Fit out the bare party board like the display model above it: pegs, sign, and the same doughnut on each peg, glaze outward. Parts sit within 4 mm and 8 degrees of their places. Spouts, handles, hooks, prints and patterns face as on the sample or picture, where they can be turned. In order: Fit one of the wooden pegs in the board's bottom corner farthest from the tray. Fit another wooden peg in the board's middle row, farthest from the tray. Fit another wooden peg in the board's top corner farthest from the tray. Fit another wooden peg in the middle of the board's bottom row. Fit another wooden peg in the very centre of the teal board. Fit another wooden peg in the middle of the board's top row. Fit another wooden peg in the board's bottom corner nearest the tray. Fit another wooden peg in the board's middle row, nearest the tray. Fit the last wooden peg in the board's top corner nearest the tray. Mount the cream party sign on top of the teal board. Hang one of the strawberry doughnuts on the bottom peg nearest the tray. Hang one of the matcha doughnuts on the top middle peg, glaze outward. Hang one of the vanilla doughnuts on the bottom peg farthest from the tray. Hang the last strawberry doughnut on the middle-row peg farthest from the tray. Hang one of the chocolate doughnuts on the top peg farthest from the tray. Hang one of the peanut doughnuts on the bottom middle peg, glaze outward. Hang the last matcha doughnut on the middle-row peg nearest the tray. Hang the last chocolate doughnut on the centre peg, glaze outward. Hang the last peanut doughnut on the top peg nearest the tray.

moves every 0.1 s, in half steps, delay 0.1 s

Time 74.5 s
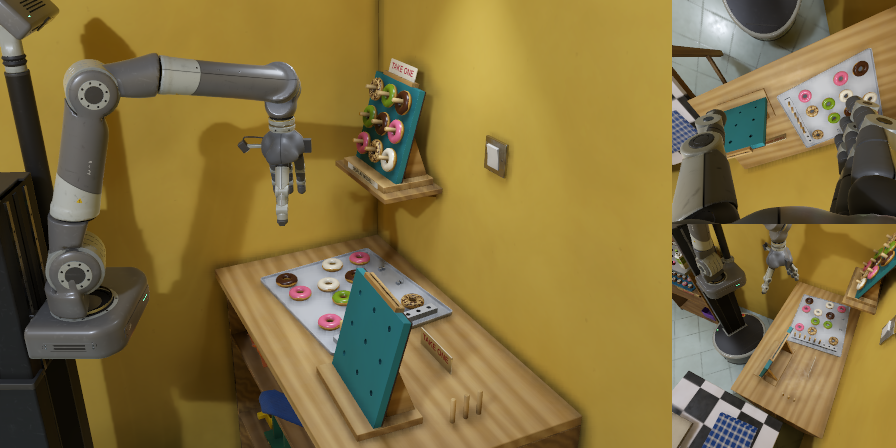C525 R466671645500600500503500600152t500408676i530590678m500590678r470590678e375593609

hold
Ri500503499r500503499
Ri500513494r500513494
Ri500520490r500520490
Ri500528483r500528483
Ri500522485r500522485
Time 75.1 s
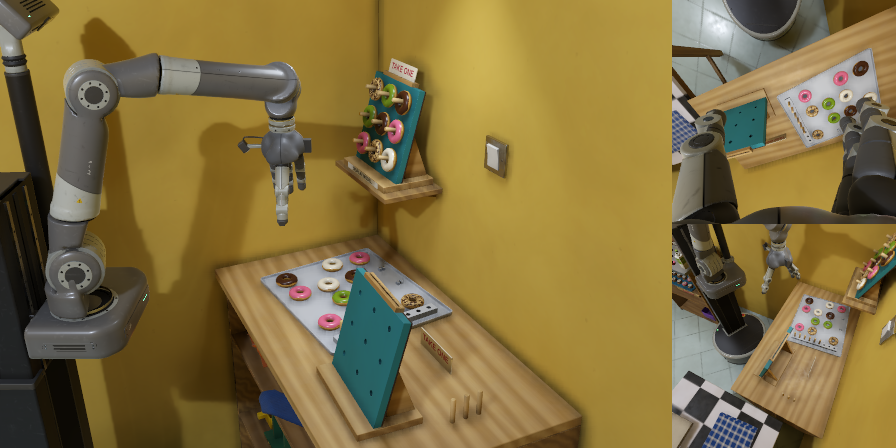C525 R466671645500600500503500600152t500408676i530605671m500590678r470605671e375593609

Ri500512491r500512491
Ri500506495r500506495
Ri500503497r500503497
hold
R500496500i500503498r500503498
R500488500i500504496r500504496e500488500
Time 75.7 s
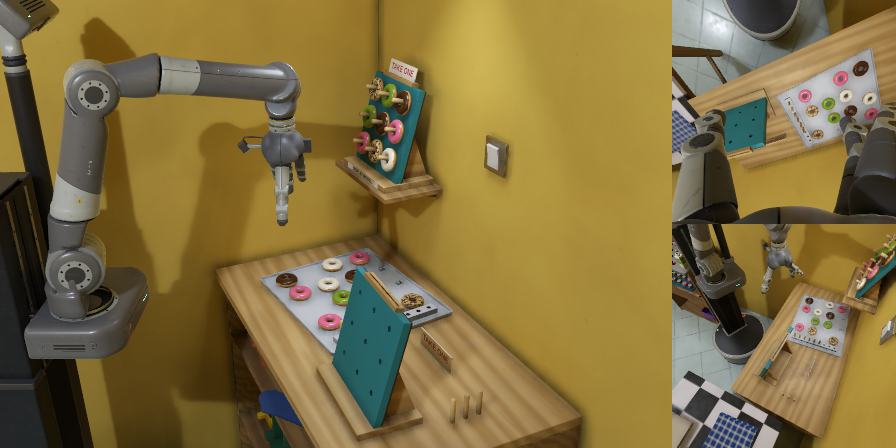C525 R466671645500600500503500600152t500407676i530622660m500590678r470622660e375593609

R500476500i500503497r500503497e500474500
R500466500i500501499r500501499e500464500
R499458498e500460500
R500448500e500458500
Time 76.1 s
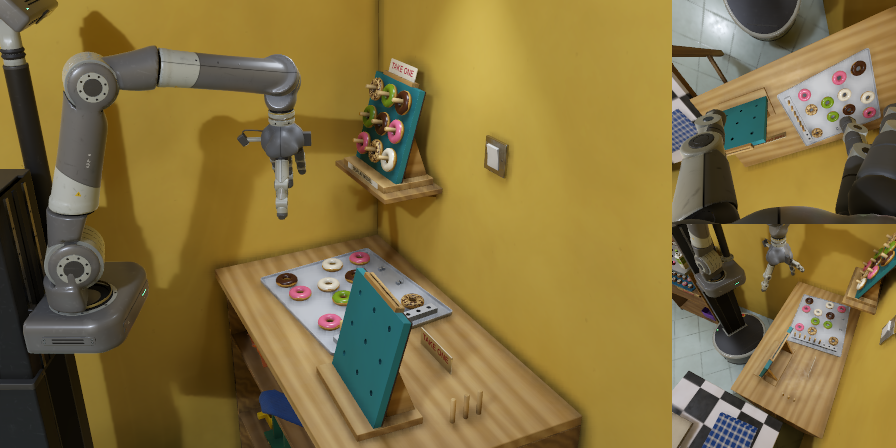C525 R466666645500600500503500600152t500407676i530625657m500590678r470625657e375588609

R500448500e500458500
R500456500e500460500
R500462500e500460500
R500460500e500460500
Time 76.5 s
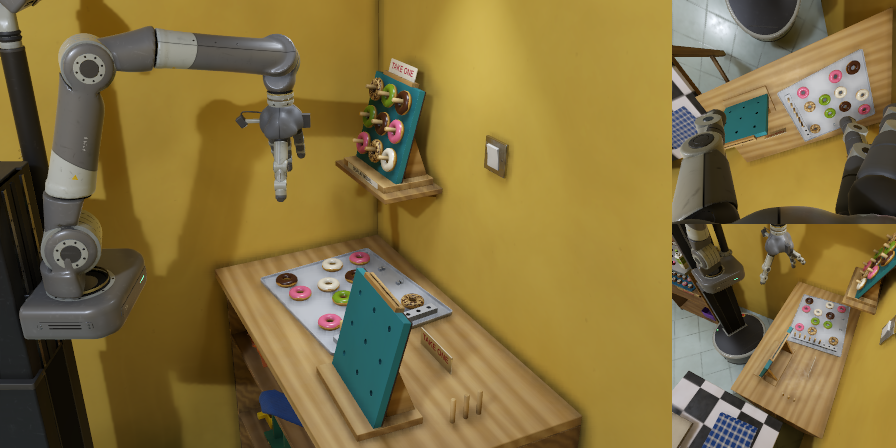C525 R466655645500600500503500600152t500407676i530625657m500590678r470625657e375579609

R499462498e500460500
R500460497e500460500
R502462499e500460500
R500462500e500460500
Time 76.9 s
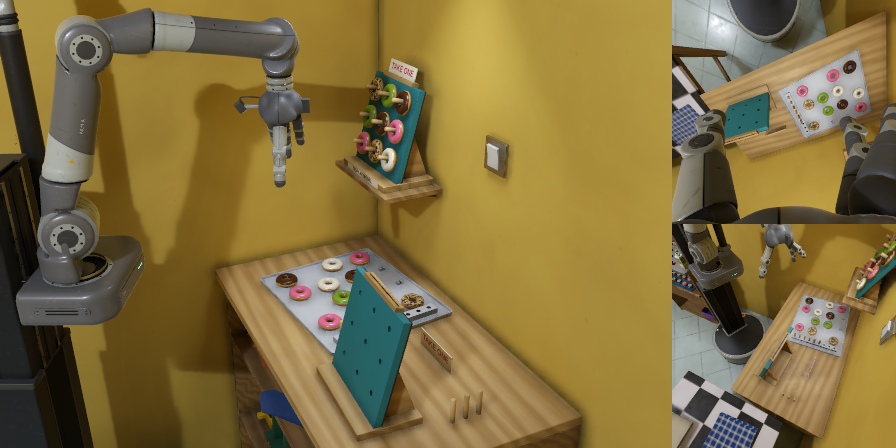C525 R466647645500600500503500600152t500407676i530625657m500590678r470625657e375570609

R498462501e500460500
R500460500e500460500
R500460500e500460500
R500460500e500460500
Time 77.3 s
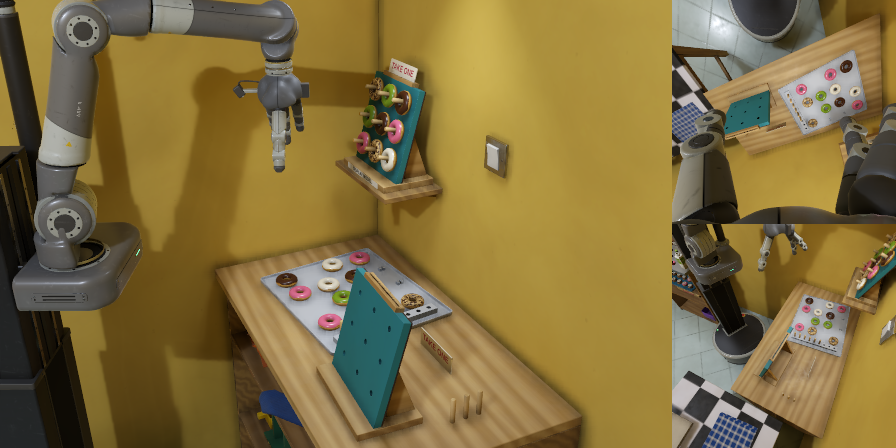C525 R466638645500600500503500600152t500407676i530625657m500590678r470625657e375561609

R500460500e500460500
R500460500e500460500
R500464500e500460500
R500474500e500460500
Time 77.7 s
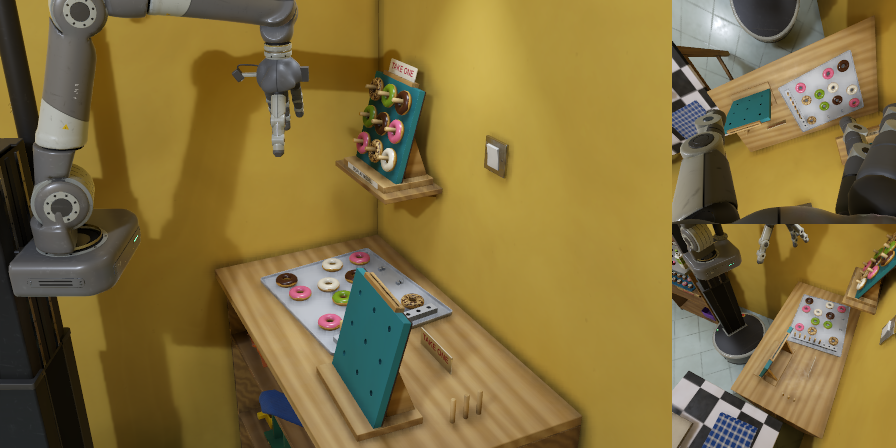C525 R466629645500600500503500600152t500407676i530625657m500590678r470625657e375552609

R500486500e500474500
hold
hold
hold
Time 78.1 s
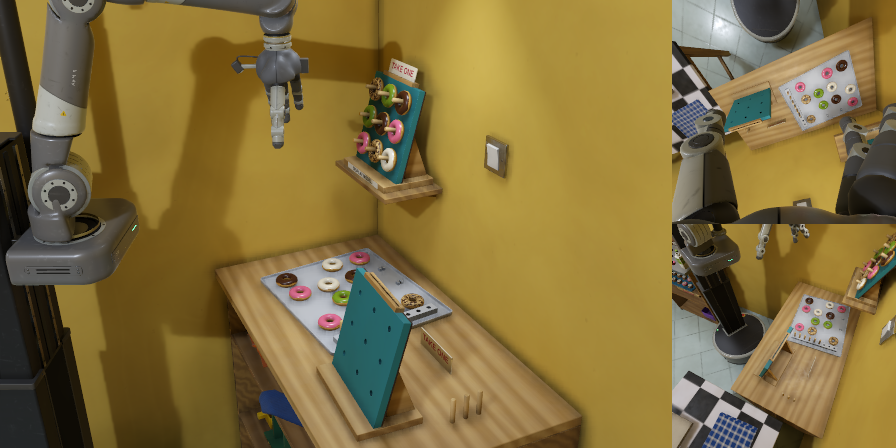C525 R466626645500600500503500600152t500407676i530625657m500590678r470625657e375547609

hold
hold
B500500497
B500500486
B500500470
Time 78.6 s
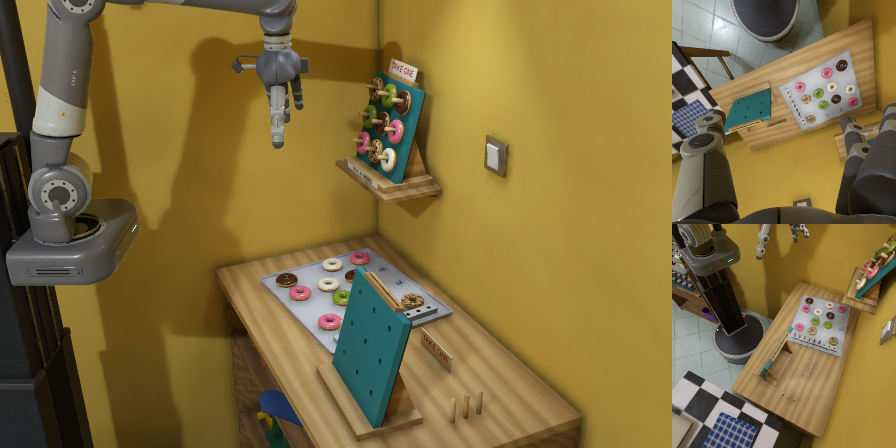C525 R466625645500600500503500600152t500407676i530625657m500590678r470625657e375547609

R500498494 B500500454
R502498493 B500500443
B500500436
B500500432
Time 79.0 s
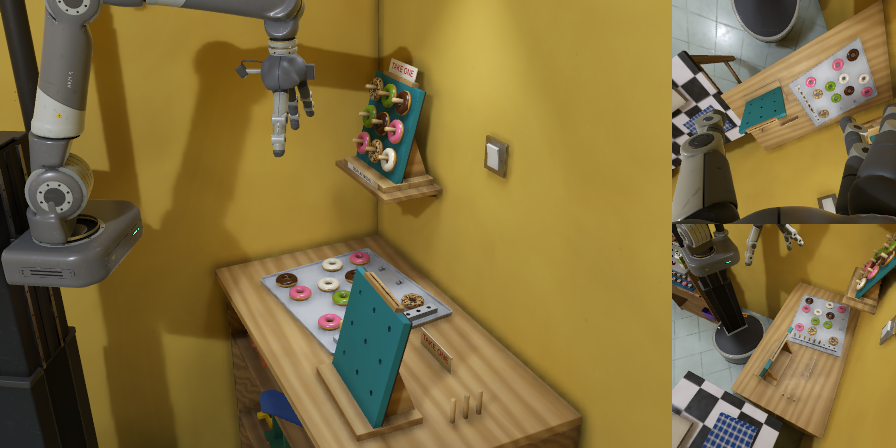C525 R471625628500600500516500599152t500407676i530625657m500590678r470625657e375547604

B500500434
B500500441
B500500452
B500500465
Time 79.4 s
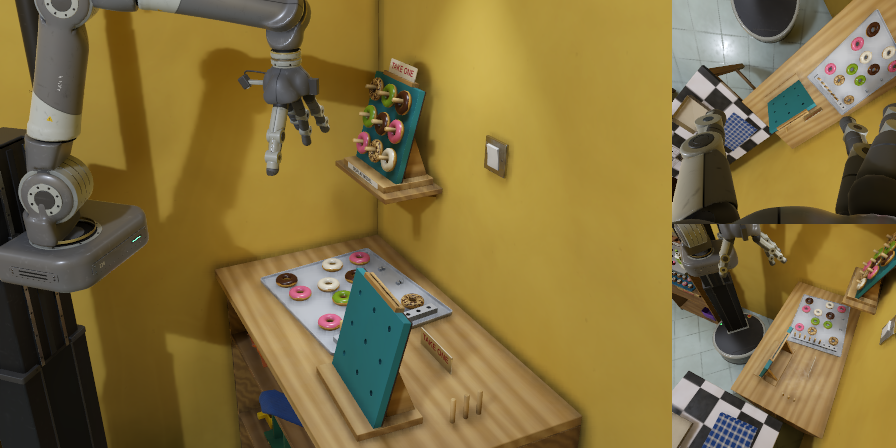C525 R473625601500600500535500594152t500407676i530625657m500590678r470625657e375547596

R500500503 B500500481
R500500503 B504500494
R498500504 B515500501
B529500501
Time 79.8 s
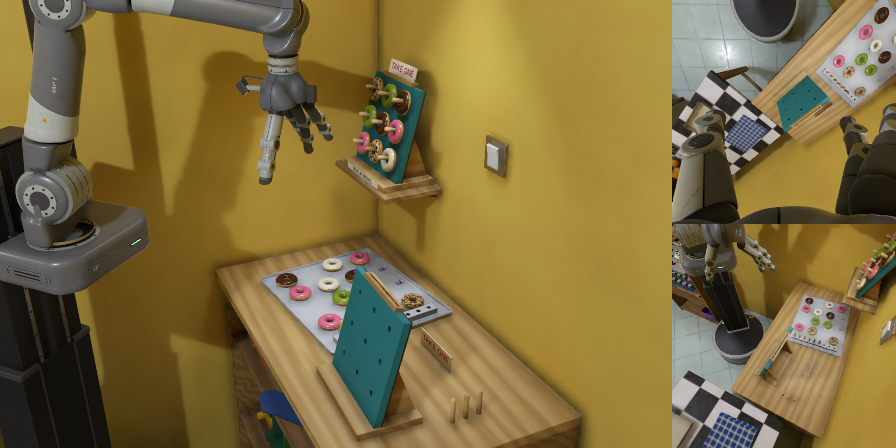C525 R473625592500600500542500591152t500407676i530625657m500590678r470625657e375547594

B542500501
B552500500
B556500500
B554500500
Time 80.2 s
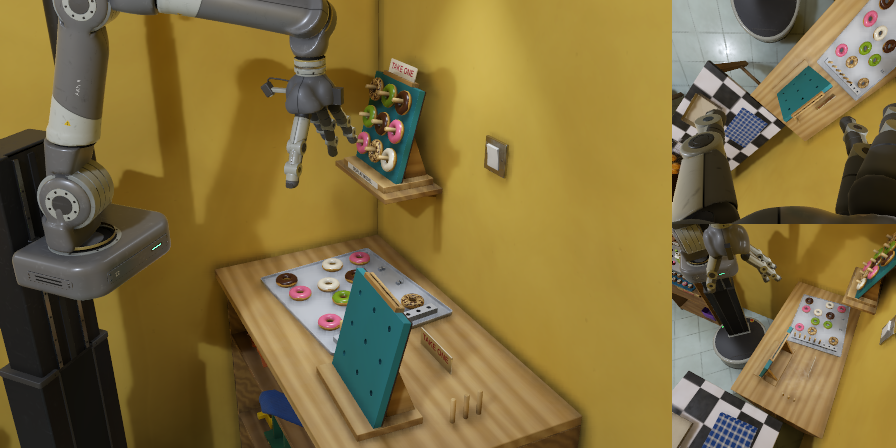C525 R489625585500600500541500591152t500407676i530625657m500590678r470625657e390547587

B548500500
R498498501 B538500500
B524500500
hold
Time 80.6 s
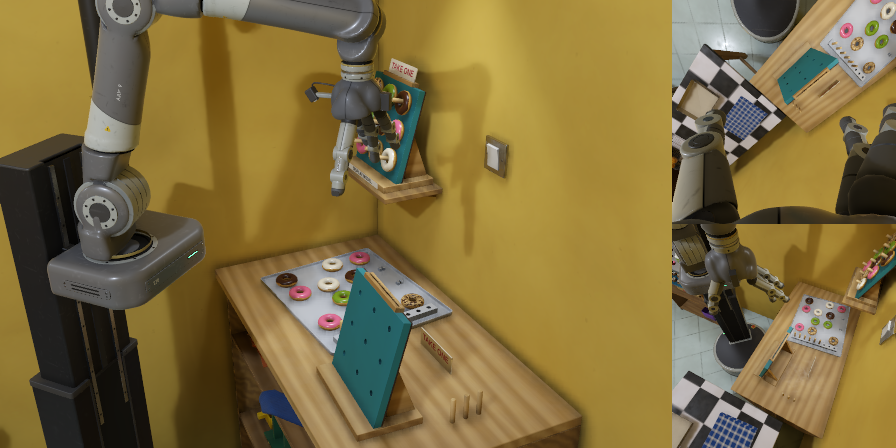C525 R509626576500600500541500591152t500407676i530625657m500590678r470625657e410547578

hold
hold
hold
hold
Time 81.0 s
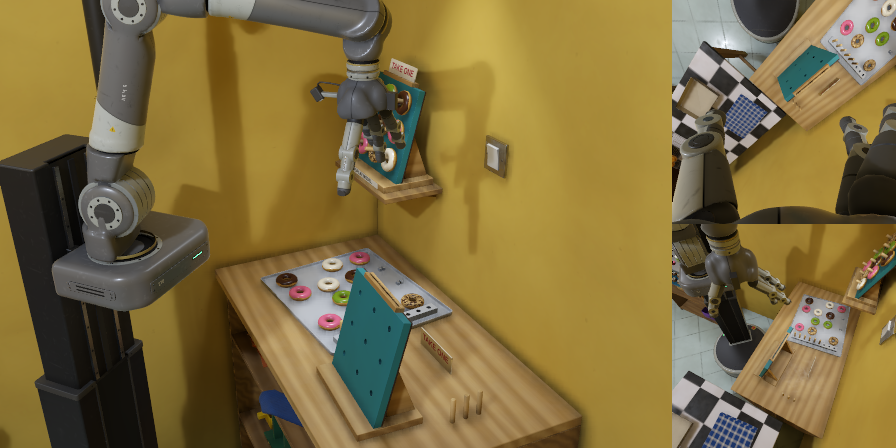C525 R510625576500600500541500591152t500407676i530625657m500590678r470625657e412547577

hold
hold
R510510502500506500500t500505500m500495500
R528524505500512500500t500512500m500488500
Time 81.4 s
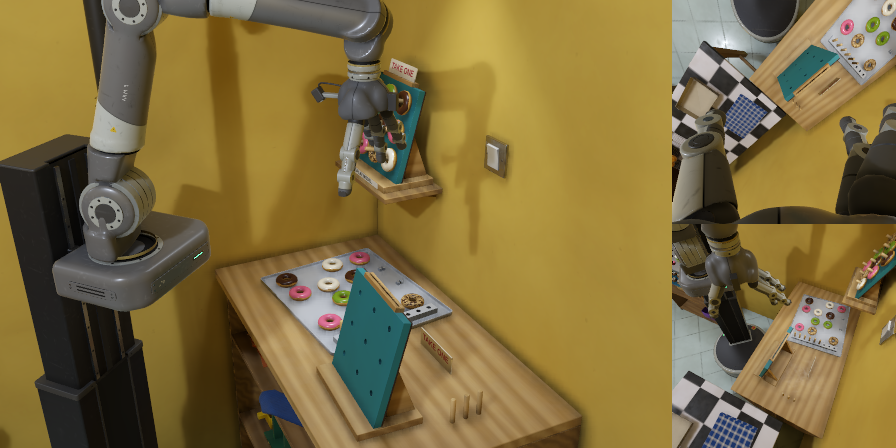C525 R510625576500600500541500591152t500407676i530625657m500590678r470625657e412547577

R549544508500522500500m500489500
R563560512500530500500t500510499m500490499
R569574512500536500500t500508499m500490499
R569582509499538498500t500507500m500489500
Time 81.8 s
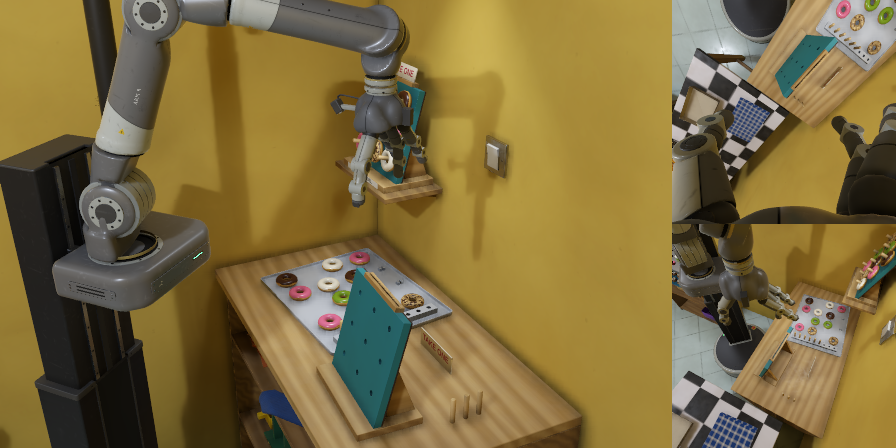C525 R520634577499600500555500583135t500419676i530625657m500577678r470625657e422550576

R566588506500536497500t500507500m500488500
R563590506500536497500t500507500m500488500
R562592505500538497500t500507500m500488500
R561594506500538497500t500508500m500488500
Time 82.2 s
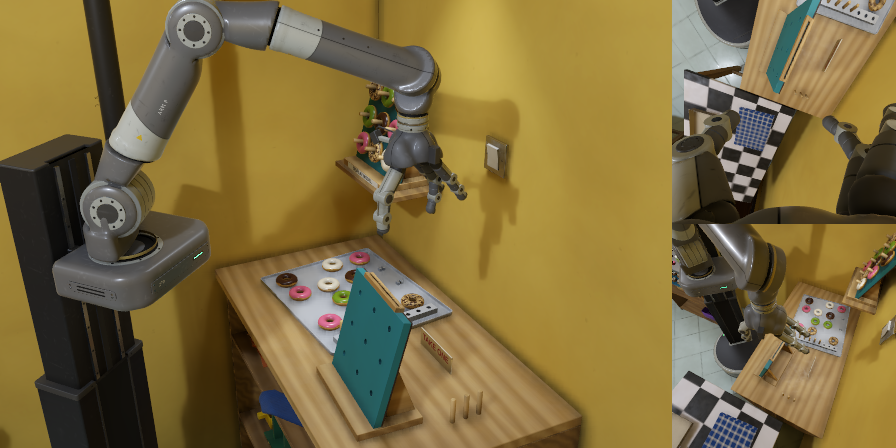C525 R534653579499600500577501564112t500428676i530625657m500563678r470625657e440558577

R558594506500536497500t500508499m500488500
R556596504500536497500t500509500m500488500
R556596504500538497500t500509500m500488500
R555596503500538497500t500510500m500488500
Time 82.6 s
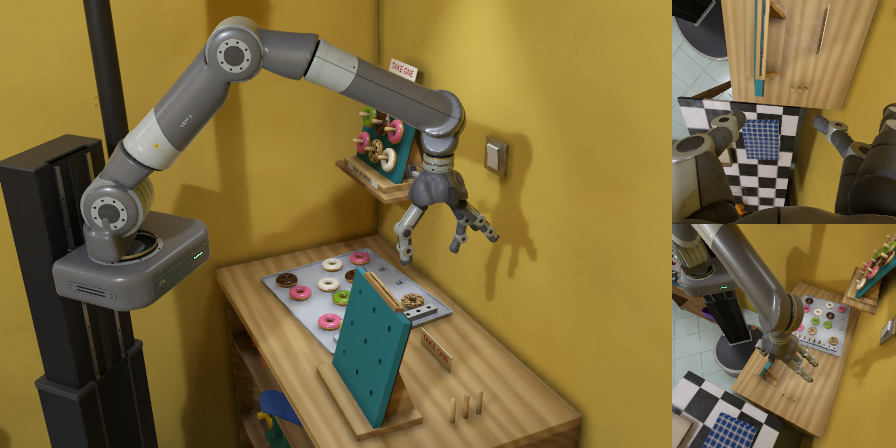C525 R547674580499600500592501540089t500436676i530625657m500549678r470625657e455570578

R552598502500538497500t500510500m500488500
R549598502500536497500t500510500m500488500
R549598502500536497500t500511500m500488500
R548600501500538497500t500512500m500488500
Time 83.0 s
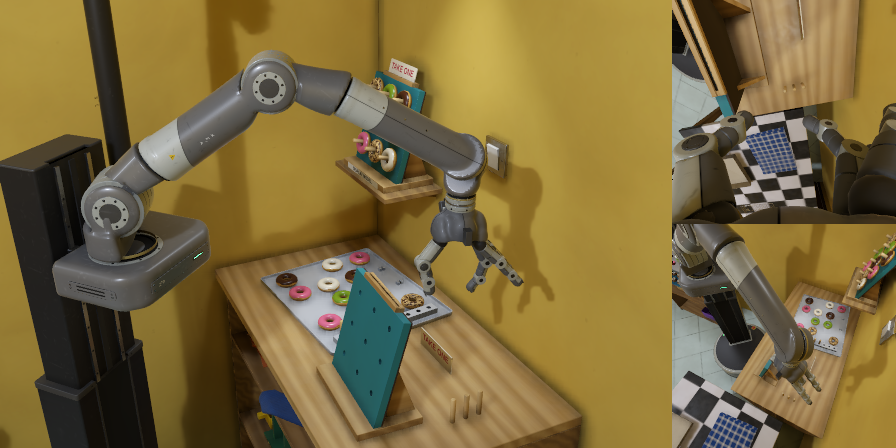C525 R559695581499600500599501512064t500447676i530625657m500535678r470625657e469586581

R547602499500538497500t500512500m500495500
R544602499500536497500t500512500m500495500
R540604500499536498500t500512500m500496500
R533606498499538498500t500513500m500497500
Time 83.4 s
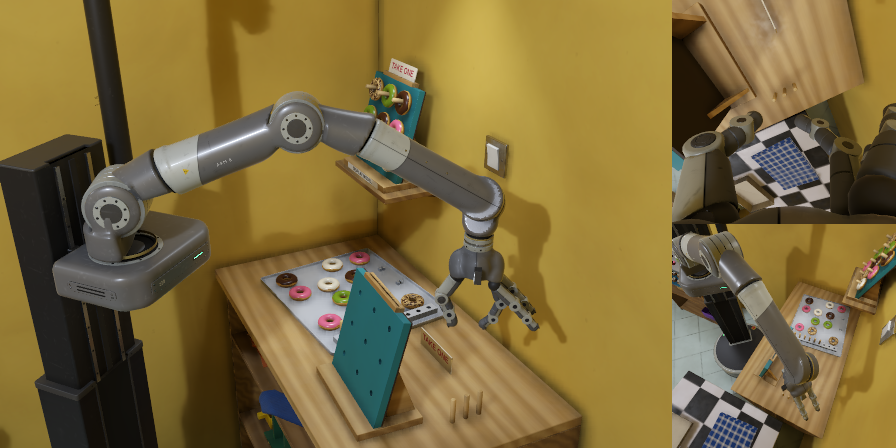C525 R569718581499600500599501484042t500460676i530625657m500525678r470625657e480607582

R526608499500536497500t500513500
R519606494499534496500t500506498i500498502m500490497r500498502
R510596494500528497500t500503500i500501500m500499500r500501500
R506580495500522497500t500506498i500499501m500493498r500499501
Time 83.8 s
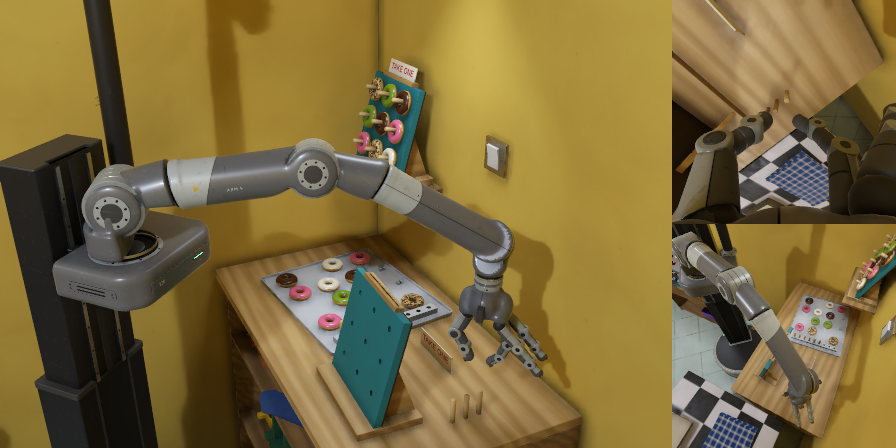C525 R575741580499600500590501457024t500473676i530624657m500520678r470624657e486631583

R505554496500514497500t500513496i500496504m500485494r500496504
R502528499500506497500t500501500i500499500m500501500r500499500
R502510499t500498502i500502498m500508503r500502498
hold
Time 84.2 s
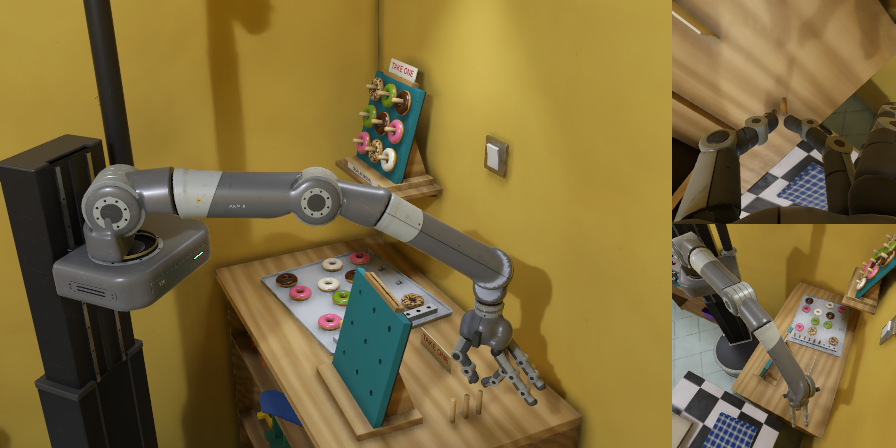C525 R575754580499600500585500447005t500481673i530621660m500509674r470621660e486642582

Rt500498501
hold
R499502498
R499514498m500501500
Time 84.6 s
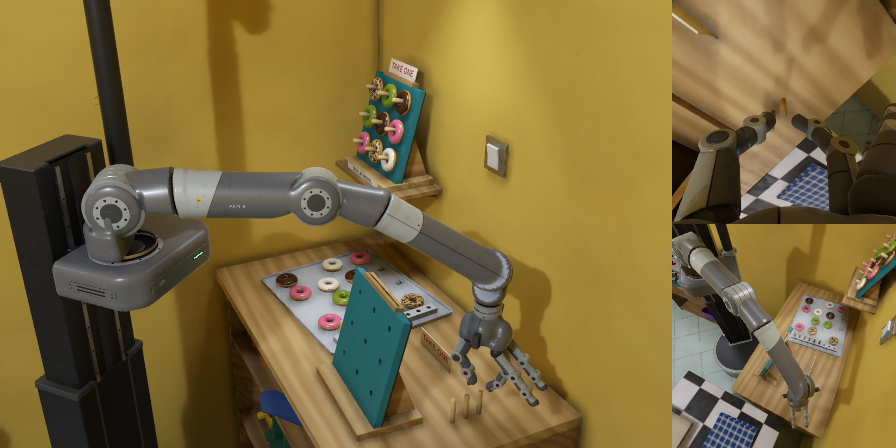C525 R575754580500600500585500447021t500477676i530624657m500521678r470624657e486643582

R499526498
R499532498
R499526498t500504500m500495500
R499520498m500494500
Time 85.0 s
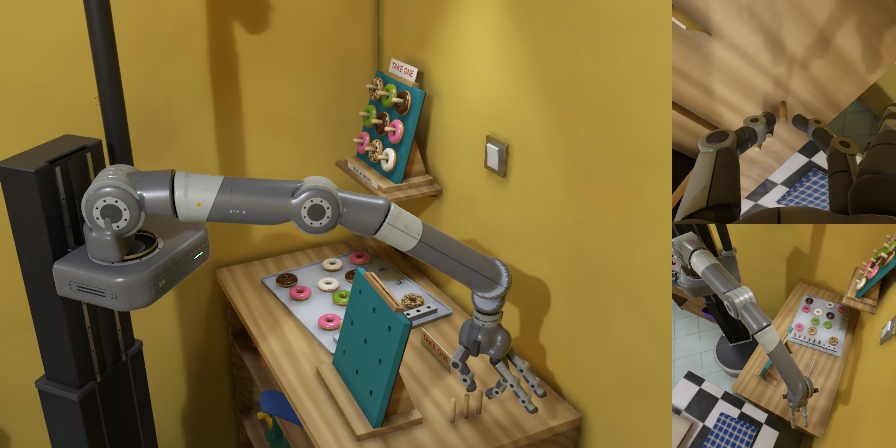C525 R575760579500600500585500447022t500477676i530624657m500521678r470624657e486647582

R501510502t500505500
R500506500t500505500m500494499
R500502500t500504500m500494499
Rt500505500m500495500
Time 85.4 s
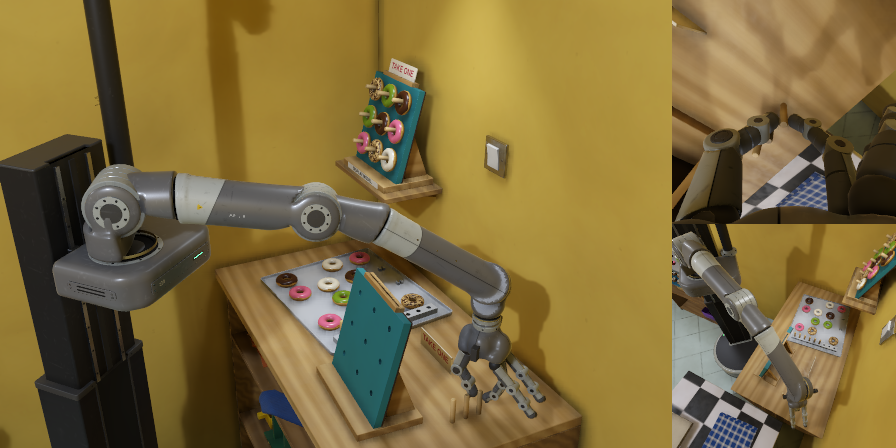C525 R575762579500600500585500447010t500482676i530624657m500515678r470624657e486651582

R500500500t500509496i500497502m500486494r500497502
Rt500518491i500493506m500471484r500493506
R500500500t500526486i500493506m500460475r500493506
R500488500i500492506r500492506
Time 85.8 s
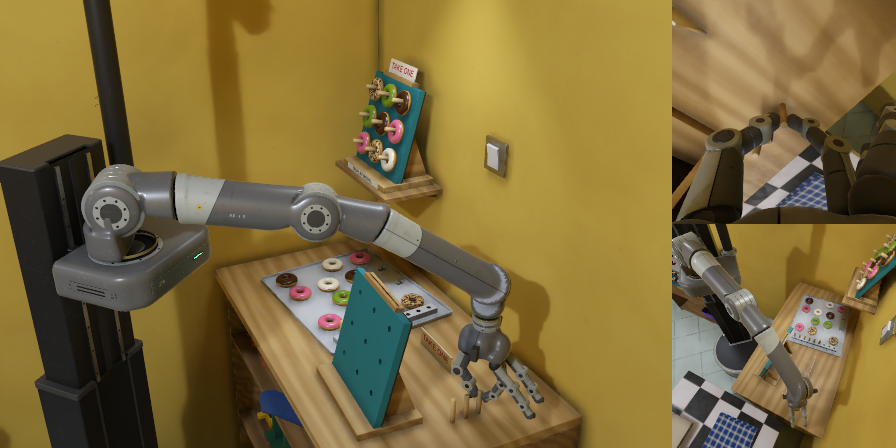C525 R575762579500600500585500447005t500484675i530620661m500513678r470620661e486651582

R500472500t500525487i500492506m500460476r500492506
R499452498500500497500i500492506r500492506
R498438494501498492500i500492505r500492505
R497436487500496484500i500492505r500492505
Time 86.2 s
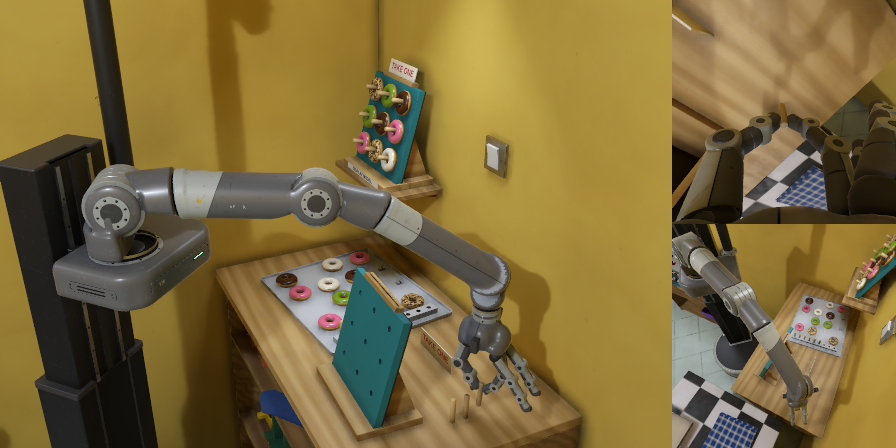C525 R575755579502600500585498448005t500485675i530611668m500513678r470611668e486643582

R494442481500494479500i500492505r500492505
R494444471501492473500i500492505r500492505
R492444457499492469500
R489448444500492466500
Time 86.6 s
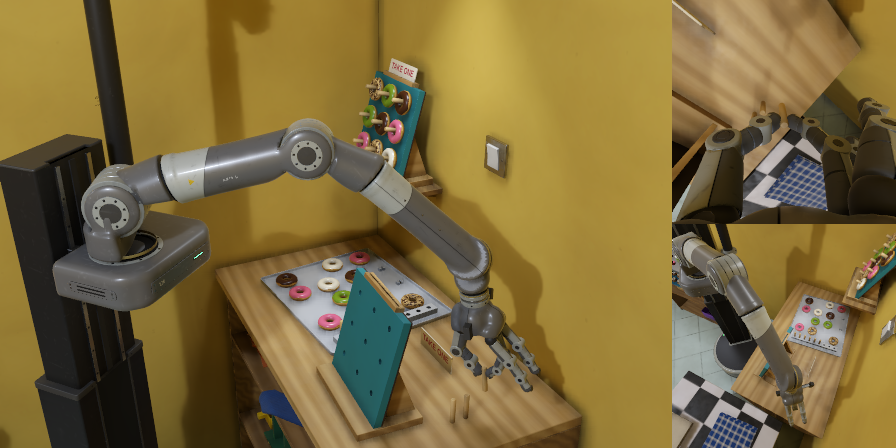C525 R575742574520598500586482452005t500485675i530601674m500513678r470601674e483617580

R489454435498490464500
R490460430498490464500
R491466428498490467500
R490472427499490469500
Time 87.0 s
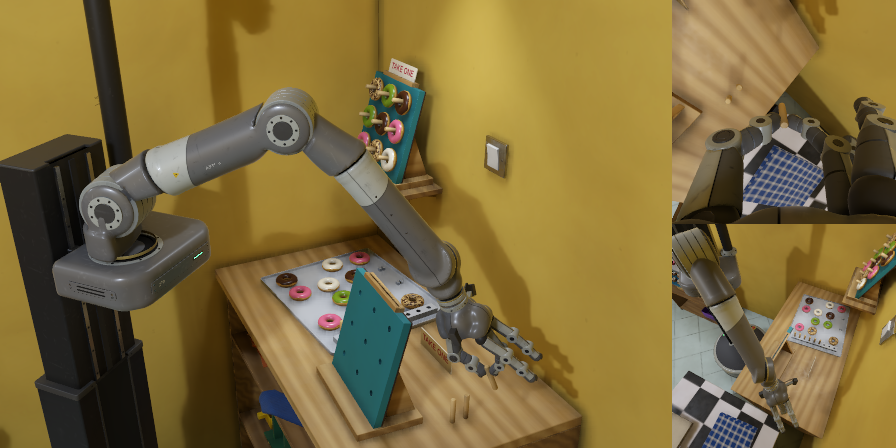C525 R573732560545589501581459458005t500485675i530599675m500513678r470599675e475599566

R486476428499492472500
R481478429499492472500
R471482435499490472500e441508374
R454488437501490470500e435512382
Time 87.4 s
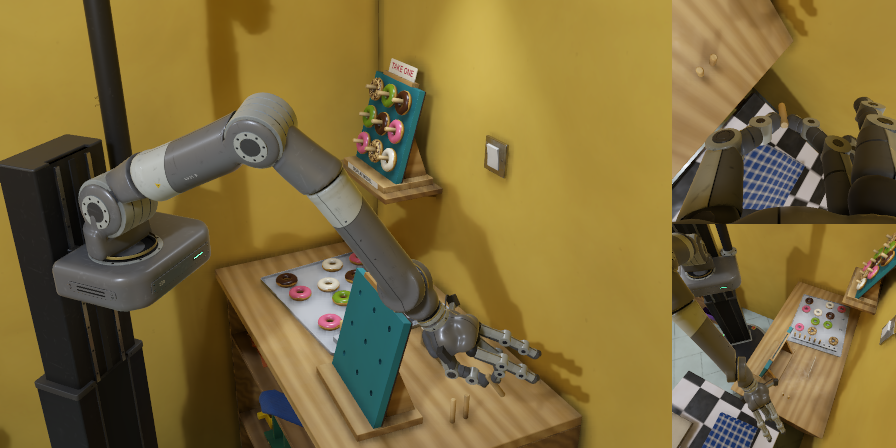C525 R570726544564577503573441465005t500485675i530599675m500513678r470599675e466595542

R437494446501490470500e433518391
R416506464499488469500e430528394
R400518485501486467500e427546394
R396526505502486469500e427560400
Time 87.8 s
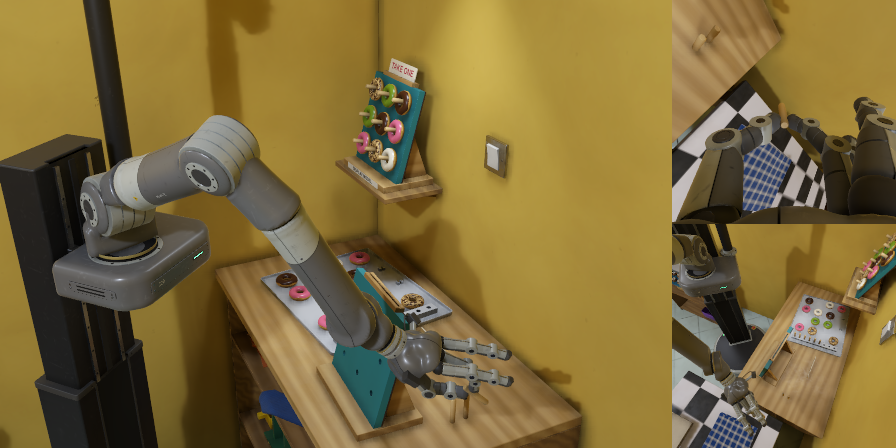C525 R554725535579561508560426471005t500485675i530599675m500513678r470599675e451597519

R397532518501488473500e434570414
R397536528500488476500e444576429
R399538536502488477500e449580438
R402540540503488479500e450584445
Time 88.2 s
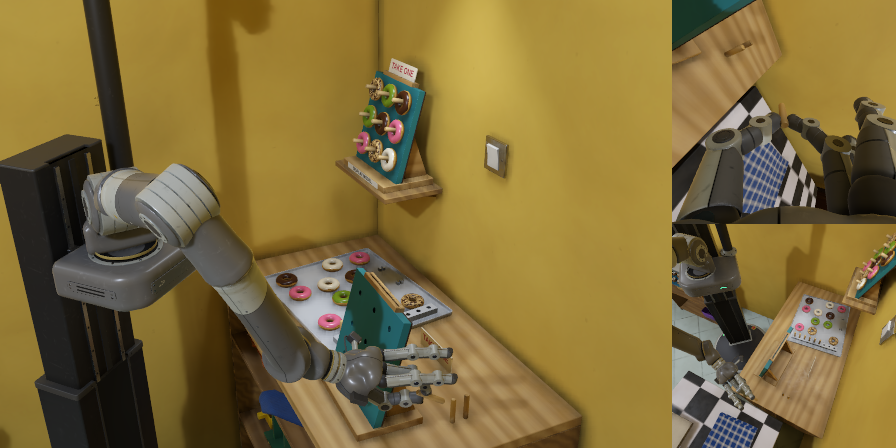C525 R535729538588545515548416476005t500485675i530599675m500513678r470599675e437610500

R402540542503490482500e452584454
R403542547503490485500e459584464
R406544550504488486500e467582473
R410544549504488489500e467582481
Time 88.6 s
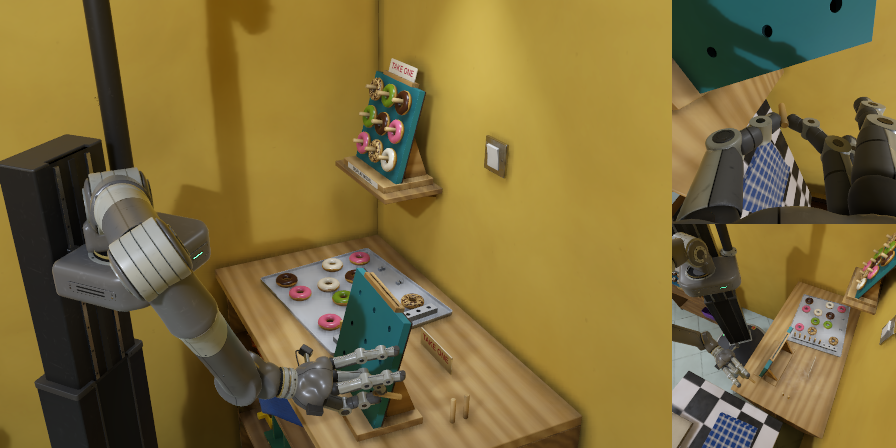C525 R511738549592531523536409478005t500485675i530599675m500513678r470599675e427628490

R415546552503490492500e473582484
R428548557503492492500e485584495
R452548560503492495500e494582502
R486544554503492497500e513568512
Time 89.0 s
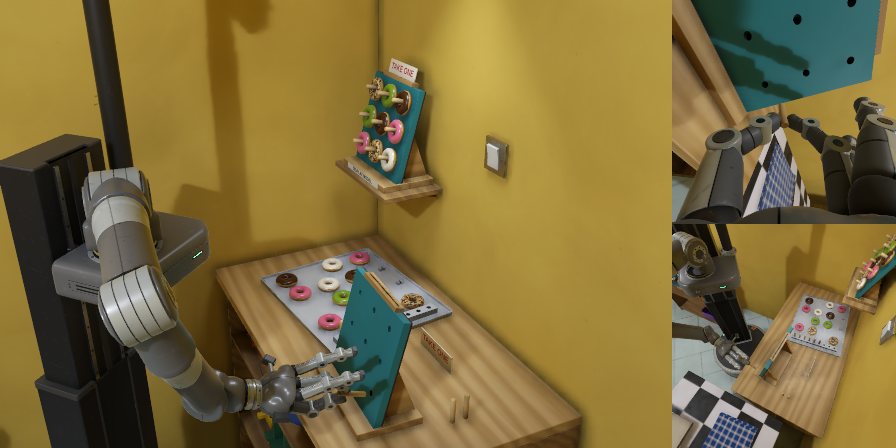C525 R494747561593523530530407478005t500485675i530599675m500513678r470599675e421646487

R510534542502494499500
R519522526
R518510511
R508502503
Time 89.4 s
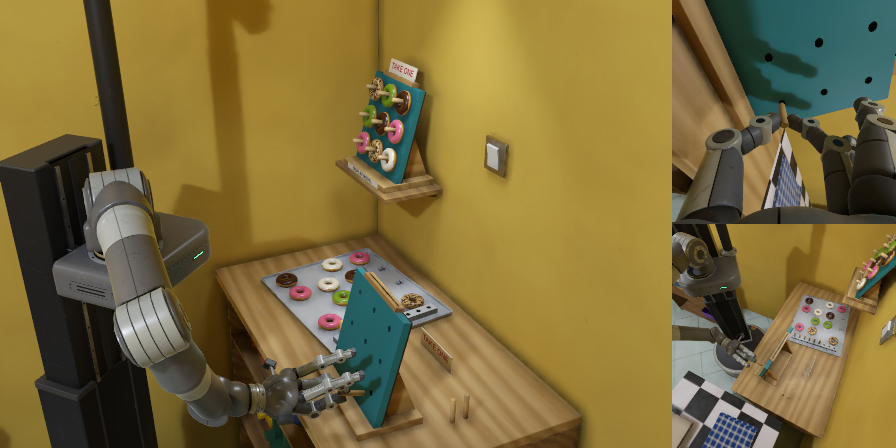C525 R496754569592522533530407478005t500485675i530599675m500513678r470599675e424657490

R501500502500500500500
hold
hold
R507504502500500497500
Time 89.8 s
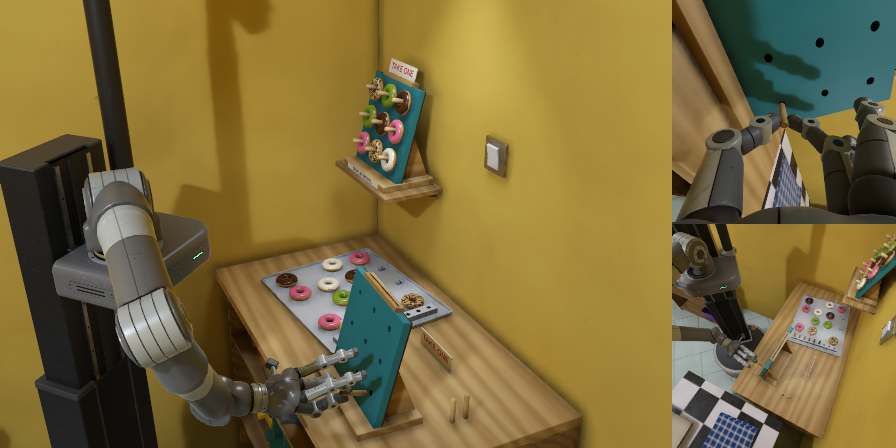C525 R497754569592522533529407478005t500485675i530599675m500513678r470599675e425658490

R514506501502502496500
R517506504
R515504505507502502500
R510504505539510514500
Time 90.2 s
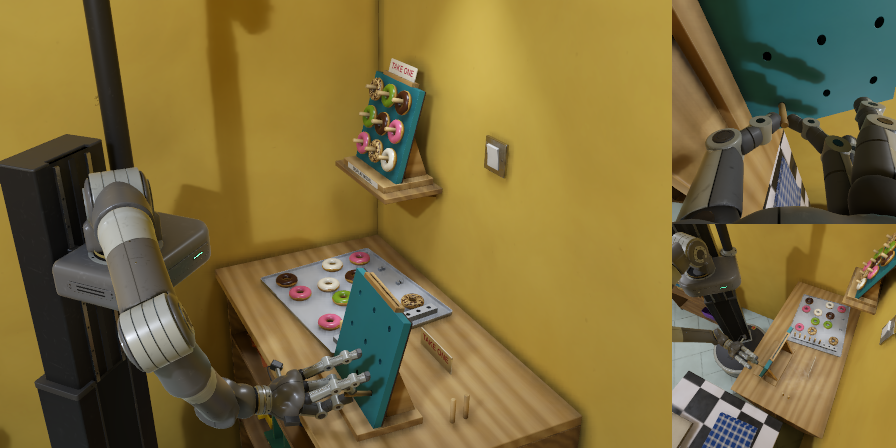C525 R500755570593520532528407477005t500485675i530599675m500513678r470599675e425660491

R505502503573522527500
R505500503588526532500
R505500503579522530500
R507502502514504507500
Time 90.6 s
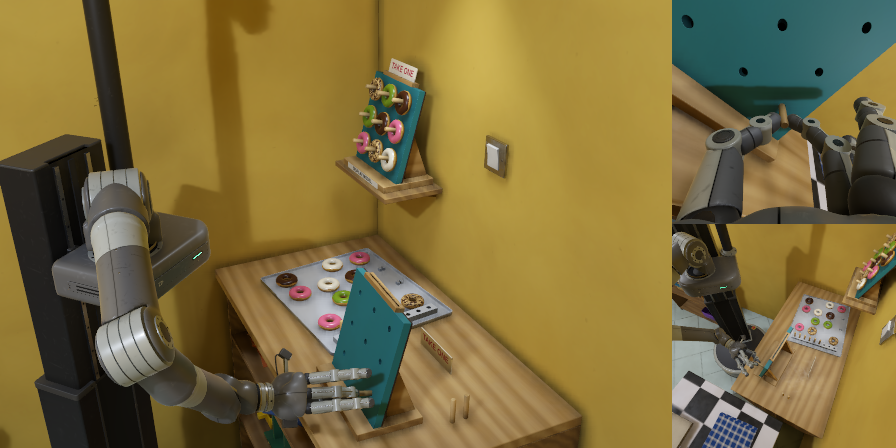C525 R501755570593521529536439429005t500485674i530599675m500513678r470599675e417665489

R507502502445484479500
R507502502413474467500
R508502501406472465500
R510502502406474465500e573472524
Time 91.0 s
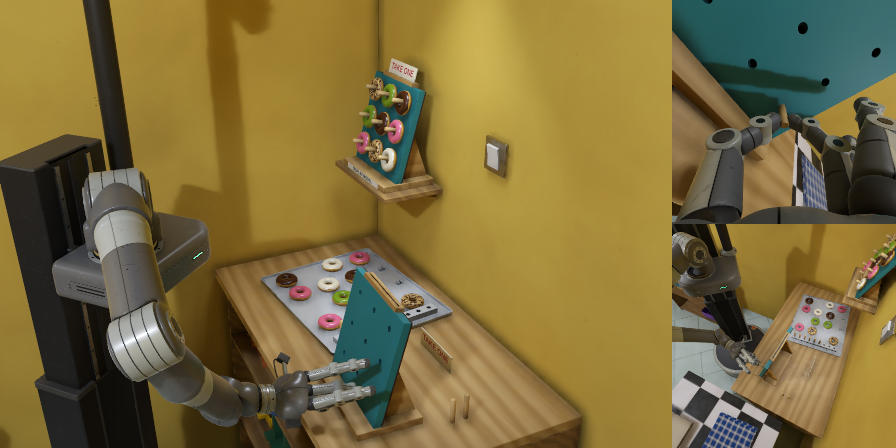C525 R501755570593519531531413461005t500485674i530599675m500513678r470599675e421664490

R510502502406474465500
R508502503406472465500
R510502502417476468500
R510502502482496494500t500524488m500459475
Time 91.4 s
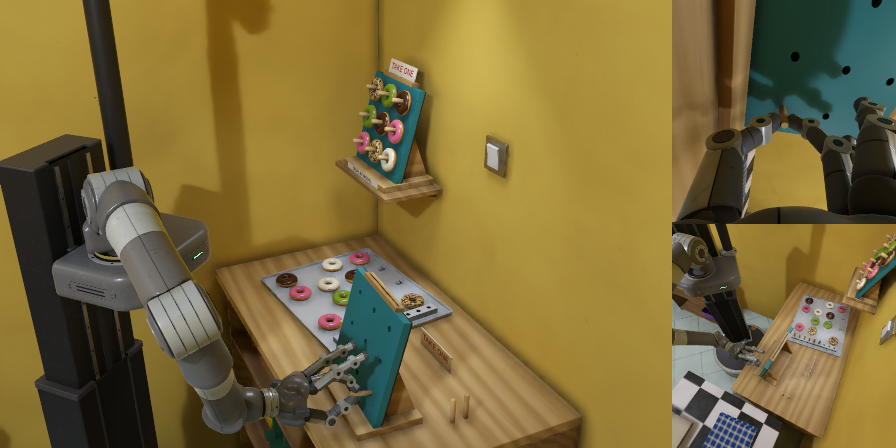C525 R502755570591519537507405530005t500485674i530599675m500513678r470599675e436658495

R508502503552516521500
R508502503583524532500
R508502503590526534500
R507502505591526535500
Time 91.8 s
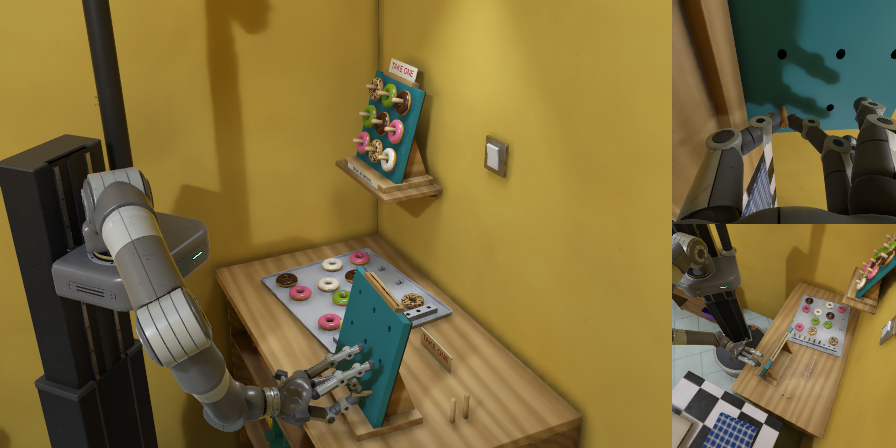C525 R503756571592519533522403492005t500485674i530599675m500513677r470599675e432660494

R505502503591526535500
R505500503590526534500
R505500503583524532500e452522491
R507502502552514521500
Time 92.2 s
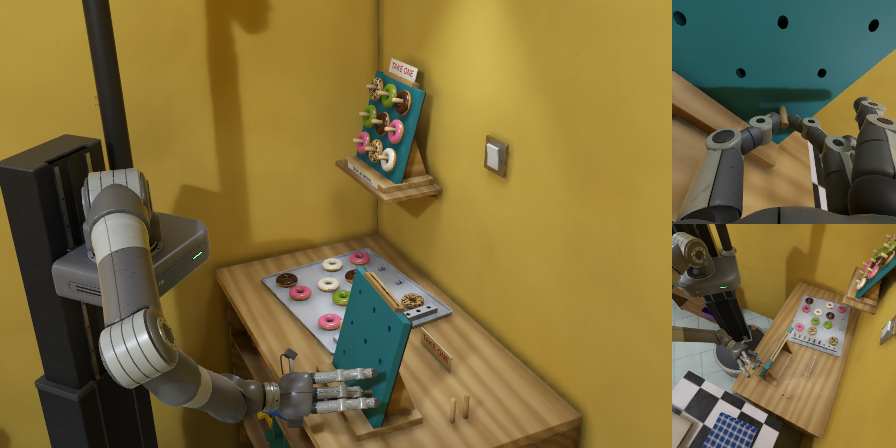C525 R503756571593521528535439429005t500485674i530599675m500513677r470599675e418667490

R507502502
hold
hold
R504500502
R500500500500500500500t500518492m500468483
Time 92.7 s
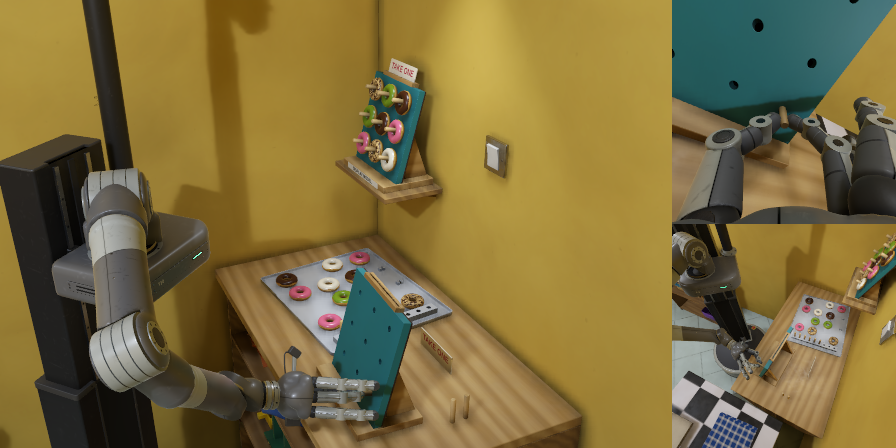C525 R503756571593523528536453419005t500485674i530599675m500513677r470599675e414668489

R500500500t500506498m500488496
R496498498t500499500m500501500
R488496495t500498500m500502500
R479490491t500498499m500503499
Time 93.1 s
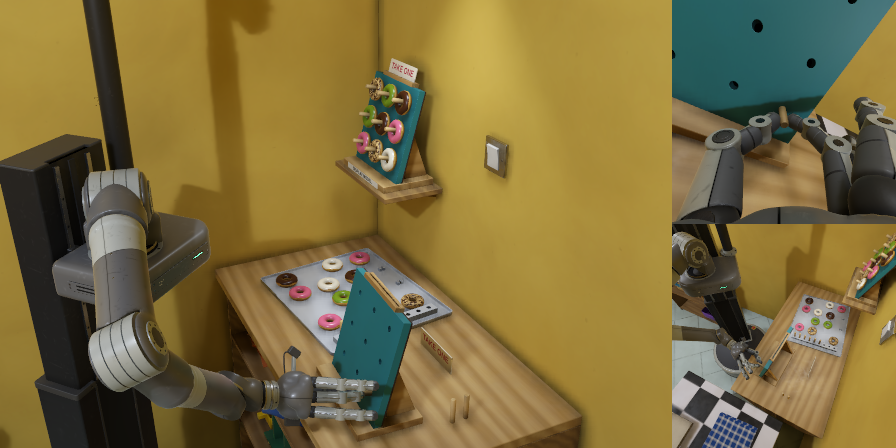C525 R503756571593523528536454419007t500483675i530599675m500514678r470599675e414668489

R472470482504500507500t500497499m500503499
R475448477507498515500t500494500i500512492m500506500r500512492
R497424479511498522500t500495501i500515491r500515491e468392475
R521408482515498529500i500516490r500516490e450384479
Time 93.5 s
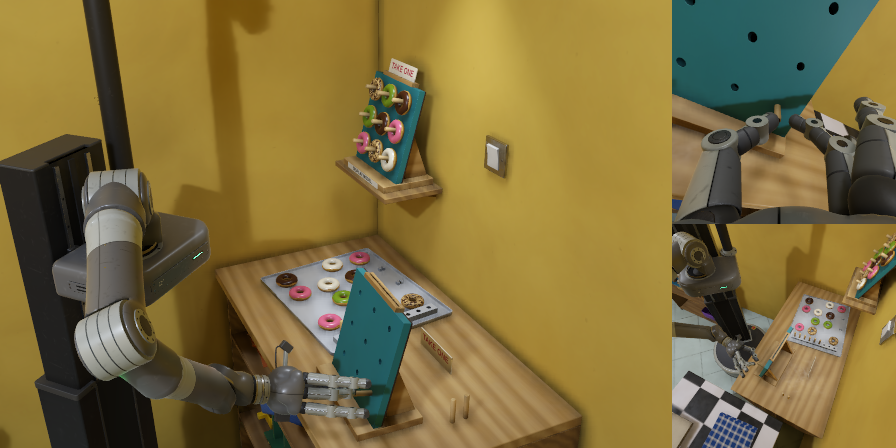C525 R498749567592527529538458418015t500480675i530601674m500518678r470601674e410657485

R537400484516496531500i500514489r500514489
R546398486515494532500i500508493r500508493e469380501
R555402490512494532500e470392508
R553400491510494531500i500503497r500503497e502378524
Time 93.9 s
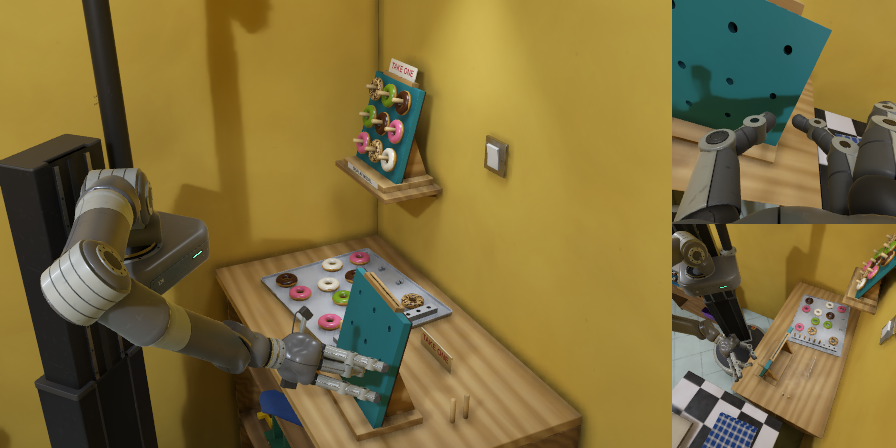C525 R505729564583544535548478415021t500477675i530617663m500521678r470617663e403631483

R557402493508494530500
R561408495506494529500i500505496r500505496
R567414495504496529500
R573420495501498531500i500505496
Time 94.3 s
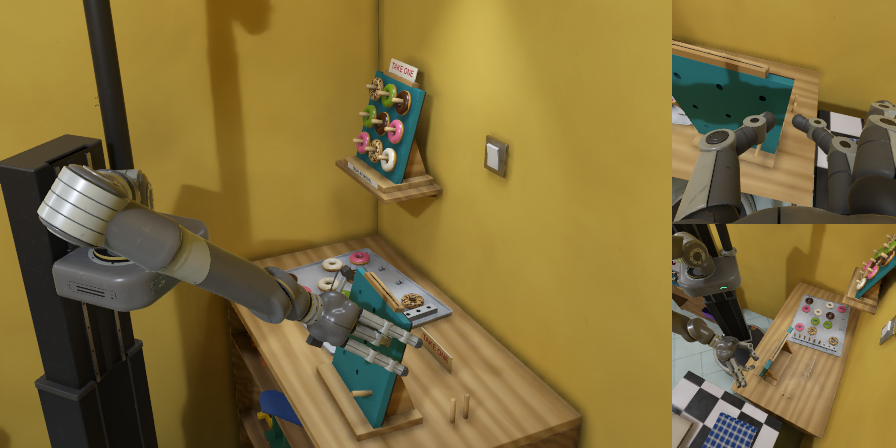C525 R517708562569560542555495416021t500477675i530616665m500521678r470616665e407602492

R585436503498498531500i500505496r500505496
R593458510496500530500i500505496r500505496
R588494514492502528500e602472576
R579524519490504525500e604500563
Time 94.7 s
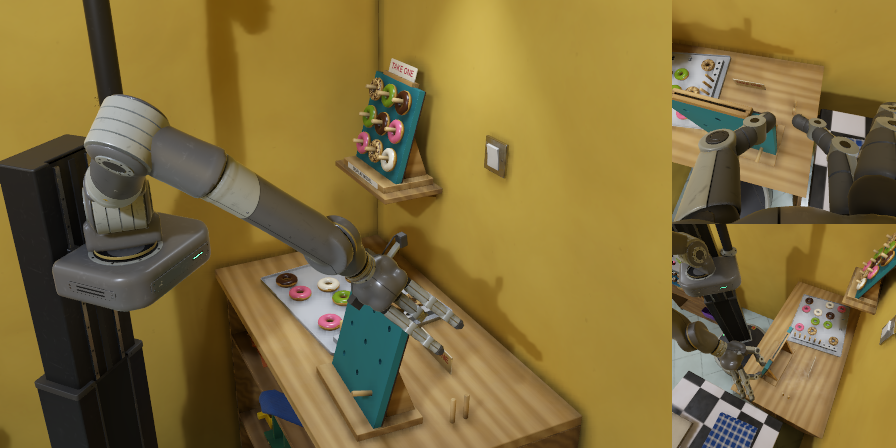C525 R535694563552574542555508417021t500477675i530622660m500521678r470622659e423584509

R568550521488506526500r500502498e604522556
R558570521485508526500e602534557
R551582522485510526500
R545588522482510526500
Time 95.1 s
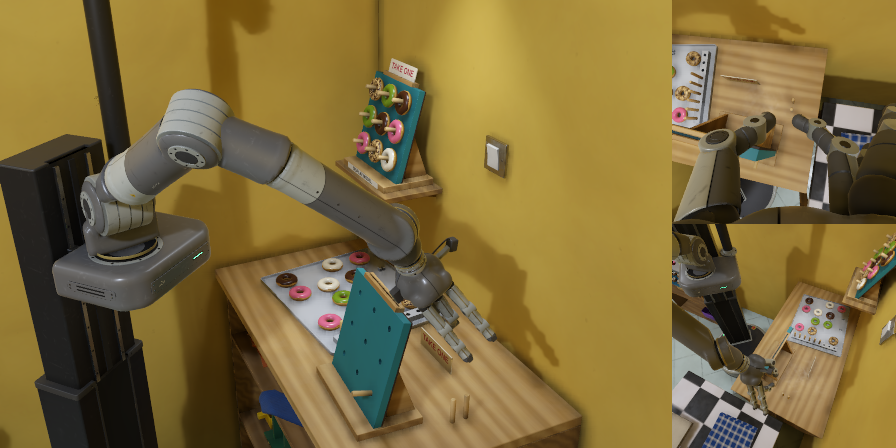C525 R550704567537586534550513414021t500477675i530625657m500521678r470623659e446588521

R540592521480512525500
R538598523478514527500
R538602523478516527500
R535606520477518525500e579596595
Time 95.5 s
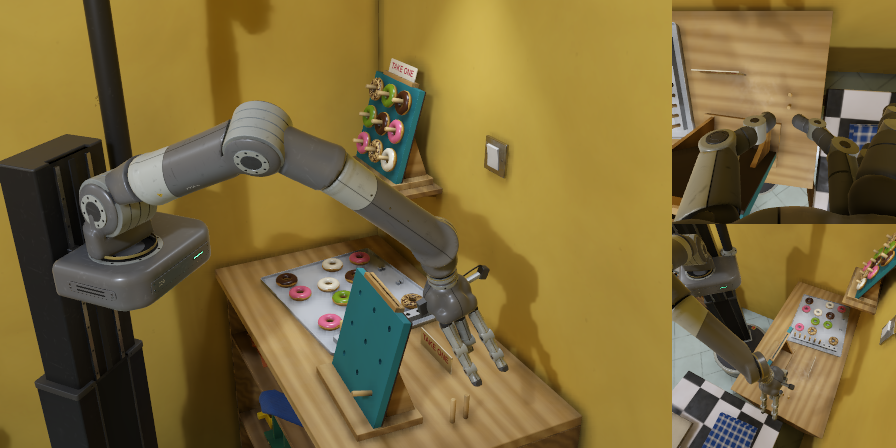C525 R559724572521596520539511409021t500477675i530625657m500521678r470623659e467599540

R530606516478518524500
R520598511480514520500
R514584507483512514500
R504560502
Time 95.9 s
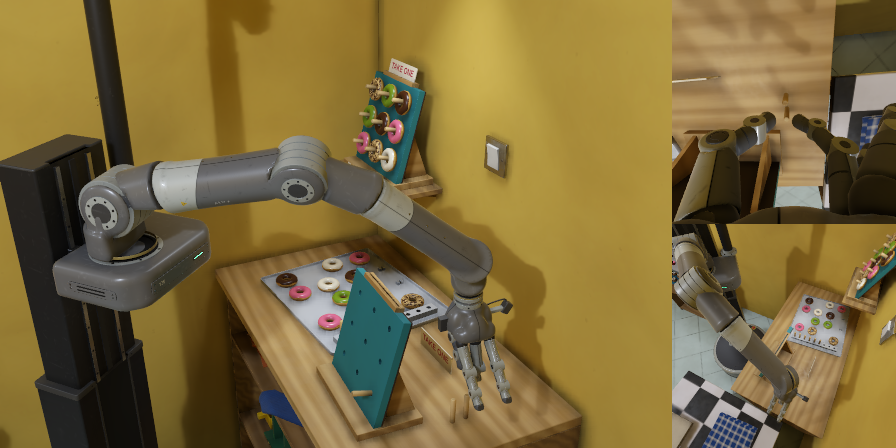C525 R566745576504600505526504404021t500477675i530625657m500521678r470623659e482622559

R500534497496502501500
R499512496
hold
hold
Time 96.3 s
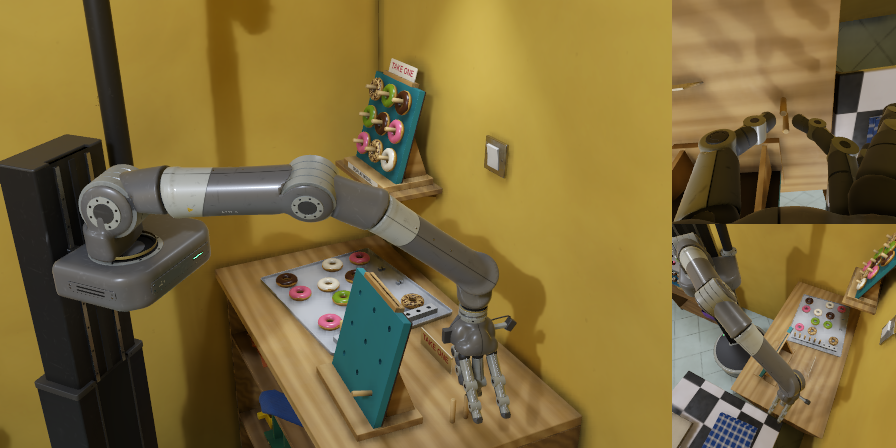C525 R567754576500600500523500403021t500477675i530625657m500521678r470623659e485631564

hold
hold
R499518498
R500532500
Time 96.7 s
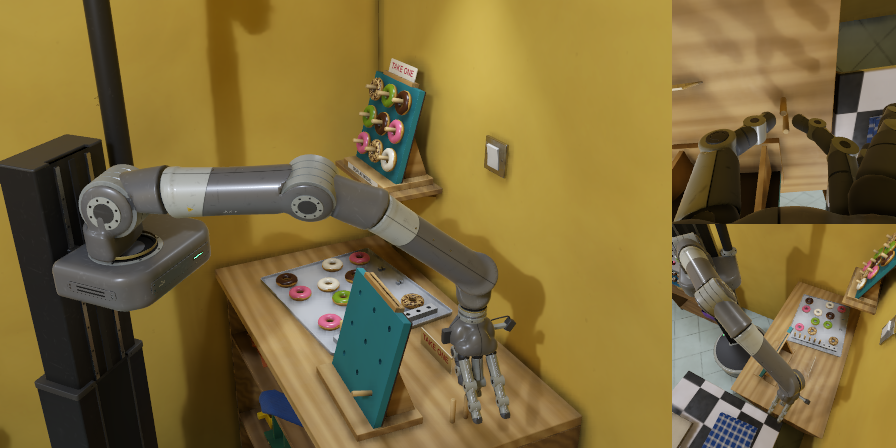C525 R567754576501600500523500403021t500477675i530625657m500521678r470623659e485631564

R500536500
R502526499500500500500t500503500m500496500r500502498
R500518500t500504500m500495500
R500510500m500495500
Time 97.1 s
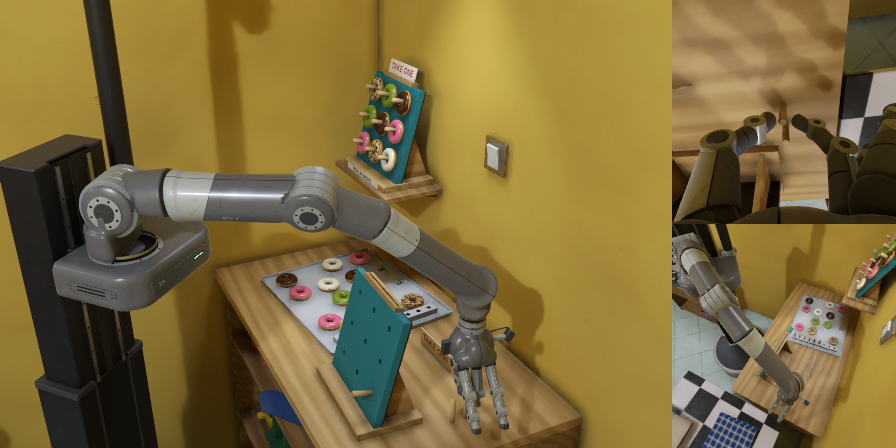C525 R567761576500600500523500403019t500478676i530625657m500520678r470622659e485637565

R500508500t500504500m500495500
Rt500504500m500495500
Rt500504500m500495500
Rt500499500m500499499
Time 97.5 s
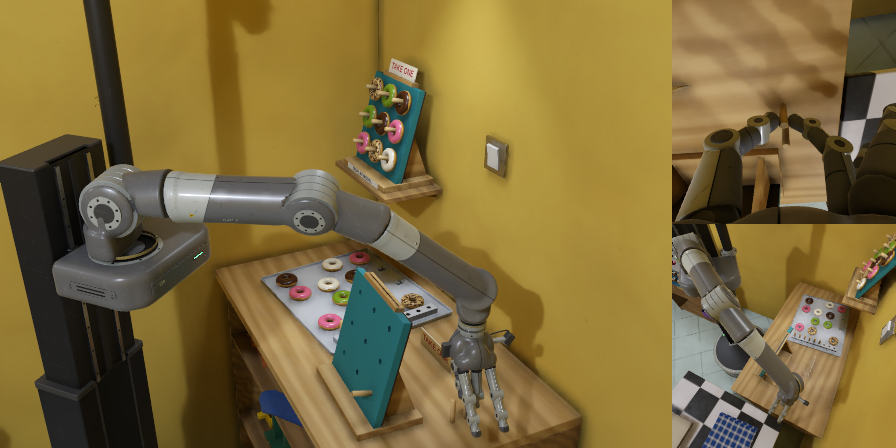C525 R567763576500600500523500403010t500482676i530625657m500515678r470622660e485638565

Rt500509496i500497503m500484493r500501499
R500498500t500519491i500493506m500470483r500497502
R500488500t500527486i500493506m500461476r500494505
R500472500i500492506r500493506
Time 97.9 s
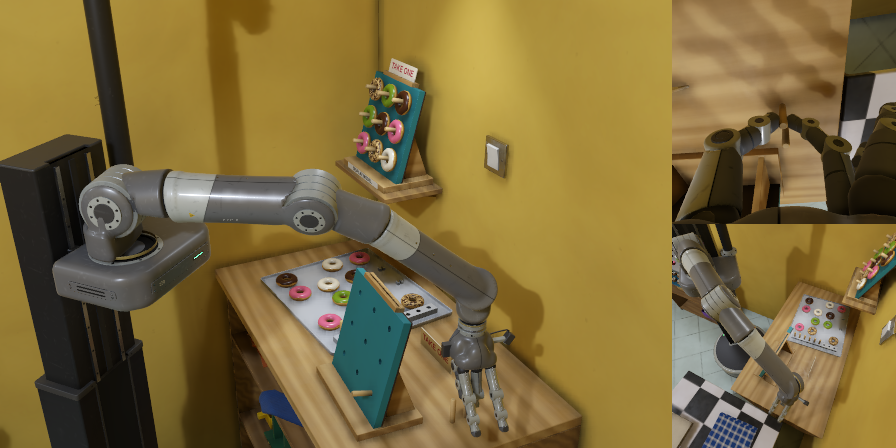C525 R567762576500600500523500403006t500483675i530620661m500512677r470618663e485638565

R497450500502496499500i500492506m500462477r500494504
R496434498502492496500t500525488i500492506r500495503
R493422495505484490500i500492505r500496503
R491416492508478485500i500492505r500493504e469406445
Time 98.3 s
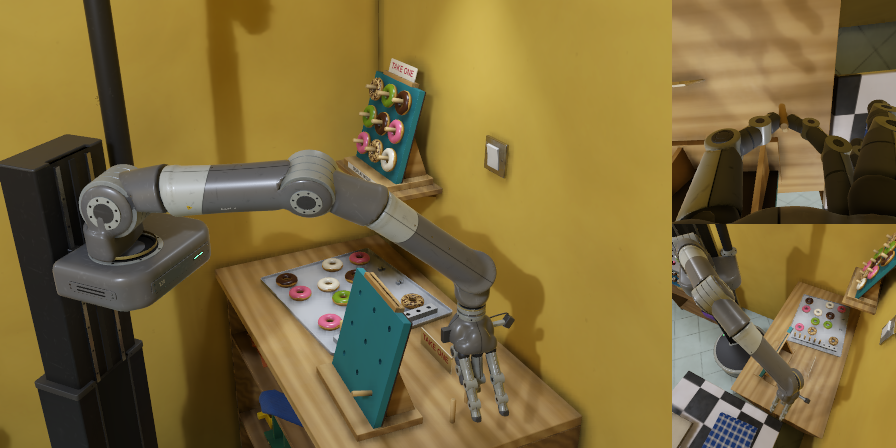C525 R567750576503600501527500404005t500484674i530611668m500512677r470610669e484628563

R487414490510474481500t500524488i500493504
R481414487511472480500i500492504r500497502
R476414484514472480500r500496502
R472412479516472478500i500494503
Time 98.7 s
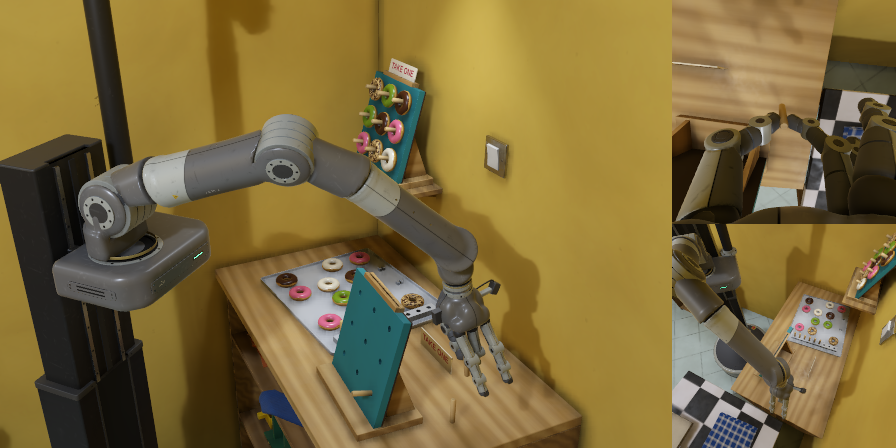C525 R564731574517598510547501412005t500484674i530602673m500512677r470605672e476607551

R465412475514474477500i500494503r500498501
R460412471516476476500r500498501
R455418470516480476500
R453424467514482477500
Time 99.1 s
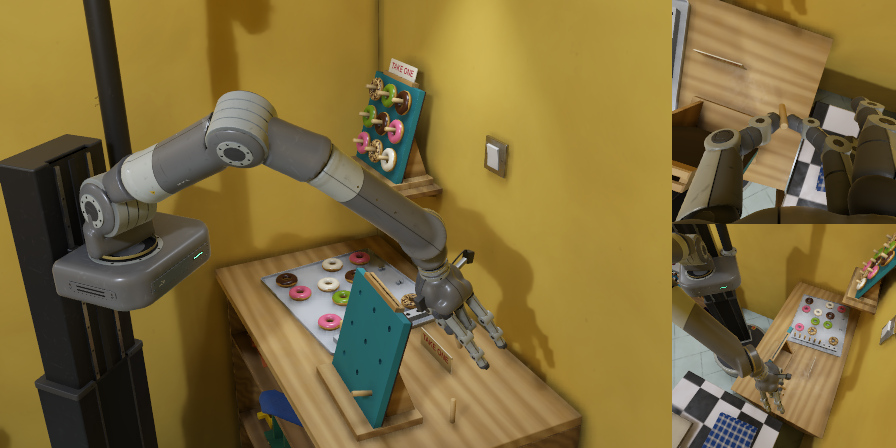C525 R556712568532592525563499422005t500484674i530595676m500512677r470601674e459592533

R449426465513482475500e401474419
R445428463512484474500e395476427
R439436466512488474500e390484434
R433448468511490472500r500498500e388494438
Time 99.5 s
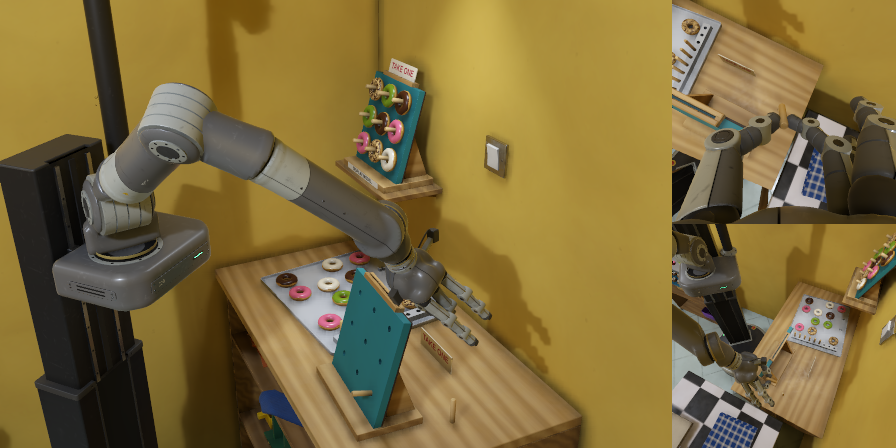C525 R544695561545582536571491430005t500484674i530595676m500512677r470600675e437584517

R428462472509490474500e387508436
R419484477508492472500r500498501e385530428
R413506485505494469500r500497501e378556420
R412534496503496466500
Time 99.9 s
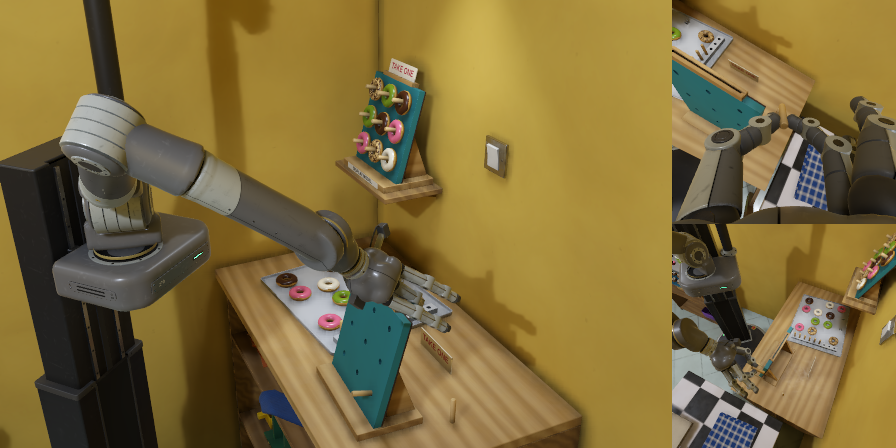C525 R527689556559569542572479434005t500484674i530595676m500512677r470598675e412584504

R417560508501498465500
R426578519497500463500
R435586522493502464500
R443586526493502467500e452646460
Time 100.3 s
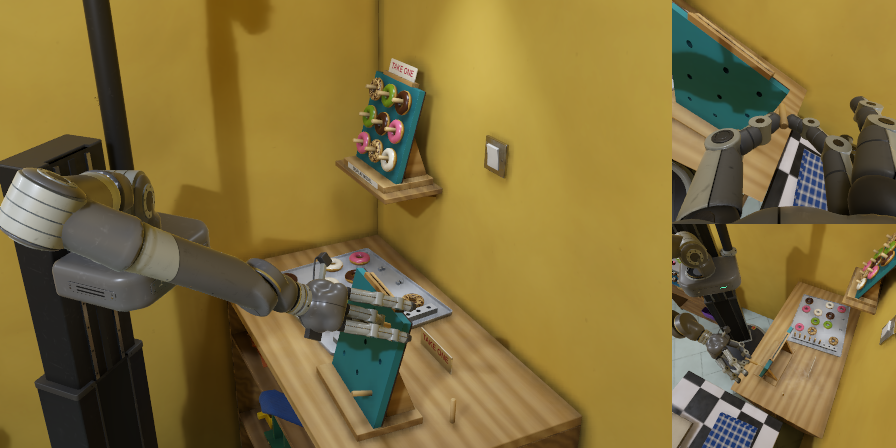C525 R510702558575551542564458436005t500484674i530595676m500512677r470594676e391606489

R450586527491504468500e465640472
R457588529488504468500e493626485
R462592533485504468500
R481584533486504472500e533610501
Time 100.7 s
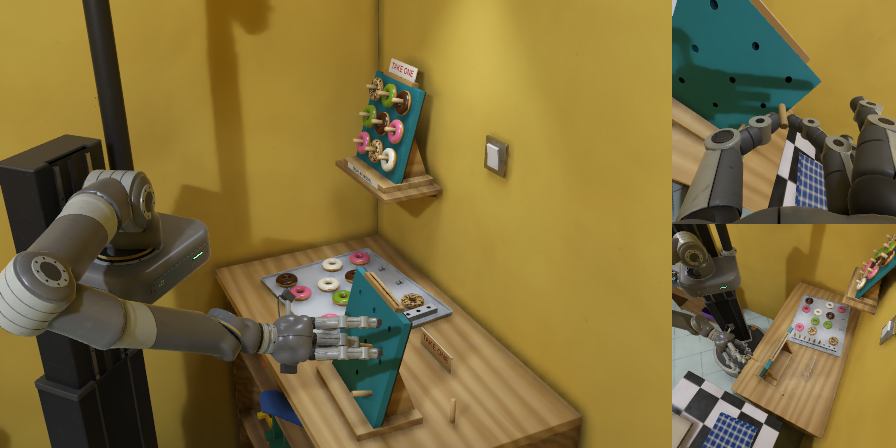C525 R500721564587533536549438439005t500484674i530595676m500512677r470595676e384636482

R499568530490504479500e546590508
R515546524492502488500e535568510
R520524514496502495500e525540508
R512508505
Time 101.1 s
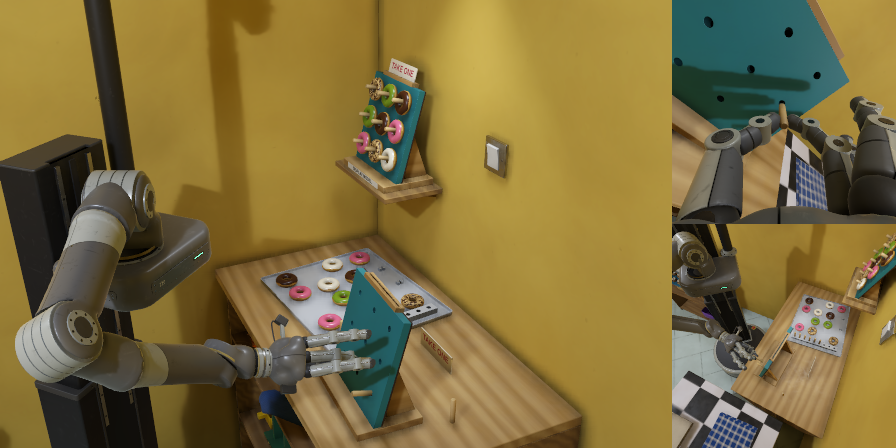C525 R501734570592522532537427443005t500484674i530595676m500512677r470595676e389659483

hold
hold
hold
R508500503500502497500
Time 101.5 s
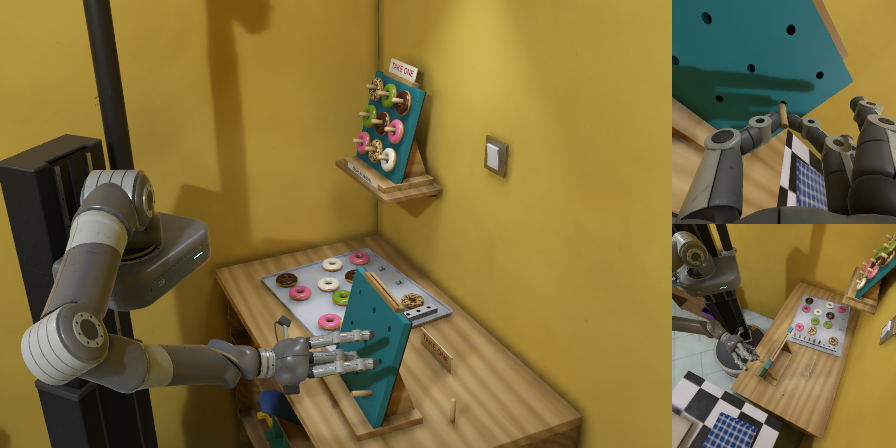C525 R502734571592523531538427443005t500484674i530595676m500512677r470595676e392660484

R518504506500504497500
R518506506
R515504505507502502500
R511500504539512514500
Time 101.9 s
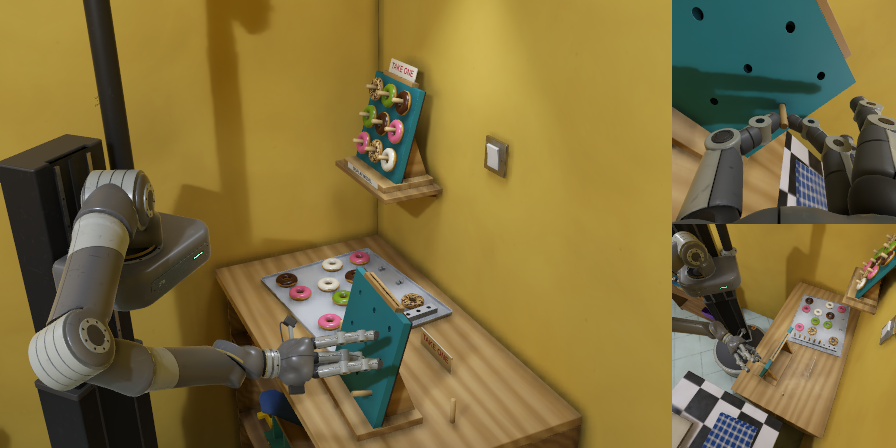C525 R505735572593522530536427441005t500484674i530595676m500512677r470595676e393663484

R506500500572522528500
R504500502588526532500
R505500503577522528500
R505500503512504505500
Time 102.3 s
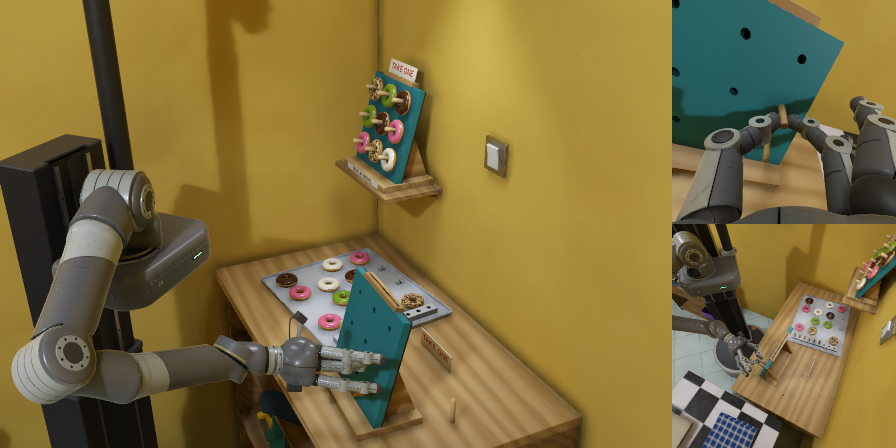C525 R506735572593525528534475409005t500484674i530595676m500512677r470595676e384672487

R507502502446484480500
R507504502414474468500
R508504503406472465500
R508502503406472465500
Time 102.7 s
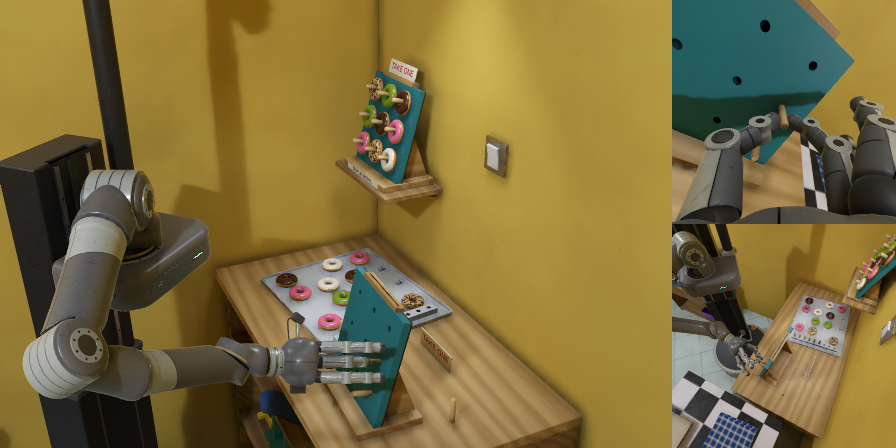C525 R506735572593523529537439429005t500484674i530595676m500512677r470595676e390668485

R508502503406472465500
R508504503406474465500
R508502503419478470500
R508502503483494493500
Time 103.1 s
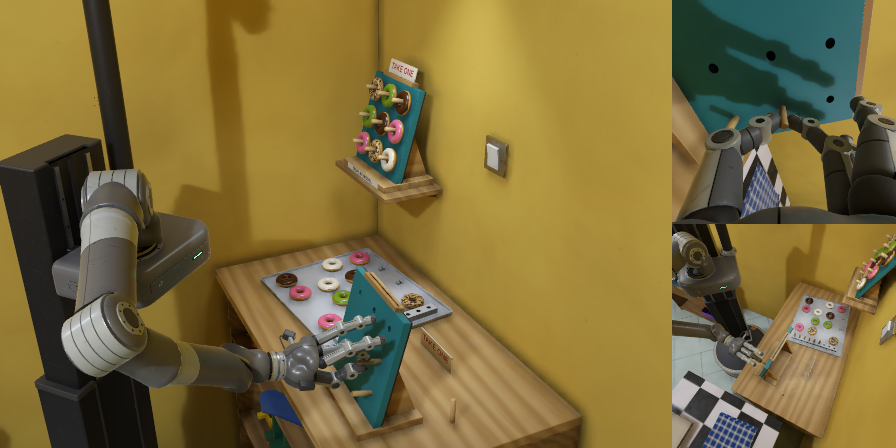C525 R507736572592520533524403492005t500484674i530595676m500512677r470595676e407657485

R508502503551514519500
R508500503583524532500
R508500503591526535500
R508502503591526535500
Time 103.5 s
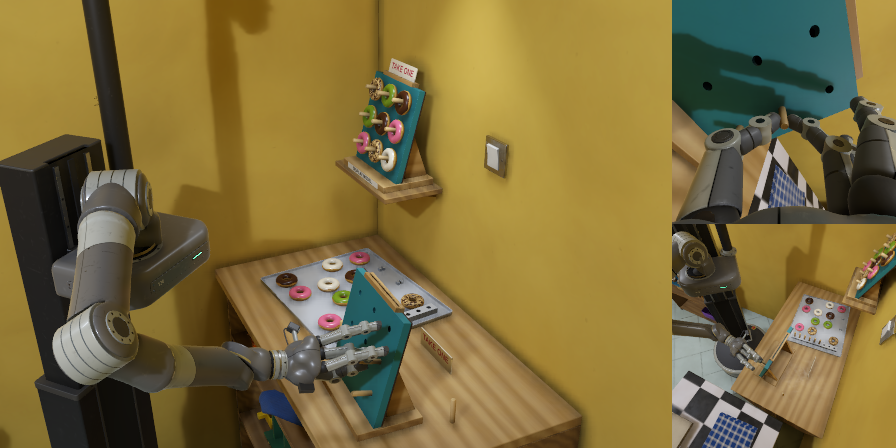C525 R508736573593521531534417455005t500484674i530595676m500512677r470595676e403661485

R507500505590526534500
R505500503591526532500
R507500502586524532500
R504500502552514521500
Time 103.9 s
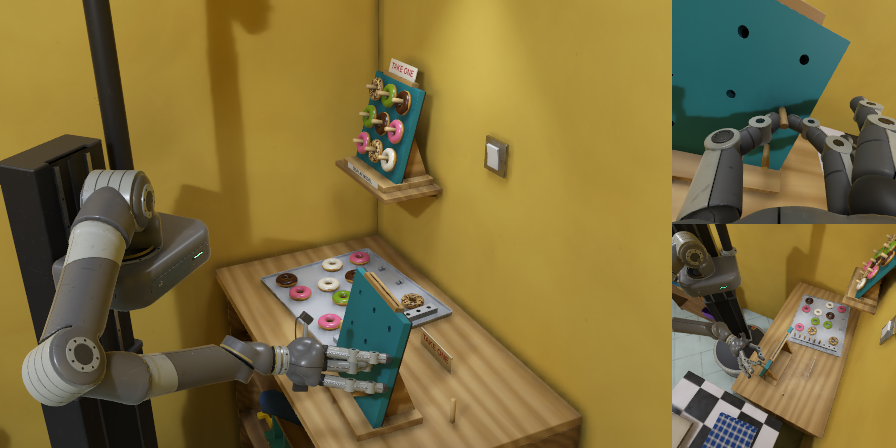C525 R509736573593525528534476409005t500484674i530595676m500512677r470595676e388673487

R504500502518504506500
R504500502
hold
hold
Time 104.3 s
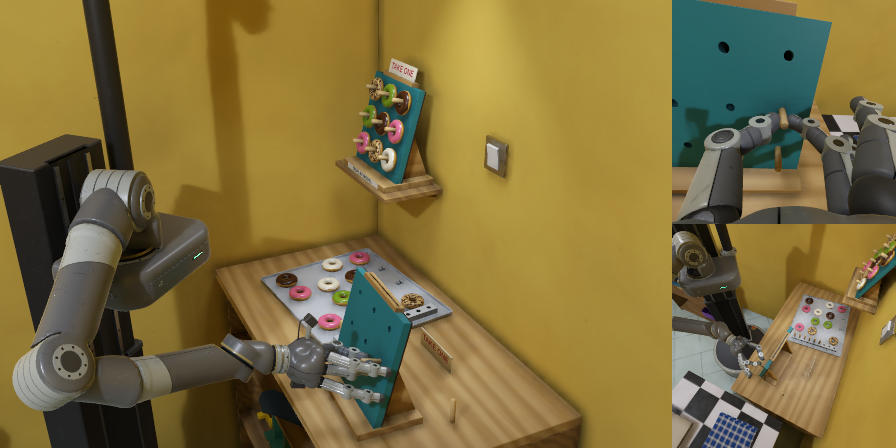C525 R509736573592526528531493405005t500484674i530595676m500512677r470595676e383677489

R501500502
R500498500t500518491m500470484
R498498501t500506498m500489496
R496498498t500499500m500501500
R488496495t500498500m500502500
R479488491498500501500t500497499m500503499
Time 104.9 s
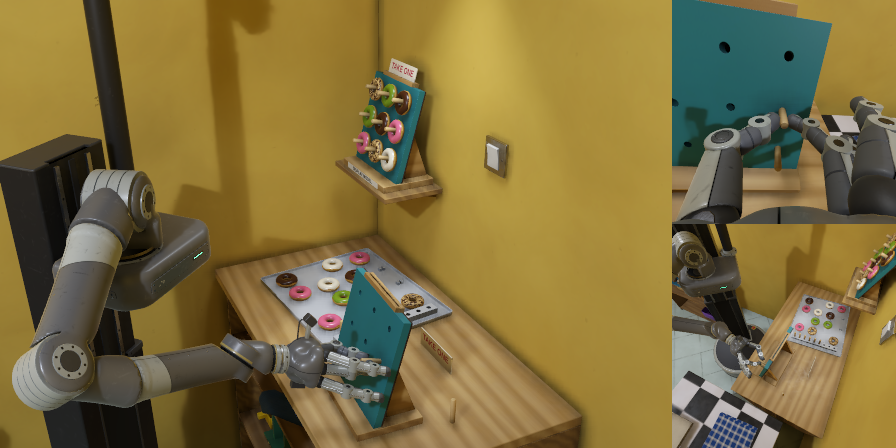C525 R509736573593526528531492405007t500483675i530595676m500513678r470595676e382677489

R478468487498496507500t500496499m500503499
R487450482496492511500t500497500
R508440488495490515500t500498501i500512494m500504501r500512494e536390471
R525436495494488518500t500498501i500518490m500504501r500517491e561372476
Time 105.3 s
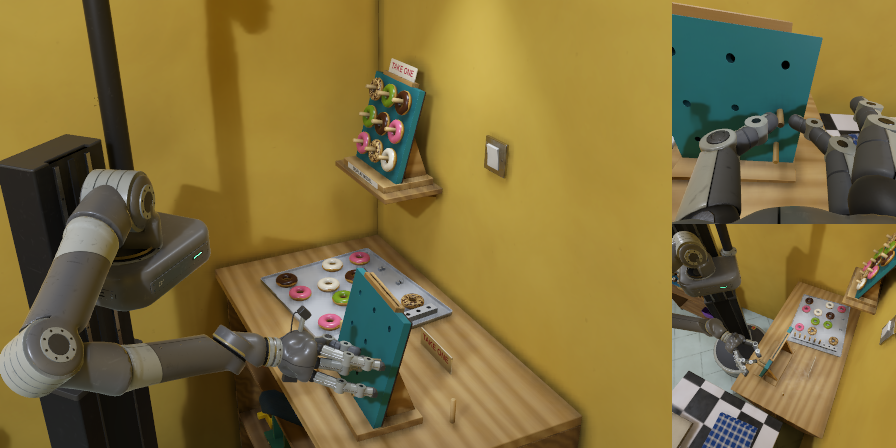C525 R505729570590530530534492406014t500479674i530595676m500517677r470595676e381665485

R534432497494488518500t500498501i500519489r500517490
R538432499493488517500t500498501i500515489r500516489
R543434500493486517500i500511491r500513491
R544434499493486517500i500505496m500501500r500510493
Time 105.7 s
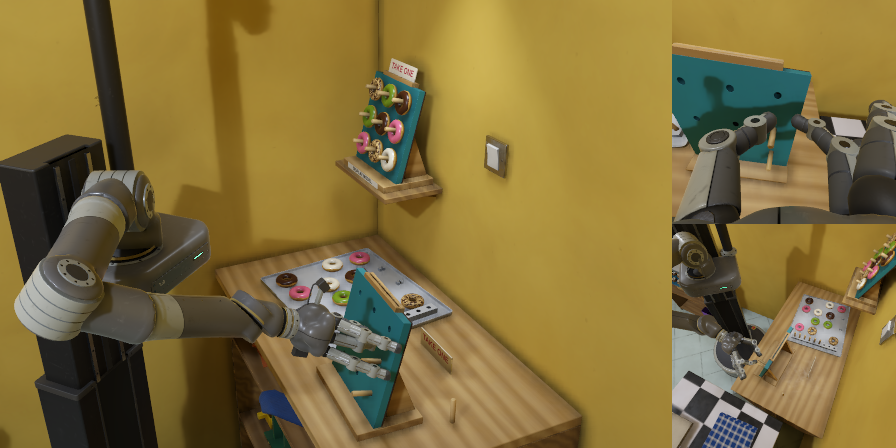C525 R511715569582543536543493410020t500478675i530616664m500520678r470613666e396634482

R547432499492488518500i500508493r500506495
R548432501492486518500
R552430502492486518500i500505496
R555426500489486518500i500505496r500504497
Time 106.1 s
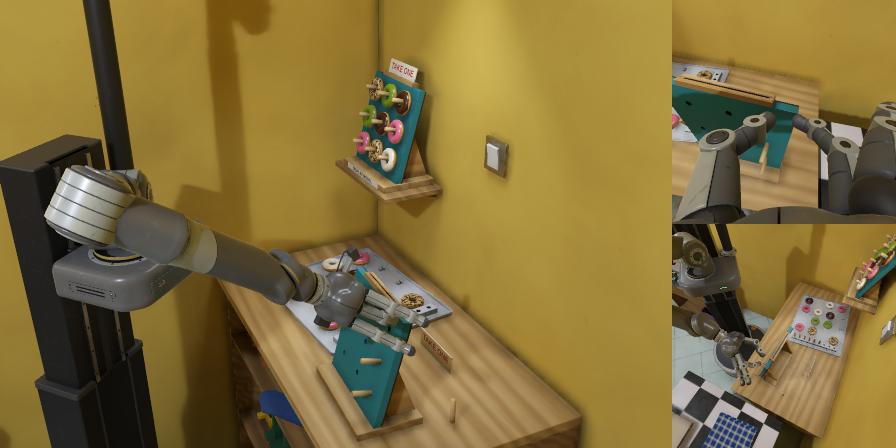C525 R521701569571556542553495415021t500477676i530620661m500521678r470622659e409602492

R564424500487484519500
R576430503487484522500r500503497
R583446505484484522500r500501499
R582478506483484520500i500502498e583480569
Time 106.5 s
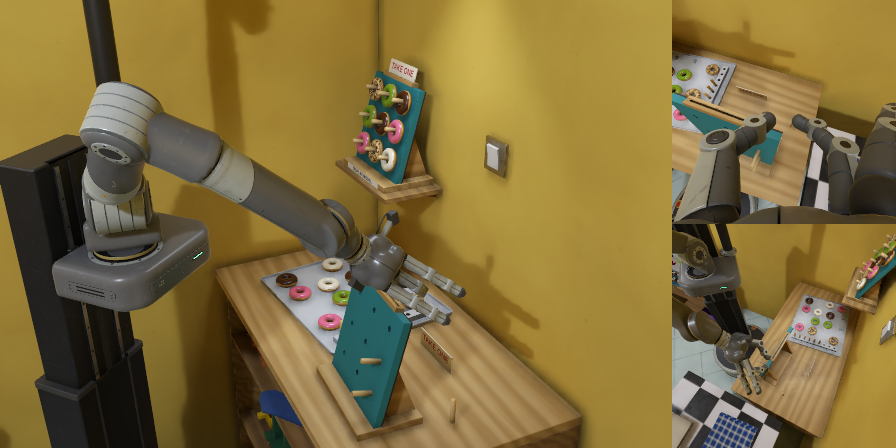C525 R535685570557570544563497423021t500477676i530623658m500521678r470625657e421579512

R573516505483484520500e591514548
R558560500483486520500
R544586502480488517500
R529602506477488517500
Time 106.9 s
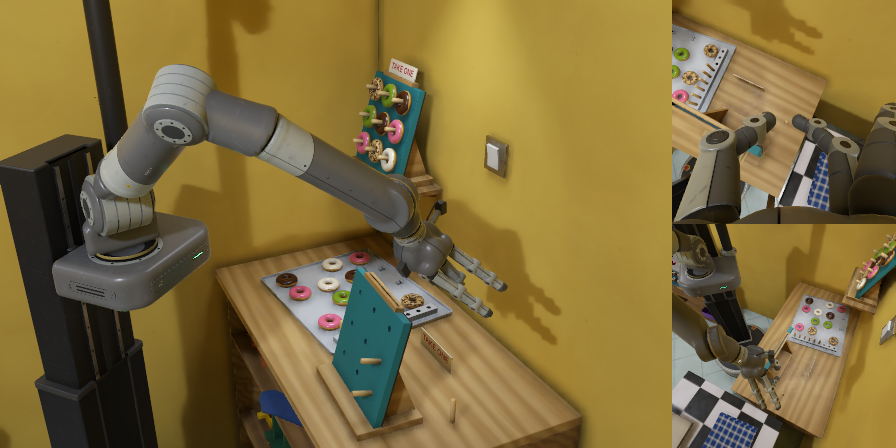C525 R551688571540582541573499431021t500477676i530623659m500521678r470625657e441580524

R518606506476488518500i500503497
R513608502476490518500
R511610504476492518500
R510610505475492517500
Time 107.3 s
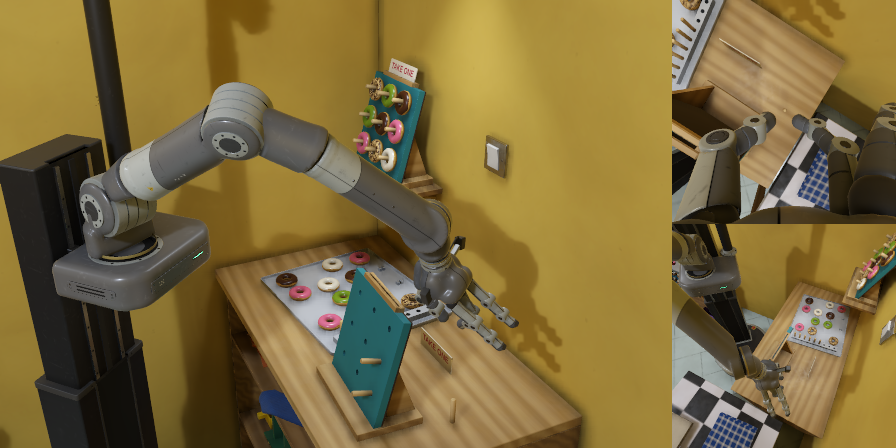C525 R556711571524593529579499439021t500477676i530623659m500521678r470625657e460590536

R510610505475492517500
R508610503473492518500e564580569
R508608503475492517500
R505600503478494514500
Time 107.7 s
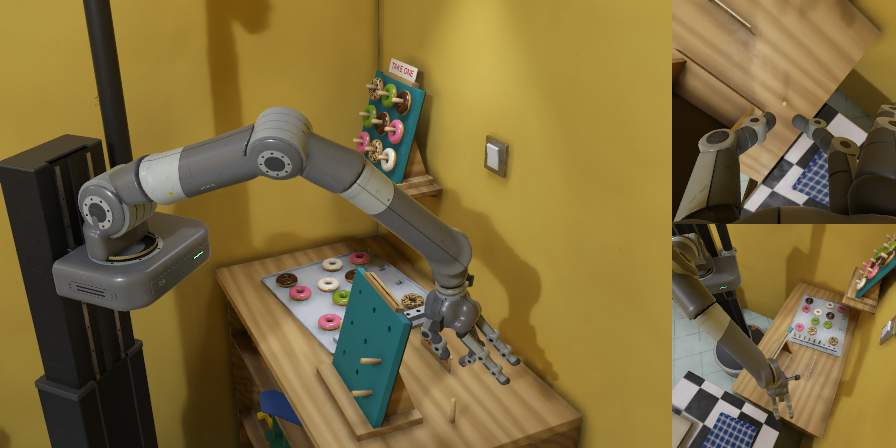C525 R558734572509599513583500444021t500477676i530622659m500521678r470625657e475606550

R503584503482496510500
R498558501490498506500
R499532498
R499514498
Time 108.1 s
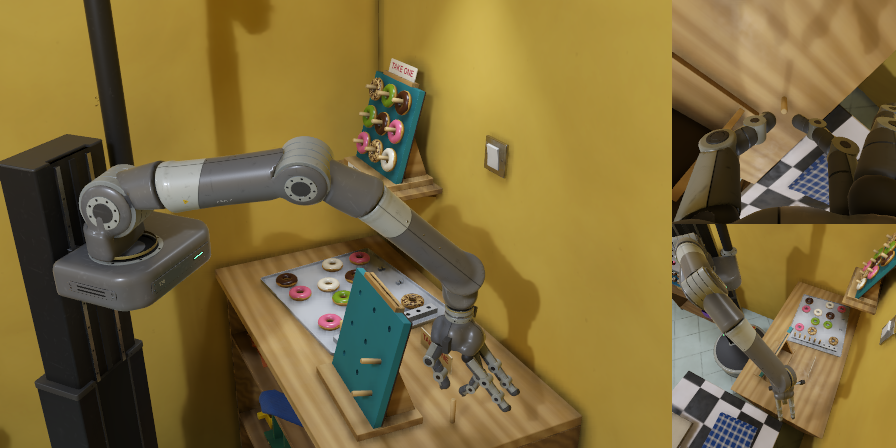C525 R559751573500600501585500447021t500477676i530622659m500521678r470625657e482622561

hold
hold
hold
R500514497
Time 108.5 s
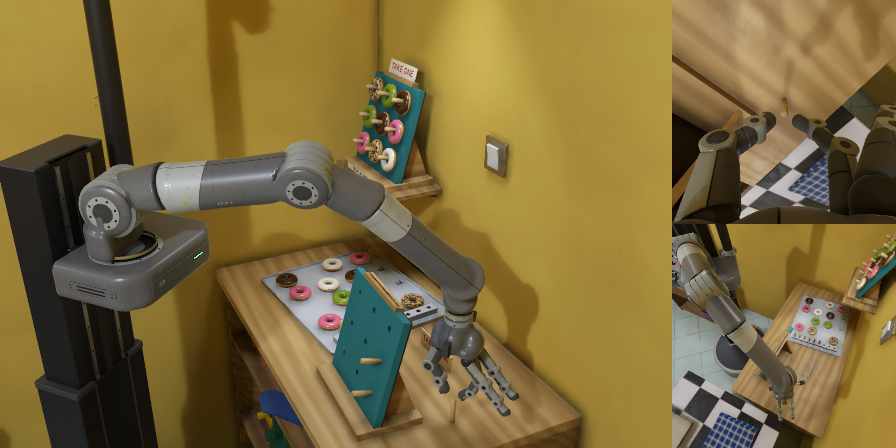C525 R559754573500600500585500447021t500477676i530622659m500521678r470625657e483623561

R502528496
R502532499
R501528502t500504500i500502498m500497500
R500518500m500496500
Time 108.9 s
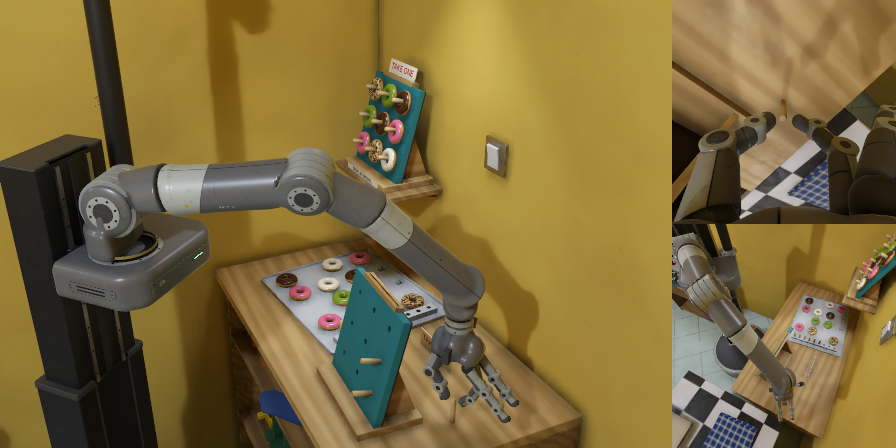C525 R559759572500600500585500447021t500477676i530622659m500521678r470625657e484627561

R498512501t500505500m500496500
R500506500t500505500m500496500
R500502500t500504500m500496500
Rt500505500m500496500
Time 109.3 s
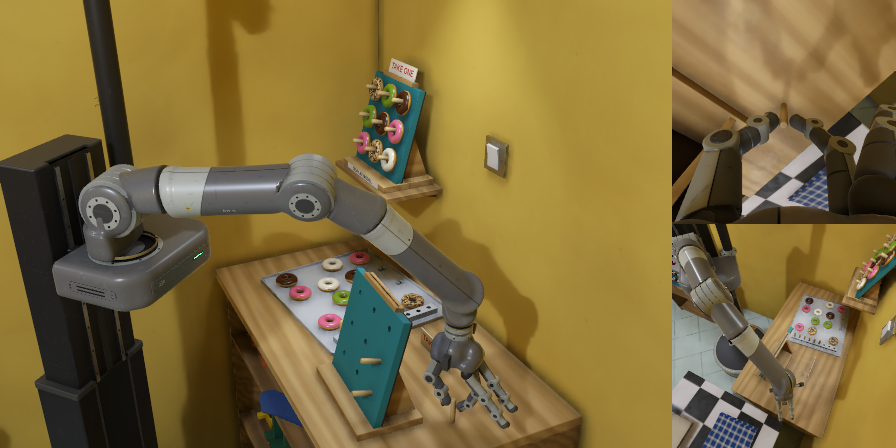C525 R559762572500600500585500447013t500481676i530621660m500517678r470625657e484630562

Rt500499500m500499500
Rt500509496i500501499m500485494r500497503
R500498500t500519491i500498502m500470485r500493506
R500488500t500527486i500494505m500461476r500493506
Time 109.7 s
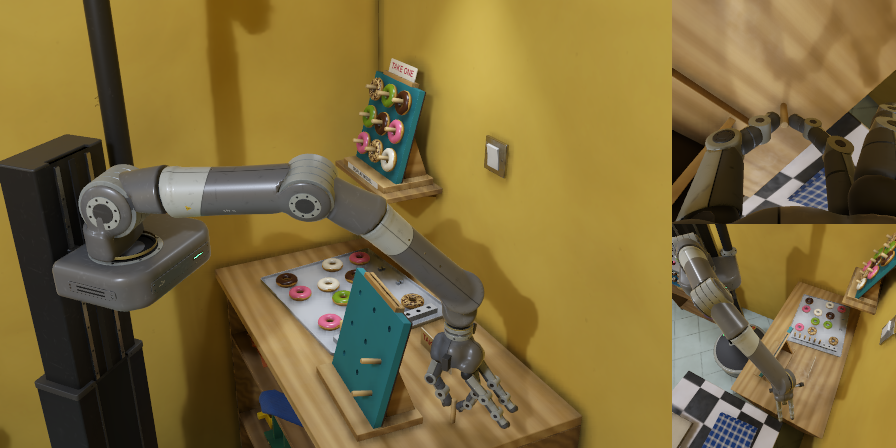C525 R559762572500600500585500447008t500483676i530621660m500515678r470625657e484629562

R498474501i500492506m500462477r500492506
R498450501i500492506r500492506
R495428504498500501500i500493505r500492506
R492410509i500493504r500492505
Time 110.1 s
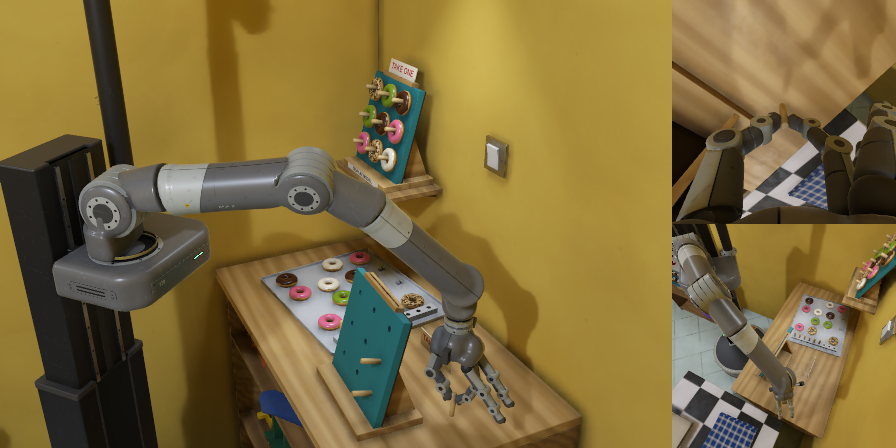C525 R559756572500600500585500447005t500485675i530613667m500513677r470615665e483624562

R485404516497500503500i500494504m500461477r500492505e480424504
R480398520495500504500i500495503r500492505
R480396523i500494503r500492505
R480396525497498503500i500496502r500493504
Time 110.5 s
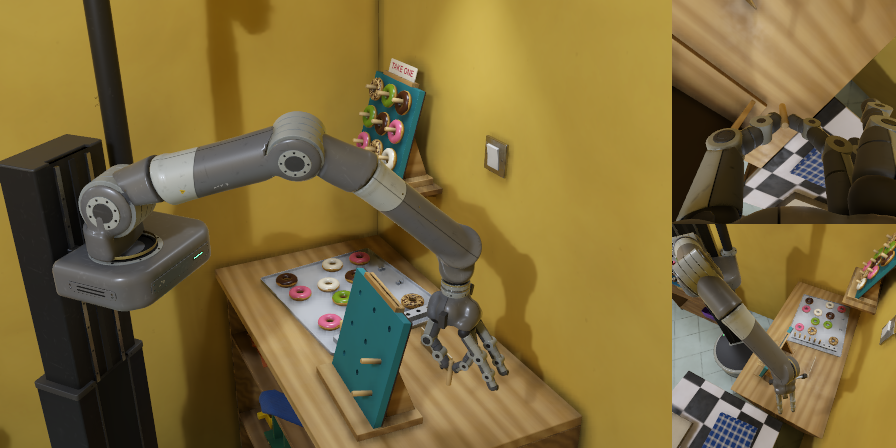C525 R556735575499600498585499447005t500485675i530606671m500513677r470606671e479607563

R475398527497498503500i500496502
R473398523496498501500i500496502
R470398518496498501500
R464402507496500501500i500497501r500498501
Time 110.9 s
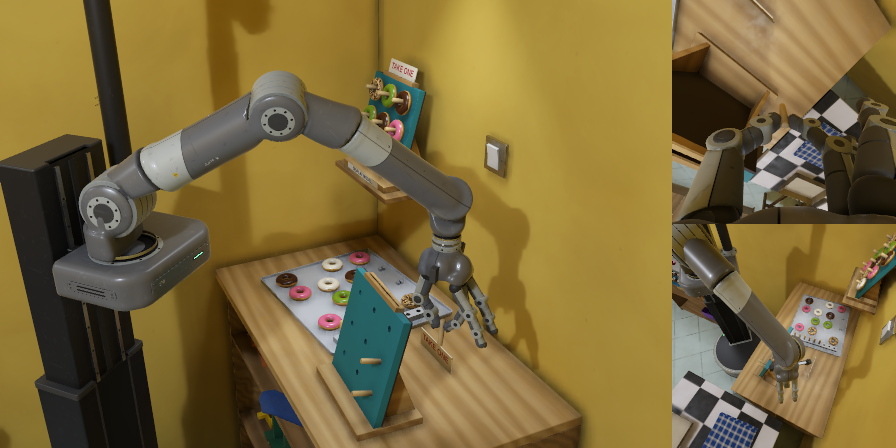C525 R551713581500600495586498448005t500485675i530600674m500513677r470599675e470589567

R456408495496500501500
R447420475496498498500i500497501e437432488
R439432457496498498500
R434450438497498497500
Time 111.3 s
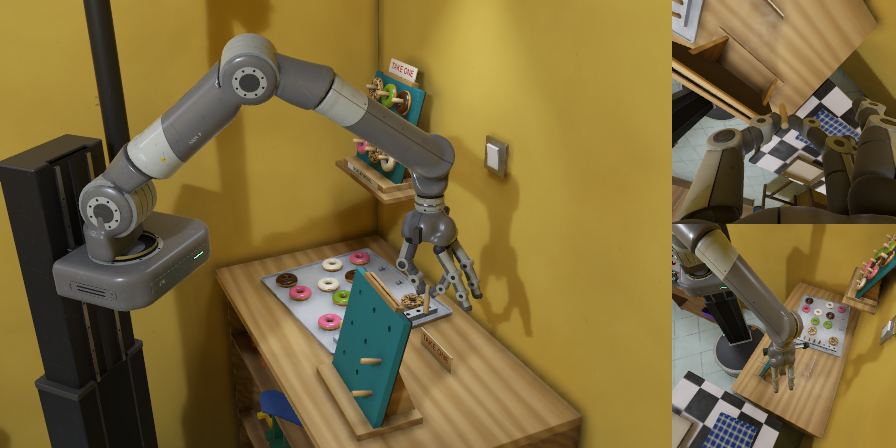C525 R542693580501600492586495449005t500485675i530597675m500513677r470598676e457573567

R433466426496498495500
R432480418495498494500
R433490416495498491500
R436498413494496490500
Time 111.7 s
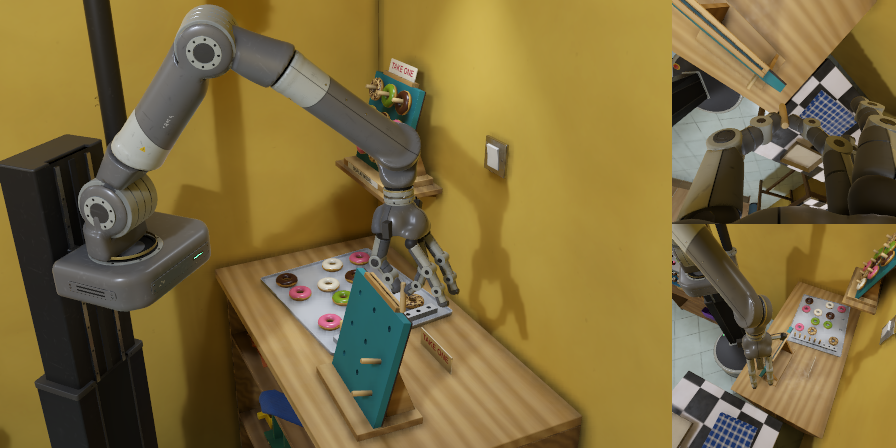C525 R527684565506599489587489451005t500485675i530595676m500513677r470598676e441561564

R437504412495496488500
R437510412494498487500
R442512418494498487500
R465506451498498491500
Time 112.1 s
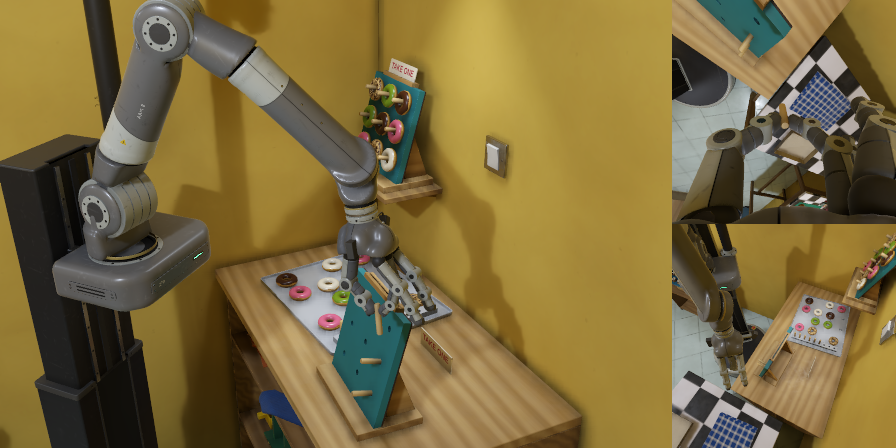C525 R513685545516598485586479454005t500485675i530595676m500513677r470597676e427554562

R490502482
hold
hold
hold
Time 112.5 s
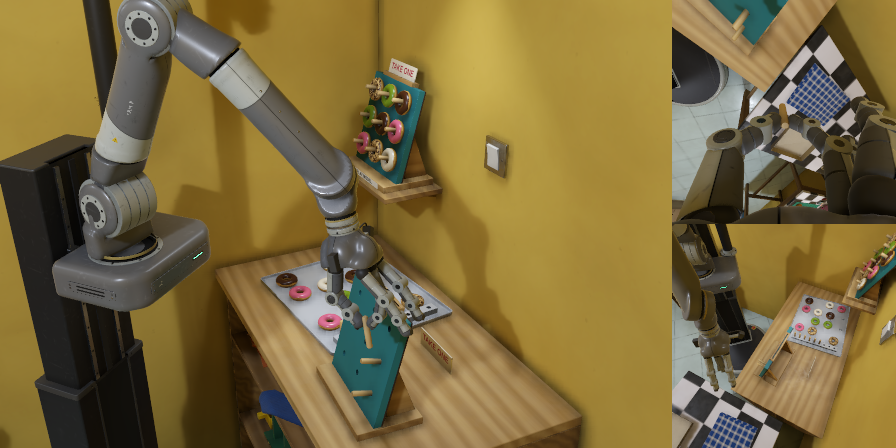C525 R509686539520597485586475455005t500485675i530595676m500513677r470597676e423552561

B500500494
R500500500 B500500483
B500500471
R497500497 B500500461
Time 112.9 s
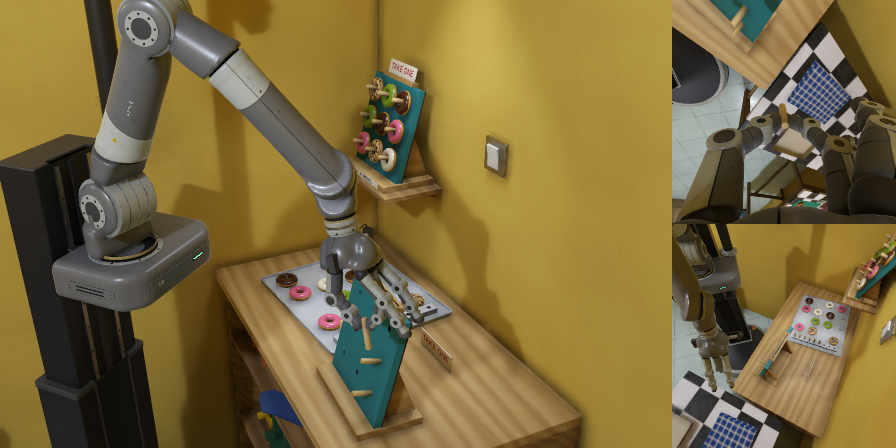C525 R508686536519597484585475453005t500485675i530595676m500513677r470597676e423552560

B500500451
B500500442
R500500497 B500500435
B500500429
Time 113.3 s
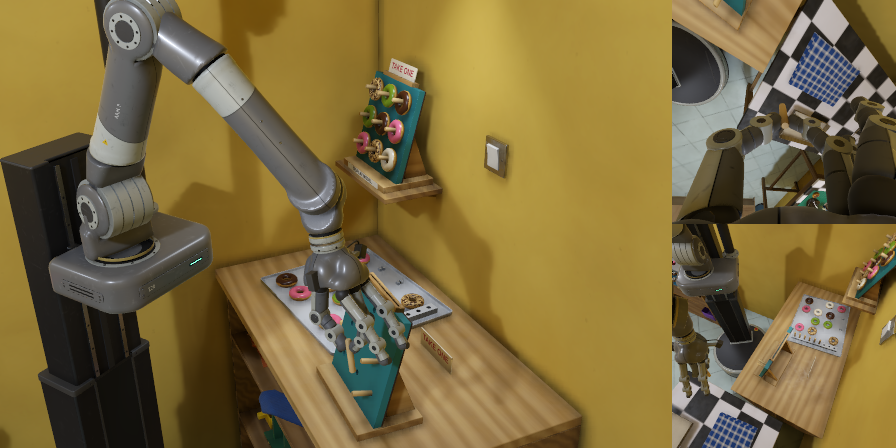C525 R499686517517597481577475441005t500485675i530595676m500513677r470597676e418552553

B500500425
B500500423
B500500424
B500500425
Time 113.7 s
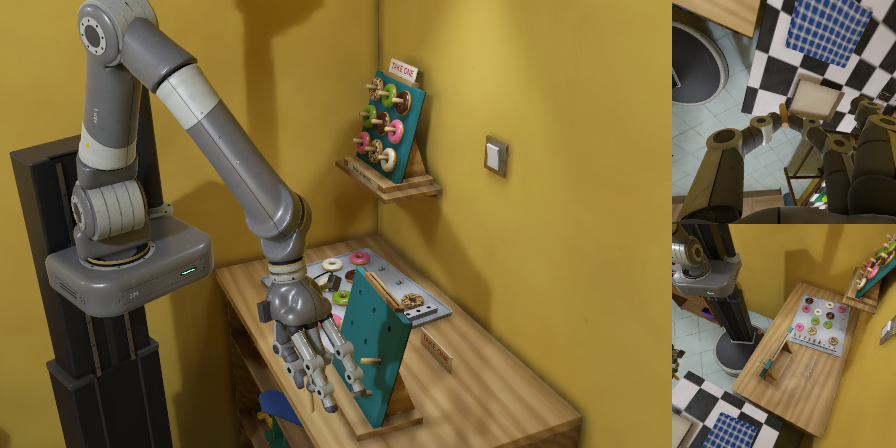C525 R480686491512597478562475425005t500485675i530595676m500513677r470597676e410552544

B500500429
B500500434
B500500440
B500500449
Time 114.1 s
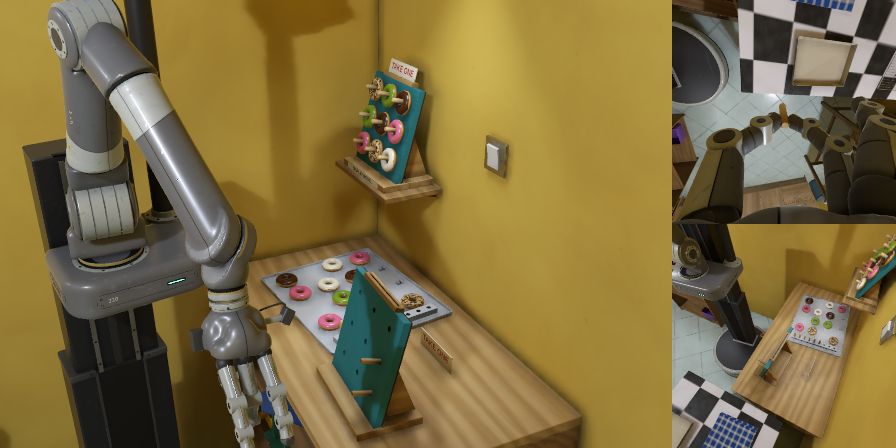C525 R457686470507597476544475414005t500485675i530595676m500513677r470597676e400552538

B500500458
R501500502498500501500 B500500469
B500500480
R503498503
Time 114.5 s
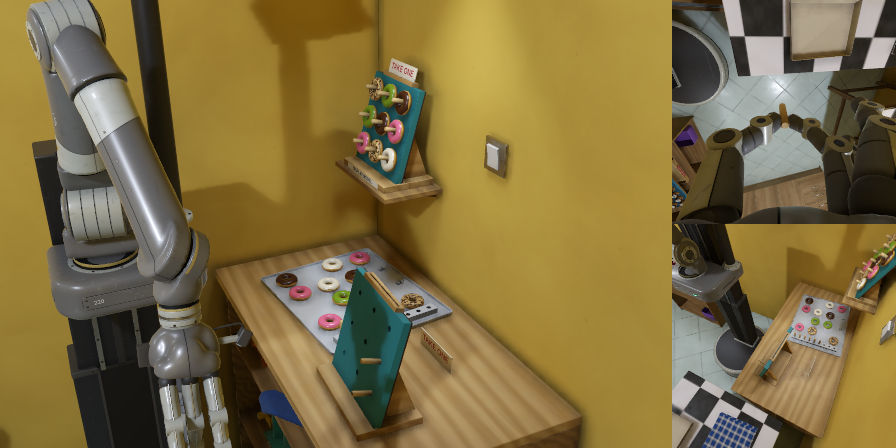C525 R441686460504597475532475409005t500485675i530595676m500513677r470597676e394552535

R503498503 B494500499
B482500501
B469500501
B458500501
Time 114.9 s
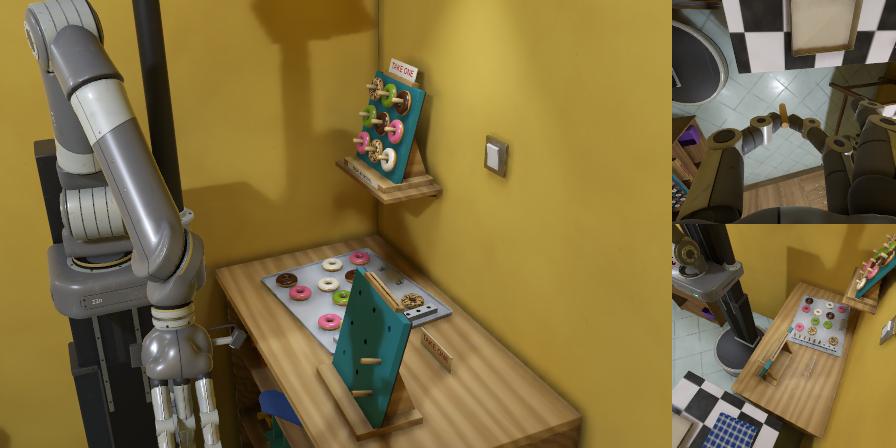C525 R439686462503597475531475408005t500485675i530595676m500513677r470597676e392552538

B448500501
R500500500 B442500501
B440500501
B440500501
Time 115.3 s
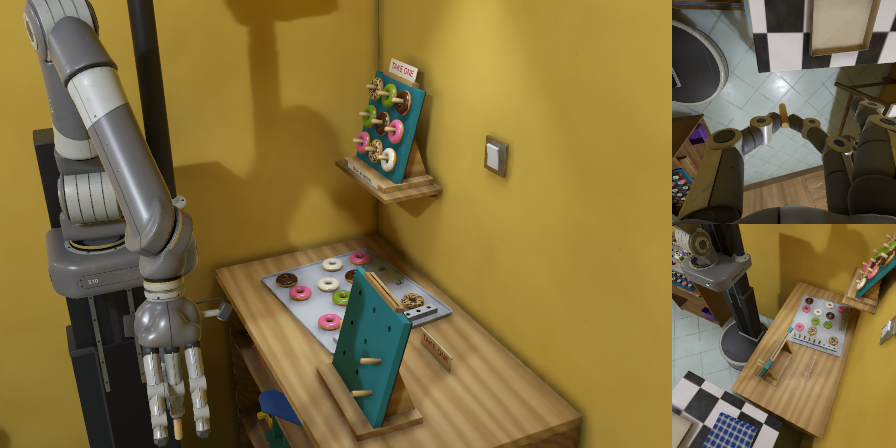C525 R431686483503597475531475408005t500485675i530595676m500513677r470597676e384552558

B443500501
B450500500
B459500500
B470500500
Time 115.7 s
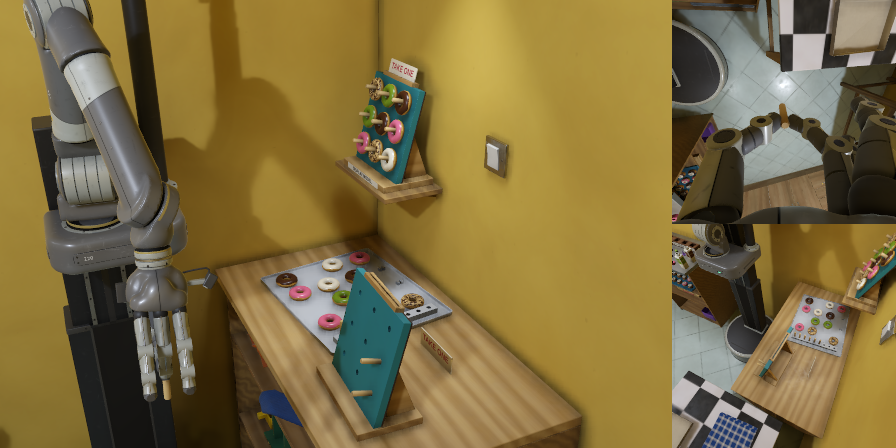C525 R421686506503597474531475408005t500485675i530595676m500513677r470597676e375552581

B483500500
B495500502
B501500506
B501500513
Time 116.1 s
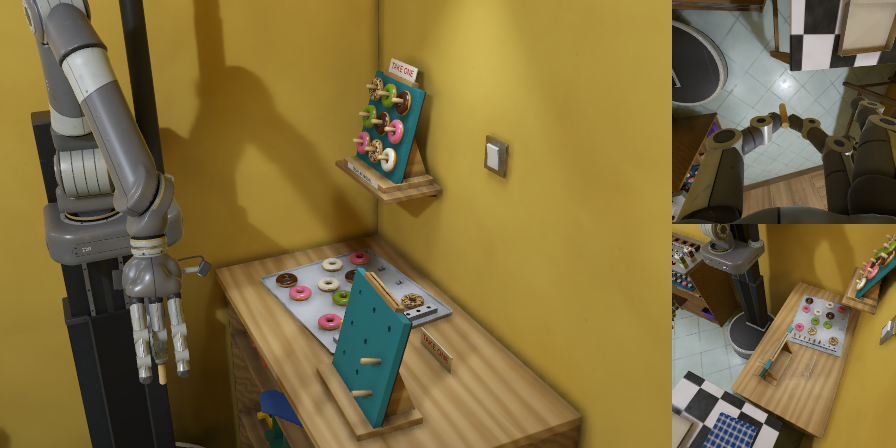C525 R418686514503597474532475409005t500485675i530595676m500513677r470597676e372552589

B500500521
R501498504 B500500529
B500500535
B500500542
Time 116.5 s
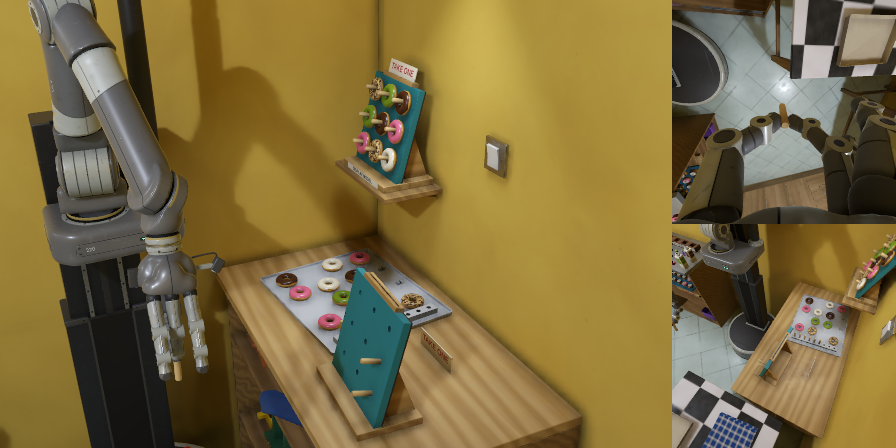C525 R426686518505597475537475411005t500485675i530595676m500513677r470597676e375552590

B500500548
R500498503 B500500554
B500500559
R501500502 B500500564
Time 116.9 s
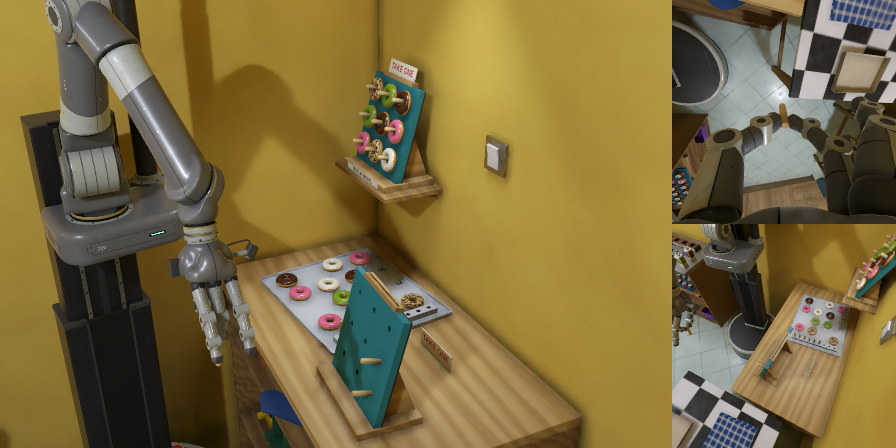C525 R443686530508597476549475417005t500485675i530595676m500513677r470597676e382552594

B500500568
B500500573
B500500576
B500500579
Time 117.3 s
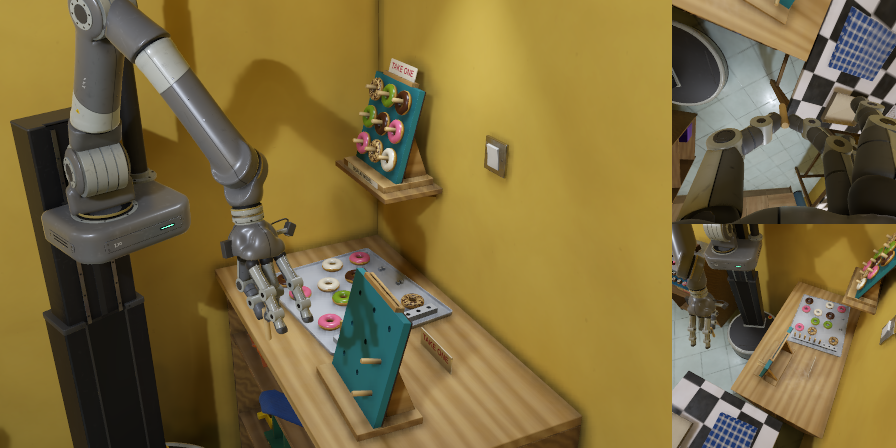C525 R464686551513597478566475429005t500485675i530595676m500513677r470597676e391552601

B500500580
B500500582
B500500583
B500500582
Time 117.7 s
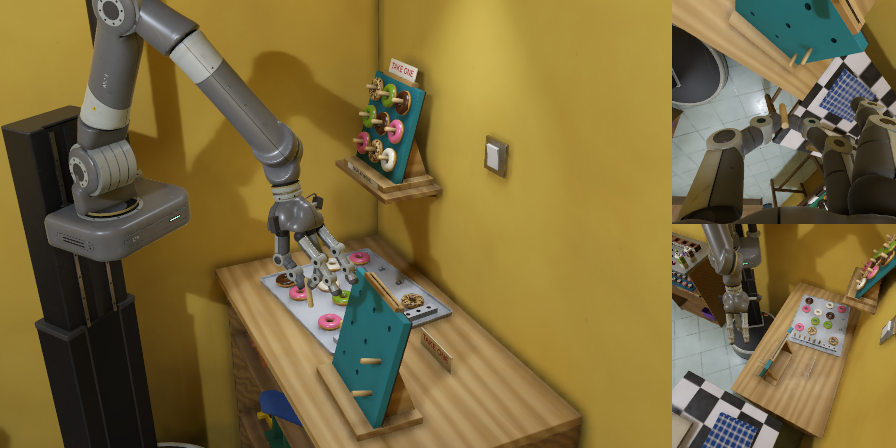C525 R482686580518597482581475447005t500485675i530595676m500513677r470597676e399552611

B500500582
B500500581
B500500579
B500500575
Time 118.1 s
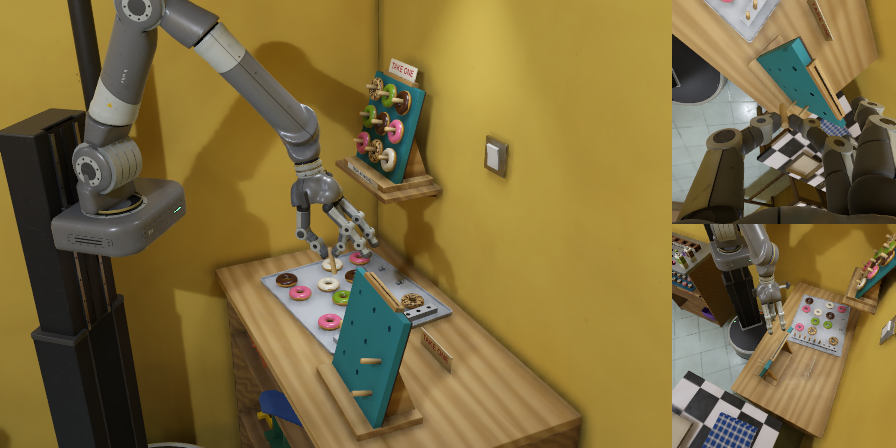C525 R493686614522597487592475469005t500485675i530595676m500513677r470597676e405552623

B500500573
B500500569
B500500564
B500500559
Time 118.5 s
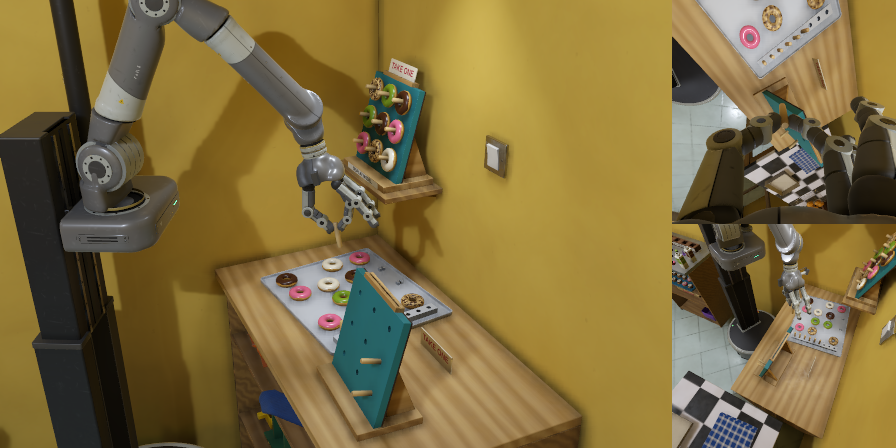C525 R495686646524597492596475490005t500485675i530595676m500513677r470597676e407552635

B500500554
B500500549
B500500542
B500500535
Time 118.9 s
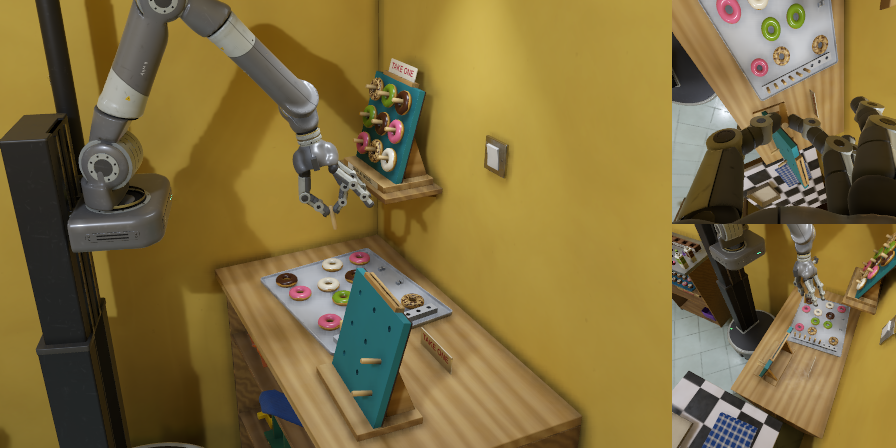C525 R491686670525597496597475507005t500485675i530595676m500513677r470597676e407552644

R500500497 B500500528
B500500522
B500500514
R502500499 B500500506
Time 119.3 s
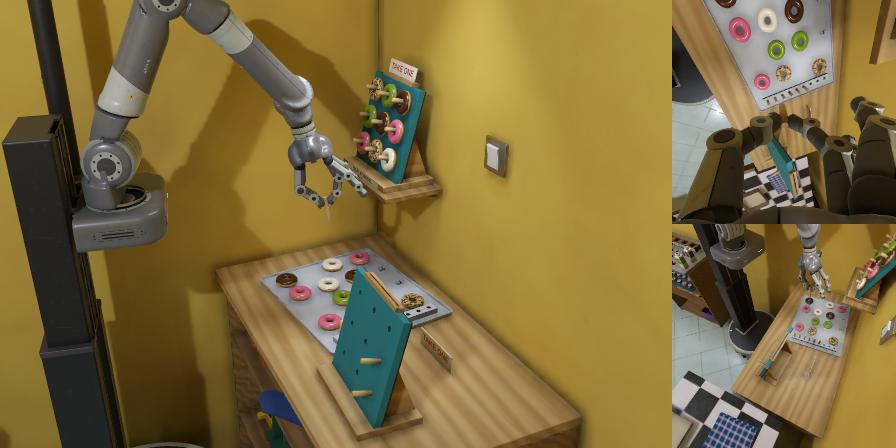C525 R488686682526597499596475516005t500485675i530595676m500513677r470597676e406552649

hold
hold
hold
hold
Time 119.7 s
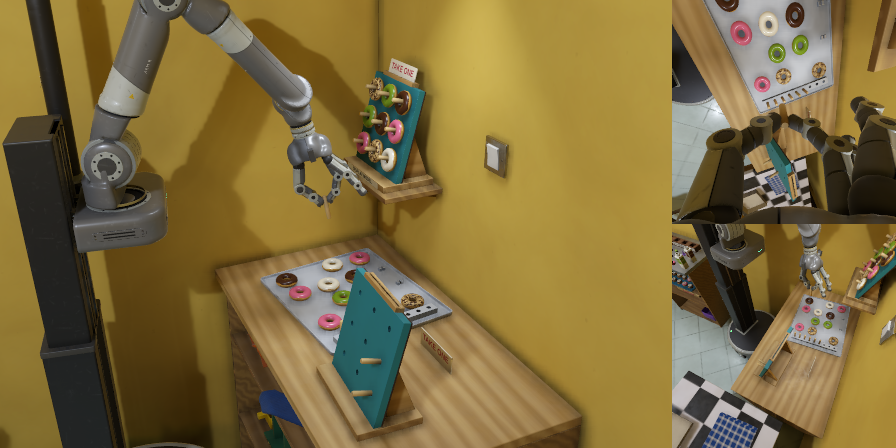C525 R488686683526597499595475517005t500485675i530595676m500513677r470597676e406552649

R500502484500500497500
R503506463502500493500
R502510435505498490500
R504514412507498486500
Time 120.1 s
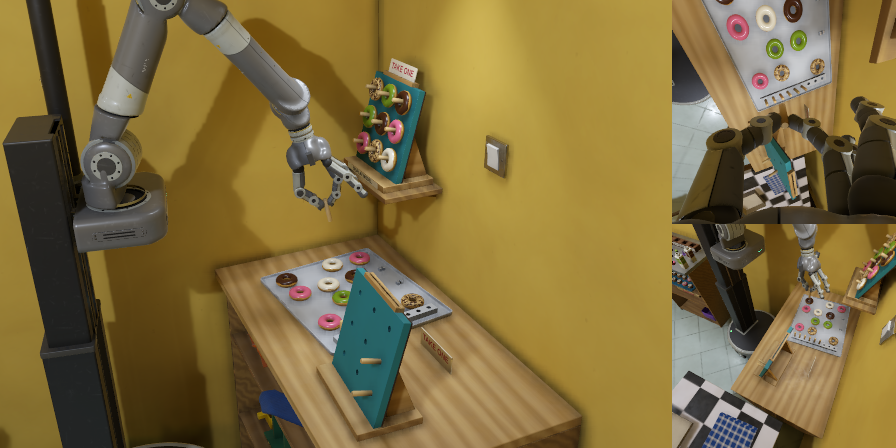C525 R488687678529596500594471517005t500485675i530595676m500513677r470597676e405552648

R505518398507498481500
R506522397507496478500
R504520410507496481500
R506516421507498483500
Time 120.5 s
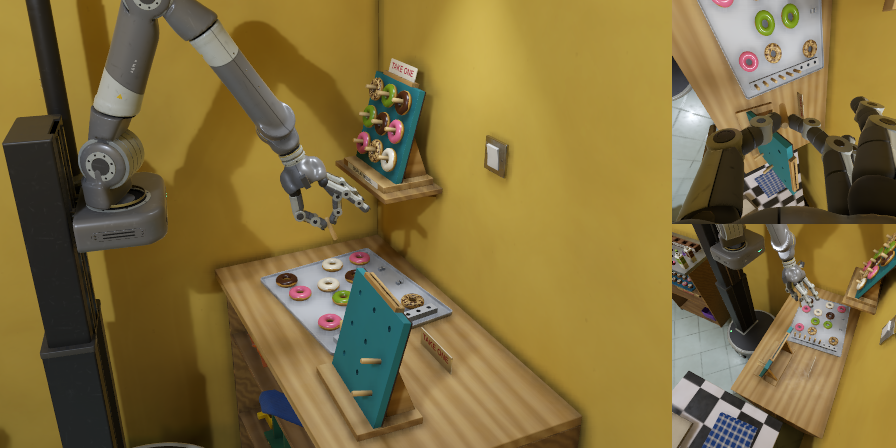C525 R490691657542591506589458517005t500485675i530595676m500513677r470597676e402550641

R507516423506498482500
R508522411507498478500e516512442
R506526400510498475500e521520426
R506526394512496474500
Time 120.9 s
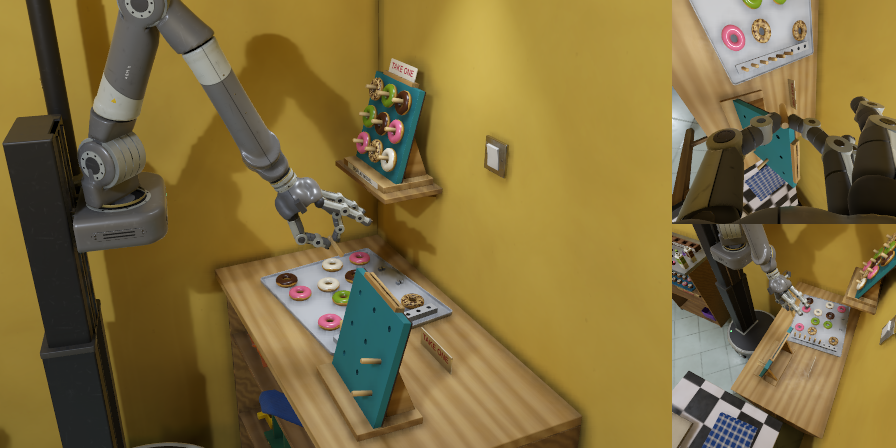C525 R492695638555583512581444516005t500485675i530595676m500513677r470597676e403552629

R509526394511496472500
R511526396512498471500
R511526396512498471500
R511528393512498468500
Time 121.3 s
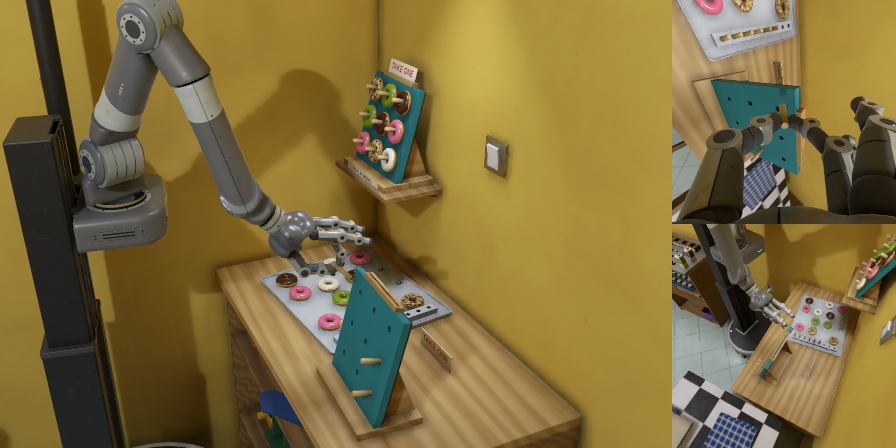C525 R494701615570568520567427512005t500485675i530595676m500513677r470597676e408560608

R512528395512496468500
R513528396512496468500
R518530398514498467500
R523532401514498467500
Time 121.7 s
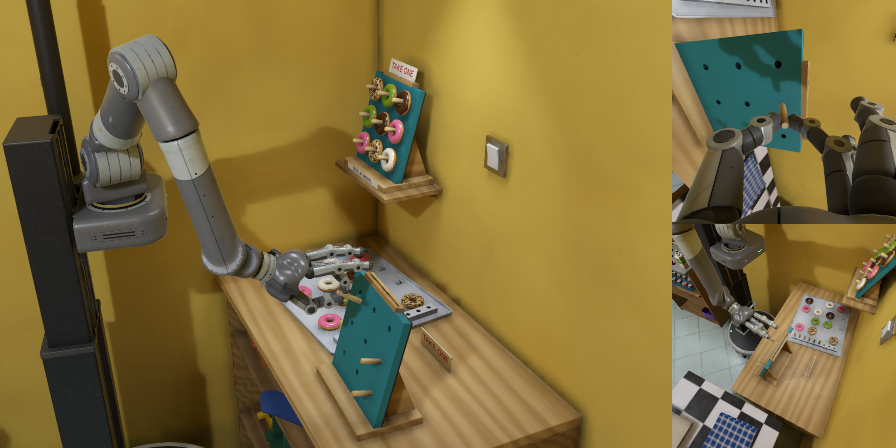C525 R497706592583547528548412506005t500485675i530595676m500513677r470597676e409577582

R528534407512498468500
R534532429511498472500
R536526453509498479500
R529516475505500488500
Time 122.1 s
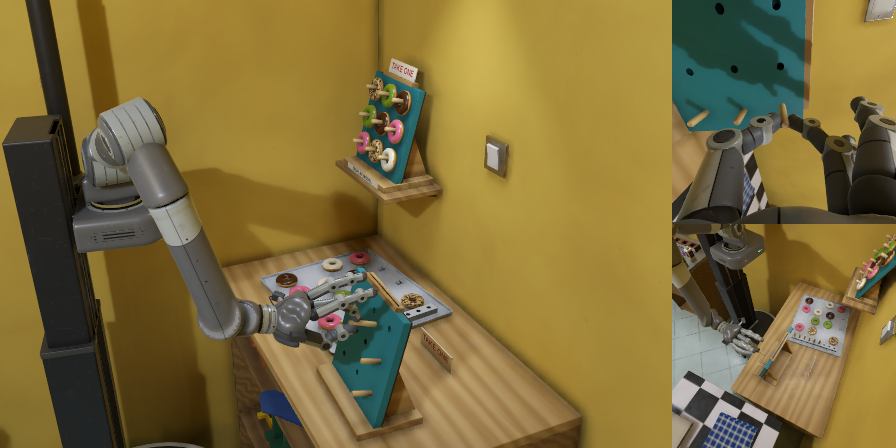C525 R504713574591525534527404499005t500485675i530595676m500513677r470597676e406601562

R516506491500502494500
R507502499
hold
hold
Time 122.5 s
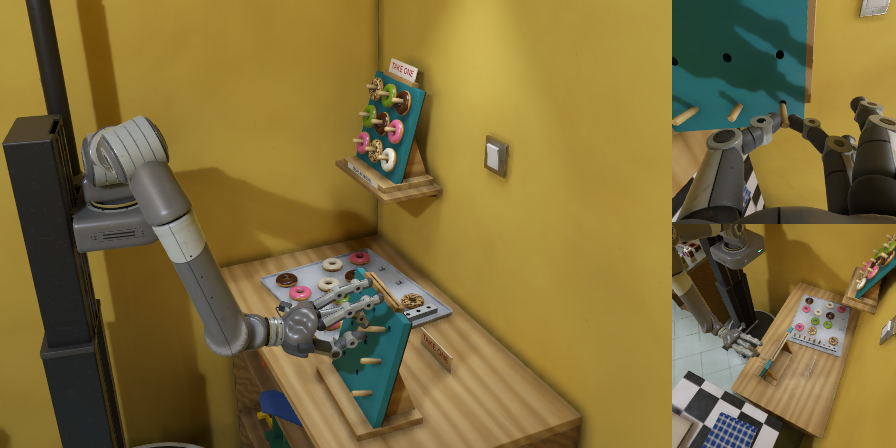C525 R507714572592521534523403498005t500485675i530595676m500513677r470597676e407609559

hold
R505500503502500499500
R514502507502500496500
R517504507
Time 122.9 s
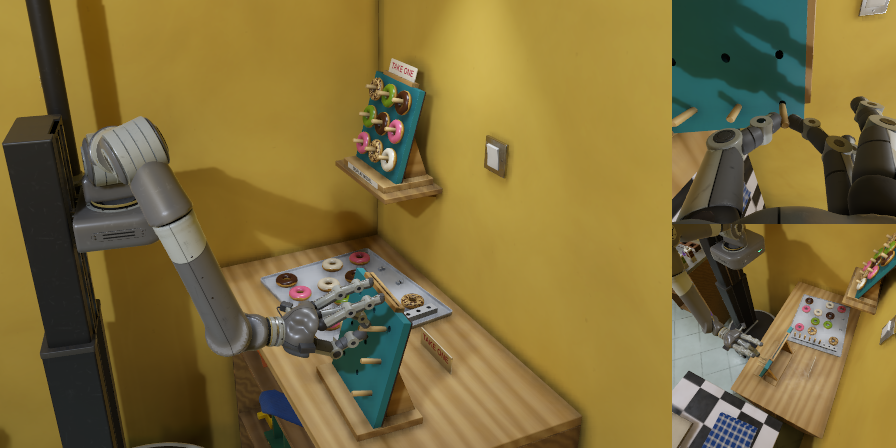C525 R508715573592520534523403497005t500485675i530595676m500513677r470597676e407609559

R515504505507500502500
R510502505539510514500
R505502506573522527500t500525488i500499500m500461476r500499500
R505502506588526532500
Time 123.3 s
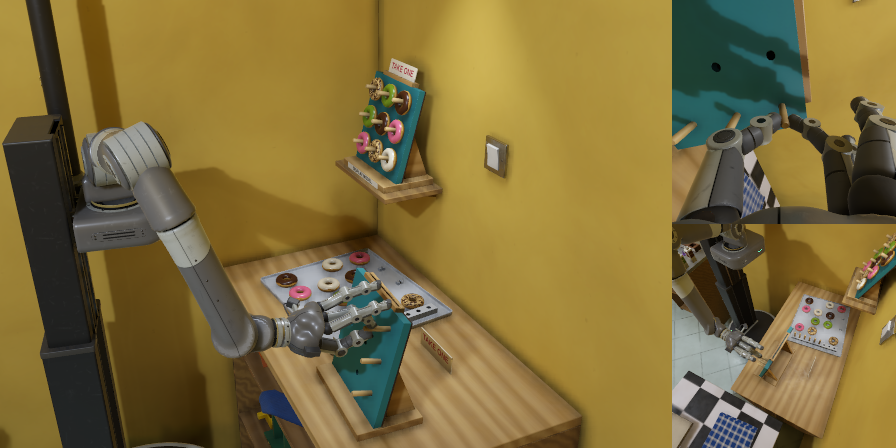C525 R510715573592520533528407476005t500486675i530595676m500513677r470597676e407611559

R507500505590526534500
R507500505591526535500t500524488r500498500
R505500506592526534500
R507500505591526532500
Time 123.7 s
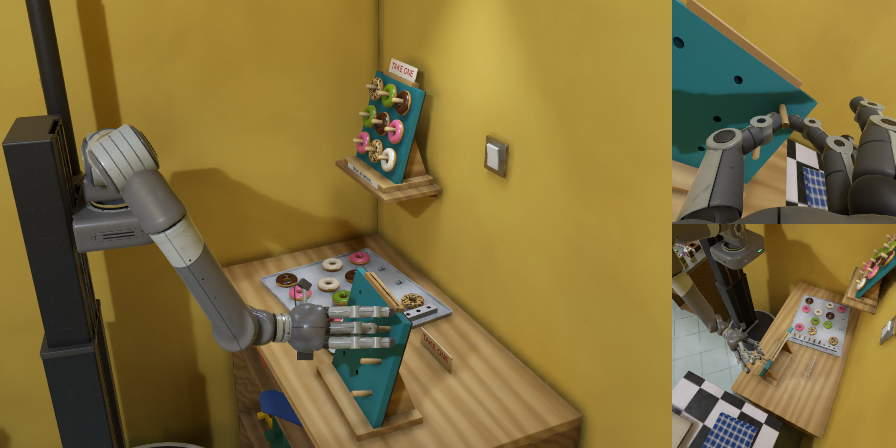C525 R511715574593523528536454419005t500486675i530594676m500514677r470595676e402612556

R508500503590526534500
R508500503590524534500
R507500505579522530500
R507502502519506507500
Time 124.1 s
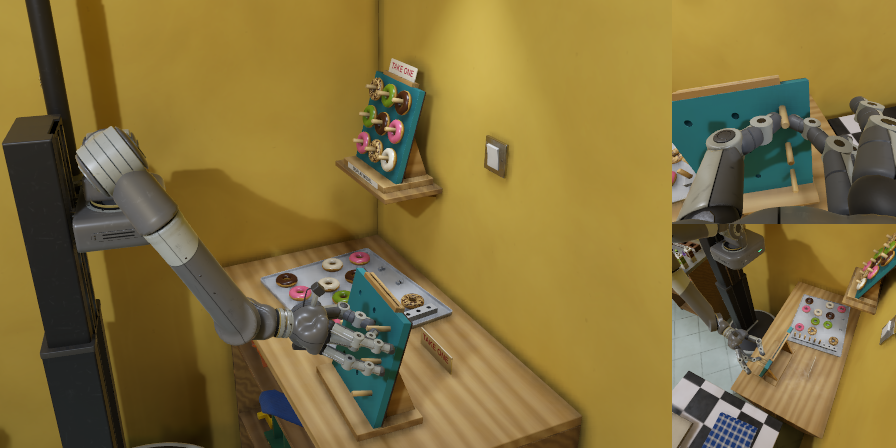C525 R512716574592527527521524405005t500486675i530594676m500514677r470594676e397612554

R508502503453486482500
R508502503419476470500
R508504503408474466500
R508504503406474465500
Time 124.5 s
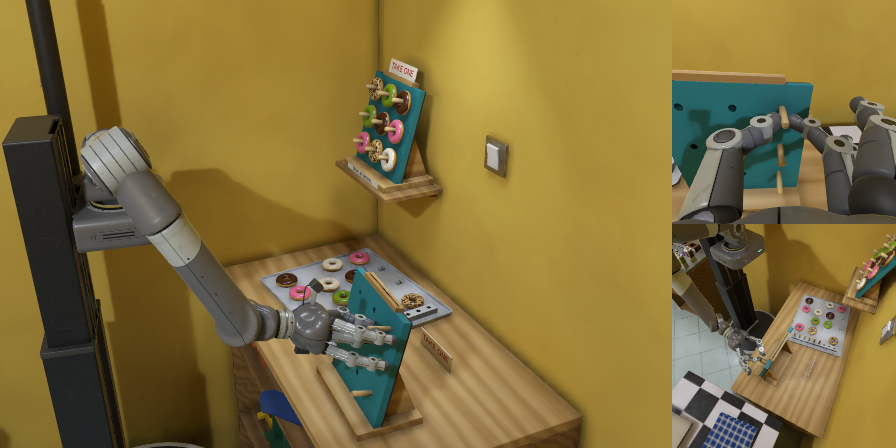C525 R512716574593525527531489406005t500486675i530594676m500514677r470594676e399612555

R508504503406474465500
R510502502406472465500
R510502502408472466500
R508502503408474466500
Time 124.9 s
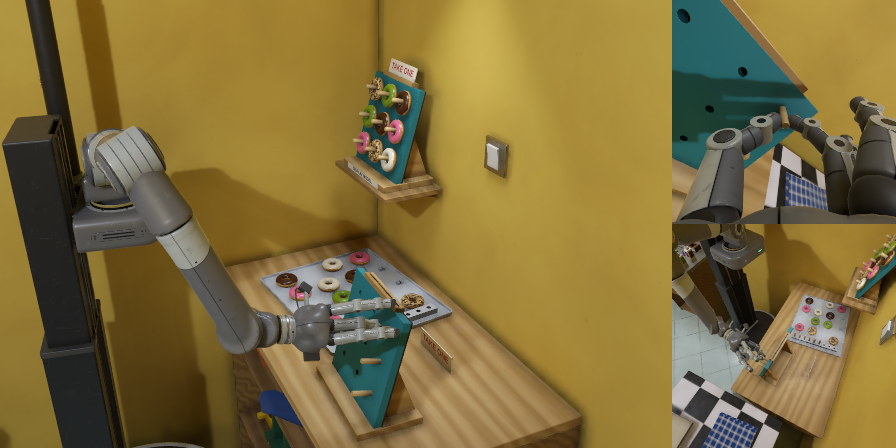C525 R513716575593521530535425444005t500486675i530594676m500514677r470594676e405613557

R507502502409474465500
R506502500438482477500
R504500502475492490500
hold
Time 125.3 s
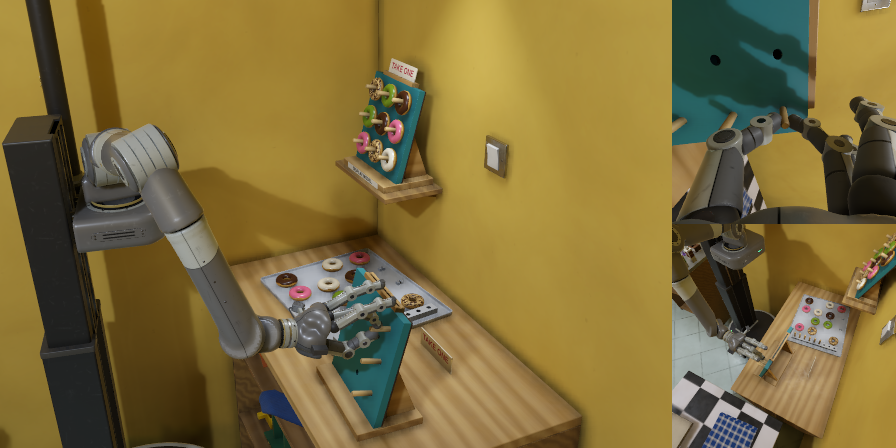C525 R514716575592519534522403496005t500486675i530594676m500513677r470594676e410613560

hold
hold
R501500502
R498500501t500519492m500469483
R497498500t500506498m500489496
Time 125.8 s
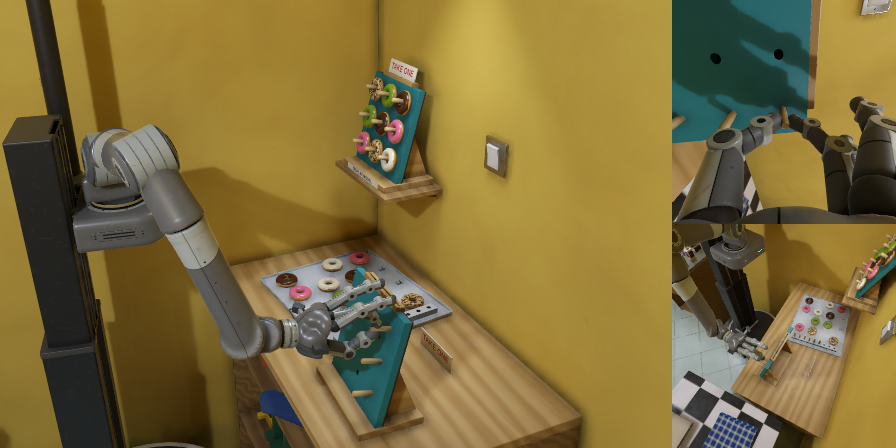C525 R514716575592519534521402496005t500486675i530594676m500514677r470594676e411613560

R494498500t500499500m500501500
R486496496498500501500t500498500m500502500
R477492491t500497499m500503499
R463482487494496502500t500496499m500503499
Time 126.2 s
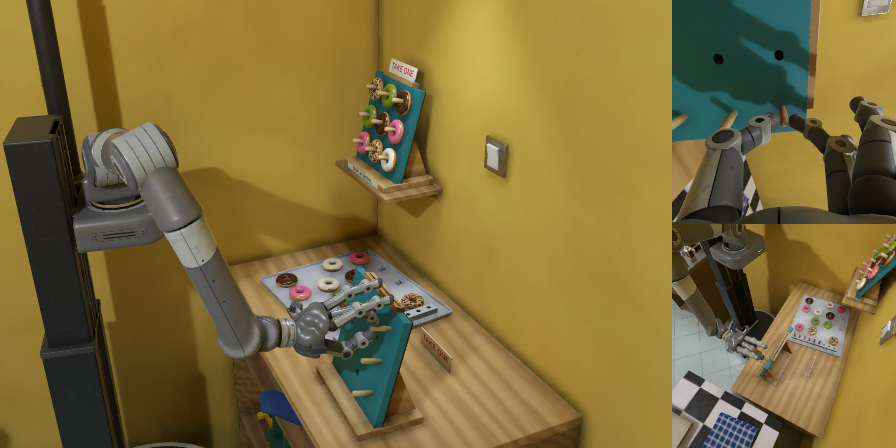C525 R512716574592520534522402497010t500483675i530594676m500516678r470594676e410612560

R454474487490490506500t500494500i500514493m500505500r500514493
R454470495484484512500i500520489r500517491
R459466504478480514500r500521488
R462466514475478517500t500498501i500515490r500515490
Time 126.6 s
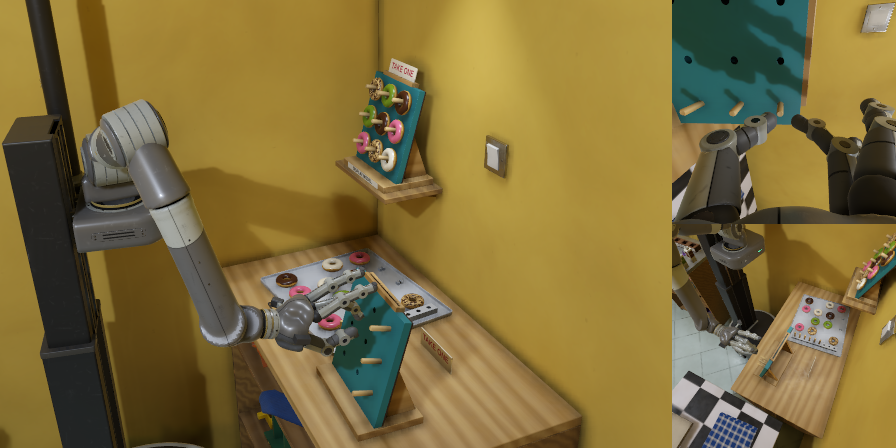C525 R502710572587529539527404509020t500478675i530609669m500521677r470607669e407602562

R461470523475476517500i500512491r500512491
R465476533475476517500i500509492r500508493
R468484543473476518500i500505495r500506495
R473492552473476518500i500503497
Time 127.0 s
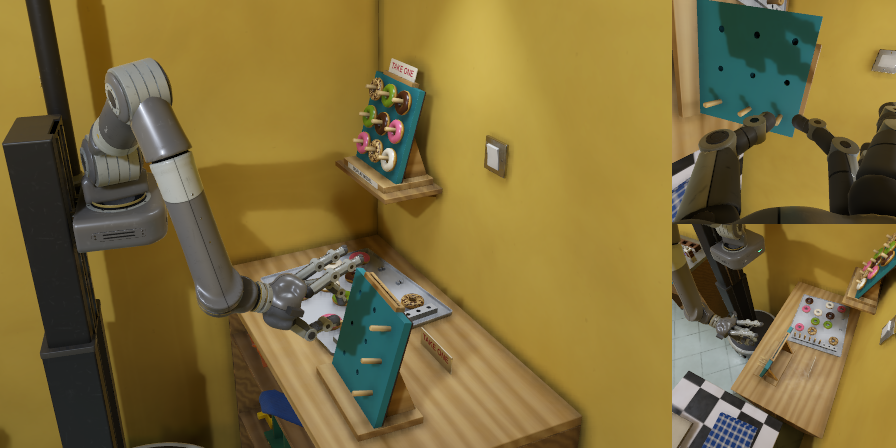C525 R494705578576547546535412532022t500476676i530622659m500521678r470622659e408585574

R476498558476478518500
R480502559476478518500
R484506561473476518500
R487512564473476518500
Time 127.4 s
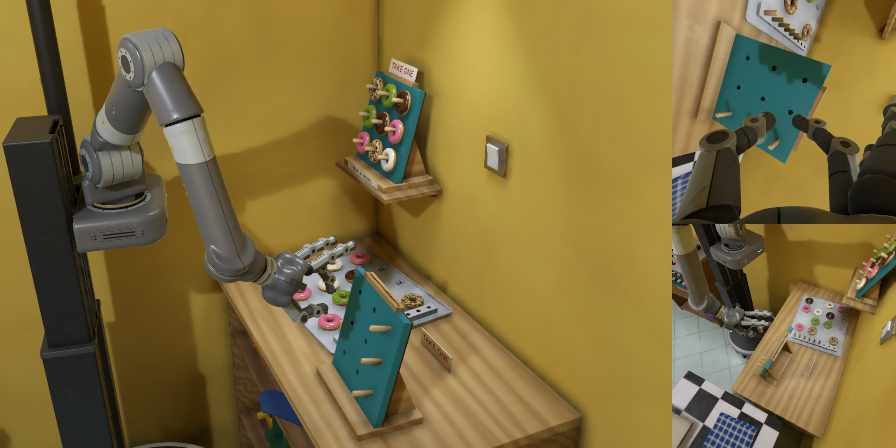C525 R488705591561565546539425554022t500476676i530624657m500521678r470625657e412574588

R491516569475478517500
R492520570475478517500
R495524571473478518500
R497528574473478518500
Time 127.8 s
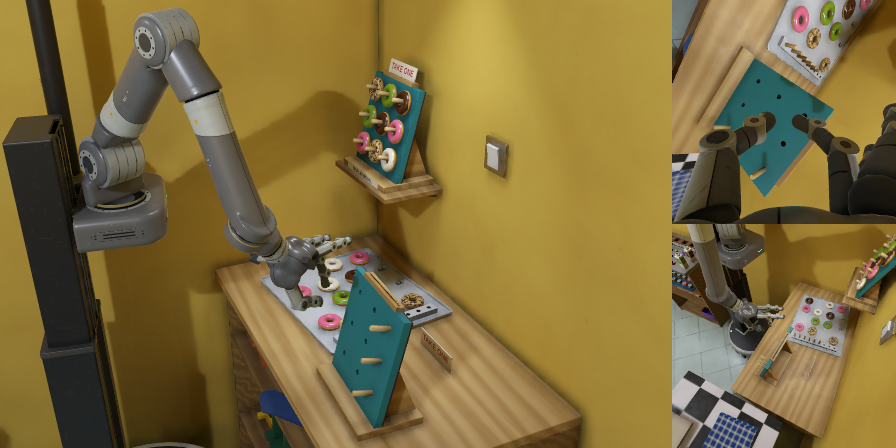C525 R486709605544580541536442574022t500476676i530624657m500521678r470625657e417567602

R500532577475478517500
R503538580476478518500
R507540579475478517500
R510542573476480515500e544514576
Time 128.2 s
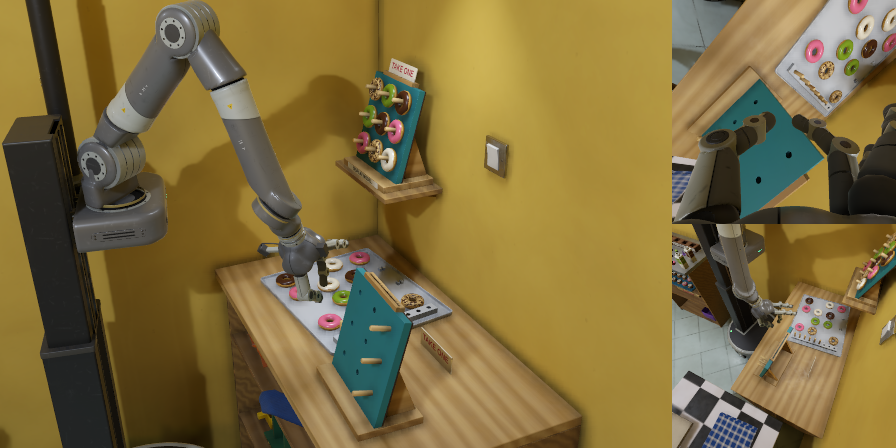C525 R486717622527591531528462588022t500476676i530624657m500521678r470625657e424566618

R509544569478482514500e545522577
R513548568478482514500e549530590
R519554568479484513500e552542603
R525562568479484513500e553554607
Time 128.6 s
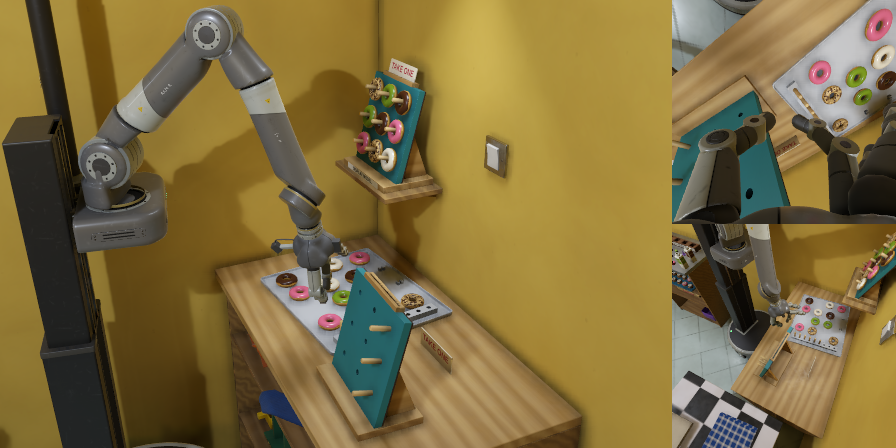C525 R488728637513598518518480596022t500476676i530624657m500521678r470625657e435571635

R531572563479482513500e553570610
R534578555481484511500e548584614
R532576541484488509500
R526566527490490506500
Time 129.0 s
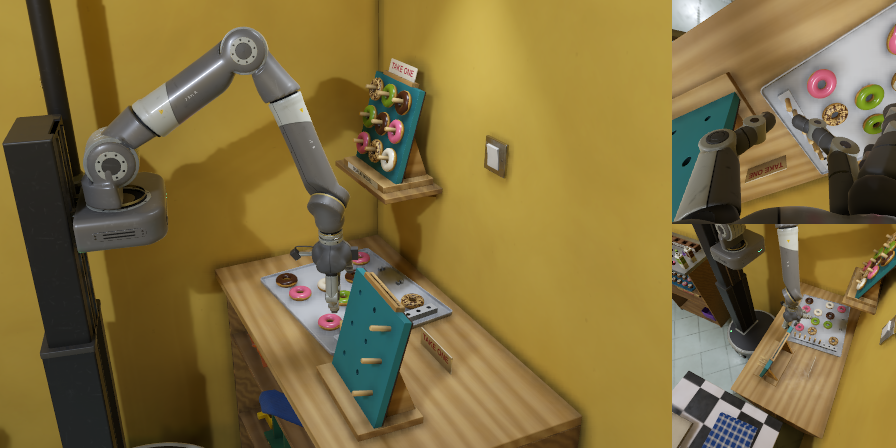C525 R495744650502600504507496600022t500476676i530624657m500521678r470625657e446586659

R516546513494494502500
R508528503497498500500
hold
hold
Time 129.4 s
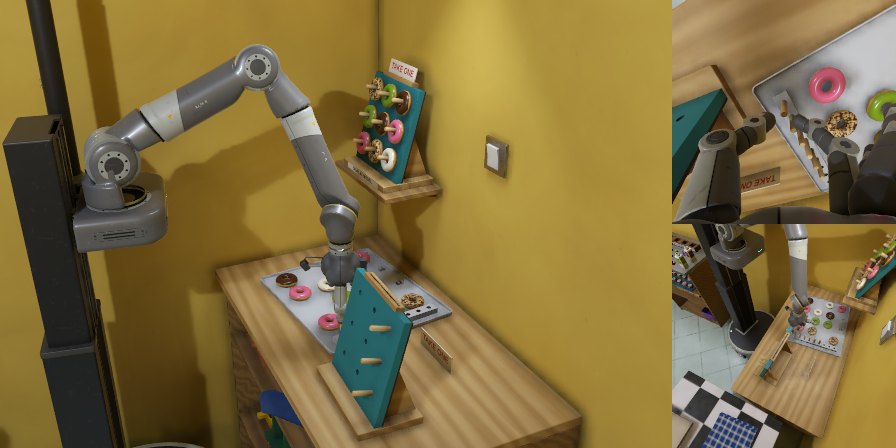C525 R498753652500600500503500600022t500476676i530624657m500521678r470625657e451598669

hold
R499500498
R500504500
R500518500
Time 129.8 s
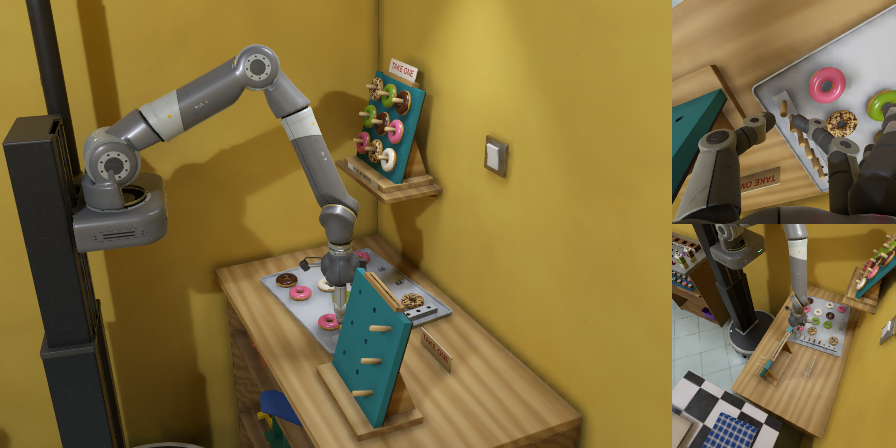C525 R498753652500600500503500600022t500476676i530624657m500521678r470625657e451598668

R500528500
R500530500
R501526502t500505500m500496501
R500518500
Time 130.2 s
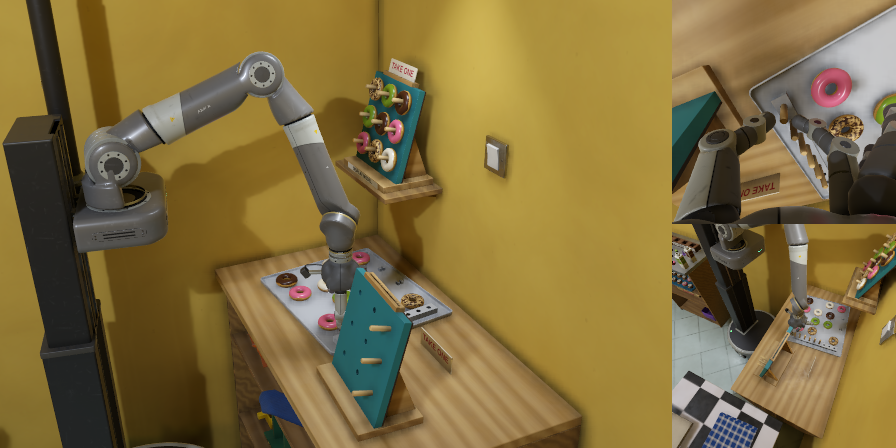C525 R498759652500600500503500600022t500476676i530624657m500521678r470625657e453602668

R500510500t500505500m500496500
R500504500t500505500m500494500
R500502500t500505500m500494500
Rt500505500m500495500
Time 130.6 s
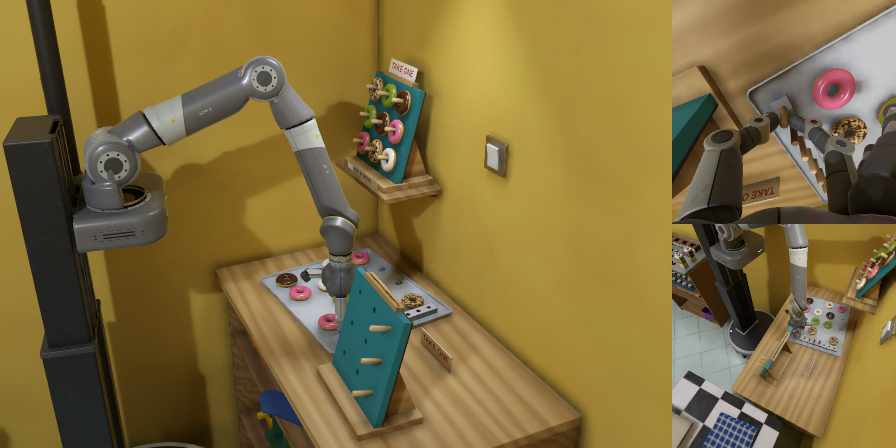C525 R498761652500600500503500600010t500482676i530624657m500516678r470625657e454604668

Rt500506497i500499502m500490495r500498501
Rt500516492i500496503m500474486r500493506
R500496500t500525486i500493506m500461476r500493506
R500486500t500526486i500492506m500461476r500492506
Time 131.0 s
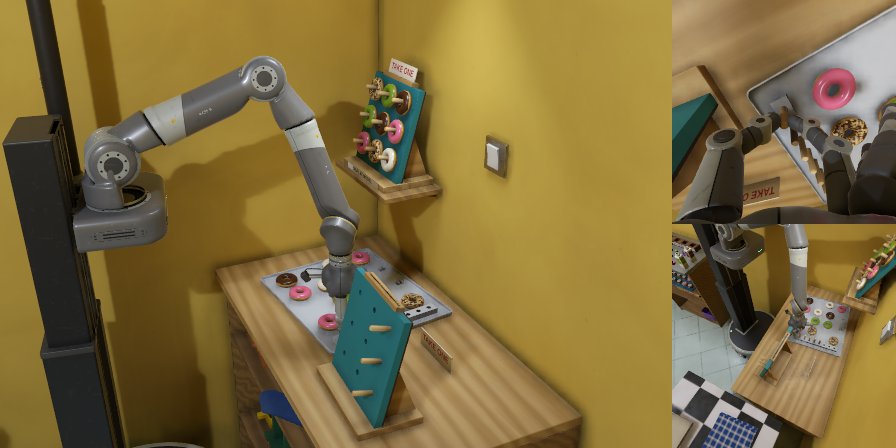C525 R498761652500600500503500600006t500484675i530622659m500513677r470621660e454605668

R499470498i500492506r500492506
R499446498503502497500i500492506r500492506
R499424496508506493500i500492505r500492505e473430468
R495408488513512491500i500492505r500492505e463412439
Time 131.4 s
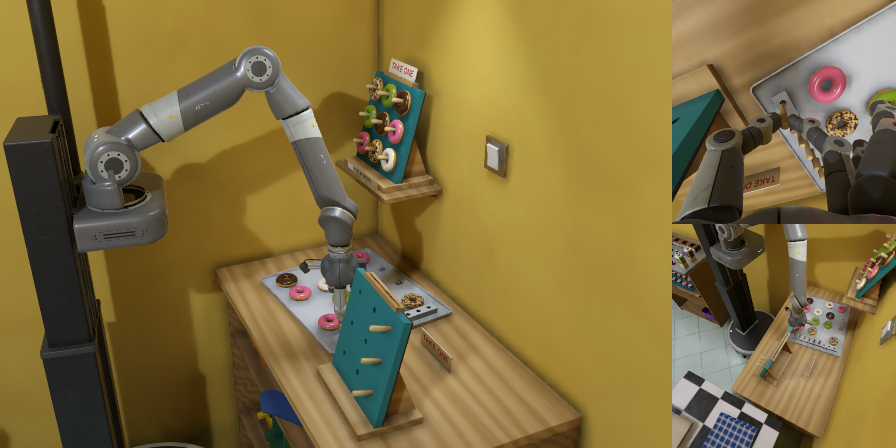C525 R498752652502600502504498600005t500485675i530613666m500513677r470612667e452599668

R491402481519516486500i500492505r500492505
R489398472523518483500i500492505r500492505
R487400464524518482500i500492504m500460476r500492504
R485408452527518482500i500492504r500494503e435428400
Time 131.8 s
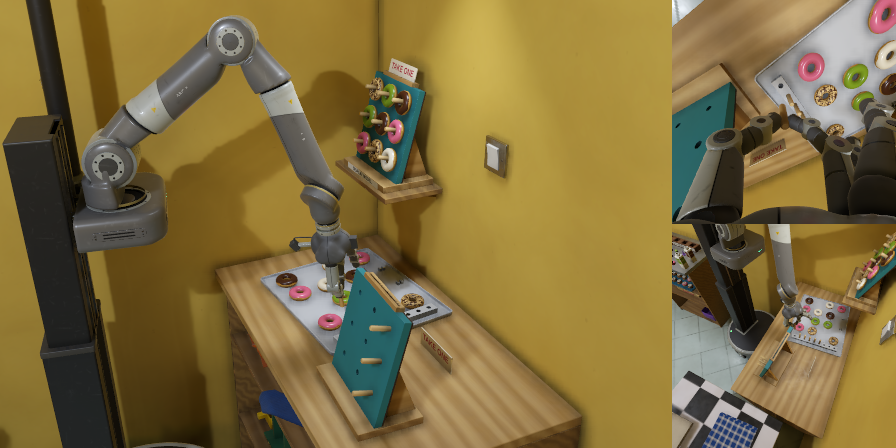C525 R496730648515598515515483597005t500486675i530603672m500513677r470602673e442578651

R482420439527520482500i500493504r500496502e438444422
R481432429526520481500r500496502e443458433
R480444422526520481500e451472428
R480460412527520479500e463488421
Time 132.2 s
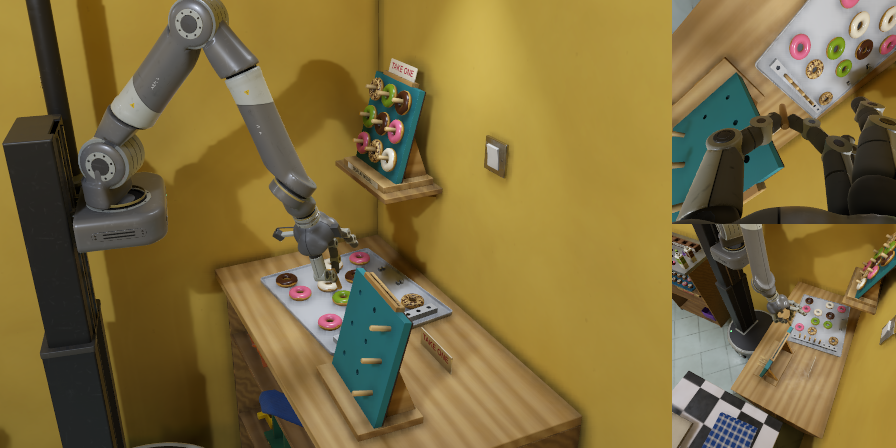C525 R493713634532590529525462589005t500486675i530596676m500513677r470596676e427565633

R480478406527520479500e476504417
R480496406526520481500e490520411
R480512409526520481500
R481530413526520481500
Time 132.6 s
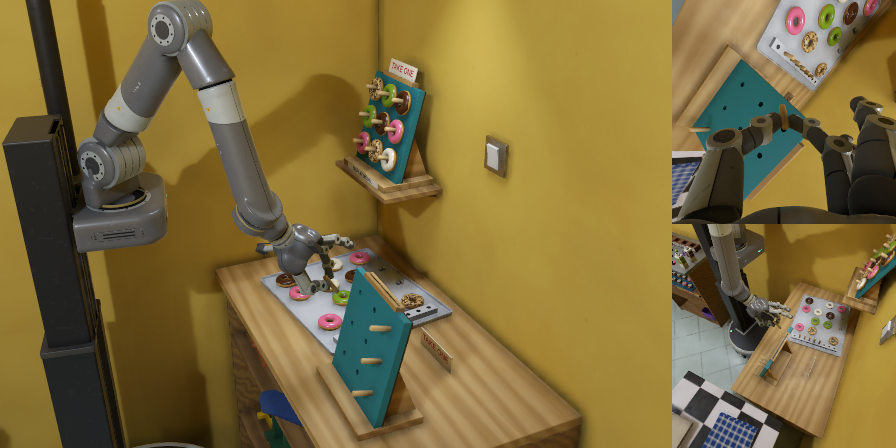C525 R488709615550577539531442575005t500486675i530595677m500513677r470595677e421565615

R484544417526520481500
R486554425526520481500
R489562435524520479500
R491570447524520479500
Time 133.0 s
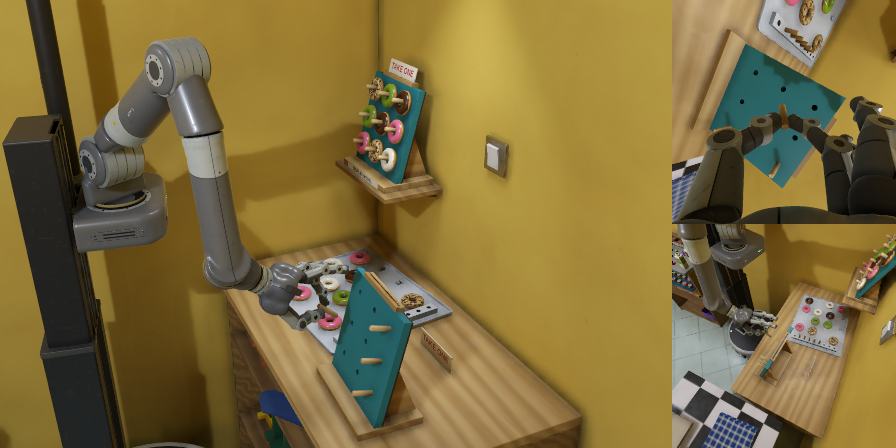C525 R485719597566561544531425558005t500486674i530595677m500513677r470595677e423579592

R493578456524520479500
R497582466526522481500
R500584476526522481500
R501586486524520479500
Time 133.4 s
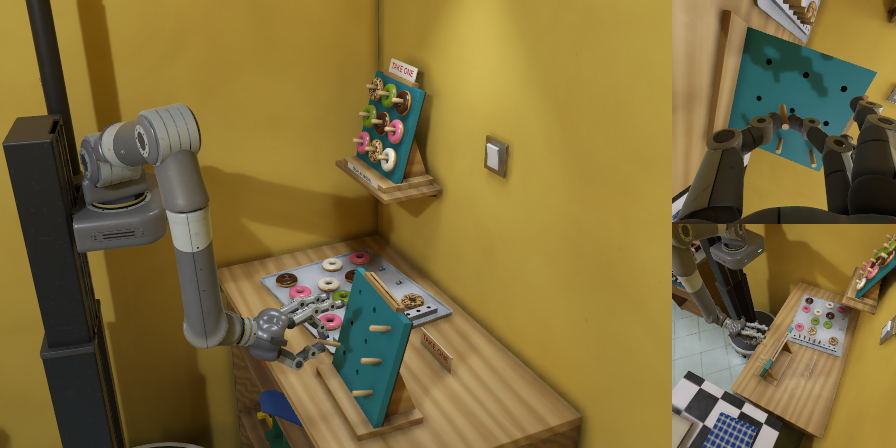C525 R485735588581541542526411537005t500486674i530595677m500514677r470595677e420605569

R506582495523520480500
R514570501519516486500
R519552507513512491500
R520532511506506495500
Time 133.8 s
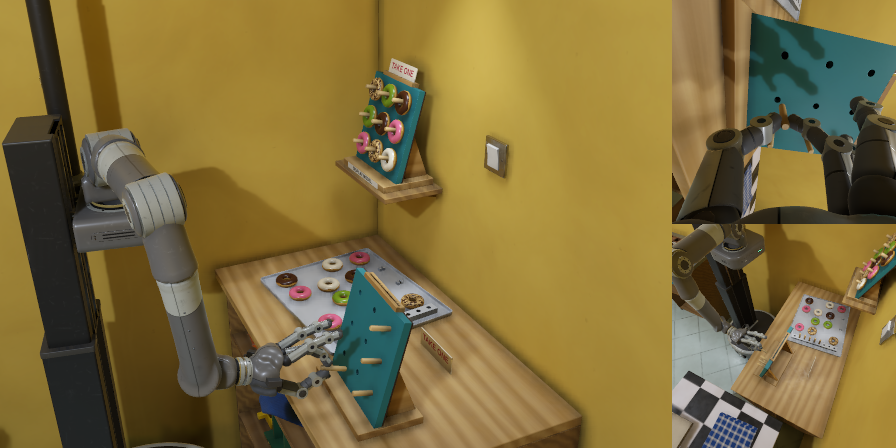C525 R487751586590524536518403519005t500486674i530595677m500514677r470595677e413634556

R517514507
R508504503500502500500
hold
hold
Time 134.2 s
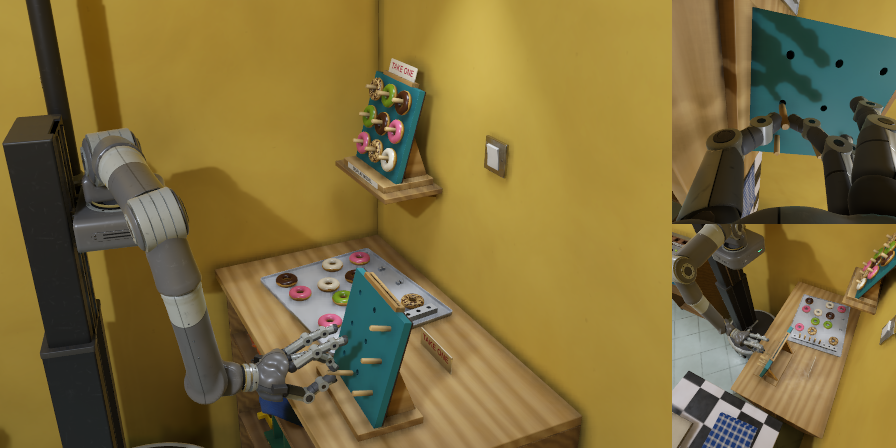C525 R490754588591521534516403517005t500486674i530595677m500514678r470595677e413642556

R500500500
R503502500502498499500
R511504504502496496500
R519506507502496493500
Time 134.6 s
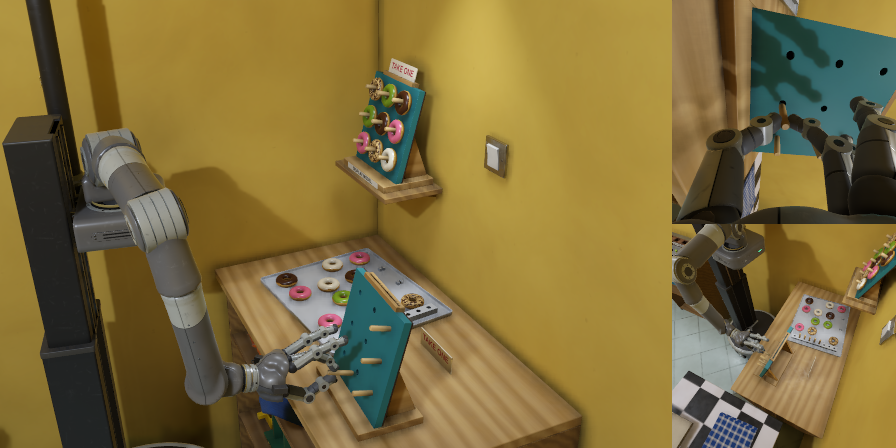C525 R490754588591520535515403517005t500486674i530595677m500514678r470595677e413642556

R519506507
R514504507502500499500
R508502503
R507502502489498496500t500523489m500459475
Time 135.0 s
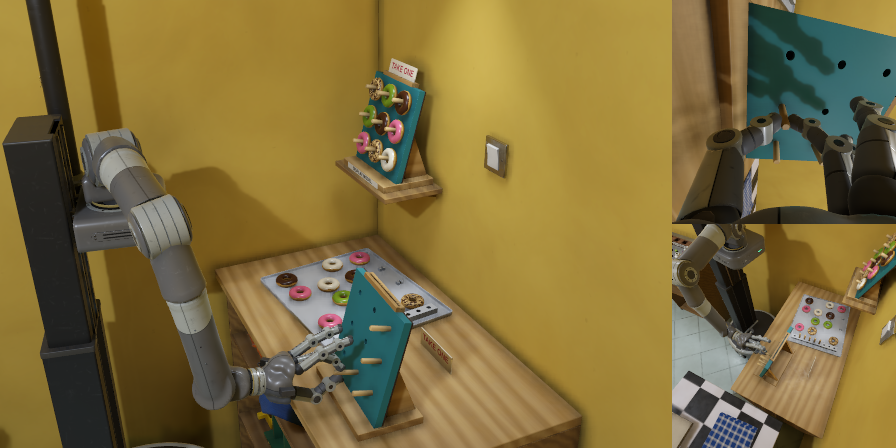C525 R494755589591517537512402516004t500486674i530595677m500514678r470595677e414646557

R507502502453488482500
R507500502423478469500
R507500502412474465500
R507500502409474465500
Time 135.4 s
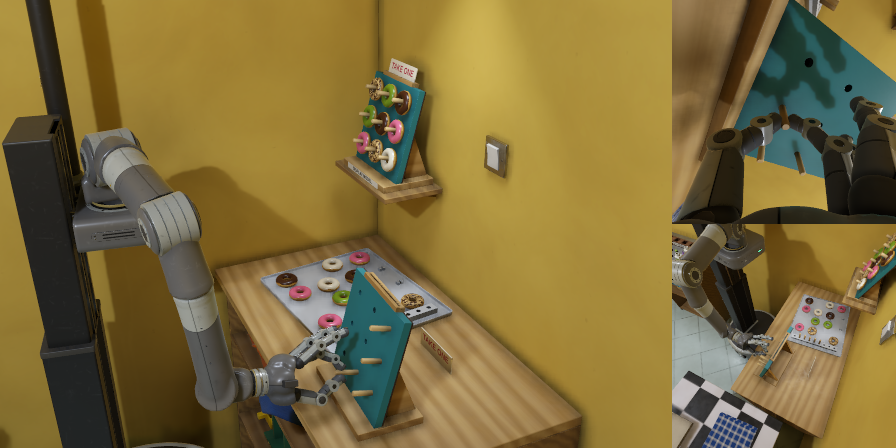C525 R495755589590518540494416553005t500486674i530595677m500514678r470595677e418645559

R508500501408474466500
R507500502430480473500
R507500502500500500500
R505502503563518525500
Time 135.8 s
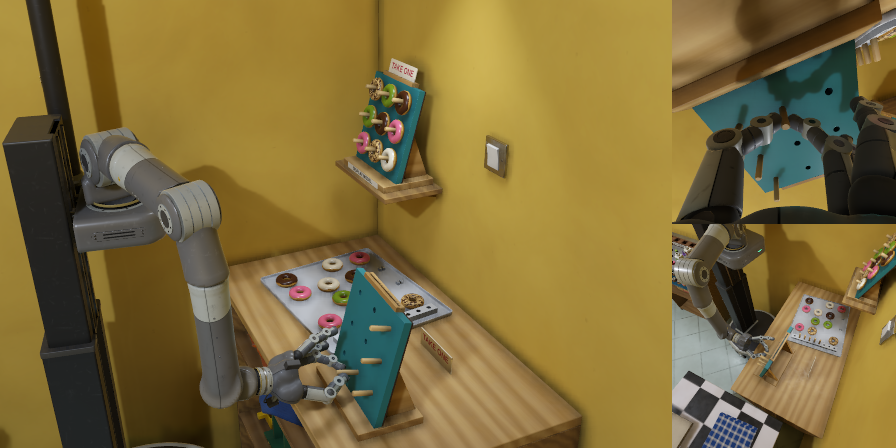C525 R496756590588523543469458585005t500486674i530595677m500514678r470595677e427642565

R505502503587526533500
R505502503589526536500
R504502505591526535500
R505502503568520526500
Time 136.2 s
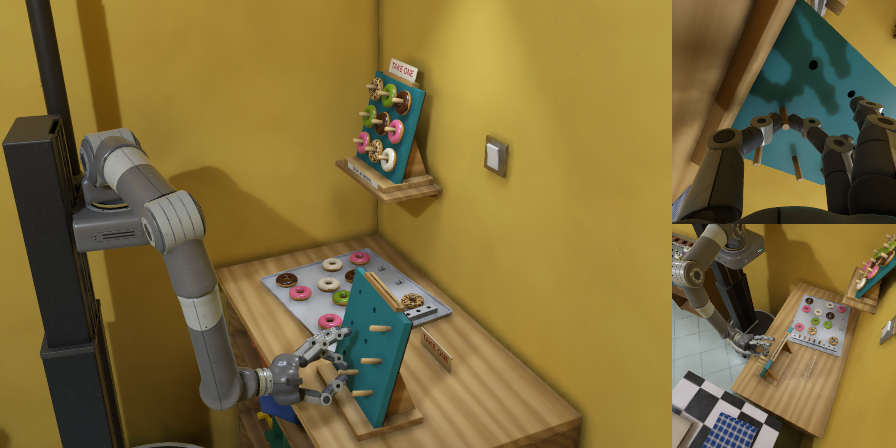C525 R497756590590519539500410543005t500486674i530595677m500514678r470595677e420645560

R504502502499500498500
R506500500437482475500
R507500502410474466500
R508500501406472465500
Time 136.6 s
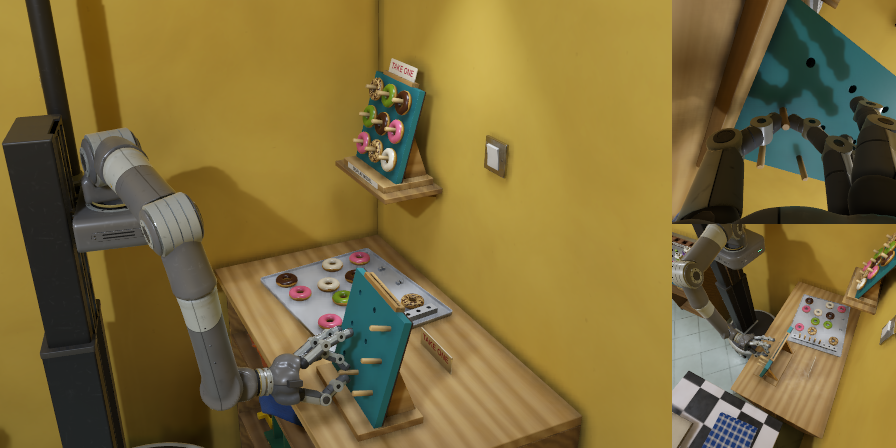C525 R497756590590519539495415553005t500486674i530595677m500514678r470595677e419646560

R510500502406472462500
R508500503419476467500
R508500503452486481500
R508500503
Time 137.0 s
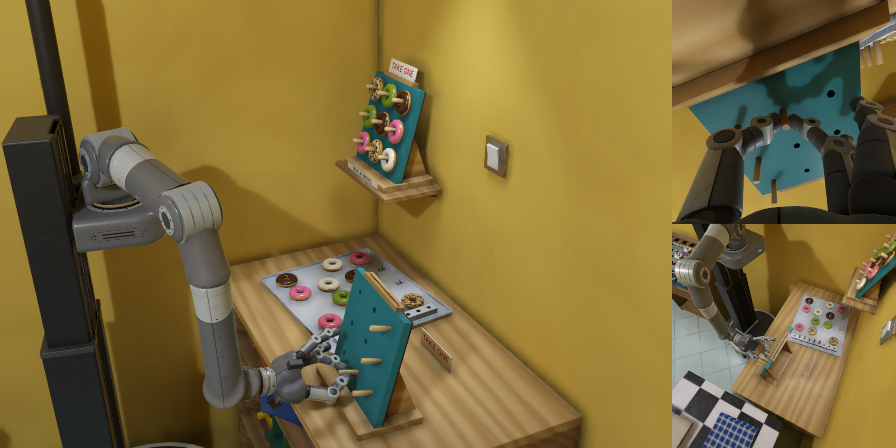C525 R497756590587523543466465587005t500486674i530595677m500514678r470595677e427642565

hold
Rm500458474
hold
R504500502
R501498502t500515494m500471485
R500498500t500504499m500493498
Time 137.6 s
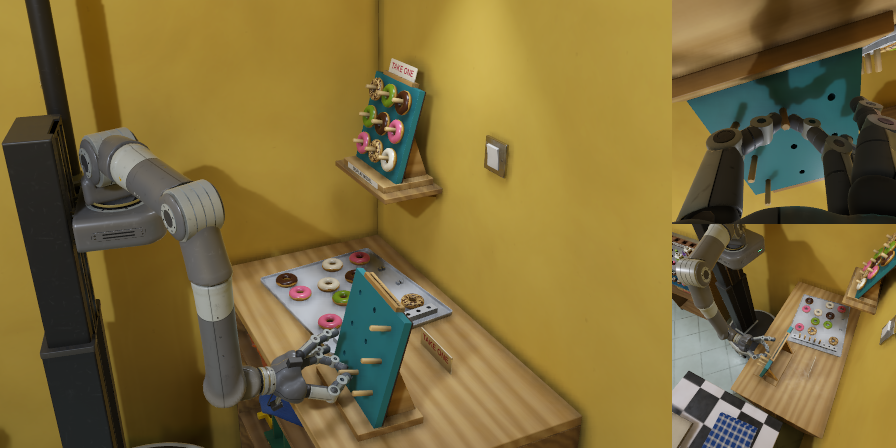C525 R497756590587523543466467588005t500486674i530595677m500514678r470595677e428642566

R496498498t500499500m500501500
R488496495t500498500m500502500
R474492491498500501500t500497499m500502499
R453490488497502508500t500495499i500504498m500505499r500504498e495468497
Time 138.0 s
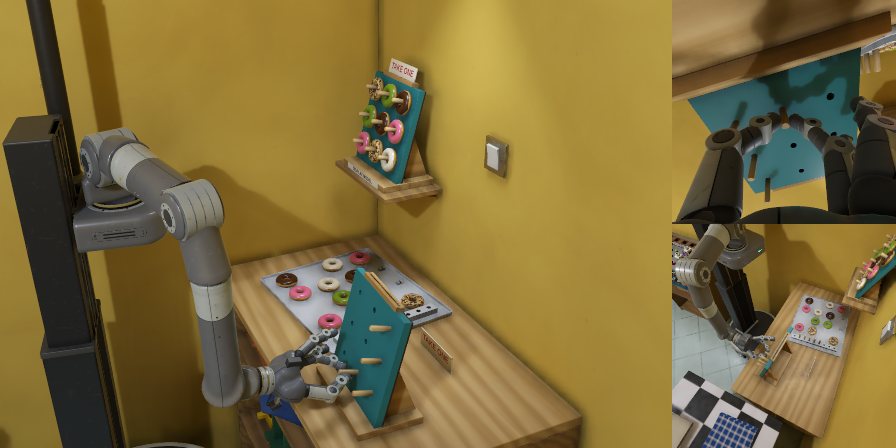C525 R496756590587523543465468588009t500484675i530595677m500516679r470595677e428641565

R437492491495504515500t500493500i500516491r500516491e498454501
R436494505494506524500t500495501i500522486m500504500r500520488e508440512
R440496522494508529500i500521486r500519488e523434527
R454496545492508533500t500498501i500514490r500514490e534430542
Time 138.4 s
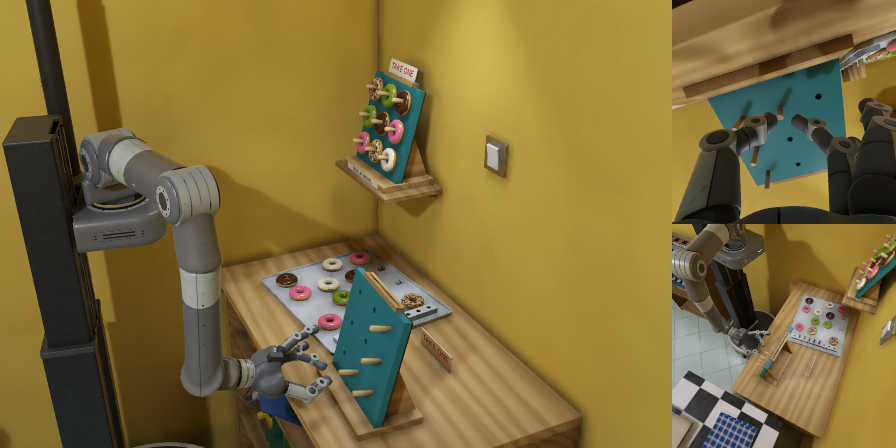C525 R484754588585534539472467590019t500478675i530608669m500521678r470607670e427632566

R470496563490508535500i500509494r500511492e547428560
R487494574490508535500i500505496r500507494
R500490579490508535500
R511490580490510535500i500501499r500502498
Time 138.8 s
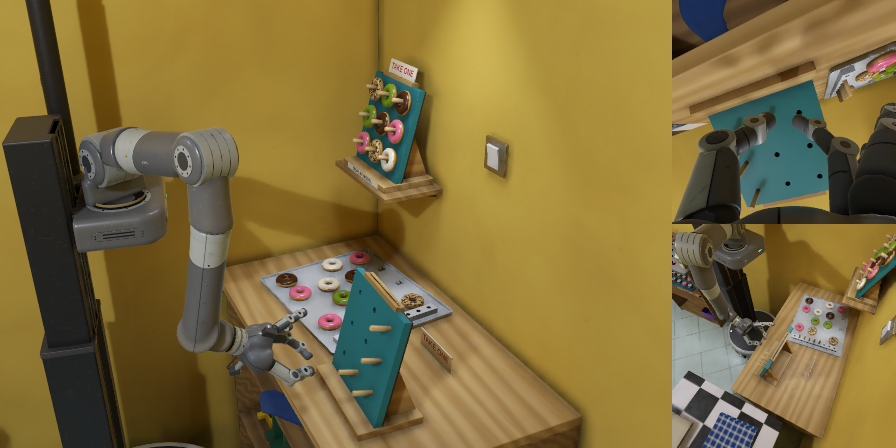C525 R476754598578554532485467593021t500477675i530623659m500521678r470622660e437616578

R518490582492510533500i500504497
R524492580492508533500
R528492579492508536500i500502498
R533490578492508536500
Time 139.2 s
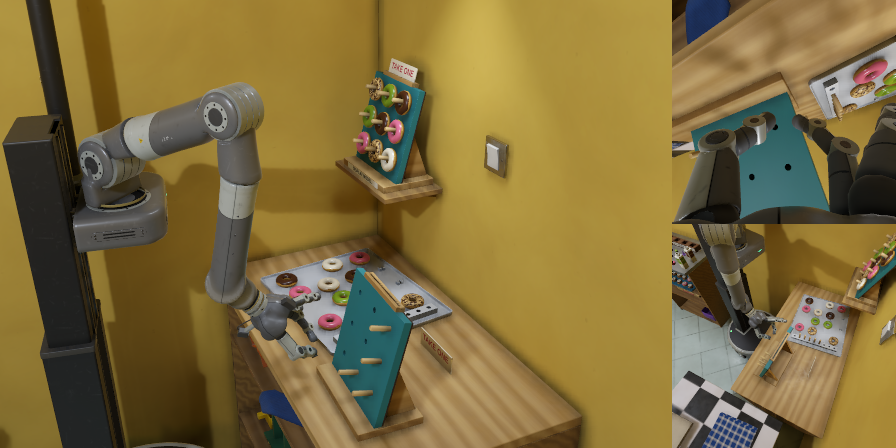C525 R479752618561576521501472596022t500477675i530624658m500521678r470624657e447601601

R535490578490508535500
R540492577490510535500
R543492574490510535500
R546492571490508535500
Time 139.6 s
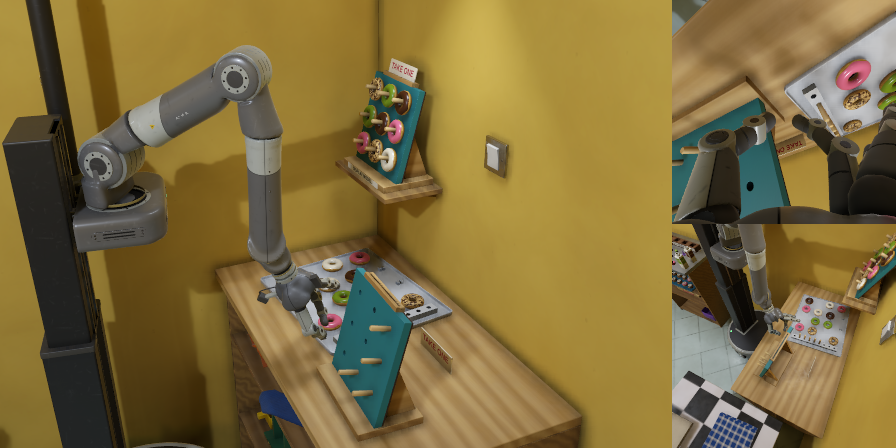C525 R486751634540591513514480597022t500476675i530625657m500521678r470624657e449590627

R549494569492508533500
R554496562492510533500
R555498555492510533500
R551506543492508528500
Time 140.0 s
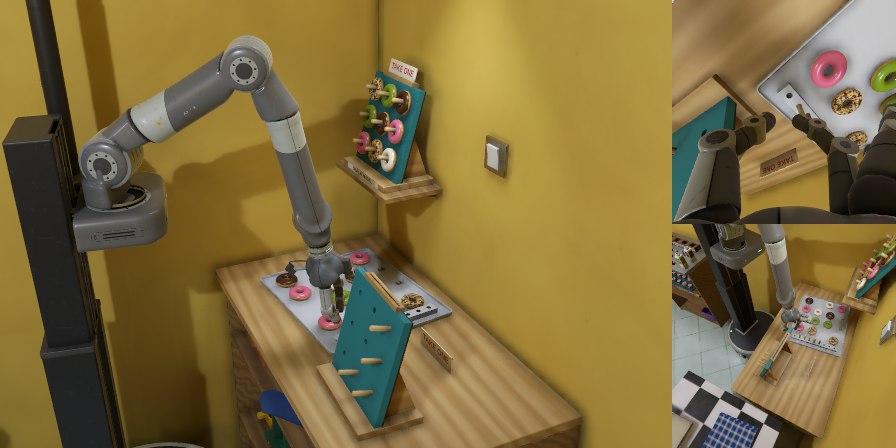C525 R497750649517598504524492597022t500476675i530625657m500521678r470624657e450589639

R539514530494506521500
R523518514498504513500
R510514505
R503508500501500502500
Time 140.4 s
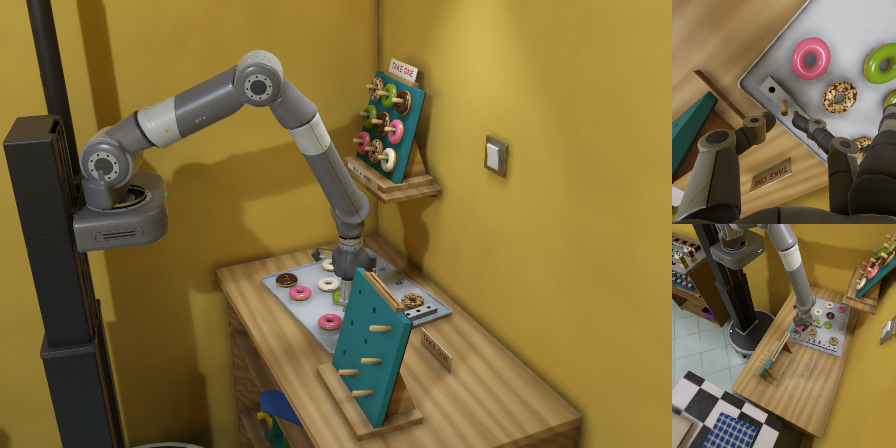C525 R505752657500600500529500596022t500476675i530625657m500521678r470624657e455598642

hold
hold
R500502500
R500514500
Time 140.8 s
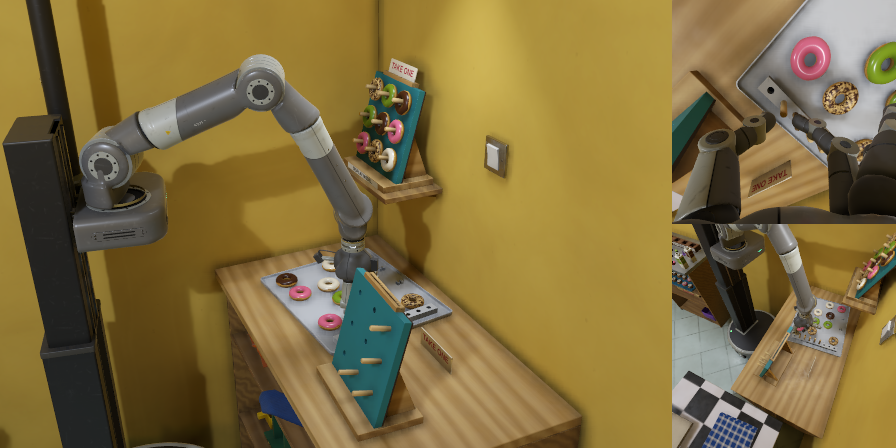C525 R506753657499600500529500596022t500476675i530625657m500521678r470624657e456600641

R501526502
R501530502
R500528500t500503500m500497500
R502518499t500504500m500496500
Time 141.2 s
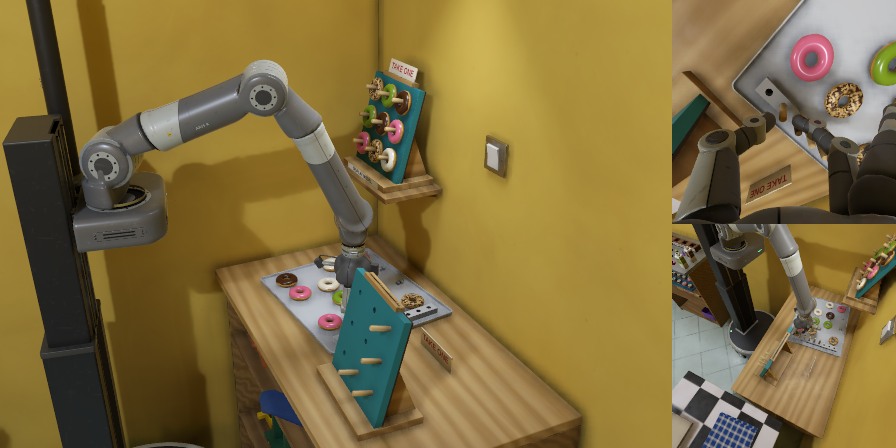C525 R506758657499600500529500596022t500476675i530625657m500521678r470624657e458604642

R500512500m500496500
R500506500t500504500m500496500
Rt500504500m500496500
Rt500504500m500496500
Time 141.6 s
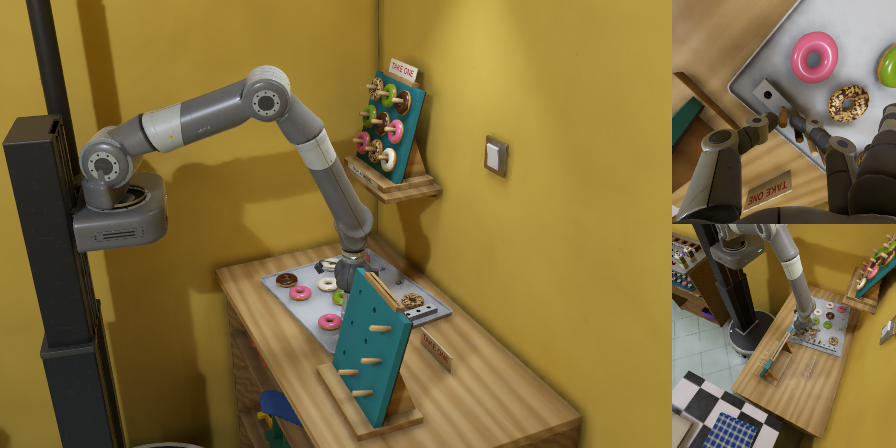C525 R506761657500600500529500596014t500480675i530625657m500517678r470624657e459606642

R499500498t500504500m500496500
Rt500504498i500499501m500493497r500499501
R500498500t500513494i500494505m500478489r500494505
R500488500t500523488i500493506m500464479r500493506
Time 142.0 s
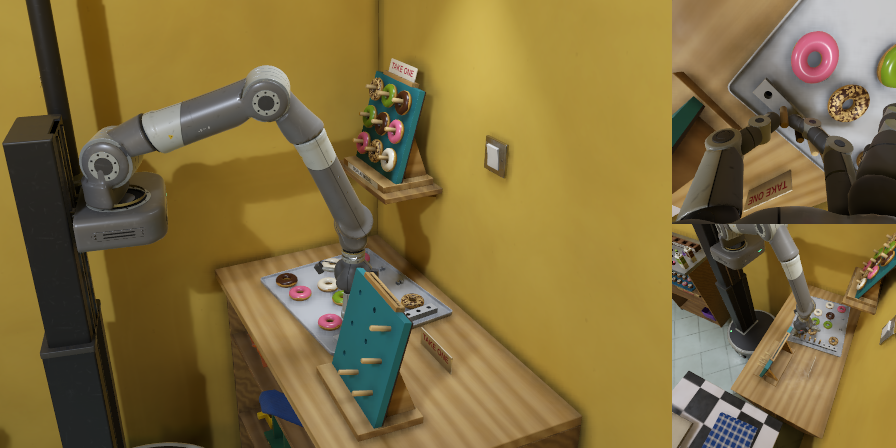C525 R506761657500600500529500596009t500483676i530625657m500515678r470624657e459606642

R498476501499500498500t500525487i500492506m500462477r500492506
R493458498502500496500i500492506r500492506
R486444496503500492500i500492506m500462478r500492506
R473442487507498483500i500492505r500492505
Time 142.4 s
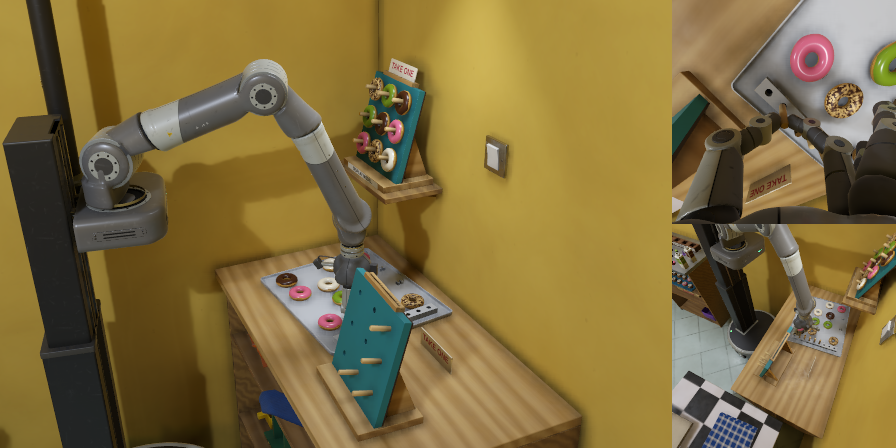C525 R505756657501600501529499596005t500485674i530616664m500513677r470616664e457601642

R459448480509498477500i500492505r500492505
R450456466512500471500i500492505r500492505
R448462455512498468500i500492505r500492505
R450468442514498467500i500492505r500492505
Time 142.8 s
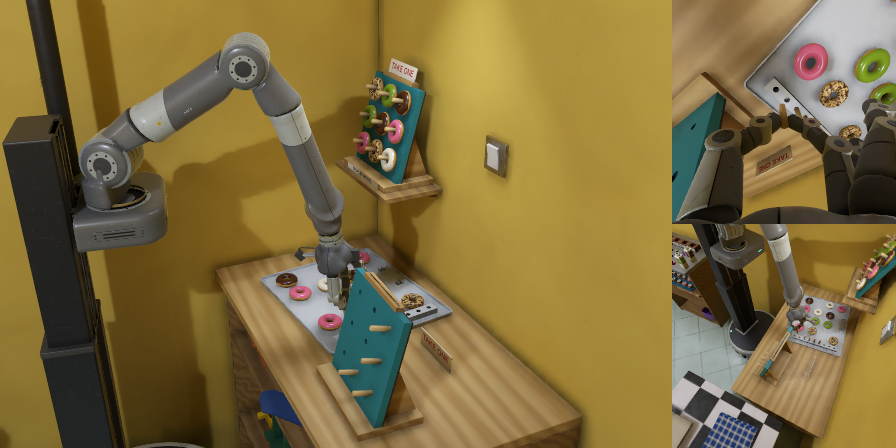C525 R498744653518598507527488596005t500485674i530606670m500513677r470606670e448585637

R455472439514498467500i500494503r500493504
R458476433514498467500e470490407
R463478429514498467500e470504391
R467482425515498466500i500497501e470518386
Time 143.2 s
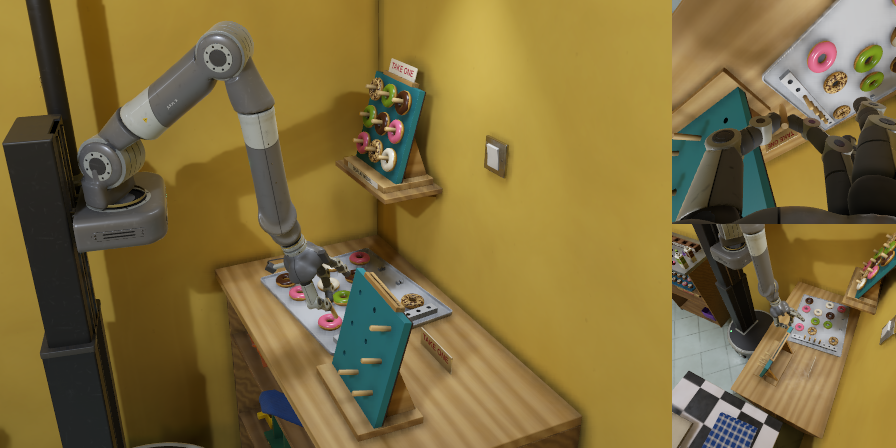C525 R488737639542589517521473594005t500485674i530598675m500513677r470598675e440579622

R469486424515498466500e468530380
R473488420515498466500
R475488416514498464500
R481490411514498464500
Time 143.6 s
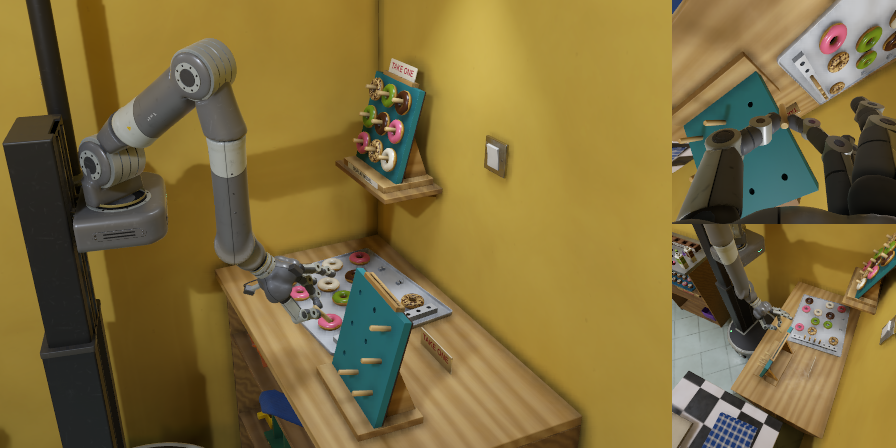C525 R481733623562574526511459590005t500485674i530595676m500513677r470597676e432584597

R488494410512498465500
R498498409514498467500
R510502410515498466500
R526510417514498464500
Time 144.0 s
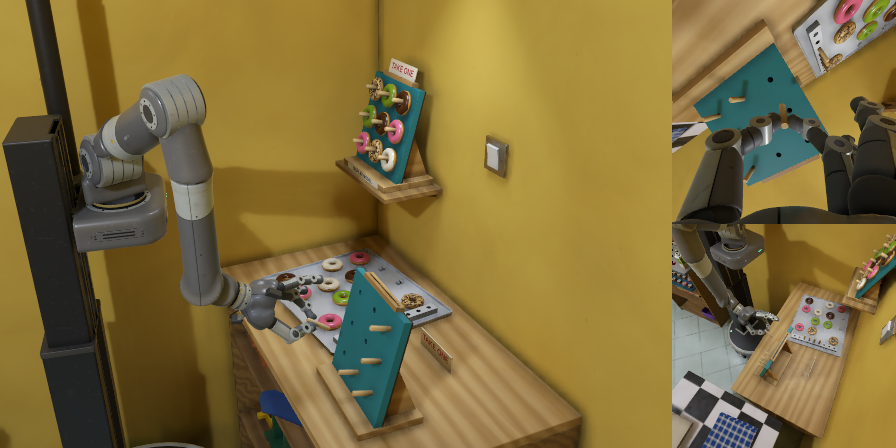C525 R479730604578552533498449586005t500485674i530595676m500513677r470597676e420595574

R546514431512498465500
R560516459511500472500
R561518482507500481500
R547514496504500489500
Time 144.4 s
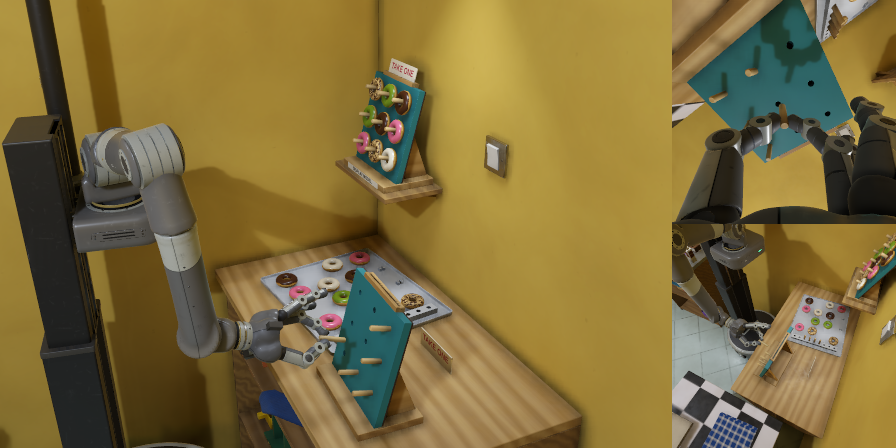C525 R488732589588529539483442580005t500485674i530595676m500513677r470597676e414614561

R528508502
R514504504
R504500502500502500500
hold
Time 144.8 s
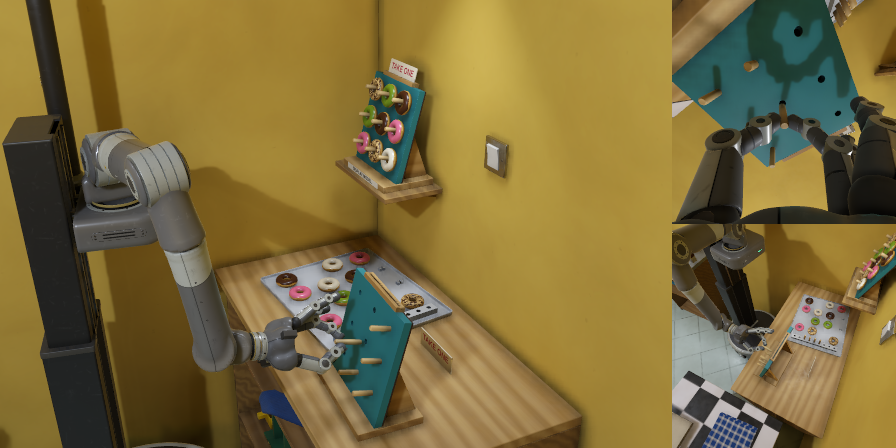C525 R495734589589523539480442579005t500485674i530595676m500513677r470597676e415621560

R500500500
hold
hold
hold
R500500503
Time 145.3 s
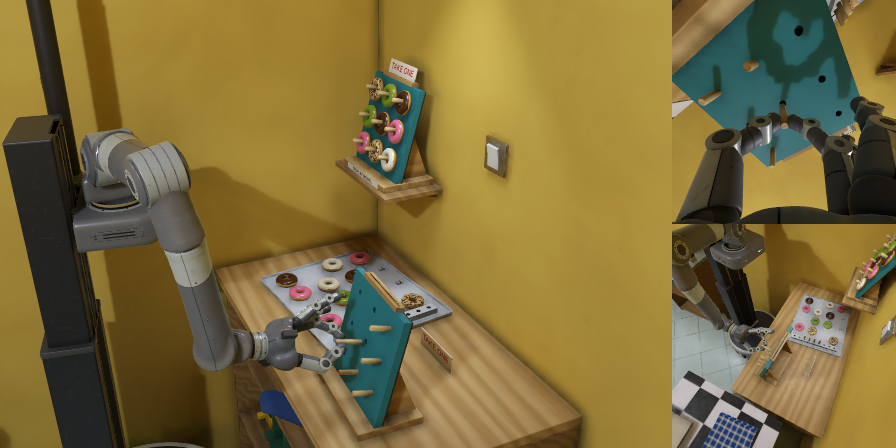C525 R495734589589523539481442579005t500485674i530595676m500513677r470597676e415621560

hold
hold
hold
R507502502
R514504504502498499500
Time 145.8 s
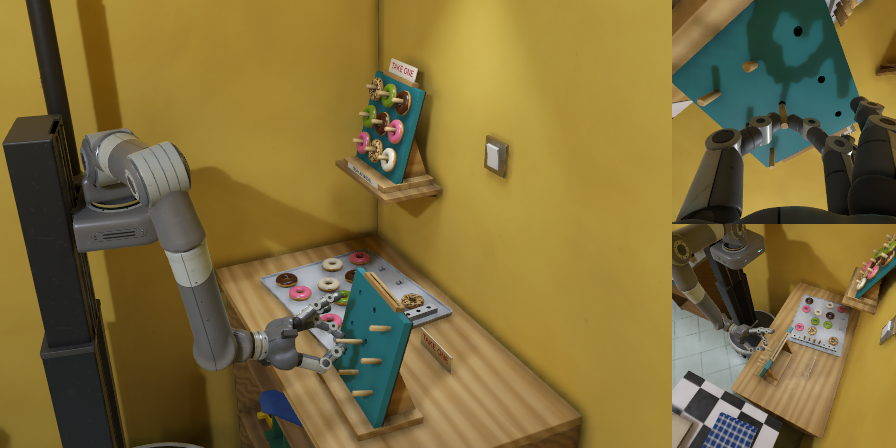C525 R495734590589523539481442579005t500485674i530595676m500513677r470597676e415621560

R518504506
R515504505493496498500
R508502503461488486500
R505500503427480470500
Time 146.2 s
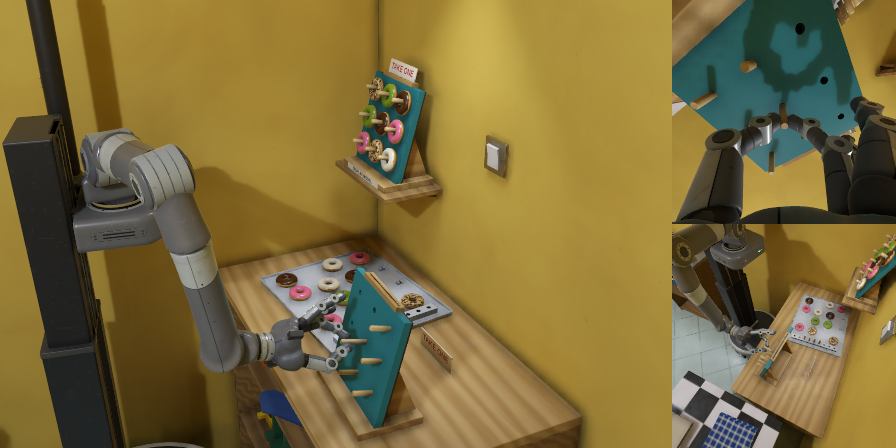C525 R498735591589523540479443579005t500485674i530595676m500513677r470597676e417622561

R507502502412476465500
R507500502421478470500
R507500502485496495500
R508502503555516521500
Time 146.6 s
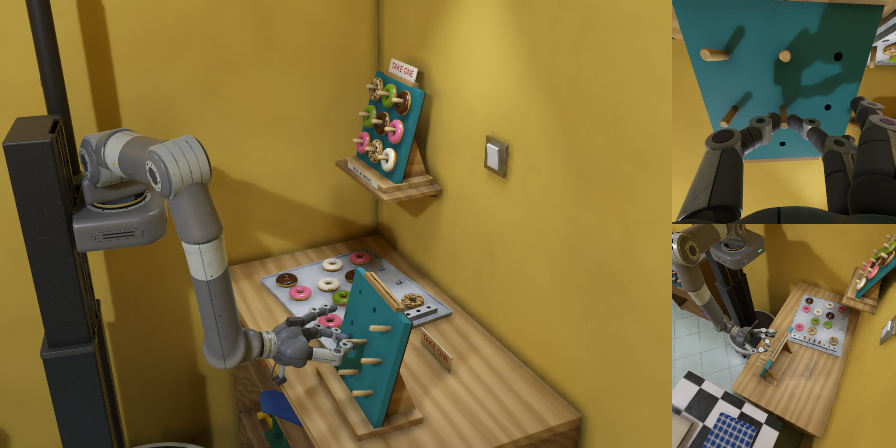C525 R499735591588526540458501591005t500485674i530595676m500513677r470597676e425619566

R508504503587526533500
R507502505591526535500
R507502505591526535500
R507502505592526537500
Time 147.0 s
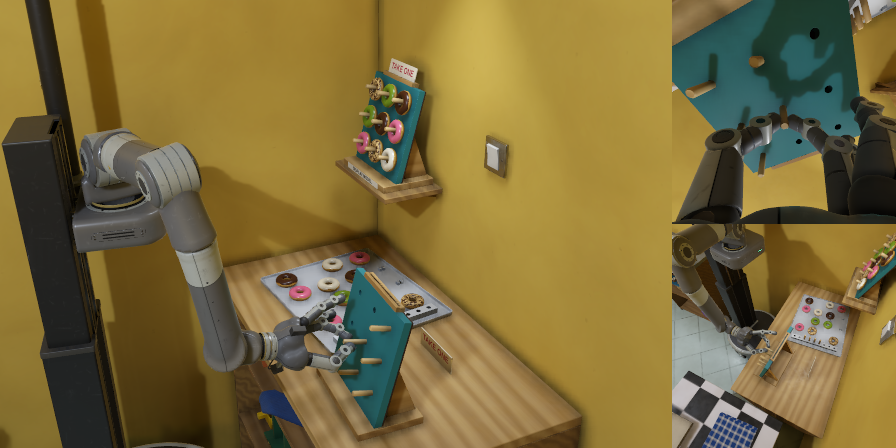C525 R500735591589523540476448582005t500485674i530595676m500513677r470597676e419623562

R508502503592526537500
R508502503580524531500
R508502503515506505500
R508502503448484479500
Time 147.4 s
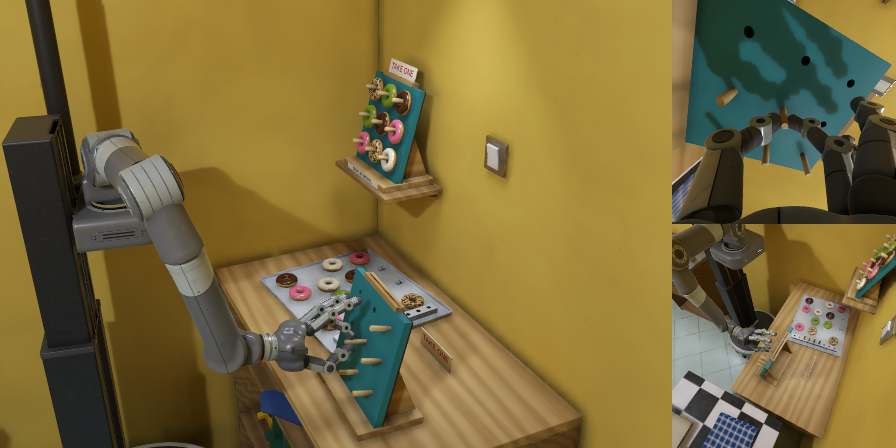C525 R500736592591521537508406534005t500485674i530595676m500513677r470597676e412627557

R510502502416474467500
R510500502409474465500
R508500503409474465500
R508500503409474465500
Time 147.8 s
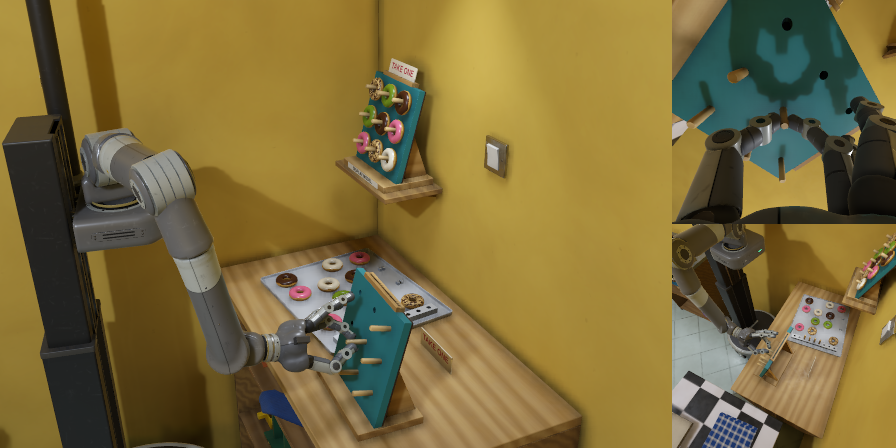C525 R501736592589522540482437575005t500485674i530595676m500513677r470597676e418624561

R507500502409474465500
R507500502416476467500
R507500502448486479500
R507500502481496493500
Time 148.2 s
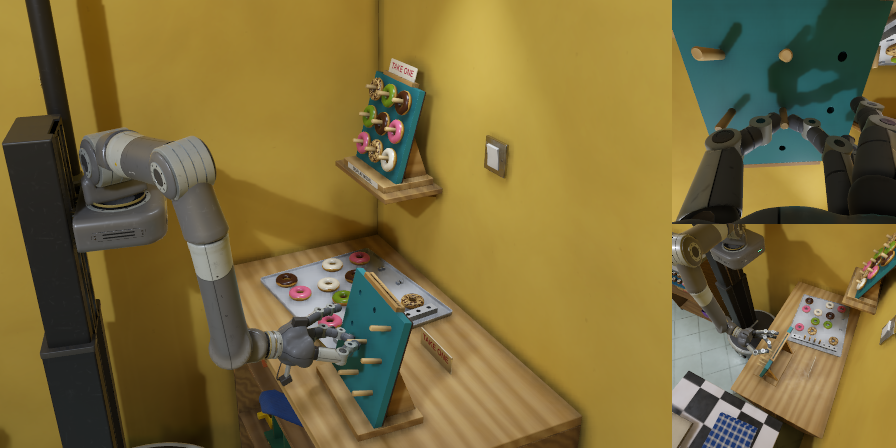C525 R502736592587526541457503590005t500485674i530595676m500513677r470597676e427620568

hold
hold
R503500500
R500500500t500518492m500470484
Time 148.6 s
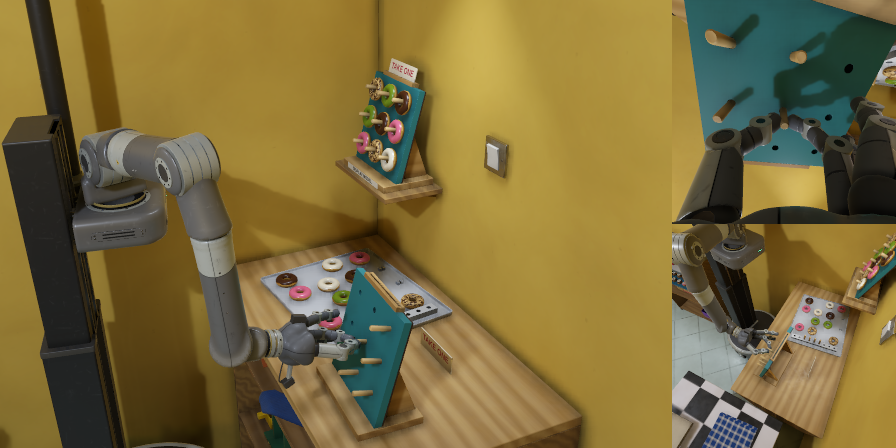C525 R502736592587527540455512589005t500485674i530595676m500513677r470597676e428619569

R499500498t500506498m500489496
R496498498t500499500m500501500
R489496496t500498500m500502500
R479490494t500497499m500502499
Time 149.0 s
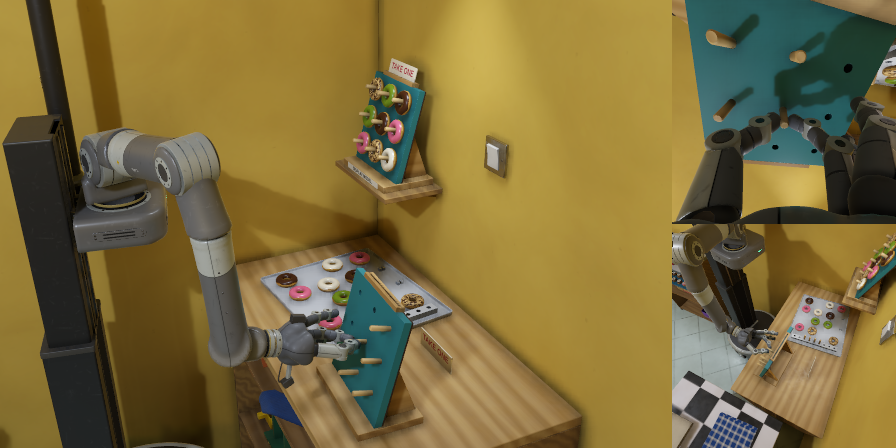C525 R501736592587527540455512589007t500484675i530595676m500515677r470597676e427619569

R469472498495498504500t500497499m500503499
R470450505492496509500
R487432522489494515500t500498501i500510495m500503501r500509495
R508420540486492517500t500497501i500517491m500503501r500516490
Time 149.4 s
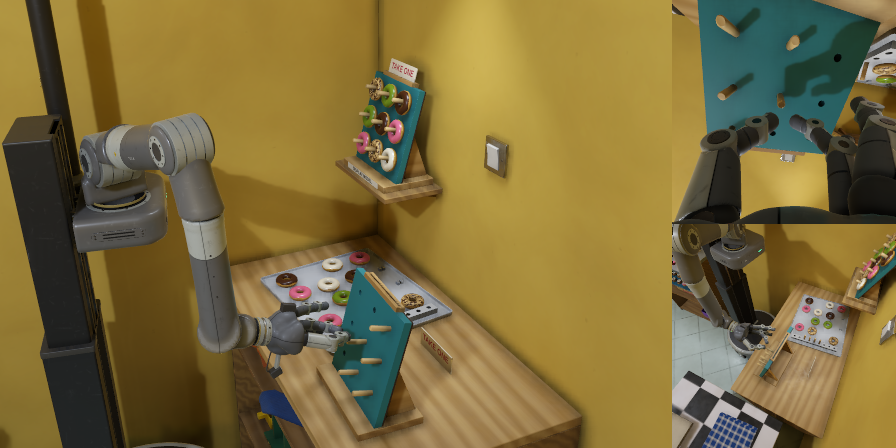C525 R496730591586531540454513588014t500481674i530595676m500518677r470597676e425610570

R523414551484492522500t500497501i500517490m500503501r500516490
R530412556483492523500t500497501i500516489r500516489
R535412559483490523500i500514490r500513490
R539416561483490523500i500511492r500510492
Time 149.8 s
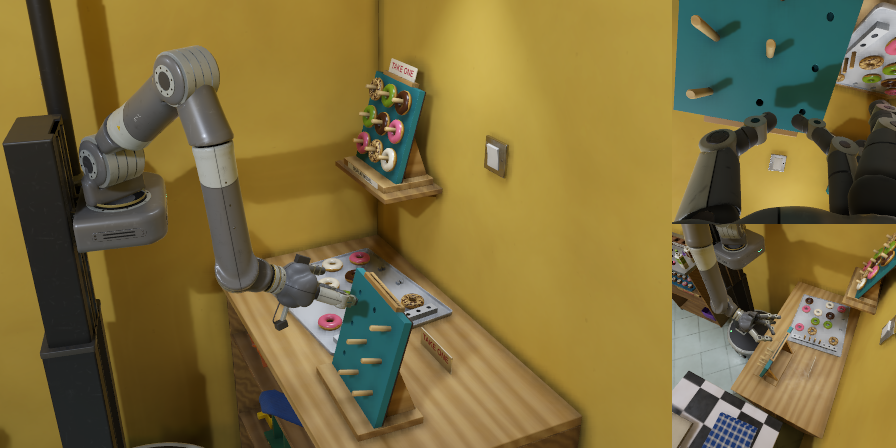C525 R500710603576551540446516583020t500478675i530616664m500521678r470616664e427583591

R542422567481492524500i500506495r500506495
R540430574481492524500i500502498
R539452582481490524500i500502498
R536478588481490524500
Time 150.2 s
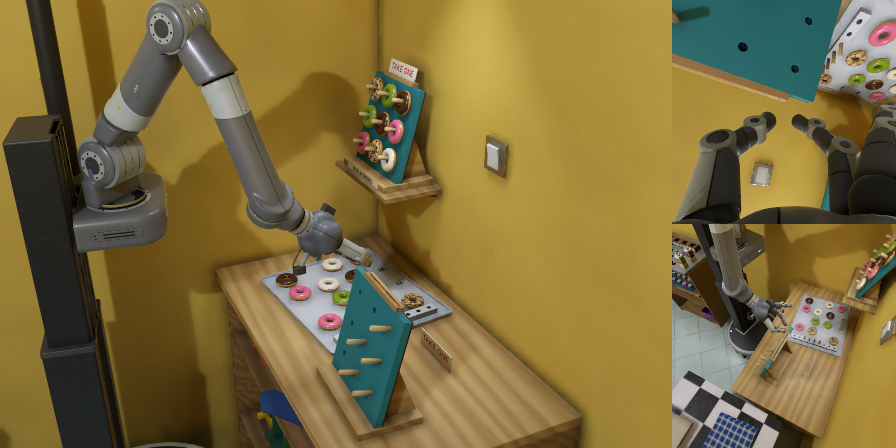C525 R508694618563568537438516577021t500477675i530622660m500521678r470624657e420564616

R532512589481492524500
R522540584481492524500
R513566576481490524500
R506580566480490525500
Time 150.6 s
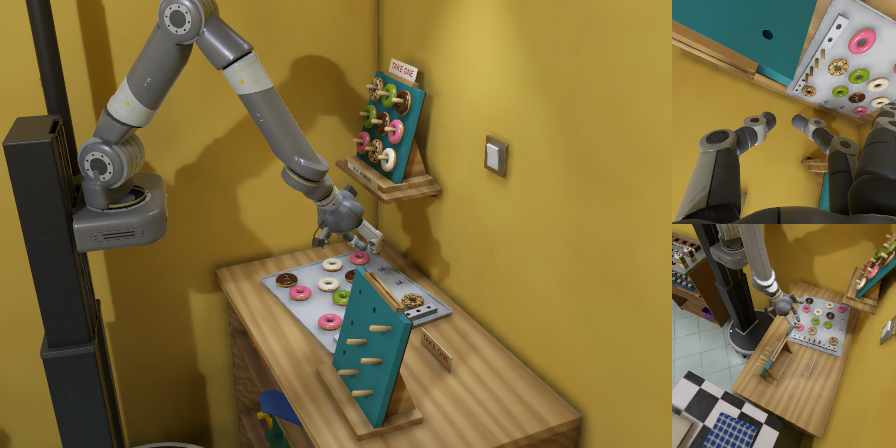C525 R514699637547583530430514570021t500477675i530623659m500521678r470624657e423562631

R501590557480492525500
R499592554480492525500
R498594552480490525500
R498596549480490525500
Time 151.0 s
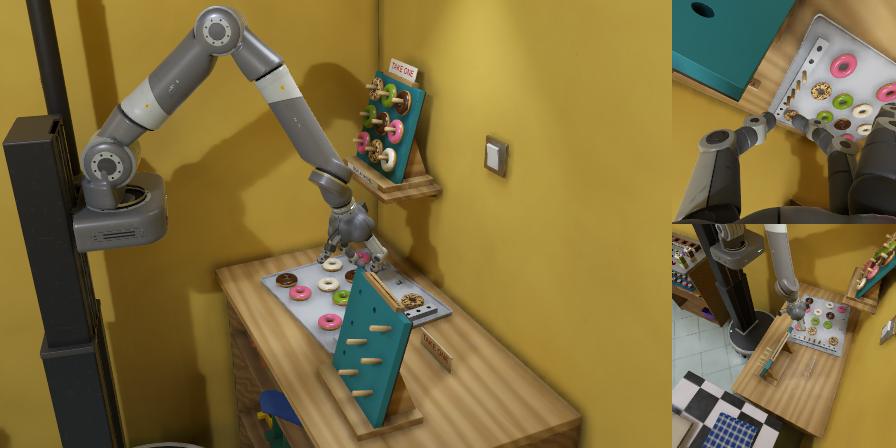C525 R514719649527594520422510562021t500477675i530623659m500521678r470624657e437572647

R498598544480492525500
R498600541478492524500
R499594533481492521500
R500584524486494517500
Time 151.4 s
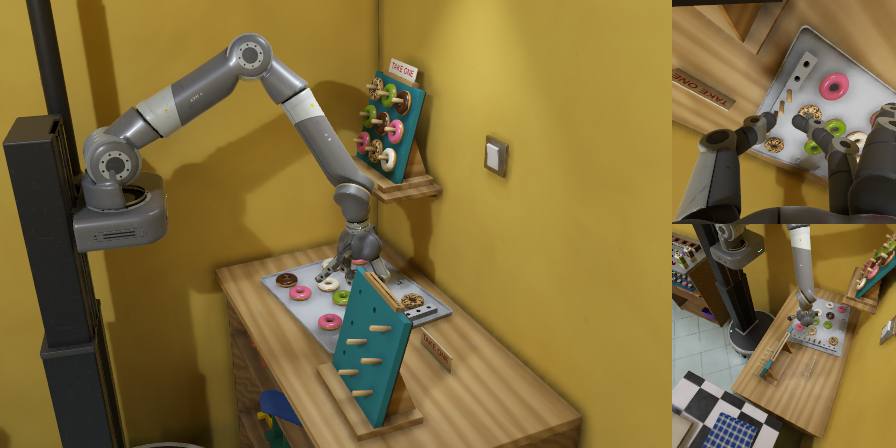C525 R513741659507600506417503555021t500477675i530623659m500521678r470624657e448592670

R499562511491496511500
R500538506495498504500e511534509
R498516501
R499504498500500500500
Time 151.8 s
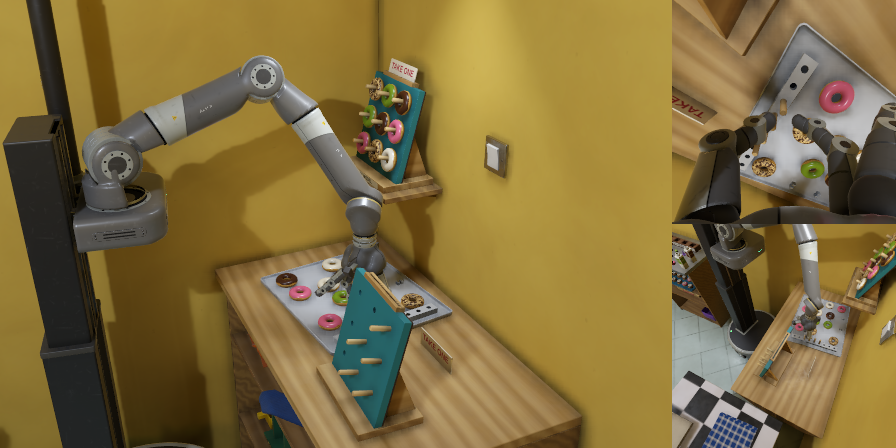C525 R513753661500600500415500553021t500477675i530623659m500521678r470624657e452607678

hold
hold
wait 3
R500498500
hold
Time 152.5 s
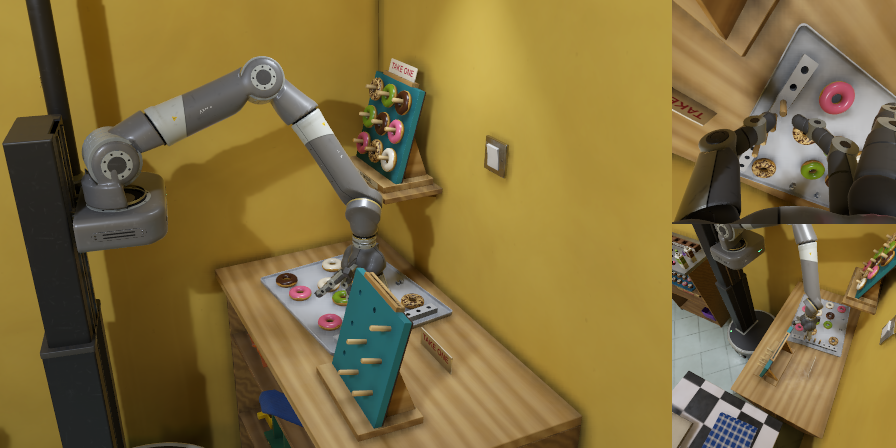C525 R513753661500600500415500553021t500477675i530623659m500521678r470624657e452608678

hold
hold
R499516498
R499530498
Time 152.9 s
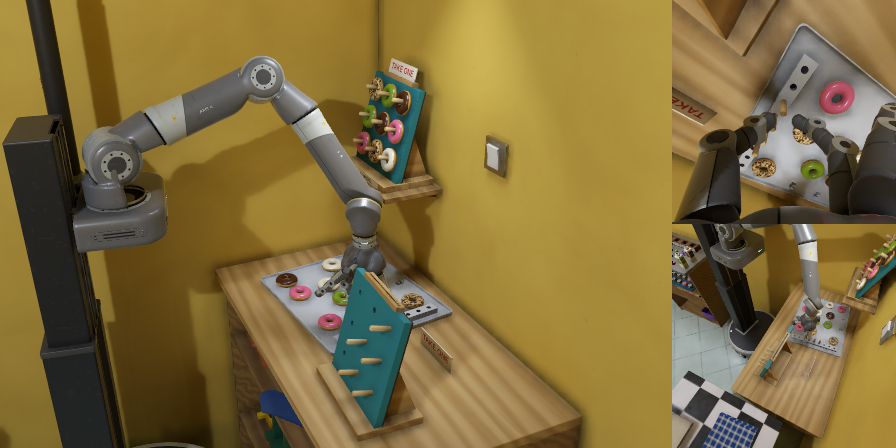C525 R513753661500600500415500553021t500477675i530623659m500521678r470624657e452608678

R500534500
R501528502t500503500i500502498m500497500
R500518500t500504500m500496500
R499512498
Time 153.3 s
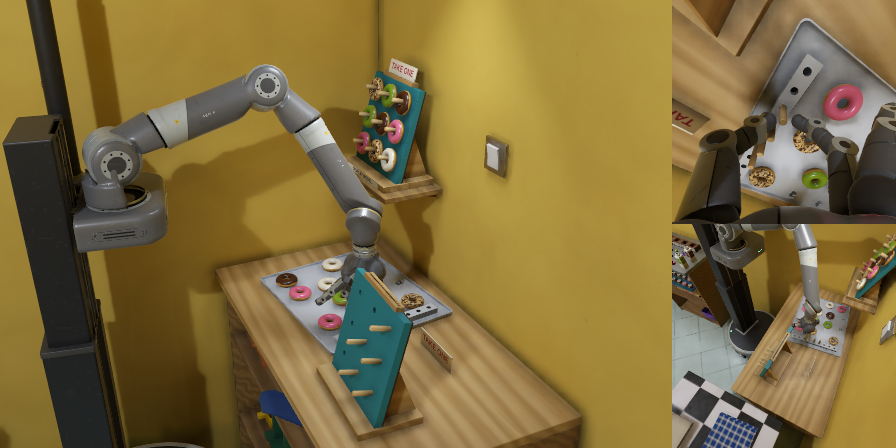C525 R513760661500600500415500553019t500478675i530623659m500520678r470624657e454613678

Rt500504500m500496500
R500502500t500504500m500496500
Rt500504500m500496500
Rt500504500m500496500
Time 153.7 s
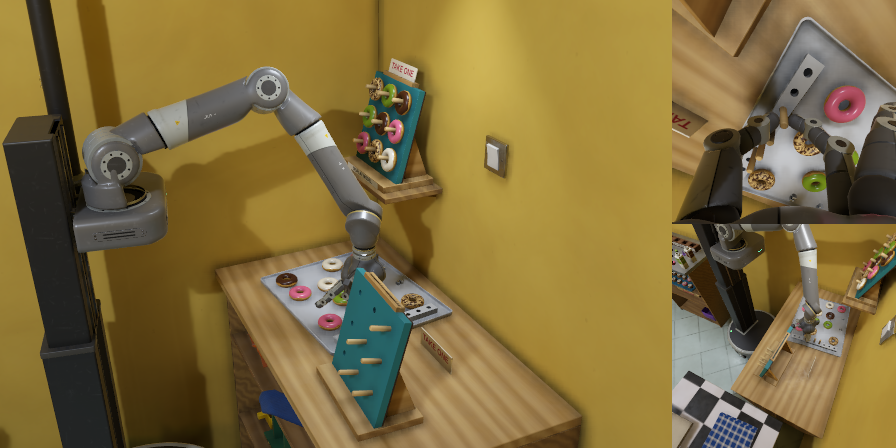C525 R513761661500600500415500553010t500482676i530622659m500516678r470624657e455614678

Rt500504498i500502498m500492497r500499501
R502498499t500514494i500499501m500477489r500494505
R500488500t500523488i500495504m500464479r500493506
R500474500t500525487i500492506m500462477r500492506
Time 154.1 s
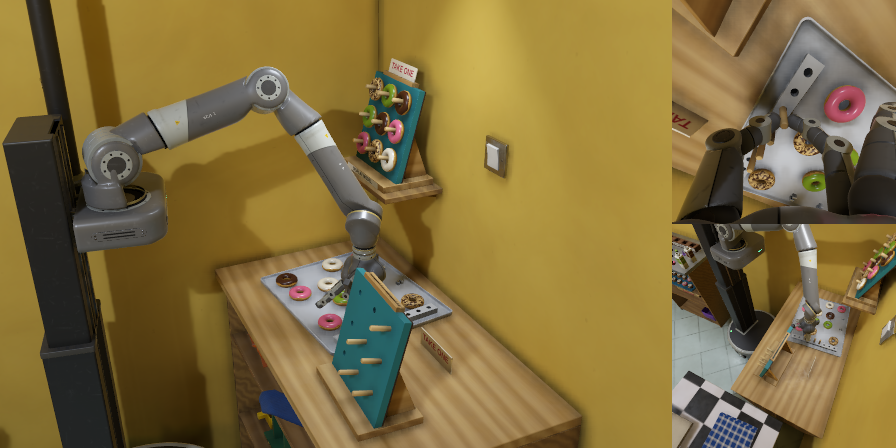C525 R513761661500600500415500553006t500484675i530621661m500513677r470621660e455614678

R500450497503502497500t500526487i500491506m500461477r500492506
R500428494506506495500t500525487i500492506r500492506
R501410489512510492500i500492505r500492505
R500400482518514487500i500492505r500492505e472404437
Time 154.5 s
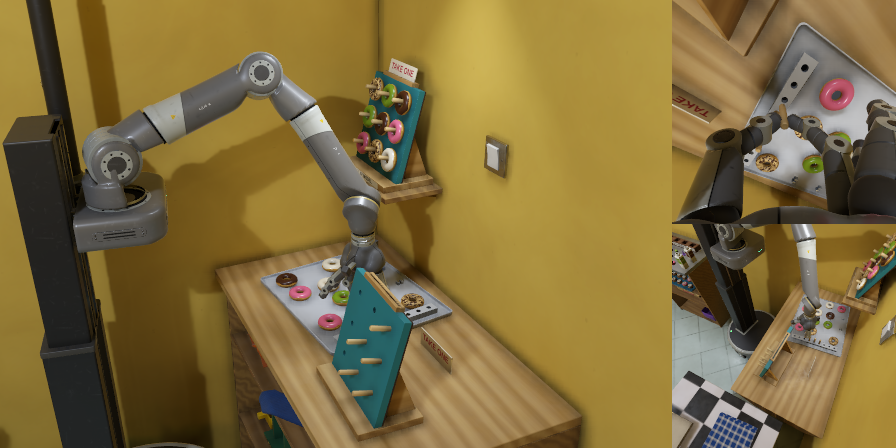C525 R513748660503600503417501555005t500485675i530611668m500513677r470612667e452605676

R501398470521516485500r500492505
R503398461524518485500i500494504r500492505
R506400455525518483500i500494503r500492505
R508402451525518483500
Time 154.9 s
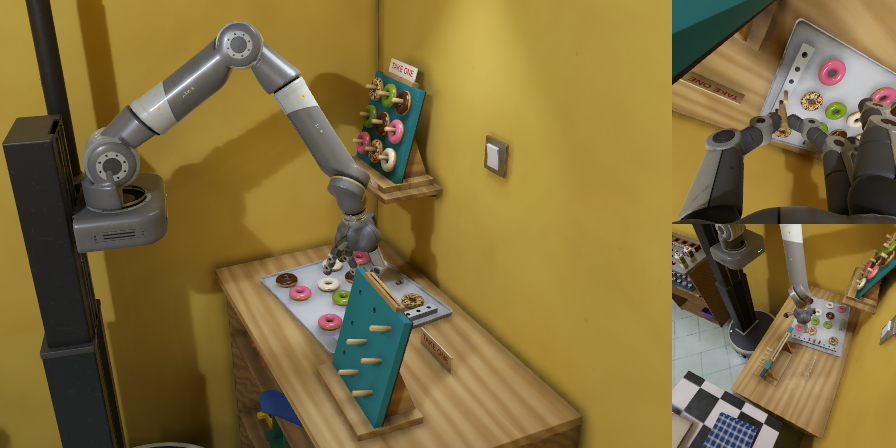C525 R514726654517597518425501566005t500485675i530603673m500513677r470602673e444584661

R507406447525518483500i500498500
R507408444525518483500i500497501r500499500
R505412438525518483500i500496502
R501416433526518481500
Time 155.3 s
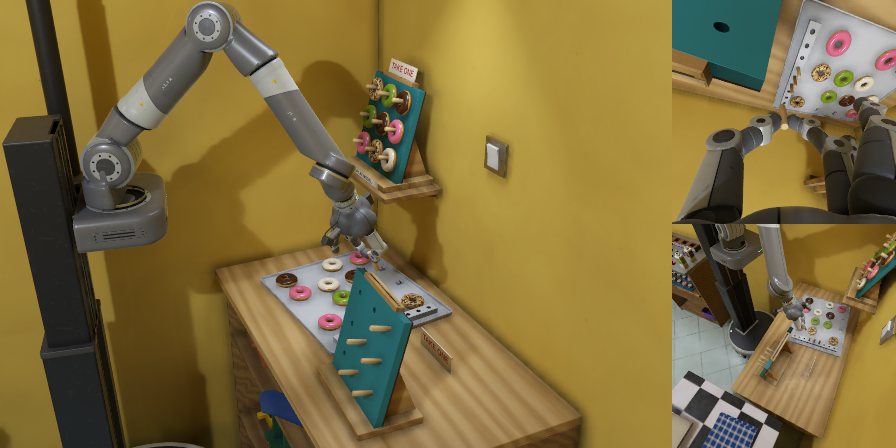C525 R516704642533589532435497576005t500485675i530598675m500513677r470598675e433569643

R493424427526520481500r500498501
R483436419527520482500
R468456414527518482500
R456476409526518481500
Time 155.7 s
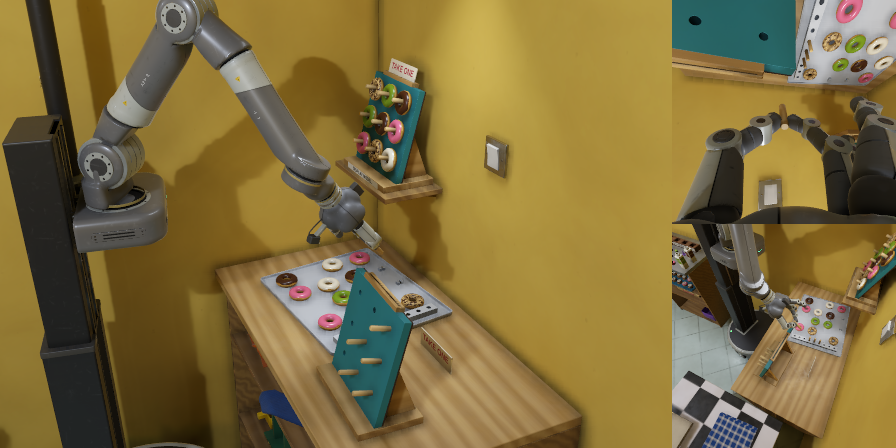C525 R514688626550576541446490584005t500485675i530595677m500513677r470596676e422562629

R444498411526518481500
R435520416526518481500
R432538421526520481500
R432550427527520482500
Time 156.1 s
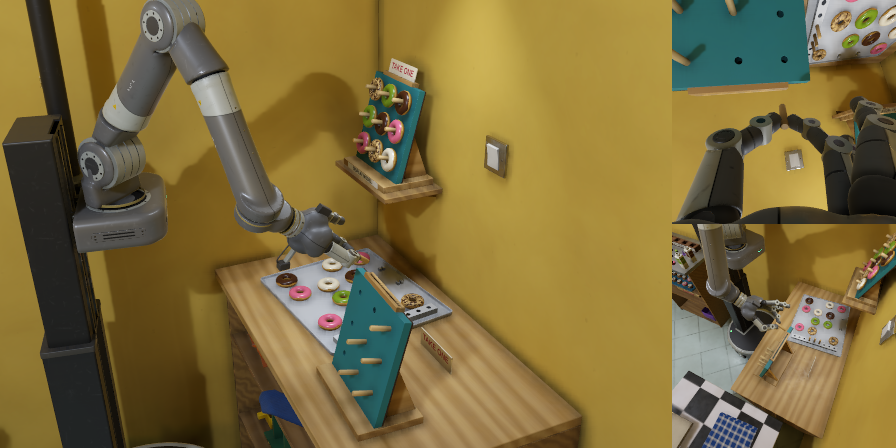C525 R501689607567559545456481588005t500485675i530595677m500513677r470596676e418563614

R437560433527518482500
R446568438526518481500
R475574450526520481500
R507574468524520482500
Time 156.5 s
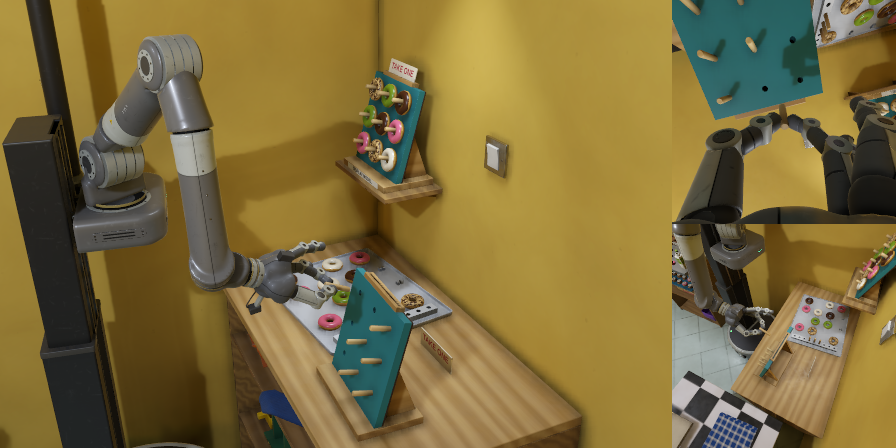C525 R489702592580540544466469589005t500485675i530595677m500513677r470596676e420577591

R536562493521516485500
R553544510516512488500
R546526513508508493500
R529512512
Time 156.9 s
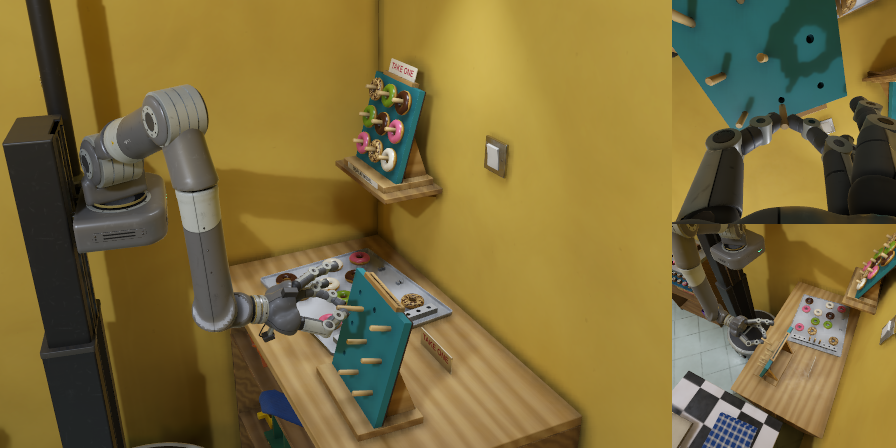C525 R497713590588524540472460587005t500485675i530595677m500513677r470596676e423598575

R512504508
hold
hold
hold
R510502505502498499500
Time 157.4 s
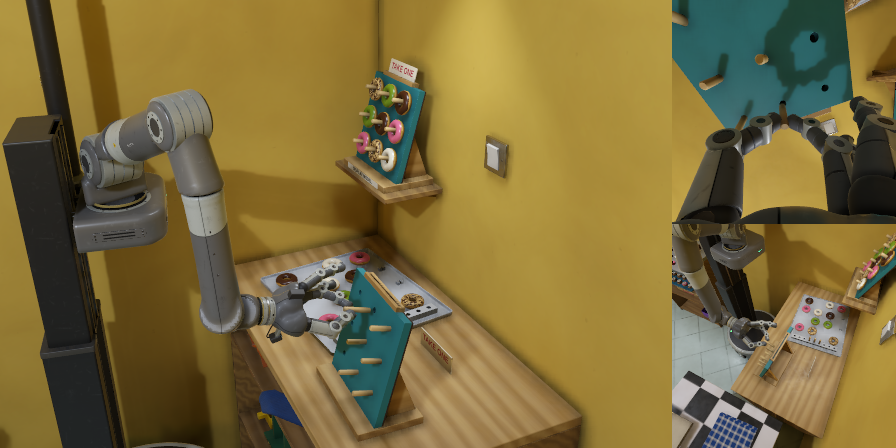C525 R500714591589524539473460587005t500485675i530595677m500513677r470596676e425600575

R521504509503496500500
R522506507
R517504507507500502500
R508502506539512514500
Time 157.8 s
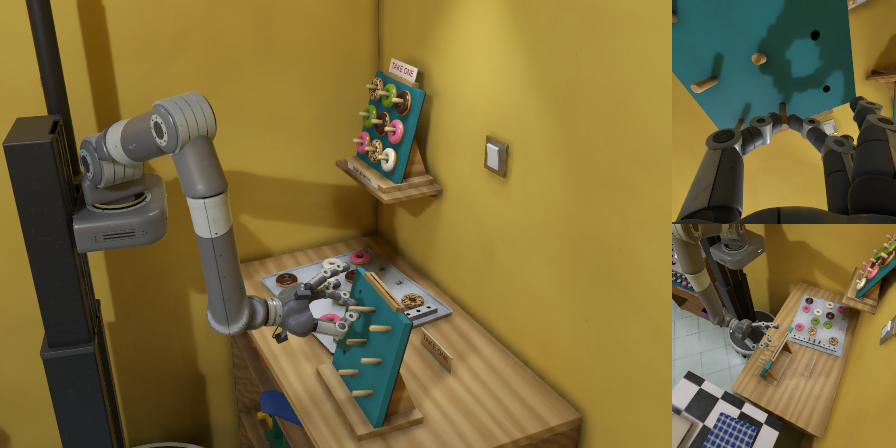C525 R503715593588524541471459586005t500485674i530595677m500513677r470596676e426602575

R507502505572522528500
R507502505588524535500
R507502505591526535500
R507502505591526535500
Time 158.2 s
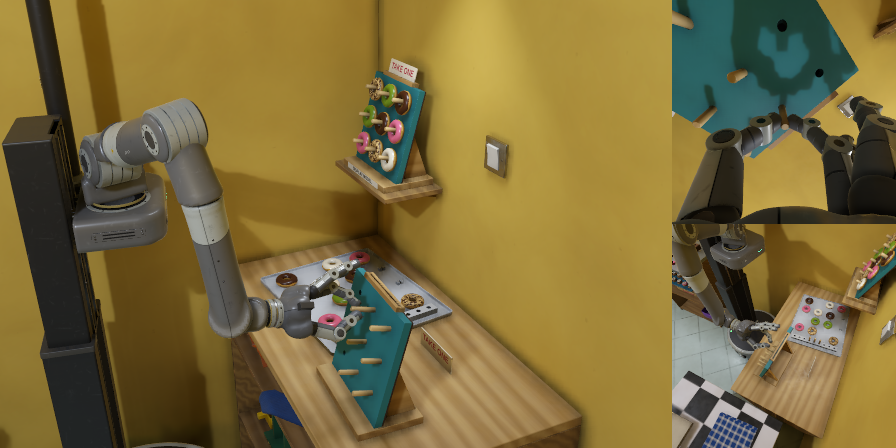C525 R504715593589521540488427568005t500485674i530595677m500513677r470596676e422604570

R508502506591526535500
R508500506592526537500
R507500505592526537500
R507502505591526535500
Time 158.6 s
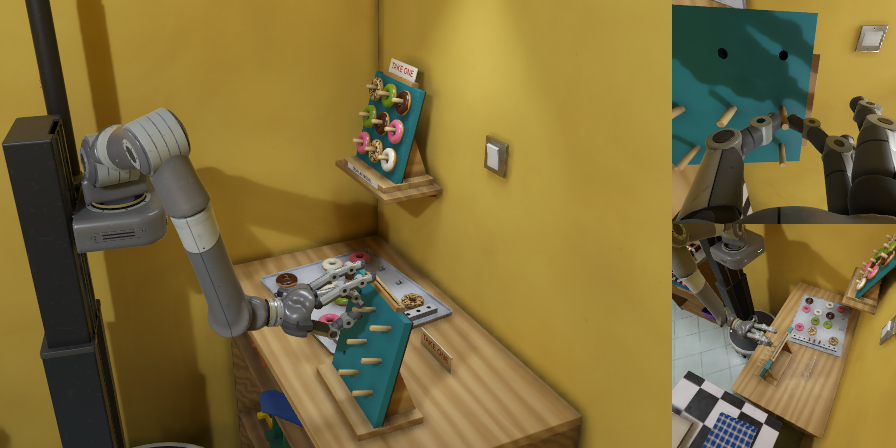C525 R505715594592520535523403496005t500485674i530595677m500513677r470596676e414607564

R507502505579522530500
R508500503515504505500
R508502503448484479500
R508502503413474467500
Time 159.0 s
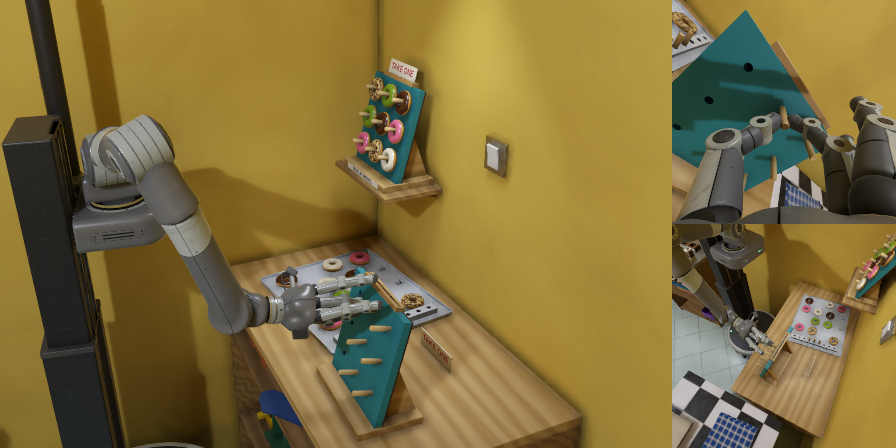C525 R506716594592521532535420451005t500486674i530595677m500513677r470596676e410609561

R508502503408472463500
R508502503409474465500
R508502503409474465500
R510500502408474463500
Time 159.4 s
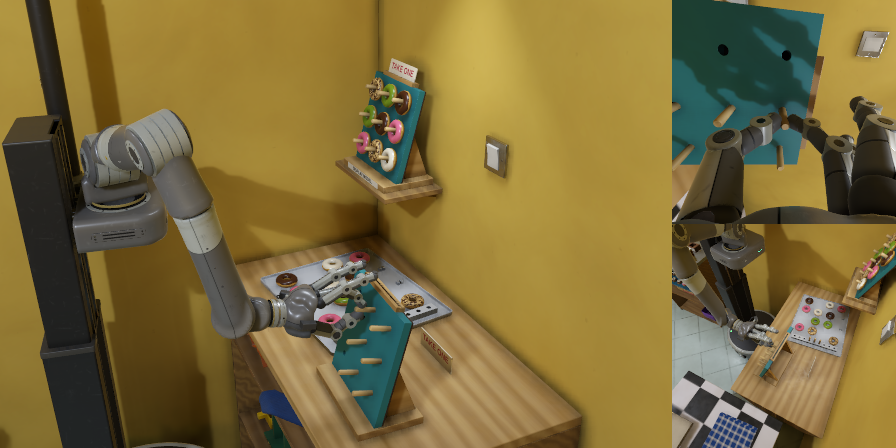C525 R506716594591520537514403518005t500486674i530595677m500513677r470596676e417607566

R510500502408474463500
R508500503408474463500
R507500502414476468500
R507500502446484480500
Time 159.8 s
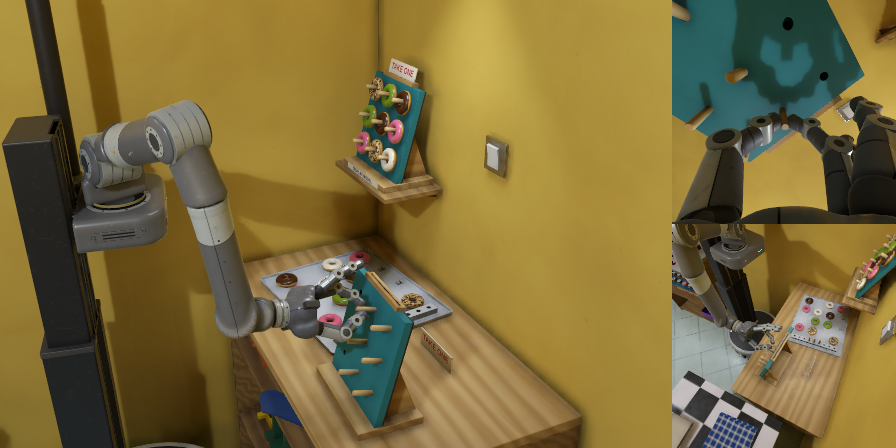C525 R507716594589522540481438576005t500486674i530595677m500513677r470596676e425605573

hold
hold
hold
R504500502
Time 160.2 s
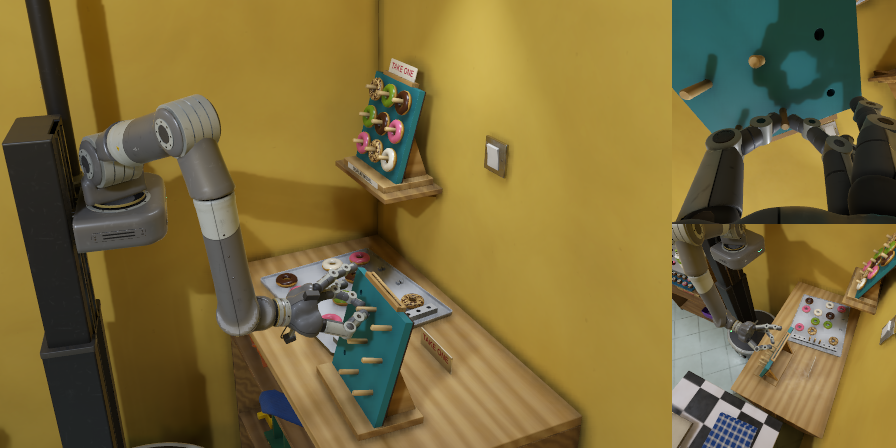C525 R507716594588524541471459586005t500486674i530595677m500513677r470596676e428603576

R501500502t500518492m500469484
R500500500t500506498m500489496
R500498500t500499500m500501500
R493494498t500498500m500502500
R482488494497500500500t500497500m500503500
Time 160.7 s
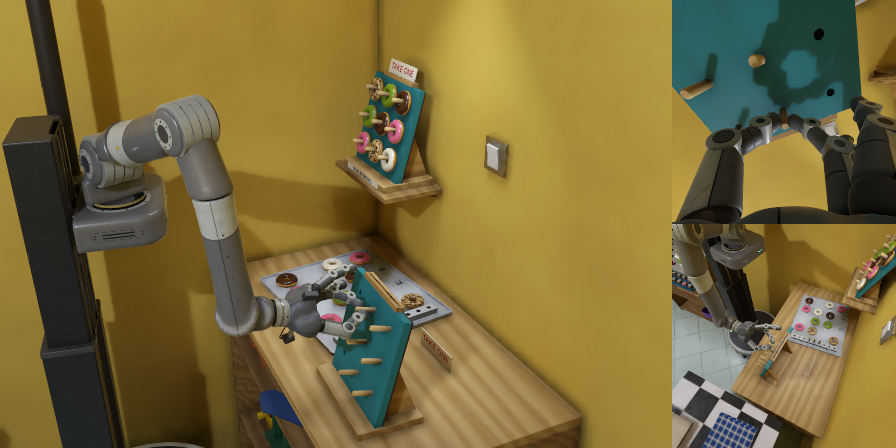C525 R506716594588524541471459586007t500484675i530595677m500515678r470596676e428603576

R468468488493496504500t500497500m500503500
R463446487488490508500t500495500i500515492m500505500r500514492
R472426498484486512500t500495500i500522487r500517490
R485414510479484515500i500522486r500516490
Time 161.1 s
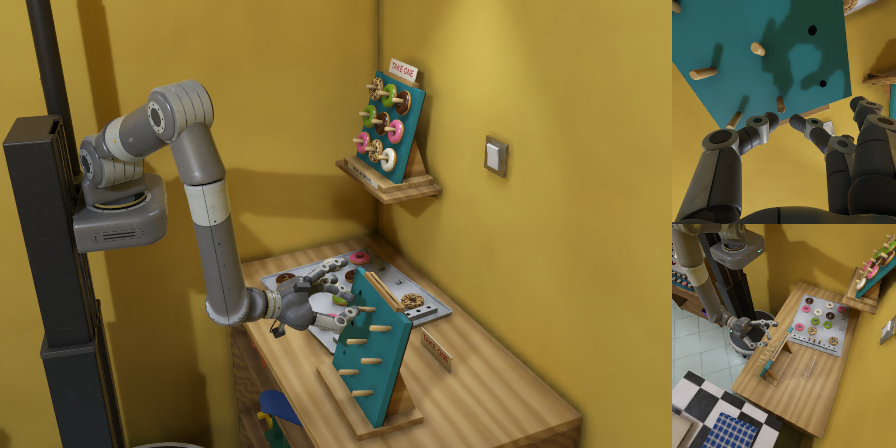C525 R501709592586528542469462587015t500480675i530598675m500518678r470598675e424594579

R498412531474480519500t500498501i500514490r500516489
R509418553473478521500i500510492r500513490
R519440574474480519500
R526462588474480519500i500504496r500504496
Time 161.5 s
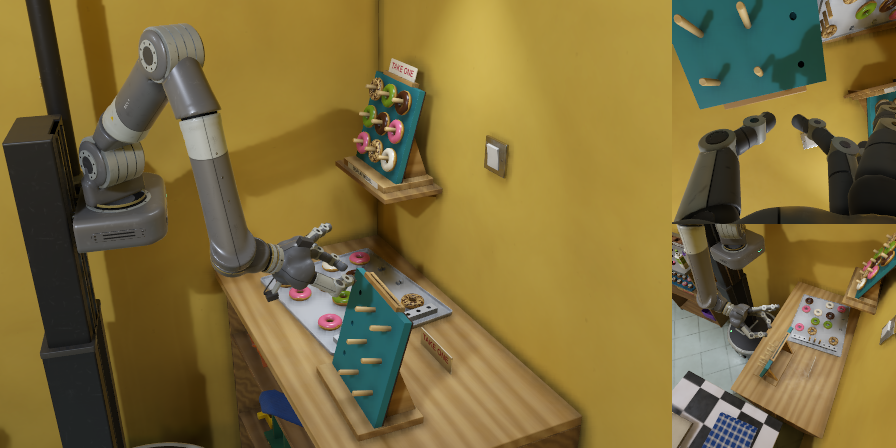C525 R499692598575547547461474588021t500476676i530620661m500521678r470621661e419571599

R533488596473480521500i500502498r500505496
R535506599473480521500r500503497
R535522596474480519500i500501499r500504496
R534536592474480519500r500502498
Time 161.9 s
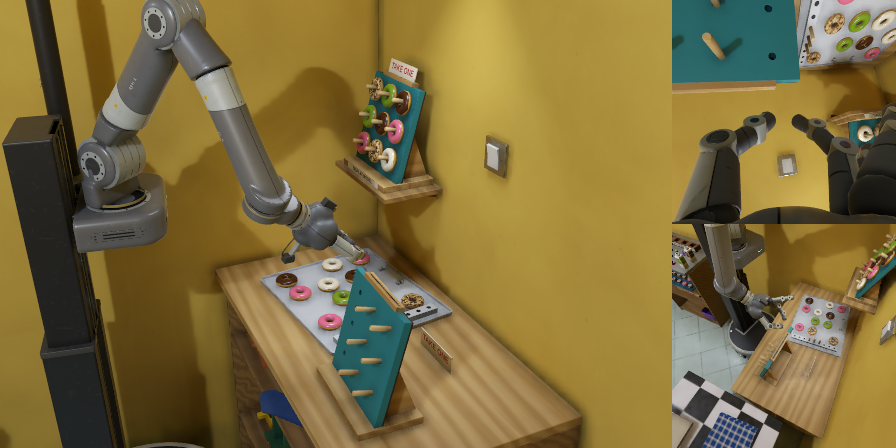C525 R505689619559566546451485586021t500476676i530624657m500521678r470623658e418562619

R533548590473480521500
R533556588472480519500
R531564582473480518500
R527570577474480519500
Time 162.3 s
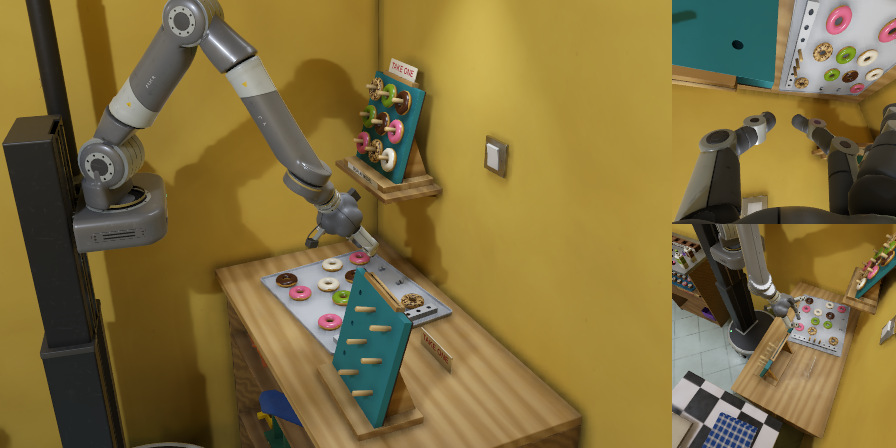C525 R512699638542582539440493579021t500476676i530624657m500521678r470625656e426564633

R526578570473482521500
R523584567472482519500
R520590560473480518500
R515594551473480518500
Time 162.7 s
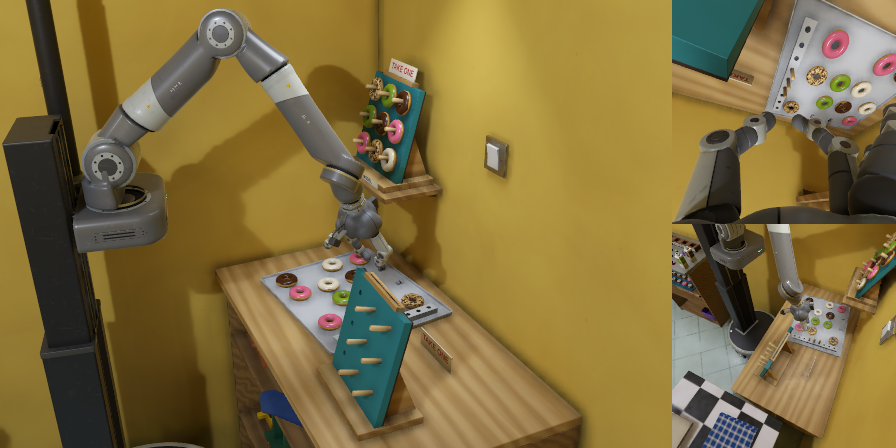C525 R518716654523594526429498570021t500476676i530624657m500521678r470625656e440576651

R511600541473482518500
R509602535475482517500
R504596526478484514500
R500586516482486513500
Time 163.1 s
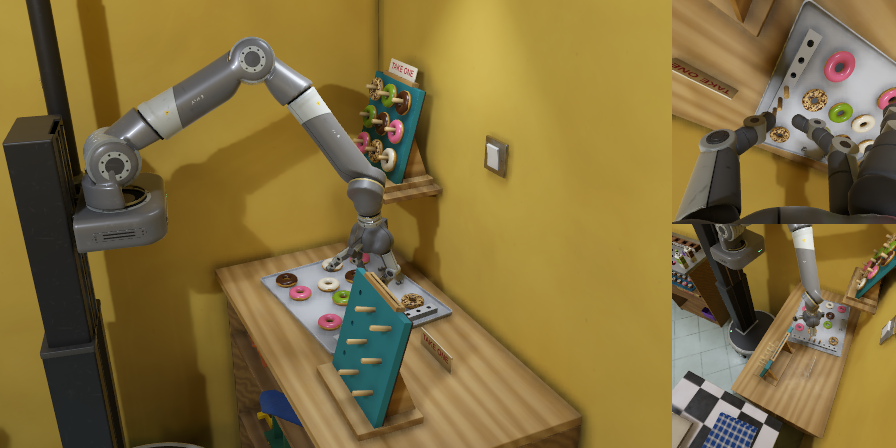C525 R520738663507599509419500559021t500476676i530624657m500521678r470625656e450597671

R501562507488492508500
R500536503
R498516501
R499504498500500500500
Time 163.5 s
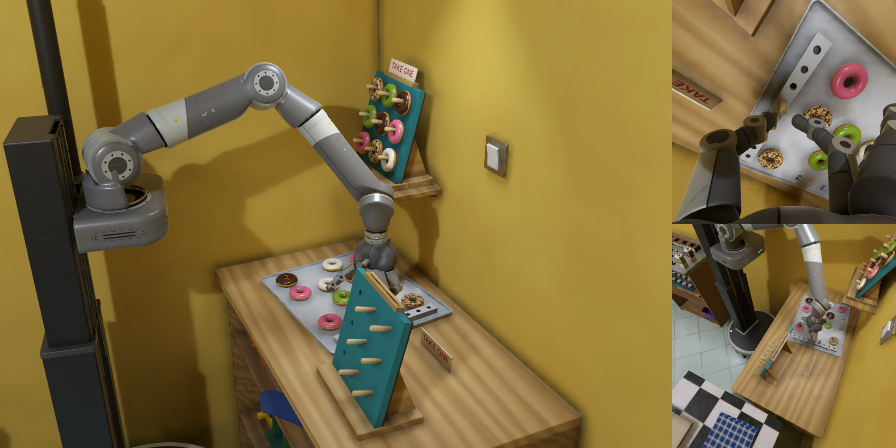C525 R521753665500600500415500553021t500476676i530624657m500521678r470625656e453612679

hold
hold
R501514502
R501528502
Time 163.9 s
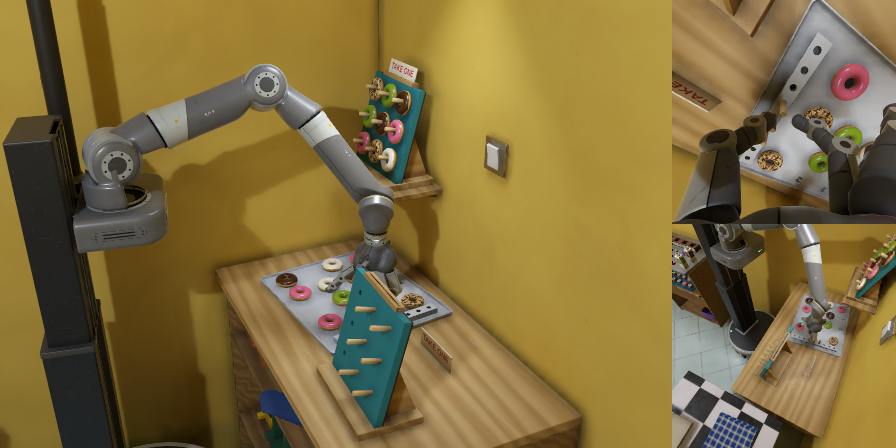C525 R520753665500600500415500553021t500476676i530624657m500521678r470625656e454613679

R501532502
R500528500t500505500m500497501
R499520498m500496501
R500510500t500505500m500496500
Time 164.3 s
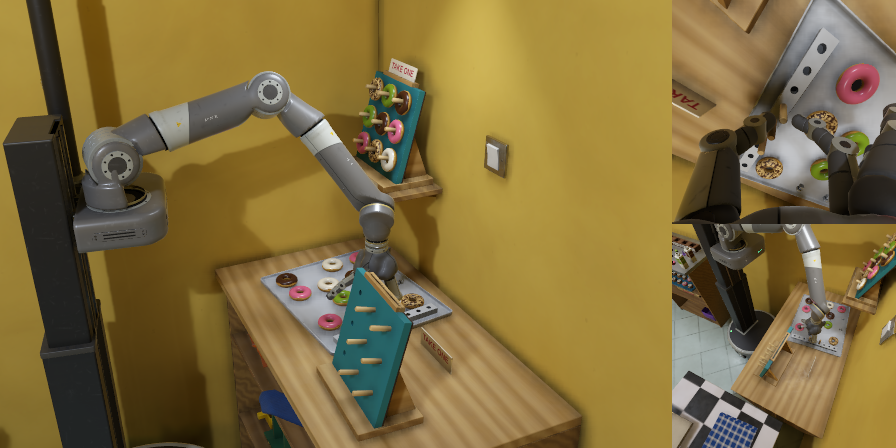C525 R521760665499600500415499553020t500477676i530624657m500521678r470625656e455618679

R501506502t500505500m500494500
Rt500505500m500494500
Rt500505500m500495500
Rt500505498i500499501m500492497r500499501
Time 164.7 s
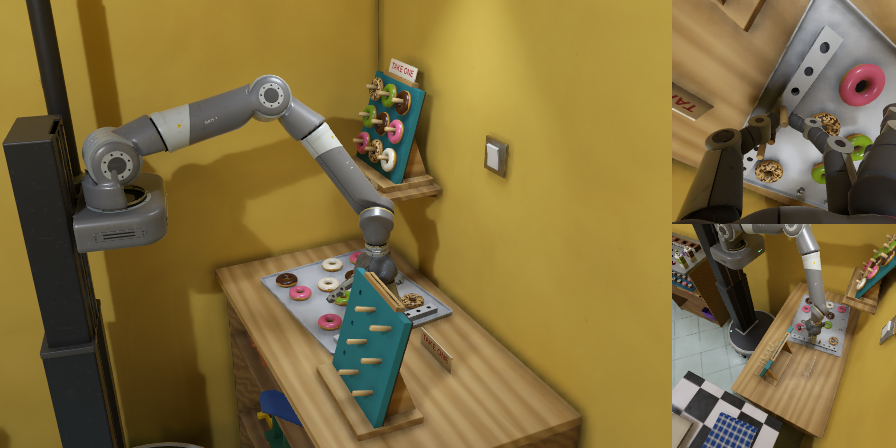C525 R521761666500600500415500553009t500483676i530624657m500515679r470625656e456619679

Rt500515493i500495505m500476488r500493506
R500498500t500524487i500493506m500463477
R499488498t500526486i500493506m500460475r500493506
R497474500t500526486i500492506m500459475r500492506e495474494
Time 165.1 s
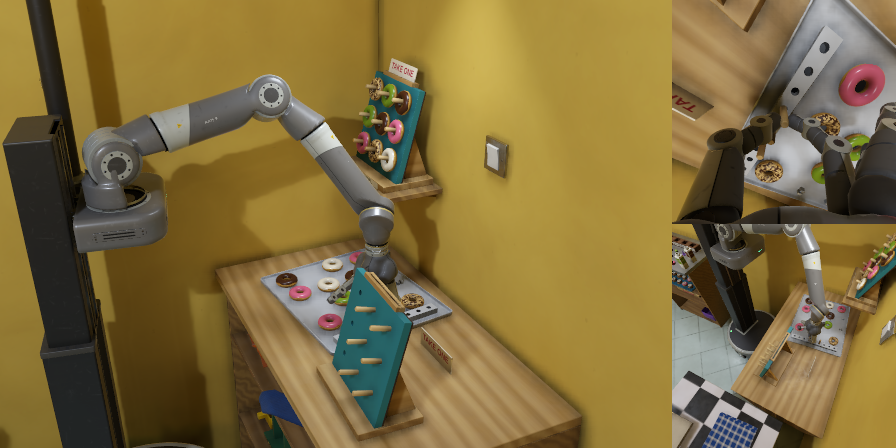C525 R521761666500600500415500553005t500485675i530621660m500514678r470620661e456619679

R494452500504500499500i500492506r500492506
R487434500510500499500i500492506r500492506
R469428501518500500500i500492505r500492505
R450430503527502501500i500492505r500492505
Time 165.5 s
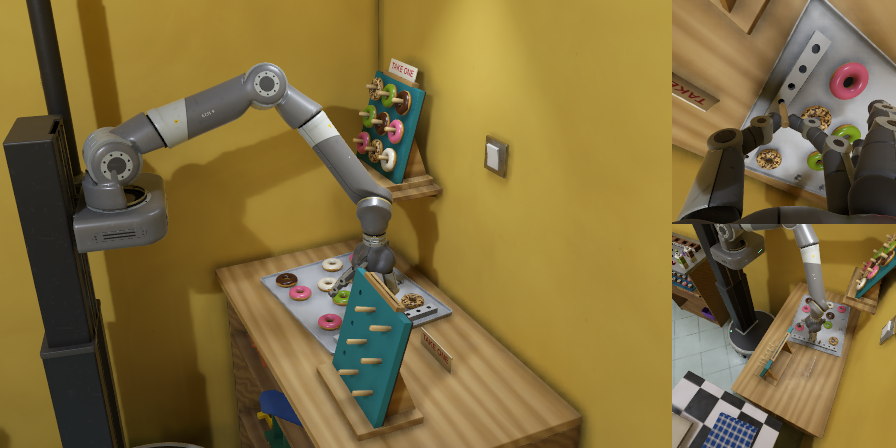C525 R519751666501600504415499553005t500486675i530612667m500514678r470612667e453609676

R432438503534506500500i500494504r500493504
R419448501537508500500i500493504r500493504
R414458492538510499500
R414468479537512497500t500525487i500498501r500495502
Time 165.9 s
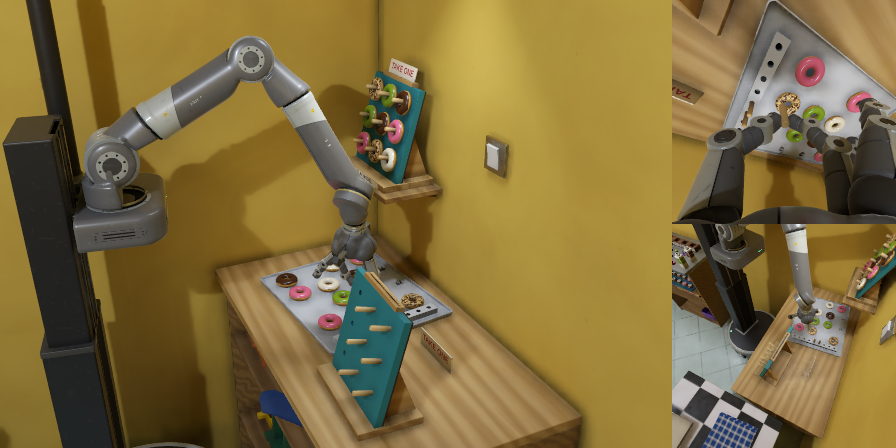C525 R505738667502597526417487555005t500486675i530603673m500514678r470603673e449590660

R418482457534516494500i500498501e483466391
R429494439533520493500r500497501e490488400
R443508428529522491500r500496501
R455518420526524488500
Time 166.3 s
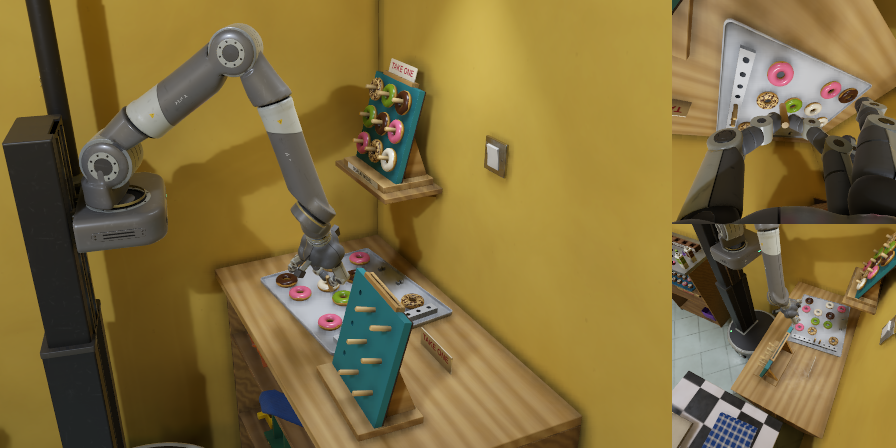C525 R488733659512587548423477560005t500486675i530600675m500514678r470598675e444581637

R466522418524524485500
R472524419521526482500
R476526426520526480500
R478526429517526480500
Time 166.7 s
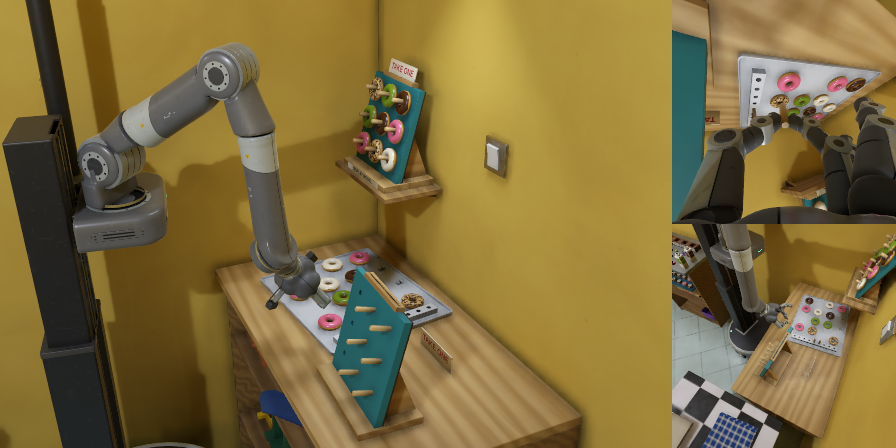C525 R481737642531575559433474569005t500486675i530599675m500514678r470594676e443588611

R484526432516526478500
R486524435514526477500
R488524437513526475500
R487526440513526475500
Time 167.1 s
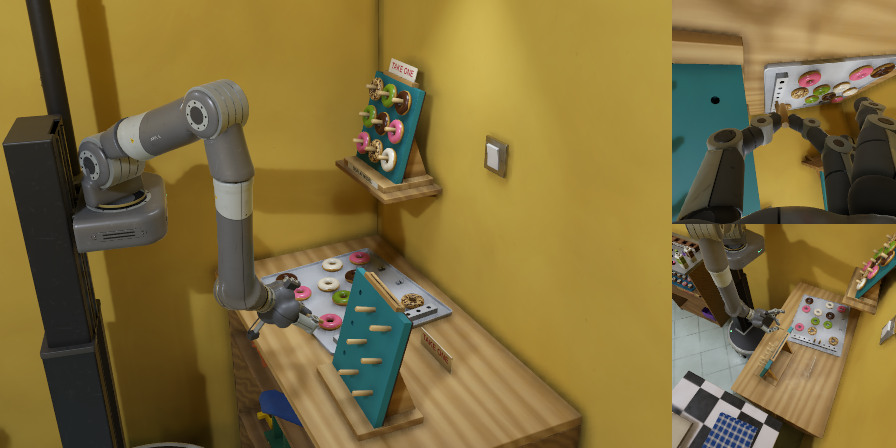C525 R477742627554561558443475578005t500486675i530599675m500514678r470594676e438601588

R490526443512526474500
R494526444510526475500
R501528449510526475500
R507528457511524472500
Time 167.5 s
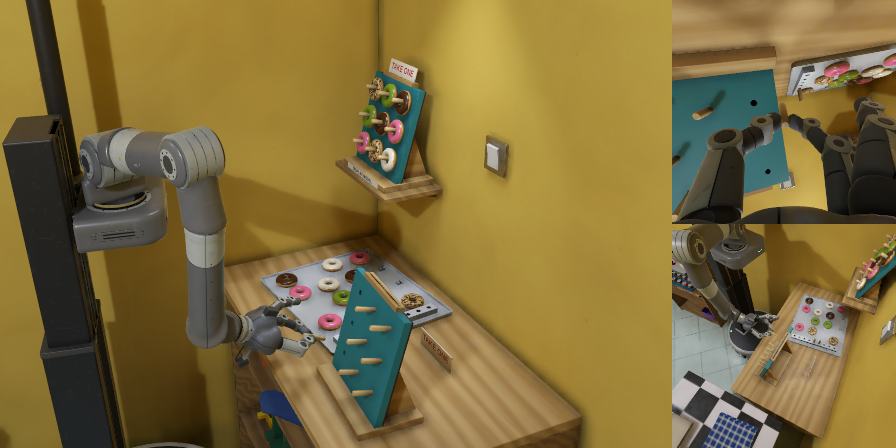C525 R476747613575544550455477586005t500486675i530599675m500514678r470594676e428619569

R519526470509518477500
R528522484506514482500
R528516499502510490500
R521508506
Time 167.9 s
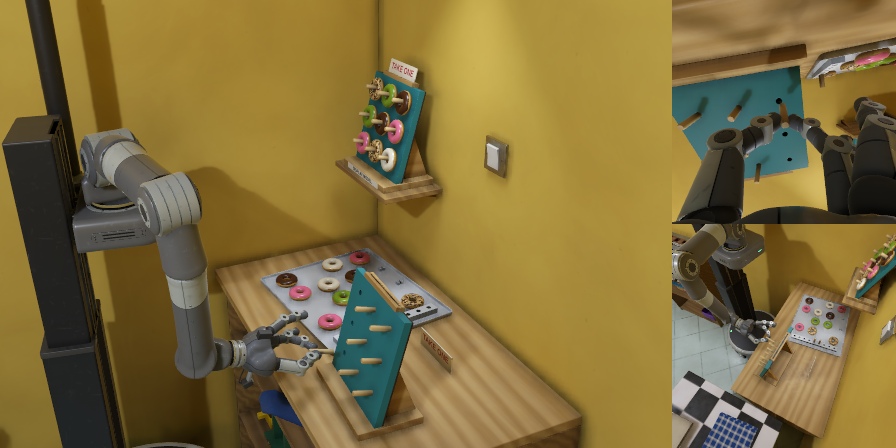C525 R480753606587527541464479591005t500486675i530599675m500514678r470594676e419637560

R510504505
R501502502500500500500
R500500500
hold
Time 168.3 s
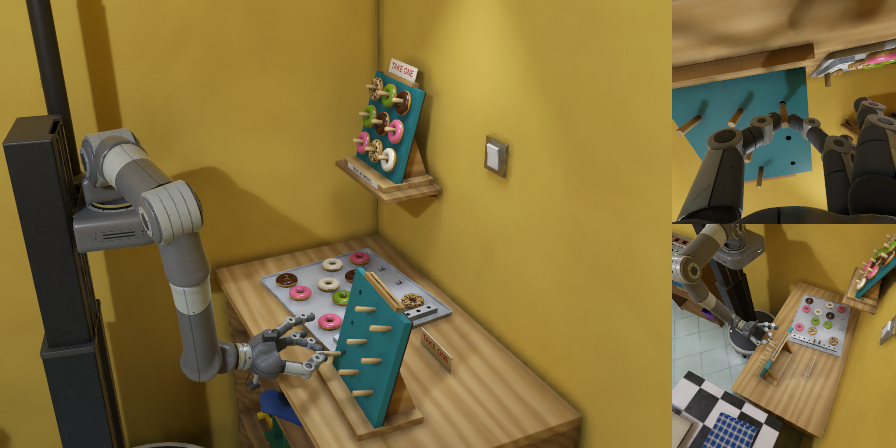C525 R483754607588525539465479591005t500486675i530599675m500514678r470594676e419640560

hold
R508500503502498499500
R515500505502496499500
R518502506
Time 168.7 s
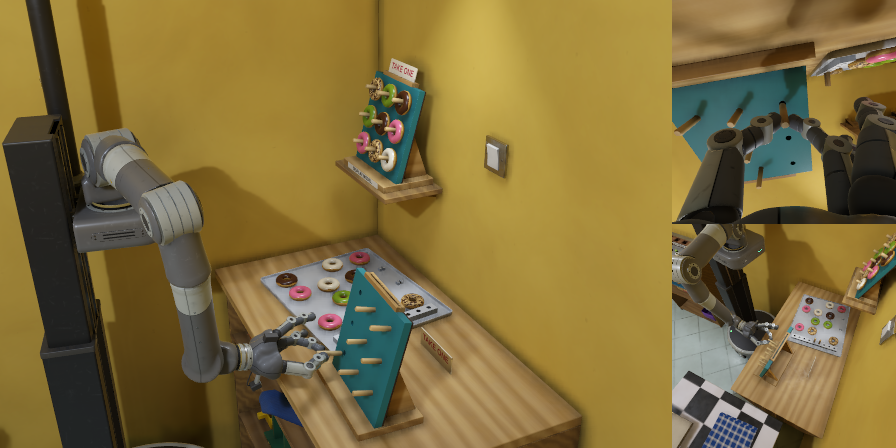C525 R484754607588524540464479591005t500486675i530599675m500514678r470594676e419640560

R515504505
R508504503
R505502503505502503500
R505502503538510517500
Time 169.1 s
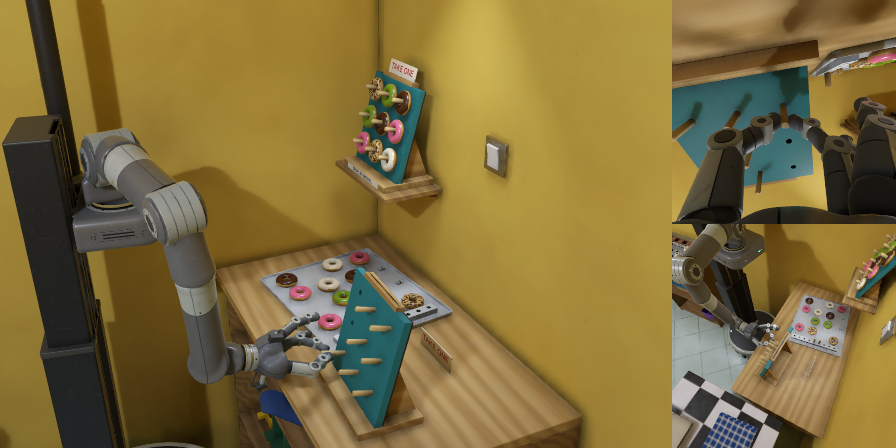C525 R486754608588524541464478591005t500486675i530599675m500514678r470594676e421641561

R505502503573520530500
R507502502588526535500
R507504505591526535500
R507504505591526535500
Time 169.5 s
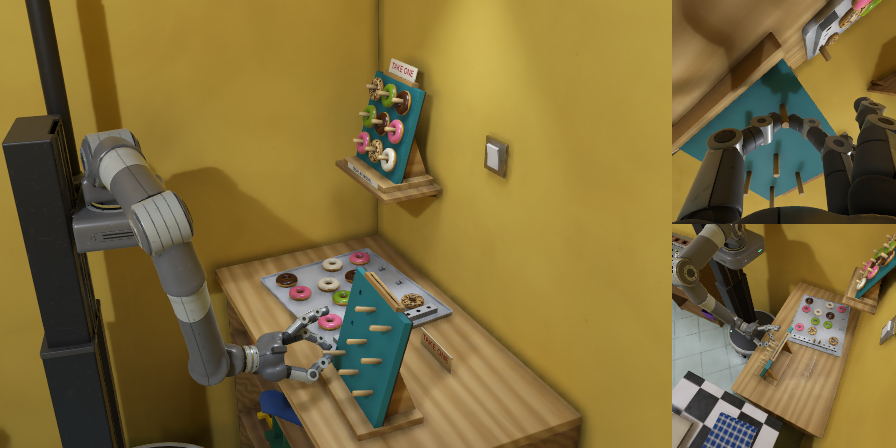C525 R487755608589521540487429569004t500486675i530599675m500514678r470594676e415644557

R507502505579522530500
R507502505515504505500
R508500501448484479500
R510500502414476468500
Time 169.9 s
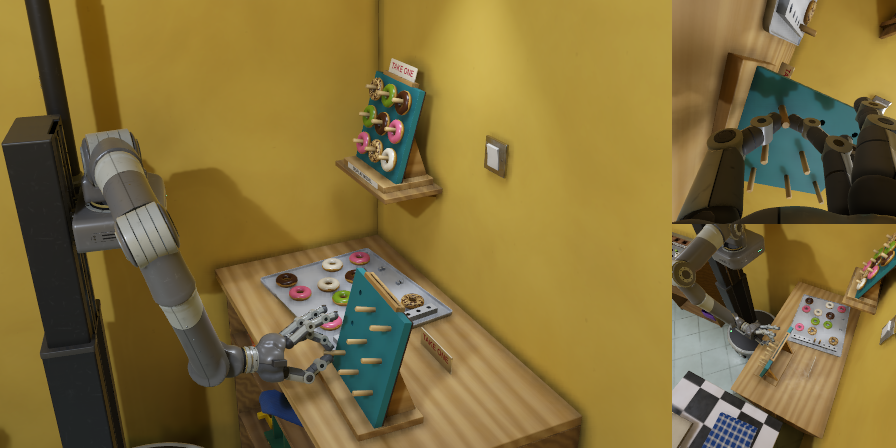C525 R488755609590520538500411545004t500486675i530599675m500514678r470594676e409648554

R511500504408474463500
R510500505408474463500
R510500502420478469500
R508502503485496495500
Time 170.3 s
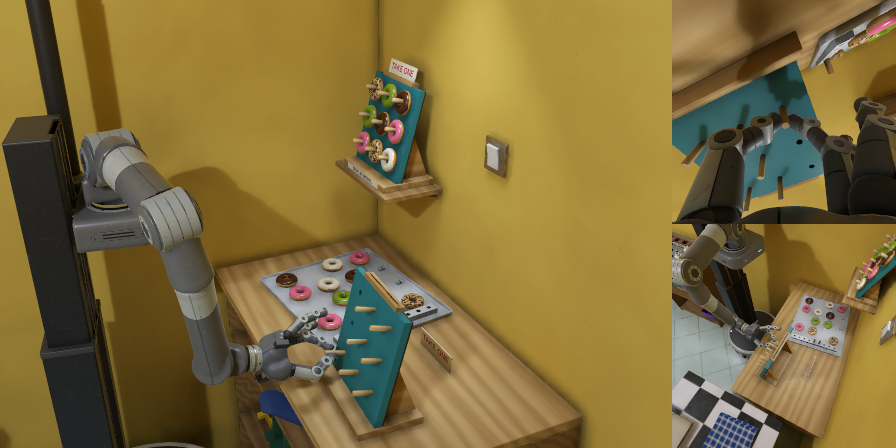C525 R489755609588523541469461587004t500486675i530599675m500514678r470594676e419643560

R508502503552516521500
R508502503584524533500
R507504505591526535500
R507504505592526537500
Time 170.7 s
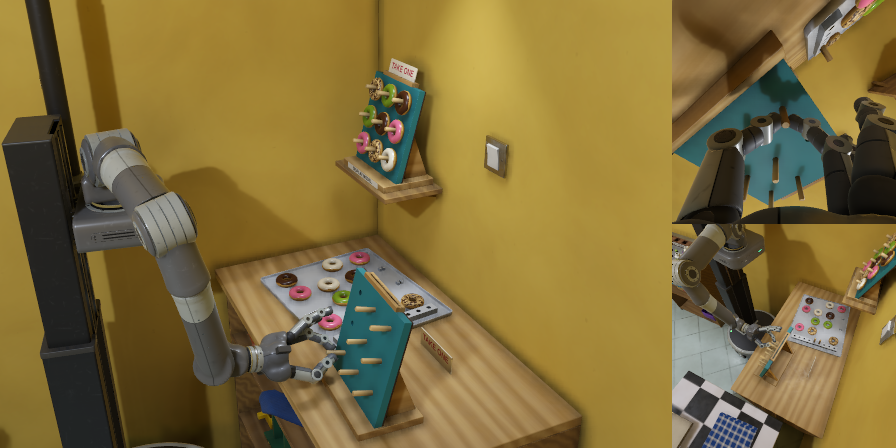C525 R489756609589521540486429569004t500486675i530599675m500514678r470594676e416645558

R505502503585524535500
R505500503552516521500
R505500503519506507500
hold
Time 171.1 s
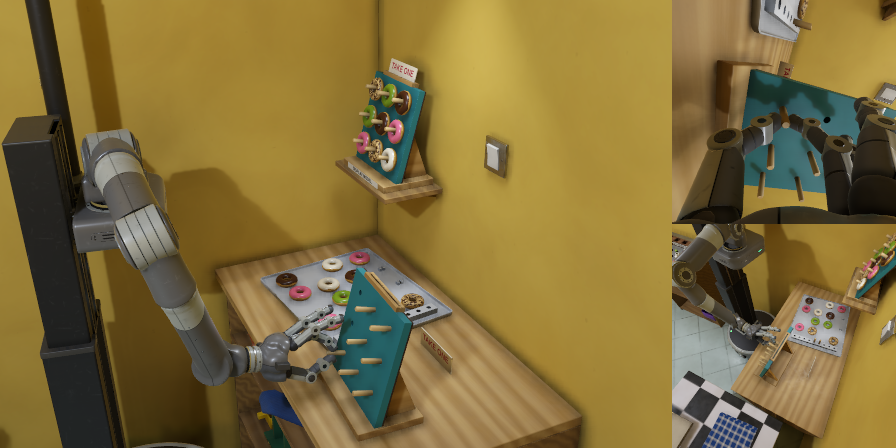C525 R489756609591520537510404527004t500486675i530599675m500514678r470594676e408650554

hold
R503500503
R500500503t500518491i500499500m500467482
R498498501t500506497m500488495
R497498500t500499500i500501500m500501500
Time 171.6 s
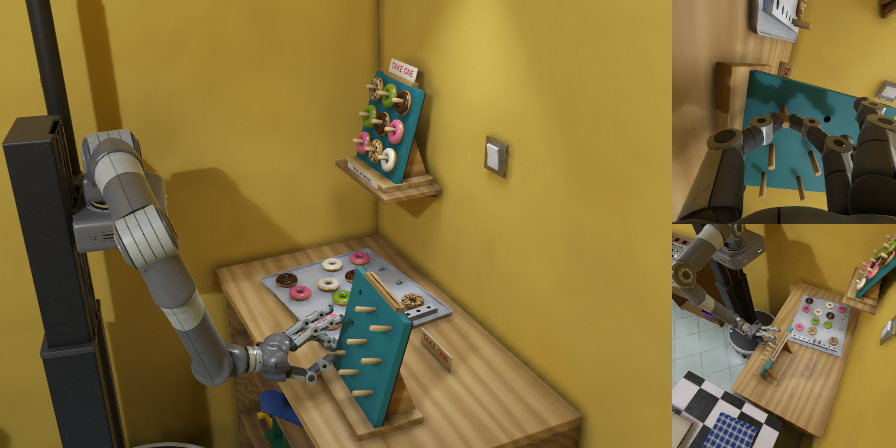C525 R489756609591520537510404526004t500486675i530599675m500514678r470594676e408650554

R487496498t500499500i500501500m500502500
R475494495498498501500t500498500m500503500
R463492503495496504500t500497500m500503500
R456492517489492509500t500493500i500512492m500506500r500513493
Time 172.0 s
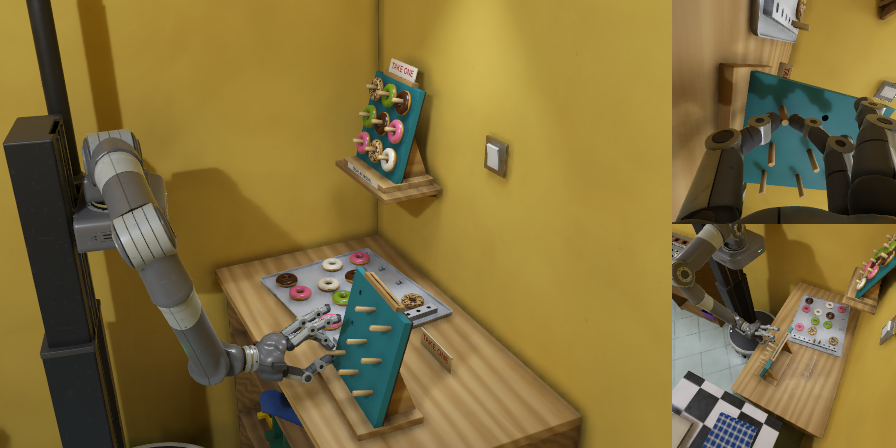C525 R487755609591520537510404527010t500483675i530600675m500517678r470594676e407648553

R464498544483488514500i500514491m500505500r500522488
R481506569479484518500i500515490m500503500
R495512583476482521500i500515489r500513492
R503512587474480522500i500512491r500511492
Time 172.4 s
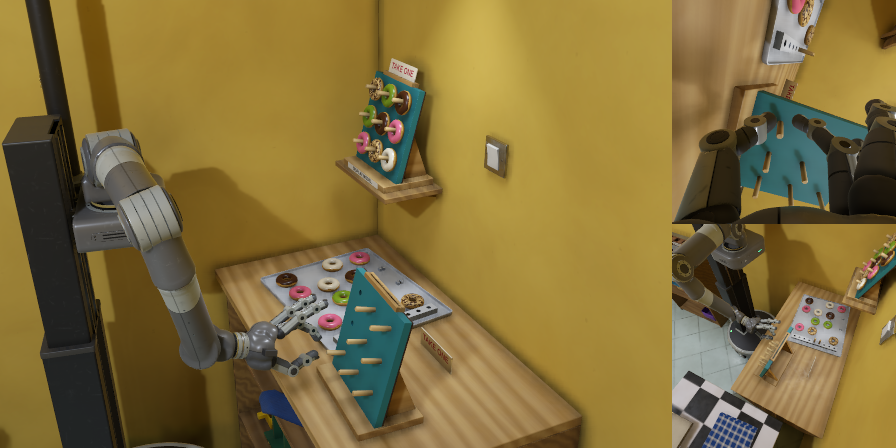C525 R479755615586531541516408536021t500478675i530610668m500521678r470610668e413639556

R511510586474480522500i500508493r500509493
R519506584474482522500
R528500579476482524500t500500501i500502498r500502498
R536494575476482524500
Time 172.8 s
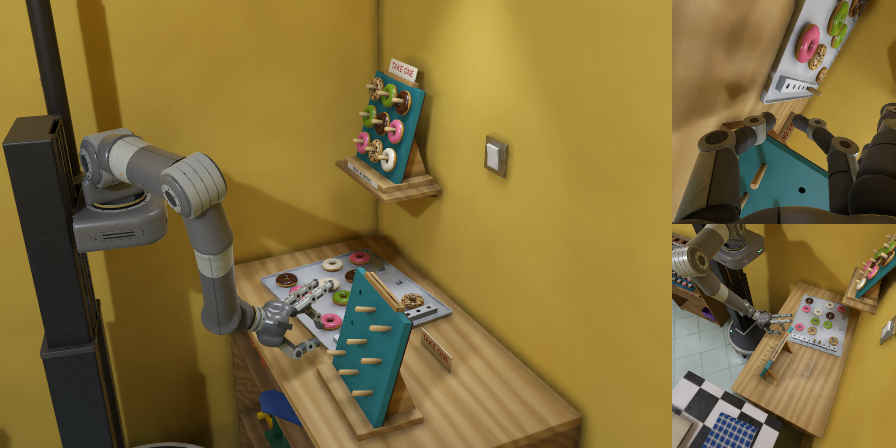C525 R481758634573552544523420556022t500476675i530623658m500522678r470623658e432628570

R545488567474482522500r500501499
R551482562474482522500r500503497
R557474554474482522500
R562470547474482522500r500503497
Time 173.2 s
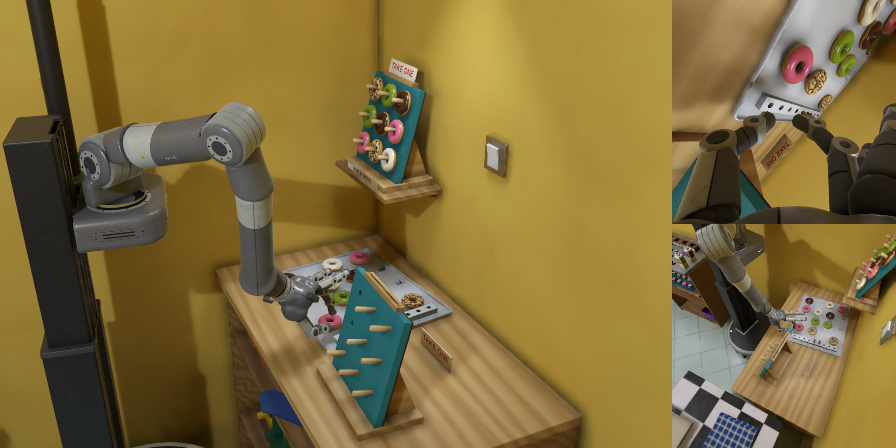C525 R490756651554573541526439575022t500476676i530625657m500522678r470622659e448610596

R565468539474482522500
R566466533474482522500
R566466528474482522500
R566468525473482523500
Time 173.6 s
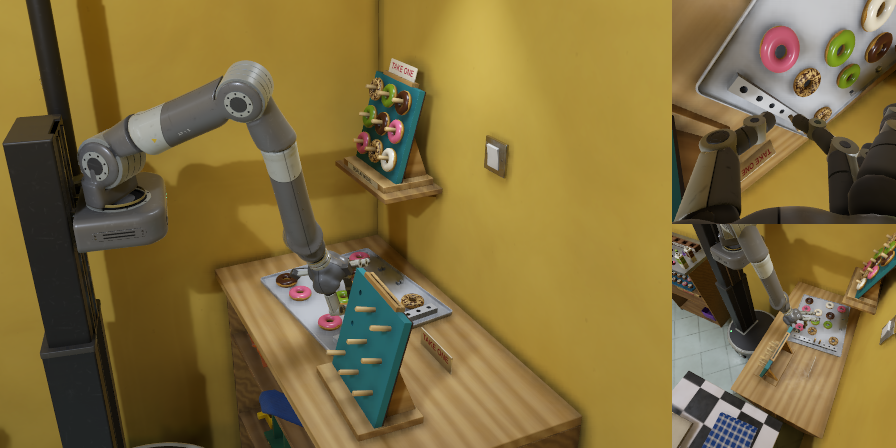C525 R504750660536588532522459588022t500476676i530625657m500522678r470622659e451597617

R566474525473482523500
R568482526474482522500
R563496525474484522500
R556512523476484521500
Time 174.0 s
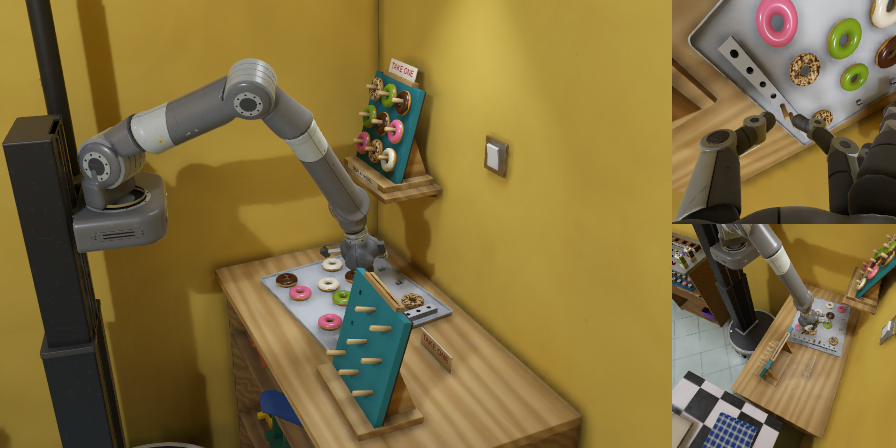C525 R519744666517597517514481597022t500476676i530625657m500522678r470622659e454599623

R541530517479486518500
R526542512483488514500
R512538505489494509500
R503526500494498502500
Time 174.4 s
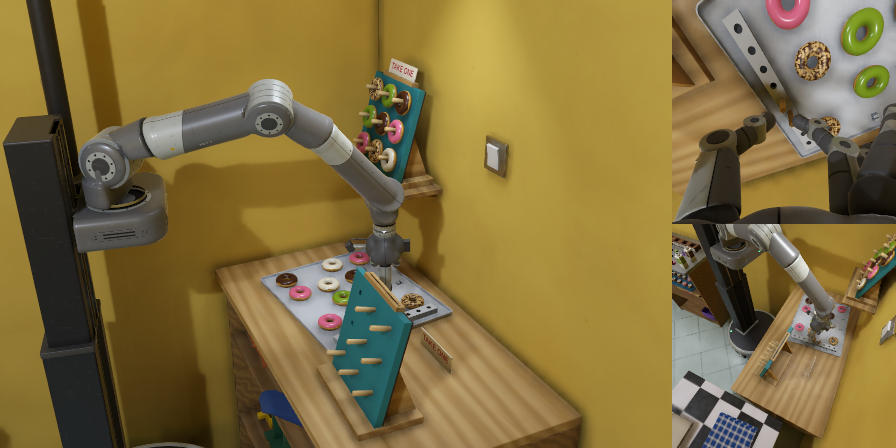C525 R528750670501600503504497600022t500476676i530625657m500522678r470622659e461614635

R499512498
hold
R500500500500500500500
hold
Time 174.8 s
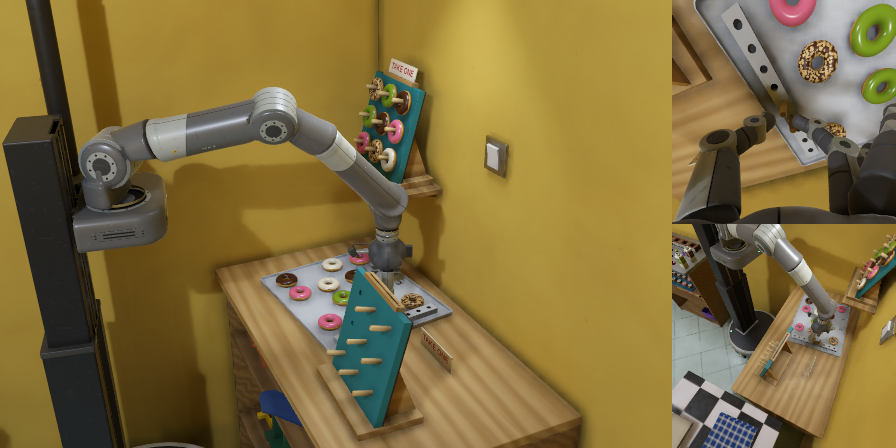C525 R528753670500600500503500600022t500476676i530625657m500522678r470622659e462618638

hold
R500514500
R500528500
R500532500
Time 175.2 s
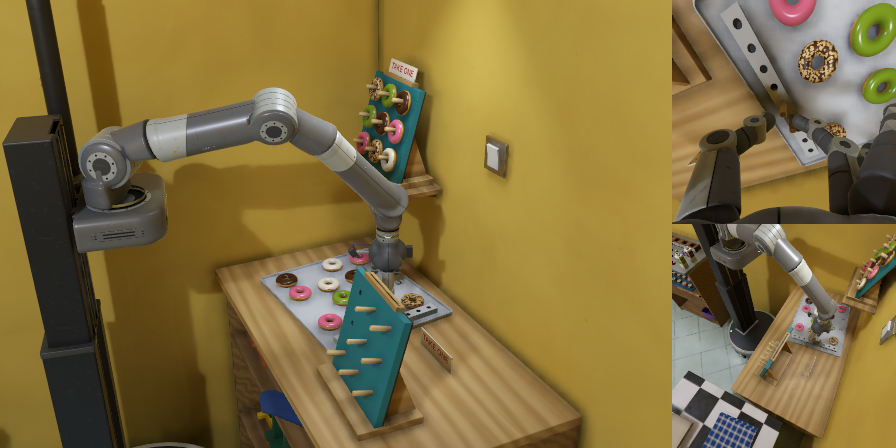C525 R528754670500600500503500600022t500476676i530625657m500522678r470622659e463619638

R503526500t500505500m500495500r500503498
R500518500t500506500
R500512500t500506500m500495500
R500506500t500506500m500494500
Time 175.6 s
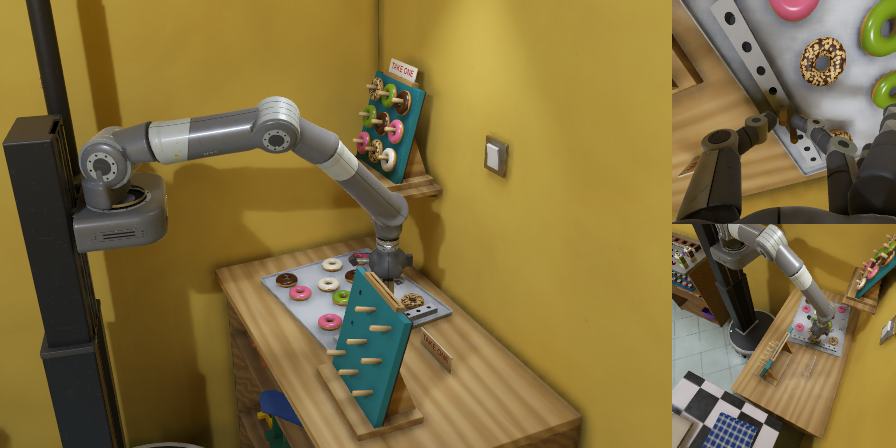C525 R528760670500600500503500600016t500479676i530625657m500519678r470623658e464623639

Rt500506500m500495500
R500500500t500503500m500498500
Rt500510496i500497503m500484493r500497503
Rt500519490i500493506m500469483r500493506
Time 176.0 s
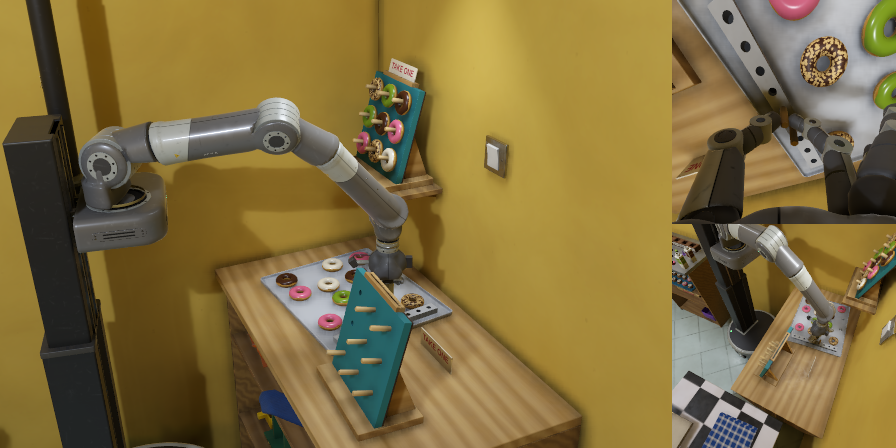C525 R529761670500600500503500600009t500484677i530625657m500516679r470625657e464624639

Rt500527484i500493506m500459474r500493506
R500488500t500526486i500492506m500460476r500492506
R500474500t500526486i500492506m500459475r500492506
R499454498503502497500t500525487i500492506r500492506
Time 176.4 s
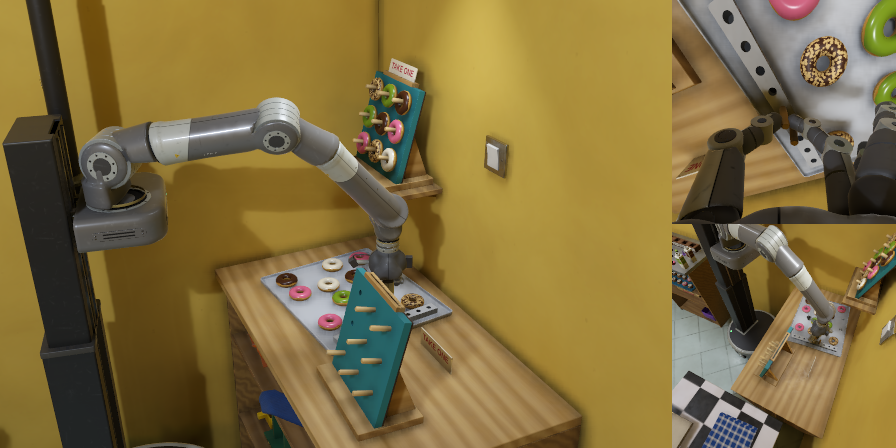C525 R529760670500600500503500600005t500486675i530618663m500514678r470617663e464623639

R495442497505504493500i500492505r500492505
R489436494511506488500i500492505r500492505
R482440489518510482500i500492505r500492505
R473448481522512476500i500492505r500492505
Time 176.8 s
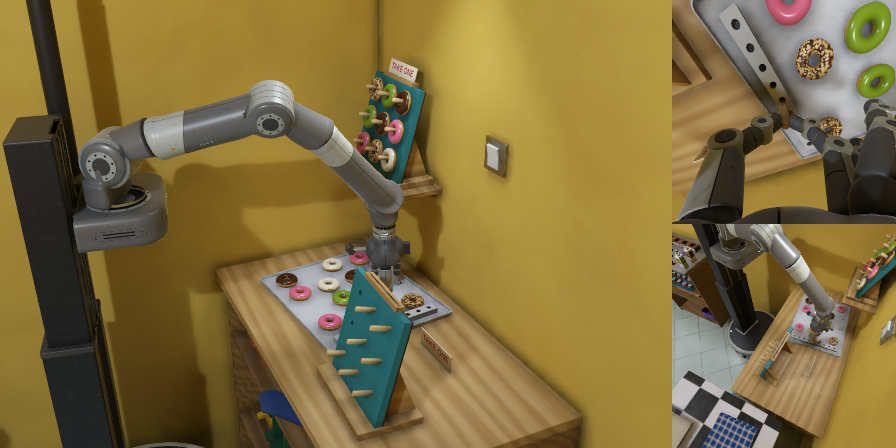C525 R528749669506600504506495600005t500486675i530608670m500514678r470607670e460611634

R462456474522512476500i500492504r500493504
R453466470523512475500
R447476466523512475500
R440484464523512475500i500496501r500498501
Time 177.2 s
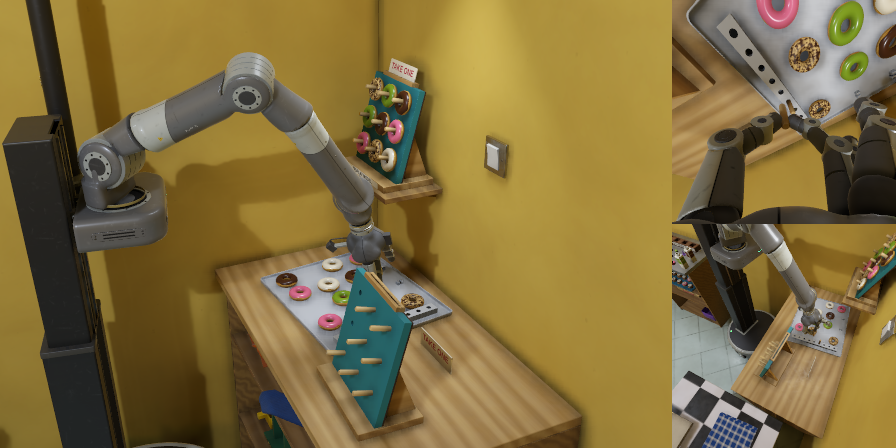C525 R520739664525595519513478597005t500486675i530598675m500514678r470599675e451594623

R439490463523512475500
R436496463523512475500
R434500457523514472500
R434502451523514472500
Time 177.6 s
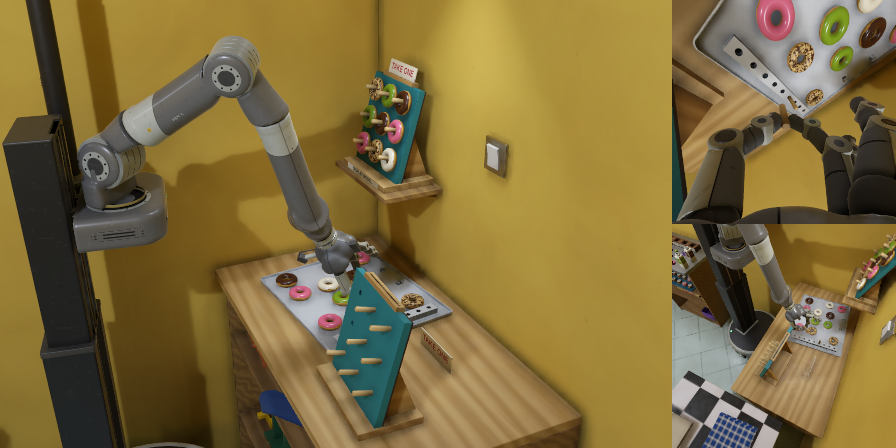C525 R507736657545584531516459590005t500486675i530594676m500514678r470598675e444586619

R434502448522512473500
R436502444522512473500
R437502439523512472500
R441500429523512472500
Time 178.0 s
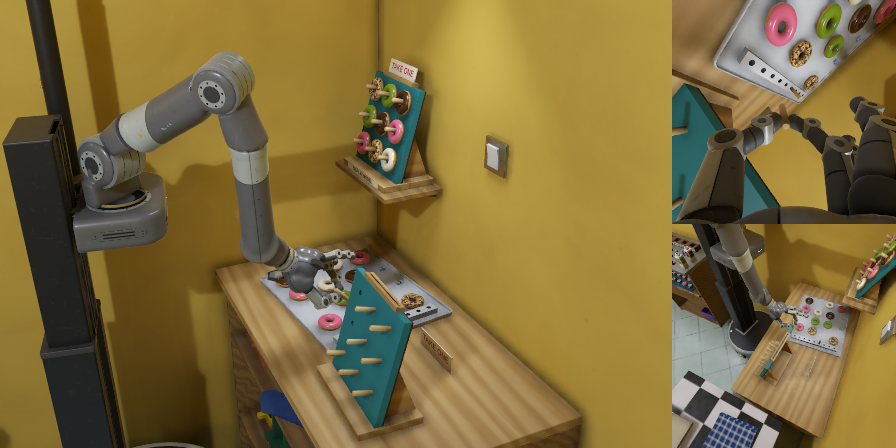C525 R493735645564567538515441579005t500486675i530594676m500514678r470598675e441592601

R448498421523512472500
R457496413523512472500
R466494405522512473500
R485496402522510476500
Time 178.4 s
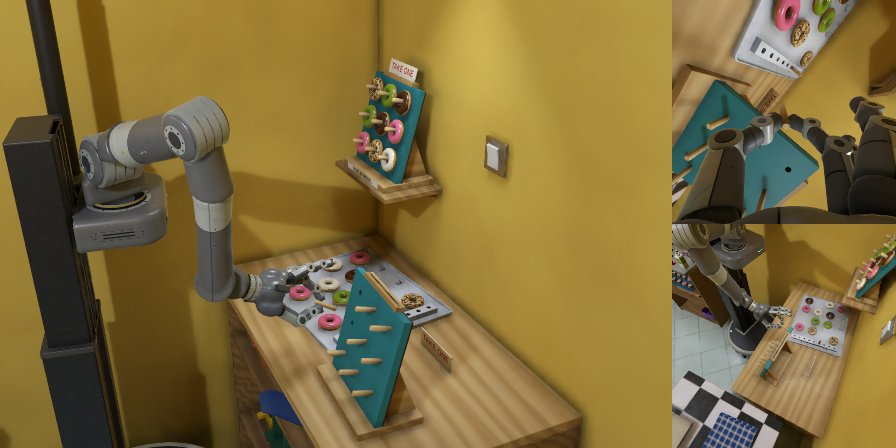C525 R482734631578548540510428568005t500486675i530594676m500514678r470598676e429607575

R504500410519510479500
R526506435514508483500
R541510462511506485500
R539510487
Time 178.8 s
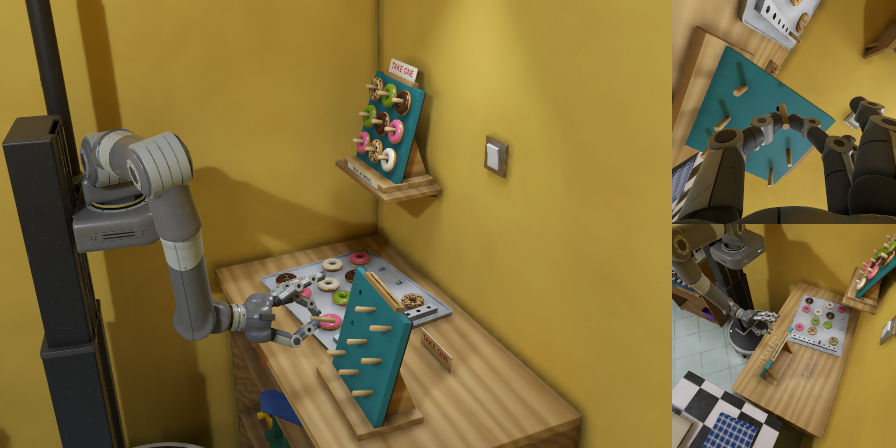C525 R482733610588527539501417555005t500486675i530594676m500514678r470598676e416618561

R527508501500502497500
hold
R503500503
hold
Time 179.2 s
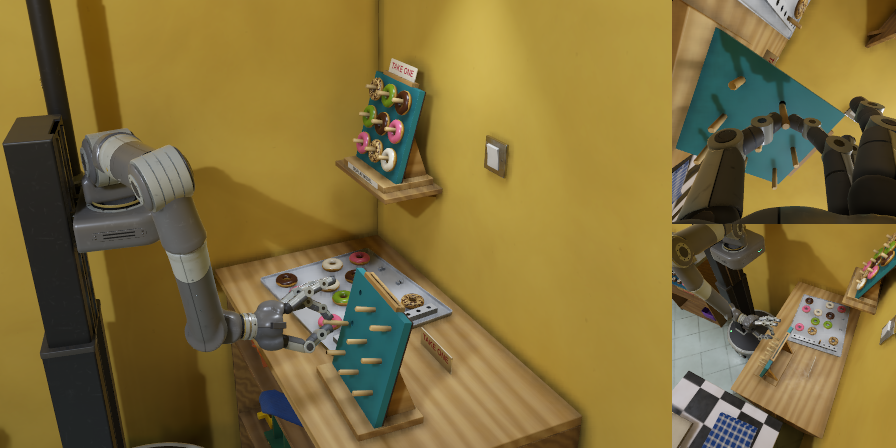C525 R488734609590522538498415553005t500486675i530594676m500514678r470598676e417623560

R500500500
R500502500502500499500
R507504502502500496500
R514508504503498495500
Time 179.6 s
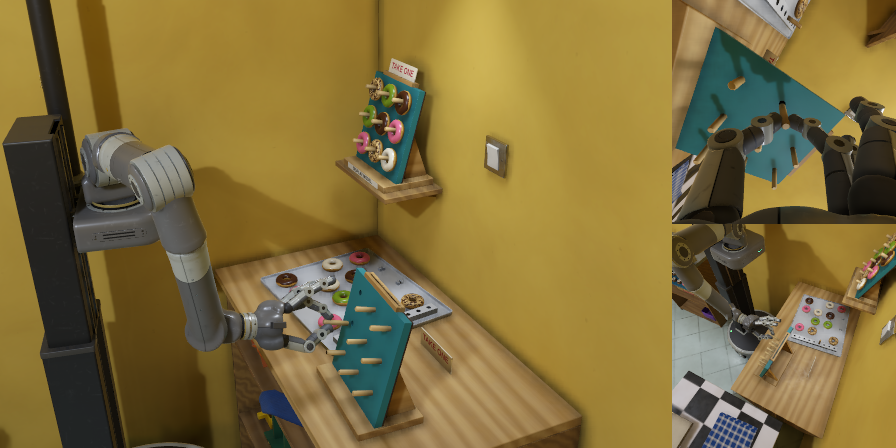C525 R488734609590522538498415553005t500486675i530594676m500514678r470598676e417623560

R518508506
R515506505496498495500
R511502504463490484500
R506500500426480472500
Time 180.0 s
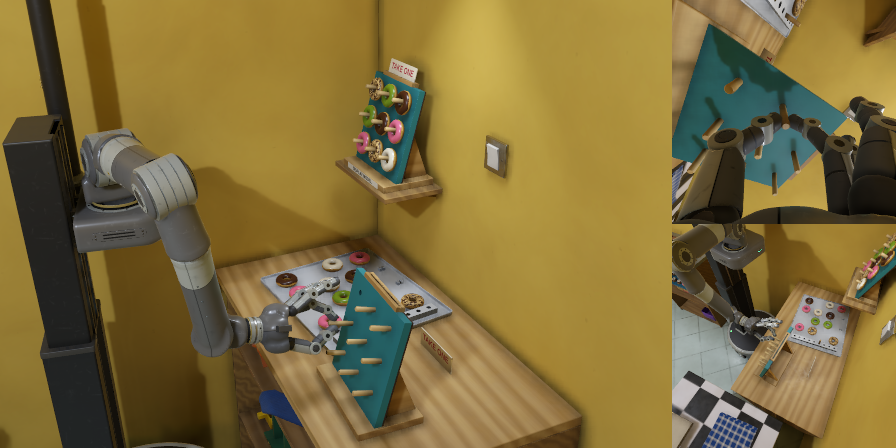C525 R491735610590519539495415552005t500486675i530594676m500514678r470598676e418627560

R506500500410474466500
R507500502410474466500
R507498502412474465500
R507498502409474465500
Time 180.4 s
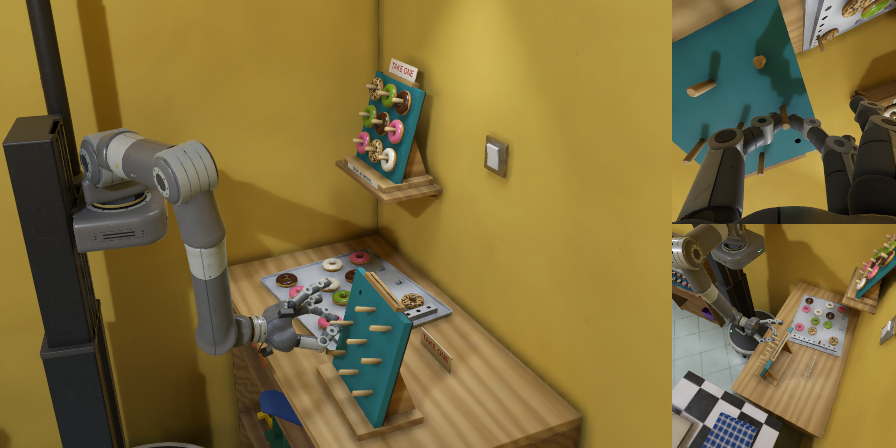C525 R492736610588523543466465588005t500487675i530594676m500514678r470598676e428622568

R507498502409474465500
R505500503409476465500
R505500503411476464500
R505500503424478470500
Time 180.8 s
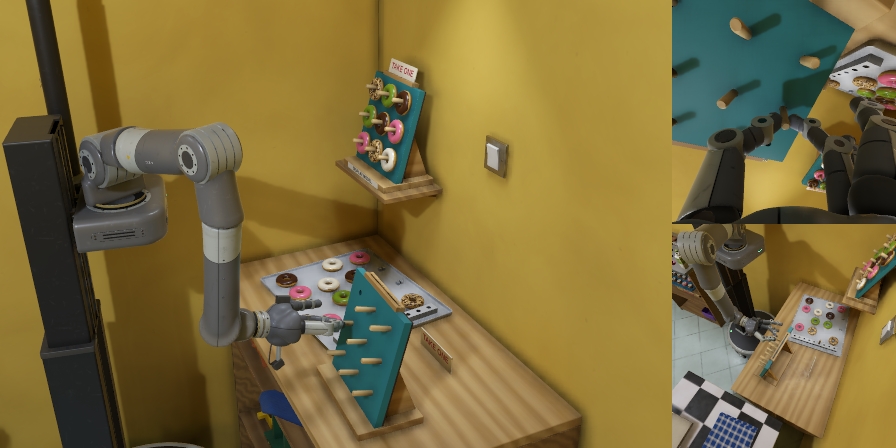C525 R493735610586529542450538578005t500487675i530594676m500514678r470598676e438617579

R507502502486498496500
R507502502554518522500
R506504500587526533500
R506504500594526535500
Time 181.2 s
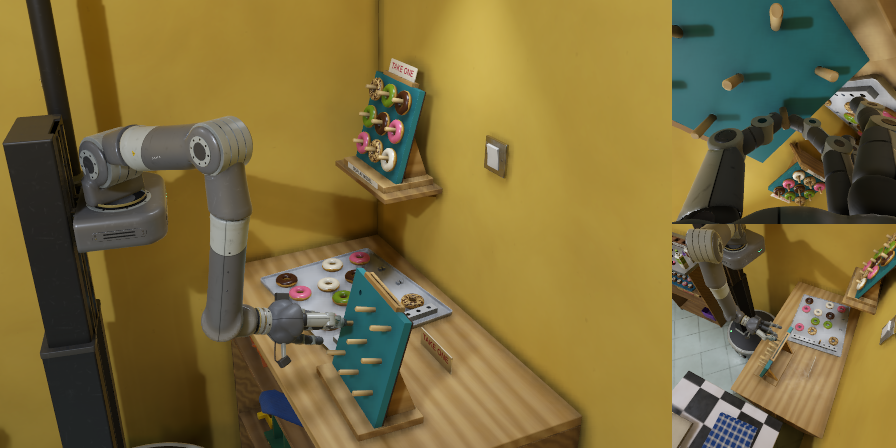C525 R494735611586530541449550570005t500487675i530594676m500514678r470598676e440616582

R504504502592526537500
R504504502591526535500
R503504503591526535500t500524488m500458474r500499500
R505504503591526535500
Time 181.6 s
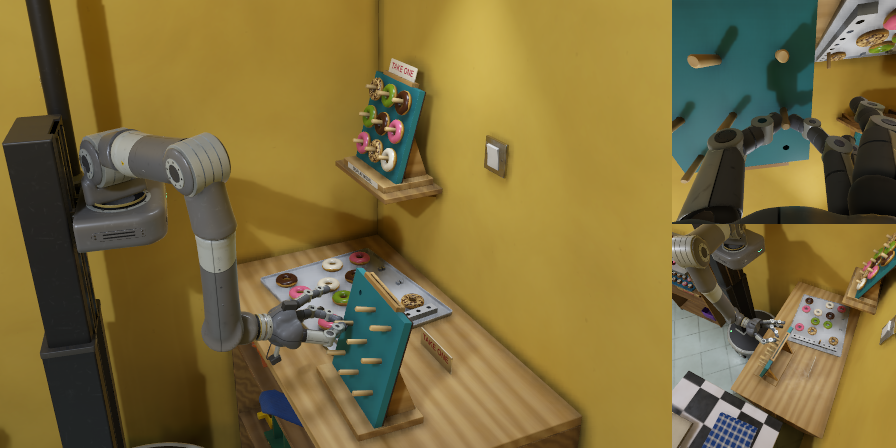C525 R495736611587524542462478590004t500487675i530594676m500514678r470598676e430622570

R505504503591526535500
R504502505584524533500r500498501
R505502503552514521500
R505502503519504507500
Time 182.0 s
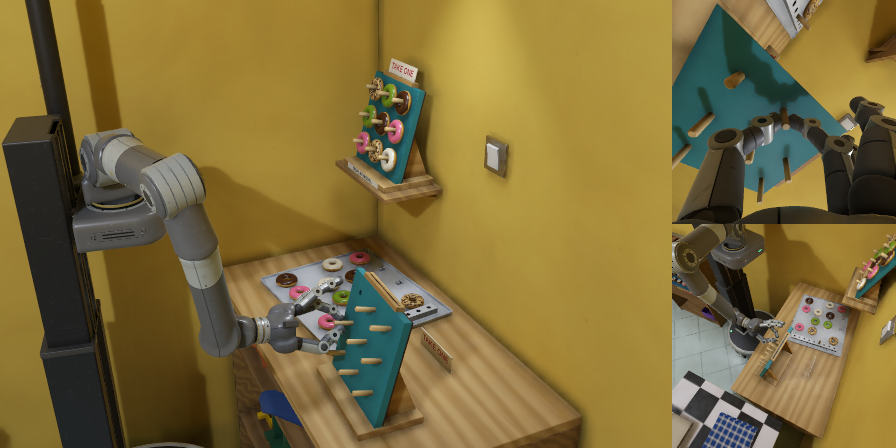C525 R494736611590519539491419558004t500487675i530594676m500514678r470596676e420628561

hold
hold
R503500500
R500500500t500518492m500467482
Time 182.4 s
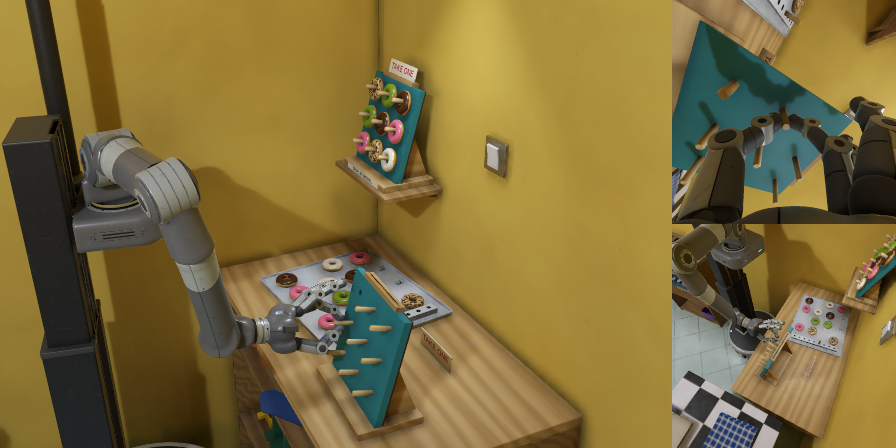C525 R494736611590518539495414551004t500487675i530594676m500514678r470595677e419629560

R500500500t500506497m500488495
R497498500t500499500m500501500
R489496496t500498500m500502500
R476496494498500501500t500498500m500503500
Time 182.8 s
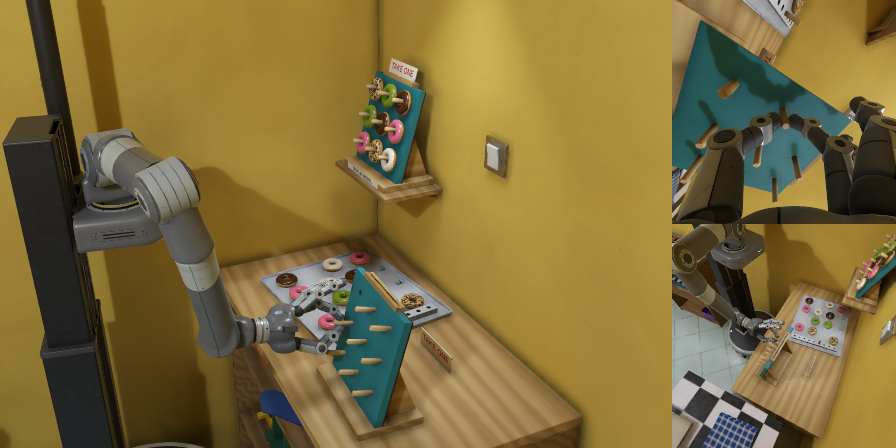C525 R494736611590518539495414551008t500484675i530594676m500516678r470595677e419629560

R459502501495498504500t500497500m500503500
R452512515494496508500t500493500i500514493m500505500r500515492
R460530540489494512500i500517491r500519490
R474548562485492516500i500521488m500502500r500518489
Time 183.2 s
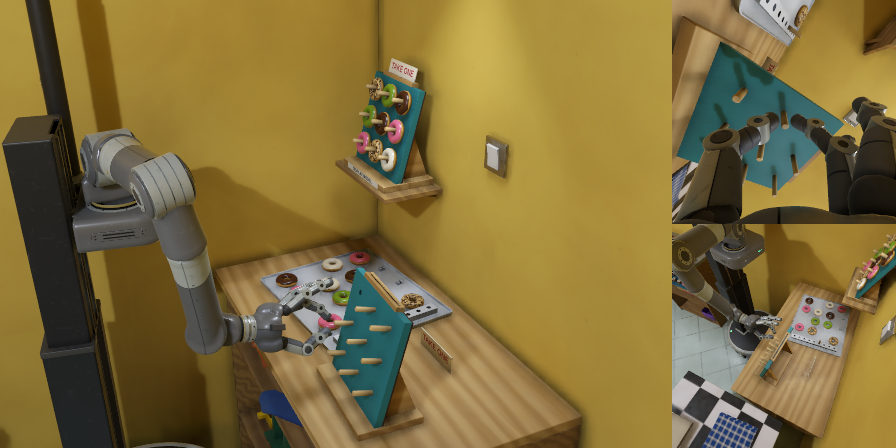C525 R485738613589524540498416555017t500480675i530601673m500520678r470602673e417626560

R490558577483490520500i500515490r500513490
R504560584481490524500i500512491r500510492
R515552588480490525500i500508493r500510492
R525542587478488527500i500506495
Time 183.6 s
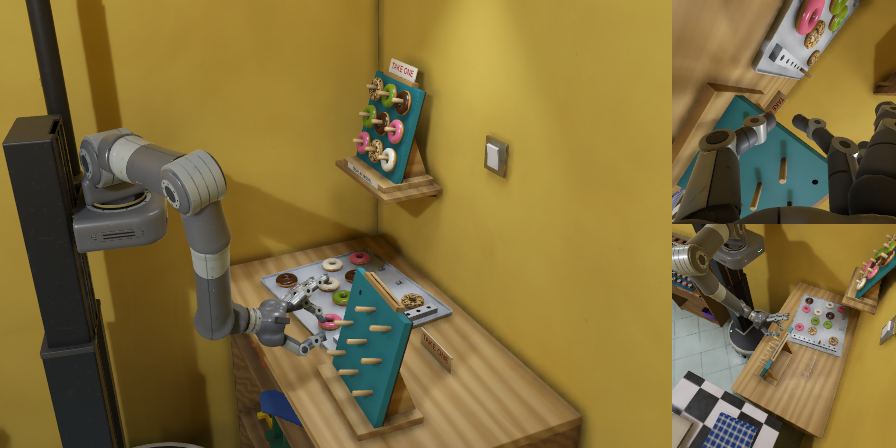C525 R484749627582539542504423564021t500477675i530619662m500522678r470618663e429628568

R541526584478488527500
R554512578475488527500
R560496570477486528500r500501499
R565484560477486528500
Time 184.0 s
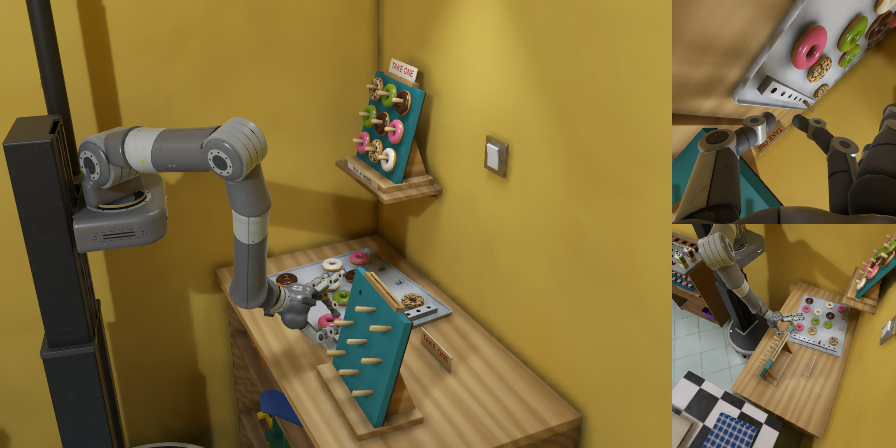C525 R493757648566563540512439578022t500477675i530625657m500522678r470624658e447620590

R568476552477488528500
R567472548477488528500
R568468542475488527500
R567468538475488527500
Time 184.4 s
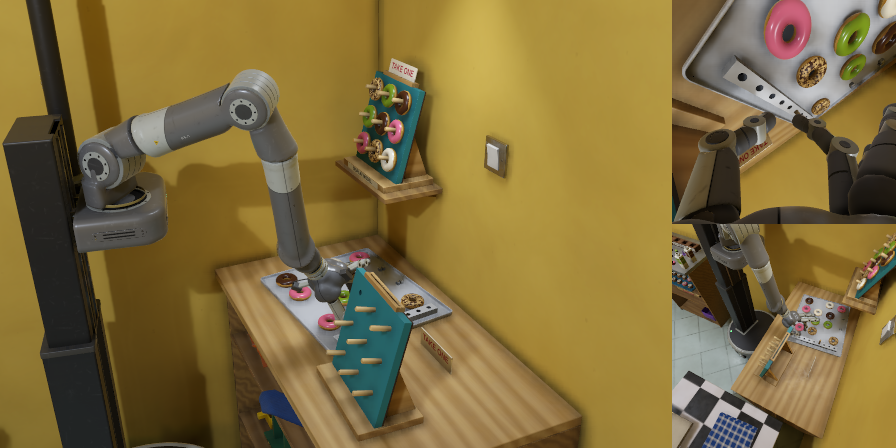C525 R508752659548581533514456589022t500477675i530625657m500522678r470625657e453602616

R561470534478488527500
R559474528478490527500
R560480527477490525500e515520527
R560484533477488525500e525534547
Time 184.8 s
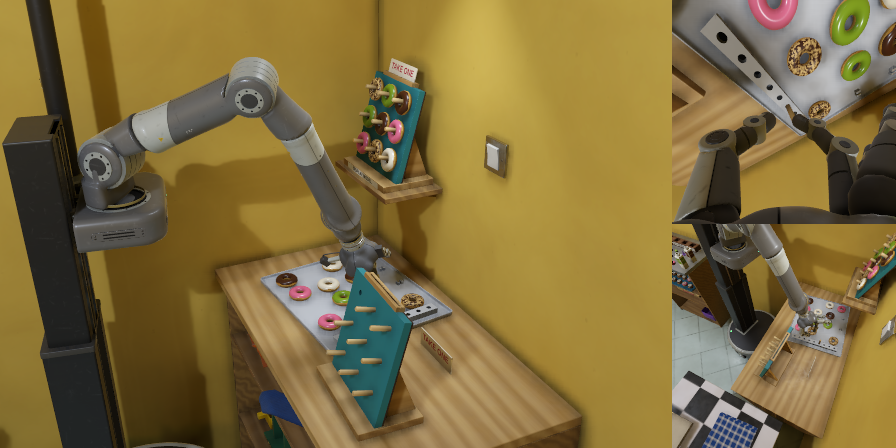C525 R522746666528594521512474596022t500477675i530625657m500522678r470625657e453598625

R556496534478488527500e530550559
R553508531478488527500e533568566
R542524522478490524500e532580565
R529536515482492518500
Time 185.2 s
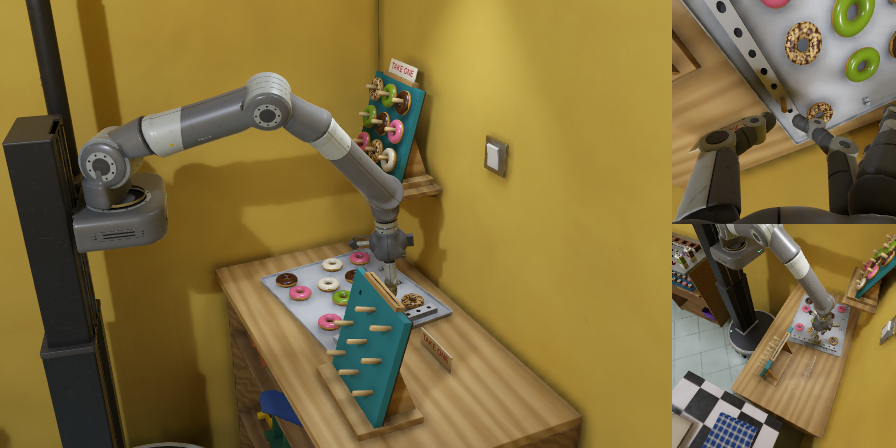C525 R533746673508599507506493600022t500477675i530625657m500522678r470625657e460609636

R513536510489496512500
R505526503
R500514497
R500504497499500498500
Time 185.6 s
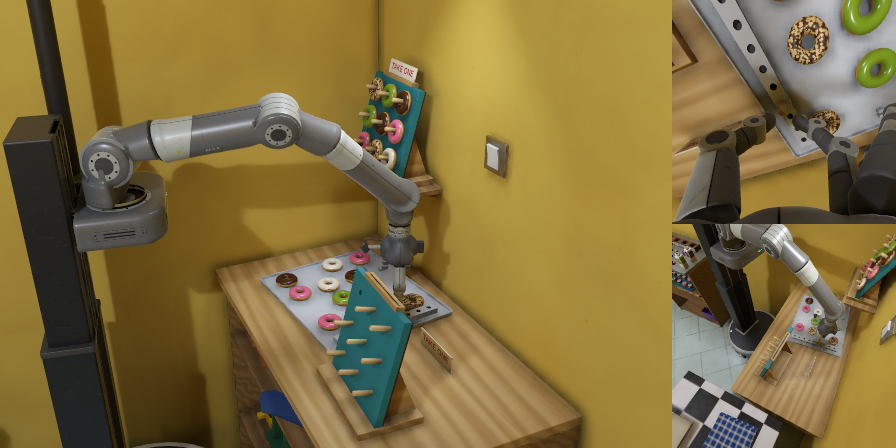C525 R536753674500600500503500600022t500477675i530625657m500522678r470625657e464623645

hold
hold
R500514500
R502530499
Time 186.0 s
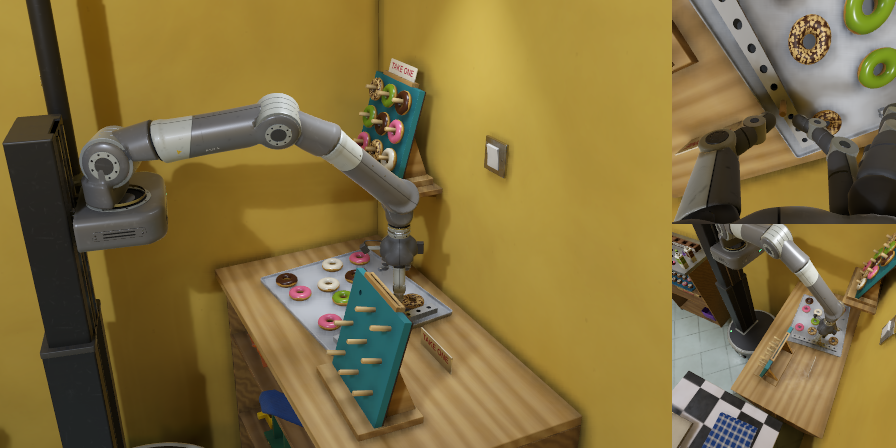C525 R536753674500600500503500600022t500477675i530625657m500522678r470625657e464623645

R500534500
R500528500t500503501m500495500
R500518500t500504501m500494500
R497512500m500494500
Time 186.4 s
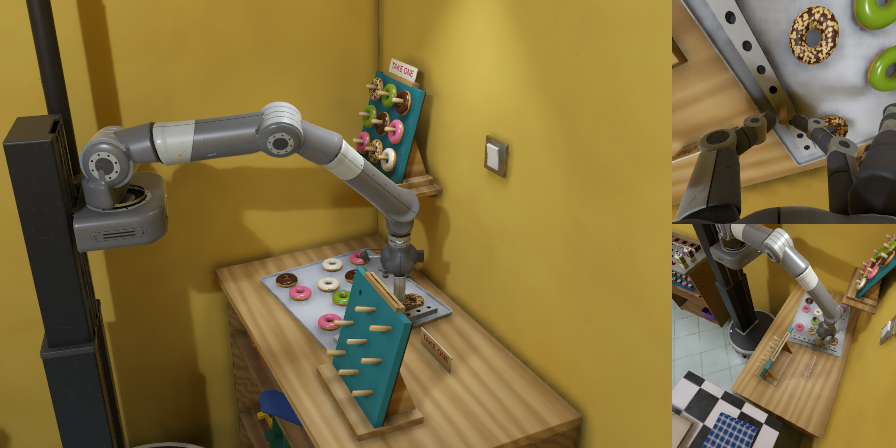C525 R536760674500600500503500600019t500478676i530625657m500520678r470625657e465628646

R500506500t500505500m500494500
Rt500506500m500494500
Rt500506500m500494500
Rt500505498i500499501m500491496r500499501
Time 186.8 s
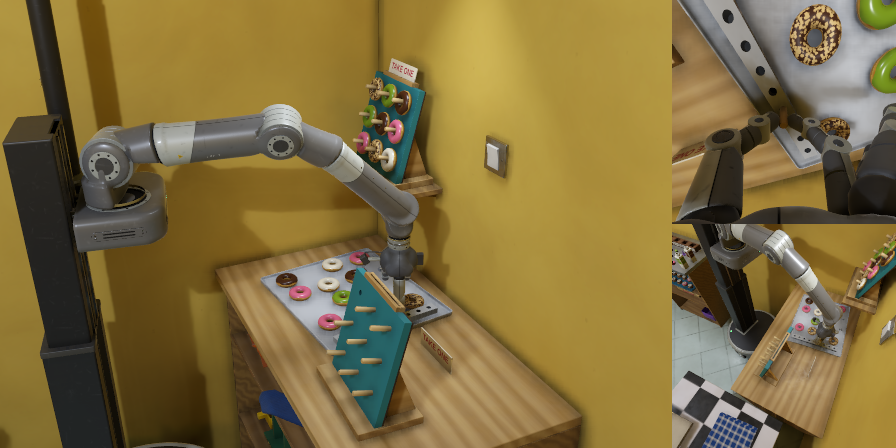C525 R536761674500600500503500600009t500482677i530625657m500514679r470625657e465630646

Rt500515493i500494505m500475487r500494505
R500498500t500524487i500493506m500462477r500493506
R500488500t500527485i500492506m500460474r500493506
R500474500t500527486i500492506m500459474r500492506
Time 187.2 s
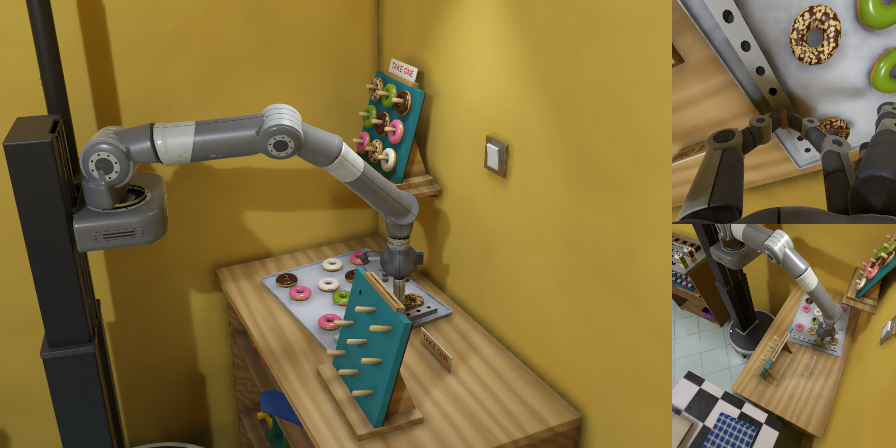C525 R536761674500600500503500600005t500484676i530619661m500513678r470619661e465629646

R497450497502500496500i500492506r500492506
R495428491503498492500i500492505r500492506
R489410481505498485500i500492505r500492505
R478404471506498479500i500492505r500492505
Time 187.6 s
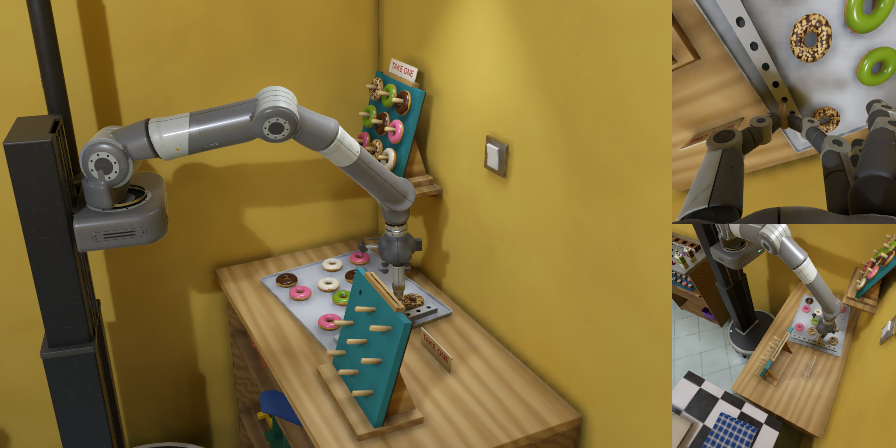C525 R536748673505600501502498600005t500485675i530609668m500513678r470611668e463619643

R472404461509496474500i500492505
R466406455511494472500i500492505r500494503
R463408448511496472500i500493504
R461410446509496471500r500495502
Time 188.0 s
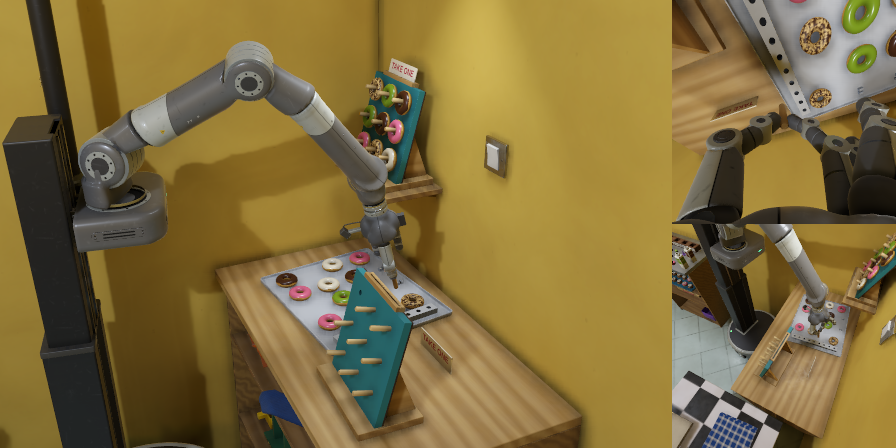C525 R530727664526596509498492600005t500485675i530600674m500513678r470602673e451591633

R461414446509494471500i500498501r500495502
R461414446509494471500
R460416442509496471500i500499500r500496502
R459420440511496472500
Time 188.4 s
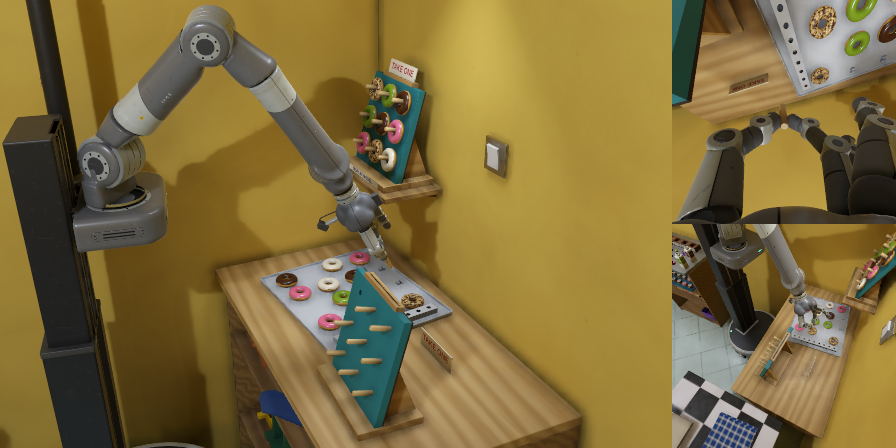C525 R522707652547587516492486599005t500485675i530597676m500513678r470597675e433571625

R458428439511496472500e413456445
R455434436509494471500i500498501m500458474e417462458
R447446432509494471500
R443460425511494470500
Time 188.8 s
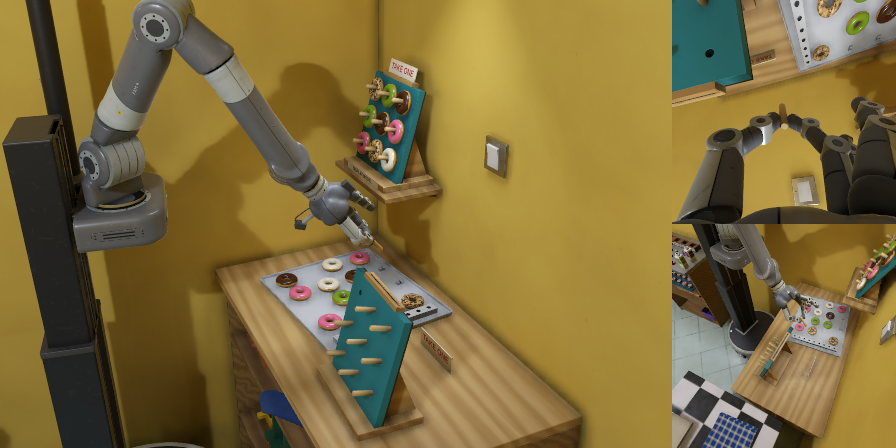C525 R512691638564573523485482597005t500485675i530596676m500513678r470595676e414560615

R439488423511494470500
R438516422511494470500
R440544430509494468500
R445564439509496468500e530584385
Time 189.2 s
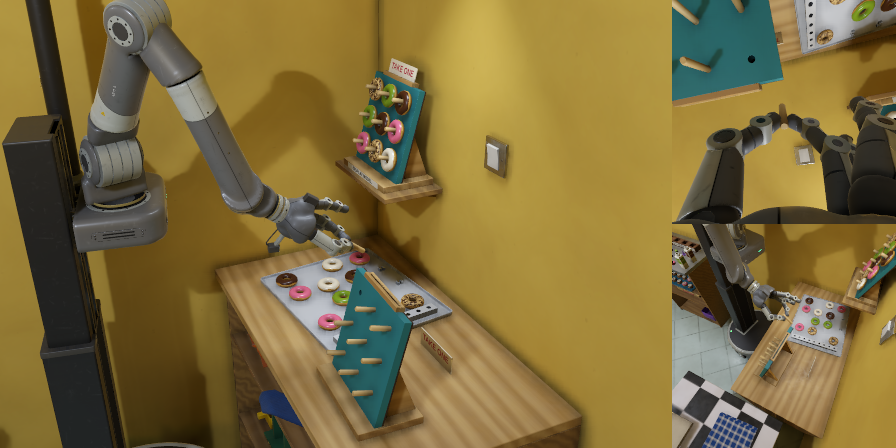C525 R498689622577555531477479595005t500485675i530595677m500513678r470594677e404560604

R457576447511496470500e548602393
R466580455511496472500e558616408
R480578467508496475500e554618422
R500570482506496479500
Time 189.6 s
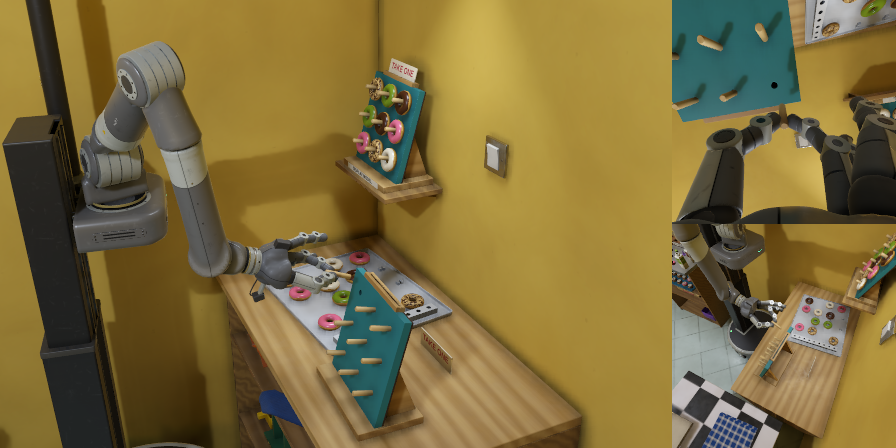C525 R490702612586537537470478593005t500485675i530595677m500513678r470594677e412580582

R515554493505498485500
R520530501
R515512505500500497500
hold
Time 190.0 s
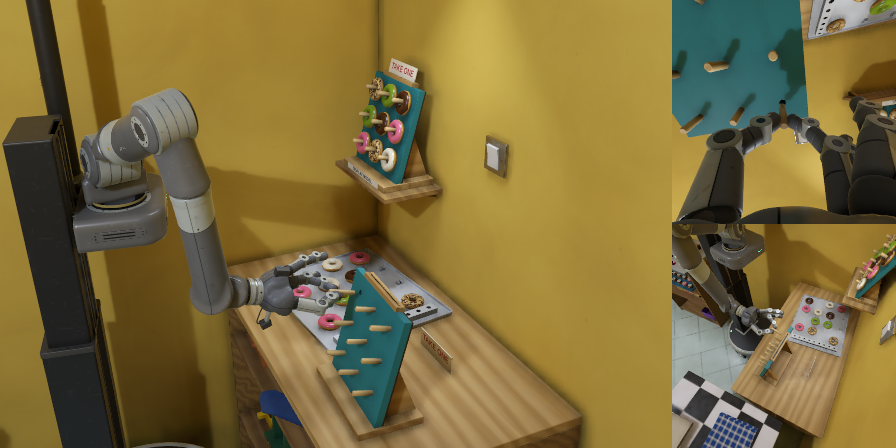C525 R492714610588525540465478591005t500485675i530594677m500513678r470594677e418599571

R501500502
hold
hold
R508502503500498500500
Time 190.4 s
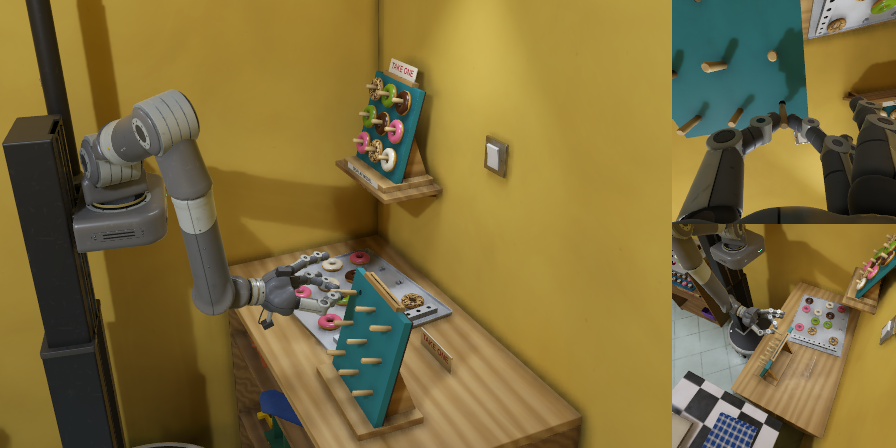C525 R493714611588525539465479591005t500485675i530594677m500513678r470594677e419600571

R515506505
R517506504500498500500
R514504504507500502500
R508502503539510514500
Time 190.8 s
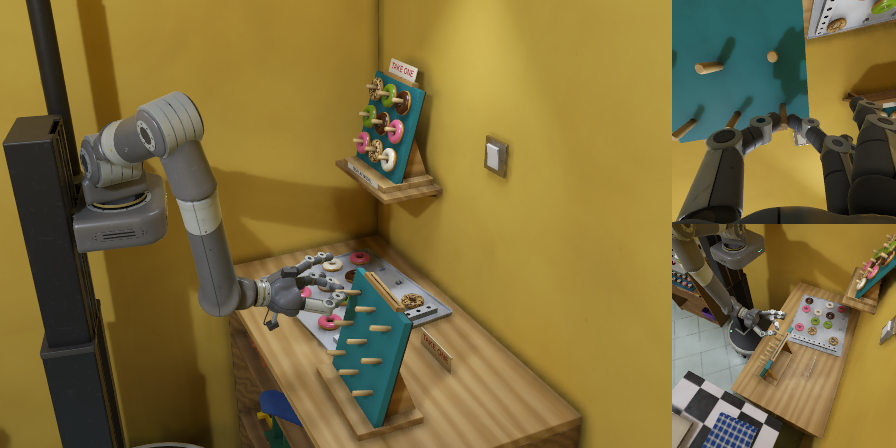C525 R496715612588524541464478591005t500485675i530594677m500513678r470594677e421601571

R505502503572522528500
R505502503588526535500
R505502503591526535500
R505502503589526536500
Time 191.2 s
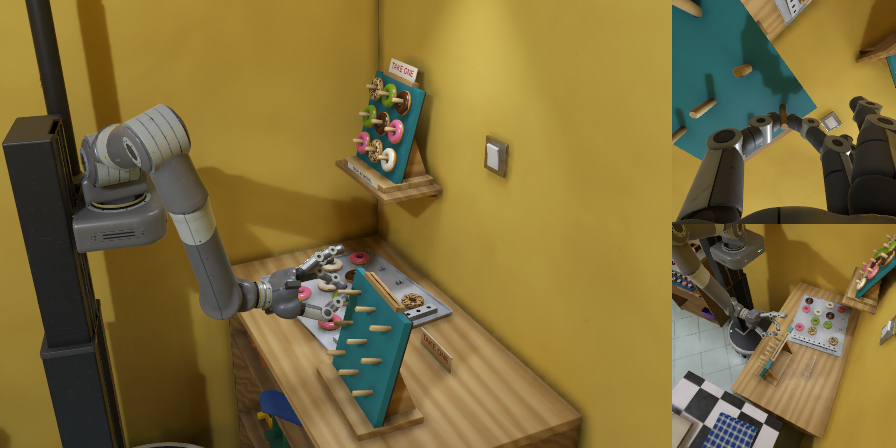C525 R497715612590521539487428568005t500485675i530594677m500513678r470594677e415605565

R505502503589526536500
R505502503590526534500
R505502503590526534500
R507502505589524536500
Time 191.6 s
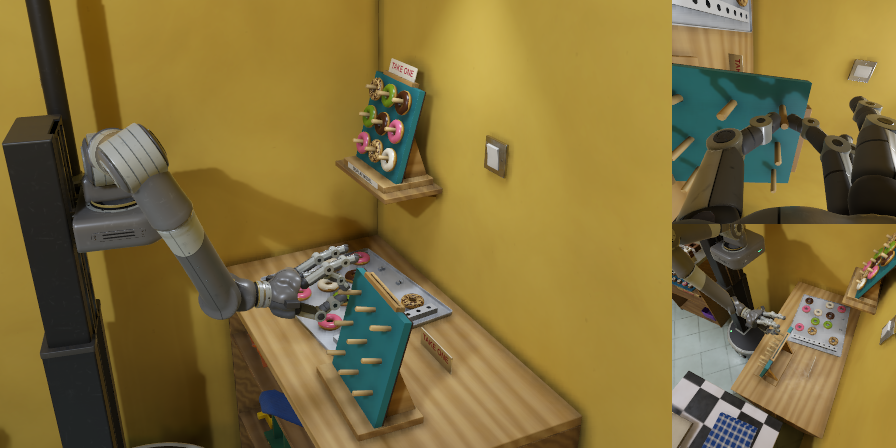C525 R497716612592520535519402506005t500485675i530594677m500513678r470594677e406612558

R507502505577520531500
R507502505514504504500
R508502503446484478500
R508502503413474467500
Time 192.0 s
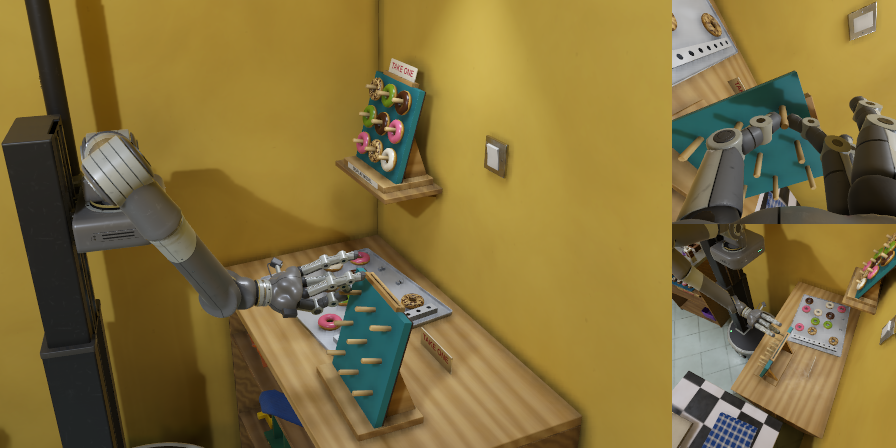C525 R498716613592520533531410469005t500485675i530594677m500513678r470594677e400616554

R508502503406474465500
R510502502408474463500
R510502502406472462500
R508502503405472463500
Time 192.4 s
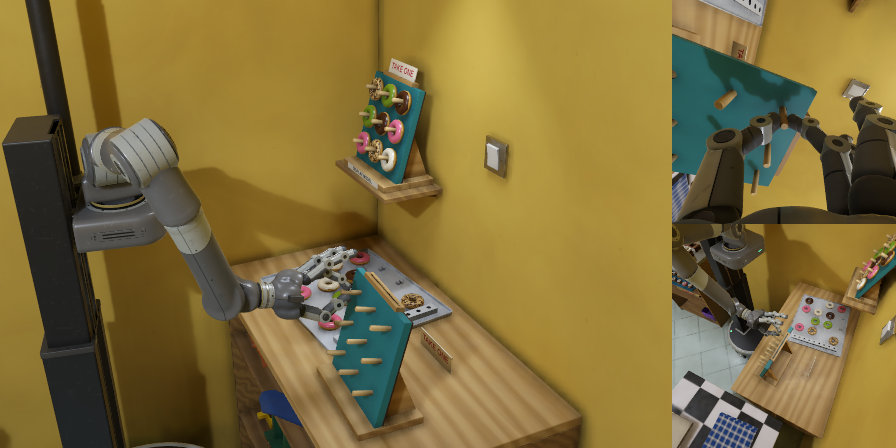C525 R499716613590520538502410544005t500485675i530594677m500513678r470594677e410611560

R508502503406474465500
R508502503408474463500
R507500502413476467500
R506500500444484477500
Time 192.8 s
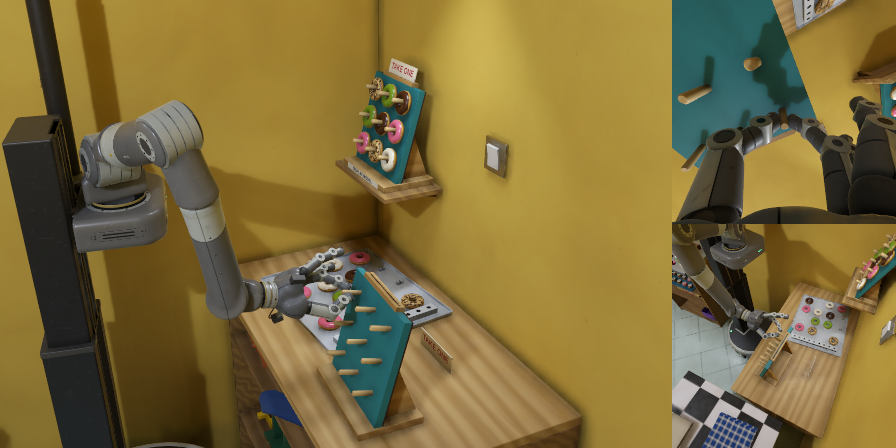C525 R499716613588523541470461587005t500485675i530594677m500513678r470594677e421605569

hold
hold
R504500502497500500500
hold
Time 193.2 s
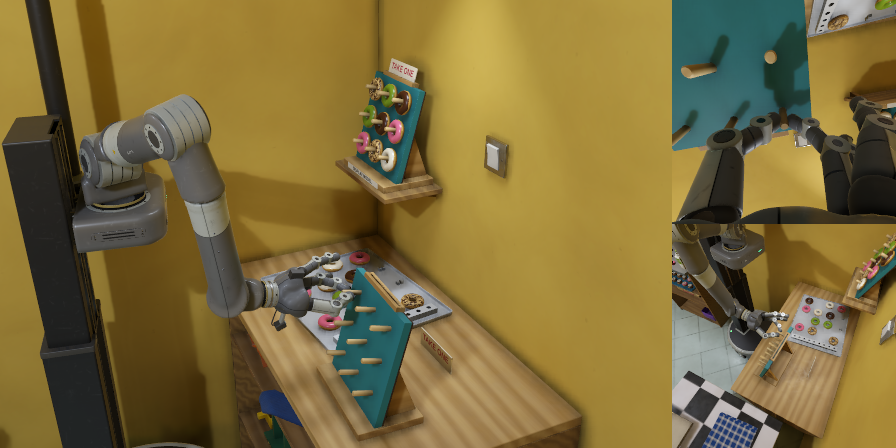C525 R499716613588524541464477590005t500485675i530594677m500513678r470594677e424603573

hold
R503500500
R502500499t500519491m500467482
R500500500t500507497m500488495
R497500497t500499500m500501500
R489496494t500498500m500502500
R479490491498500501500t500500499m500499500
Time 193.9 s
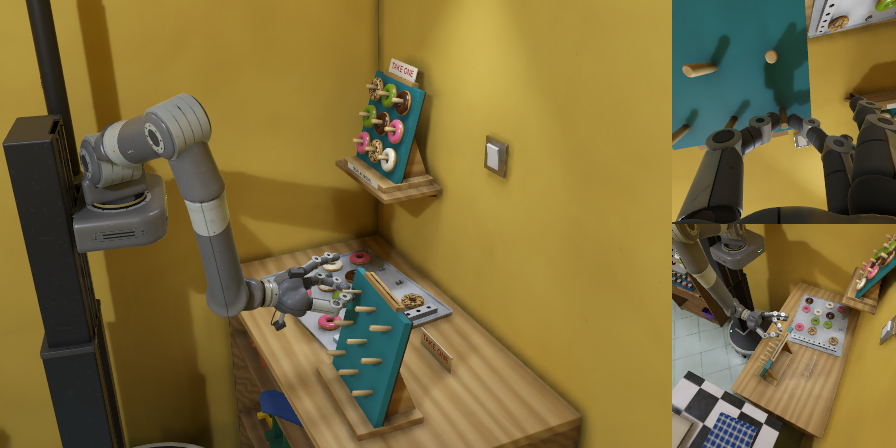C525 R499716613588524541464478591008t500483675i530594677m500515679r470594677e424602573

R477472486501504504500t500499500m500500499
R489452481503508510500t500495500i500506497m500504499r500506497
R520436483504510517500t500496500i500517491r500517491
R552426490505514525500t500497500i500521487r500520489
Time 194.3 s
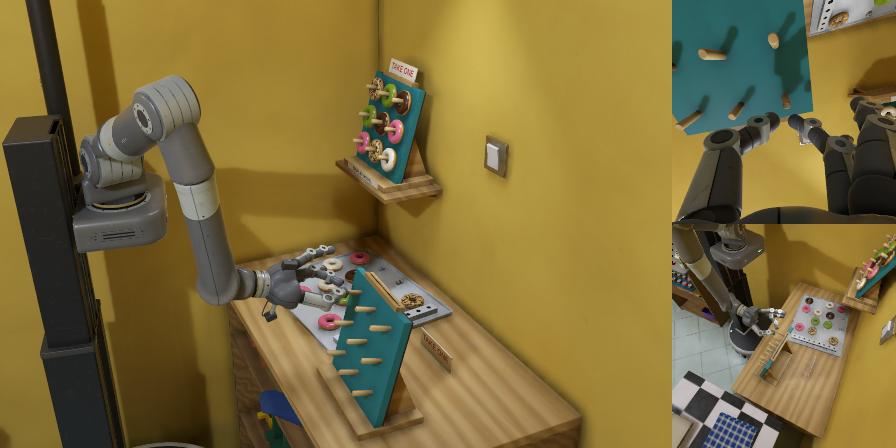C525 R496709609588529538469475592013t500481675i530597675m500517678r470597675e419594575

R574424497505518527500i500520486r500518489
R582426500505520527500i500513490r500512491
R589430502504520526500i500509493
R592436505502520527500t500499500i500506496r500505496
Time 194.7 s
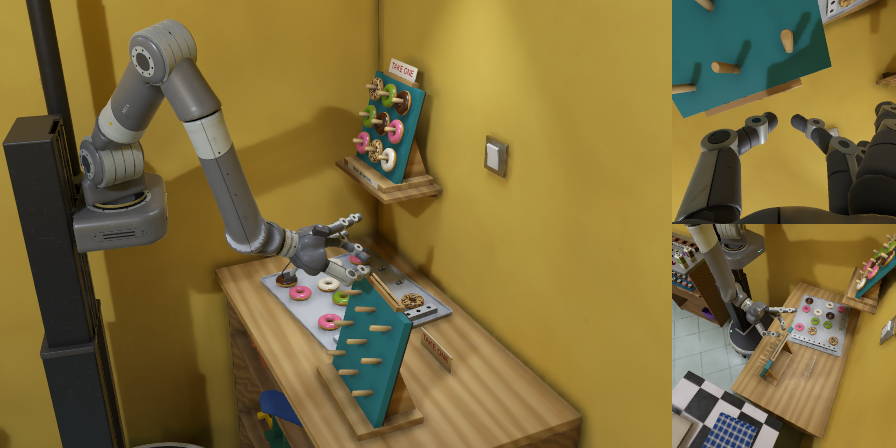C525 R512693608585545528488466593017t500479675i530620661m500520678r470617663e416572594

R596446510501522528500r500505496
R598462516499524527500i500501499r500505496
R596490523500526524500r500504496
R589518529500526524500i500502498r500503497
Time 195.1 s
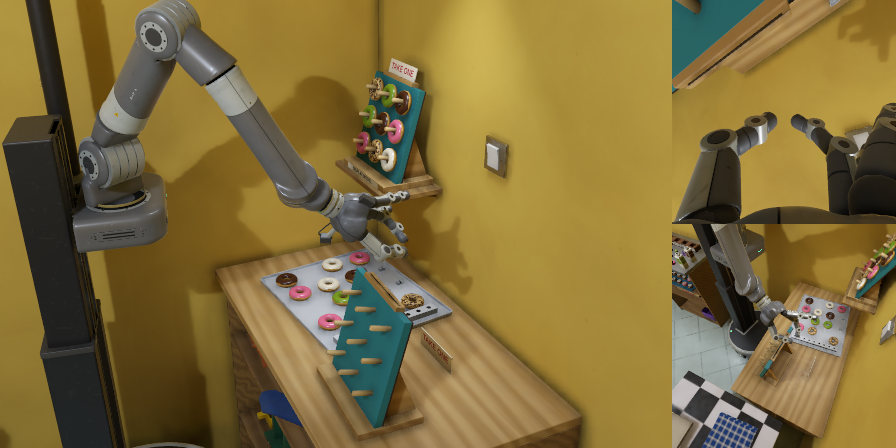C525 R533683611578561515510465593018t500478675i530623659m500520678r470622659e417564609

R567540532498524523500r500503497
R545552530497522518500r500505496
R532558531496520517500
R525562529495520515500r500503497
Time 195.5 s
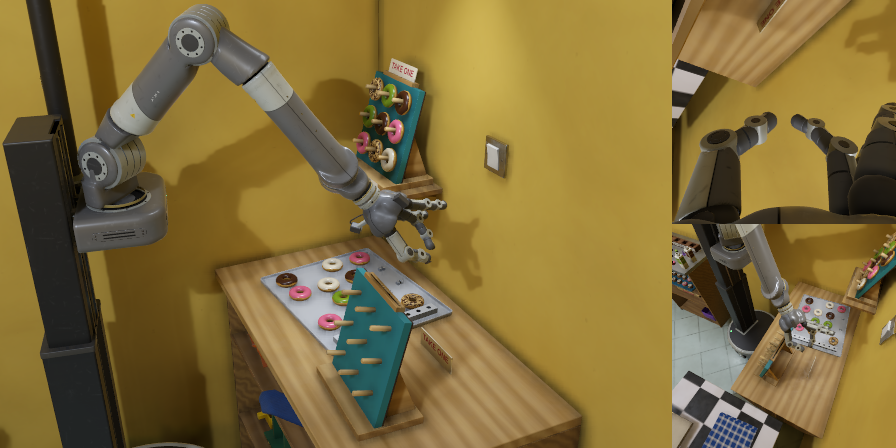C525 R547692617569572502532468589018t500478675i530623659m500520678r470623658e429569620

R519568526496522514500
R518570527496522514500
R516580528495526515500
R516592531493530517500
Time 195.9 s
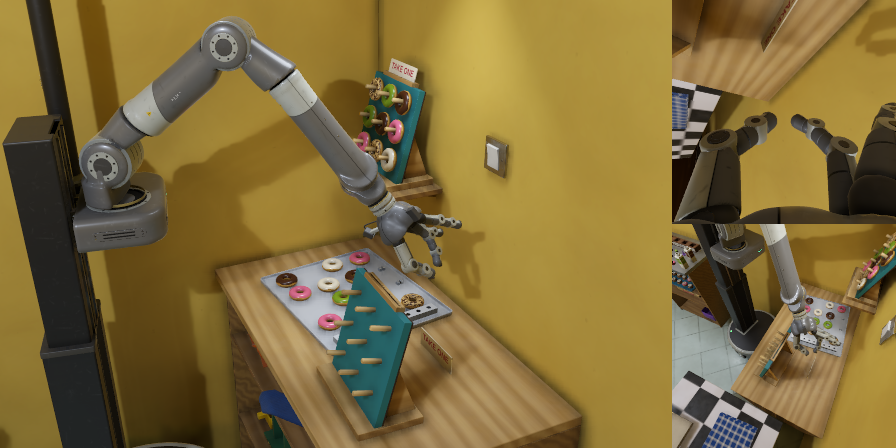C525 R551706623559580490549474583018t500478675i530623659m500520678r470625657e441577638

R517598532493532519500
R515598529493532519500
R512598524493534517500
R511598522495534515500e539618564
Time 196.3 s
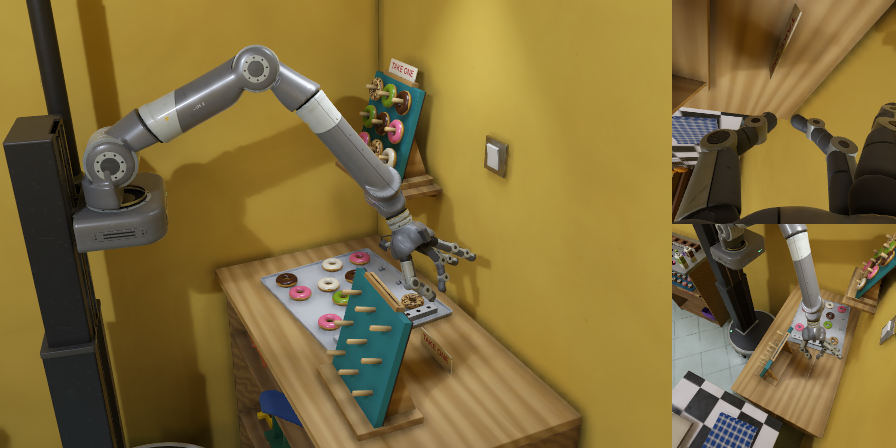C525 R555726630543586474571485569018t500478675i530623659m500520678r470625657e453596657

R510598518495534515500e532622546
R509596513496534514500
R505588509498530513500
R502578506498524510500
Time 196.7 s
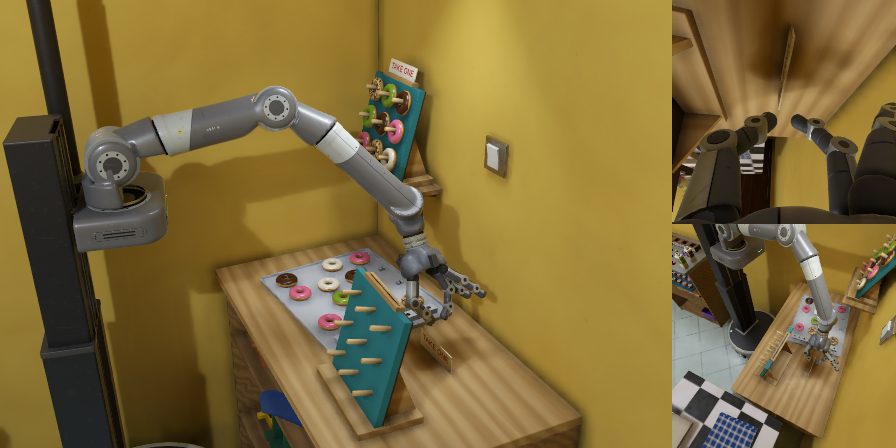C525 R557747634524589462588496548018t500478675i530623659m500520678r470625657e461622666

R501556504498514504500
R500534500
R500512497500500500500
hold
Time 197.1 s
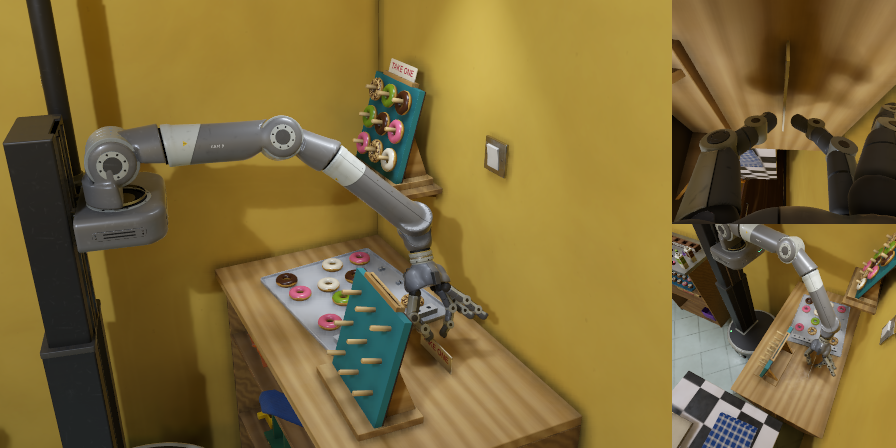C525 R557758634518590459592500540018t500478675i530623659m500520678r470625657e463640666

R500500500
hold
R500502500
R500512500
R498526501
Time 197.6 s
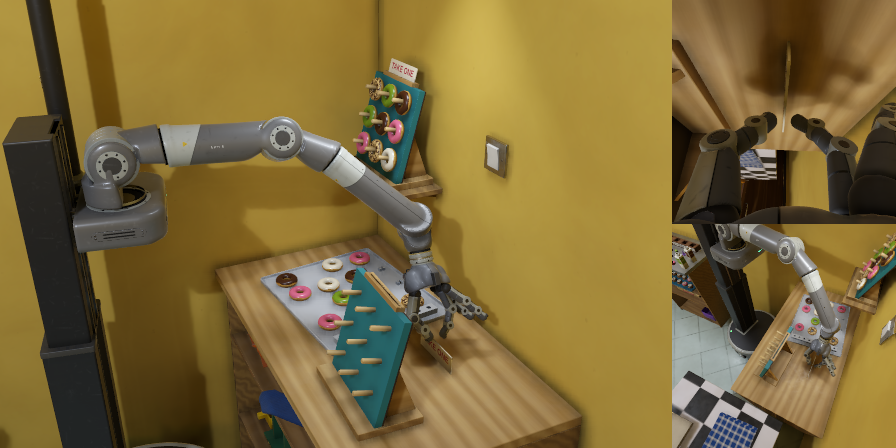C525 R557758634517590460592500540018t500478675i530623659m500520678r470625657e463641665

R500532503
R500528500
R502520499
R500512500
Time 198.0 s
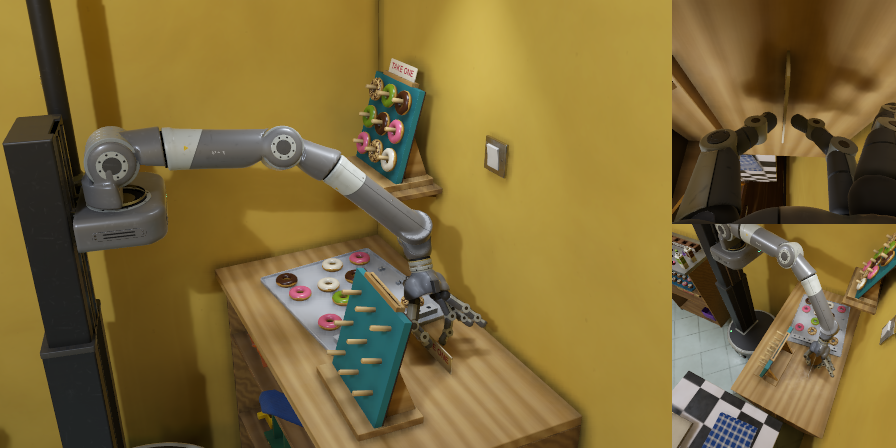C525 R556764634517590460592500540018t500478675i530623659m500520678r470625657e463646664

R500506500
hold
hold
Rt500502500i500502498m500497500
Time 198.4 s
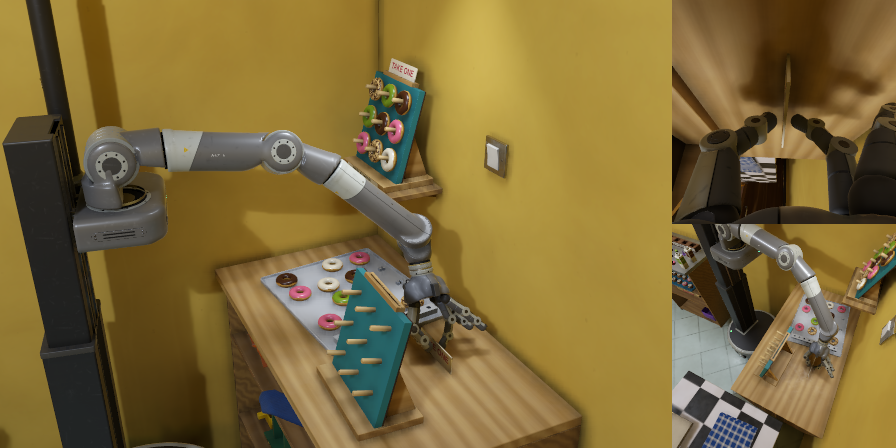C525 R557766634517590460592500540018t500478675i530623659m500520678r470625657e463648664

Rt500504500m500496500
Rm500496500
R500500500t500504500m500495500
Rt500504500m500495500
Rm500495500
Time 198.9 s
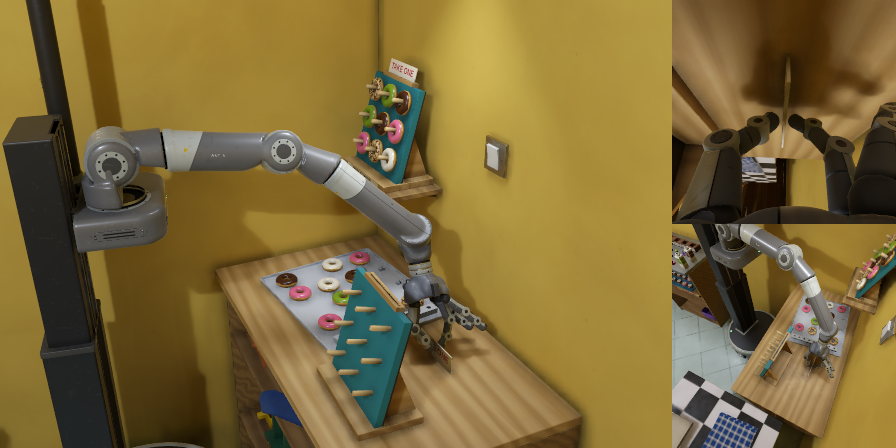C525 R557766634517590460592500540010t500482675i530622660m500515678r470625657e463648664

Rt500504501m500495500
Rt500504501m500495500
Rt500504500m500495500
Rt500503498m500494497r500499501
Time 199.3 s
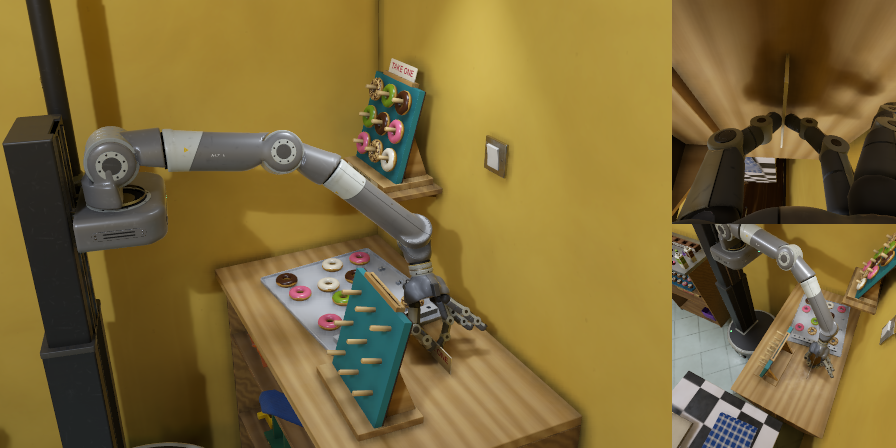C525 R557766634517590460592500540002t500486676i530622660m500510678r470625657e463648664

Rt500513493i500499500m500478488r500494505
Rt500523488i500496503m500465478r500493506
R500500500t500526486i500493506m500462475r500493506
Ri500494505r500492506
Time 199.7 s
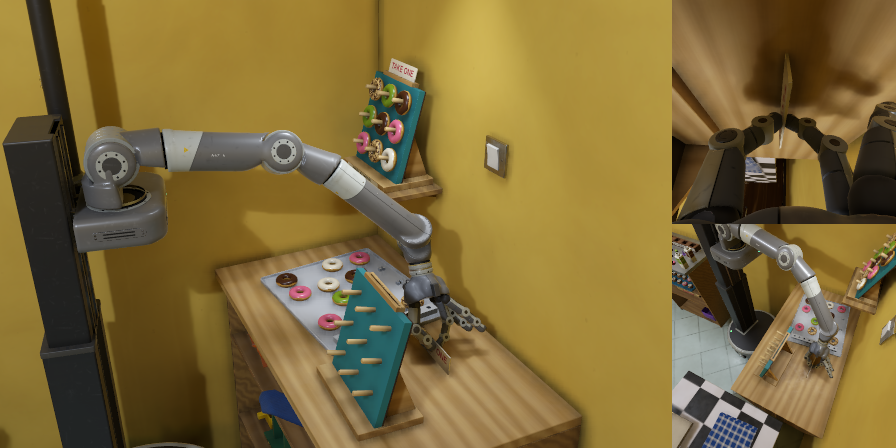C525 R557766634517590460592500540000t500487675i530618663m500508677r470621660e463648664

Ri500495503m500462475r500492506
Ri500496503r500492506
Ri500498501r500492505
Ri500501499r500492505
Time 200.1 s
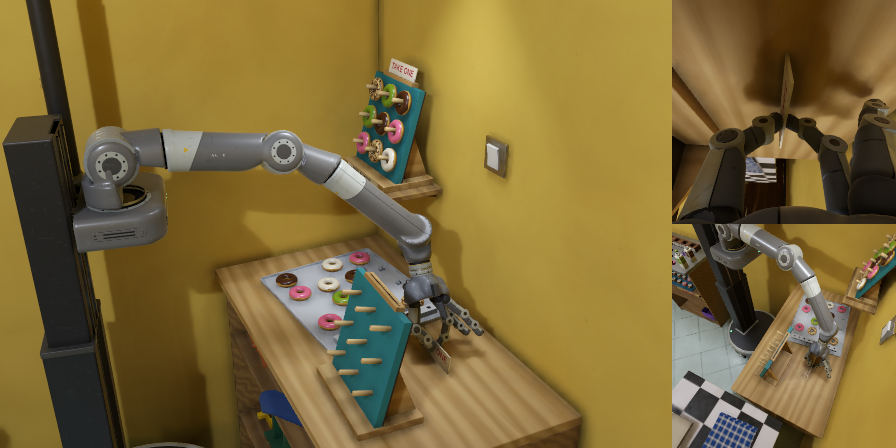C525 R557766634517590460592500540000t500488675i530608671m500508677r470612667e463648664

R500498500r500492505
R500488500i500497502r500492504
R500474500i500495503
R499450496
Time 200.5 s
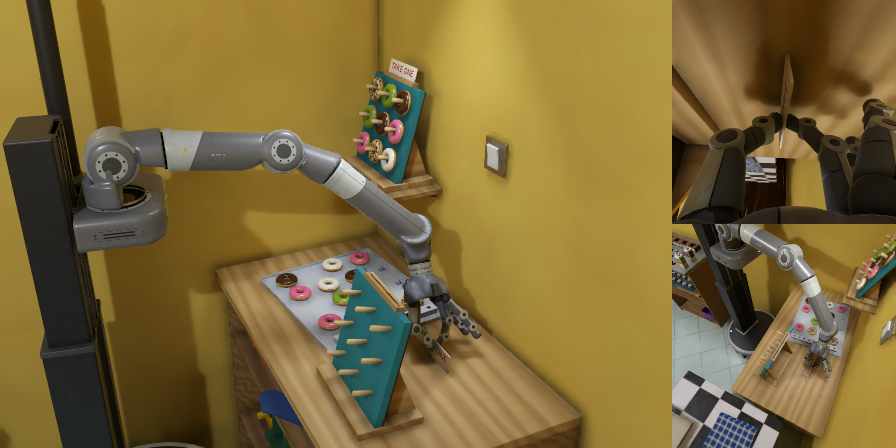C525 R557765634517590460592500540000t500488675i530608670m500508677r470602673e463647664

R495428488500500503500r500496502
R490410479498500504500i500498501r500496502
R482404470498500507500
R476402463498500507500i500498501
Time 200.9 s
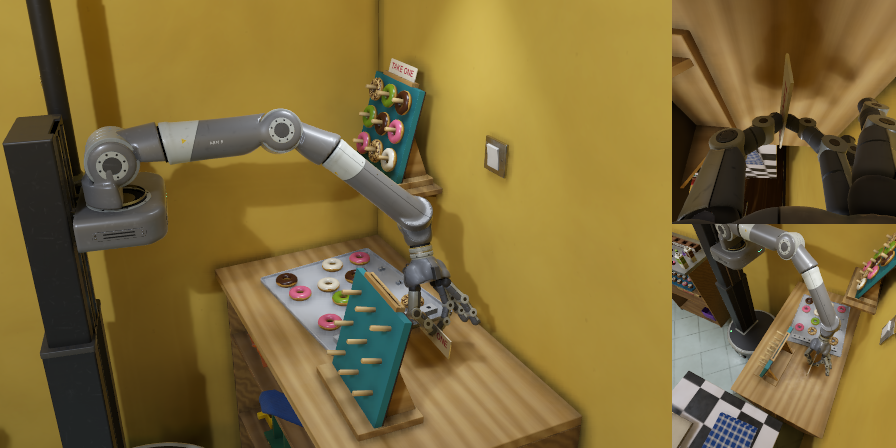C525 R556751632517590459592501540000t500488675i530603673m500508677r470596676e462633665

R469402458498502507500
R464404455497502508500
R461404455497500508500i500498501
R460406453497500508500
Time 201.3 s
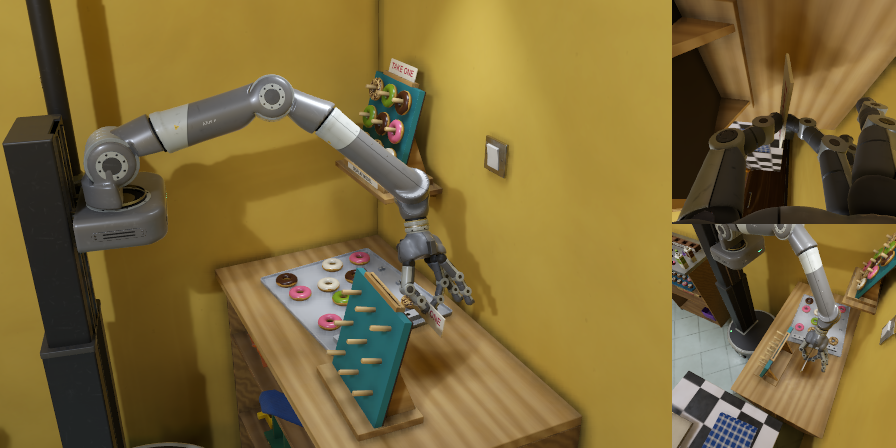C525 R549729623513590458591506540000t500488675i530602674m500508677r470595676e459613663

R457408453498500507500
R455410454498500507500
R452410454497500508500i500498501
R448412455497502508500
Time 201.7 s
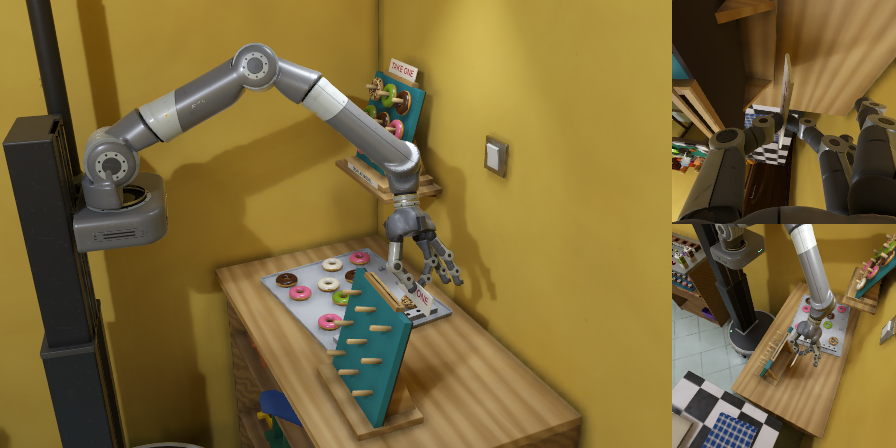C525 R541711615510590457591510541000t500488675i530600674m500508677r470595676e451594660

R448420458498502507500
R452444465497500505500
R457470474
R471496485498502504500
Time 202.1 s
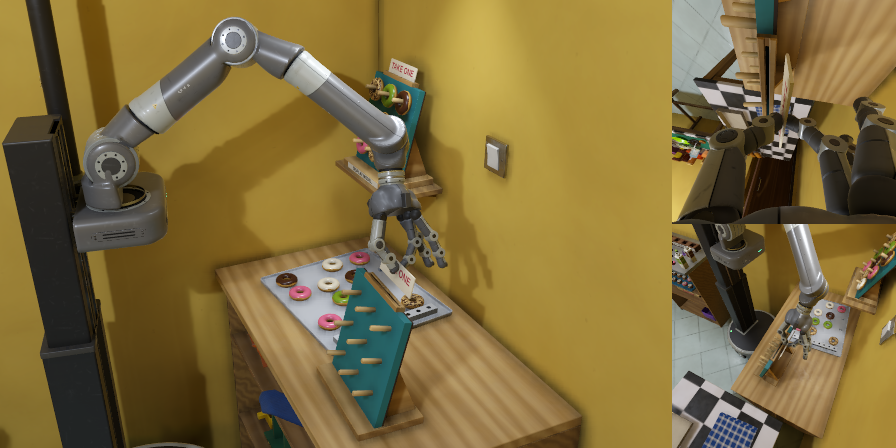C525 R528692604506589455590515541000t500488675i530599675m500508677r470595676e442580657

R486510493
R496512498
hold
hold
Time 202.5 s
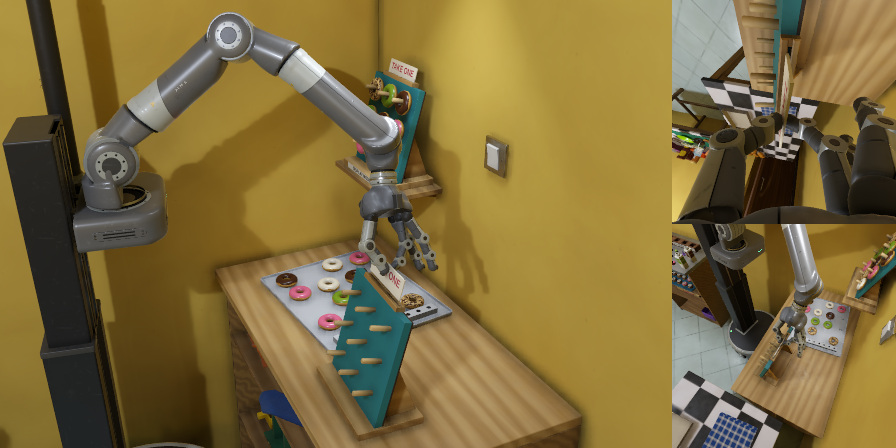C525 R524693602504589455590516541000t500488675i530599675m500508677r470595676e441579657

hold
R503506500498500501500
R503512500497502503500
R501512502
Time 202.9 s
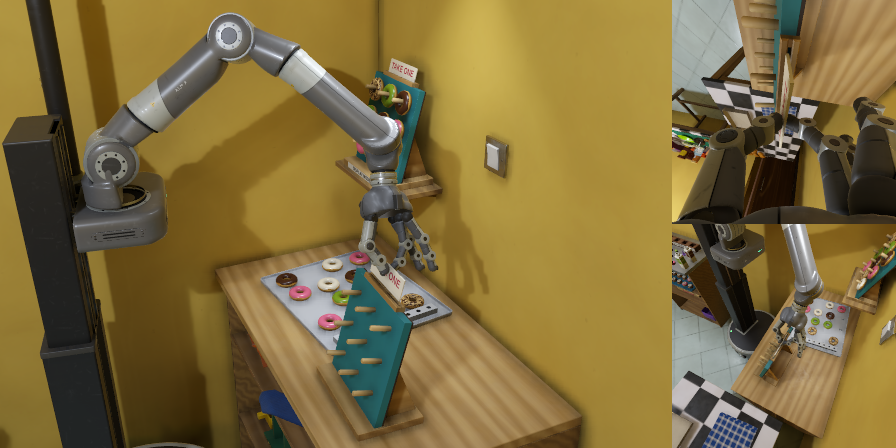C525 R524693602504589455590517540000t500488675i530599675m500508677r470595676e442579657

R500508500500500500500
R497508500
R497508500
R497510500
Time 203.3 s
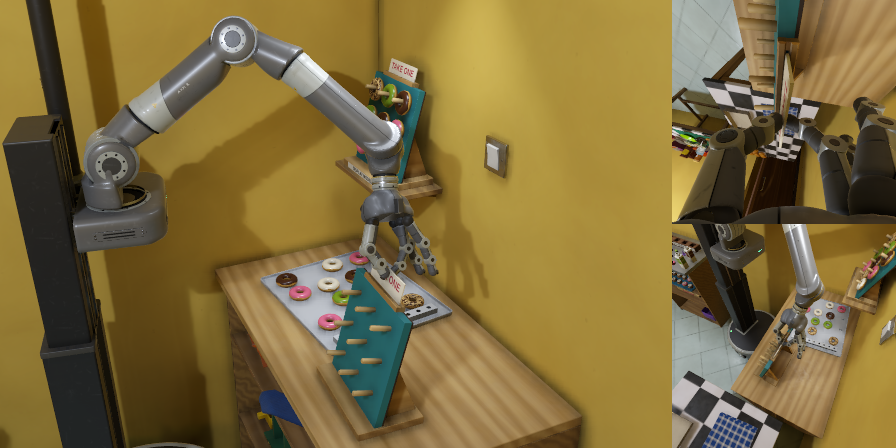C525 R524696602503589454590518540000t500488675i530599675m500508677r470595676e443581658

R497510500
R497508497
R499506498
hold
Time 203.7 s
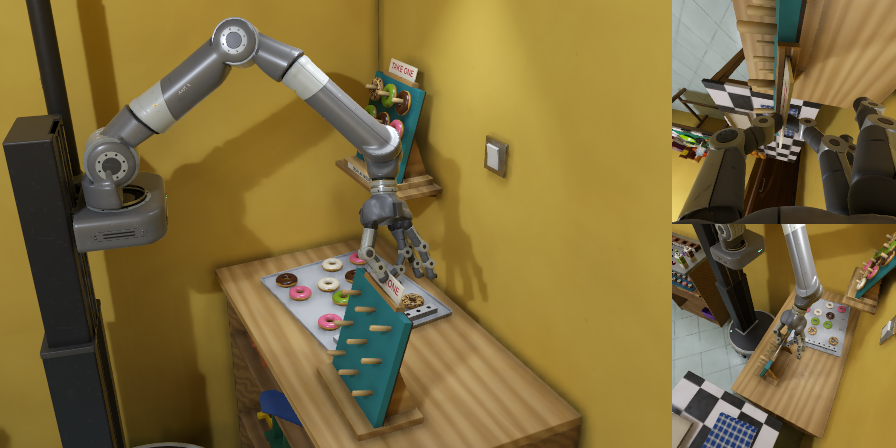C525 R524698602503589454590518540000t500488675i530599675m500508677r470595676e443582658

R498502501
hold
hold
R502500499t500519491m500470483
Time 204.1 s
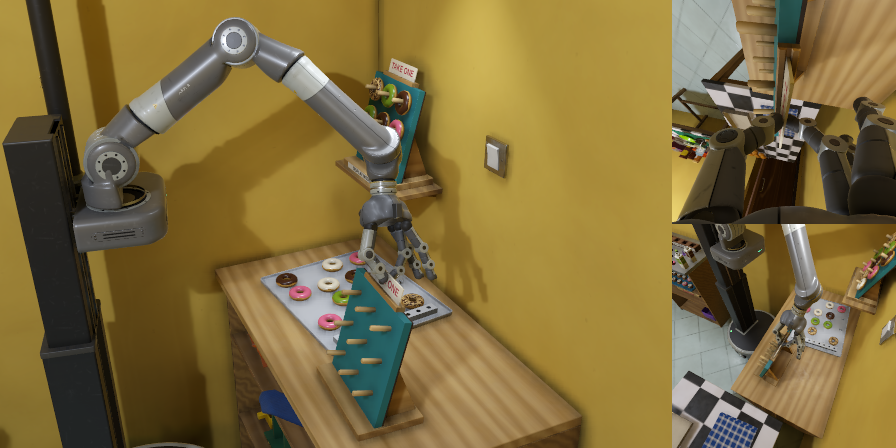C525 R524698602503589454590518540000t500488675i530599675m500508677r470595676e443582658

R502498499t500506497m500489495
Rt500499500m500501500
R500494500t500498500m500502500
R501484504t500497500m500503500
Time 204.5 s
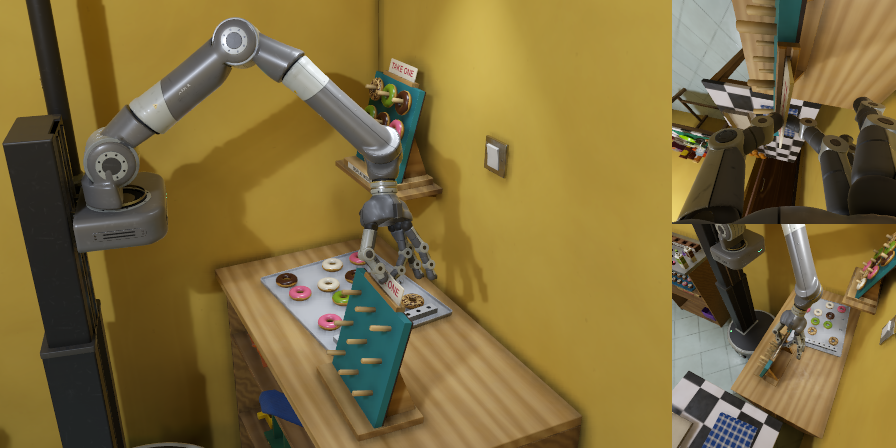C525 R524698602503589454590518540000t500487675i530599675m500510678r470595676e443582658

R500474513t500500499m500499500
R498460528501498502500t500496500i500502499m500504500r500502499
R494450545501496502500t500486501i500513492m500514500r500515492
R482460565504494502500t500477501i500516490m500523500r500520488
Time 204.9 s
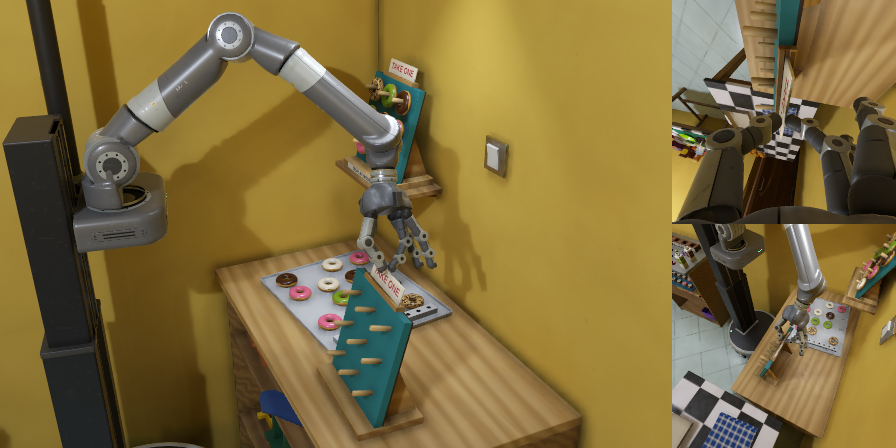C525 R524693605503589454590518540003t500485675i530599675m500511678r470595676e441579659

R470484581505492503500t500472501i500516490m500528501r500520487
R462508591505490503500t500477500i500514489m500523500r500516489
R456526593505490503500i500510492r500511492
R452536591505488503500i500507494r500507495
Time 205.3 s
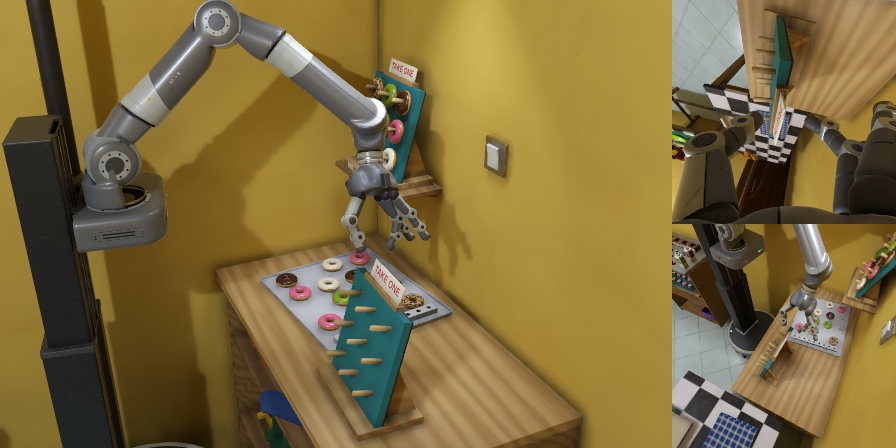C525 R517689625505591458586517548062t500457676i530619662m500542678r470620661e433572664

R452542589507488505500
R452546586508488503500i500502498m500501500r500501499
R452550586510486505500r500502498
R452552586510484505500
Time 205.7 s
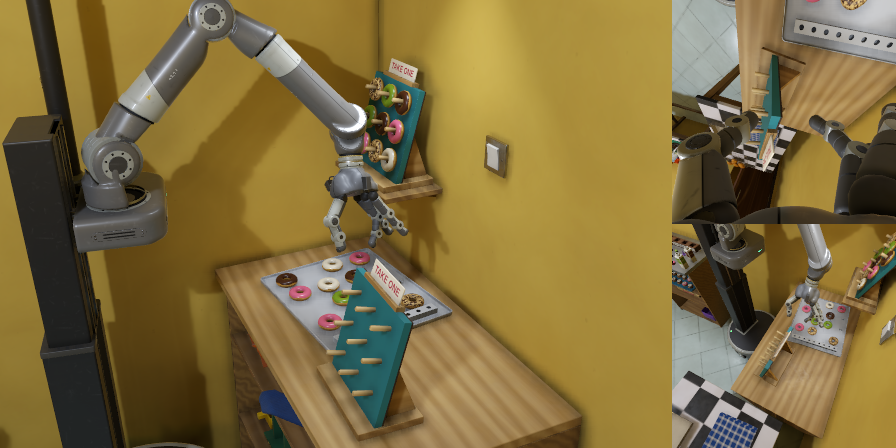C525 R507699645506593463581517557070t500452676i530624658m500546678r470623659e428570670

R451552584510484505500
R451554581510482505500
R453556580510482505500
R453558580512482505500
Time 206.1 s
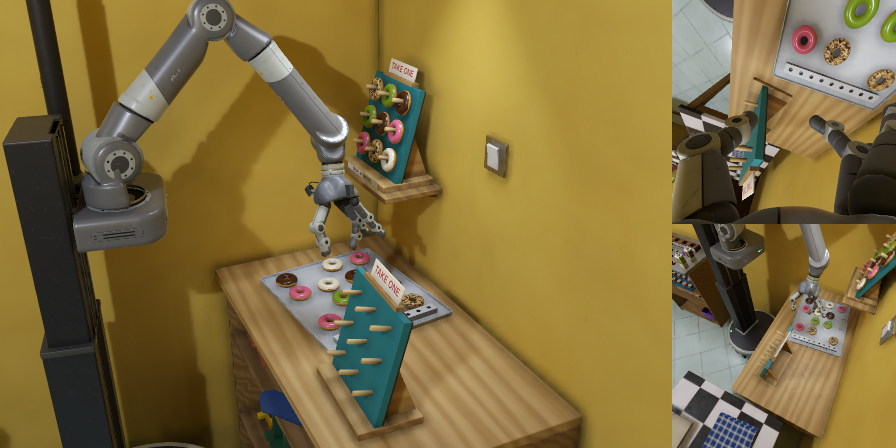C525 R496711664507595470572516568070t500452676i530624657m500546678r470623659e426570675

R454558579512480505500
R453560577512480505500
R455562576512478505500
R455564573514478507500
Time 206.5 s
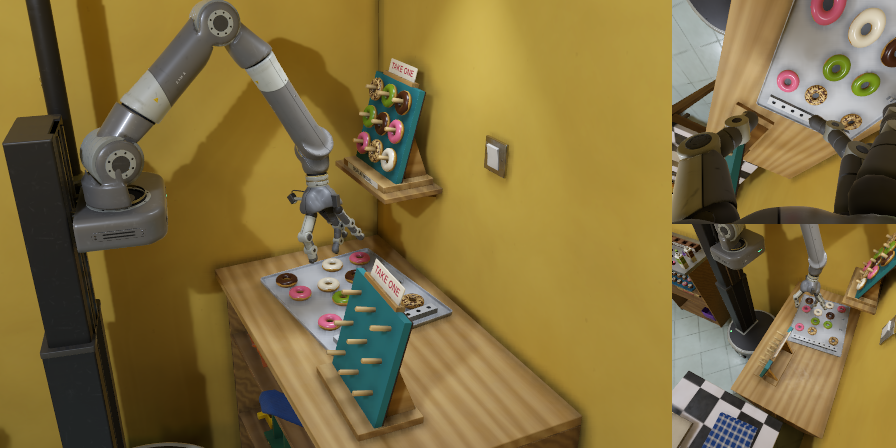C525 R486724681508598479560512579070t500452676i530624657m500546678r470623659e428574679

R455568573514478507500
R458570571514476507500
R459572569515476505500
R461576565515474505500
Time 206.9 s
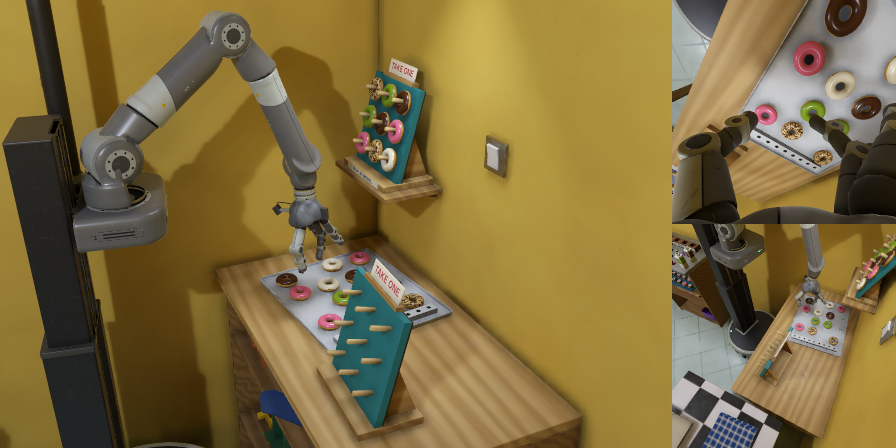C525 R476739698505599490544507589070t500452676i530624657m500546678r470623659e432581684

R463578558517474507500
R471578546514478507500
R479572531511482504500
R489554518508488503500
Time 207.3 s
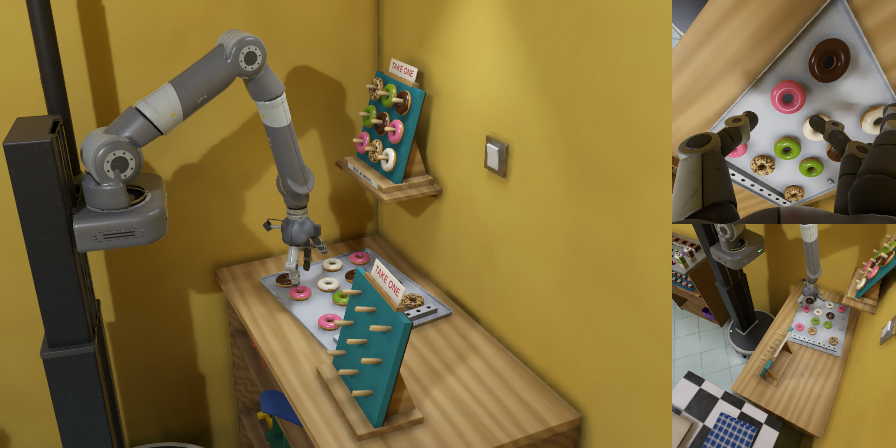C525 R469757710501600500528500596070t500452676i530624657m500546678r470623659e440593686

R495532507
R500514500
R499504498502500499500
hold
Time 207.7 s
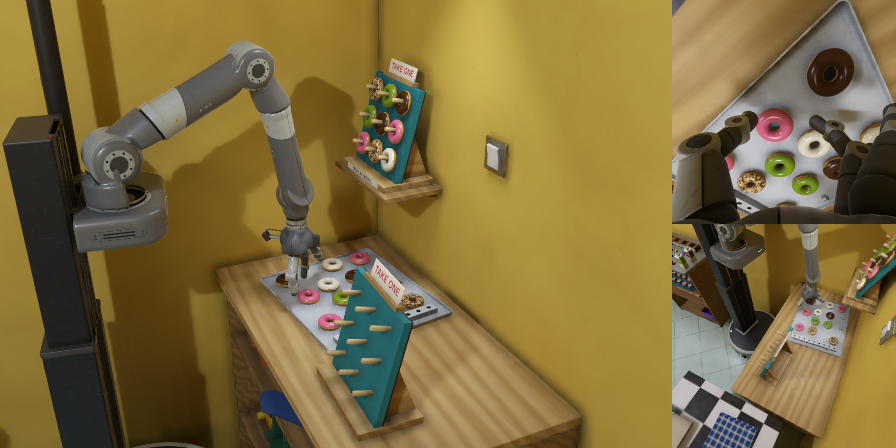C525 R467763712500600503524497597070t500452676i530624657m500546678r470623659e445600687

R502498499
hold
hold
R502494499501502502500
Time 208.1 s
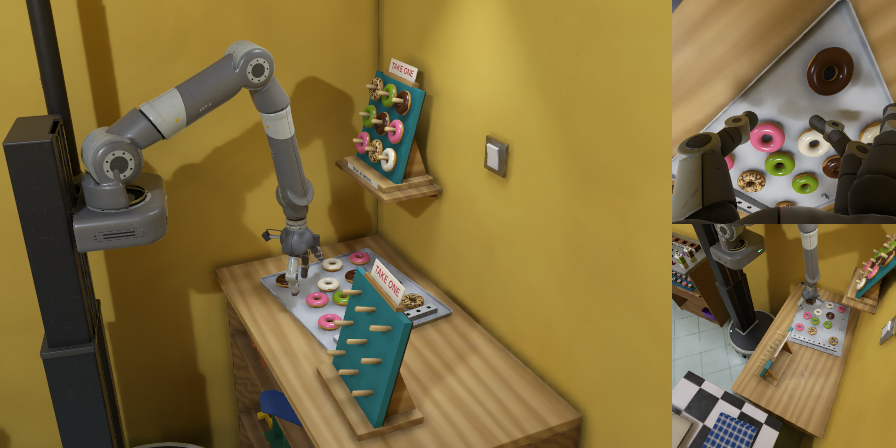C525 R468763711501600503524497597070t500452676i530624657m500546678r470623659e445600686

R505490496501506504500
R512492490503512510500
R519496486509520516500
R528498481511526519500
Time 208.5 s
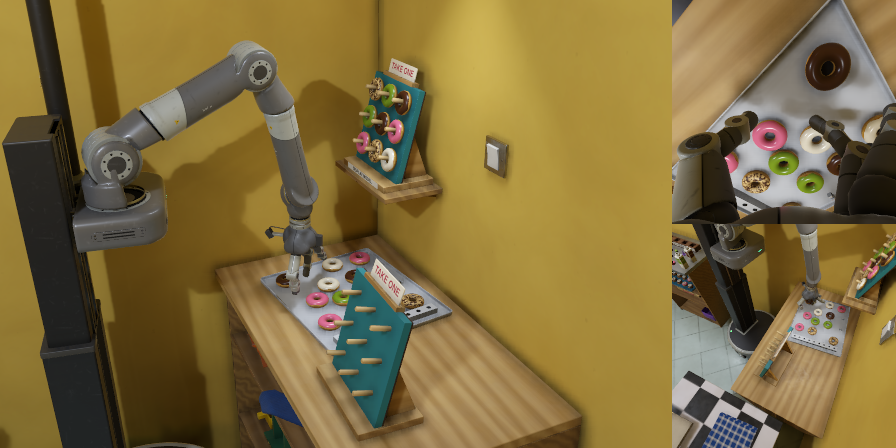C525 R469761711497600504529497596070t500452676i530624657m500546678r470623659e447600682

R533500477511528522500
R535500473512530524500e541534409
R538498470511528522500e532534414
R535498473511524519500e525534425
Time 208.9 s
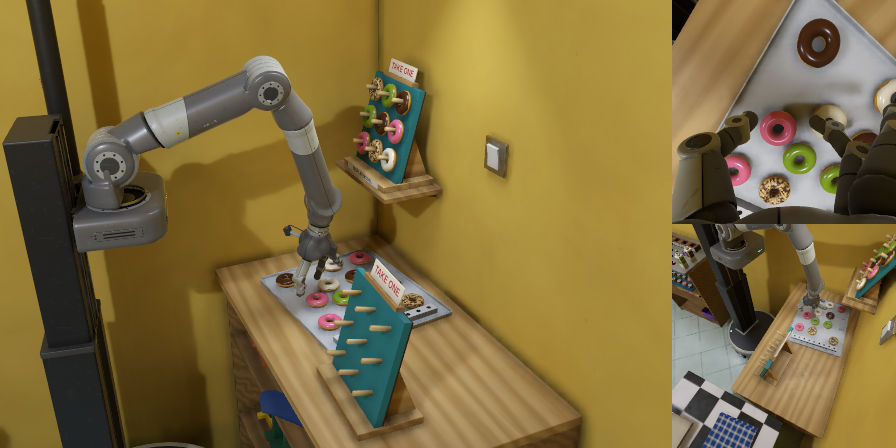C525 R476761705482597516551496586070t500452676i530624657m500546678r470623659e456606663

R527502477509520516500e519530442
R517508486505512509500
R503512495501506504500
R500508500
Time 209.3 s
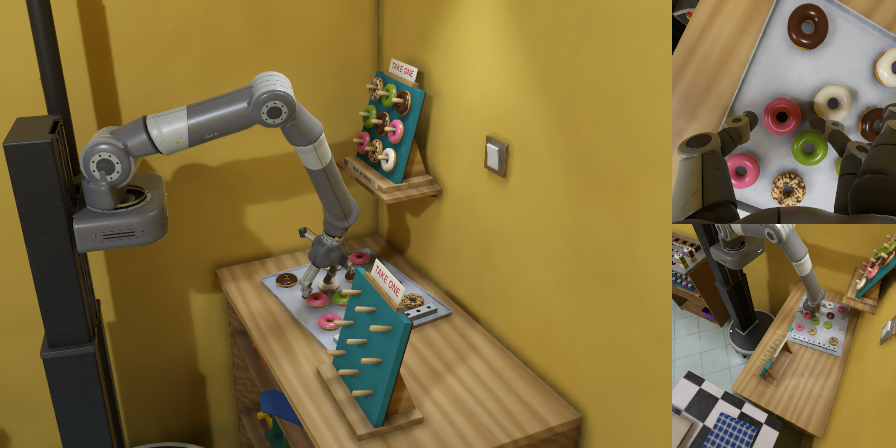C525 R481762701475594523562497579070t500452676i530624657m500546678r470623659e461612650

R500502500500500500500
hold
hold
R500516497
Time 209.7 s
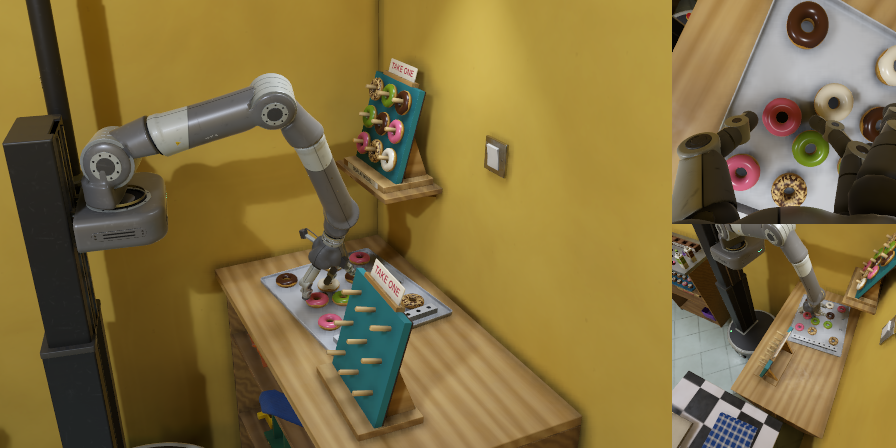C525 R481762701475594523562497578070t500452676i530624657m500546678r470623659e461613650

R500532497
R502534499
R502526499
R500518500
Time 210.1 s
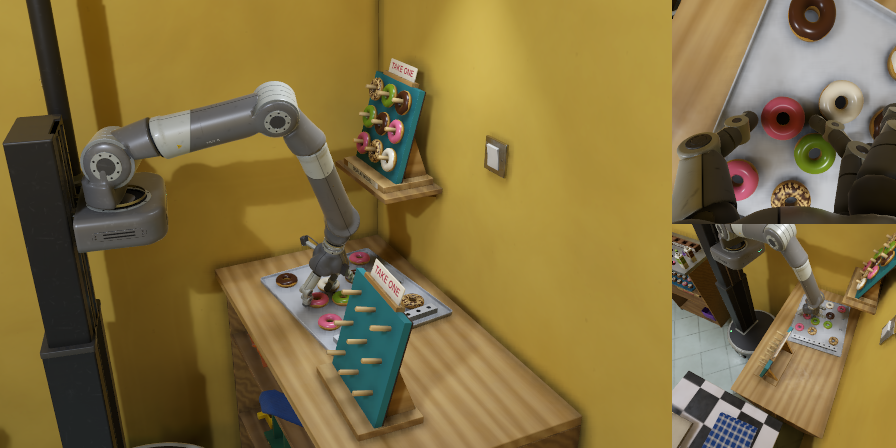C525 R481768701474594523562498578070t500452676i530624657m500546678r470623659e462618651

R500512500
R500506500
hold
Rt500504500m500496500r500502498
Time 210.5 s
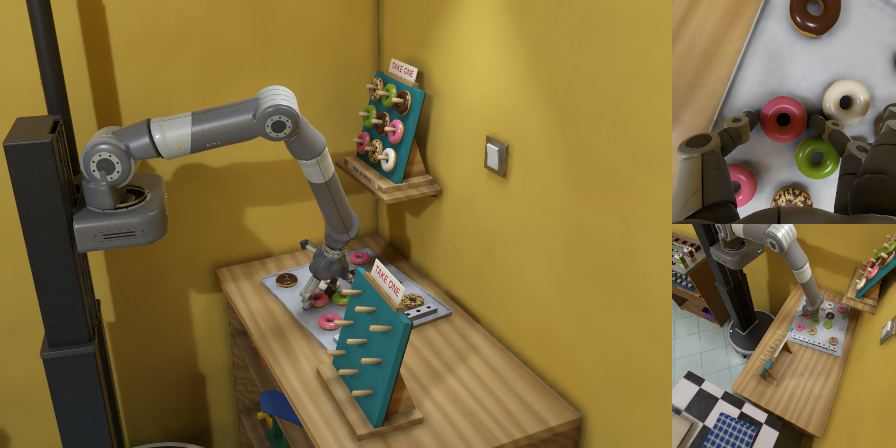C525 R481771701475594523562497578070t500452676i530624657m500546678r470623659e463620651

R500500500t500502500m500499500
Rt500503500i500497503m500496500r500500499
Rt500503500i500501500m500497500r500502498
Rt500505500m500495500r500503497
Rt500505500i500501499m500495500
Rt500505500m500499500
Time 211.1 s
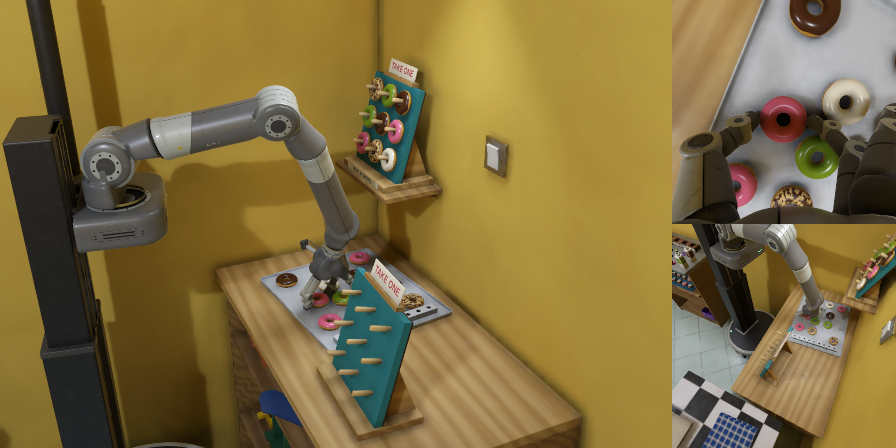C525 R481771701475594523562497578064t500455676i530625657m500542678r470620661e463620651

Rt500502500i500499500m500496500r500503497
Ri500498501m500496499r500501499
Rt500502499i500498502m500494499r500499500
Rm500495499
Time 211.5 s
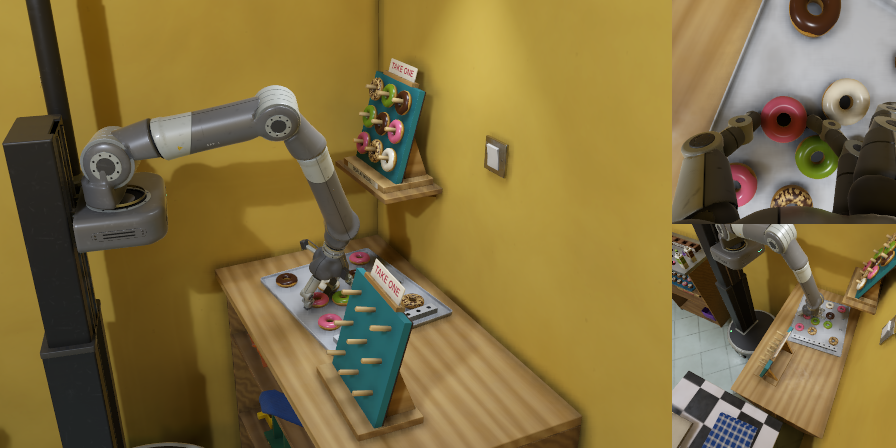C525 R481771701475594523562498578061t500457676i530619662m500541678r470619662e463620651

Ri500501499r500501499
hold
hold
hold
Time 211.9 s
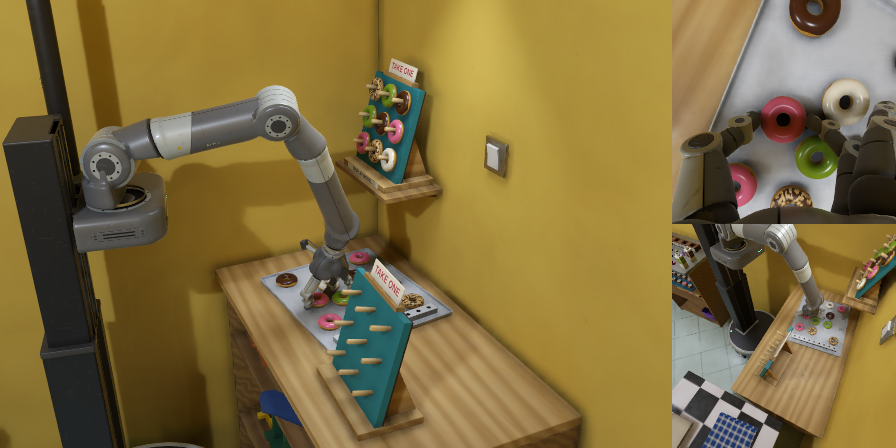C525 R481771701475594523562497578060t500457676i530617664m500540678r470615666e463620651

hold
hold
R499490498
R497476497502500499500
R495464488503498492500
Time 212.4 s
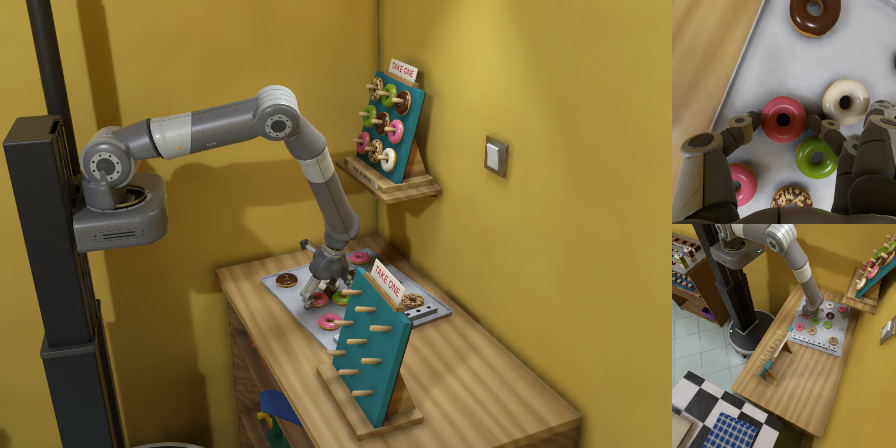C525 R481770700475594523562497578059t500457675i530615665m500539678r470615665e463619651

R492460475504498483500
R488468458506496476500
R486478444508494469500
R485488436510494465500
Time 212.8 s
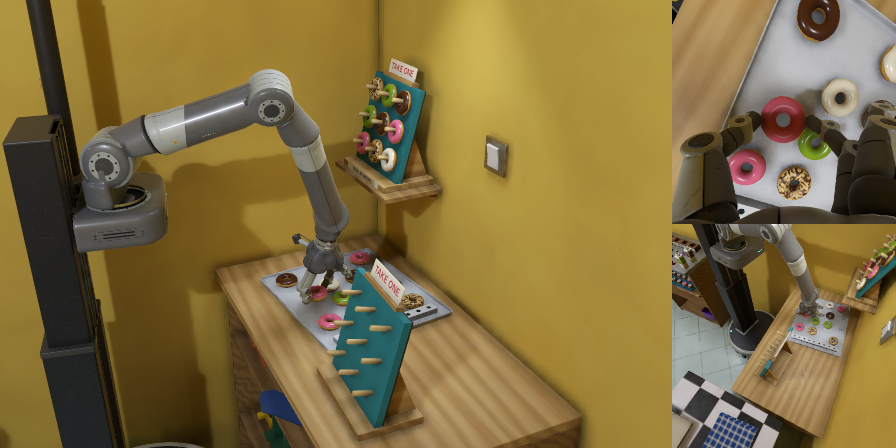C525 R480763695486596526560488579059t500457675i530615665m500539678r470615665e460608644

R485492431510494465500
R486494428510494465500
R487494427508494464500
R487496424508494464500
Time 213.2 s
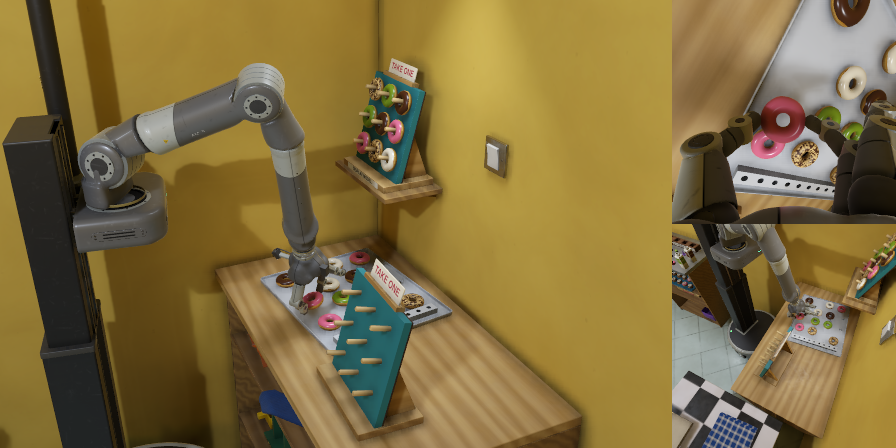C525 R477760681510594533550467580059t500457675i530615665m500539678r470615665e456602627

R487498421510494462500
R488498415510494462500
R487498411511494464500
R488498407511494464500
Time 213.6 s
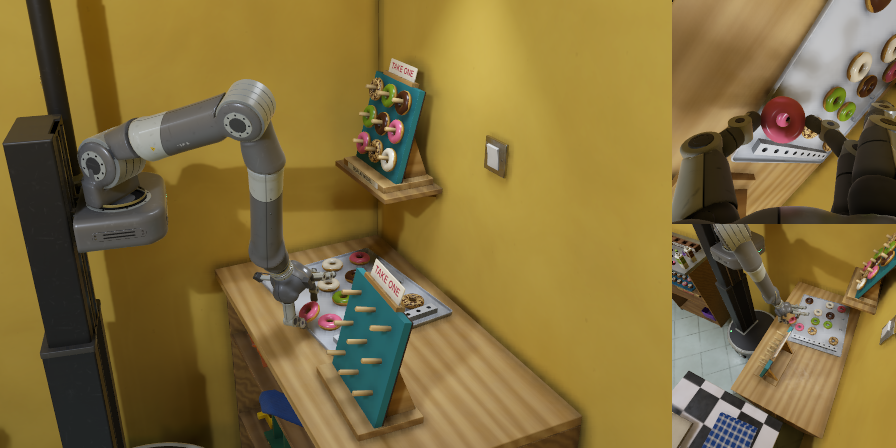C525 R475759663533586540534450579059t500457675i530615665m500539678r470615665e450606604

R489500401510494465500
R491498397510494465500
R494498395510496465500
R495498390509496468500
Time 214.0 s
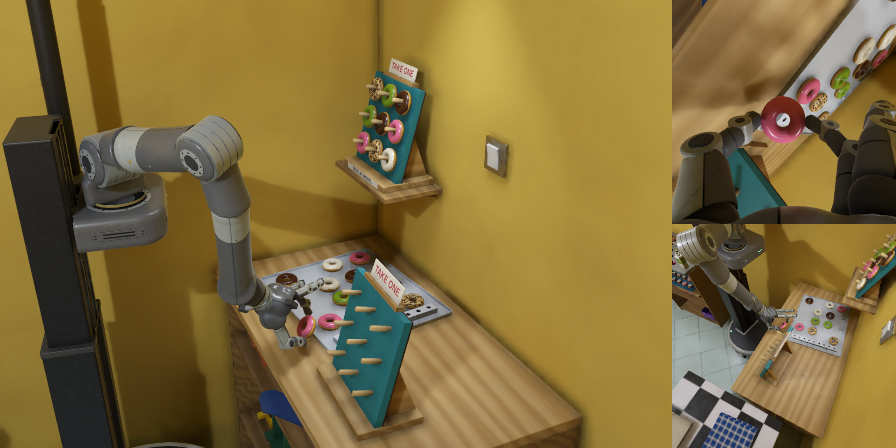C525 R473758642552571548515437577058t500457675i530615665m500539678r470615665e434616575

R497496389508496472500
R504492391506496474500
R512486400506496476500
R523482422504496483500
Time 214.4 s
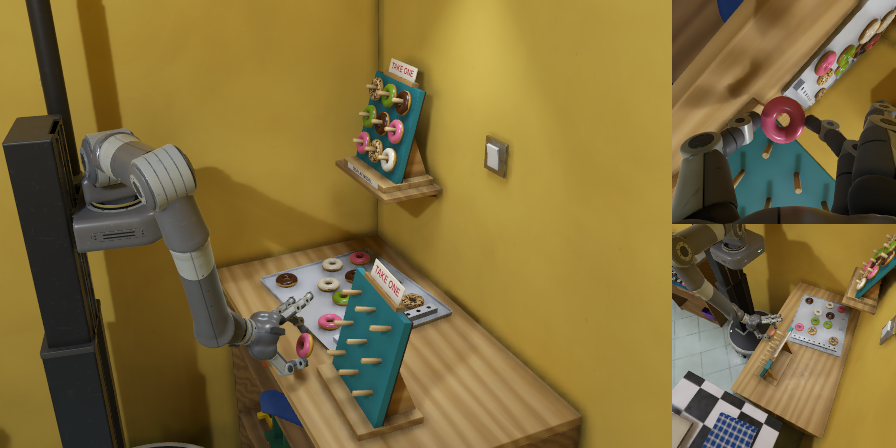C525 R473756618565554553498432573058t500457675i530615665m500538678r470615665e416623560

R534480447502498487500
R534486476502500493500
R525494495502500496500
R514498501
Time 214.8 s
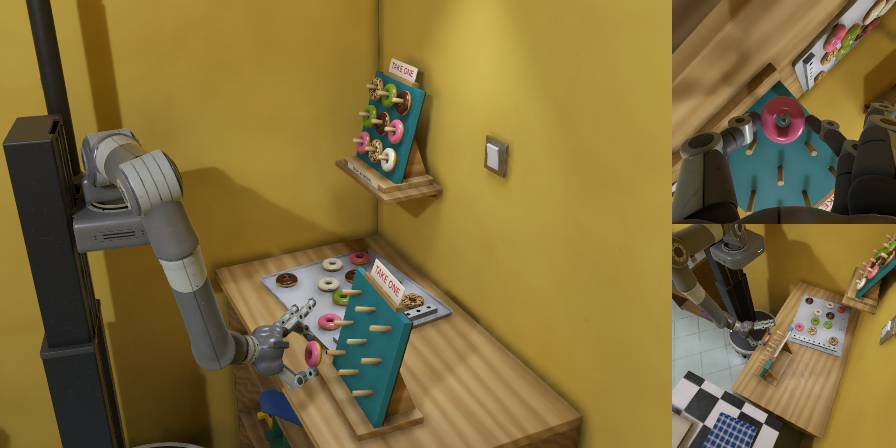C525 R479753605569546556490430571058t500457675i530615665m500538678r470615665e412624558

hold
hold
hold
R510502505
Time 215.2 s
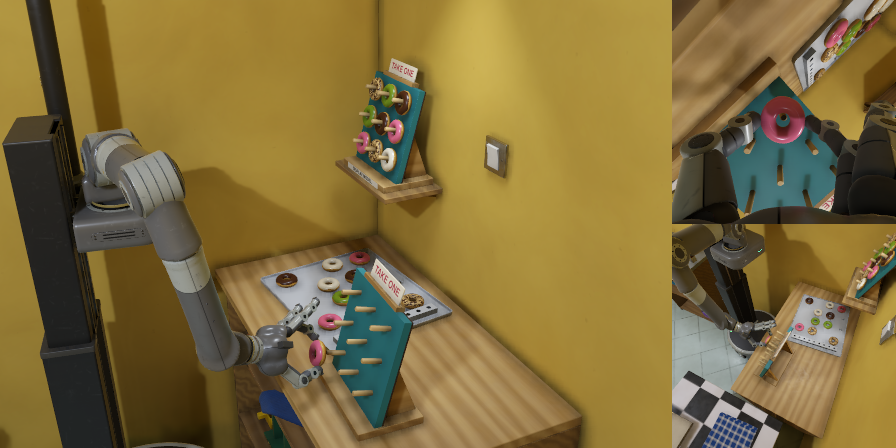C525 R481752605569545556489430571058t500457675i530615665m500538678r470615665e413624558

R519506510
R529510515
R534510515
R536510514
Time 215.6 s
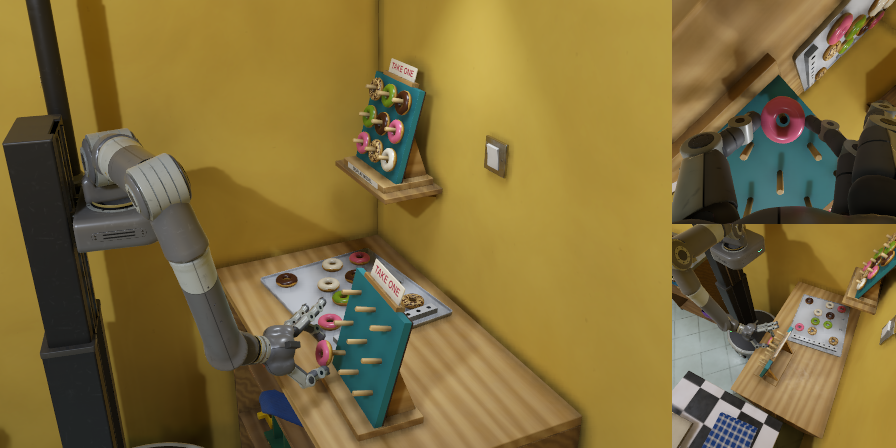C525 R485754608569545556489430570058t500457675i530615665m500538678r470615665e415626559

R532510512
R525510510t500503500r500503498
R517510507t500502500i500502498m500498500r500502498
R510506505t500501500i500501499m500499500r500501499
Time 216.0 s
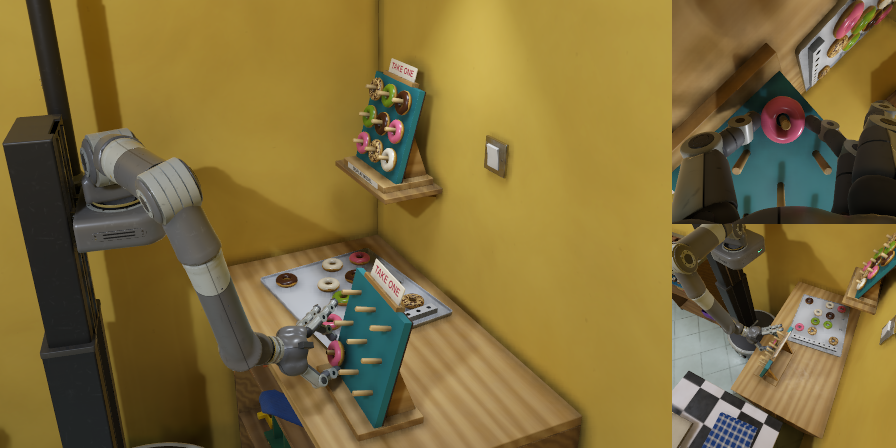C525 R492756610569545556489430570058t500457675i530615665m500538678r470616665e419629561

R505504503t500499500i500501500m500501500r500499501
Rt500497500m500502500r500497503
Rt500496500m500503500r500497502
Rt500494500i500501500m500505500r500499501
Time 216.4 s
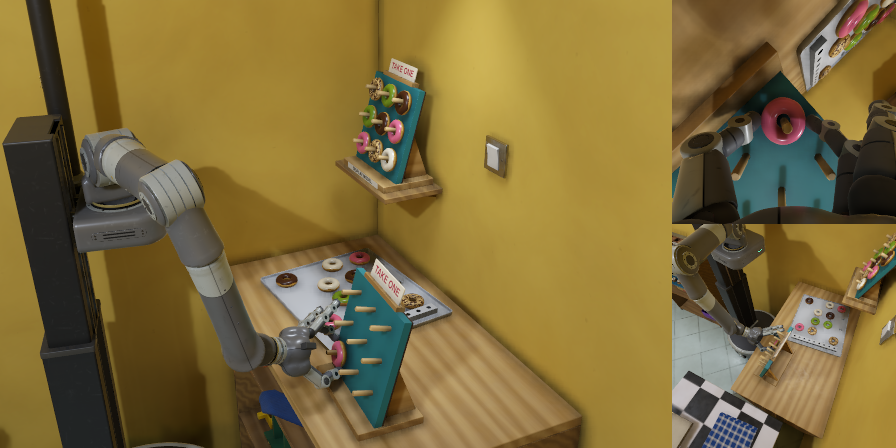C525 R493757611569545556489430571060t500457675i530613666m500540678r470616665e420631561

Rt500497500i500501500m500505500r500504497
Rt500498500i500506496m500504500r500507495
Ri500507494r500507495
Ri500507494r500506495
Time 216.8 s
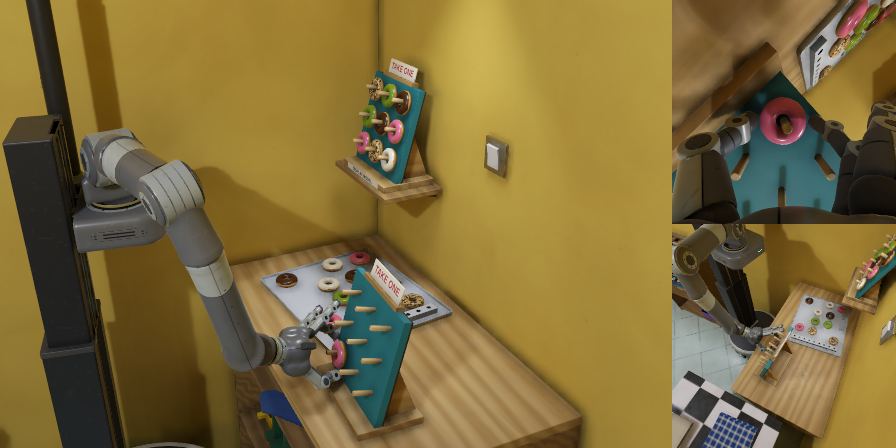C525 R493757611569545556489430571069t500453675i530618663m500545678r470616665e420631561

R496498498i500505496r500506495
R486496493i500505496r500506495
R470492489i500504496r500504496
R453486488498500501500
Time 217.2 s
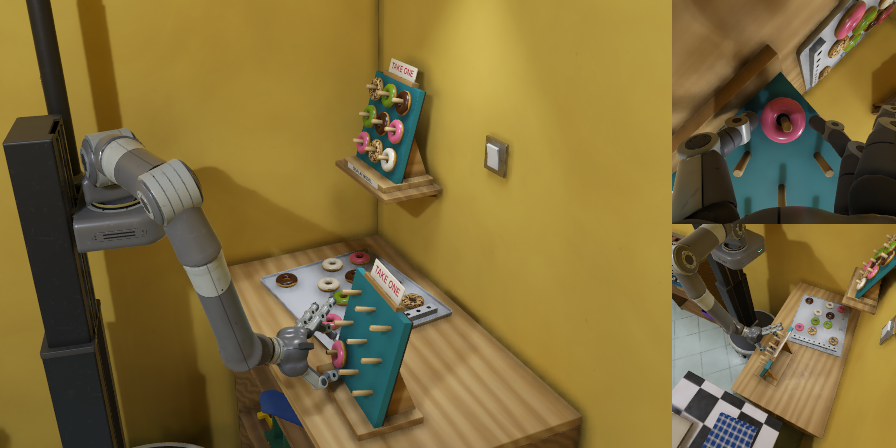C525 R491757610569546556489430571069t500453675i530623659m500545678r470623659e419630561

R445486500497498505500i500503497r500502498e477468491
R447490527493496514500r500505496
R465494557491496521500
R487496586489494528500r500503498
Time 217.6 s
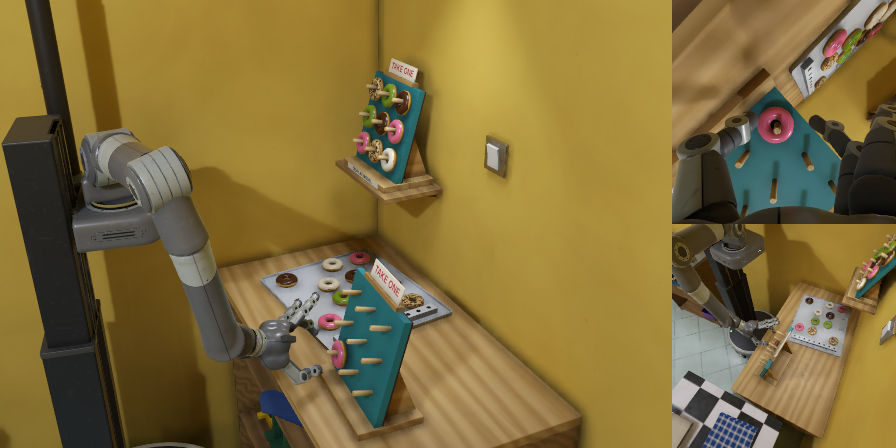C525 R479754612565552555493432573070t500452675i530622660m500545678r470624658e416623560

R504498602488494529500i500504496m500501500
R515498606487494527500
R519498605485494526500
R523498604484494524500
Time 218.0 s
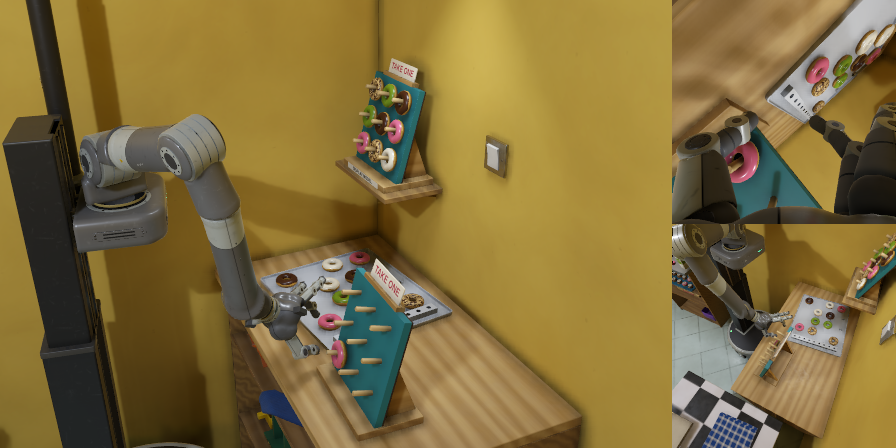C525 R480754634551569552503439579070t500452675i530622659m500546678r470624658e429612573

R528498606481494521500i500503498
R529498604482494518500
R530498599482496516500
R530498590484498512500e544472634
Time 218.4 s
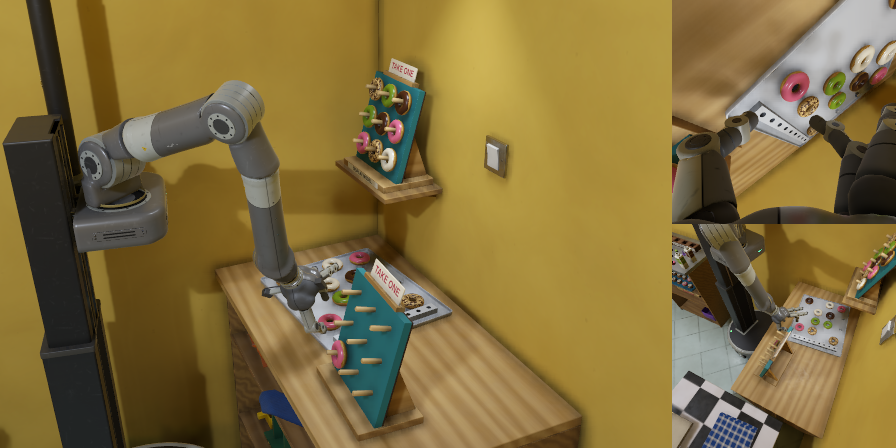C525 R486754657537582544508450586070t500452675i530624658m500546678r470624658e446604598

R532498589484500509500e533476633
R531500585482500507500e524478641
R534500582481500506500
R532500580483502504500
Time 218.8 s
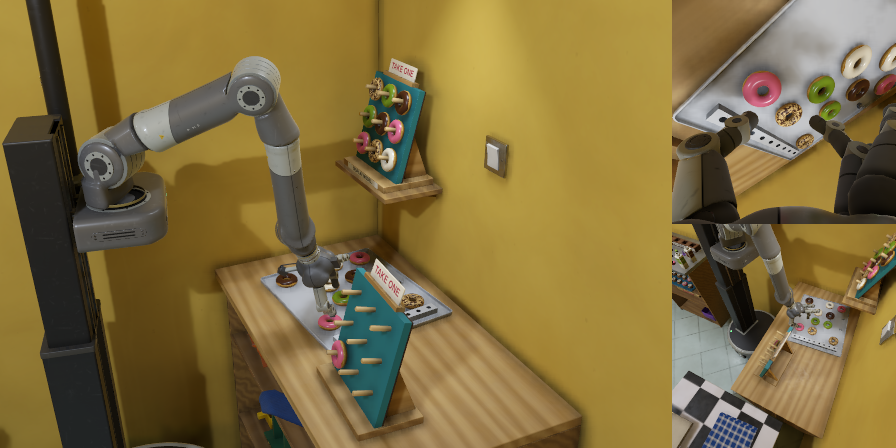C525 R493755676530589533511462592070t500452675i530625657m500546678r470624658e454598628

R533500578483504502500
R533502575483504499500
R534502573483504499500
R537504571482506497500
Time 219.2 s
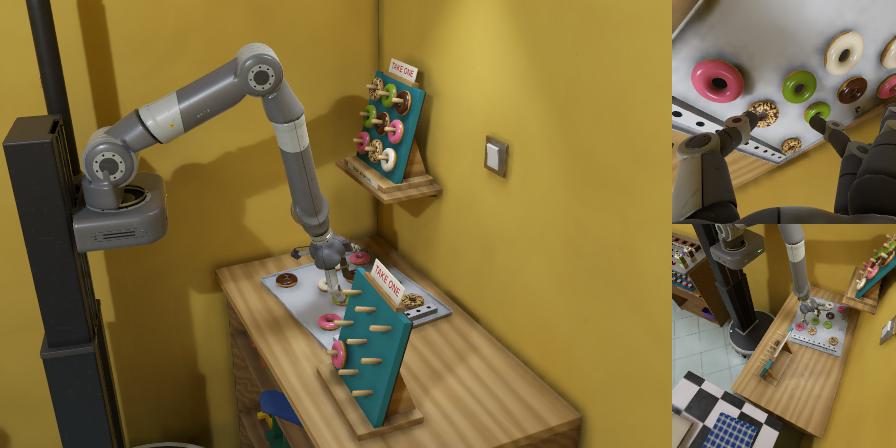C525 R499755691530593522513473595070t500452675i530625657m500546678r470624658e453597658

R542504570482506497500
R549508572479506497500
R554512569478508495500
R555520558480508496500
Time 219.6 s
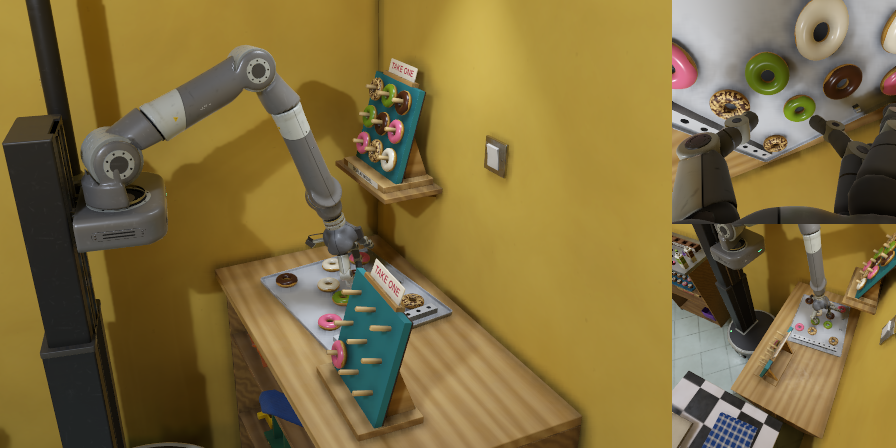C525 R510757708531595506518488598070t500452675i530625657m500546678r470624658e446602686

R550526539483508496500
R534526515489506496500
R517520504
R506512498
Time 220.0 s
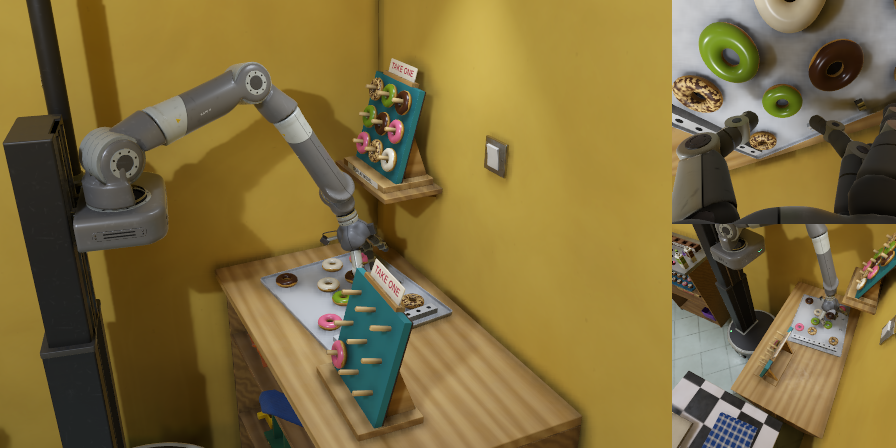C525 R519762716533594495523497597070t500452675i530625657m500546678r470624658e440616702

R502504496
hold
hold
hold
hold
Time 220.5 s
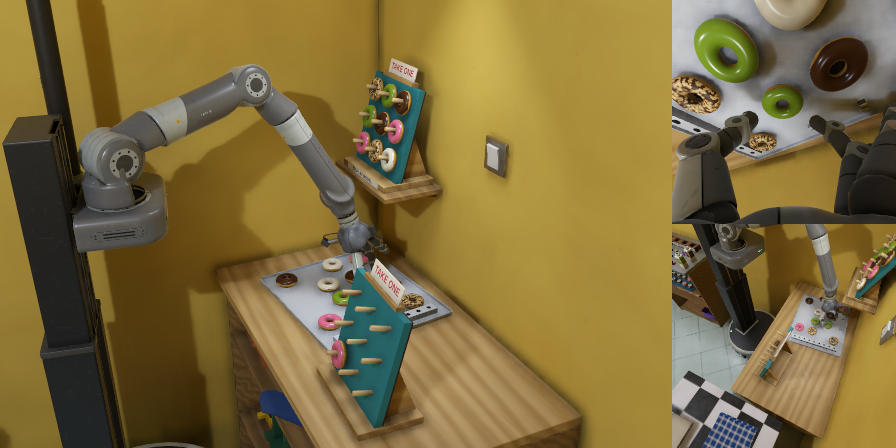C525 R519763715534594495523497597070t500452675i530625657m500546678r470624658e440617703

R500514497
R500530497
R500534500
R500528500
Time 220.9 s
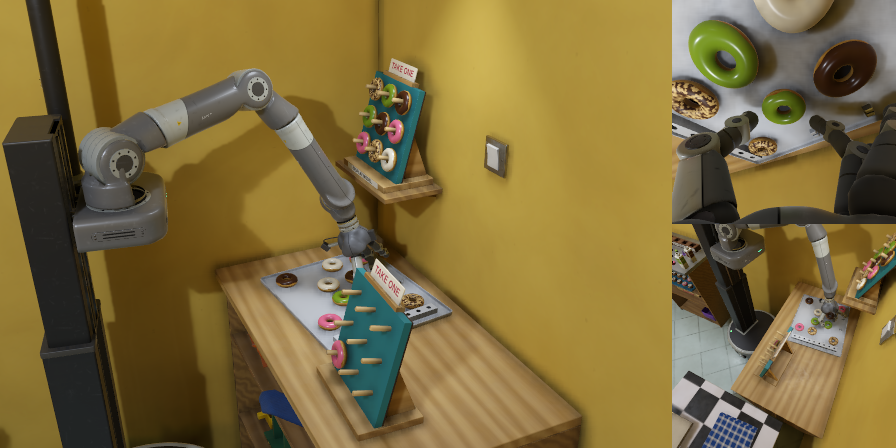C525 R519767715533594495523497597070t500452675i530625657m500546678r470624658e441620703

R500518500
R499512498
hold
R500502500
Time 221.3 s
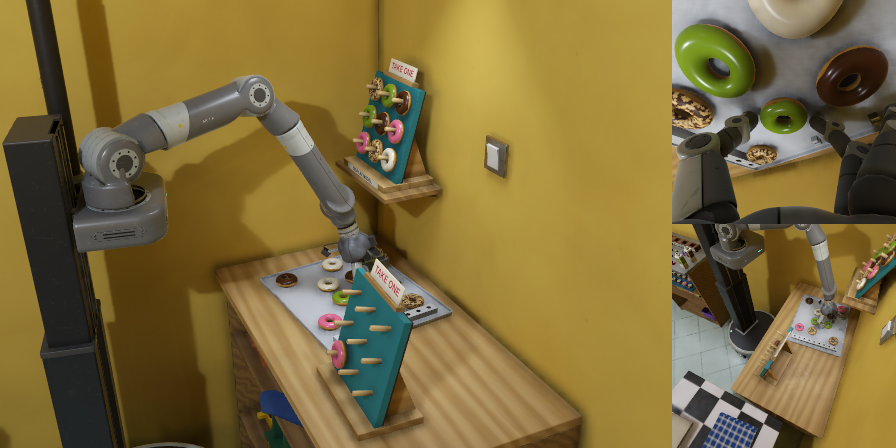C525 R519771715533594495523497597070t500452675i530625657m500546678r470624658e442624704

hold
Rt500505500m500492500
Rm500490500
Rm500495500
Rt500505500m500500501
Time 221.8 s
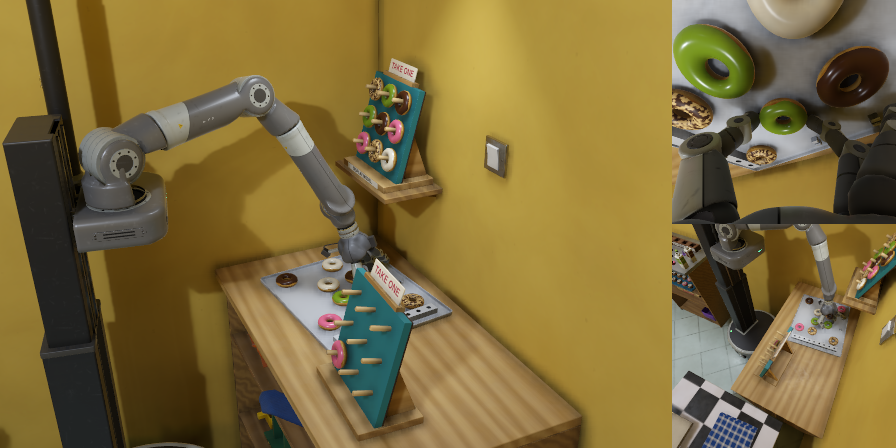C525 R519771715534594495523497597061t500455675i530625657m500540678r470624658e442624704

Rt500502500i500498502m500497500r500500499
Ri500494505m500495499r500498502
Rt500501500i500493506m500494499r500497503
Rt500502500i500493506r500498501
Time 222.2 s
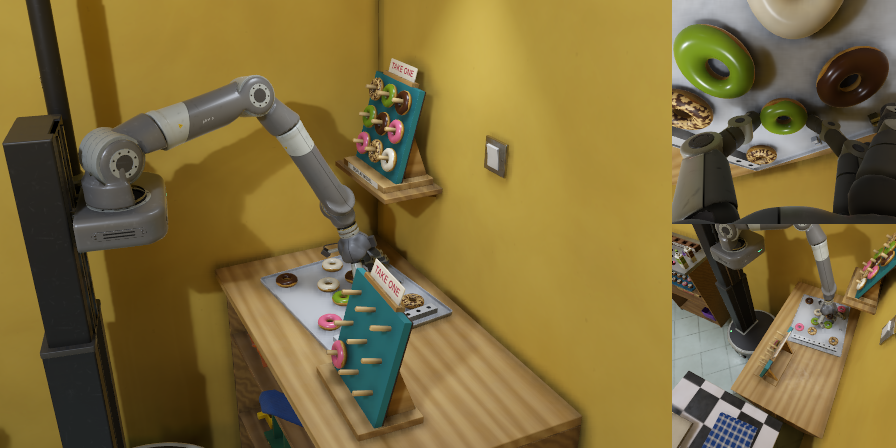C525 R519771715534594495523497597060t500457676i530623659m500540678r470621660e442624704

Ri500494504r500498501
Ri500495503r500498501
Rt500503500i500497502r500495504
hold
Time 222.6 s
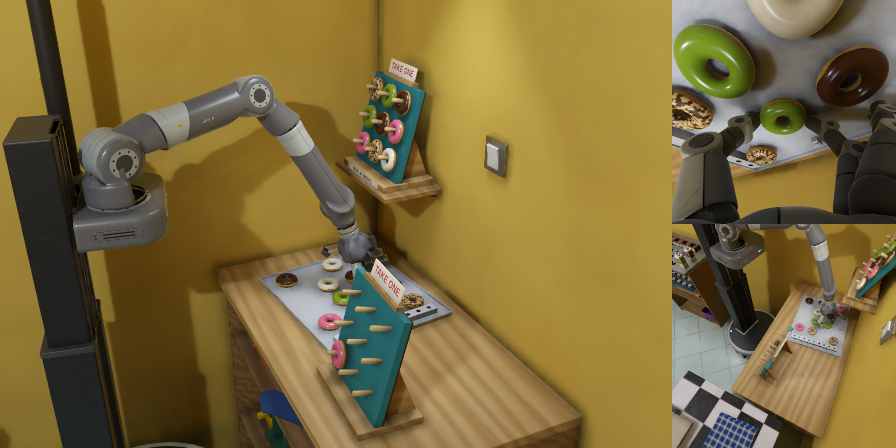C525 R519771715534594495523497597059t500456676i530614665m500539678r470618662e442624704

hold
hold
R500494500
R500482500
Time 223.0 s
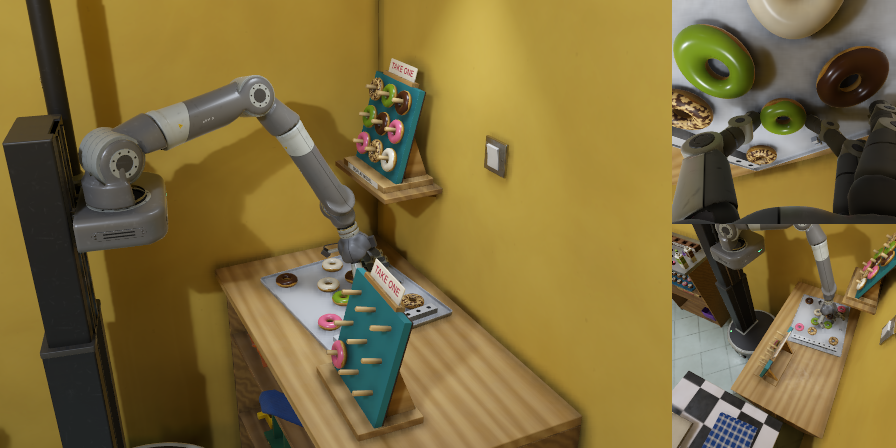C525 R519771715534594495523497597059t500457676i530613666m500539678r470614666e442624704

R496462495500496497500
R488438486502492493500
R482420473504486486500
R480410459506482482500
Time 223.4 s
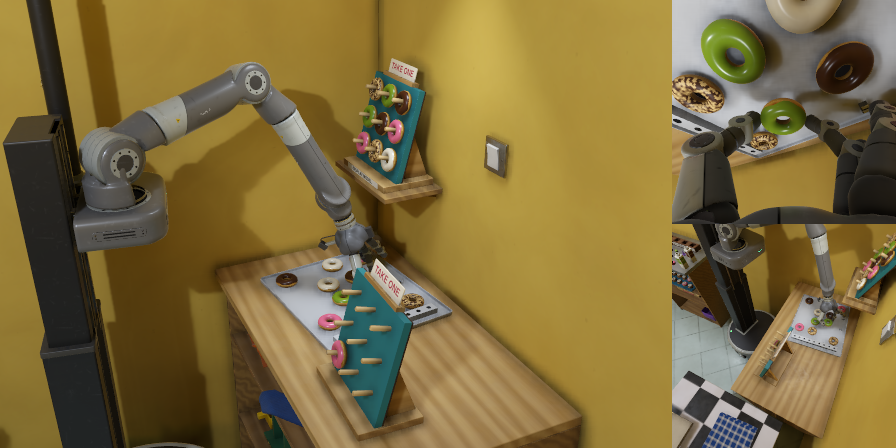C525 R518760713538593498518495598058t500457676i530613666m500539678r470613666e440616703

R483410446506478479500
R491412437505476478500
R495414433503478476500
R498414433502478475500
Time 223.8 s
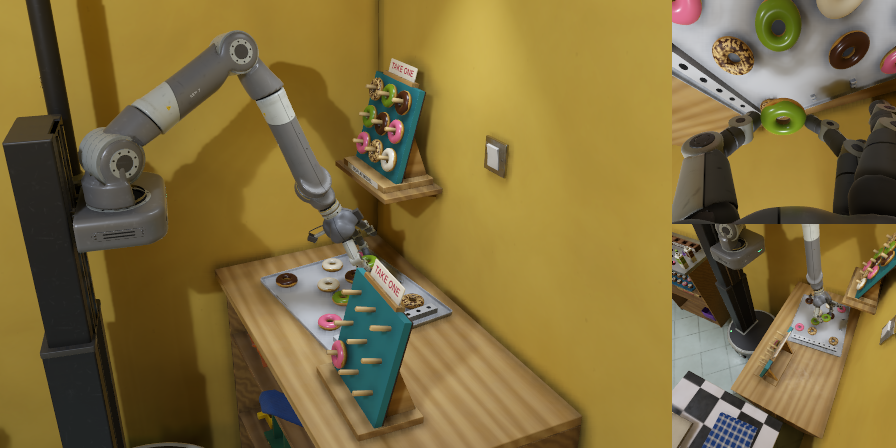C525 R515740701552585509500489599058t500457676i530613666m500538678r470613666e434595697

R501416431503478473500e490440448
R502418429503478473500
R503420424502480472500
R500420423501480473500
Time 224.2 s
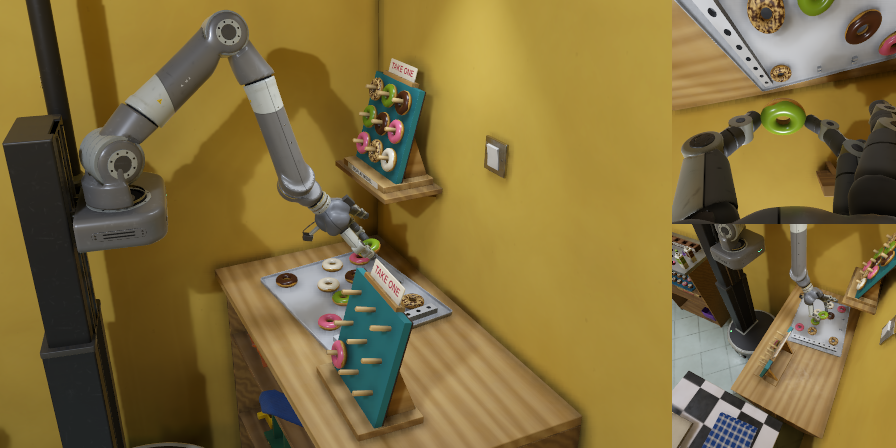C525 R515721687565573521481489598058t500457676i530613666m500538678r470613666e431582686

R499424422499480472500
R499430416498482470500
R495438412498482470500
R491442407498484470500
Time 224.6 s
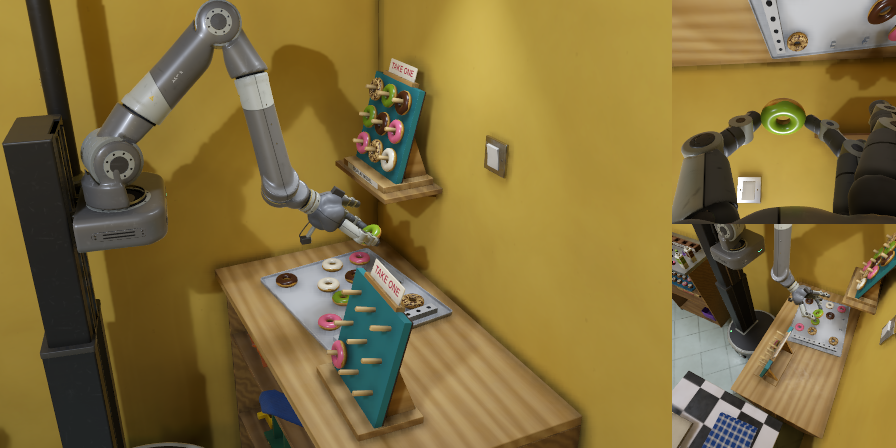C525 R514706672575560529467494594058t500457676i530613666m500538678r470613666e431574674

R485452402495484470500
R481462398494484468500
R475476395492484470500
R471490393492486470500
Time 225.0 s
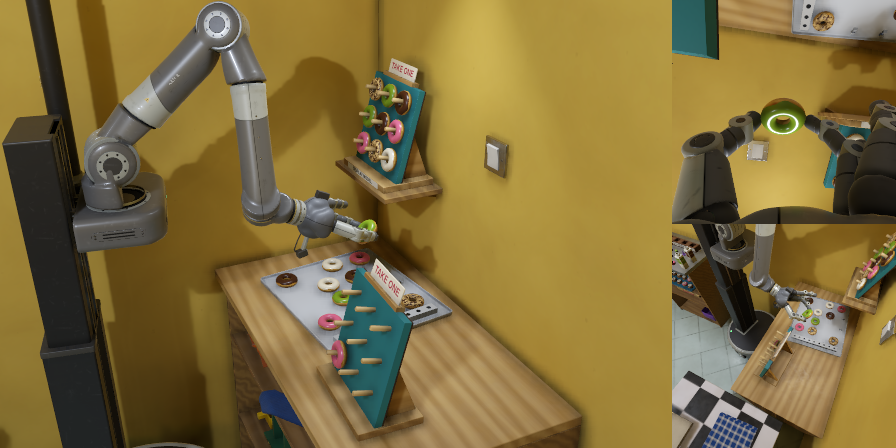C525 R510694648583541538455508589058t500457676i530613666m500538678r470613666e436573658

R467504394490486469500
R462514395487486469500
R461524396487486469500
R459532398487486469500
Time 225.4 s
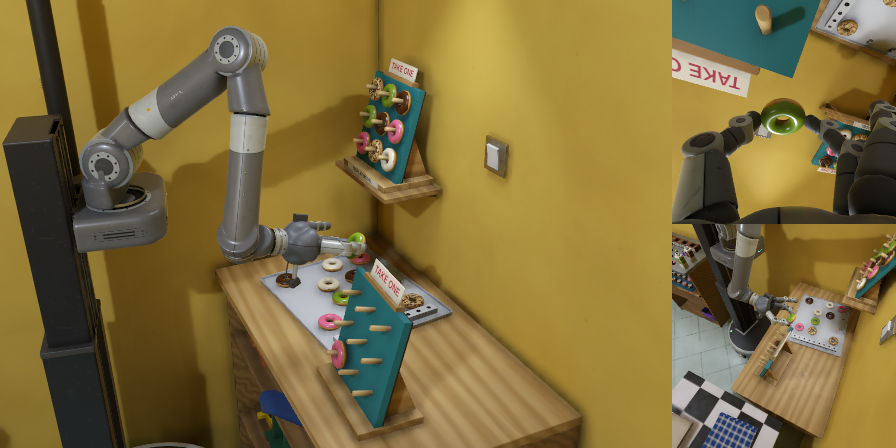C525 R502694626586526544450527582058t500457676i530613666m500538678r470613666e446583637

R458538399484486469500e521590371
R460542402484486469500e509590379
R467546407482486470500
R478548410481486472500
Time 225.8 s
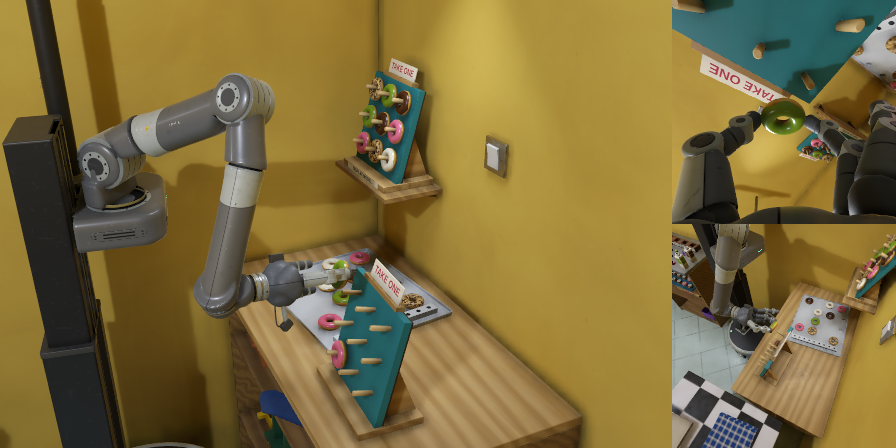C525 R493702604585512551450548572057t500457676i530613666m500538678r470613666e450601609

R497548423482486473500
R521546448483488477500
R533536474487492485500
R530520495493496492500
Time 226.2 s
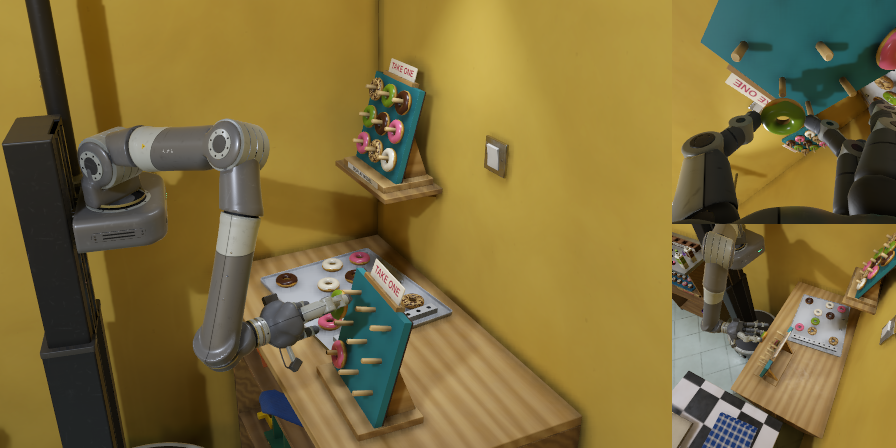C525 R494712590581503559454566559057t500457676i530613666m500538678r470613666e448619592

R520508504
hold
R503500500498500501500
hold
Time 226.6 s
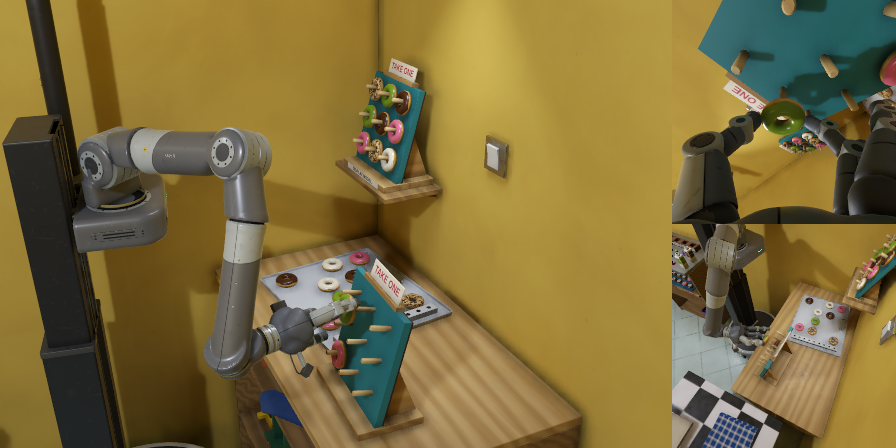C525 R498714590580503560454568558057t500457676i530613666m500538678r470613666e449623591

hold
R510502505500502500500t500503500m500496500
R521506509
R530508514
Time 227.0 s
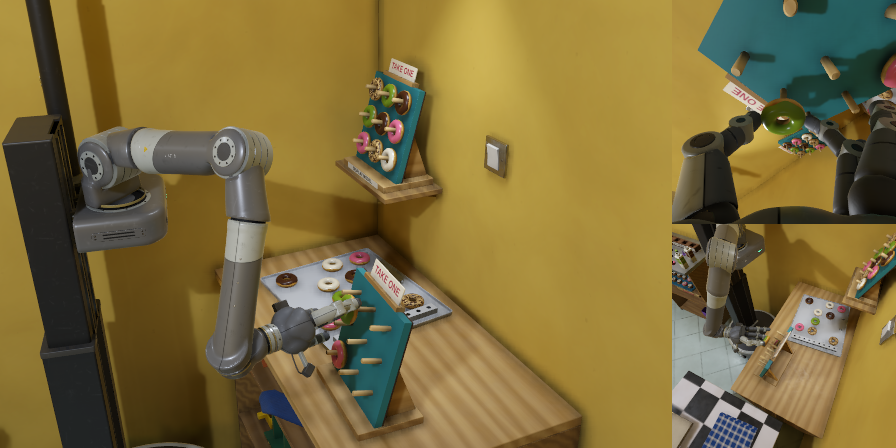C525 R499715591580503560455568557057t500458676i530613666m500538678r470613666e449623592

R534510515t500503499
R534510515
R532512512
R525510510
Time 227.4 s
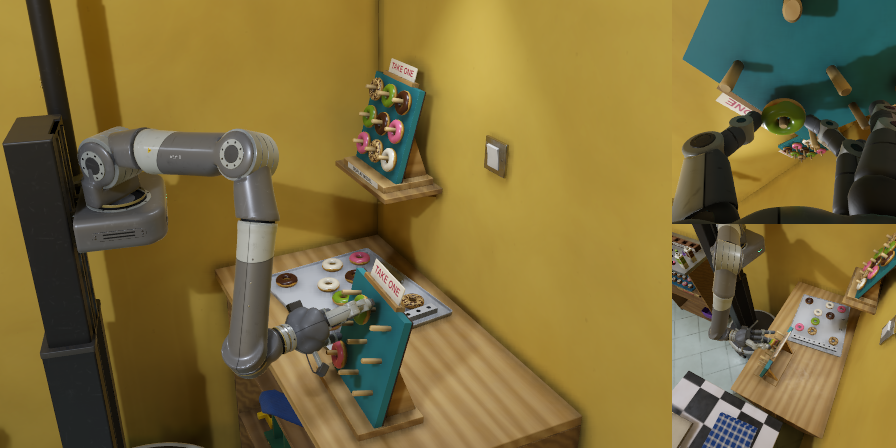C525 R507717594580503560455568558056t500458676i530613666m500538678r470613666e452626596

R519508507t500502500m500497499
R511506504t500501500m500499500
R504504502t500499500m500501500
Rt500498500m500502500
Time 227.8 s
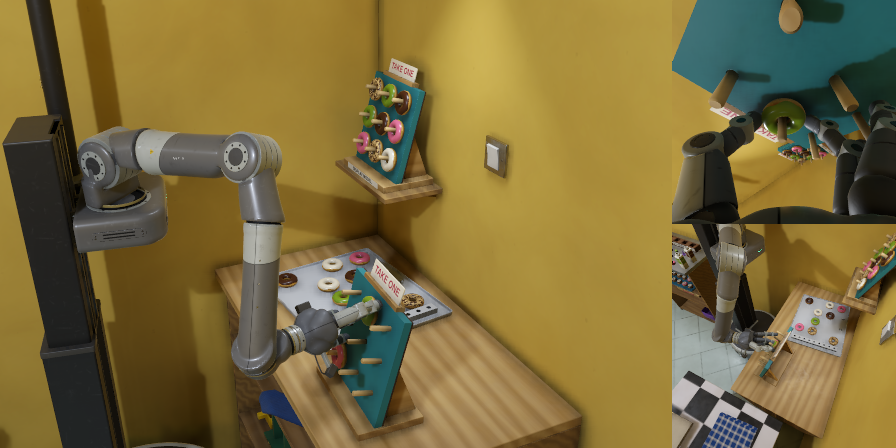C525 R510719595580503560455568558057t500458676i530613666m500538678r470613666e453628598

Rt500496500m500504500
R500500500t500495500m500505500
Rt500495500i500505496m500506500r500505496
Ri500508494r500508494
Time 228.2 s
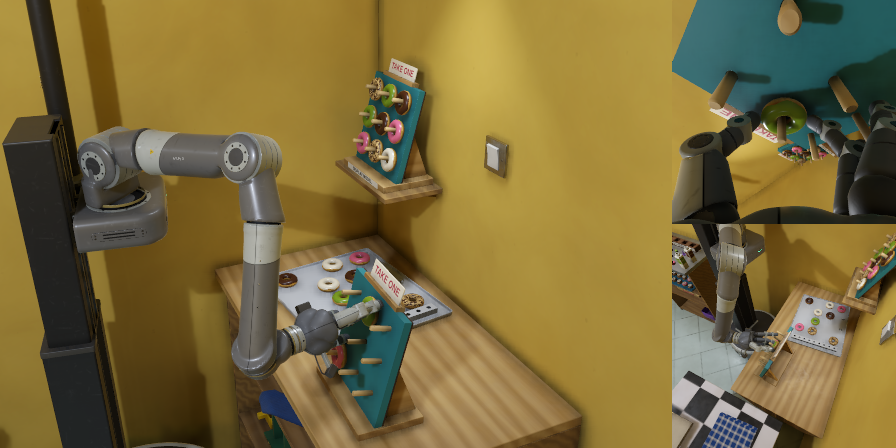C525 R510719595580503559455568558065t500455676i530613666m500542678r470613666e453628598

Ri500509493r500509493
R494498500i500507495r500506495
R485496495r500503497
R470492486r500502498e494494490
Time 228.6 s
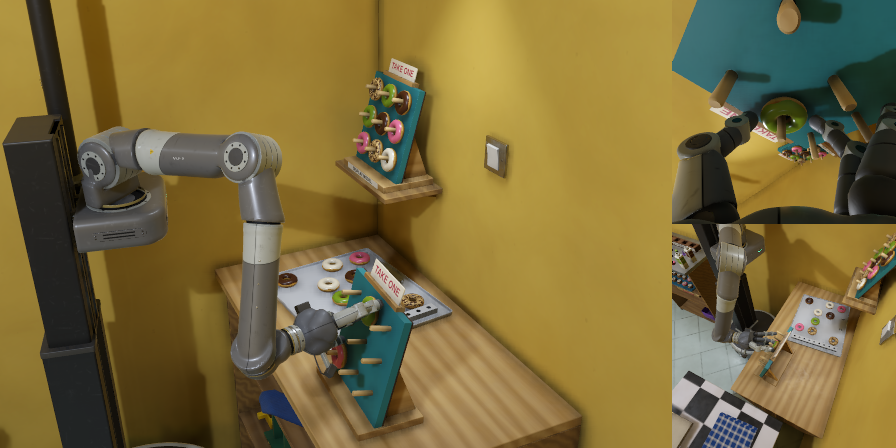C525 R509718595580503559455568558070t500452676i530624658m500546678r470622659e453628598

R449490478500498500500i500501499r500503497
R432496477497498503500r500505496
R423510482492496507500
R428524502491492511500r500503497
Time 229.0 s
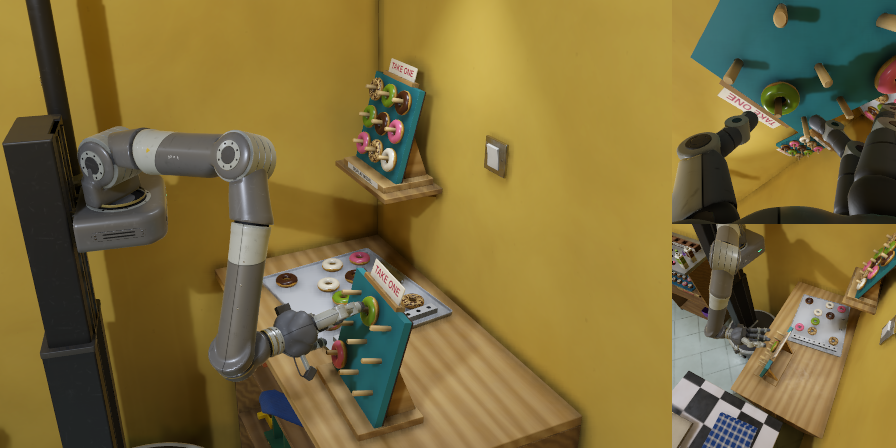C525 R497718590580506560453568556070t500452676i530623659m500546678r470623658e451626594

R438538535489490512500
R450546564486490515500
R465546585486490517500
R476542597486488517500e547514607
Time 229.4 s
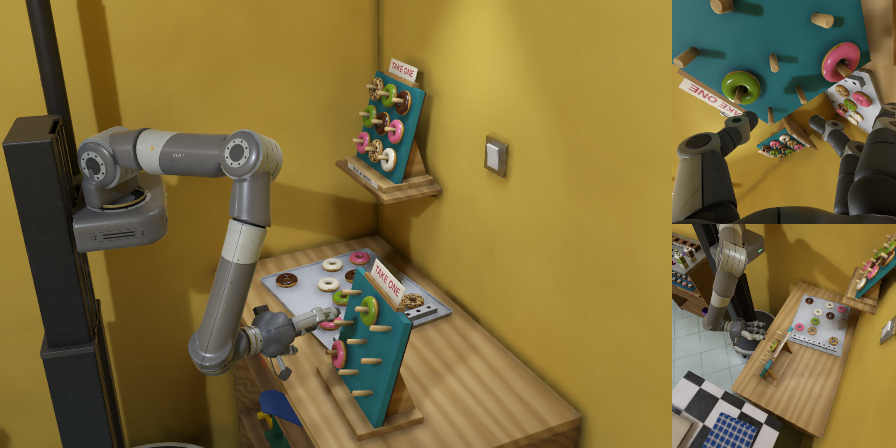C525 R484726599575519564443568546070t500452676i530623659m500546678r470625657e454627598

R482540602484488519500e543514621
R489538604484490519500
R492534604483490517500
R494532606483488520500
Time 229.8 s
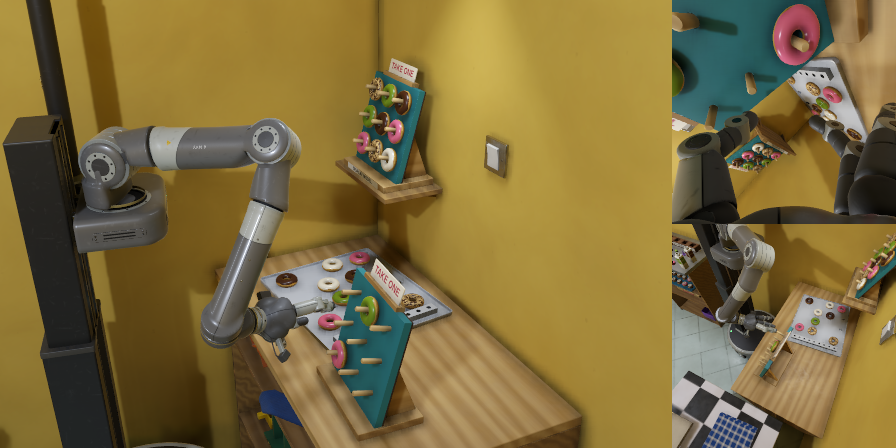C525 R481735622566536566431564534070t500452676i530623659m500546678r470625656e463630623

R496532606483488520500
R499530606483488520500e490500659
R502530607481488521500
R503528608481488521500e462480652
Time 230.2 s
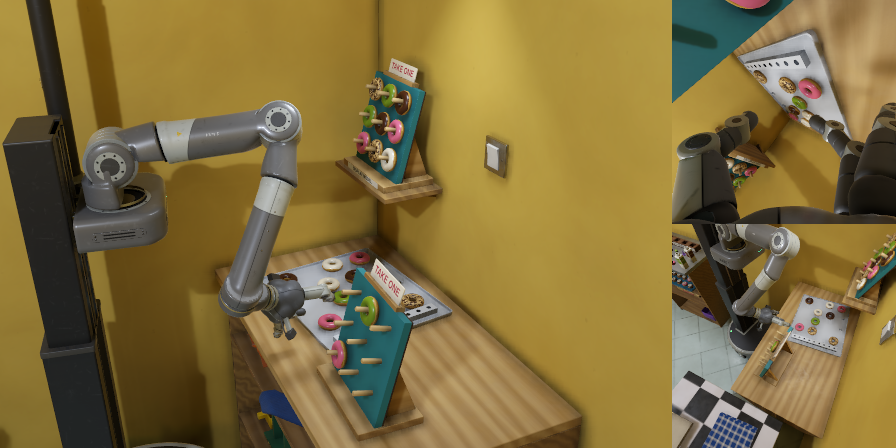C525 R480742642554552566421557521070t500452676i530623659m500546678r470625656e464630655

R505526610481488521500e450470632
R505526607480488523500e438474630
R506526608480486523500e425482636
R510524610478486524500e417492624
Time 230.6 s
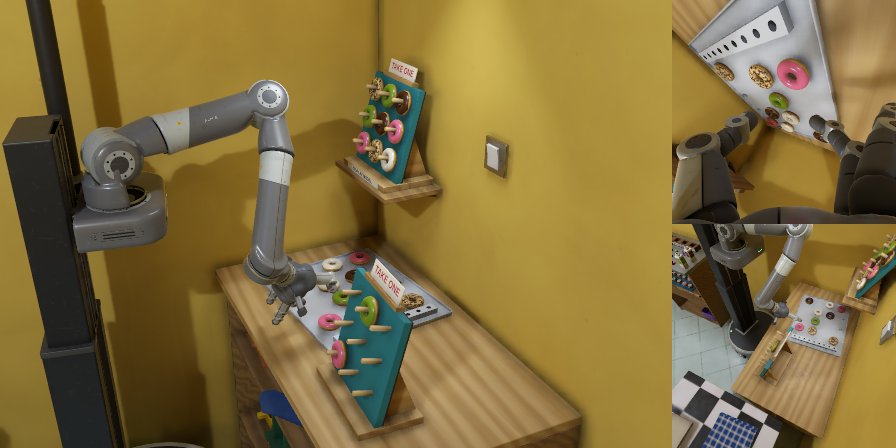C525 R480749669536571561410543503070t500452676i530623659m500546678r470625656e453625686

R512524609478486524500e414494611
R513522607477486522500e415498594
R516520610477486522500e422504578
R517518612477486525500e433508560
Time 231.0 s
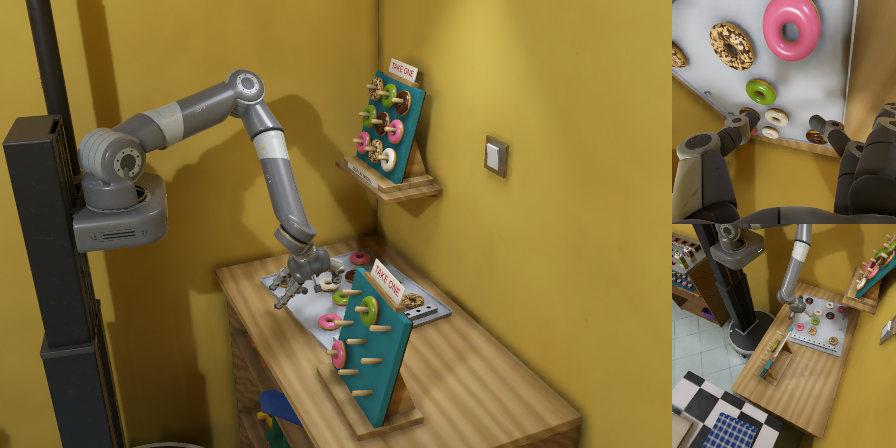C525 R483755693515585551404525487070t500452676i530623659m500546678r470625656e436624710

R520516609477486525500e448514544
R522516600477486522500e469526529
R521518582482488518500e483528517
R514518559488492513500e498534507
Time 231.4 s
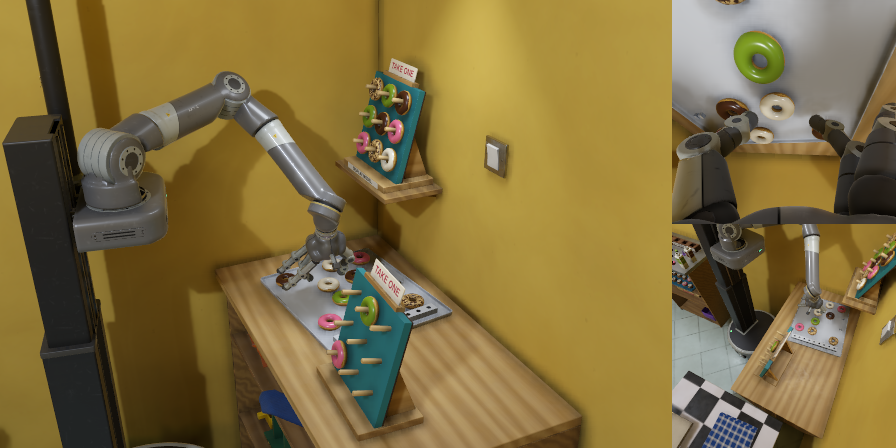C525 R487759716494593537404504474071t500452676i530623659m500546678r470625656e425628720

R508518530494496508500e501524502
R503512510
R501506502
R500500500500500500500
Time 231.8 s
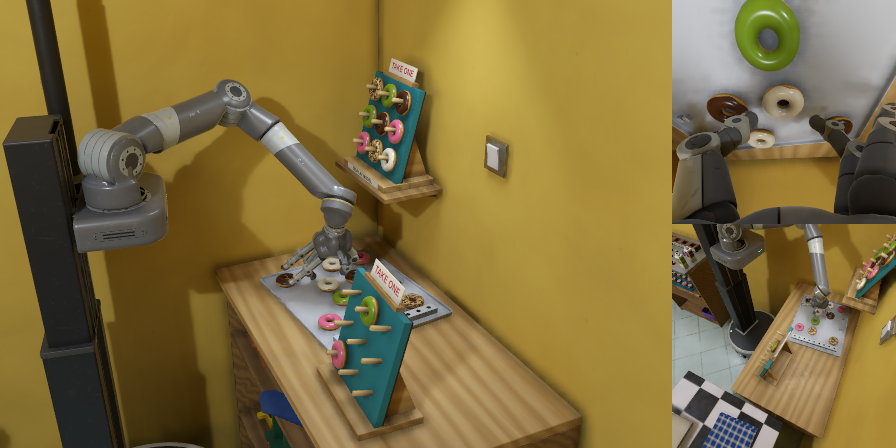C525 R488762722488594532404497471071t500452676i530623659m500546678r470625656e425633721

hold
hold
R500516500
R500530500
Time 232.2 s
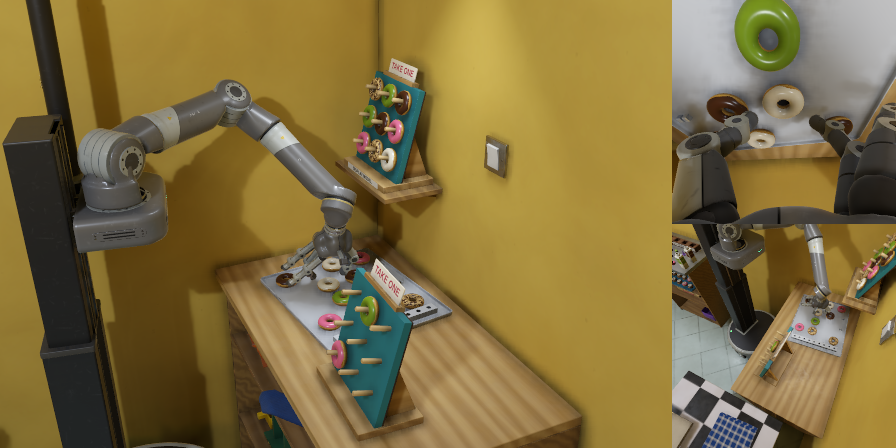C525 R488763722487594532404497471071t500452676i530623659m500546678r470625656e425633721

R500534500
R500526500
R499518498
R499512498
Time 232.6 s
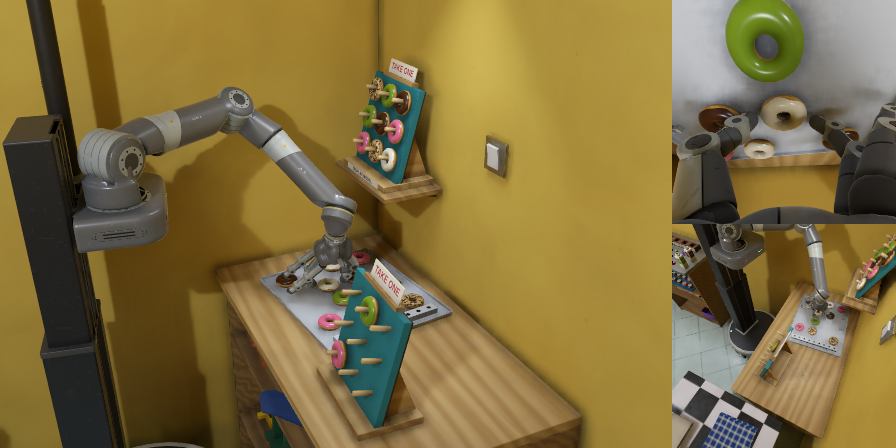C525 R488769722487594532404497471071t500452676i530623659m500546678r470625656e426638720

R500506500
hold
Rt500504500m500496499
R500500500t500502500m500499499
Rt500503500i500499500m500496499r500496503
Rt500503500i500502498m500497500r500500501
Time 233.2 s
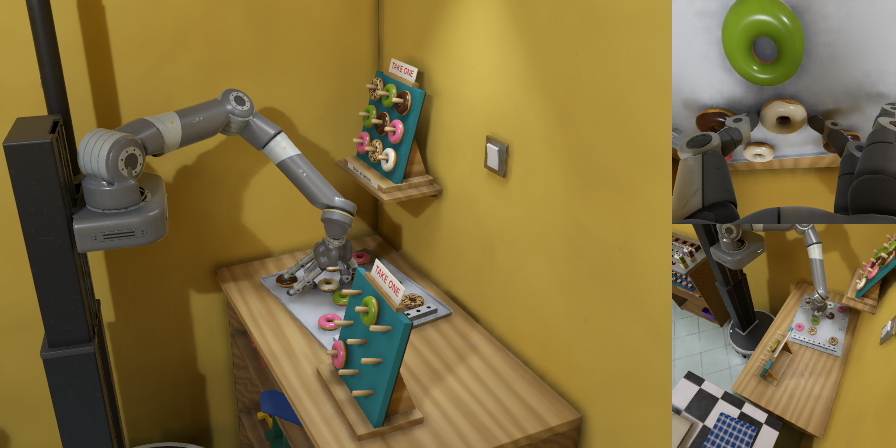C525 R488771722487594532404497471067t500454676i530623659m500544678r470625656e427639720

Rt500505500m500496500
Rt500505500m500496500
Rt500500501m500500501
Rt500502500i500502498m500496500r500498502
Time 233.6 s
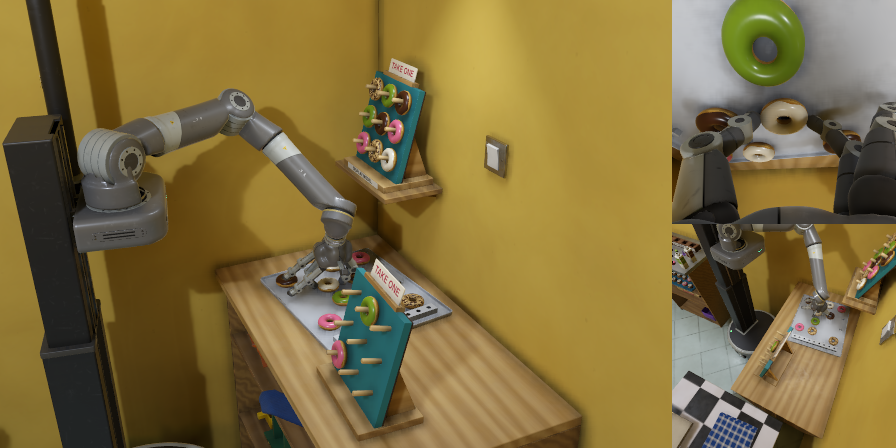C525 R488771722487594532404497471061t500457676i530622660m500541678r470624657e427639720

Ri500499501r500495505
Rt500503499i500498502m500495499r500494505
Ri500498501r500494505
Ri500498501r500497502
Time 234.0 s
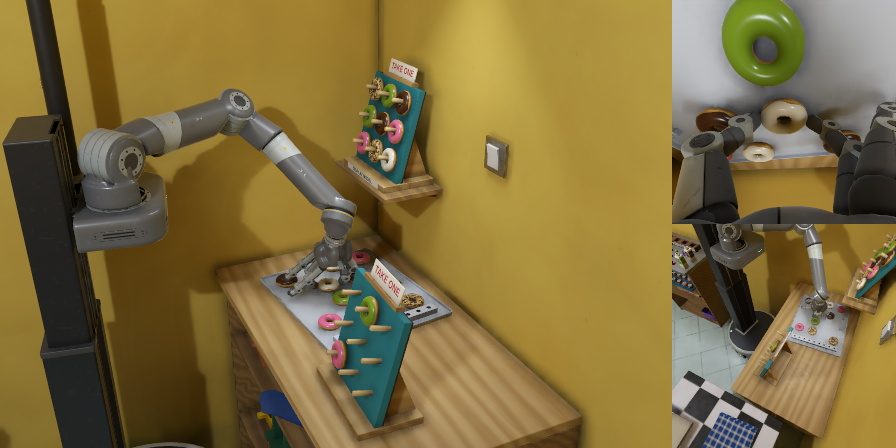C525 R488771722487594532404497471060t500457676i530620661m500540678r470619662e427639720

Ri500499501r500496503
Ri500495504r500496503
hold
Ri500499501
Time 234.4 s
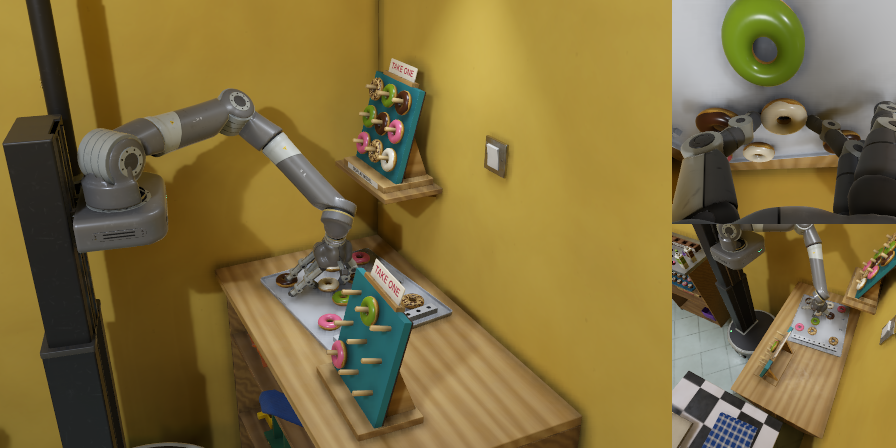C525 R488771722487594532404497471059t500457676i530616664m500540678r470615665e427639720

R500498500i500499500r500499501
R500488500
R499474496i500501499
R495456485498496494500i500499501
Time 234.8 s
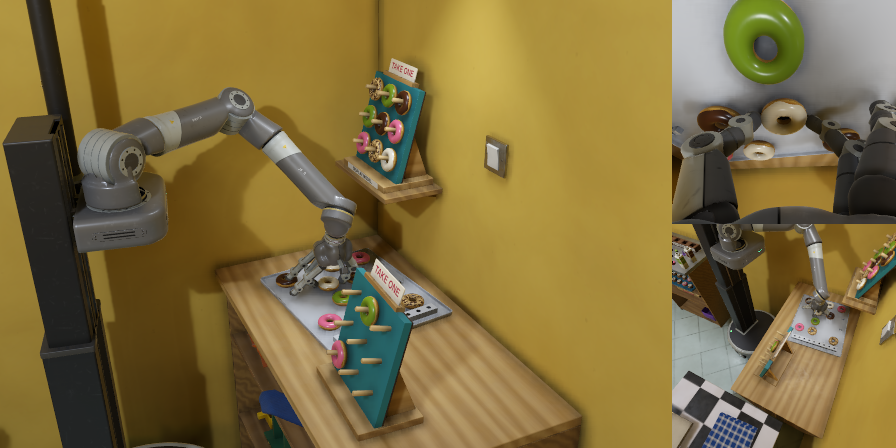C525 R488769722488594532404497471059t500457676i530614665m500540678r470614666e427638720

R491444471494490490500r500501499
R486440446491484484500e457458524
R480448425490480479500e451468526
R477460412489476478500t500503500r500499500e453480525
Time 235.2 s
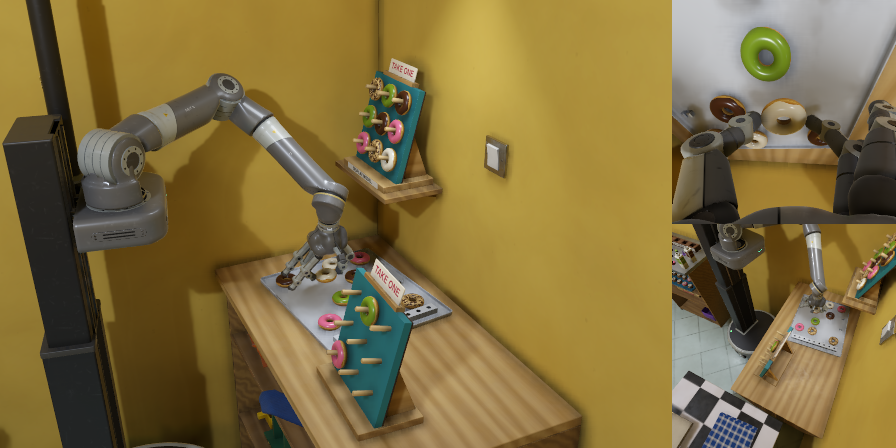C525 R486757713494596527407505462059t500457676i530613666m500539678r470614666e420630724

R476468405488476476500e462492520
R476474402488476476500e469502516
R478478400489476478500e473508515
R479480399489476478500e485516510
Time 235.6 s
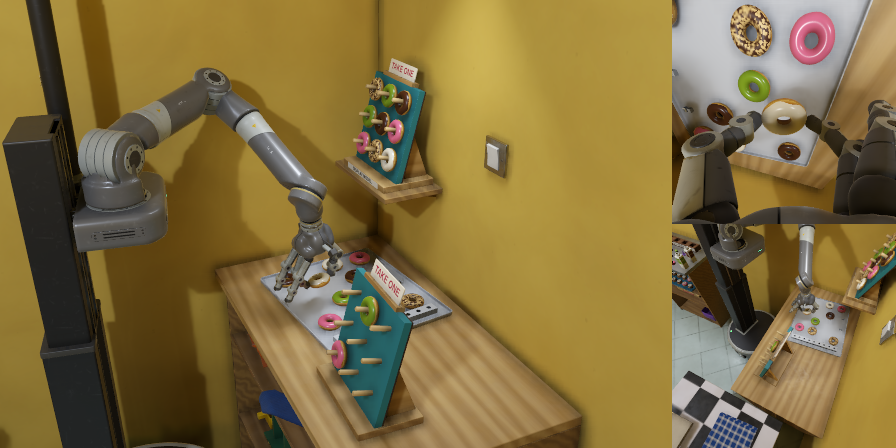C525 R481750692508598519418517445058t500458676i530613666m500539678r470613666e412627728

R481482398489476478500e492524507
R482486397489476478500e504530502
R485490397490478477500e517536496
R491490397490478477500e531542487
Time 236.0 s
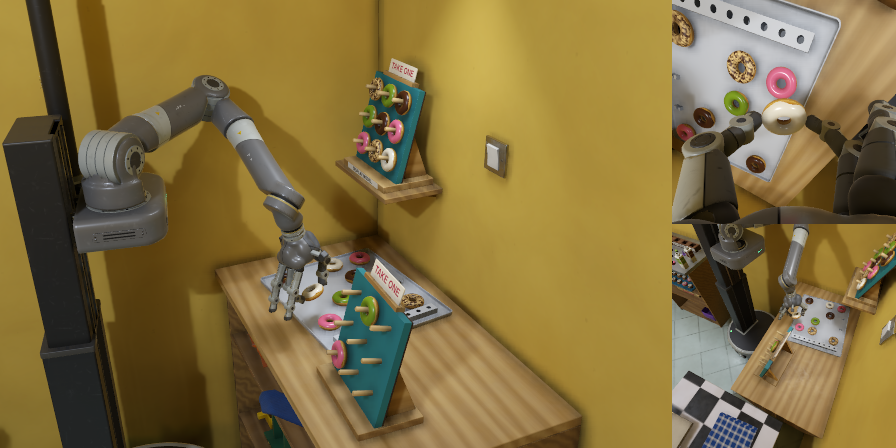C525 R477747669522597514434525430058t500458676i530613666m500539678r470613666e410632730

R494494395490476477500e546546479
R496494395492476478500
R498496393493478477500
R500500392493478477500e583552439
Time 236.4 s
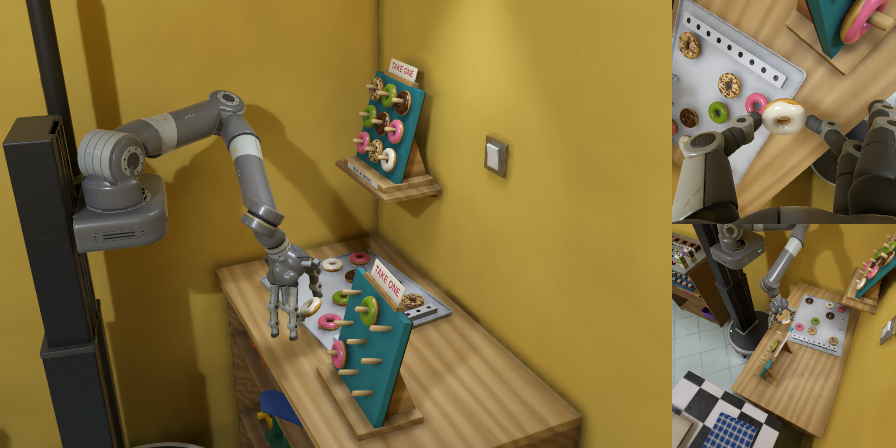C525 R476745646537592513453531417058t500458676i530613667m500539678r470613666e420641724

R502502395493478477500
R505504395493478477500
R506504394493478477500
R508506393495478475500
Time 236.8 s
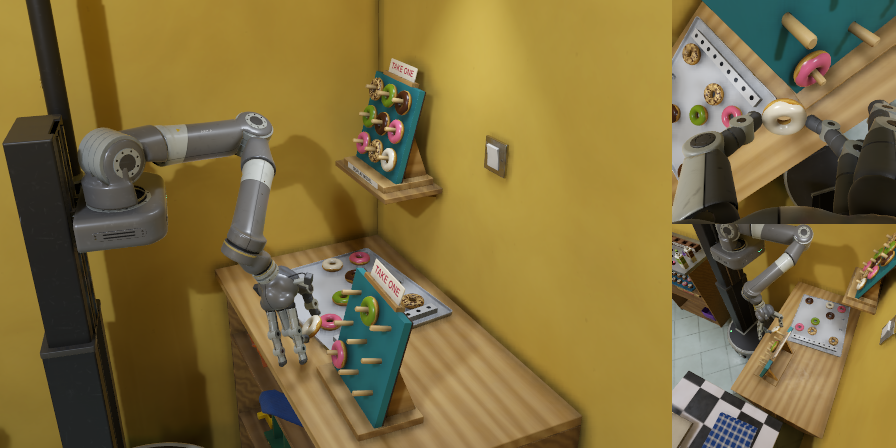C525 R477745623550585516473532409058t500459676i530613667m500539678r470613666e440651707

R511508396496480477500
R512508395496480477500
R515508395495480475500
R516510393495480475500
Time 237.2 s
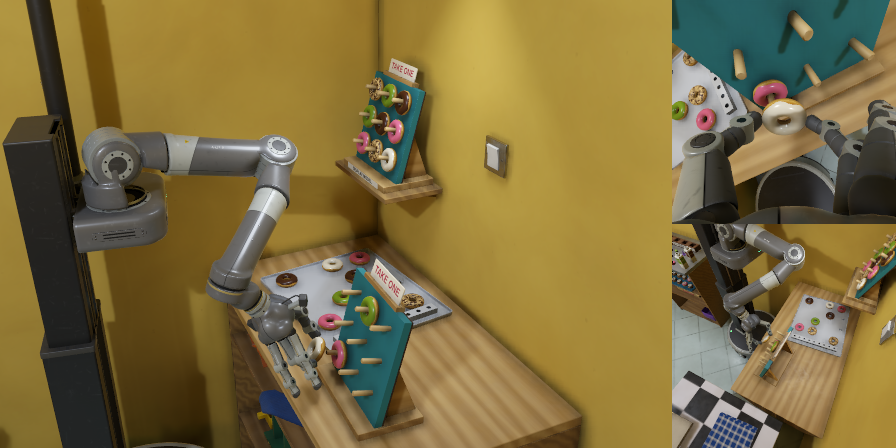C525 R480747599561576522495532405058t500459676i530613667m500539678r470613666e457658678

R521510395496480477500
R526512398496480477500
R533514406496482477500
R541516425496486480500
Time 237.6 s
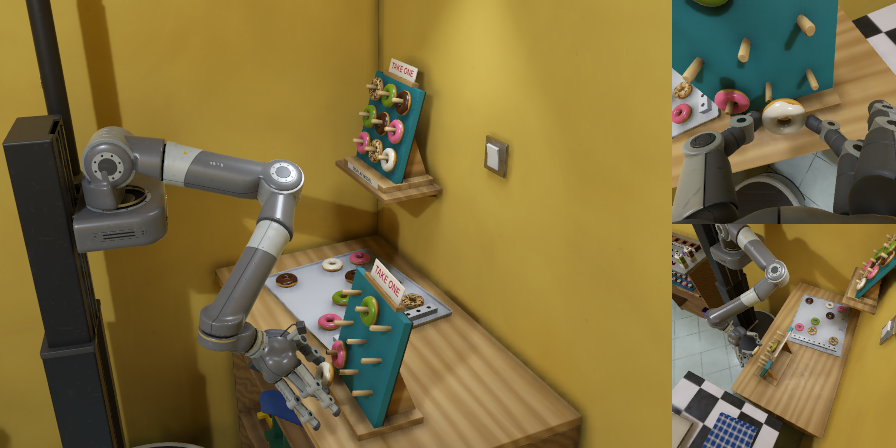C525 R486749577570564531516528405058t500459676i530613667m500539678r470613666e463662645

R546516450496488483500
R540512476497492490500
R527508495499498496500
R515502503
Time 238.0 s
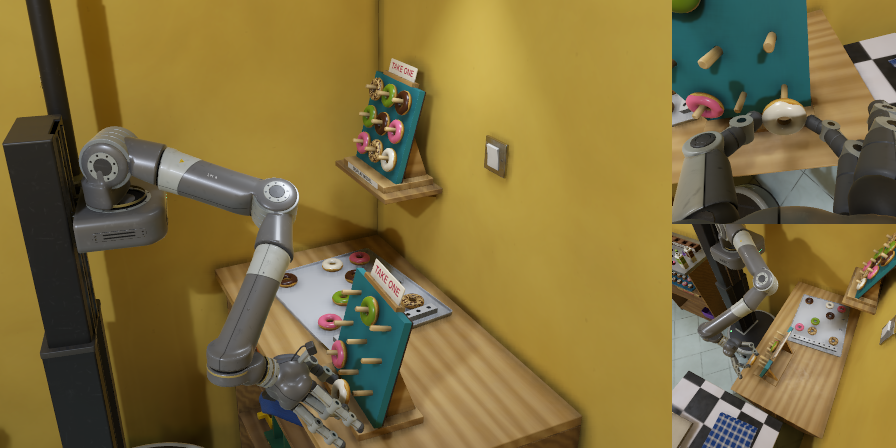C525 R494752567573557536527524407058t500459676i530613667m500539678r470613666e461667628

hold
hold
hold
R511504504
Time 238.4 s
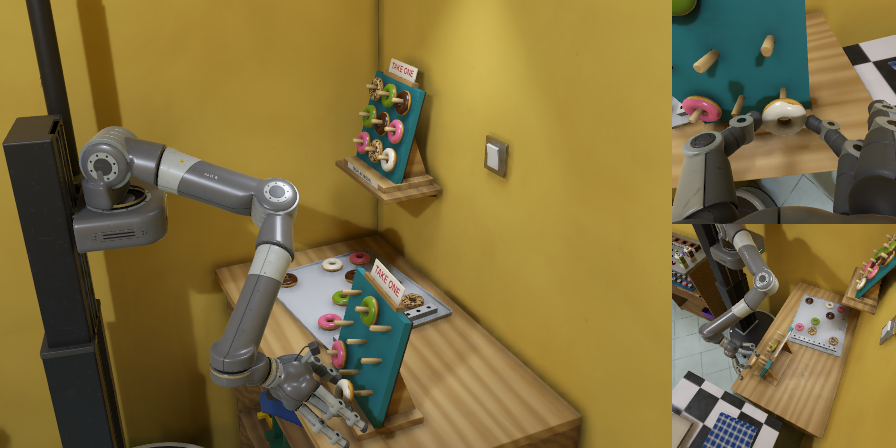C525 R496752568574557536527524407058t500459676i530613667m500539678r470613666e461668629

R523506509e495524522
R530508514e493534532
R534510515e494528529
R535510512499502498500
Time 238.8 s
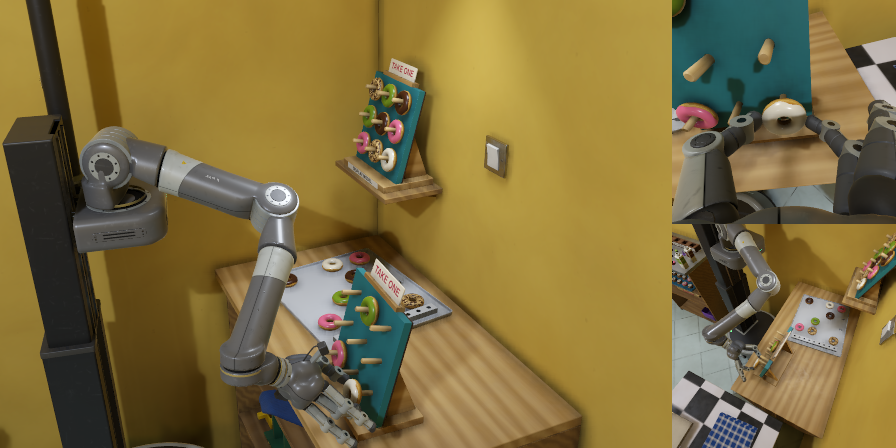C525 R501754570574557536527524407058t500459676i530613667m500539678r470613666e460672633

R533512514
R525512510
R518508508m500497500
R511504504t500501500m500499500
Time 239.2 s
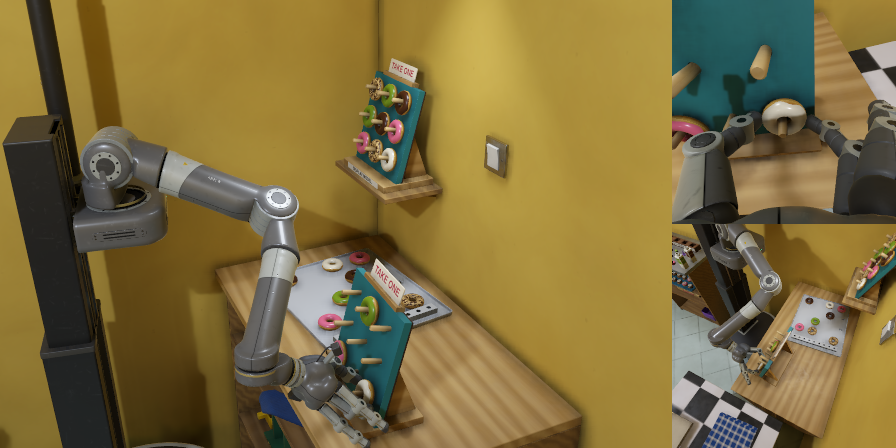C525 R507756572574557535527523406057t500459676i530613667m500539678r470613666e459675637

R506504500500500500500t500499500m500501500
Rt500498500m500502500
Rt500496500m500504500
Rt500495500m500505500
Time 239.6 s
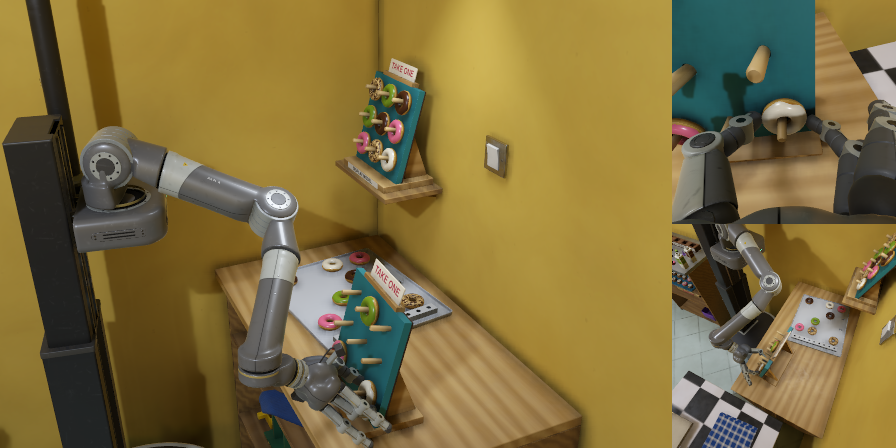C525 R508757572574557535527523407060t500458676i530613667m500541678r470613666e459676637

Rt500493500i500506496r500506496
Rt500494500i500509493m500503500r500509494
Rt500495500i500509493r500509493
Rt500496500i500506495r500506495
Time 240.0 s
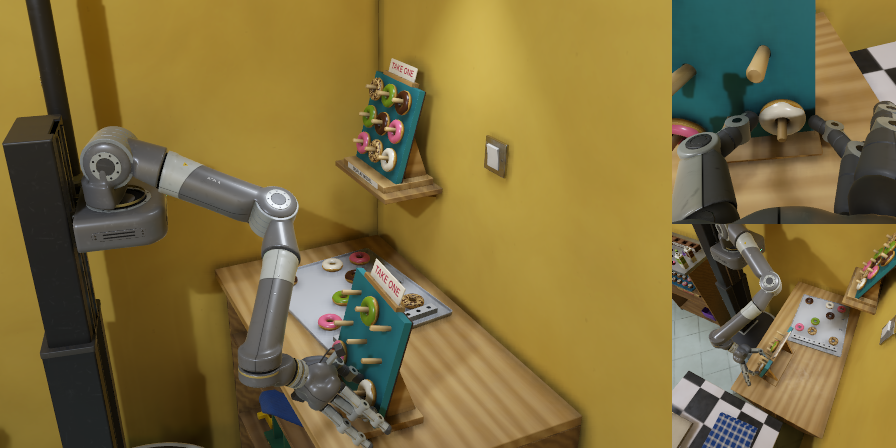C525 R508757572574557535527523406070t500452676i530619662m500545678r470620661e459676638

R493498498i500504497
R482494494i500502498r500505496
R464488489t500501500
R444484485500502503500t500502500i500502498r500503497
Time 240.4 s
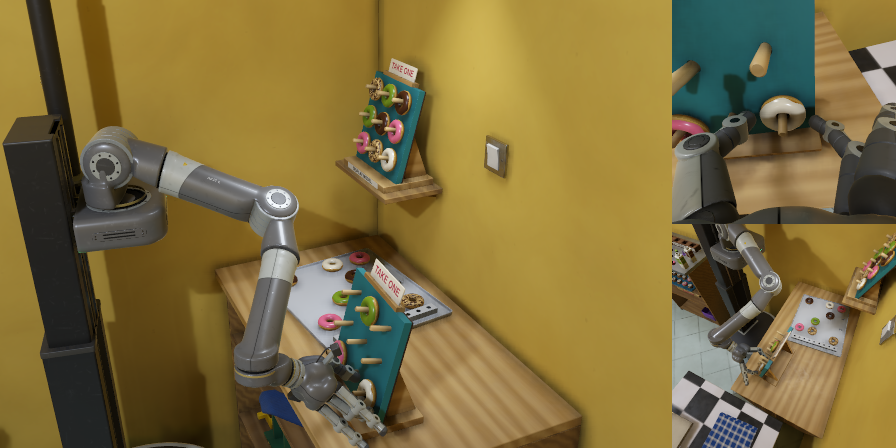C525 R505756572574557535527523406073t500449676i530623659m500545678r470623659e459676637

R429480495499506508500i500503497
R421476515500512516500t500502500
R426476546498516523500i500504496
R438480575498520528500
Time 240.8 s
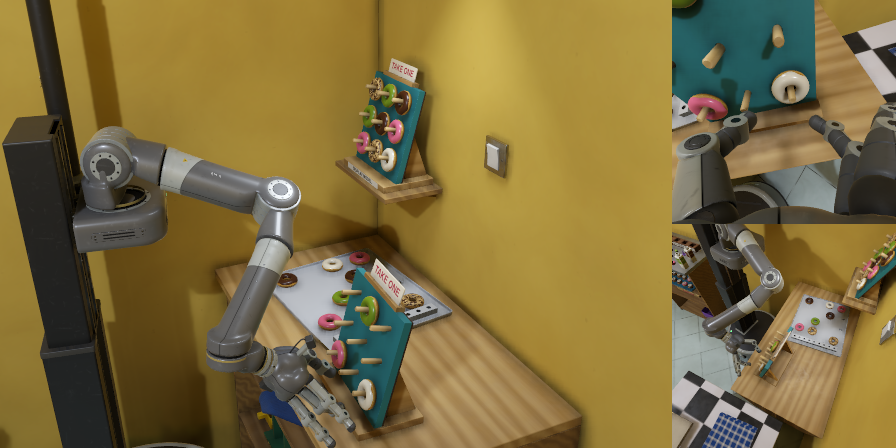C525 R492752571572562531520524405072t500451676i530622660m500545678r470625657e461670639

R458482592499520530500e490480638
R473488597499518527500e478478643
R485492600499518527500e467466642
R492494607499520527500e458442642
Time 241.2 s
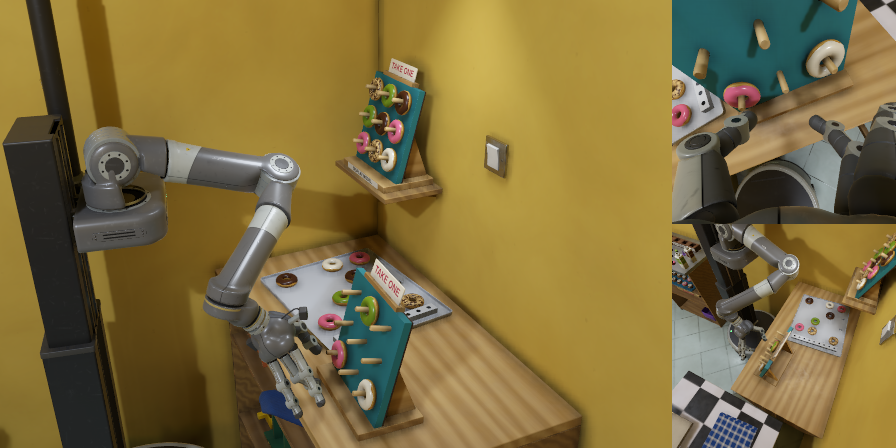C525 R481749592561577518497525403071t500451676i530622659m500545678r470625657e459666667

R496494612498520528500e448420639
R500498611498520528500e437422629
R505500610498520528500e420440622
R509500611498518528500e408460614
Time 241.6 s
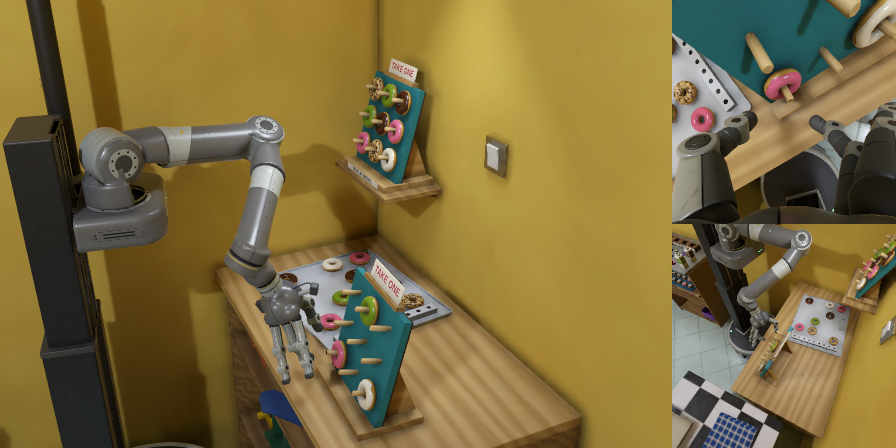C525 R480748615546588509477522405071t500451676i530622659m500545678r470625657e448651697

R513502613498518528500e406466599
R517504615498520528500e415466579
R520506612498520525500
R522510611498518525500
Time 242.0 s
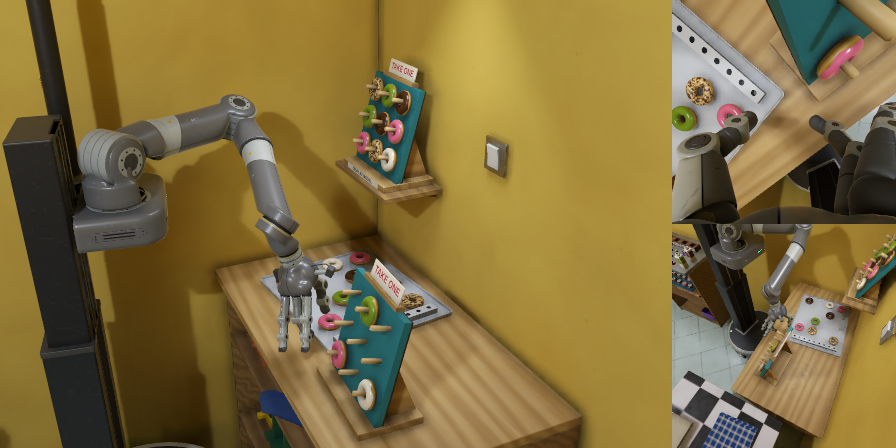C525 R482749640527596502459514410071t500451676i530622659m500545678r470625657e429643719

R522514608498518525500e461476525
R525522605499518527500e476488515
R523532594498518525500
R522542571499516520500
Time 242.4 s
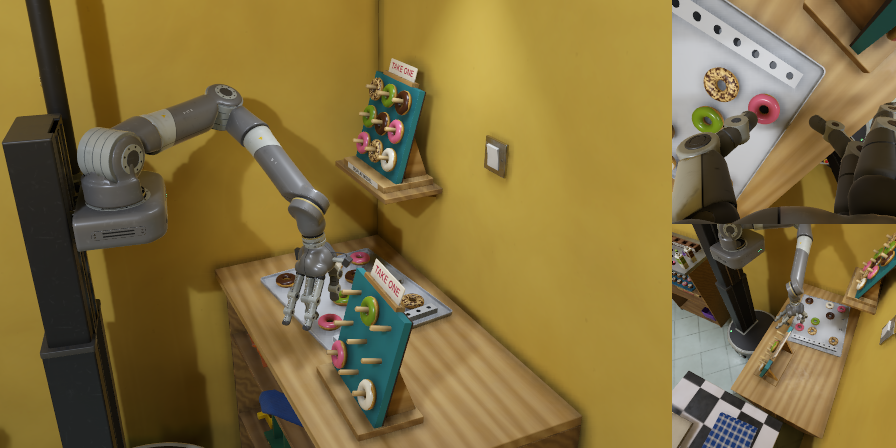C525 R487754663508600498445503417071t500451676i530622659m500545678r470625657e419637725

R518544545499512514500
R507540520501506510500
R504526505
R500512500
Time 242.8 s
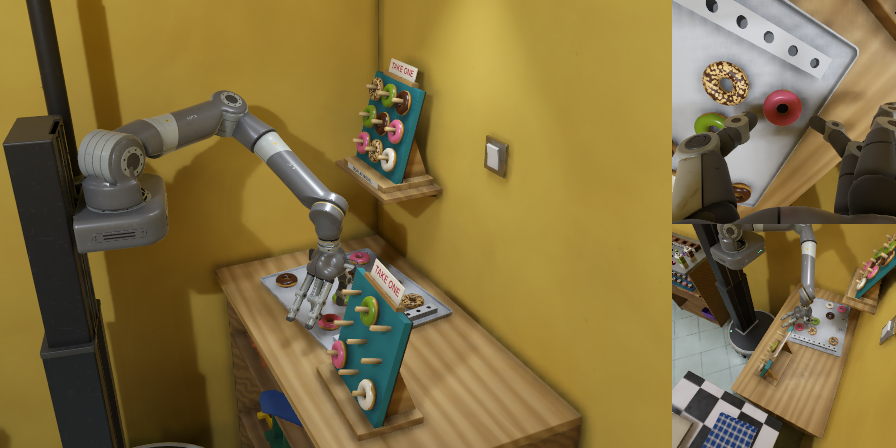C525 R490762672498600497439496421071t500451676i530622659m500545678r470625657e422641723

hold
hold
hold
R500514500
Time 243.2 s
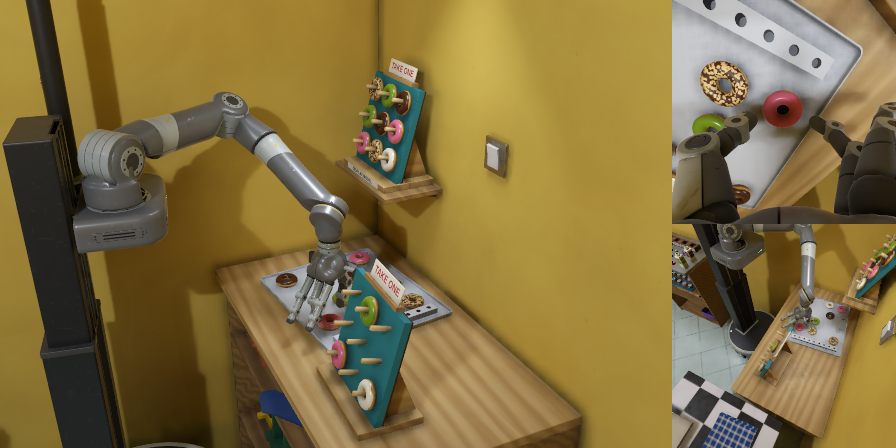C525 R489763672498600497439497421071t500451676i530622659m500545678r470625657e423642723

R500528500
R502532499500502500500
R502526499
R499520498
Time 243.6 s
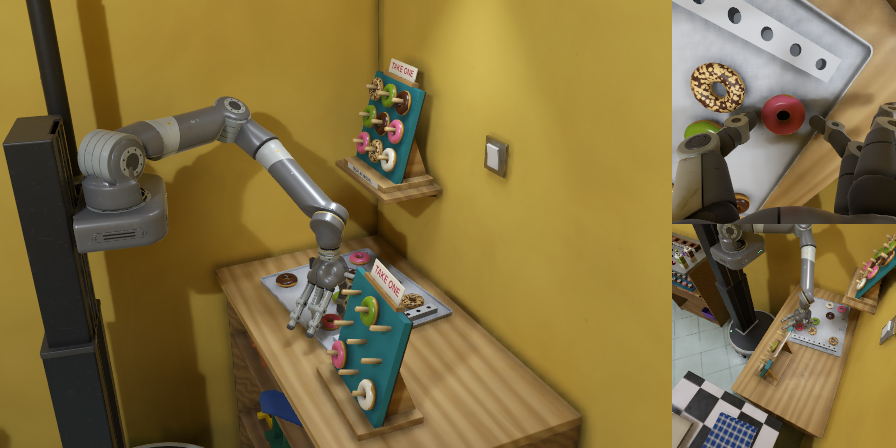C525 R490768672498600498438497421071t500451676i530622659m500545678r470625657e424645722

R497514500
hold
hold
Rt500504500i500503497m500496500
Rt500507500m500495500
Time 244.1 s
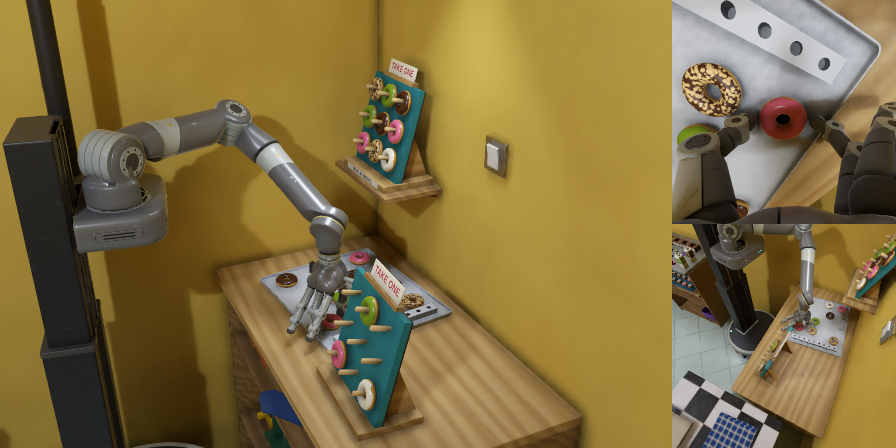C525 R489771672498600498438497421071t500451676i530622659m500545678r470625657e424647722

Rt500503500i500501499m500496500r500497503
Rt500503500i500503497r500500501
Rt500505500m500495500
hold
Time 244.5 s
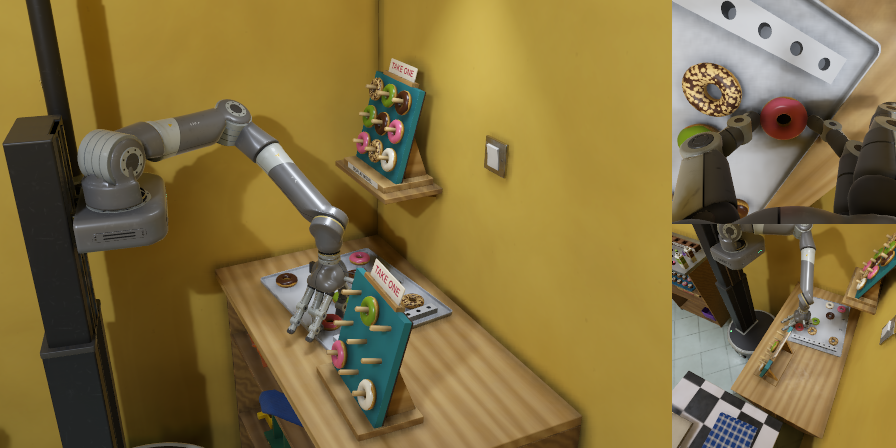C525 R489771672498600498438497421061t500456676i530621661m500541678r470624658e424647722

Rt500501500m500499500
Rt500501500i500502498m500497500r500498501
Rt500503499i500500499m500495499r500497503
Ri500499501r500497503
Rr500499501
Ri500501499
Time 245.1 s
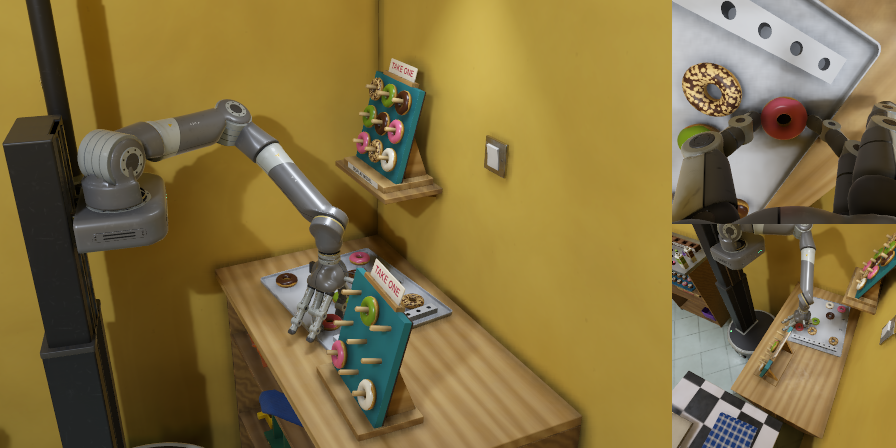C525 R489771672498600498438497421060t500457676i530617663m500540678r470620661e424647722

Rr500499501
Rt500502500
Ri500498501
hold
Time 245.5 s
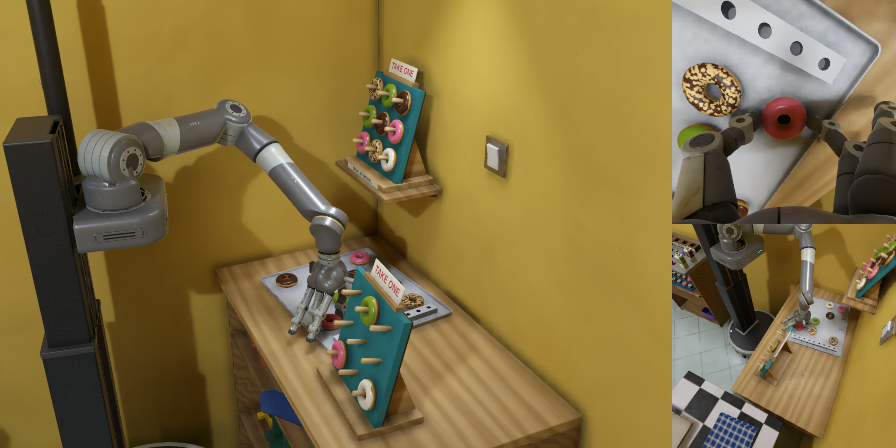C525 R489771672498600498438497421059t500457676i530618663m500540678r470619662e424647722

Ri500496503
R500488500
R500472497502500499500e497486503
R495450485506504498500e501466502
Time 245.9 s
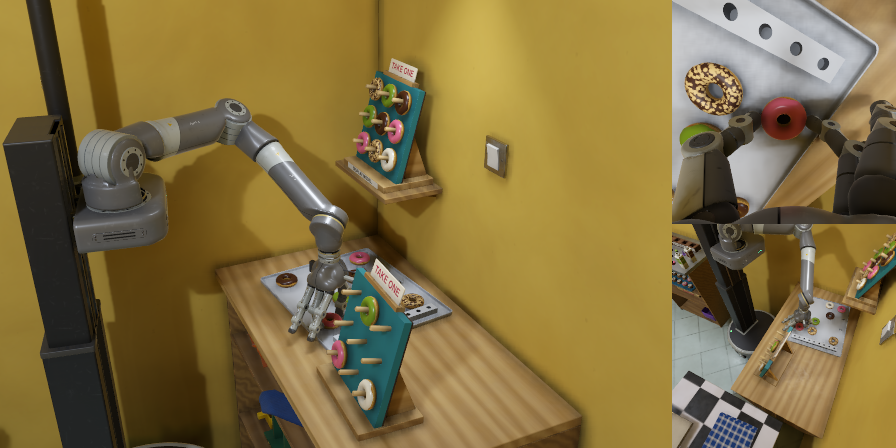C525 R490769672498600498438497421059t500457676i530614666m500540678r470619662e424646722

R491434471510510494500
R485426449518516490500
R479426433524520488500
R475434422525524486500e549432450
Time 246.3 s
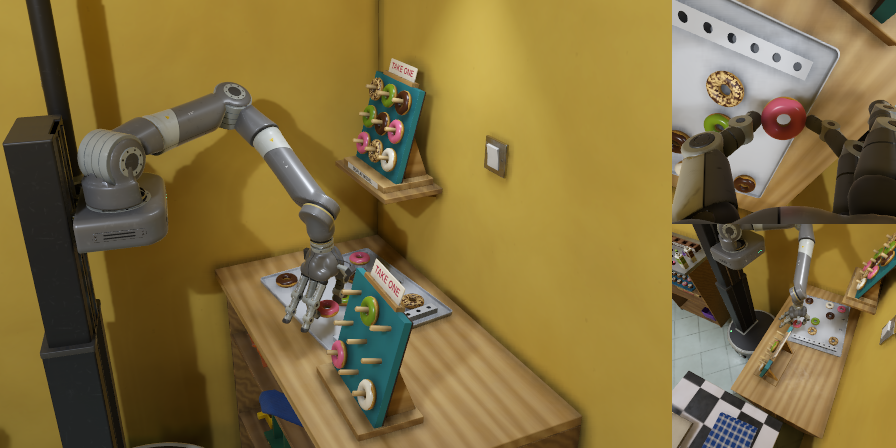C525 R487754664505600508432509427059t500457676i530613666m500539678r470619662e426635721

R474440417525524486500e556442439
R474446417525524486500e562446425
R475450416525524486500e566448411
R478454413525522486500e569454396
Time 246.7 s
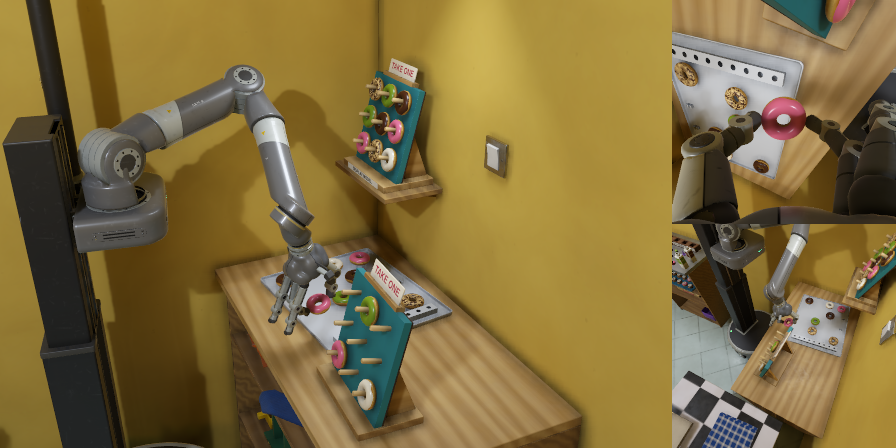C525 R482741646519595524422530445059t500457676i530613666m500539678r470619662e437621708

R484458414527522485500e568460383
R487464414527524485500
R491470413526524488500
R497476413525522486500
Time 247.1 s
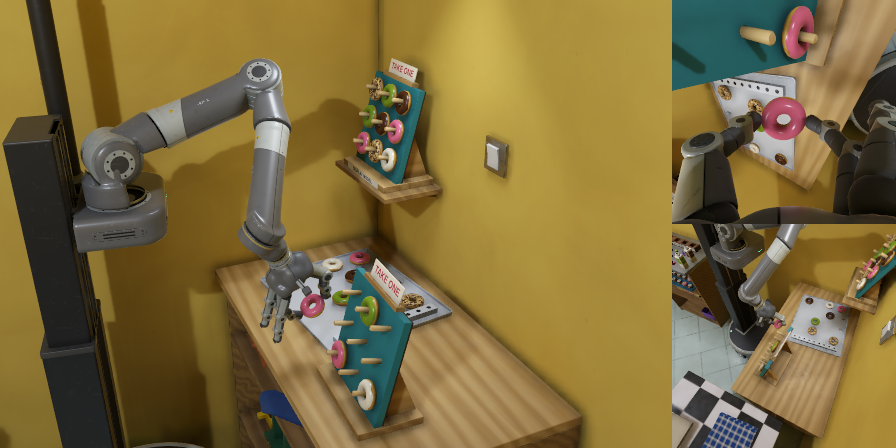C525 R479733630534587536419546464059t500457676i530613666m500539678r470619662e452612682

R502480414527522485500
R507488413527524485500
R509492413527524485500e515508358
R515496416525524486500e503512365
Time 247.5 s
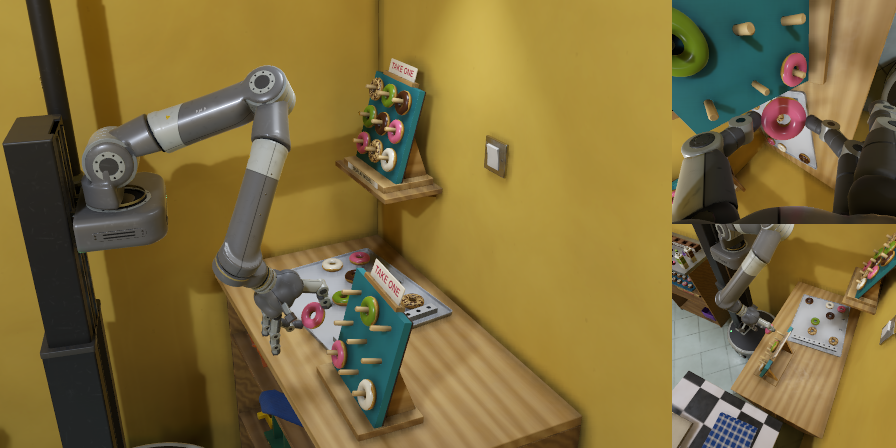C525 R480728609552572545421561492058t500457676i530613666m500539678r470619662e459608650

R517502419525524486500e493514366
R522506421525524483500e484520368
R521508424525524483500e479526381
R524510427524524485500
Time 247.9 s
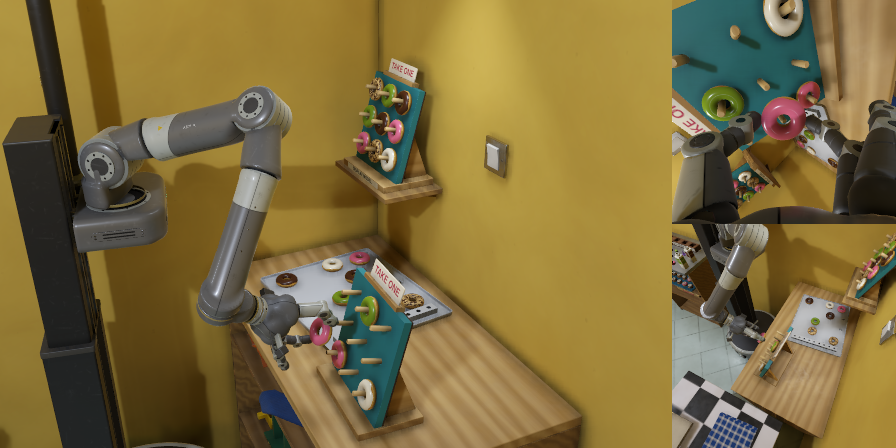C525 R484729591568556547430569519058t500458676i530613666m500539678r470619663e458612620

R527510430524524485500
R530512434525524486500
R536512437525524486500
R540514452522522486500
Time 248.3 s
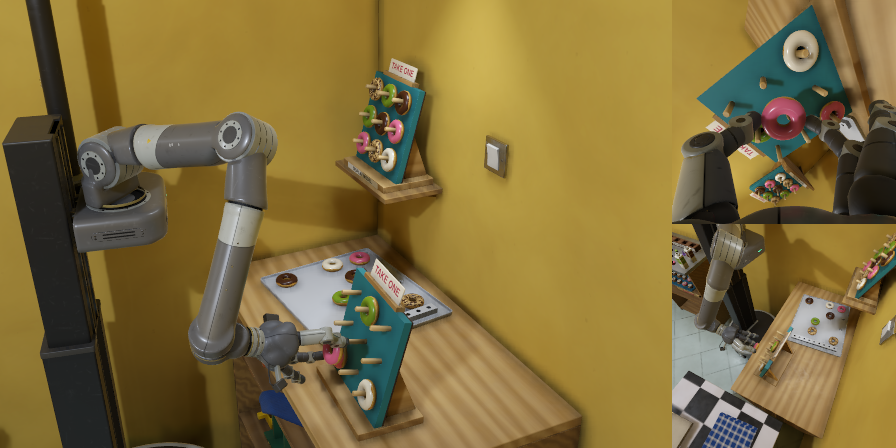C525 R491731576581539543443570544058t500458676i530613666m500539678r470619663e452619598

R543514471516518488500
R536512490510512494500
R524508500
R511504504502502499500
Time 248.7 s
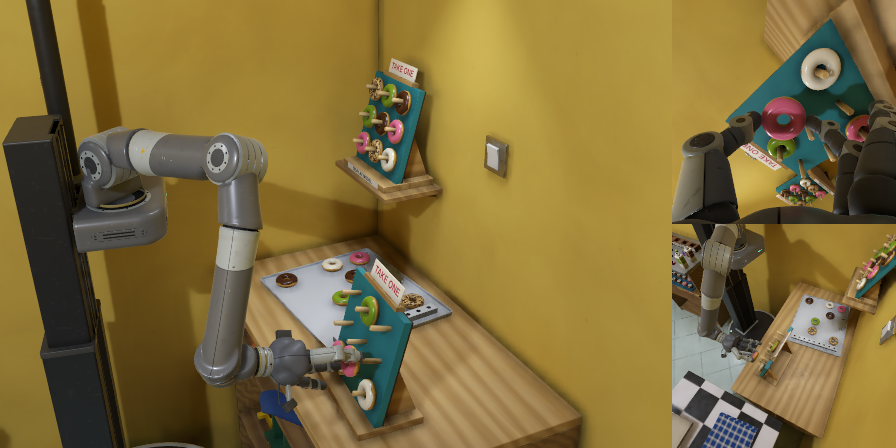C525 R500733570588528537454567558058t500458676i530613666m500539678r470619663e447625588

hold
hold
R501500502498500501500t500503500m500497500
hold
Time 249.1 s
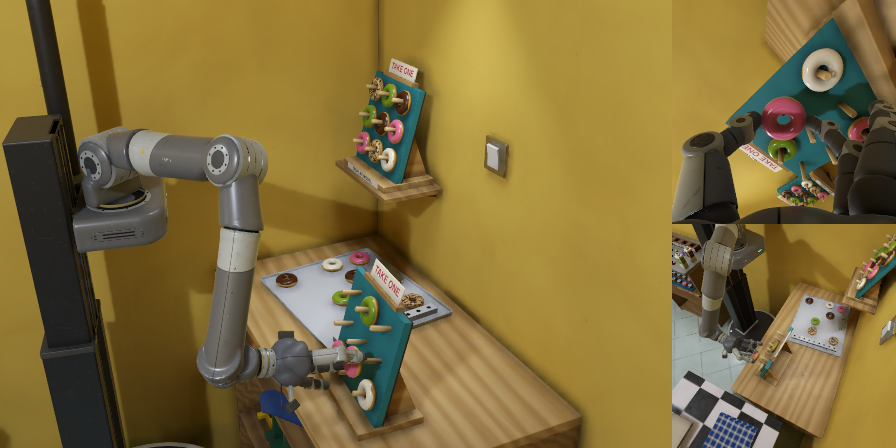C525 R500733570589528537455567558058t500458676i530613666m500539678r470619663e447626588

hold
R508504503m500496500
R518506508
R529508512
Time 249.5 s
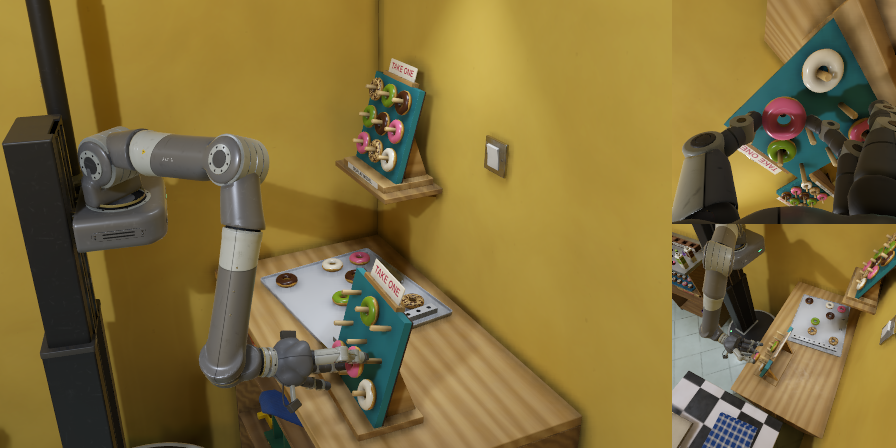C525 R502734570589528537454567558058t500458676i530613666m500539678r470619663e448626589

R536510514
R534512515
R530512514
R525510510
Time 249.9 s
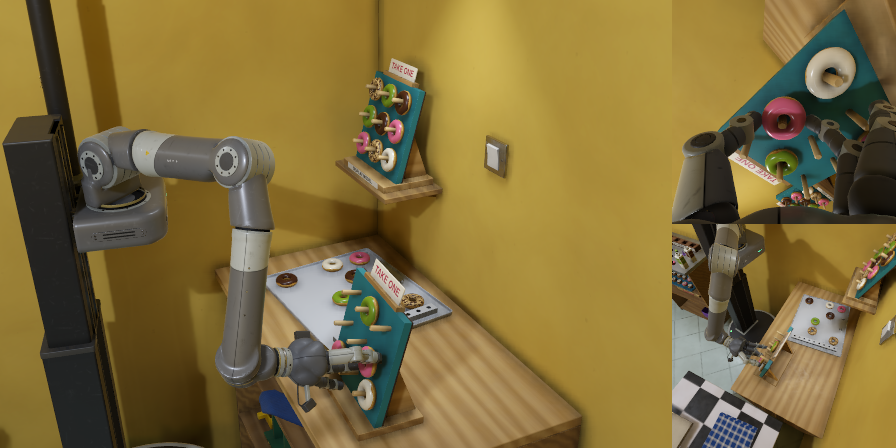C525 R509736573589528537454567558057t500458676i530613666m500539678r470619663e450628592

R519508507m500497500
R511506504t500501500m500499500
R504504502t500499500m500501500
R501502502t500498500m500502500
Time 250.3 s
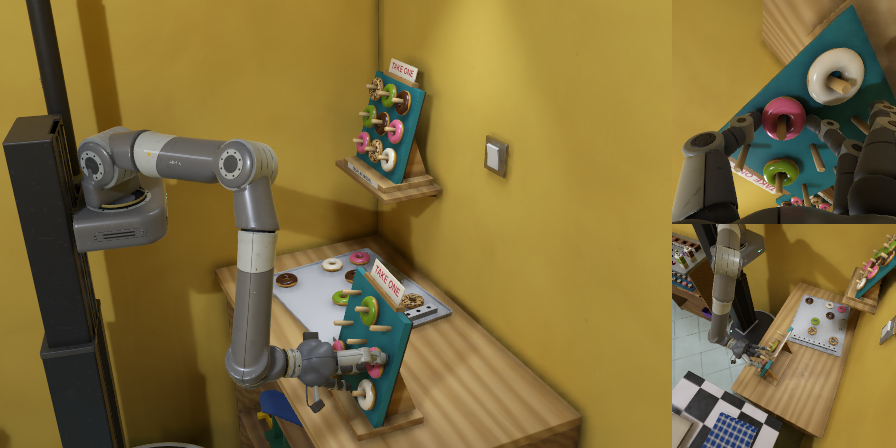C525 R513738575589528537454568558058t500458676i530613666m500539678r470619663e451630593

Rt500496500m500504500
Rt500495500m500505500
Rt500494500i500505496m500506500r500503497
Rt500495500i500508494m500504500r500504496
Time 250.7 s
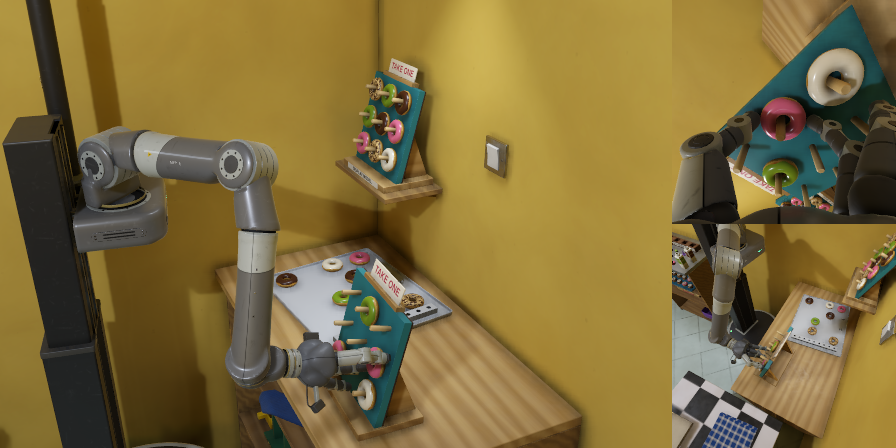C525 R513738575589528537454567558065t500454676i530614666m500543678r470619662e452630594

Rt500498500i500509493r500505495
Ri500506495r500505496
Ri500503497r500507494
Rr500504497
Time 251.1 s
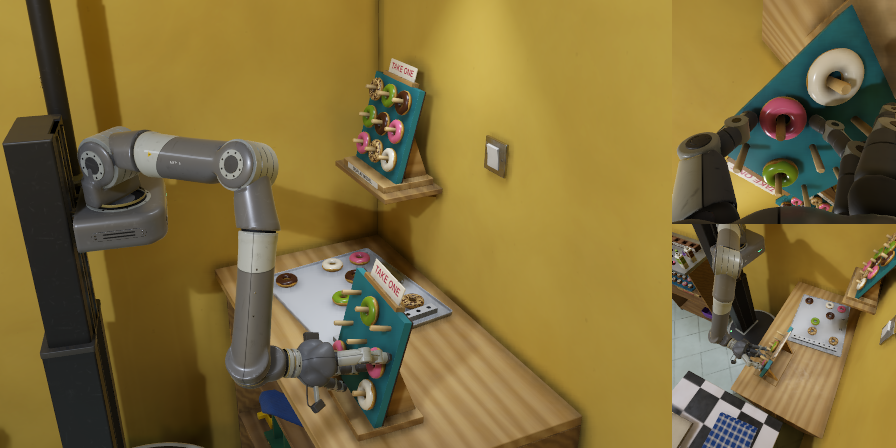C525 R513738575589528537454567558071t500451676i530623659m500546678r470619662e452630594

R493498498i500503497r500504496
R483494493i500505496
R464490486
R445486482i500503497
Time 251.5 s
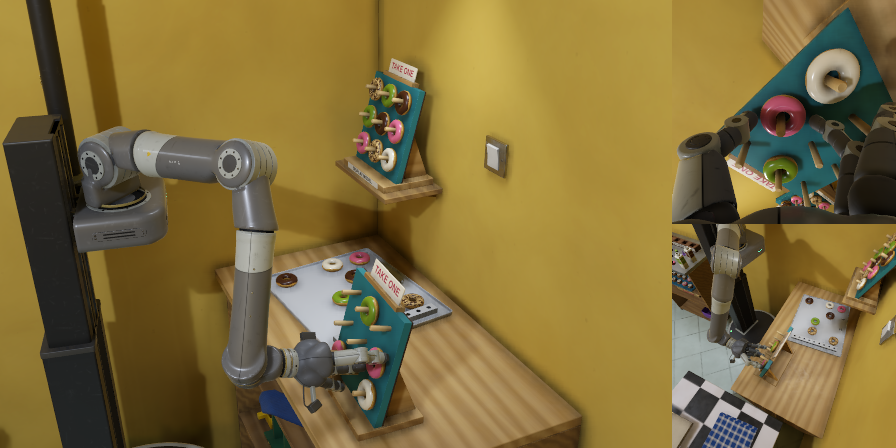C525 R510737574589528537454568558071t500451676i530623659m500546678r470624658e451630593

R428488490500498506500
R420496508498496513500
R422508535496496517500e512478526
R428522557496496520500
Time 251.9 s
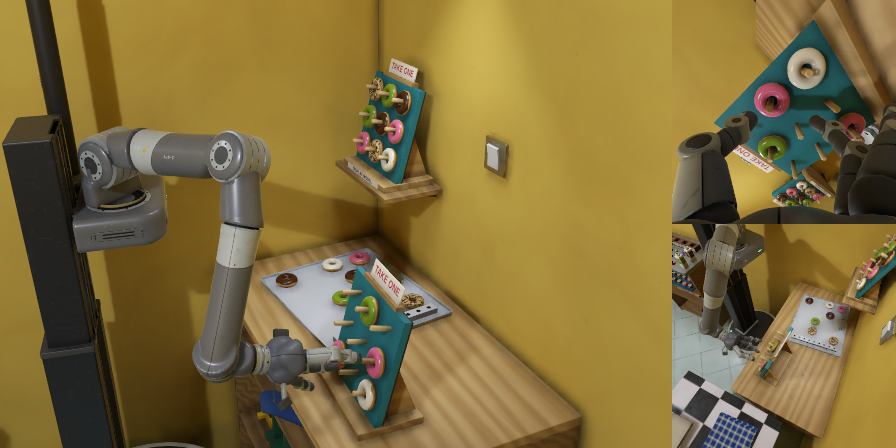C525 R494736573586534537450565557071t500451676i530625657m500546678r470625657e448625590

R435532575495494522500
R441536582495494522500
R449536588495494522500
R458536592495494522500
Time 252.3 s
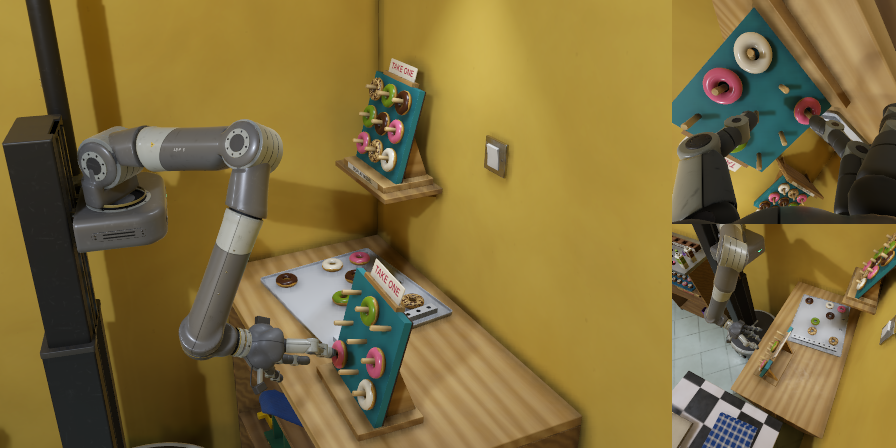C525 R480743590578549538438558553071t500451676i530625657m500546678r470625657e454623600

R467532597495494522500
R476528600497496521500e528498594
R487522604497496521500
R496518606494496521500
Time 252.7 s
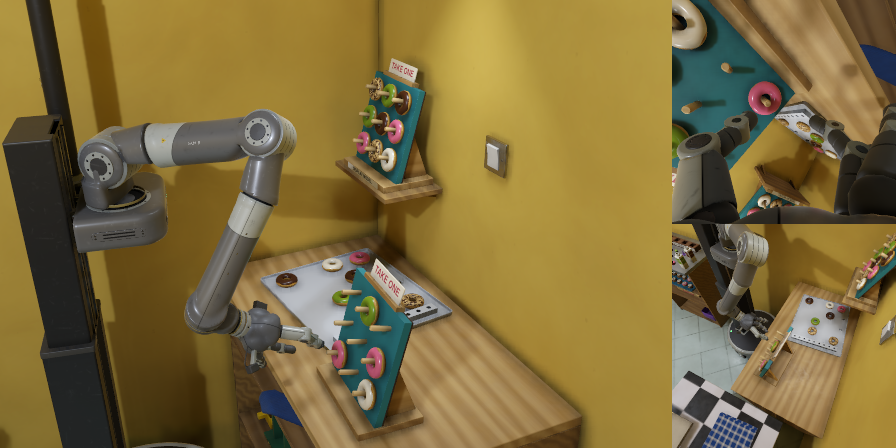C525 R474749608570560539429550549071t500451676i530625657m500546678r470625657e461623618

R503514608496496520500
R509510606496496520500
R518506606496494520500
R522504608496496520500
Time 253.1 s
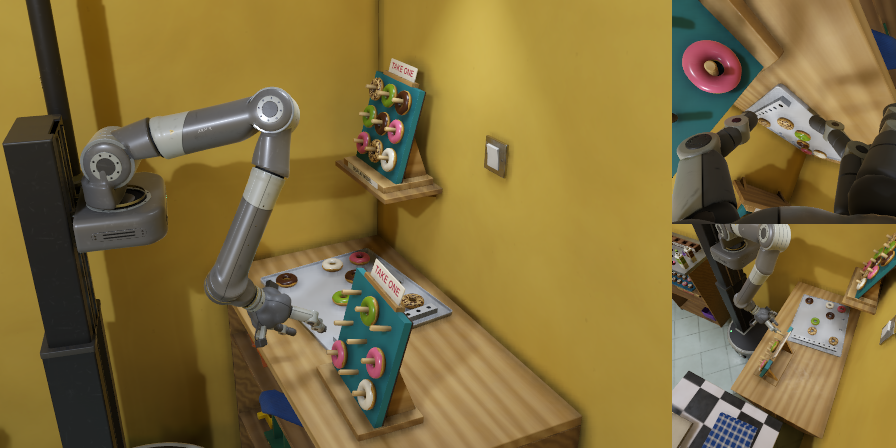C525 R474753635557572539420539545071t500451676i530625657m500546678r470625657e462617643

R526500607496496520500
R530496606497496518500
R533496603496496517500e456460596
R535496602496498517500e454464587
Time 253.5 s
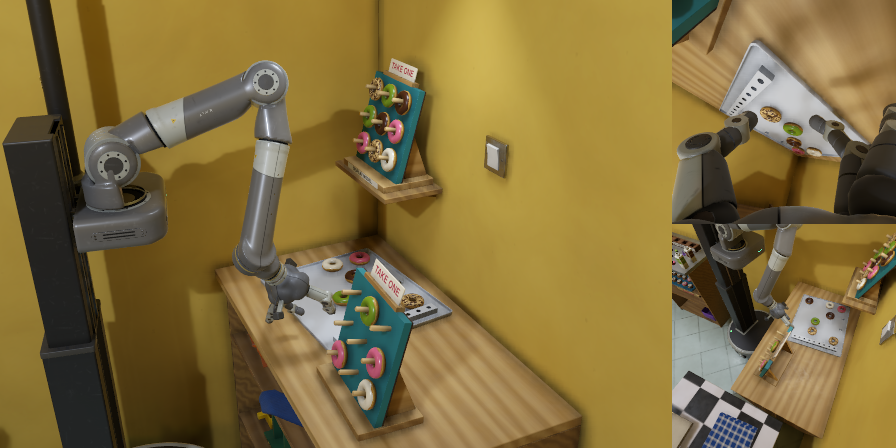C525 R480753658545580539413528541071t500451676i530625657m500546678r470625657e456608668

R538494602496498517500
R539494601496496517500
R541494599495496515500
R542494601496496514500
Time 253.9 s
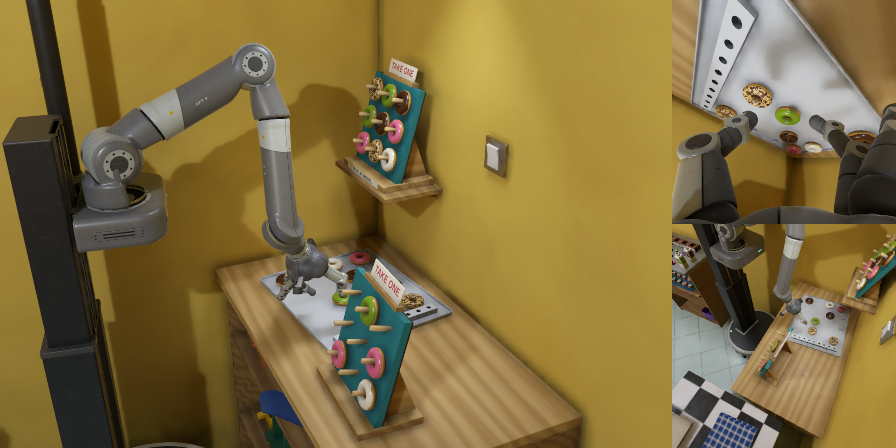C525 R488753681533586538409518538071t500451676i530625657m500546678r470625657e447601683

R541496602496496514500
R541500599496498514500
R540502598497498515500e496510514
R538504596496498514500
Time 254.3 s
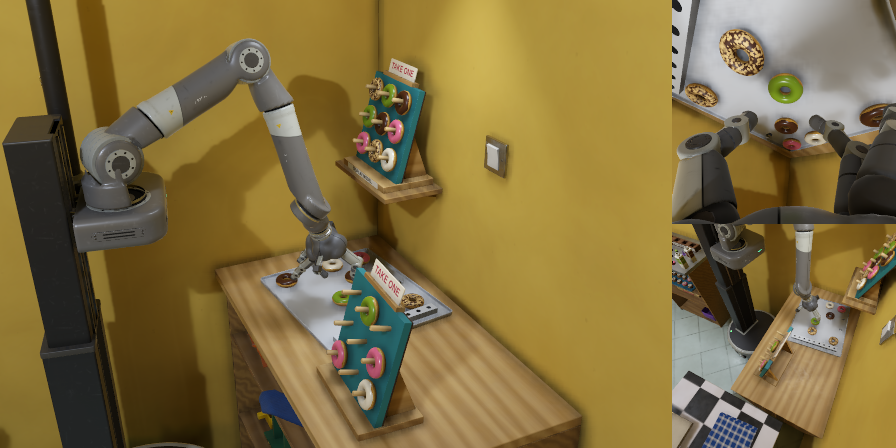C525 R497752703523591536407509536071t500451676i530625657m500546678r470625657e443599688

R537510598498498513500
R535516599498496513500
R532526589498498513500
R524534571498498510500
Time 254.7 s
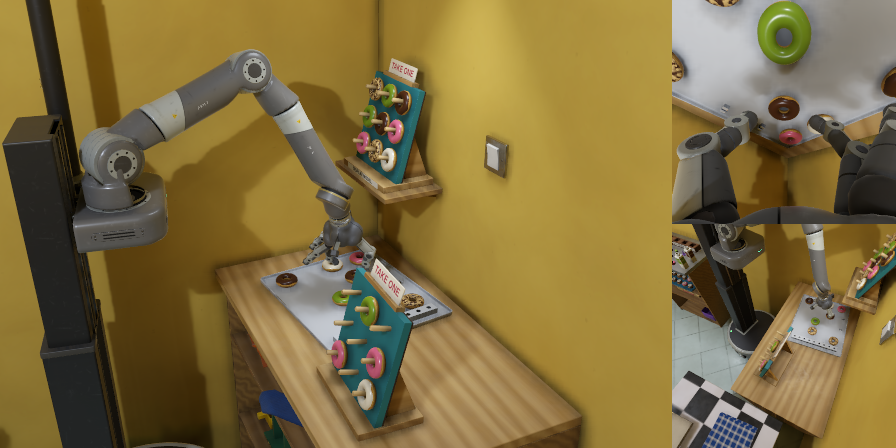C525 R505755725513593534406501533071t500451676i530625657m500546678r470625657e442606695

R515536548
R508528522500500503500
R504518507
hold
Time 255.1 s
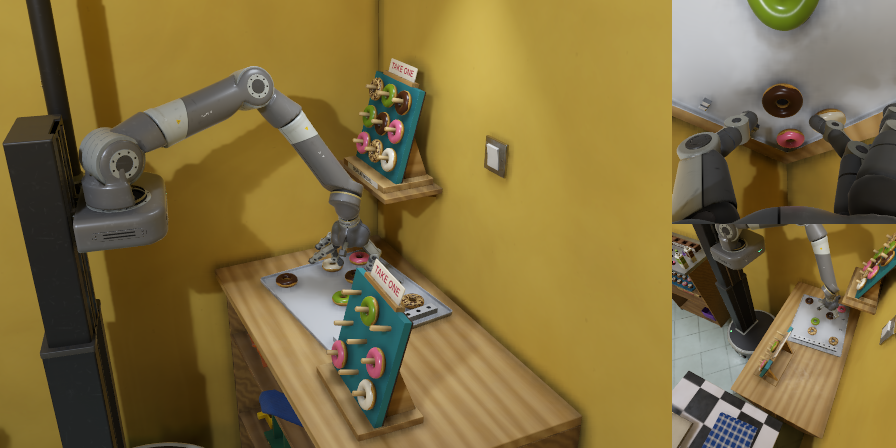C525 R508762734508594533406497533071t500451676i530625657m500546678r470625657e442619701

hold
hold
hold
R499514498
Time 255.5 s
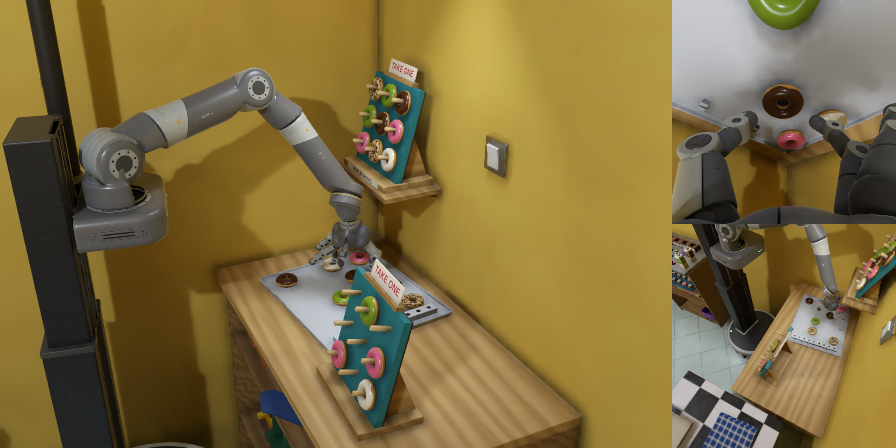C525 R508763734509594533406497533071t500451676i530625657m500546678r470625657e443620701

R500530500
R500534500
R500526500
R499518498
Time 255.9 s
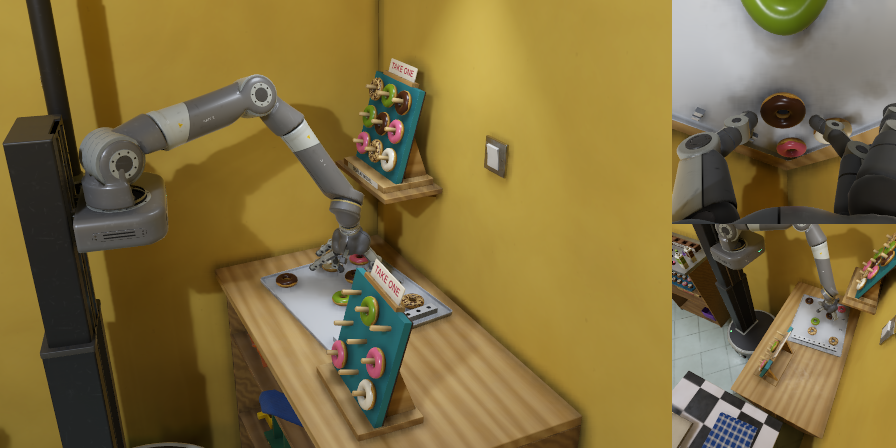C525 R508768734508594533406497533071t500451676i530625657m500546678r470625657e444624701

R500512500
hold
hold
Rt500504500m500496500
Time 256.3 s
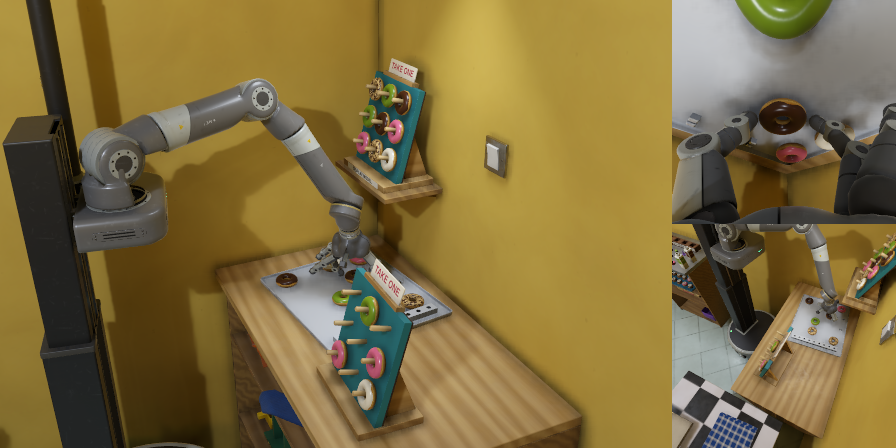C525 R508771734508594533406497533071t500451676i530625657m500546678r470625657e444626701

R502500499t500507500m500494500
Rt500503500i500497503m500496500r500497503
Rt500503500i500501500m500497500r500500501
R499500498t500505500m500495500
Ri500501499r500501499
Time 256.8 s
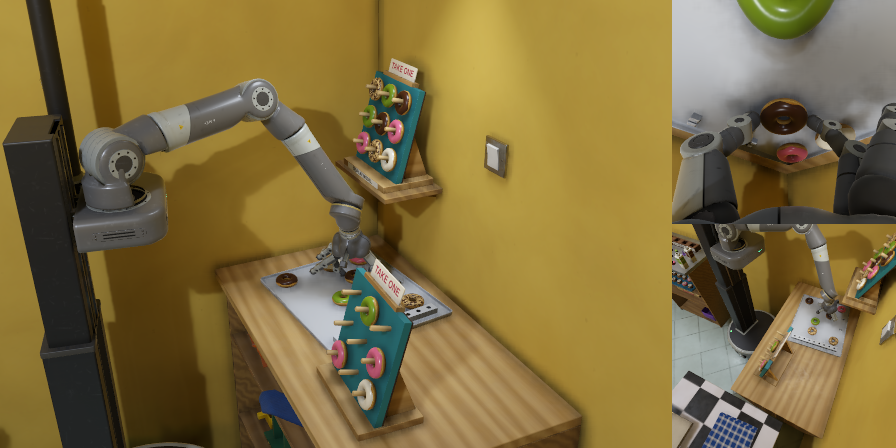C525 R509771734509594533406497533063t500455676i530624658m500542678r470624658e444626701

Rt500502499m500497499
Rt500502499i500498502m500496499r500498501
Ri500497503r500497502
Rt500503500i500496503m500495500r500498502
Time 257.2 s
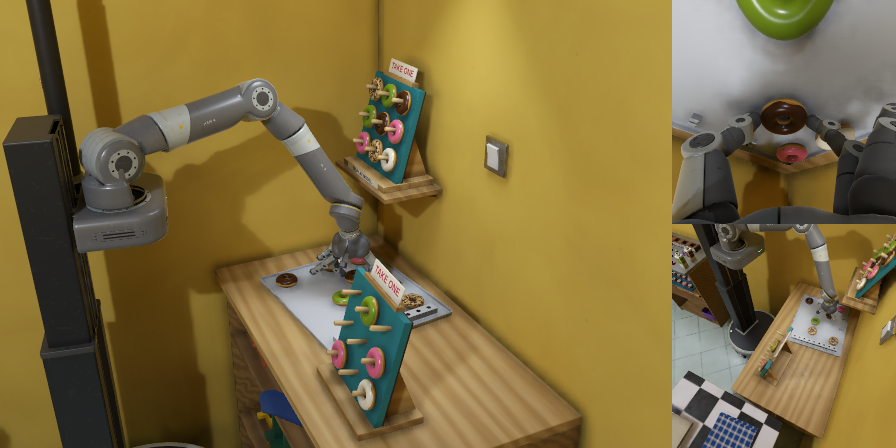C525 R508771734509594533406497533061t500457676i530623658m500540678r470622660e444626701

hold
Ri500497502m500496499r500502498
Ri500495504r500501499
hold
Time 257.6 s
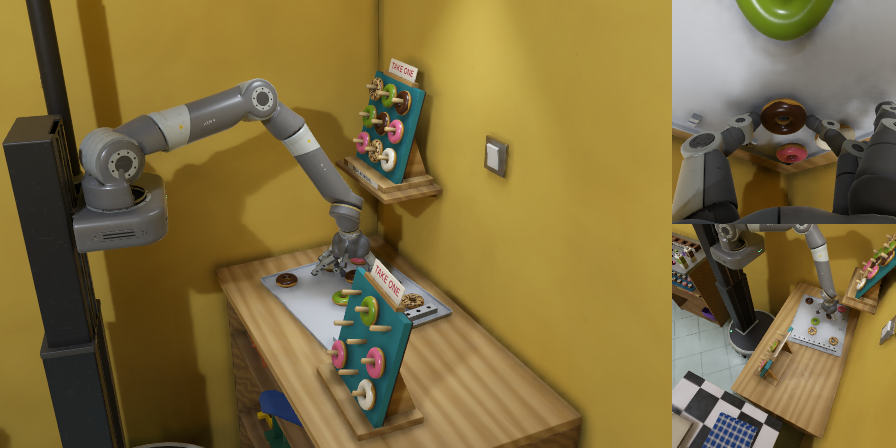C525 R508771734509594533406497533060t500457676i530619662m500540678r470618663e444626701

hold
hold
R500498500
R500488500
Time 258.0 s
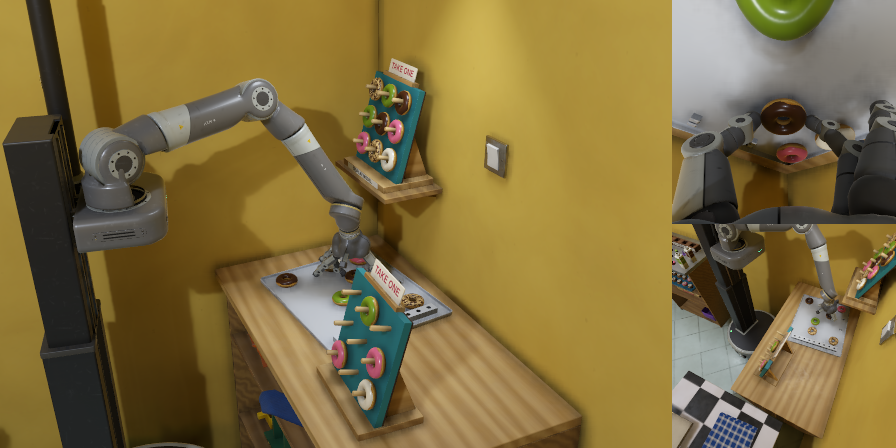C525 R508771734509594533406497533059t500457676i530614666m500539678r470616665e444626701

R499474496502502499500
R493456480506504498500
R486444459509508498500
R481442435513514497500
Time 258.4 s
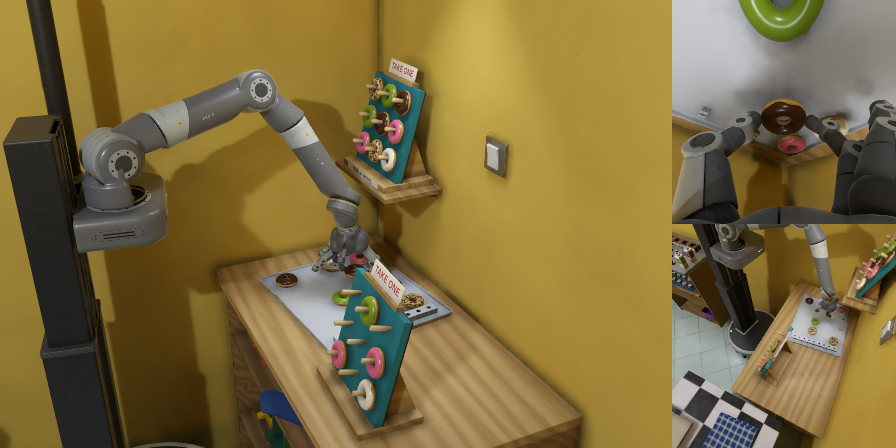C525 R507763731511593535406497535059t500457676i530614666m500539678r470616665e444620699

R474450417518518493500e520422422
R469460405520520493500e519436418
R468468401520518493500e517454425
R468474398520518493500
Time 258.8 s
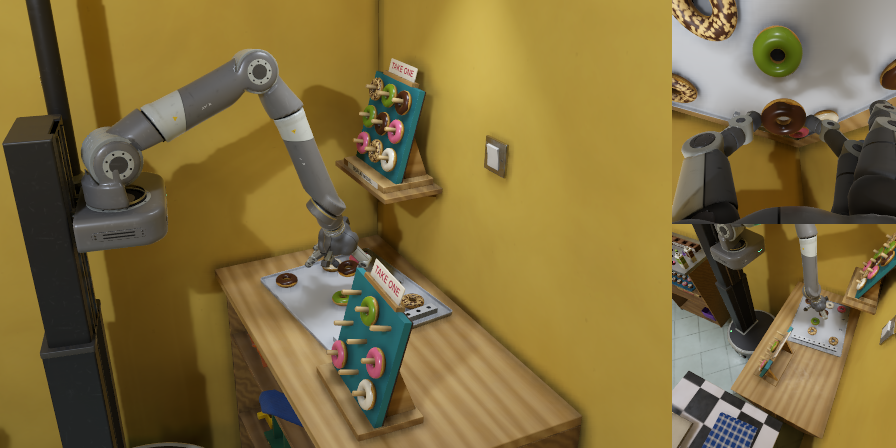C525 R502753712521587545412497548058t500457676i530614666m500539678r470616665e448603684

R467478397520520493500
R465482395522522492500
R467486394522522492500
R465488392522520492500
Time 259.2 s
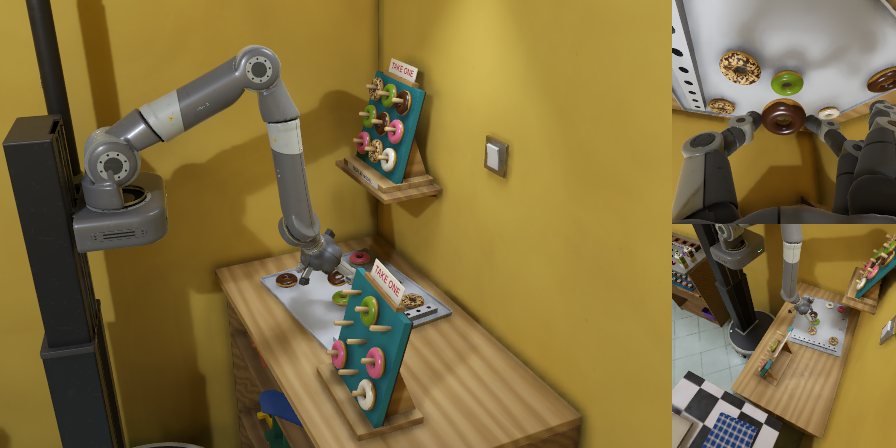C525 R494748690534577553421494561058t500457676i530614666m500539678r470616665e451598668

R464490394523520490500
R465492395523522490500
R465494395525522492500
R467492394525522492500
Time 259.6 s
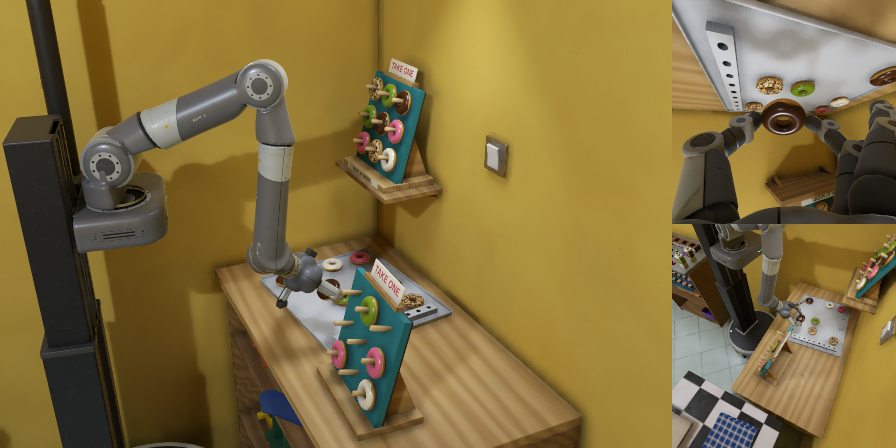C525 R487745667549565558431488572058t500458676i530614666m500539678r470616665e457601645

R468490393523522490500
R470490394523522490500e488542373
R472488394523522490500e477542375
R478486395525524492500e465536377
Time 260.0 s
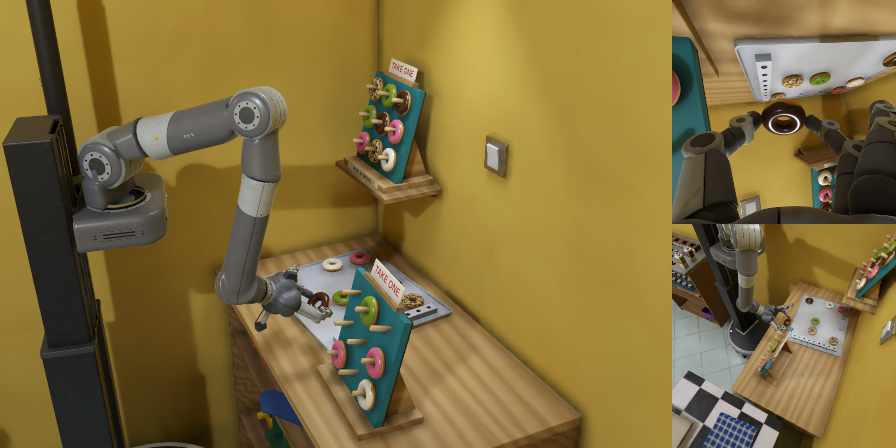C525 R480742643563551558443479580058t500458676i530614666m500539678r470616665e456609617

R482482394526524491500e454532379
R487478393525524489500e445528387
R491476394523524490500e439522399
R501472397523524490500e438514413
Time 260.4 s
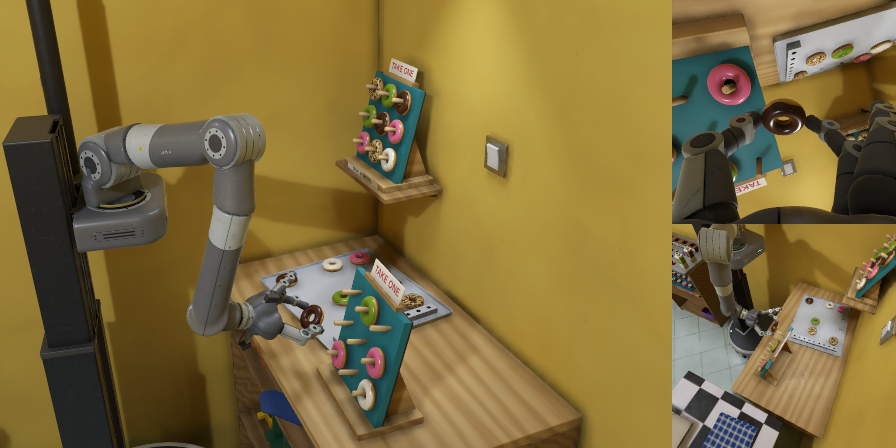C525 R477737619577536553457467584058t500458676i530614666m500539678r470616665e446616591

R509466400525524489500
R518460405525524489500
R528456407525526489500
R538454415525526489500
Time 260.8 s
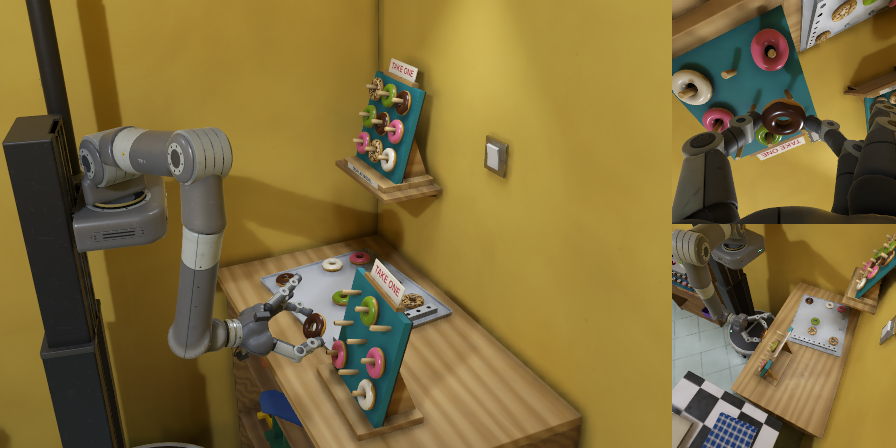C525 R480729597588521543470454583058t500458676i530614666m500539678r470616665e433617574

R546452418525526489500
R554452425524526488500
R559454431523528490500
R565464447522526492500
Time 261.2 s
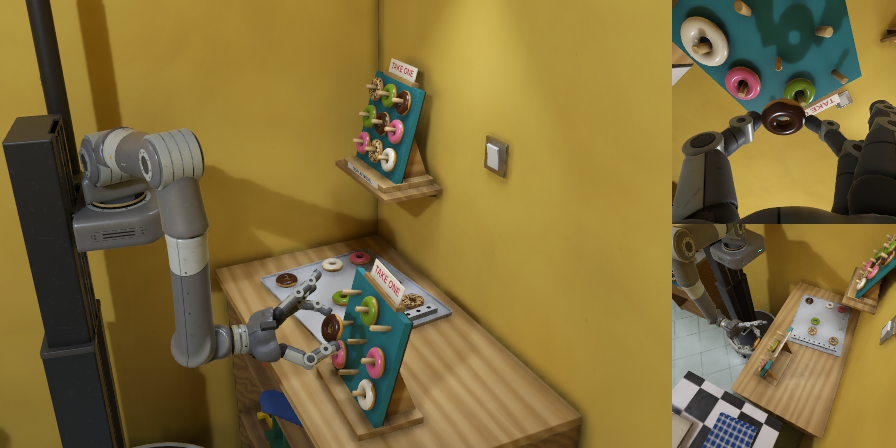C525 R491718579596506528481440578058t500458676i530614666m500539678r470616665e421615565

R566476467519520491500
R554490486512514495500
R534500500506508498500
R515502505
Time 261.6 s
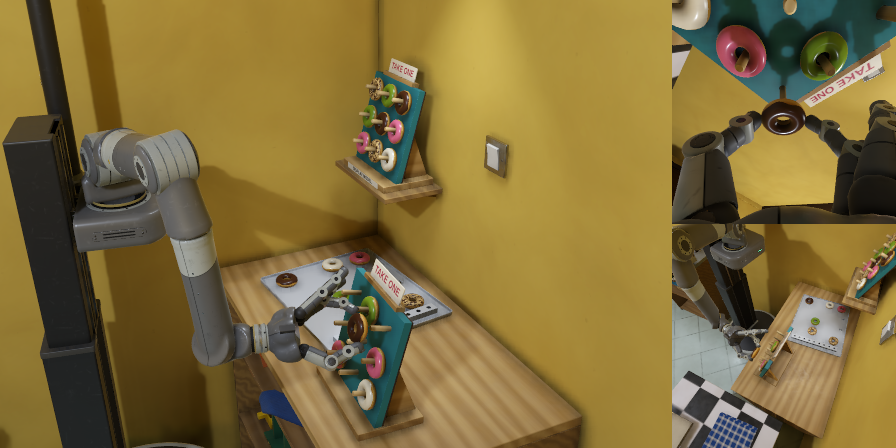C525 R504713572599499515488432572058t500458676i530614666m500539678r470616665e419616563

R504502505
hold
hold
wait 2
R511504504
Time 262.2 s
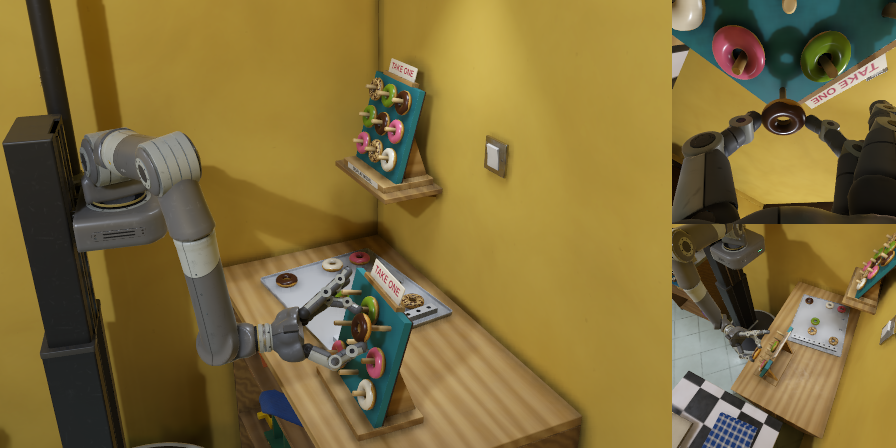C525 R505714572599499515489431572058t500458676i530614666m500539678r470616665e420617564

R523508509
R533510514
R534510515
R533512514
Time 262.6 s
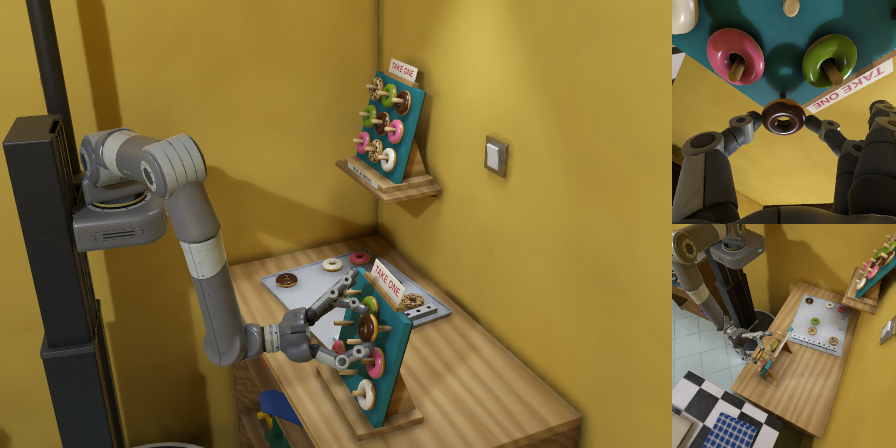C525 R509715574599499515488432572058t500458676i530614666m500539678r470616665e422619565

R532510512
R525510510
R518508508m500498500r500502498
R510506505t500501500m500499500r500501499
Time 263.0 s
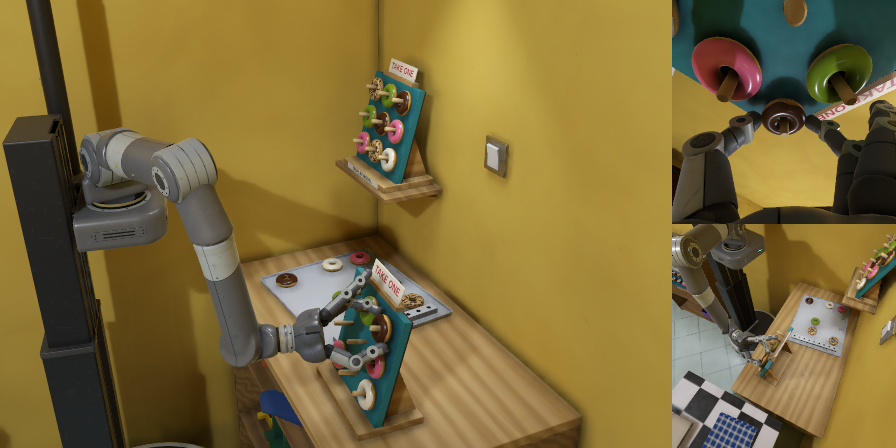C525 R516718577599499515488432572058t500458676i530614666m500539678r470616665e426622567

R504504502t500499500m500501500r500501500
R503502500t500497500m500502500
Rt500496500m500504500
Rt500494500m500505500r500501500
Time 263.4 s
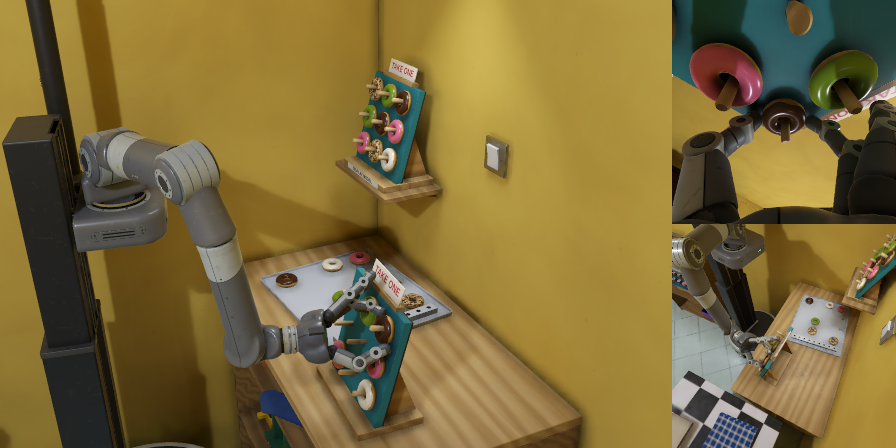C525 R517719577599499515489432572059t500458676i530614666m500540678r470614666e427623567

Rt500493500i500505496m500505500r500505496
Rt500493500i500508494r500507495
Rt500494500i500508493r500506495
Rt500495500i500506495
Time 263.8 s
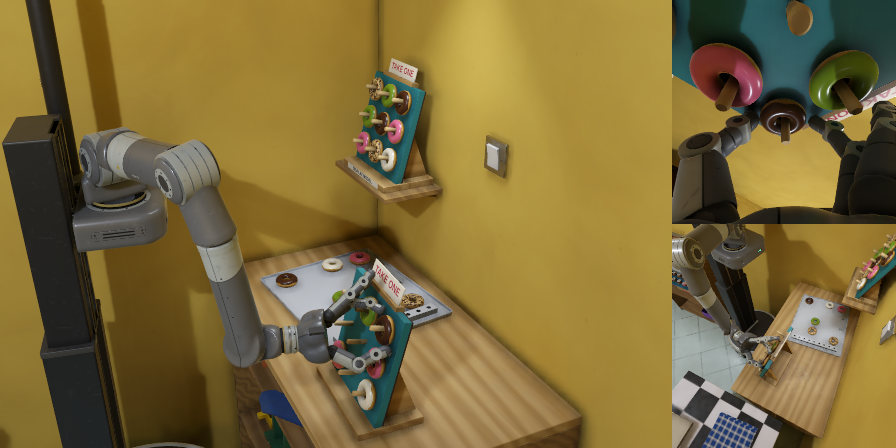C525 R517719577599499515489432572069t500453676i530618663m500545678r470618663e427623567

Rr500504496
Ri500502498
R495498497i500501499r500502498
R483496493t500499501r500505496e496496498
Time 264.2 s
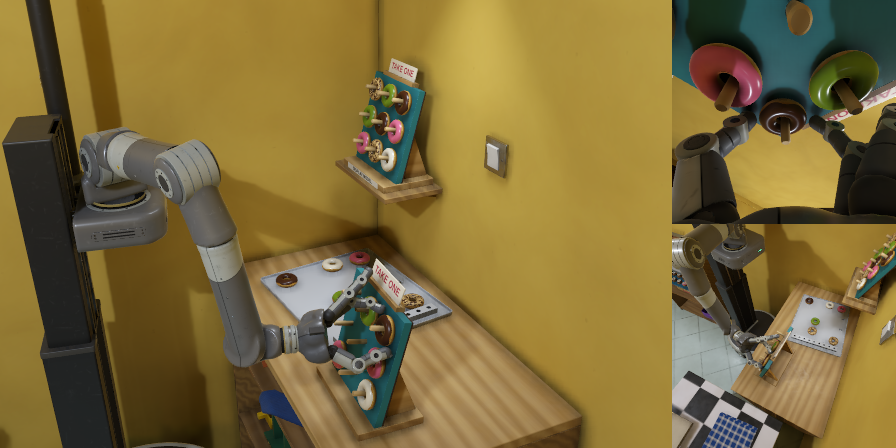C525 R517719577599499515489432572072t500450675i530624658m500545678r470621660e427623567

R464488489t500502500
R447480485500500503500t500503500r500503497
R441468496499502508500
R445454519500502516500
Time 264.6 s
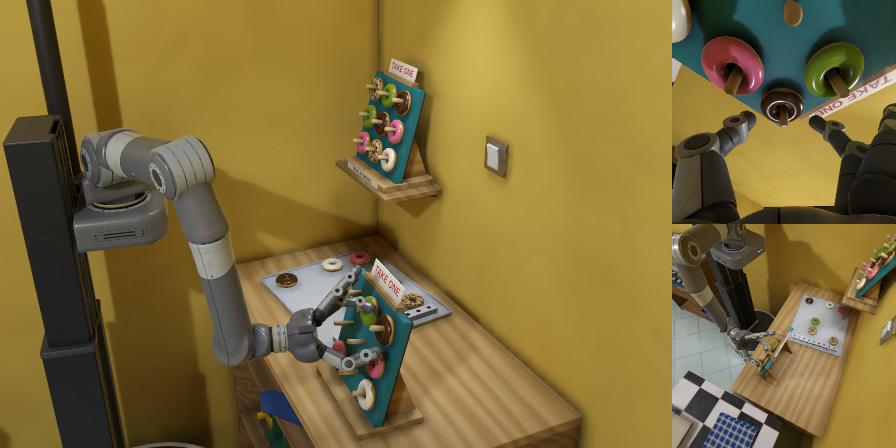C525 R510716575599500514490431572072t500450676i530625657m500545678r470625657e424619566

R464442544500502521500e487390540
R482436565499502527500e492376565
R494434576499502530500
R502436582501502528500
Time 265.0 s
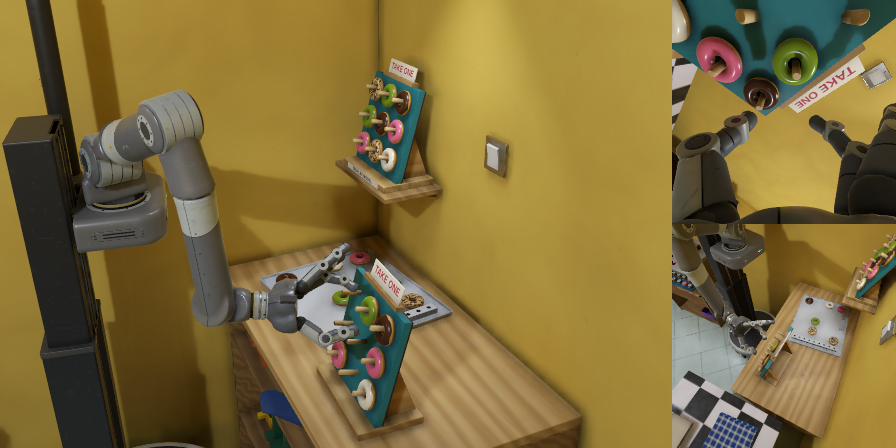C525 R502705583598516512502431572071t500451676i530625657m500545678r470625657e421596574

R508440586499502527500
R509444587499502530500
R510448592499504530500
R513456597499504530500
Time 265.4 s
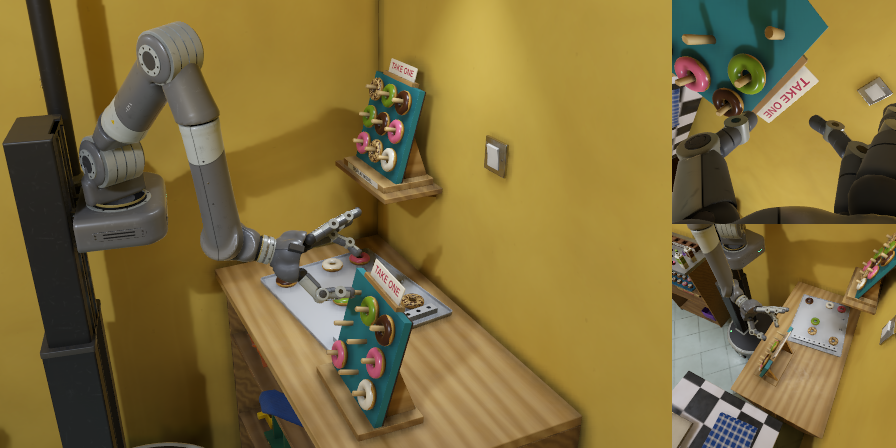C525 R503692601592537510519433572071t500451676i530625657m500545678r470625657e418570599

R514468602501504531500
R512488603501504531500
R512506603501502531500
R514526599501502531500
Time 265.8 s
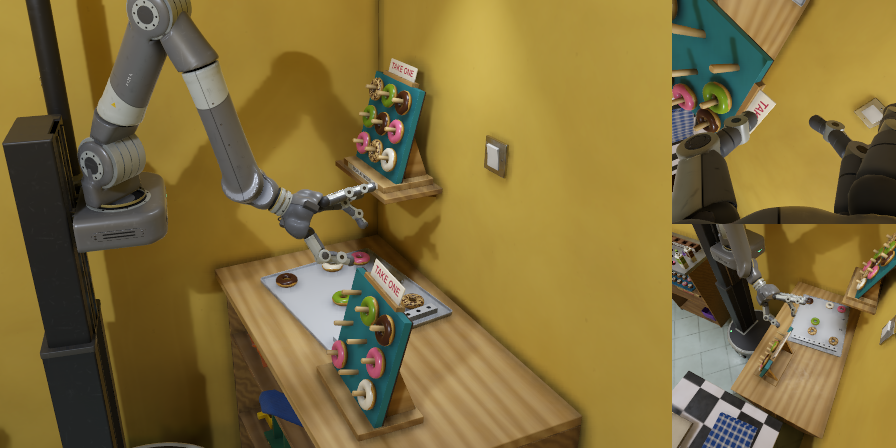C525 R505686620584554507534438571071t500451676i530625657m500545678r470625657e410556623

R511542596499504533500
R508558588499504533500
R508568580499504530500
R507578573499504530500
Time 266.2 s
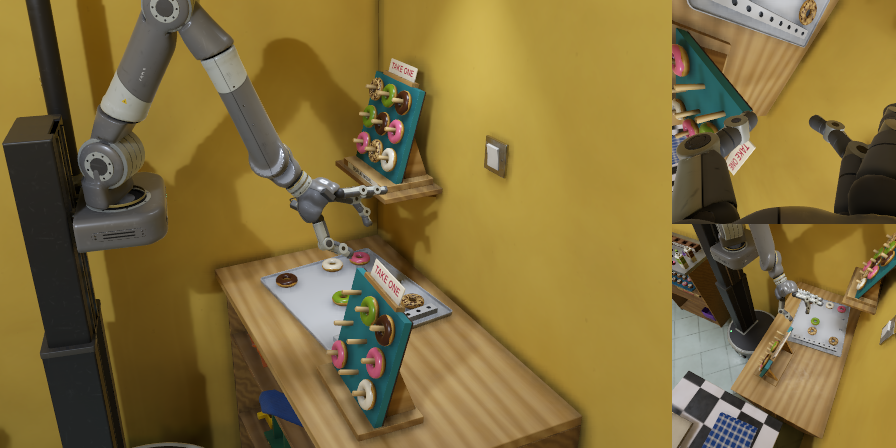C525 R507695644566575505551450570071t500451676i530625657m500546678r470625657e415556637

R508582567499502530500
R507586563499502530500
R506588559501504528500
R507588557501504528500
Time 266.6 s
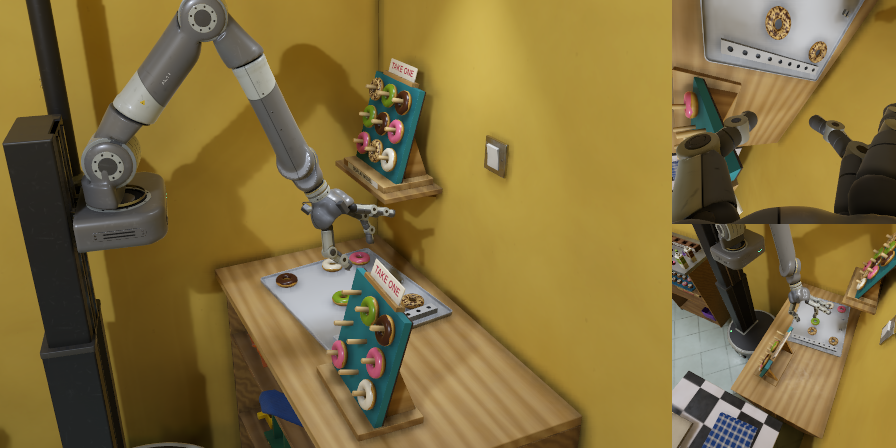C525 R509714660548588503562463569071t500451676i530625657m500546678r470625657e429566652

R506590556499504530500
R507592554499504530500
R506592553501504528500
R506594550499502527500
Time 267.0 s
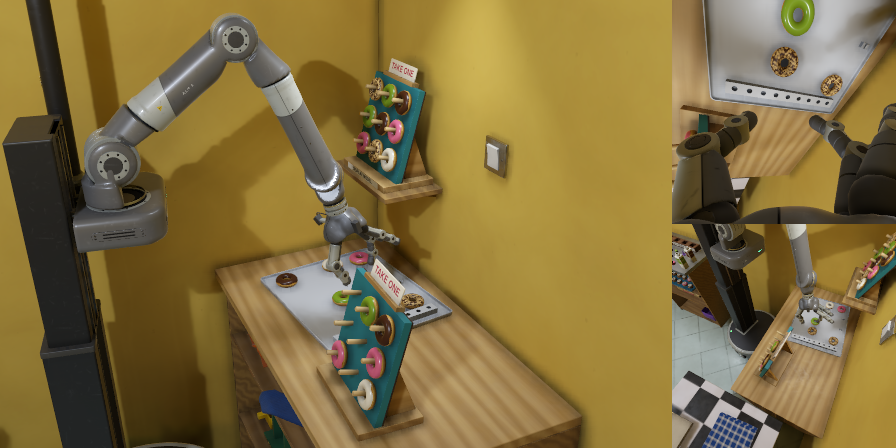C525 R510734672527596502571479567071t500451676i530625657m500546678r470625657e441582666

R505594543501502526500
R504588536501502523500
R502576524502502517500
R500554513501502510500
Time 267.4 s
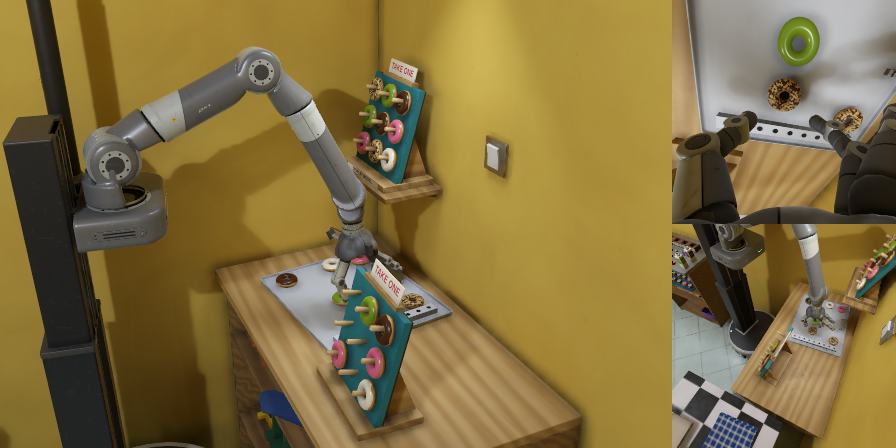C525 R510755682507600501576494565071t500451676i530625657m500546678r470625657e452603674

R501530504
R501510502
hold
hold
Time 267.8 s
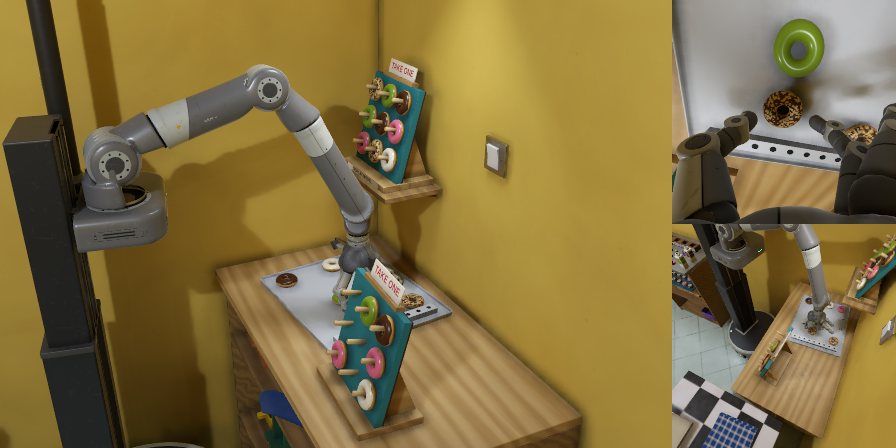C525 R510763684502600501576497564071t500451676i530625657m500546678r470625657e455611675

hold
R502516499
R502530499
R500534497
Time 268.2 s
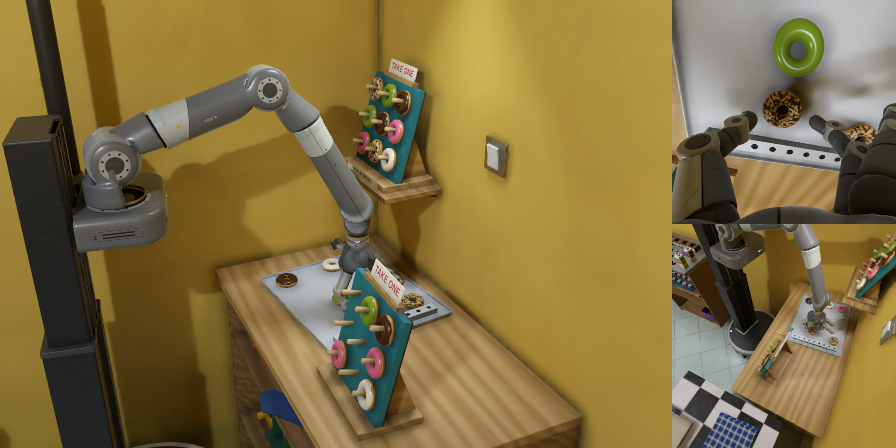C525 R511764684503600502576497565071t500451676i530625657m500546678r470625657e455612675

R500528500
R500520500
R500512500
hold
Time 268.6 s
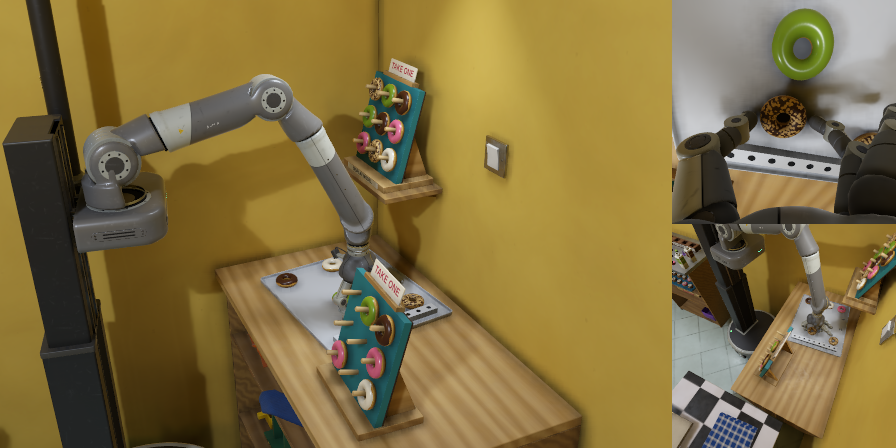C525 R511770684502600502576497564071t500451676i530625657m500546678r470625657e457618675

R500500500
Rt500504500m500496500
R500500500t500507500m500495500
Rt500503500i500497503m500496500r500497503
Rt500503500i500499500r500500501
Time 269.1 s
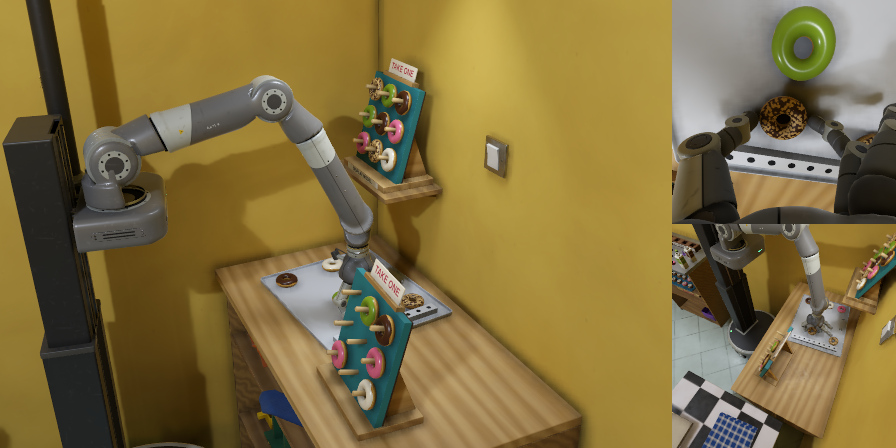C525 R511771684503600502576497564066t500454676i530625657m500543678r470625657e457618675

Rt500505500m500500501
Ri500501499
Rt500502500i500503497m500497500
Ri500501499m500494499r500498502
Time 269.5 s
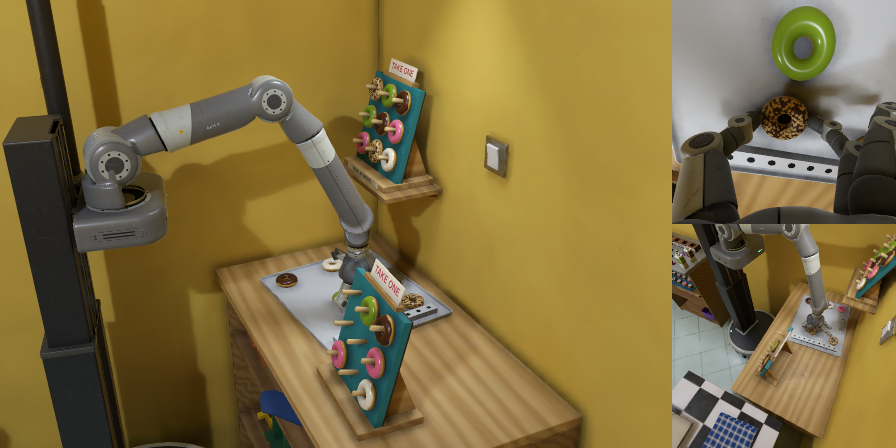C525 R511771684502600502576497564063t500457676i530620661m500543678r470624658e457618675

Rt500501500i500499501m500493499r500496503
Ri500499501r500496503
Rr500497502
Rt500502499m500496499r500495504
Ri500499500r500494504
hold
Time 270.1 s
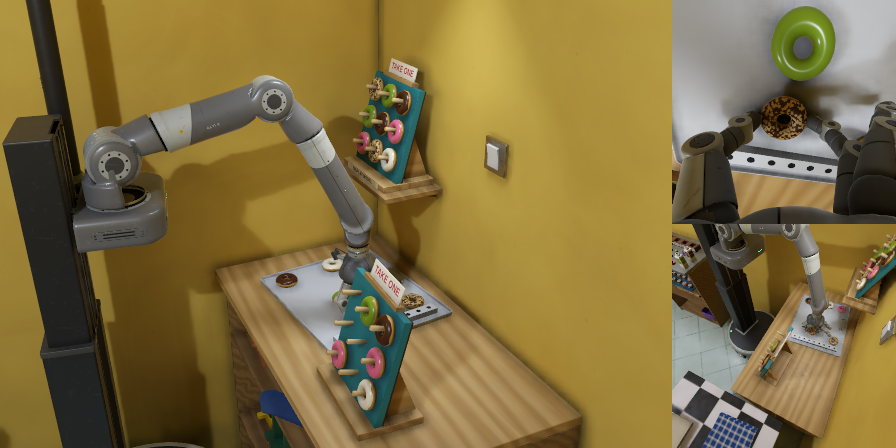C525 R511771684502600502576497564061t500457676i530619662m500541678r470618662e457618675

hold
R500500500t500503500i500496503r500499501
R500498500
R499488498
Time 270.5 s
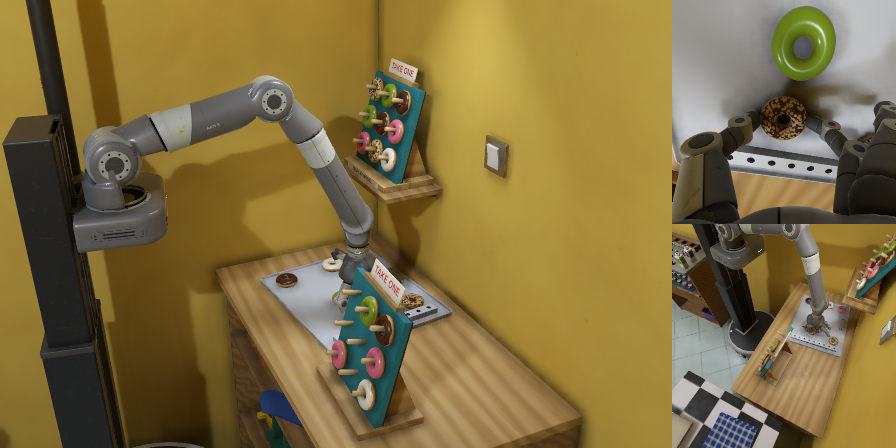C525 R511771684502600502576497564060t500457676i530617663m500540678r470613666e457618675

R495478497e493478504
R481468484500498494500e489456494
R463464466501496489500e488438474
R448470442503496482500e491430444
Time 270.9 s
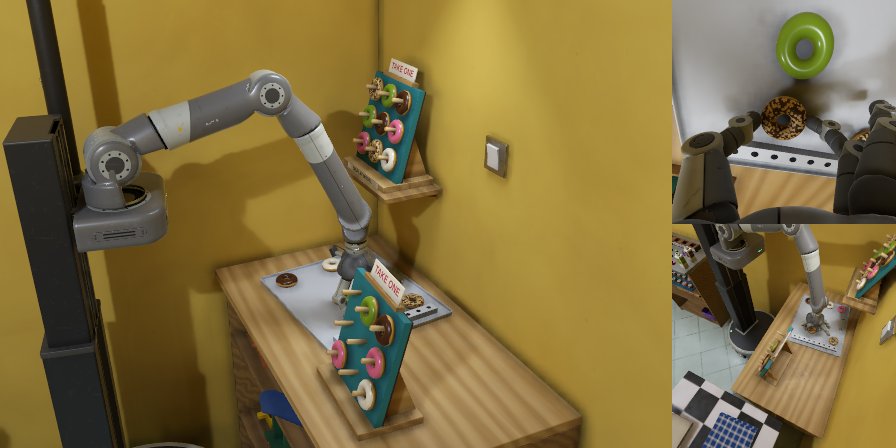C525 R510768683503600502576496565060t500457676i530613666m500540678r470613666e456613674

R435482424505494478500e499440413
R431490411505492475500
R438492406503490473500
R443492404504490470500e504488367
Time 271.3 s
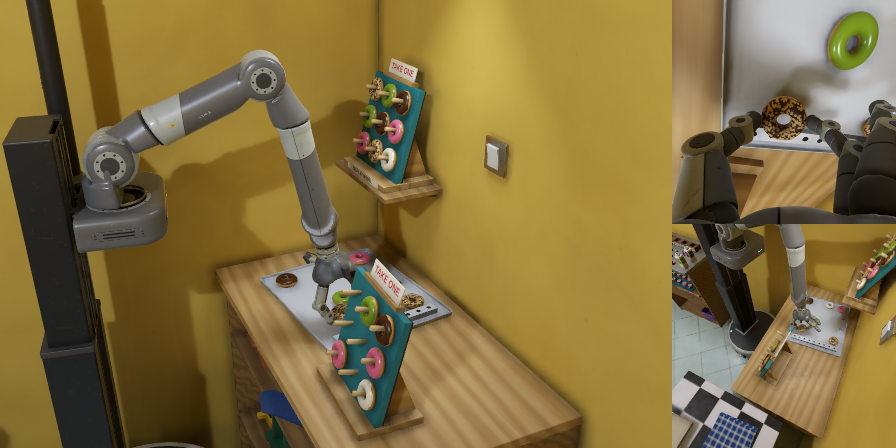C525 R496762667521598505571482568060t500457676i530613666m500540678r470613666e455600657

R448494403505490469500e500504362
R451494400505490469500e494518355
R455494396505490469500e484530353
R458496396505490466500
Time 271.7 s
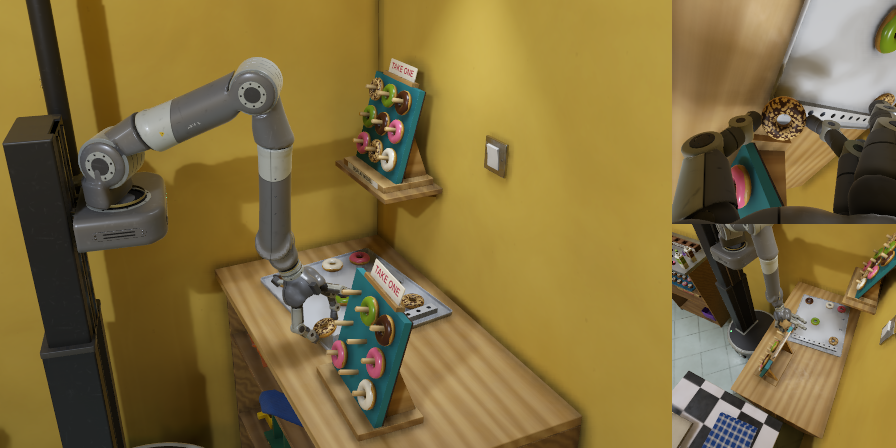C525 R485760645542590510559465572059t500457676i530613666m500540678r470613666e454599626

R461496394507490465500
R465496392507490465500
R468496390506490464500
R473496392504490462500
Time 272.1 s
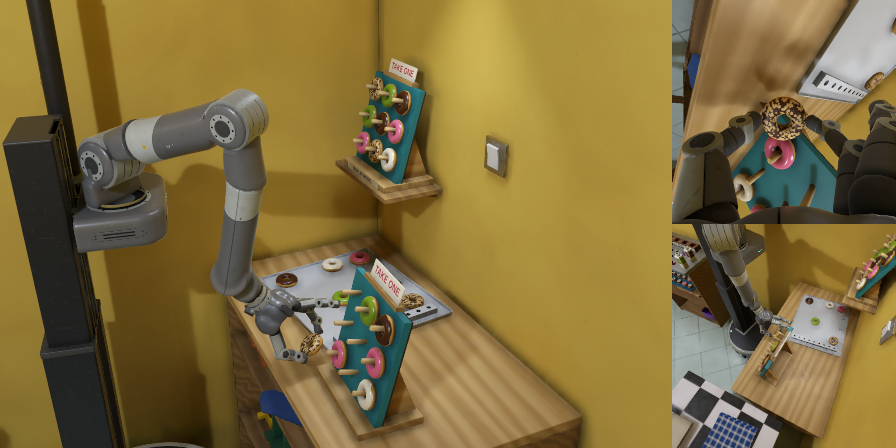C525 R476758623562576518543448574059t500457676i530613666m500540678r470613666e446609594

R480496394504488462500
R489496396506488464500
R502496401506490464500
R522492415506490464500
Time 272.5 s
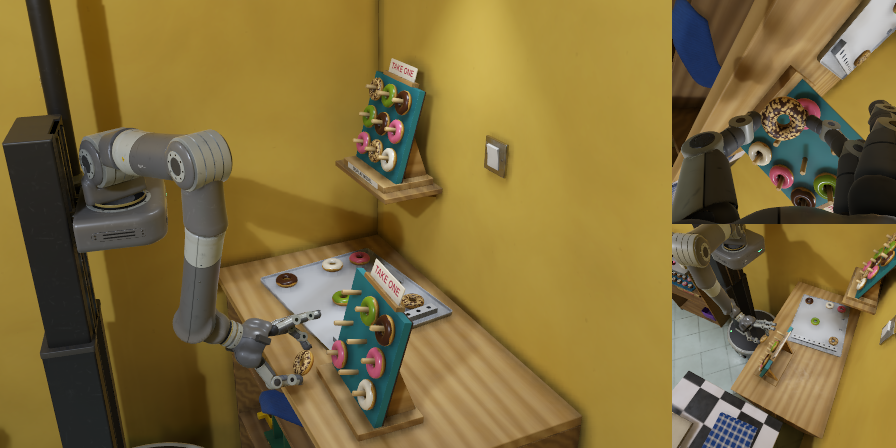C525 R472756600579555526520436574059t500457676i530613666m500540678r470613666e430620571

R540490436506490464500
R556490467504490468500
R562494492503492473500
R549498505501496483500
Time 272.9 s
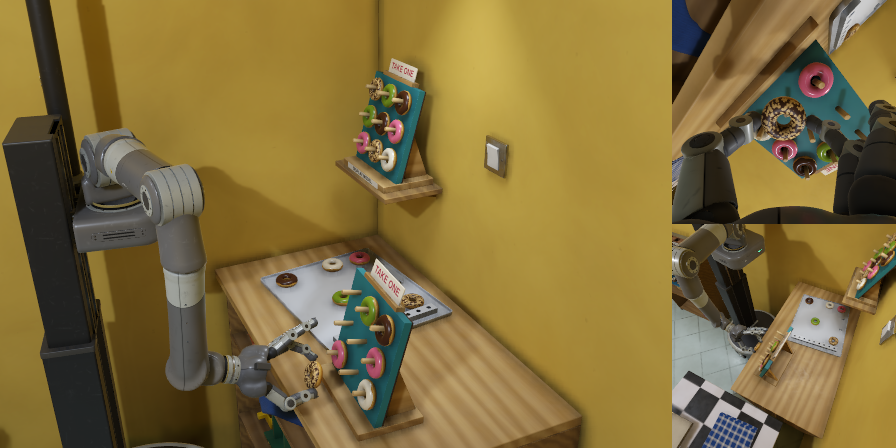C525 R480753586588532535496431572059t500457676i530613666m500540678r470613666e420633561

R531500508501500492500
R514500504
hold
hold
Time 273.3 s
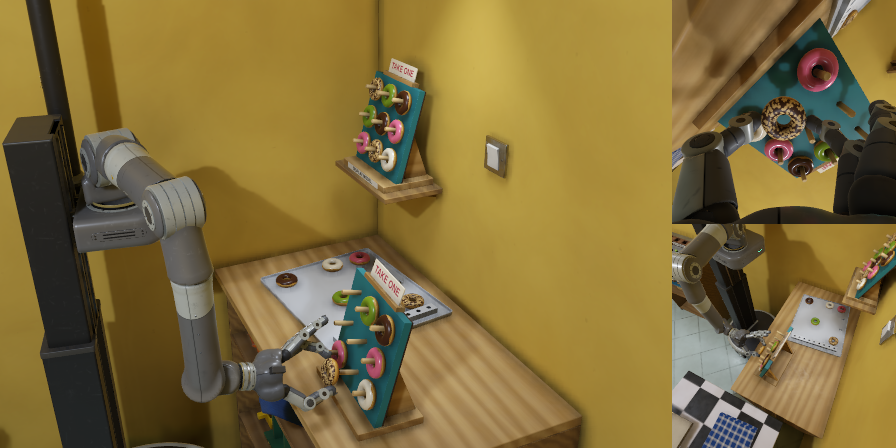C525 R488753587590524537489431571059t500457676i530613666m500540678r470613666e421638561

hold
R510504505
R522508510
R532510512
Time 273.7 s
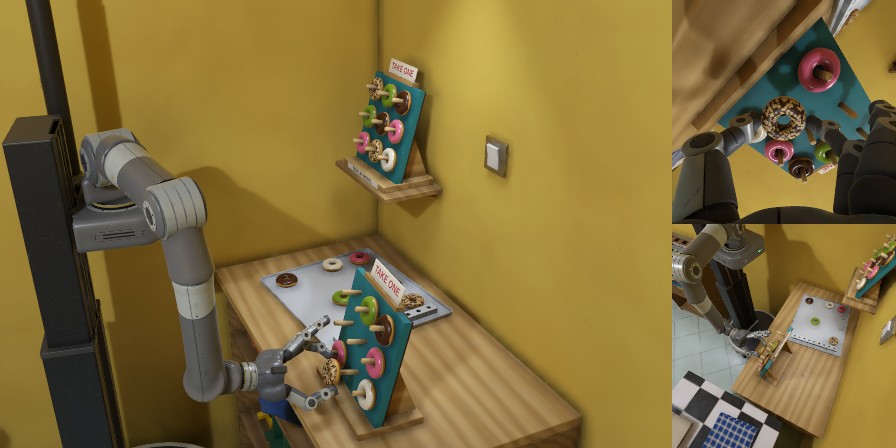C525 R490754588590524537489431571059t500457676i530613666m500540678r470613666e421638561

R535508512
R533510514m500496500
R533512514
R525510510t500503500
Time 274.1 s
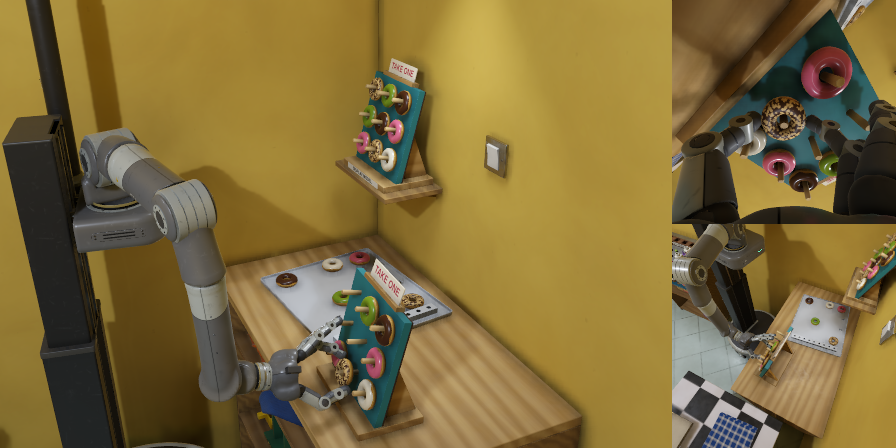C525 R497756591590524537489431571059t500457676i530613666m500539678r470613666e425641563

R517508507t500502500m500498500
R511506504t500501500m500499500
R505504503t500499500m500501500
Rt500497500m500502500
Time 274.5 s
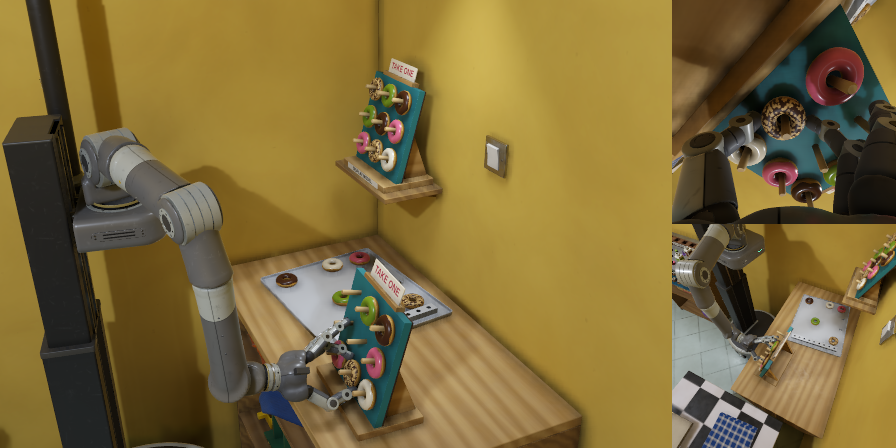C525 R501758592590524537489431572059t500458676i530613666m500539678r470613666e427643565

Rt500496500m500504500
R500500500t500495500m500505500
Ri500505496r500506496
Ri500508494m500503500r500509493
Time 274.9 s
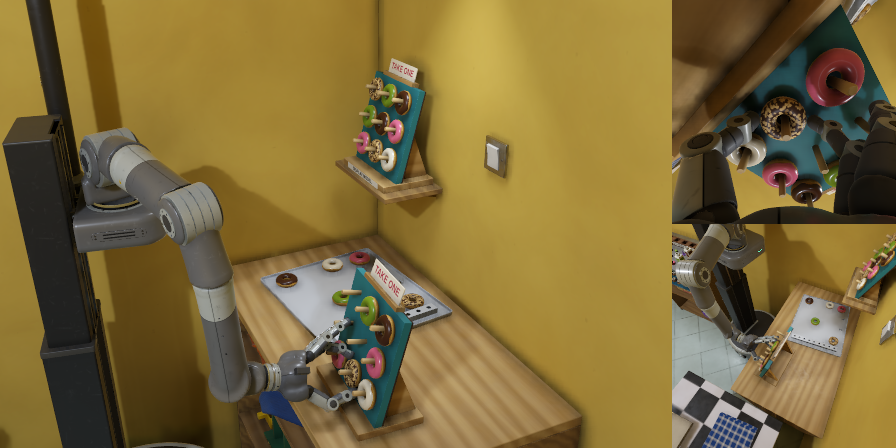C525 R501758592590524537489431572067t500454676i530613666m500544678r470613666e427643565

Ri500509493r500509493
Ri500507495r500506495
Rr500504497
R496498498i500502498
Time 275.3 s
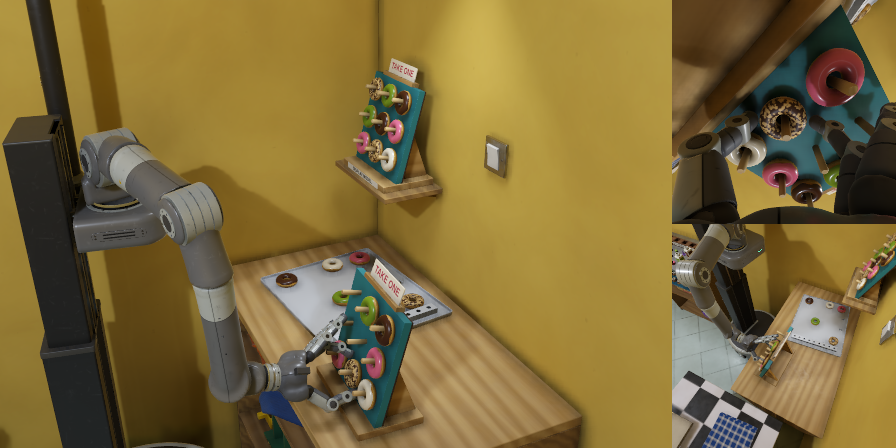C525 R501758592590524537489431572070t500452676i530624658m500545678r470623658e427643565

R485496495
R468490488i500502498r500501499
R449484483498500501500i500504497r500502498
R434480488498500507500
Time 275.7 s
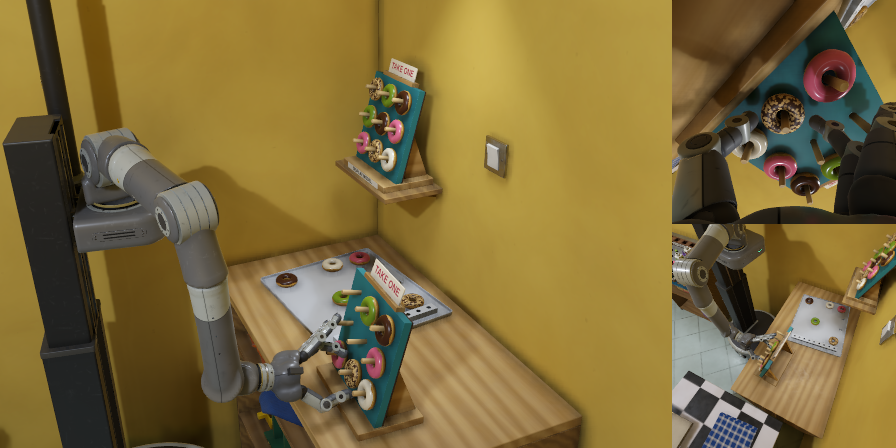C525 R496756590590524537489431572070t500452676i530622660m500545678r470623659e425642564

R427480507495500515500i500502498
R436484536493500522500r500503497
R457492569489500528500
R475500593489500530500
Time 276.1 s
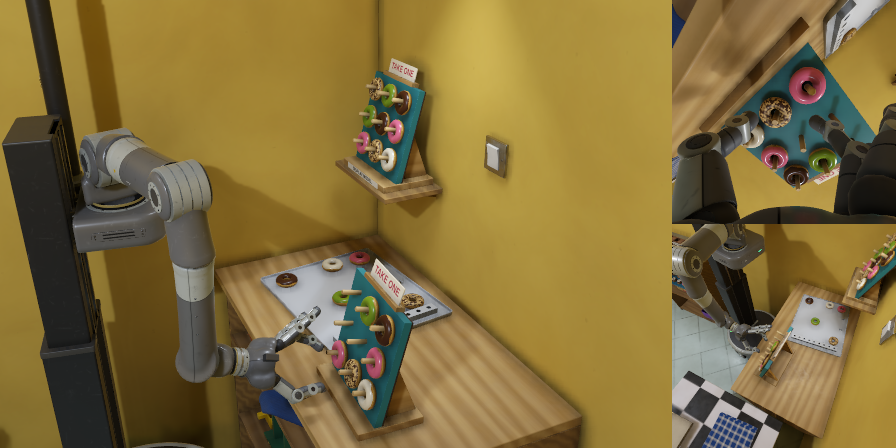C525 R481753594586537535499434575070t500452676i530625657m500545678r470623659e424630564

R492504607488500532500
R503506611488500532500e575446591
R509508611489500533500
R513508610489500533500
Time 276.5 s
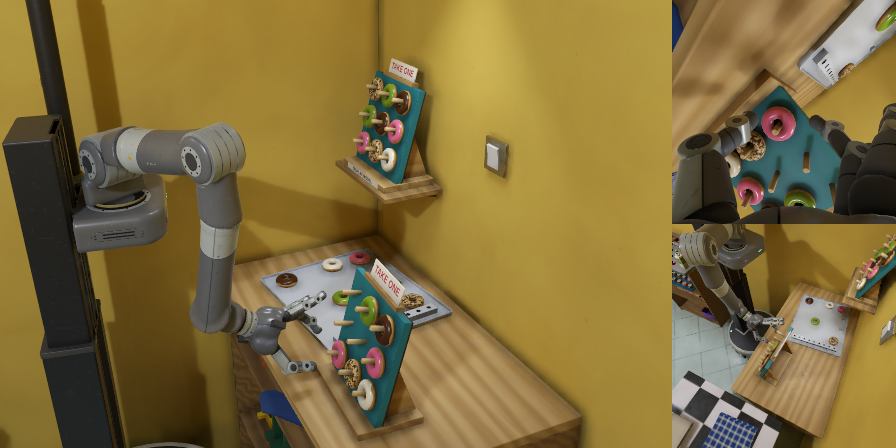C525 R479755617575559530514442580070t500452676i530625657m500545678r470622659e438618579

R516506610488500532500
R516504610489500530500
R519504611489500530500
R522502608488500532500
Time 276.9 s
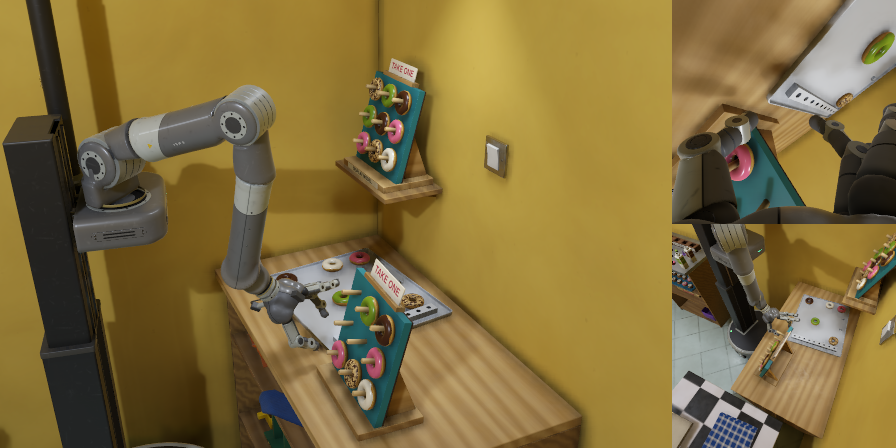C525 R483757641558578524527454585070t500452676i530625657m500546678r470622659e451607605

R525498608488500532500
R527496608489502530500
R529494607489502530500
R530492606489500530500
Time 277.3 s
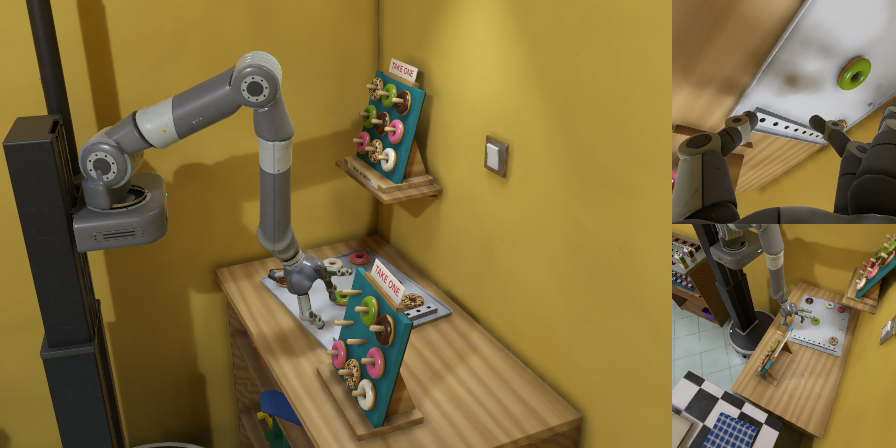C525 R488757665539591517536468588070t500452676i530625657m500546678r470622659e455597637

R532492607489500530500
R533494606489500530500
R535498605488500529500
R531510595489502528500
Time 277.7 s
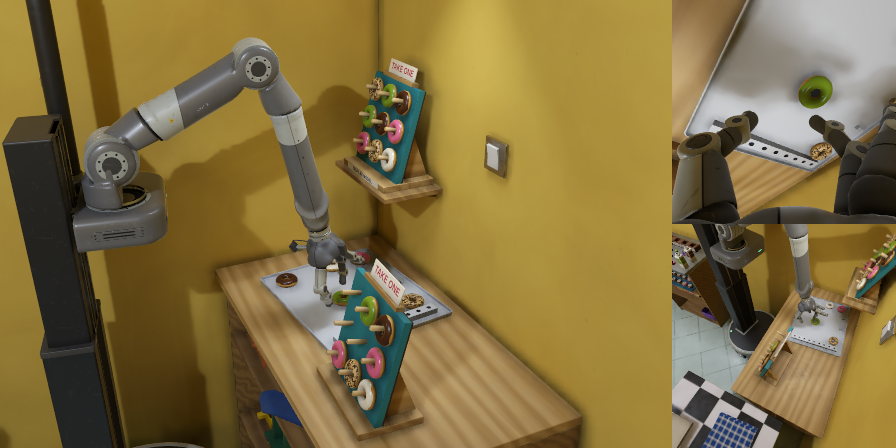C525 R495756688517598509541484590070t500452676i530625657m500546678r470622659e450595666

R524526577491502523500
R515534548493500517500
R508530522497500508500
R502518506500500503500
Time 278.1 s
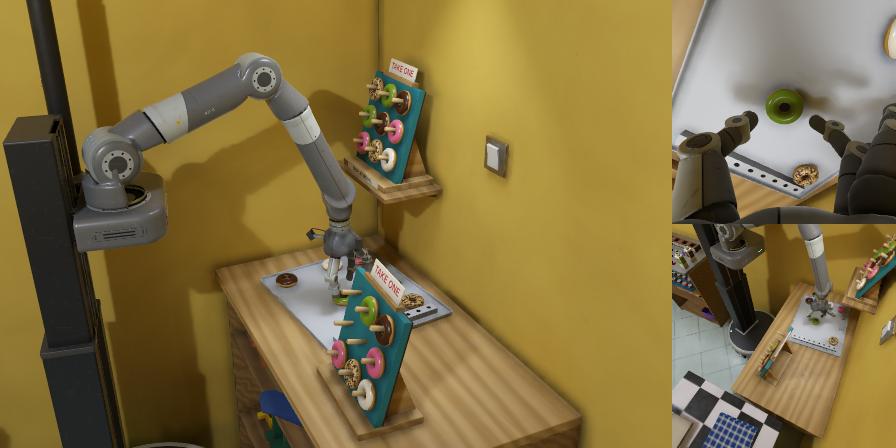C525 R499761703502600503543497590070t500452676i530625657m500546678r470622659e449606683

R500508500
hold
hold
hold
R500514500
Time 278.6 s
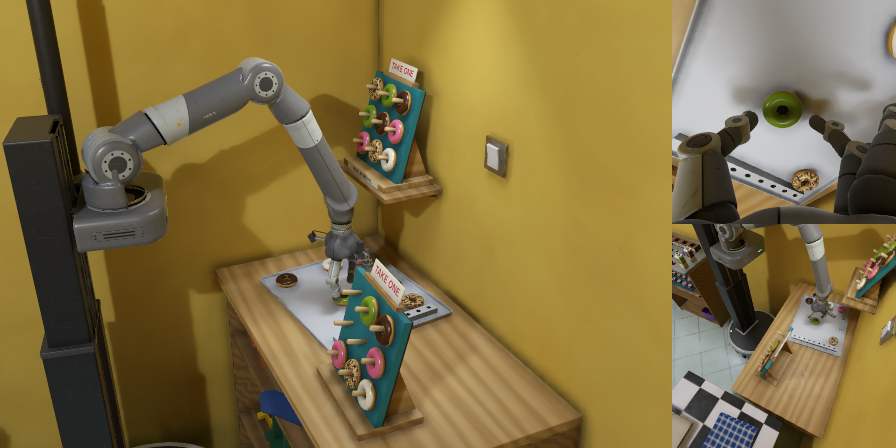C525 R499763704501600503543497590070t500452676i530625657m500546678r470622659e450609683

R502530499
R500534497
R499528498
R500518500
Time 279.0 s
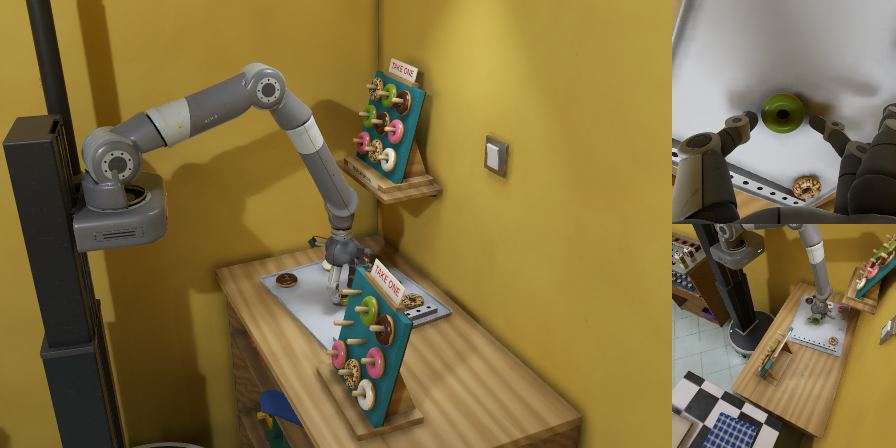C525 R500768703501600503543497590070t500452676i530625657m500546678r470622659e452613684

R500512500
hold
hold
hold
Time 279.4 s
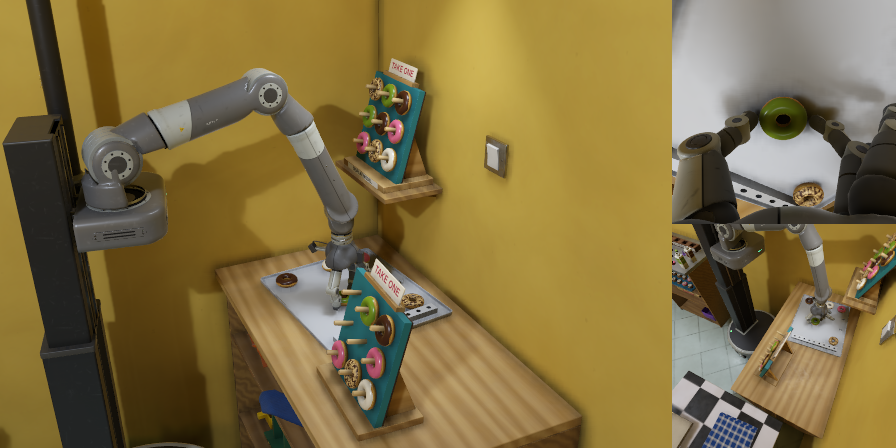C525 R499771703501600503543497590070t500452676i530625657m500546678r470622659e452616684

Rt500508500m500492500r500502498
Rt500502500i500499501m500497500
Rt500503500i500495504m500496500r500499500
R500500500i500499500r500503497
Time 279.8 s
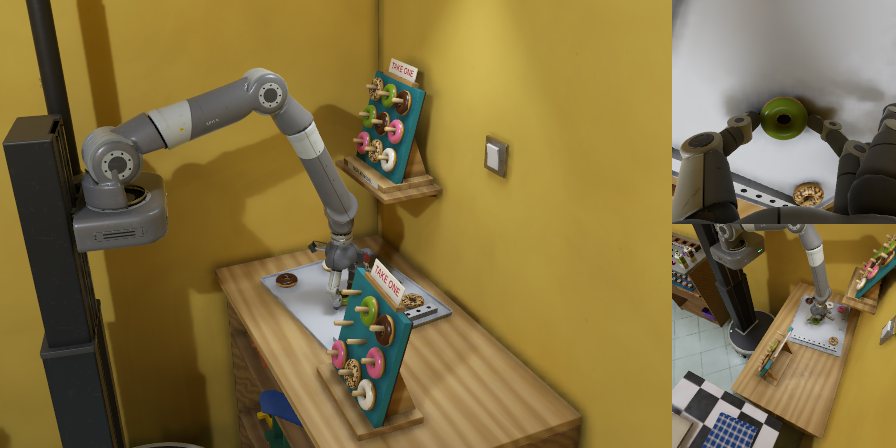C525 R499771703501600503543497590064t500455676i530624657m500542678r470621660e452616684

Rt500503499i500497502m500496499r500502498
Ri500496503r500502498
Ri500497503r500500499
Ri500496503m500496500
Ri500495504r500502499
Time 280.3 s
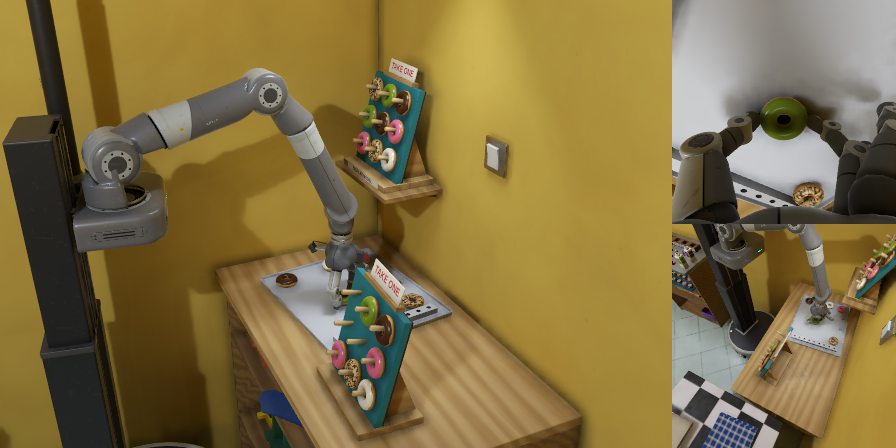C525 R499771703501600503543497590062t500456675i530619661m500541678r470617664e453616684

Rt500502500i500495504
hold
hold
Rt500503500i500499501r500499501
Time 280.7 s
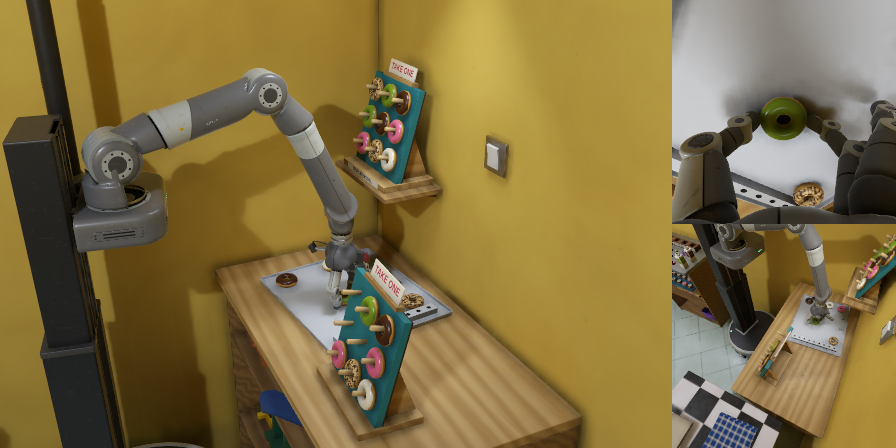C525 R499771703501600503543497590061t500456676i530614665m500540678r470618663e453616684

hold
R500494500
R499484498r500500499
R495472485502500496500
R491464465504500489500
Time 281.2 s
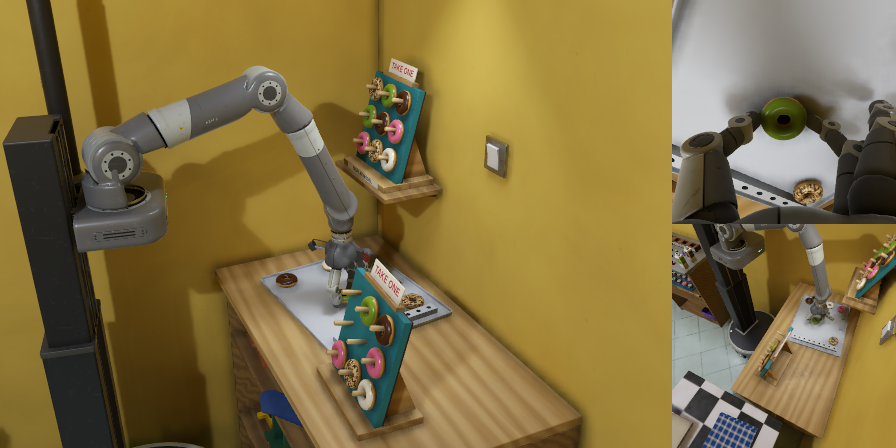C525 R499769703502600503543497590061t500457676i530613666m500540678r470616665e452615684

R485468439507500483500
R477476415510500475500
R472482400511500470500
R469482397511500470500
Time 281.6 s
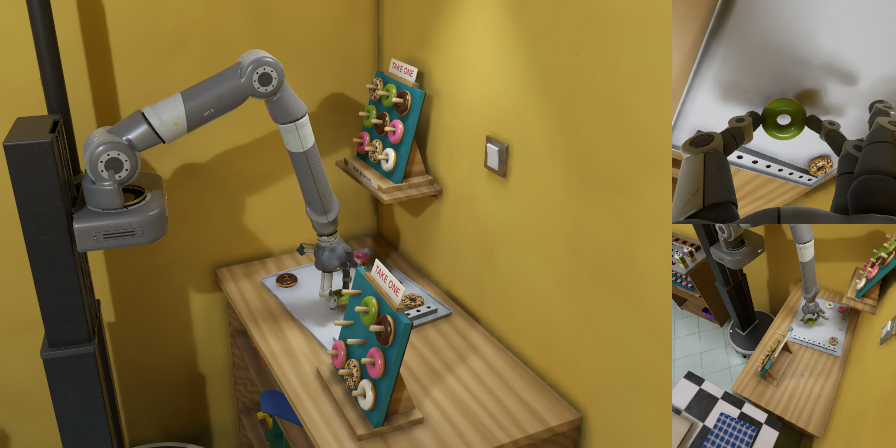C525 R496762688518598509542485589060t500457676i530613666m500540678r470612667e452603672

R468480398512498468500e514480364
R469480400512498468500e512494355
R471478399512498468500e505508353
R472478400512498465500e498520351
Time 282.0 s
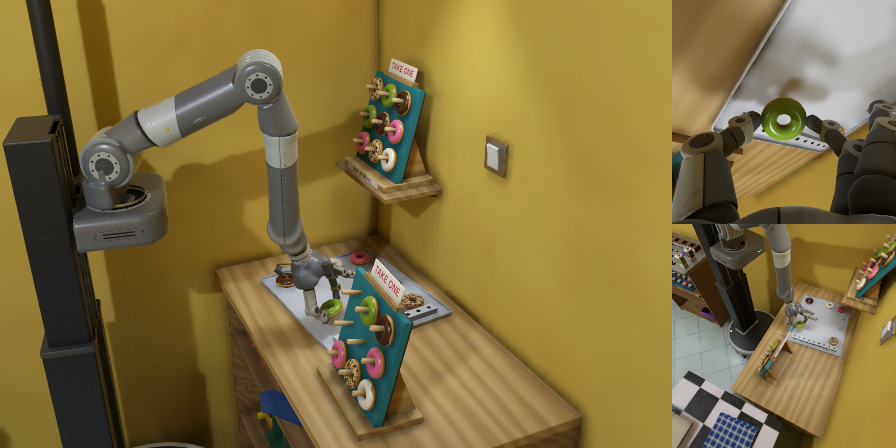C525 R489758666540590517535468588060t500457676i530613666m500540678r470612667e455598644

R471478399514500464500
R471478396514500464500
R474476396514498464500
R475474397514498464500
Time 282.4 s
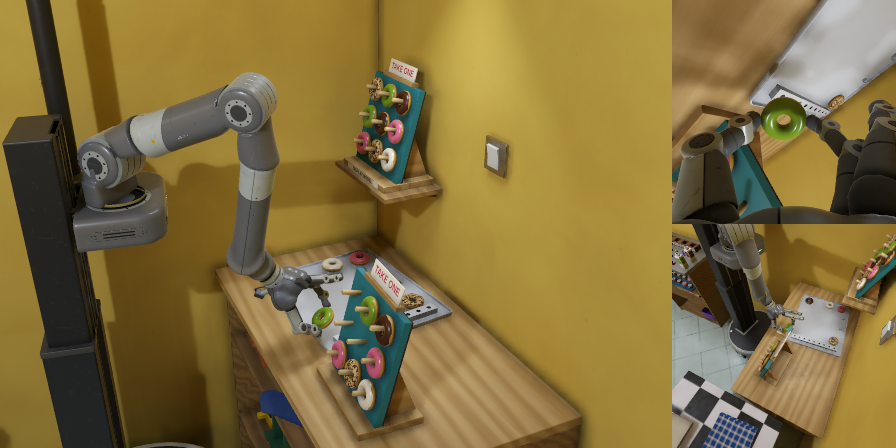C525 R483752644562574525524451584060t500457676i530613666m500540678r470612667e452603612

R478472398513498463500t500503500m500496499
R481472398513498463500
R486468401514500464500
R495462409516500463500
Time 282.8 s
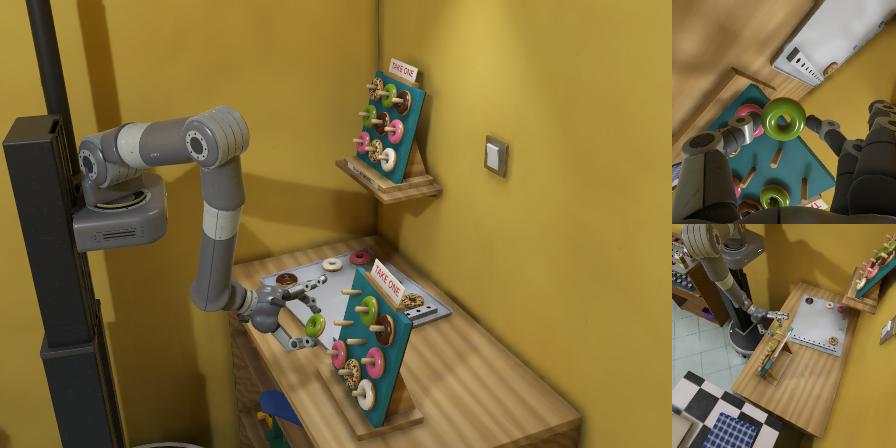C525 R479744622579552532509439579059t500457676i530613666m500539678r470612667e439611584

R507460423514498464500
R524462448511498470500
R534470476506500476500
R531484497504500486500
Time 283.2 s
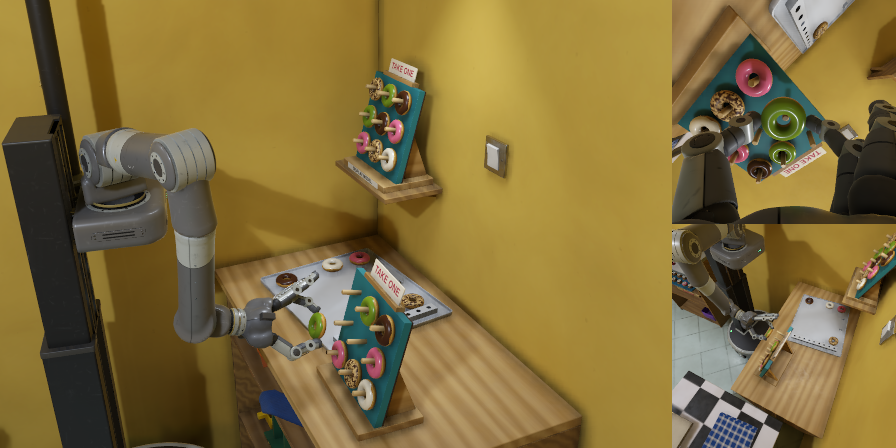C525 R481735609588531537494432573059t500457676i530613666m500539678r470612667e426617568

R521494503502500493500
hold
R503502500
hold
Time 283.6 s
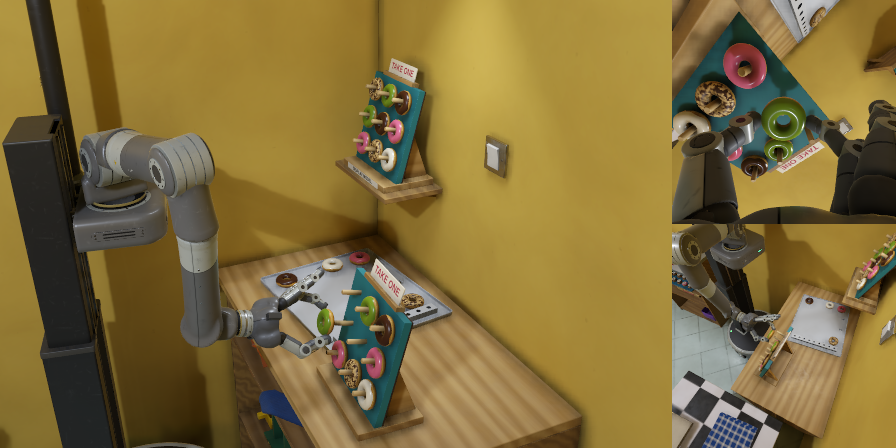C525 R486733608590524537489431572058t500458676i530613666m500539678r470612667e425619567

R500500500
R503502500
R512506505
R522508510
R532510512
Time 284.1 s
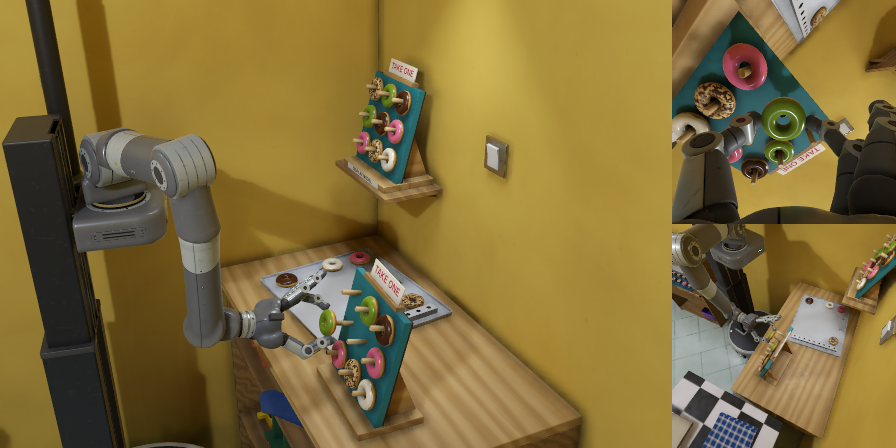C525 R487734609590524537489431572058t500458676i530613666m500539678r470612667e426620567

R536510514
R535510512
R530510511
R522510510
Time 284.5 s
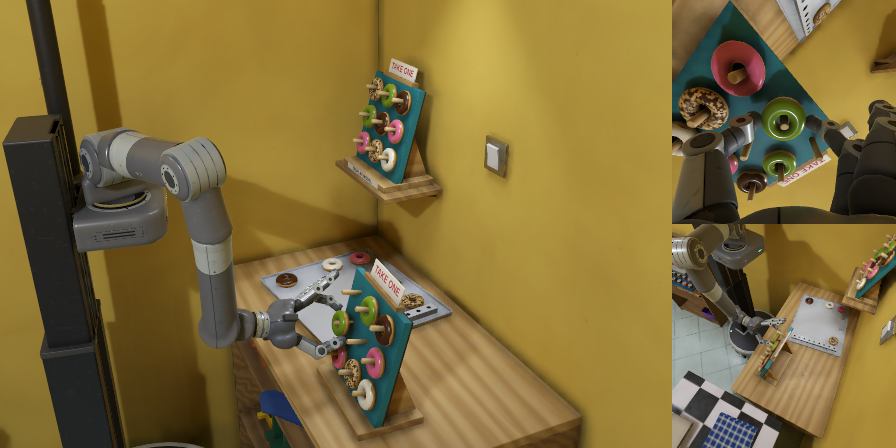C525 R495736612590524537489431572058t500458676i530613666m500539678r470612667e430622569

R515508508t500502500m500498500r500504497
R508506503t500501500m500499500r500501499
R504504502t500499500m500501500r500501500
Rt500497500m500503500
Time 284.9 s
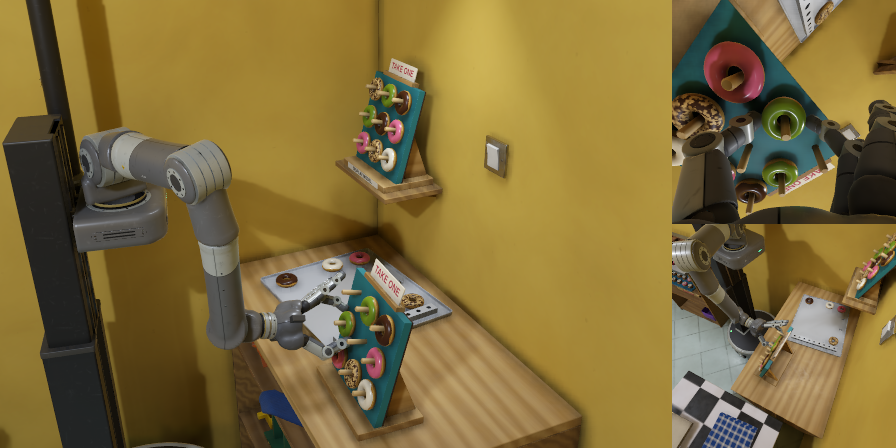C525 R498738613590524537489431572059t500458676i530613666m500539678r470612667e432624571

R500500500t500495500m500504500r500502499
Rt500494500i500502499m500505500r500503498
Rt500496500i500506495r500507495
Ri500508493r500507494
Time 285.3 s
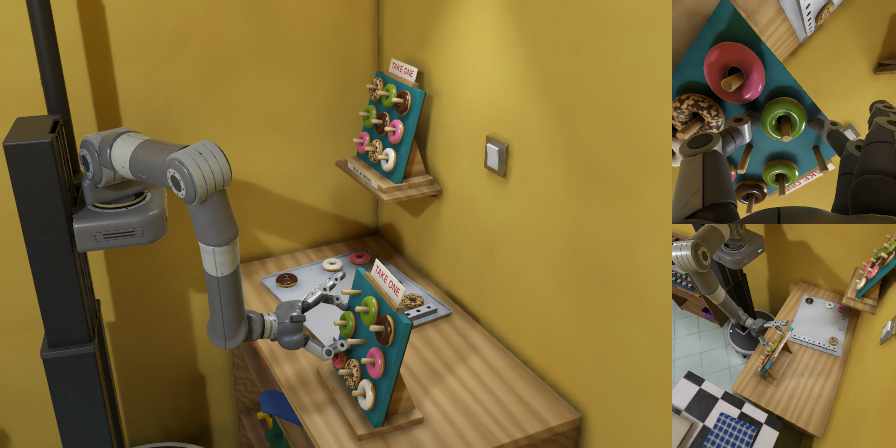C525 R498738613590524537489431572067t500453676i530615665m500544678r470614666e432624571

Ri500505496r500506495
Ri500508493r500505496
R492498497r500505496
R481494493r500505496
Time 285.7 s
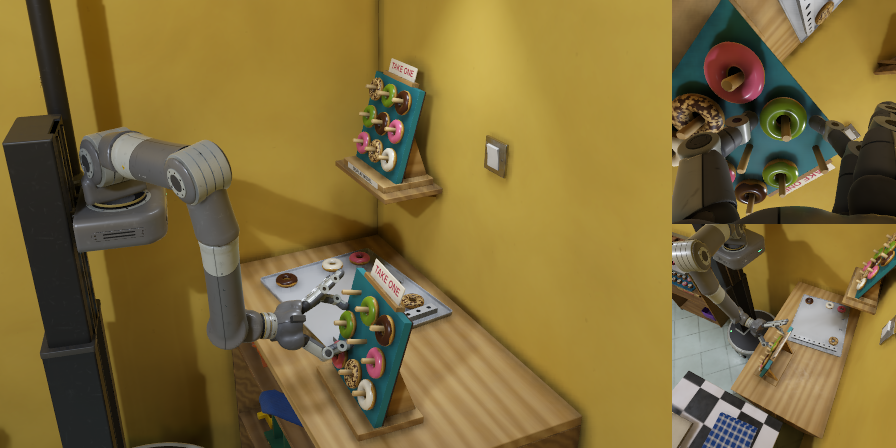C525 R498738613590524537489431572070t500452676i530620661m500545678r470618663e432624571

R461488486501500502500i500505496r500505495
R443484480503500503500
R433490492503498510500i500504496r500504496
R433500511506496519500r500503497
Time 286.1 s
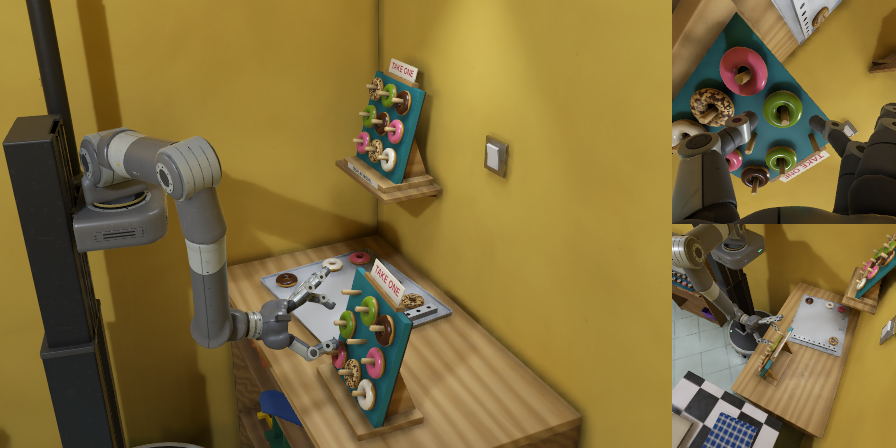C525 R488736610589526537491430571070t500452676i530624658m500545678r470620661e428621568

R449516539508492528500i500501499r500503497
R470532566509492535500
R488544584507492539500r500503497
R500548592506490537500r500506495
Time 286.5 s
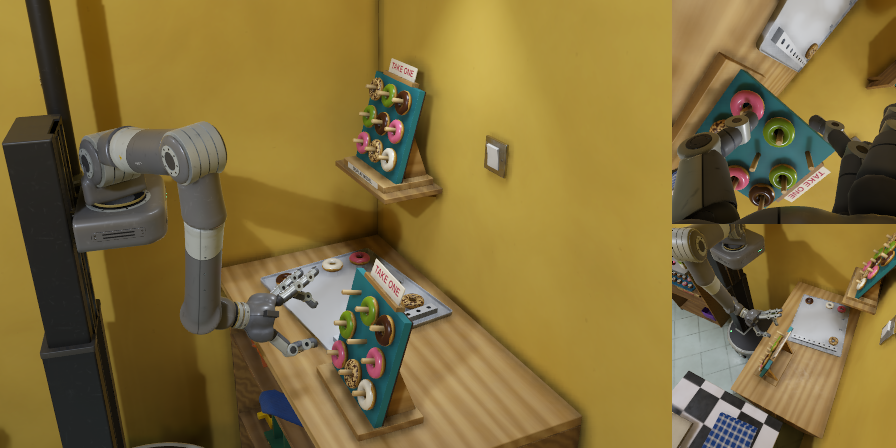C525 R478741620580542543504425566070t500452676i530625656m500545678r470619662e430615572

R506548595503490537500
R507544597501492538500r500505496
R504538602500494537500r500503497
R501532605497494534500
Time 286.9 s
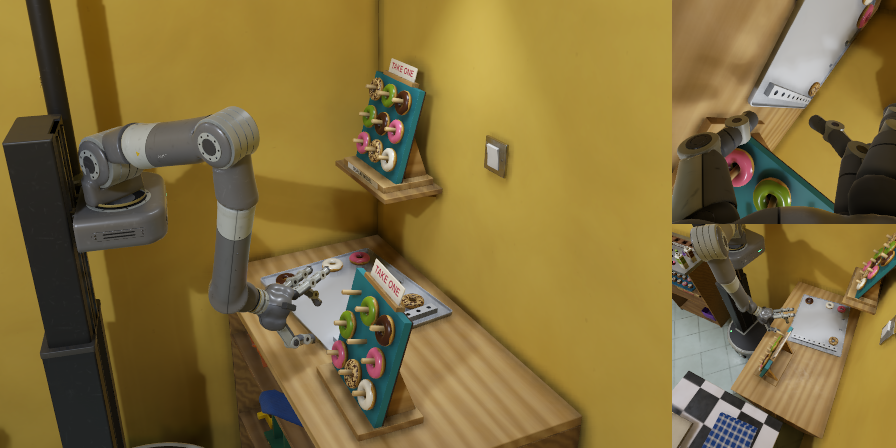C525 R479752642562561549520427565070t500452676i530625657m500545678r470623658e444613588

R495524607493496532500
R491516608491498532500e539468619
R483510609489500530500e532462629
R481502609486502530500
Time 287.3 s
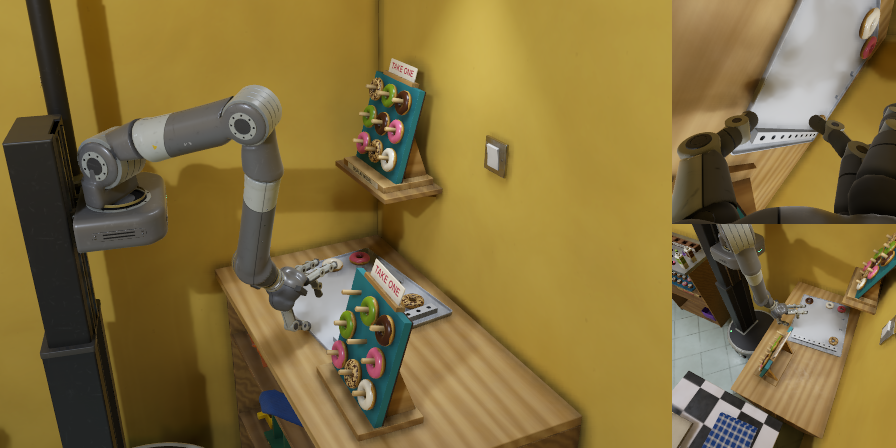C525 R477757665545576547536437569070t500452676i530625657m500545678r470625657e454609610

R475496609485504529500
R472490609482506526500
R471488601481508524500e480454642
R470486594481508521500
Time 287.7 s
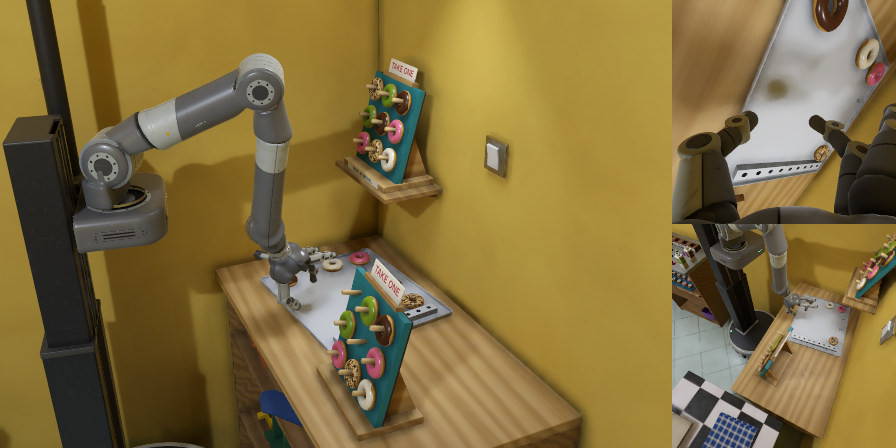C525 R471756689529589536550454573070t500452676i530625657m500545678r470625657e456599641

R471486586483510520500
R474488580483512517500
R476492576483510514500
R476494573485510513500
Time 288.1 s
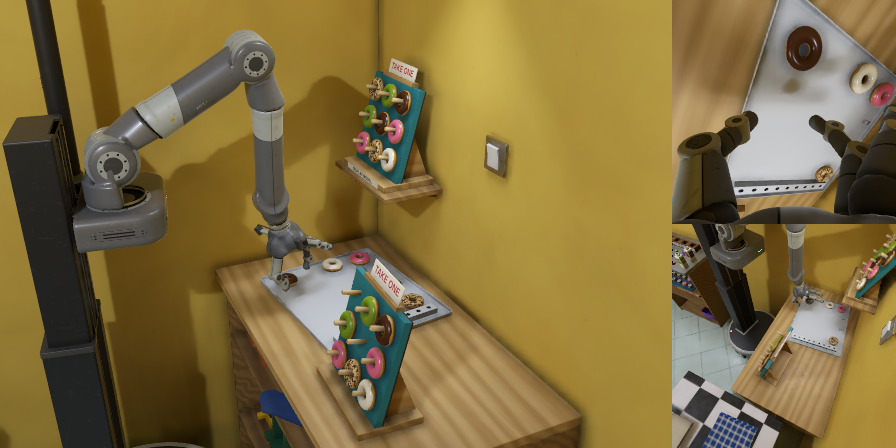C525 R465754707518596522562472573070t500452676i530625657m500545678r470625657e447592670

R476500571485512513500
R478506572483514514500
R479516568483514514500
R480532562485514513500e452544586
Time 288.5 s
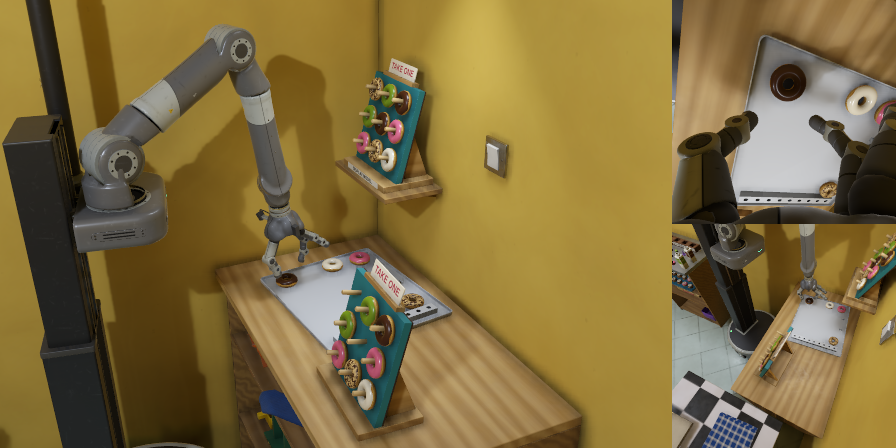C525 R459755723508599510571487569070t500452676i530625657m500545678r470625657e433591695

R484540543489512509500
R493534519494506505500
R498520504
R500508500500500500500
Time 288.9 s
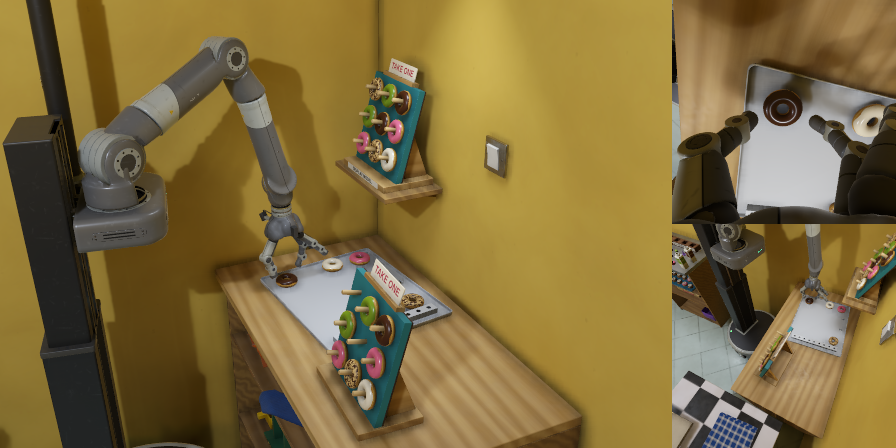C525 R457762731502600502576497564070t500452676i530625657m500545678r470625657e426600708

hold
hold
hold
R500514500
R500530500
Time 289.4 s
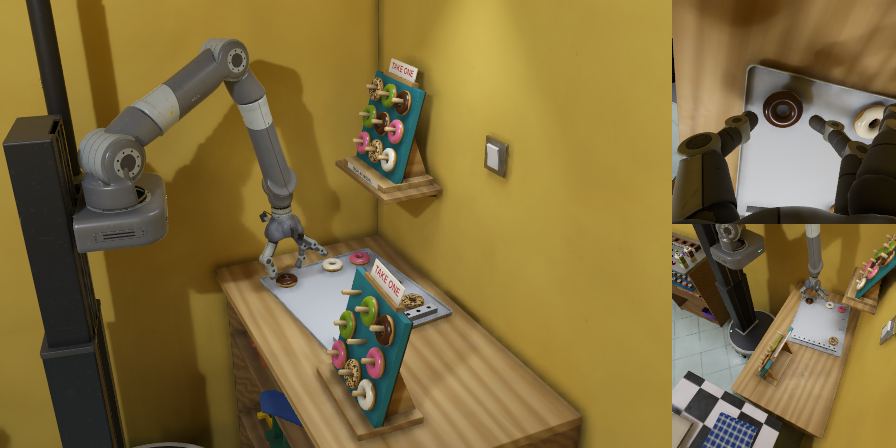C525 R457763731502600502576497564070t500452676i530625657m500545678r470625657e427601709

R500534500
R502526499
R500518497
R500512500
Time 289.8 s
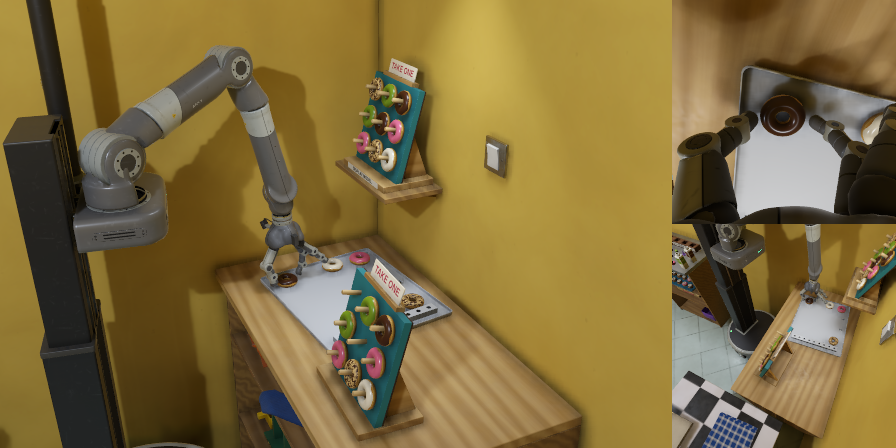C525 R457769731502600502576497564070t500452676i530625657m500545678r470625657e429607710

R500506500
hold
Rt500504500m500496500
Rt500502500m500499500
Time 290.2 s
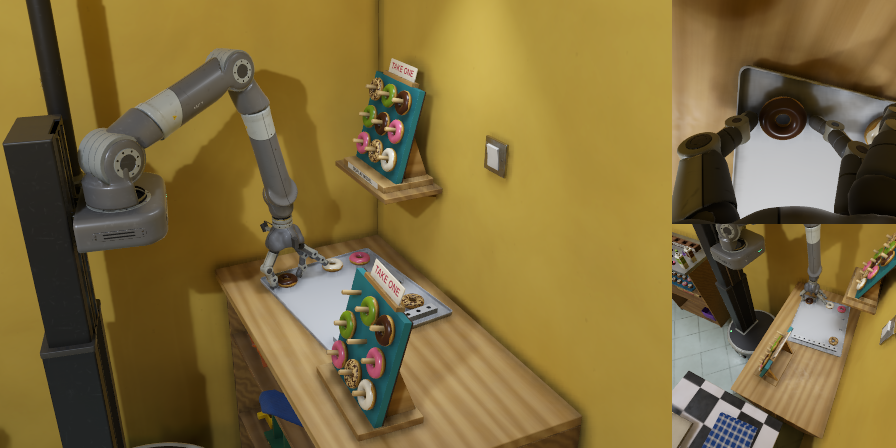C525 R457771731502600502576497564070t500452676i530625657m500545678r470625657e429608710

Rt500503500i500496503m500496500r500497503
Rt500503500i500499500r500500501
Rt500505500i500501499m500495500
Rt500505500m500495500r500501499
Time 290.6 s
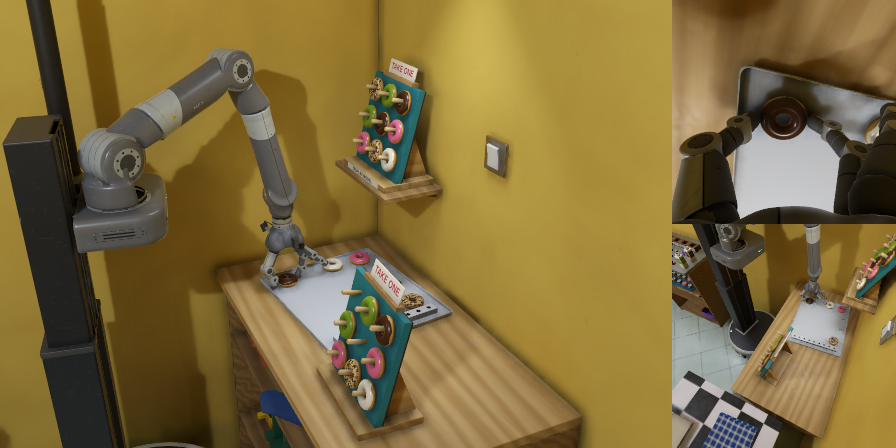C525 R457771731502600502576497564064t500455676i530623658m500542678r470624658e429608710

Rt500501500i500501499m500498500
Rt500502499i500496504m500496499r500499501
Rt500503499i500495505m500495499r500497502
Ri500494505r500496503
Ri500495504m500496500
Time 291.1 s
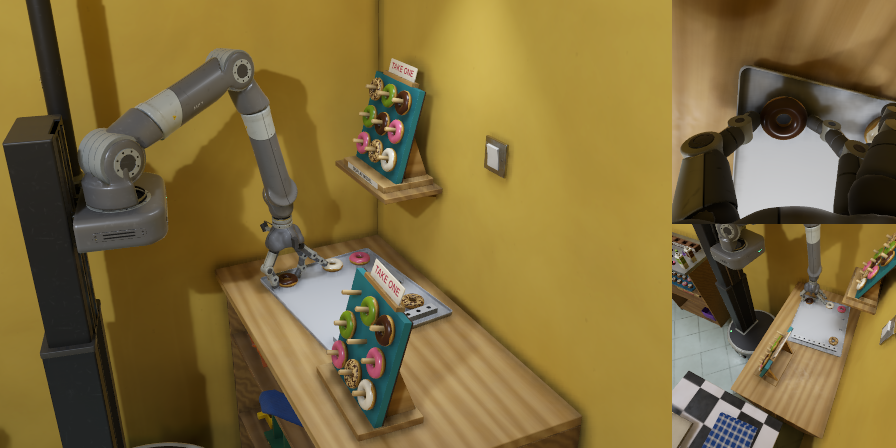C525 R457771731502600502576497564061t500456676i530623659m500541678r470622660e429608710

Rr500494504
Ri500495503r500494504
hold
hold
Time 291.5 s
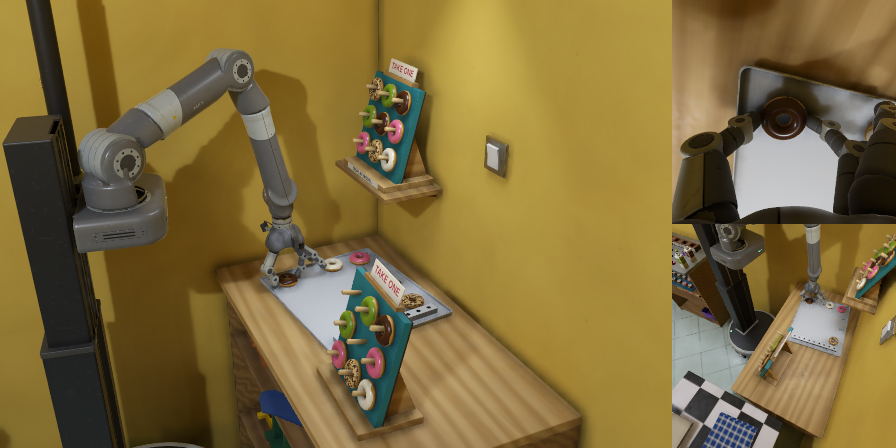C525 R457771731502600502576497564061t500457676i530617663m500540678r470615664e429608710

hold
hold
R500488500
R500474494
R503458479503496497500
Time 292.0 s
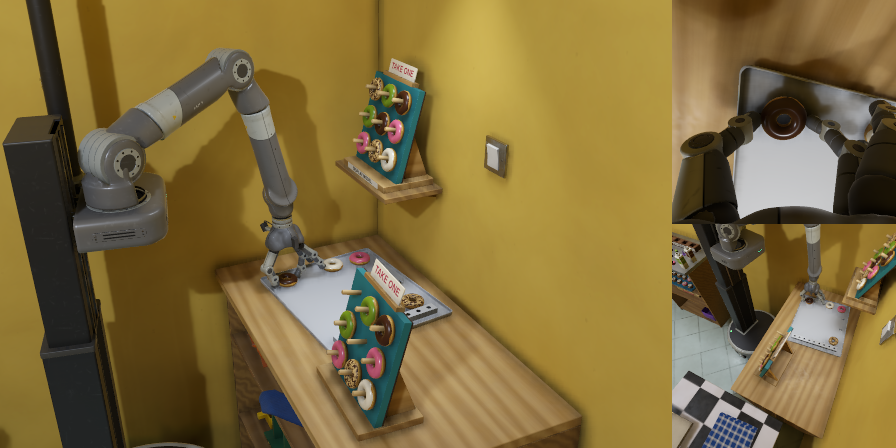C525 R457770731502600502576497564060t500457676i530613665m500540678r470614665e429607710

R509448458506492498500
R517454430509490495500
R520466409512488492500
R520476401513488491500
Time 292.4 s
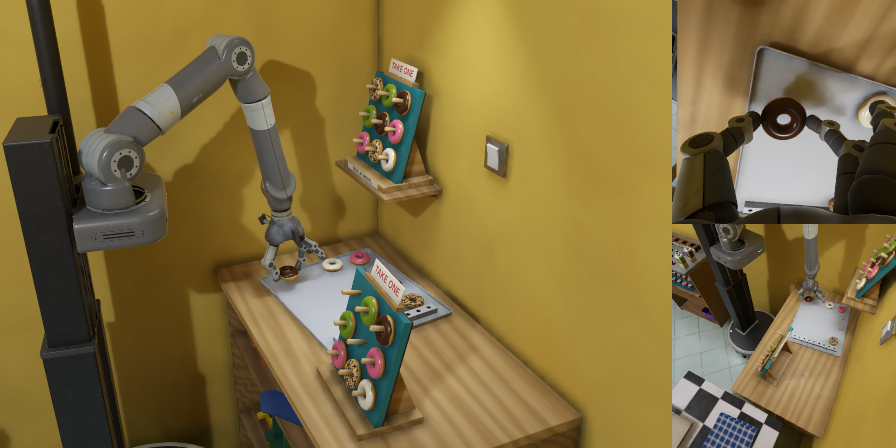C525 R459760722505600506573492568060t500457675i530613665m500540678r470614665e433597700

R522482400513488491500
R522488400513488491500e555486374
R520490398514490488500e543492378
R519490396512490487500e533496376
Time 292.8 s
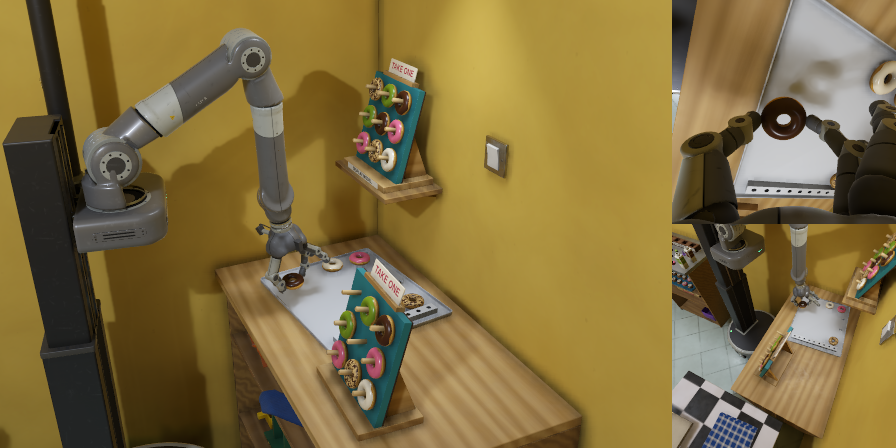C525 R464756700512598517565480573059t500457675i530613665m500540678r470614665e446591673

R521490392514490485500e525502367
R522492391514492483500e519506365
R522492391513494481500e509510366
R521490392510496478500e498510369
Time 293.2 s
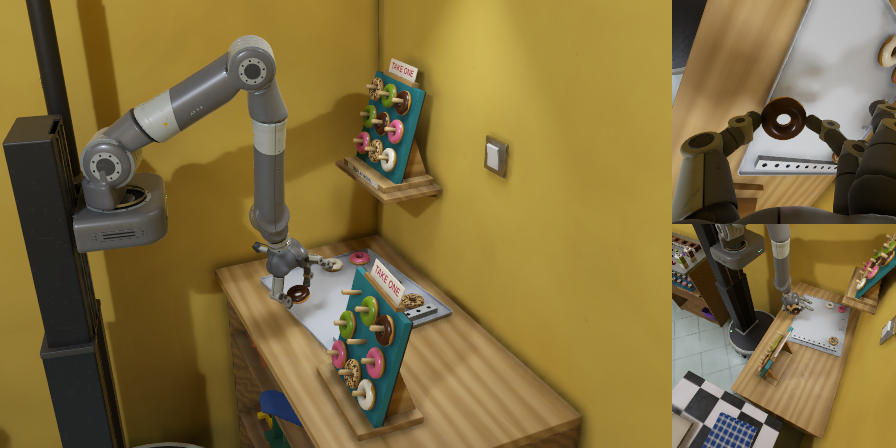C525 R468754677521594528556465575059t500457675i530613665m500540678r470614665e451591645

R519490391510496478500e488512373
R519488391510498475500e479514378
R517488391508500472500e472516384
R515484392506500471500e465518392
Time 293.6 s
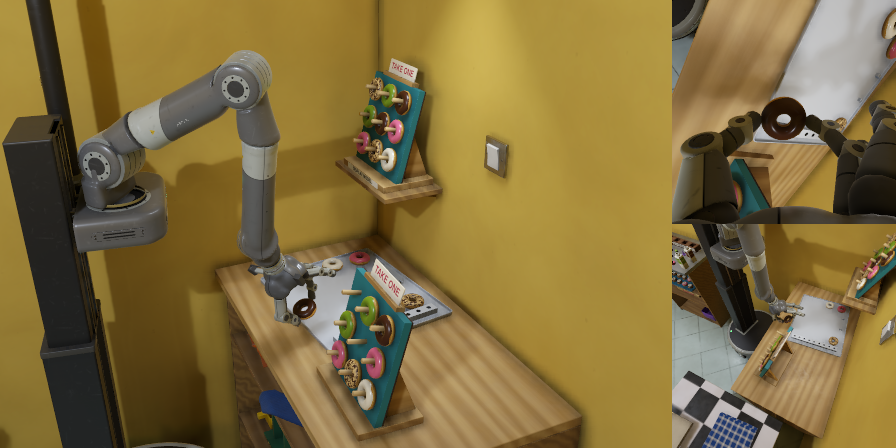C525 R473751653536586536546450573059t500457675i530613665m500539678r470614665e449593617

R515482392506500471500
R514480393505502466500
R512478395504502465500
R510474399503502463500
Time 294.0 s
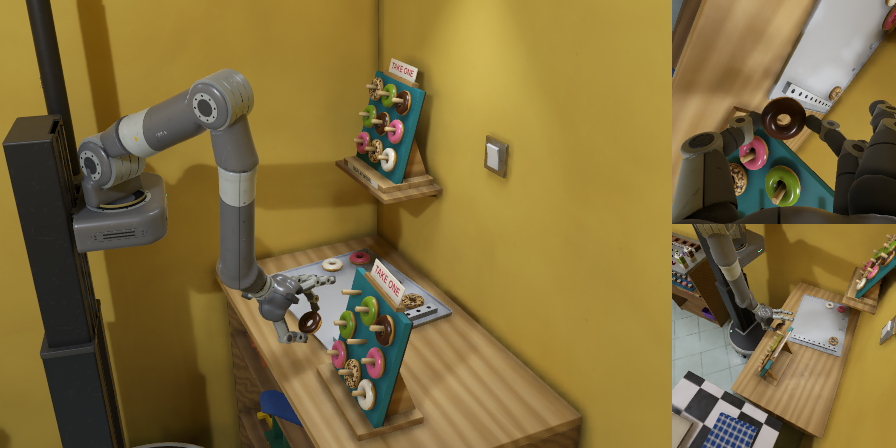C525 R477747629555574539533437571059t500457675i530613665m500539678r470613665e440597594

R509470400501504462500
R507468404501504462500
R510464407500502460500
R519468415499502462500
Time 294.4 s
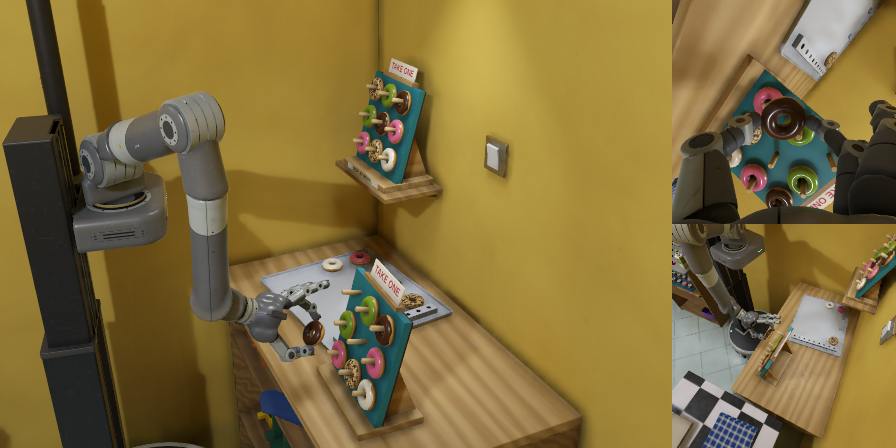C525 R479740607574555539515430570059t500457675i530613665m500539678r470613665e428603576

R528472423497502463500
R543482442497502466500
R552492466497502469500
R548500485499502477500
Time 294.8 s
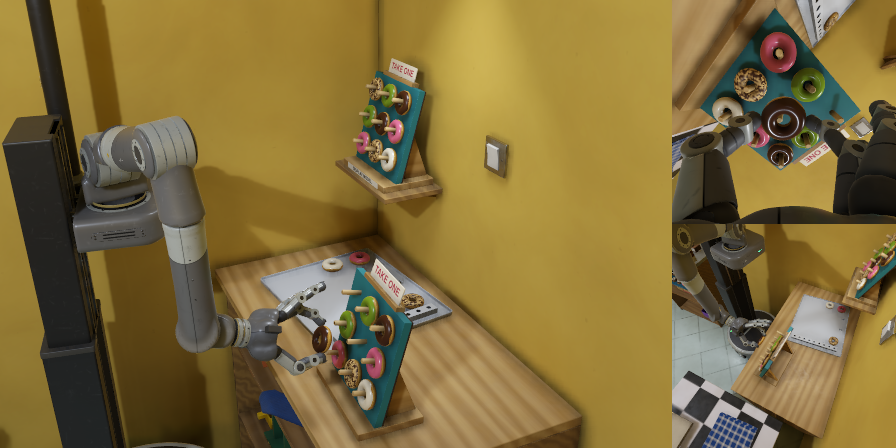C525 R485733591586533538496429571059t500457675i530613665m500539678r470613665e418611565

R533504498500502487500
R517504504
Rt500503500i500500501m500496499r500499501
R501500502
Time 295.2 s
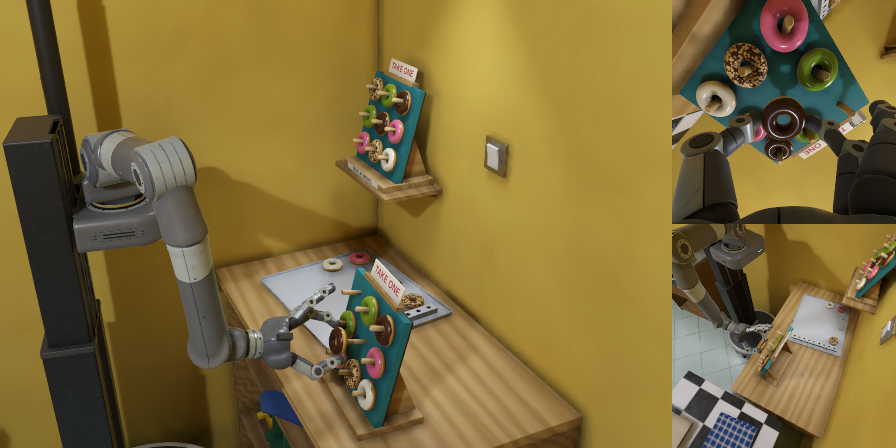C525 R493733589590524537488431571059t500457675i530613665m500539678r470613665e418619562

hold
hold
R507502505
R518506508i500500499
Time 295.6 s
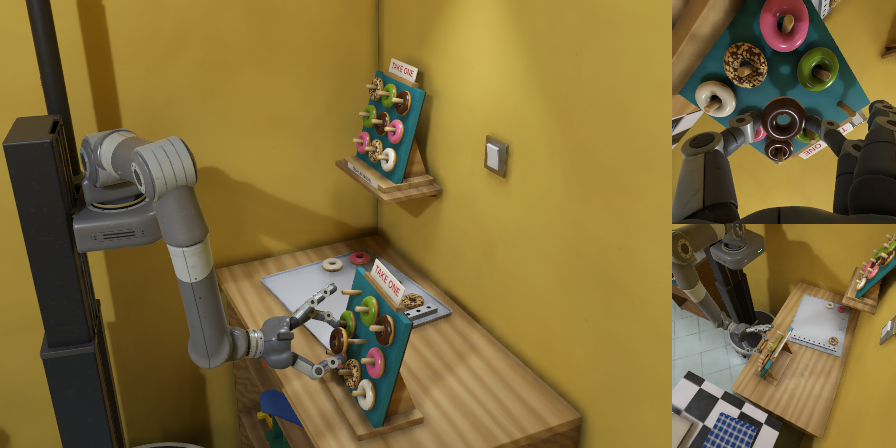C525 R493733589590524537489431571058t500458676i530613666m500539678r470613666e418619562

R528510511
R535510512
R536510514
R533510514
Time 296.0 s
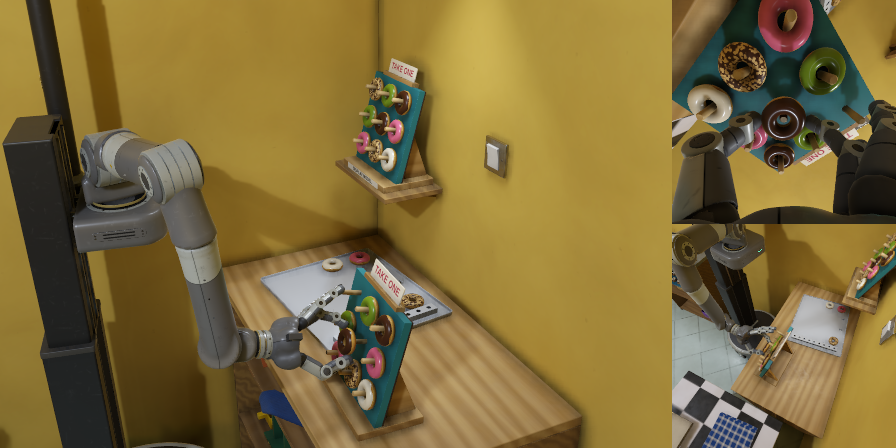C525 R499735591590524537489431571058t500458676i530613666m500539678r470613666e421621564

R528510511
R519510510i500500501
R512506505t500501500m500499500
R507504502t500499500i500499500m500501500
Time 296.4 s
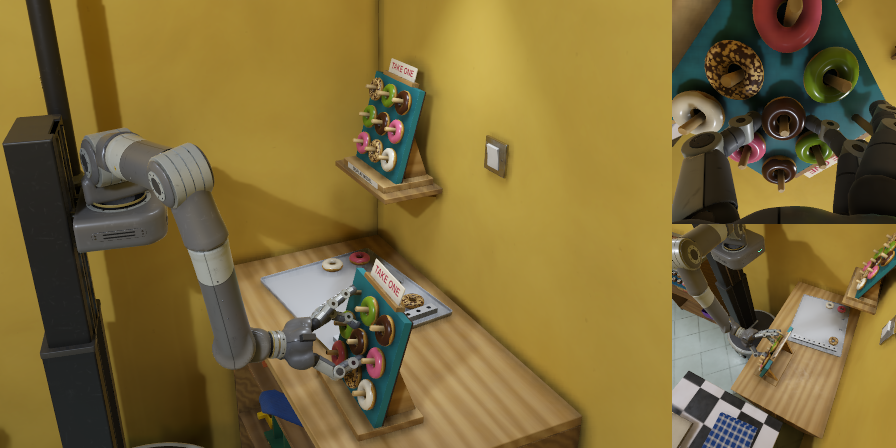C525 R505737594590524537489431571058t500458676i530614665m500539678r470613666e425624565

Rt500498500i500499500m500502500
Rt500497500m500503500
Rt500495500m500504500
Rt500495500i500505497m500505500r500504497
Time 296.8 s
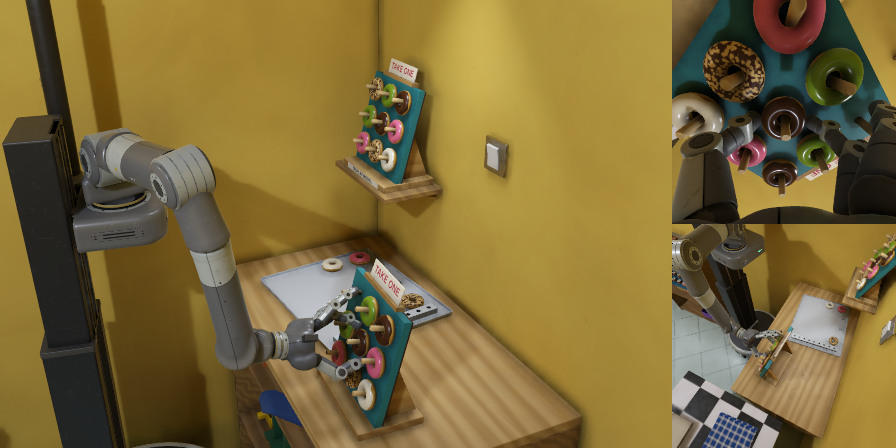C525 R506738594590524537489431571061t500456676i530613666m500540678r470613666e425624566

Ri500508494r500508494
Rt500498500i500508494m500503500r500509493
Ri500506495r500508494
Ri500505496r500505496
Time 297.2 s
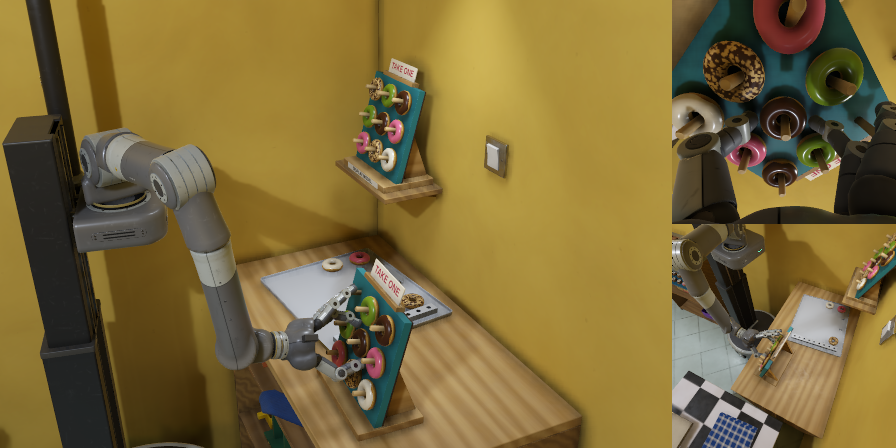C525 R506738594590524537489431571070t500452676i530620661m500545678r470619661e425624566

R497498500
R488496495r500501499
R472492489
R453486485500498500500
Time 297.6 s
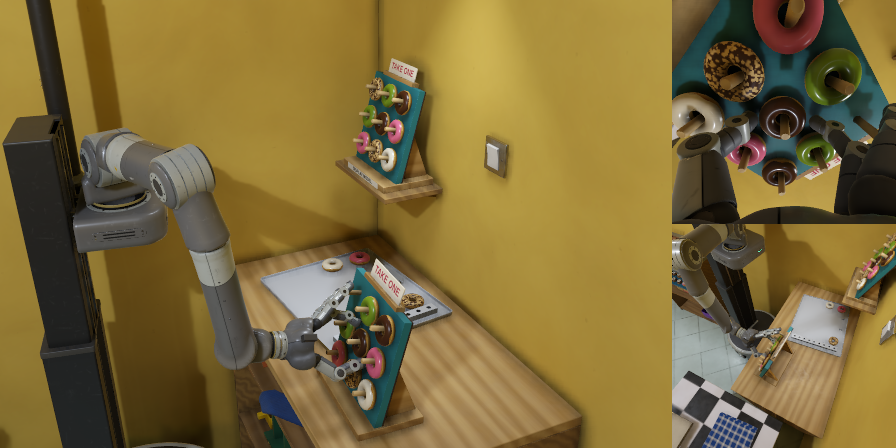C525 R505738594590524537489431571070t500452676i530625657m500546678r470624658e425624565

R436484487497494500500
R425490501490488501500
R427496526486480499500
R435508556482474500500
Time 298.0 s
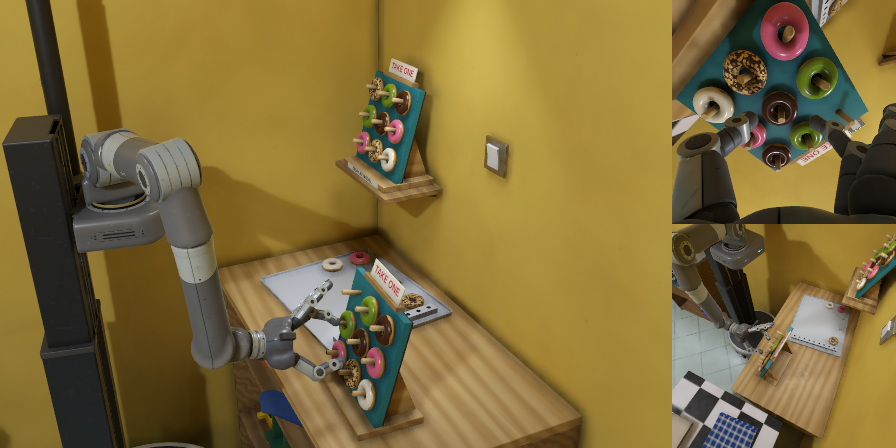C525 R491735592588525540486433573070t500452676i530625657m500546678r470624657e420619563

R445518577479470500500
R458524589477468498500
R467526597479468500500
R473528600479468500500
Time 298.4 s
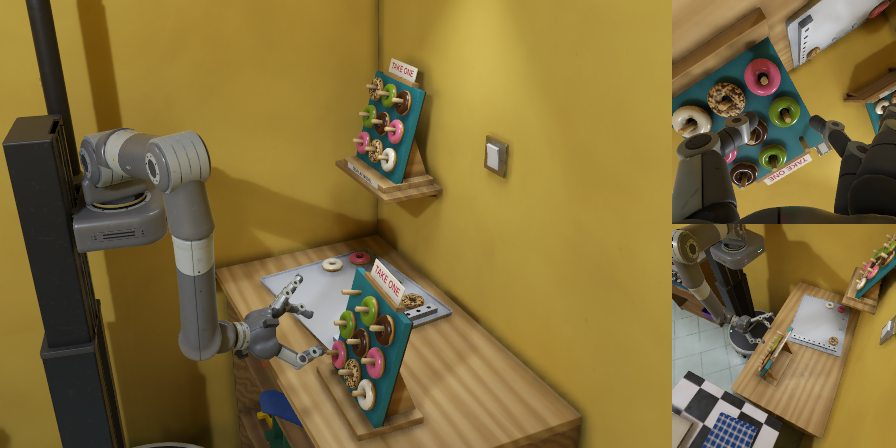C525 R479738607579532553469446578070t500452676i530625657m500546678r470624657e425617567

R481526601479468500500
R488522600477470501500
R500516601477470501500
R512510600477470501500
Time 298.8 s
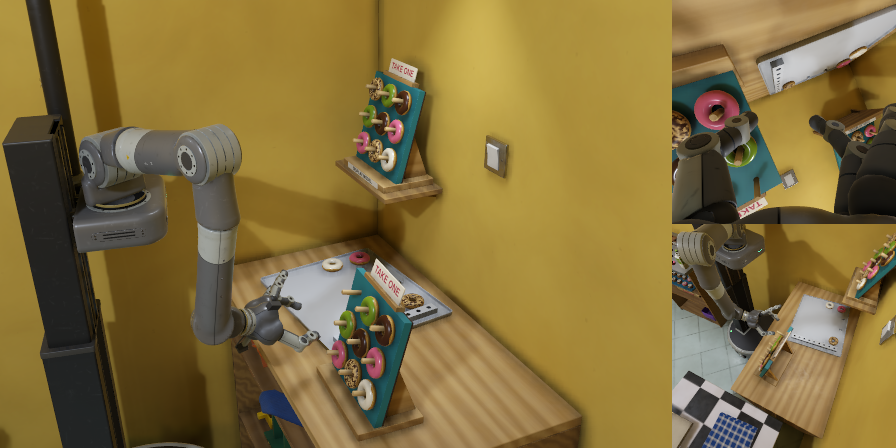C525 R474744627567540563453457577070t500452676i530625657m500546678r470624657e438617579

R525504597477468501500e559466605
R543496590477468501500e550454613
R556488584477470501500e535448615
R565478573479470500500e522444611
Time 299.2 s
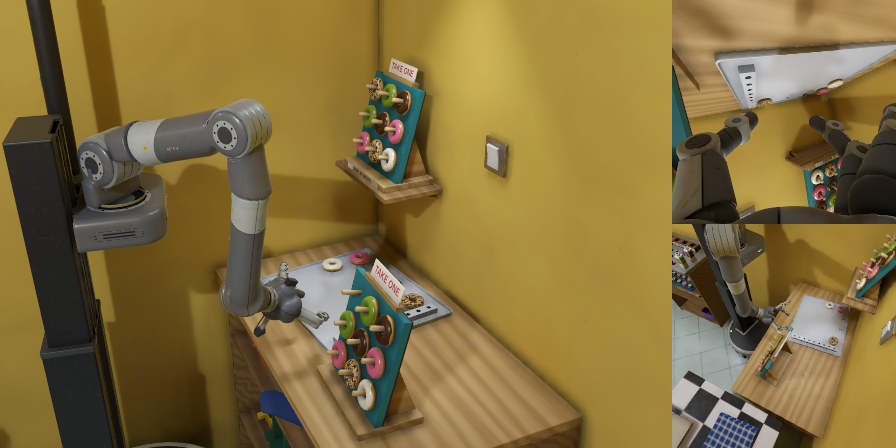C525 R479745651549553569434472569070t500452676i530625657m500546678r470624657e450610601

R573472564479470500500
R581468554477472501500
R586466548477472501500
R588464543476470500500
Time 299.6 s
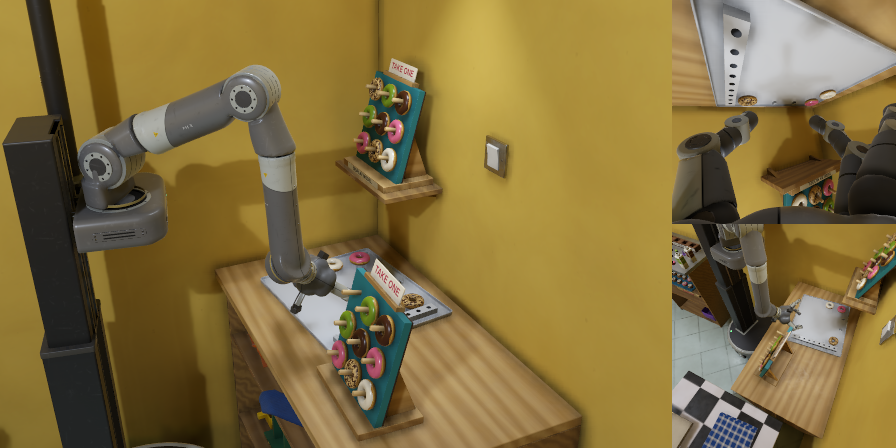C525 R495740665533564569419482556070t500452676i530625657m500546678r470624657e453599624

R588464538477470498500
R588464535477470498500
R590464534476470500500
R588466538477472501500
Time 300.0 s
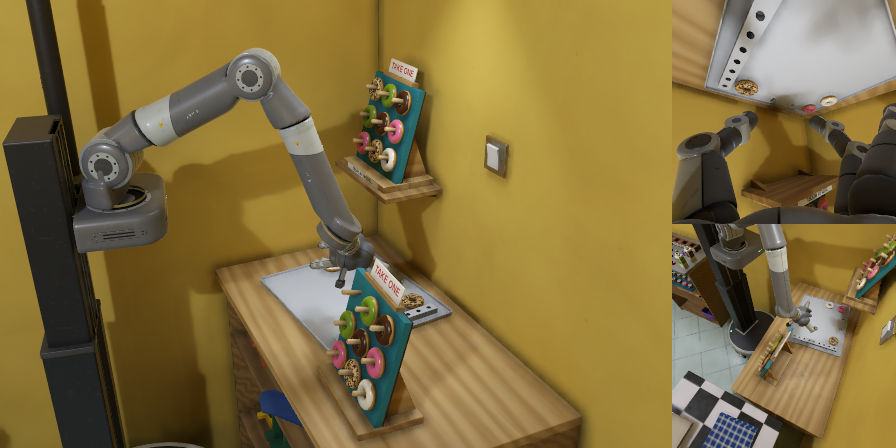C525 R514733673518576563408491538070t500452676i530625657m500546678r470624657e453595641

R585470540479472500500
R583476542477472498500
R574480537480474499500
R542490524489486499500
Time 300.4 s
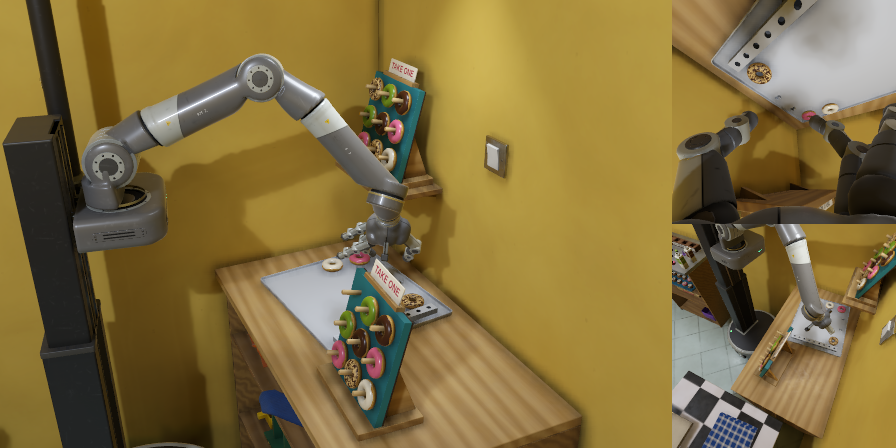C525 R532726682505585552402495517070t500452676i530625657m500546678r470624657e456601655

hold
R499498498500502497500
hold
hold
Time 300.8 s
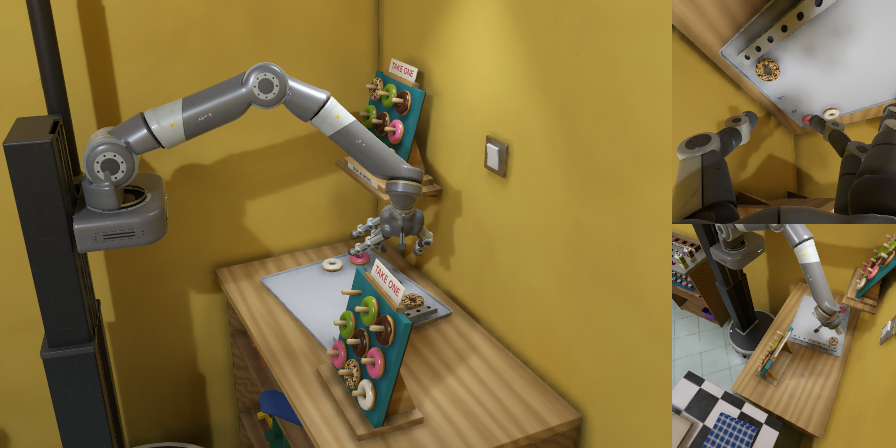C525 R538725685502588547401496511070t500452676i530625657m500546678r470624657e457605658

hold
hold
R499504498
R500516500e501518502
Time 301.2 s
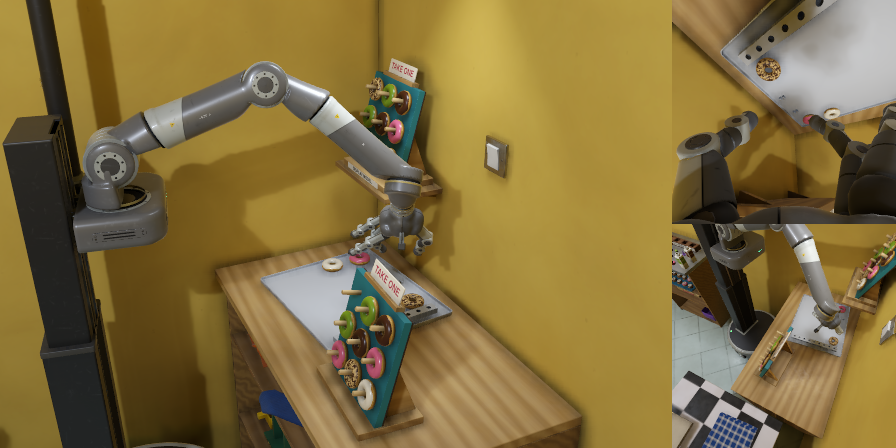C525 R538725685502588547401497511070t500452676i530625657m500546678r470624657e457605658

R500532500e501534502
R500544500e500544500
R502552499e503550500
R500550500e503548500
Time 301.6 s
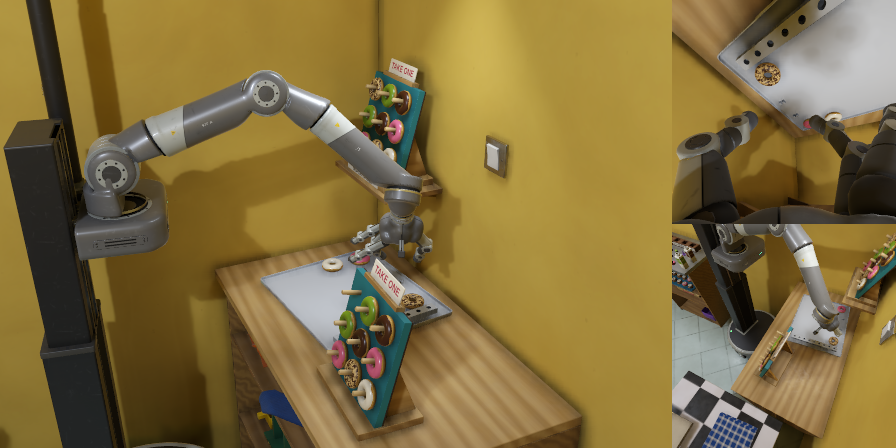C525 R538731685502588547401497511070t500452676i530625657m500546678r470624657e457611659

R500542500e500542500
R500540500e500540500
R500538500e500540500
R500540500e500540500
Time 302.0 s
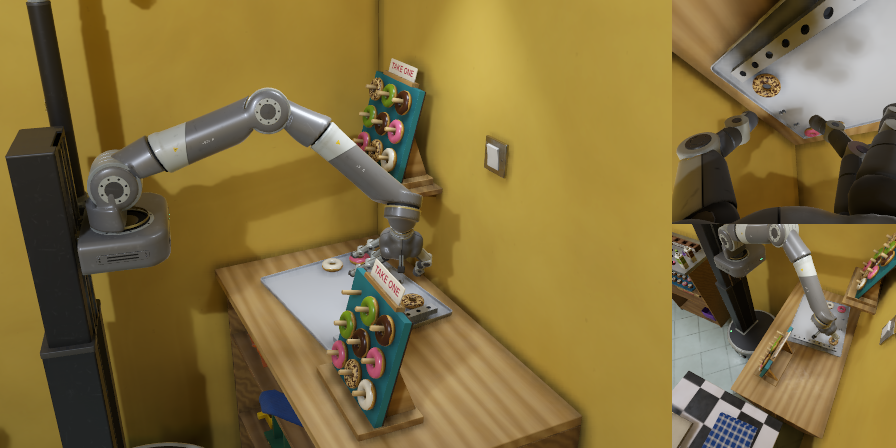C525 R538742685502588547401497511070t500452676i530625657m500546678r470624657e457622659

R500542500e500542500
R500542500e500542500
R500538500e500540500
R500526500e497532500
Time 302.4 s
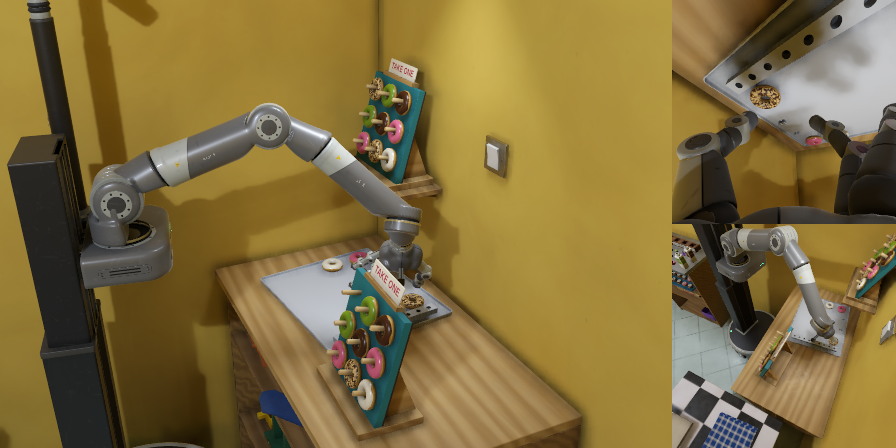C525 R538751685502588547401497511070t500452676i530625657m500546678r470624657e457631659

R499512498e497518500
hold
R500500500
hold
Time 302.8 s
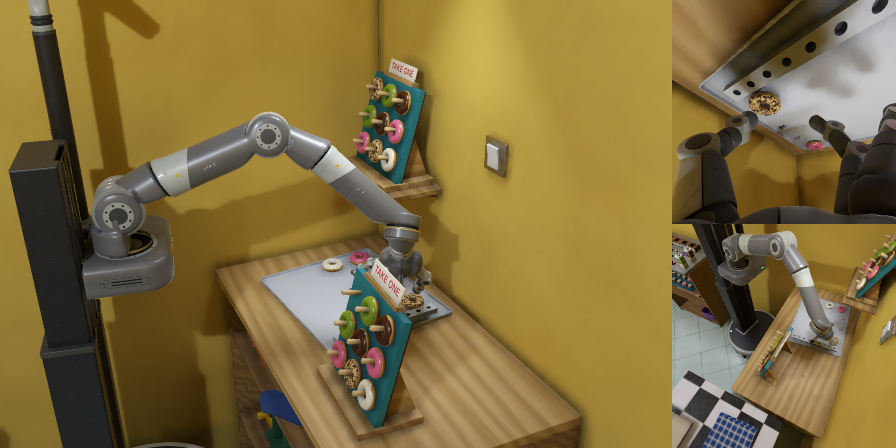C525 R538755685503588548401497511070t500452676i530625657m500546678r470624657e457635659

hold
R509502508497496500500
R520504517493490501500
R533510535487484500500
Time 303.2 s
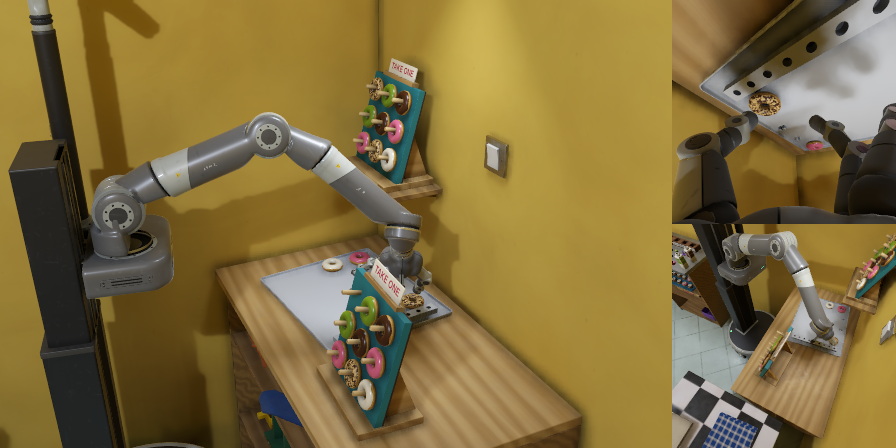C525 R539755685502588547401497510070t500452676i530625657m500546678r470624657e457636659

R542520546486480499500
R539528545486480499500
R529532536489482499500
R515526524493490498500
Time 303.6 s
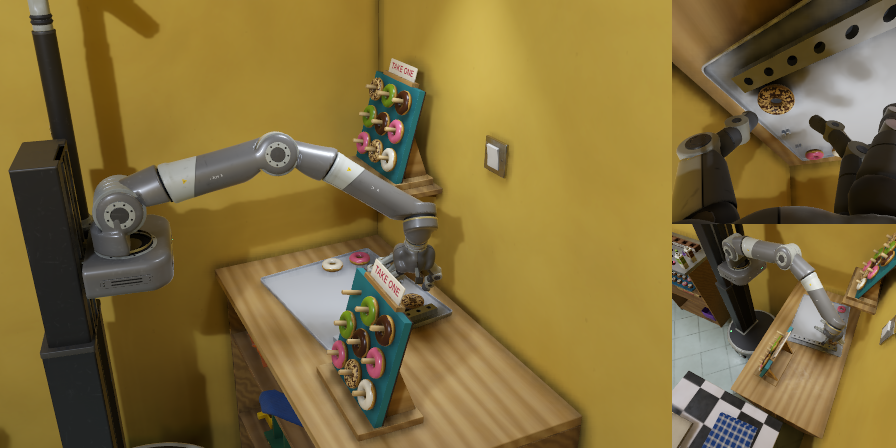C525 R546759693496593538400497496070t500452676i530625657m500546678r470624657e461651665

R506516510496496498500
hold
R500502500
hold
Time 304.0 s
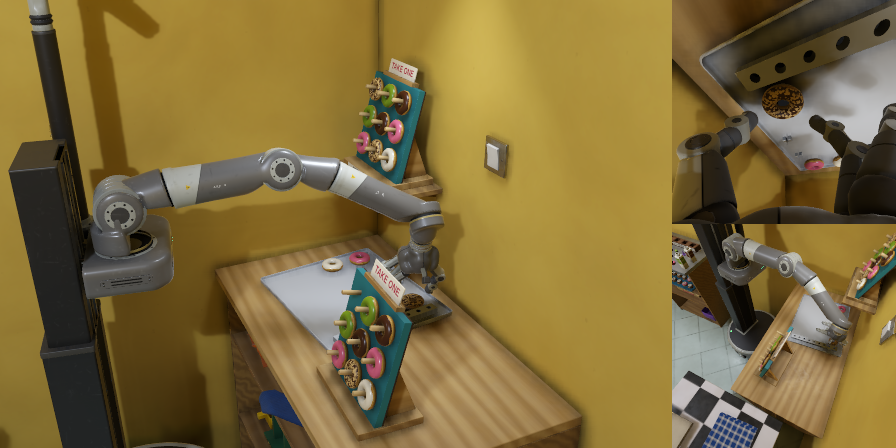C525 R548763696494594533400497491070t500452676i530625657m500546678r470624657e462660666

hold
R500514500
R500528500
R500532500
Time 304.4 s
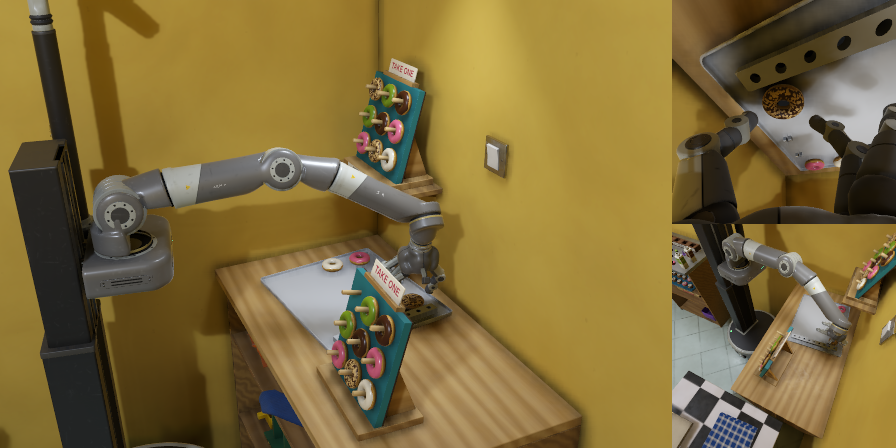C525 R548764696494594534400497491070t500452676i530625657m500546678r470624657e462660666

R500528500
R499520498
R500512497
R502504499
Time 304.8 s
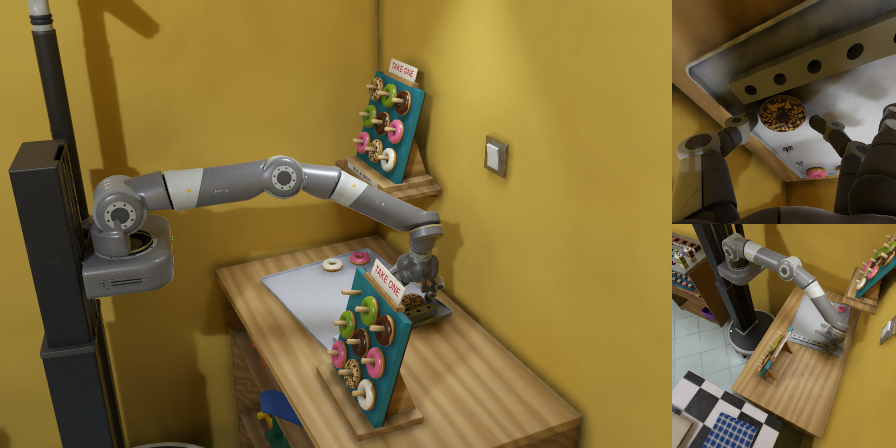C525 R548770696494594534400497491070t500452676i530625657m500546678r470624657e462665666

hold
hold
Rt500504500m500496500
R500500500t500506500m500495500
R500502500t500503500i500497502m500496500r500497502
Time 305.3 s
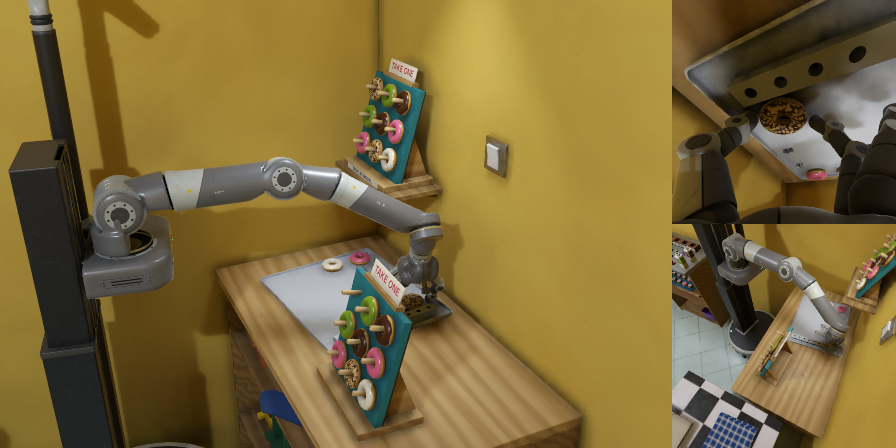C525 R549771696494594534400497491068t500453676i530625657m500544678r470624657e462666666

Rt500503500i500500499r500501500
Rt500505500i500501499m500495500
hold
Rt500501500i500501500m500498500
Rt500502500i500496504m500497500r500496504
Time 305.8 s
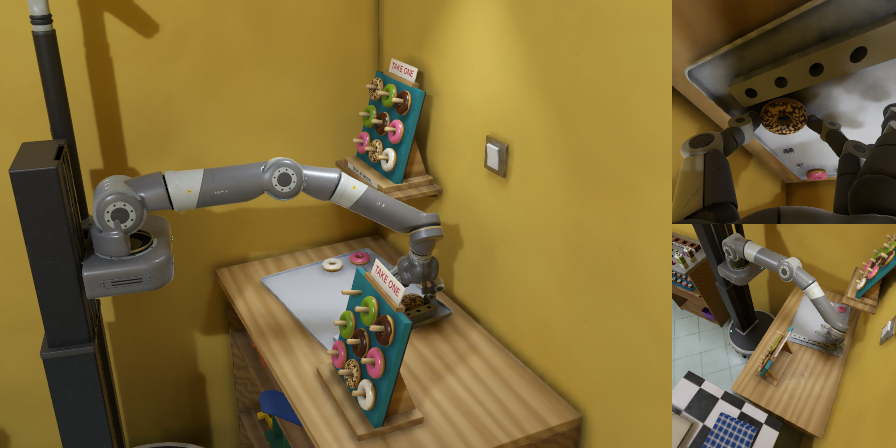C525 R549771696494594534400497491061t500457676i530625656m500541678r470624657e462666666

Rt500503499i500493506m500496499r500494505
Ri500495505r500493506
Rt500503500i500495504
Ri500495504r500495504
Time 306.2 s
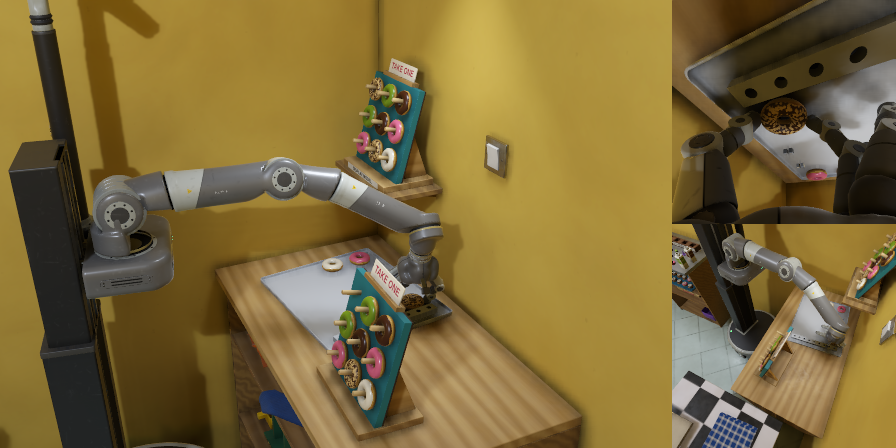C525 R549771696494594534400497491060t500457676i530620661m500540678r470620661e462666666

hold
hold
hold
hold
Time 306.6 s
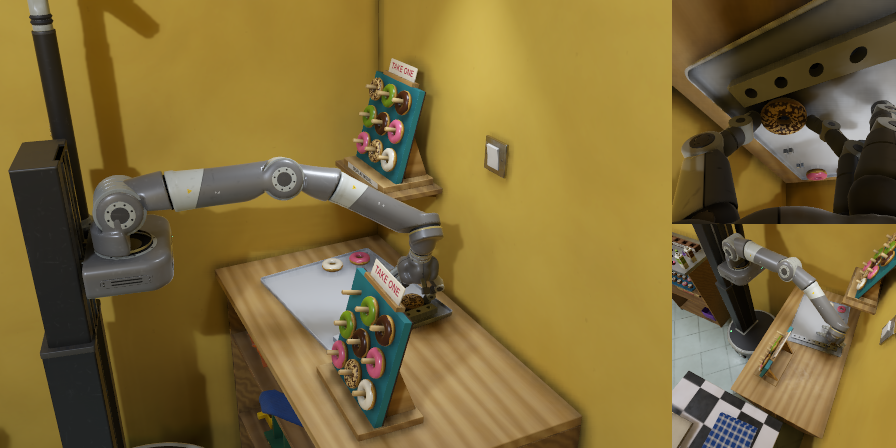C525 R549771696494594534400497491060t500457676i530615665m500540678r470615665e462666666

R498498501
R497488500
R497474497502500499500
R497450487505500496500
R492430475507500496500
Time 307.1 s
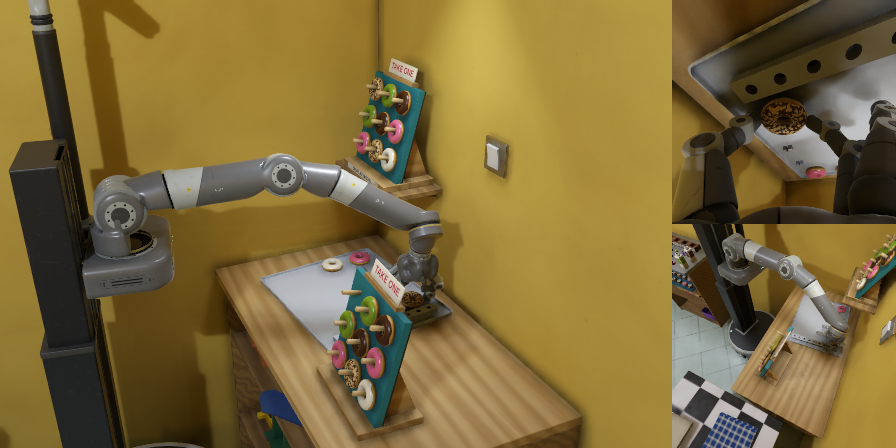C525 R548768696495594534400498491059t500457676i530615665m500540678r470614665e462662666

R484414463512500492500
R476408454516500488500
R468406454519500489500e470384452
R464406455519498489500
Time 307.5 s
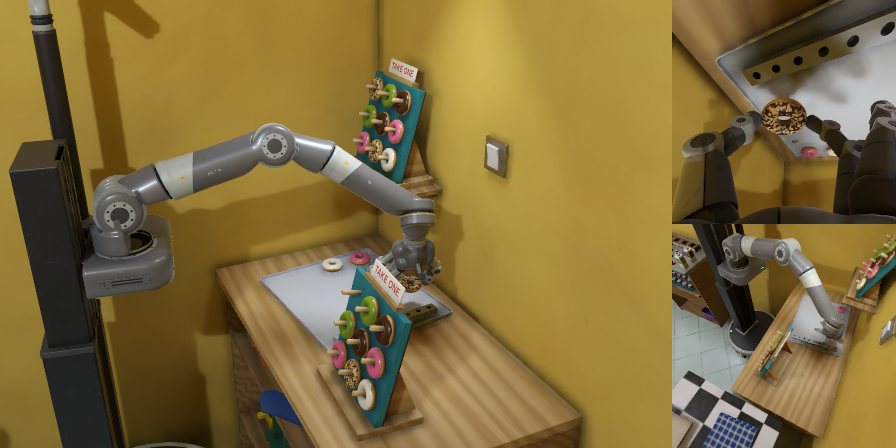C525 R545751689501591542400505492059t500458676i530615665m500540678r470614665e458640662

R462408456519500489500
R458408457519502489500
R455408460518502487500
R456408461519502486500
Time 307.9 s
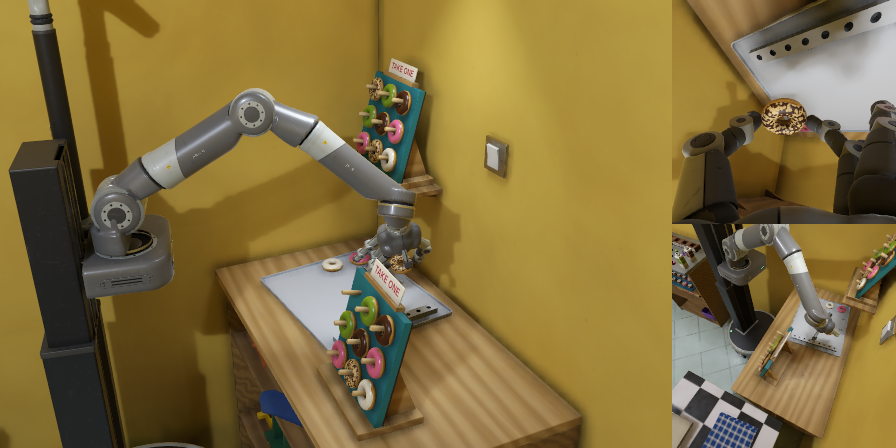C525 R537730680511583555402516494059t500458676i530615665m500540678r470614665e448617651

R456408461519504486500
R455410457519506486500
R451414455519506486500
R448418452519508486500
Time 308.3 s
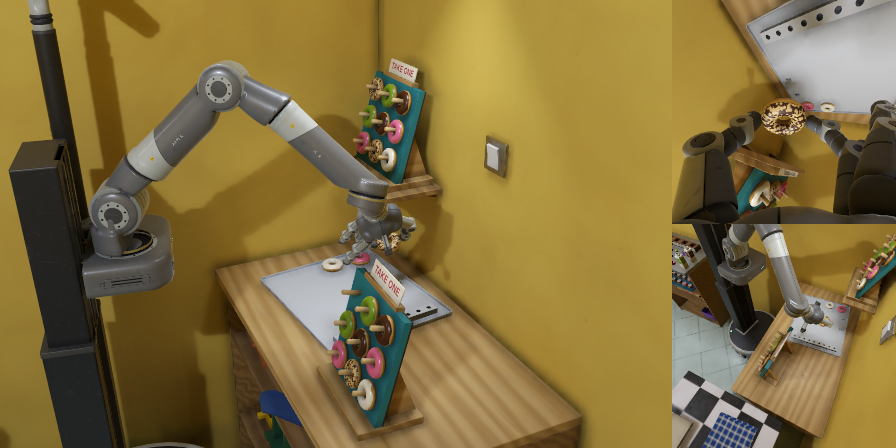C525 R527709671523573565404529501059t500458676i530615665m500540678r470614665e434600642

R447424445518510484500
R443432440517510483500
R441446432518510482500
R438462424517512480500t500503499i500499501m500496500r500499500
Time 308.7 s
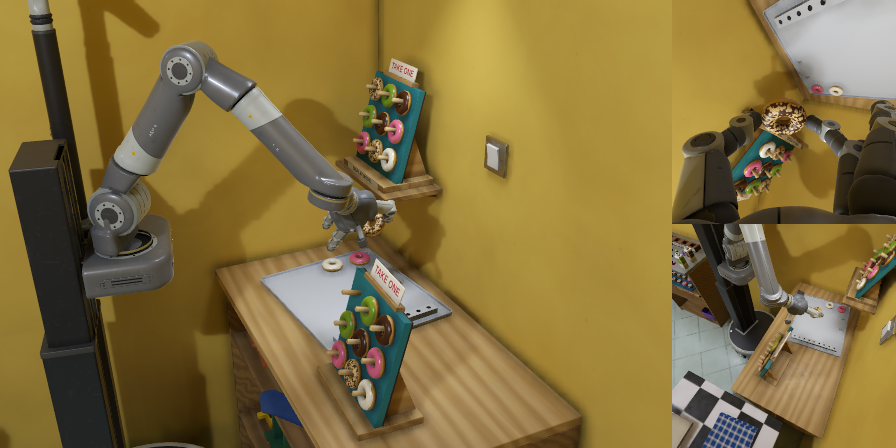C525 R515692659537560571409540513059t500458676i530615665m500540678r470614665e418588634

R437482417517514480500
R440502415516514478500r500499500
R444526414516514478500i500502498
R448544415514514477500
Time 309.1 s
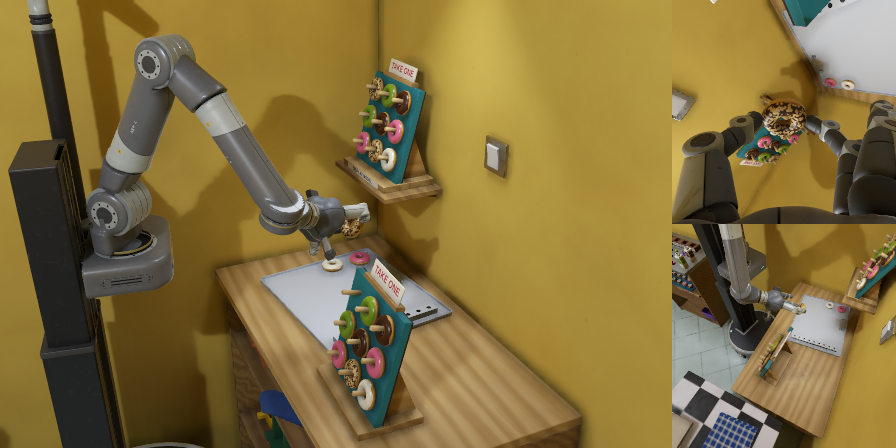C525 R503687644551546573417550526058t500459676i530615665m500540678r470613666e408584627

R451556418514516477500i500502498
R455562420515518474500i500498501
R462568422515518474500
R470570425512518474500
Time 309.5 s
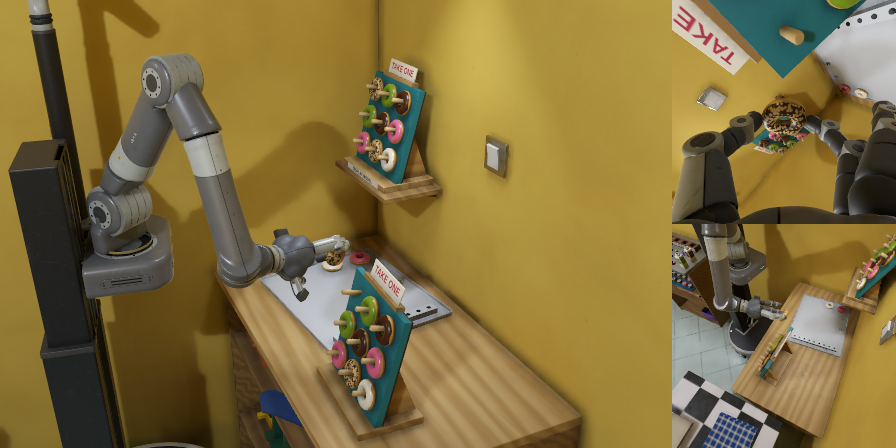C525 R491698624569525568434562543057t500459676i530616664m500539678r470613666e416593611

R487566442512516477500
R503558461510512481500
R514540480505508488500
R516520494502504493500
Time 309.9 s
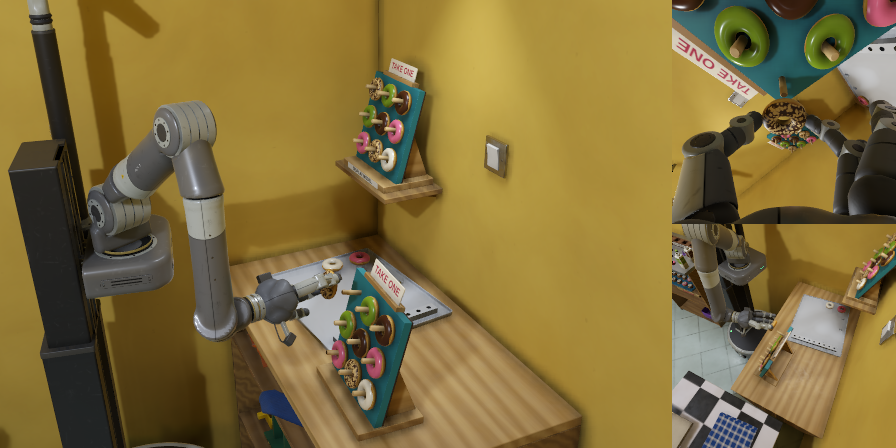C525 R488710611578508562450567555057t500459676i530614665m500539678r470613666e424611590

R510506502
hold
hold
hold
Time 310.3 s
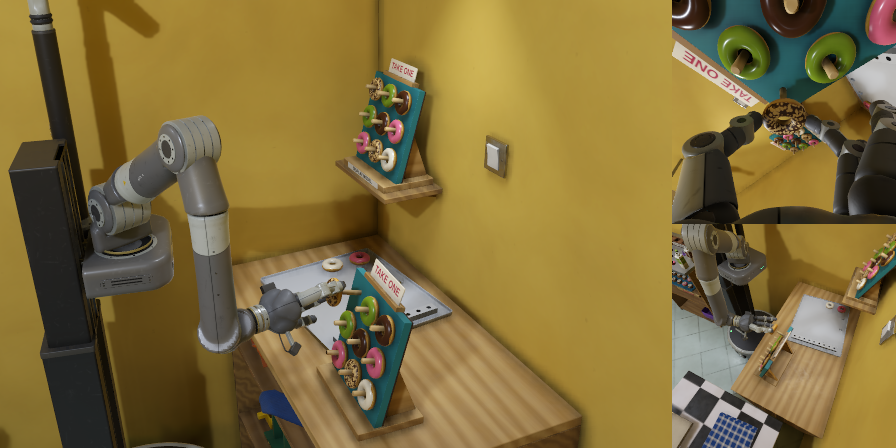C525 R490714609580503560455569557057t500459675i530614665m500539678r470613666e425616587

R510504505501502502500
R521506509
R530508511
R535510512
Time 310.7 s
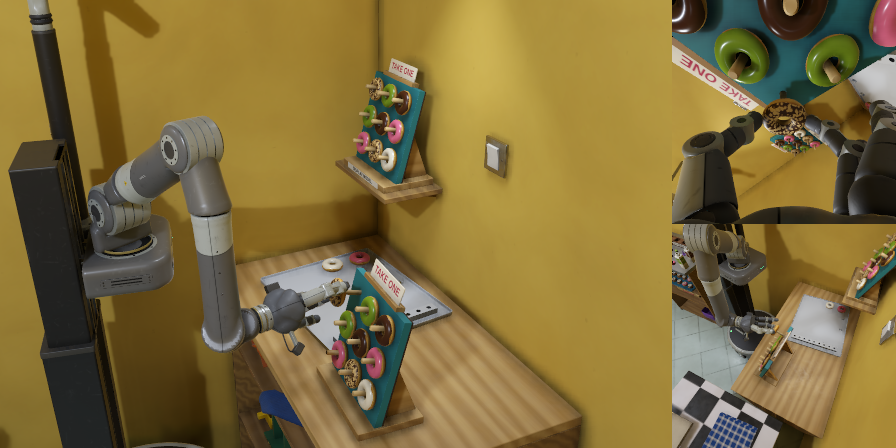C525 R494715611581503559455568558057t500459675i530614665m500539678r470613666e426616587

R534510515
R533510514
R525510510
R517510507m500497500
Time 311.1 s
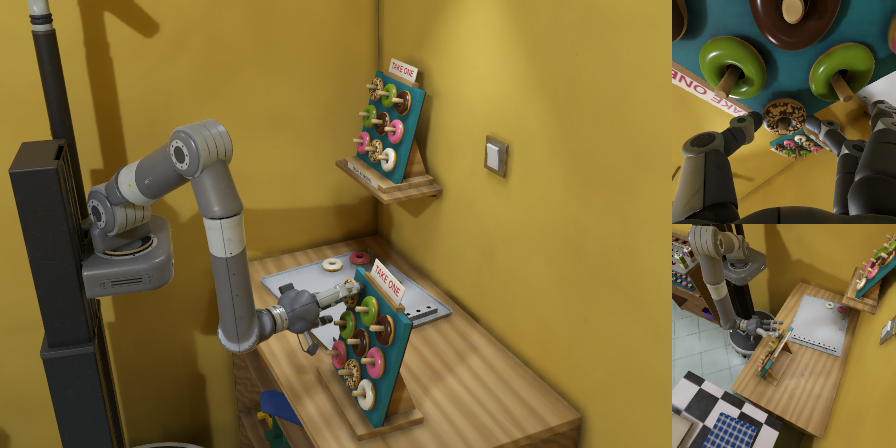C525 R500717613581503559455568558057t500459675i530614665m500539678r470613666e430619589

R510506502t500501500m500499500
R506504500t500499500m500501500
Rt500498500m500503500
R501502502t500496500m500504500
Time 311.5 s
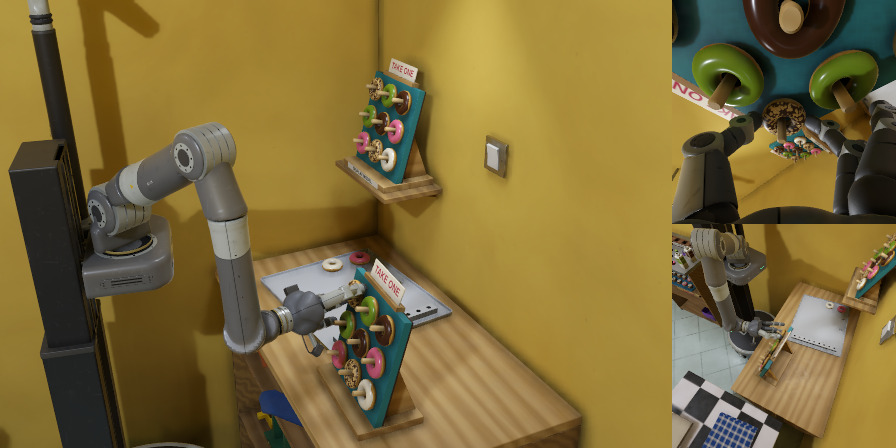C525 R503719614581503559455568558058t500458676i530614665m500540678r470613666e432620589

Rt500495500m500505500
Rt500495500i500505496m500505500r500506496
Rt500496500i500508494r500509494
Ri500509493r500509493
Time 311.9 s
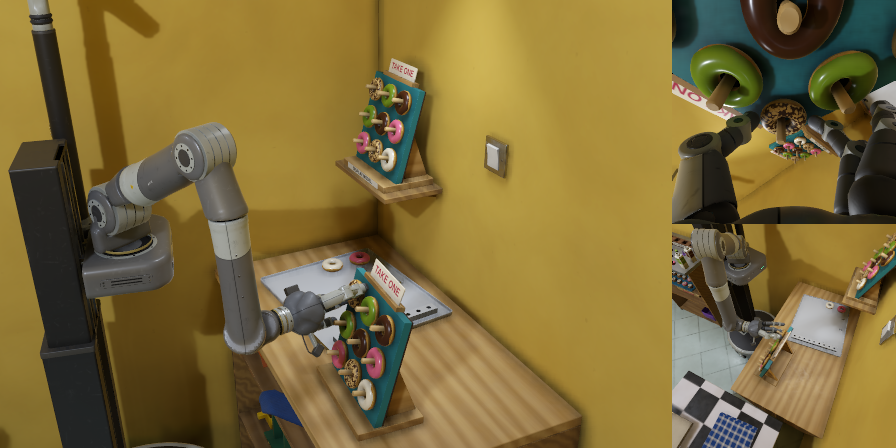C525 R503719614581503559455568558068t500454675i530616664m500545678r470616664e432621589

R496498498r500506495
R485494495i500504497
R470490489r500503497
R452486481r500505496
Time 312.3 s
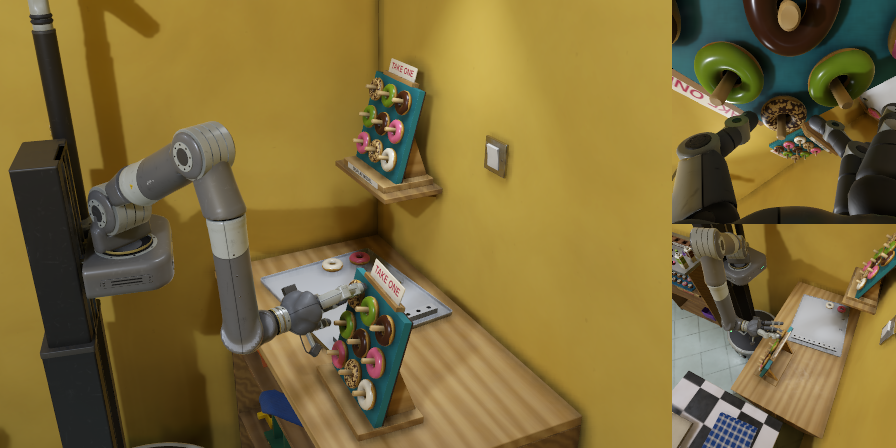C525 R501718613581503559455568558070t500452675i530624657m500546678r470621661e431620589

R437482475
R426478472
R417476468
R416476467
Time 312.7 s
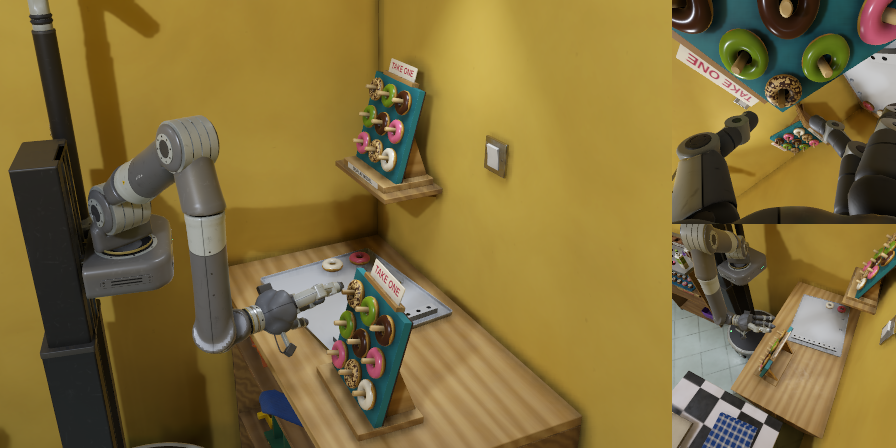C525 R486714608581504558455568558070t500452675i530625657m500546678r470623658e424615586

R428478472
R449486481
R470492489
hold
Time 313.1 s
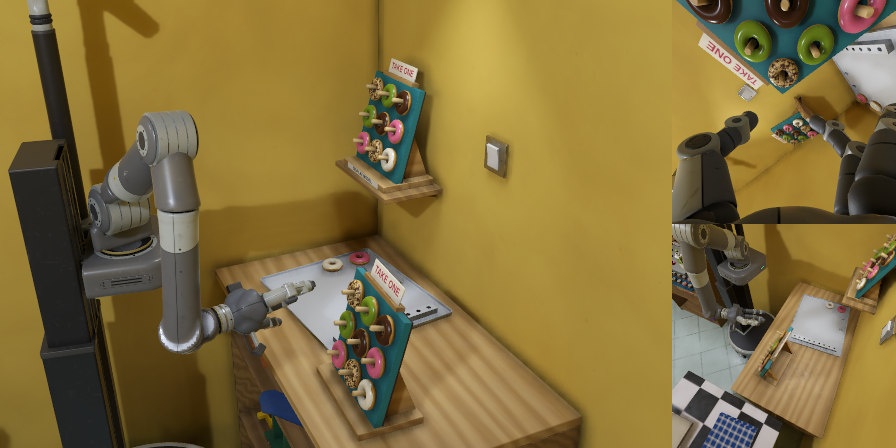C525 R472710602581504558455568558070t500452675i530625657m500546678r470623658e416611583

hold
hold
R500500500
hold
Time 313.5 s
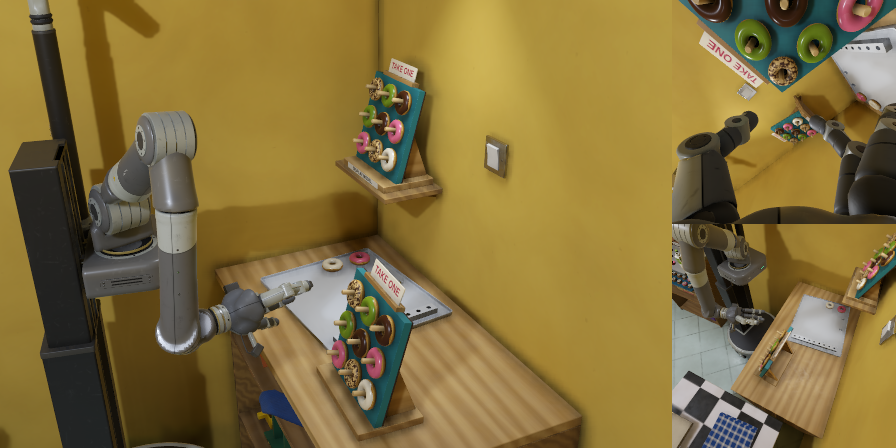C525 R472710602581503559455568558070t500452675i530625657m500546678r470623658e415611582

hold
hold
hold
hold
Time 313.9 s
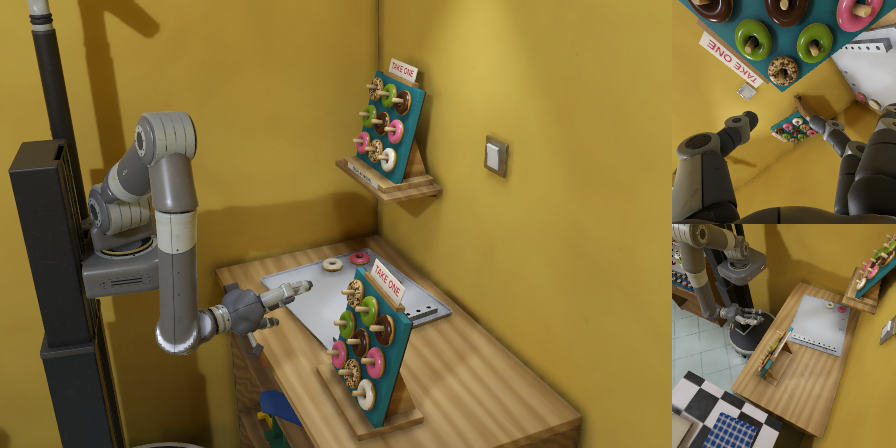C525 R471710602581503559455568558070t500452675i530625657m500546678r470623658e415611582

hold
hold
hold
hold
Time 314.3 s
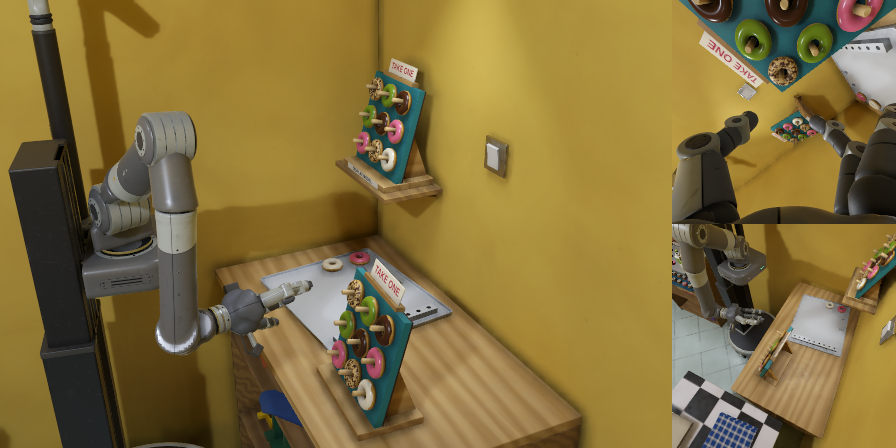C525 R471710602581503559455568558070t500452675i530625657m500546678r470623658e415611582

done
